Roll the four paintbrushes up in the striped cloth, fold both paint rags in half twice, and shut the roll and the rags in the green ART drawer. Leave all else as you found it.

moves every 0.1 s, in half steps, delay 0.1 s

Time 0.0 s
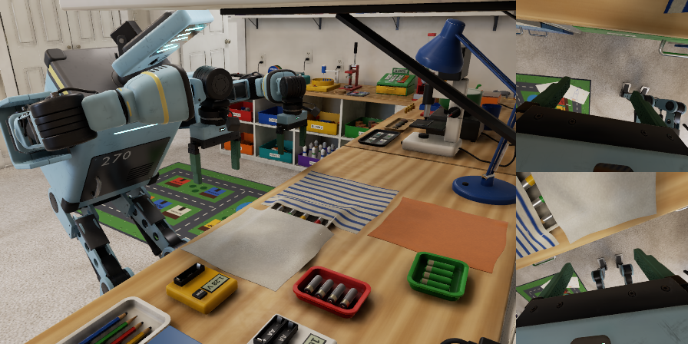C521 R475590473500600500434500425110e409546434 L527611585501600500433500426110e492568654

hold
E490497
E466491
E433482
E401473
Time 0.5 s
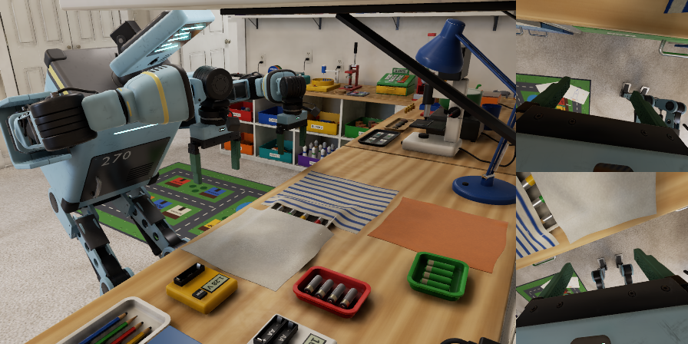C521 R475590473500600500434500425110e409546434 L526611585501600500433500426110e492568654

E379467
E373465
E384468
E410475
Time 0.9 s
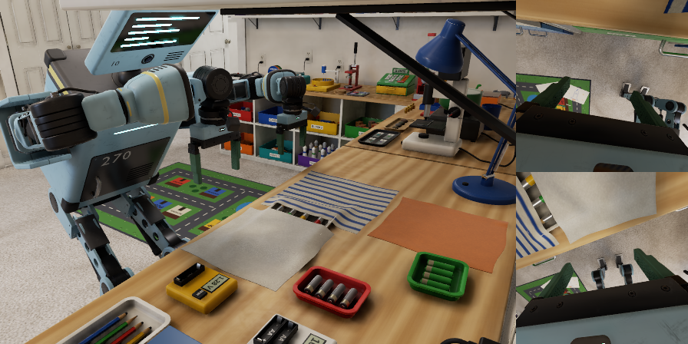C521 R475590473500600500434500425110e409546434 L526611585501600500433500426110e492568654

E446485
hold
hold
hold
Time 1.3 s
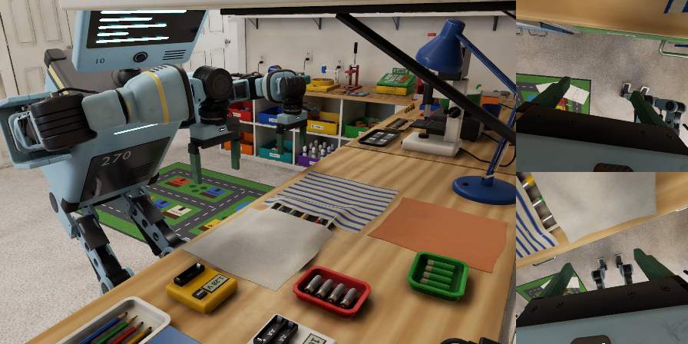C521 R475590473500600500434500425110e409546434 L526611585501600500433500426110e492568654

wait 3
R500498500 L500498500
R500490500e501500498 L500492500e500498500
R499478502e502496501 L500478500e500490500
R499464502e502490504 L500466500e500486500
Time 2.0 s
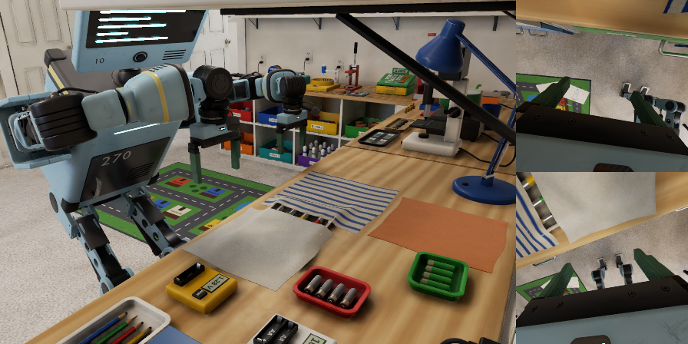C521 R475589473500600500434500425110e409546434 L526610585501600500433500426110e492567654

R500468500498500499500e502490504 L500468500e501488498
R500482500e502492501 L500482500500500500500e498492499
R500490500e500492500 L498490499e497492500
R500486500e499488502 L500488500e497488500
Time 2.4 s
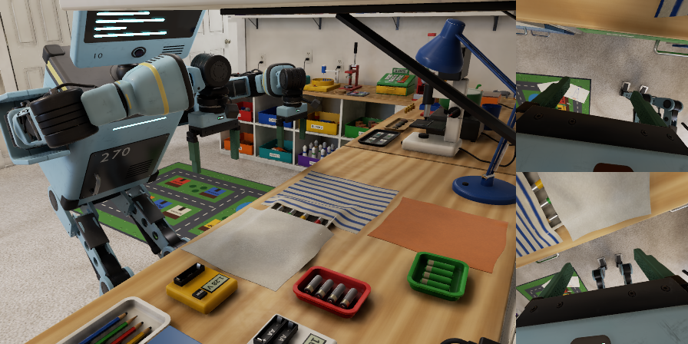C521 R475583474501600500434500425110e409544435 L526605585501600499433500426110e493565654

R500480500e500486503 L500482500e498484499
R500478500e499484504 L500478500e498480499
R500474500e499480504 L500472500e498474499
R500466500e499472507 L500466500e500468500
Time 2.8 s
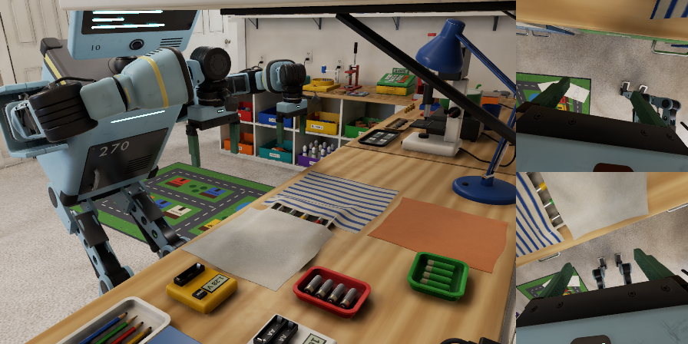C521 R475579474501600500434500425110e409540436 L526600585501600499433500426110e493561654

R500464500e499470507 L501464498e500468500
R500468500e498474506 L500468500e500470500
R500470500e499474504 L500468500e500472500
R500470500e499474504 L500470500e500472500
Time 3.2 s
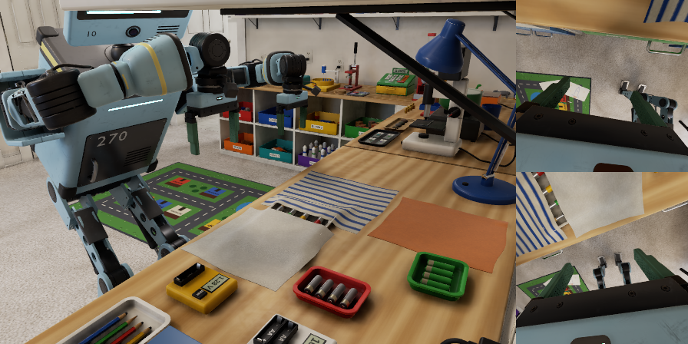C521 R475571474501600500434500425110e409534437 L526593585501600499433500426110e493554653

R500472500e499476504 L498472499e500472500
R500470500e501474506 L501470498e500472500
R500472500e499474504 L501470498e500474500
R501472498e499476504 L500474500e499474502
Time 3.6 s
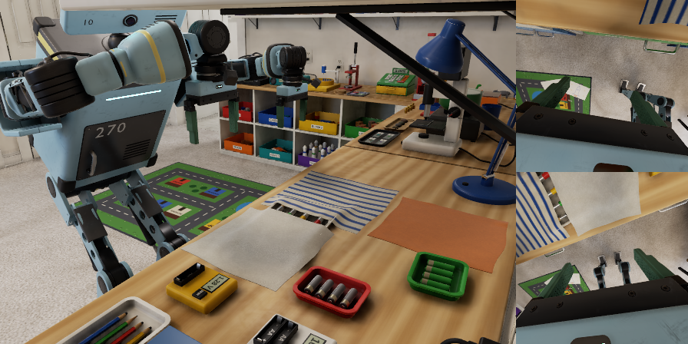C521 R475565474501600500434500425110e408528438 L527586585501600500433500426110e493548653

R501472498e499476504 L500474500e496474502
R500466500e501470506 L500466500e500468500
R500464500e501468506 L501462498e500466500
R500466500e501472506 L500466500e500466500
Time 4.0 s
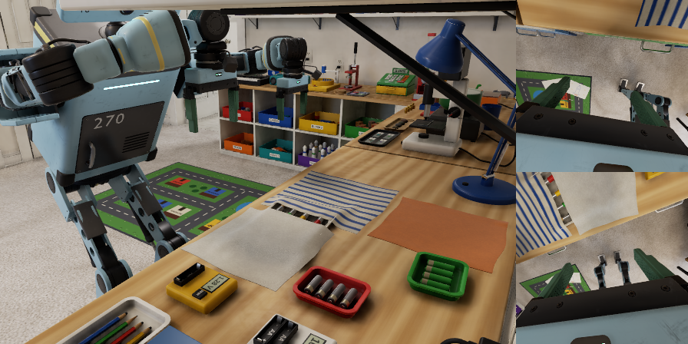C521 R475558473501600500434500425110e408522439 L527579585501600499433500426110e493542653

R500472500e499474504 L500470500e499468502
R500480500502500501500e499480504 L500480500e497472500
Re500492503 Le498482499
hold
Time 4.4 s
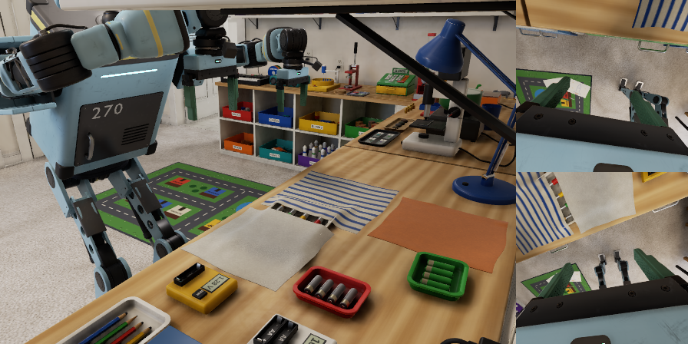C521 R475553473500600500434500425110e408518440 L527574585501600500433500426110e493536653

R500502500
R500500500
hold
L498498499
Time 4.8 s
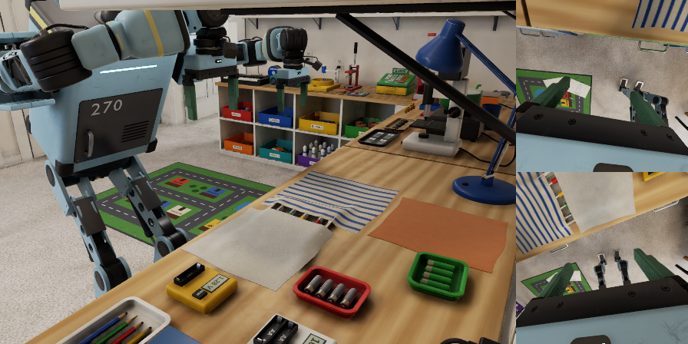C521 R475553473500600500434500425110e408519440 L527574585501600500433500426110e493536653

B501502500
B502505501
B504510503
B505514504
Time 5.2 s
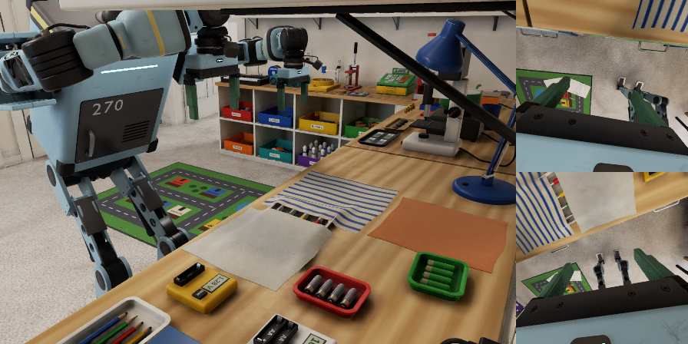C521 R477553475500600500434500425110e411518441 L528574586501600500433500425110e495536655

B507519504
R502500501 L502500501 B509522505
B510525506
B511528507
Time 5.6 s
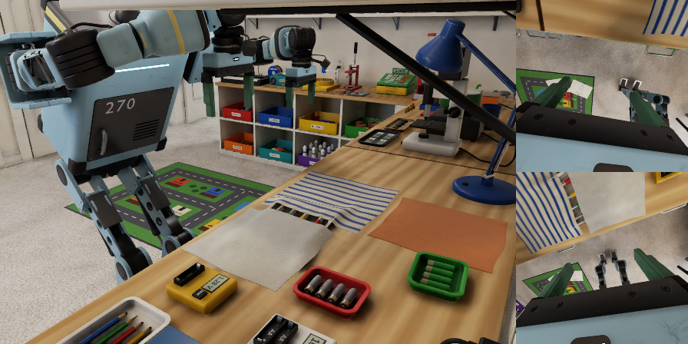C521 R487553481500600500435500424110e421518446 L537574593501600500434500424110e502536661

B512532508
B513534509
B513536509
B514537509
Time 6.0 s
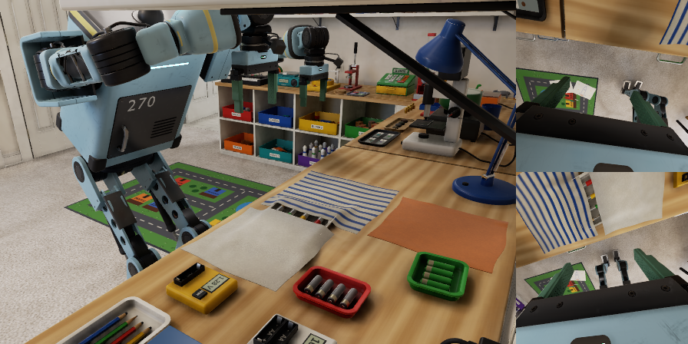C521 R503553491500600500437500422110e437518454 L549574604501600500436500423110e513536671

B515538509
B515539509
B515539509
B514538509
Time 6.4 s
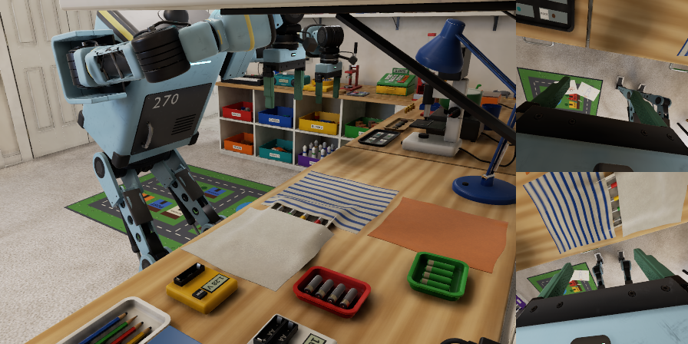C521 R520553502500600500439500420110e456518464 L564574617501600500439500421110e525536683

B514537509
B513536509
B513534509
B512532508
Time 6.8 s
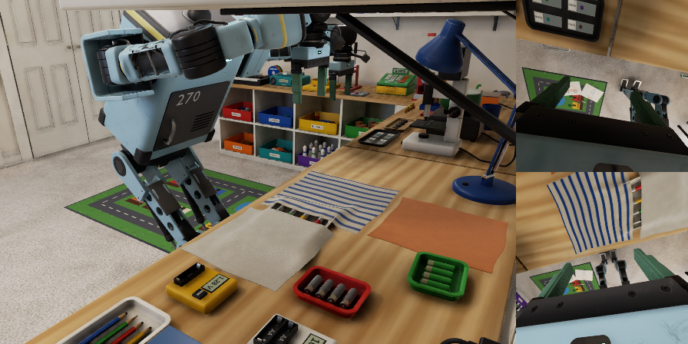C521 R537553514500600500442500419110e473518474 L577574630501600500441500419110e537536694

B511529507
B510526506
B509522505
B507518504
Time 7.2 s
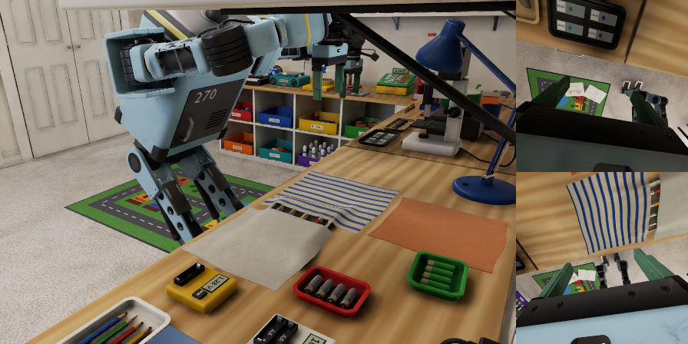C521 R548553523500600500443500418110e486518481 L586574639501600500442500418110e545536703

B506514504
B504510503
B502506502
hold
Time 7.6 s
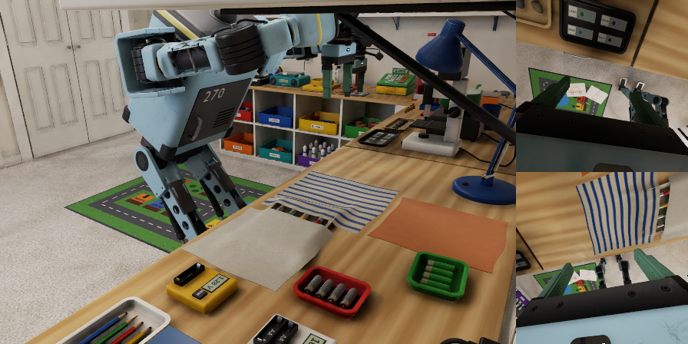C521 R553553526500600500444500417110e491518485 L590574643501600500443500418110e548536707

hold
hold
hold
hold
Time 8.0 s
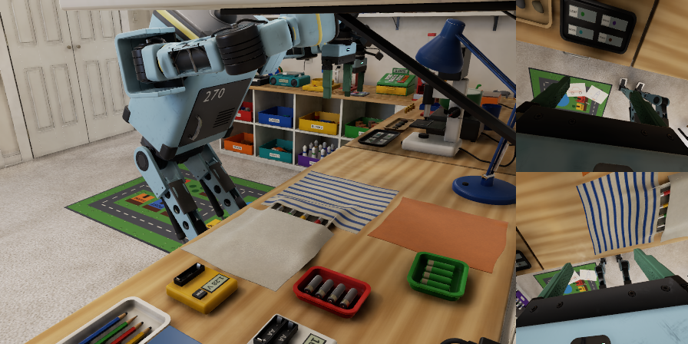C521 R553553526500600500444500417110e491518485 L590574643501600500443500418110e548536707

E502504
E514519
E529539
E537548
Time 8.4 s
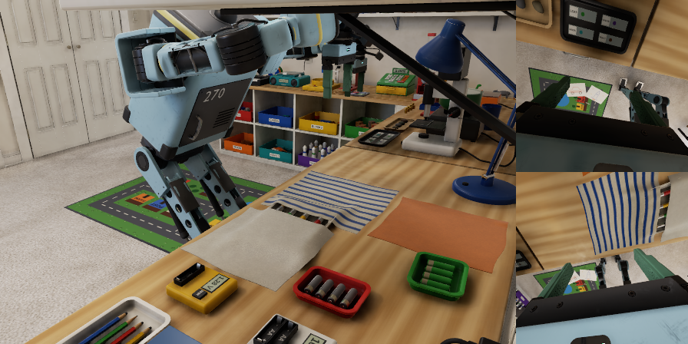C521 R553553526500600500444500417110e491518485 L590574643501600500443500418110e548536707

E529539
hold
hold
hold
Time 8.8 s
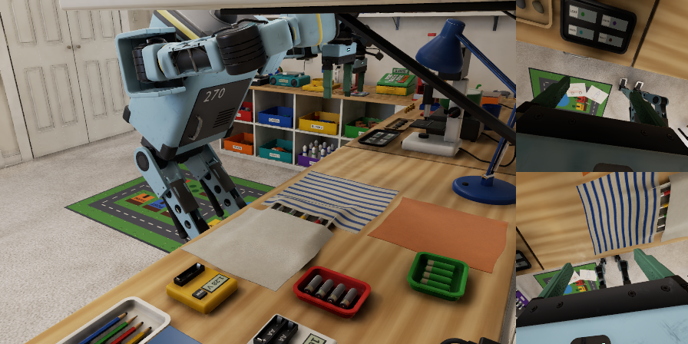C521 R553553526500600500444500417110e491518485 L590574643501600500443500418110e548536707

hold
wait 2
R497502495500504500500
R492506488500510500494e488492486
R485514479500518500500e480486478
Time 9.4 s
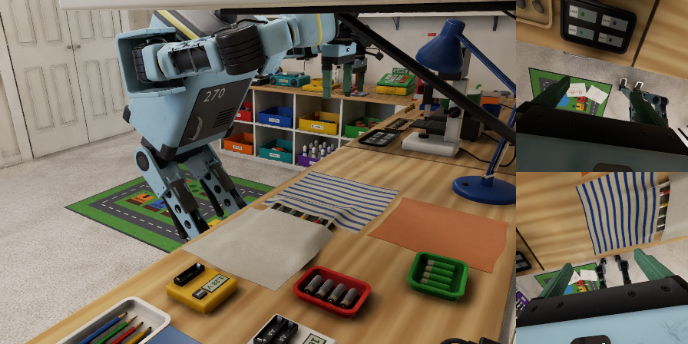C521 R552554525500600500441500419106e490518483 L590574643501600500443500418110e548536707

R481516472500526500493e471482472 Le502496499
R478518469500530500500e470492470
R476520465500530500495
R476520465500530500500
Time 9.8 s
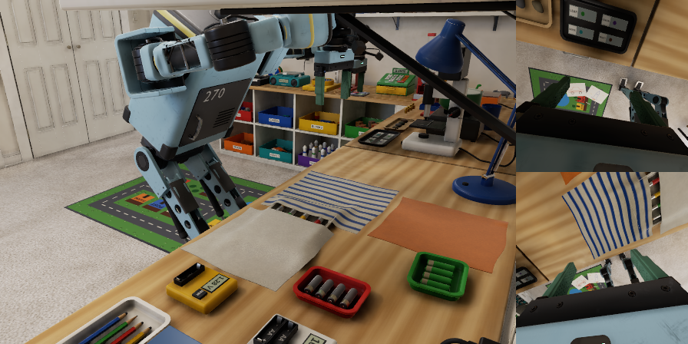C521 R548557519500600500426500433094e484516477 L590574643501600500443500418110e548535707

R476522465500532500495
R476522465500532500500
R475522464500532500495
R476520465500530500500
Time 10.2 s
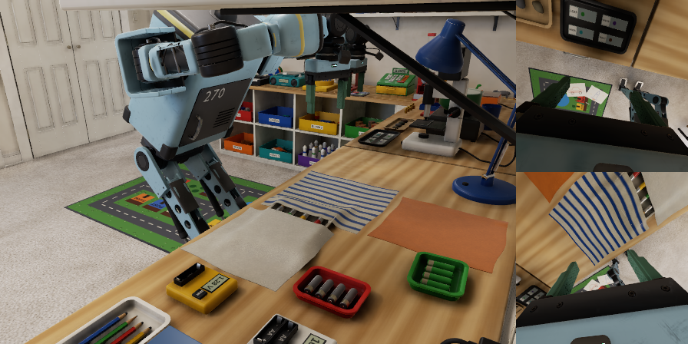C521 R542562511500600500412500452084e477519471 L590574643501600500443500418110e548535707

R476520465500530500495
R476520465500530500500
R476522465501532502496
R476522465500532500500
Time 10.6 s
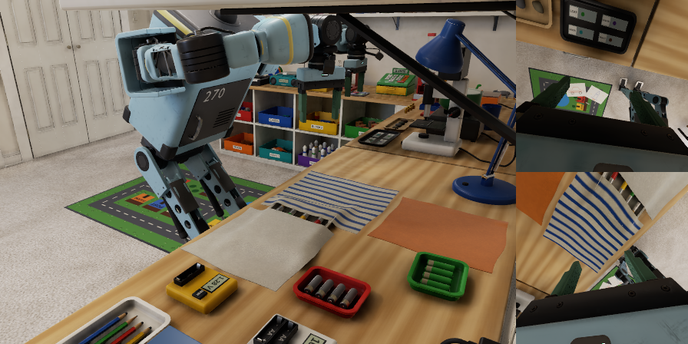C521 R537567504500600500403500474075e470522466 L590574643501600500443500418110e548535707

R476522465500530500495
R476520465500530500500
R476520465500532500495
R477520467500530500500
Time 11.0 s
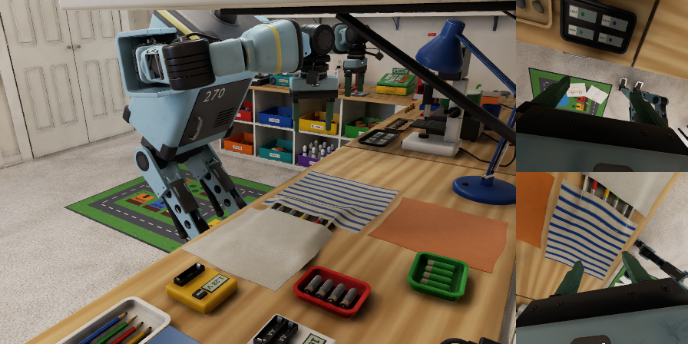C521 R532571496500600500400500497065e463524462 L590574643501600500443500418110e548535707

R476522465500530500495e468502486
R476522465500530500500
R476520465500532500495
R476520465500532500500
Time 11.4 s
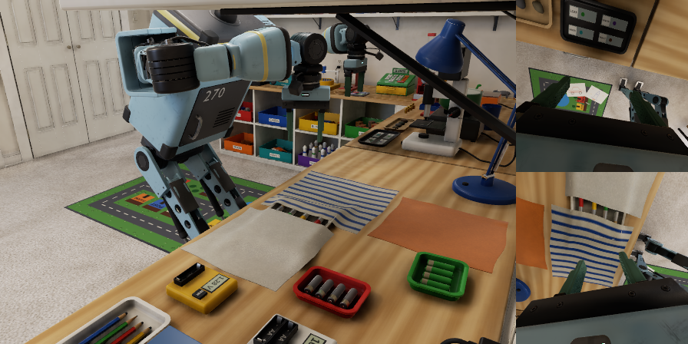C521 R527576489501600500402500520055e456526458 L590574643501600500443500418110e548535707

R476520465500530500495
R476522465500532500500
R476520465500532500496
R477520467501530502500
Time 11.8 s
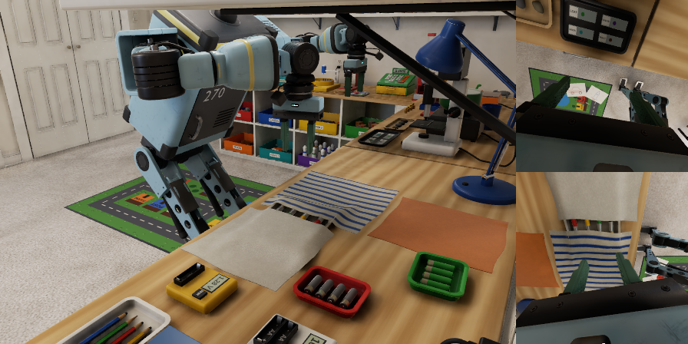C521 R522580481501600500410501543046e448528456 L590574643501600500443500418110e548535707

R480518470501526502500
R484514477498520501500
R490510485498514501500
R494504492
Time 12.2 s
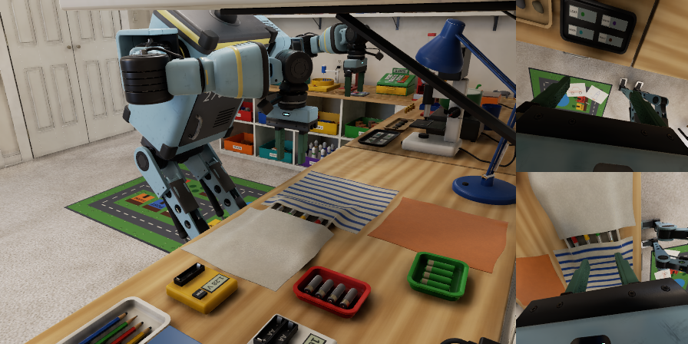C521 R519583476500600500417500556046e444530455 L590574643501600500443500418110e548535707

R498502497500502500497
R500500500499500498497
hold
hold
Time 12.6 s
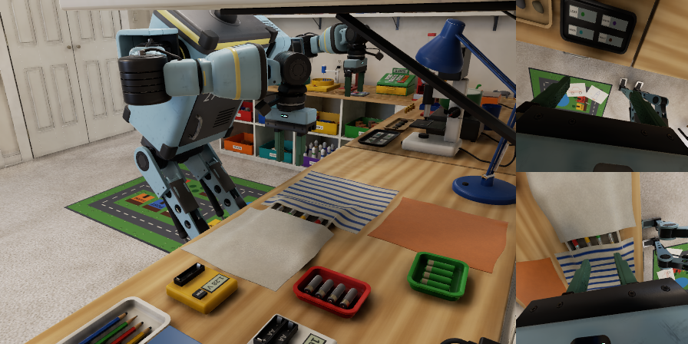C521 R518584476500600499418500557043e444530455 L590574643501600500443500418110e548535707

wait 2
L500502500
L498504501498500501500
L498506501497500502500
L498508501495500503500e497516499
L498512501495500506500e497526499
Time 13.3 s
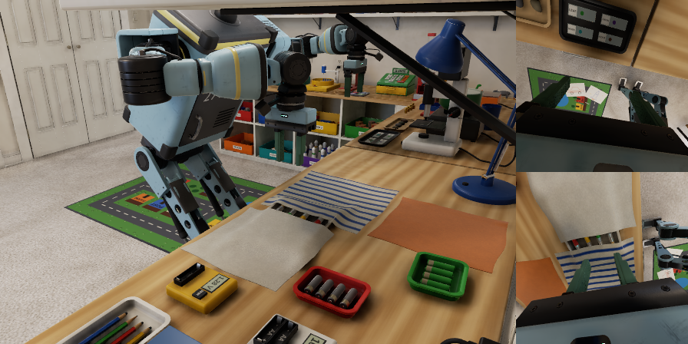C521 R518583476500600499418500557043e444530455 L590575643500600498443498418110e547537707

L496516501495500506500
L494518499492502506500
L494520495490504507500e493530500
L493522490488504508500e495538496
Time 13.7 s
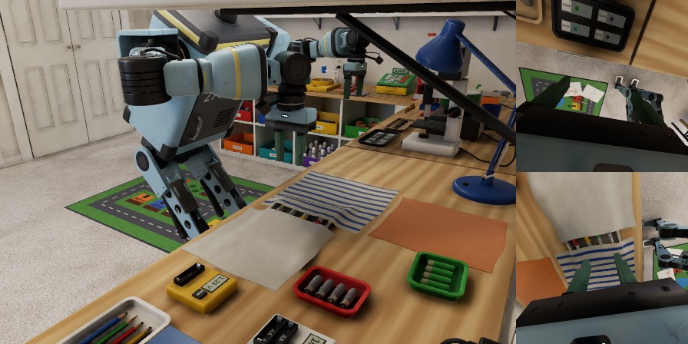C521 R518583476500600499418500557043e444530455 L589578643495600493442491419110e546543707

L493526486488504508500e499540491
L491530480487506509500e499544488
L491528472485510510500e503546483
L491530465484512511500e504550481
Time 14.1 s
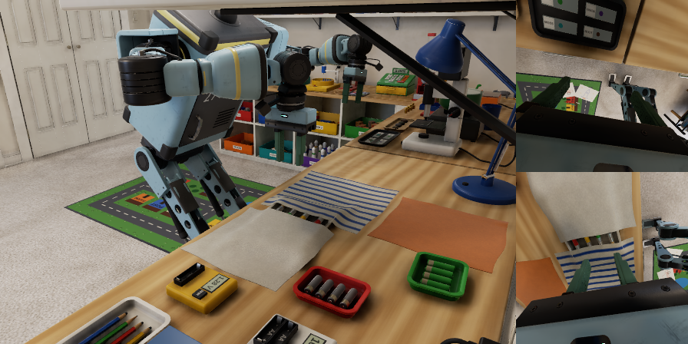C521 R518583476500600499418500557043e444530455 L587584640488598484440480423110e546552705

L490532458482512510500e506554474
L489530449482514510500e510552469
L488530438481518511500e515550463
L490528429480520509500e520550455
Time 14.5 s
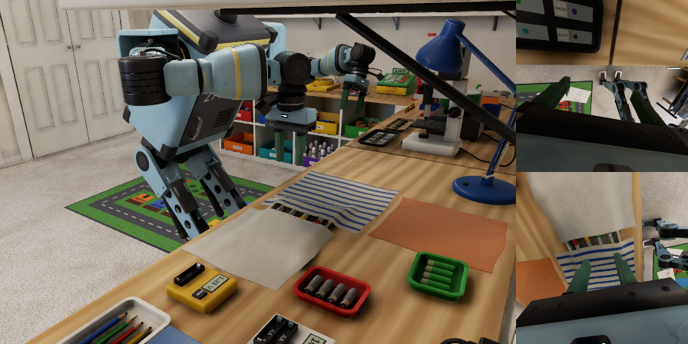C521 R518583476500600499418500557043e444530455 L585590630478594474435466433110e548563698

L490528419480522506500e521552446
L490526412482524505500e526546439
L488522406482528505500e531540432
L487520400482530503500e534534426
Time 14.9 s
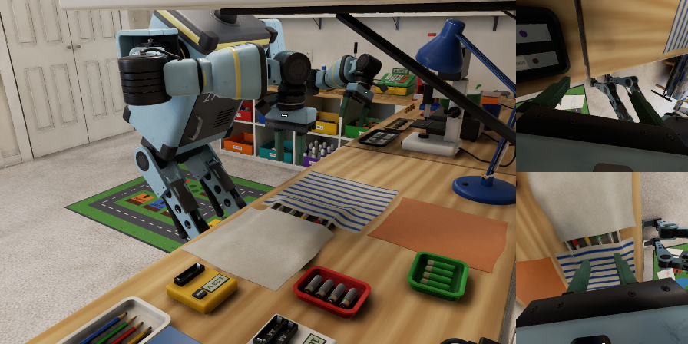C521 R518583476500600499418501557043e444530455 L583596612468588466427454450110e554573685

L484516392484532499500e535528420
L484508389486532497500e537518413
L481504389488534496500e538508411
L477500389490536492500e537498409
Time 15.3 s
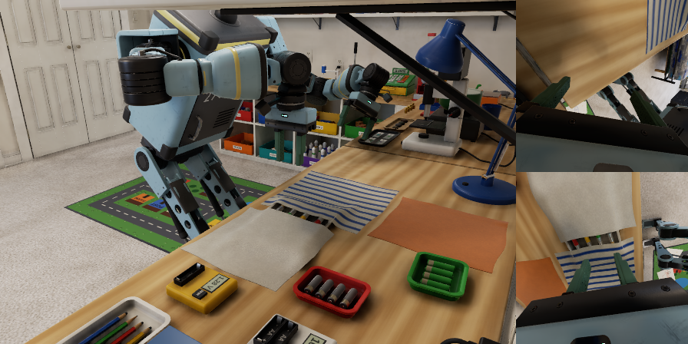C521 R518583476500600499418500557043e444530455 L579599589459584465417449475110e562577667

L472496393492536488500e536490407
L471490398495536486500e534482408
R500500500 L473488404496536483500e531474411
L473486409497536482500e526466411
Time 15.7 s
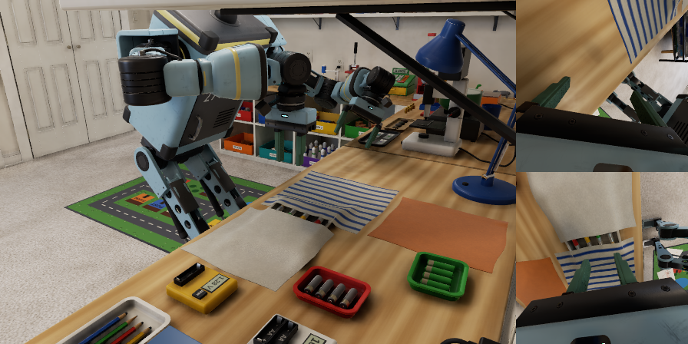C521 R518584476500600499418500557043e444530455 L574598567457586473410456501110e570574647

L474486416499536481500e524460415
L478484425500534478500e520456420
L481486433501532477500e515454427
L483484441503528476500e510450430
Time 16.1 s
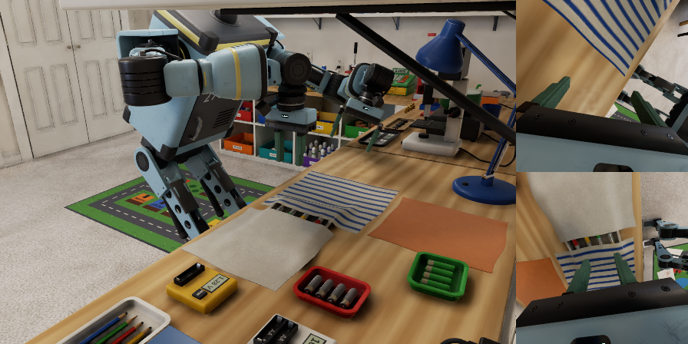C521 R518584476500600499418500557043e444530455 L568595549465592483408470525110e574564629

L488486447506526477500e506450435
L493486454506524477500e503450442
L497488461504522478500e502454450
L501488466504520478500e499456457
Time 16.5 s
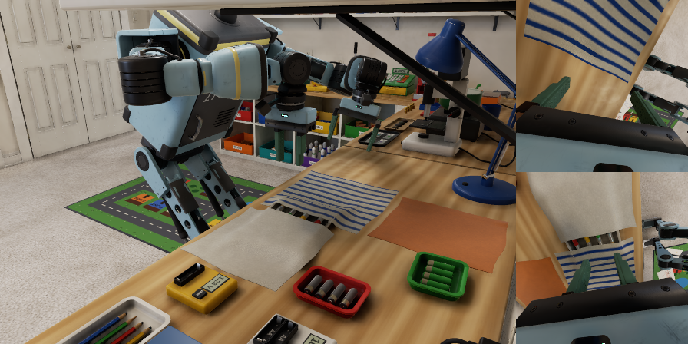C521 R518583476500600499418500557043e444530455 L566592538479598493411484542110e575554616

L502488472505518479500e497458461
L503488476505514482500e497462468
L504490481504512485500e496470473
L504492485503510486500e497476478
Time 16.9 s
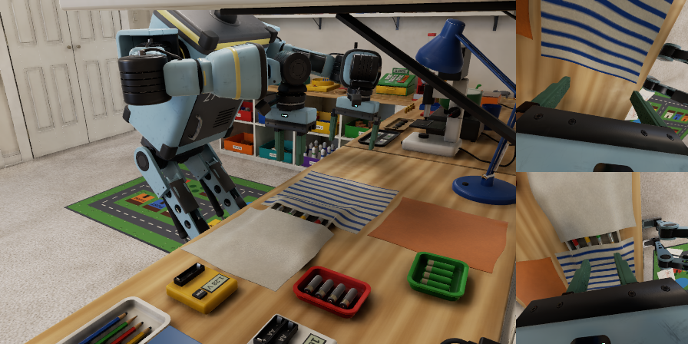C521 R518584476500600499418500557043e444530455 L567590532493600498415495553110e574546609

L505492489502506489500e497480485
L503496493503504493500e498486489
L502498496
hold
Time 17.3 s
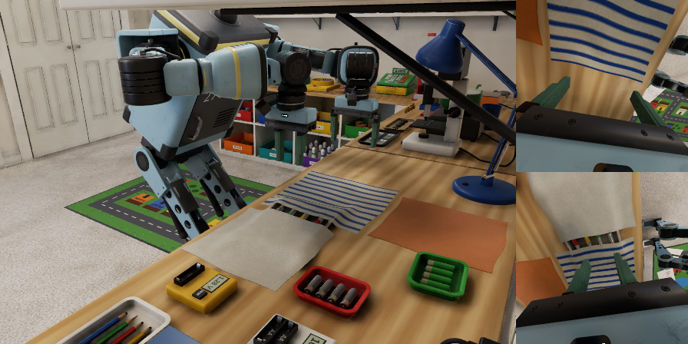C521 R518584476500600499418500557043e444530455 L567589530500600500417499556110e573543606

L500498500499500498500
hold
hold
L501514497
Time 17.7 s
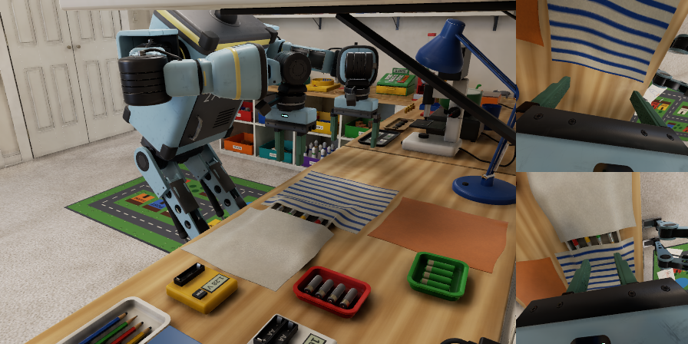C521 R518583476500600499418500557043e444530455 L567588530500600500418500557110e574543606

L499530496
L496554491
L494572487
L494578487
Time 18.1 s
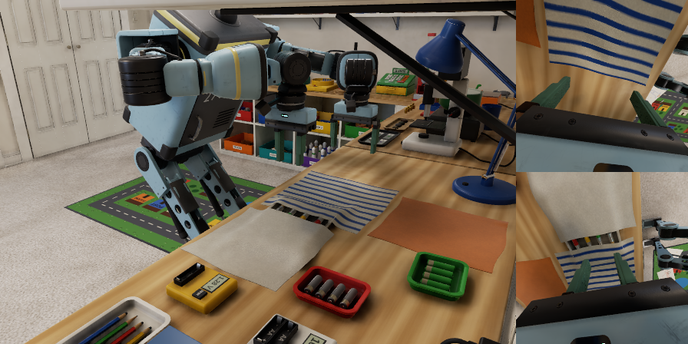C521 R518583476500600499418500557043e444530455 L567597529500600500417500556110e572548605

L498570489
L497558492
L497546495
L499534498
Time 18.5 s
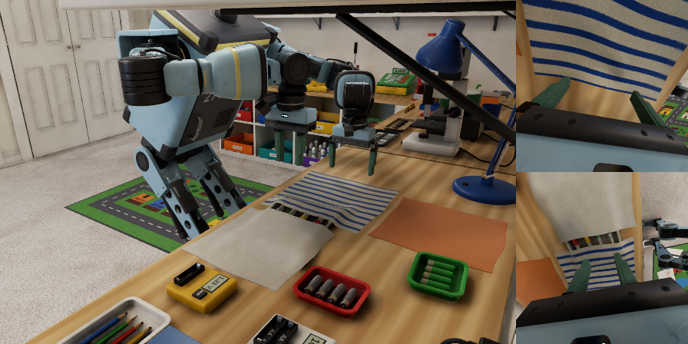C521 R518583476500600499418500557043e444530455 L566611527500600500417500557110e569555603

L502526499
L500522500
L500518500
L500514500
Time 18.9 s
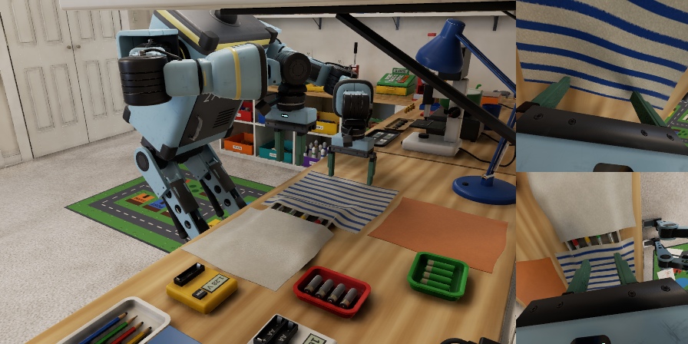C521 R518583476500600499418500557043e444530455 L566617527500600500418500557110e568557603

L500510500e500496500
hold
hold
hold
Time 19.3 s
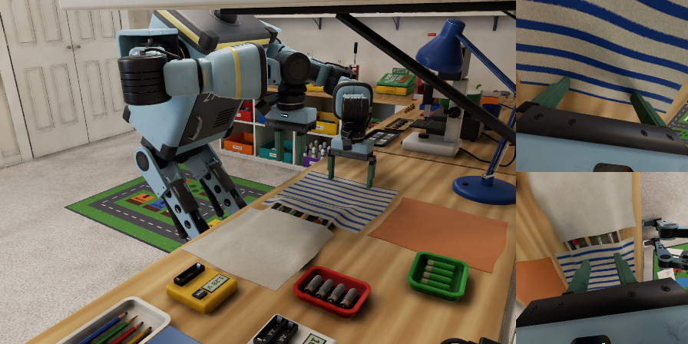C521 R518583476500600499418501557043e444530455 L566618526500600500417500556110e568556603

L502504503
L505504507
L508504512
L511504516
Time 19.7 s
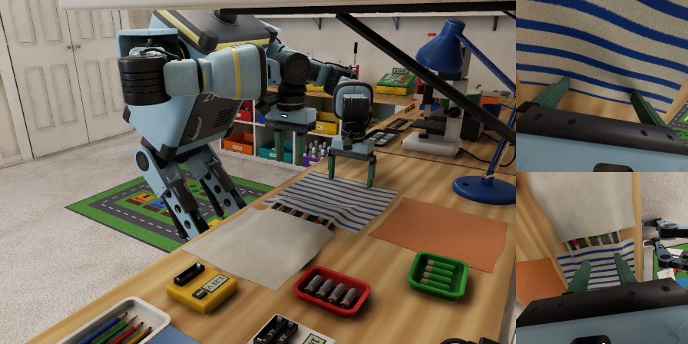C521 R518583476500600499418500557043e444530455 L567618527500600500418500557110e569556604

L515504521
L513504523
L513504523
L513504518
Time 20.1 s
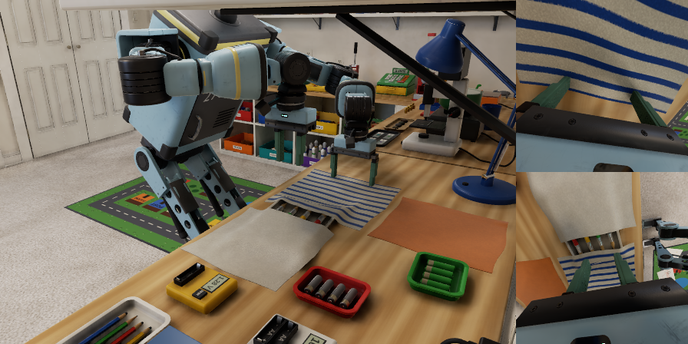C521 R518583476500600499418500557043e444530455 L569618532500600500417500556110e571557608

L510504515
L507504510
hold
L502504503
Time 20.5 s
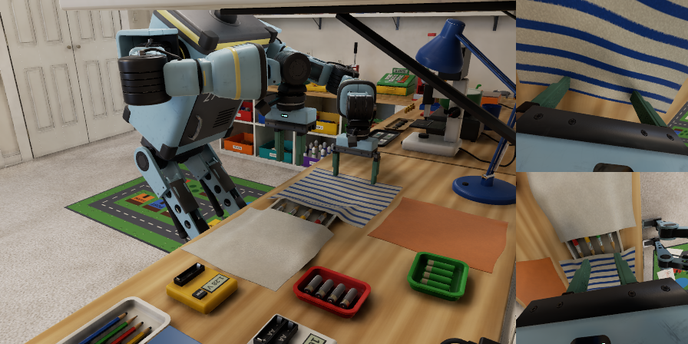C521 R518583476500600499418500557043e444530455 L571618533500600500418500557110e572557610

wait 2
L505504507
L508504512
L512504521
L517504527
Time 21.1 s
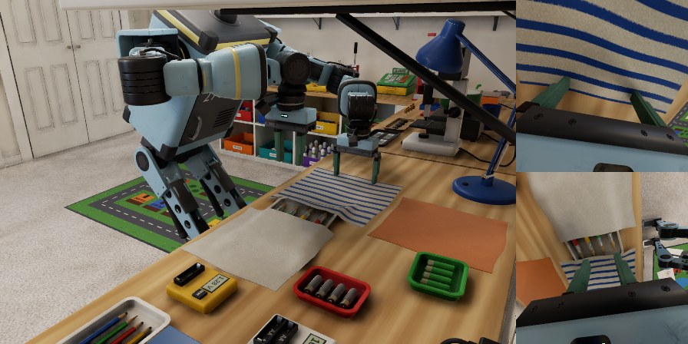C521 R518583476500600499418500557043e444530455 L572618535500600500418500557110e572557612

L522504531
L523504533
L523504533
L523504533
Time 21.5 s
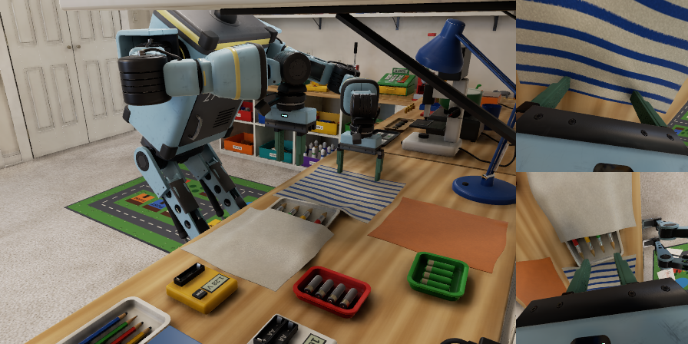C521 R518583476500600499418500557043e444530455 L576618541500600500417500556110e574557618

L523504533
L519504531
L515504526
L511504516
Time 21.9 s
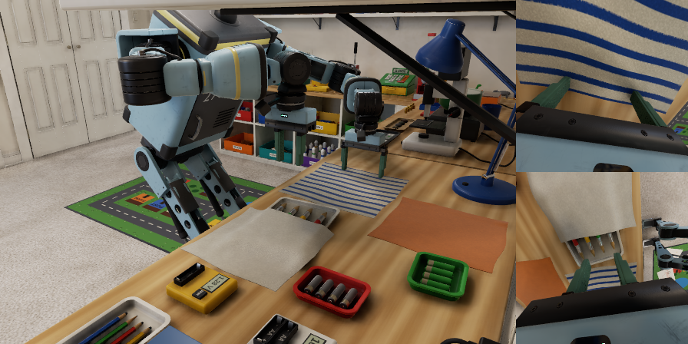C521 R518583476500600499418500557043e444530455 L580618547500600500417501556110e576556624

L506504508
hold
hold
L501498502
L499492503
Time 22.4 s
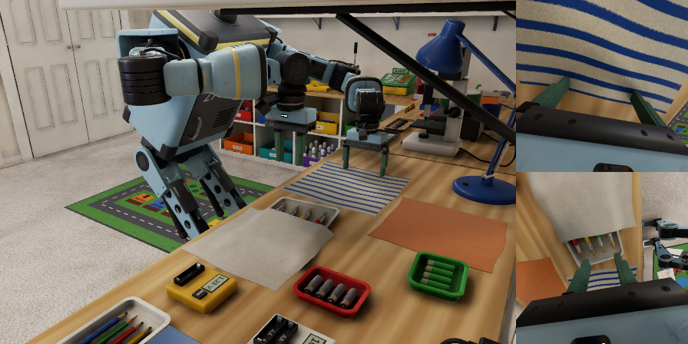C521 R518583476500600499418500557043e444530455 L581618549500600500418500557110e576556625

L499478503
L499466506500500500483e509478506
L498458511
L495456518500500500465
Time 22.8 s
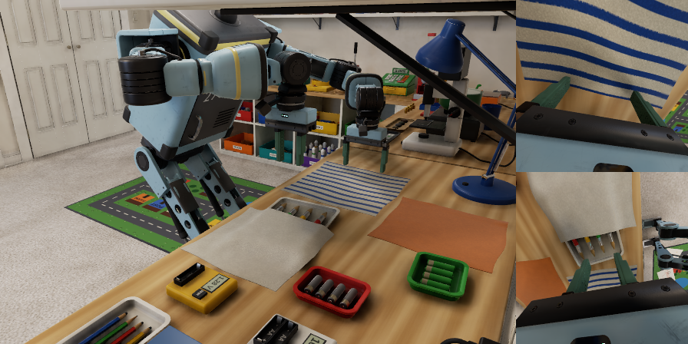C521 R518584476500600499418500557043e444530455 L581613550500600500417500556102e578553627

L492454527
L490454538501500502476
L485452549
L483454553500500500490
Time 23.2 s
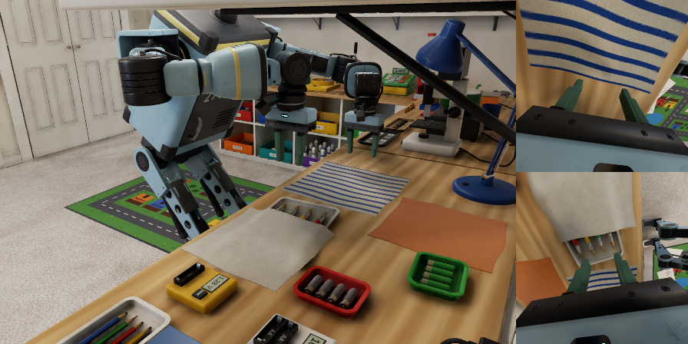C521 R518583476500600499418500557043e444530455 L579603556500600500418500557056e580549635

L486466544
L492478530
L496490515
hold
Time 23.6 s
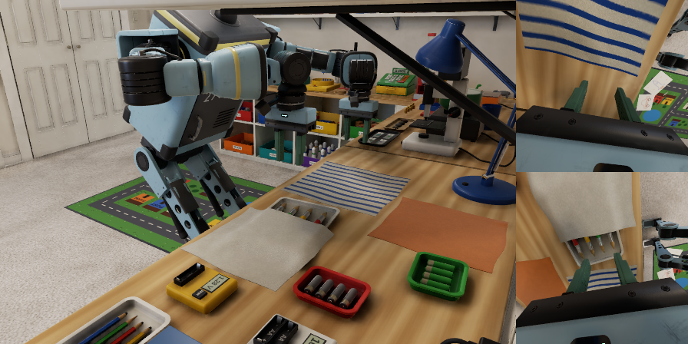C521 R518583476500600499418500557043e444530455 L577596565501600500417501556050e580547642

hold
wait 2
R502510499 L501502509
R502522499500498500497 L502502520
R502540499501496502500 L503504539
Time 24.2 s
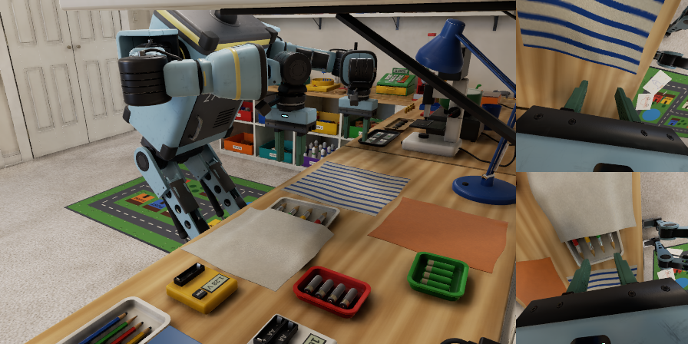C521 R518585476500600499418500557042e444531455 L577596566500600500418500557050e580547644

R504554499500494500496e503516501 L506506554
R506564498500494500500 L508506565e493494563
R503566498500494500497 L508506568e491490567
R503564498500494500500 L507506566e488488567
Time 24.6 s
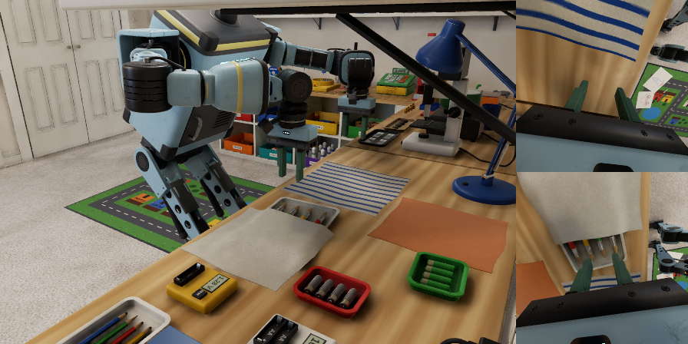C521 R519597475500600500415500553033e445535455 L578597578501600500417501556050e579546657

R503562498 L503508561
R503544498499496498500 L503504547
R502528499 L503504529
R502514499 L502500513
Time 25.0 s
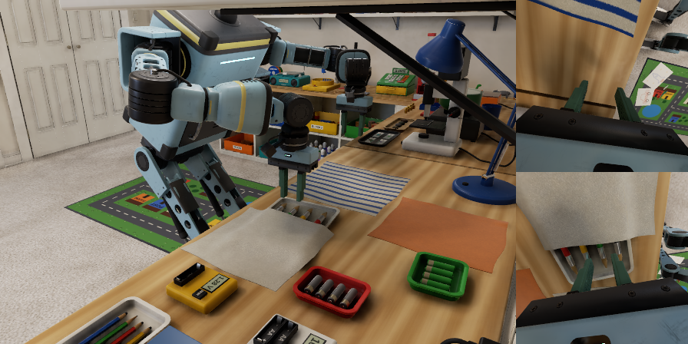C521 R520608475500600499414500550033e446540456 L579598589500600500418501557050e576544667

hold
L500500500
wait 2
R500504500
R500508500
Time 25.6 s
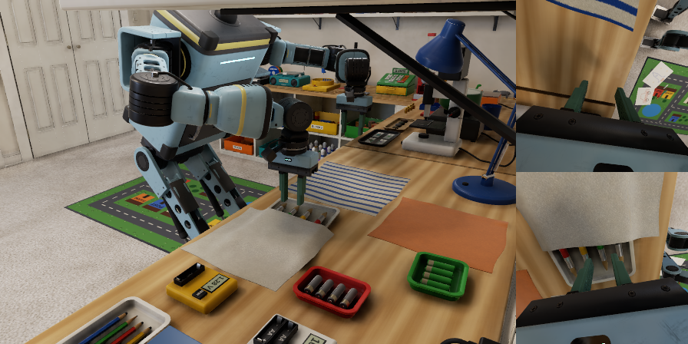C521 R520609475500600499413500550033e446540456 L579598591500600500418500557050e576544667

R500518500
R499524498
R499530498
R500528500
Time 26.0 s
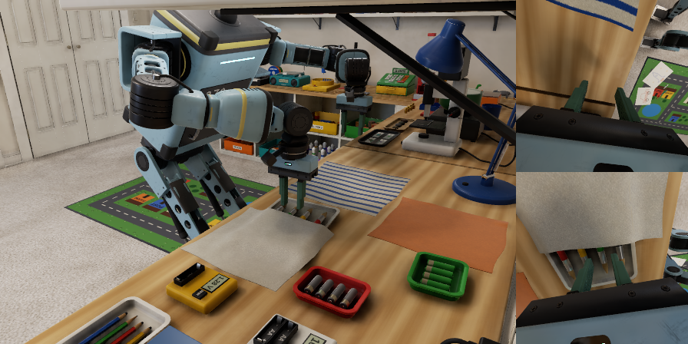C521 R520613475500600499414500550033e446542456 L579598591500600500417500557050e576544667

R500520500
R499512498
R501506497
hold
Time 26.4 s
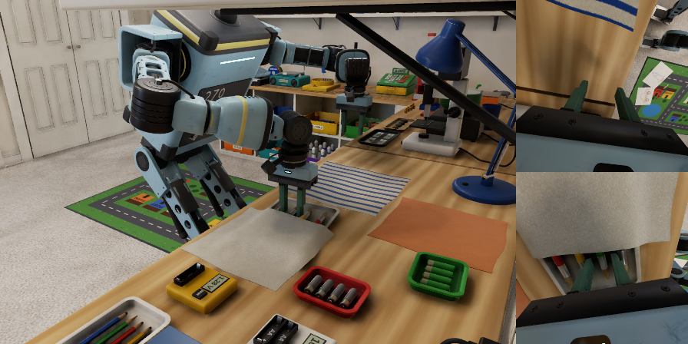C521 R520617475500600500413500550033e447544456 L579598590500600500418500557050e576544667

hold
hold
R500500500500500500494
hold
hold
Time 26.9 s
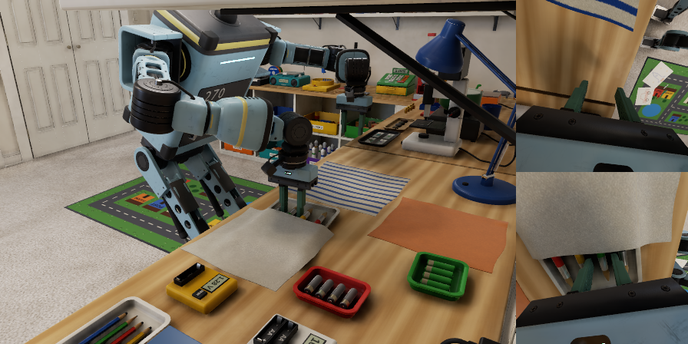C521 R520617475500600500413500550027e447544456 L579598590500600500418500557050e576544667

R500500500500500500494
hold
R500500500500500500494
hold
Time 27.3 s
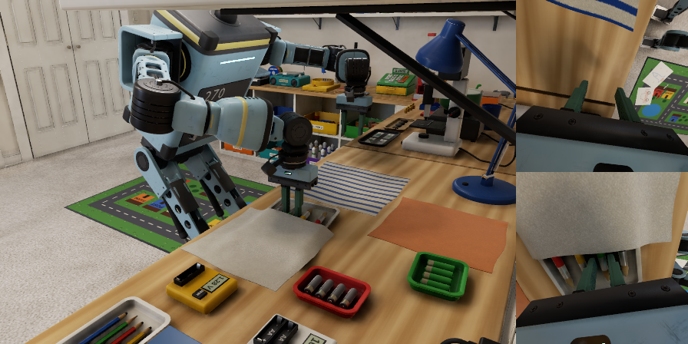C521 R520617475500600500413500550015e447544456 L579598590500600500418500557050e576544667

R500500500500500500494
hold
hold
hold
R500500500500500500495
R500500500500500500504
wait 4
R501496502
R501492504
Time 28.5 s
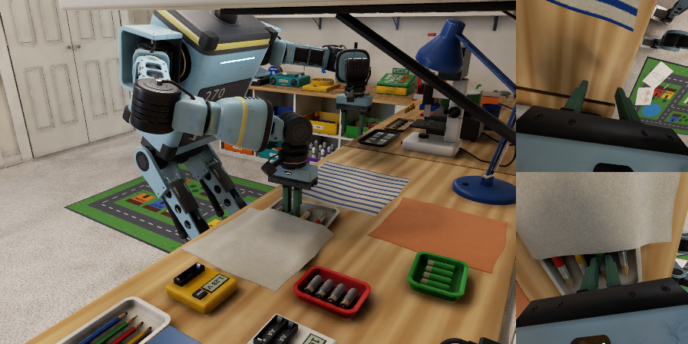C521 R520617475500600500413500550013e447544456 L579598590500600500418500557050e576544667

R503486508
R507482510
R510486515
R511492519
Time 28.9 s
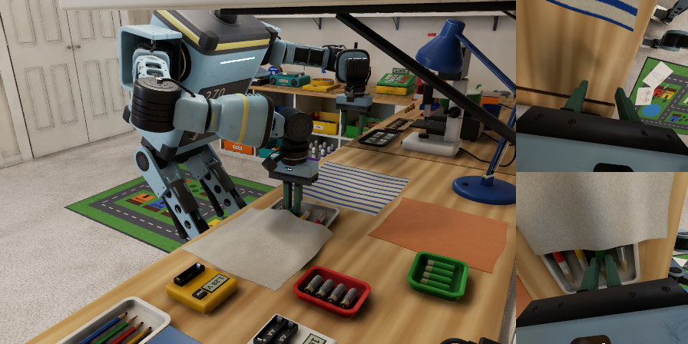C521 R521614476500600499414500550013e448543457 L579598590500600500418500557050e576544667

R513494525
R518496529
R521498534
R522498538
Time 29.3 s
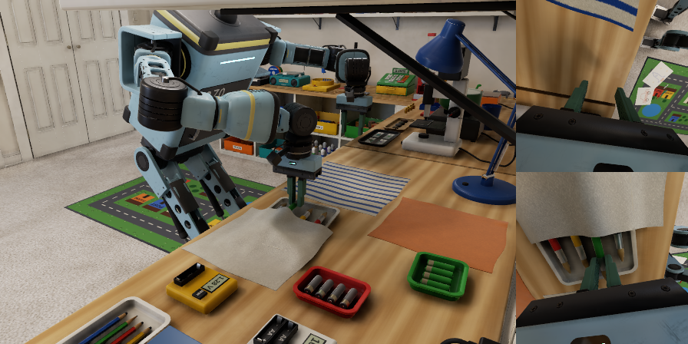C521 R524613482500600500413500550013e453543458 L579598590500600500418500557050e576544667

R516498530
R511500519
R506502508
hold
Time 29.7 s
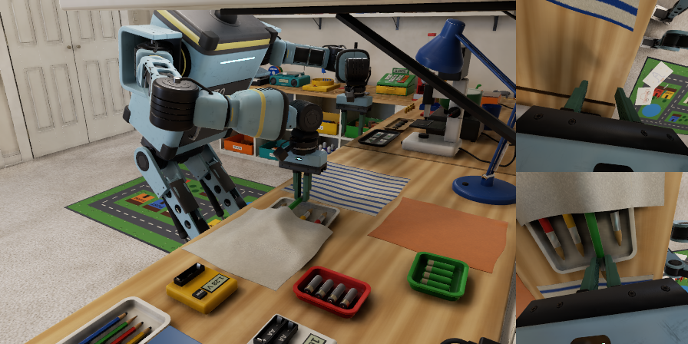C521 R527613488500600500413500550013e456544460 L579598590500600500418500557050e576544667

R500500500
hold
hold
R503500508
R507498517
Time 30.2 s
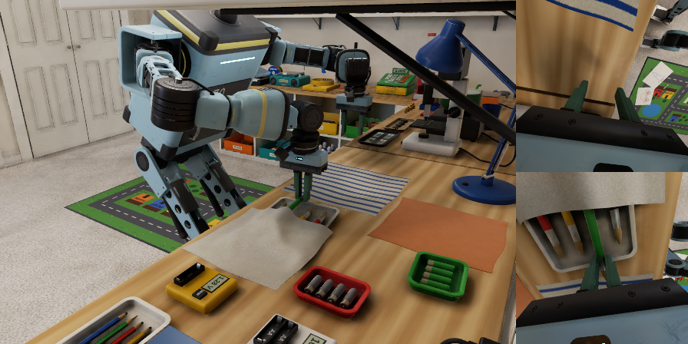C521 R528613488500600500414500550013e457544460 L579598590500600500418500557050e576544667

R516498533
R525498546e537496515
R530498554
R534496557
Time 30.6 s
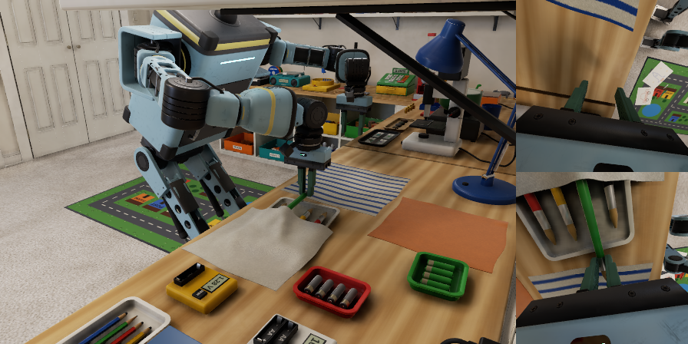C521 R532613497500600500413500550013e464544463 L579599591500600500418500557050e576544667

R538496559
R544498560
R549498561500502500500
R557498561500504500500
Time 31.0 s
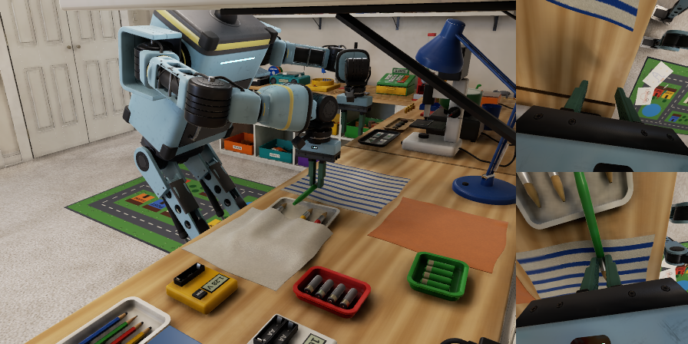C521 R541612510500600500414500551013e476545470 L579598590500600500418500557050e576544667

R564498561500506500500
R572498562500506500500
R573498559501506497500
R569498554501506497500
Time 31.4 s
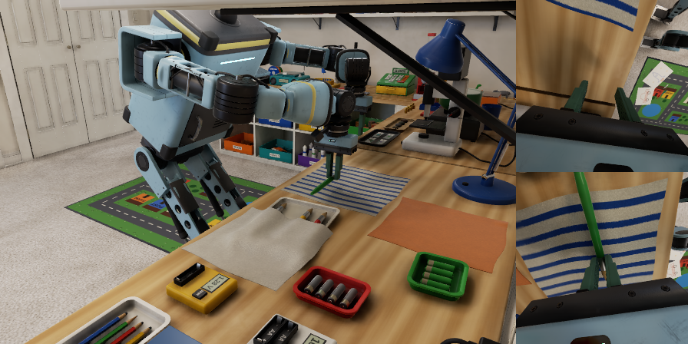C521 R556612523500600500416500554013e490546484 L579598591500600500418500557050e576544667

R561500546
R550502541500502500500
R539510532499502498500
R529516524
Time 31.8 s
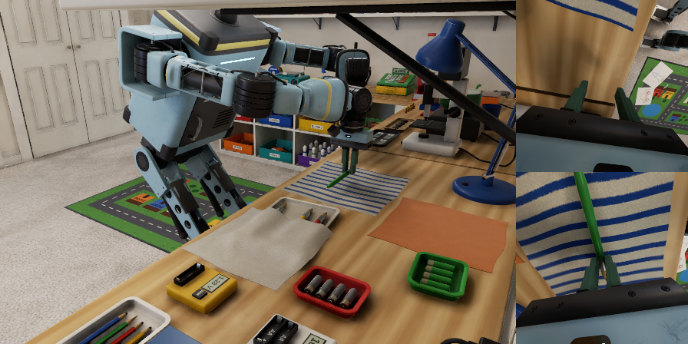C521 R567612532500600500417500556013e499547497 L579598591500600500418500557050e576544667

R517516515
R511510509
R505506504
hold
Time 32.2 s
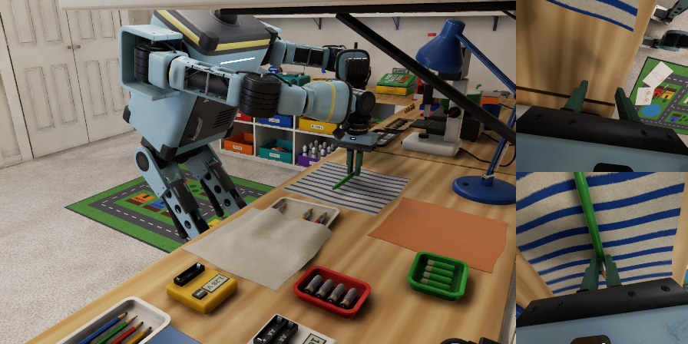C521 R570615534500600500417500556013e500548501 L579598590500600500418500557050e576544667

hold
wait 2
R499504498
R498508497
R498510497
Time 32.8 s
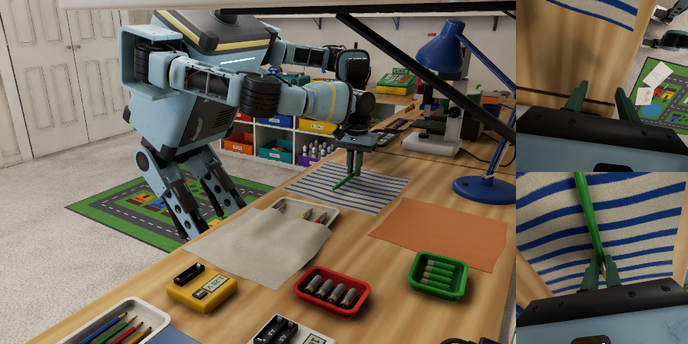C521 R570616534500600500418500557013e500548501 L579598590500600500418500557050e576544667

R499508498
R499506498
hold
R500502500
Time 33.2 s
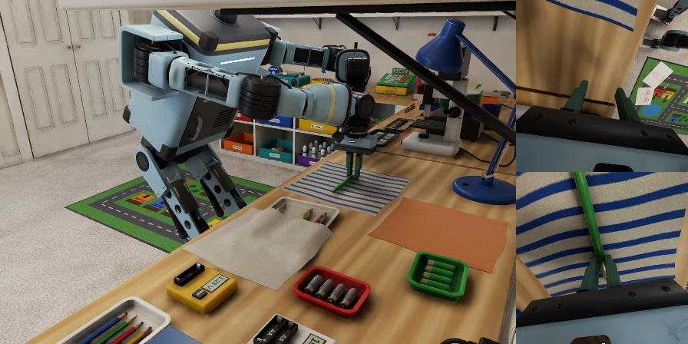C521 R569617534500600500418500557013e500549501 L579598591500600500418500557050e576544667

hold
hold
R500500500500500500510
R500500500500500500508
hold
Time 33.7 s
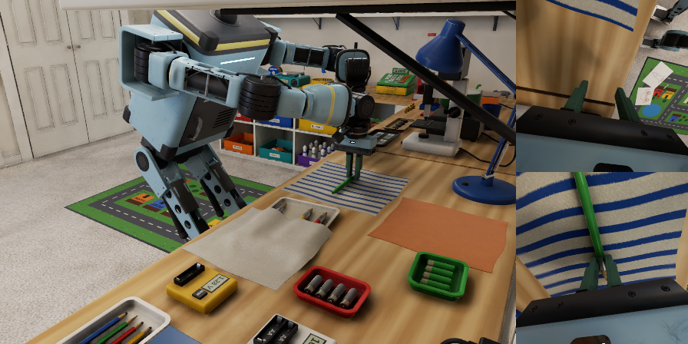C521 R569617534500600500418500557023e500549501 L579598590500600500418500557050e576544667

hold
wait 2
R500492500
R500484500
R499474498
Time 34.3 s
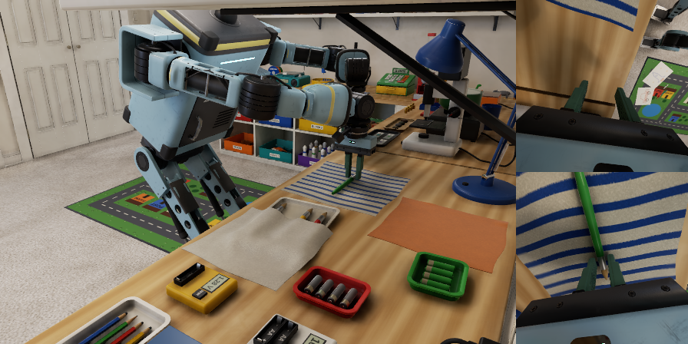C521 R569616534500600500417501556021e500548501 L579598590500600500418500557050e576544667

R495466493501500502504
R484462477
R472462456500500500505
R458468436
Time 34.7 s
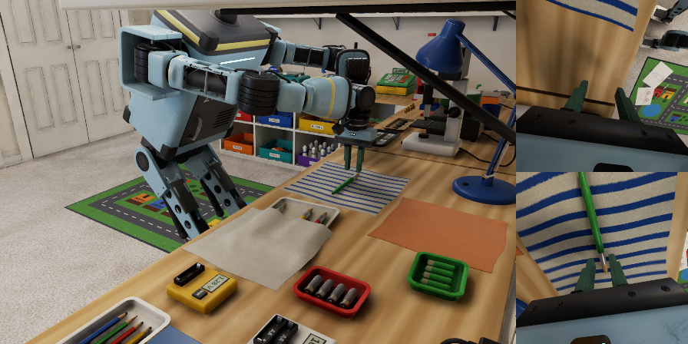C521 R567609531500600500417500556030e497544494 L579598591500600500418500557050e576544667

R450474425
R449488423
R452496426501498502500
R452500426501496502500
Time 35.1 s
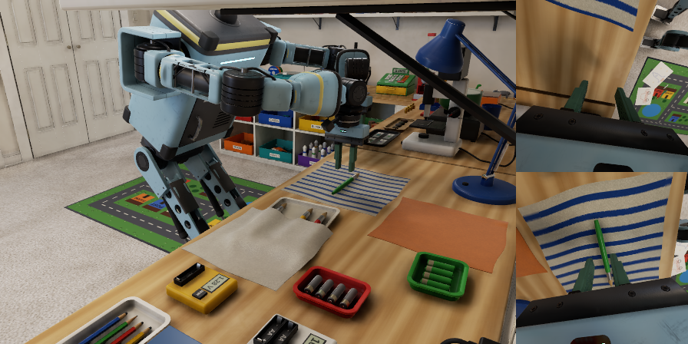C521 R557605515501600500417501556030e486542479 L579598590500600500418500557050e576544667

R449500423
R449500423500496500500e440490449
R448500424
R449500423500496500500
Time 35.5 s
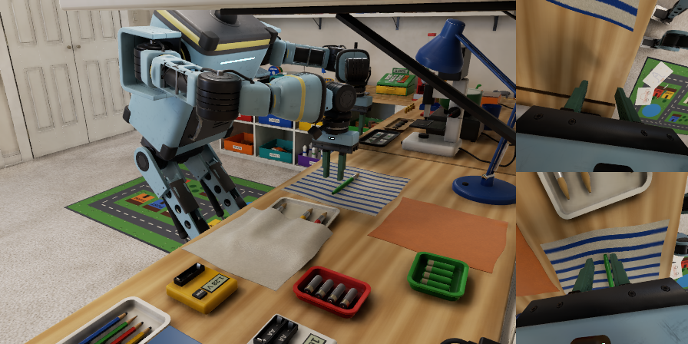C521 R546605498501600500416500554030e473541468 L579598590500600500418500557050e576544667

R450502425499496503503
R454500430
R456500436500496500500
R461500444
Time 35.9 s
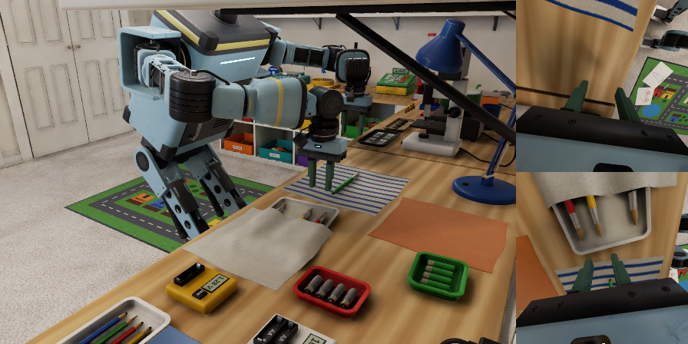C521 R536605483500600500415500552033e461540461 L579598590500600500418500557050e576544667

R468502450500496500500
R474514459
R480528468
R488528479
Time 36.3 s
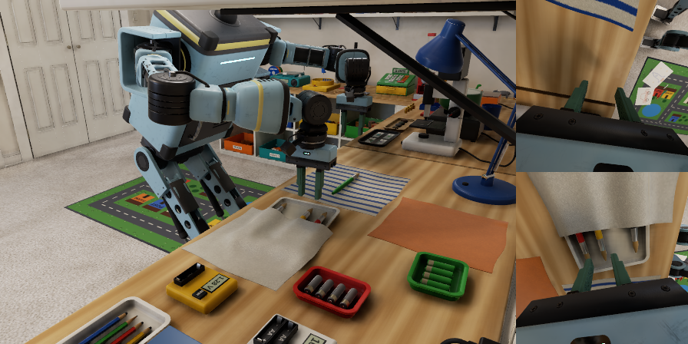C521 R529607473500600500413500550033e453541458 L579598591500600500418500557050e576544667

R492520488
R497510495
hold
hold
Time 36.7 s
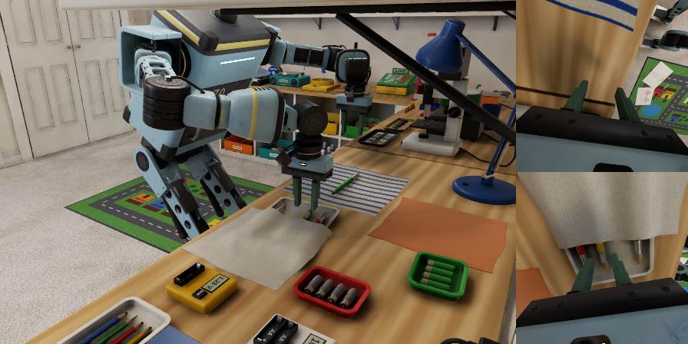C521 R528610470500600500413500550033e452543458 L579598590500600500418500557050e576544667

hold
R500504500
R500508500
R500516500
R501520502
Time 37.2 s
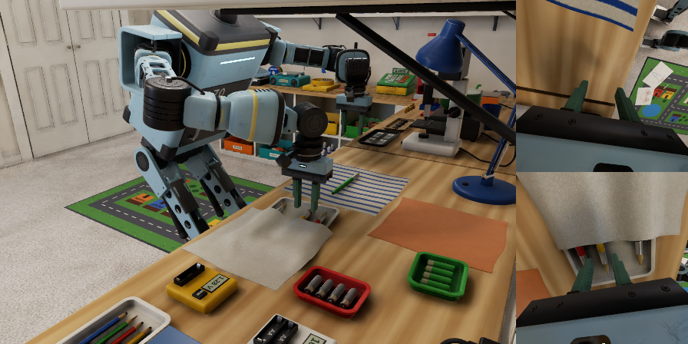C521 R528612470500600500413500550033e453543458 L579598590500600500418500557050e576544667

R501524502
R500522500
R500516500
R500510500
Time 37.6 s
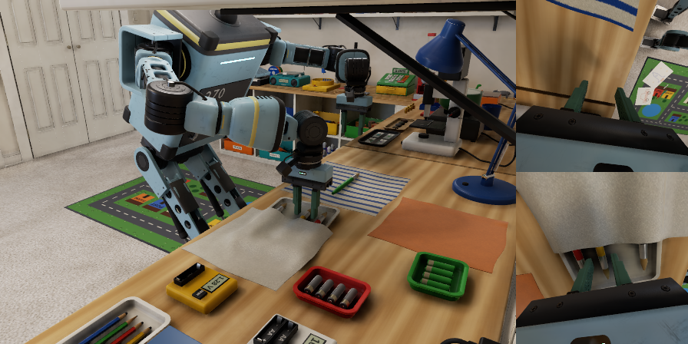C521 R528617470500600500413500550033e453545459 L579598590500600500418500557050e576544667

hold
R500502500
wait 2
R500500500500500500494
hold
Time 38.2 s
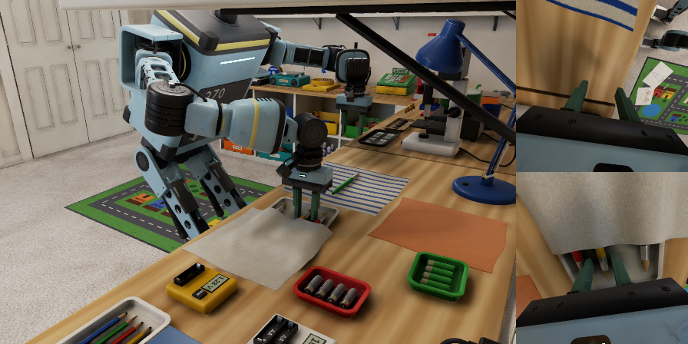C521 R528617470500600500413500550033e453546459 L579598590500600500418500557050e576544667

R500500500500500500494
hold
R500500500500500500494
hold
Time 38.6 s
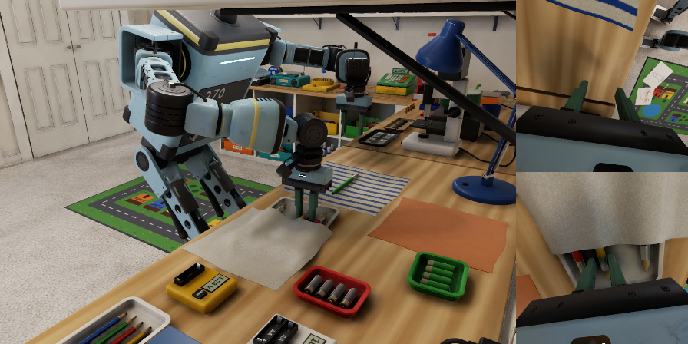C521 R528617470500600500413500550017e453546459 L579598590500600500418500557050e576544667

R500500500500500500494
hold
R500500500500500500495
hold
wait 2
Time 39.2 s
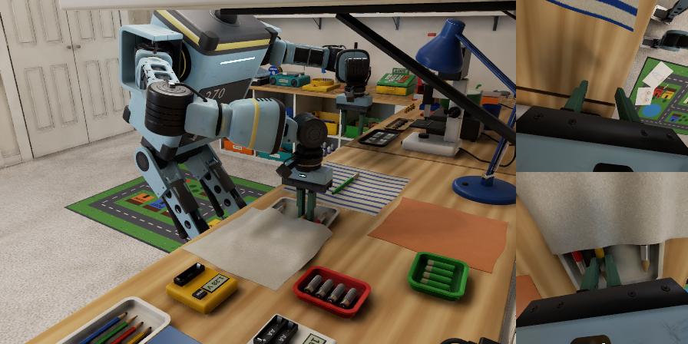C521 R528617470500600500413500550013e453546459 L579598590500600500418500557050e576544667

R501496502
R502490503
R505484507e504486499
R506482513
R511486519
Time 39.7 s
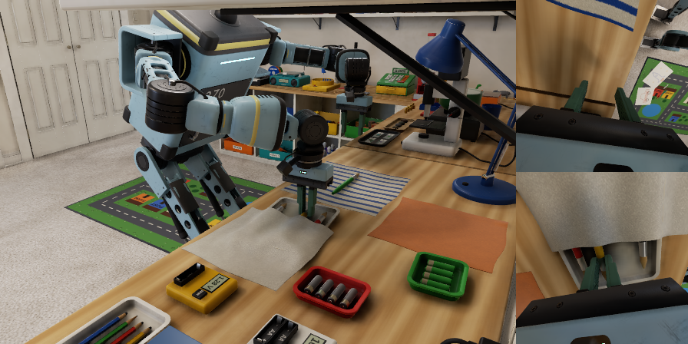C521 R529614472500600500413500550013e454544459 L579598590500600500418500557050e576544667

R515492526
R521496534
R525496543
R529498548
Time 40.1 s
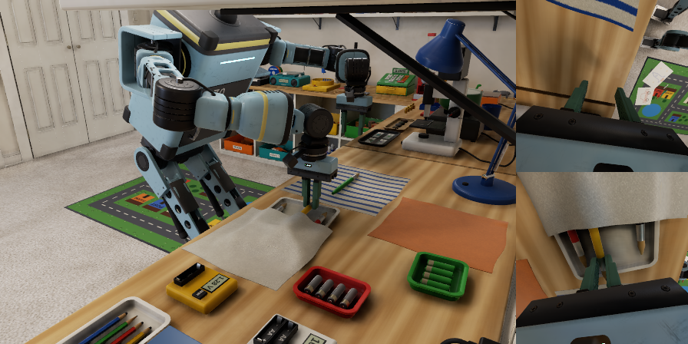C521 R533613479500600500413500550013e459544461 L579598590500600500418500557050e576544667

R530498550
R531496552
R532496553
R534496557
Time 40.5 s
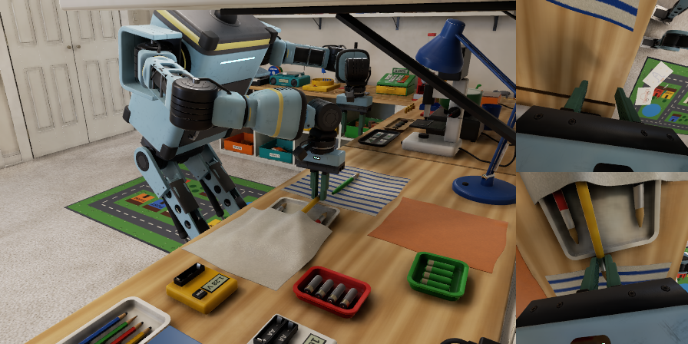C521 R540612490500600500413500550013e467545465 L579598590500600500418500557050e576544667

R534496559
R536496563500502500500
R537498567
R538500576500504500500
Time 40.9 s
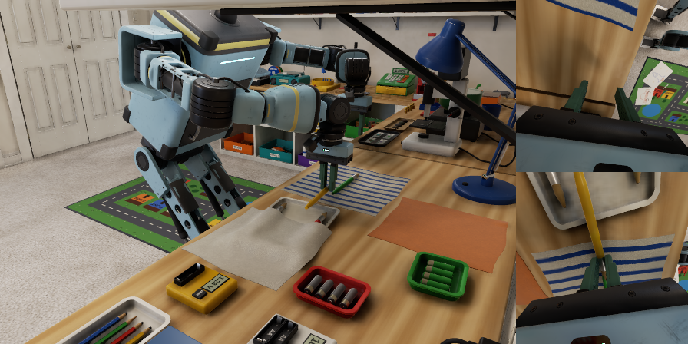C521 R547612504500600500414500551013e477546472 L579598590500600500418500557050e576544667

R539500580
R538500586499504498500e552498551
R539500588499506498500
R538498583500506500500
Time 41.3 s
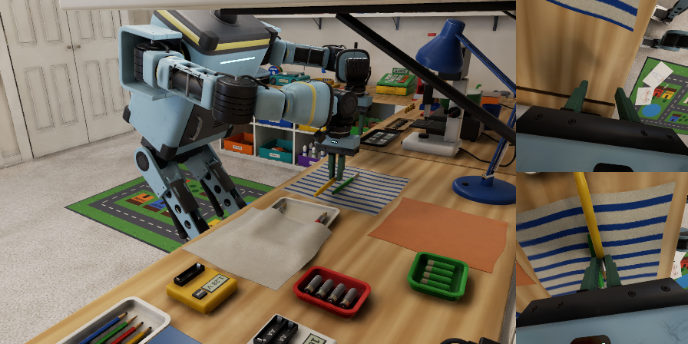C521 R555612522500600500416500554013e489546483 L579598590500600500418500557050e576544667

R535500575500506500500
R530502562
R526506545500502500500
R519514528
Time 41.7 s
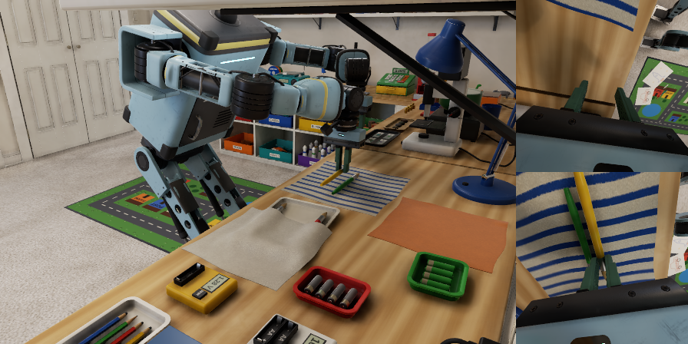C521 R562612536500600500417500556013e497547495 L579598591500600500418500557050e576544667

R512522514
R505522504
R503516501
R500512500
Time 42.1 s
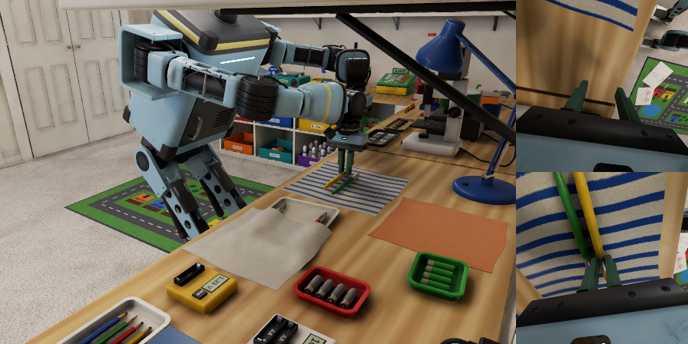C521 R564616538500600500417500556013e498549498 L579598590500600500418500557050e576544667

R500508500
hold
hold
hold
R500500500500500500510
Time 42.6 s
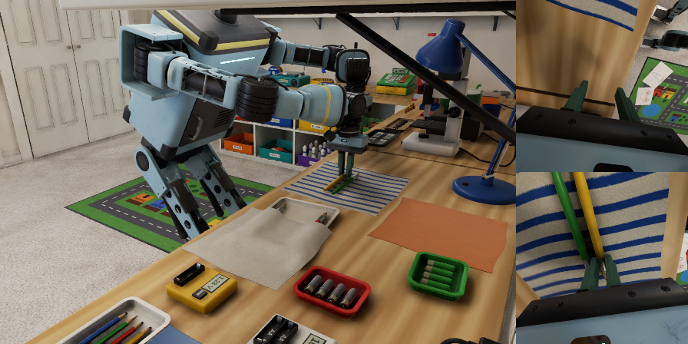C521 R564617538500600500417500556013e498550498 L579598590500600500418500557050e576544667

R500500500500500500505
hold
hold
hold
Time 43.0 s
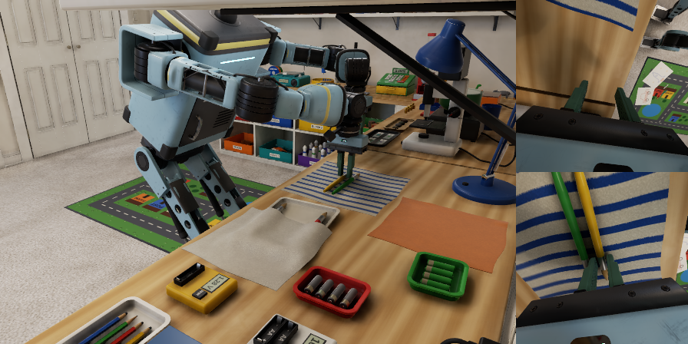C521 R564617538500600500417500556018e498550498 L579598590500600500418500557050e576544667

hold
R500492500
R499484498
R499474498
R495466493500500500503
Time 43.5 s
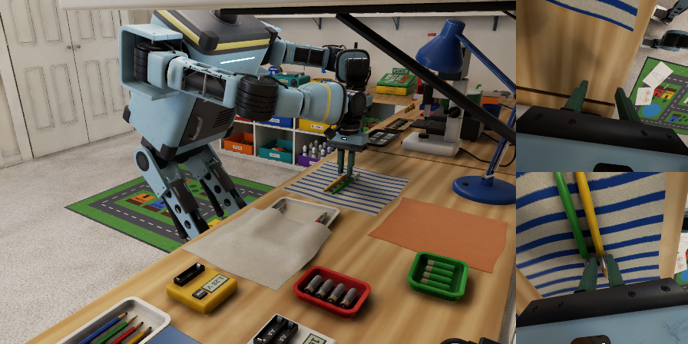C521 R564614537500600500417500556018e498548497 L579598590500600500418500557050e576544667

R489460474
R480460450
R470468428
R465476415
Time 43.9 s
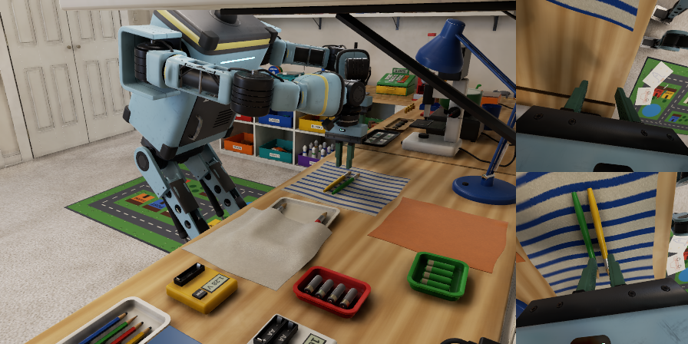C521 R560606528500600500417500556021e493544488 L579598591500600500418500557050e576544667

R466488412
R468496415500498500500
R468500415500496500500
R467500411
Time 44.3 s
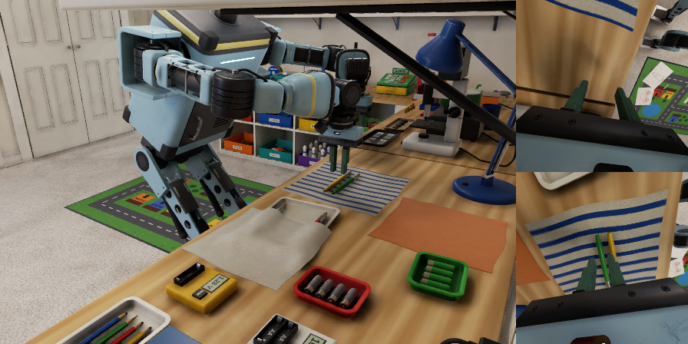C521 R553605509500600500417501555021e483542476 L579598591500600500418500557050e576544667

R468500408501496502500
R469500410
R470500411500496500500
R470500414500496500500
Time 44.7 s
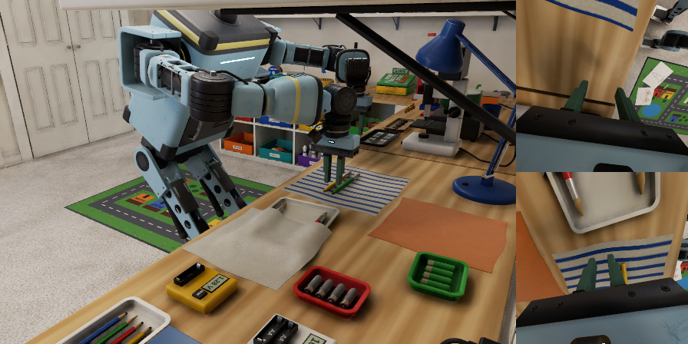C521 R546605489500600500415500553021e472542467 L579598590500600500418500557050e576544667

R470500421500496500500
R472500427
R475502439500498500500
R478504450500496500500
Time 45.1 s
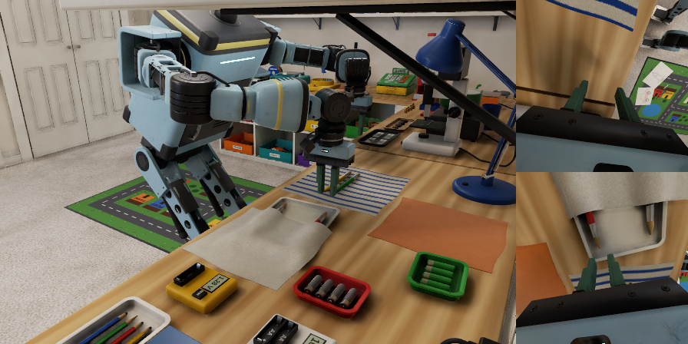C521 R540605474500600500414500551021e464541462 L579598590500600500418500557050e576544667

R480518460
R484532470
R488534479e493506497
R495522489
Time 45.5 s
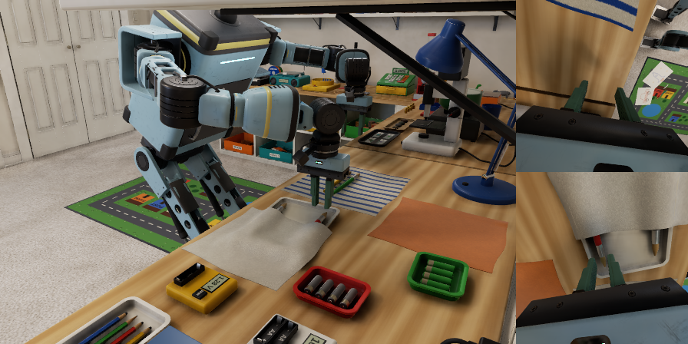C521 R536610467500600500413500550021e460543461 L579598590500600500418500557050e576544667

R497510495
hold
R500500500
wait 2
R500502500
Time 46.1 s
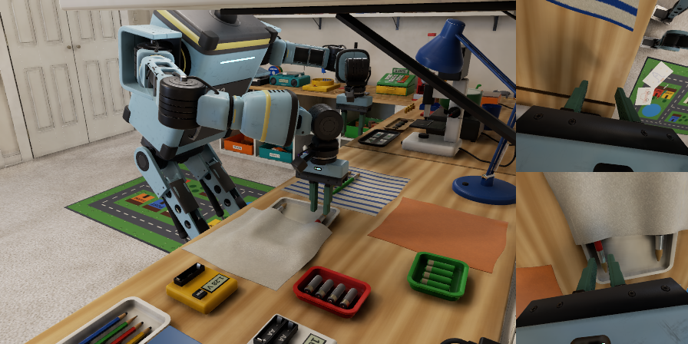C521 R536611466500600500413500550021e460543461 L579598590500600500418500557050e576544667

R502506499
R502514499
R500518500
R500520500
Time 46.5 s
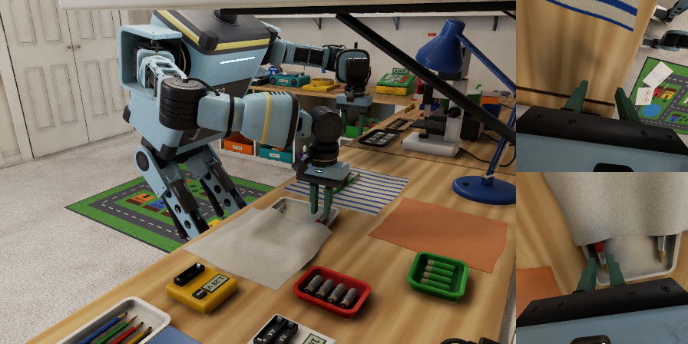C521 R536614466500600500413500550021e460544461 L579598590500600500418500557050e576544667

R502518499
R502514499
R500508500
R500504500
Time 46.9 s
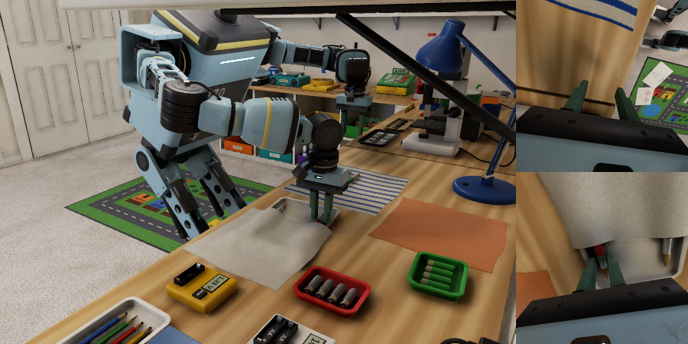C521 R536617466500600500413500550021e461546462 L579598590500600500418500557050e576544667

hold
hold
R500500500500500500494
hold
hold
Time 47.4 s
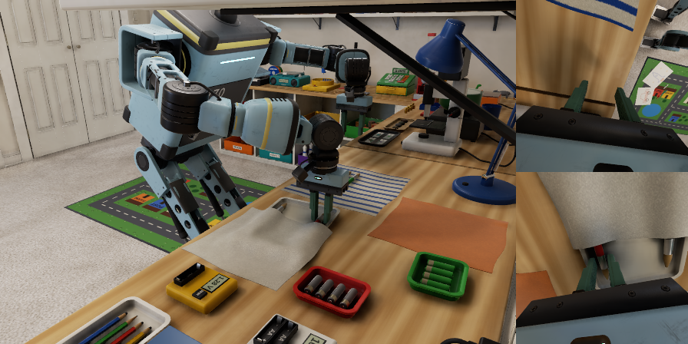C521 R536617466500600500413500550015e461546462 L579598590500600500418500557050e576544667

R500500500500500500494
hold
hold
hold
R500500500500500500495
R500500500500500500504
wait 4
R501496502
R501492504
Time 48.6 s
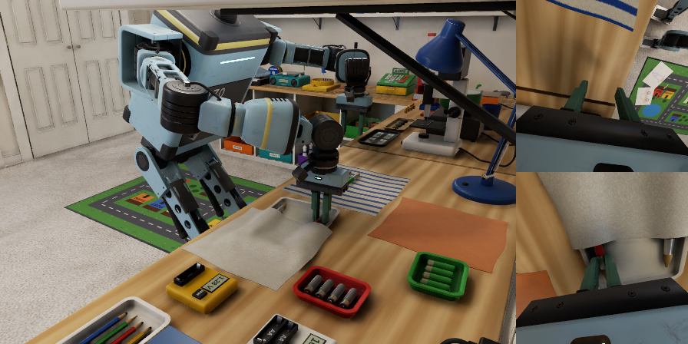C521 R536617466500600500413500550013e461546462 L579598590500600500418500557050e576544667

R503484508
R506482513
R514486520
R518492529
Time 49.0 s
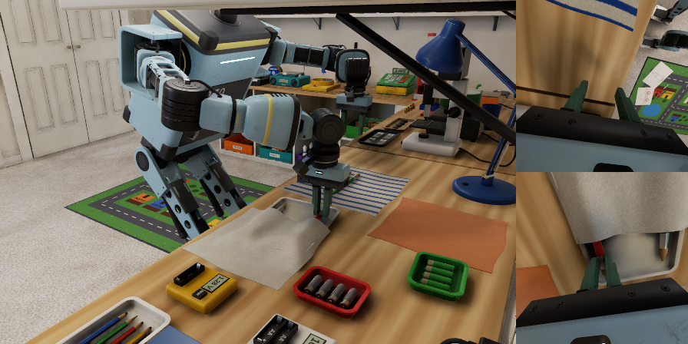C521 R538614469500600500413500550013e462545462 L579598590500600500418500557050e576544667

R523496537
R527496547
R530496550
R532496553
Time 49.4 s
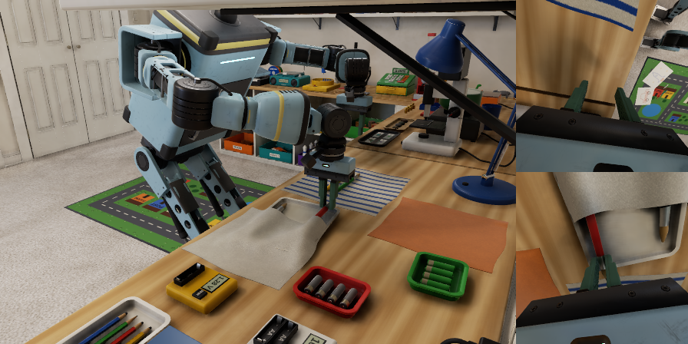C521 R543613478500600500413500550013e468545465 L579598590500600500418500557050e576544667

R533496555
R535496558
R537496560
R536496563
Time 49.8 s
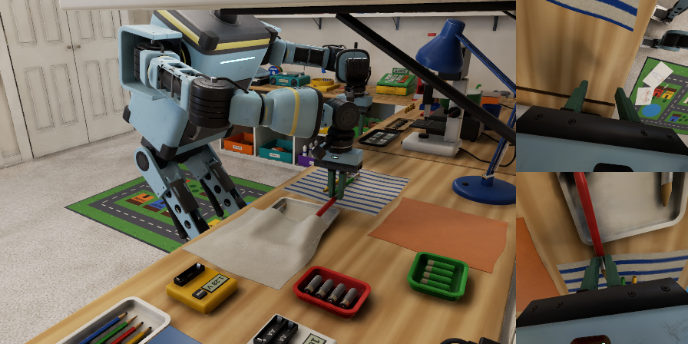C521 R551612491500600500413500550013e477545471 L579598590500600500418500557050e576544667

R531498566500502500500
R525498575
R515500585500504500500
R506500596500506500500
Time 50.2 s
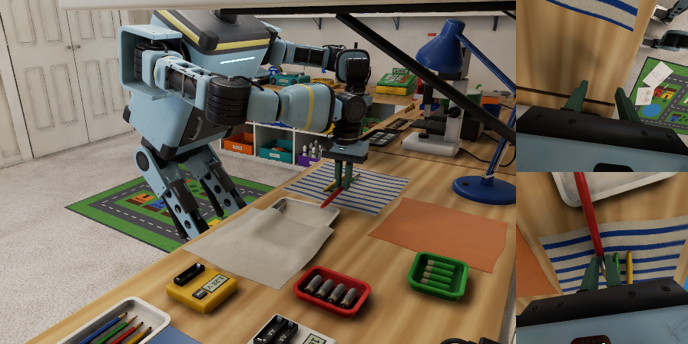C521 R556611507500600500414500551013e484546478 L579598590500600500418500557050e576544667

R498502603
R494500604500504500500
R494500597500506500500
R497500587
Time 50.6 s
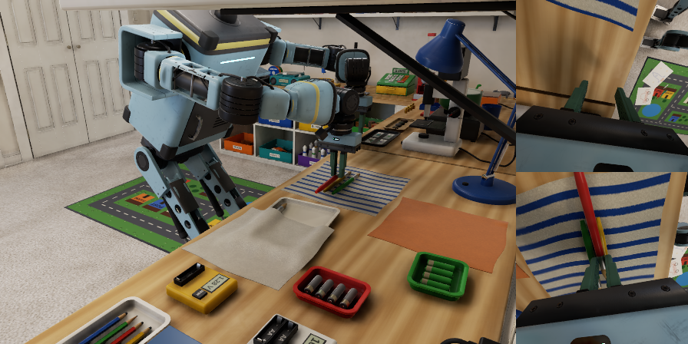C521 R555611528500600500416500555013e491547486 L579598590500600500418500557050e576544667

R506502571500504500500
R513506554
R516516533500502500500
R513522518
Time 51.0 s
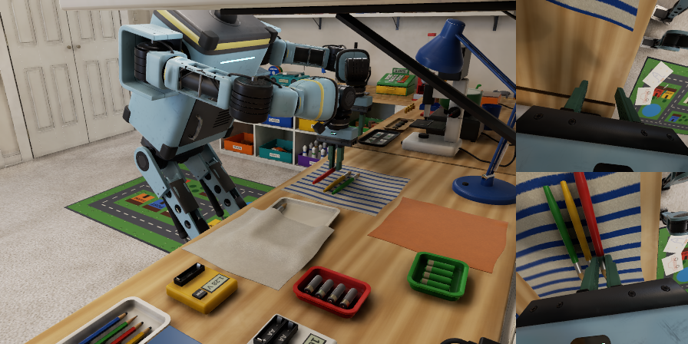C521 R557613541500600500418500557013e496549494 L579598591500600500418500557050e576544667

R507522507
R504518502
R502512499
R500506500
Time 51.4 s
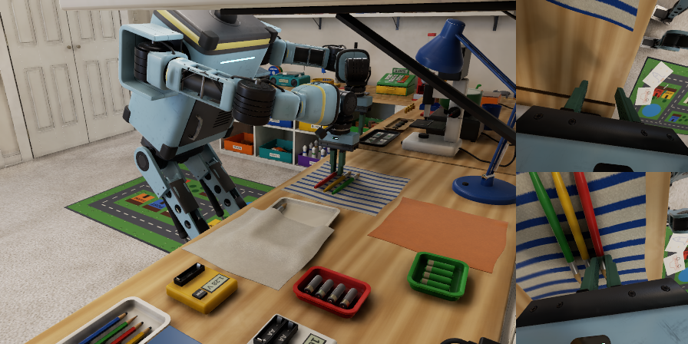C521 R558617542500600500418500557013e497551496 L579598590500600500418500557050e576544667

hold
hold
hold
R499500498500500500510
R499500498500500500505
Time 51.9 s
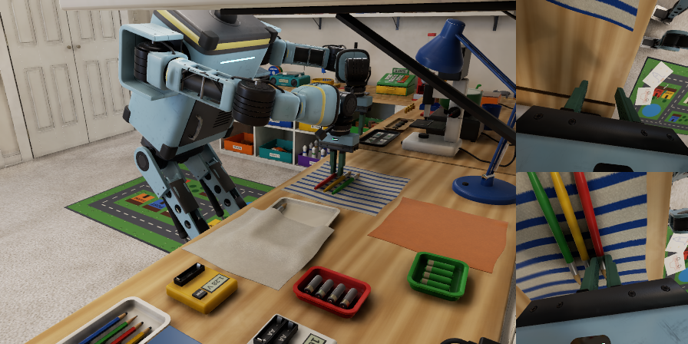C521 R558617542500600500418500557014e496551496 L579598590500600500418500557050e576544667

R500500500
hold
hold
hold
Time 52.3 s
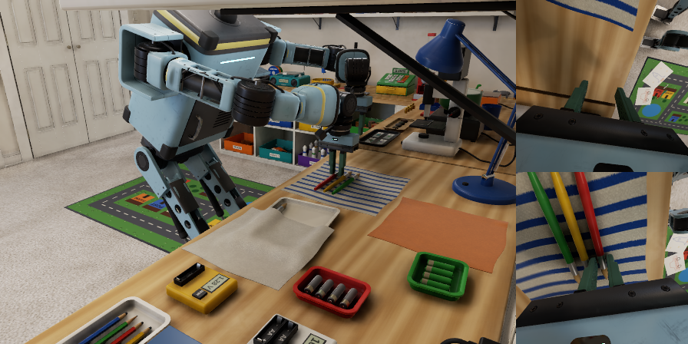C521 R558617541500600500418500557018e496551496 L579598590500600500418500557050e576544667

R500494500
R500486500
R499474498
R495464493500500500503
R483460475
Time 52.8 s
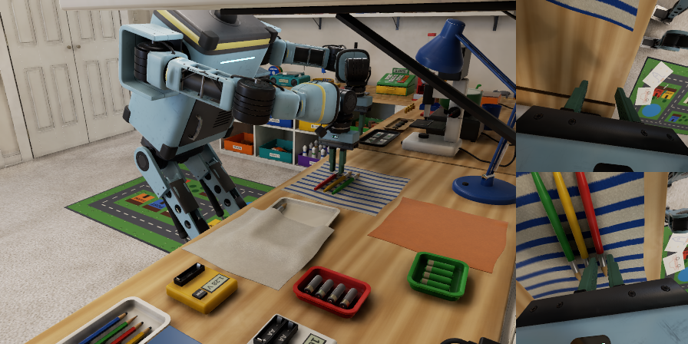C521 R558613541500600500418500557018e496548494 L579598591500600500418500557050e576544667

R468462457e472474449
R453468435e460474435
R444476427
R443488425
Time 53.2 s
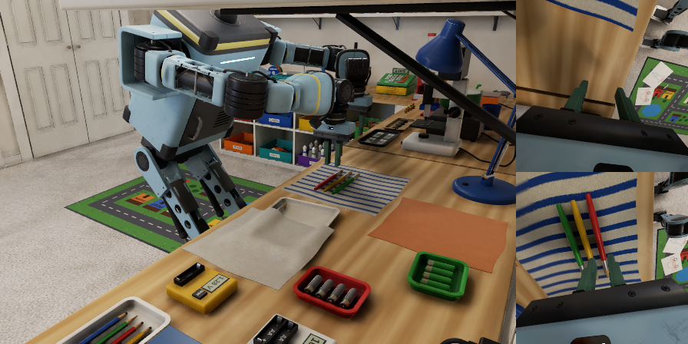C521 R550606531501600500418501557021e488544481 L579598590500600500418500557050e576544667

R444496427501498502500
R443500425499496503500
R442502423498496501500
R442500423500496500500
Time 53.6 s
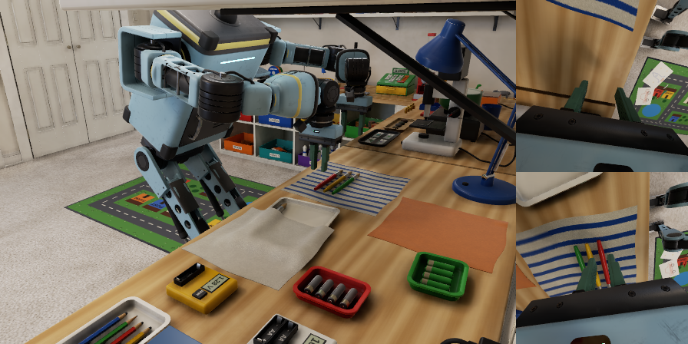C521 R538605514500600500417500555021e473543468 L579598590500600500418500557050e576544667

R442500423501496502500
R442500423501496502500
R446500425500496500500
R451500432500496500500
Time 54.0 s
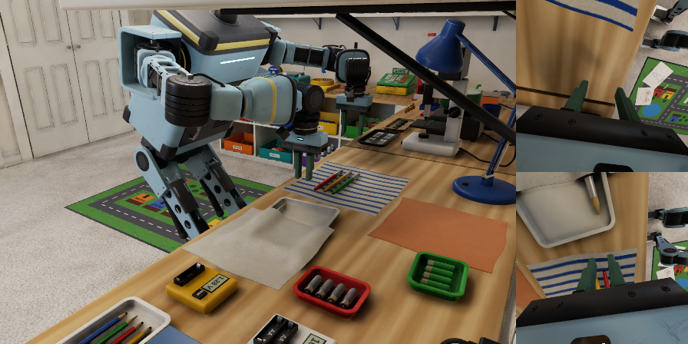C521 R526605498500600500415500553021e456542459 L579598590500600500418500557050e576544667

R455500439
R461500447500498500500e447488483
R467504455500496500500
R475518464
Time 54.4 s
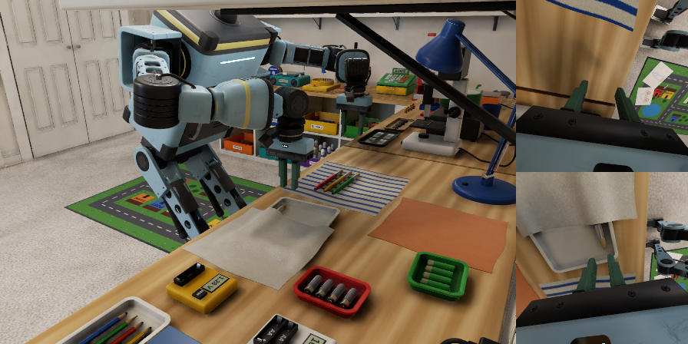C521 R517605485501600500414500551021e444540455 L579599590500600500418500557050e576544667

R481534472
R486534480
R492522488
R498510497
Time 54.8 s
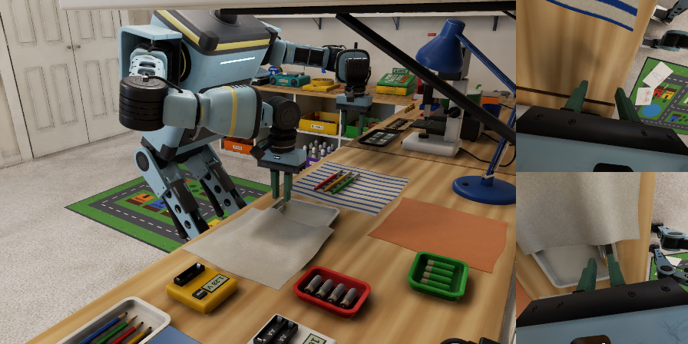C521 R513611480500600500413500550021e440543455 L579598590500600500418500557050e576544667

R502504499
hold
R500500500
hold
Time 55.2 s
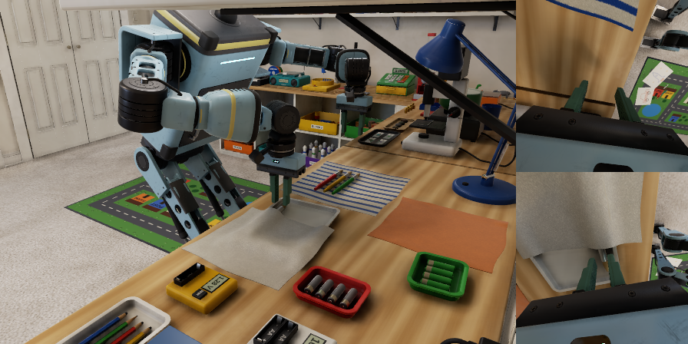C521 R513612479500600500413500550021e440543455 L579598590500600500418500557050e576544667

R500502500
R500506500
R501512502
R501516502
R501520502
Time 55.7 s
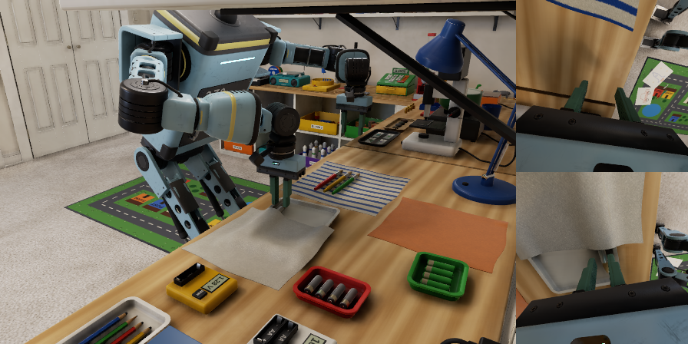C521 R513614480500600500413500550021e441544455 L579598590500600500418500557050e576544667

R499520503
R498514501
R500508500
hold
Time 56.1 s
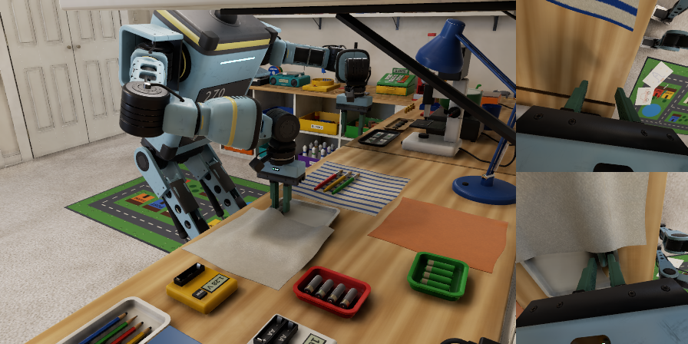C521 R513617480500600500413500550021e441545455 L579598590500600500418500557050e576544667

hold
hold
R500500500500500500494
hold
R500500500500500500494
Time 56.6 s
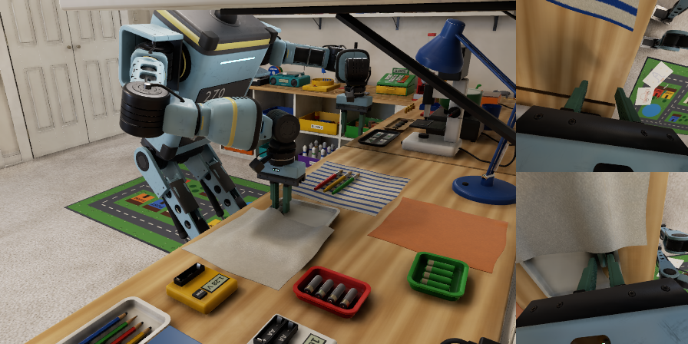C521 R513617480500600500413500550015e441545455 L579598590500600500418500557050e576544667

hold
hold
hold
R500500500500500500495
R500500500500500500504
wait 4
R500496500
R501492502
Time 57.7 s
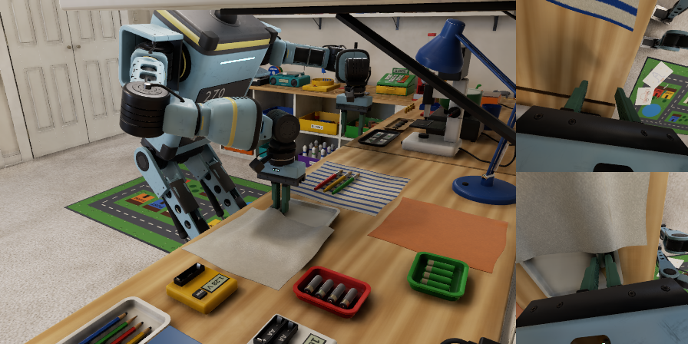C521 R513617480500600500413500550013e441545455 L579598590500600500418500557050e576544667

R505486507
R507482514
R512484521
R515490526
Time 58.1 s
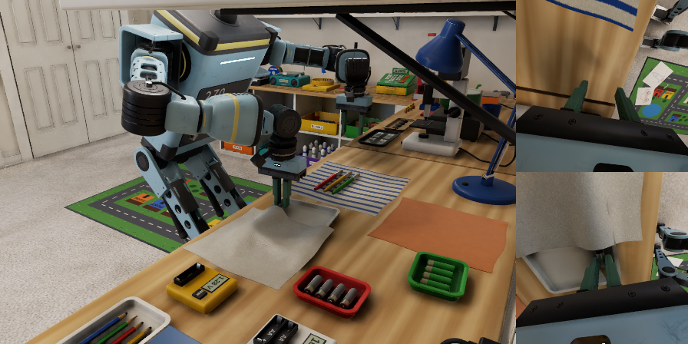C521 R515614483500600500413500550013e443544456 L579598590500600500418500557050e576544667

R522496536
R527498542
R529498548e546500514
R530498550
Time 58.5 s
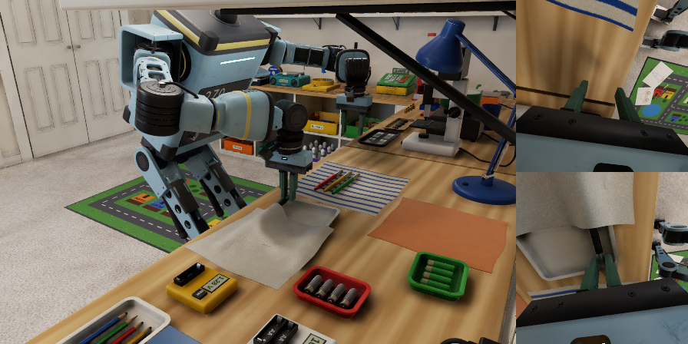C521 R520613491500600500413500550013e451545458 L579598590500600500418500557050e576544667

R531496552
R531496556
R534494559
R535496561
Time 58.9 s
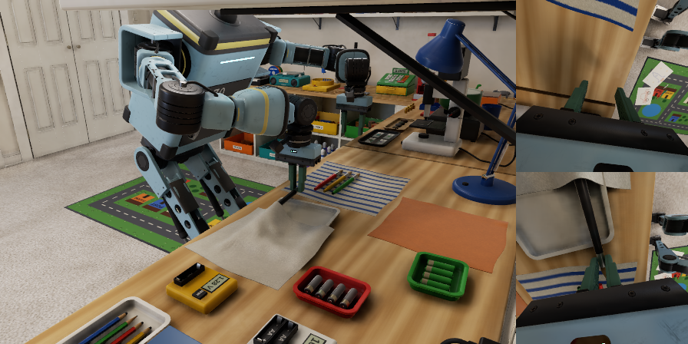C521 R527612503500600500413500550013e462546462 L579598590500600500418500557050e576544667

R536498563500502500500
R540500565
R546500573500504500500
R549500578500504500500e570500552
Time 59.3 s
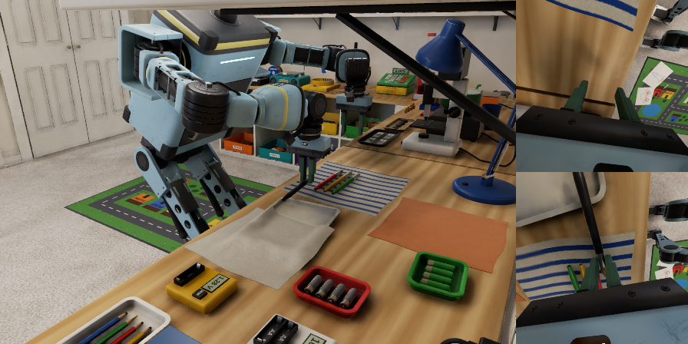C521 R535612518500600500414500552013e474548470 L579598590500600500418500557050e576544667

R551500584499504498500
R551498581499504498500
R549498578500506500500
R546500570500506500500
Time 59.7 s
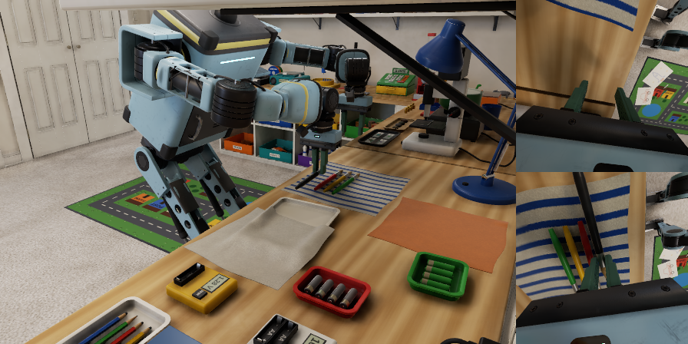C521 R546611535500600500416500555013e489548484 L579598590500600500418500557050e576544667

R537504557
R531506544499502498500
R521514527
R513520515
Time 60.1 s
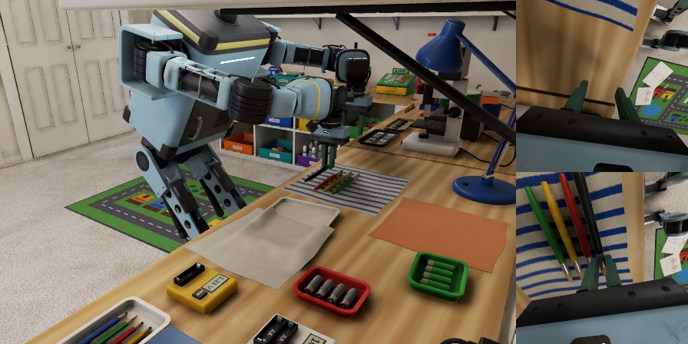C521 R553613545500600499417500556013e496550494 L579598591500600500418500557050e576544667

R506522505
R501518502502500499500
R500512500
R500506500
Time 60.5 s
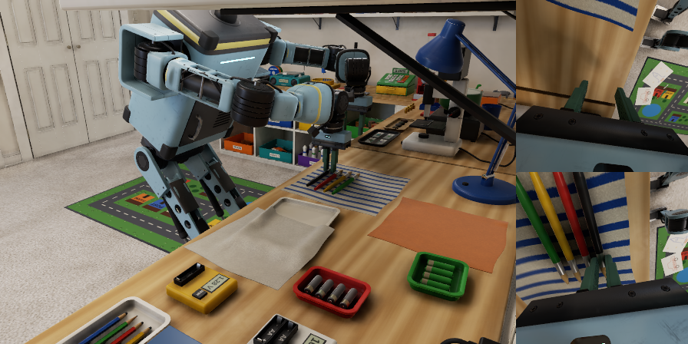C521 R553617546500600500418500557013e496552495 L579598590500600500418500557050e576544667

R500502500
hold
hold
R500500500500500500510
R500500500500500500505
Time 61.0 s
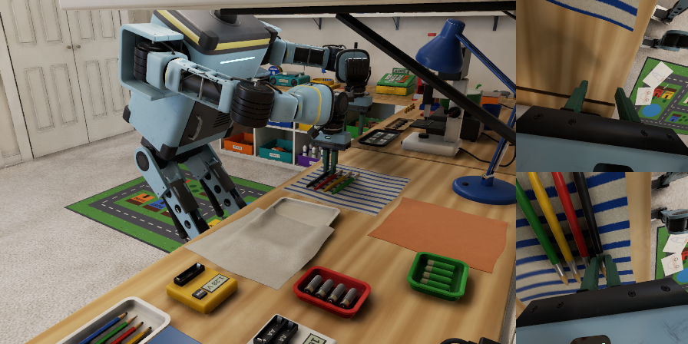C521 R553617546500600500417500556017e496552495 L579598590500600500418500557050e576544667

hold
hold
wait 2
R500492500
R500484500
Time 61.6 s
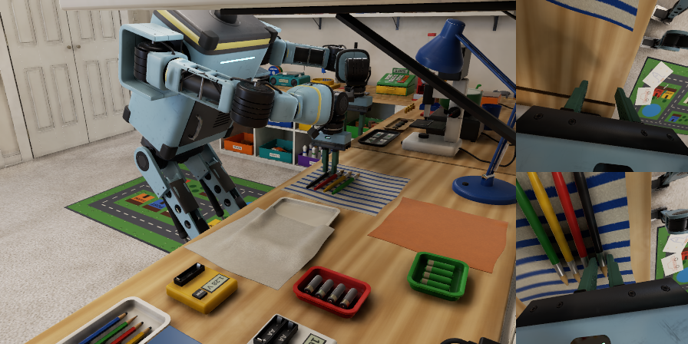C521 R553617546500600500417500556018e496552495 L579598590500600500418500557050e576544667

R499476498500500500503
R499472496500500500523
R500474486
R499482474500500500530
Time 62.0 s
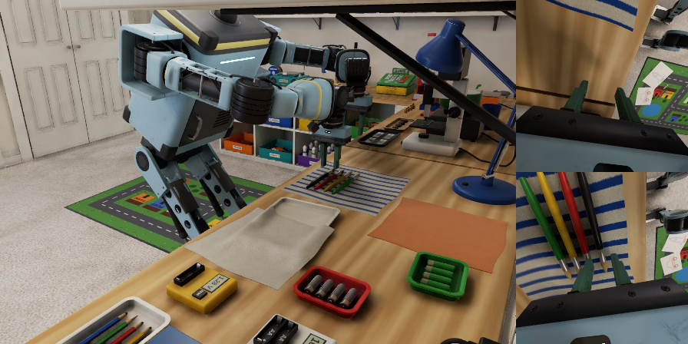C521 R553611545501600500417501556041e496549493 L579598591500600500418500557050e576544667

R497490461
R500492454501500502527
R501496456
R500500461500500500525
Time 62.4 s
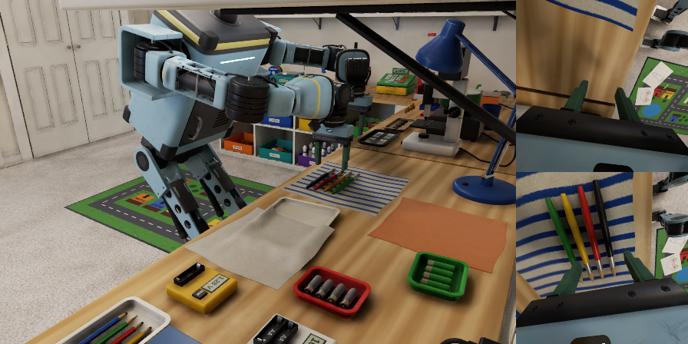C521 R553610536500600500417500556082e492547488 L579598590500600500418500557050e576544667

R499506464
R500508468498500501512
R501510477
R501506487500500500500
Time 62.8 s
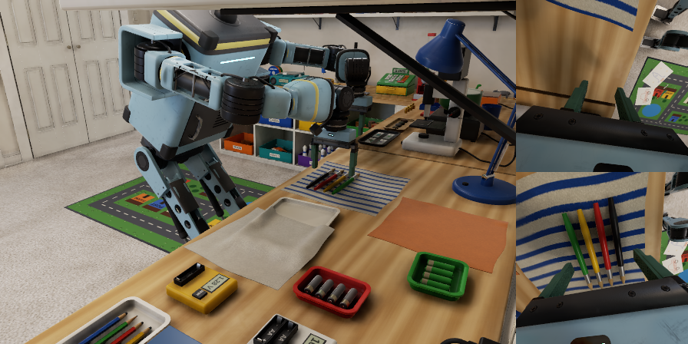C521 R553611529500600500417500556108e490548485 L579598590500600500418500557050e576544667

hold
R499502498
hold
R500500500
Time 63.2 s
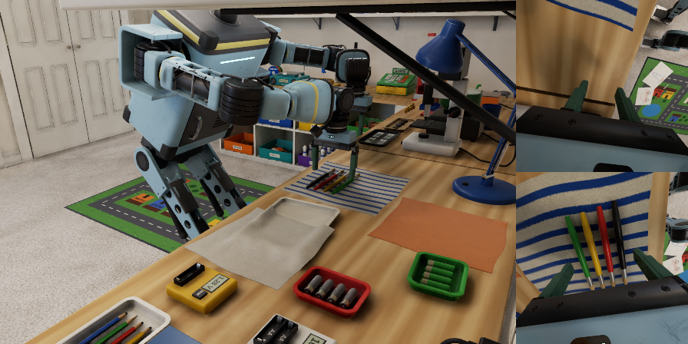C521 R553611528500600500417500556108e490548485 L579598590500600500418500557050e576544667

hold
R503502501
R503508501
R503514501
R504518499
R504520499
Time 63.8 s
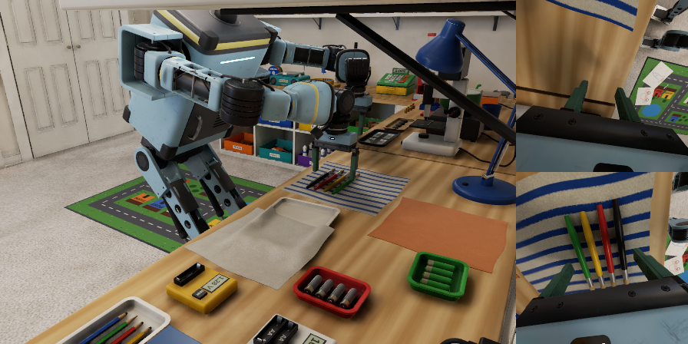C521 R554613529500600500417500556108e490549486 L579598590500600500418500557050e576544667

R502520499
R500514500
R500508500
hold
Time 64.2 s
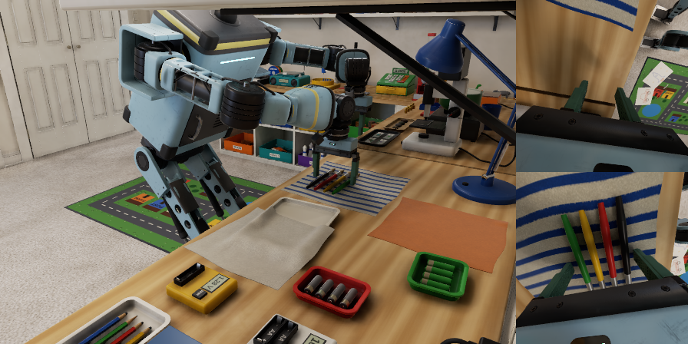C521 R554617528500600500417500556108e490551486 L579598590500600500418500557050e576544667

hold
hold
R500500500500500500497
R500500500500500500496
R502500499500500500497
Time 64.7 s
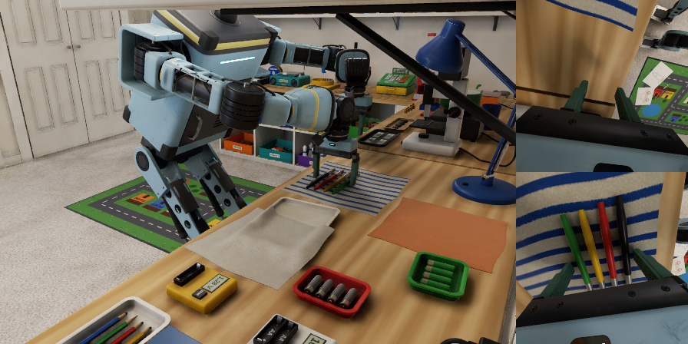C521 R554617528500600500417500556104e490551486 L579598590500600500418500557050e576544667

R503500498
R505500497500500500497
R505500497
R505500497500500500497
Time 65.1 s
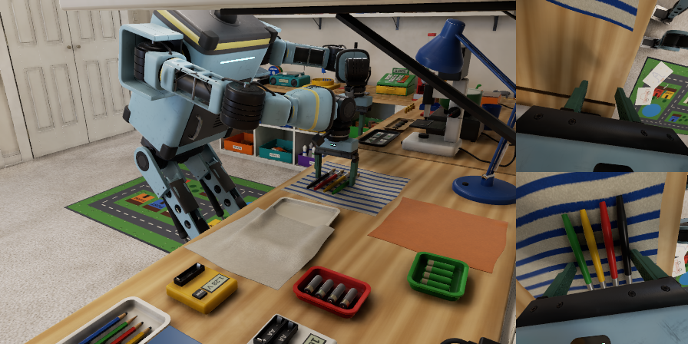C521 R555617528500600500417500556099e490551487 L579598590500600500418500557050e576544667

R505498497
R505498497500500500497
R505500497
R505502497500500500497
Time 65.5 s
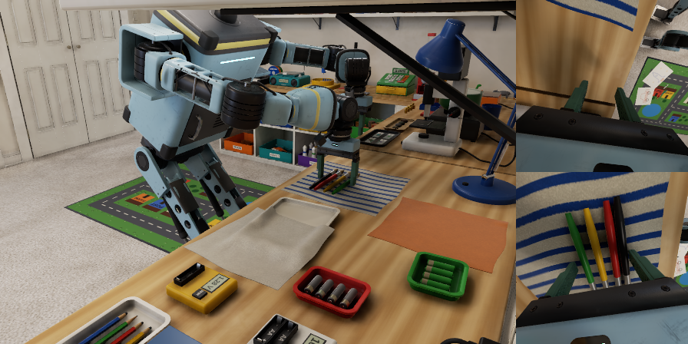C521 R556617527500600500417500556093e491551487 L579598590500600500418500557050e576544667

R505500497
R503500498500500500497
R503500498
R503500498500500500497
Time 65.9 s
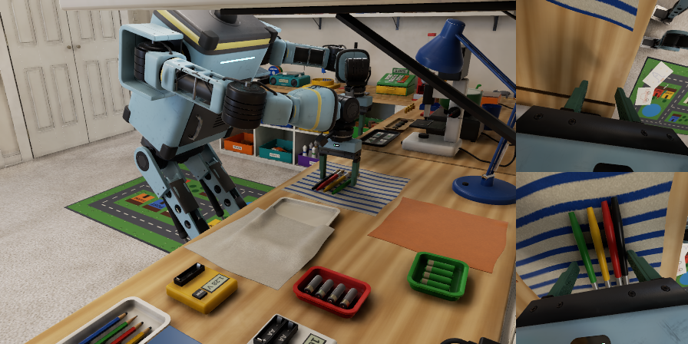C521 R557617527500600500417500556087e491551487 L579598590500600500418500557050e576544667

hold
R502500499500500500497
hold
R500500500500500500497
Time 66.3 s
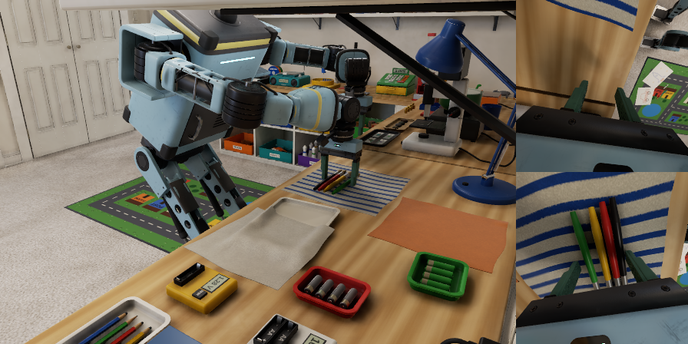C521 R557617526500600500417500556081e491551488 L579598590500600500418500557050e576544667

R500500500
R502500499500500500497
hold
R500500500500500500497
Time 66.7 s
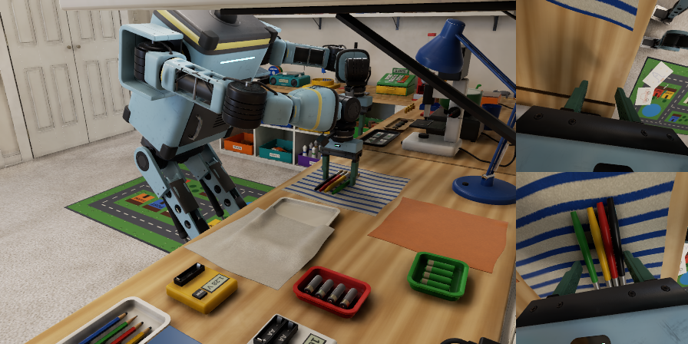C521 R557617526500600500417500556075e491551488 L579598590500600500418500557050e576544667

hold
R500500500499500498497
hold
R500500500500500500497
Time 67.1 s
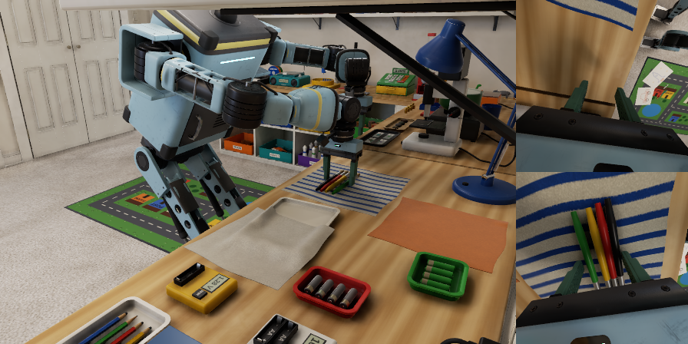C521 R557617526500600500417500556070e491550487 L579598590500600500418500557050e576544667

hold
R500500500500500500497
hold
R500500500500500500497
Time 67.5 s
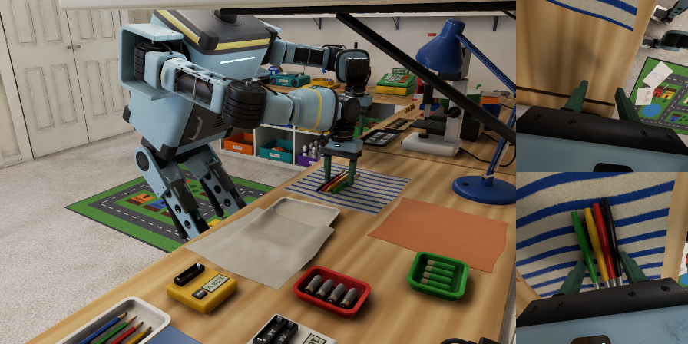C521 R557617526500600500417500556064e491550487 L579598590500600500418500557050e576544667

hold
hold
hold
hold
R500500500500500500497
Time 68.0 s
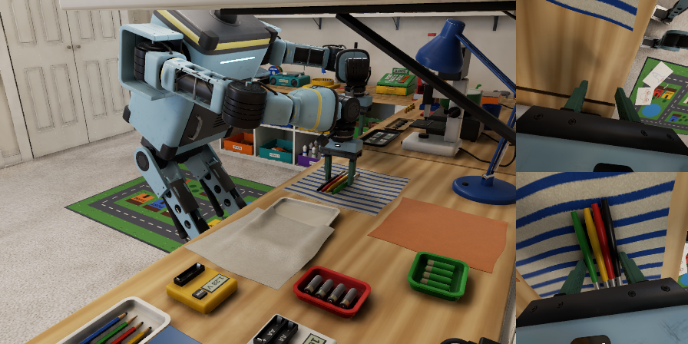C521 R557617526500600500417500556061e491550488 L579598590500600500418500557050e576544667

R500500500500500500496
hold
hold
R498500501500500500497
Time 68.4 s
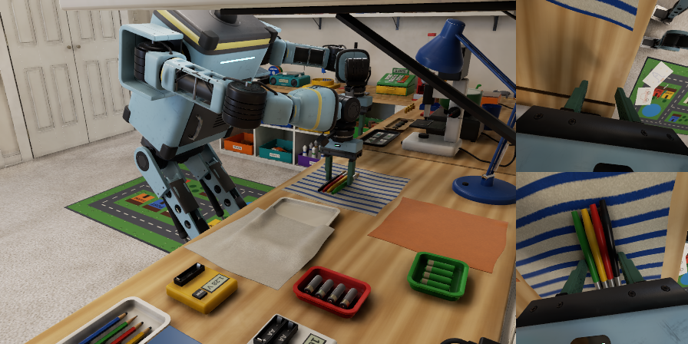C521 R557617526500600500417500556057e491550488 L579598590500600500418500557050e576544667

R498500501500500500496
hold
hold
hold
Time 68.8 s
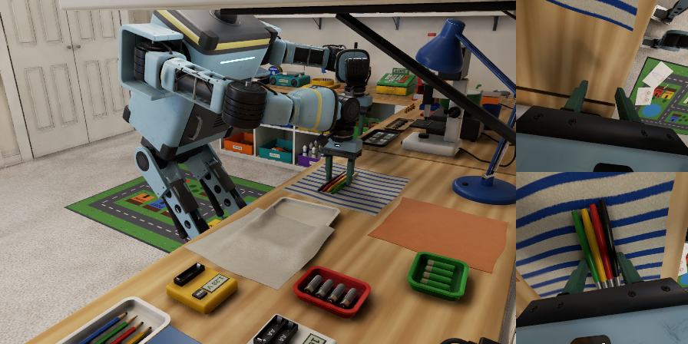C521 R557617526500600500417500556053e491550487 L579598590500600500418500557050e576544667

hold
R500500500500500500507
hold
hold
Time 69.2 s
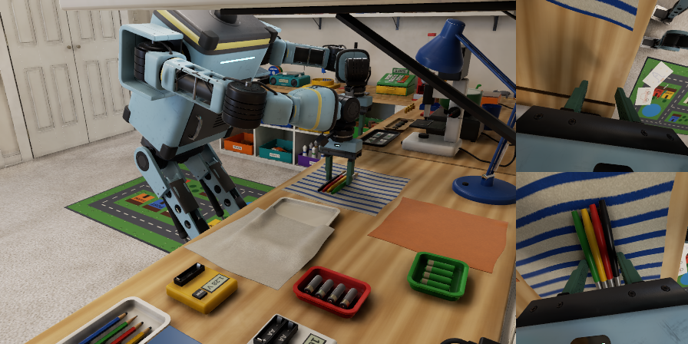C521 R557617526500600500417500556060e491550487 L579598590500600500418500557050e576544667

hold
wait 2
R500494500
R500484500 L498500497
R499472498 L493500493
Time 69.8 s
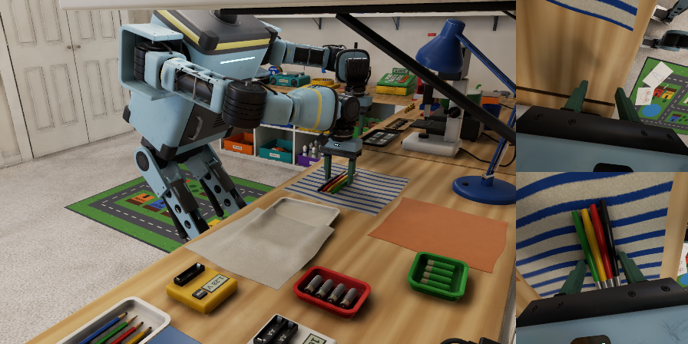C521 R557616526500600500417500556060e491550487 L579598590500600500417500556050e576544667

R495466496500500500494 L485500486500500500495
R484472494 L476504473
R470482492500500500494 L467508460500500500494
R449488489 L453516443500500500495
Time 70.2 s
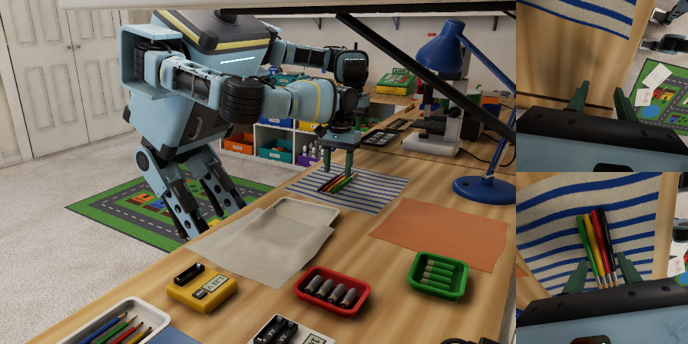C521 R554610525500600500417500556048e489547483 L574599585500600500418500557042e577546661

R432490486501500502494 L442522431500500500494
R423492487 L440526424
R424496489500500500494 L443526428500500500495
R435502491 L452528438e499520428
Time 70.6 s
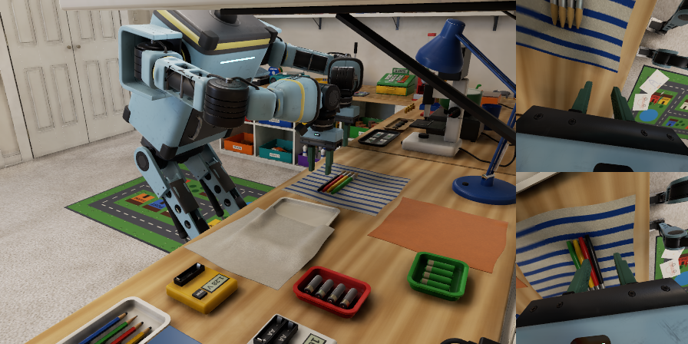C521 R539608522501600500417501556036e479547473 L562604569500600500418500557031e579552644

R447506493501500502494 L461530451500500500497e496516442
R456516496 L470530460
R466522499500500500496 L476530468
R476522500 L484524480
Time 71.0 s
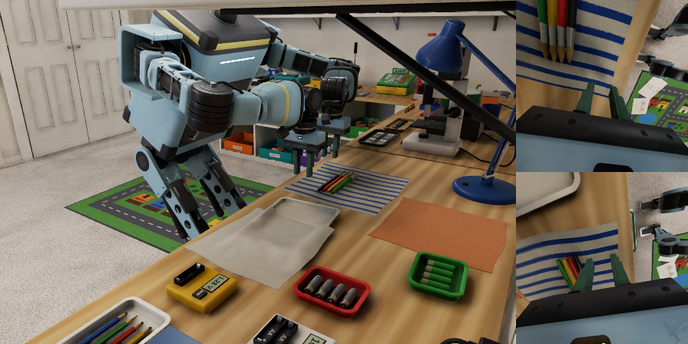C521 R529611522501600500417500556026e472548469 L555611560500600500417500556028e577556633

R486514500 L490516490
R493508500 L495508493
hold
R500500500
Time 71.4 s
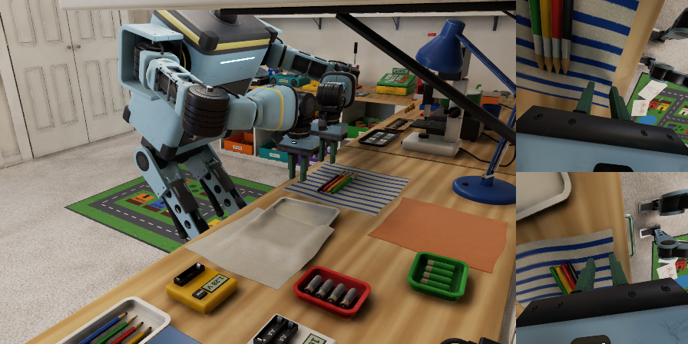C521 R527613521501600500417500556026e471550468 L554613559500600500418500557028e577557632

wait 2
R500502500 L501502502
R500506500 L501506502
R500512500 L500512500
R500516500 L500516500
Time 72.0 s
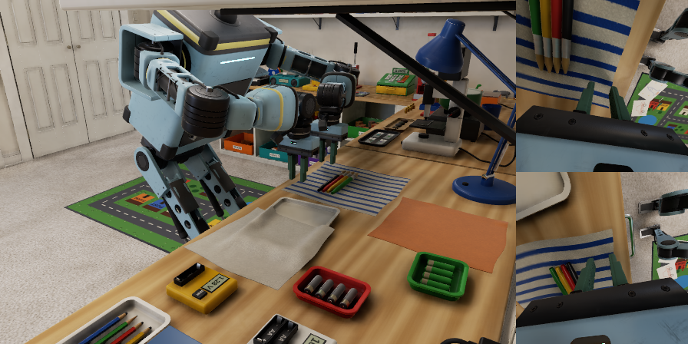C521 R527614521501600500417500556026e471550468 L554614559500600500417500557028e577558632

R500518500 L500518500
R500518500 L502516499
R500514500 L500512500
R500508500 L500508500
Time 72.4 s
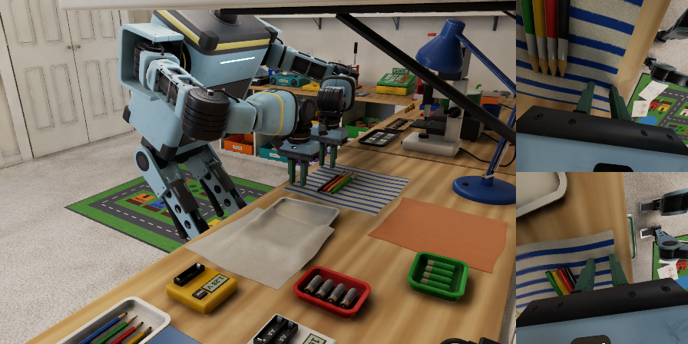C521 R527618522500600500418500557026e471552469 L554617559500600500418500557028e576560632

R500504500 L500504500
L500504500500500500497
hold
hold
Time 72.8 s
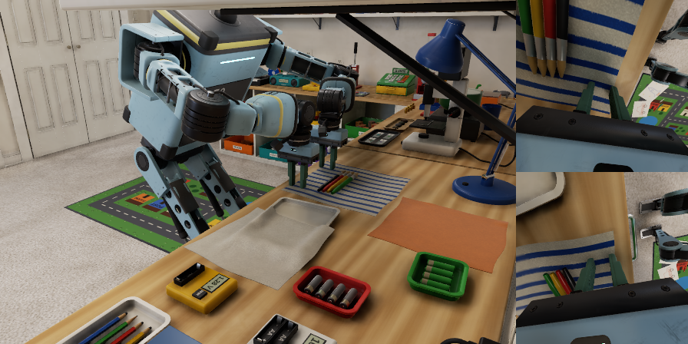C521 R527618522501600500417500556026e471552469 L554618559500600500418500557025e576560632

hold
hold
R500502500
R500504500
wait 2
R503502498499500503495 L502504499500500500495
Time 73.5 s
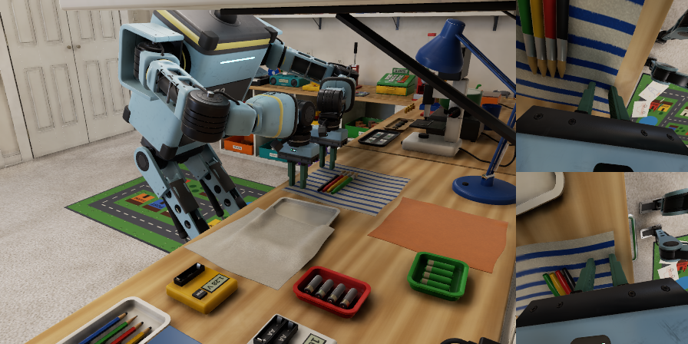C521 R527619522501600500417500556026e470552469 L554618559500600500418500557025e576560632

R505502497498500501490 L503504498500500500490
R505502497500500500500 L505504497
R505502497500500500494 L507504495500500500494
R507502495
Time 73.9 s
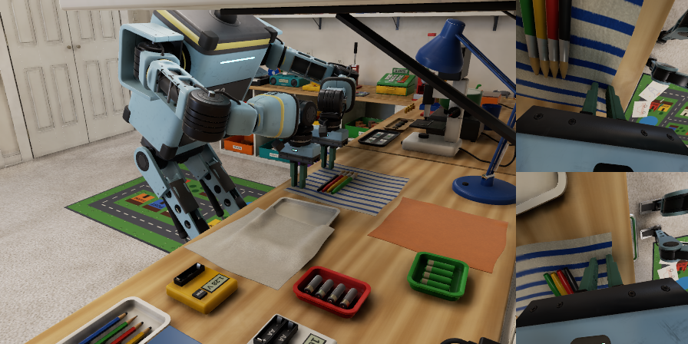C521 R528619521500600500417500556011e471552469 L554618558500600500418500557009e576560632

R505502497500502500497 L506504498500500500497
R505502497 L508504497
R504502495500500500495 L508504497500500500495
R505502497 L505504497
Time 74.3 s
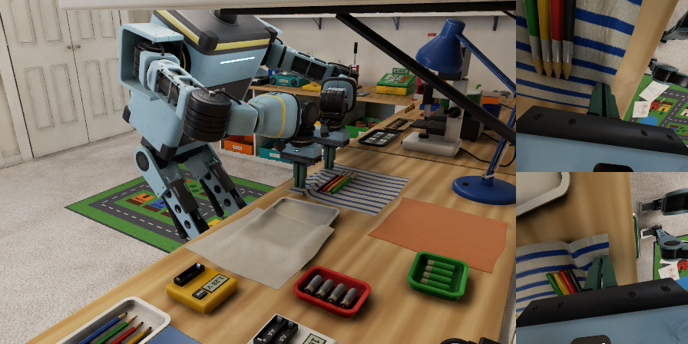C521 R528619520500600500418500557000e471552469 L555618557500600500418500557000e576559631

R505502497 L505504497
hold
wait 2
R498502501 L499504503
R495502503 L496504505
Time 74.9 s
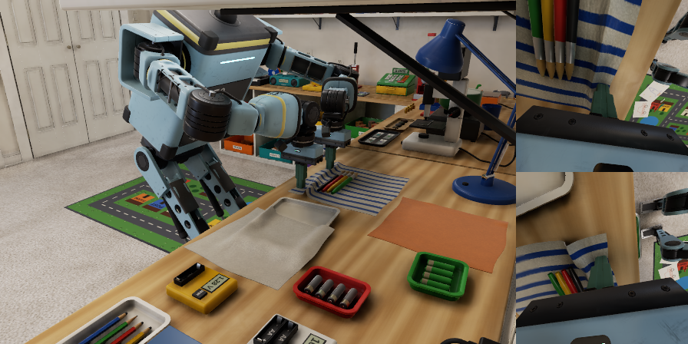C521 R529619520500600500418500557000e471552469 L556618557500600500418500557000e576559631

R488502508e498494497 L490504510
R482502510 L484504511
R482502513 L480504514
R482502513 L480504516
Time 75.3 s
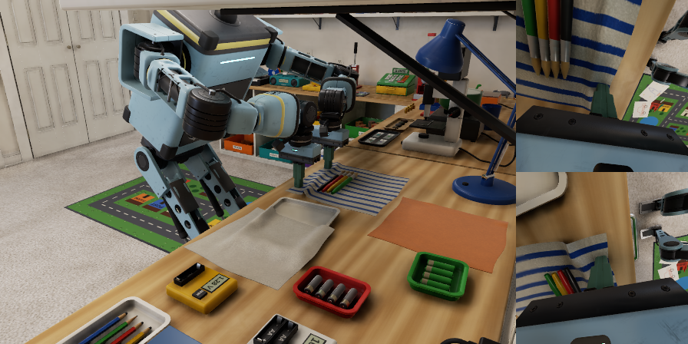C521 R526619522500600500418500557000e471552469 L554618559500600499418500557000e576560632

R480502514 L480504516
R482502513 L482504513
R485502510 L485504510
R490502507 L490504507
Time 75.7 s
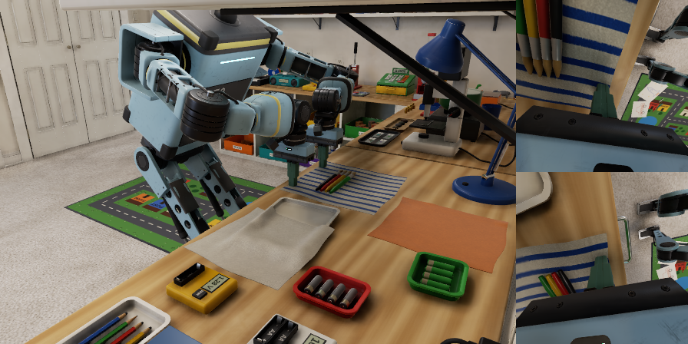C521 R523618524500600500418500557000e470552468 L550618561500600500418500557000e576561634

hold
L497504502
hold
hold
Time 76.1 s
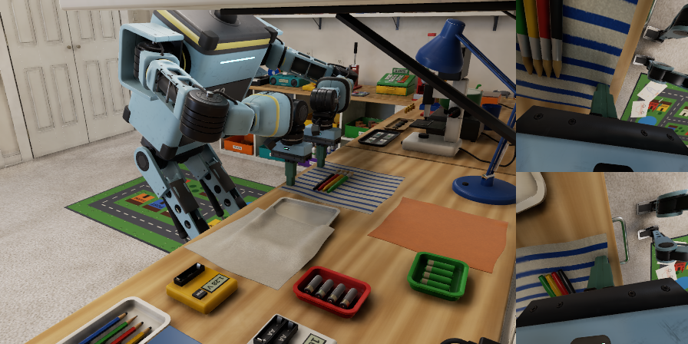C521 R522618525500600500418500557000e470552468 L549618562500600500418500557000e576561634

R500498500 L500498500
R500494500 L500494500
R503488498 L503488498
R508484494 L508486494
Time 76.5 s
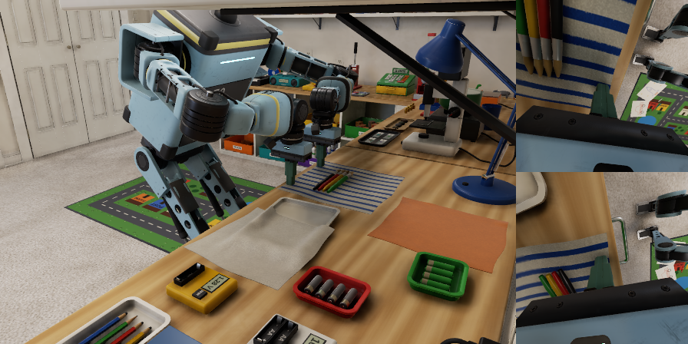C521 R522617525500600500418500557000e470552468 L549617562500600500418500557000e576560634

R526488482 L525490483
R544494472 L541494472
R541498474 L539498473e503486483
R526502482 L526502482
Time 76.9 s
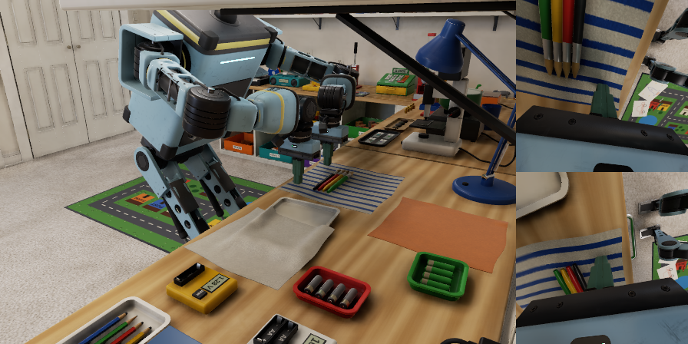C521 R529616520500600500418500557000e472550469 L556615557500600500418500557000e576558631

R512508489 L513508491
R505514497 L505514497
R502516499 L500516500
R502512499 L500512500
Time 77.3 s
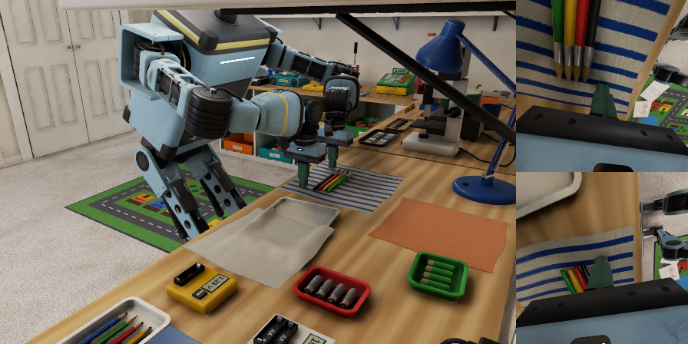C521 R531618519500600500418500557000e472551470 L558617556500600500418500557000e576559630

R500506500
hold
hold
R497502502 L497502502
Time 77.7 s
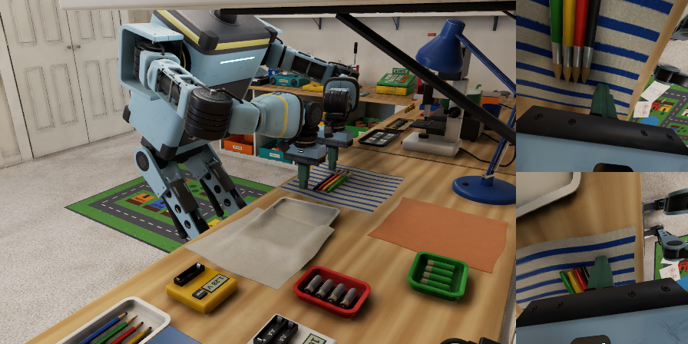C521 R531619519500600500418500557000e472552470 L558618556500600500418500557000e576559630

R493502505 L493502505
R488502508 L490502510
R484502511 L485502513
R480502514 L480502514
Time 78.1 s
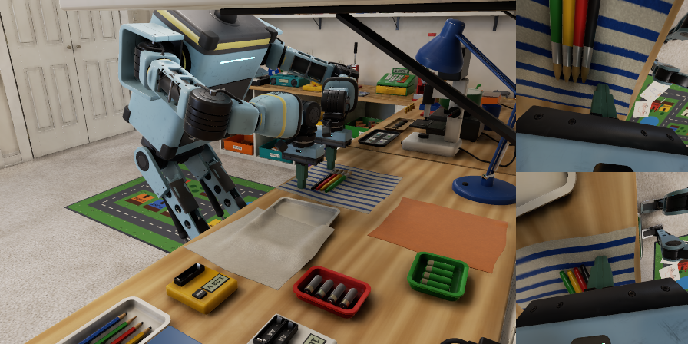C521 R529619520500600500418500557000e471552469 L556618557500600500418500557000e576559632

R479502515 L479502515
R479502515 L480502514
R482502513 L480502514
R487502509 L485502510
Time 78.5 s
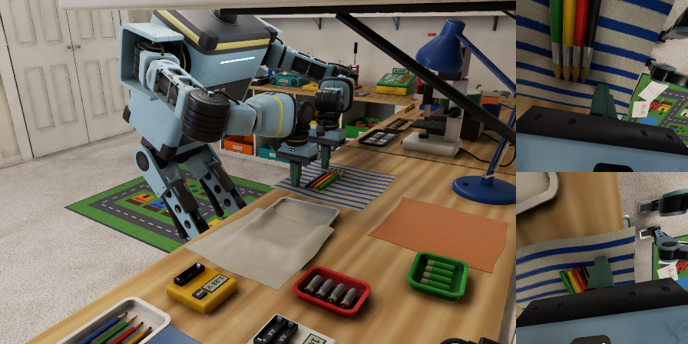C521 R524619523500600500418500557000e470552469 L551618560500600500418500557000e576560633

R490502507 L490502507
hold
hold
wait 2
R499496498499500498510 L498496501499500498510
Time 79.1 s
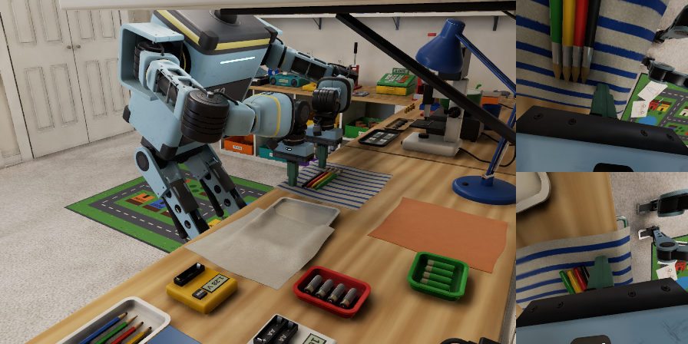C521 R523619524500600500418500557000e470553469 L550618561500600500418500557000e576560633

R497488499498500497500 L498488501498500497500
R498476501495500493500 L497476502495500493500
R498470504492500488515 L495470503492498488515
R496472505487500482500 L493472505489500484500
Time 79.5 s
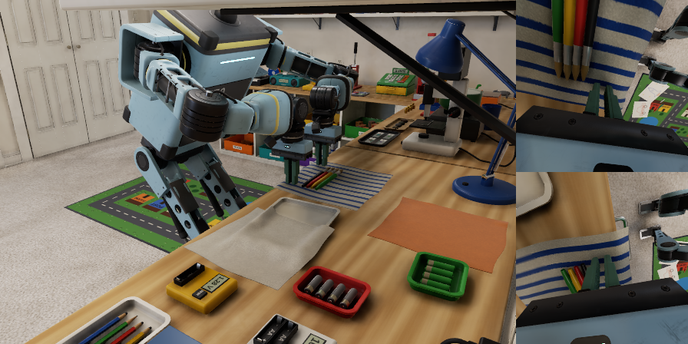C521 R523615524504600497418504557017e470551468 L550615562504600497418505557017e576559634

R492478506485500479517 L490478507485500479517
R487482506484500477500e501490497 L487482509483500475500
R486486507483500475517e506490501 L485486510483500475517
R485490510481500476500 L487490509485500474500
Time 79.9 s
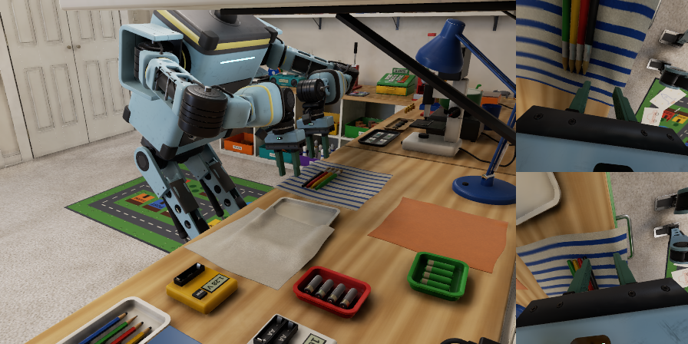C521 R521610526520597487420524555048e470548467 L547610563520597486420524555048e577559636

R485492510481500476509 L487492509485500474509e499502496
R487498509483500475500 L488496508483500475500
R490502507483500475506 L490500507483500475506
R490506507483500475500 L488506508483500475500
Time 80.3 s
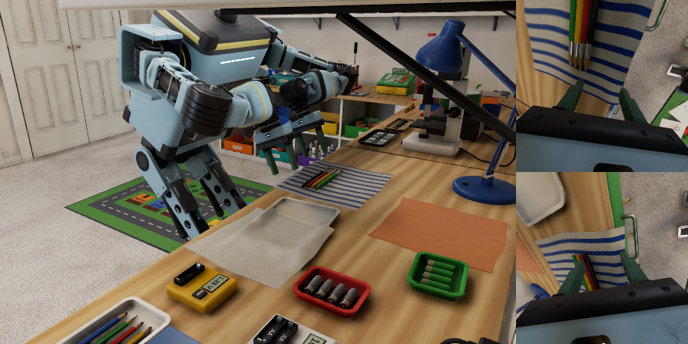C521 R518609528537589474427545551070e472551469 L545608565537589474427545550070e576560635

R490506507481500476506e526508521 L490508507483500475506
R490510507481500476500e537496525 L492510506483500475500
R495512503484500477500e539490529 L493512505484500477500
R497514502487500482500e531496524 L495514503487500482500
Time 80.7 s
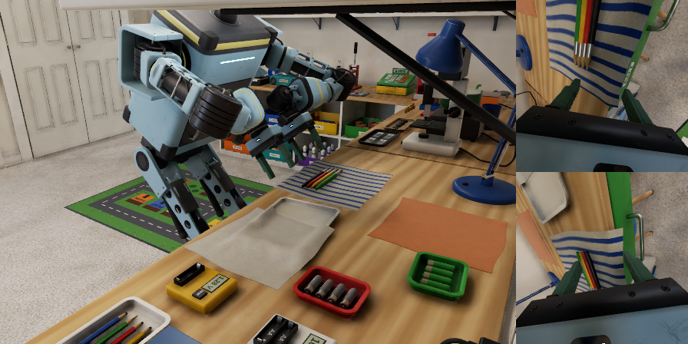C521 R516611529552577464437564544076e479551475 L543610566553577464436564543076e574566634

R498516501492500488500e524500520 L498516501492500488500
R500520500495500493500e517498515 L500520500495500493500
R500522500499500498503e511498509 L500522500499500498503
R500518500e505500507 L499518498
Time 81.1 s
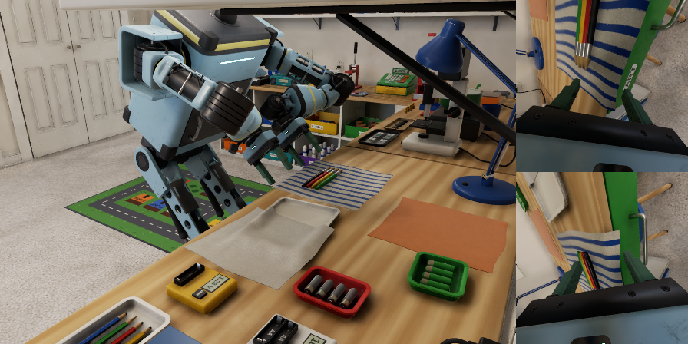C521 R515615529558570460442571540076e483551478 L542614567559570460442571540076e572569633

R500512500 L500514500
R500506500
R500504500
L500500500
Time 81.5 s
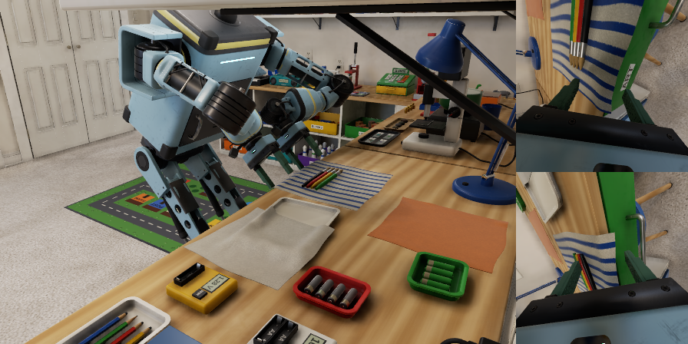C521 R516617529558571460442571540079e483551478 L542616567558571460441571540079e572569634

hold
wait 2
R502506499500500500497 L502506499500500500497
R505512497500500500494 L505512497500500500494
R509514492 L510514493
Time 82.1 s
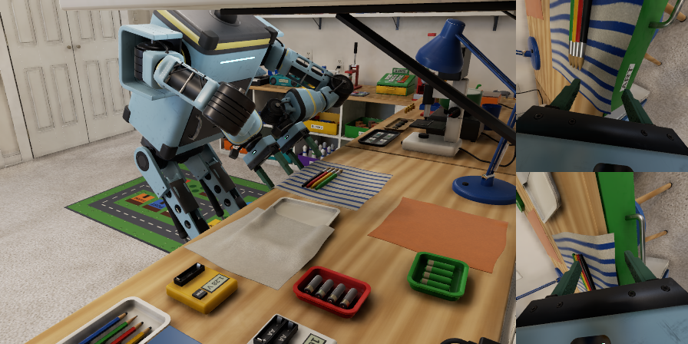C521 R516618529558571460442571540073e483552478 L543618566558571460441571540073e572570634

R514512488 L515512490
R518506487 L518506487
R520502486 L520502486
R514500493 L513500491
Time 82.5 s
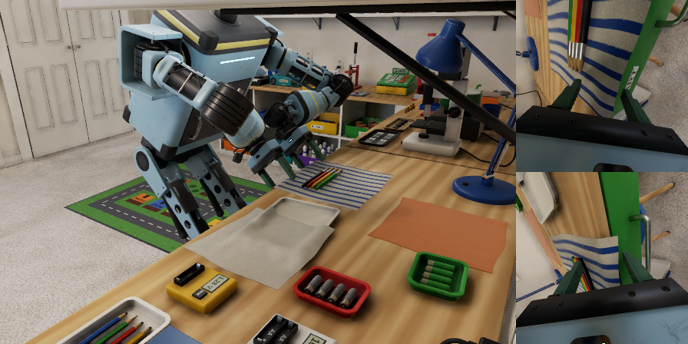C521 R519620526558571460442571540073e482551477 L546619564558571460441571540073e572569635

R505500497500500500497 L505502497500500500497
hold
R500500500500500500492 L500500500500500500493
hold
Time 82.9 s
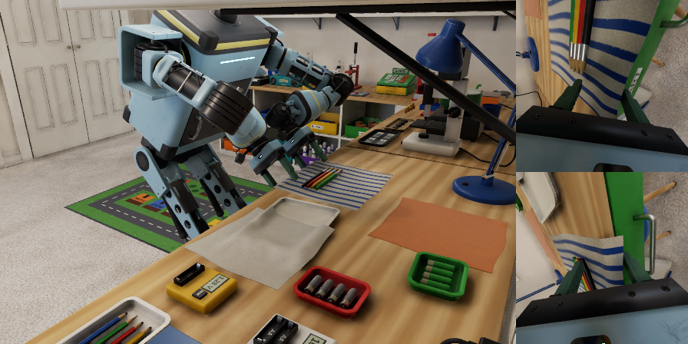C521 R520620526558571460442571540063e482550477 L547619563558571460441571540063e572568635

R501500502500500500491 L500498500500500500490
R498498501 L497498502
R498492501499500498489 L498490501499500498490
R495490503 L495488503
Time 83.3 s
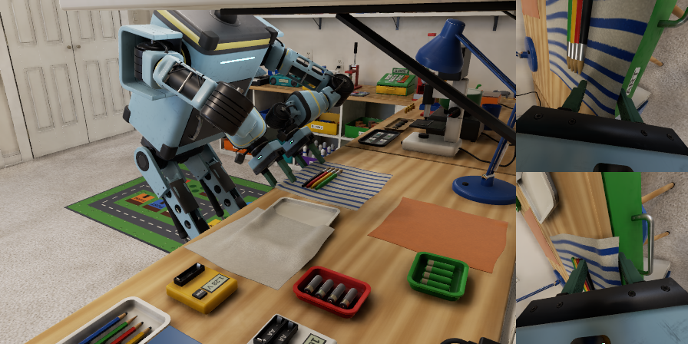C521 R519621527557572461440569540046e482551477 L546621564557572460441570541046e572569635

R497482502498500497488 L497482502498500497488
R493480505 L493480505
R495474503497500495490 L495474503499500496490
R492474506498502497490 L492474506499500496490
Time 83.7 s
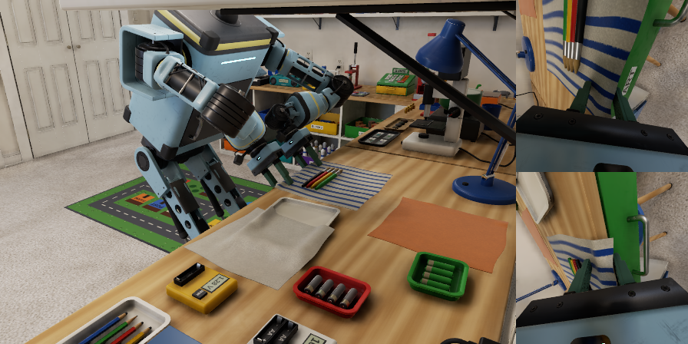C521 R519622527558572460441570540039e482552478 L545621564557572460441570540039e572570635

R490472507499502498490 L490472507499500496490
R488472508 L488472508
R485472510 L487470509e504490488
R484472511502500499500 L485470510
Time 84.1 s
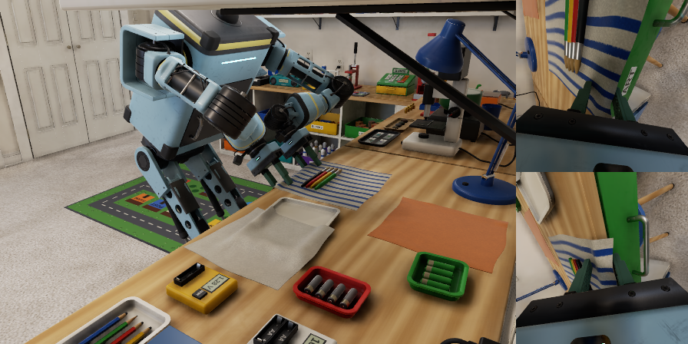C521 R518622527558571459441571540035e483553478 L544620565558571459441571539031e572570635

R486474512502500499490 L488476508502500499490
R493498505501500502471 L493502505503500501471
R498502501 L498502501
L498500501
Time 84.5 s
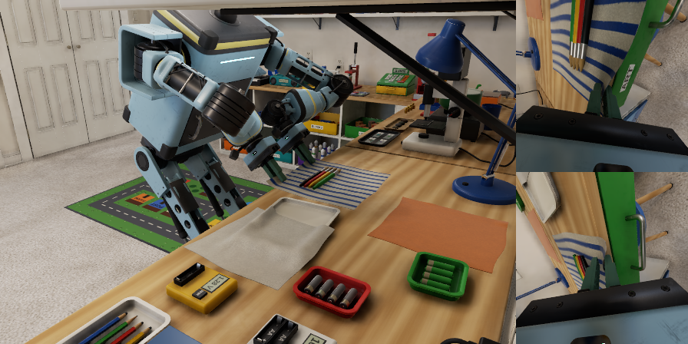C521 R516618529558571460441570540002e483552479 L542617566558570460442571540002e572570634

hold
hold
hold
R500496500502500503500 L502496499502500503500
R502492499505500507500 L502492499505500507500
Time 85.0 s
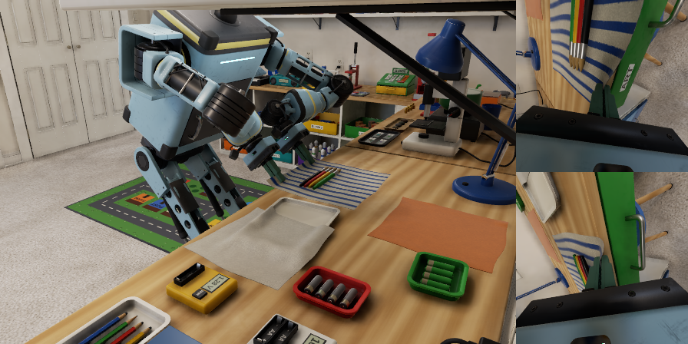C521 R516618529558571460442571540002e483552478 L542617567558571460442571540002e572569634

R505486497508500512500 L505484497508500512500
R507480495511500516500 L507480495511500516500
R508476494514500520500 L508476494515500521500
R510476493518500522500 L510478493516500523500
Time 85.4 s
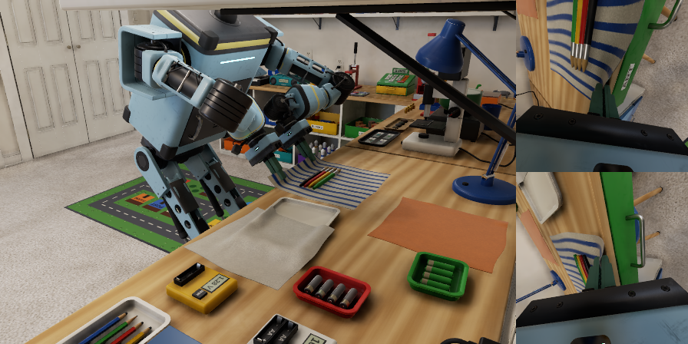C521 R517615528550579465435562544002e480546474 L543614566551579465435562545002e574565635

R512478492519500524500e479460476 L512478492517500525500
R513480491517500525500e481458476 L514480493517500525500
R515482490518500526500 L516482491518500526500
R515484490518500526500 L516486489518500526500e511468498
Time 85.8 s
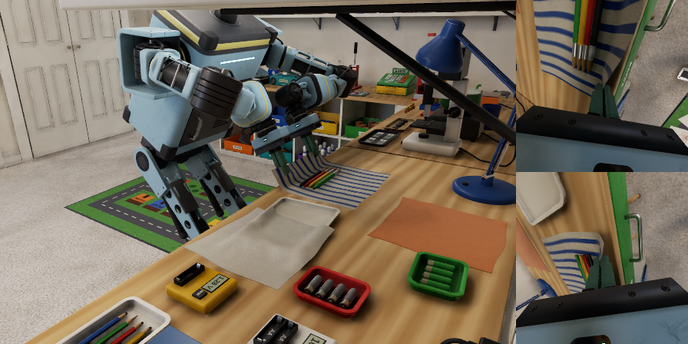C521 R519610527536590475426543551002e475538469 L546609564536590475426543551002e577559636

R515486490518500526500 L514488488518500526500
R518488490520500525500 L515488490518500526500
R518490490521502527500 L516490489519500528500
R516492489518502526500 L516490489518500526500
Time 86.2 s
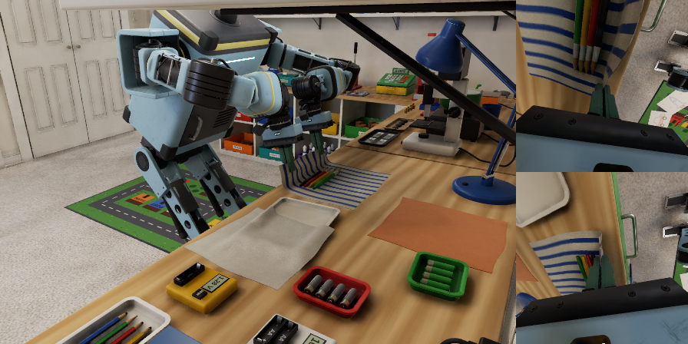C521 R523607524517598488419521555002e473535467 L549607562517598488420521556002e578554635

R516492489517500525500 L516492489517500525500
R515494490516500523500 L516494489516500523500
R512496492513500518500 L513496491513500518500
R508498494508500512500 L508498494508500512500
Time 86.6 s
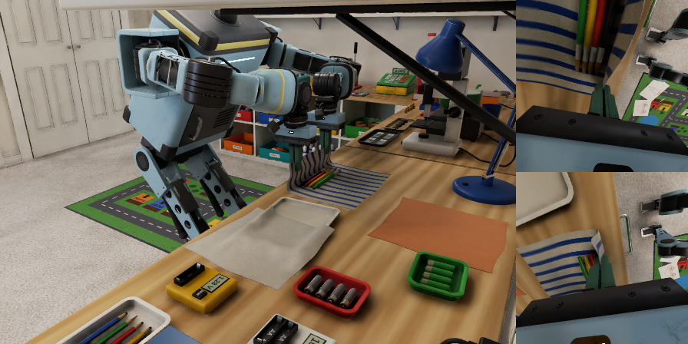C521 R526606522499600500418499557002e474535468 L553605559499600501418499557002e578553631

R503498498
R502498499501500502500 L500500500
R500500500
R500500500
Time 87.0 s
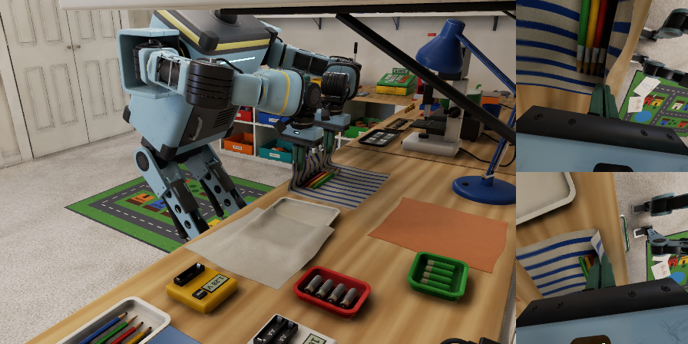C521 R527606521496600503418495557002e474535468 L554605559496600503418495557002e578553631

hold
hold
hold
R503500498502500503500 L503500498503500505500
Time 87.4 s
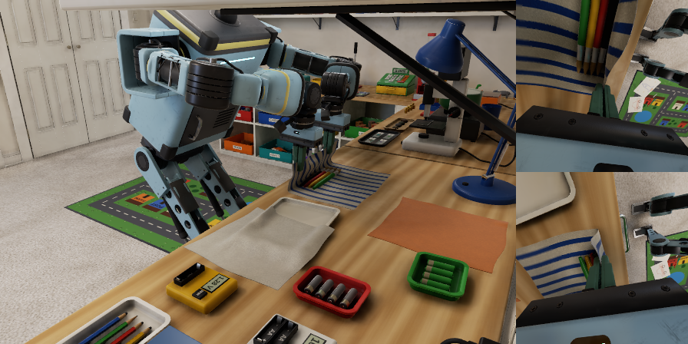C521 R527606521496600503418495557002e474535468 L554605559496600503418495557002e578553631

R507502495506500508500 L507500495507500510500
R512502492510500515500 L512502492510498515500
R515504490515500521500 L515504490514500520500
R518506487517500525500 L516506489516500523500
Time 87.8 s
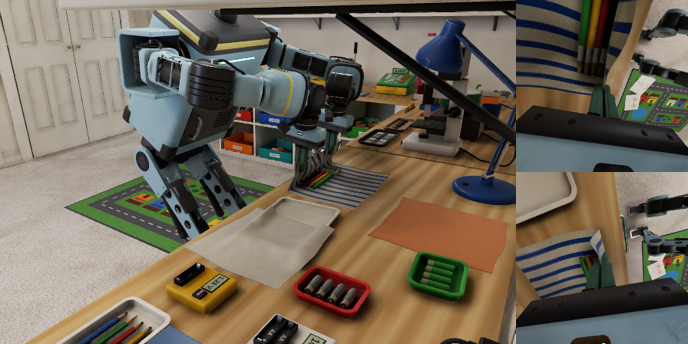C521 R529606520488599508419485556002e476537469 L555605558488599509418485556002e578553627

R518508487517500525500 L516506489517500525500
R516506489517500525500 L516506489518500526500
R515506490517500525500 L515508490517500525500
R515508490516500520500 L515510490515500521500
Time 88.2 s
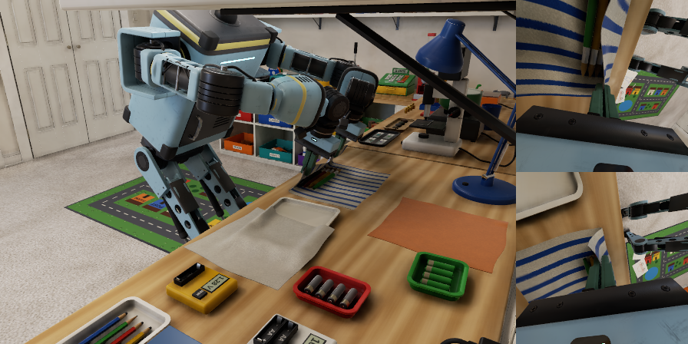C521 R532607518469593521424463553002e481542474 L559607555469593521423463553002e575555619

R513510491514500520500 L513510491514500520500e488498462
R512512492513500518500 L512512492513500518500e490492461
R513514494513500518500 L512514492511500516500e489490459
R510516493511500516500 L510516493511500516500e485498457
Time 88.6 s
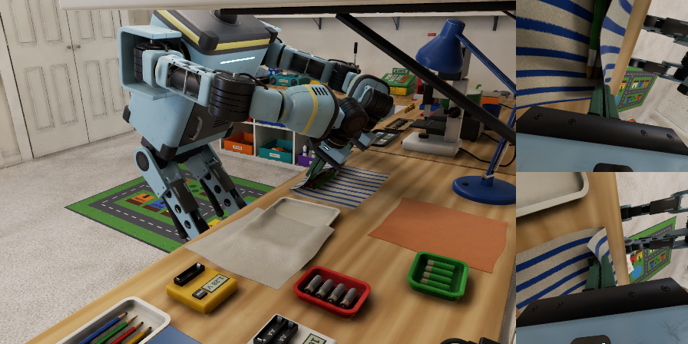C521 R535610516456585530430447548002e487546481 L562609553456585530430447548002e573554611

R510514493510500515500 L510514493511500516500e482498456
R505512494508500512500 L507510495508500512500e487498463
R505508497506500508500 L505506497505500507500e491496477
hold
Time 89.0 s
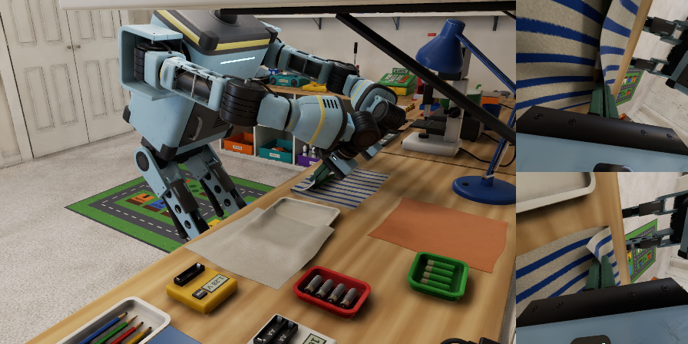C521 R537613514448577536436437544002e491550487 L564612552448578536436437544002e570553604

L500502500501500502500
hold
hold
hold
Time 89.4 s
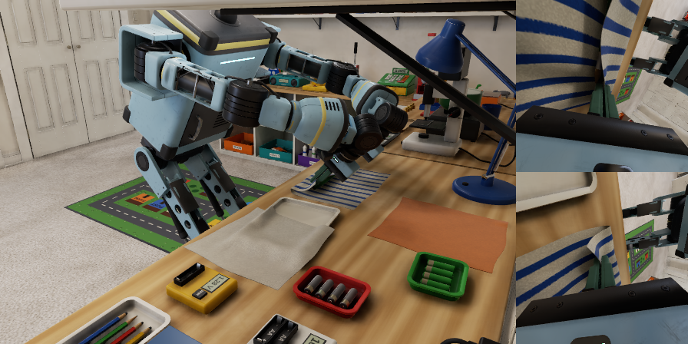C521 R537613514447577537437436544002e492550488 L564612552447577536437436544002e570553603

R500500500500500500512 L500500500500500500512
hold
hold
hold
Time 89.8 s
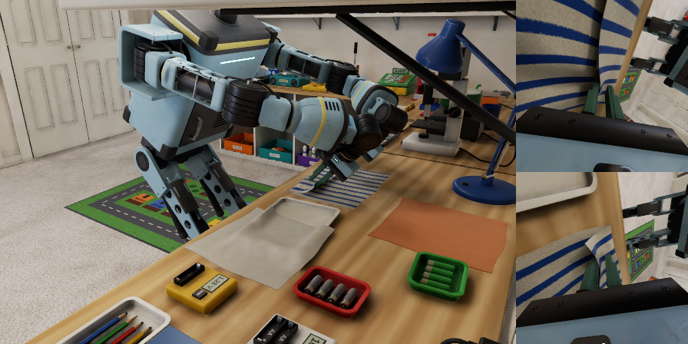C521 R537613514447577537437436544014e492550488 L564612552447577536437436544014e570553603

hold
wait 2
R503498498499500498500 L503498498499500498500
R508498494498500497500 L508498494498500497500
R516494489494500492500 L516494489494500492500
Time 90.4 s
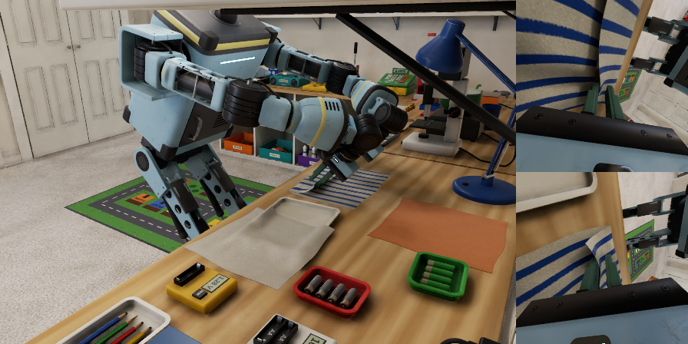C521 R538613514448577536436437544014e492549488 L564612551448577536436437544014e570553603

R521492485492500488508 L521492485492500488508
R526490482489500484500 L526490482489500484500
R528488481486500480517 L528490481486500480515
R528486481484500477500 L528486481484500477500
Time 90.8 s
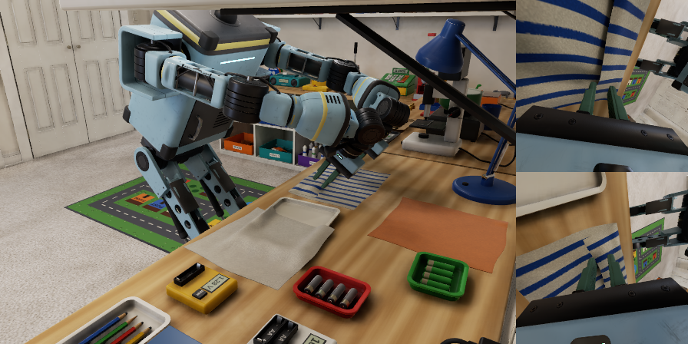C521 R543611511456584531430446548029e492546486 L569610548456584530431446548029e571550604

R528486481482500474510 L528486481482500474511
R530488480481500472500e486466476 L530488480481500472500
R530492477481500472512 L531492478481500472512
R533498477482500474500 L536498478481500472500e511480516
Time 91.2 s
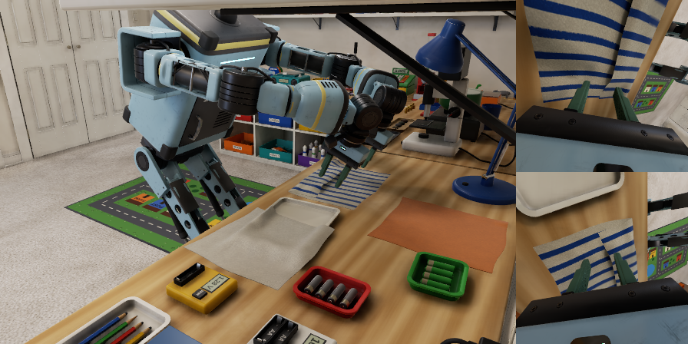C521 R549608506473595519422468553050e489539481 L575608544473595518422467554051e574546609

R535506476482500474511 L535506476482500474510e509484513
R536514475482500474500 L535514476483500475500
R535520476483500475504 L533520477483500475504
R526518482487500482500 L526518482486500480500
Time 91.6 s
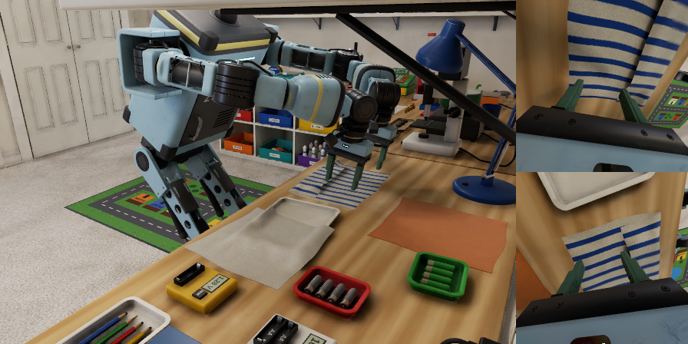C521 R556610501492600506418490556071e487538479 L583609539492600505418490557070e575544611

R516512489492500488500 L518514487492500488500
R508506494495500493500 L510506493497500495500
hold
hold
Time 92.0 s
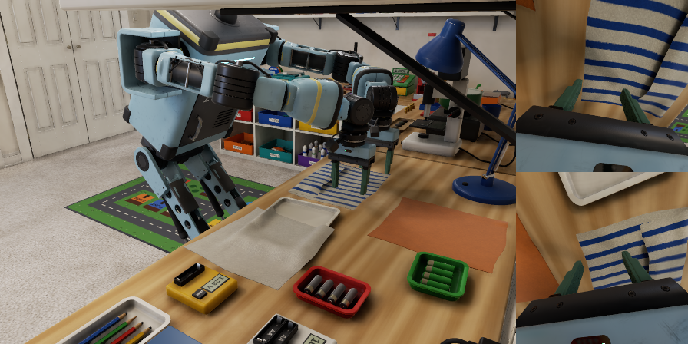C521 R559612499500600500417500556071e487538479 L586612536500600500418500557070e575545611

hold
R500502500 L501502502
R499506498 L501506502
R500510500 L498510501
R498514501 L498514501
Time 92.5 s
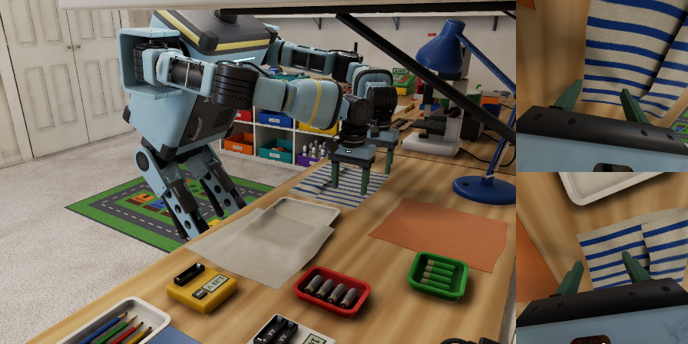C521 R559613499500600500417500556071e487539479 L586613537500600500418500557070e575545611

R498516501 L498516501
R498518501 L498518501
R498518501 L497518499
R498516501 L500516500
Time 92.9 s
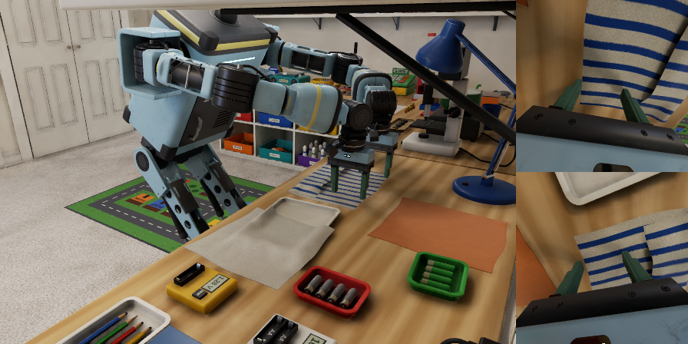C521 R559617499500600500417500556071e487541480 L586616537500600500418500557070e575547611

R500510500 L500510500
R500506500 L500506500
L500504500
hold
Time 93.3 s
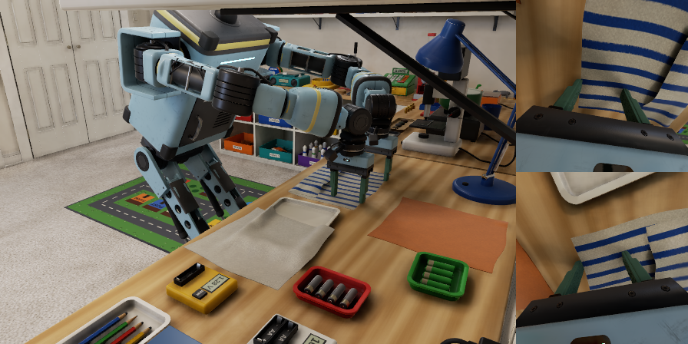C521 R559619500500600500417500556071e487542480 L586618537500600500418500557070e575548611

hold
R498500501500500500492 L498504501500500500492
R498500501500500500484 L497504502500500500485
R498500501 L495504503
R497500502500500500492 L495504503501500502490
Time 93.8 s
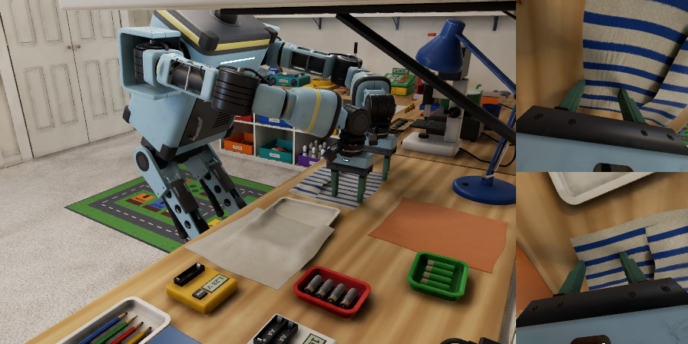C521 R559619500500600500417500556055e487542479 L585618537500600500418501557055e575548612

R497500502 L495504503501500502490
R497500502500500500492 L498504504500500500492
R497500502 L498504504
R497500502500500500492 L496504505501500502493
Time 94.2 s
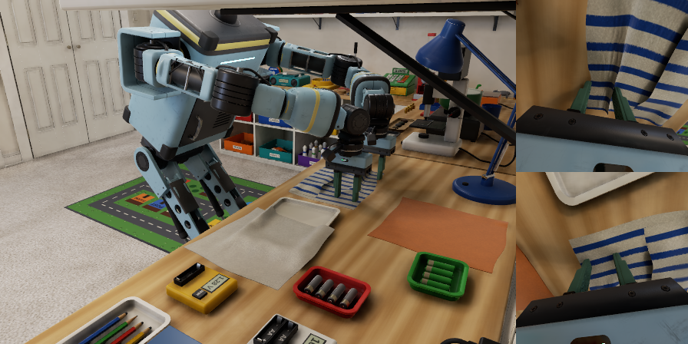C521 R558619500500600500417500556039e486541479 L585618537500600499418501557037e575548612

L495504503
R497500502500500500492 L495504503500500500490
L495504503
R497500502500500500493 L496504505501500502494
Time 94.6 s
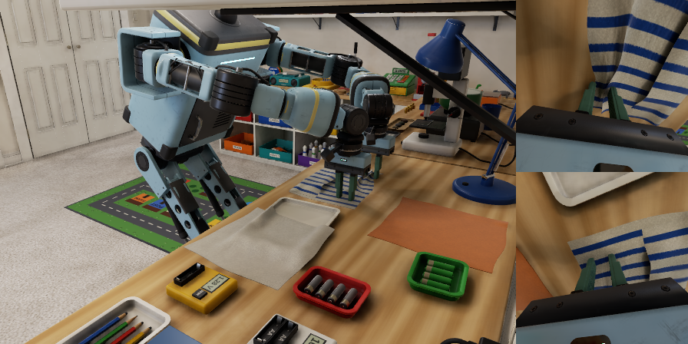C521 R557619501500600500418500557023e486541478 L584618538500600499418501557020e575548613

R497500502 L495504503
R497502502500500500493 L495504503500500500494
hold
R497500502500500500492 L498504504501500502495
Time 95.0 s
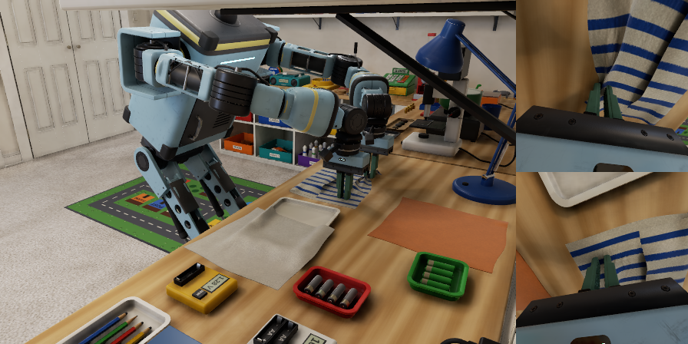C521 R556619501500600500418500557008e486541478 L583618538500600499418501557007e575548614

R497500502 L495504503
R497500502
L497504502
hold
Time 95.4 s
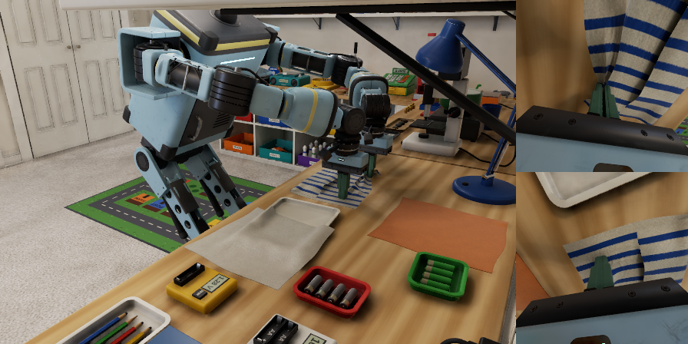C521 R556619502500600500417500556000e485541478 L583618538500600500418500557002e575548614

hold
hold
R502496499500500500510
R502490499500500500516
R502486499
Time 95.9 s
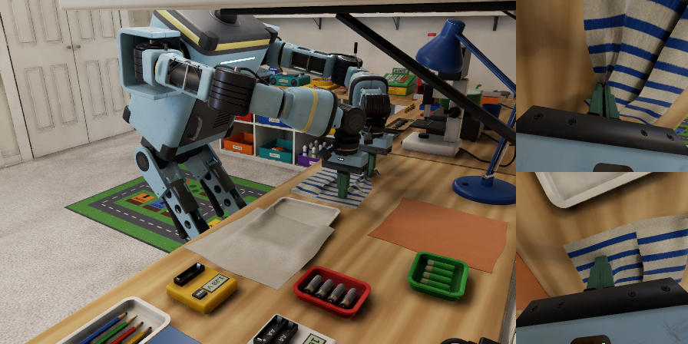C521 R556618501500600500417500556013e485541478 L583618539500600500418500557002e575548614

R503486498500500500524
R507492495
R510498493500500500529
R510500493
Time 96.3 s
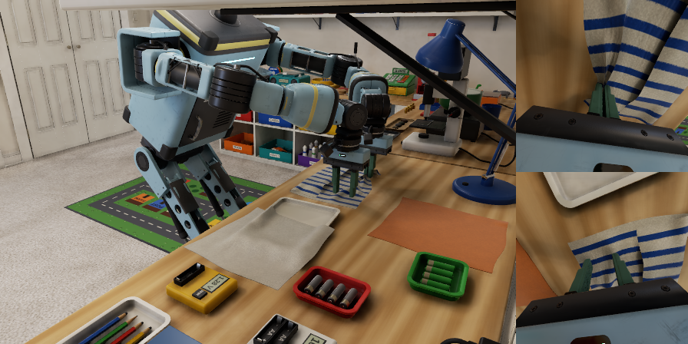C521 R557616500501600500418500557051e486540478 L583618539500600500418500557002e575548614

R509500496500500500519
R508502497
R503506498
R502512499
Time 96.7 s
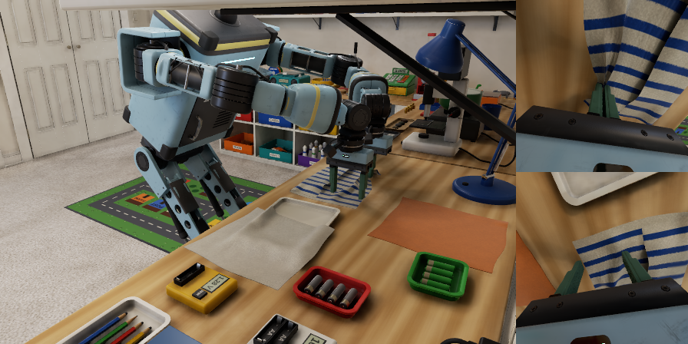C521 R559616500500600500418500557070e486540479 L583618539500600500418500557002e575548614

R500516500
R500514500
R502510499
hold
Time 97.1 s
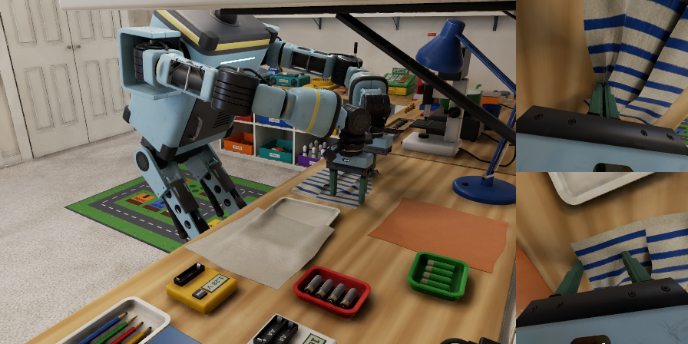C521 R559619500500600500418500557071e487542480 L583618539500600500418500557002e575548614

R500504500
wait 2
R498504501500500500490
R497504502500500500490
R497504502500500500490
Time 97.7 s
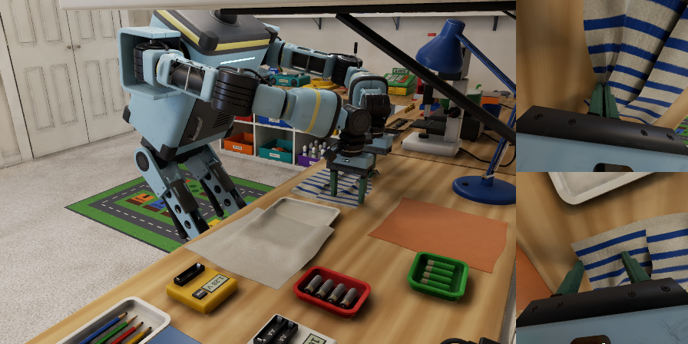C521 R558619500500600500417500556061e487542480 L583618539500600500418500557002e575548614

R497504499500500500490
R496504501500500500490
R496504501498500501490
R496504501498500501490
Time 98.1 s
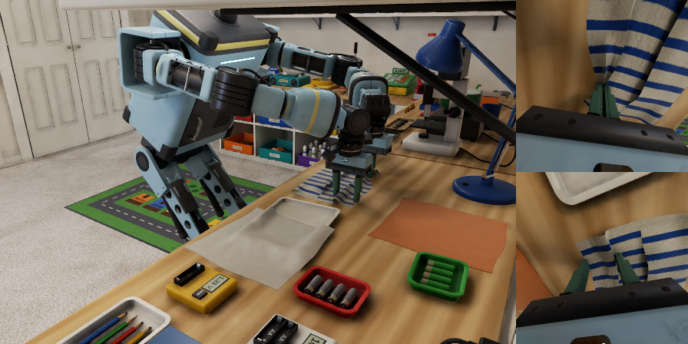C521 R558619500500600500417500556041e486542479 L583618539500600500418500557002e575548614

R497504502500500500490
hold
R497504502500502500490
R497504502500502500490
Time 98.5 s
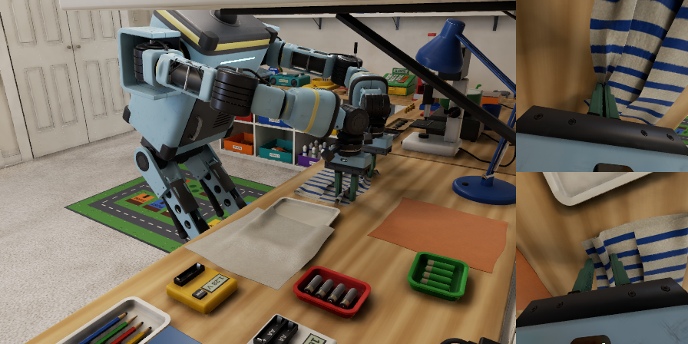C521 R557619501500600500418500557021e486542479 L583618539500600500418500557002e575548614

R496504501500500500494
R496504501
R496504501500500500493
R497504502
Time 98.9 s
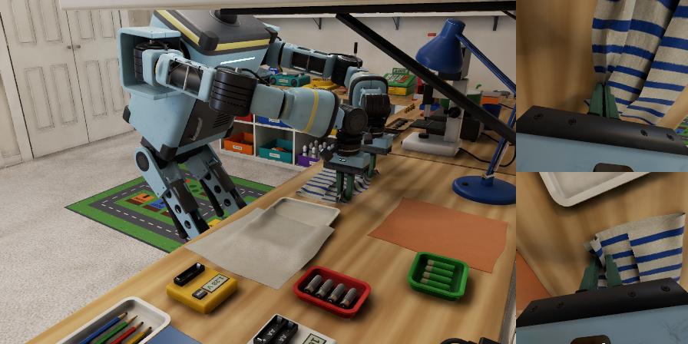C521 R557619501501600500418501557006e486542478 L583618539500600500418500557002e575548614

R497504502499500503495
R494504502
R496504501500500500500
hold
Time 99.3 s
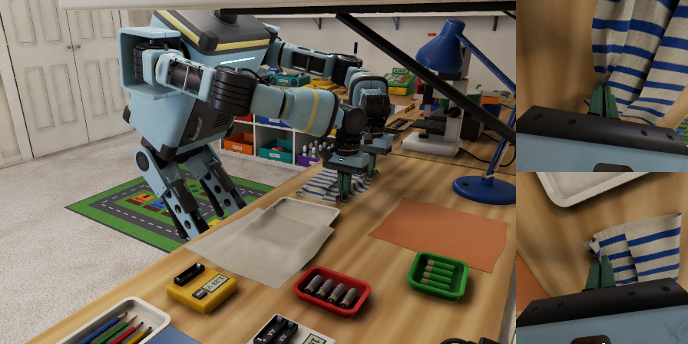C521 R556619501500600500418500557002e485541478 L583618539500600500418500557002e575548614

hold
hold
R498500501501500502500 L499500503
R498494501502500503500 L499496503503498501500
R498486501503500505500 L497488502503498505500
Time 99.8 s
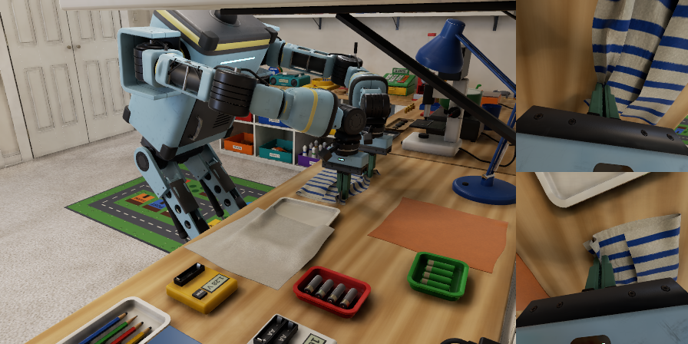C521 R556619502499600501418499557002e485541478 L583618539500600500418500557002e576548614

R497478502503500505500 L495480503505500507500
R495476503 L493476505
R491474504 L492474506e506478508
R488474508499500498500 L488474508499500498500e507480514
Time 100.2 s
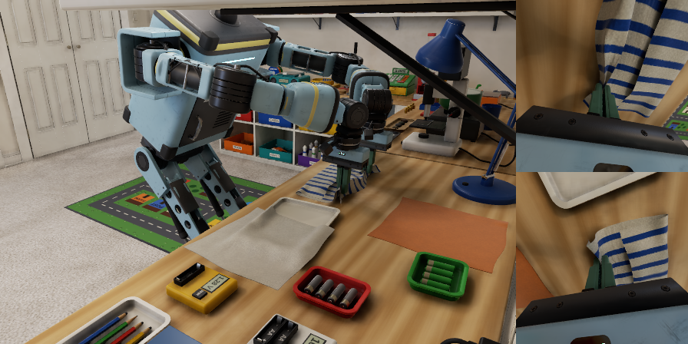C521 R555614502497600502418497557002e485539477 L581613540497600502418496557002e576545614

R485474510498500497500 L485474510497500495500
R482478513495500493500 L482478513495500493500
R480482514493500490500 L482480513493500490500
R479486515491500487500 L479486512491500487500
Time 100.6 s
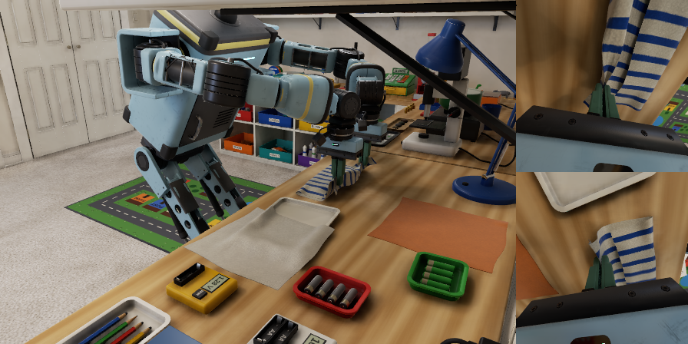C521 R551609505502600499418503557002e481535474 L578608542502600499418502557002e578543619

R479488515489500484500e480476482 L480488514489500484500
R479492515487500482500 L479490515487500482500
R480492514486500480500 L479492515486500480500
R480498514485500481500 L481498515486500480500
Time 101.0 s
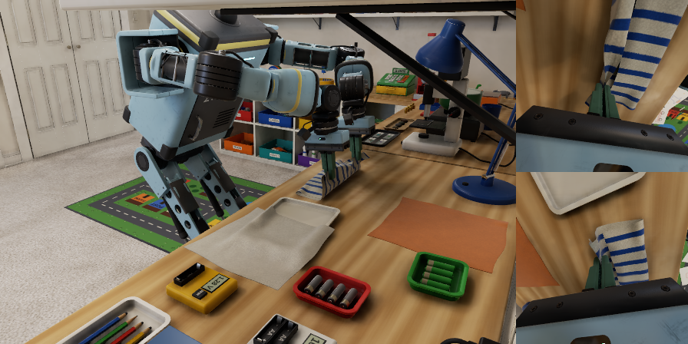C521 R547606508516598490419519555002e477531470 L573606545516598489419519556002e580541626

R479502512484500480500 L481502515485500479500
R480506514485500479500 L480506514484500477500
R480508514484500477500 L479508512484500477500e501506516
R481510511482500478500 L482510513484500477500e500508510
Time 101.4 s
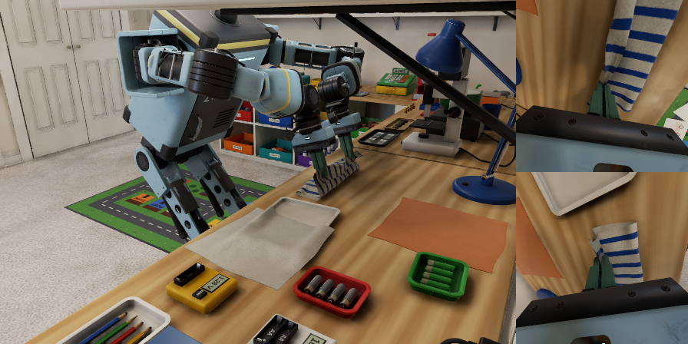C521 R542607511531592478424538552002e475531469 L569607548531592478424538552002e580542630

R481512511484500477500 L484512511484500477500
R484514511485500479500 L484512511485500479500
R485514510486500480500 L485512510489500481500
R490512510487500482500 L488512508489500484500
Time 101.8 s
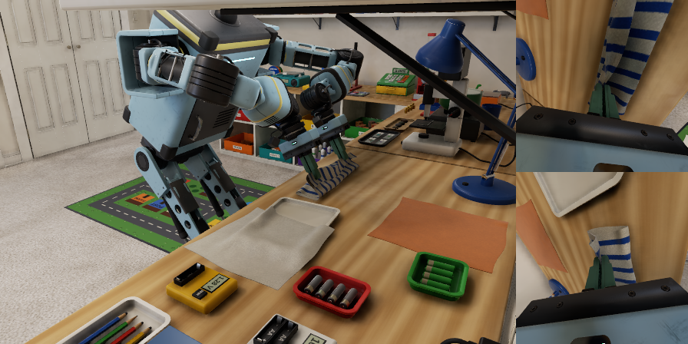C521 R539610513545583469431555547002e476534469 L565609551545584469431555547002e580546631

R490512507490500485500 L490514507489500484500
R493510505492500488500 L493510505491500487500
R495508503494500492500 L495506503494500492500
hold
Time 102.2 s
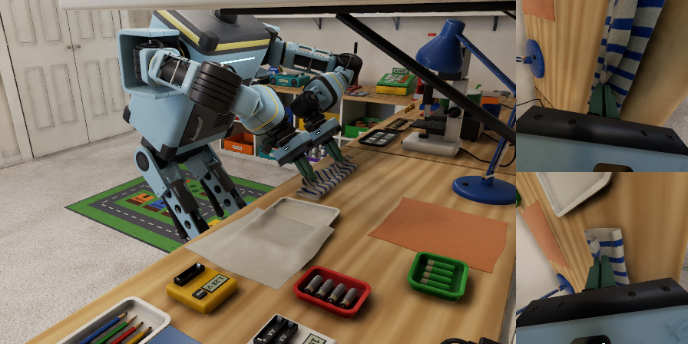C521 R537612514553577464437564544002e477538470 L564611552553577464436564543002e579550632

L498502501
hold
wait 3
R498500501499500498500 L498500501499500498500
R495502503497500495500 L495502503497500495500
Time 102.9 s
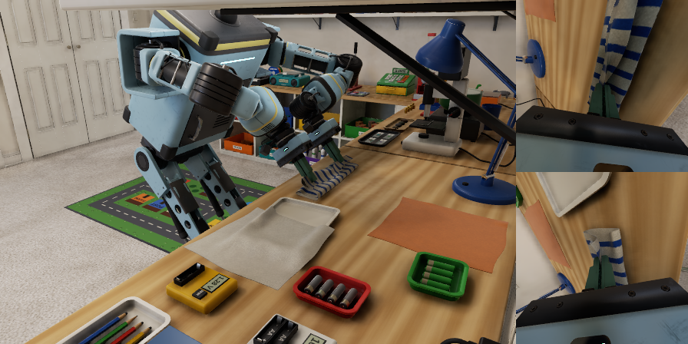C521 R537612514553576464437565543002e477538470 L563611552553576463437565543002e579550632

R492502506495500493500 L492502506495500493500
R490502507495500493500e507502507 L490502507497502495500
R492502506497500495500 L492500506497500495500
R493502505498500497500 L495502503497500495500
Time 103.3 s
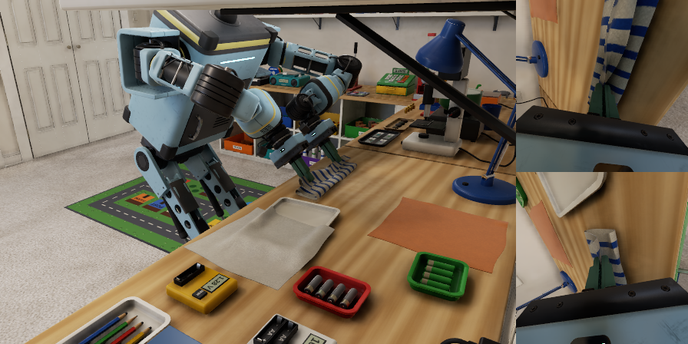C521 R535612516557573461440569541002e478539471 L562611553556573461440568541002e578552632

L497502502
R498500501497500499500 L498500501
hold
hold
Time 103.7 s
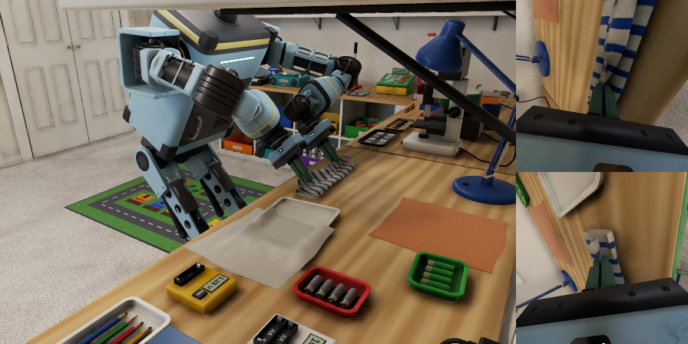C521 R535613516557572460440569540002e479540472 L561612554557572460441569541002e578552632

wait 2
R500500500502500499516 L500500500500500500516
hold
R500500500500500500500
hold
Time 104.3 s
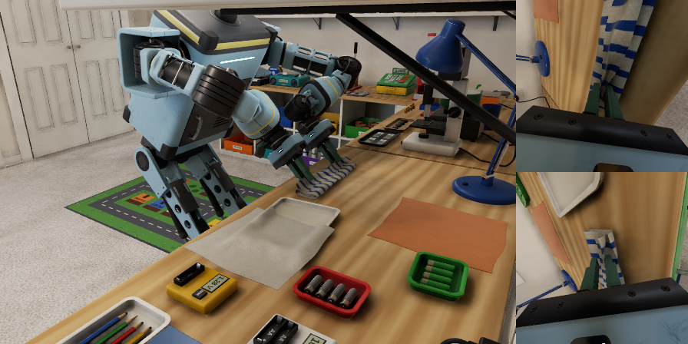C521 R535612516558572461441570541018e478540472 L561611553557572460441570540018e578552632

hold
hold
hold
R497500502 L495502503
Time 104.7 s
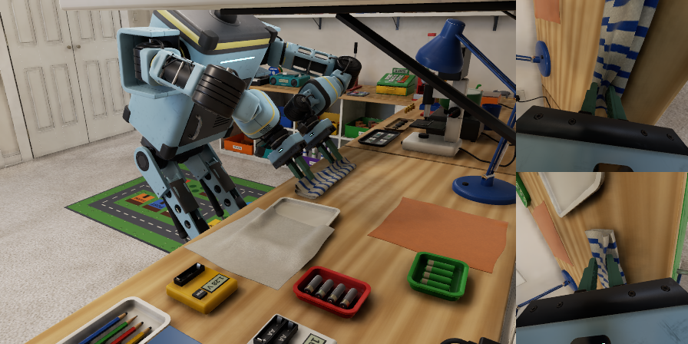C521 R535612516557572461441570541018e478540472 L561611554557572460441570540018e578552632

R493498505501500502503 L492500506501500502503
R488494508 L487494509503500501503
R484488511501500502500 L485492513504500502500
R482486513502500503500 L484486511
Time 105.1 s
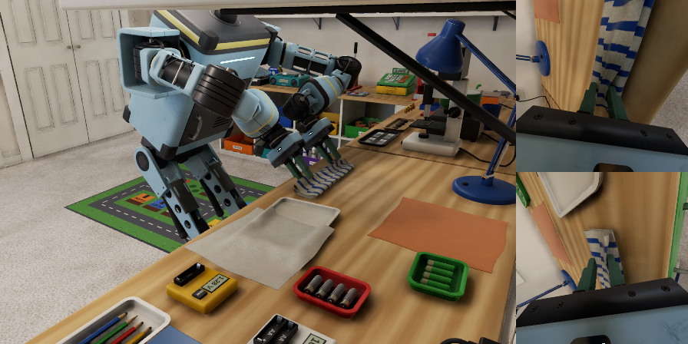C521 R533611517557572461440569541021e478539472 L559610555557573461440569541021e578552632

R484484511502500503503 L484484511501500502500
R487484509503500505500 L487484509503500505500
R490484507506500508505 L490484507506500508508e504482499
R493486505510500515500 L493484505510500515500e507474500
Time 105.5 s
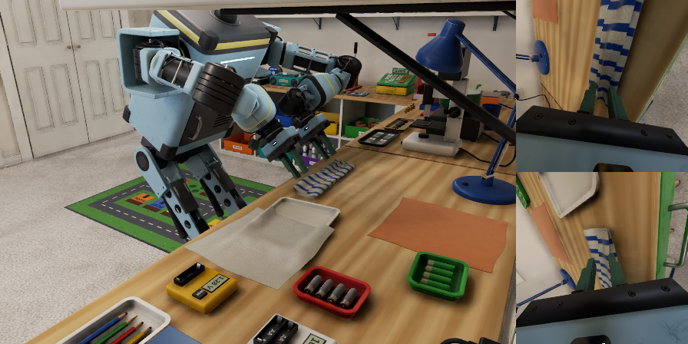C521 R529608520554575463438566543029e478537471 L556607557554575463438566543027e579550632

R495484503515500521505 L495484503515500521505
R497482502517500525500 L497484502517498525500
R498482504517500525506 L497482502517500525505
R498484504517500525500 L497484502518500526500
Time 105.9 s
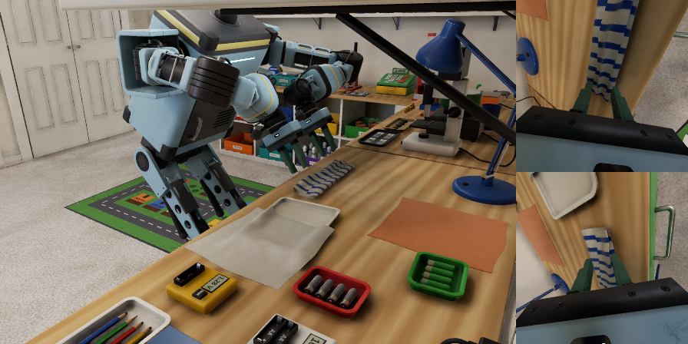C521 R528604520542586471429551549039e475532468 L555603558542586471429551549039e580545633

R499484503517500525506e491476494 L498486501518500526507
R500486500517500525500e491480494 L502486499517500525500
R503488498517500525506e495486496 L503488498517500525506
R507488495518502526500 L507490495517500525500
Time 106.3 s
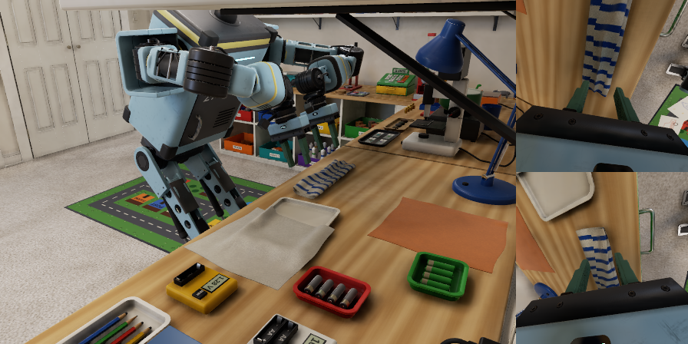C521 R528601521525595483421530554051e473528467 L555600558525595483422530554052e581541633

R510488493517502525506 L510488493517500525506
R513490491518500522500 L513488491517500525500e498486487
R515492490518500522500 L515492490516500523500e497488482
R513494491513500518500 L513494491511500516500
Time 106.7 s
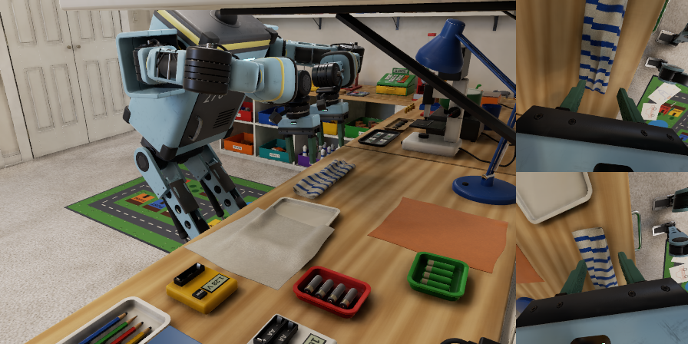C521 R531598519508600495418509557058e473528467 L557598556507600495418508557058e581539630

R507498495508500512500 L507498495507500510500
R504496499 L503496498503500505500
R502498499500500500503 L502498499501500502503
hold
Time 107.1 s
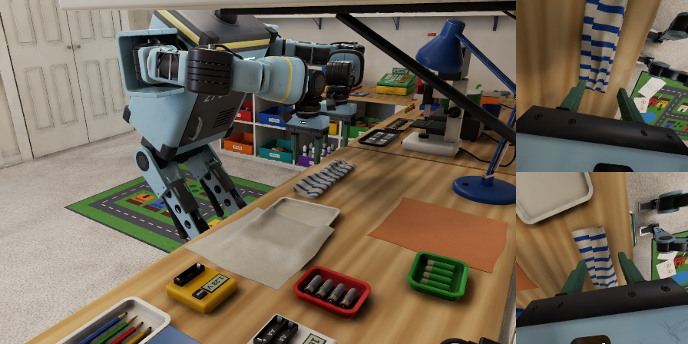C521 R532598518500600500418500557058e474528468 L558597555500600500418500557058e580539629

L500502500
hold
hold
hold
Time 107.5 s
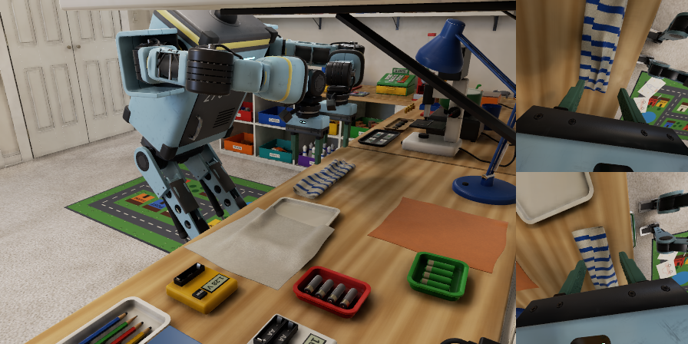C521 R532598518500600500418500557061e474528468 L558597555500600500418500557061e580539629

R505508497500500500492 L505506494500500500492
R514518493500500500472 L511516488500500500471
R525530487 L520530479
R534538482500500500471 L525538473500500500470
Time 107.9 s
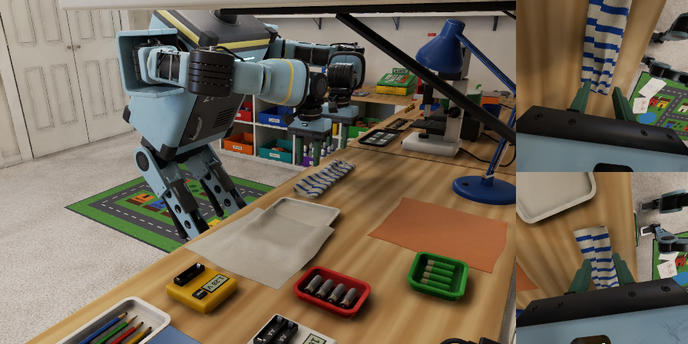C521 R535601516500600500418500557033e476531469 L561601553500600500418500557032e580541627

R534540482 L524540471
R527536486500500500481 L522538475500500500482
R516532491 L513532486
R507526495 L505526494
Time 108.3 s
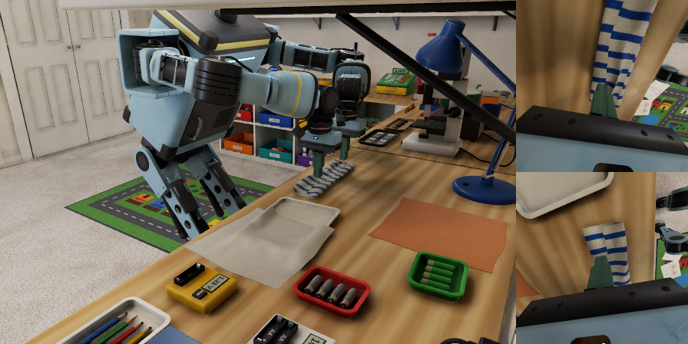C521 R541609513500600500418500557000e478535471 L565608548500600501418499557000e579545623

R502522499 L501522497
R502520499 L500520500
R502516499 L500516500
R501512502 L500512500
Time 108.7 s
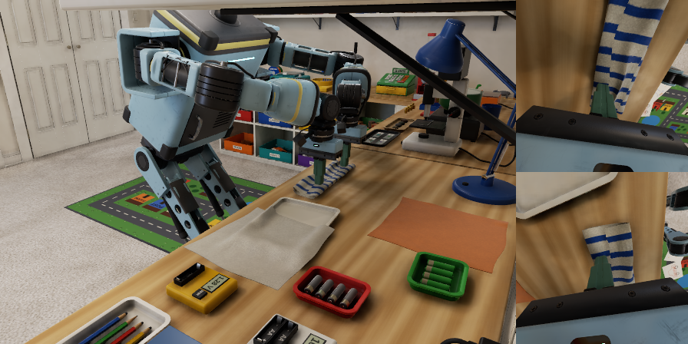C521 R541614513500600500418500557000e479538472 L565613548500600500418500557000e578547622

R501508502 L500508500
R500504500
L500502500
hold
hold
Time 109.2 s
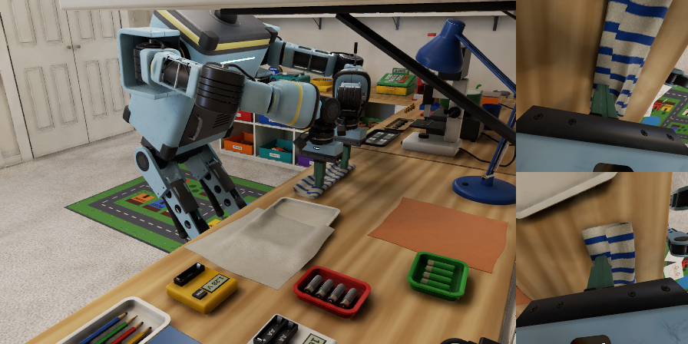C521 R541615513500600500418500557000e479538472 L565614548500600500418500557000e578548622

hold
R500502500 L500502500
R500504500 L500504500
hold
R500502500
hold
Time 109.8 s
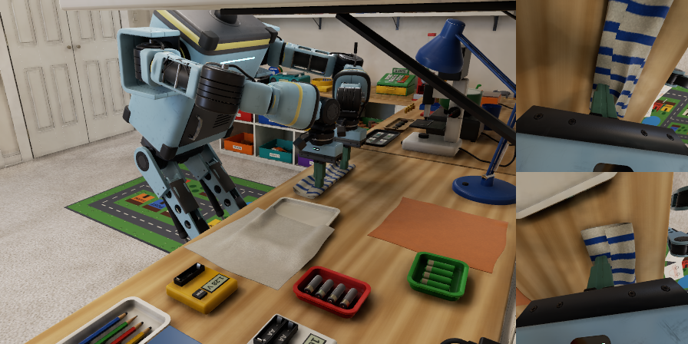C521 R541615513500600500418500557000e479539472 L565614548500600500418500557000e578548622

hold
R498500501 L498502501
R495502503 L497502502
R492502506 L492502506
R488502508 L488502508
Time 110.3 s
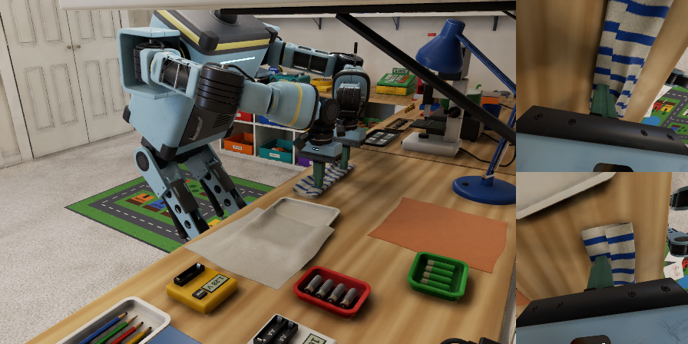C521 R540615514500600500418500557000e479539472 L565614548500600500418500557000e578548623

R487502509 L487502509
R487502509 L487502509e502494506
R487502509 L485502510
R487502509 L485502510500500500500
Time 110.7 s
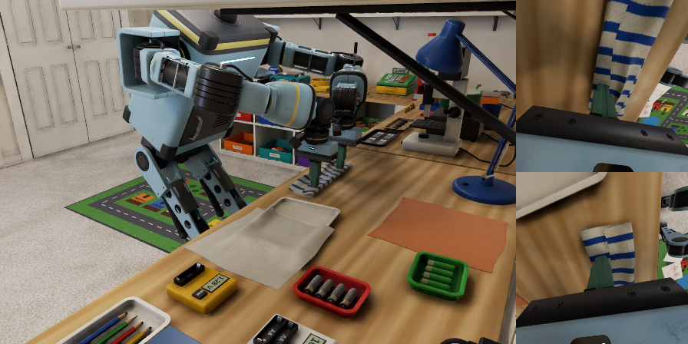C521 R538615516500600500418500557000e478538471 L562614550500600500418500557000e578547624

R484504509 L485504510
R484504509 L486504512
R485504510 L486504512
R487502509 L488502508
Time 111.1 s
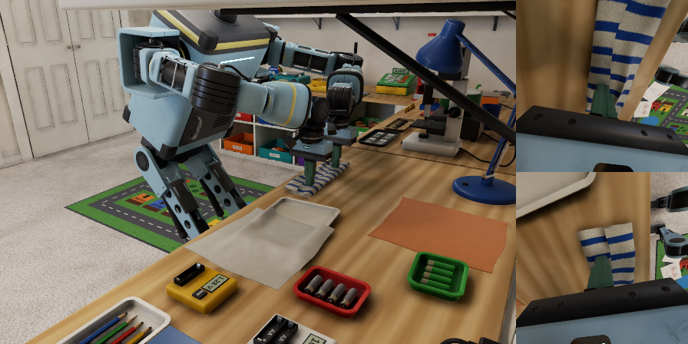C521 R535615518500600500418500557000e477539470 L559615552500600500418500557000e578548626

R488502508 L490502507
R493502505 L493502505
R497502502 L497502502
hold
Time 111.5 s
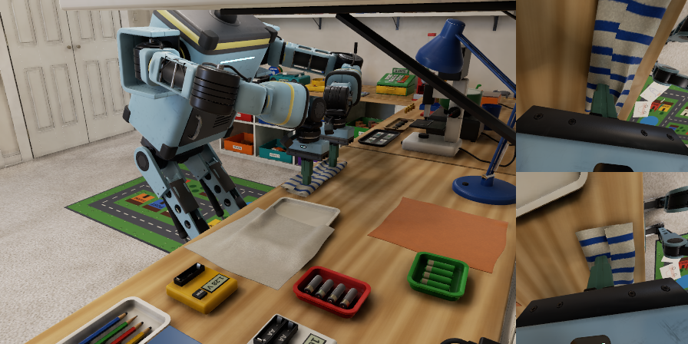C521 R533615519500600500418500557000e476539470 L557615553500600500418500557000e579548626

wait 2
L500500500
hold
L500498500
hold
L498498501
L497498502
L493498505
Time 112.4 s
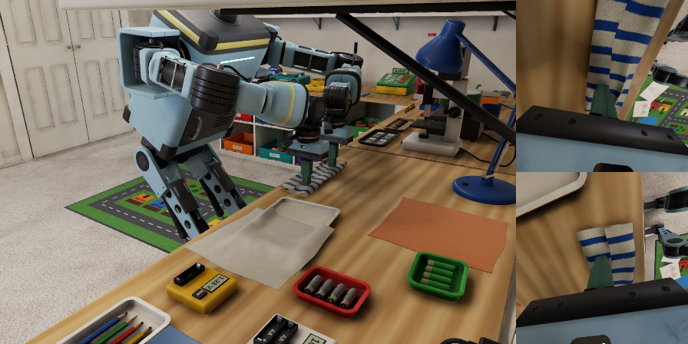C521 R533615519500600500418500557000e476539470 L557614554500600500418500557000e579548626

L490500507
L487500509
L484500511
L482500513
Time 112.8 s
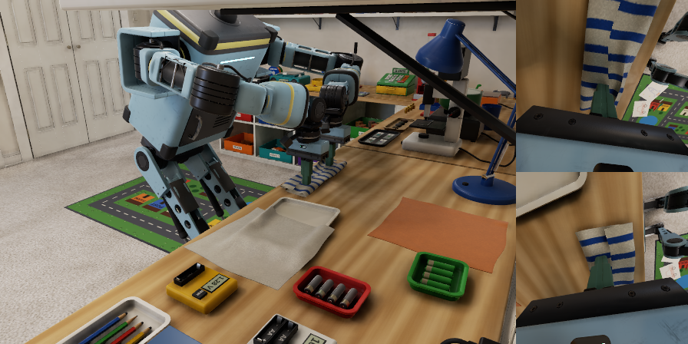C521 R533615519500600500418500557000e476539470 L554614555500600500418500557000e579548627

L482500513
L485500510
L488500508
hold
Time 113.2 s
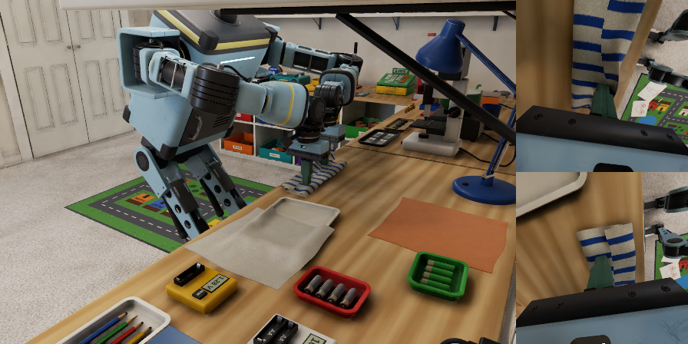C521 R533615519500600500418500557000e476539470 L551614558500600500418500557000e579549628

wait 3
R500500500
R502498499
hold
R500498500
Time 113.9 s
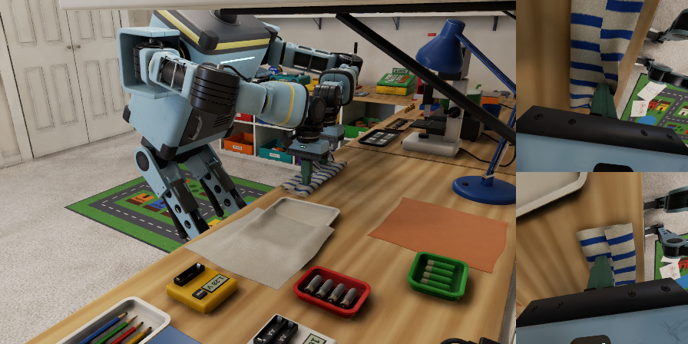C521 R533615519500600500418500557000e476539470 L551614558500600500418500557000e579549628

R497498502
R495498503
R492500506
R488500508
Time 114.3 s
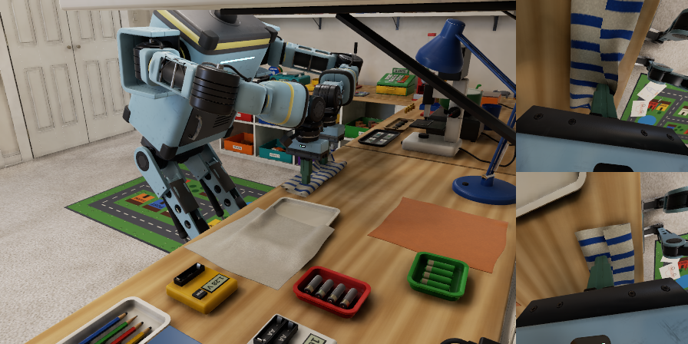C521 R532615519500600500418500557000e476538470 L551614558500600500418500557000e579549628

R485500510e499494498
R484500511e498492497
R482500513
R480500514
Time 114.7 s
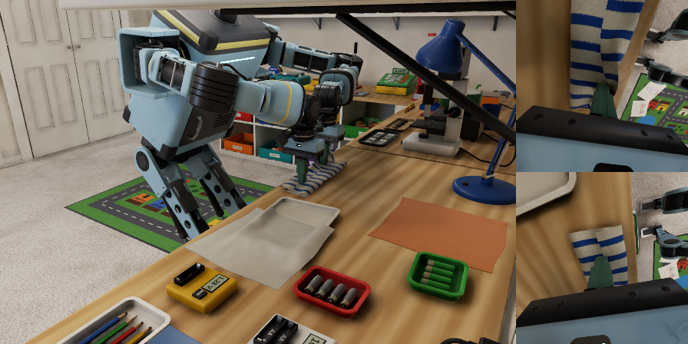C521 R529615522500600500418500557000e476538469 L551614558500600500418500557000e579549628

R484500511 L500500500
R487502509
hold
hold
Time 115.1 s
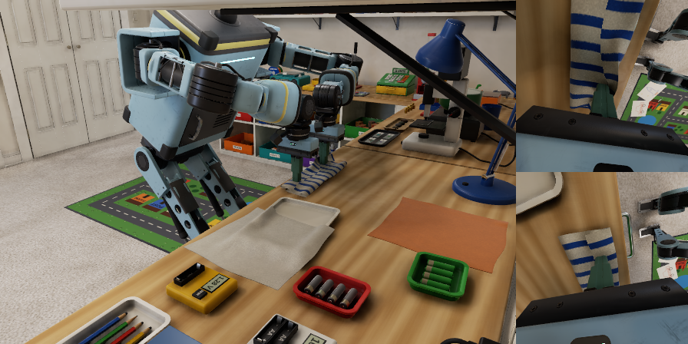C521 R526615524500600500418500557000e475538469 L551614558500600500418500557000e579549628

hold
hold
R500494500
R500488500
R499480498
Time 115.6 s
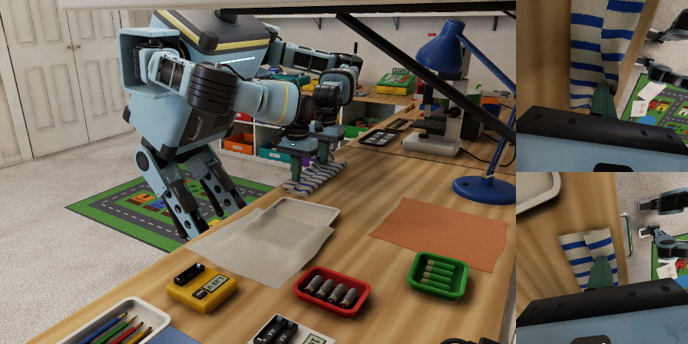C521 R526614524500600500418500557000e475537469 L551614558500600500418500557000e579549628

R498474494
R491466477 L497500502
R480464458 L495500503
R466466433 L492500506
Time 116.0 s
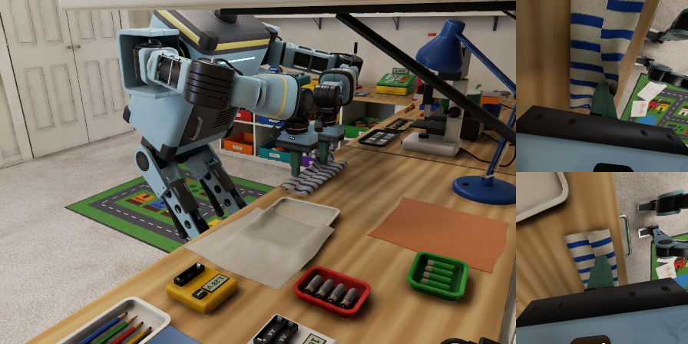C521 R524608520500600500418500557000e470533465 L550614558500600500418500557000e579549629

R458468417 L487500506
R454470413e415476461 L488500508
R455476417e417478468 L488500508e501494502
R458480422e422484476 L488500508
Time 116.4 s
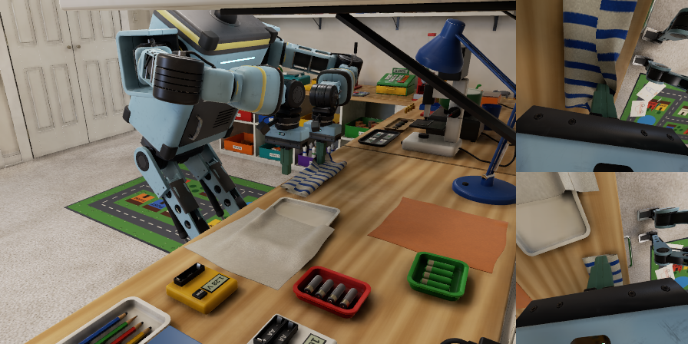C521 R516601503501600500418501557000e452529457 L548614560500600500418500557000e579549629

R458482425 L490500507
R456484426 L490502507
R456484426 L489500505
R458488429 L489500505
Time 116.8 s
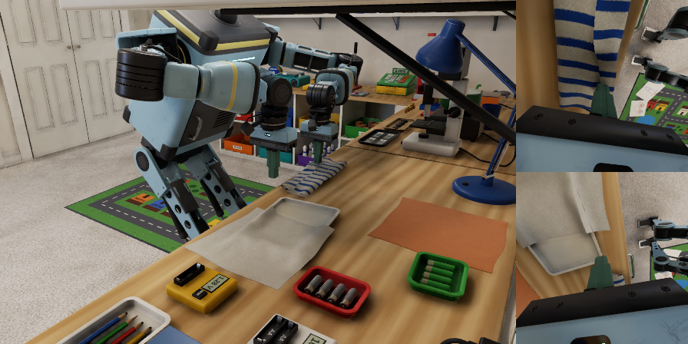C521 R506598487500600500418500557000e436527453 L546614561500600500418500557000e579549629

R461492432 L491500504
R470496450 L492502503
R480498468
R490500485 L498500501
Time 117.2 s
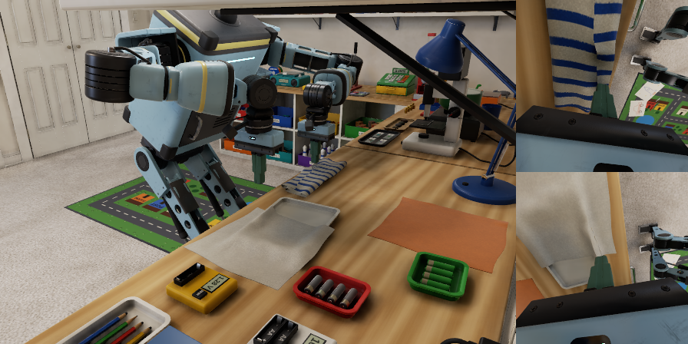C521 R499596474500600500418500557000e425528453 L544614562500600500418500557000e579549629

R497500495
hold
hold
hold
L500496500
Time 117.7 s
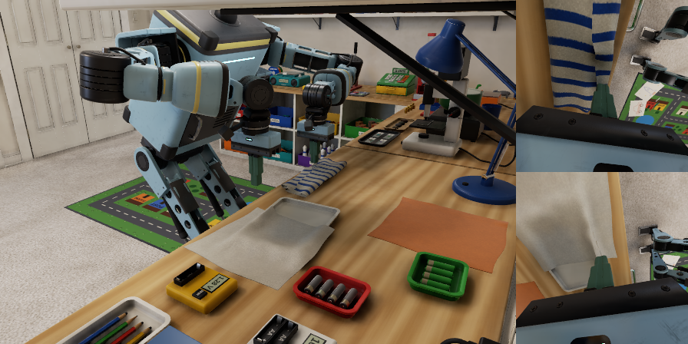C521 R498596473500600499418500557000e424528453 L544614562500600500418500557000e579549629

L501490502
L505486504
L512486506
L521492512
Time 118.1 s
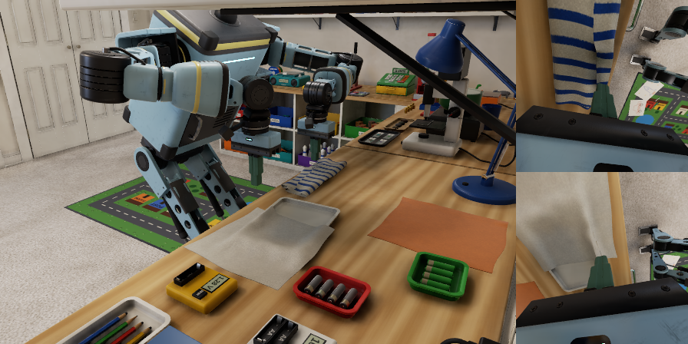C521 R498596473500600499418500557000e424528453 L545612563500600500418500557000e579548631

L530500518
L526506516
L517512510
L507520507
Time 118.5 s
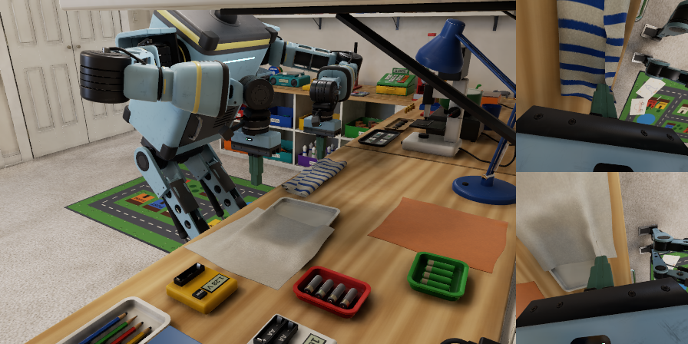C521 R498596473500600499418500557000e424528453 L550613566500600500418500557000e580548636

L502524503
L499518498
L494508492
L487502485
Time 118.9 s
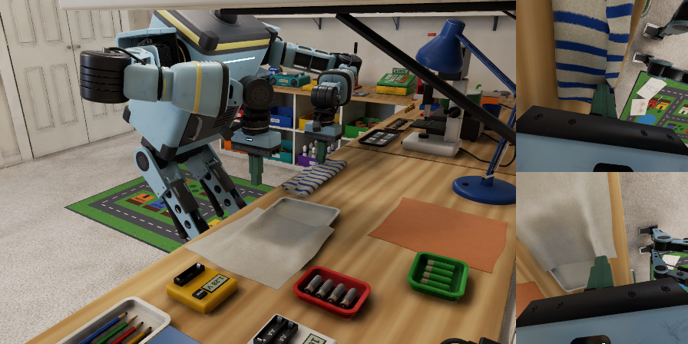C521 R498596473500600499418500557000e424528453 L550616566500600500418500557000e579550635

L481500476
L479500473
L480500475e497498468
Re500492500 L481500476
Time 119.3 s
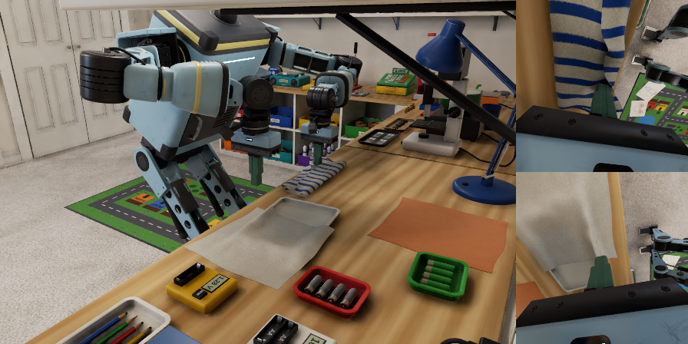C521 R498596473500600499418500557000e424528453 L546616560500600500418500557000e579550629

L483498475
L483500475
L482500474
L482500474
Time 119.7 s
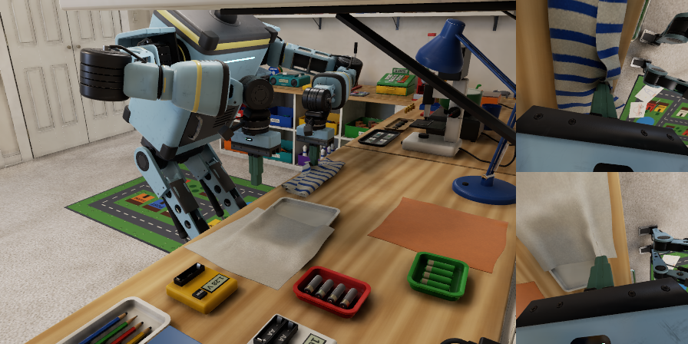C521 R498596473500600499418500557000e425527453 L542616555500600500418500557000e577551622

L482500474
L480500475
L480498475
L482498474
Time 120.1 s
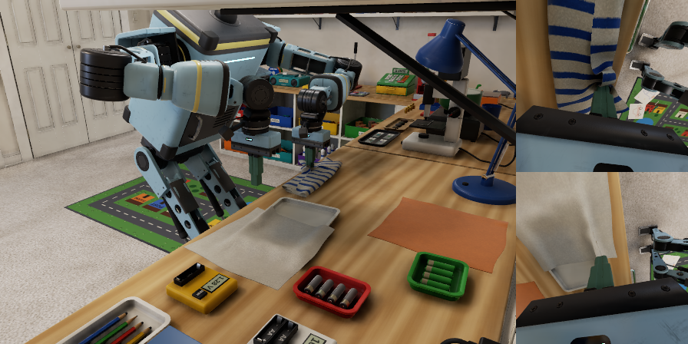C521 R498596473500600499418500557000e425527453 L538616550500600500418500557000e575552616

L482500474
L486500480
L492500488
L497500495
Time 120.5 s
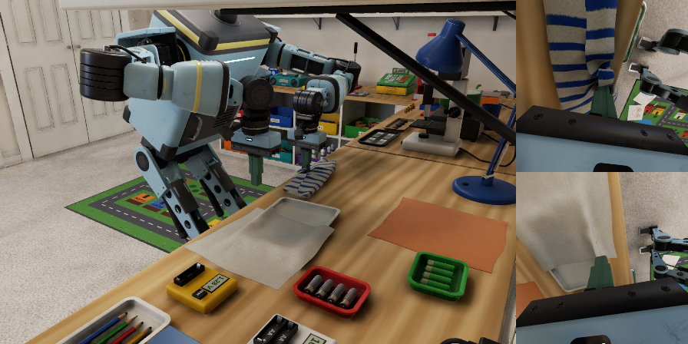C521 R498596473500600499418500557000e425527453 L535616545500600500418500557000e573552611

hold
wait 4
L501500502
L503502505
L508502512
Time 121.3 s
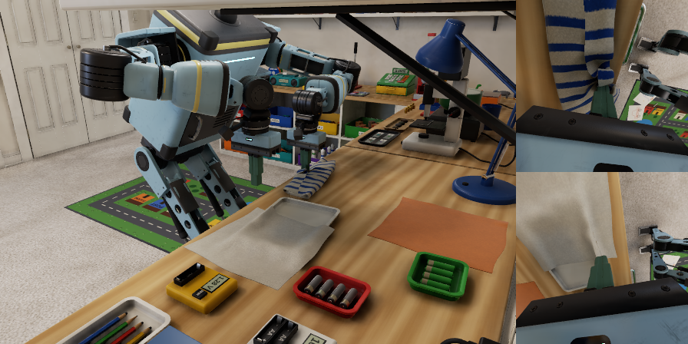C521 R498596473500600499418500557000e425527453 L535616545500600500418500557000e573552611

L510502515
L513502518
L515502521
L516500523
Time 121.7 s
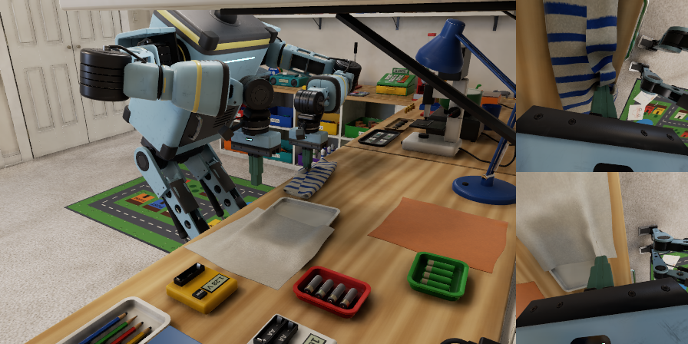C521 R498596473500600499418500557000e425527453 L537616549500600500418500557000e575552616

L516500523
L516500523
L516500523e510490525
L517500525
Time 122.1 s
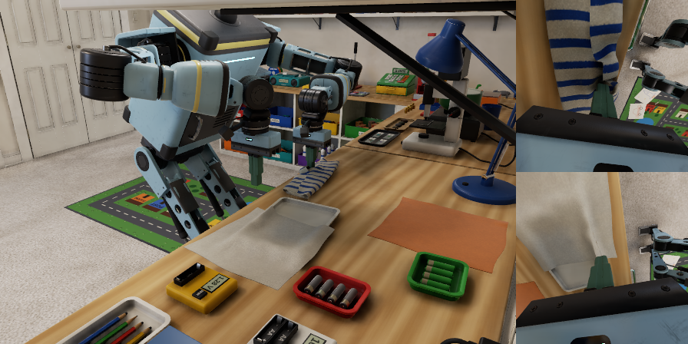C521 R498596473500600499418500557000e425527453 L541616554500600500418500557000e577551621

L517500525
L518500526
L519500528
L519500528
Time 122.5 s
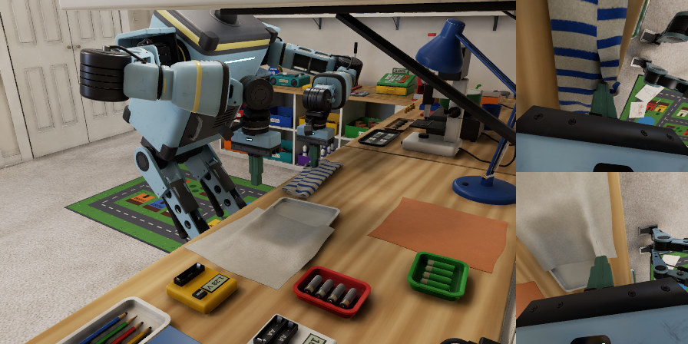C521 R498596473500600499418500557000e424527453 L544616559500600500418500557000e578550628

L518500526
L515500521
L509500513
hold
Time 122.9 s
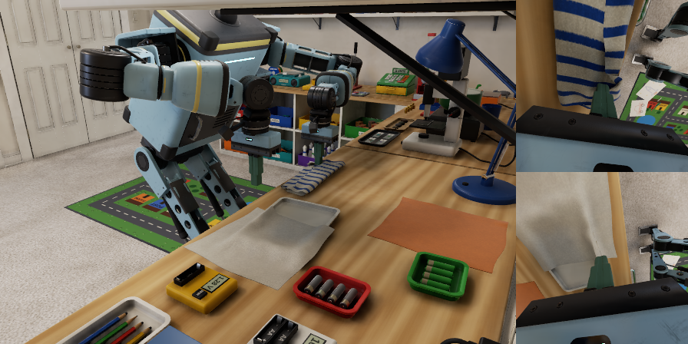C521 R498596473500600499418500557000e424527453 L548616564500600500418500557000e579550634

hold
L500502500
hold
hold
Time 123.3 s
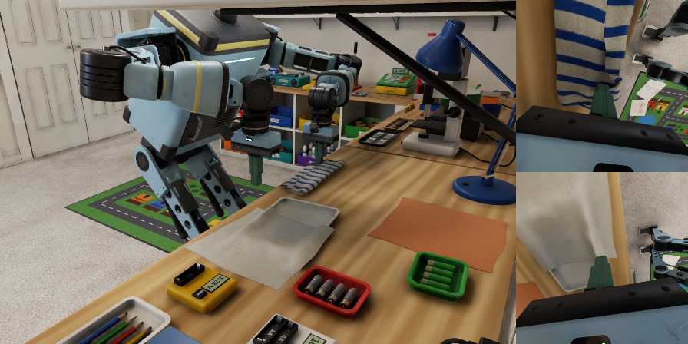C521 R498596473500600499418500557000e424527453 L548617565500600500418500557000e579550634

hold
R503500505500496500510 L500496500
R507500510500490500500 L500492500
R510502518500482500500 L501488502
R514502524500474500508 L501486502
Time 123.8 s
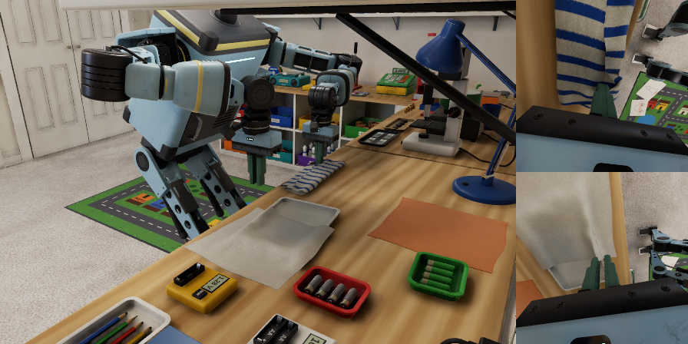C521 R499596474500600499415500553010e426527453 L548616565500600500418500557000e579549634

R518502529500470500500 L501484502
R519502531500470500508 L500482500
R520504532500470500500 L502484499
R520504532500470500507 L502488499
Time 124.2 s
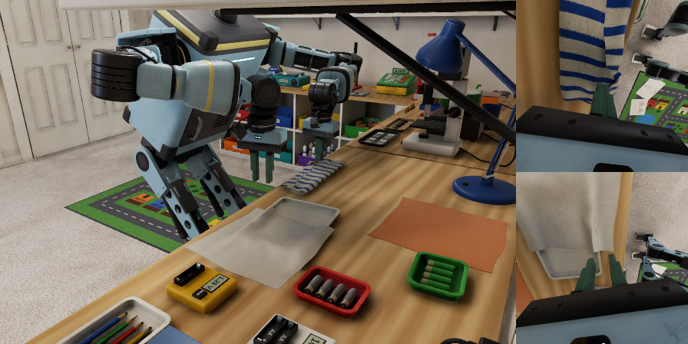C521 R503597481500600499406500533026e433528453 L548612565500600500418500557000e580548634

R520504532501470502500 L503492498
R521504534501468502506e534494503 L503494498
R522504536500468500500e538494505 L505496497
R522504536500470500506e539498507 L507496495
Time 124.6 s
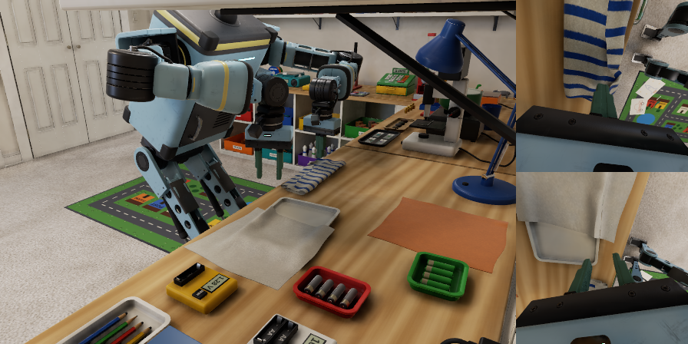C521 R507597488500600500400500510039e440527454 L549610564500600500418500557000e580547634

R521506537500470500500e536502507 L507498493
R523504537502470499506e537500508 L509496489
R523506537500468500500 L509498489
R523504537500468500506 L512496489e500490493
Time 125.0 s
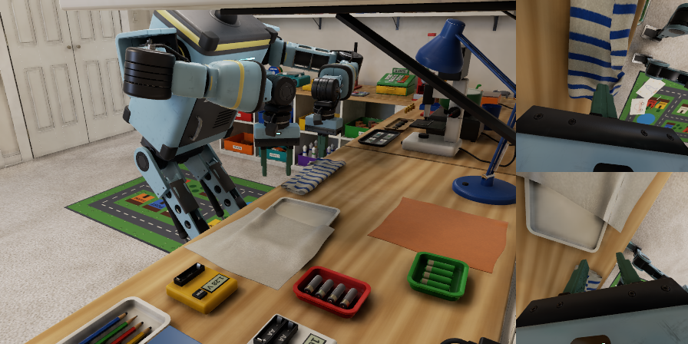C521 R512599496500600500401500487051e449527456 L551610563500600500418500557000e580546633

R523506540500470500500 L514498488
R525506539500470500506 L513498486
R525508539500468500500 L513500486
R525506539500468500506 L513498486
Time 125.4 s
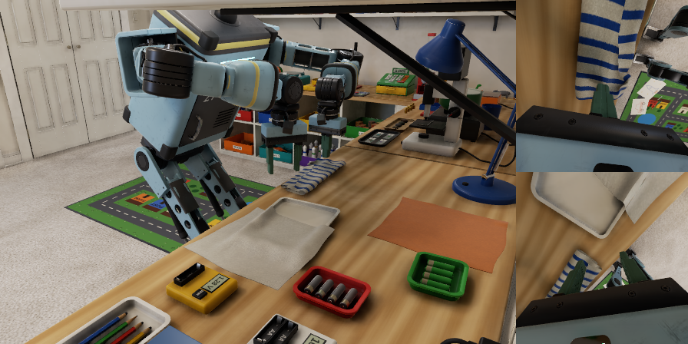C521 R517600504500600500407499464063e458528459 L553609560500600500418500557000e580545631

R525506539500470500500 L513498486
R525508539500470500506 L511500488
R522508538502470499500 L509502489
R522508538502470499507 L509502489
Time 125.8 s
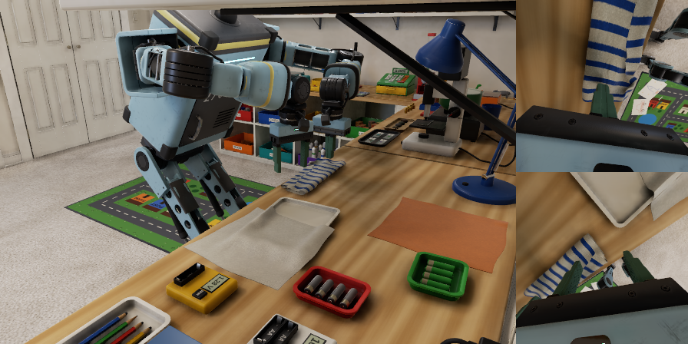C521 R522601513499600500417499444075e467529463 L556609557500600500418500557000e580545629

R522508538500468500500 L508504490
R522510538500468500506 L508508490
R522510538500470500500e536500524 L508510490
R519510535500474500500 L508508490
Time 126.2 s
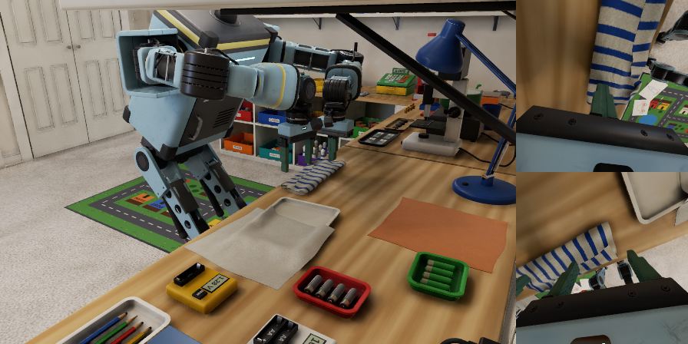C521 R527603521500600500433500426088e475530468 L558610555500600500418500557000e579546628

R515506526500480500500 L504506492
R509506516500486500500 L502504496
R505502507
R501500502500498500503 L500502500
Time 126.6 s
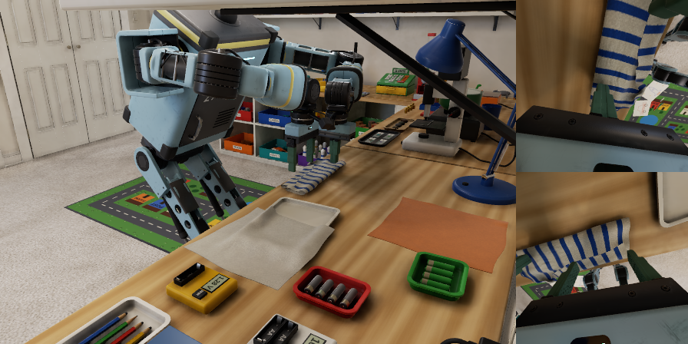C521 R530605526500600500443500418088e479531471 L559611554500600500418500557000e579546627

hold
hold
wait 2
R506504501 L501500502
R512510499500500500503 L502500503
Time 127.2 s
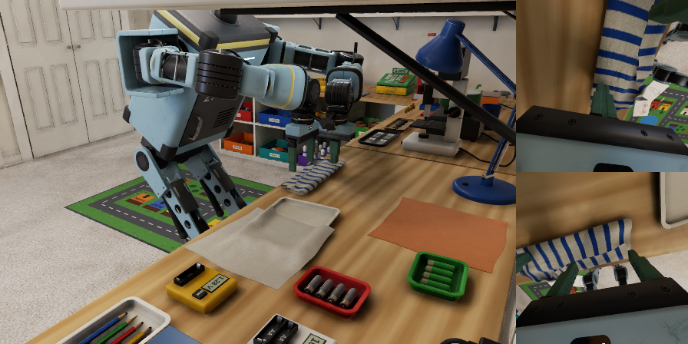C521 R530605526500600500444500417091e479531471 L558612554500600500418500557000e579547627

R520518501 L502502506
R527522501 L502504506
R524524500 L502506506
R514522500 L501506504
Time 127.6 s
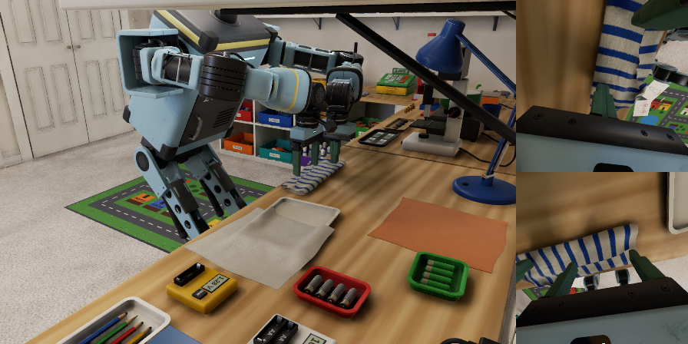C521 R534609527499600500444500417094e482534474 L559612555500600500418500557000e579547628

R507520500 L499506503
R502518499499500498503 L498506501
R500518500 L500508500
R500514500 L500508500
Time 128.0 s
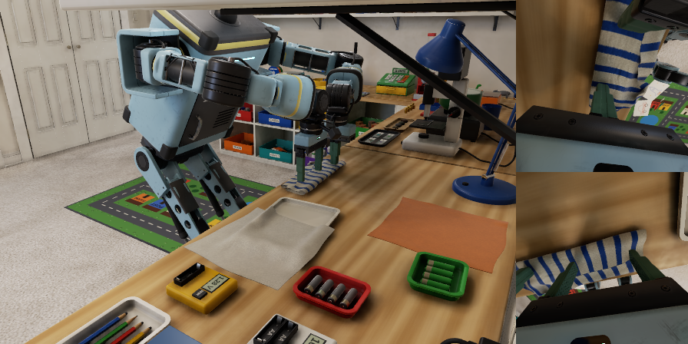C521 R536613527500600500444500417097e482536475 L559613555500600500418500557000e579548628

R500510500 L499506498
R500506500 L499504498
hold
hold
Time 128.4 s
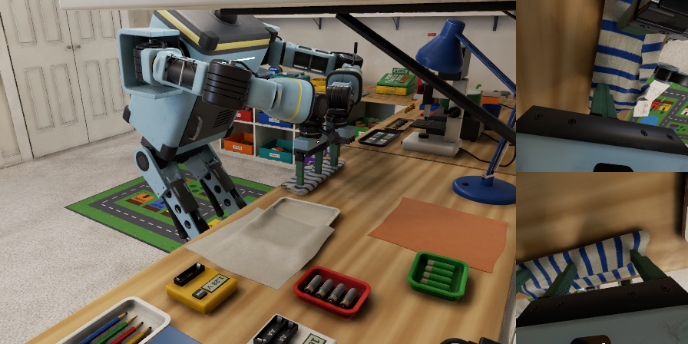C521 R536615527500600499444500417097e483537475 L559615555500600500418500557000e579548628

R498500501
R495500503
R492500506
R488500508
R487500509
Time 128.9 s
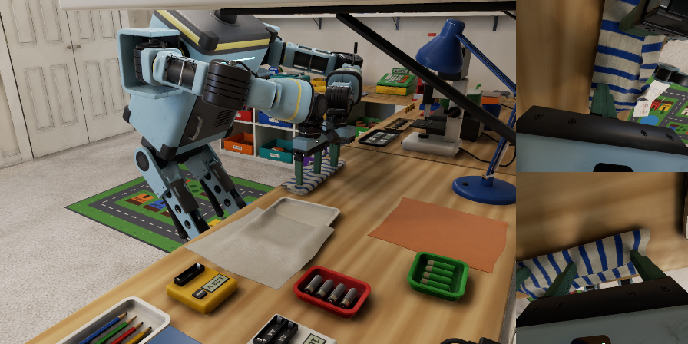C521 R535615528500600500444500417097e482537475 L559615555500600500418500557000e579548628

R485500510500502500497
R485502510500500500496
R484502509
R485500510501500502503
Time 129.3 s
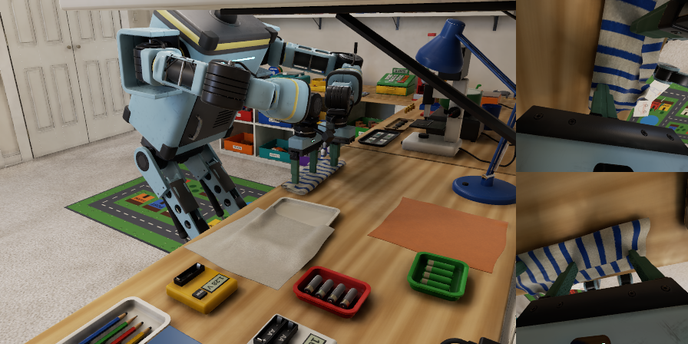C521 R531615530500600499444500417093e482537474 L559615555500600500418500557000e579548628

R487500509
R487502509
R487502509
R490502507
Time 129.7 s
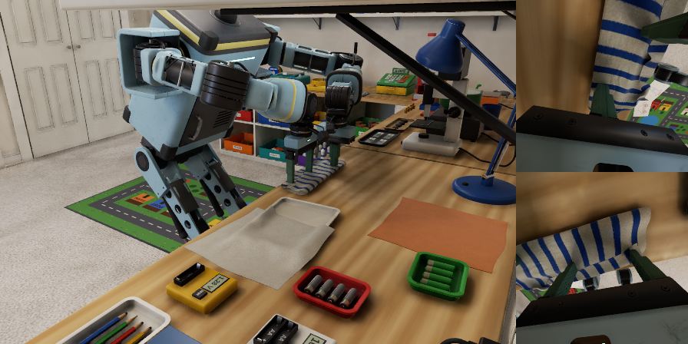C521 R528615532500600500443500418096e482538474 L559615555500600500418500557000e579548628

R493502505
R497502502
hold
hold
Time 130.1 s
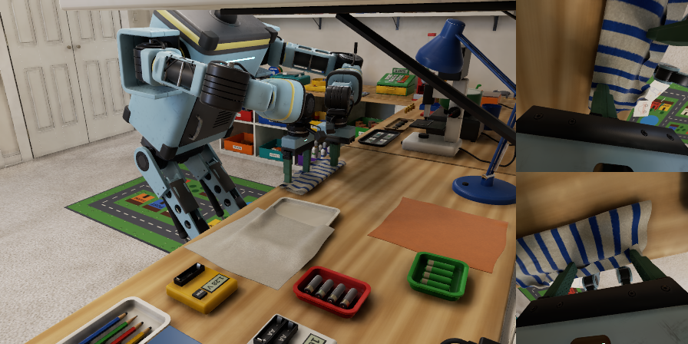C521 R527615533500600500443500418096e482538474 L559615555500600500418500557000e579548628

hold
R498500501
R495500503
R492502506
R488502508
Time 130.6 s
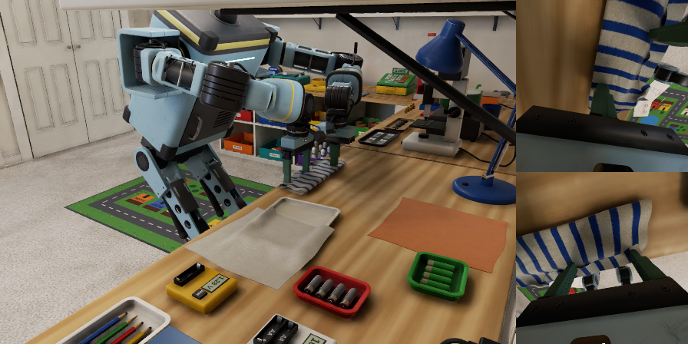C521 R526615533500600500443500418096e481538474 L559615555500600500418500557000e579548628

R487500509e499496498
R487500509e499496498
R487502509e499498498
R485504510
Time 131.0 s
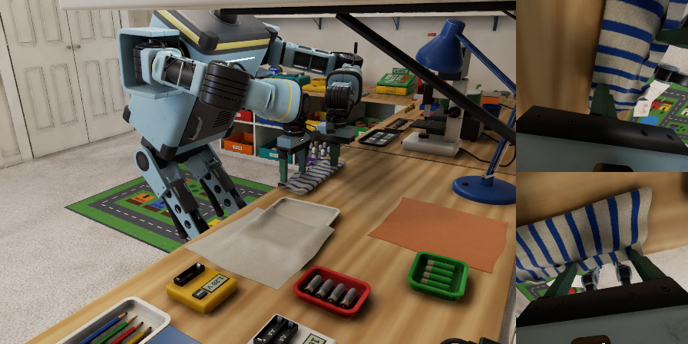C521 R524616535500600500443500418096e481538474 L559615555500600500418500557000e579548628

R487502509
R487502509
R485502510
R485502510
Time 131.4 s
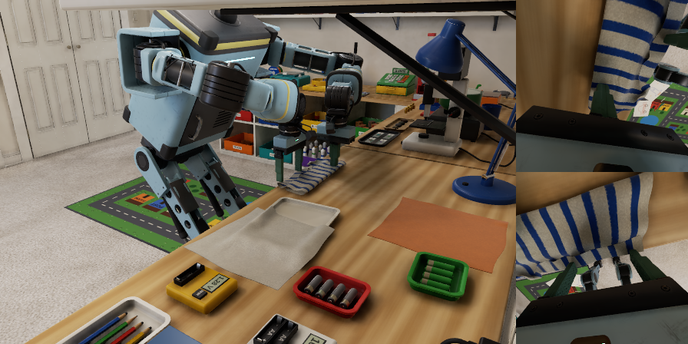C521 R521616537500600500443500418096e481538474 L559615555500600500418500557000e579548628

R487502509
R488502508
R490502507
R493500505
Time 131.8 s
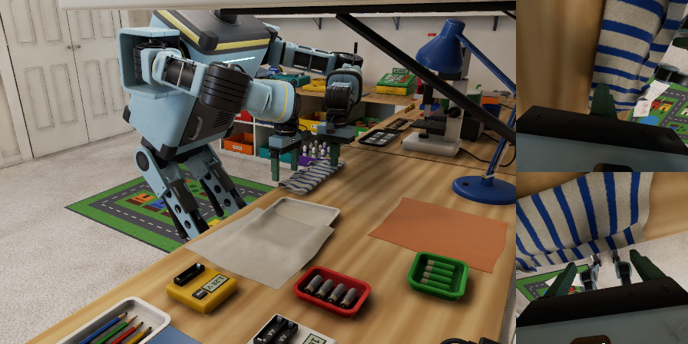C521 R518616539500600500443500418096e482539474 L559615555500600500418500557000e579548628

hold
R500500500
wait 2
R500492500 L500498500
R497484499 L500496500
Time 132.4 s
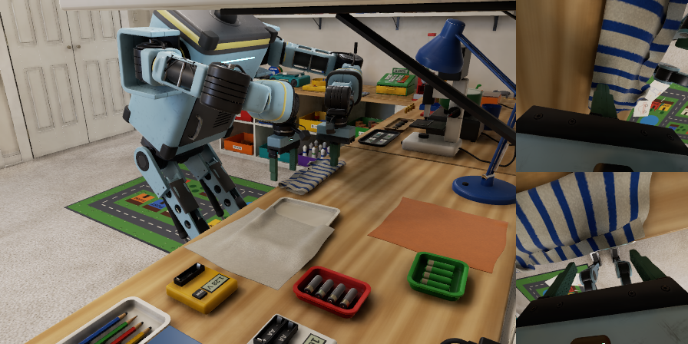C521 R517616539500600500443500418096e482539474 L559615555500600500418500557000e579548628

R496472498 L500490500
R496462498 L500486500
R495460496 L500486500
R493462493500502500496 L500488500500500500512
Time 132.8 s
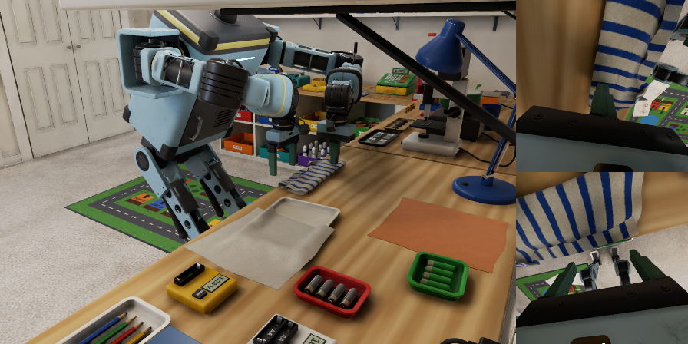C521 R517610539500600500443500418096e480534473 L559612555500600500418500557000e579547628

R490466482500514500500 L499488498
R487468470500526500494e472472478 L496488498500500500520
R478472454500530500500e456476467 L491488494
R473474441500532500496e442480462 L489490491500500500511
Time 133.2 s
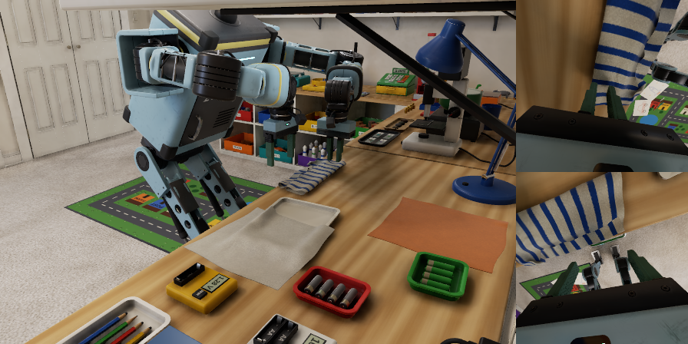C521 R514603534500600500433500425089e474529468 L558610555500600500418500557023e579546628

R471476430500532500500 L488490489e500490486
R471478423500532500496 L486492487500500500511
R471482423500532500500 L485492486
R472488424500532500500 L484496487500500500508
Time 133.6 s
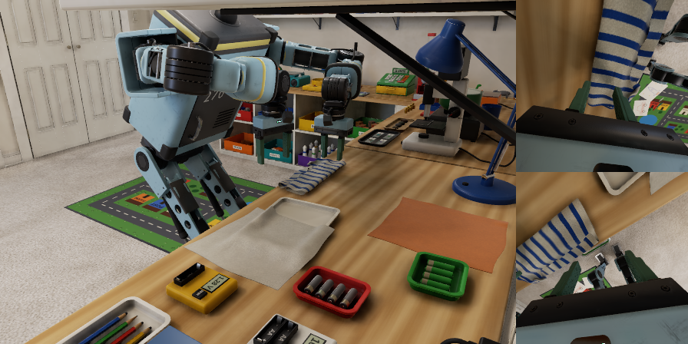C521 R508597519500600500418500443081e457526459 L556608552500600500418500557045e579545624

R477492431500532500500 L486498487
R481494438500532500496 L488500486500500500505
R483496441500530500500 L486500487
R485496443498530501500 L485500486500500500505
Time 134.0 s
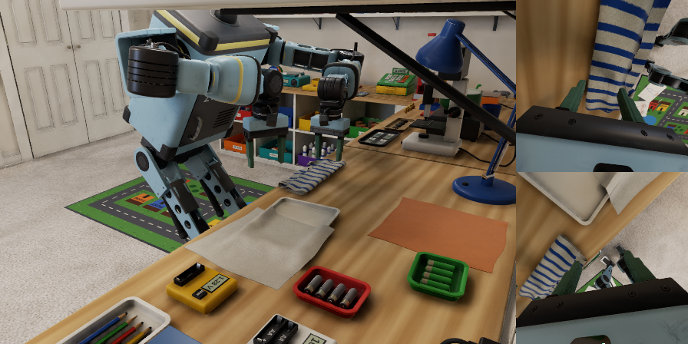C521 R503596504500600500407500465077e443527455 L552607549500600500418500557058e578545621

R486496441498532501500 L485500486
R487498443500532500497e455494495 L486500483500500500505
R489498445500532500500 L486502483
R490498444500532500500 L483502483500500500505
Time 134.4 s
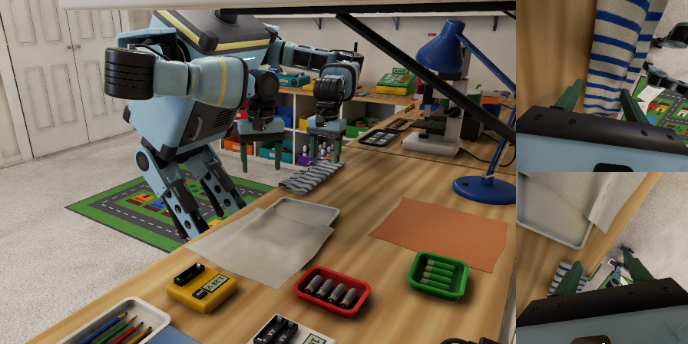C521 R500595492500600500401500487074e433526453 L549607546500600500418500557068e577545617

R493498444500532500500 L483502483
R492498447500532500496 L485500481500500500505
R494500449500530500500 L485502481
R496500452500528500500 L485502481
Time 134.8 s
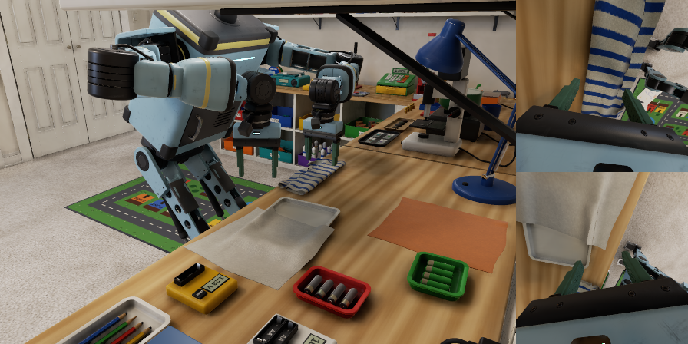C521 R499595480500600500401500511070e426527453 L546608542500600500418500557078e575546612

R498500465500520500500 L488502486
R500500478498512501500 L492502491
R500500490498506501500
hold
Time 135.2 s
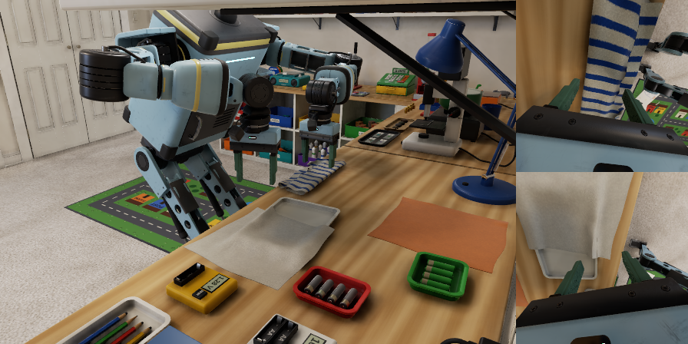C521 R498595473499600500403499525070e424527453 L543608540500600500418500557078e574547610

hold
L502504499
L501508497
L501516497
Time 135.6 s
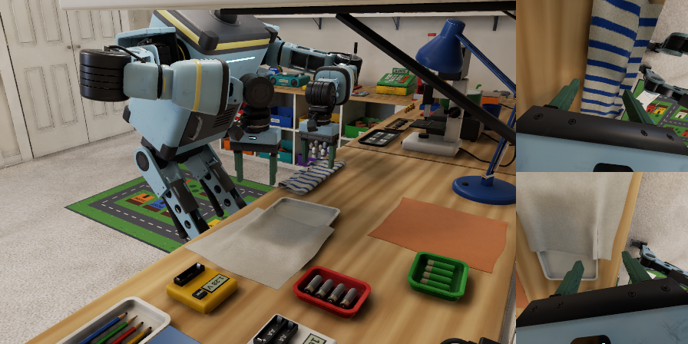C521 R498595473499600500403499525070e424527453 L544609539500600500418500557078e574547609

L501522497
L501524497
L502520499
L500518500
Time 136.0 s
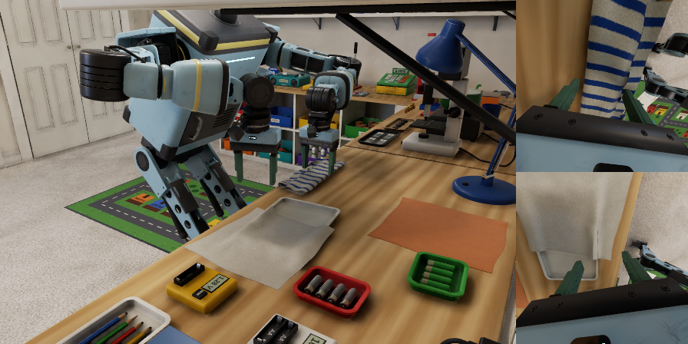C521 R498595473499600500403500525070e424527453 L544613539500600500418500557078e573550609

L500516500
L500514500
L500512500e499500498
L500508500
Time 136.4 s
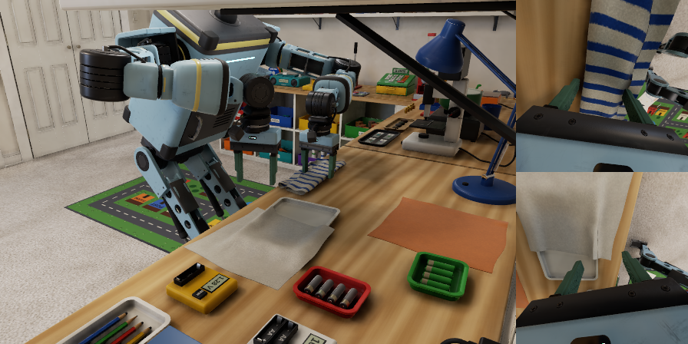C521 R498595473500600500403500525070e424527453 L544617539500600500418500557078e573551609

hold
R500500500 L500502500
hold
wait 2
L500500500500500500497
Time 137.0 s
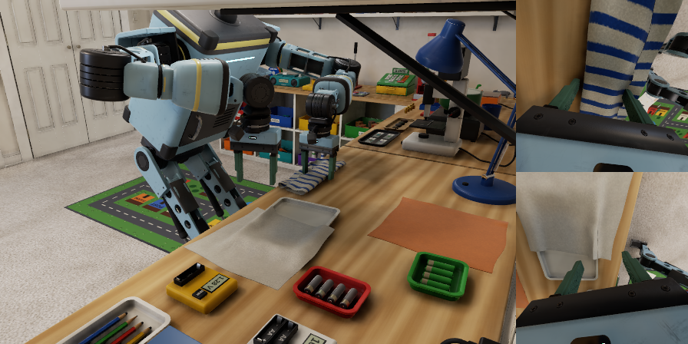C521 R498595473499600500403500525070e424527453 L544617539500600500418500557078e573551609

hold
L500500500500500500497
hold
L500500500500500500497
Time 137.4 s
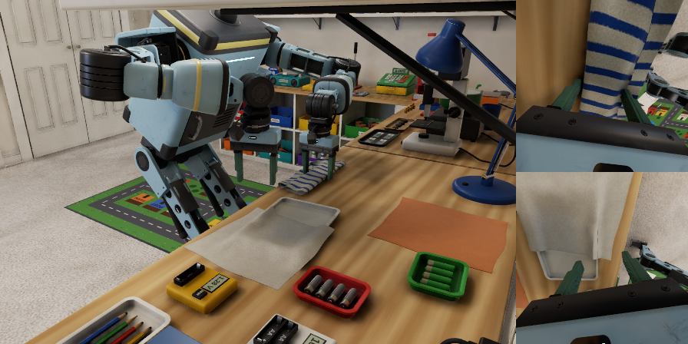C521 R498595473499600500403500525070e424527453 L544617539500600500418500557073e573551609

hold
L500500500500500500497
hold
L500500500500500500497
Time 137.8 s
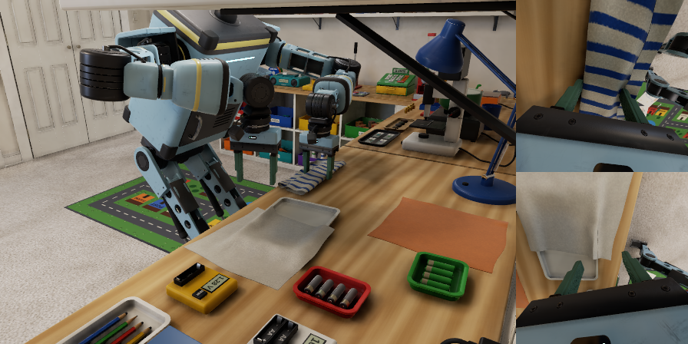C521 R498595473499600500403500525070e424527453 L544617539500600500418500557067e573551609

hold
L500500500500500500497
hold
L500500500500500500497
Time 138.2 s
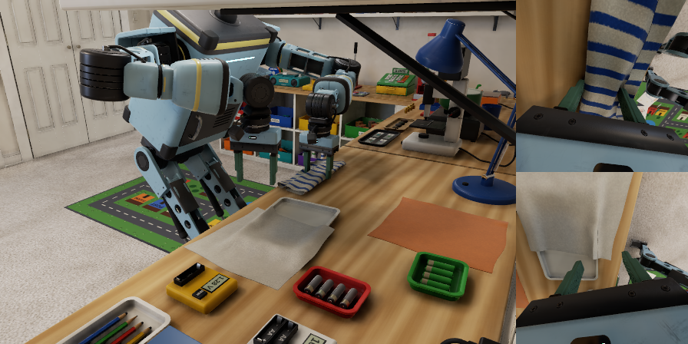C521 R498595473499600500403500525070e424527453 L544617539500600500418500557061e573551609

hold
L500502500500500500497
hold
L500504500500500500497
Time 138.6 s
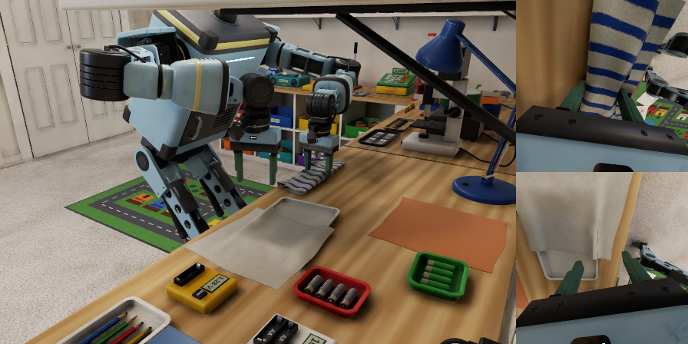C521 R498595473500600500403500525070e424527453 L544617539500600500418500557058e573551609

hold
L502504499500500500497
hold
hold
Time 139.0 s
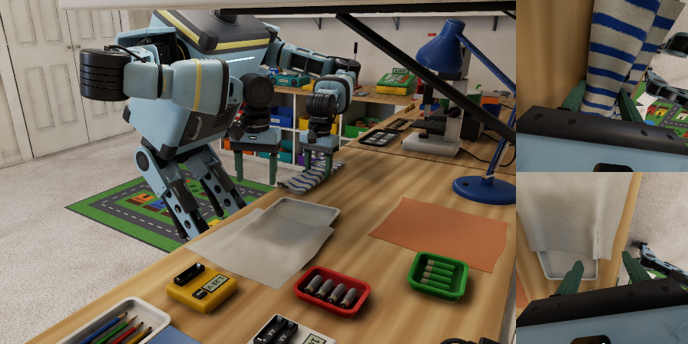C521 R498595473500600500403500525070e424527453 L544617539499600500418499557056e573551609

hold
L500502500
L500500500
L500496500499498498497
L502492499
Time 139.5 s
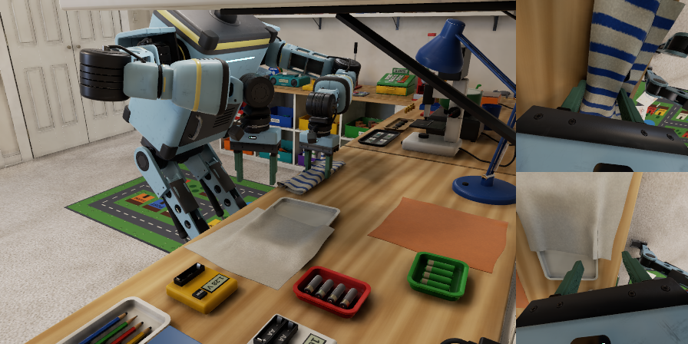C521 R498595473499600500403500525070e424527453 L544616539499600500418499557056e573550609

L502488499500500500497
L502484499
L503482498500500500497
L503482498
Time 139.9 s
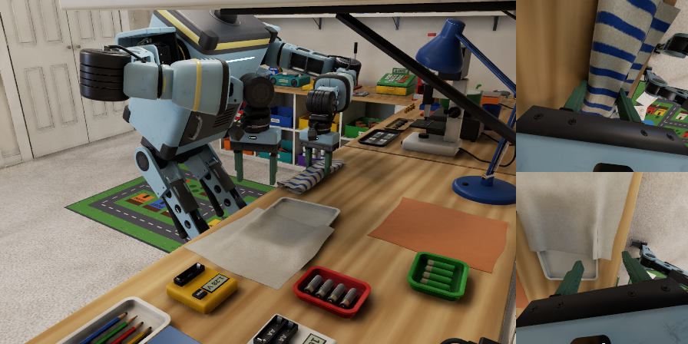C521 R498595473499600500403500525070e424527453 L544614539500600500418500557048e573549609

L507482495500500500497
L508480494
L512480492500500500497
L508486494
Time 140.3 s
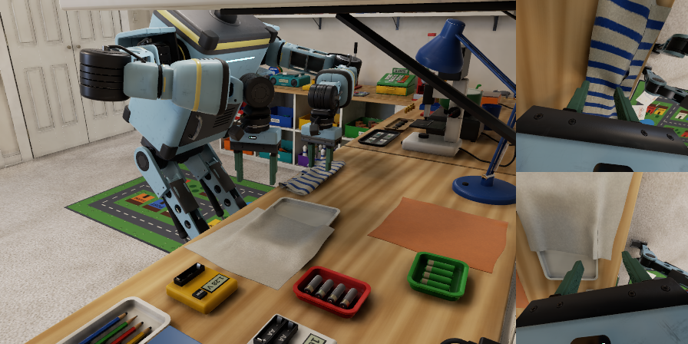C521 R498595473499600500403500525070e424527453 L545610538500600500418500557042e574547609

L503496498500500500497
L500500500
L500500500500500500497
hold
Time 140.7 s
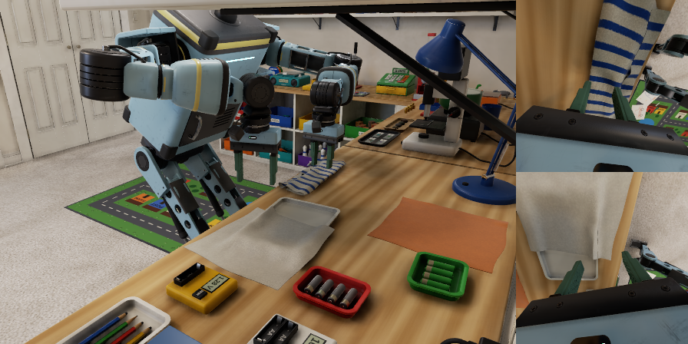C521 R498595473499600500403500525070e424527453 L546608537500600500418500557036e574547608

L500500500500500500497
hold
L500500500500500500497
hold
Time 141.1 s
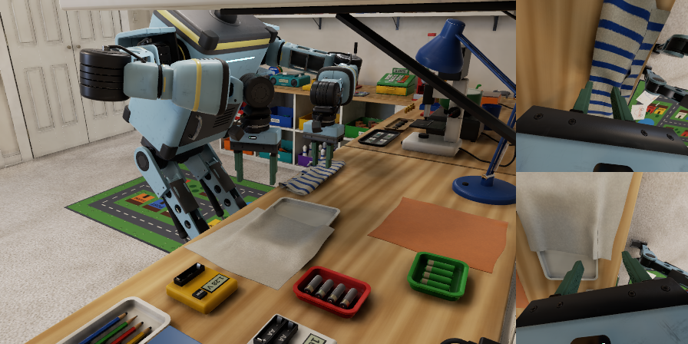C521 R498595473499600500403500525070e424527453 L546608537500600500417500557030e574547608

L500500500500500500497
hold
L500500500500500500497
hold
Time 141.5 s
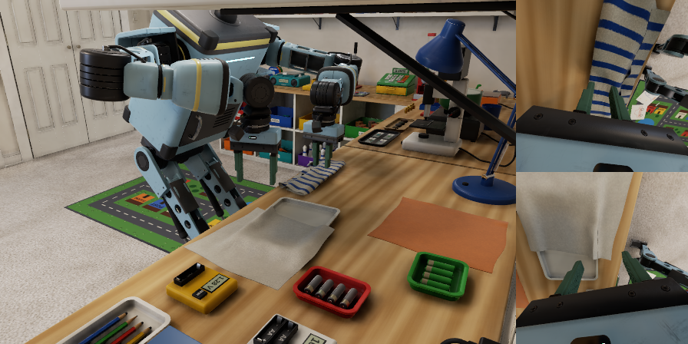C521 R498595473499600500403500525070e424527453 L546608537500600500417500557024e574547608

L500500500500500500497
hold
L500500500500500500497
hold
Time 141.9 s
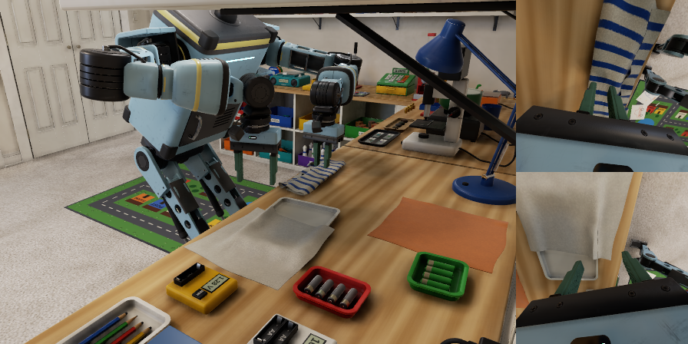C521 R498595473499600500403500525070e424527453 L546608537500600500417500556018e574547608

L500500500500500500497
hold
L500500500500500500497
hold
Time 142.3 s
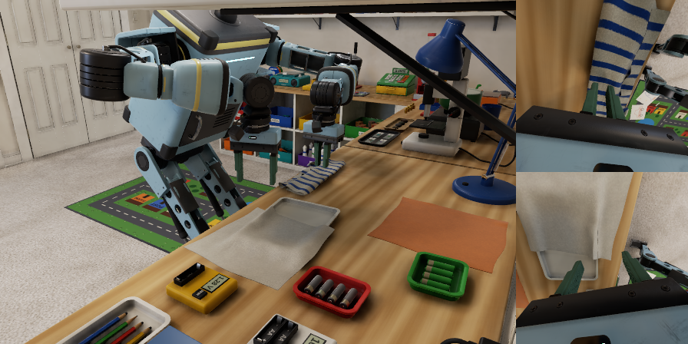C521 R498595473499600500403500525070e424527453 L546608537500600500417500556012e574547608

L500500500500500500497
hold
L500500500500500500497
hold
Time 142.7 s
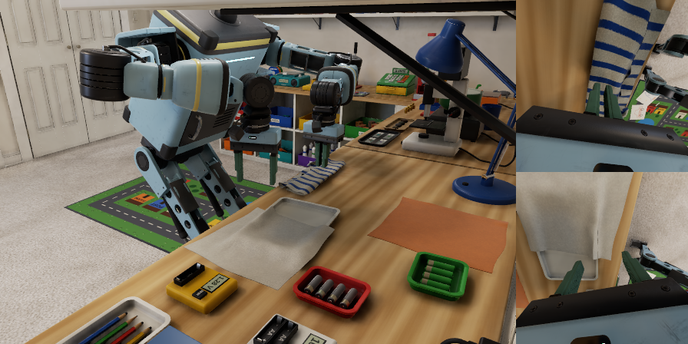C521 R498595473499600500403500525070e424527453 L546608537500600500417500556003e574547608

L500500500500500500507
hold
L500500500500500500518
L497500499
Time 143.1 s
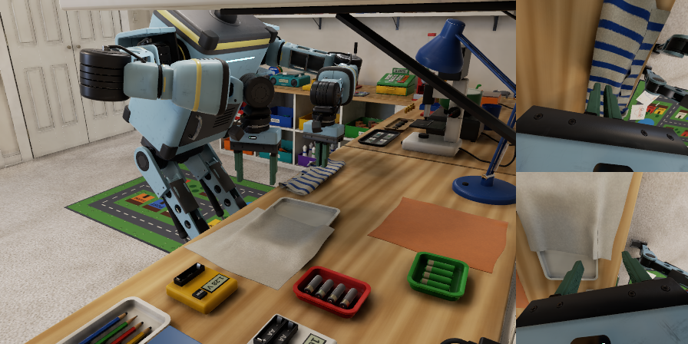C521 R498595473499600500403500525070e424527453 L546608537500600500417500556014e574547608

L497502499500500500524
L497504499
L497506499500500500527
L497508499
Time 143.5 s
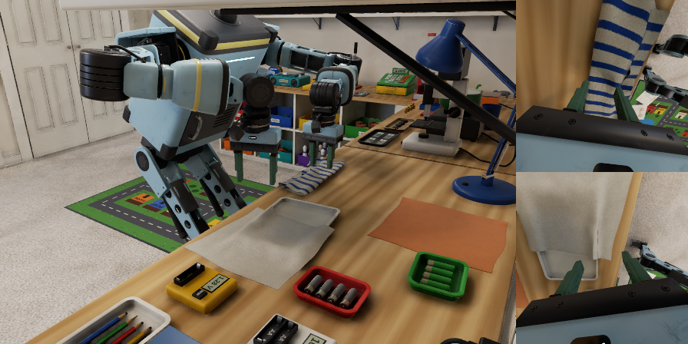C521 R498595473499600500403500525070e424527453 L546609537500600500417500557052e573547608

L497508499500500500510
L497512499
L497520499
L497524499
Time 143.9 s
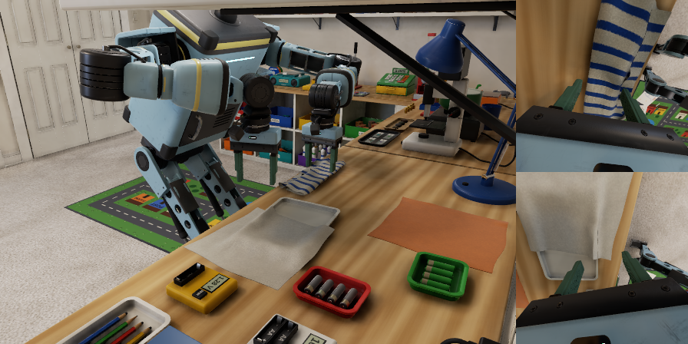C521 R498595473499600500403500525070e424527453 L545611537500600500417500556070e573549608

L499522498
L500518500
L500518500
L500516500
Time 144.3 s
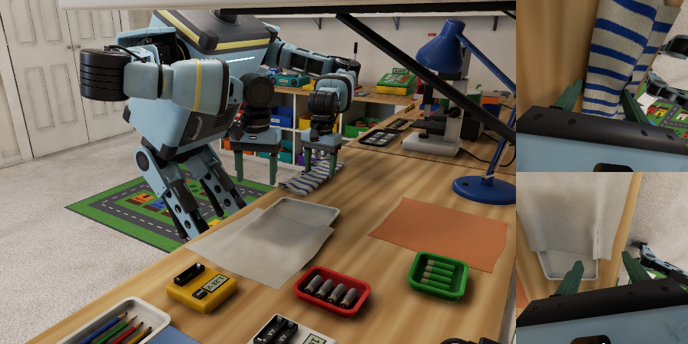C521 R498595473499600500403500525070e424527453 L545616537500600500418500557070e572551608

L500512500
L500508500
L500506500
hold
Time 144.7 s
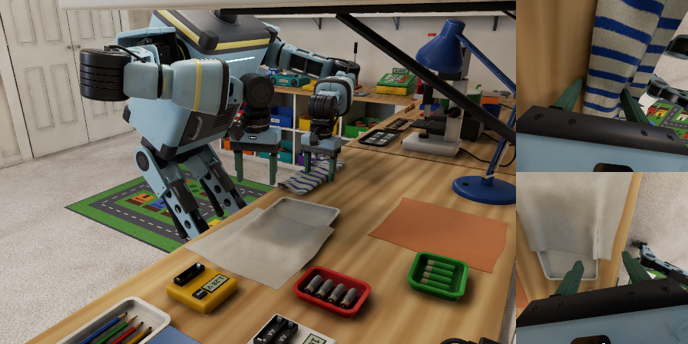C521 R498595473500600500403500525070e424527453 L545618537499600500417499556070e572552608

L503504501
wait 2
L500504500499500498494
L498504501
L497504502499500498494
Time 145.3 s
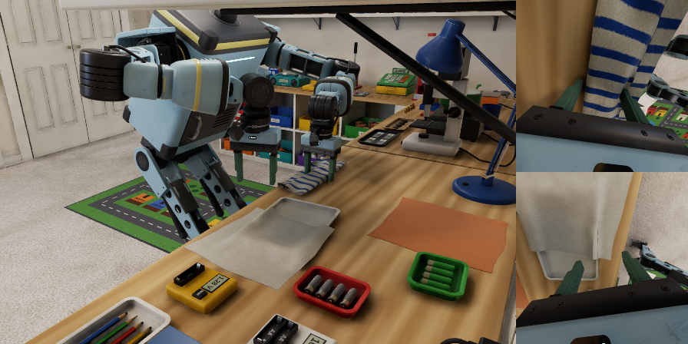C521 R498595473500600500403500525070e424527453 L544618537499600500417499556064e572552608

L498504504500500500494
L496504505
L498504504499500498494
hold
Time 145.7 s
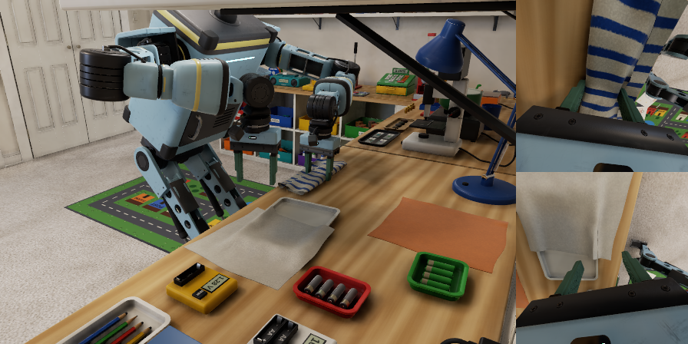C521 R498595473499600500403500525070e424527453 L544618537499600500418499557052e572552608

L500504500500500500494
hold
L502504499499500498494
hold
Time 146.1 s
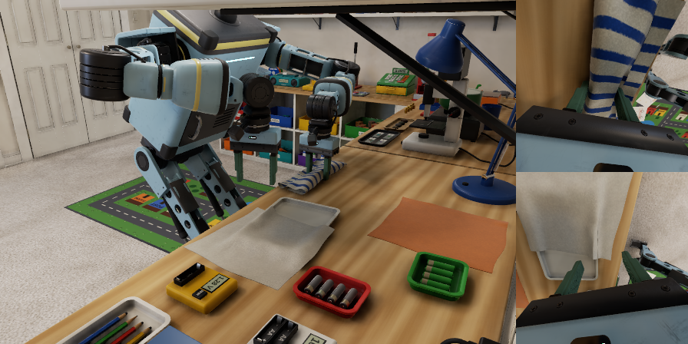C521 R498595473500600500403500525070e424527453 L543618538499600500418499557040e572552608

L503504501499500498494
hold
L503504501500498500494
hold
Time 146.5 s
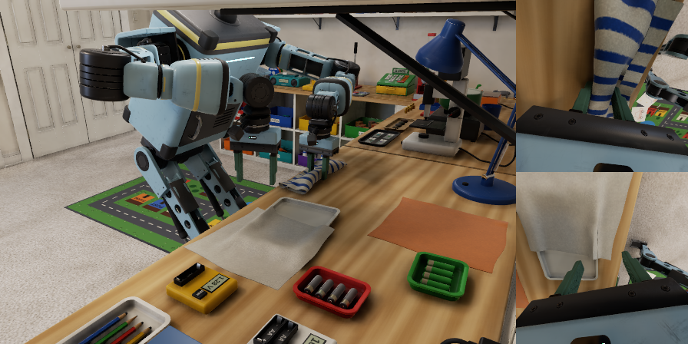C521 R498595473500600500403500525070e424527453 L544618538499600500418499557030e572552608

L502504499499500498494
hold
L501504502502500499494
hold
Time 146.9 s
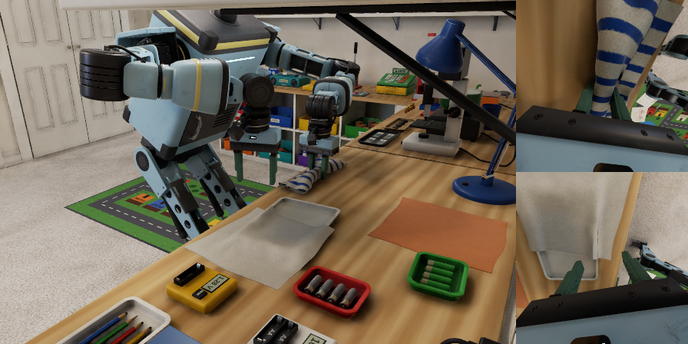C521 R498595473500600500403500525070e424527453 L544618538499600500418499557029e572552608

L502506499500500500500
hold
L501504502
hold
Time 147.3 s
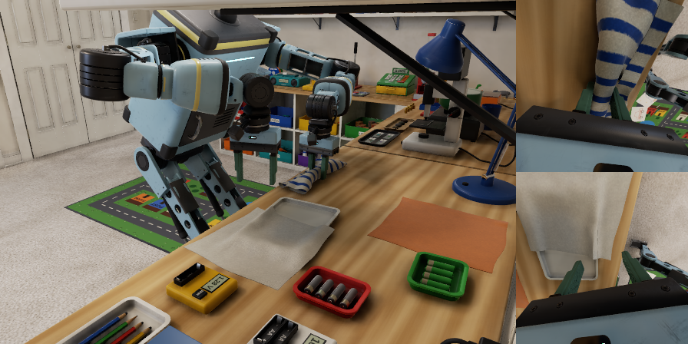C521 R498595473500600500403500525070e424527453 L544618538499600500418499557029e572552608

L502500499
L502496499
L500492500
L501488502
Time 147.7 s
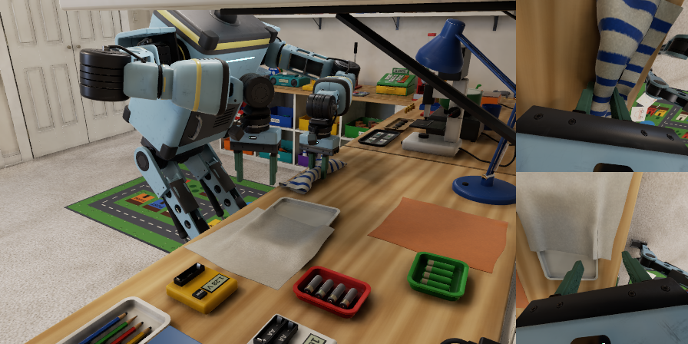C521 R498595473499600500403500525070e424527453 L544617537499600500418500557027e572552608

L501488502
L500486500
L502484499500500500494
L502482499
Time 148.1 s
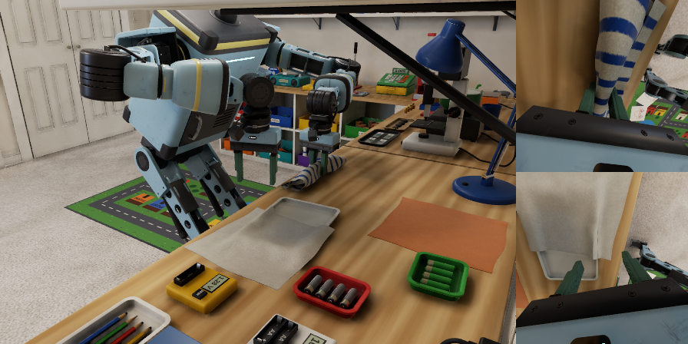C521 R498595473499600500403500525070e424527453 L544614538499600500418500557019e573550608

L503480498500500500494
L505478497e502482496
L507474495500500500494
L507472493
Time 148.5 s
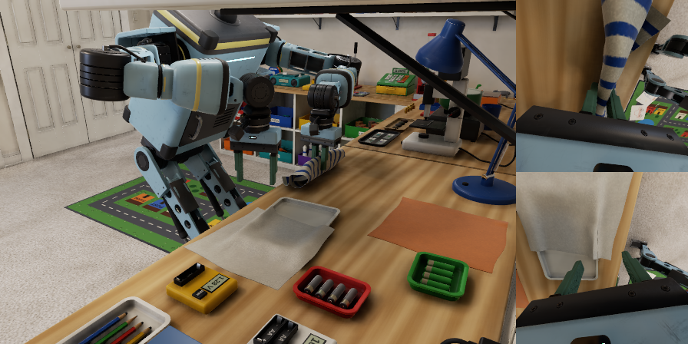C521 R498595473500600500403500525070e424527453 L545609537499600500418500557016e573547608

L510472493500500500494
L510472493
L508476494
L505484497
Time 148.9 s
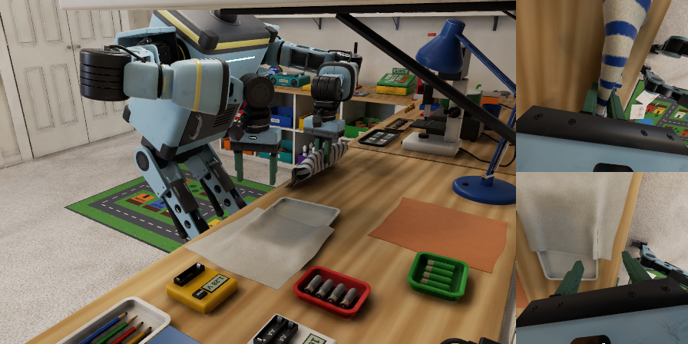C521 R498595473499600500403500525070e424527453 L547603536499600500418500557016e574544607

L503492498
hold
hold
hold
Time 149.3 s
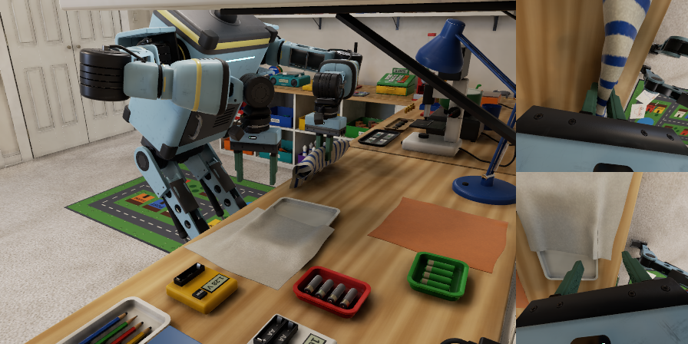C521 R498595473499600500403500525070e424527453 L547602535499600500418500557016e574544607

hold
hold
hold
hold
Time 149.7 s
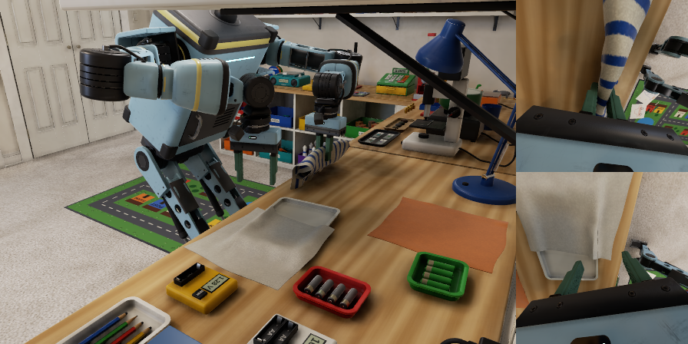C521 R498595473499600500403500525070e424527453 L547602535499600500418500557016e574544607

hold
L501500502500498500500
L505500504500494500500
L510500508500488500500
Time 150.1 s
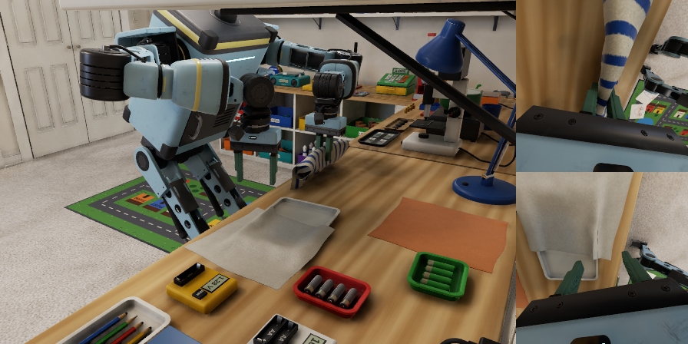C521 R498595473500600500403500525070e424527453 L548602536499600500416500555016e574544608

L515498511500484500500
L520500515500478500500
L524500520500474500500
L525500522500472500500
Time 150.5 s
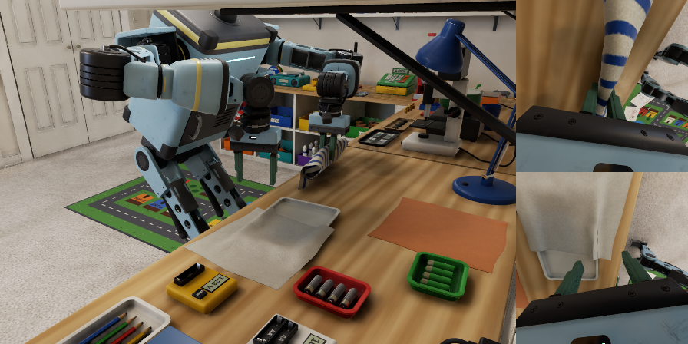C521 R498595473500600500403500525070e424527453 L552602539499600500409500542016e575544612

L528500522502472499500
L528500519502472499500e509494523
L528500519500472500500
L526500521500472500500
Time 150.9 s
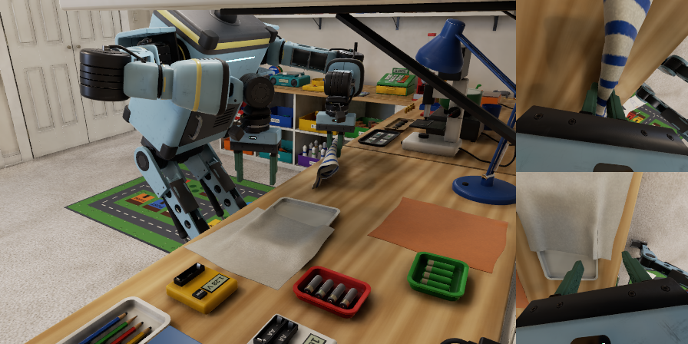C521 R498595473499600500403499525070e424527453 L558602543500600500402500522016e577544617

L526500521500470500500
L526500521500470500500
L526500521500472500500
L528500522500472500500
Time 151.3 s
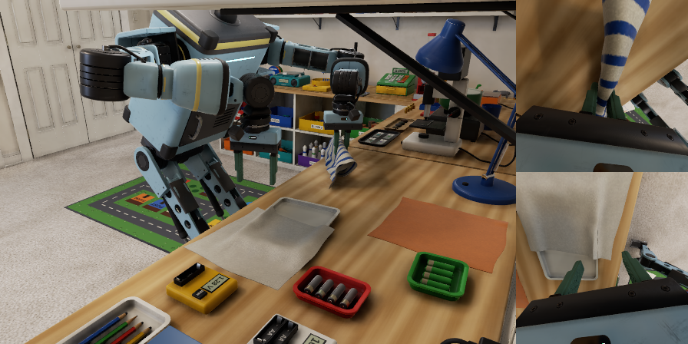C521 R498595473500600500403500525070e424527453 L563602548500600500400500500016e579544623

L528500522500472500500
L528502522502470499500
L526500521502470499500
L526500521500472500500
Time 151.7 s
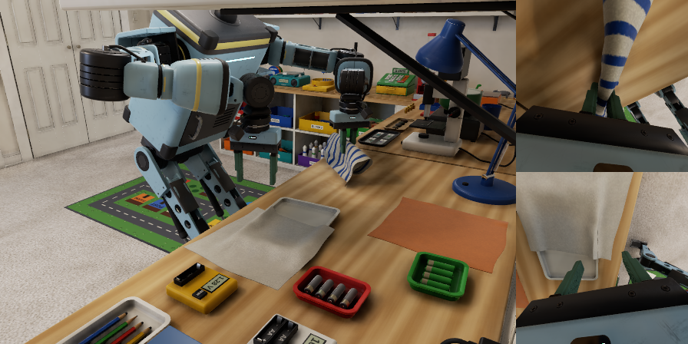C521 R498595473500600500403500525070e424527453 L569603552500600500402500478016e579545628

L526500521500472500500e504494524
L528500522500470500500e504492524
L528498519500472500500
L526500521500472500504
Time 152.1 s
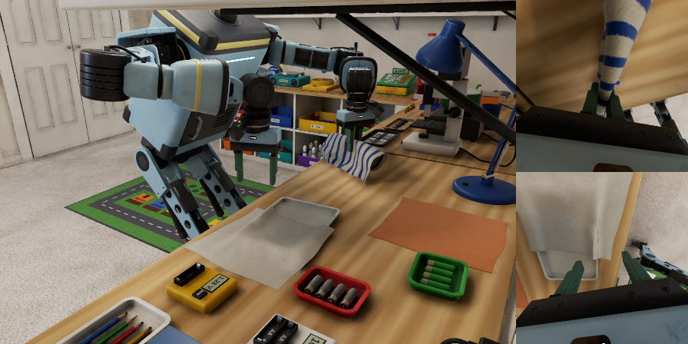C521 R498595473499600500403500525070e424527453 L575603557500600500409500458015e580544633

L526500521500472500500
L526500521500472500500
L526500521500470500500
L528502522502470499500
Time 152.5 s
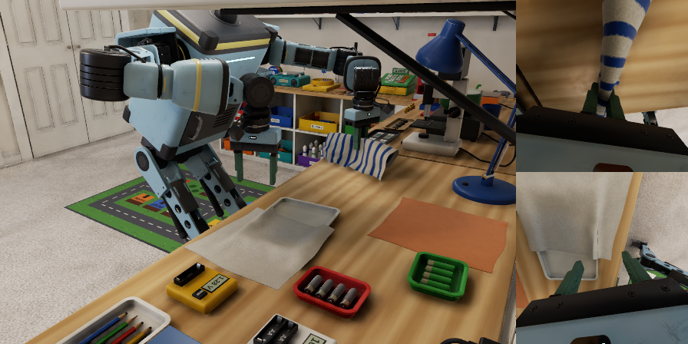C521 R498595473500600500403500525070e424527453 L581603561499600500421499439015e580544638

L528500522502472499500
L526500521500472500500
L525500519500472500500
L521500517500476500500
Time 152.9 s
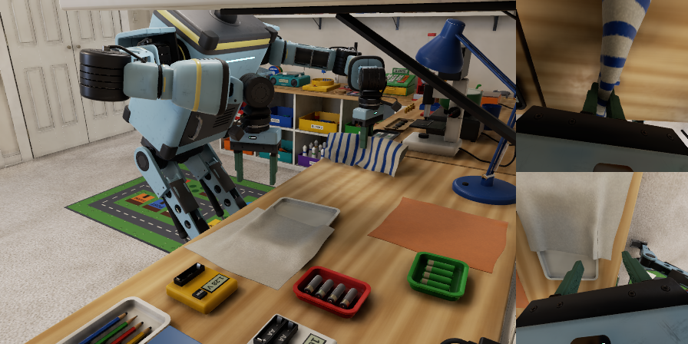C521 R498595473500600500403500525070e424527453 L586603566499600500435500424015e580544642

L516500513500482500500
L511500509500488500500
L508500504500492500500
L504500502
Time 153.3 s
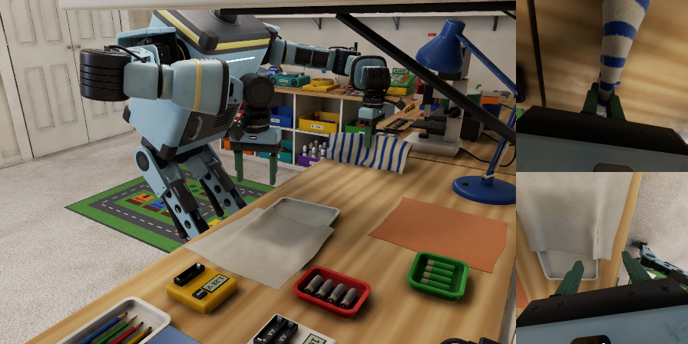C521 R498595473499600500403500525070e424527453 L589603568499600500443500418015e580544644

hold
hold
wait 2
L501496502
L502492503
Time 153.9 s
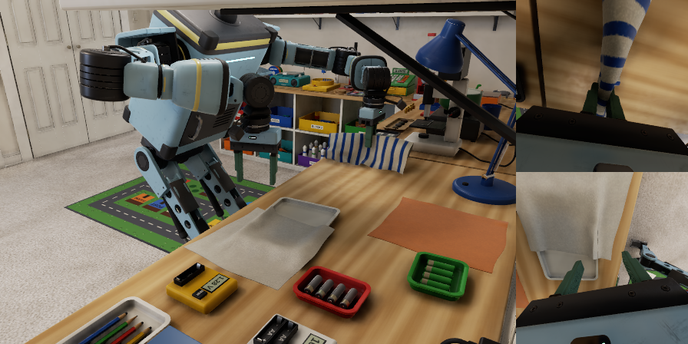C521 R498595473499600500403500525070e424527453 L589603568499600500443500418015e580544644

L505488507
L507484510
L508480512e501486509
L507480510e501484509
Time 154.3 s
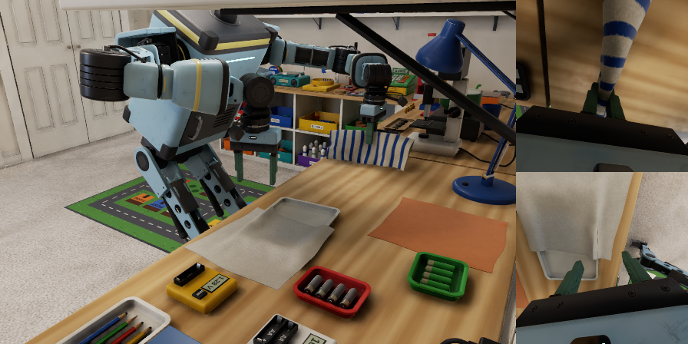C521 R498595473500600500403500525070e424527453 L591599570499600500444500417015e580543646

L505486507
L503492505
hold
hold
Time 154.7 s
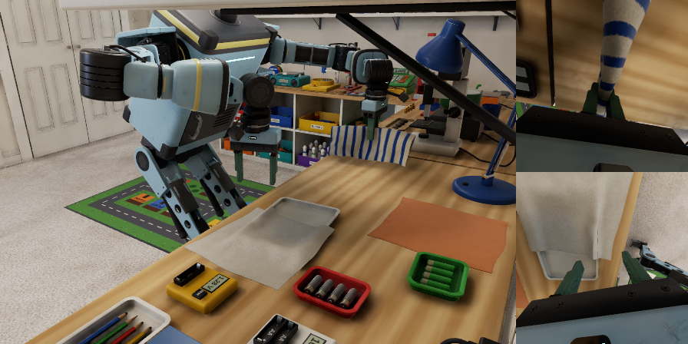C521 R498595473499600500403500525070e424527453 L592597571499600500443500418015e581541647

hold
hold
hold
L499504498
L497508495
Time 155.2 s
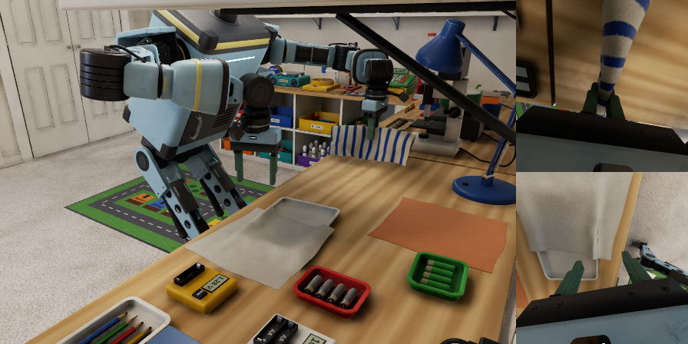C521 R498595473499600500403500525070e424527453 L591598571499600500443500418015e581541647

L494514492
L491518487
L487520482
L485518479
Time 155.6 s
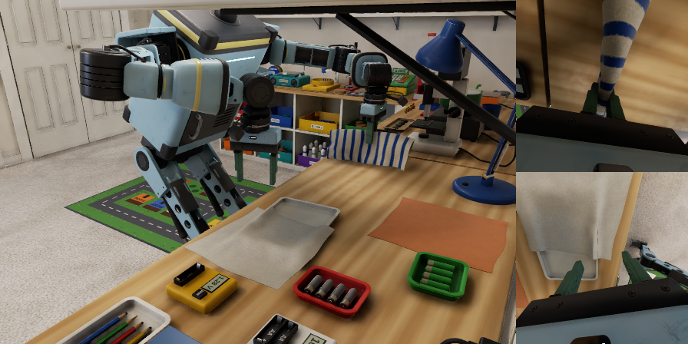C521 R498595473499600500403500525070e424527453 L590601568499600500443500418015e580543644

L484518477
L483518475
L484518477
L485518479
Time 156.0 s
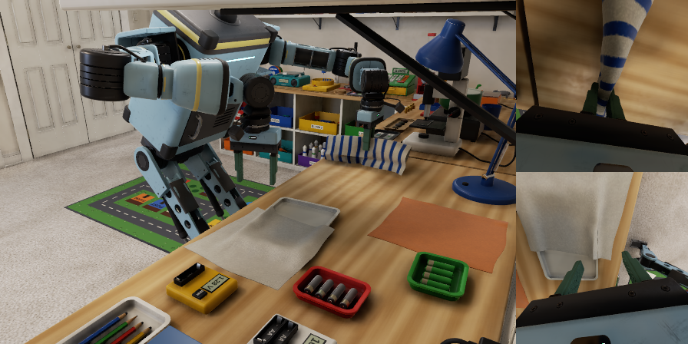C521 R498595473499600500403500525070e424527453 L586605563499600500443500418015e580546640

L486520480
L486520480
L489518484
L492516488
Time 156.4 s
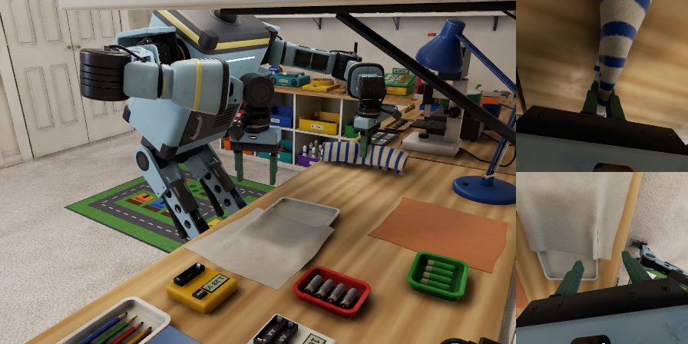C521 R498595473499600500403500525070e424527453 L583609559499600500444500417015e580548636

L495516493
L498514497e501498497
L499510498e501498497
L499506498
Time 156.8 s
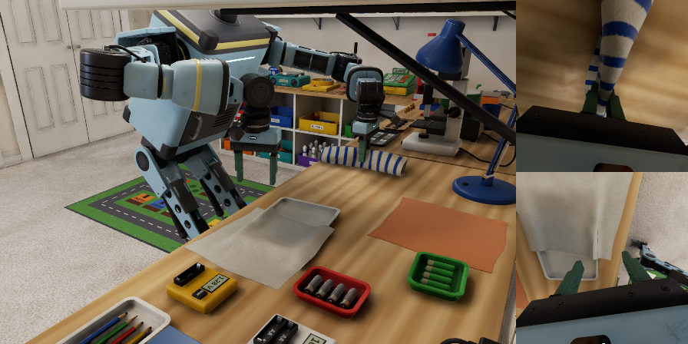C521 R498595473499600500403499525070e424527453 L583612558499600500444500417015e579549634

hold
L500502500
hold
hold
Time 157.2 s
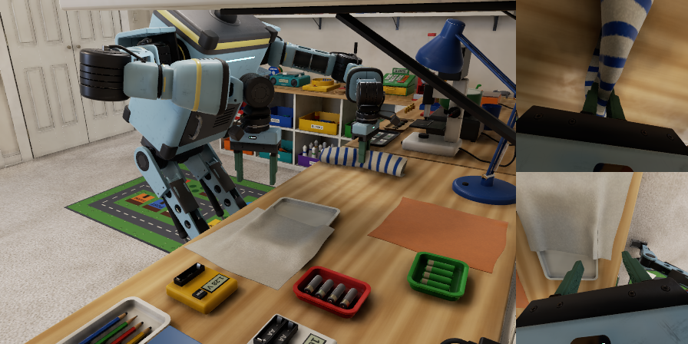C521 R498595473500600500403500525070e424527453 L583613558499600500444500417015e579549634

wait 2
L500502500
hold
L500504500500500500510
L500504500500500500503
L500504500500500500505
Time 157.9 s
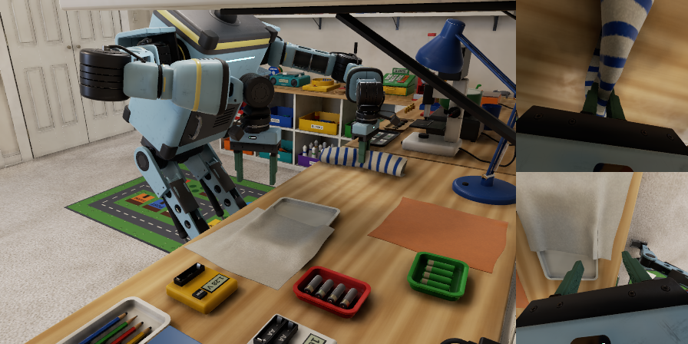C521 R498595473499600500403500525070e424527453 L583613558499600500443500417025e579549634

hold
L500500500500500500508
hold
L500500500500500500508
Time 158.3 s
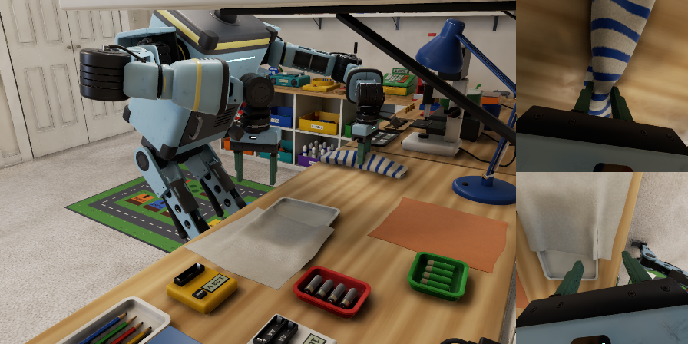C521 R498595473499600500403500525070e424527453 L583613558499600500444500417033e579549634

hold
L500500500500500500508
hold
L500500500500500500505
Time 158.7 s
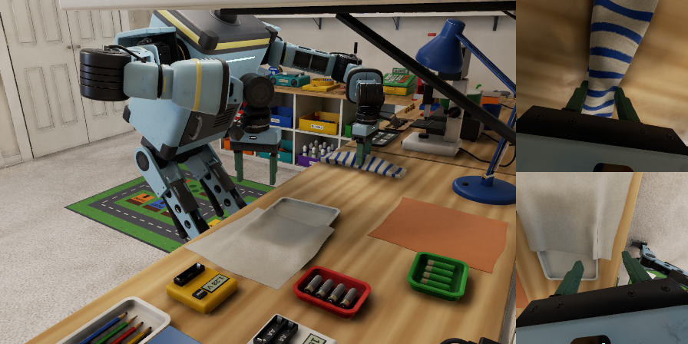C521 R498595473499600500403500525070e424527453 L583613558499600500444500417049e579549634

L499492498
L497478499500500500505
L497458499
L496440501500500500508
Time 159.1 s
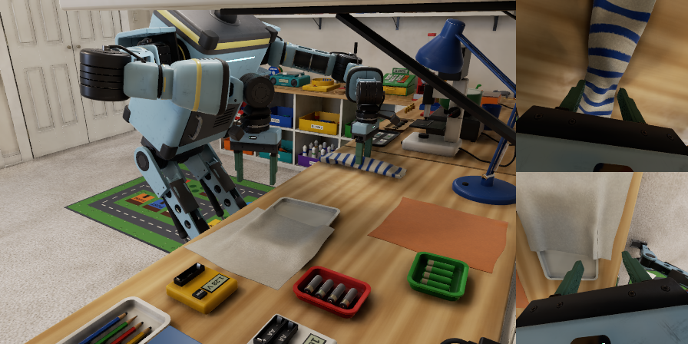C521 R498595473499600500403500525070e424527453 L582610558499600500443500418059e580547635

L489430498
L479428495500500500503
L478438493e504468492
L481456494
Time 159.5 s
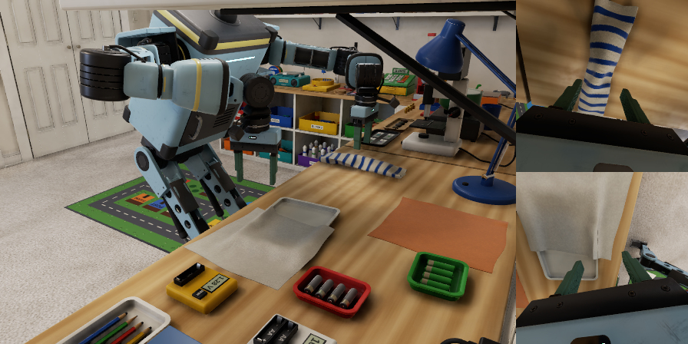C521 R498595473499600500403500525070e424527453 L579595558500600500443500418070e581541634

L488478496
L496492498
L500498500
hold
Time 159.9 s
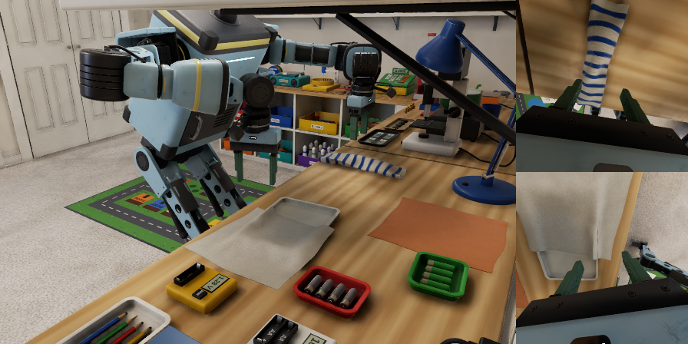C521 R498595473499600500403499525070e424527453 L577591557500600500443500418070e581540633

hold
B500498500
B500495500
B500489500
B500483500
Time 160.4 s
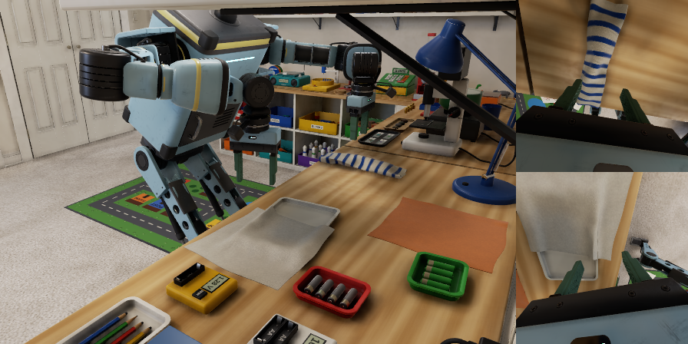C521 R498595472499600500403499525070e423527451 L576591556499600500443500418070e580540632

B500478500
B500474500
B500470500
B500467500
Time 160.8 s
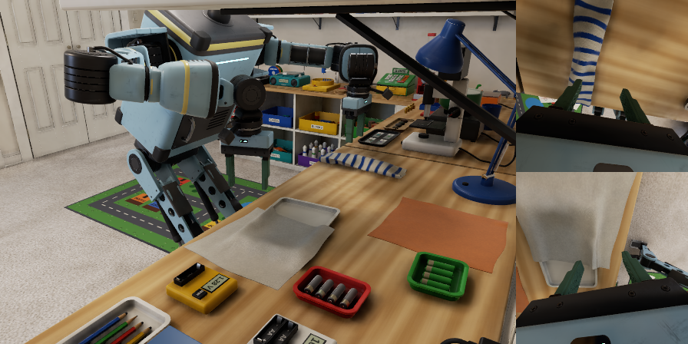C521 R492595464499600500403499525070e417527442 L571591548499600500443500418070e573540623

B500466500
B500464500
B500463501
B500464501
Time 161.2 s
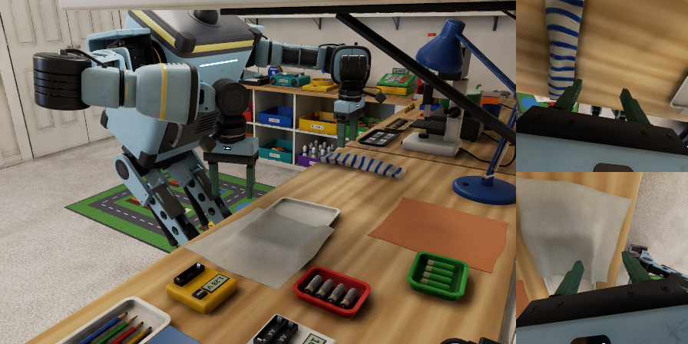C521 R483595451499600500403500525070e408527430 L562591535499600500443500418070e565540610

B500465500
B500468500
B500471500
B500474500
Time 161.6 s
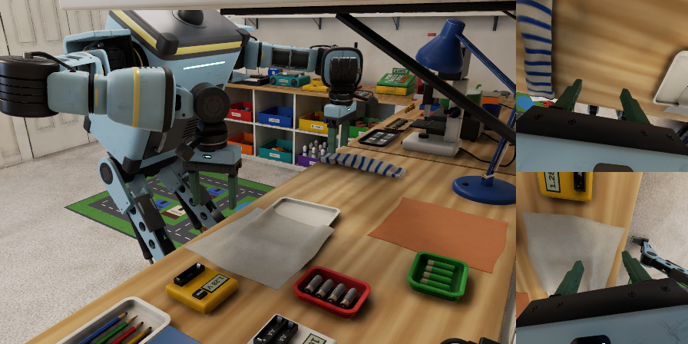C521 R475595439500600500403500525070e401527418 L554591523500600500444500417070e557540599

B500478500
B500484500
B500489500
B500494500
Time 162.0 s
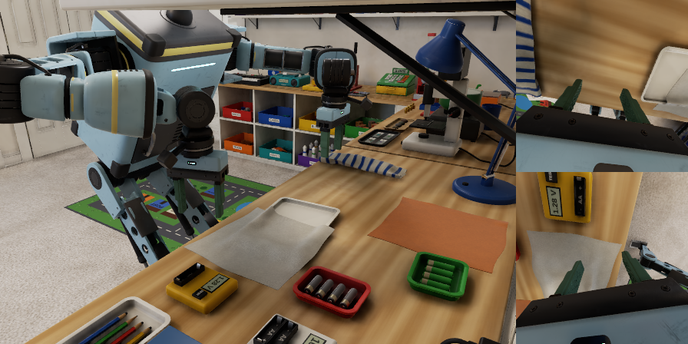C521 R470595432500600500403500525070e396527412 L549591516500600500443500418070e552540592

hold
hold
L500500500
L497500495500504500500
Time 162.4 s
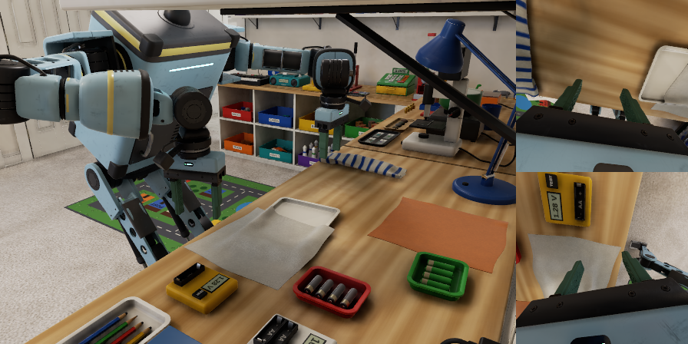C521 R470595431499600500403500525070e396527411 L548591515499600500443500417070e552540592

R502500499500502500500 L493500490500510500500
R505500497500504500500 L488500482500520500500
R508500497500506500500 L482500474500526500500
R509502499500506500500 L480502470500530500500
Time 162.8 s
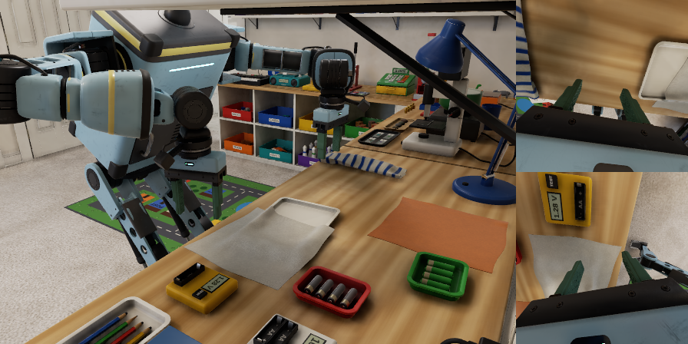C521 R470595431499600500404499527070e397527411 L546591513499600500435500424070e552540588

R509502499500506500500 L477502467500532500500
R509502496500506500500 L479502466500532500500
R509504496500508500500 L479502466500532500500
R511504498500508500500 L477502467500532500500
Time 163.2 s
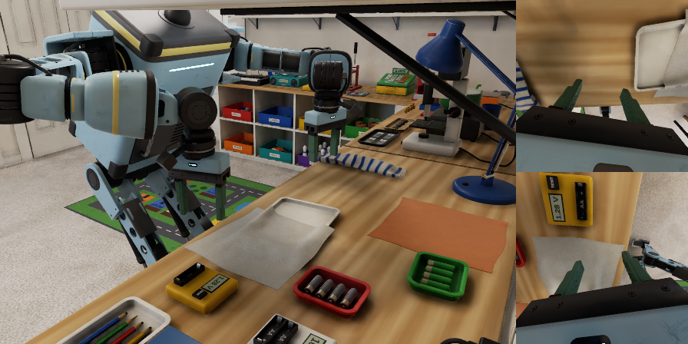C521 R472595430499600500405499531070e399527411 L542591506499600500419500441070e550540581

R511504498500506500500 L476504465500534500500
R511504498500506500500 L477504467499532498500
R512504496499506498500 L476504465497532499500e491494465
R511504495499506498500 L476506465498532501500
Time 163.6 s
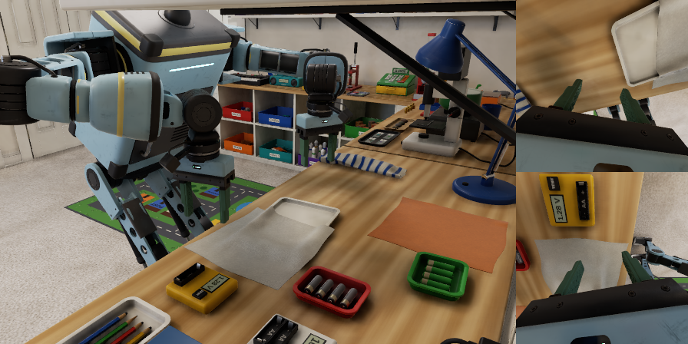C521 R475596430499600500407499536070e401528411 L537592498500600500407500462070e548540573

R511504495500506500500 L476506465500532500500
R512506496500508500500 L476506465500532500500
R515506497500508500500 L476506465500532500500
R514506495500506500500 L476506465500532500500
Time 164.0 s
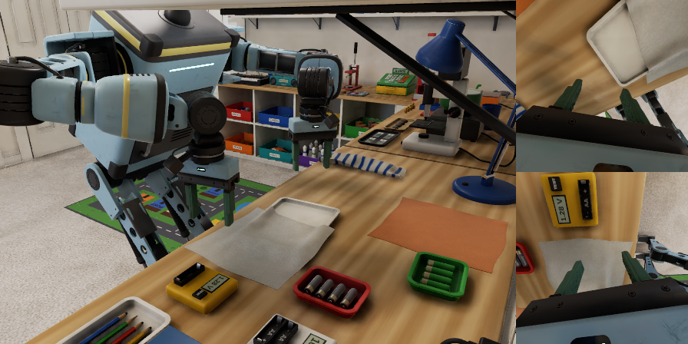C521 R477597429500600500409500541070e403528411 L532593491500600500401500486070e545540565

R512506496500506500500 L475506464500532500500
R514508495500508500500 L476508461500532500500
R515508494500508500500 L476510461500532500500
R518510495500508500500 L472514459500532500500
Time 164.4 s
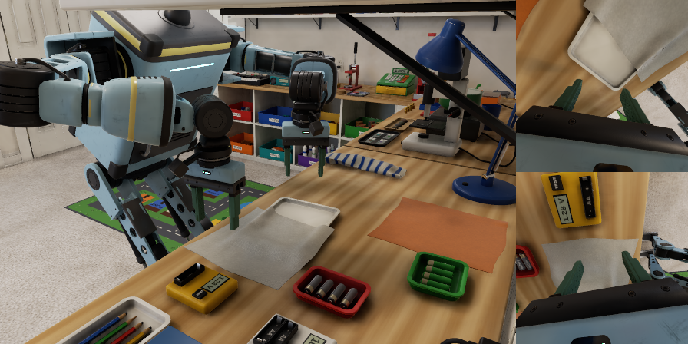C521 R480599428499600500411500546070e406529412 L527595483500600500400500510070e541541557

R520512494499508498500 L469518456498532501500
R521514495499508498500 L468522454498534501500e469504456
R520514494500508500497 L471526454499532498500
R518518495500508500497 L470528457499532498500
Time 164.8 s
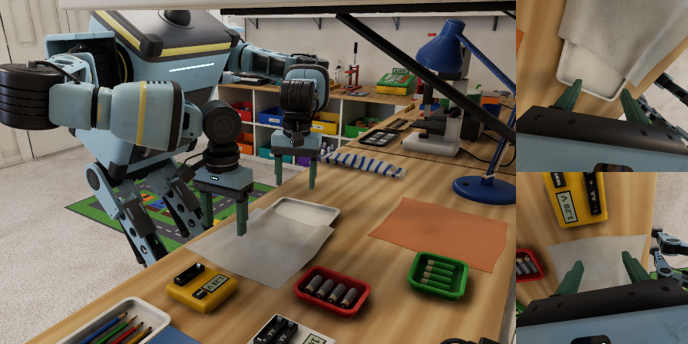C521 R484601427500600500414500551068e411530412 L520599473500600500406500534070e534542547

R515520494500508500500 L475530464500532500500
R509522496500508500500 L483530475500528500500
R506524498500506500500 L489530484500522500500
R503530501500504500500 L493532490500512500500
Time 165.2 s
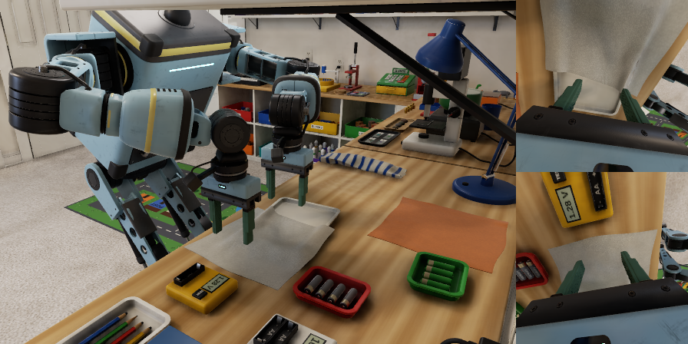C521 R487606426500600500417500556067e413533413 L516606466500600500416500554070e528545541

R500534500e506508501 L497534495
R499538498 L498536497
R499538498 L498534497
R500530500 L499526498
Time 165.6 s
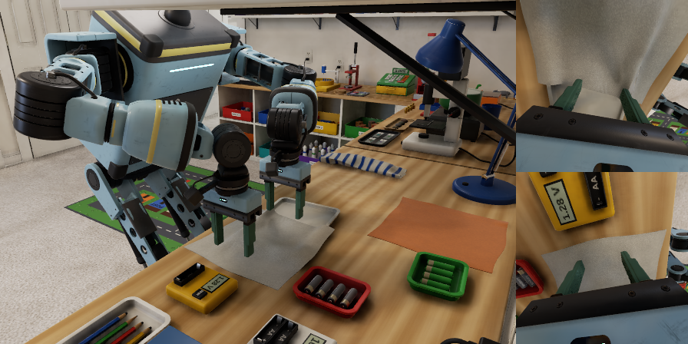C521 R487613426500600500418500557067e415535413 L515613465500600501417500556070e526549540

R500520500 L500516500
R500510500 L501508502
hold
hold
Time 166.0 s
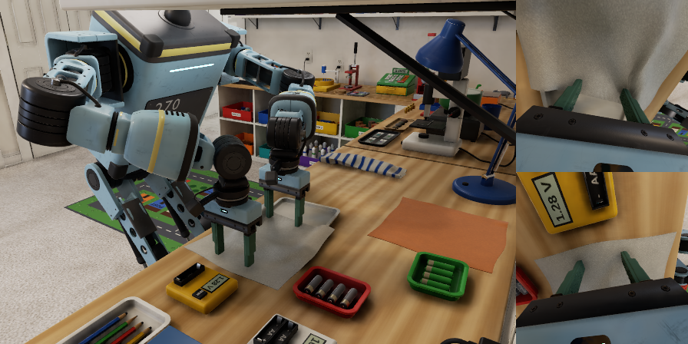C521 R487617426500600500418500557067e415537413 L515616465500600500417500556070e526551540

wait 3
R500502500 L500502500
R500506500 L502504499
R500508500 L500506500
R500506500 L499504498
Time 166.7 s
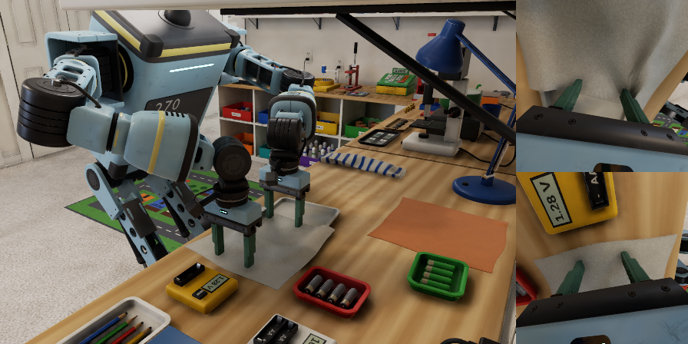C521 R487618426500600500418500557067e415537413 L515617465500600500417500556070e525551540

R502506499 L500506500498502501497
R502506499
L498506501500500500500
hold
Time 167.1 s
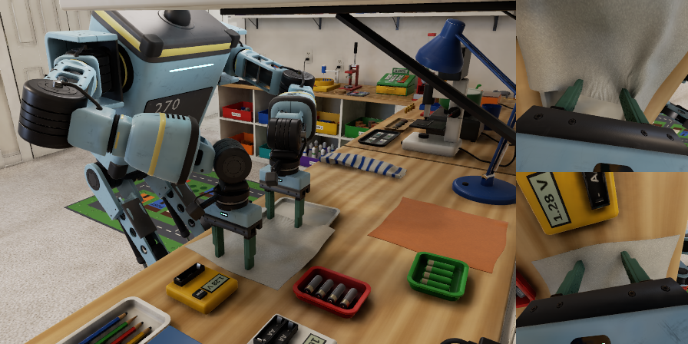C521 R487619426500600500418500557067e416537413 L515617465500600499418500557067e526551540

hold
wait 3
R500504500500500500493 L500506500500500500494
R500504500500500500490 L500506500500500500490
hold
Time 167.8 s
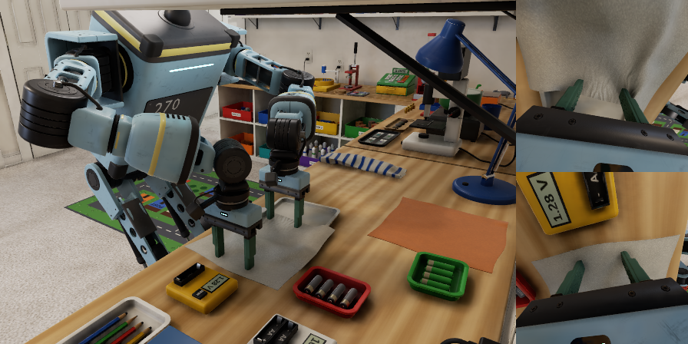C521 R487619426500600500418500557058e416537413 L515617465500600500418501557057e526551540

R499504498500500500497
hold
hold
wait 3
R499504498500500500503
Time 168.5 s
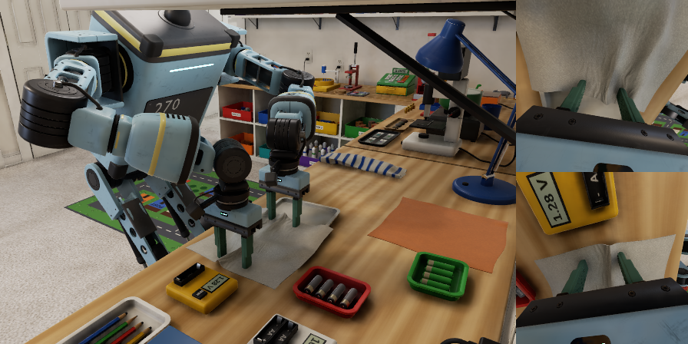C521 R487619426500600500418500557055e416537413 L515617465500600500418501557057e526551540

hold
hold
R500504500500500500497
hold
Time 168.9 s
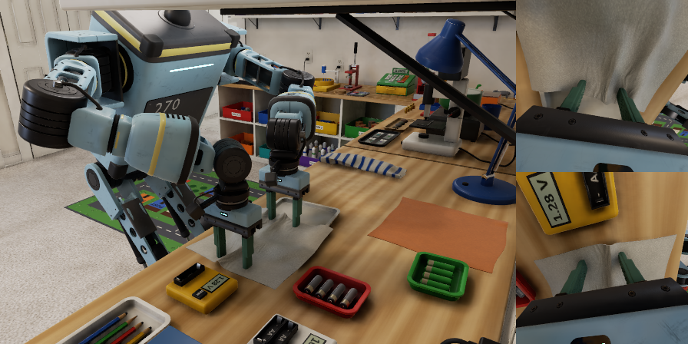C521 R487619426500600500418500557055e416537413 L515617465500600500418501557057e526551540

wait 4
R499504498500500500503
hold
hold
R500504500502500499497
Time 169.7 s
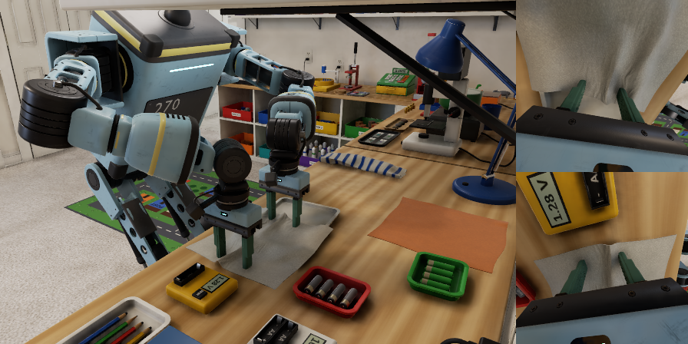C521 R487619426500600500417500556058e416537413 L515617465500600500418501557057e526551540

hold
hold
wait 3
R501504497500500500503
hold
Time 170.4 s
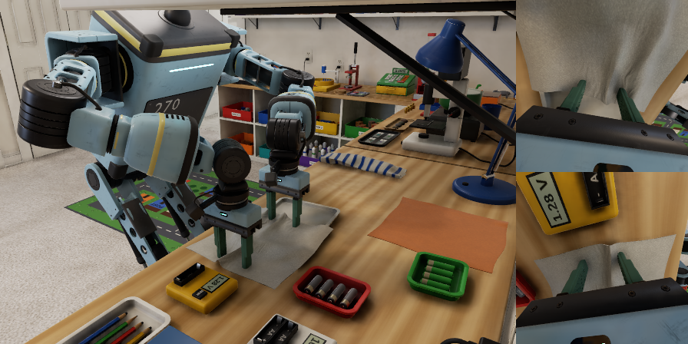C521 R487619426500600500417500556055e415537413 L515617465500600500418501557057e526551540

R500504500
R500504500500502500497
hold
R500504500500500500500
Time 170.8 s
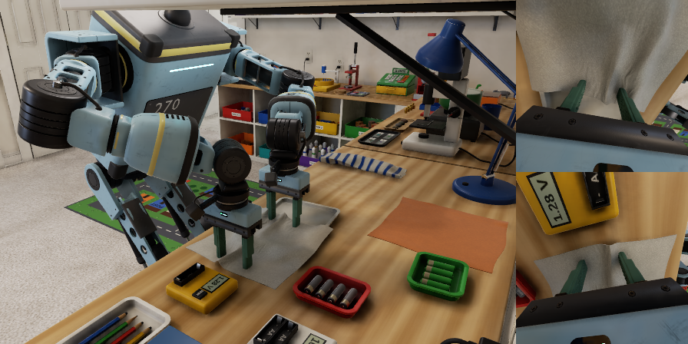C521 R487619426500600500418500557055e415537413 L515617465500600500418501557057e526551540

hold
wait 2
R500504500500500500503
hold
R500504500500500500497
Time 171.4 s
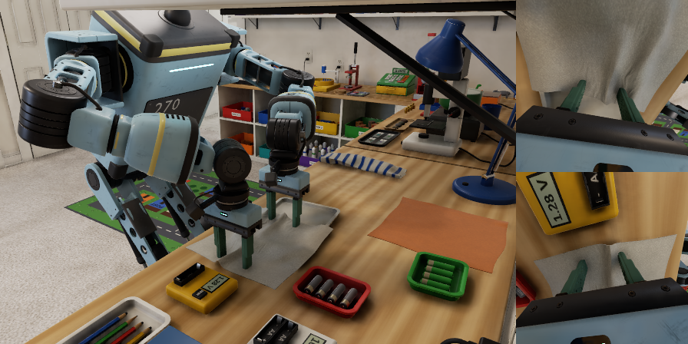C521 R487619426500600500418500557058e415537413 L515617465500600500418501557057e526551540

hold
hold
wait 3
R500504500500500500503
hold
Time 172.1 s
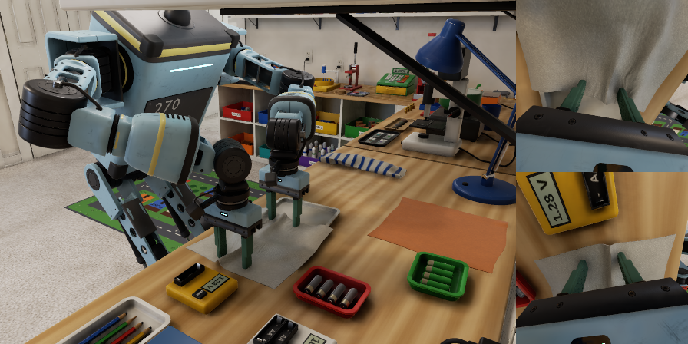C521 R487619426500600500418500557058e415537413 L515617465501600500418501557057e526551540

hold
R499504498500500500497
hold
hold
hold
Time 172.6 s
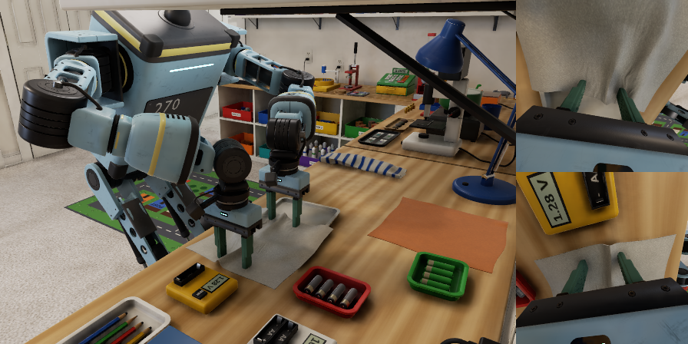C521 R487619426500600500417500556055e415537413 L515617465500600500418501557057e526551540

R500504500500500500496 L500504500500500500493
hold
hold
hold
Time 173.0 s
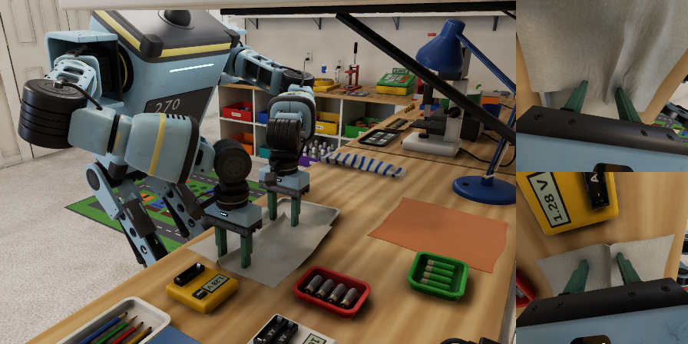C521 R487619426500600500417500556051e416537413 L515617465501600500418501557050e526551540

R500504500500500500495 L500506500500500500495
hold
R499504498502500499494 L500504500500500500495
hold
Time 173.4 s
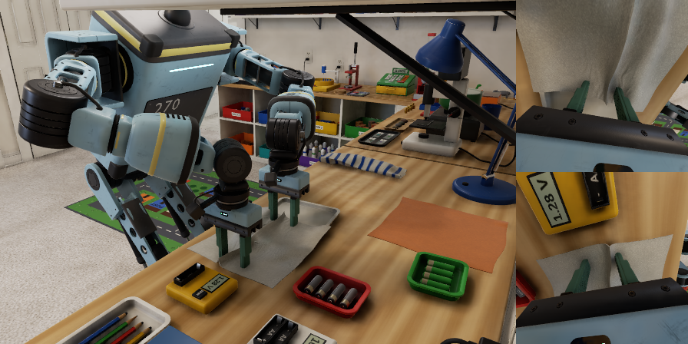C521 R487619426500600500417500556040e415537413 L515617465501600500418501557041e526551540

hold
hold
R502504499500502500495 L500506500500500500495
hold
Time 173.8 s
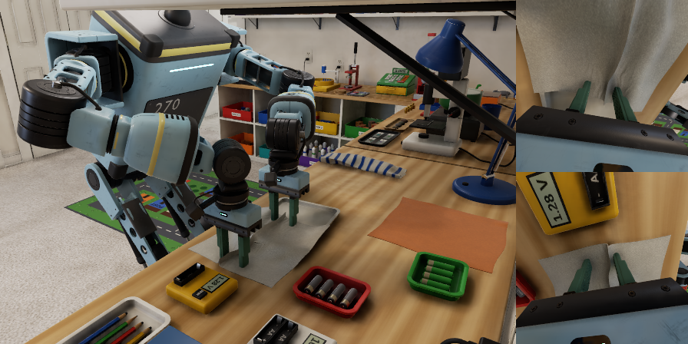C521 R487619426500600500417500556035e415538413 L515617465501600500418501557036e526551540

R500504500500500500500
R500504500500500500495 L502504499500500500494
Le500494500
hold
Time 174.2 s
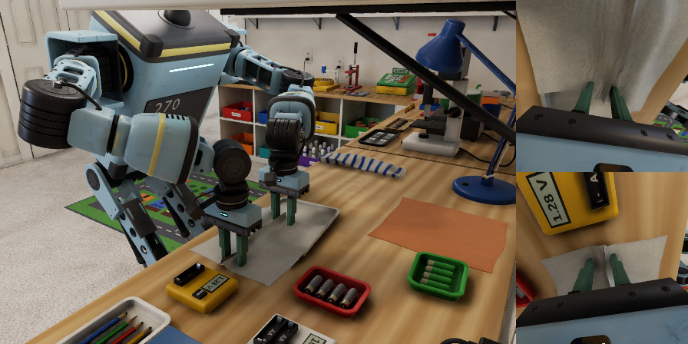C521 R487619426500600500418500557030e415537413 L515617465501600500418501557030e526551540

hold
hold
R499504498500500500495 L500506500500500500495
hold
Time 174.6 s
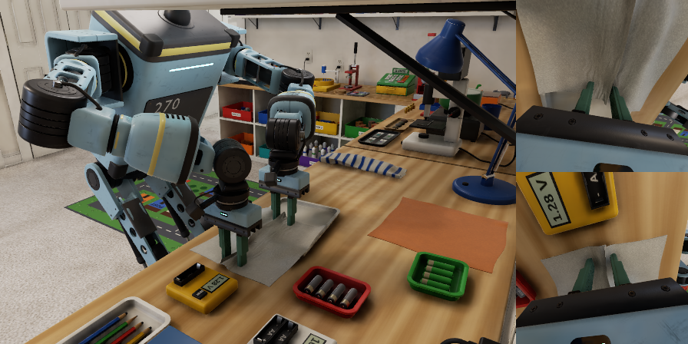C521 R487619426500600500418500557025e415537413 L515617465501600500418501557025e526550540

hold
hold
R500504500500500500494 L501504502500500500494
hold
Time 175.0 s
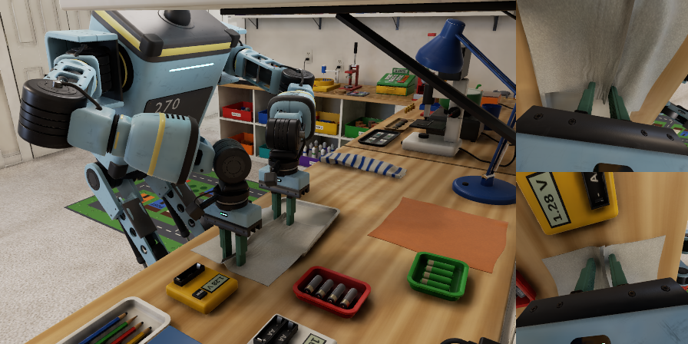C521 R487619426500600500418500557020e415537413 L514617465501600500418501557019e526550540

hold
hold
R499504498500500500495 L502506499500500500495
hold
hold
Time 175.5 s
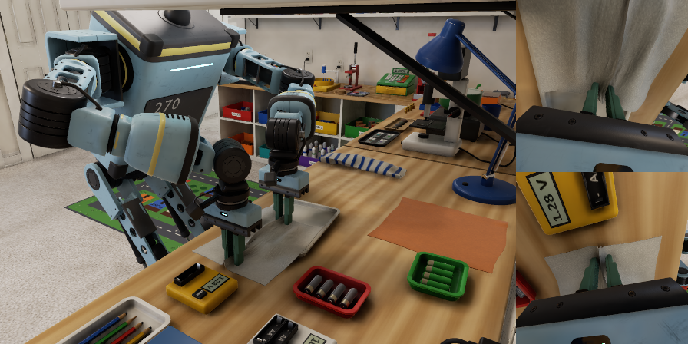C521 R487619426500600500418500557015e415537413 L515617465501600499418501557015e526550540

hold
R500504500500500500495 L501504502500500500495
hold
hold
hold
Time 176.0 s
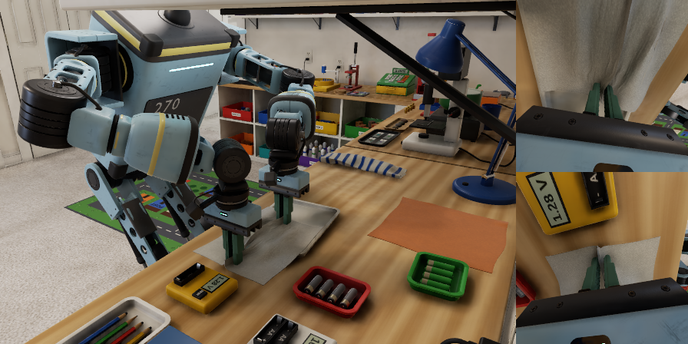C521 R487619426500600500418500557009e415537413 L515617465501600499418501557010e526550540

R501504497500500500497 L502506499500500500497
hold
R499504498500500500504
hold
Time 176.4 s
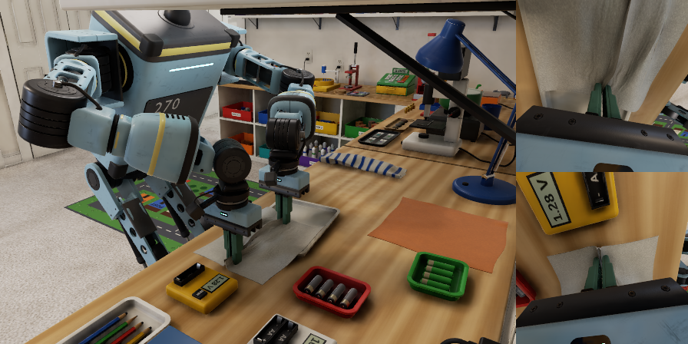C521 R487619426500600500418500557006e415537413 L515617465501600499418501557005e526550540

R500504500500500500495 L501506502500500500495
hold
hold
hold
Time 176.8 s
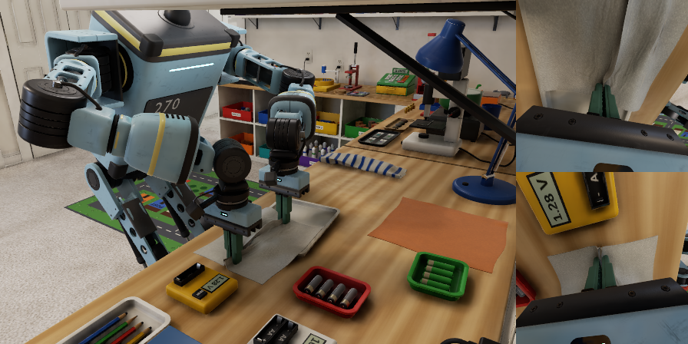C521 R487619426500600500418500557003e415537413 L515617465501600499418501557003e526550540

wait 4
R499500498 L501502502
R499496498 L501496502
R500486500 L500488500
R500476500 L500478500
R500470500 L500470500
R500468500 L500468500501500502500
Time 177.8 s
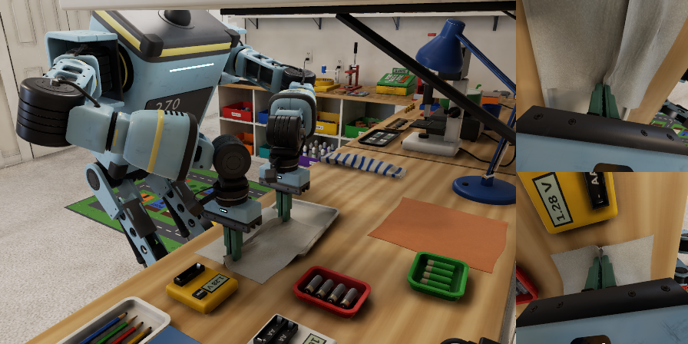C521 R487615426500600500418500557003e414536413 L515614465501600499418501557003e527548541

R500466500 L500468500
R500464500 L500466500
R500464500 L500464500
R500464500 L500462500
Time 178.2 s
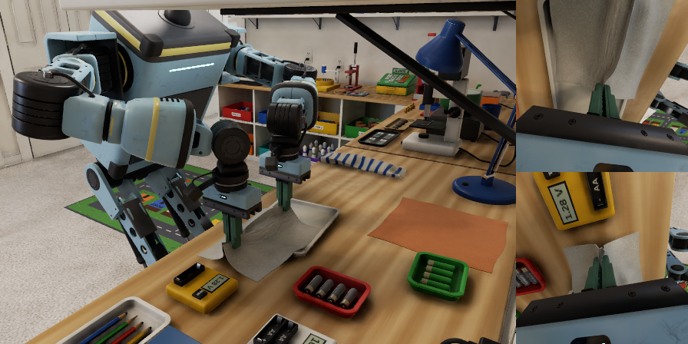C521 R487608426500600500418500557003e413533413 L515606465500600500418500557003e528545541

R500462500e497478499 L501464502
R501460502 L501462502
R501456502 L501458502
R501456502 L502458503e507474503
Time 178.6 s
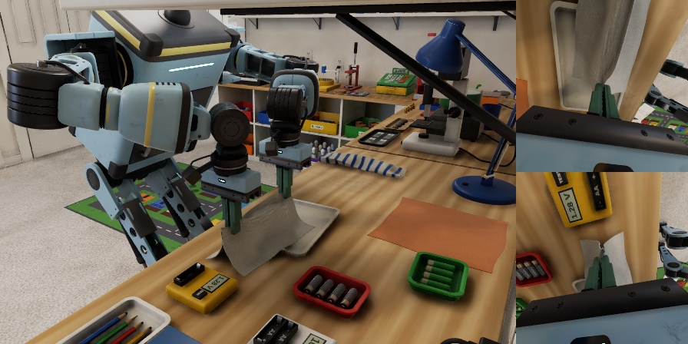C521 R487599426500600500418500557003e412528412 L515598465500600500418500557003e529541541

R501456502 L504456502e506470501
R501458502 L502460503
R501466502 L501468502
R500480500 L501480502
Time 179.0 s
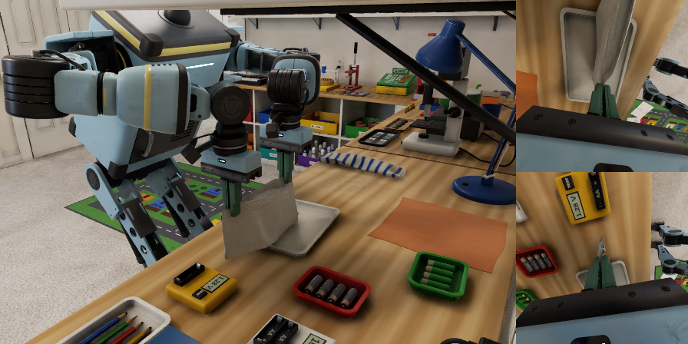C521 R488590426500600500418500557003e412525413 L515589466500600500418500557003e530536541

R500490500
hold
R500500500
hold
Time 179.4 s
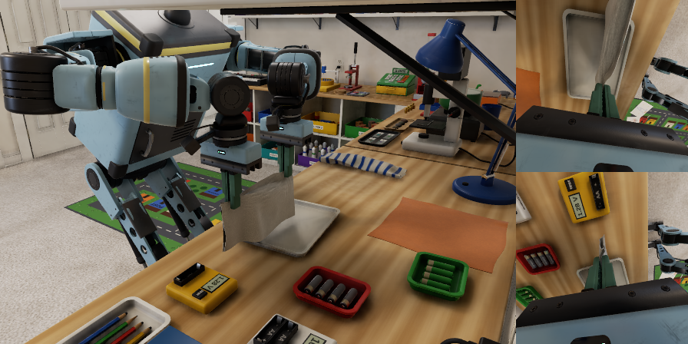C521 R488588426500600500418500557003e412525413 L515587466500600500418500557003e530535541

hold
hold
hold
hold
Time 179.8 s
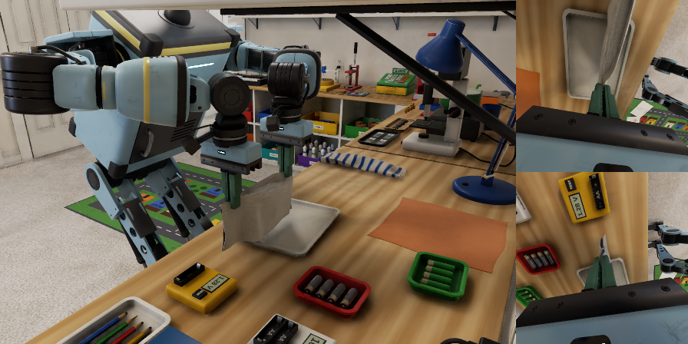C521 R488588426500600500418500557003e412525413 L515587466500600500418500557003e530535541

hold
hold
hold
hold
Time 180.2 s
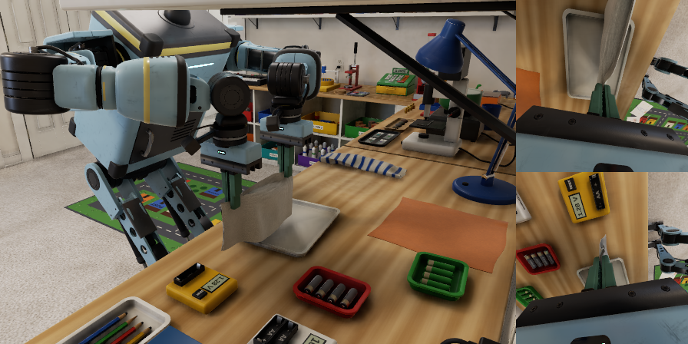C521 R488588426500600500418500557003e412525413 L515587466500600500418500557003e530535541

hold
hold
hold
hold
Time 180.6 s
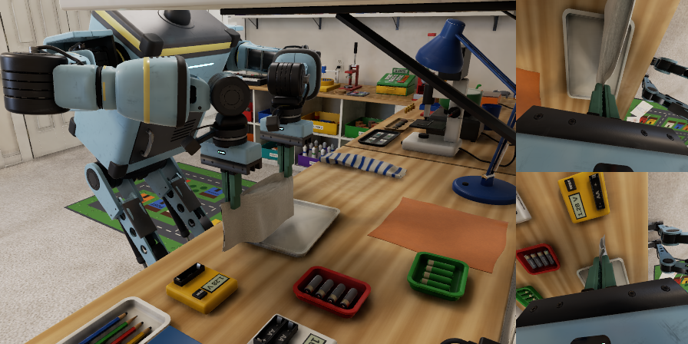C521 R488588426500600500418500557003e412525413 L515587466500600500418500557003e530535541

hold
hold
hold
hold
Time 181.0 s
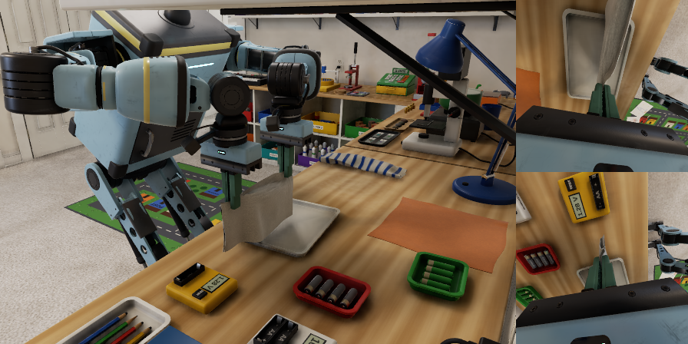C521 R488588426500600500418500557003e412525413 L515587466500600500418500557003e530535541

hold
hold
hold
hold
hold
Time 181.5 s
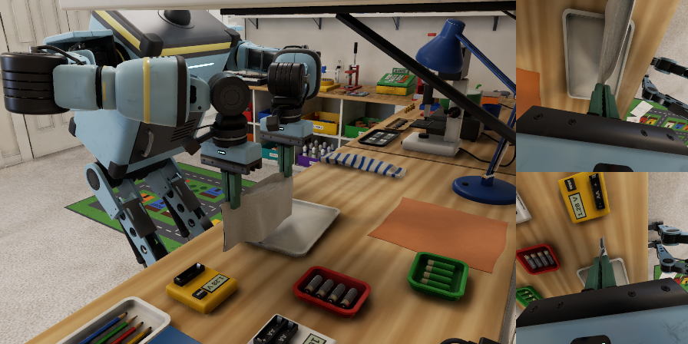C521 R488588426500600500418500557003e412525413 L515587466500600500418500557003e530535541

hold
hold
R506498505 L506498505
R515494511 L515494514
R529490524 L530490526
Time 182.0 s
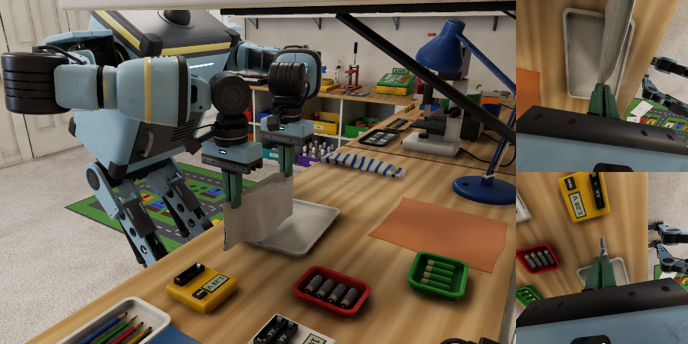C521 R489587427500600500418500557003e413524413 L517587467500600500418500557003e531535543

R538488534 L541488535
R547488540 L547488540
R551490542e556488517 L551490542
R553494546499500498500 L553494546502500499500
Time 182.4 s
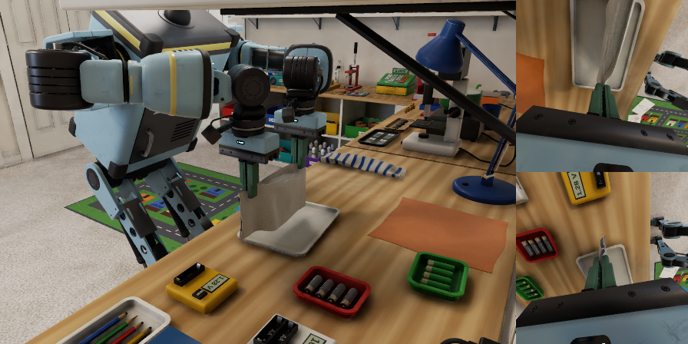C521 R499585436500600500418500557003e424523416 L526584475500600499418500557003e538534551

R556496546498500497500 L556498549501498497500e532490551
R559500547498500497500 L558500550498500497500
R561500550497500495500 L561500550497500495500
R564502551497500495500 L565502552497500495500
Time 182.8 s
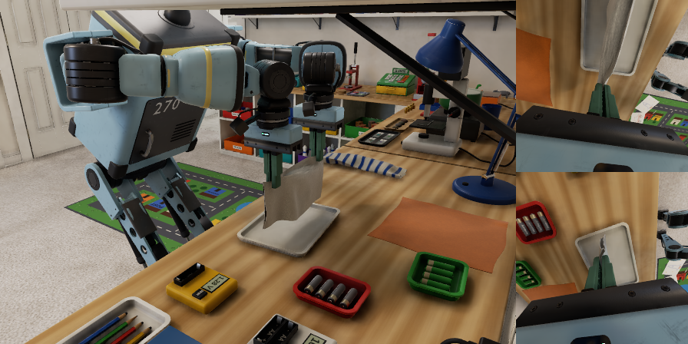C521 R511585446502600498418503557003e437522421 L539584486502600498418503557003e545533563

R565502552495500493500 L566502554498500494500
R565502552495500493500 L566502554498500494500
R565500552497500495500 L566502554497500495500
R564500551497500495500e558496550 L565502552497500495500e516496559
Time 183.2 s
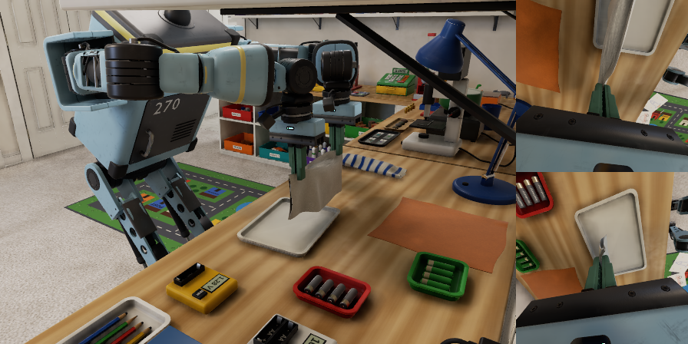C521 R525585458506600496418507557003e451523430 L553584497506600496418508557003e550534576

R564500551495500493500e555496552 L562502552497500495500e514494559
R562500547495500493500e550502551 L560502548497500495500
R558502545495500493500e544504550 L557502548495500493500
R557504544495500493500e545500554 L556502546497500492500
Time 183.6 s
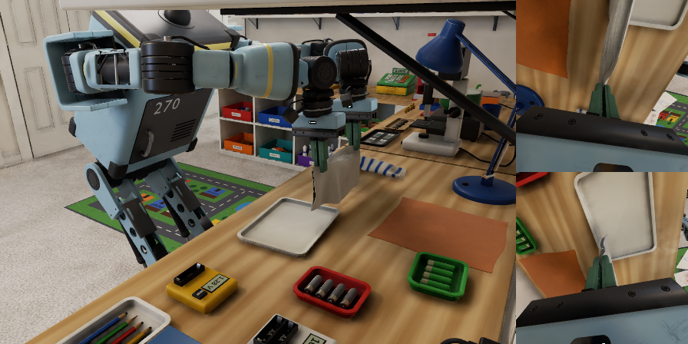C521 R538586468510599493418512556003e462523442 L566585508510599493418512556003e552534588

R557502544495500493500e541502557 L557502544497500492500
R556502542495500493500 L557504544495500493500
R553504541495498493500 L554506543495500493500
R549508539494498492500 L549506539495498493500
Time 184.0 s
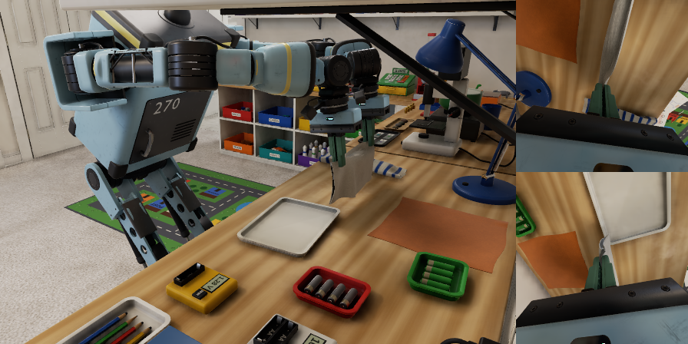C521 R550586478514599490419517556003e471524454 L578586517515598490419518556003e553534598

R542506537494500492500 L542506537495498493500
R531508534494500492500 L532510536495500493500
R523512533495500493500 L522512536495500493500
R510518529495500493500 L509516530494500492500
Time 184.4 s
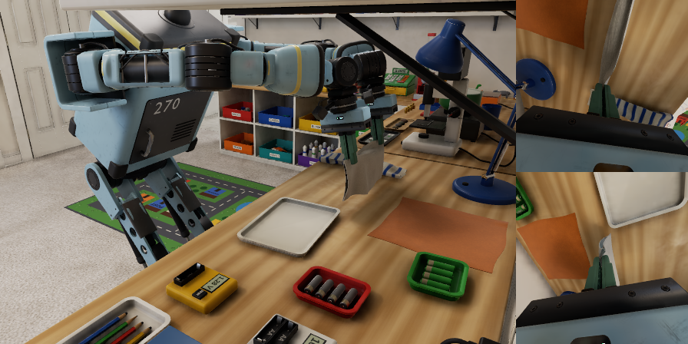C521 R557588486519597486420523555003e475526464 L585587525519597486420523555003e552536606

R496520522494500492500 L497518524496500491500
R484518519494500492500 L484518519497500492500
R477516516494500492500 L476518519495500493500
R473516517494500492500 L474518518494500492500
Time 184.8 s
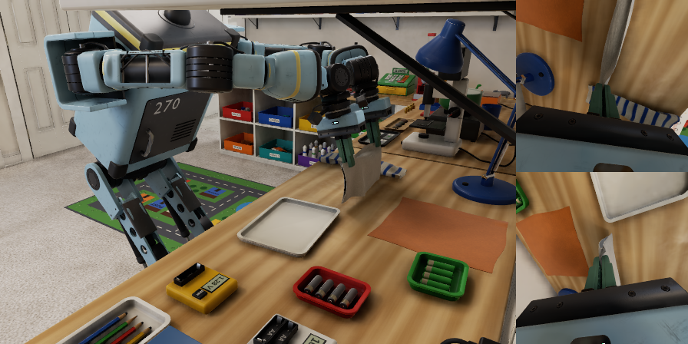C521 R555592490525595483421530554003e475526462 L582591530525595483421530554003e551538614

R473518517494500492500 L474516518493500490500e492504537
R475518517494500492500 L475518517493500490500e492500535
R475520517493500490500 L478520518493500490500e491506536
R475522517492500488500 L476522519492500488500
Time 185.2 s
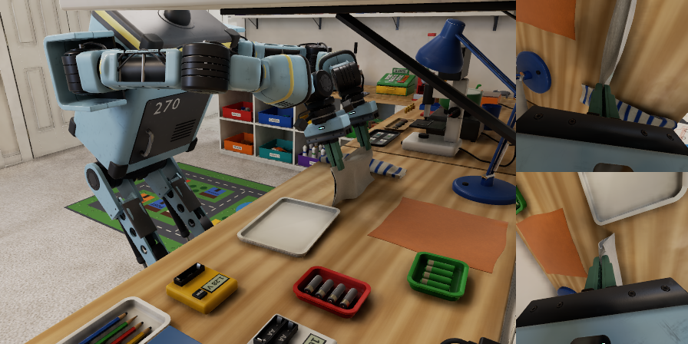C521 R549596494531592479424538552003e473526459 L577595533532592478424538552003e549539621

R476522514492500488500 L475524517492500488500
R476524514492500488500 L475524517492500488500
R476524514490500490500 L477524516492500488500
R477524516490500490500 L478526518492500488500
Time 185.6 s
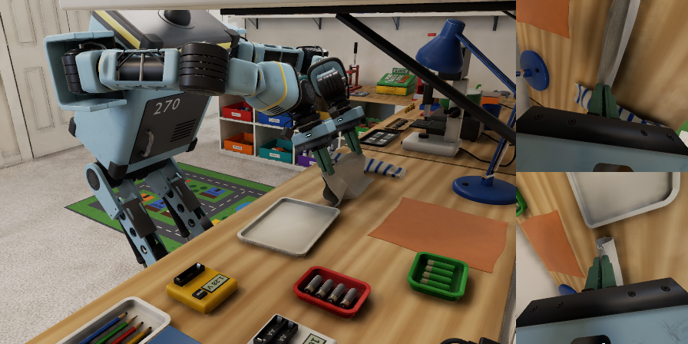C521 R544601497539588473427548550003e473527458 L571600537540588473428548550003e547542628

R477526516492500488500 L480524516492500488500
R477526516492500488500 L480524516492500488500
R477526513492500488500 L477526516492500488500
R479524515492500488500 L477524516492500488500
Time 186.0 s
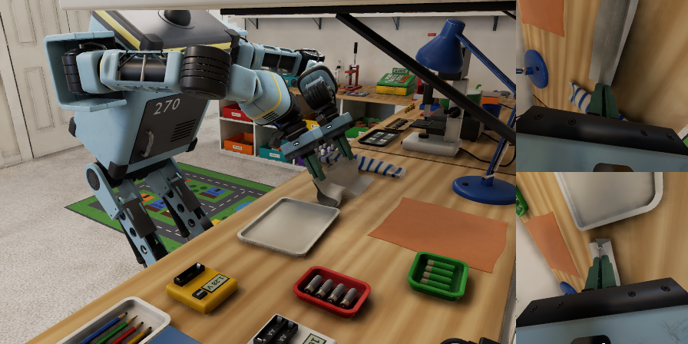C521 R539606501547583468432556547003e474529460 L567606540547582468432557547003e544545633

R479522515490502490500 L479522515493500490500
R479520515492502491500 L480520516495500489500
R477520516494500492500 L478520518495500489500
R476520514494500492500 L477520516494500492500
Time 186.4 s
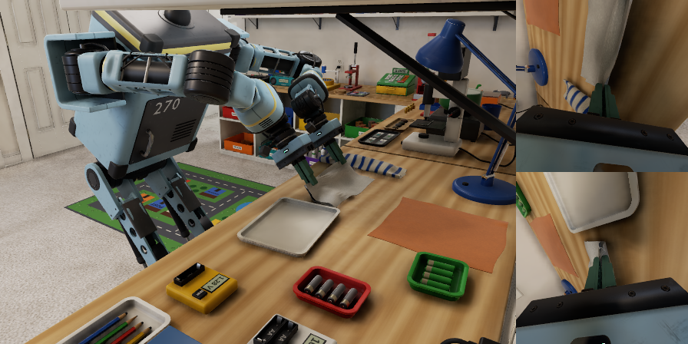C521 R535611504552577464436563544003e475532463 L562610544553577464437564544003e541548637

R476520514493500490500 L479520515494500492500
R480518514493500490500 L479518515494500492500
R480516514494500492500e508508522 L480516514494498492500
R485512510495500496500e505504514 L486512512495498493500
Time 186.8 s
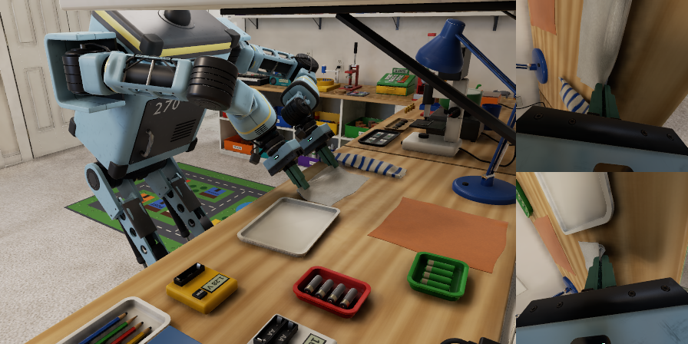C521 R530615507557572461441569541003e476535466 L557614547557572461441569541003e539551640

R491508504496500498500e503504508 L491508508
R496504501
R498500501
hold
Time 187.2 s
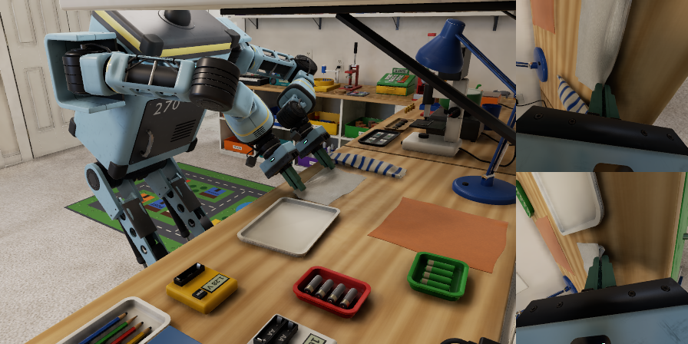C521 R529616508558571460441571540003e477535467 L556615548558571460441571540003e538552641

hold
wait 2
R499500498500500500510 L500500500500500500510
R499498498500500500505 L500500500500500500506
R500496500500500500506 L500498500500500500504
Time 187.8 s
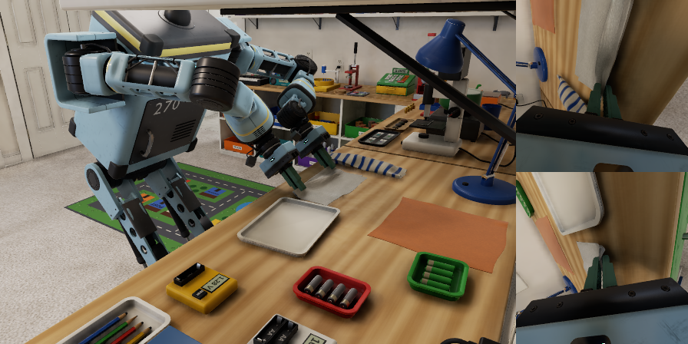C521 R528616508558571460441570540011e477535467 L556615548558571460441570540007e538552641

L498496501
R498498501500500500504 L497496502500500500507
R495498503 L495498503
R492496506501500502500 L492498506
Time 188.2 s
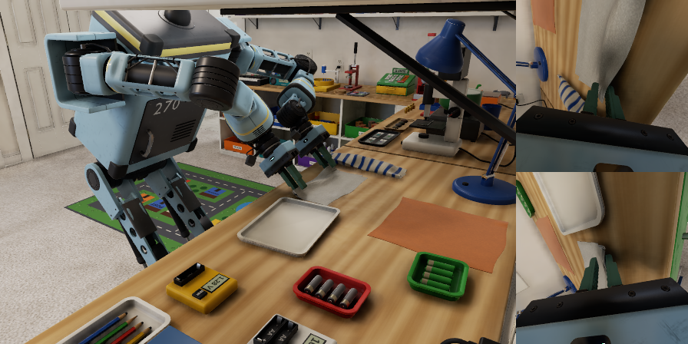C521 R528615508558571460441571540015e477535467 L556614548558571460441570540014e538552642

R481498515502500503500 L482498512502500503500
R472498519503500505500 L472498519503500505500
R470498520505500507500 L471496518505500507500e498486508
R479492515506500508506 L479494515506500508506
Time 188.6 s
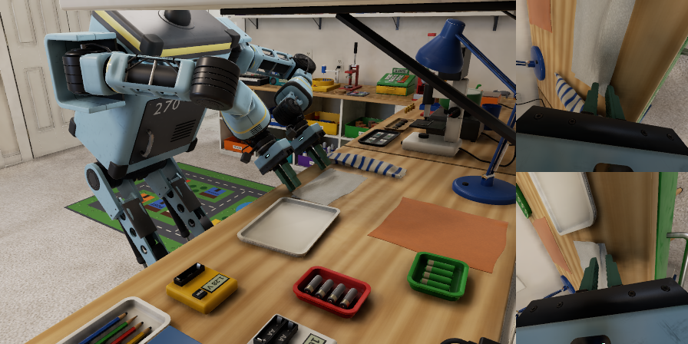C521 R523614512556574462439568541015e477535467 L551614551556574462439568541014e537550644

R488482508510500515500 L488480508510500515500
R497470502516500523505 L497468502516500523504
R500462500518500526500 L500460500518500526500
R500462500519500524500 L499464498517496527504
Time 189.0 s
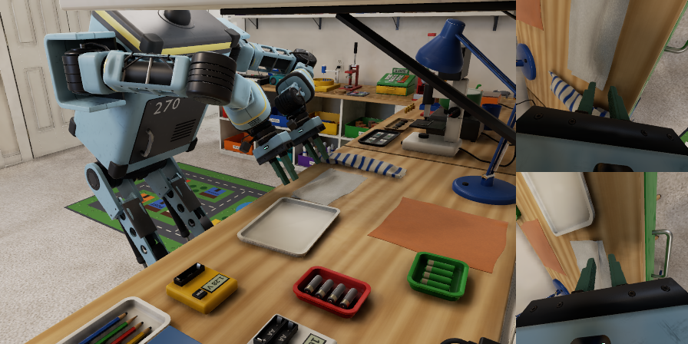C521 R522609513544585469430553547024e475530462 L549608552544584470430554547024e539545643

R498468497512500518500 L499474496509486523500
R498476489508498512500 L501482494502476518504
R495480482505496507500 L503488491501472516500
R491484472503496508503 L503490486500470517504
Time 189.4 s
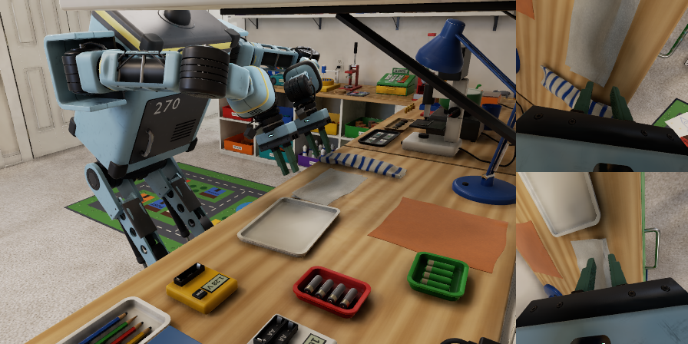C521 R521603511536590476425543550024e472527457 L549603551535591479417541538032e542543638

R488484465503498508500 L505490482499470516500
R487486460504498509504 L505490479500472514503
R487486456504498509500 L506490477501472516500
R486488451505496507500 L506492477500470517504
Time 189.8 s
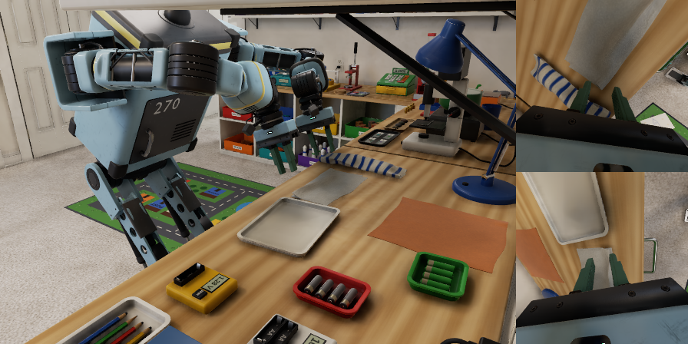C521 R518600502530593479421537549028e467525448 L550601547527595486406530519039e545544631

R486490451505496507500 L505494475499470516500e514500464
R485490450504496509500e467484459 L505496475499472516504e513498462
R486490451504498509500 L505496475499472516500e511500463
R489488452505498507503 L505496475500470514503e510504469
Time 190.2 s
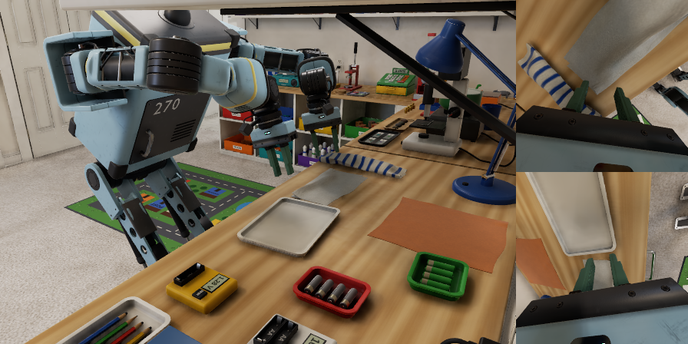C521 R515598491525595483418531548028e460522439 L552600542518598490402518497047e548544624

R488490455503496508500 L503498476500470514500e508504470
R489490456503496508500 L501500477499472513503
R490492458502494506500 L500502478500470510500
R493492458501490504500 L501502480500468507503
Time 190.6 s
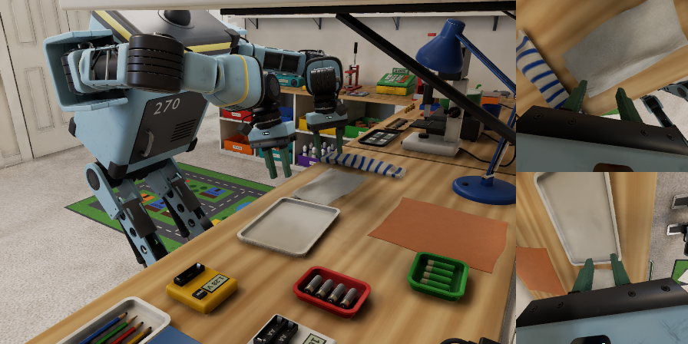C521 R513596482521597486415525546031e453521433 L552600537511599493404509475053e549545617

R494492460501490504500 L500502478502468506500
R494490460501490504500 L500502478502468506503
R494490460501490504500 L500504478502468506500
R494492460499490506500 L499504477501468504503
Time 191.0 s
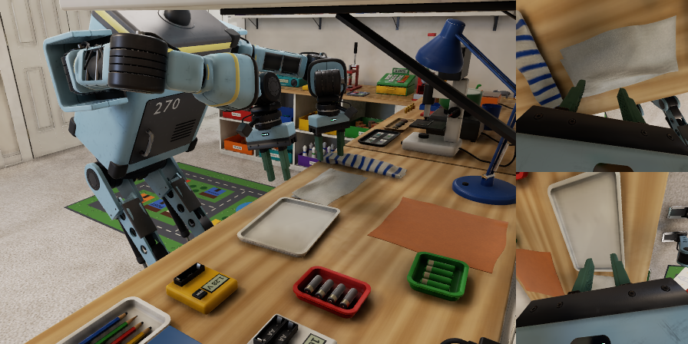C521 R512594473519597488411522539031e447520428 L552600532507600496412505453059e550547611

R496494459499488506500 L497504478501468504500
R496494459501490504500 L497504478502468506500
R496492459501490504500 L497506478502468506500
R498492458501490504500 L496508476501468504505e502502472
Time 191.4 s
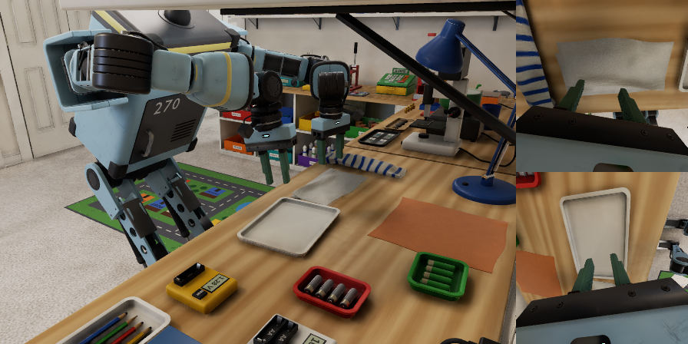C521 R511592464516598489407519532031e442519425 L551601527504600499426502433062e551549605

R499494460501490504500 L494510477501468504500
R498496462499490503500e484494491 L497508478501470504500
R498496472499492503500 L499506484501478504500
R500498483 L499504491499486503500
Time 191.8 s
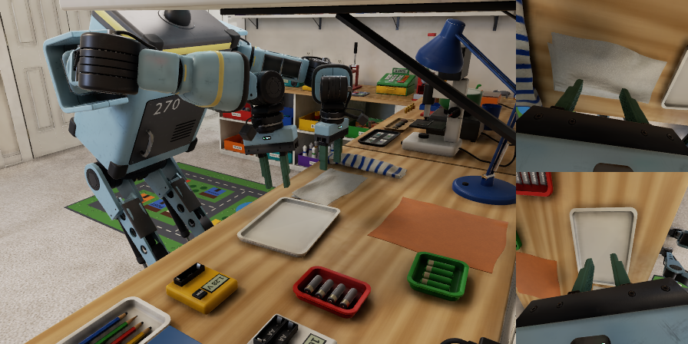C521 R511591456515598490405517525031e438519423 L551603523501600500441500419067e551549600

R500500493 L498504497
hold
L500500500
hold
L500500500500500500504
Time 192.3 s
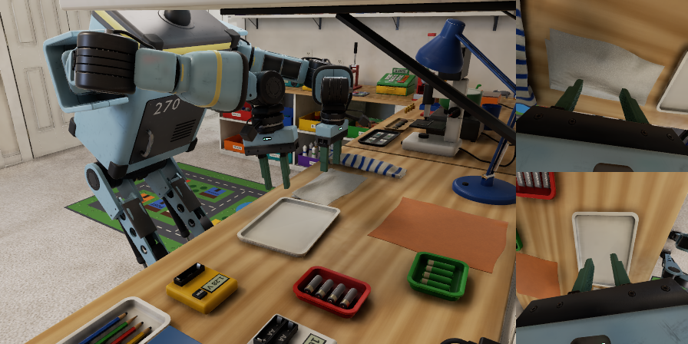C521 R511591456514598490404516525031e438519422 L550603522500600499443500418067e551550599

L502508499
L501518497500500500508
L502532496
L501542494500500500507
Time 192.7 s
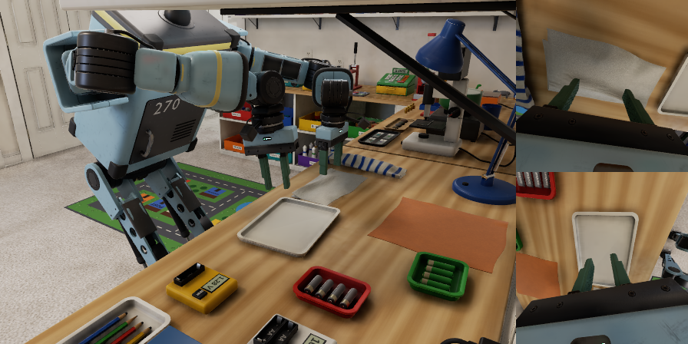C521 R511591456514598490404516525031e438519422 L551607522500600500443500418079e550552599

L501542494
L501534497
L500528500
L500524500
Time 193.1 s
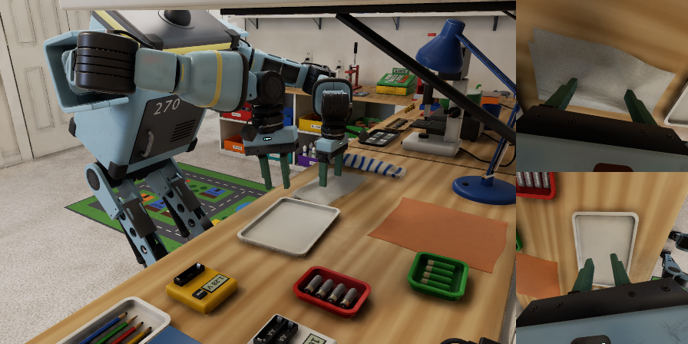C521 R511591456514598490404516525031e438519422 L551615521500600500443500418086e549555598

L500520500
L500514500
hold
hold
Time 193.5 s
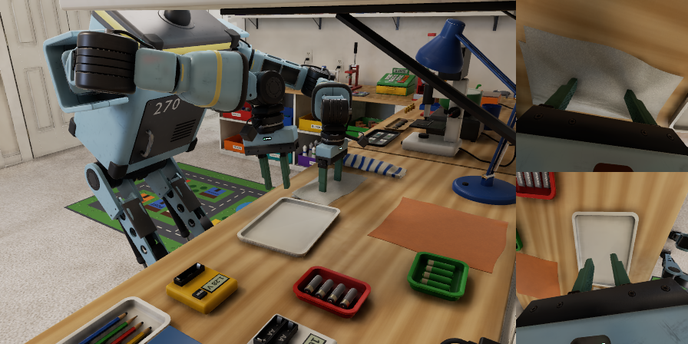C521 R511591456514598490404516525031e438519422 L551618521500600499443500418086e549557598

L500506500
hold
hold
L500506500501500502493
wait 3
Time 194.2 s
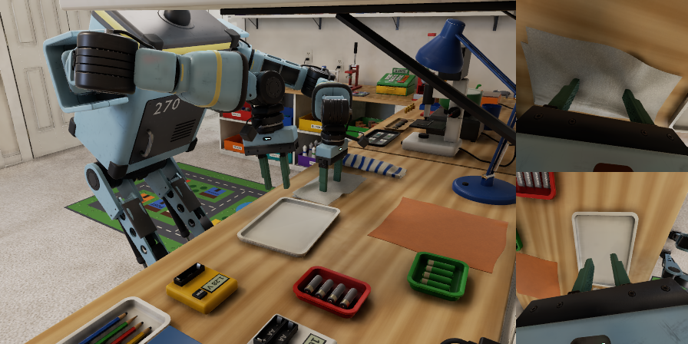C521 R511591456514598490404516525031e438519422 L551618521500600500443500418079e549557597

L499506503500500500494
hold
hold
hold
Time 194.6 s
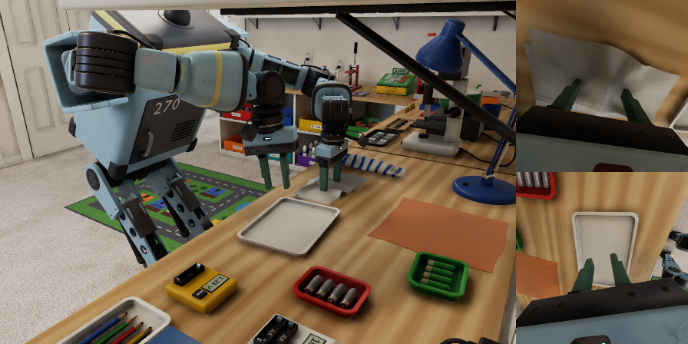C521 R511591456514598490404516525031e438519422 L551618521500600500443500418074e549557598

L498506501500500500494
hold
hold
hold
L499506503501500502494
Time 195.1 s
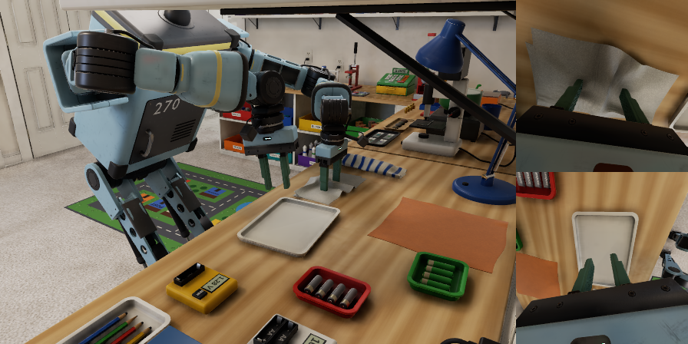C521 R511591456514598490404516525031e438519422 L551618521500600499443500418068e549557598

hold
hold
hold
L498506501500500500494
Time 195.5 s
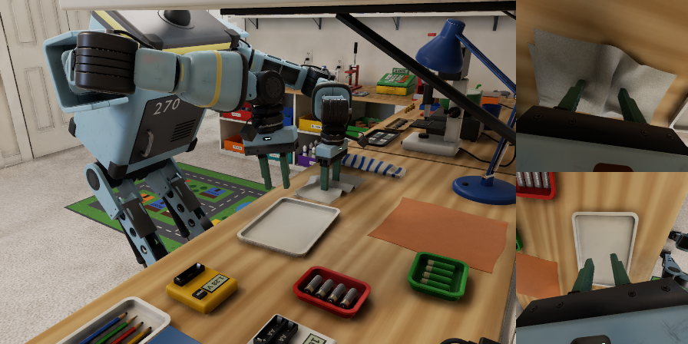C521 R511591456514598490405516525031e438519422 L551618521500600499443500418062e549557598

hold
hold
hold
L499506503501500502494
hold
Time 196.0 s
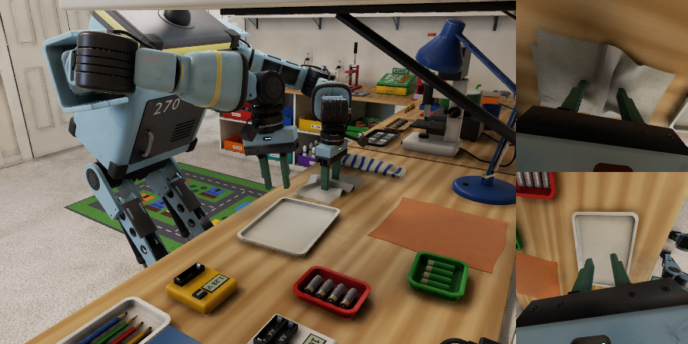C521 R511591456514598490404516525031e438519422 L551618521500600499443500418051e549557598

hold
hold
L500506500500500500495
hold
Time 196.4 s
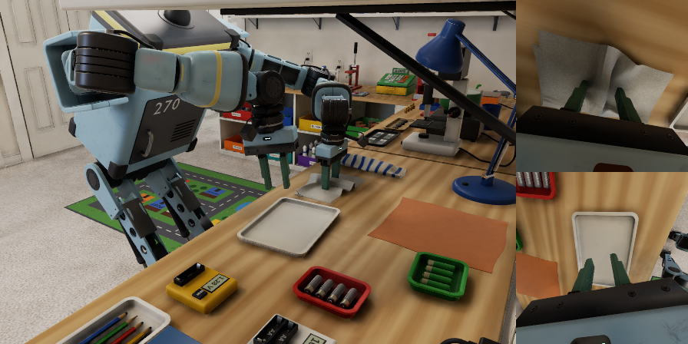C521 R511591456514598490404516525031e438519422 L551618521500600499443500418045e549557598

hold
hold
L499506503501500502493
hold
hold
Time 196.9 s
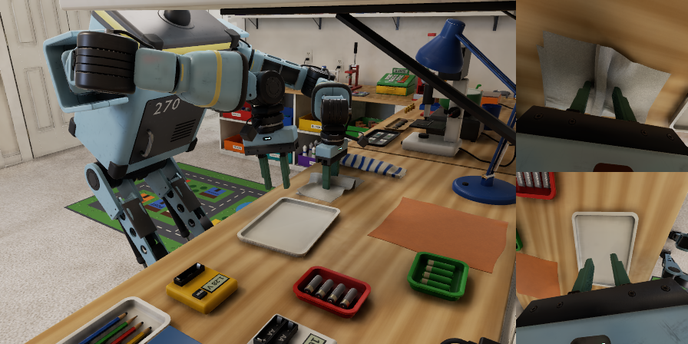C521 R511591456514598490404516525031e438519422 L551618521500600500443500418039e549557598

hold
L498506501500498500495
hold
hold
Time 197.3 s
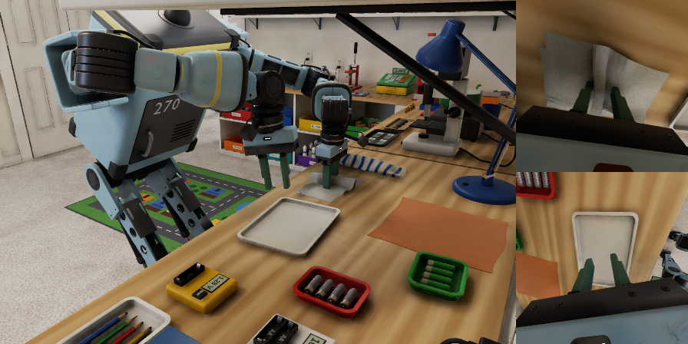C521 R511591456514598490404516525031e438519422 L551618521500600499444500417034e549557598

hold
L499506503501500502494
hold
hold
hold
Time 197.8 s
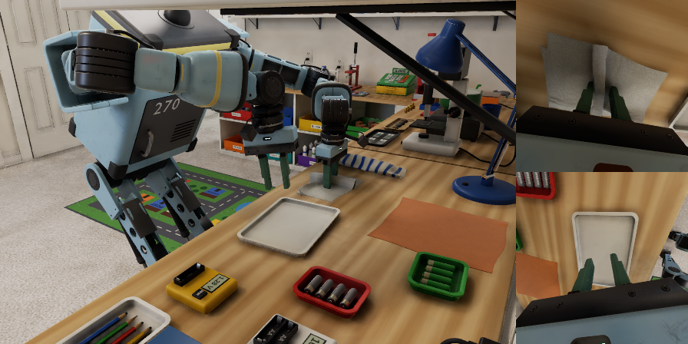C521 R511591456514598490404516525031e438519422 L551618521500600500444499417028e549557598

L498506501502500499494
hold
hold
hold
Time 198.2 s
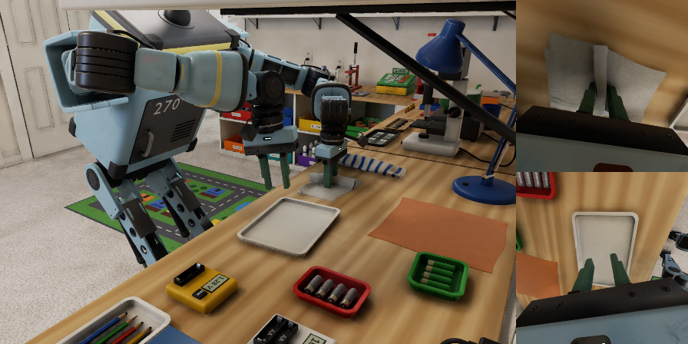C521 R511591456514598490404516525031e438519422 L551618521501600500444500417022e549557598

L499506503501500502494
hold
hold
L499506503500500500500
L499506503500500500494
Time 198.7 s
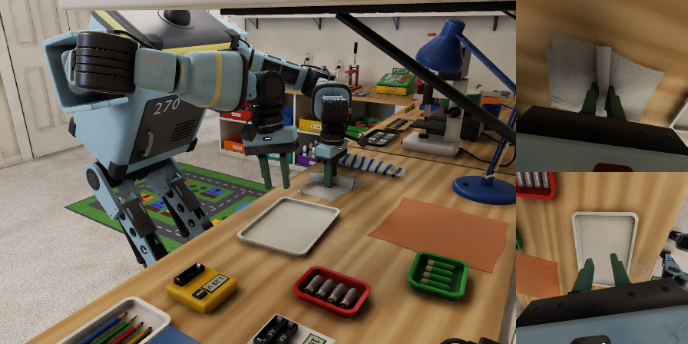C521 R511591456514598490404516525031e438519422 L551618521500600500443500417016e549557598

hold
hold
hold
L499506503501500502495
hold
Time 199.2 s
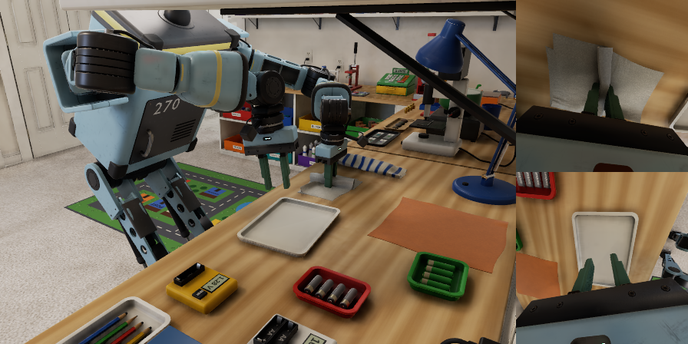C521 R511591456514598490404516525031e438519422 L551618521500600500443500418010e549557598

hold
hold
L498506501500500500495
hold
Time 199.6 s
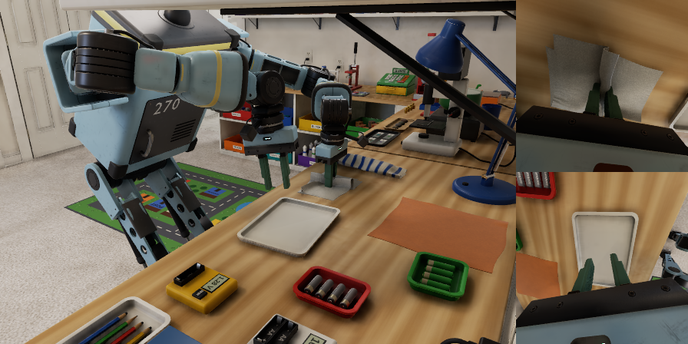C521 R511591456514598490404516525031e438519422 L551618521500600500443500418004e549557598

hold
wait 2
L498506501501500502490
hold
hold
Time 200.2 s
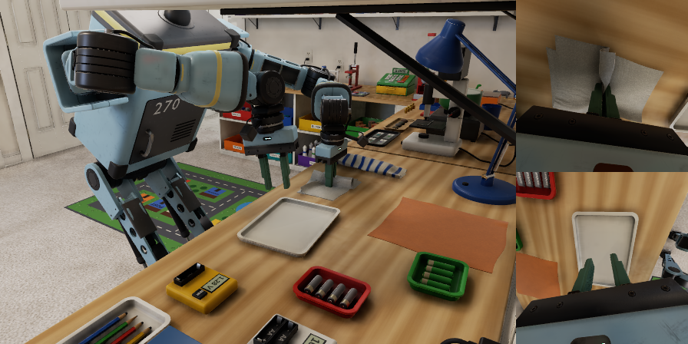C521 R511591456514598490404516525031e438519422 L551618521500600500443500417003e549557598

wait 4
L498502501
L498496501
L500488500500500500500
L500478500
L500472500e506480501
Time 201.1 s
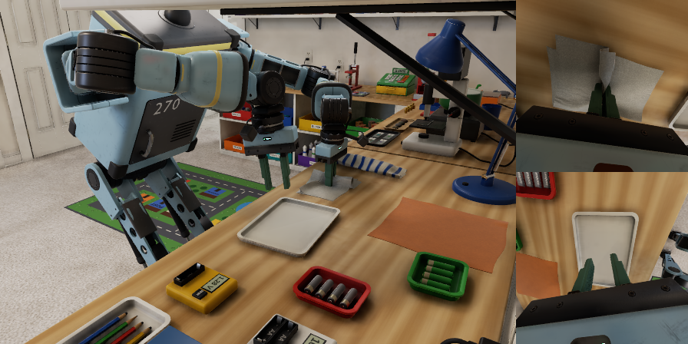C521 R511591456514598490404516525031e438519422 L551616521500600500443500418003e549556598

L500470500
L502468499
L500468500
L500466500
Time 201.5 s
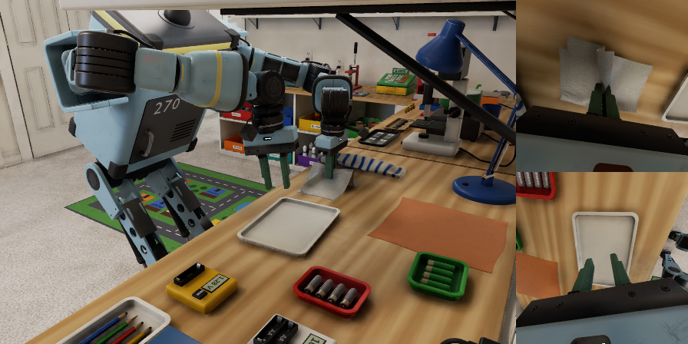C521 R511591456514598490404516525031e438519422 L551609521500600500444500417003e550552598

L500466500
L502464499
L502464499
L499464498
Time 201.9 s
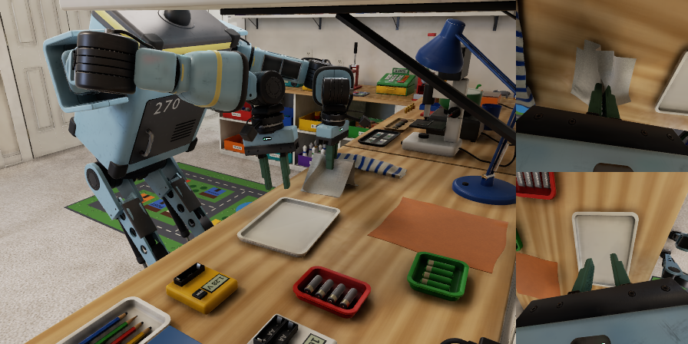C521 R511591456514598490404516525031e438519422 L551602521500600500443500418003e551549598

L499462498
L501460497
L501464497
L501472497
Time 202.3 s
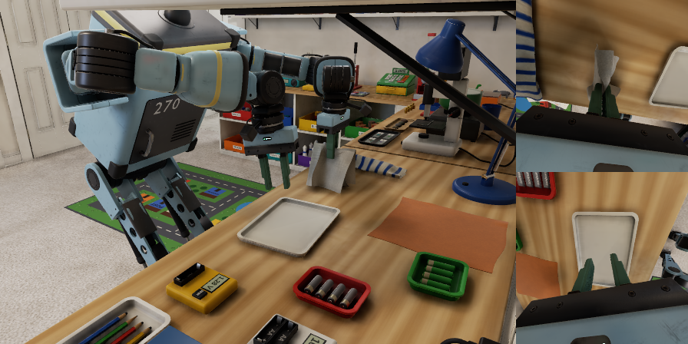C521 R511591456514598490404516525031e438519422 L551594521500600500444500417003e551546597

L502482499
L500492500
hold
hold
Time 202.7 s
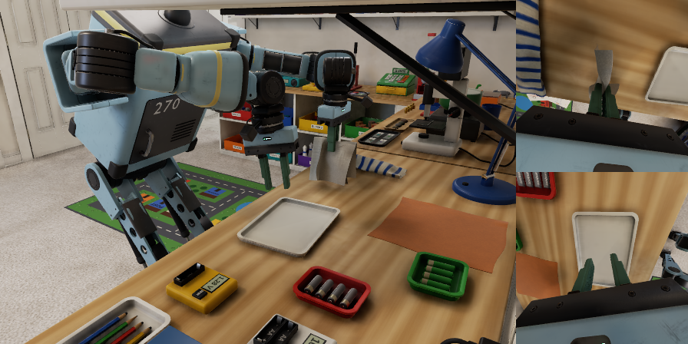C521 R511591456514598490404516525031e438519422 L551590521500600500443500417003e552545597

hold
hold
hold
hold
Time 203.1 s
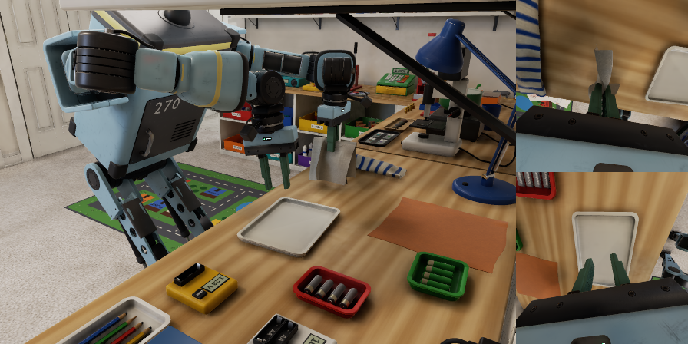C521 R511591456514598490404516525031e438519422 L551590521500600500443500418003e552545597

hold
hold
hold
hold
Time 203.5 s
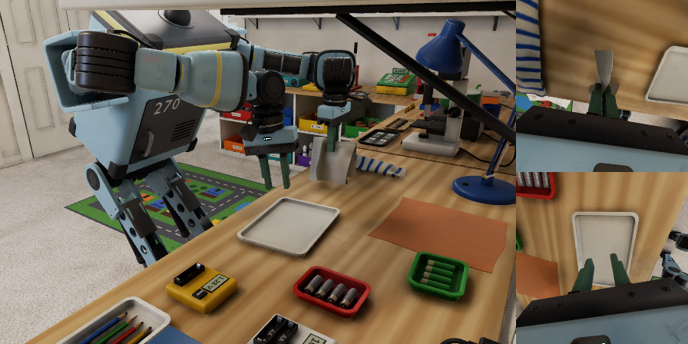C521 R511591456514598490404516525031e438519422 L551591521500600500443500418003e552545597

hold
hold
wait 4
L501500497500496500500
L501498494500488500500
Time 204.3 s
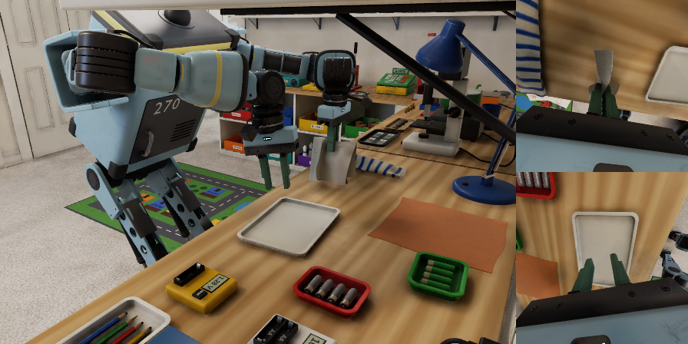C521 R511591456514598490404516525031e438519422 L551591520500600500444500417003e552545597

L502498492499478498500e501494494
L504498488498472497500
L504498488496466498500
L503496486496464498500
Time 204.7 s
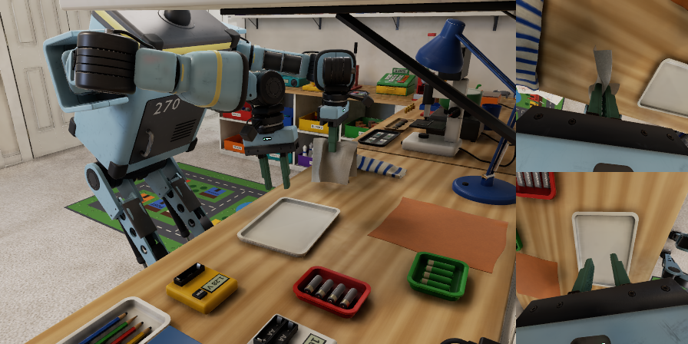C521 R511591456514598490404516525031e438519422 L551590518501600498462499408003e552544595

L503498486499464498500
L503498486499464498500
L503498486496464498500
L503498486496464498500
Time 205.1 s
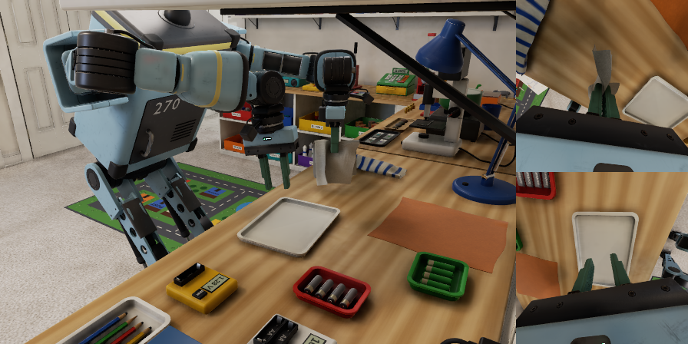C521 R511591456514598490404516525031e438519422 L552590515503600497488497401003e551545593

L501500487496464498500
L501500487498464497500
L499500488497464499500e499498488
L499500488497462499500e500496493
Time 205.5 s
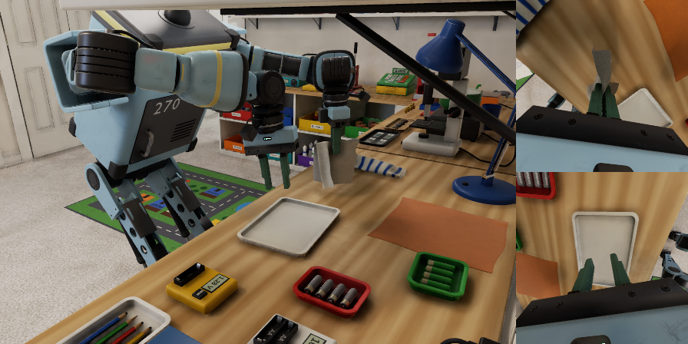C521 R511591456514598490404516525031e438519422 L552590512505600496515495401003e551546591

L499500488496462498500
L499500488494464499500
L499500488494464499500
L499500488494464499500
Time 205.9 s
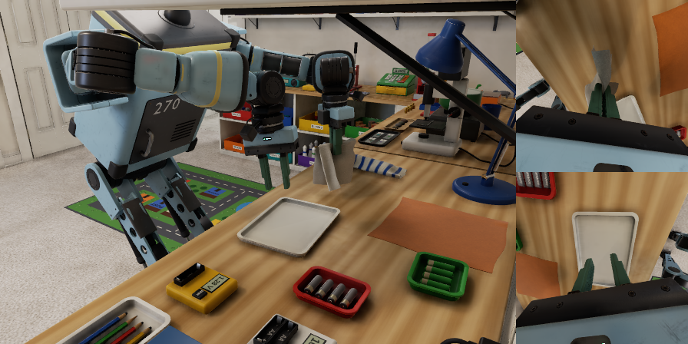C521 R511591456514598490404516525031e438519422 L552589510507600494541492409003e551546589

L499502488494464499500
L499502488496464501500
L499502488496464501500
L496502488494464499500
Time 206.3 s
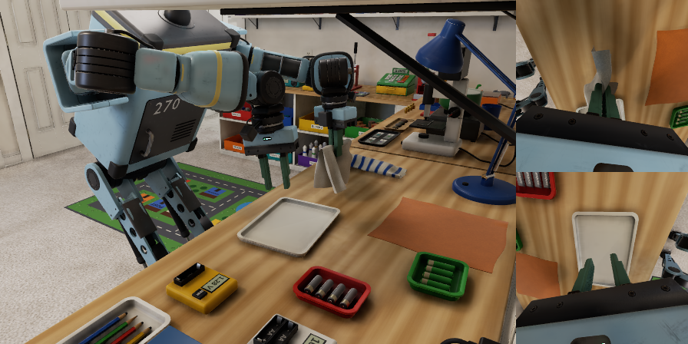C521 R511591456514598490404516525031e438519422 L552590507509599493564489424003e550548587

L495502489494464499500
L495504489496466498500e498502489
L490508490496474498500e499502491
L482512491495484496500
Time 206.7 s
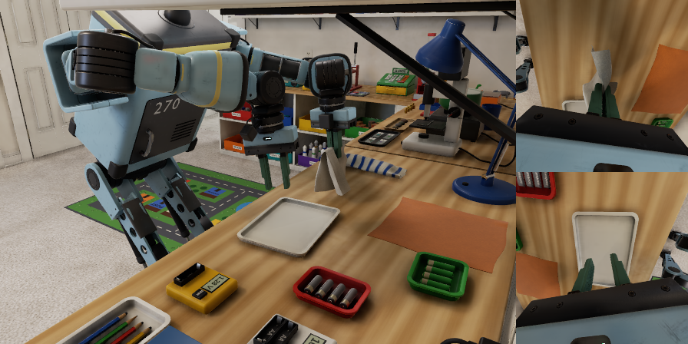C521 R511591456514598490404516525031e438519422 L550591505512599492580486441003e550549585

L476516500494494495500
L477518509493498490500
L476518514493500490500
L475516517492500488500
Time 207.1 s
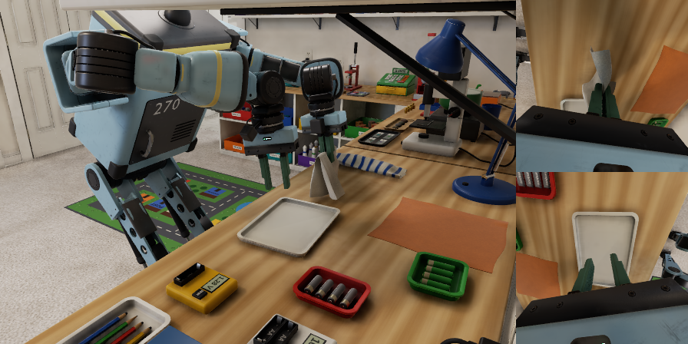C521 R511591456514598490404516525031e438519422 L545595506518598488580478445003e549552588

L477514516492500488500
L475516517491500487500
L475518517490500485500
L475520517490500485500
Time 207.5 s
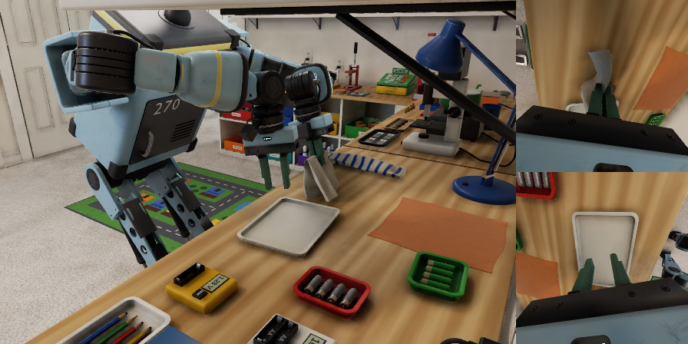C521 R511591456514598490404516525031e438519422 L540598510528594481577466446003e549556593

L475522517490498485500
L477522516490500485500e489530520
L477522516490500485500e482548520
L475522517490500485500e475558520
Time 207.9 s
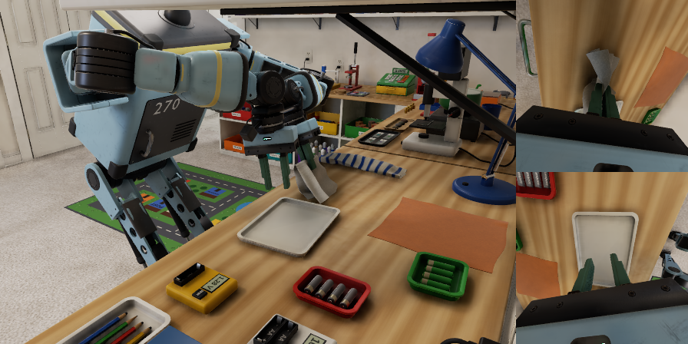C521 R511591456514598490404516525031e438519422 L535603513538589474573454450003e546563597

L475522517491500487500e472558519
L475522517491500487500e472554519
L477522516491500487500e472550519
L477522516491500487500e472544519
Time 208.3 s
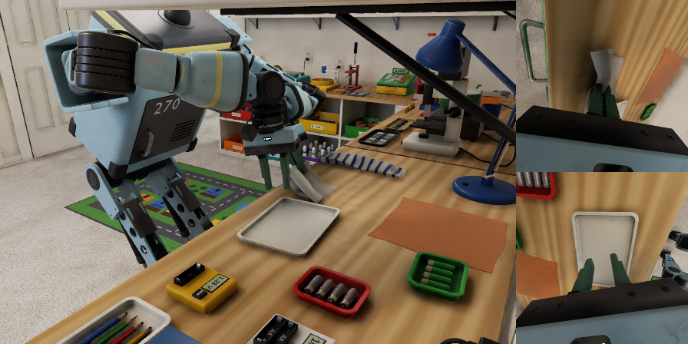C521 R511591456514598490404516525031e438519422 L529607517546583468568444453003e540574601

L477520516492500488500e472538519
L475518517492500488500e472536519
L475518517492500488500e472534519
L475518517493500490500e472532519
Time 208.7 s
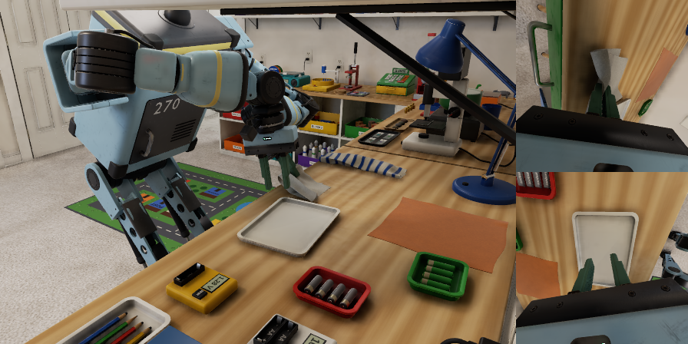C521 R511591456514598490404516525031e438519422 L524611520553577463563436457003e535582605

L477516516493500490500e469534519
L480514514493500490500e466534521
L484510511495500493500e471528518
L490506507497500495500e479518512
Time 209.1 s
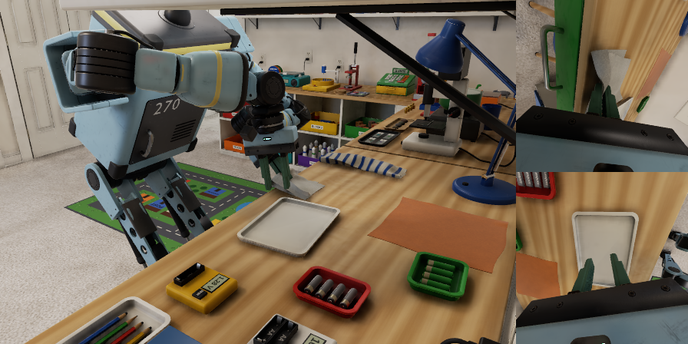C521 R511591456514598490404516525031e438519422 L520614524557572460559430459003e528589610

L495504503e487510506
hold
hold
hold
L497500502
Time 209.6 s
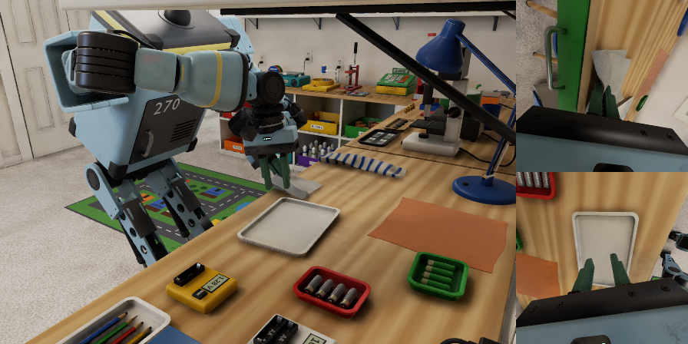C521 R511591456514598490404516525031e438519422 L519615524558571460558429460003e527590611

L492502506501500502500e486512505
L485502510e478518508
L482502512501500502500e478516508
L484502511502500503500e480514506
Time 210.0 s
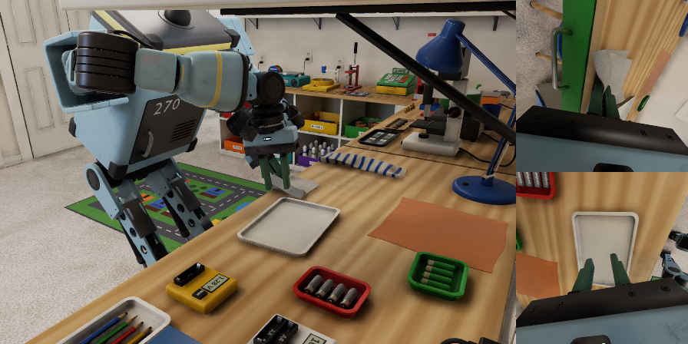C521 R511591456514598490404516525031e438519422 L517615526557572460559430459003e523593612

L488502508502500503510e482514505
L495500503502500503505e483512504
L498498501502500503503e484510501
Le486510500
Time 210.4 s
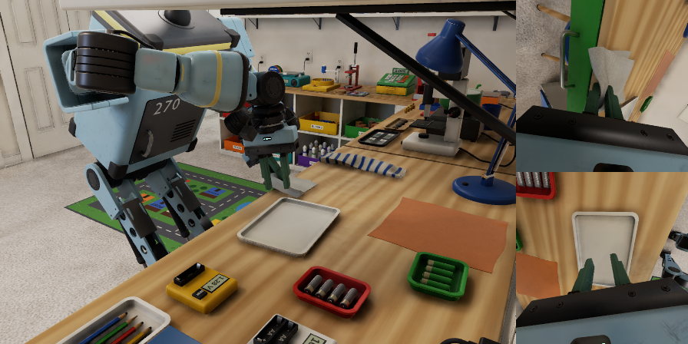C521 R511591456514598490404516525031e438519422 L515615527555574462561433458008e520596613

L498500501501500502510
L498498501502500503500e487510499
L498498501502500503500e483512500
L489500505505500507500e479514498
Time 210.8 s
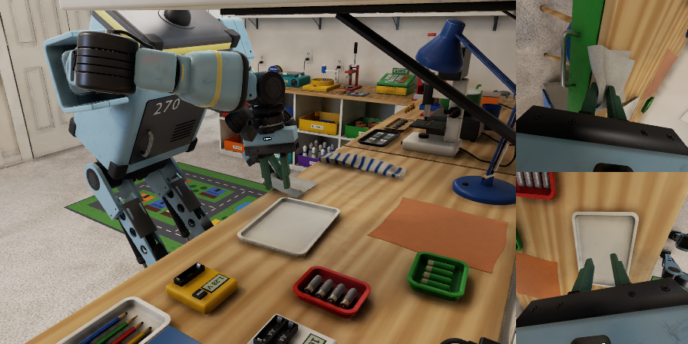C521 R511591456514598490404516525031e438519422 L515615527554576463562435457018e517598613

L481498508507500510500e478516493
L472498509509500513500e475518488
L471500508511502512505e474518484
L478494500514508513500e477518474
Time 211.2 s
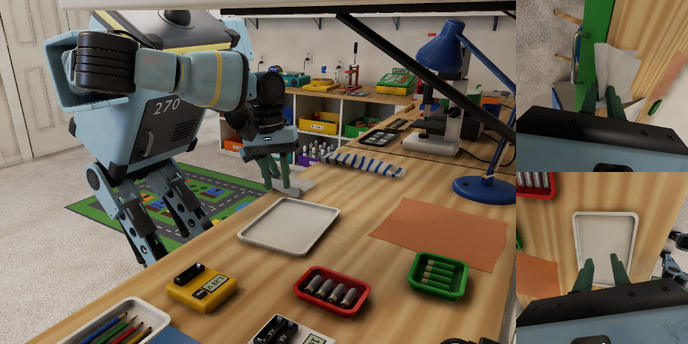C521 R511591456514598490405516525031e438519422 L510615529547582467567443453018e512601611

L486488490515514511509
L489484481511516509500e553472456
L494486487509512506500e610422456
L504490502512506504500e605416466
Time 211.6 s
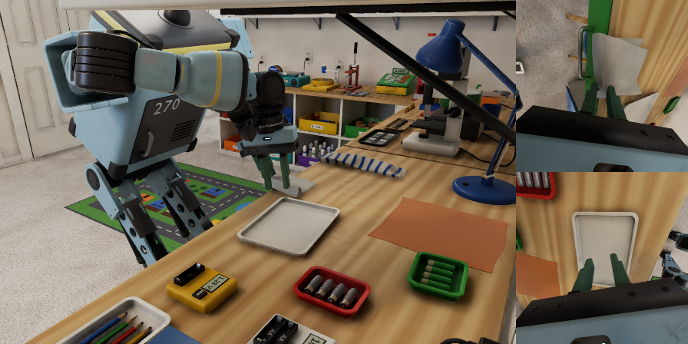C521 R511591456514598490405516525031e438519422 L507612526538587470565452442024e521596602

L503490505513506505500e558450475
L499486498512508506503e523478477
L495480493514514510500e526472470
L495476493517520510500e537456465
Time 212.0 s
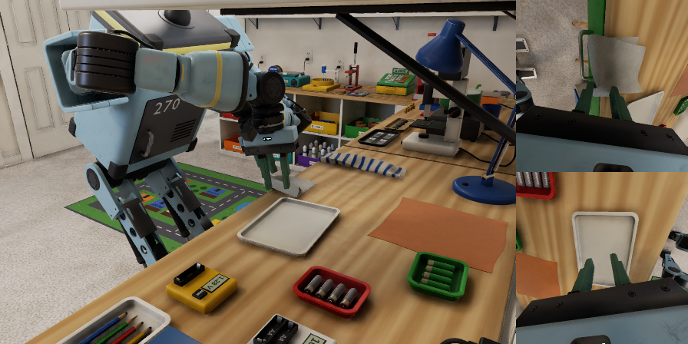C521 R511591456514598490404516525031e438519422 L507609526532592477563461433030e531587597

L499478496516526506500e535458476
L502484499514532503504e524468489
L503486498512534499500e519474496
L507486495509534499500e519474499
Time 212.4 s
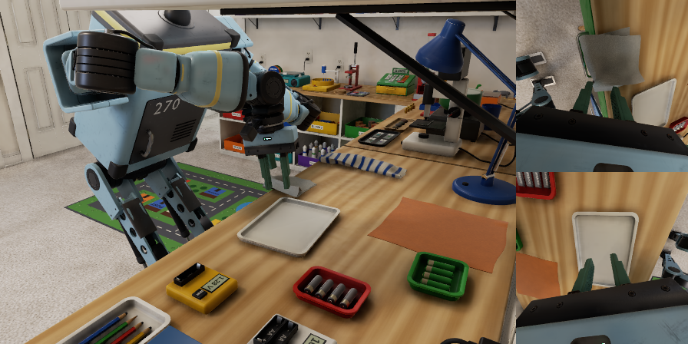C521 R511591456514598490404516525031e438519422 L507605525526595481547470417034e537579593

L508488494509534499500e524462500
L508490494510536500504e530450498
L510490493510536500500e532444497
L513490494509536499500e529444500
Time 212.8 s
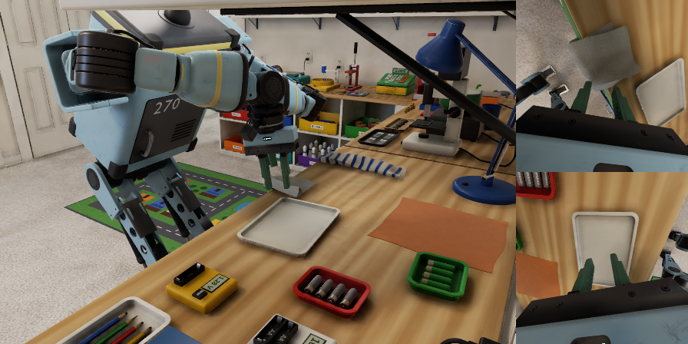C521 R511591456514598490404516525031e438519422 L509602524521596481523477406038e543570593

L514488493509534499500e520456498
L514490493510534500504e513468498
L513492491510536500500
L515492490509536499500
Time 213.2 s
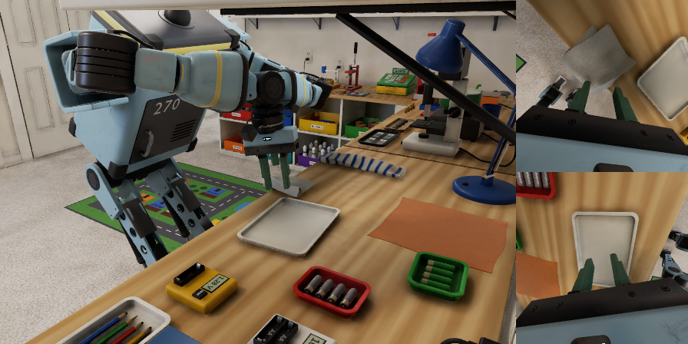C521 R511591456514598490404516525031e438519422 L512600522517597483497483401042e546562593

L515492490511534498500
L515492490511534498504
L515494490509534499500
L515494490509536499500
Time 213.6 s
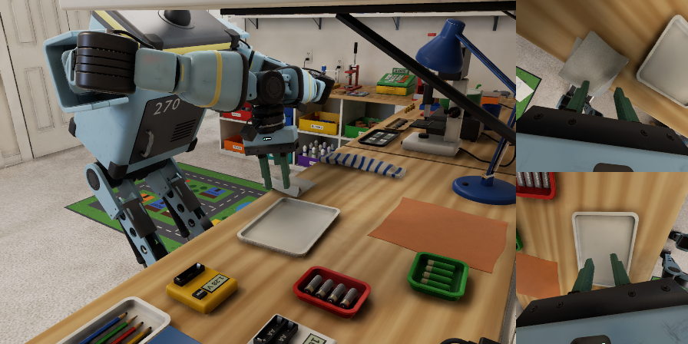C521 R511591456514598490404516525031e438519422 L515599520515598486472491404046e548558591

L516494491509536499500
L515496490510534500504
L515496490512534499500
L513496491509536499500e505478489
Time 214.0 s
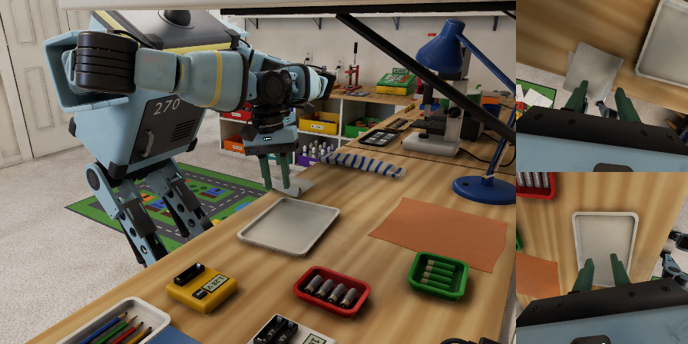C521 R511591456514598490404516525031e438519422 L518598518512599490448498415050e549555590

L513498494507536500500
L513498494507536500503
L513498494504536499500
L512498492503536501500
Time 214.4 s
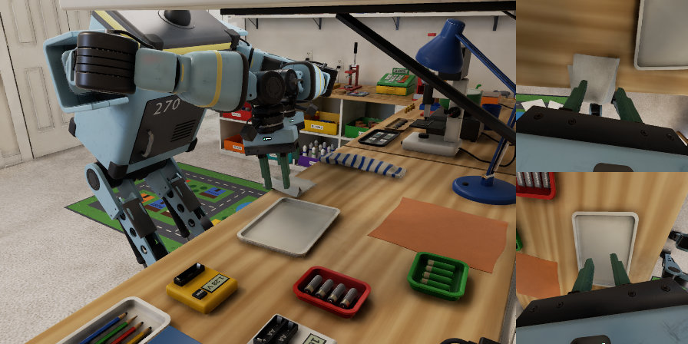C521 R511591456514598490404516525031e438519422 L521597517510599492427502432053e550552589

L513498494503536501500
L511498495503536501503
L511498495503536501500
L513498494506536501500
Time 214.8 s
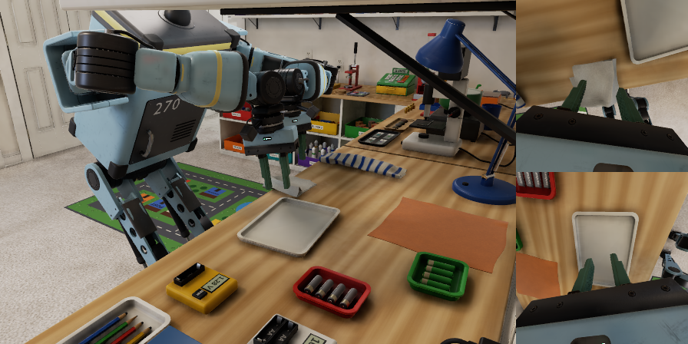C521 R511591456514598490404516525031e438519422 L523597515507599492411503454056e550550590

L513498494506536501500
L513500494503536501504
L511500495503536501500
L511498495504536502500e502486496
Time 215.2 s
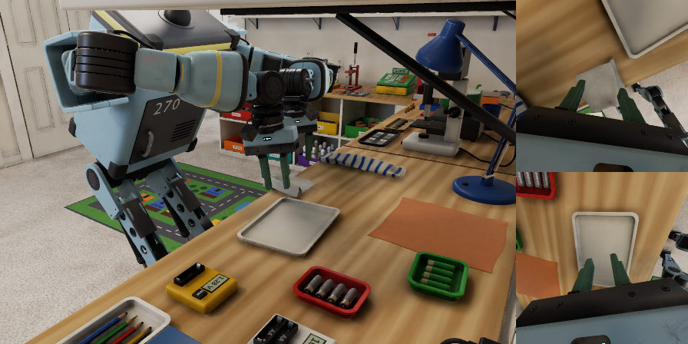C521 R511591456514598490404516525031e438519422 L526596514505600493402503479060e550549589

L511498495504536502500
L511498495503536501503
L511500495503536501500
L512500496503536501500
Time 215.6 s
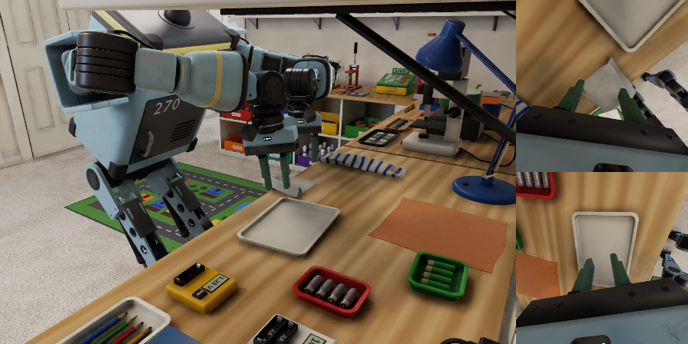C521 R511591456514598490404516525031e438519422 L528596513502600495400503506063e551547589

L514500495504536499500
L514498495504536499503
L511498495504536502500
L512500496504536502500
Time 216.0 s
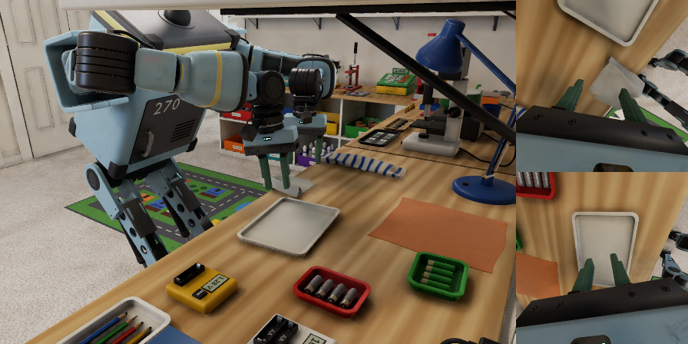C521 R511591456514598490404516525031e438519422 L531596512501600497406502533066e551546587

L512500496503536501500
L509500496503532501500
L508500497503524501500
L505500497502516499503
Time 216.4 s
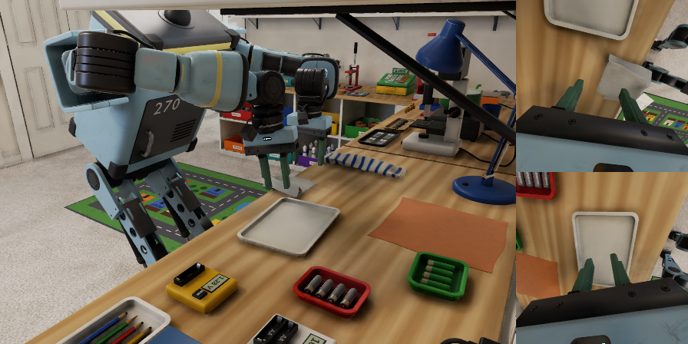C521 R511591456514598490404516525031e438519422 L533596511500600500416500554066e551545586

Le502492499
L500500500500502500500
hold
hold
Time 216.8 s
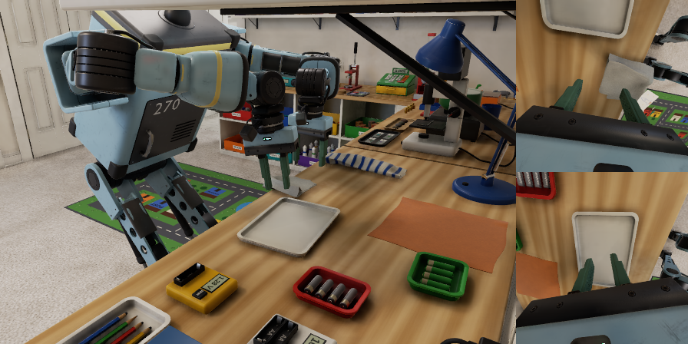C521 R511591456514598490404516525031e438519422 L534596511500600500418500557069e551544586

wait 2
B503501500
B512506500
B524514500
B537521500
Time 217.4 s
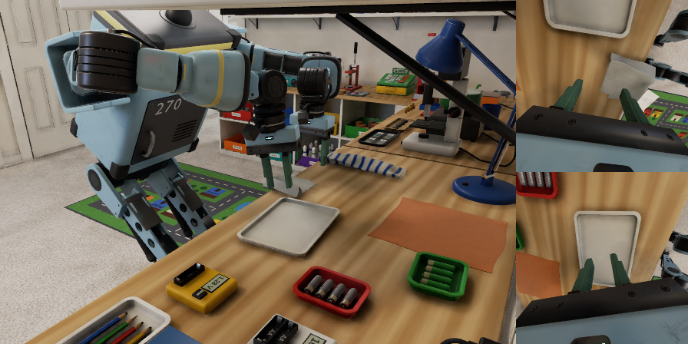C521 R515591455515598490405517525031e443519422 L538595510501600500418501557069e556544585

B546526500
B551529500
B553531500
B551529501
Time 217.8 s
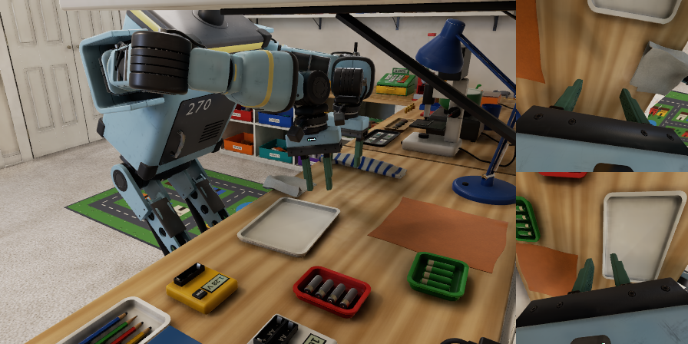C521 R540591453514598490404516525031e467519420 L563596508500600500418500557069e580544583

B546526501
B537521500
B526515500
B513508500
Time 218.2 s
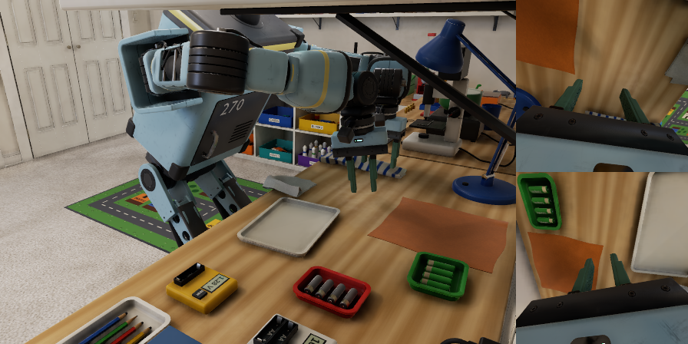C521 R560591451514599490404516525031e487519418 L583596507500600500418500557069e599544582

hold
hold
hold
hold
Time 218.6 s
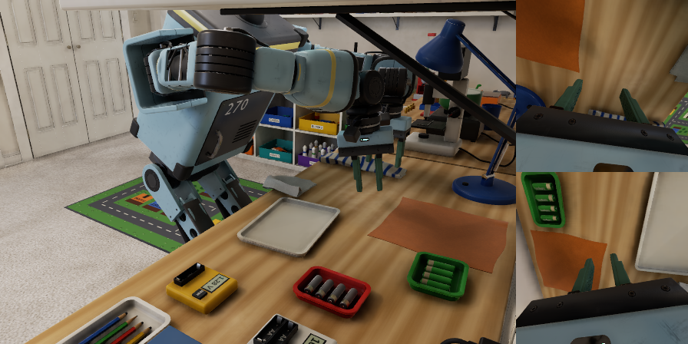C521 R560591452514598490404516525031e487519418 L583596507500600500418500557069e600544582

hold
hold
hold
R507500495501502502500 L510500493
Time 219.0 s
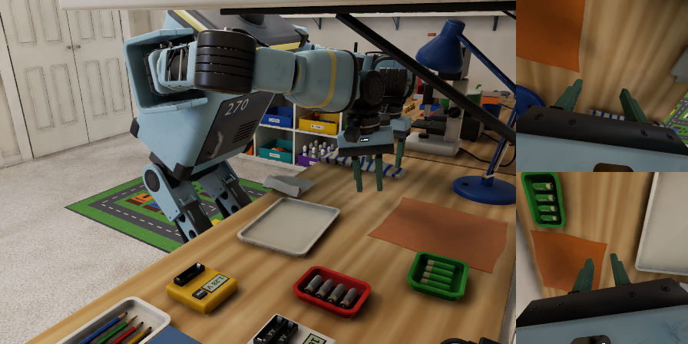C521 R560591452514598490404516525031e487519418 L583596507500600500418500557069e600544582

R518500490501506502508 L522500482
R533504485504510502500 L539502468
R546506478505514504508 L553504457
R552510474506516505500 L561508451
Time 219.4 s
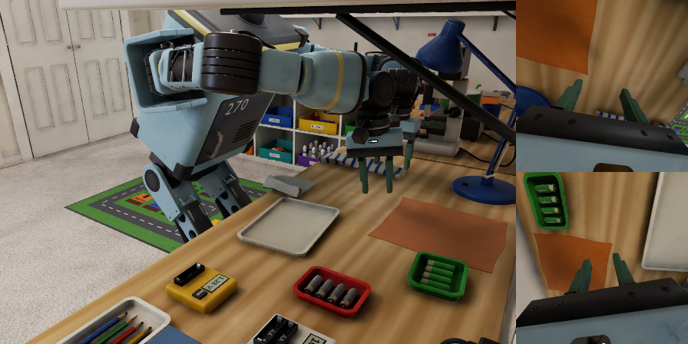C521 R567592448511599492406513532046e492521420 L591596501500600500418500557069e599544577

R553516475506516505506 L561510451
R553518475506518505500 L561512451
R552520477506518505507 L560512449
R552526477506516505500 L559516448
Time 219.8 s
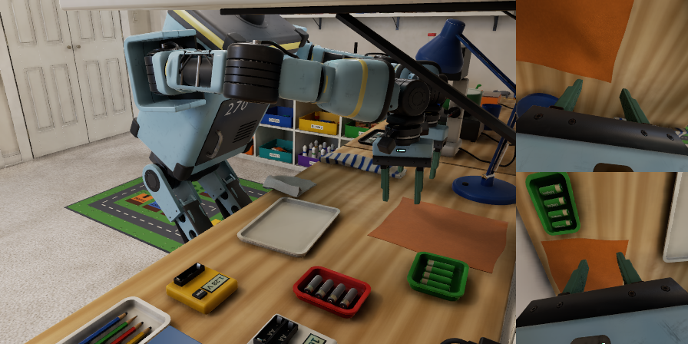C521 R578595443506600496411507544059e501526427 L604599490500600500418499557069e596544566

R550534478505514504506 L560522446e474494433
R549540479505514504500 L554530451
R544544479502512503500 L549532454
R536546485502510503503 L538536464
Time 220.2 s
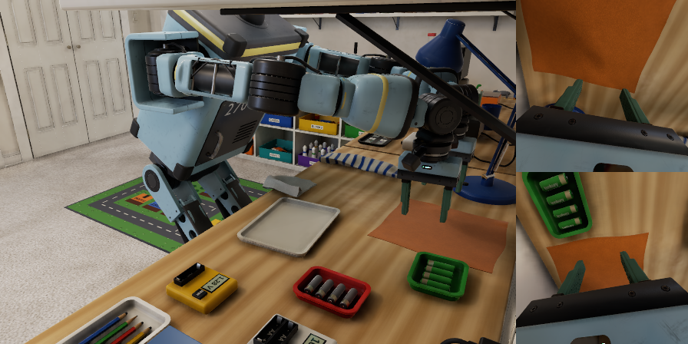C521 R588604439501600499415502553065e511534437 L616604480499600500418499557069e589544552

R522546492501508502500 L524538479
R509546496500506500500 L512540489
R503540498 L505536497
R501530497 L502530499
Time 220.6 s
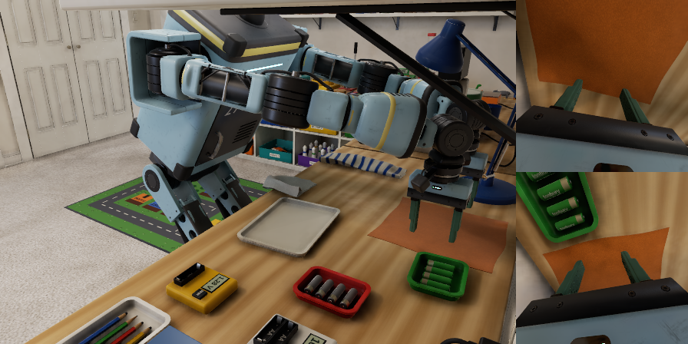C521 R591613438500600500418500557068e516541443 L619612477500600500418500557069e584547544

R502520499 L500520500
R502512499 L500512500
L500504500
hold
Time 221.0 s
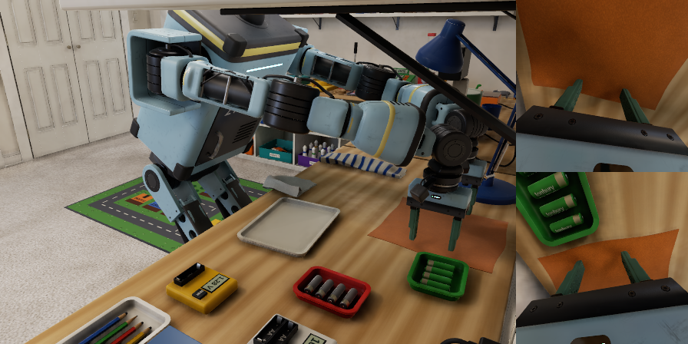C521 R591616438500600500418500557068e516542444 L619615477500600500418500557069e583549544

hold
R500502500 L500502500
R498504501
R498506501 L500506500
R497508499 L500508500
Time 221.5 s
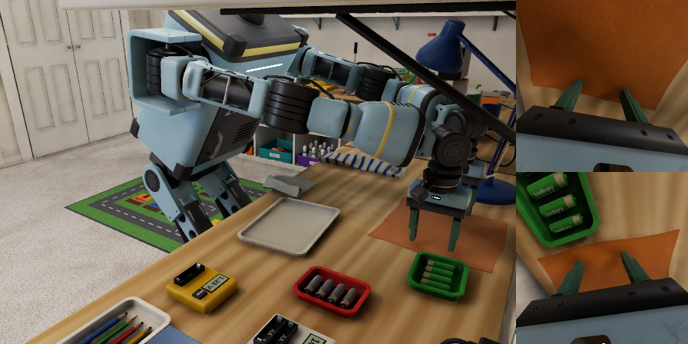C521 R591617438500600500418500557068e516543444 L619616477500600500418500557069e583549544

R498512501 L500510500
R497512499 L500510500
R498508501 L500508500
L500506500
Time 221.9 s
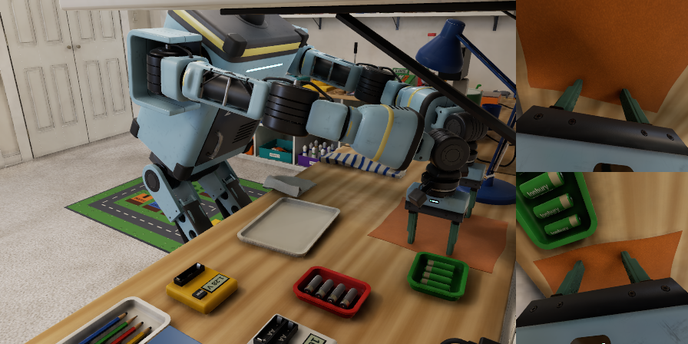C521 R591619438500600500418500557068e516544444 L619618477500600500418500557069e582550543

R500504500 L500506500500500500497
R500504500
hold
hold
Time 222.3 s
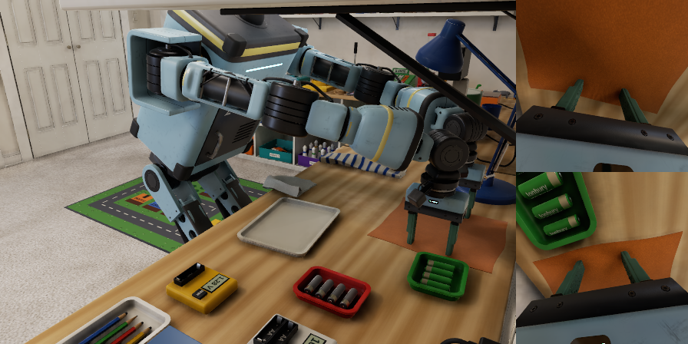C521 R590619438500600500418500557068e516544444 L619618477501600500418501557066e582550543

hold
hold
R500504500500500500490 L500504500501500502492
R500504500500500500490
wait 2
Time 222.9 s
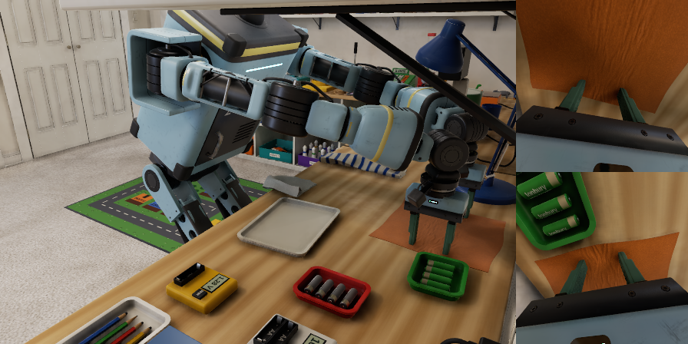C521 R590619438500600500418500557058e516544444 L619618477500600500418500557058e581550542

R502504499500500500492 L500504500500500500491
hold
hold
hold
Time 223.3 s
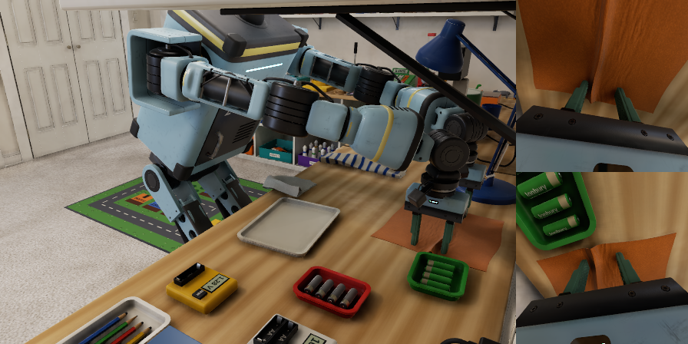C521 R590619438500600500418500557050e516544445 L619618477501600500418500557049e581550542

R502504499500500500490 L498504501500500500492
R502504499500500500490
R500504500
R500504500500500500503
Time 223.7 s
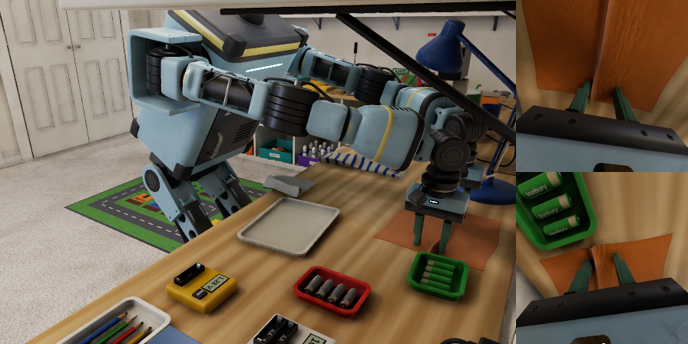C521 R590619438500600500418500557040e516544445 L619618477501600500418501557041e582550543

R500504500500500500493 L500504500501500502491
L500504500501500502490
hold
L500504500500500500503
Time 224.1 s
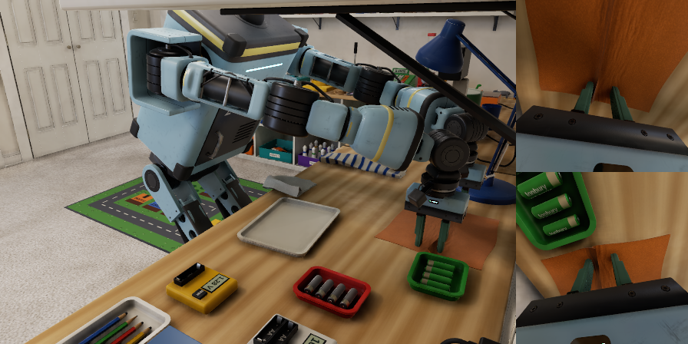C521 R590619438500600500418500557033e516544445 L619618477500600500418500557031e581550542

R499504498500500500490 L500504500500500500493
R499504498500500500490
hold
hold
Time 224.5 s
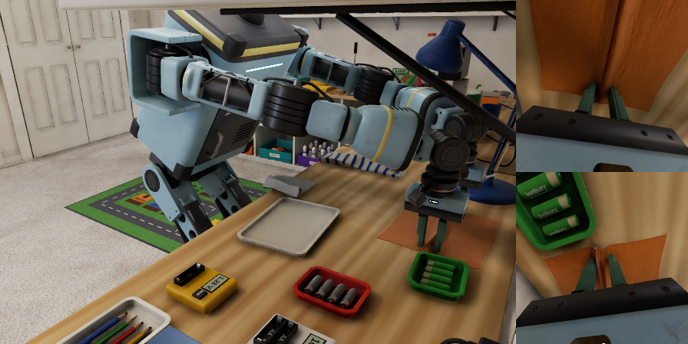C521 R590619438500600500418500557023e516544444 L619618477501600500418500557024e581550542

R502504499500500500492 L498504501500500500490
L498504501500500500490
L500504500501500502503
hold
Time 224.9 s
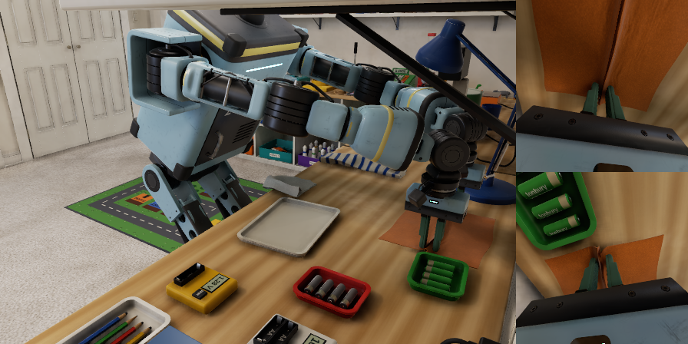C521 R590619438500600500418500557016e516544445 L619618477500600500418500557017e581550542

hold
hold
R500504500500500500493 L500504500498500501491
hold
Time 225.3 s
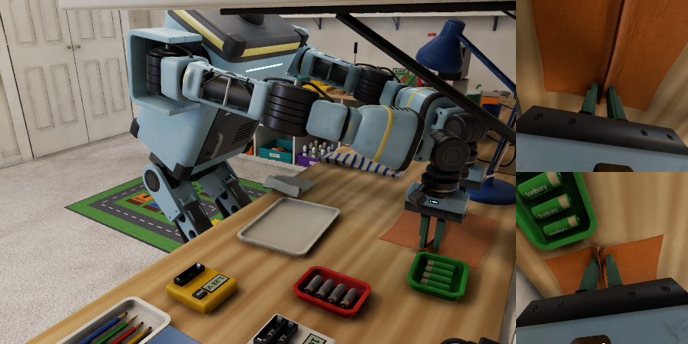C521 R590619438500600500418500557008e516544445 L619618477500600500418500557013e581550542

L500504500500500500500
hold
R499504498500500500495 L500504500500500500495
hold
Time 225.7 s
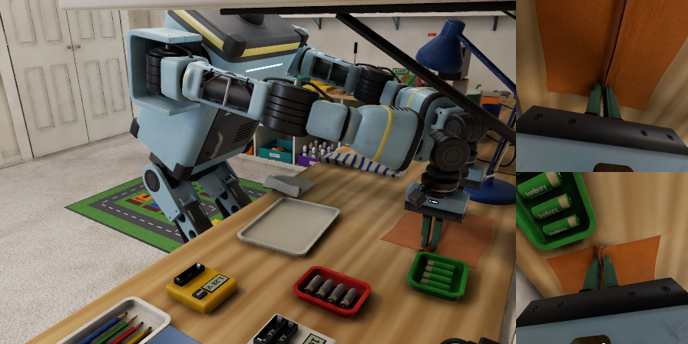C521 R590619438500600500418500557003e516544445 L619618477500600500418500557003e582550543

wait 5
R499504498500500500500
hold
hold
R501500497 L500500500
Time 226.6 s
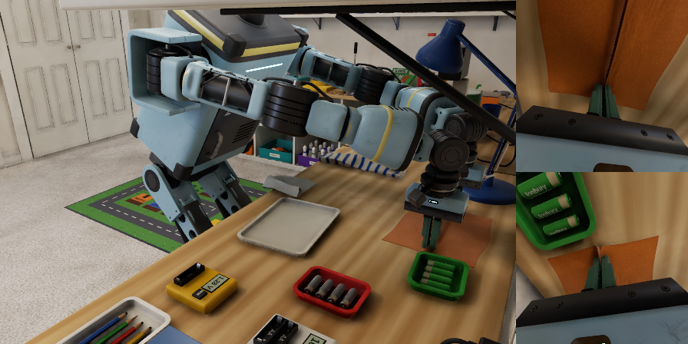C521 R590619438500600500418500557003e516544444 L619618477500600500418500557003e582550543

R502494499 L500496500
R500484500 L500484500
R498472501 L499472503
R498466501 L499466503
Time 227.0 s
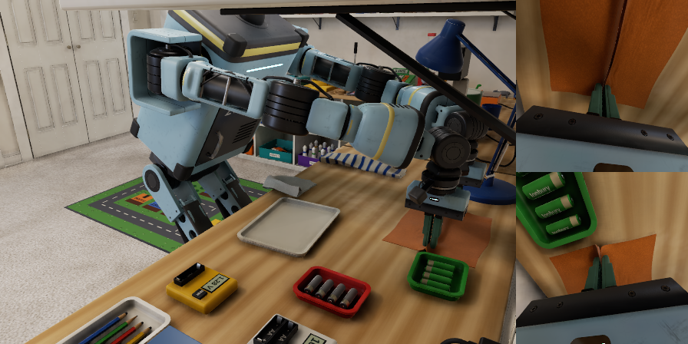C521 R590616438500600500418500557003e515542443 L619615477500600500418500557003e583549544

R500464500 L500464500
R499464498 L500464500
R497462499 L498462501
R498458501 L498458501e510474508
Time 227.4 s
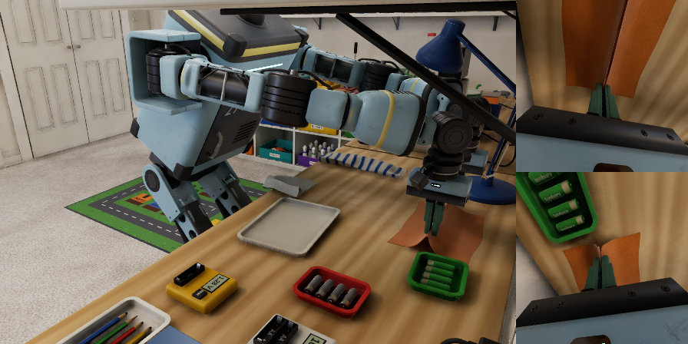C521 R590608438500600500418500557003e514537441 L619607477500600500418500557003e585545546

R498454501499500498500 L499452503499500498500
R497448502 L498448504
R496446505499500498500 L496448505499500498500
R498448504498500497500 L496450505
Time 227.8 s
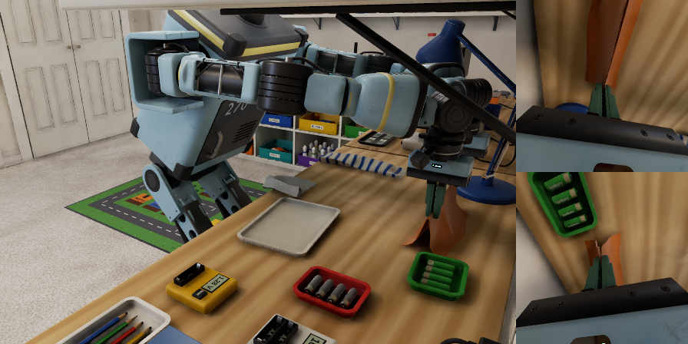C521 R590597438502600499418502557003e512531438 L618596477501600499418502557003e589540549

R499456506498500497500e492466491 L500456507498500497500
R506464515497500495500 L506466515497500495500
R513472525495500493500 L514472527494500492500
R522482536494500492500 L522482536494500492500
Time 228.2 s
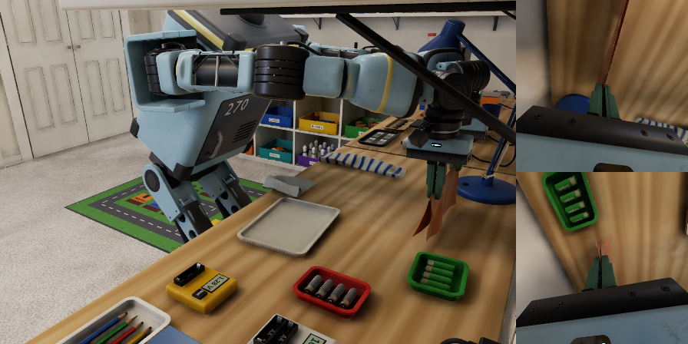C521 R591589441505600497418506557003e511525437 L619588481505600496418507557003e593537556

R528490544494500492500 L528490544494500492500
R529498546493500493500 L529498546494500492500e525496558
R531502545494500492500 L529502546494500492500
R527504542494500492500 L527504542495500493500
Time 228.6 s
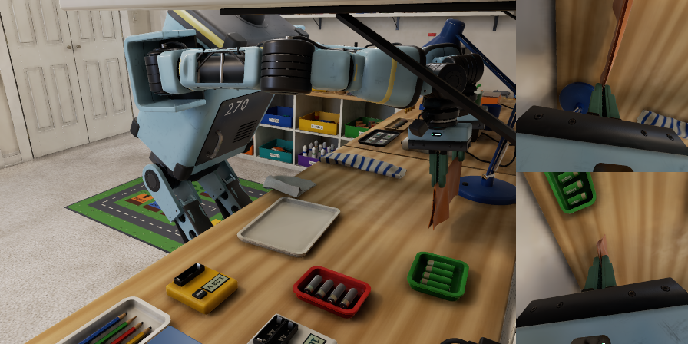C521 R597588451511599492418514556003e515524442 L625586490512599492418514556003e598536568

R520508537494500492500 L522508539495500493500
R513512533493500490500 L513514533494500492500
R500516529493500490500 L502518528493500490500
R489518522493500490500 L490516524492500488500
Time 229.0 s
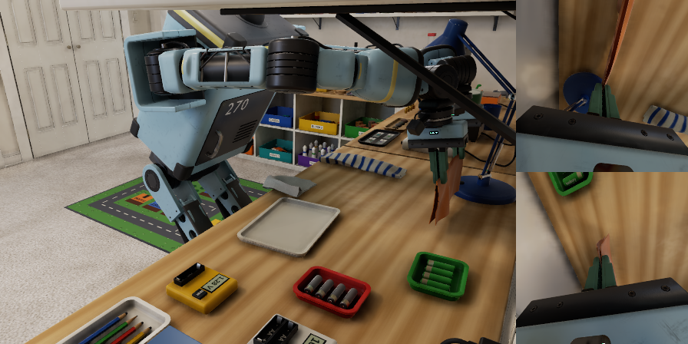C521 R600590458518598488419522555003e516524444 L628589497518598488419521555003e600538579

R480516516493500490500 L481516518492500488500
R476516514492500488500 L477516516492500488500
R476518514492502488500 L475516517492500488500
R475520517492500488500 L476518519492500488500
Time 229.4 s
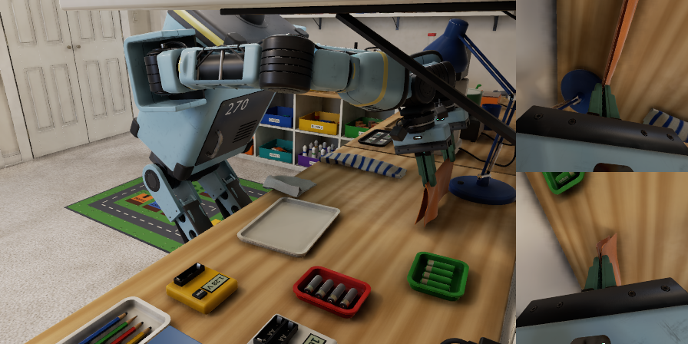C521 R595594462526595482422532554003e513522439 L623592501526595482422532554003e601541588

R475522517491500487500 L478522518492500488500
R477522516491500487500 L477524516493500486500e500508532
R476524514489500488500 L477524516491500487500
R476524514489500488500 L477524516491500487500
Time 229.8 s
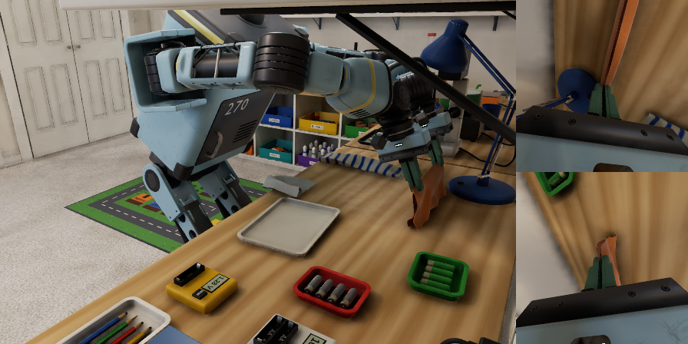C521 R590599466535590476425543551003e511522437 L618597505535591476425542551003e601543594

R477524516492500488500 L478524518491500487500
R476524514492502488500 L477524516492500488500
R476526514492502488500 L477526516492500488500
R479526515490500490500e506508505 L478526518492500488500
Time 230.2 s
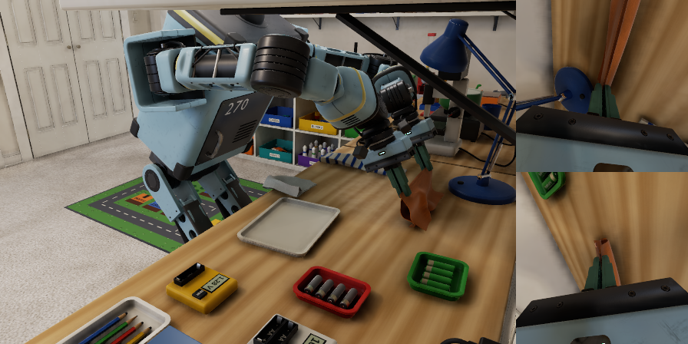C521 R585604469543585471430552549003e511524436 L613603508543585470430552548003e600548600

R479526515490500490500e508508509 L478524518492500488500
R477524516492500488500 L478524518494500487500
R476522514492500488500 L479522515494500487500
R477524513493500490500 L479524515493500490500
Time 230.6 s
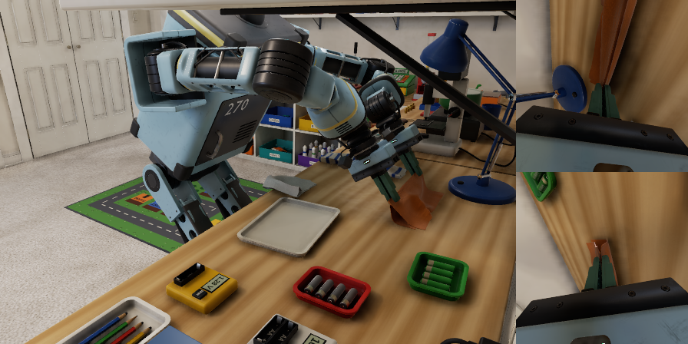C521 R580609473550580466434561545003e512526437 L608608511550580466435560546003e599552604

R477520513493500493500 L480520516494500492500
R477520516493500493500 L478520518494500492500
R479520515493500490500 L478520518494498492500
R477520513494500492500 L480518516494498492500
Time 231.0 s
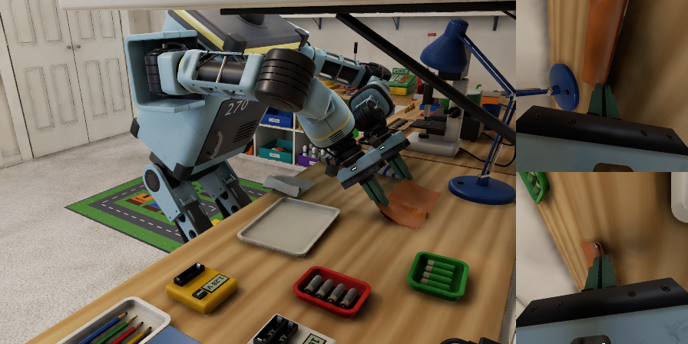C521 R575613476555574463439567542003e513531439 L603612515554575462438566542003e597557607

R479516512494502492500 L480516514494500492500
R484512509494502495500 L486512512497500492500
R490508507496500498500 L491508508498500494500
Le500498500
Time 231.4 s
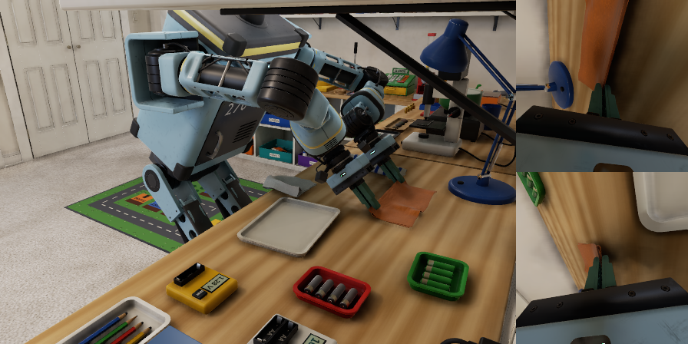C521 R572616478558571460442571540003e514534440 L600615517558571460442571540003e596560609

hold
hold
R499502498
hold
R499500498
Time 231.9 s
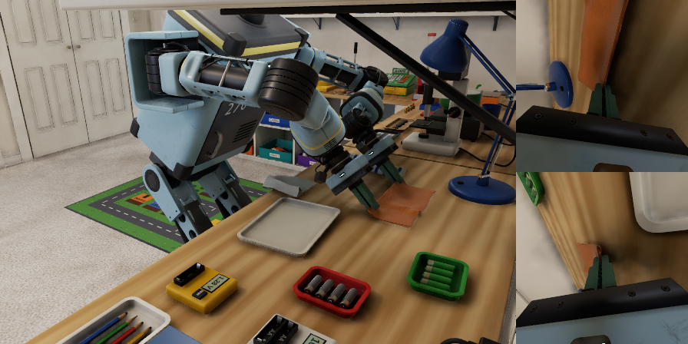C521 R572616478558571460441570540003e514534441 L600615517558571460442571540003e596559609

R499498498499500498510 L500500500500500500510
R499498498499500498506 L500498500500500500506
R500498500500500500506 L500496500500500500504
R501496502 L498496501
R498496501500500500503 L498498501500500500506
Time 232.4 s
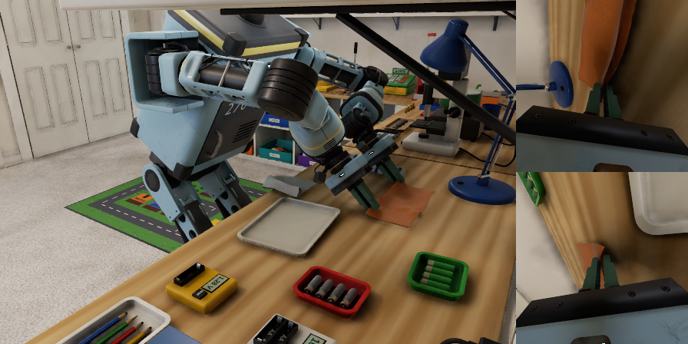C521 R572616478558571460442571540014e514534440 L600614517558571460442571540013e596559609

R493496505 L495498503
R488498508501500502500 L488498508501500502500
R480498516502500503500 L479498515502500503500
R470498520503500505500 L469498522503500505500
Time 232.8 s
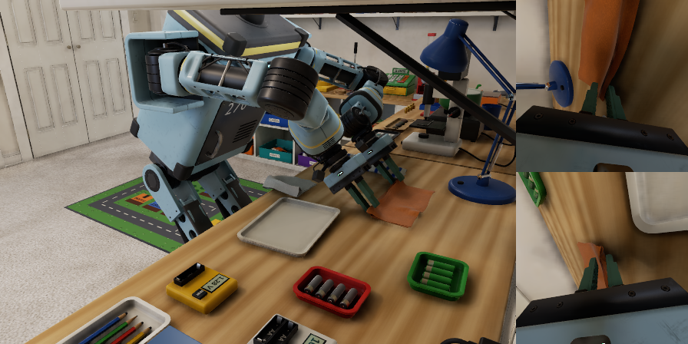C521 R570615479558571460441570540016e514533440 L598614519558571460441570541017e596559610

R469498522503500505500e505496507 L469496522503500505500
R475494517505500507505 L477494516505500507504
R487484509510500515500 L488482508509500513500
R497472502516502523503 L497470502516498523503
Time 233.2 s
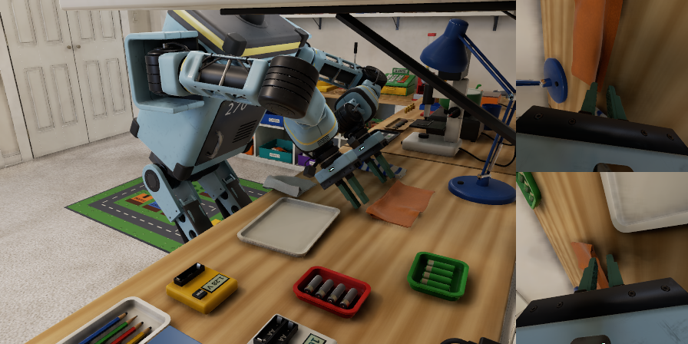C521 R564614483554575463438566542021e514531440 L592613523554575463438566543021e596558611

R500462500518502526500 L500462500518498526500e517454486
R500458500518500526500 L499460498518498526505
R497464499514496520500 L499468498511488524500
R494474495508494512500 L499482496504478519504
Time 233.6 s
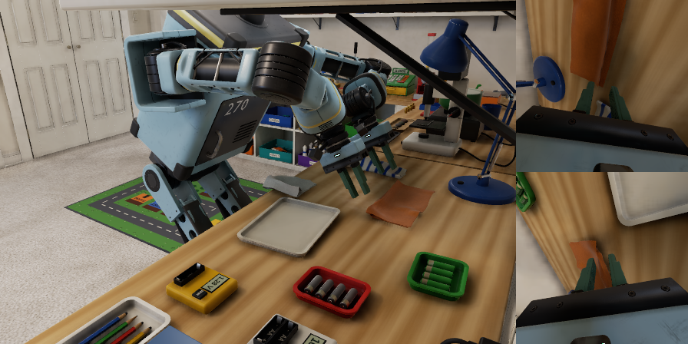C521 R564606483539588473427548550024e510524435 L592605522540588473427548548029e599550608

R491480487504494509500 L502488492500472517500
R486484483501494509503 L503490486499470516505
R481484476503494508500 L503490483499470516500
R478486471504494509500e470478474 L504492481500470517504
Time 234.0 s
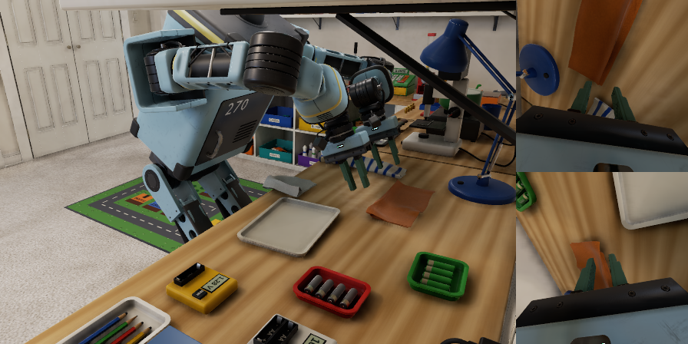C521 R561602480534591477422541547027e505520431 L593602520533593481413537532038e600550603

R476488468504494509500 L502492479501470516500
R473488468503494508500 L504492478500472514505
R472488466503494508500 L503494476499472516500
R472488463502494511503 L503496476499470516504
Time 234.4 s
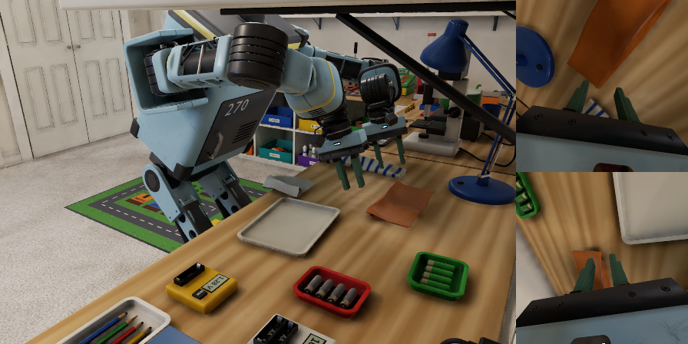C521 R556599474529594481418535544027e497517425 L593600516525596487404526512047e600551596

R472490463502494511500 L503496476499470516500e498498470
R472492466503494508500 L505496475500472514505
R473490468503494508500 L503498476500472514500
R472492470503492508500 L501502477500470514505
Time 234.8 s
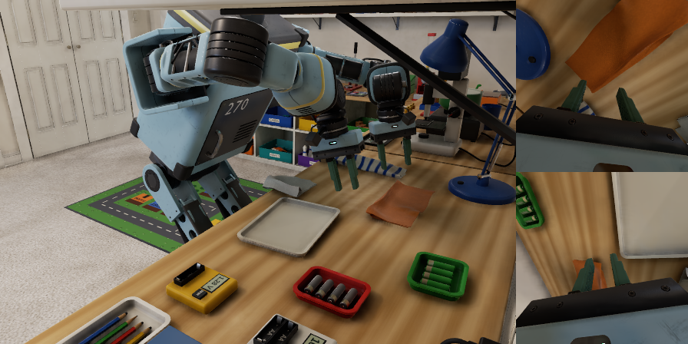C521 R550597466524596484413529541030e489515420 L594600511516598491402515490056e600551590

R474490472500490507500 L501500477500468510500
R475492474500486507500 L500500478500468507505
R475492474499486506500 L499502481502468506500
R475492474501486504500e461488486 L500502478502468506505
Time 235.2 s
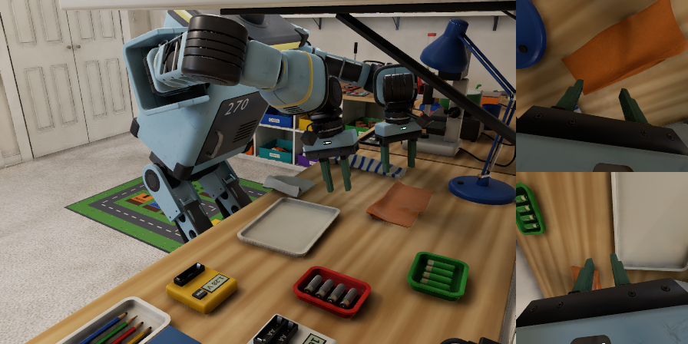C521 R545595460520597486409524534030e481514416 L594600506510599494406507467066e599553584

R473492475501486504500 L501502477501468504500
R473492475499486506500 L500504478501468504504e495500472
R471492476499486506500 L499504477501466504500
R471492476499486506500 L499506477502468506505
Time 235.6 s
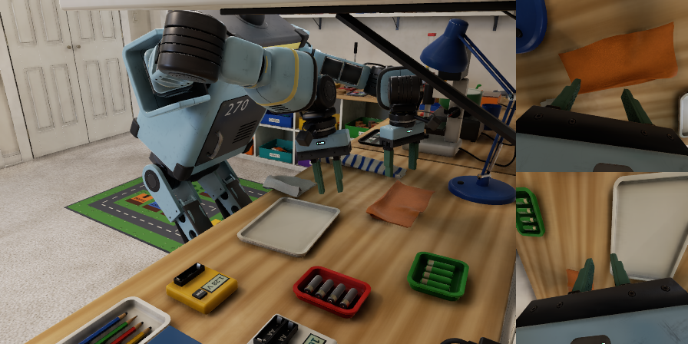C521 R539593454518598488405521524030e472512413 L594600501507600497416504446075e597554578

R471494476499486506500 L497508478502468506500
R470494477499486506500 L497508478501468504505
R471494479501486504500 L499508477501468504500
R474496479501488504500 L497508478501472504500
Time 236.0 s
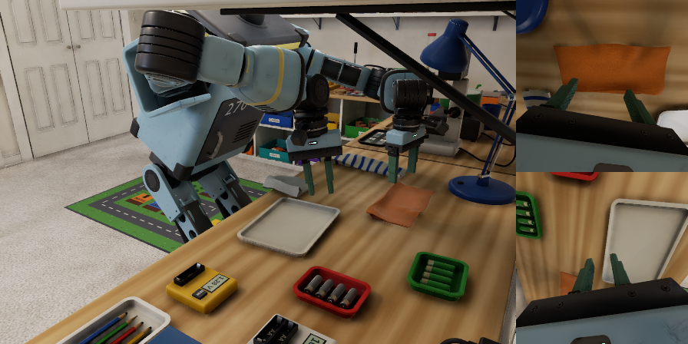C521 R532592449516598489402517513030e464512411 L594602496503600500432502427085e595556572

R480498485499492503500 L499508484501478504500
R486498490499494503500 L499506491499486503500
L501502497
L501500497500498500500
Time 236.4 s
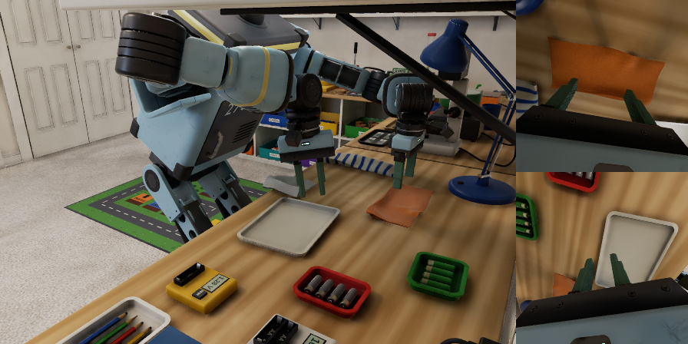C521 R528591446514598490401515507030e459513410 L593604493500600500443500418085e594557570

hold
hold
L500508500
L501518497
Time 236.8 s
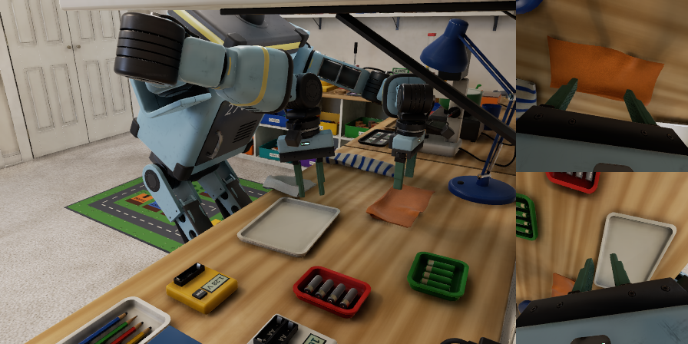C521 R528591446514599490401515507030e460513410 L594604493500600500443500418085e594557569

L501532494
L500542493
L499542496
L501534497
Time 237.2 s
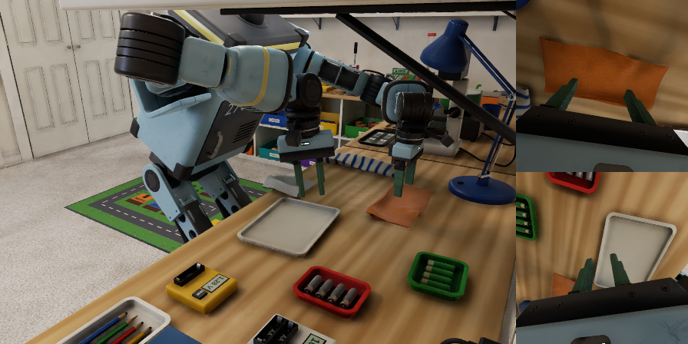C521 R529591446514599490401515507030e460513410 L594611492500600500443500418085e592560568

L502528499
L500524500e498504501
L500518500
L500512500
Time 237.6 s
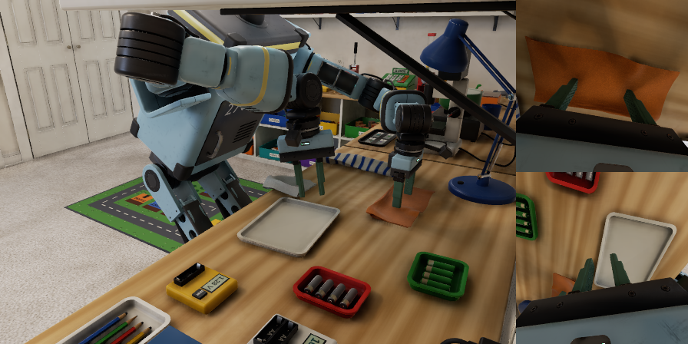C521 R529591446514599490401515507030e460513410 L594617492500600500443500418085e592562568

L500508500
hold
hold
L500504500500500500492
hold
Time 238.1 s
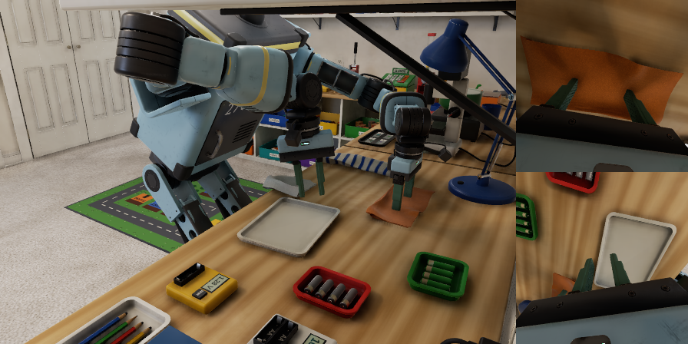C521 R528591446514599490401515507030e460513410 L594618492500600500443500418084e592562568

hold
hold
L500504500500500500492
hold
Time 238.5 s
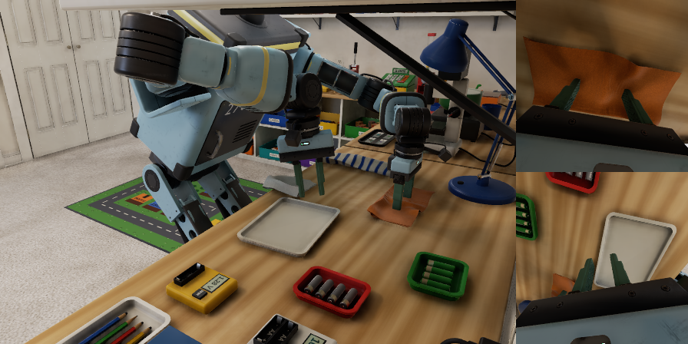C521 R528591446514599490401515507030e460513410 L594618491500600500443500418070e592562568

hold
hold
L499504503502500499492
hold
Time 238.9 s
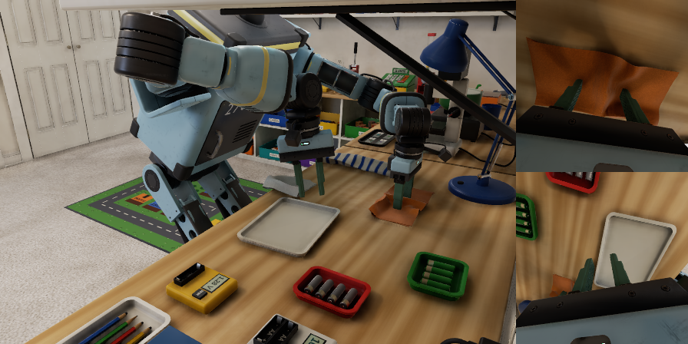C521 R528591446514599490401515507030e460513410 L594618491500600500443500418061e592562568

L500504500501500502500
hold
L498504501500500500492
hold
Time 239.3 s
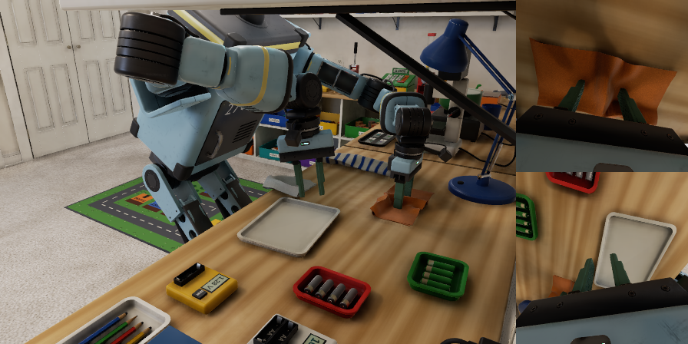C521 R528591446514599490401515507030e460513410 L594618491500600500443500418053e592562568

hold
hold
L501504502501500502492
hold
hold
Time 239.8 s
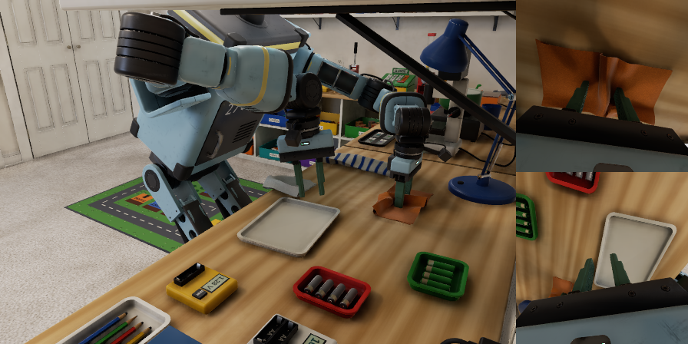C521 R528591446514599490401515507030e460513410 L594618492500600500443500418045e592562568

hold
L500504500502500499492
hold
L500504500500500500500
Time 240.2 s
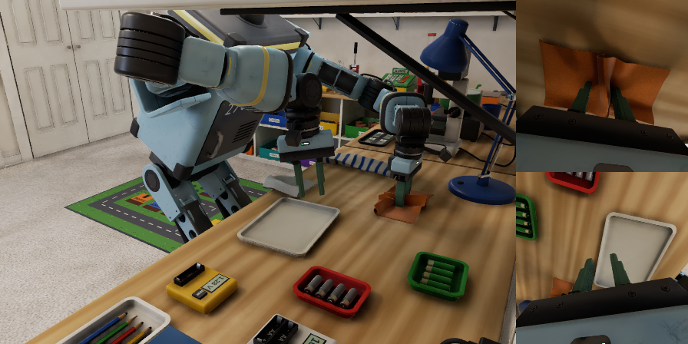C521 R528591446514599490401515507030e460513410 L594618491500600500443500418037e592562568

hold
L498504501500500500492
hold
hold
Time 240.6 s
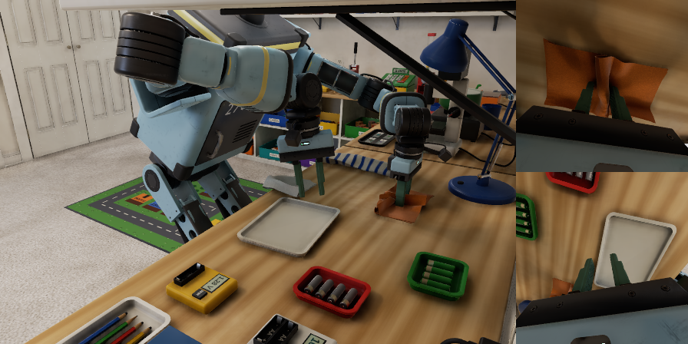C521 R528591446514599490401515507030e460513410 L594618491500600500443500418030e592562568

L501504502
L501504502500500500492
hold
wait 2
L498504501501500502492
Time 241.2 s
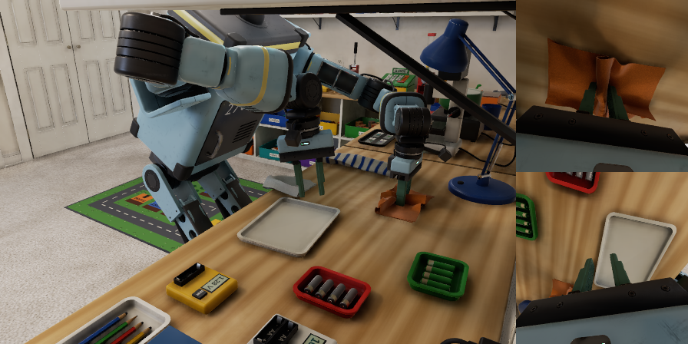C521 R528591446514599490401515507030e460513410 L594618491500600500443500418022e592562568

hold
hold
hold
L500504500500500500494
hold
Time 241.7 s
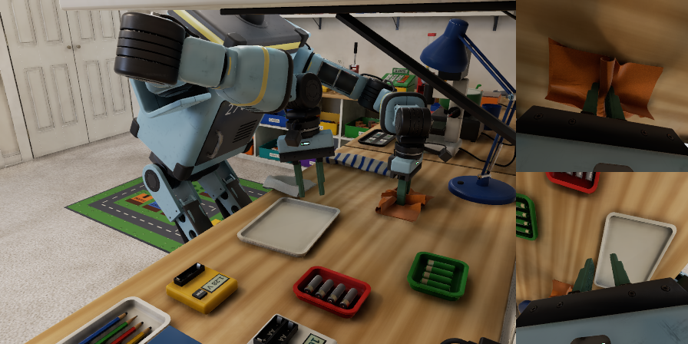C521 R528591446514599490401515507030e460513410 L594618491500600500443500418008e592562568

hold
hold
L500504500500500500495
hold
hold
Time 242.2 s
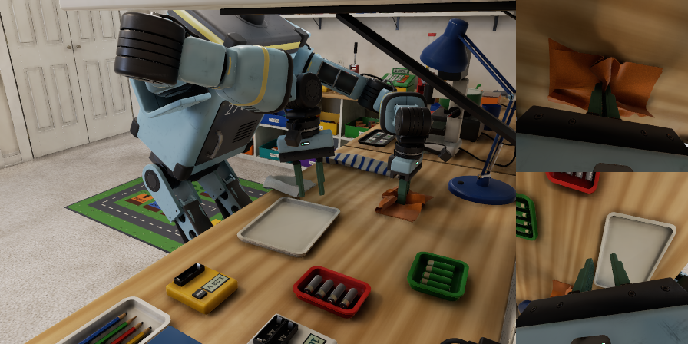C521 R528591446514599490401515507030e460513410 L594618491500600500443500418003e592562568

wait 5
L498504501500500500511
hold
hold
L501504502
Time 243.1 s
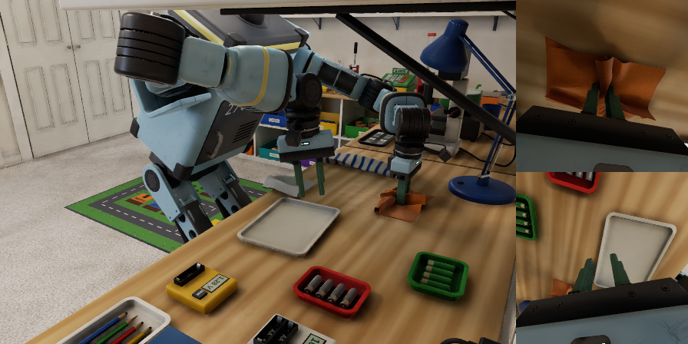C521 R528591446514599490401515507030e460513410 L594618491500600499443500418014e592562568

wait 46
L500504500502500499512
hold
hold
hold
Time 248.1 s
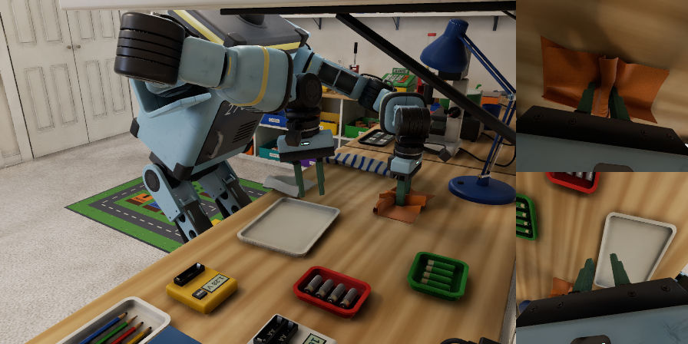C521 R528591446514599490401515507030e460513410 L594618491500600500443500418026e592562568

L501504502500500500512
hold
hold
hold
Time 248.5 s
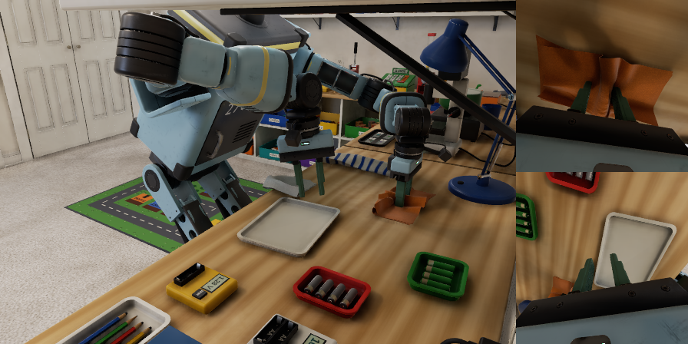C521 R528591446514599490401515507030e460513410 L594618492501600500443500418038e592562568

L498504501501498502512
hold
L500504500500500500500
hold
L498504501500500500512
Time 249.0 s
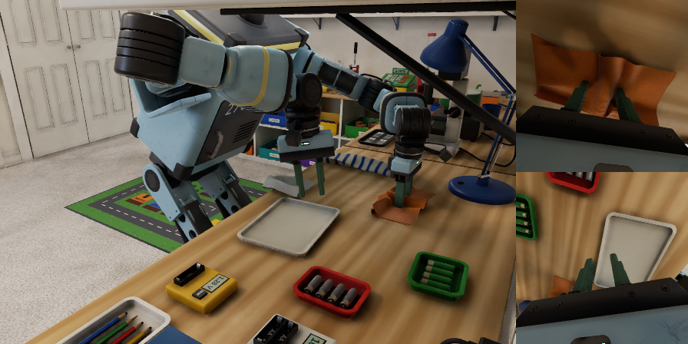C521 R528591446514599490401515507030e460513410 L594618492500600500443500418050e592562568

hold
hold
hold
L500504500500500500512
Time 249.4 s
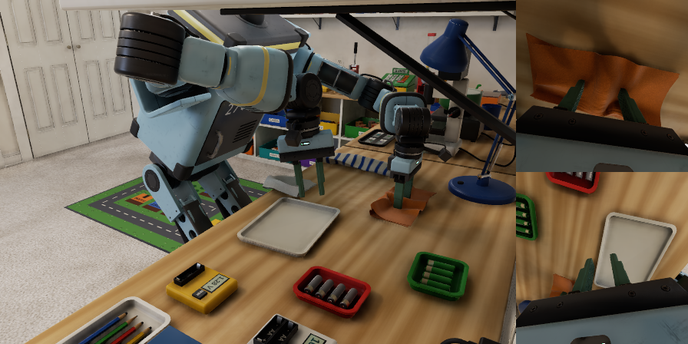C521 R528591446514599490401515507030e460513410 L594618492500600500443500418062e592562569

hold
hold
hold
L500504500501500502513
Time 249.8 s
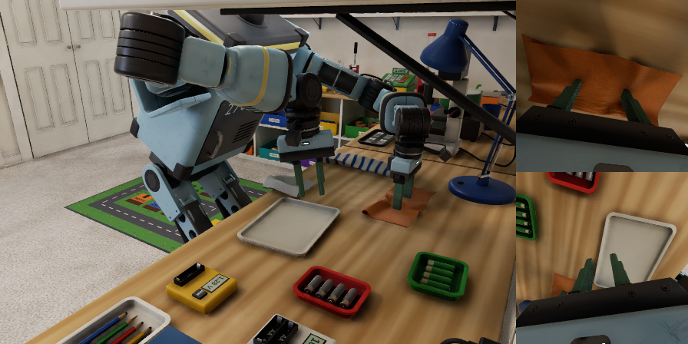C521 R528591446514599490401515507030e460513410 L594618492500600499443500418073e592562569

hold
hold
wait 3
R505502504500502500503 L498498501
R514506510501506502508 L499490503
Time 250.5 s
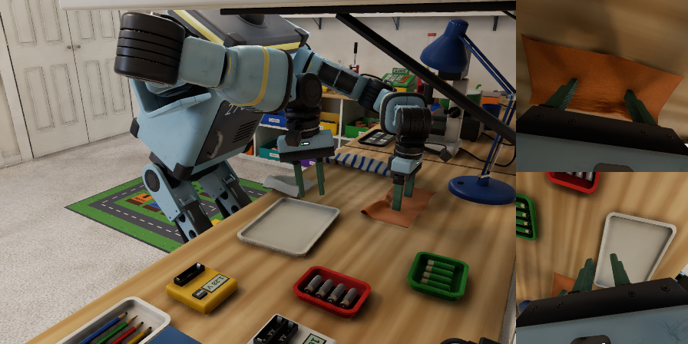C521 R529591446514599490401515508031e460513410 L594617492500600500443500418086e592562568

R525510519504510502500 L502476503
R534514525504514502507e552494513 L502466503
R538514527505516504500 L501466504
R538514527505516504503 L500474507500504500497
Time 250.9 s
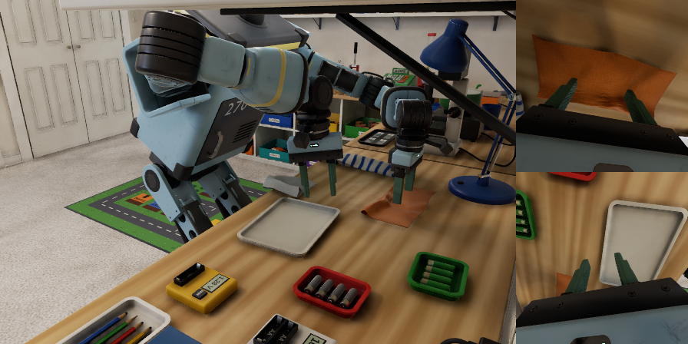C521 R535594451511599492402512518045e471512412 L594611492500600500443500418086e593560569

R538514527504514502500 L501482509500516500500
R536512528504512502503 L502488511500528500500
R535510527504510502500 L503492512500532500500
R537510526501510502503 L505492514500532500500
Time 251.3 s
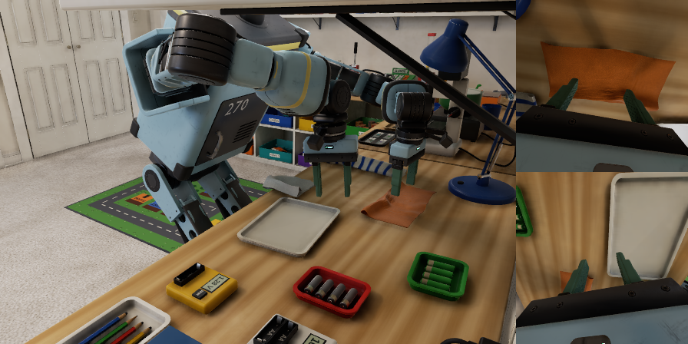C521 R543596457508599494404510527051e481514416 L594608495500600500430500428083e594558571

R535510527501510502500 L506494515500532500500
R535510527504510502503 L505494518500534500497e510486518
R534510525504510502500 L506494520500534500500
R533510523502510503503 L508494519500532500500
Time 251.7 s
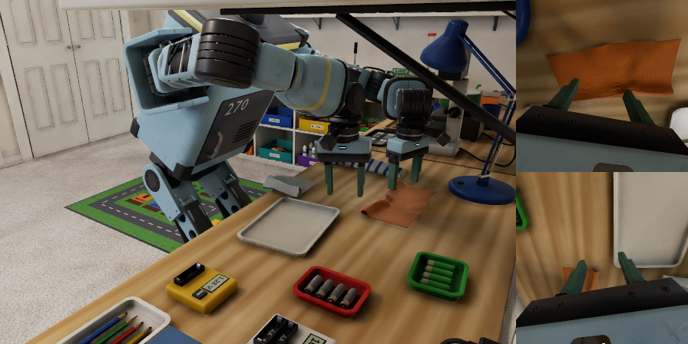C521 R551599463506600496406507535057e491516420 L596607498500600500415500448080e596556575

R533508523501510502500 L506496520500532500500
R533510523503512501503e536506524 L506498520500532500500
R532510522503512501500 L506498520501532502500
R531510520504510502503 L508498522501532502496
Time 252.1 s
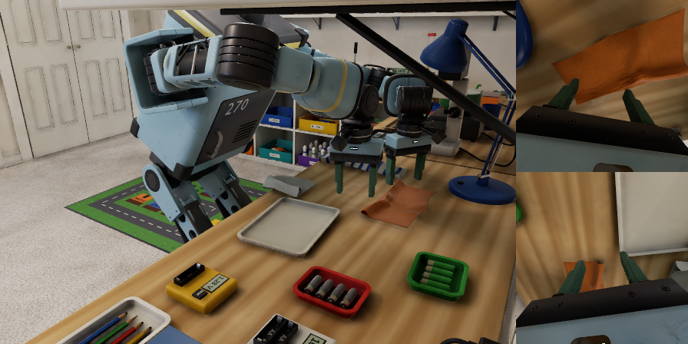C521 R558601468504600497410505542063e498518425 L597606503500600500405500470080e597555579

R530510518504510502500 L506498520500534500500
R527510518502510503500 L505498518500532500500
R526510516501510502500 L504498517500532500500
R525512515501508502503 L506500515500532500500
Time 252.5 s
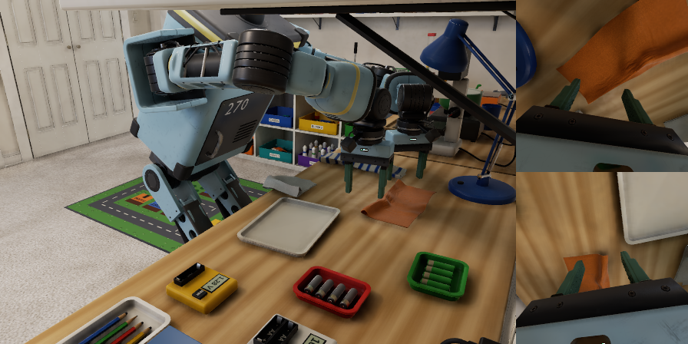C521 R564603472502600498413502549066e504521430 L598606507500600500400500494076e598554583

R525512515503506501500 L506502515500532500500
R525512515502506499500 L503504515500534500500
R522512514500504500500 L504506517500534500497
R520514515500502500500 L506508515500532500500
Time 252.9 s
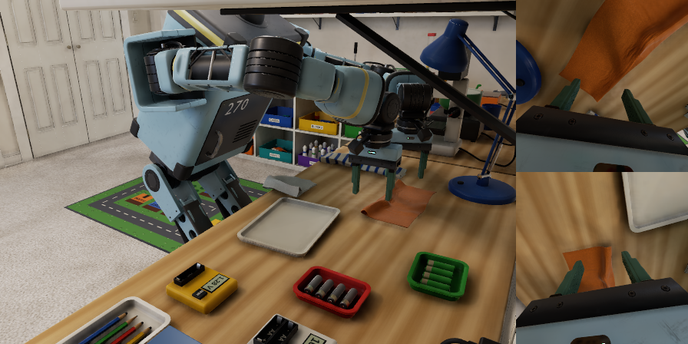C521 R569606475501600499415501553069e508524434 L599606510500600500402500519073e599554587

R521514512500504500500 L505508514500532500500e503492512
R520514511500504500503 L503510512500532500500
R517516508500504500500 L502510511500532500500
R516518506501504502500 L504512509500532500500
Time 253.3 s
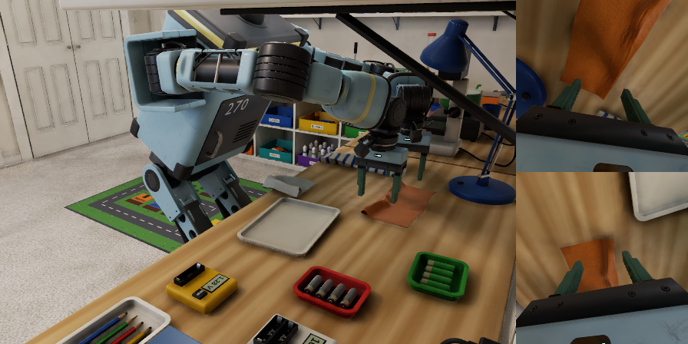C521 R573609478501600500416501555072e512527438 L600609513500600500409500542073e599553589

R513518501 L503512505500528500500
R512518499500502500500 L502514503500522500500
R509522496 L504520499500514500500
R510526493 L509526496
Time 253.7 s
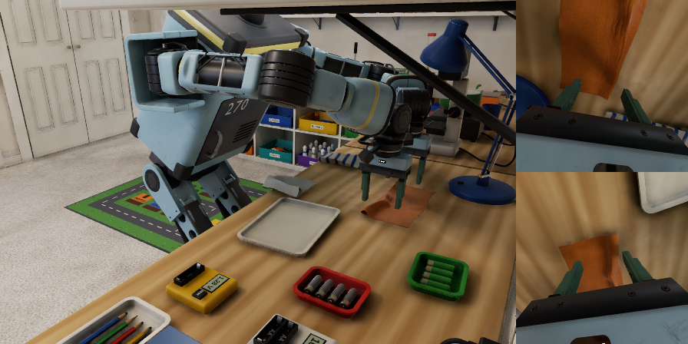C521 R575613478500600500418500557072e514530440 L601612513500600500418500557073e599554590

R510526493 L510526493
R508522494 L509522492
R508516494 L507516493
R505516494 L507514495
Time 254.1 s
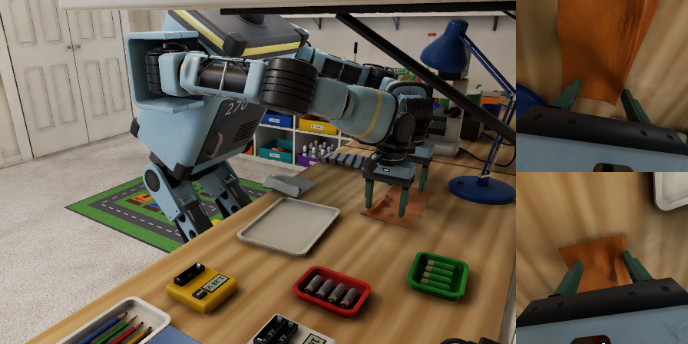C521 R577618476500600500418500557072e515533441 L603617512500600500418500557073e598556588

R505510497 L507510495
R503506498
L502504499500500500497
hold
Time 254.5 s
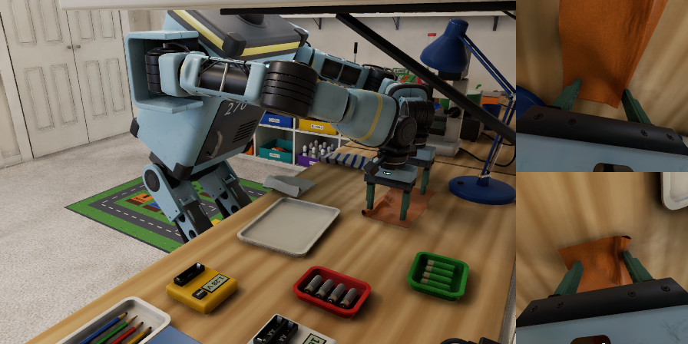C521 R578619476500600500418500557073e515534441 L603617511501600500418501557070e598556588

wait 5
R501506497500500500503 L500504500500500500505
R502506496 L502504499
R505506497500500500507 L503504498500500500508
R505504497 L505504497
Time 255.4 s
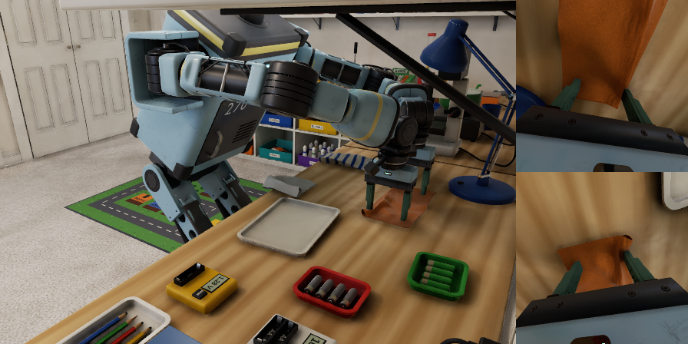C521 R578619476500600500418500557079e515534442 L604618511501600499418501557079e598556588

R504504495500500500504 L506504498500500500504
R504504495
R504504495500500500504 L503504498500498500504
R505504497 L505504497
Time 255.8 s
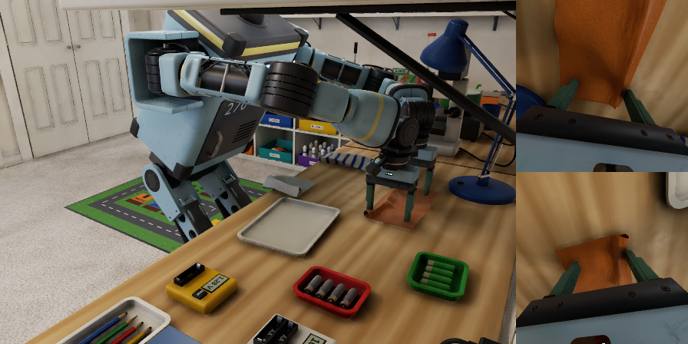C521 R579619475500600500417500557087e515534442 L604618511501600499418502557087e598556587

R503504498501500502504 L505504497500500500504
R503504498 L505504497
R502504496500500500504 L505504497500500500504
R504504495 L505504497
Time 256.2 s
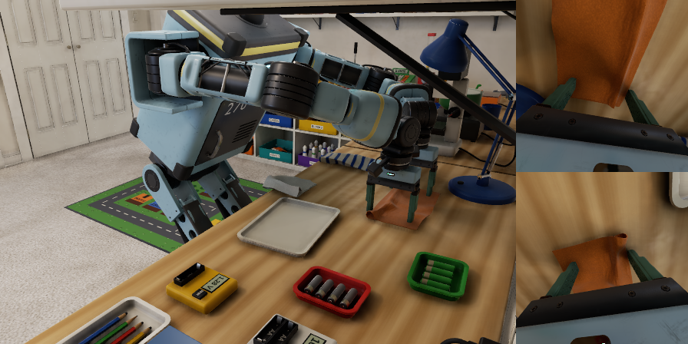C521 R580619475500600500417500556094e515535442 L605618510502600499418502557094e598556587

R504504495501500502504 L503504498501500502504
R503504498 L505504497
R503504498501500502504 L505504497500500500504
R503504498
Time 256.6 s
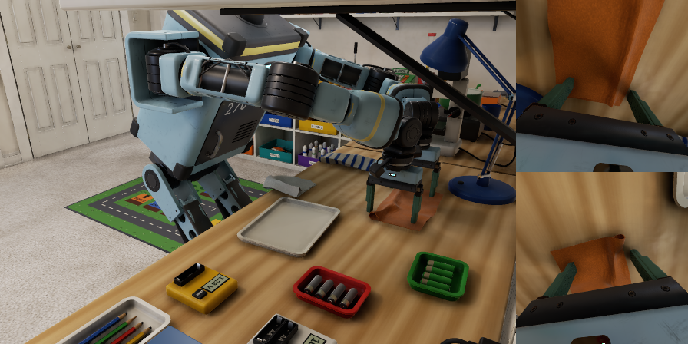C521 R581619474501600500417501556102e516535442 L606618509501600499418502557102e598556586

R503504498501500502504 L503504498501500502504
R503504498 L505504497
R503504498501500502504 L505504497501500502504
R503504498 L503504498
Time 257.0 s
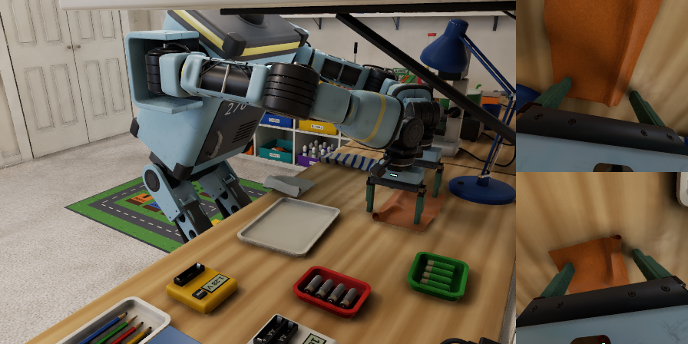C521 R582619473501600500417501556110e516535443 L607618509502600499418502557110e598556585

R503504498 L504504499
hold
hold
L500504500
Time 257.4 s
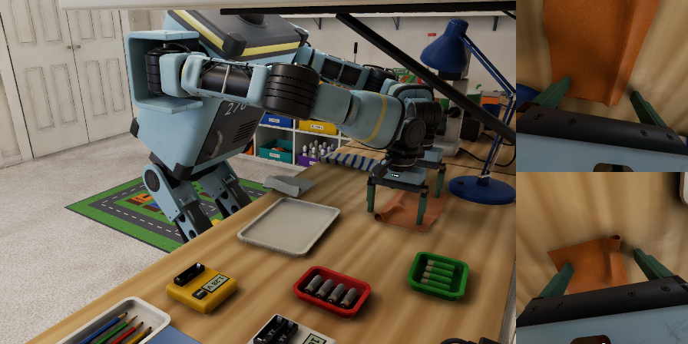C521 R582619473501600500417501556110e516535443 L608618509502600499418502557110e598556585

hold
L500502500
R500500500 L500500500
R500496500500500500494 L500496500500500500493
R501488502 L503488501
R504482502500500500485 L503482501500500500484
R507482503 L504482499
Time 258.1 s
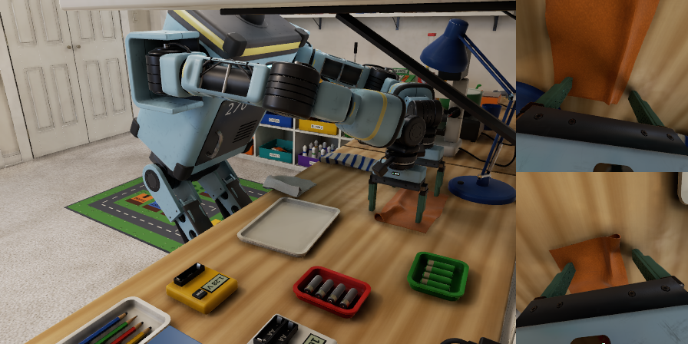C521 R583617473501600500418501557094e516534443 L608615509502600499418502557094e598555585

R511486502500500500489 L507488500500500500489
R513492498 L512494499
R514498495 L515498497
R513506494 L513504494
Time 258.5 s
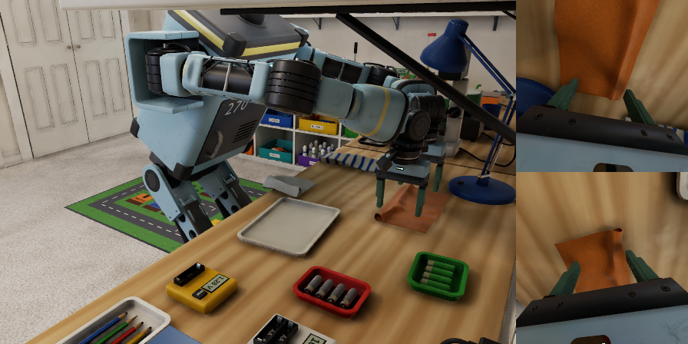C521 R585615473501600500418501557083e517534445 L610614508502600499418502557083e598554585

R513512494499500498497 L510510493500500500497
R509514496 L507514495
R505514497500500500500 L503514498
R502512499 L502512499
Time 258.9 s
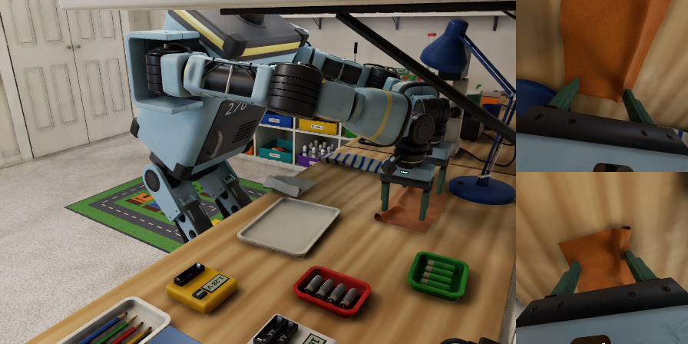C521 R587617472501600499418501557080e518536446 L612616507502600499418502557080e598555583

R500510500 L502512499
R500508500 L500508500
R500506500 L500506500
hold
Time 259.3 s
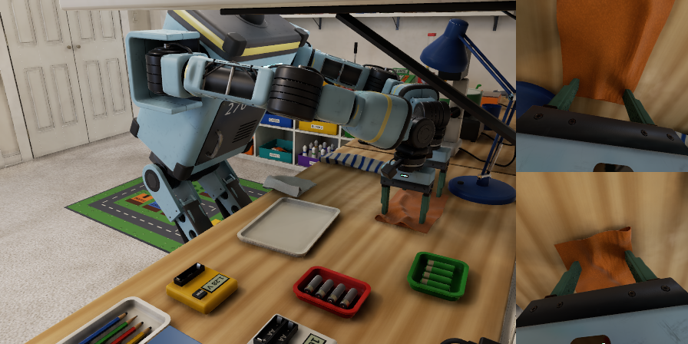C521 R587619472501600499418501557080e518537447 L612617507502600499418502557080e598556583

hold
R502504499500500500504 L502504499500500500504
R503504498500500500508 L503504498500500500508e502494499
R505504497e503496505 L503504498
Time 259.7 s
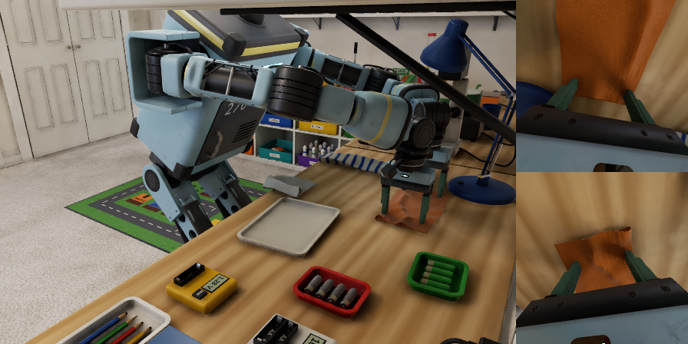C521 R587619472501600500418501557088e518537447 L612617507501600500418501557088e598555582

R503504498499500498504 L503504498499500498503
R505504497 L505504497
R505504497500500500503 L505504497499500498504
R505504497 L505504497
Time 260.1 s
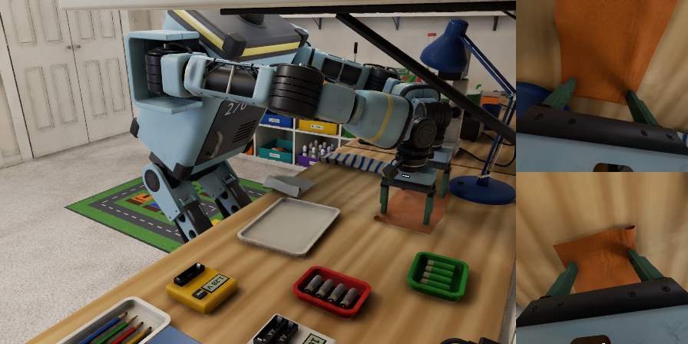C521 R588619471501600500418501557095e519537448 L613617506502600499418502557095e598555582

R505504497499500498504 L505504497500500500504
L505504497
R505504497499500498503 L505504497499500498503
R507504495 L505504497
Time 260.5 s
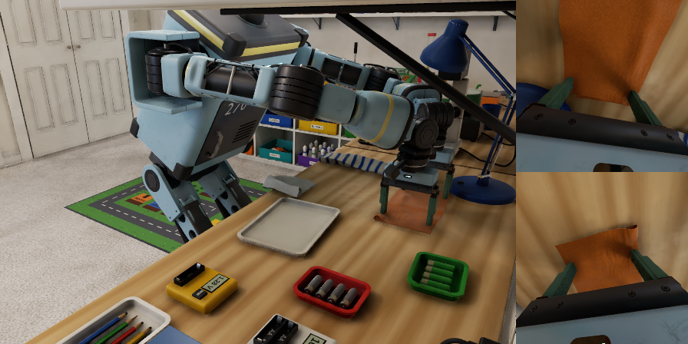C521 R589619471501600500417501556102e519537448 L614617506501600500418501557102e598555581

R505504497499500498504 L505504497499500498504
R505504497 L505504497
R505504497500500500504 L505504497499500498503
R507504495 L506504498
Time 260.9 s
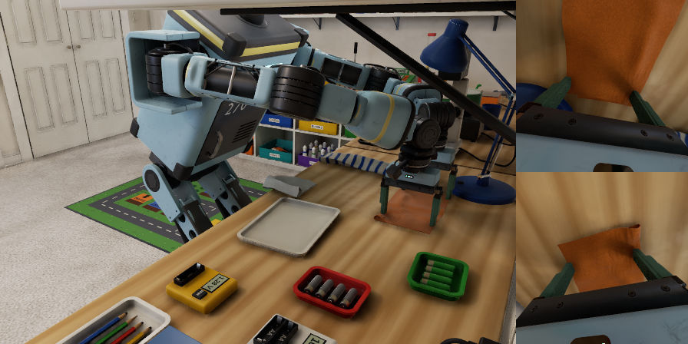C521 R590619470501600500417501556110e520537449 L614617505501600500418501557110e598555580

L506504498
hold
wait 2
R501500497 L502500499
R501494497 L502492499500498500500
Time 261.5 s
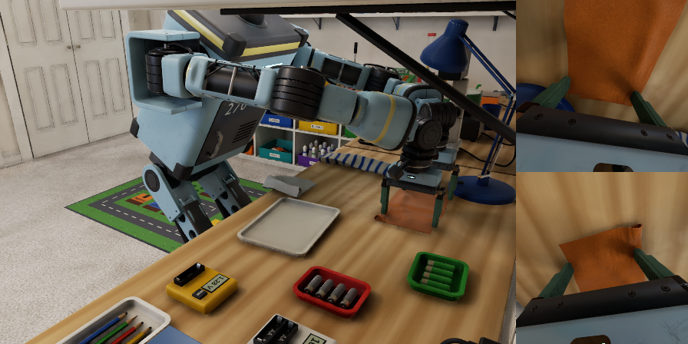C521 R590619470501600500417500556110e520538449 L615617505501600500418501557110e597555580

R501482497 L502482499
R497472499500500500496 L499472498499498503497
R494470499500498500500 L497474499499494503500
R491472497500496500493 L497478499501486502500
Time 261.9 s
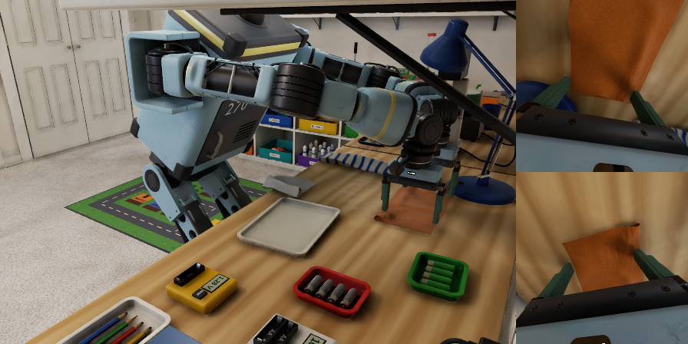C521 R590615470501600500417501556106e519534447 L615613505500600500417500556107e598553580

R482470491499492498500 L495484496502478499500
R471470483498490497493 L493486490500472500497
R461472476496488498500 L489488488500468500500
R456474472496488498493 L489488488500466500500
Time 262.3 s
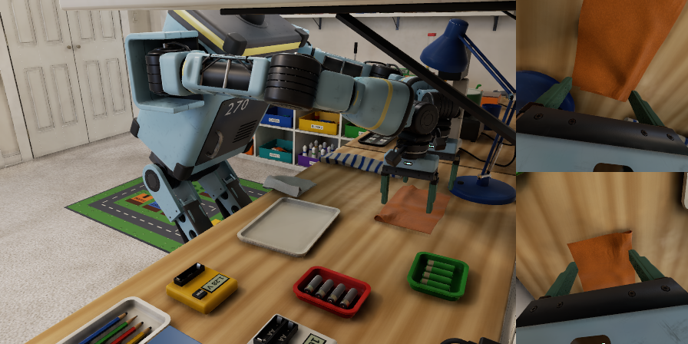C521 R585608467503600498414503551092e514528440 L614610504500600500408500540104e598552579

R451474468498490497500 L488490486500466500500
R447476469498490497493 L487492485500468500495
R447478469498488497500 L487494485500468500500e498496487
R448478470496488498495 L487496485500466500500e499494484
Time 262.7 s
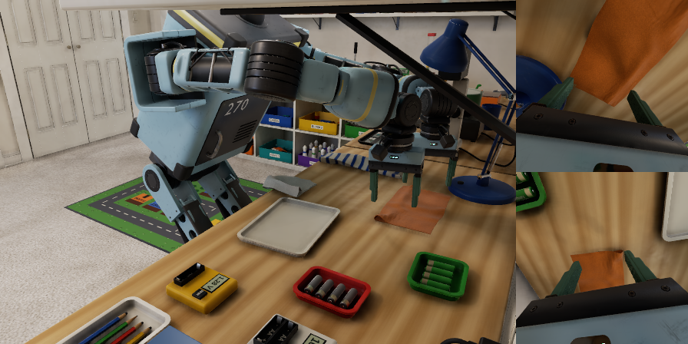C521 R574603460506600496410507544078e504522429 L611608501500600500401500517099e597552576

R450482474497488499500 L489496484500466500500
R455484477497488499496 L488498486500468500497
R459486479497488499500e460480474 L489500488500468500500
R460484481496488498496e461478478 L489500488500468500500e497500495
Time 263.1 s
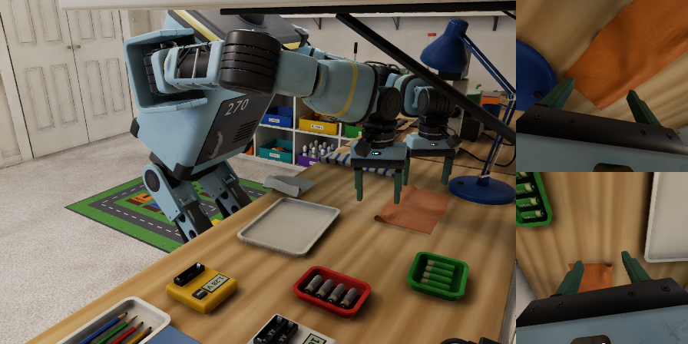C521 R564599455508600495407509535069e494518422 L608607498500600500400500492096e597552573

R459486482497486499500 L489500488500468500500e497506488
R456488482497486499496 L488502486500468500497
R459486482497486499500 L490500485500468500500
R460486484497486499497 L489502488502468499500
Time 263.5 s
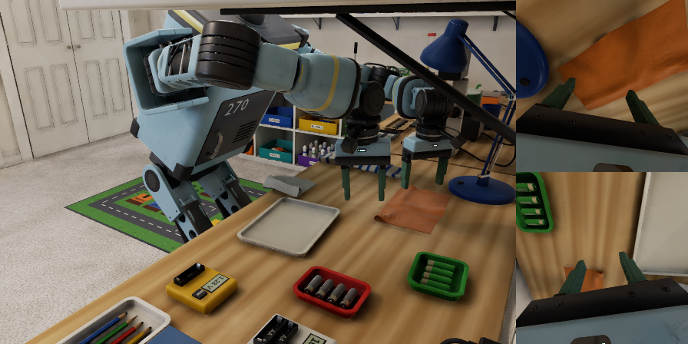C521 R555596451510599493404511525061e485515418 L606607495500600500405500468093e596553570

R458490485497486499500 L489502488500466500500
R458490485497488499496 L489502488500466500497
R458490485497488499500 L489502488500468500500
R459492487497486499496 L488502486500468500500
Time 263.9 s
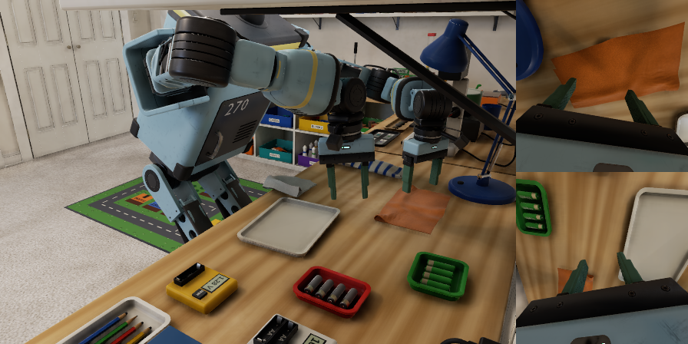C521 R547593447511599492402513515054e476514414 L604607492500600500416500445090e594555568

R460494488497486499500e458490488 L488504486500468500500
R460492488496486498496 L488504486500468500497
R462494490496488498500 L489504488500468500500
R463496492497488499500 L489504488500470500500
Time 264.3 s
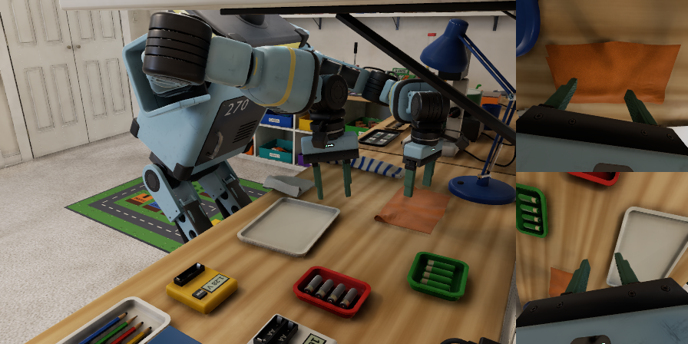C521 R538591445514599491401514504046e466513411 L601608489500600500432500427087e593556565

R471498493498490501500 L492504491500478500500
R482500495500494500500 L495504493500488500500
R493500497500498500500 L499502498500494500500
hold
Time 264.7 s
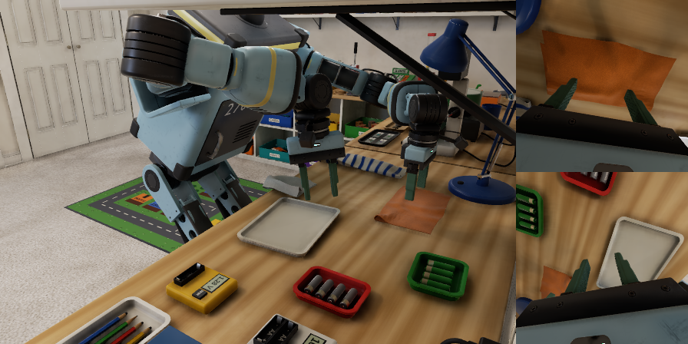C521 R533591443515598490401515498046e461513410 L600609487500600500443500418087e592557564

hold
hold
L499506498e502494499
L496512498
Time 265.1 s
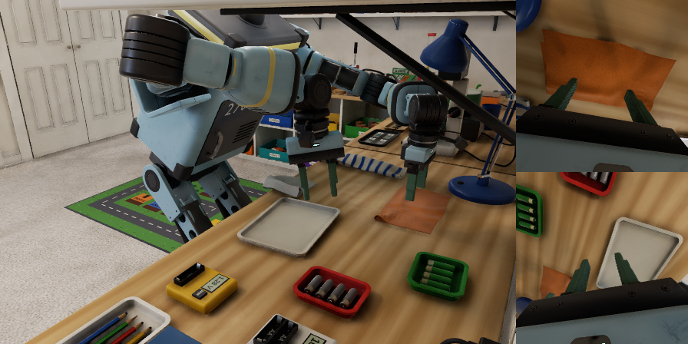C521 R533591443514598490401514499046e461513410 L600609487499600500443500418087e592557564

L495520496499498498500
L492528496500496500500
L493528497500496500500
L497524499
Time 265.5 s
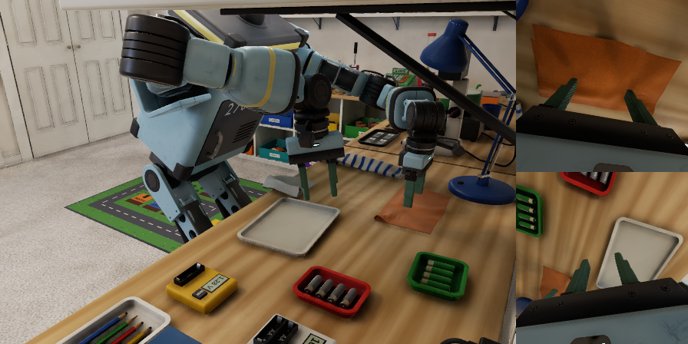C521 R533591443514598490401514499046e461513410 L599614487500600500445500416087e591559563

L500520500
L500516500
L500510500
L500506500
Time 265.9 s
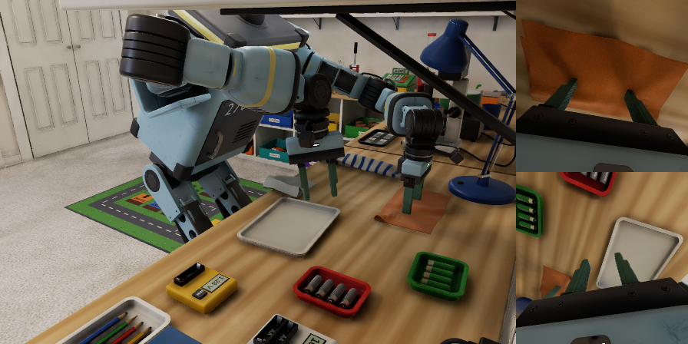C521 R533591443514598490401514499046e461513410 L598618487500600500445500416087e590561563

hold
L500504500
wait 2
L500504500500500500490
L500504500500500500490
hold
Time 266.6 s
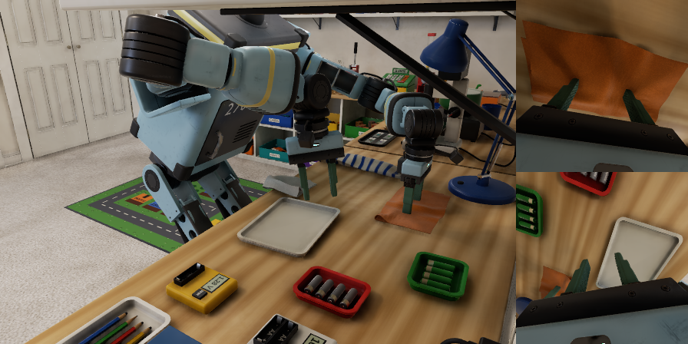C521 R533591443514598490401514499046e461513410 L598618487500600500445500416077e590561563

hold
L500504500502500499492
hold
hold
hold
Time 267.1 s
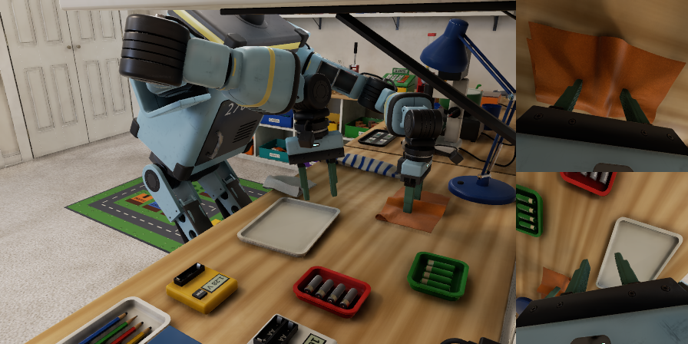C521 R533591443514598490401514499046e461513410 L598618486500600500445500416069e590561563

L501504502500500500492
hold
hold
hold
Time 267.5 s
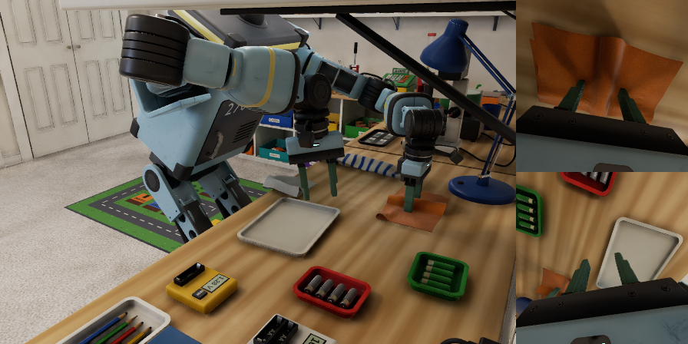C521 R533591443514598490401514499046e461513410 L598618486500600499445500416061e590561563

L501504502501500502492
hold
hold
hold
L498504501502500499492
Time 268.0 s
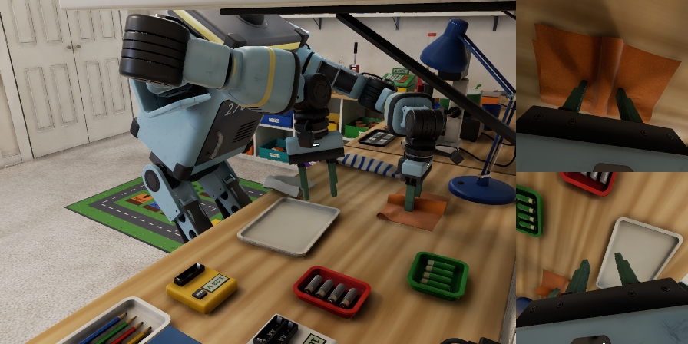C521 R533591443514598490401514499046e461513410 L599618487500600500445500416053e590561563

hold
L500504500500500500500
hold
L498504501500500500492
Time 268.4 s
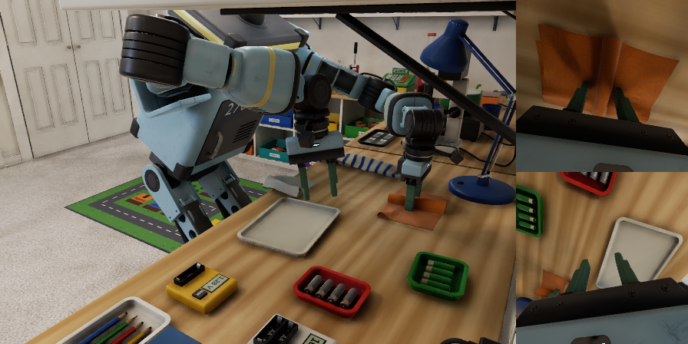C521 R533591443514598490401514499046e461513410 L599618486500600500445500416045e590561563

hold
hold
L501504502
L501504502501500502492
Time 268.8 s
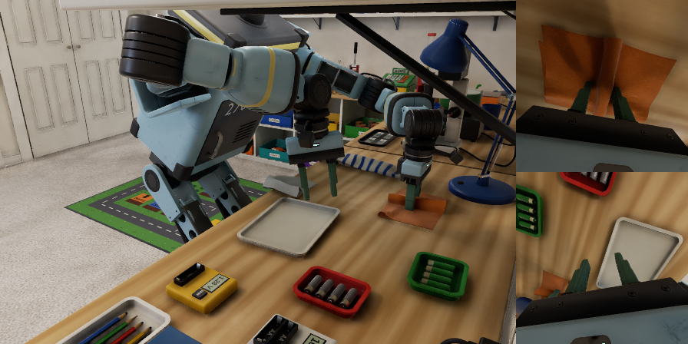C521 R533591443514598490401514499046e461513410 L598618486500600500445500416037e590561563

hold
hold
hold
L498504501500500500492
hold
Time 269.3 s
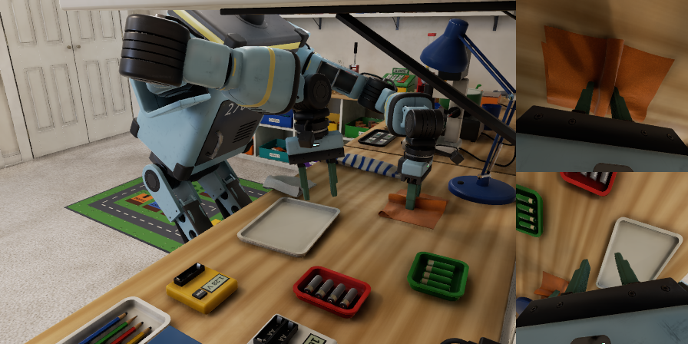C521 R533591443514598490401514499046e461513410 L599618487500600500445500416023e590561563

hold
hold
L500504500502500499492
hold
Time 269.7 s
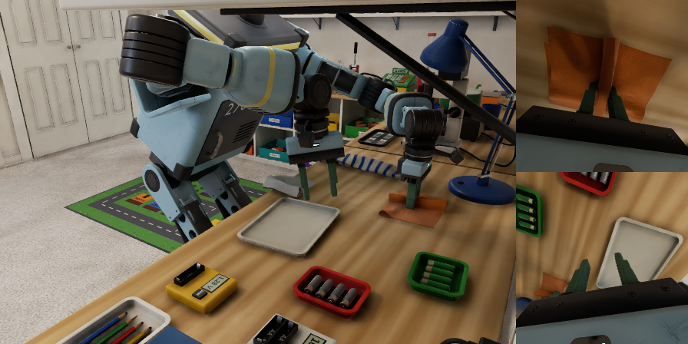C521 R533591443514598490401514499046e461513410 L598618487500600500445500416014e590561563

hold
hold
L500504500500500500494
hold
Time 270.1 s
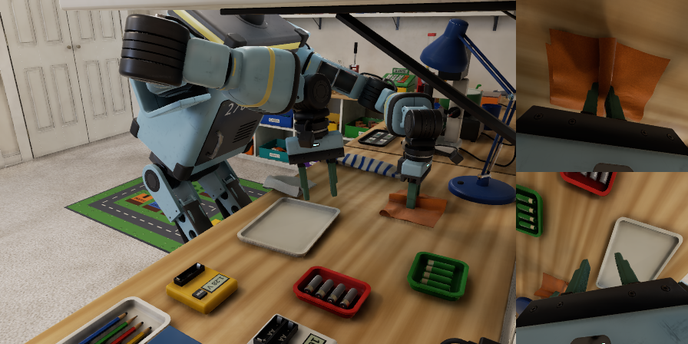C521 R533591443514598490401514499046e461513410 L598618486501600500445500416010e590561563

hold
hold
L499504503501500502495
L499504503501500502495
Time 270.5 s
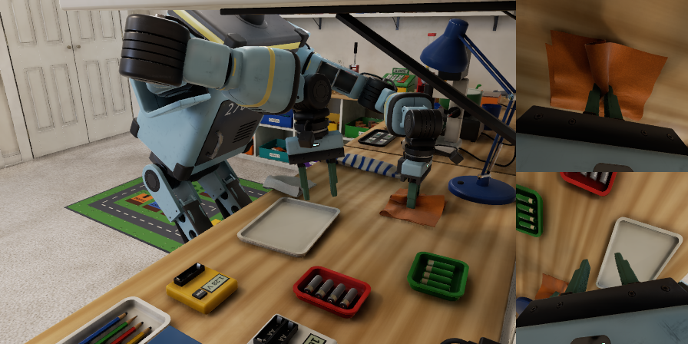C521 R533591443514598490401514499046e461513410 L598618487500600500445500416004e590561563

L500504500
L500504500500500500500
hold
L500504500500500500490
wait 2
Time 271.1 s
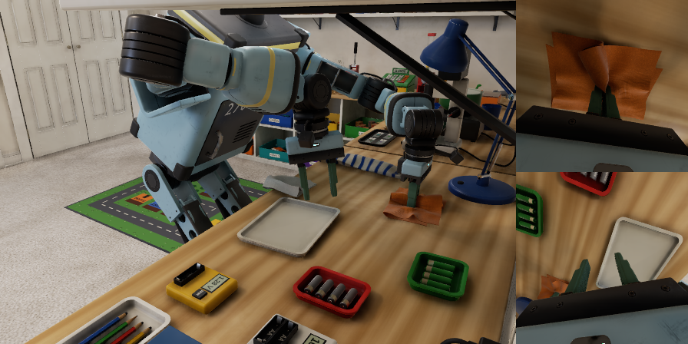C521 R533591443514598490401514499046e461513410 L599618487500600500445500416003e590561563

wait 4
L500500500
L500496500
L500486500
L498476501
R498500501 L498470501
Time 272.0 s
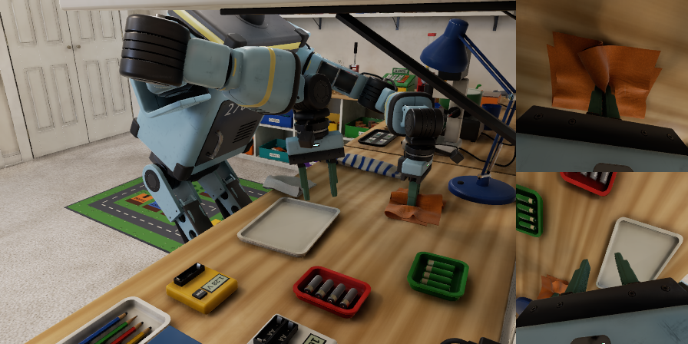C521 R533591443514598490401514499046e461513410 L598616487500600500445500416003e591560563

L500468500
L500468500
L500466500
L500464500
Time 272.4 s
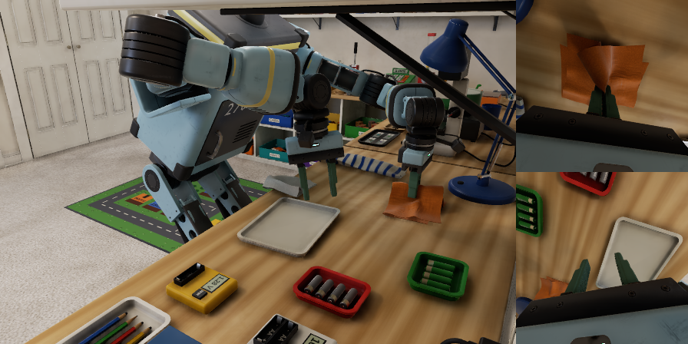C521 R532591443514598490401514499046e461513410 L598609487500600500445500416003e592557563

L499464503
L499464503
L499462503e507478503
L499460503e507476500
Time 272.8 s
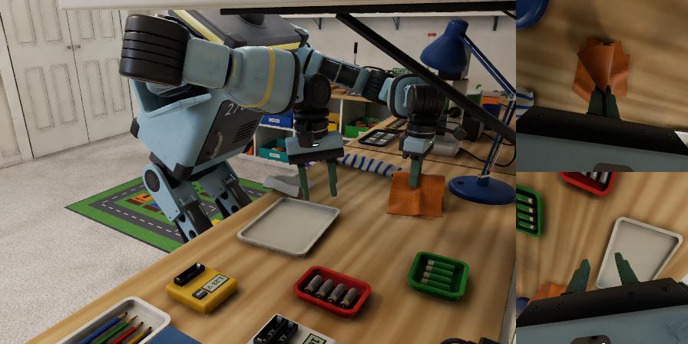C521 R532591443514598490401514499046e461513410 L598601487500600500445500416003e593553563

L499460506e507478503
L497460507
L499462506
L501472504
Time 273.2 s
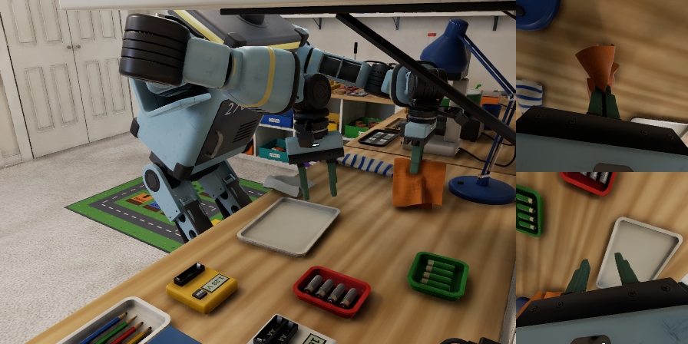C521 R532591443514598490401514499046e461513410 L598592488500600500445500416003e594549564

L499480503
hold
hold
hold
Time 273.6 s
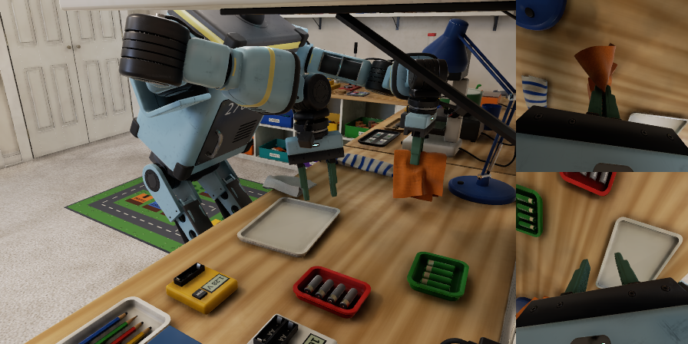C521 R532591443514598490401514499046e461513410 L598589489500600500445500416003e595548564

hold
L500500500
hold
hold
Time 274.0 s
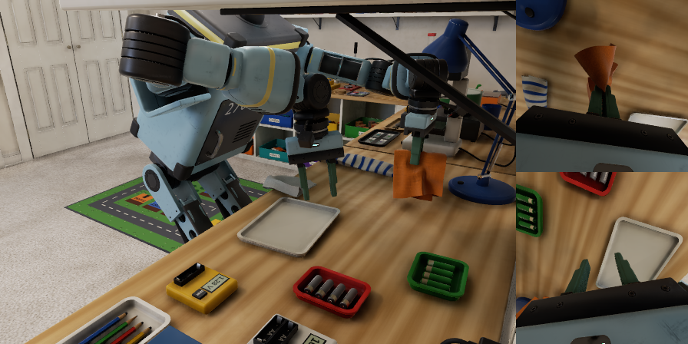C521 R532591443514598490401514499046e461513410 L598589489500600500445500416003e595548564

hold
hold
hold
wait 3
B498500500
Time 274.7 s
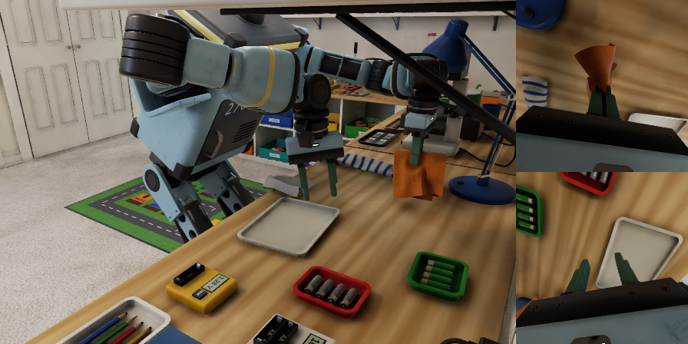C521 R532591443514598490401514499046e461513410 L598589489500600500445500416003e595548564

B491501500
B481503500
B470505500
B459506500
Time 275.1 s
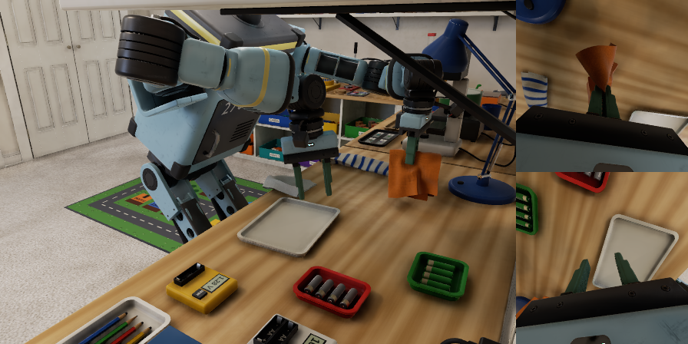C521 R527591448514599491401514499046e456513415 L593589494500600500445500416003e589548569

B450507500
B443508500
B438509500
B435510500
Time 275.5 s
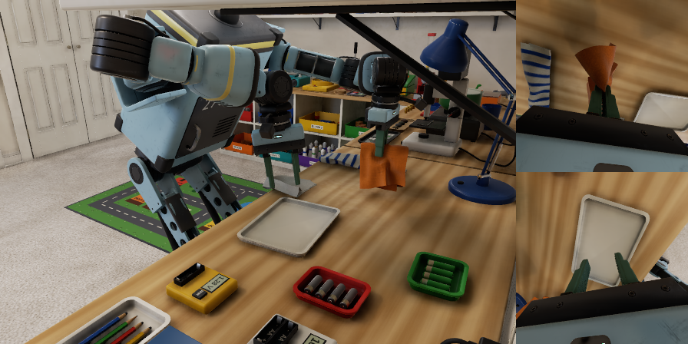C521 R510591464514599490401514499046e439513431 L575589510500600500445500416003e572548585

B433510500
B435509500
B438509500
B443508500
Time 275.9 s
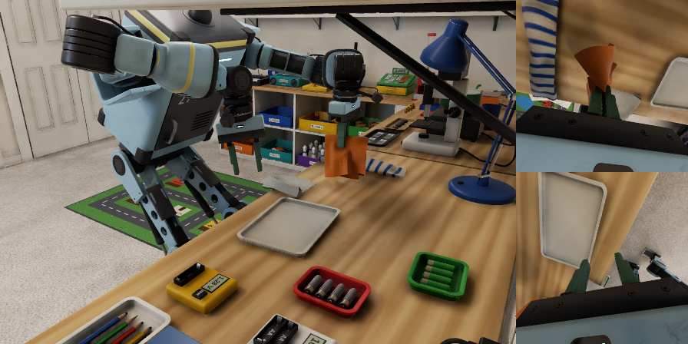C521 R488591484514598490401514499046e418513450 L554589529500600500445500416003e551548605

B449508500
B458506500
R503502498 B468505500
B479503500
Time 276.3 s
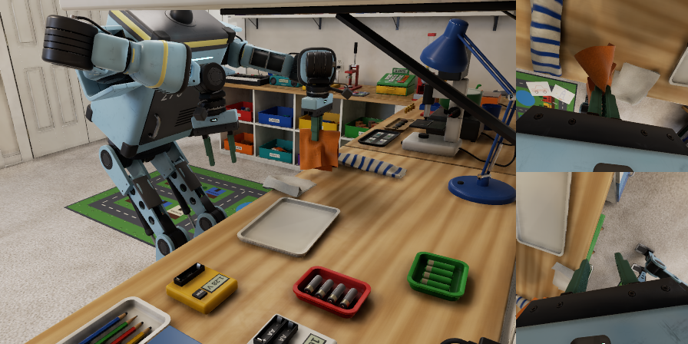C521 R474591497515598490401515499046e404513463 L540588543500600500445500416003e537548618

B490502500
hold
hold
hold
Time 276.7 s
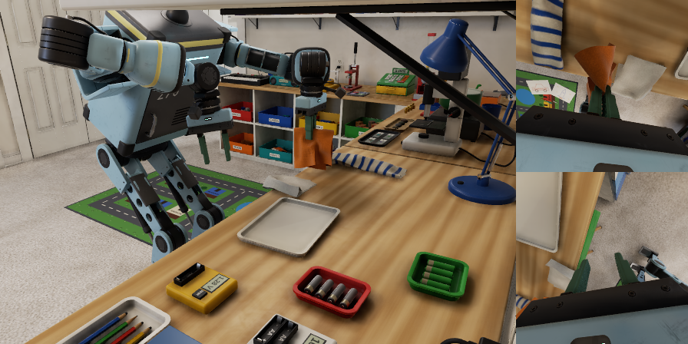C521 R473591499514598490401514499046e402513465 L538589544500600500445500416003e535548620

hold
hold
hold
hold
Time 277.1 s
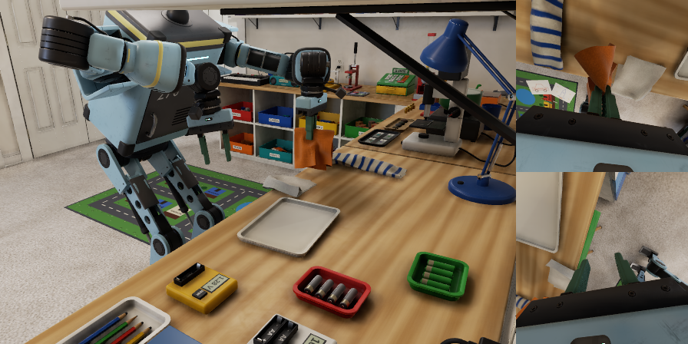C521 R473591499514598490401514499046e402513465 L538589544500600500445500416003e535548619

hold
hold
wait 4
R498506504499500496500
R495512511500500490500
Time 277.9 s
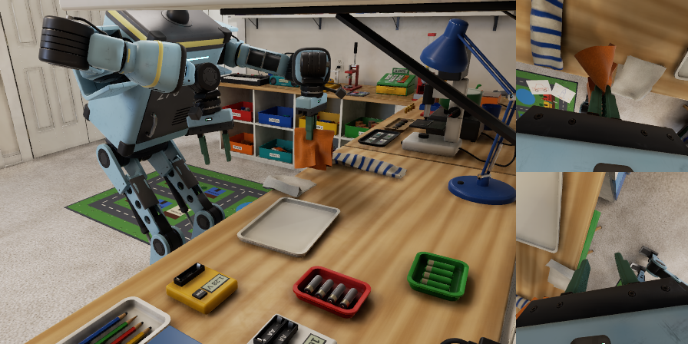C521 R473591499515598490401515499046e402513465 L538589544500600500445500416003e535548620

R490524521503498483500
R489532530506498477497
R489538534507498471500
R491538536506496469500
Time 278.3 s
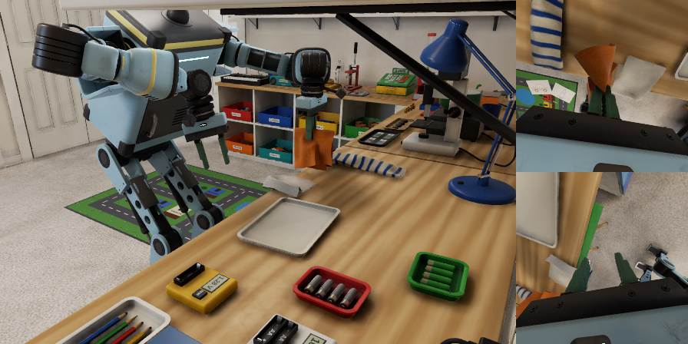C521 R471597504529596493404528498043e396520463 L538589544500600500445500416003e535548620

R494538533506496469500
R498538533506496469500
R502540530506496469500
R505538528506498469500
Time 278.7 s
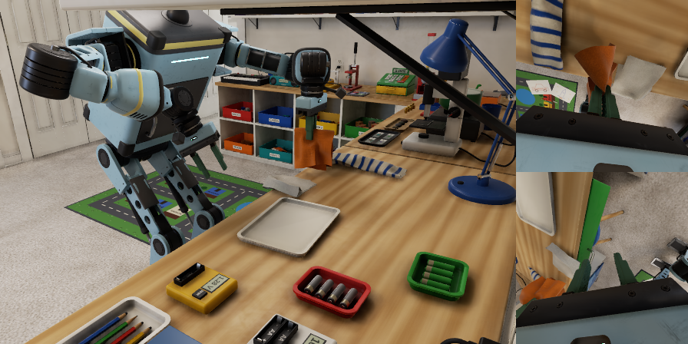C521 R470605511549587498413549497043e389531462 L538589544500600500445500416003e535548620

R508530522504498473500
R510522518502498479500e479554505
R510520515503498483500e468570510
R510520515504496485500e458580517
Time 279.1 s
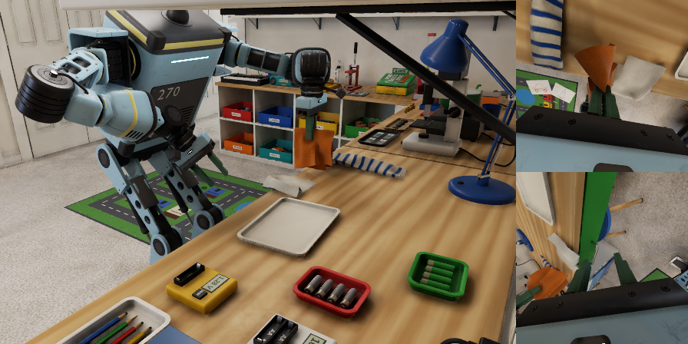C521 R472611516564577502423564498043e384544463 L538589544500600500445500416003e535548620

R510514518504496488500e460582523
R509508516502496489500e460578527
R506510508502498492500e455574531
R501510497500502493500e453566534
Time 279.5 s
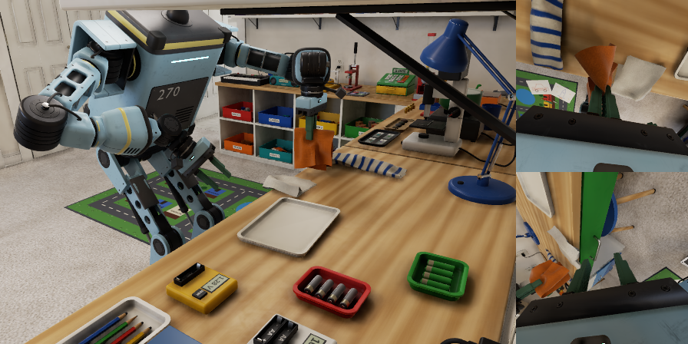C521 R474614519570571505429571498043e375561469 L538589544500600500445500416003e535548620

R502508503500500493500e461566539
R508508512502498492500e466568543
R510508510502498492500e465566548
R503510501500500493500e460562554
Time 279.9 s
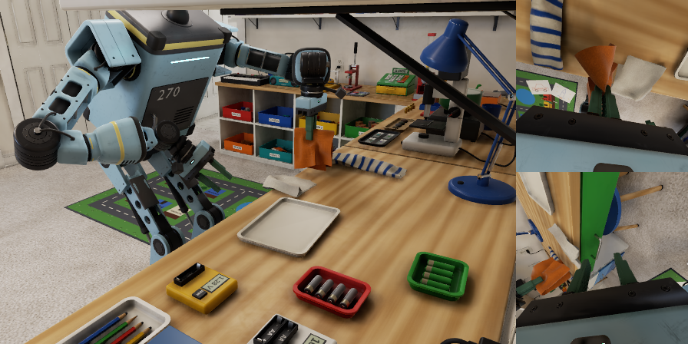C521 R475615520574567506433574498043e368574478 L538589544500600500445500416003e535548620

R505516504502500489500e455574572
R512524511505500482500e452586593
R517530515504500478500e458580604
R521534517504500473500e467566600
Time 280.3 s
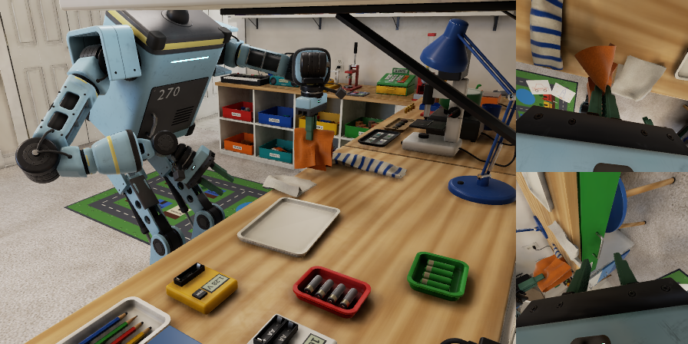C521 R477619521580559507440580500043e358591495 L538589544500600500445500416003e535548620

R528536520506500469500e480552587
R531538520507498468500e493544575
R535538519506498469500e507536563
R539538517506498469500e520530547
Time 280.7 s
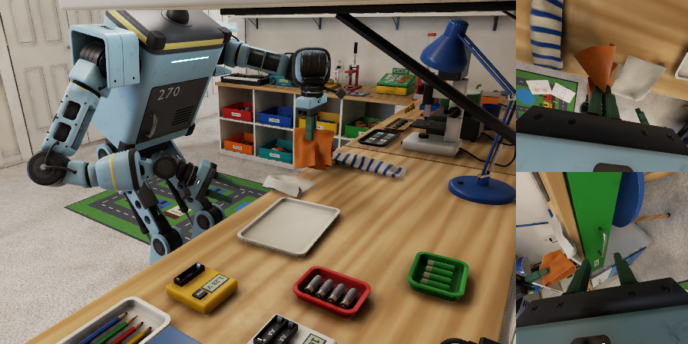C521 R482628525591541510459591503043e357600512 L538589544500600500445500416003e535548620

R541538518506498469500e531524525
R543536514507498471500e544518501
R542532512505498472500e553512485
R535524508504498478500
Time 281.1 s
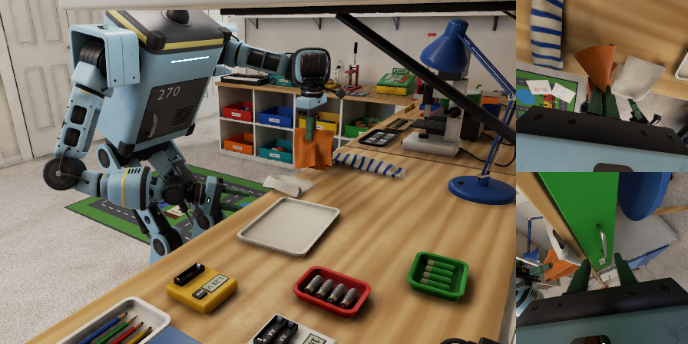C521 R491636529597519513480598507043e366604513 L538589544500600500445500416003e535548620

R522516504503500486500
R510506500
R501502502
hold
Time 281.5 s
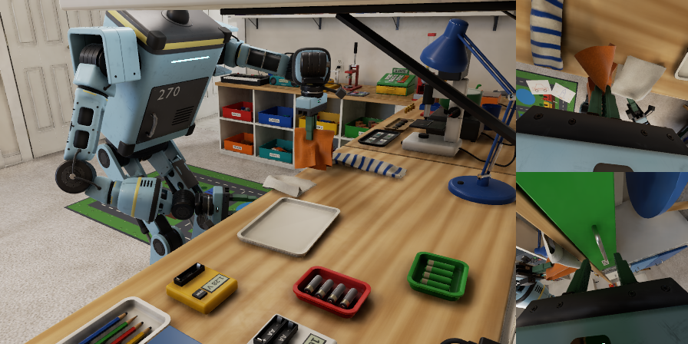C521 R495638530599510513489599508043e370605512 L538589544500600500445500416003e535548620

hold
R507500500
R517502503500500500496
R529504507e530504494
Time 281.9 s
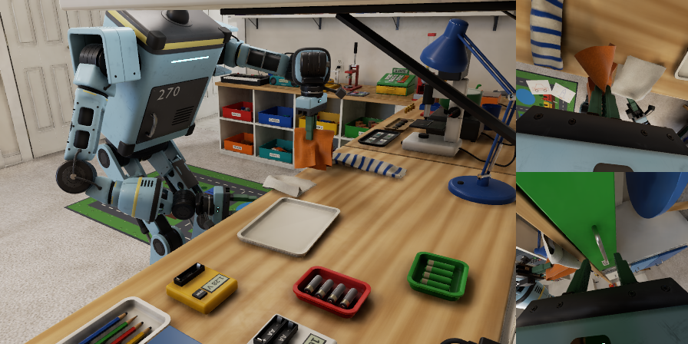C521 R497639530599510513489599508039e372605512 L538589544500600500445500416003e535548620

R539506507
R544506508
R548506510500500500496
R547506509
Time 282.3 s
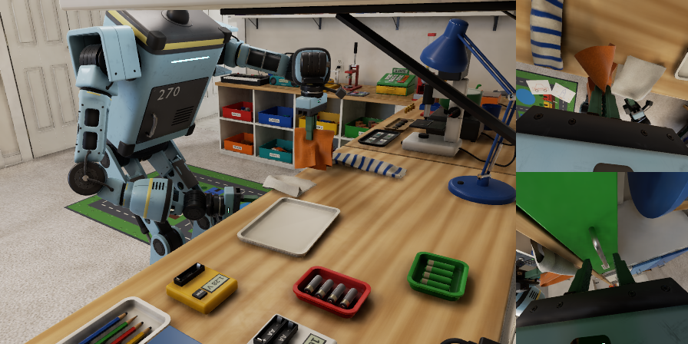C521 R506640532599510513489599508035e381607513 L538589544500600500445500416003e535548620

R543506507
R532504507
R519502504
R508502502
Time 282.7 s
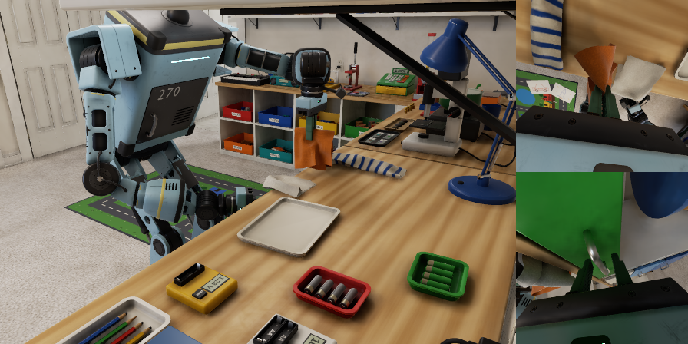C521 R513641533599510513489599508035e388608514 L538589544500600500445500416003e535548620

hold
R500500500
hold
hold
R500500500500500500465
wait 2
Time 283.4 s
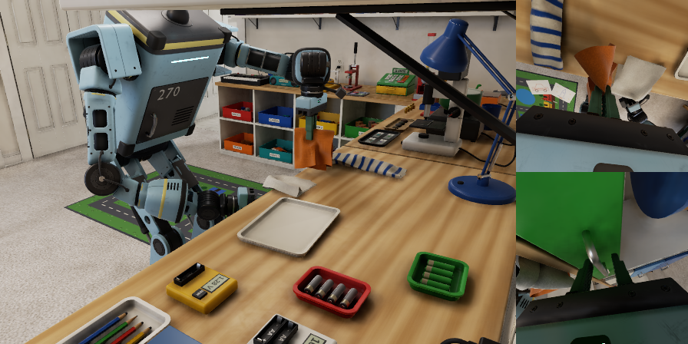C521 R514641533599510513489599508027e388608514 L538589544500600500445500416003e535548620

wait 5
R498502501
R497502502
R492502506
R487502509
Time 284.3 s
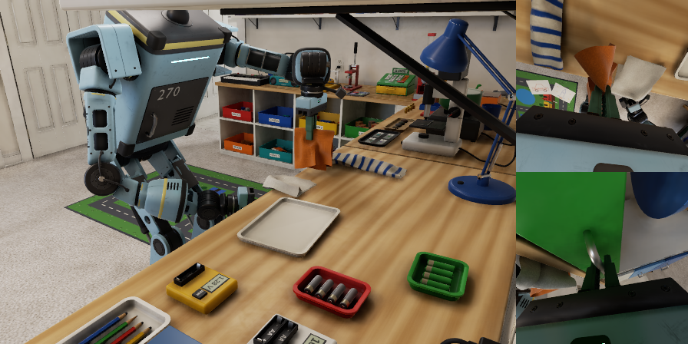C521 R514641533599510513489599508010e388608514 L538589544500600500445500416003e535548620

R482502512
R474502518
R470502520
R469502522
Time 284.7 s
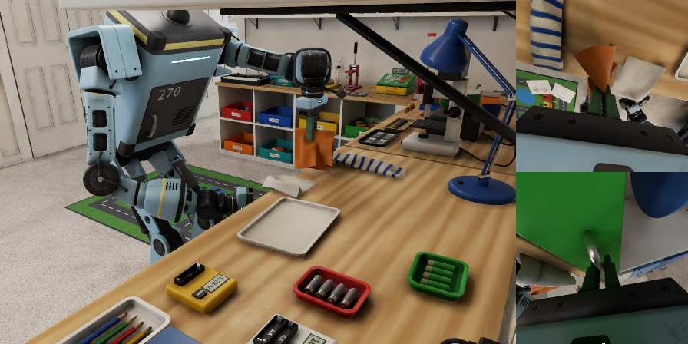C521 R512641534599510513489599508010e385609516 L538589544500600500445500416003e535548620

R467502523
R464502525
R460502527
R460502530
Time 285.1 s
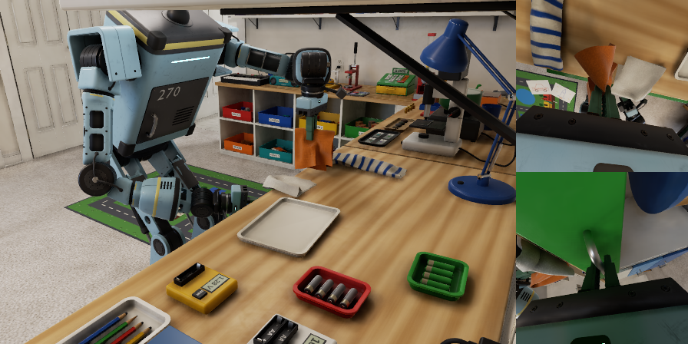C521 R507641538599510513489599508010e380609519 L538589544500600500445500416003e535548620

R458502531
R457502532
R453502534
R452502536
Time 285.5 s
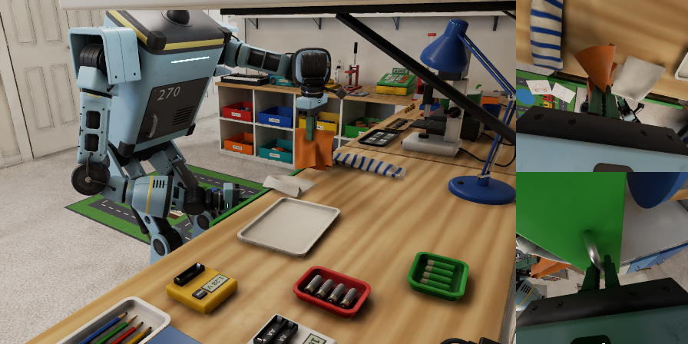C521 R500641542599510513489599508010e373610523 L538589544500600500445500416003e535548620

R448502538
R447502539
R443504541
R442504542
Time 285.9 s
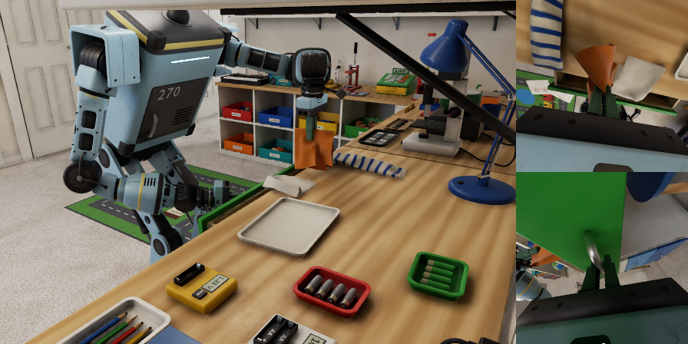C521 R492641548599510513489599508010e365609527 L538589544500600500445500416003e535548620

R438504545e454486510
R437504546e455486509
R437504546e454484515
R440504546e455484516
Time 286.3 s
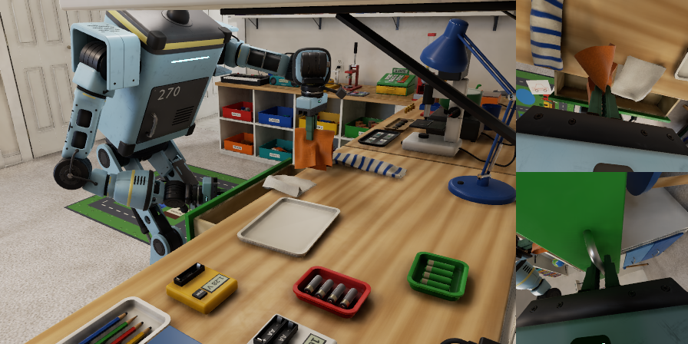C521 R481640555599510512489599507010e356606530 L538589544500600500445500416003e535548620

R450504540e465486512
R464504529e474490508
R478504520e485494506
Re491496501
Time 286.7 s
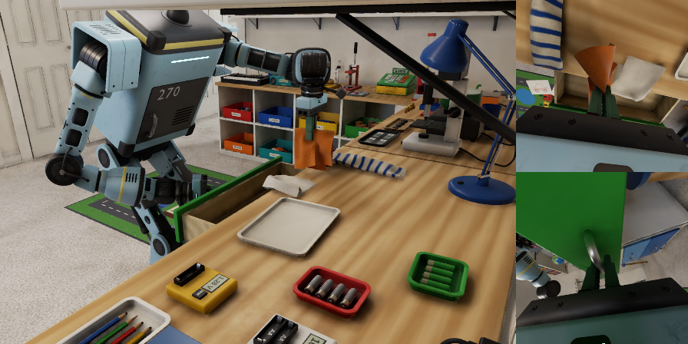C521 R474640560599510512489599507010e352605532 L538589544500600500445500416003e535548620

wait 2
R487504513
hold
R486504515
R484504516
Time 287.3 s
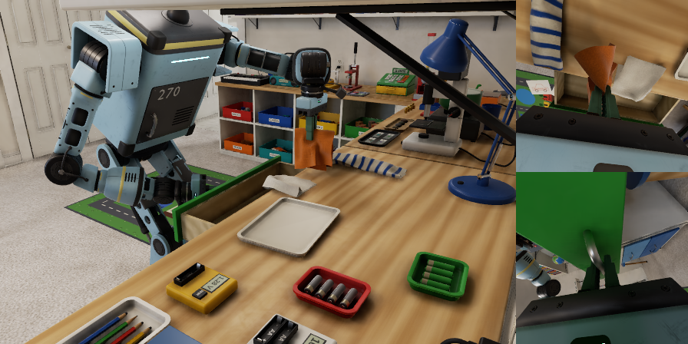C521 R474640560599510512489599507010e352605532 L538589544500600500445500416003e535548620

R484504516
R486504515
hold
R487504513
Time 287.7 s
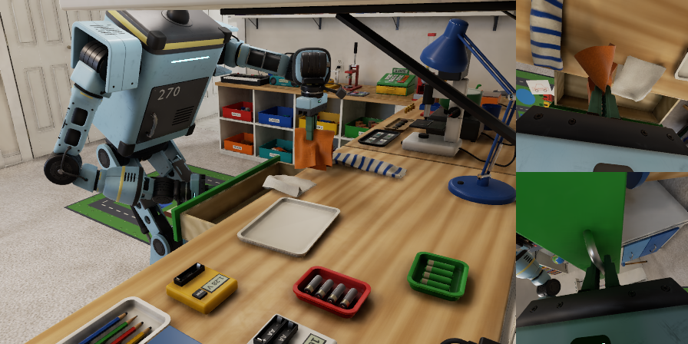C521 R473640561599510512489599507010e351604533 L538589544500600500445500416003e535548620

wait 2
R486504515501496502504
R482504517
R476504521
R469504526
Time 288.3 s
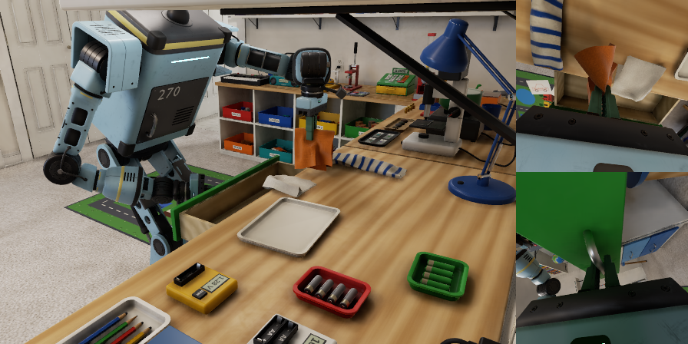C521 R472640561599510513489599507010e350604533 L538589544500600500445500416003e535548620

R468504527
R468504527
R466504528
R466504528
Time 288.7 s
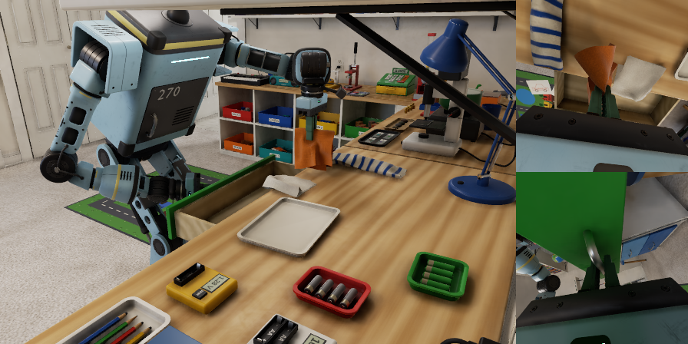C521 R467640565599510513489599507010e347602534 L538589544500600500445500416003e535548620

R468504527
R468504527
R466504528
R466504528
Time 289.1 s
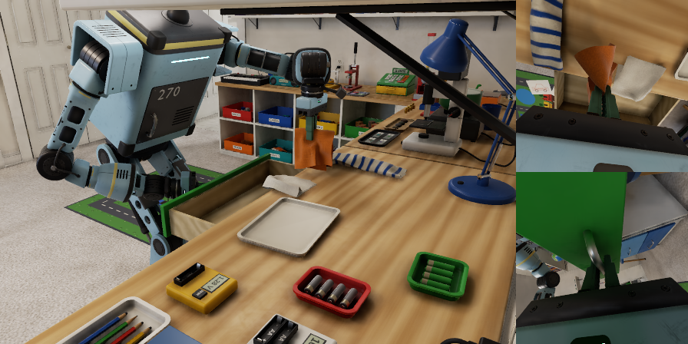C521 R463640568599510513489599507010e344601535 L538589544500600500445500416003e535548620

R466504528
R466504528
R466504528
R468504527
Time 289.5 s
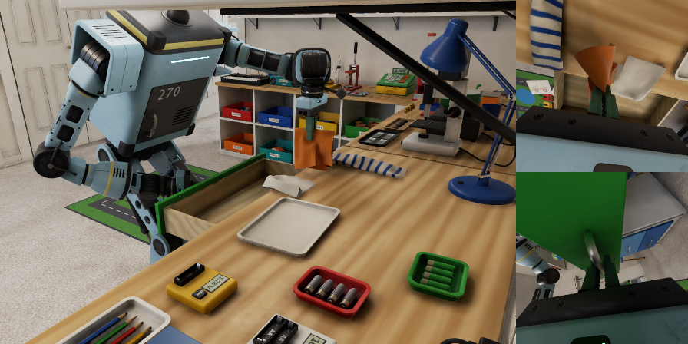C521 R458640571599510513489599507010e341599536 L538589544500600500445500416003e535548620

R468504527
R469504526
R473506524
R478506520
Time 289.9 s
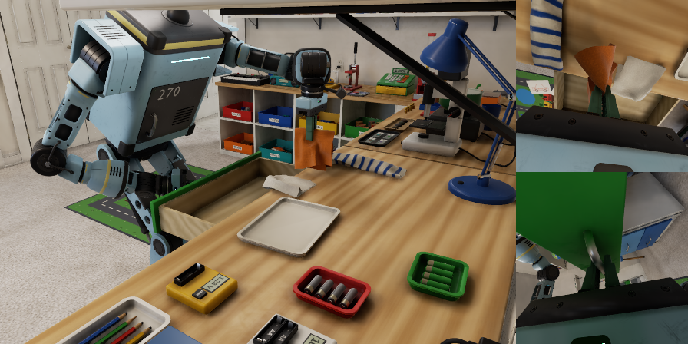C521 R454640573599510513489599507010e339598536 L538589544500600500445500416003e535548620

hold
hold
hold
R489506512 L488496508
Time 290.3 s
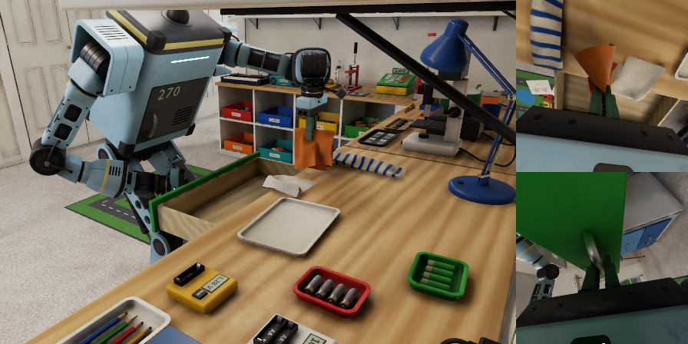C521 R454640574599510513489599507010e339598537 L538589544500600500445500416003e535548620

R491506511 L477494516
R492506510 L460490527e511490524
R496506508 L443488534500502500500e515480533
R497506507 L436486537e515472529
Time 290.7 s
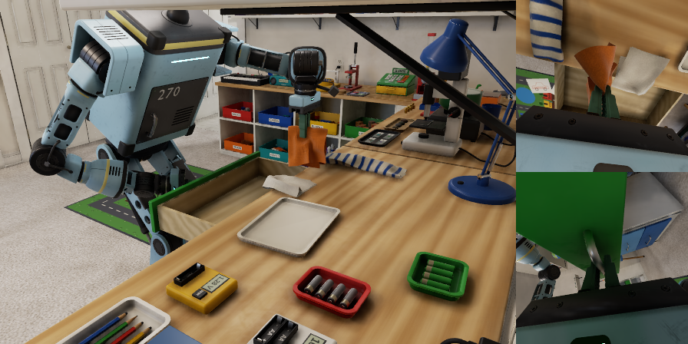C521 R454640574599510513489599507010e339598536 L530587549501600500445500417003e537546624

R499506506 L434490535501502502500e510480522
R501506504 L440494529499502503500e506494515
L443496522
L441498509497502502500
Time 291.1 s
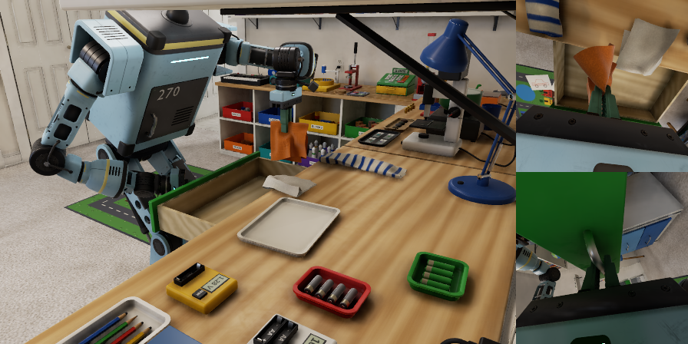C521 R454640574599510513489599507010e339598536 L517586555500600499444499417003e539544628

L436500495495502503500
L428504479496500505500
L421506467496500505500
L420506458493500505500
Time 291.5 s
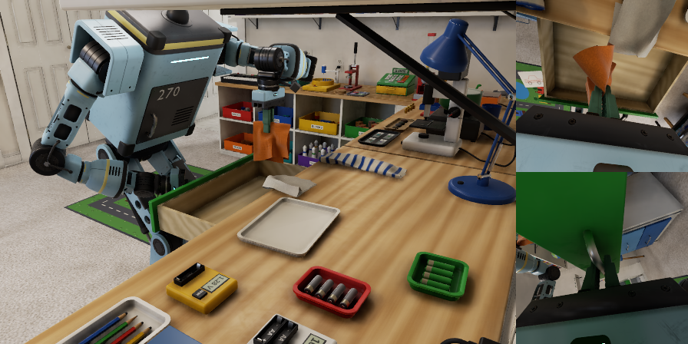C521 R454640574599510513489599507010e339598536 L501586552497600496443495418003e536547621

L426506452493500505500
L432508447493500505500e471502440
L443510445493500505500
L453512445493500505500
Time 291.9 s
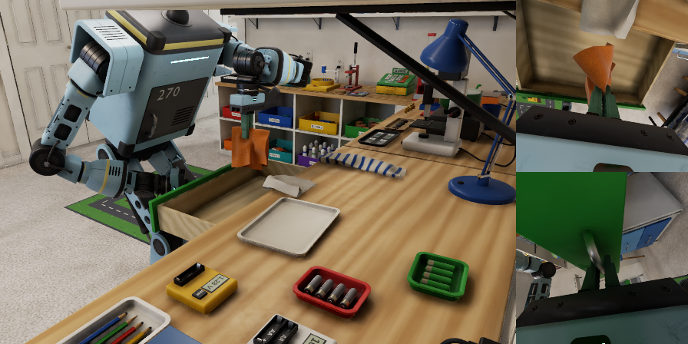C521 R454640574599510513489599507010e339598536 L487588541494600492443490418003e530548609

L460516445493500505500
L463524443493500505500
L465528442492500503500
L466532443492500503500
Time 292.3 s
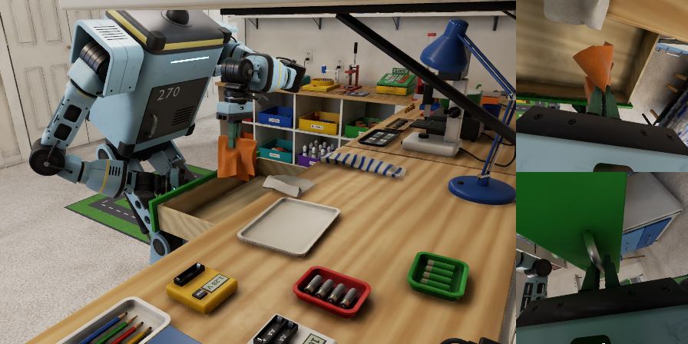C521 R454640574599510513489599507010e339598536 L478593528491599488444485419003e523552600

L465536446493500505500
L469538448493500505500
L472538452493500505500
L474538459493500505500
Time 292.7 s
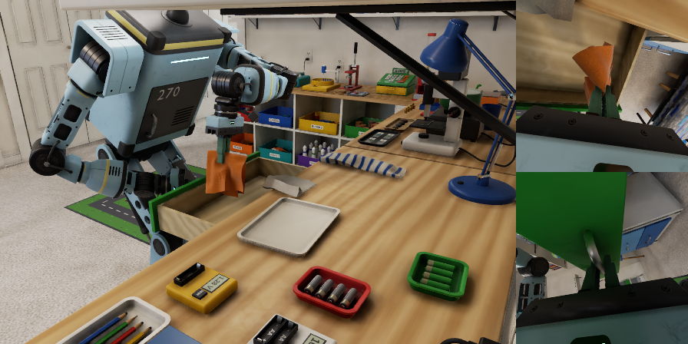C521 R454640574599510513489599507010e339598536 L472601517488598484444480419003e515556593

L479536466492500503500e476512483
L481536469
L482536471497500502500
L485536474495500503500
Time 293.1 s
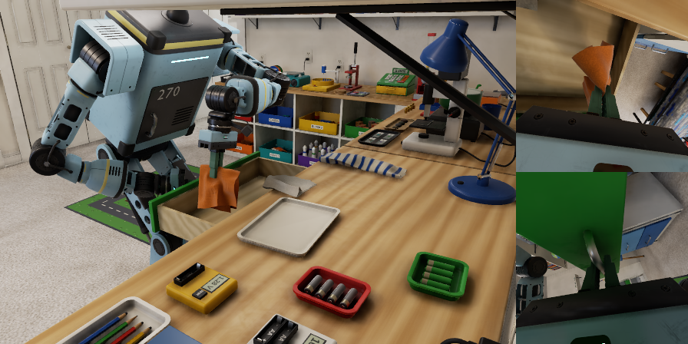C521 R454640574599510513489599507010e339598536 L467609510486597481445476420003e509559589

L487536477
L489536481497500502500
L490534485497500502500
L494526492497500502500
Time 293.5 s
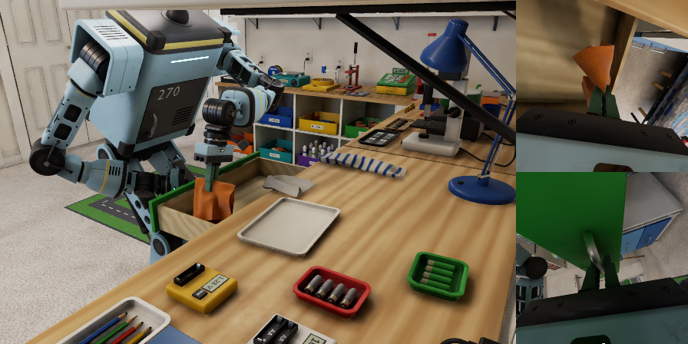C521 R454640574599510513489599507010e339598536 L465616506485596478445474421003e505563588

L497516495
L501508497
hold
L500500500
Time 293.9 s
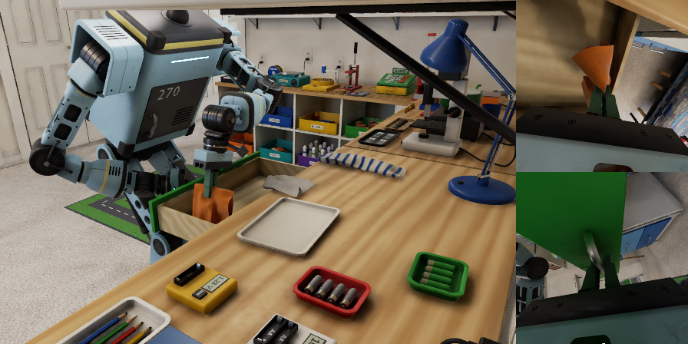C521 R454640574599510513489599507010e339598536 L464619505484596478445473421003e504564588

hold
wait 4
L502500503498500501500
L505502507
L509504513497500502500
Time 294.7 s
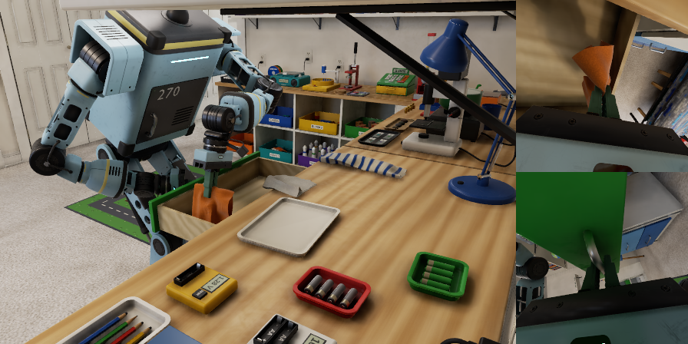C521 R454640574599510513489599507010e339598536 L464619505484596477445472421003e505565588

L511506516495500503500
L515508519493500505500
L514510520493500505500
L514512520493500505500
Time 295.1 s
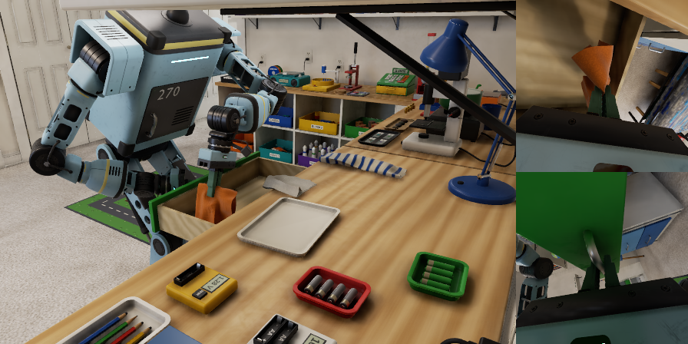C521 R454640574599510513489599507010e339598536 L467620509482595473446468422003e509568594

L514514520492500506500e524512532
L514516520491500508500
L512518518491500508500
L512520518492500506500
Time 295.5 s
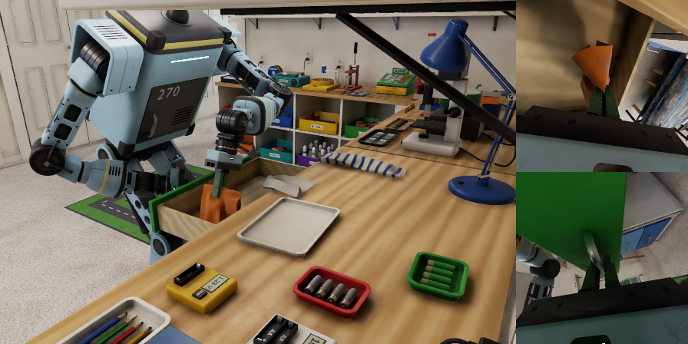C521 R454640574599510513489599507010e339598536 L470623513477592468448461424003e514571602

L514520520492500506500
L514522520490500507500
L515522519488500508500
L514524520488500508500
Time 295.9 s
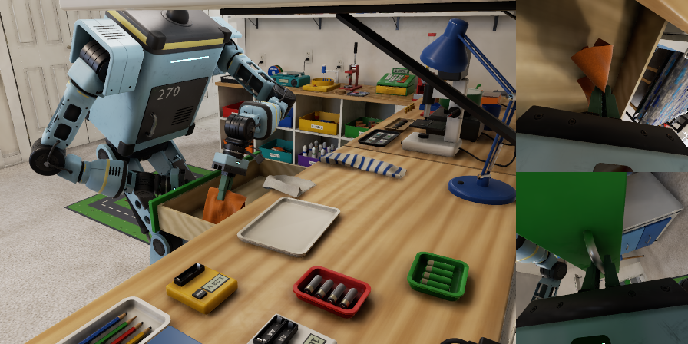C521 R454640574599510513489599507010e339598536 L472628517474589462450454427003e517576610

L515524521488500508500
L515524521490500507500
L514522520490500507500
L512522518490500507500
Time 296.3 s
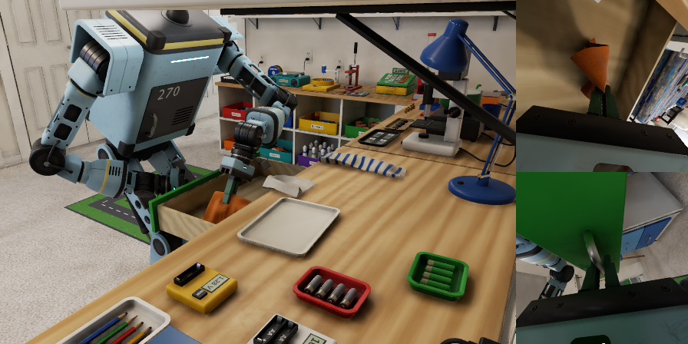C521 R454640574599510513489599507010e339598536 L475633522469584455452445431003e519580619

L512522518490500507500
L514522517492500506500
L512522518492500506500e506508530
L511522516492500506500
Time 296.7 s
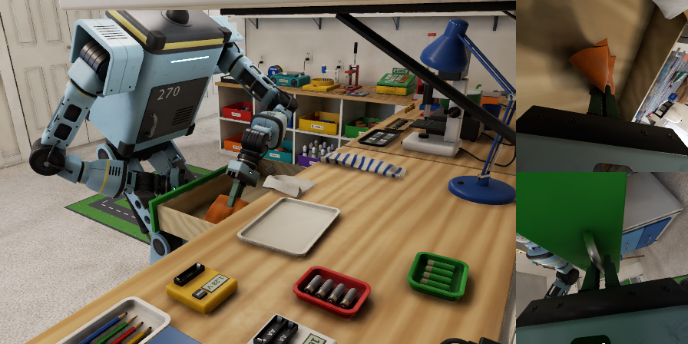C521 R454640574599510513489599507010e339598536 L478637525465579450455439435003e520583627

L511520516492500506500
L511520516493500505500
L512518514493500505500
L507514510495500503500
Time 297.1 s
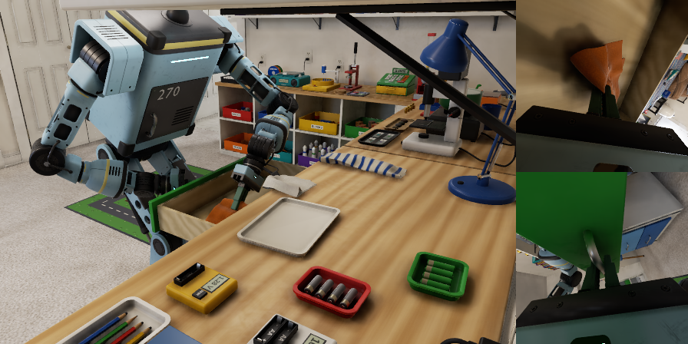C521 R454640574599510513489599507010e339598536 L481642529463575446457434438003e520585632

L505510507497500502500
L502504503
hold
hold
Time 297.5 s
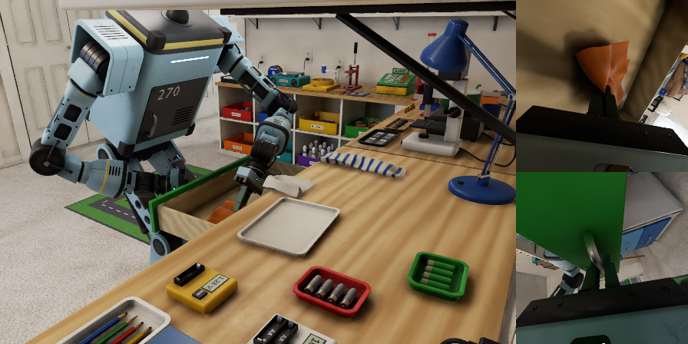C521 R454640574599510513489599507010e339598536 L481643530462573444458432440003e520586634

hold
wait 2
L500500500500500500510
L500500500500500500505
hold
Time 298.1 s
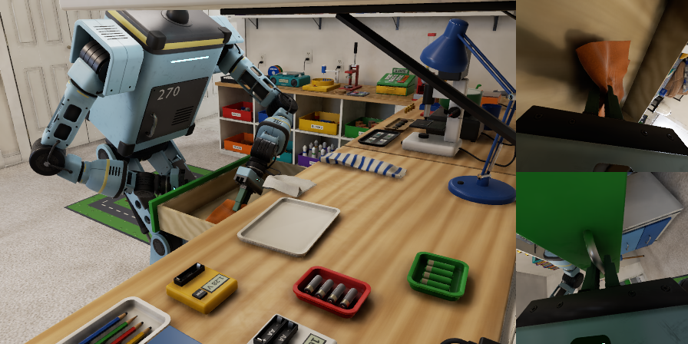C521 R454640574599510513489599507010e339598536 L481643530462573444458432440011e520586634

L503498501
L503498501498500501505
hold
hold
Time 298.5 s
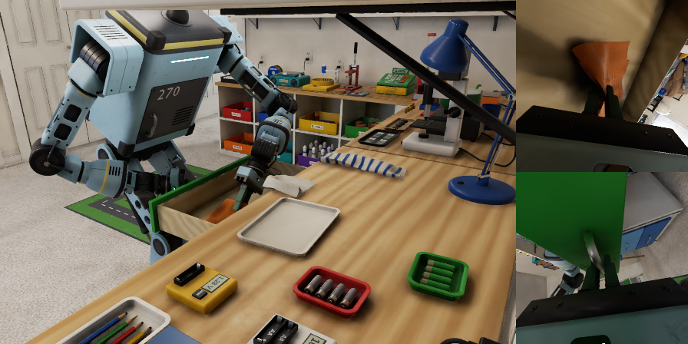C521 R454640574599510513489599507010e339598536 L482643530461573444458432440012e520586634

hold
L501500502501500502506
hold
L502498503
L505498507501500497500
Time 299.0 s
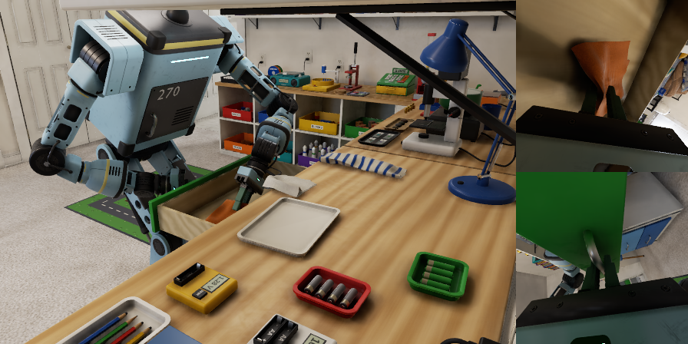C521 R454640574599510513489599507010e339598536 L482643530461573444459432440018e520586634

L508498512502500496500
L514500520503500498500
L519500528503500498504
L522498531503500498500
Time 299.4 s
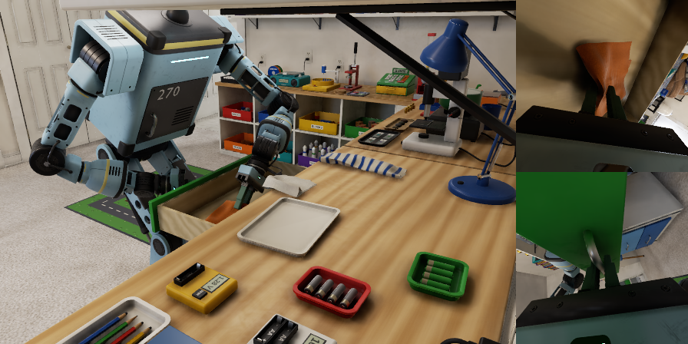C521 R454640574599510513489599507010e339598536 L484643534462575445457433439018e522585638

L519496528503500498503
L516496523507500495500
L512492518510500490505
L510478515515500487500e518474488
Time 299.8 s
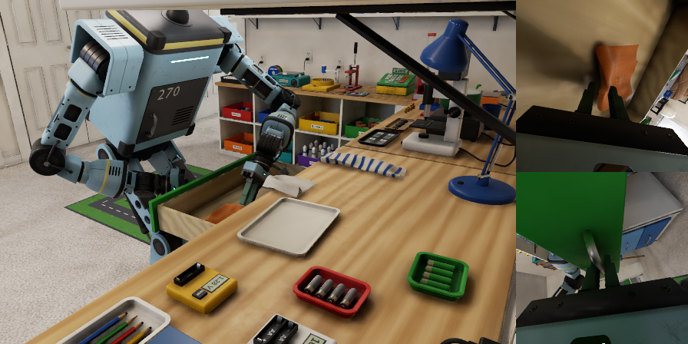C521 R454640574599510513489599507010e339598536 L488642539465578448455437436030e524582641

L506464513519498482505e521468478
L505454511520498479500e520466472
L501450509518500483500
L503458505514500488500
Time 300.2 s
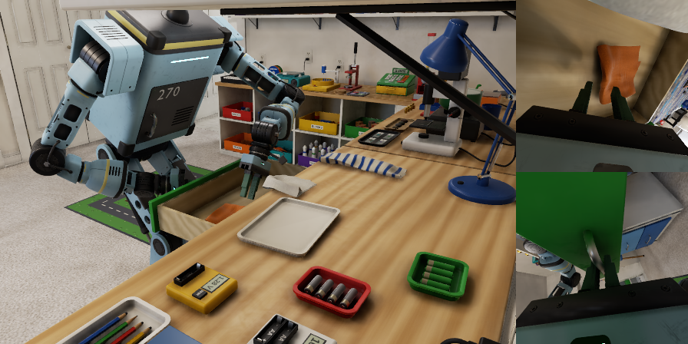C521 R454640574599510513489599507010e339598536 L489634542476588459449452428035e528575636

L502472503509500492500
L501488502504500495500
hold
hold
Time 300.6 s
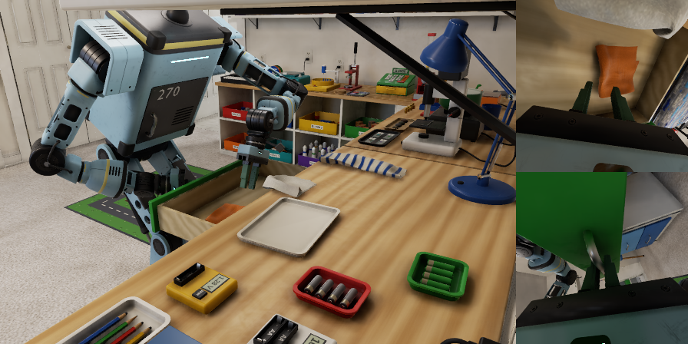C521 R454640574599510513489599507010e339598536 L489629543481591463446459426035e529573633

L500496500500496500503
L500494500499490498504
L501490502497482495500
L504486502495476493500
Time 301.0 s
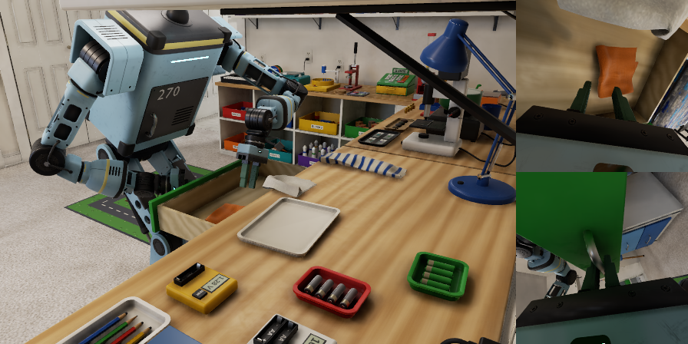C521 R454640574599510513489599507010e339598536 L489628542484591462450459424039e529574634

L504482502495472493500
L504482502495470493504
L504482502494468492500e496508498
L506484501494468492500
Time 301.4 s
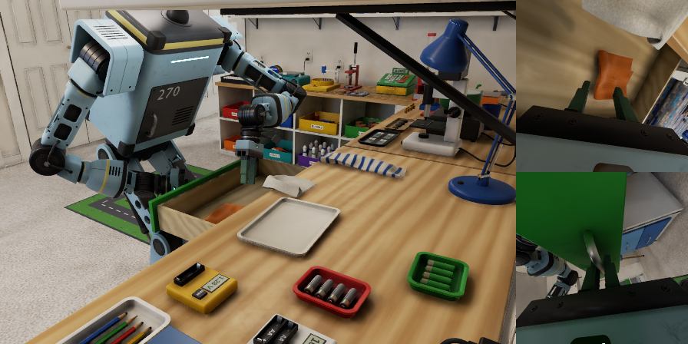C521 R454640574599510513489599507010e339598536 L490624543497590457465459416043e528576634

L506484501494470492500
L506486501494470492505
L507486500494470492500
L506488498494470492500
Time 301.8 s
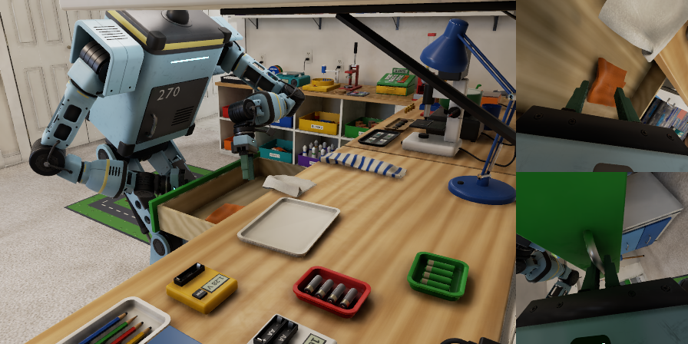C521 R454640574599510513489599507010e339598536 L491621543513588454482457412048e525579632

L506490498494470492500e486510480
L506490498494470492504
L506490498494470492500
L506492498495470493500
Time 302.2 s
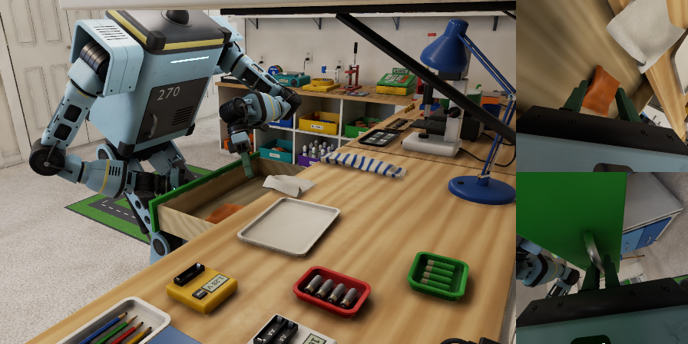C521 R454640574599510513489599507010e339598536 L492618543528585455500453412052e522582628

L508494497489472495500
L508494497484474494503
L508496497481476496500e488514503
L510496493479476498500e489512505
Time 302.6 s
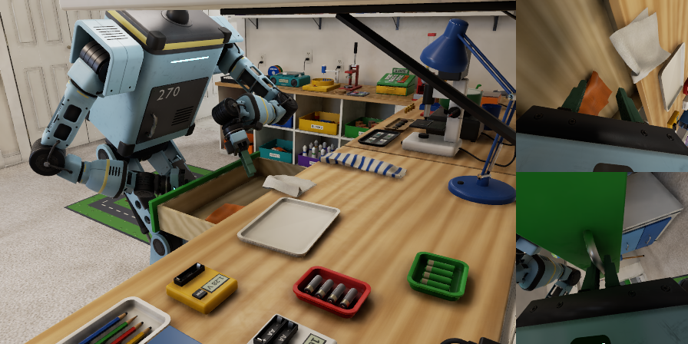C521 R454640574599510513489599507010e339598536 L494617542541579455515445418055e518585627

L513496494478478496500e489514505
L513496494478478496503
L513496491476478497500e475528510
L516496489476478497500e465536512
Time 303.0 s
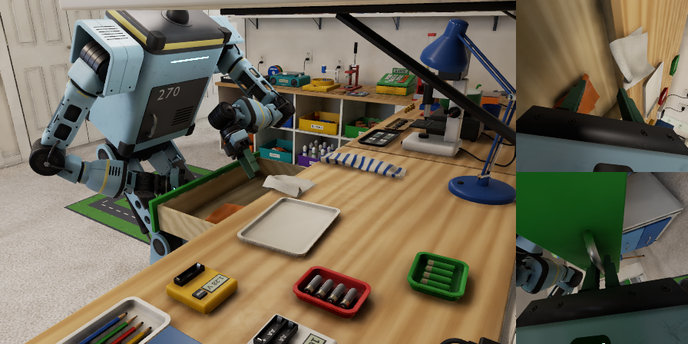C521 R454640574599510513489599507010e339598536 L496616541550571450527432431058e515589628

L516498489478478496500e459540514
L518498490478476496500e456540511
L518498490477476499500e454536510
L518498488479478498504e452534508
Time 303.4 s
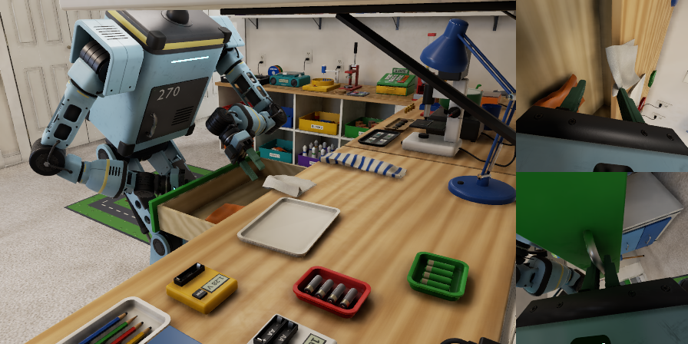C521 R454640574599510513489599507010e339598536 L500615538561561449536422449058e505598631

L520498486478478496500e452532504
L518500488481480496500e453528503
L513500491484484499500e462522502
L509498496489490498500e474514501
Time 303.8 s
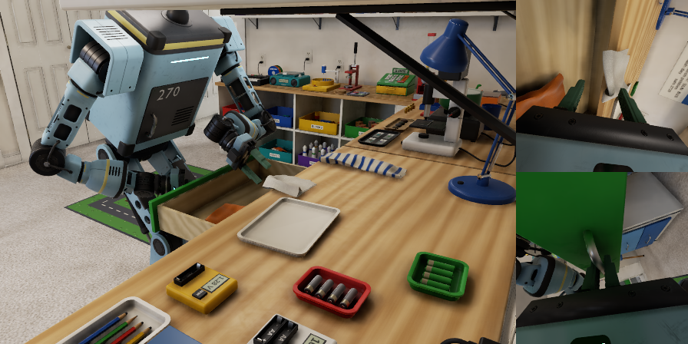C521 R454640574599510513489599507010e339598536 L504615536569552450541415467062e496603631

Le487508502
hold
hold
L503504498501500502500
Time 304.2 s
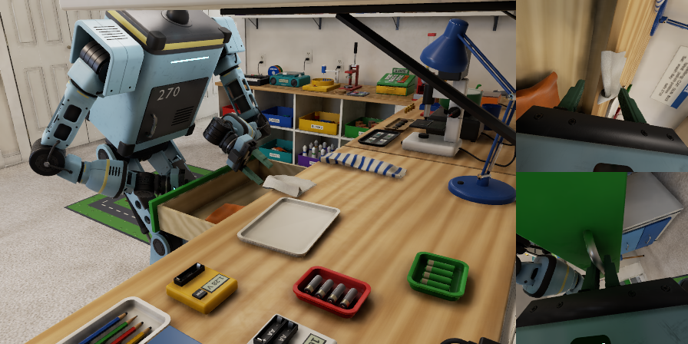C521 R454640574599510513489599507010e339598536 L505615535571550451541413472062e494604632

L507506495502500503500e487504499
L512508492503500505500e482506498
L515512490505500507503e485506496
L518512488506500508500e489504491
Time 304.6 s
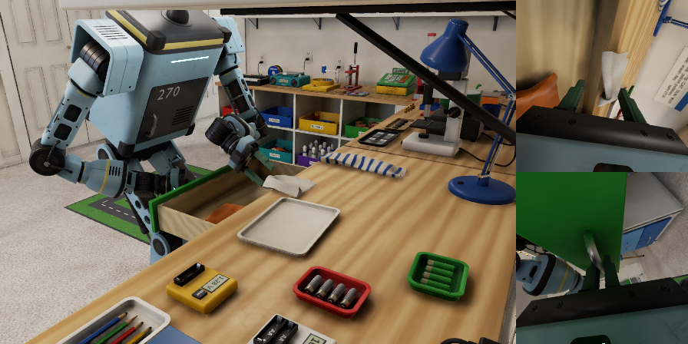C521 R454640574599510513489599507010e339598536 L507616534570553452544415470065e492605631

L520510486507500510500e490500490
L520508486507500510500
L521504485506500508500
L523502484503500505500
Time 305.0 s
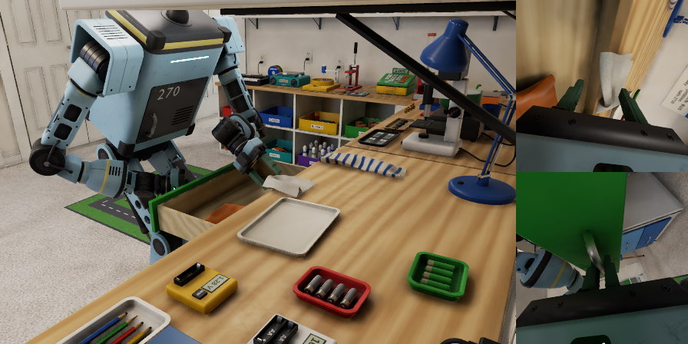C521 R454640574599510513489599507010e339598536 L511618531566560455549420466065e491605628

L525500483502500503500
L526500485
L525496483500500500496
L518494488
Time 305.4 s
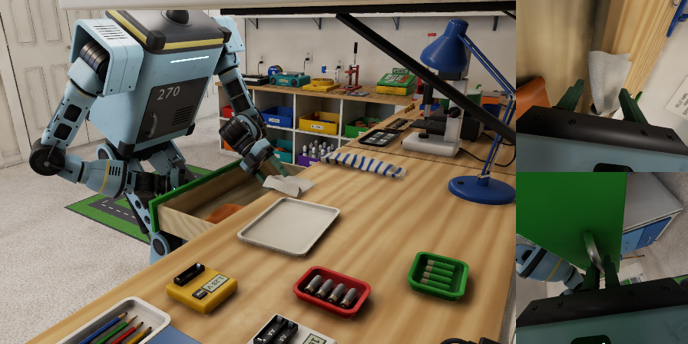C521 R454640574599510513489599507010e339598536 L517618527565562456551421465061e492603625

L508490494500500500489
L501486502e511496498
L497484502500500500488
L496490505
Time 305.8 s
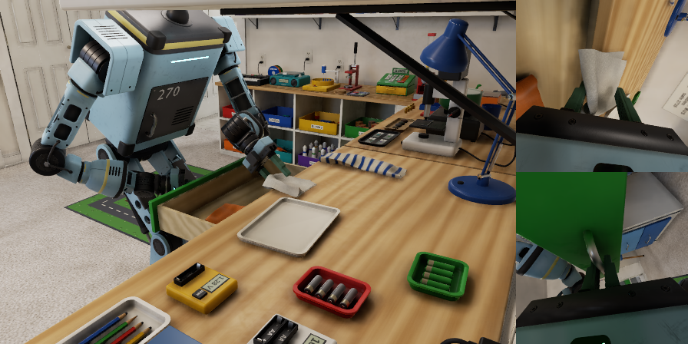C521 R454640574599510513489599507010e339598536 L517615527565562456551421465038e494602624

L495496503500500500489
L493504505
L493508505500500500488
L493508505
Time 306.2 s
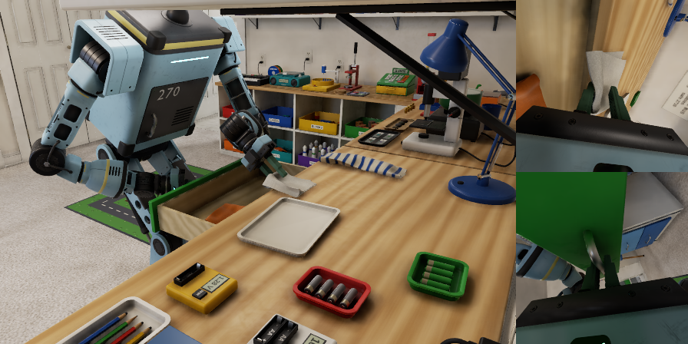C521 R454640574599510513489599507010e339598536 L516615527565561456551421465014e493603625

L493508505500500500492
L493508505
L496508505
L498508504
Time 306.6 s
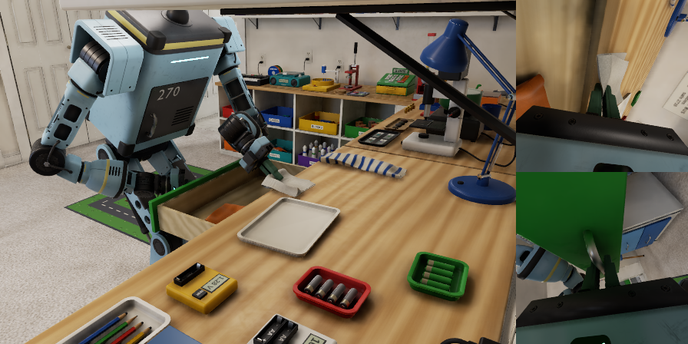C521 R454640574599510513489599507010e339598536 L515617528565561455550421465005e492604626

L497508502
hold
L501504502501500502490
L501504502
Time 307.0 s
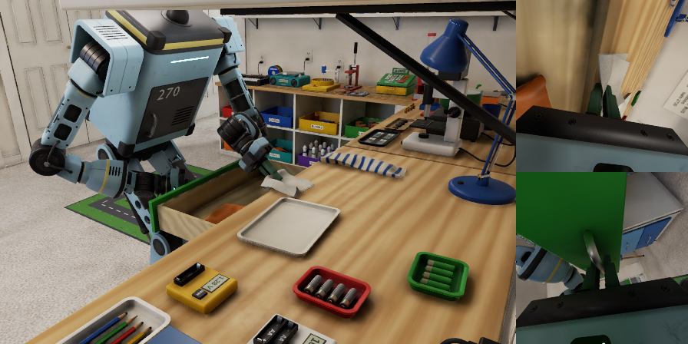C521 R454640574599510513489599507010e339598536 L514617529566561455550421465005e492604626

hold
R501506502501500502500
hold
hold
L498510501502500503500
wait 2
L501506502505500507500
L501498502507500510500
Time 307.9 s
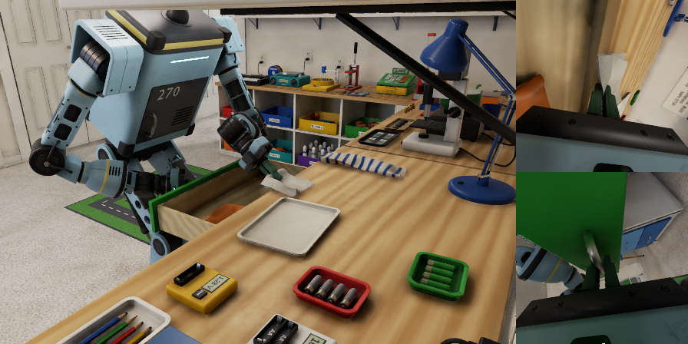C521 R454640574599510513489599507010e339598536 L514616528566560455550420466004e492604626

L503488498510500515500
L505476497512500518500e513482469
L505466497514500520500
L503462498515500521500
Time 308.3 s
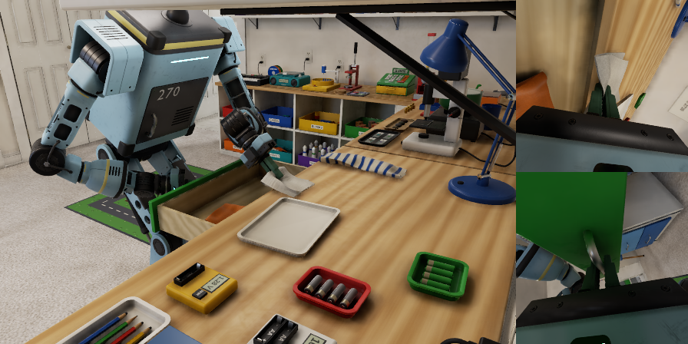C521 R454640574599510513489599507010e339598536 L515613528559570460558429460003e494601621

L502462499515502521500
L502462499516502520500
L500456500519506521500
L498454501522510521500
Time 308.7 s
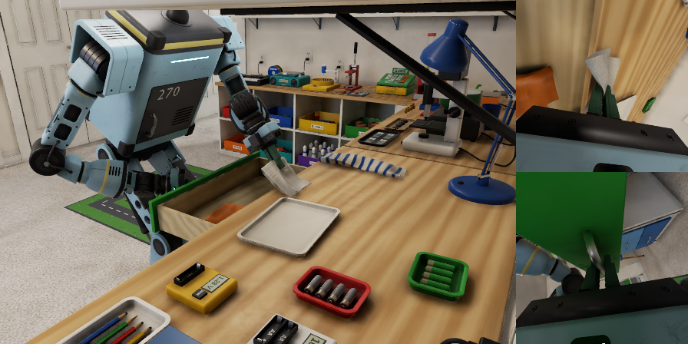C521 R454640574599510513489599507010e339598536 L515605528546583468567444452003e495595611

L497456502521512520500e519462458
L494460499517512518500e554446473
L496464501517510518500e590420489
L499470506520510518500e588412493
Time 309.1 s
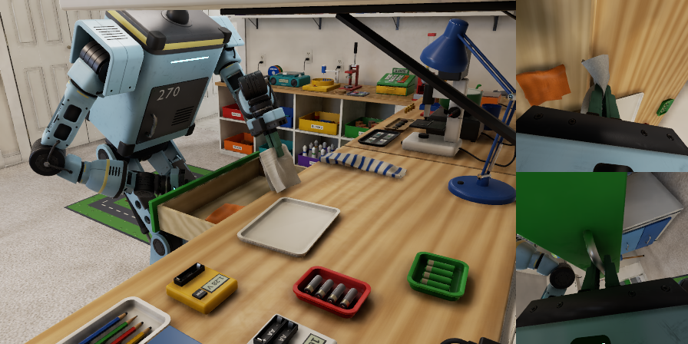C521 R454640574599510513489599507010e339598536 L514595528532592476569460439003e506583605

L497476509521512520500e564424495
L493486507517520515500e545444498
L491494508512526511500e532462505
L486500512510530508500e528470510
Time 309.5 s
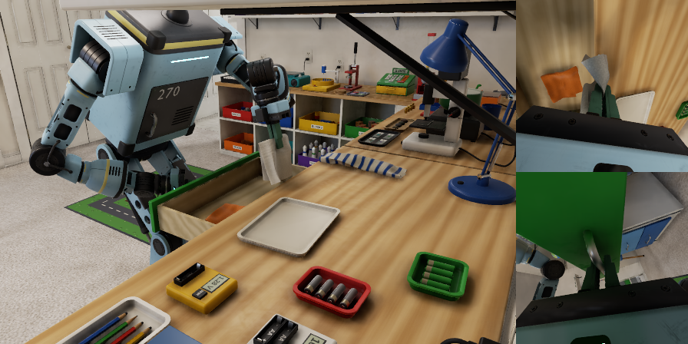C521 R454640574599510513489599507010e339598536 L513591529519597486564477427003e517571605

L483500514509530506500e527472511
L480498514508532504500e524472510
L480498516508532504500e523472509
L478500518509532506500e520472508
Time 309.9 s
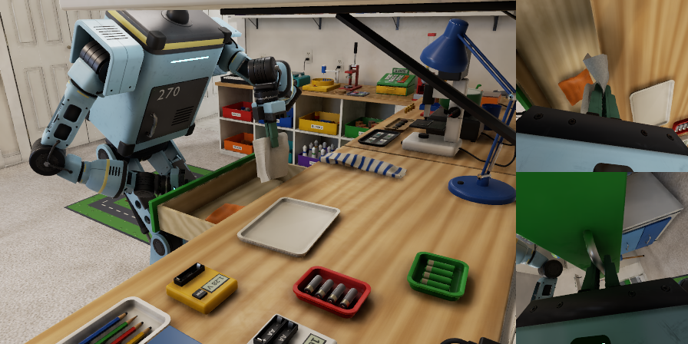C521 R454640574599510513489599507010e339598536 L509591532513599489546484413003e522565607

L478500518511532505500e519470506
L479498515511532505500e518466505
L480500516509532506500e518468505
L483500514508532504500e516468506
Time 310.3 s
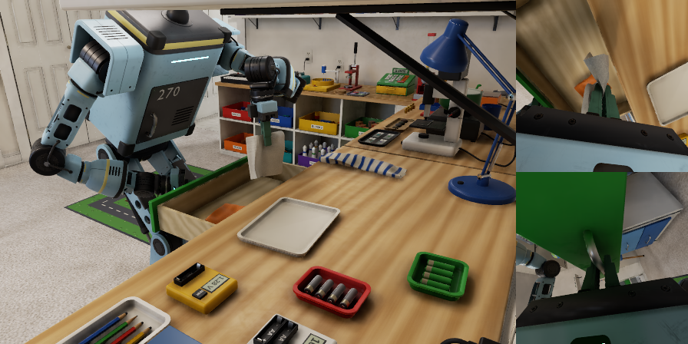C521 R454640574599510513489599507010e339598536 L504590536507600494525492403003e526558608

L485502513508532504500e514466503
L487504509503532505500e516470509
L488510511499532506500e516474513
L488516511498532504500e514482517
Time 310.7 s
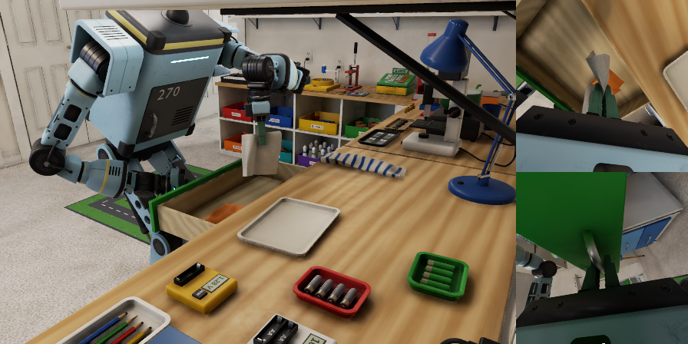C521 R454640574599510513489599507010e339598536 L501591538503600496501496400003e530551610

L490522510498532504500e509496516
L490530510498534504500
L490534510498534504500
L493534507498534504500
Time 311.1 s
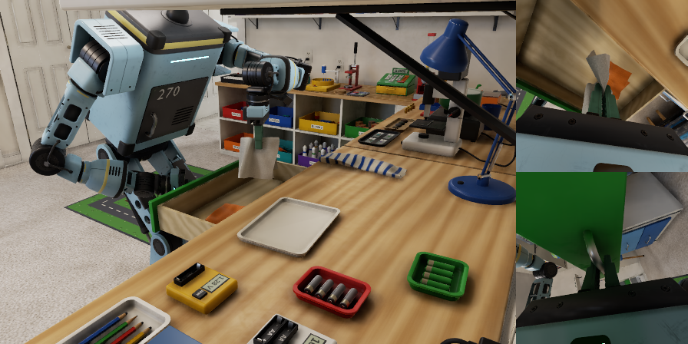C521 R454640574599510513489599507010e339598536 L498597541499600494477494403003e531553613

L495534503496532505500
L497536502495528503500
L498536501497524502500
L500536500496520501500
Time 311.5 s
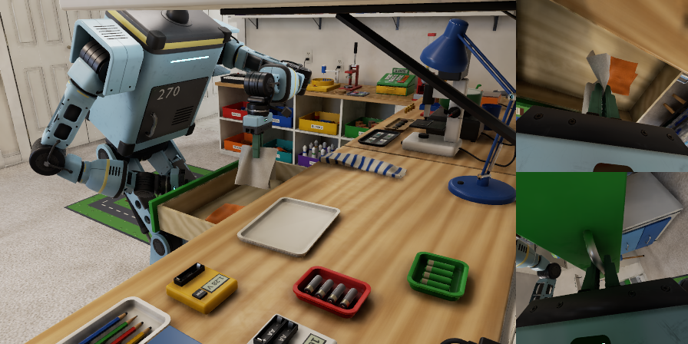C521 R454640574599510513489599507010e339598536 L497604541495600492456491411003e531557616

L500538500494514502500
L500540500494512502500
L499538498497512502500
L499528498498510501500
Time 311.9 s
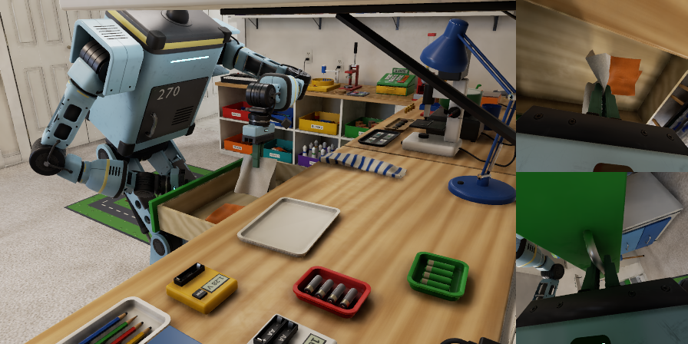C521 R454640574599510513489599507010e339598536 L497612541493599489447487416003e530561618

L501516497497506499500
L500508500
hold
L500500500
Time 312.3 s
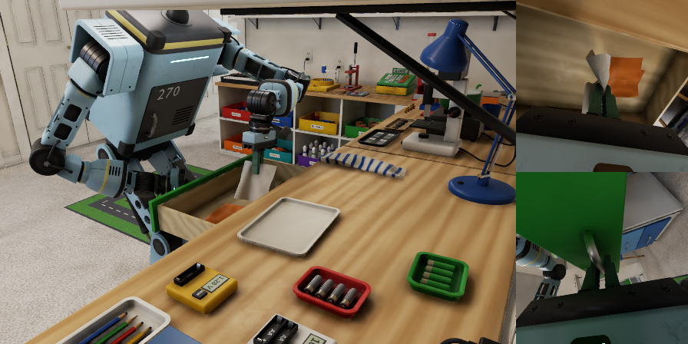C521 R454640574599510513489599507010e339598536 L497616541493599488444486419003e530562619

hold
hold
hold
hold
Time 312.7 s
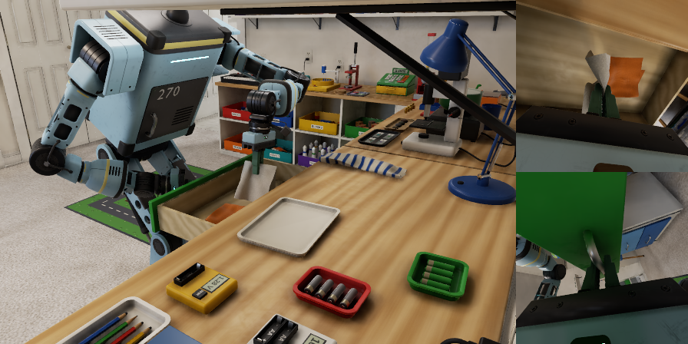C521 R454640574599510513489599507010e339598536 L497616541493599488444486418003e530562619

hold
hold
hold
hold
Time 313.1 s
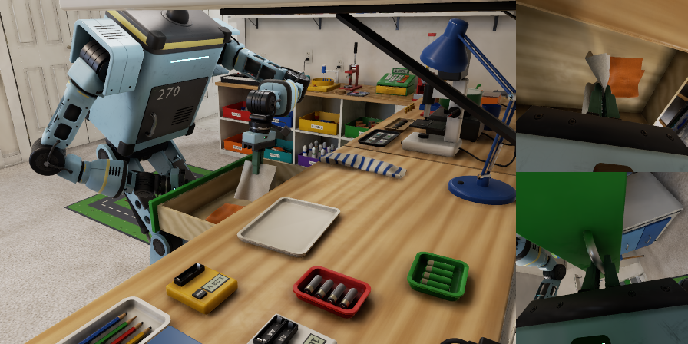C521 R454640574599510513489599507010e339598536 L497616541493599488444486418003e530562619

hold
L501506502499500503500
L501512502
L502520503497500502500
L505524504494500502500
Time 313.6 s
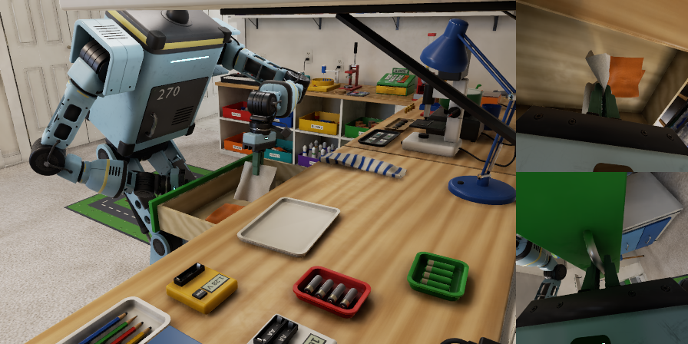C521 R454640574599510513489599507010e339598536 L497617541491599488444485418003e530564620

L506528508495500503500
L506526508495502503500
L508522512493500505500
L509518513492500506500
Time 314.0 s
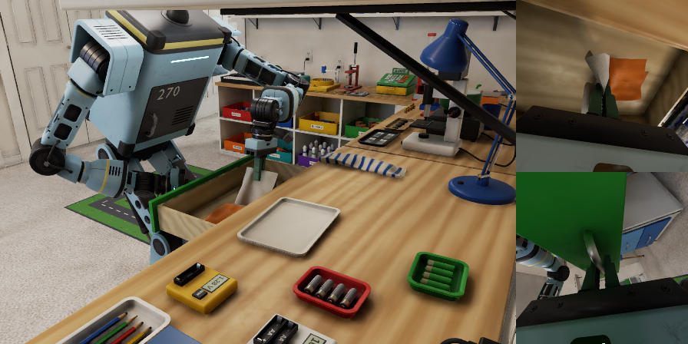C521 R454640574599510513489599507010e339598536 L498623543489598484444481419003e530567625

L510516515492500506500
L511516516493500505500
L514516517492500506500
L514516517490500507500
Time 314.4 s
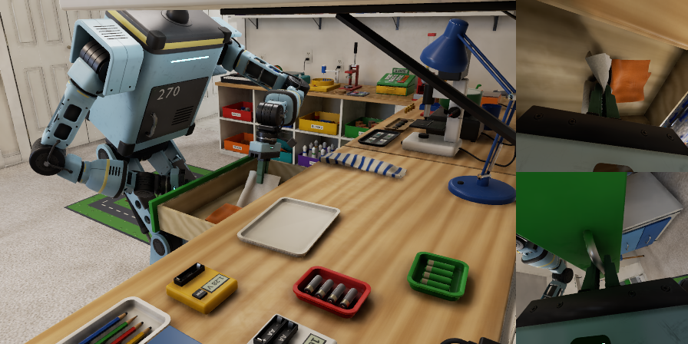C521 R454640574599510513489599507010e339598536 L501626546485597479445474420003e531570632

L512516518490500507500
L512516518490500507500
L514516520490500507500
L514516520490500507500
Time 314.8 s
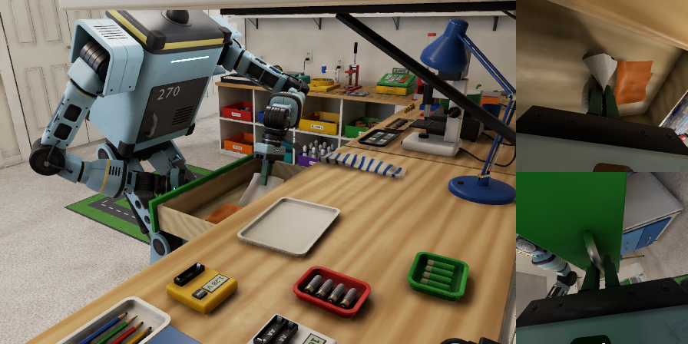C521 R454640574599510513489599507010e339598536 L503630550481594472447466422003e531572641

L514516520490500507500
L512518518490500507500
L512520518490500507500
L512520518490500507500
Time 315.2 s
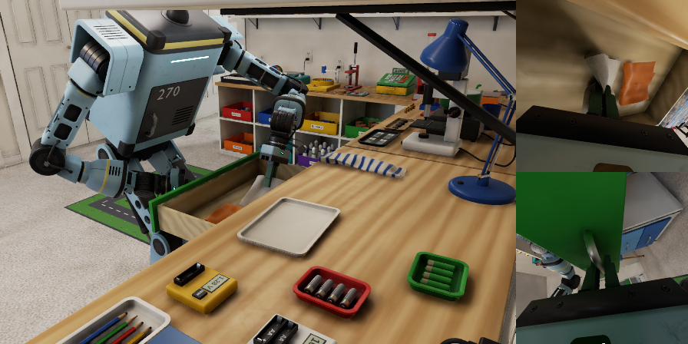C521 R454640574599510513489599507010e339598536 L506633554476591465449458425003e531574650

L512520518492500506500
L511518516492500506500
L511518516492500506500
L513518515492500506500
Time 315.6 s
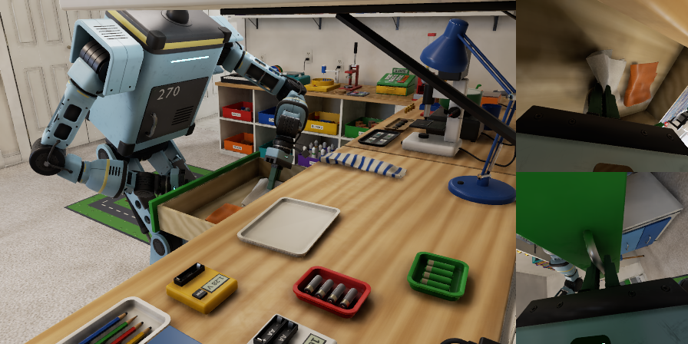C521 R454640574599510513489599508010e339598536 L509637558472587459451451428003e529575656

L513520515492500506500
L510518515493500505500
L510518515493500505500
L508516512493500505500
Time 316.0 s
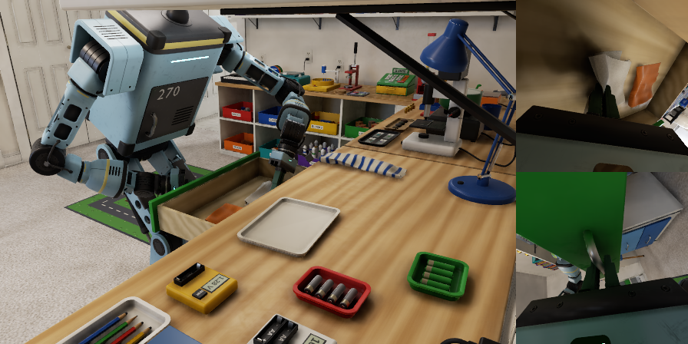C521 R454640574599510513489599508010e339598536 L511641561469584455453445431003e528577661

L507512510
L505508507498500501500
L502504503498500501500
hold
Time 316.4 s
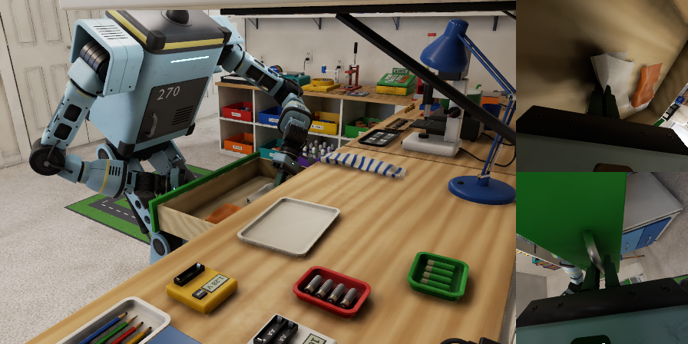C521 R454640574599510513489599508010e339598536 L512644563468582453454443432003e527577663

hold
hold
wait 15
L500500500500502500510
L500500500500500500505
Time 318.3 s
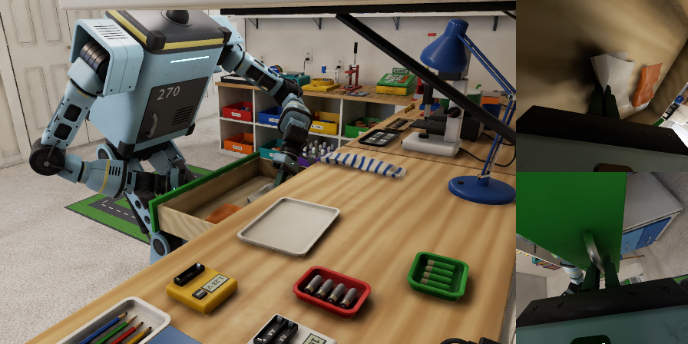C521 R454640574599510513489599508010e339598536 L512644563468582453453443433005e527577663

L500500500500500500508
L501500502
L503498501500500500508
L504498502
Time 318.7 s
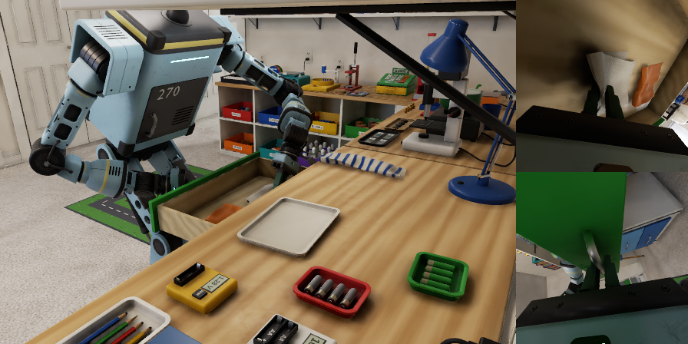C521 R454640574599510513489599508010e339598536 L513643563468582453453443432019e527577663

L502498503
L505498507
L507496510502500499504
L510490515503500498500
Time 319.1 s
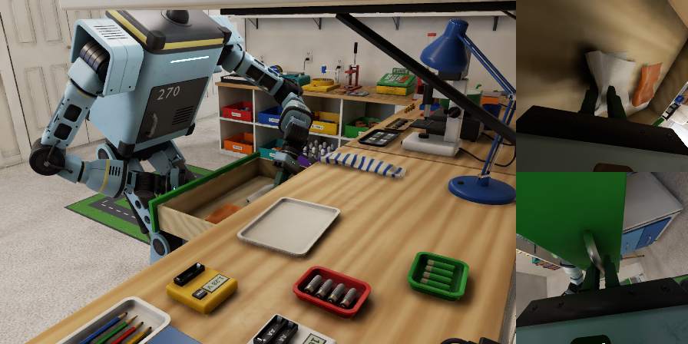C521 R454640574599510513489599508010e339598536 L513643565468582453453443432023e527576664

L514486520505500497500
L515484521505500497500
L512480518507500495506
L510474515510500493500e516474501
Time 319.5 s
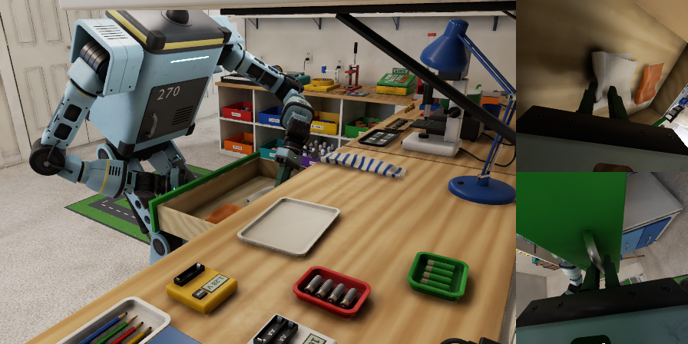C521 R454640574599510513489599508010e339598536 L516639569471585456452447430029e529573667

L510466510515500490503
L507458507520500486500
L506452505523500487506
L509446506521500488500
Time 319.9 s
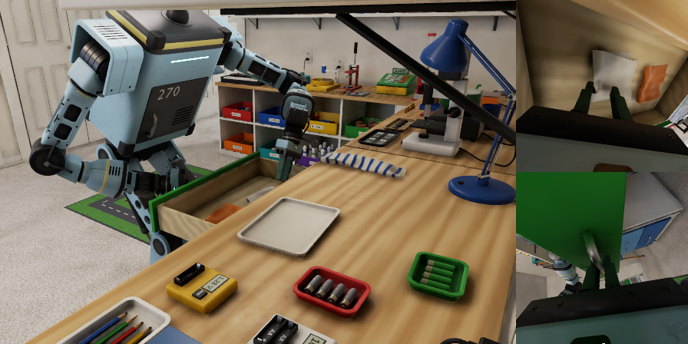C521 R454640574599510513489599507010e339598536 L518630571478592468448461424038e533567664

L512442506518502488507
L518436509516502489500
L527426511516500489508
L534422511516500489500
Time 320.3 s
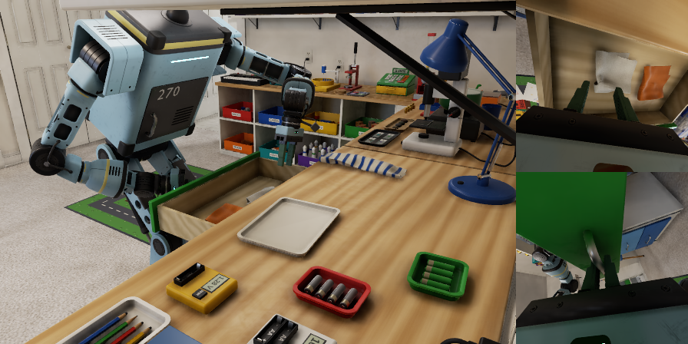C521 R454640574599510513489599507010e339598536 L522617573487597480445476420053e537560660

L541422511516500489507e520450479
L547434509518500490500e517452479
L551450507516500491506
L557468502512500492500
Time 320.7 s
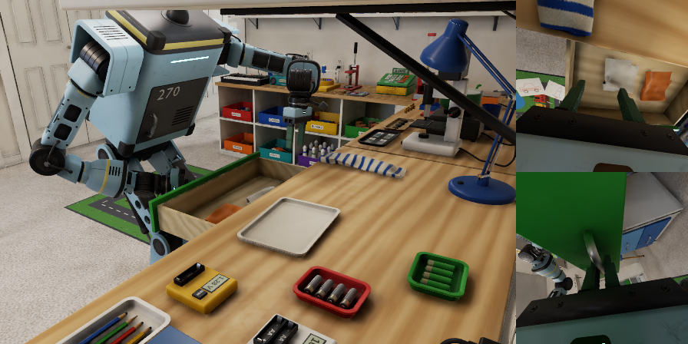C521 R454640574599510513489599507010e339598536 L531602575494600492444490418066e540550655

L562484499508500494506
L572490492505500497500
L582494485503500498506
L588496480503500498500
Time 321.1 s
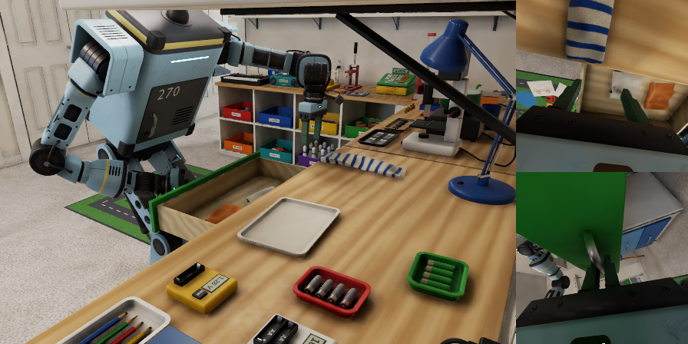C521 R454640574599510513489599507010e339598536 L547599573497600496444495418078e541548651

L591496477505500497506
L588498476504500495500e502482450
L580498474502500496500
L568502475502500496500
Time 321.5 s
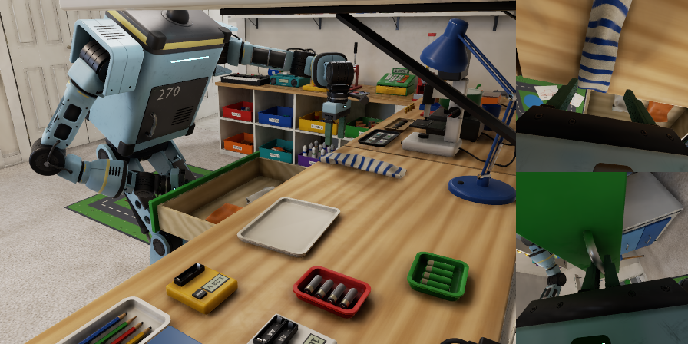C521 R454640574599510513489599507010e339598536 L565599568499600499443499418084e541545641

L558504475501500497503
L550510478
L549516479
L542520481
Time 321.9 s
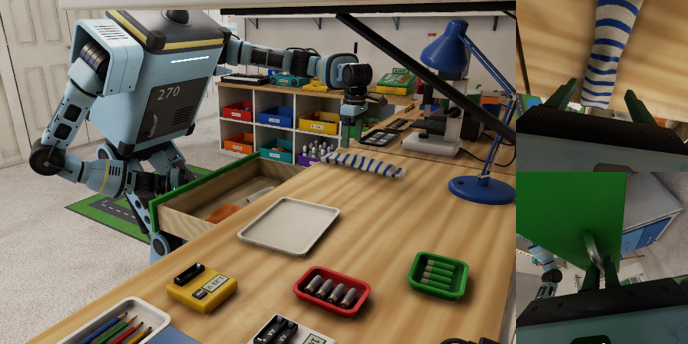C521 R454640574599510513489599507010e339598536 L576600563499600500443499418087e539544630

L535522481
L528520484
L518514490
L509508496
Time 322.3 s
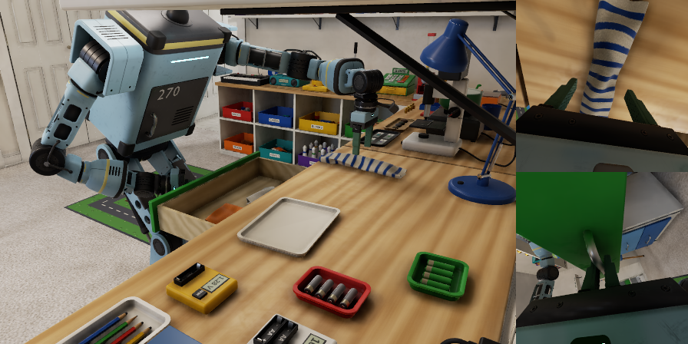C521 R454640574599510513489599507010e339598536 L582604560500600500443500418087e536545622

L503504498
hold
hold
hold
L500506500
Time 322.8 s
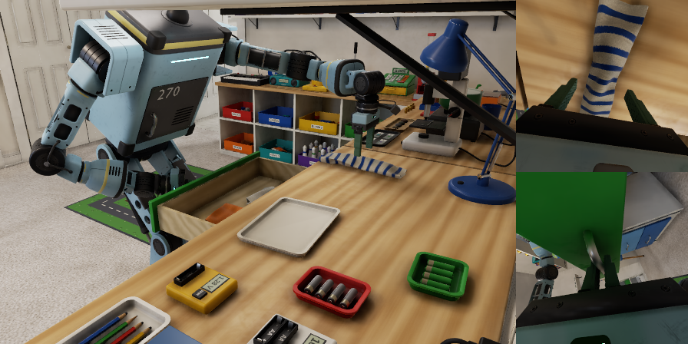C521 R454640574599510513489599507010e339598536 L583605560500600500443500418087e536545621

L499514498500500500497
L499526496
L498534494
L499536496
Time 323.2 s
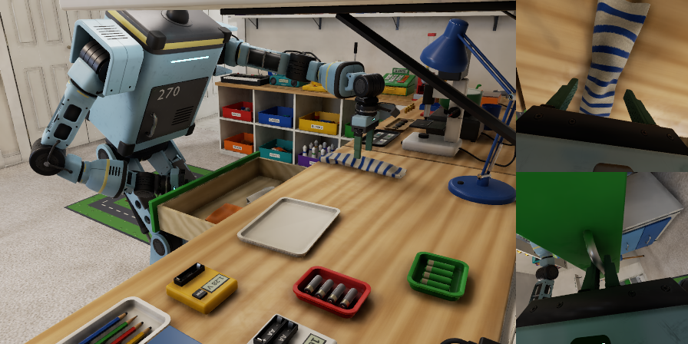C521 R454640574599510513489599507010e339598536 L582609559500600500443500418084e535547619

L501532497
L500528500
L499526498
L500520500
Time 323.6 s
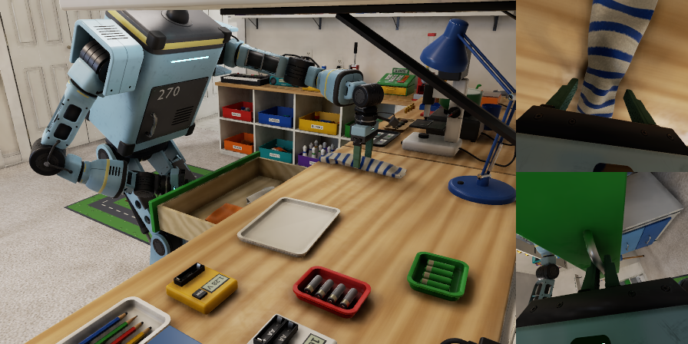C521 R454640574599510513489599507010e339598536 L582615559500600500443500418084e534550617

L500516500
L501510502
L500506500
hold
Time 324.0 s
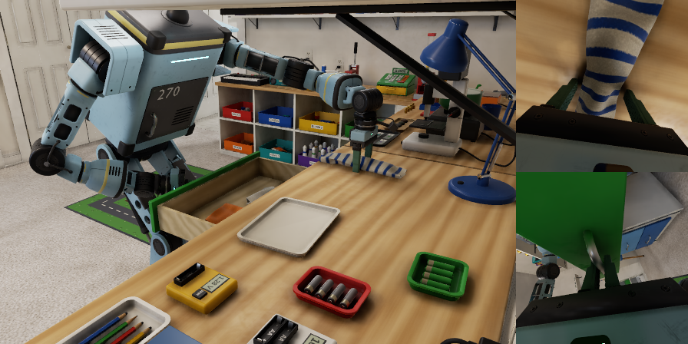C521 R454640574599510513489599507010e339598536 L582618559500600500443500418084e533551617

hold
L502504499500500500494
hold
L500504500500500500494
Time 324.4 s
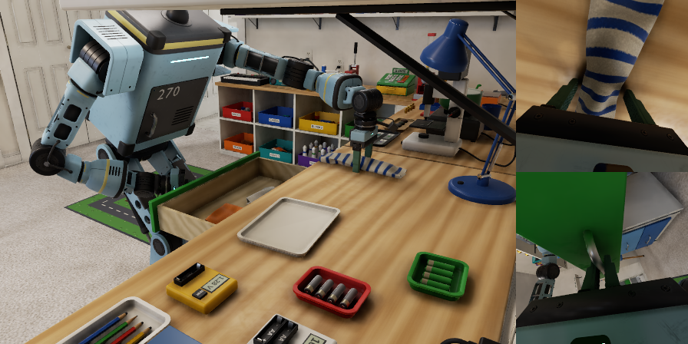C521 R454640574599510513489599507010e339598536 L582618558500600499443500417078e533551616

L500504500501500502494
hold
L500504500500500500494
hold
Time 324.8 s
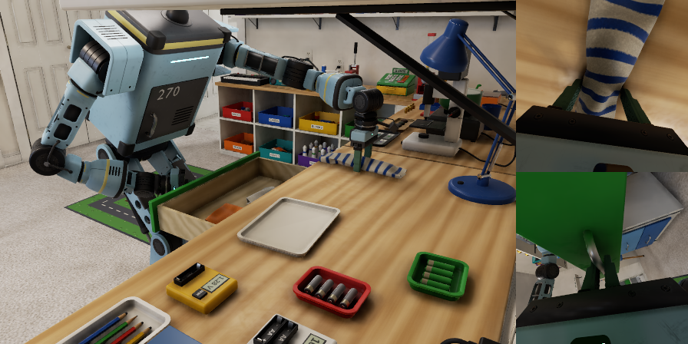C521 R454640574599510513489599507010e339598536 L582618558500600500443500417066e533551616

hold
hold
L500504500500500500494
hold
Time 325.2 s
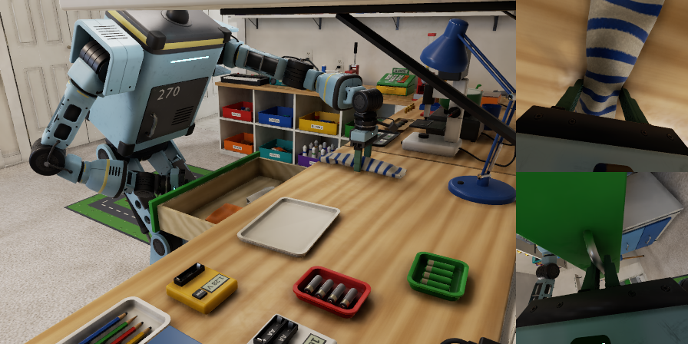C521 R454640574599510513489599507010e339598536 L582618558500600500444500417060e533551616

L500504500500500500494
hold
L501504502501500502495
hold
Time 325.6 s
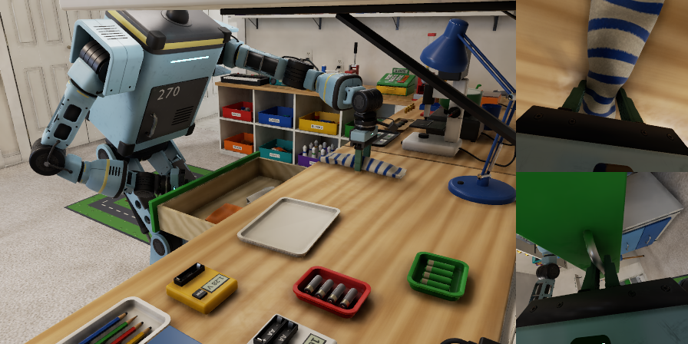C521 R454640574599510513489599507010e339598536 L582618558500600500443500417049e533551616

hold
hold
L500504500500500500494
hold
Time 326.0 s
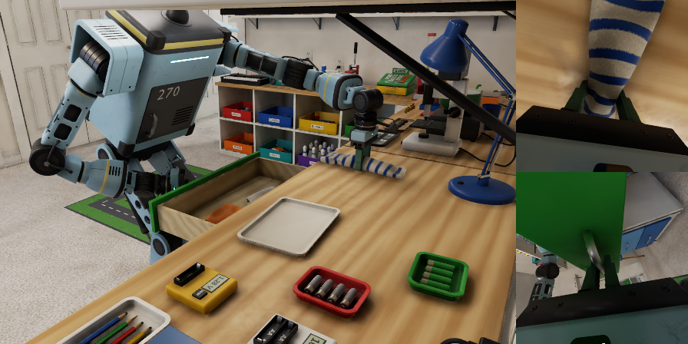C521 R454640574599510513489599507010e339598536 L582618558500600500443500417044e533551616

L500504500500500500494
hold
L500504500500500500495
hold
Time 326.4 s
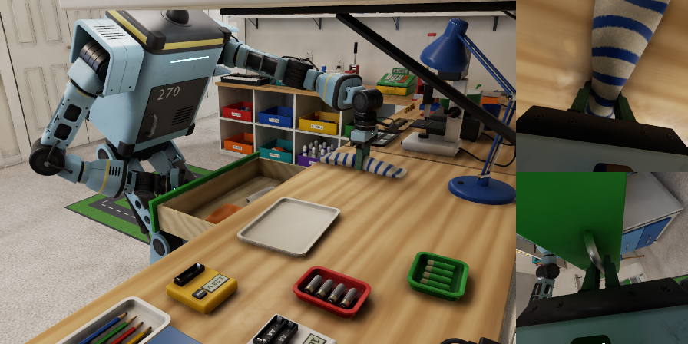C521 R454640574599510513489599507010e339598536 L582618558500600500444500417034e533551616

hold
hold
L500504500500500500494
hold
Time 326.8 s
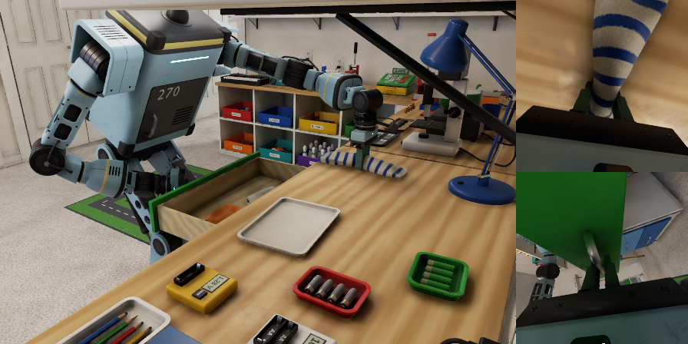C521 R454640574599510513489599507010e339598536 L582618558500600500444500417029e533551617

L500504500501500502494
hold
L500504500500502500494
hold
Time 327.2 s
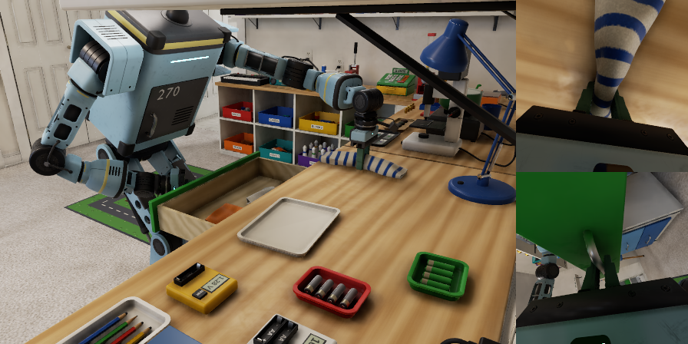C521 R454640574599510513489599507010e339598536 L582618558500600500443500418028e533551616

hold
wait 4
L500502500
L498496501
L498492501
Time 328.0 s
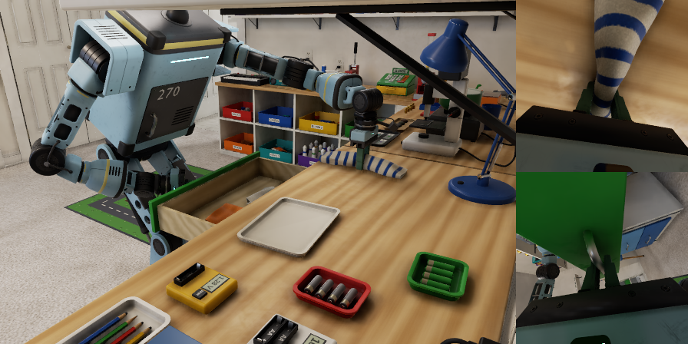C521 R454640574599510513489599507010e339598536 L582618558500600500443500418028e533551617

L500486500
L500482500
L500480500
L501478502
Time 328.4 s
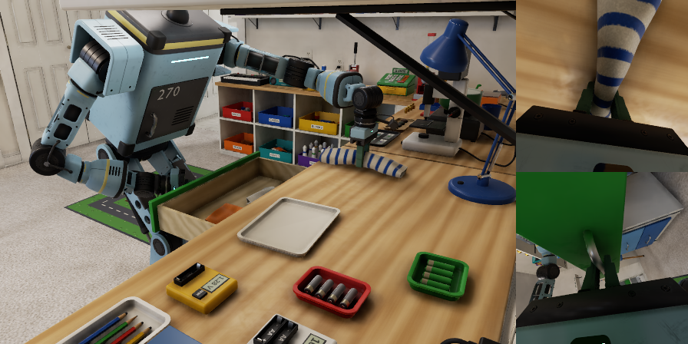C521 R454640574599510513489599507010e339598536 L582615559500600500443500418028e534550618

L498474501e510482508
L498472501
L497470502
L495468503
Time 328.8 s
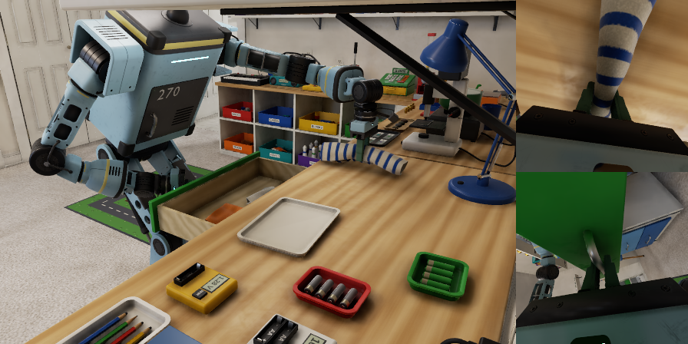C521 R454640574599510513489599507010e339598536 L582609559500600500443500418028e536547621

L494464502
L495462503
L493460505
L493462505
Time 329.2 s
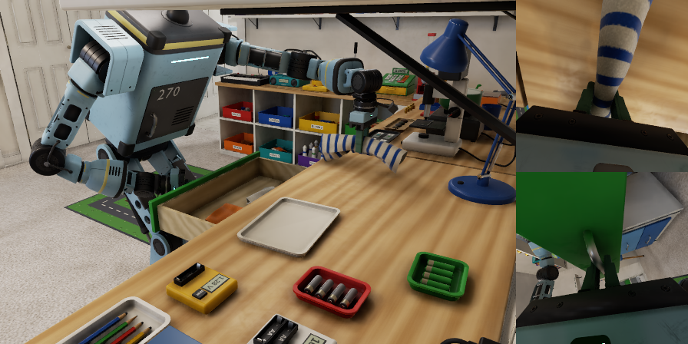C521 R454640574599510513489599507010e339598536 L580601560500600500443500418028e538543624

L495470503
L497480499
L500490500
hold
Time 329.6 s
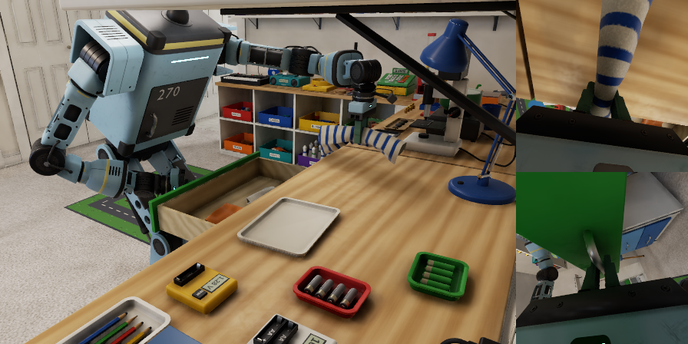C521 R454640574599510513489599507010e339598536 L579596560500600500443500418028e538542625

L500500500
hold
hold
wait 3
L492500503500502500500
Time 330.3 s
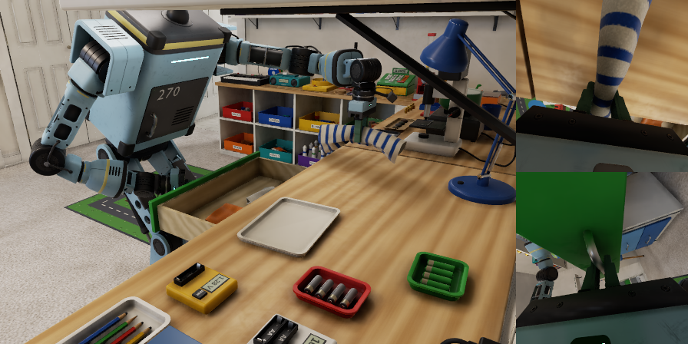C521 R454640574599510513489599507010e339598536 L579595560500600500443500418028e538542625

L480500506500506500500
L463498513500514500500
L448498516501520502500e511500544
L440500519501522502500
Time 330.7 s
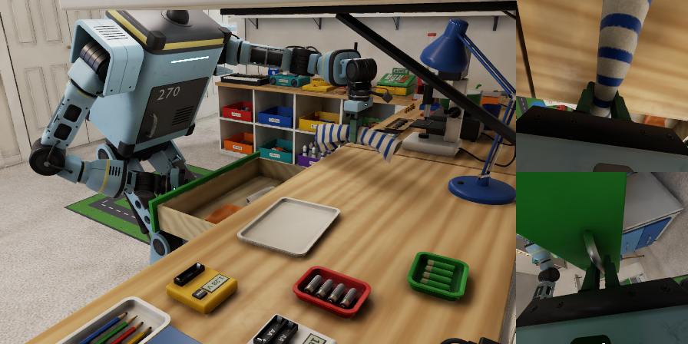C521 R454640574599510513489599507010e339598536 L574595562501600500437500422028e540542632

L439500517501524502500
L439500517500524500500
L441498516500524500500
L443500515499524503500
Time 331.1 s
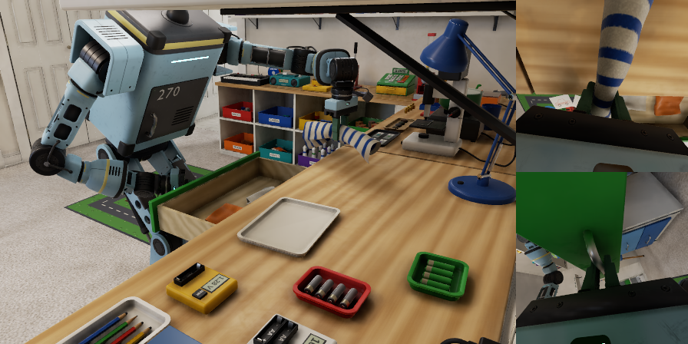C521 R454640574599510513489599507010e339598536 L560595566501600500425501434028e541544641

L444500514499524503500
L446500513501522502500
L449500511500522500500e502496513
L451500510500524500500
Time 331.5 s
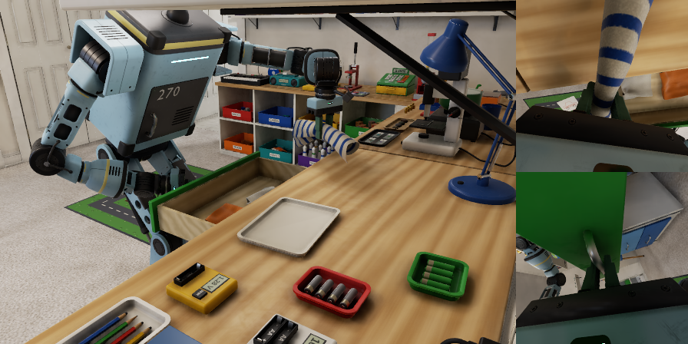C521 R454640574599510513489599507010e339598536 L548595568500600500414500448028e541544645

L452500508500524500500
L453500506501524502500
L455500505501526502500
L455502502500526500500
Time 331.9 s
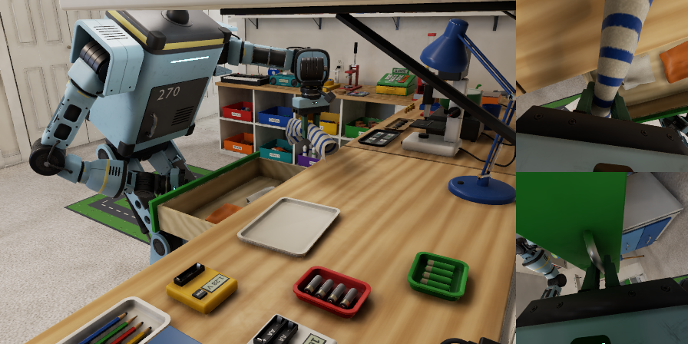C521 R454640574599510513489599507010e339598536 L538595570500600500407500464028e541545647

L457502501500526500500
L457504501501526502500
L457504501501526502500
L457504498500526500500
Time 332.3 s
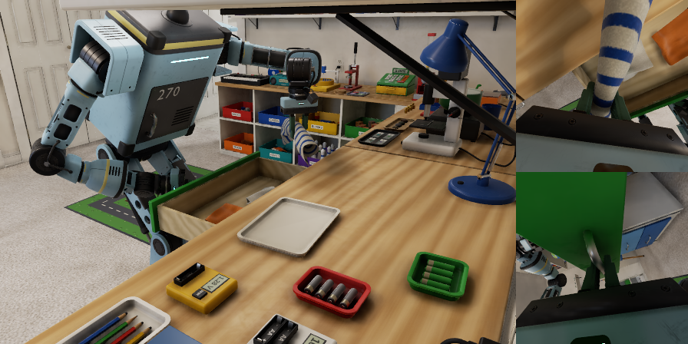C521 R454640574599510513489599507010e339598536 L528596570500600500401500483028e541546646

L459504497500526500500
L460506498500526500500
L462508497498526501500
L462508497498526501500
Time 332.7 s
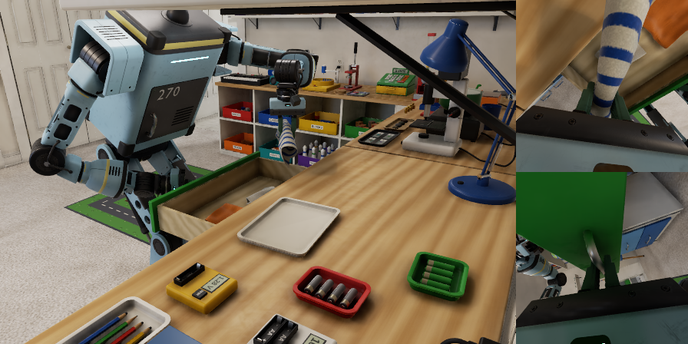C521 R454640574599510513489599507010e339598536 L519597570500600500400500503028e541547643

L463508499501526502500e499498484
L464508498500526500500
L469508497500526500500
L469510497500526500500
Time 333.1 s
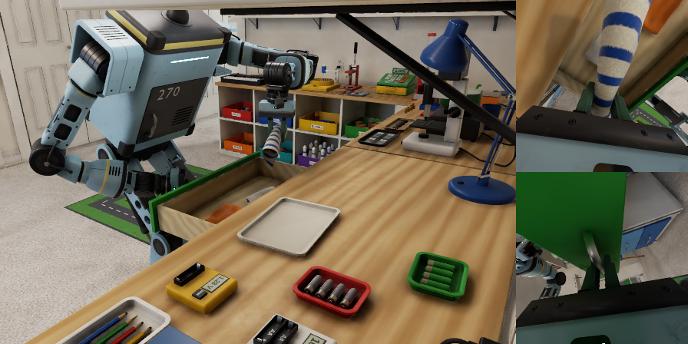C521 R454640574599510513489599507010e339598536 L512599569500600500403500522028e540547640

L470512499500526500500
L471514500500524500500
L474516501500520500500
L474522501500516500500
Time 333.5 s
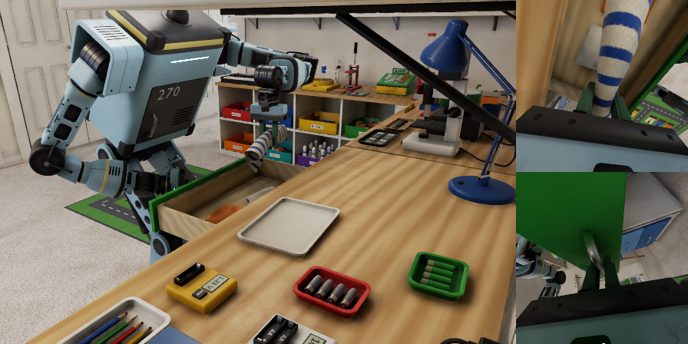C521 R454640574599510513489599507010e339598536 L505601569500600500408500540028e540549637

L474526501500516500500
L477532501500516500500
L480534502500514500500
L484534501500514500500
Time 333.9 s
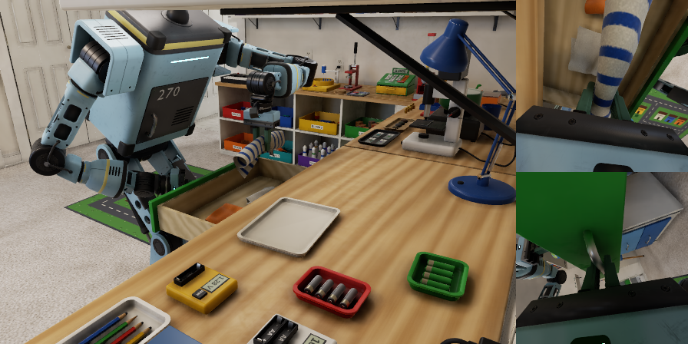C521 R454640574599510513489599507010e339598536 L500608569500600500414500550028e538553635

L491532501500514500500
L497530502
L498528501
L498528501
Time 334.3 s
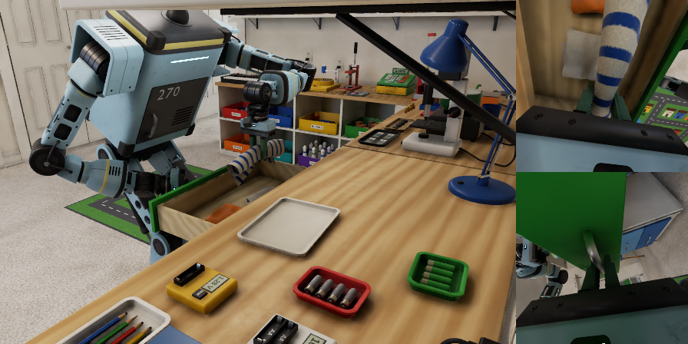C521 R454640574599510513489599507010e339598536 L498614570501600500418500557028e537556635

L498528501
L498526501
L498522501
L500516500
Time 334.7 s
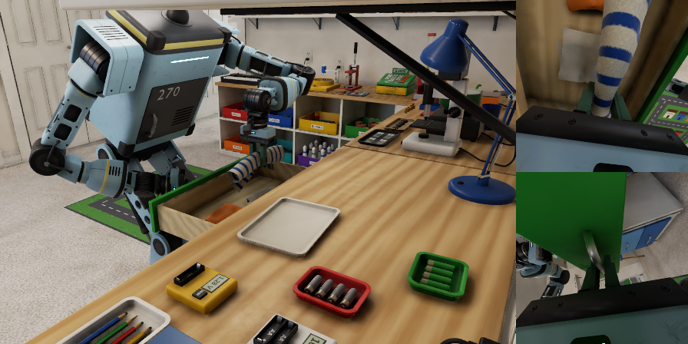C521 R454640574599510513489599507010e339598536 L498620570500600500417500556028e536560636

L502510499
L500506500
hold
hold
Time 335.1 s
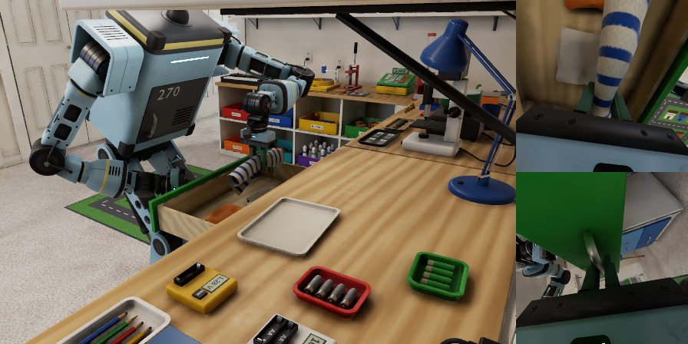C521 R454640574599510513489599507010e339598536 L497622570500600500417500556028e536560636

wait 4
L500502500
L500506500
L498514501
L498518504e498502501
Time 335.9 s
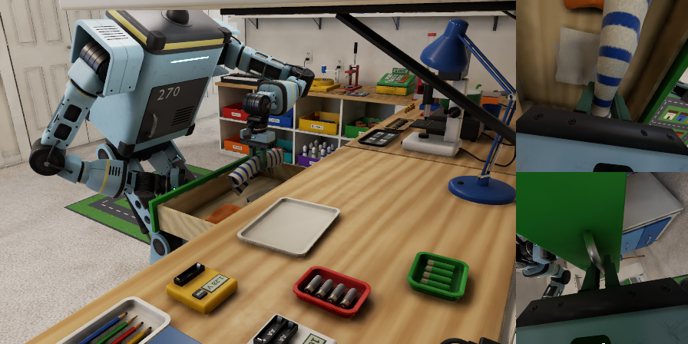C521 R454640574599510513489599507010e339598536 L497623570501600500417500556028e536561636

L495520503
L495520503
L493520505
L493518505
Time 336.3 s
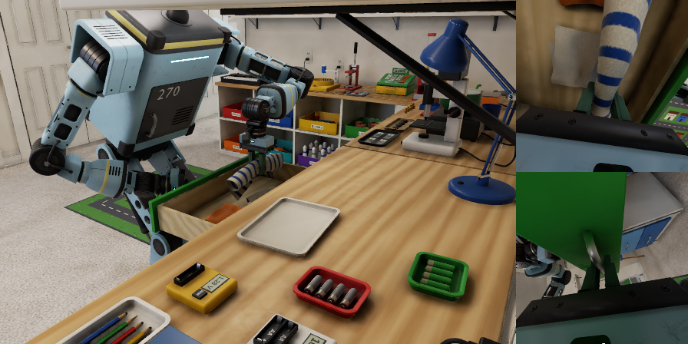C521 R454640574599510513489599507010e339598536 L496627571500600500417500556028e535563636

L492516506
L492516506
L490514507
L488514508
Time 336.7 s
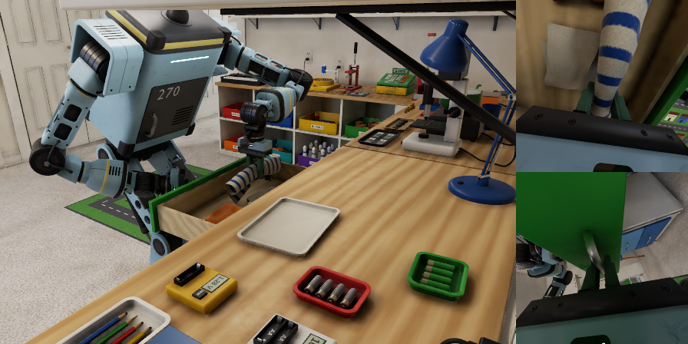C521 R454640574599510513489599507010e339598536 L495631572500600500417500556028e534565637

L488514508
L488514508
L488514508
L488514508
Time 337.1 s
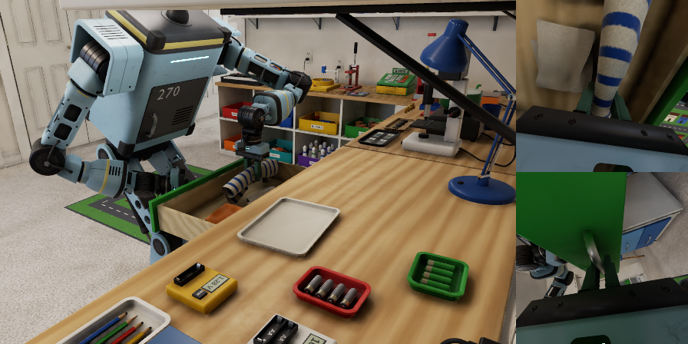C521 R454640574599510513489599507010e339598536 L492634574500600500417500556028e533567637

L488514508
L487514509
L487514509
L488512508
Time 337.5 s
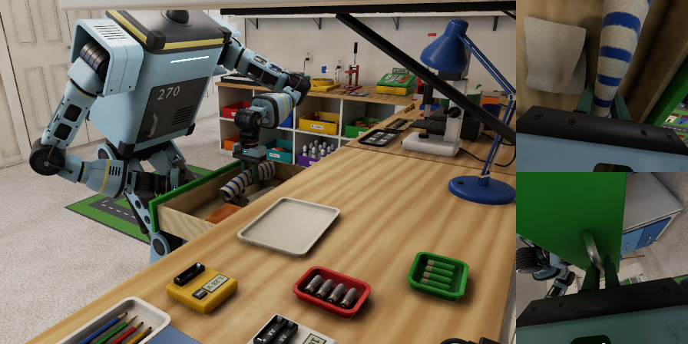C521 R454640574599510513489599507010e339598536 L489637576500600500417500556028e532569638

L490512507
L493514507
L493514507
L493514505
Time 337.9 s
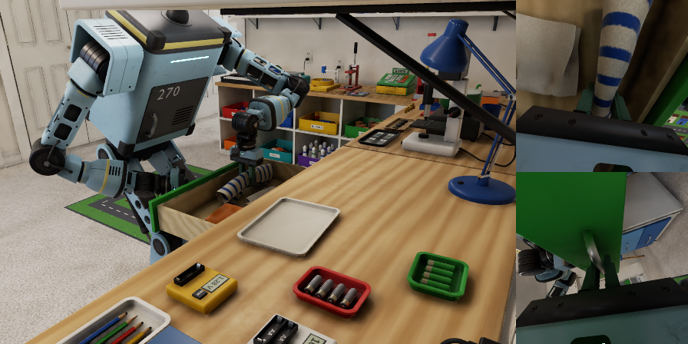C521 R454640574599510513489599507010e339598536 L487640577500600500417500556028e531571638

L493514505
L495514503
L497512502
L498512501
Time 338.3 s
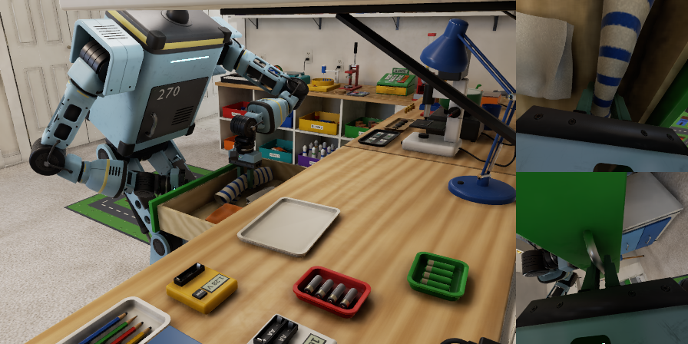C521 R454640574599510513489599507010e339598536 L486643578500600500417500556028e530573638

L500510500
L500510500
L500508500
hold
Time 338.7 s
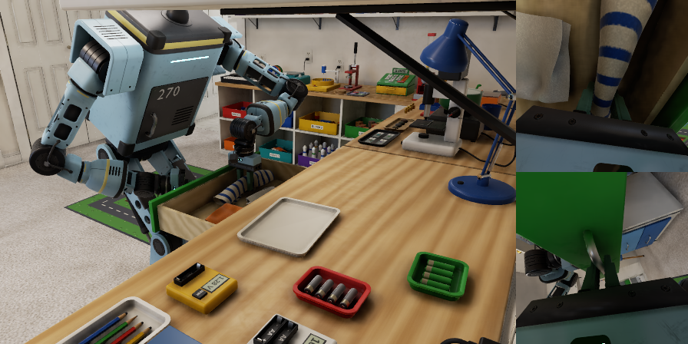C521 R454640574599510513489599507010e339598536 L486645578500600500417500556028e530574638

hold
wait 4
L503502501
hold
L500502500
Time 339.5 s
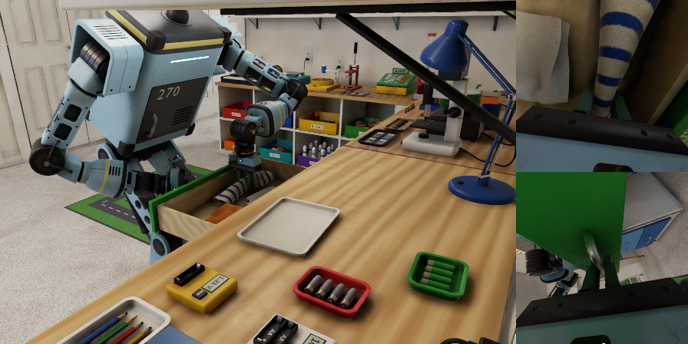C521 R454640574599510513489599507010e339598536 L486646578500600500417500556028e530574639

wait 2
L500500500500502500506
hold
L502500499500500500510
hold
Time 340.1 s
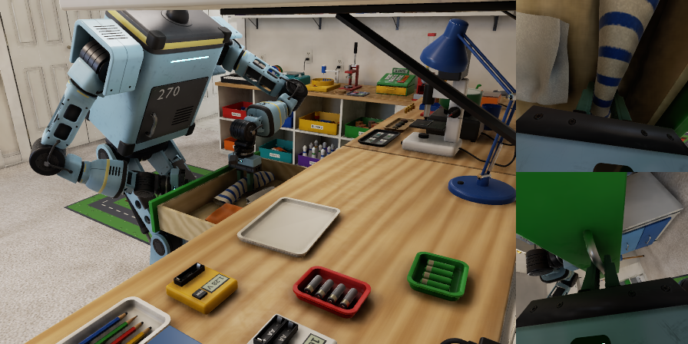C521 R454640574599510513489599507010e339598536 L486646578500600500418500557035e530574638

L502500499500500500497
hold
hold
hold
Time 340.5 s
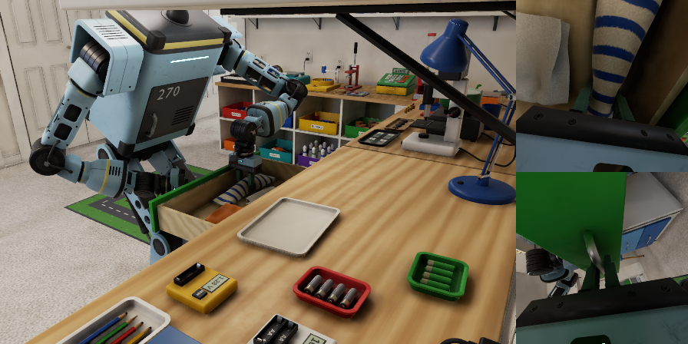C521 R454640574599510513489599507010e339598536 L486646578500600500418500557035e530574638

L500502500498500501507
hold
hold
hold
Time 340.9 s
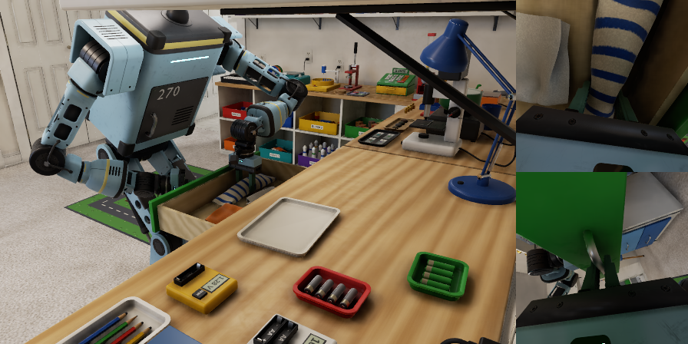C521 R454640574599510513489599507010e339598536 L486646578500600499418500557042e530574639

hold
hold
hold
hold
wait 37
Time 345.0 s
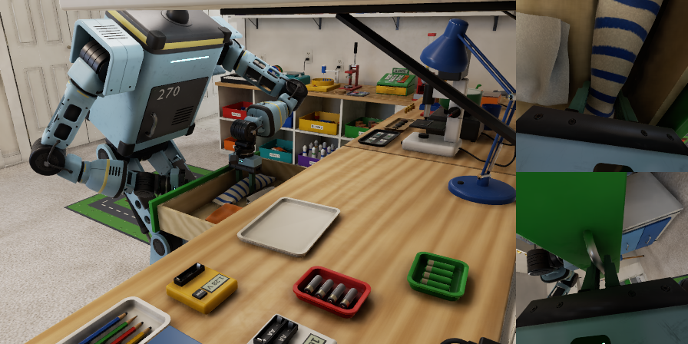C521 R454640574599510513489599507010e339598536 L486646578500600499418500557042e530574639

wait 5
L502500499500500500506
hold
hold
hold
L500498500500500500503
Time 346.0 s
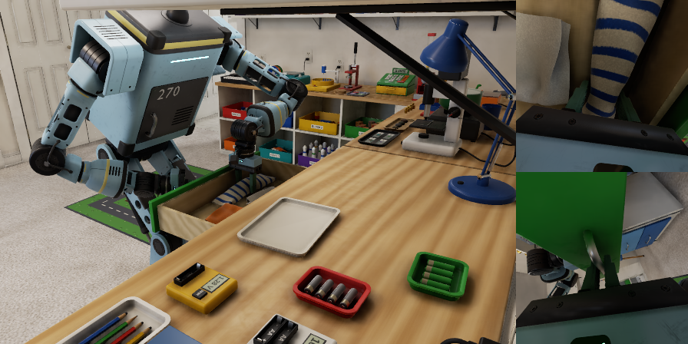C521 R454640574599510513489599507010e339598536 L486646578500600500418500557048e530574639

L500496500
L502488499
L503476501e508484494
L503464501
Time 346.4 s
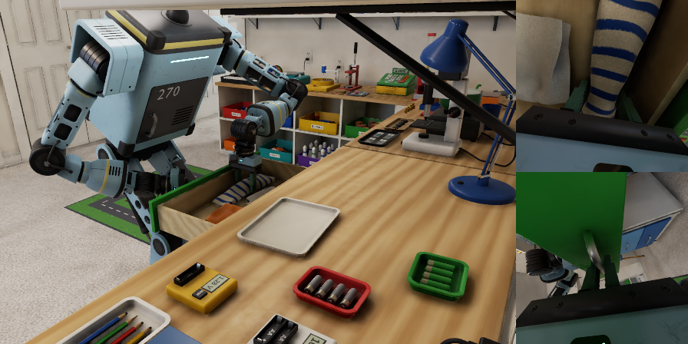C521 R454640574599510513489599507010e339598536 L486644578500600500418500557051e531572638

L502456499
L503452498500500500504
L502450499
L506448498503500501506
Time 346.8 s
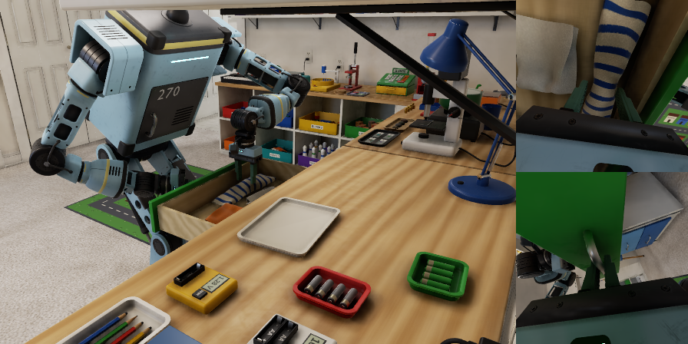C521 R454640574599510513489599507010e339598536 L487635577500600499418501557055e533568638

L512446499
L517444500500500500506
L524440503
L528440505500500500505
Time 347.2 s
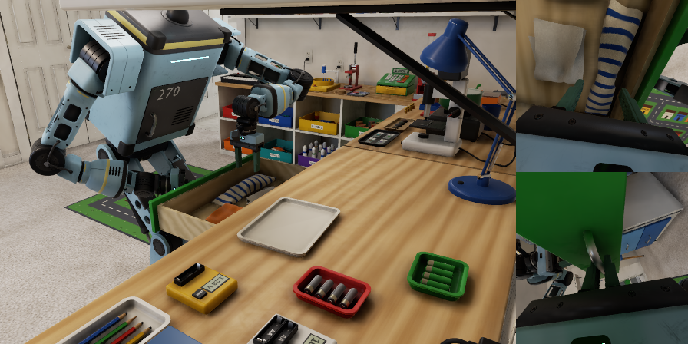C521 R454640574599510513489599507010e339598536 L489623577500600500418500557065e536561639

L531444506e517458515
L535452508500500500509
L540456509
L542462512500500500508
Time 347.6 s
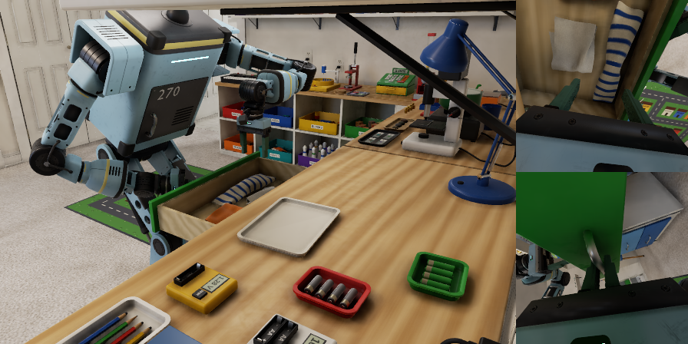C521 R454640574599510513489599507010e339598536 L496611579500600500418501557079e539553644

L546466514
L542474515501500502503
L532482512
L519492506
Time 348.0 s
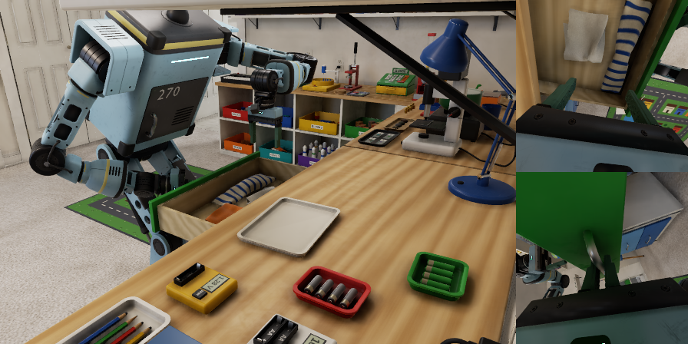C521 R454640574599510513489599507010e339598536 L505604582500600500418500557090e541549651

hold
hold
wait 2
R508504497501500502490
R516504491
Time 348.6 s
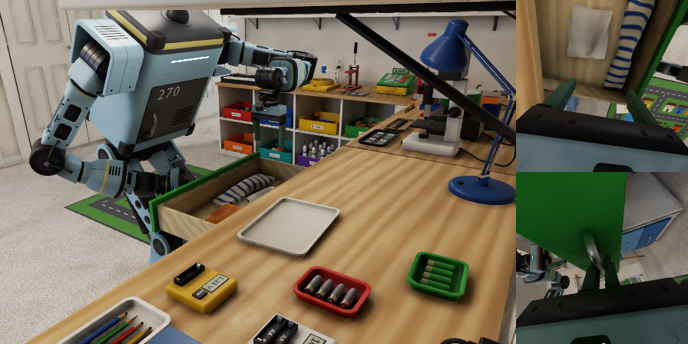C521 R454640574599510513489599507010e339598536 L507603582500600500418500557090e541548651

R534504479
R552504467
R562504460
R562504460
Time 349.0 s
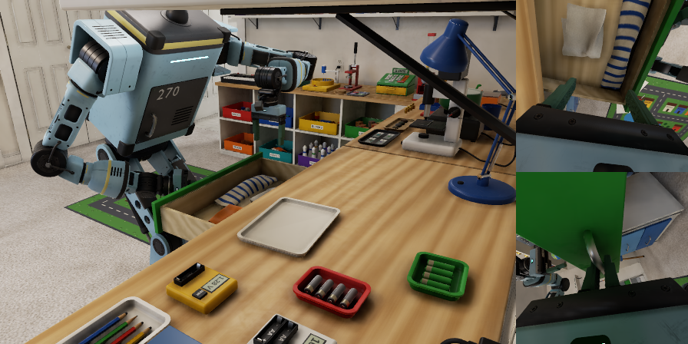C521 R459640570599511513488599508010e343600535 L507603583500600500418500557090e541548651

R560504461
R560504461
R559502462
R559502462
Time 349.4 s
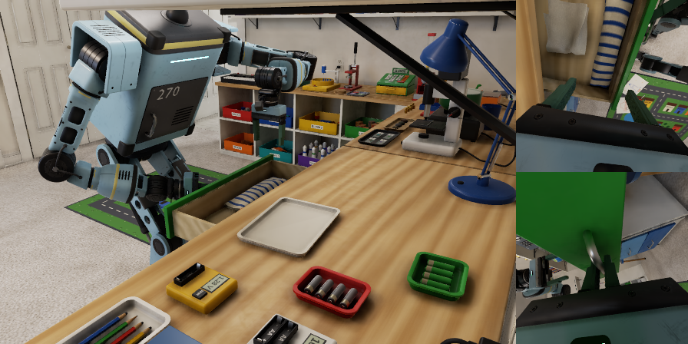C521 R469640563599511513488599508010e350604532 L507603582500600500418500557090e541548651

R557502463
R554502463
R553502464
R553502464
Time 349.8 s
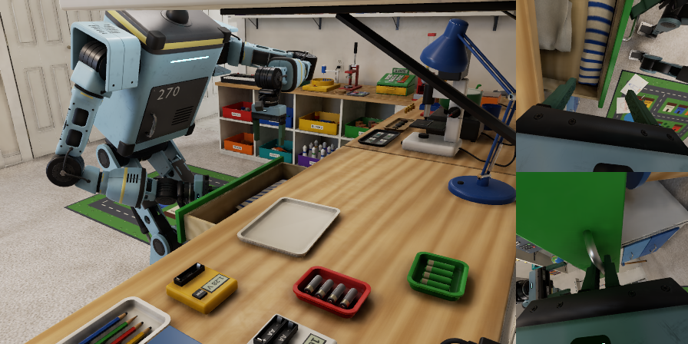C521 R478640557598511514488599508010e357606529 L507603583500600500418500557090e541548651

R551502465
R549502466
R549502466
R548502467
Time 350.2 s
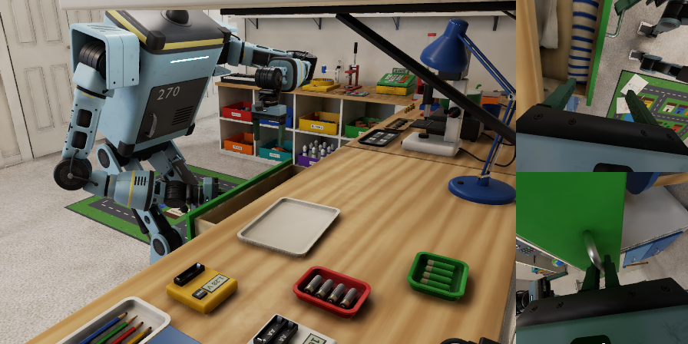C521 R487641551598511514488599508010e363608526 L507603583500600500418500557090e541548651

R546502468
R545502469
R543502471
R541502472
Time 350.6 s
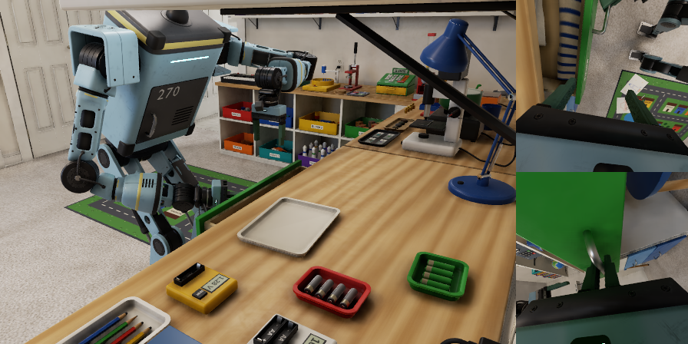C521 R494641547598511514488599508010e370609522 L507603582500600500418500557090e541548651

R538502471
R538502471
R537502472
R535500473
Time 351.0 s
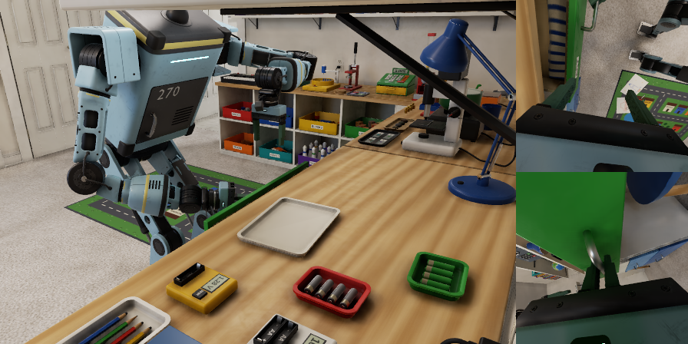C521 R500641543598511514488599508010e375609519 L507603583500600500418500557090e541548651

R533500475
R533500475
R532500476
R530500477
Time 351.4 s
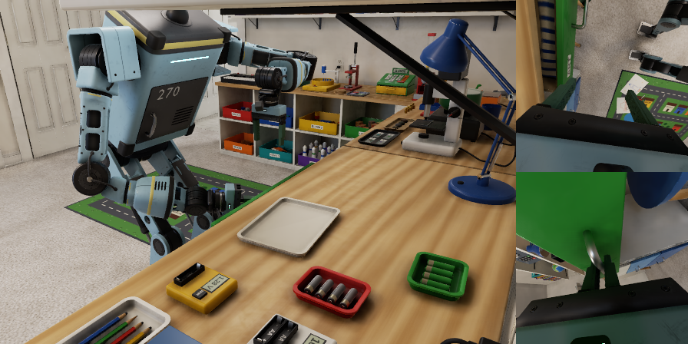C521 R505641539598511514488599508010e380609517 L507603583500600500418500557090e541548651

R530500477
R530500477
R529500478
R527500479
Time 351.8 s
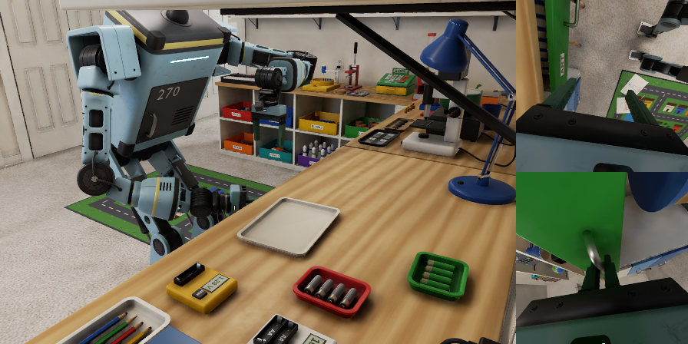C521 R509641537598511514488599508010e384608514 L507603583500600500418500557090e541548651

R527502479
R525502480
R524502481
R524502481
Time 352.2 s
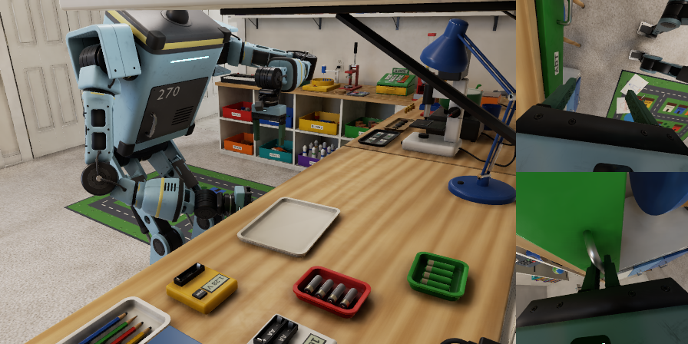C521 R512641535598511514488599508010e388607513 L507603583500600500418500557090e541548651

R522502482
R520502484
hold
R515502487
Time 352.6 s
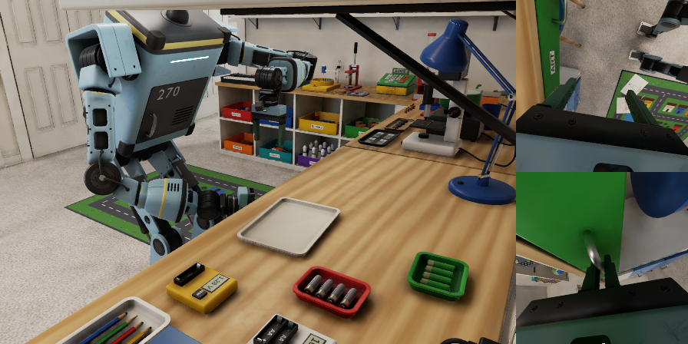C521 R514641533598511514488599508010e389607511 L507603583500600500418500557090e541548651

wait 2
R513502491
R510502493
R507502495
R502500499500502500510
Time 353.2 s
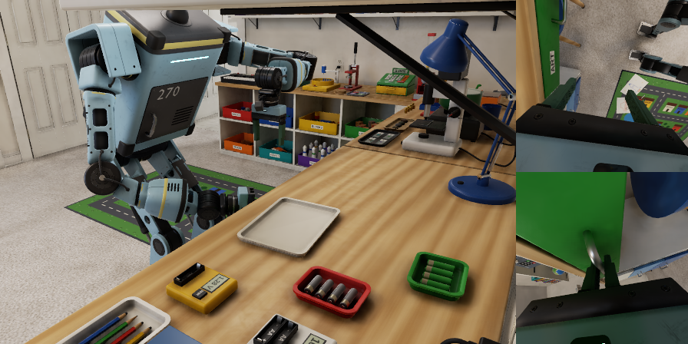C521 R514641533598511514488599508010e389607512 L507603582500600500418500557090e541548651

R502502499500502500504
hold
R500500500
R498498501500500500514
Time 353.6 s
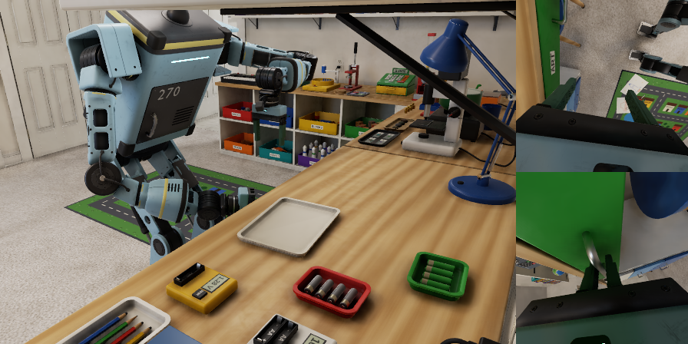C521 R514641533599511513488599508014e389607512 L507604582500600500418500557090e541548651

hold
hold
hold
R500500500500500500513
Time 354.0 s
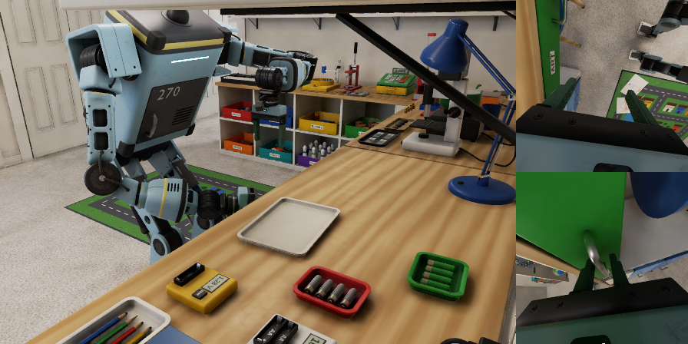C521 R514641533599511513488599508028e389607512 L507604582500600500418500557090e541548651

hold
hold
hold
R499500498500500500508
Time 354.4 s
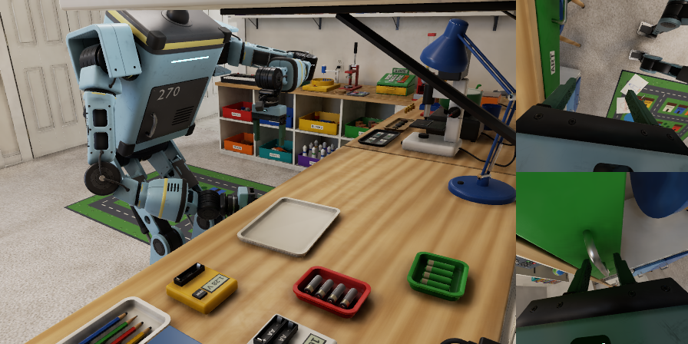C521 R514641533599511513488599508041e389607512 L507604582500600500418500557090e541548651

R492500498
R484500499500500500506
R469498497
R454496493499500498509
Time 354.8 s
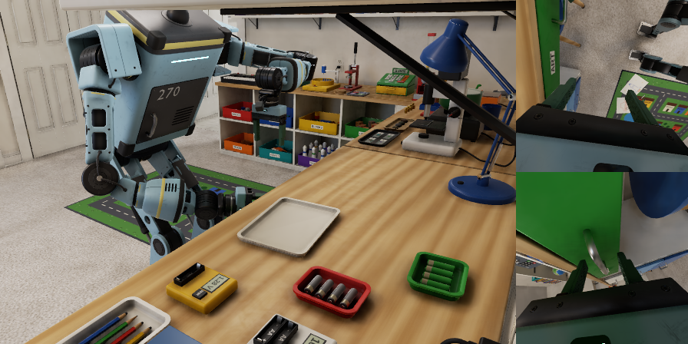C521 R510640533599511513488599508055e385607512 L507604582500600500418500557090e541548651

R444496492
R444492492500500500516
R445490494
R445488494500500500517
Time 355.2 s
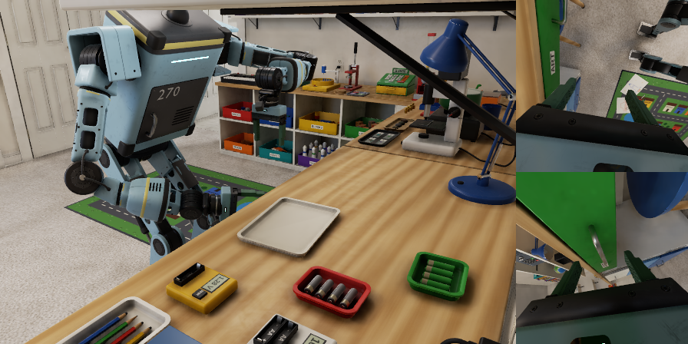C521 R498639531599511513488599508080e374605510 L507604582500600500418500557090e541548651

R442486494
R446484491502500499506
R457488493
R472492495
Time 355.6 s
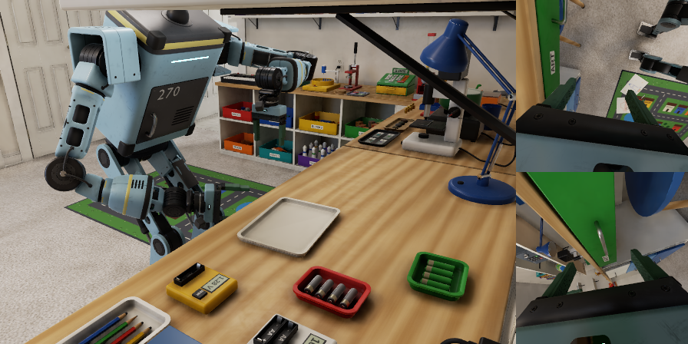C521 R487636530599510513488599508100e363601507 L507604582500600500418500557090e541548651

R487496499
hold
hold
hold
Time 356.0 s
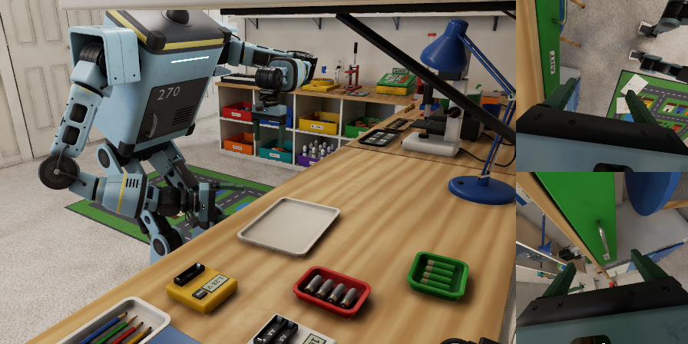C521 R485635529599510513489599508100e362600507 L507604582500600500418500557090e541548651

hold
hold
hold
hold
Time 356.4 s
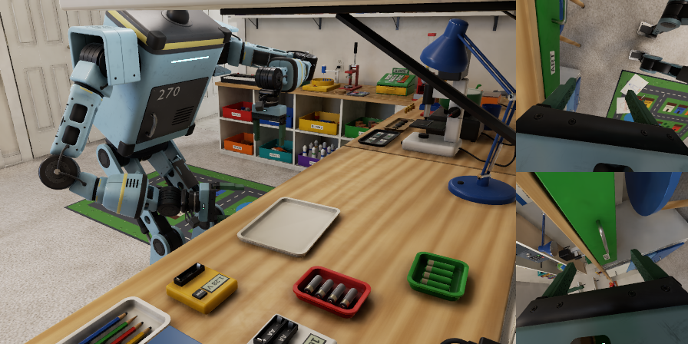C521 R485635529599510513489599508100e362600507 L507604582500600500418500557090e541548651

hold
hold
hold
hold
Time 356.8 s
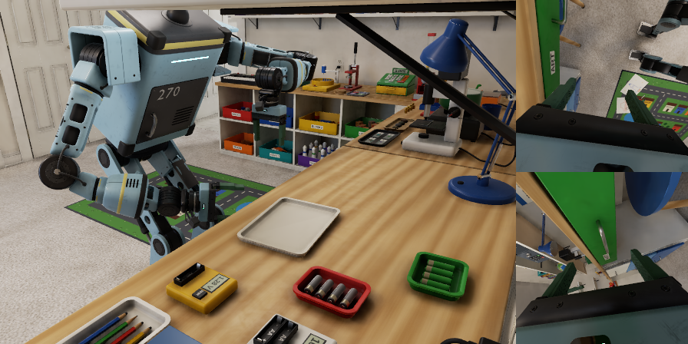C521 R485635529599510513489599508100e362600507 L507604582500600500418500557090e541548651

done
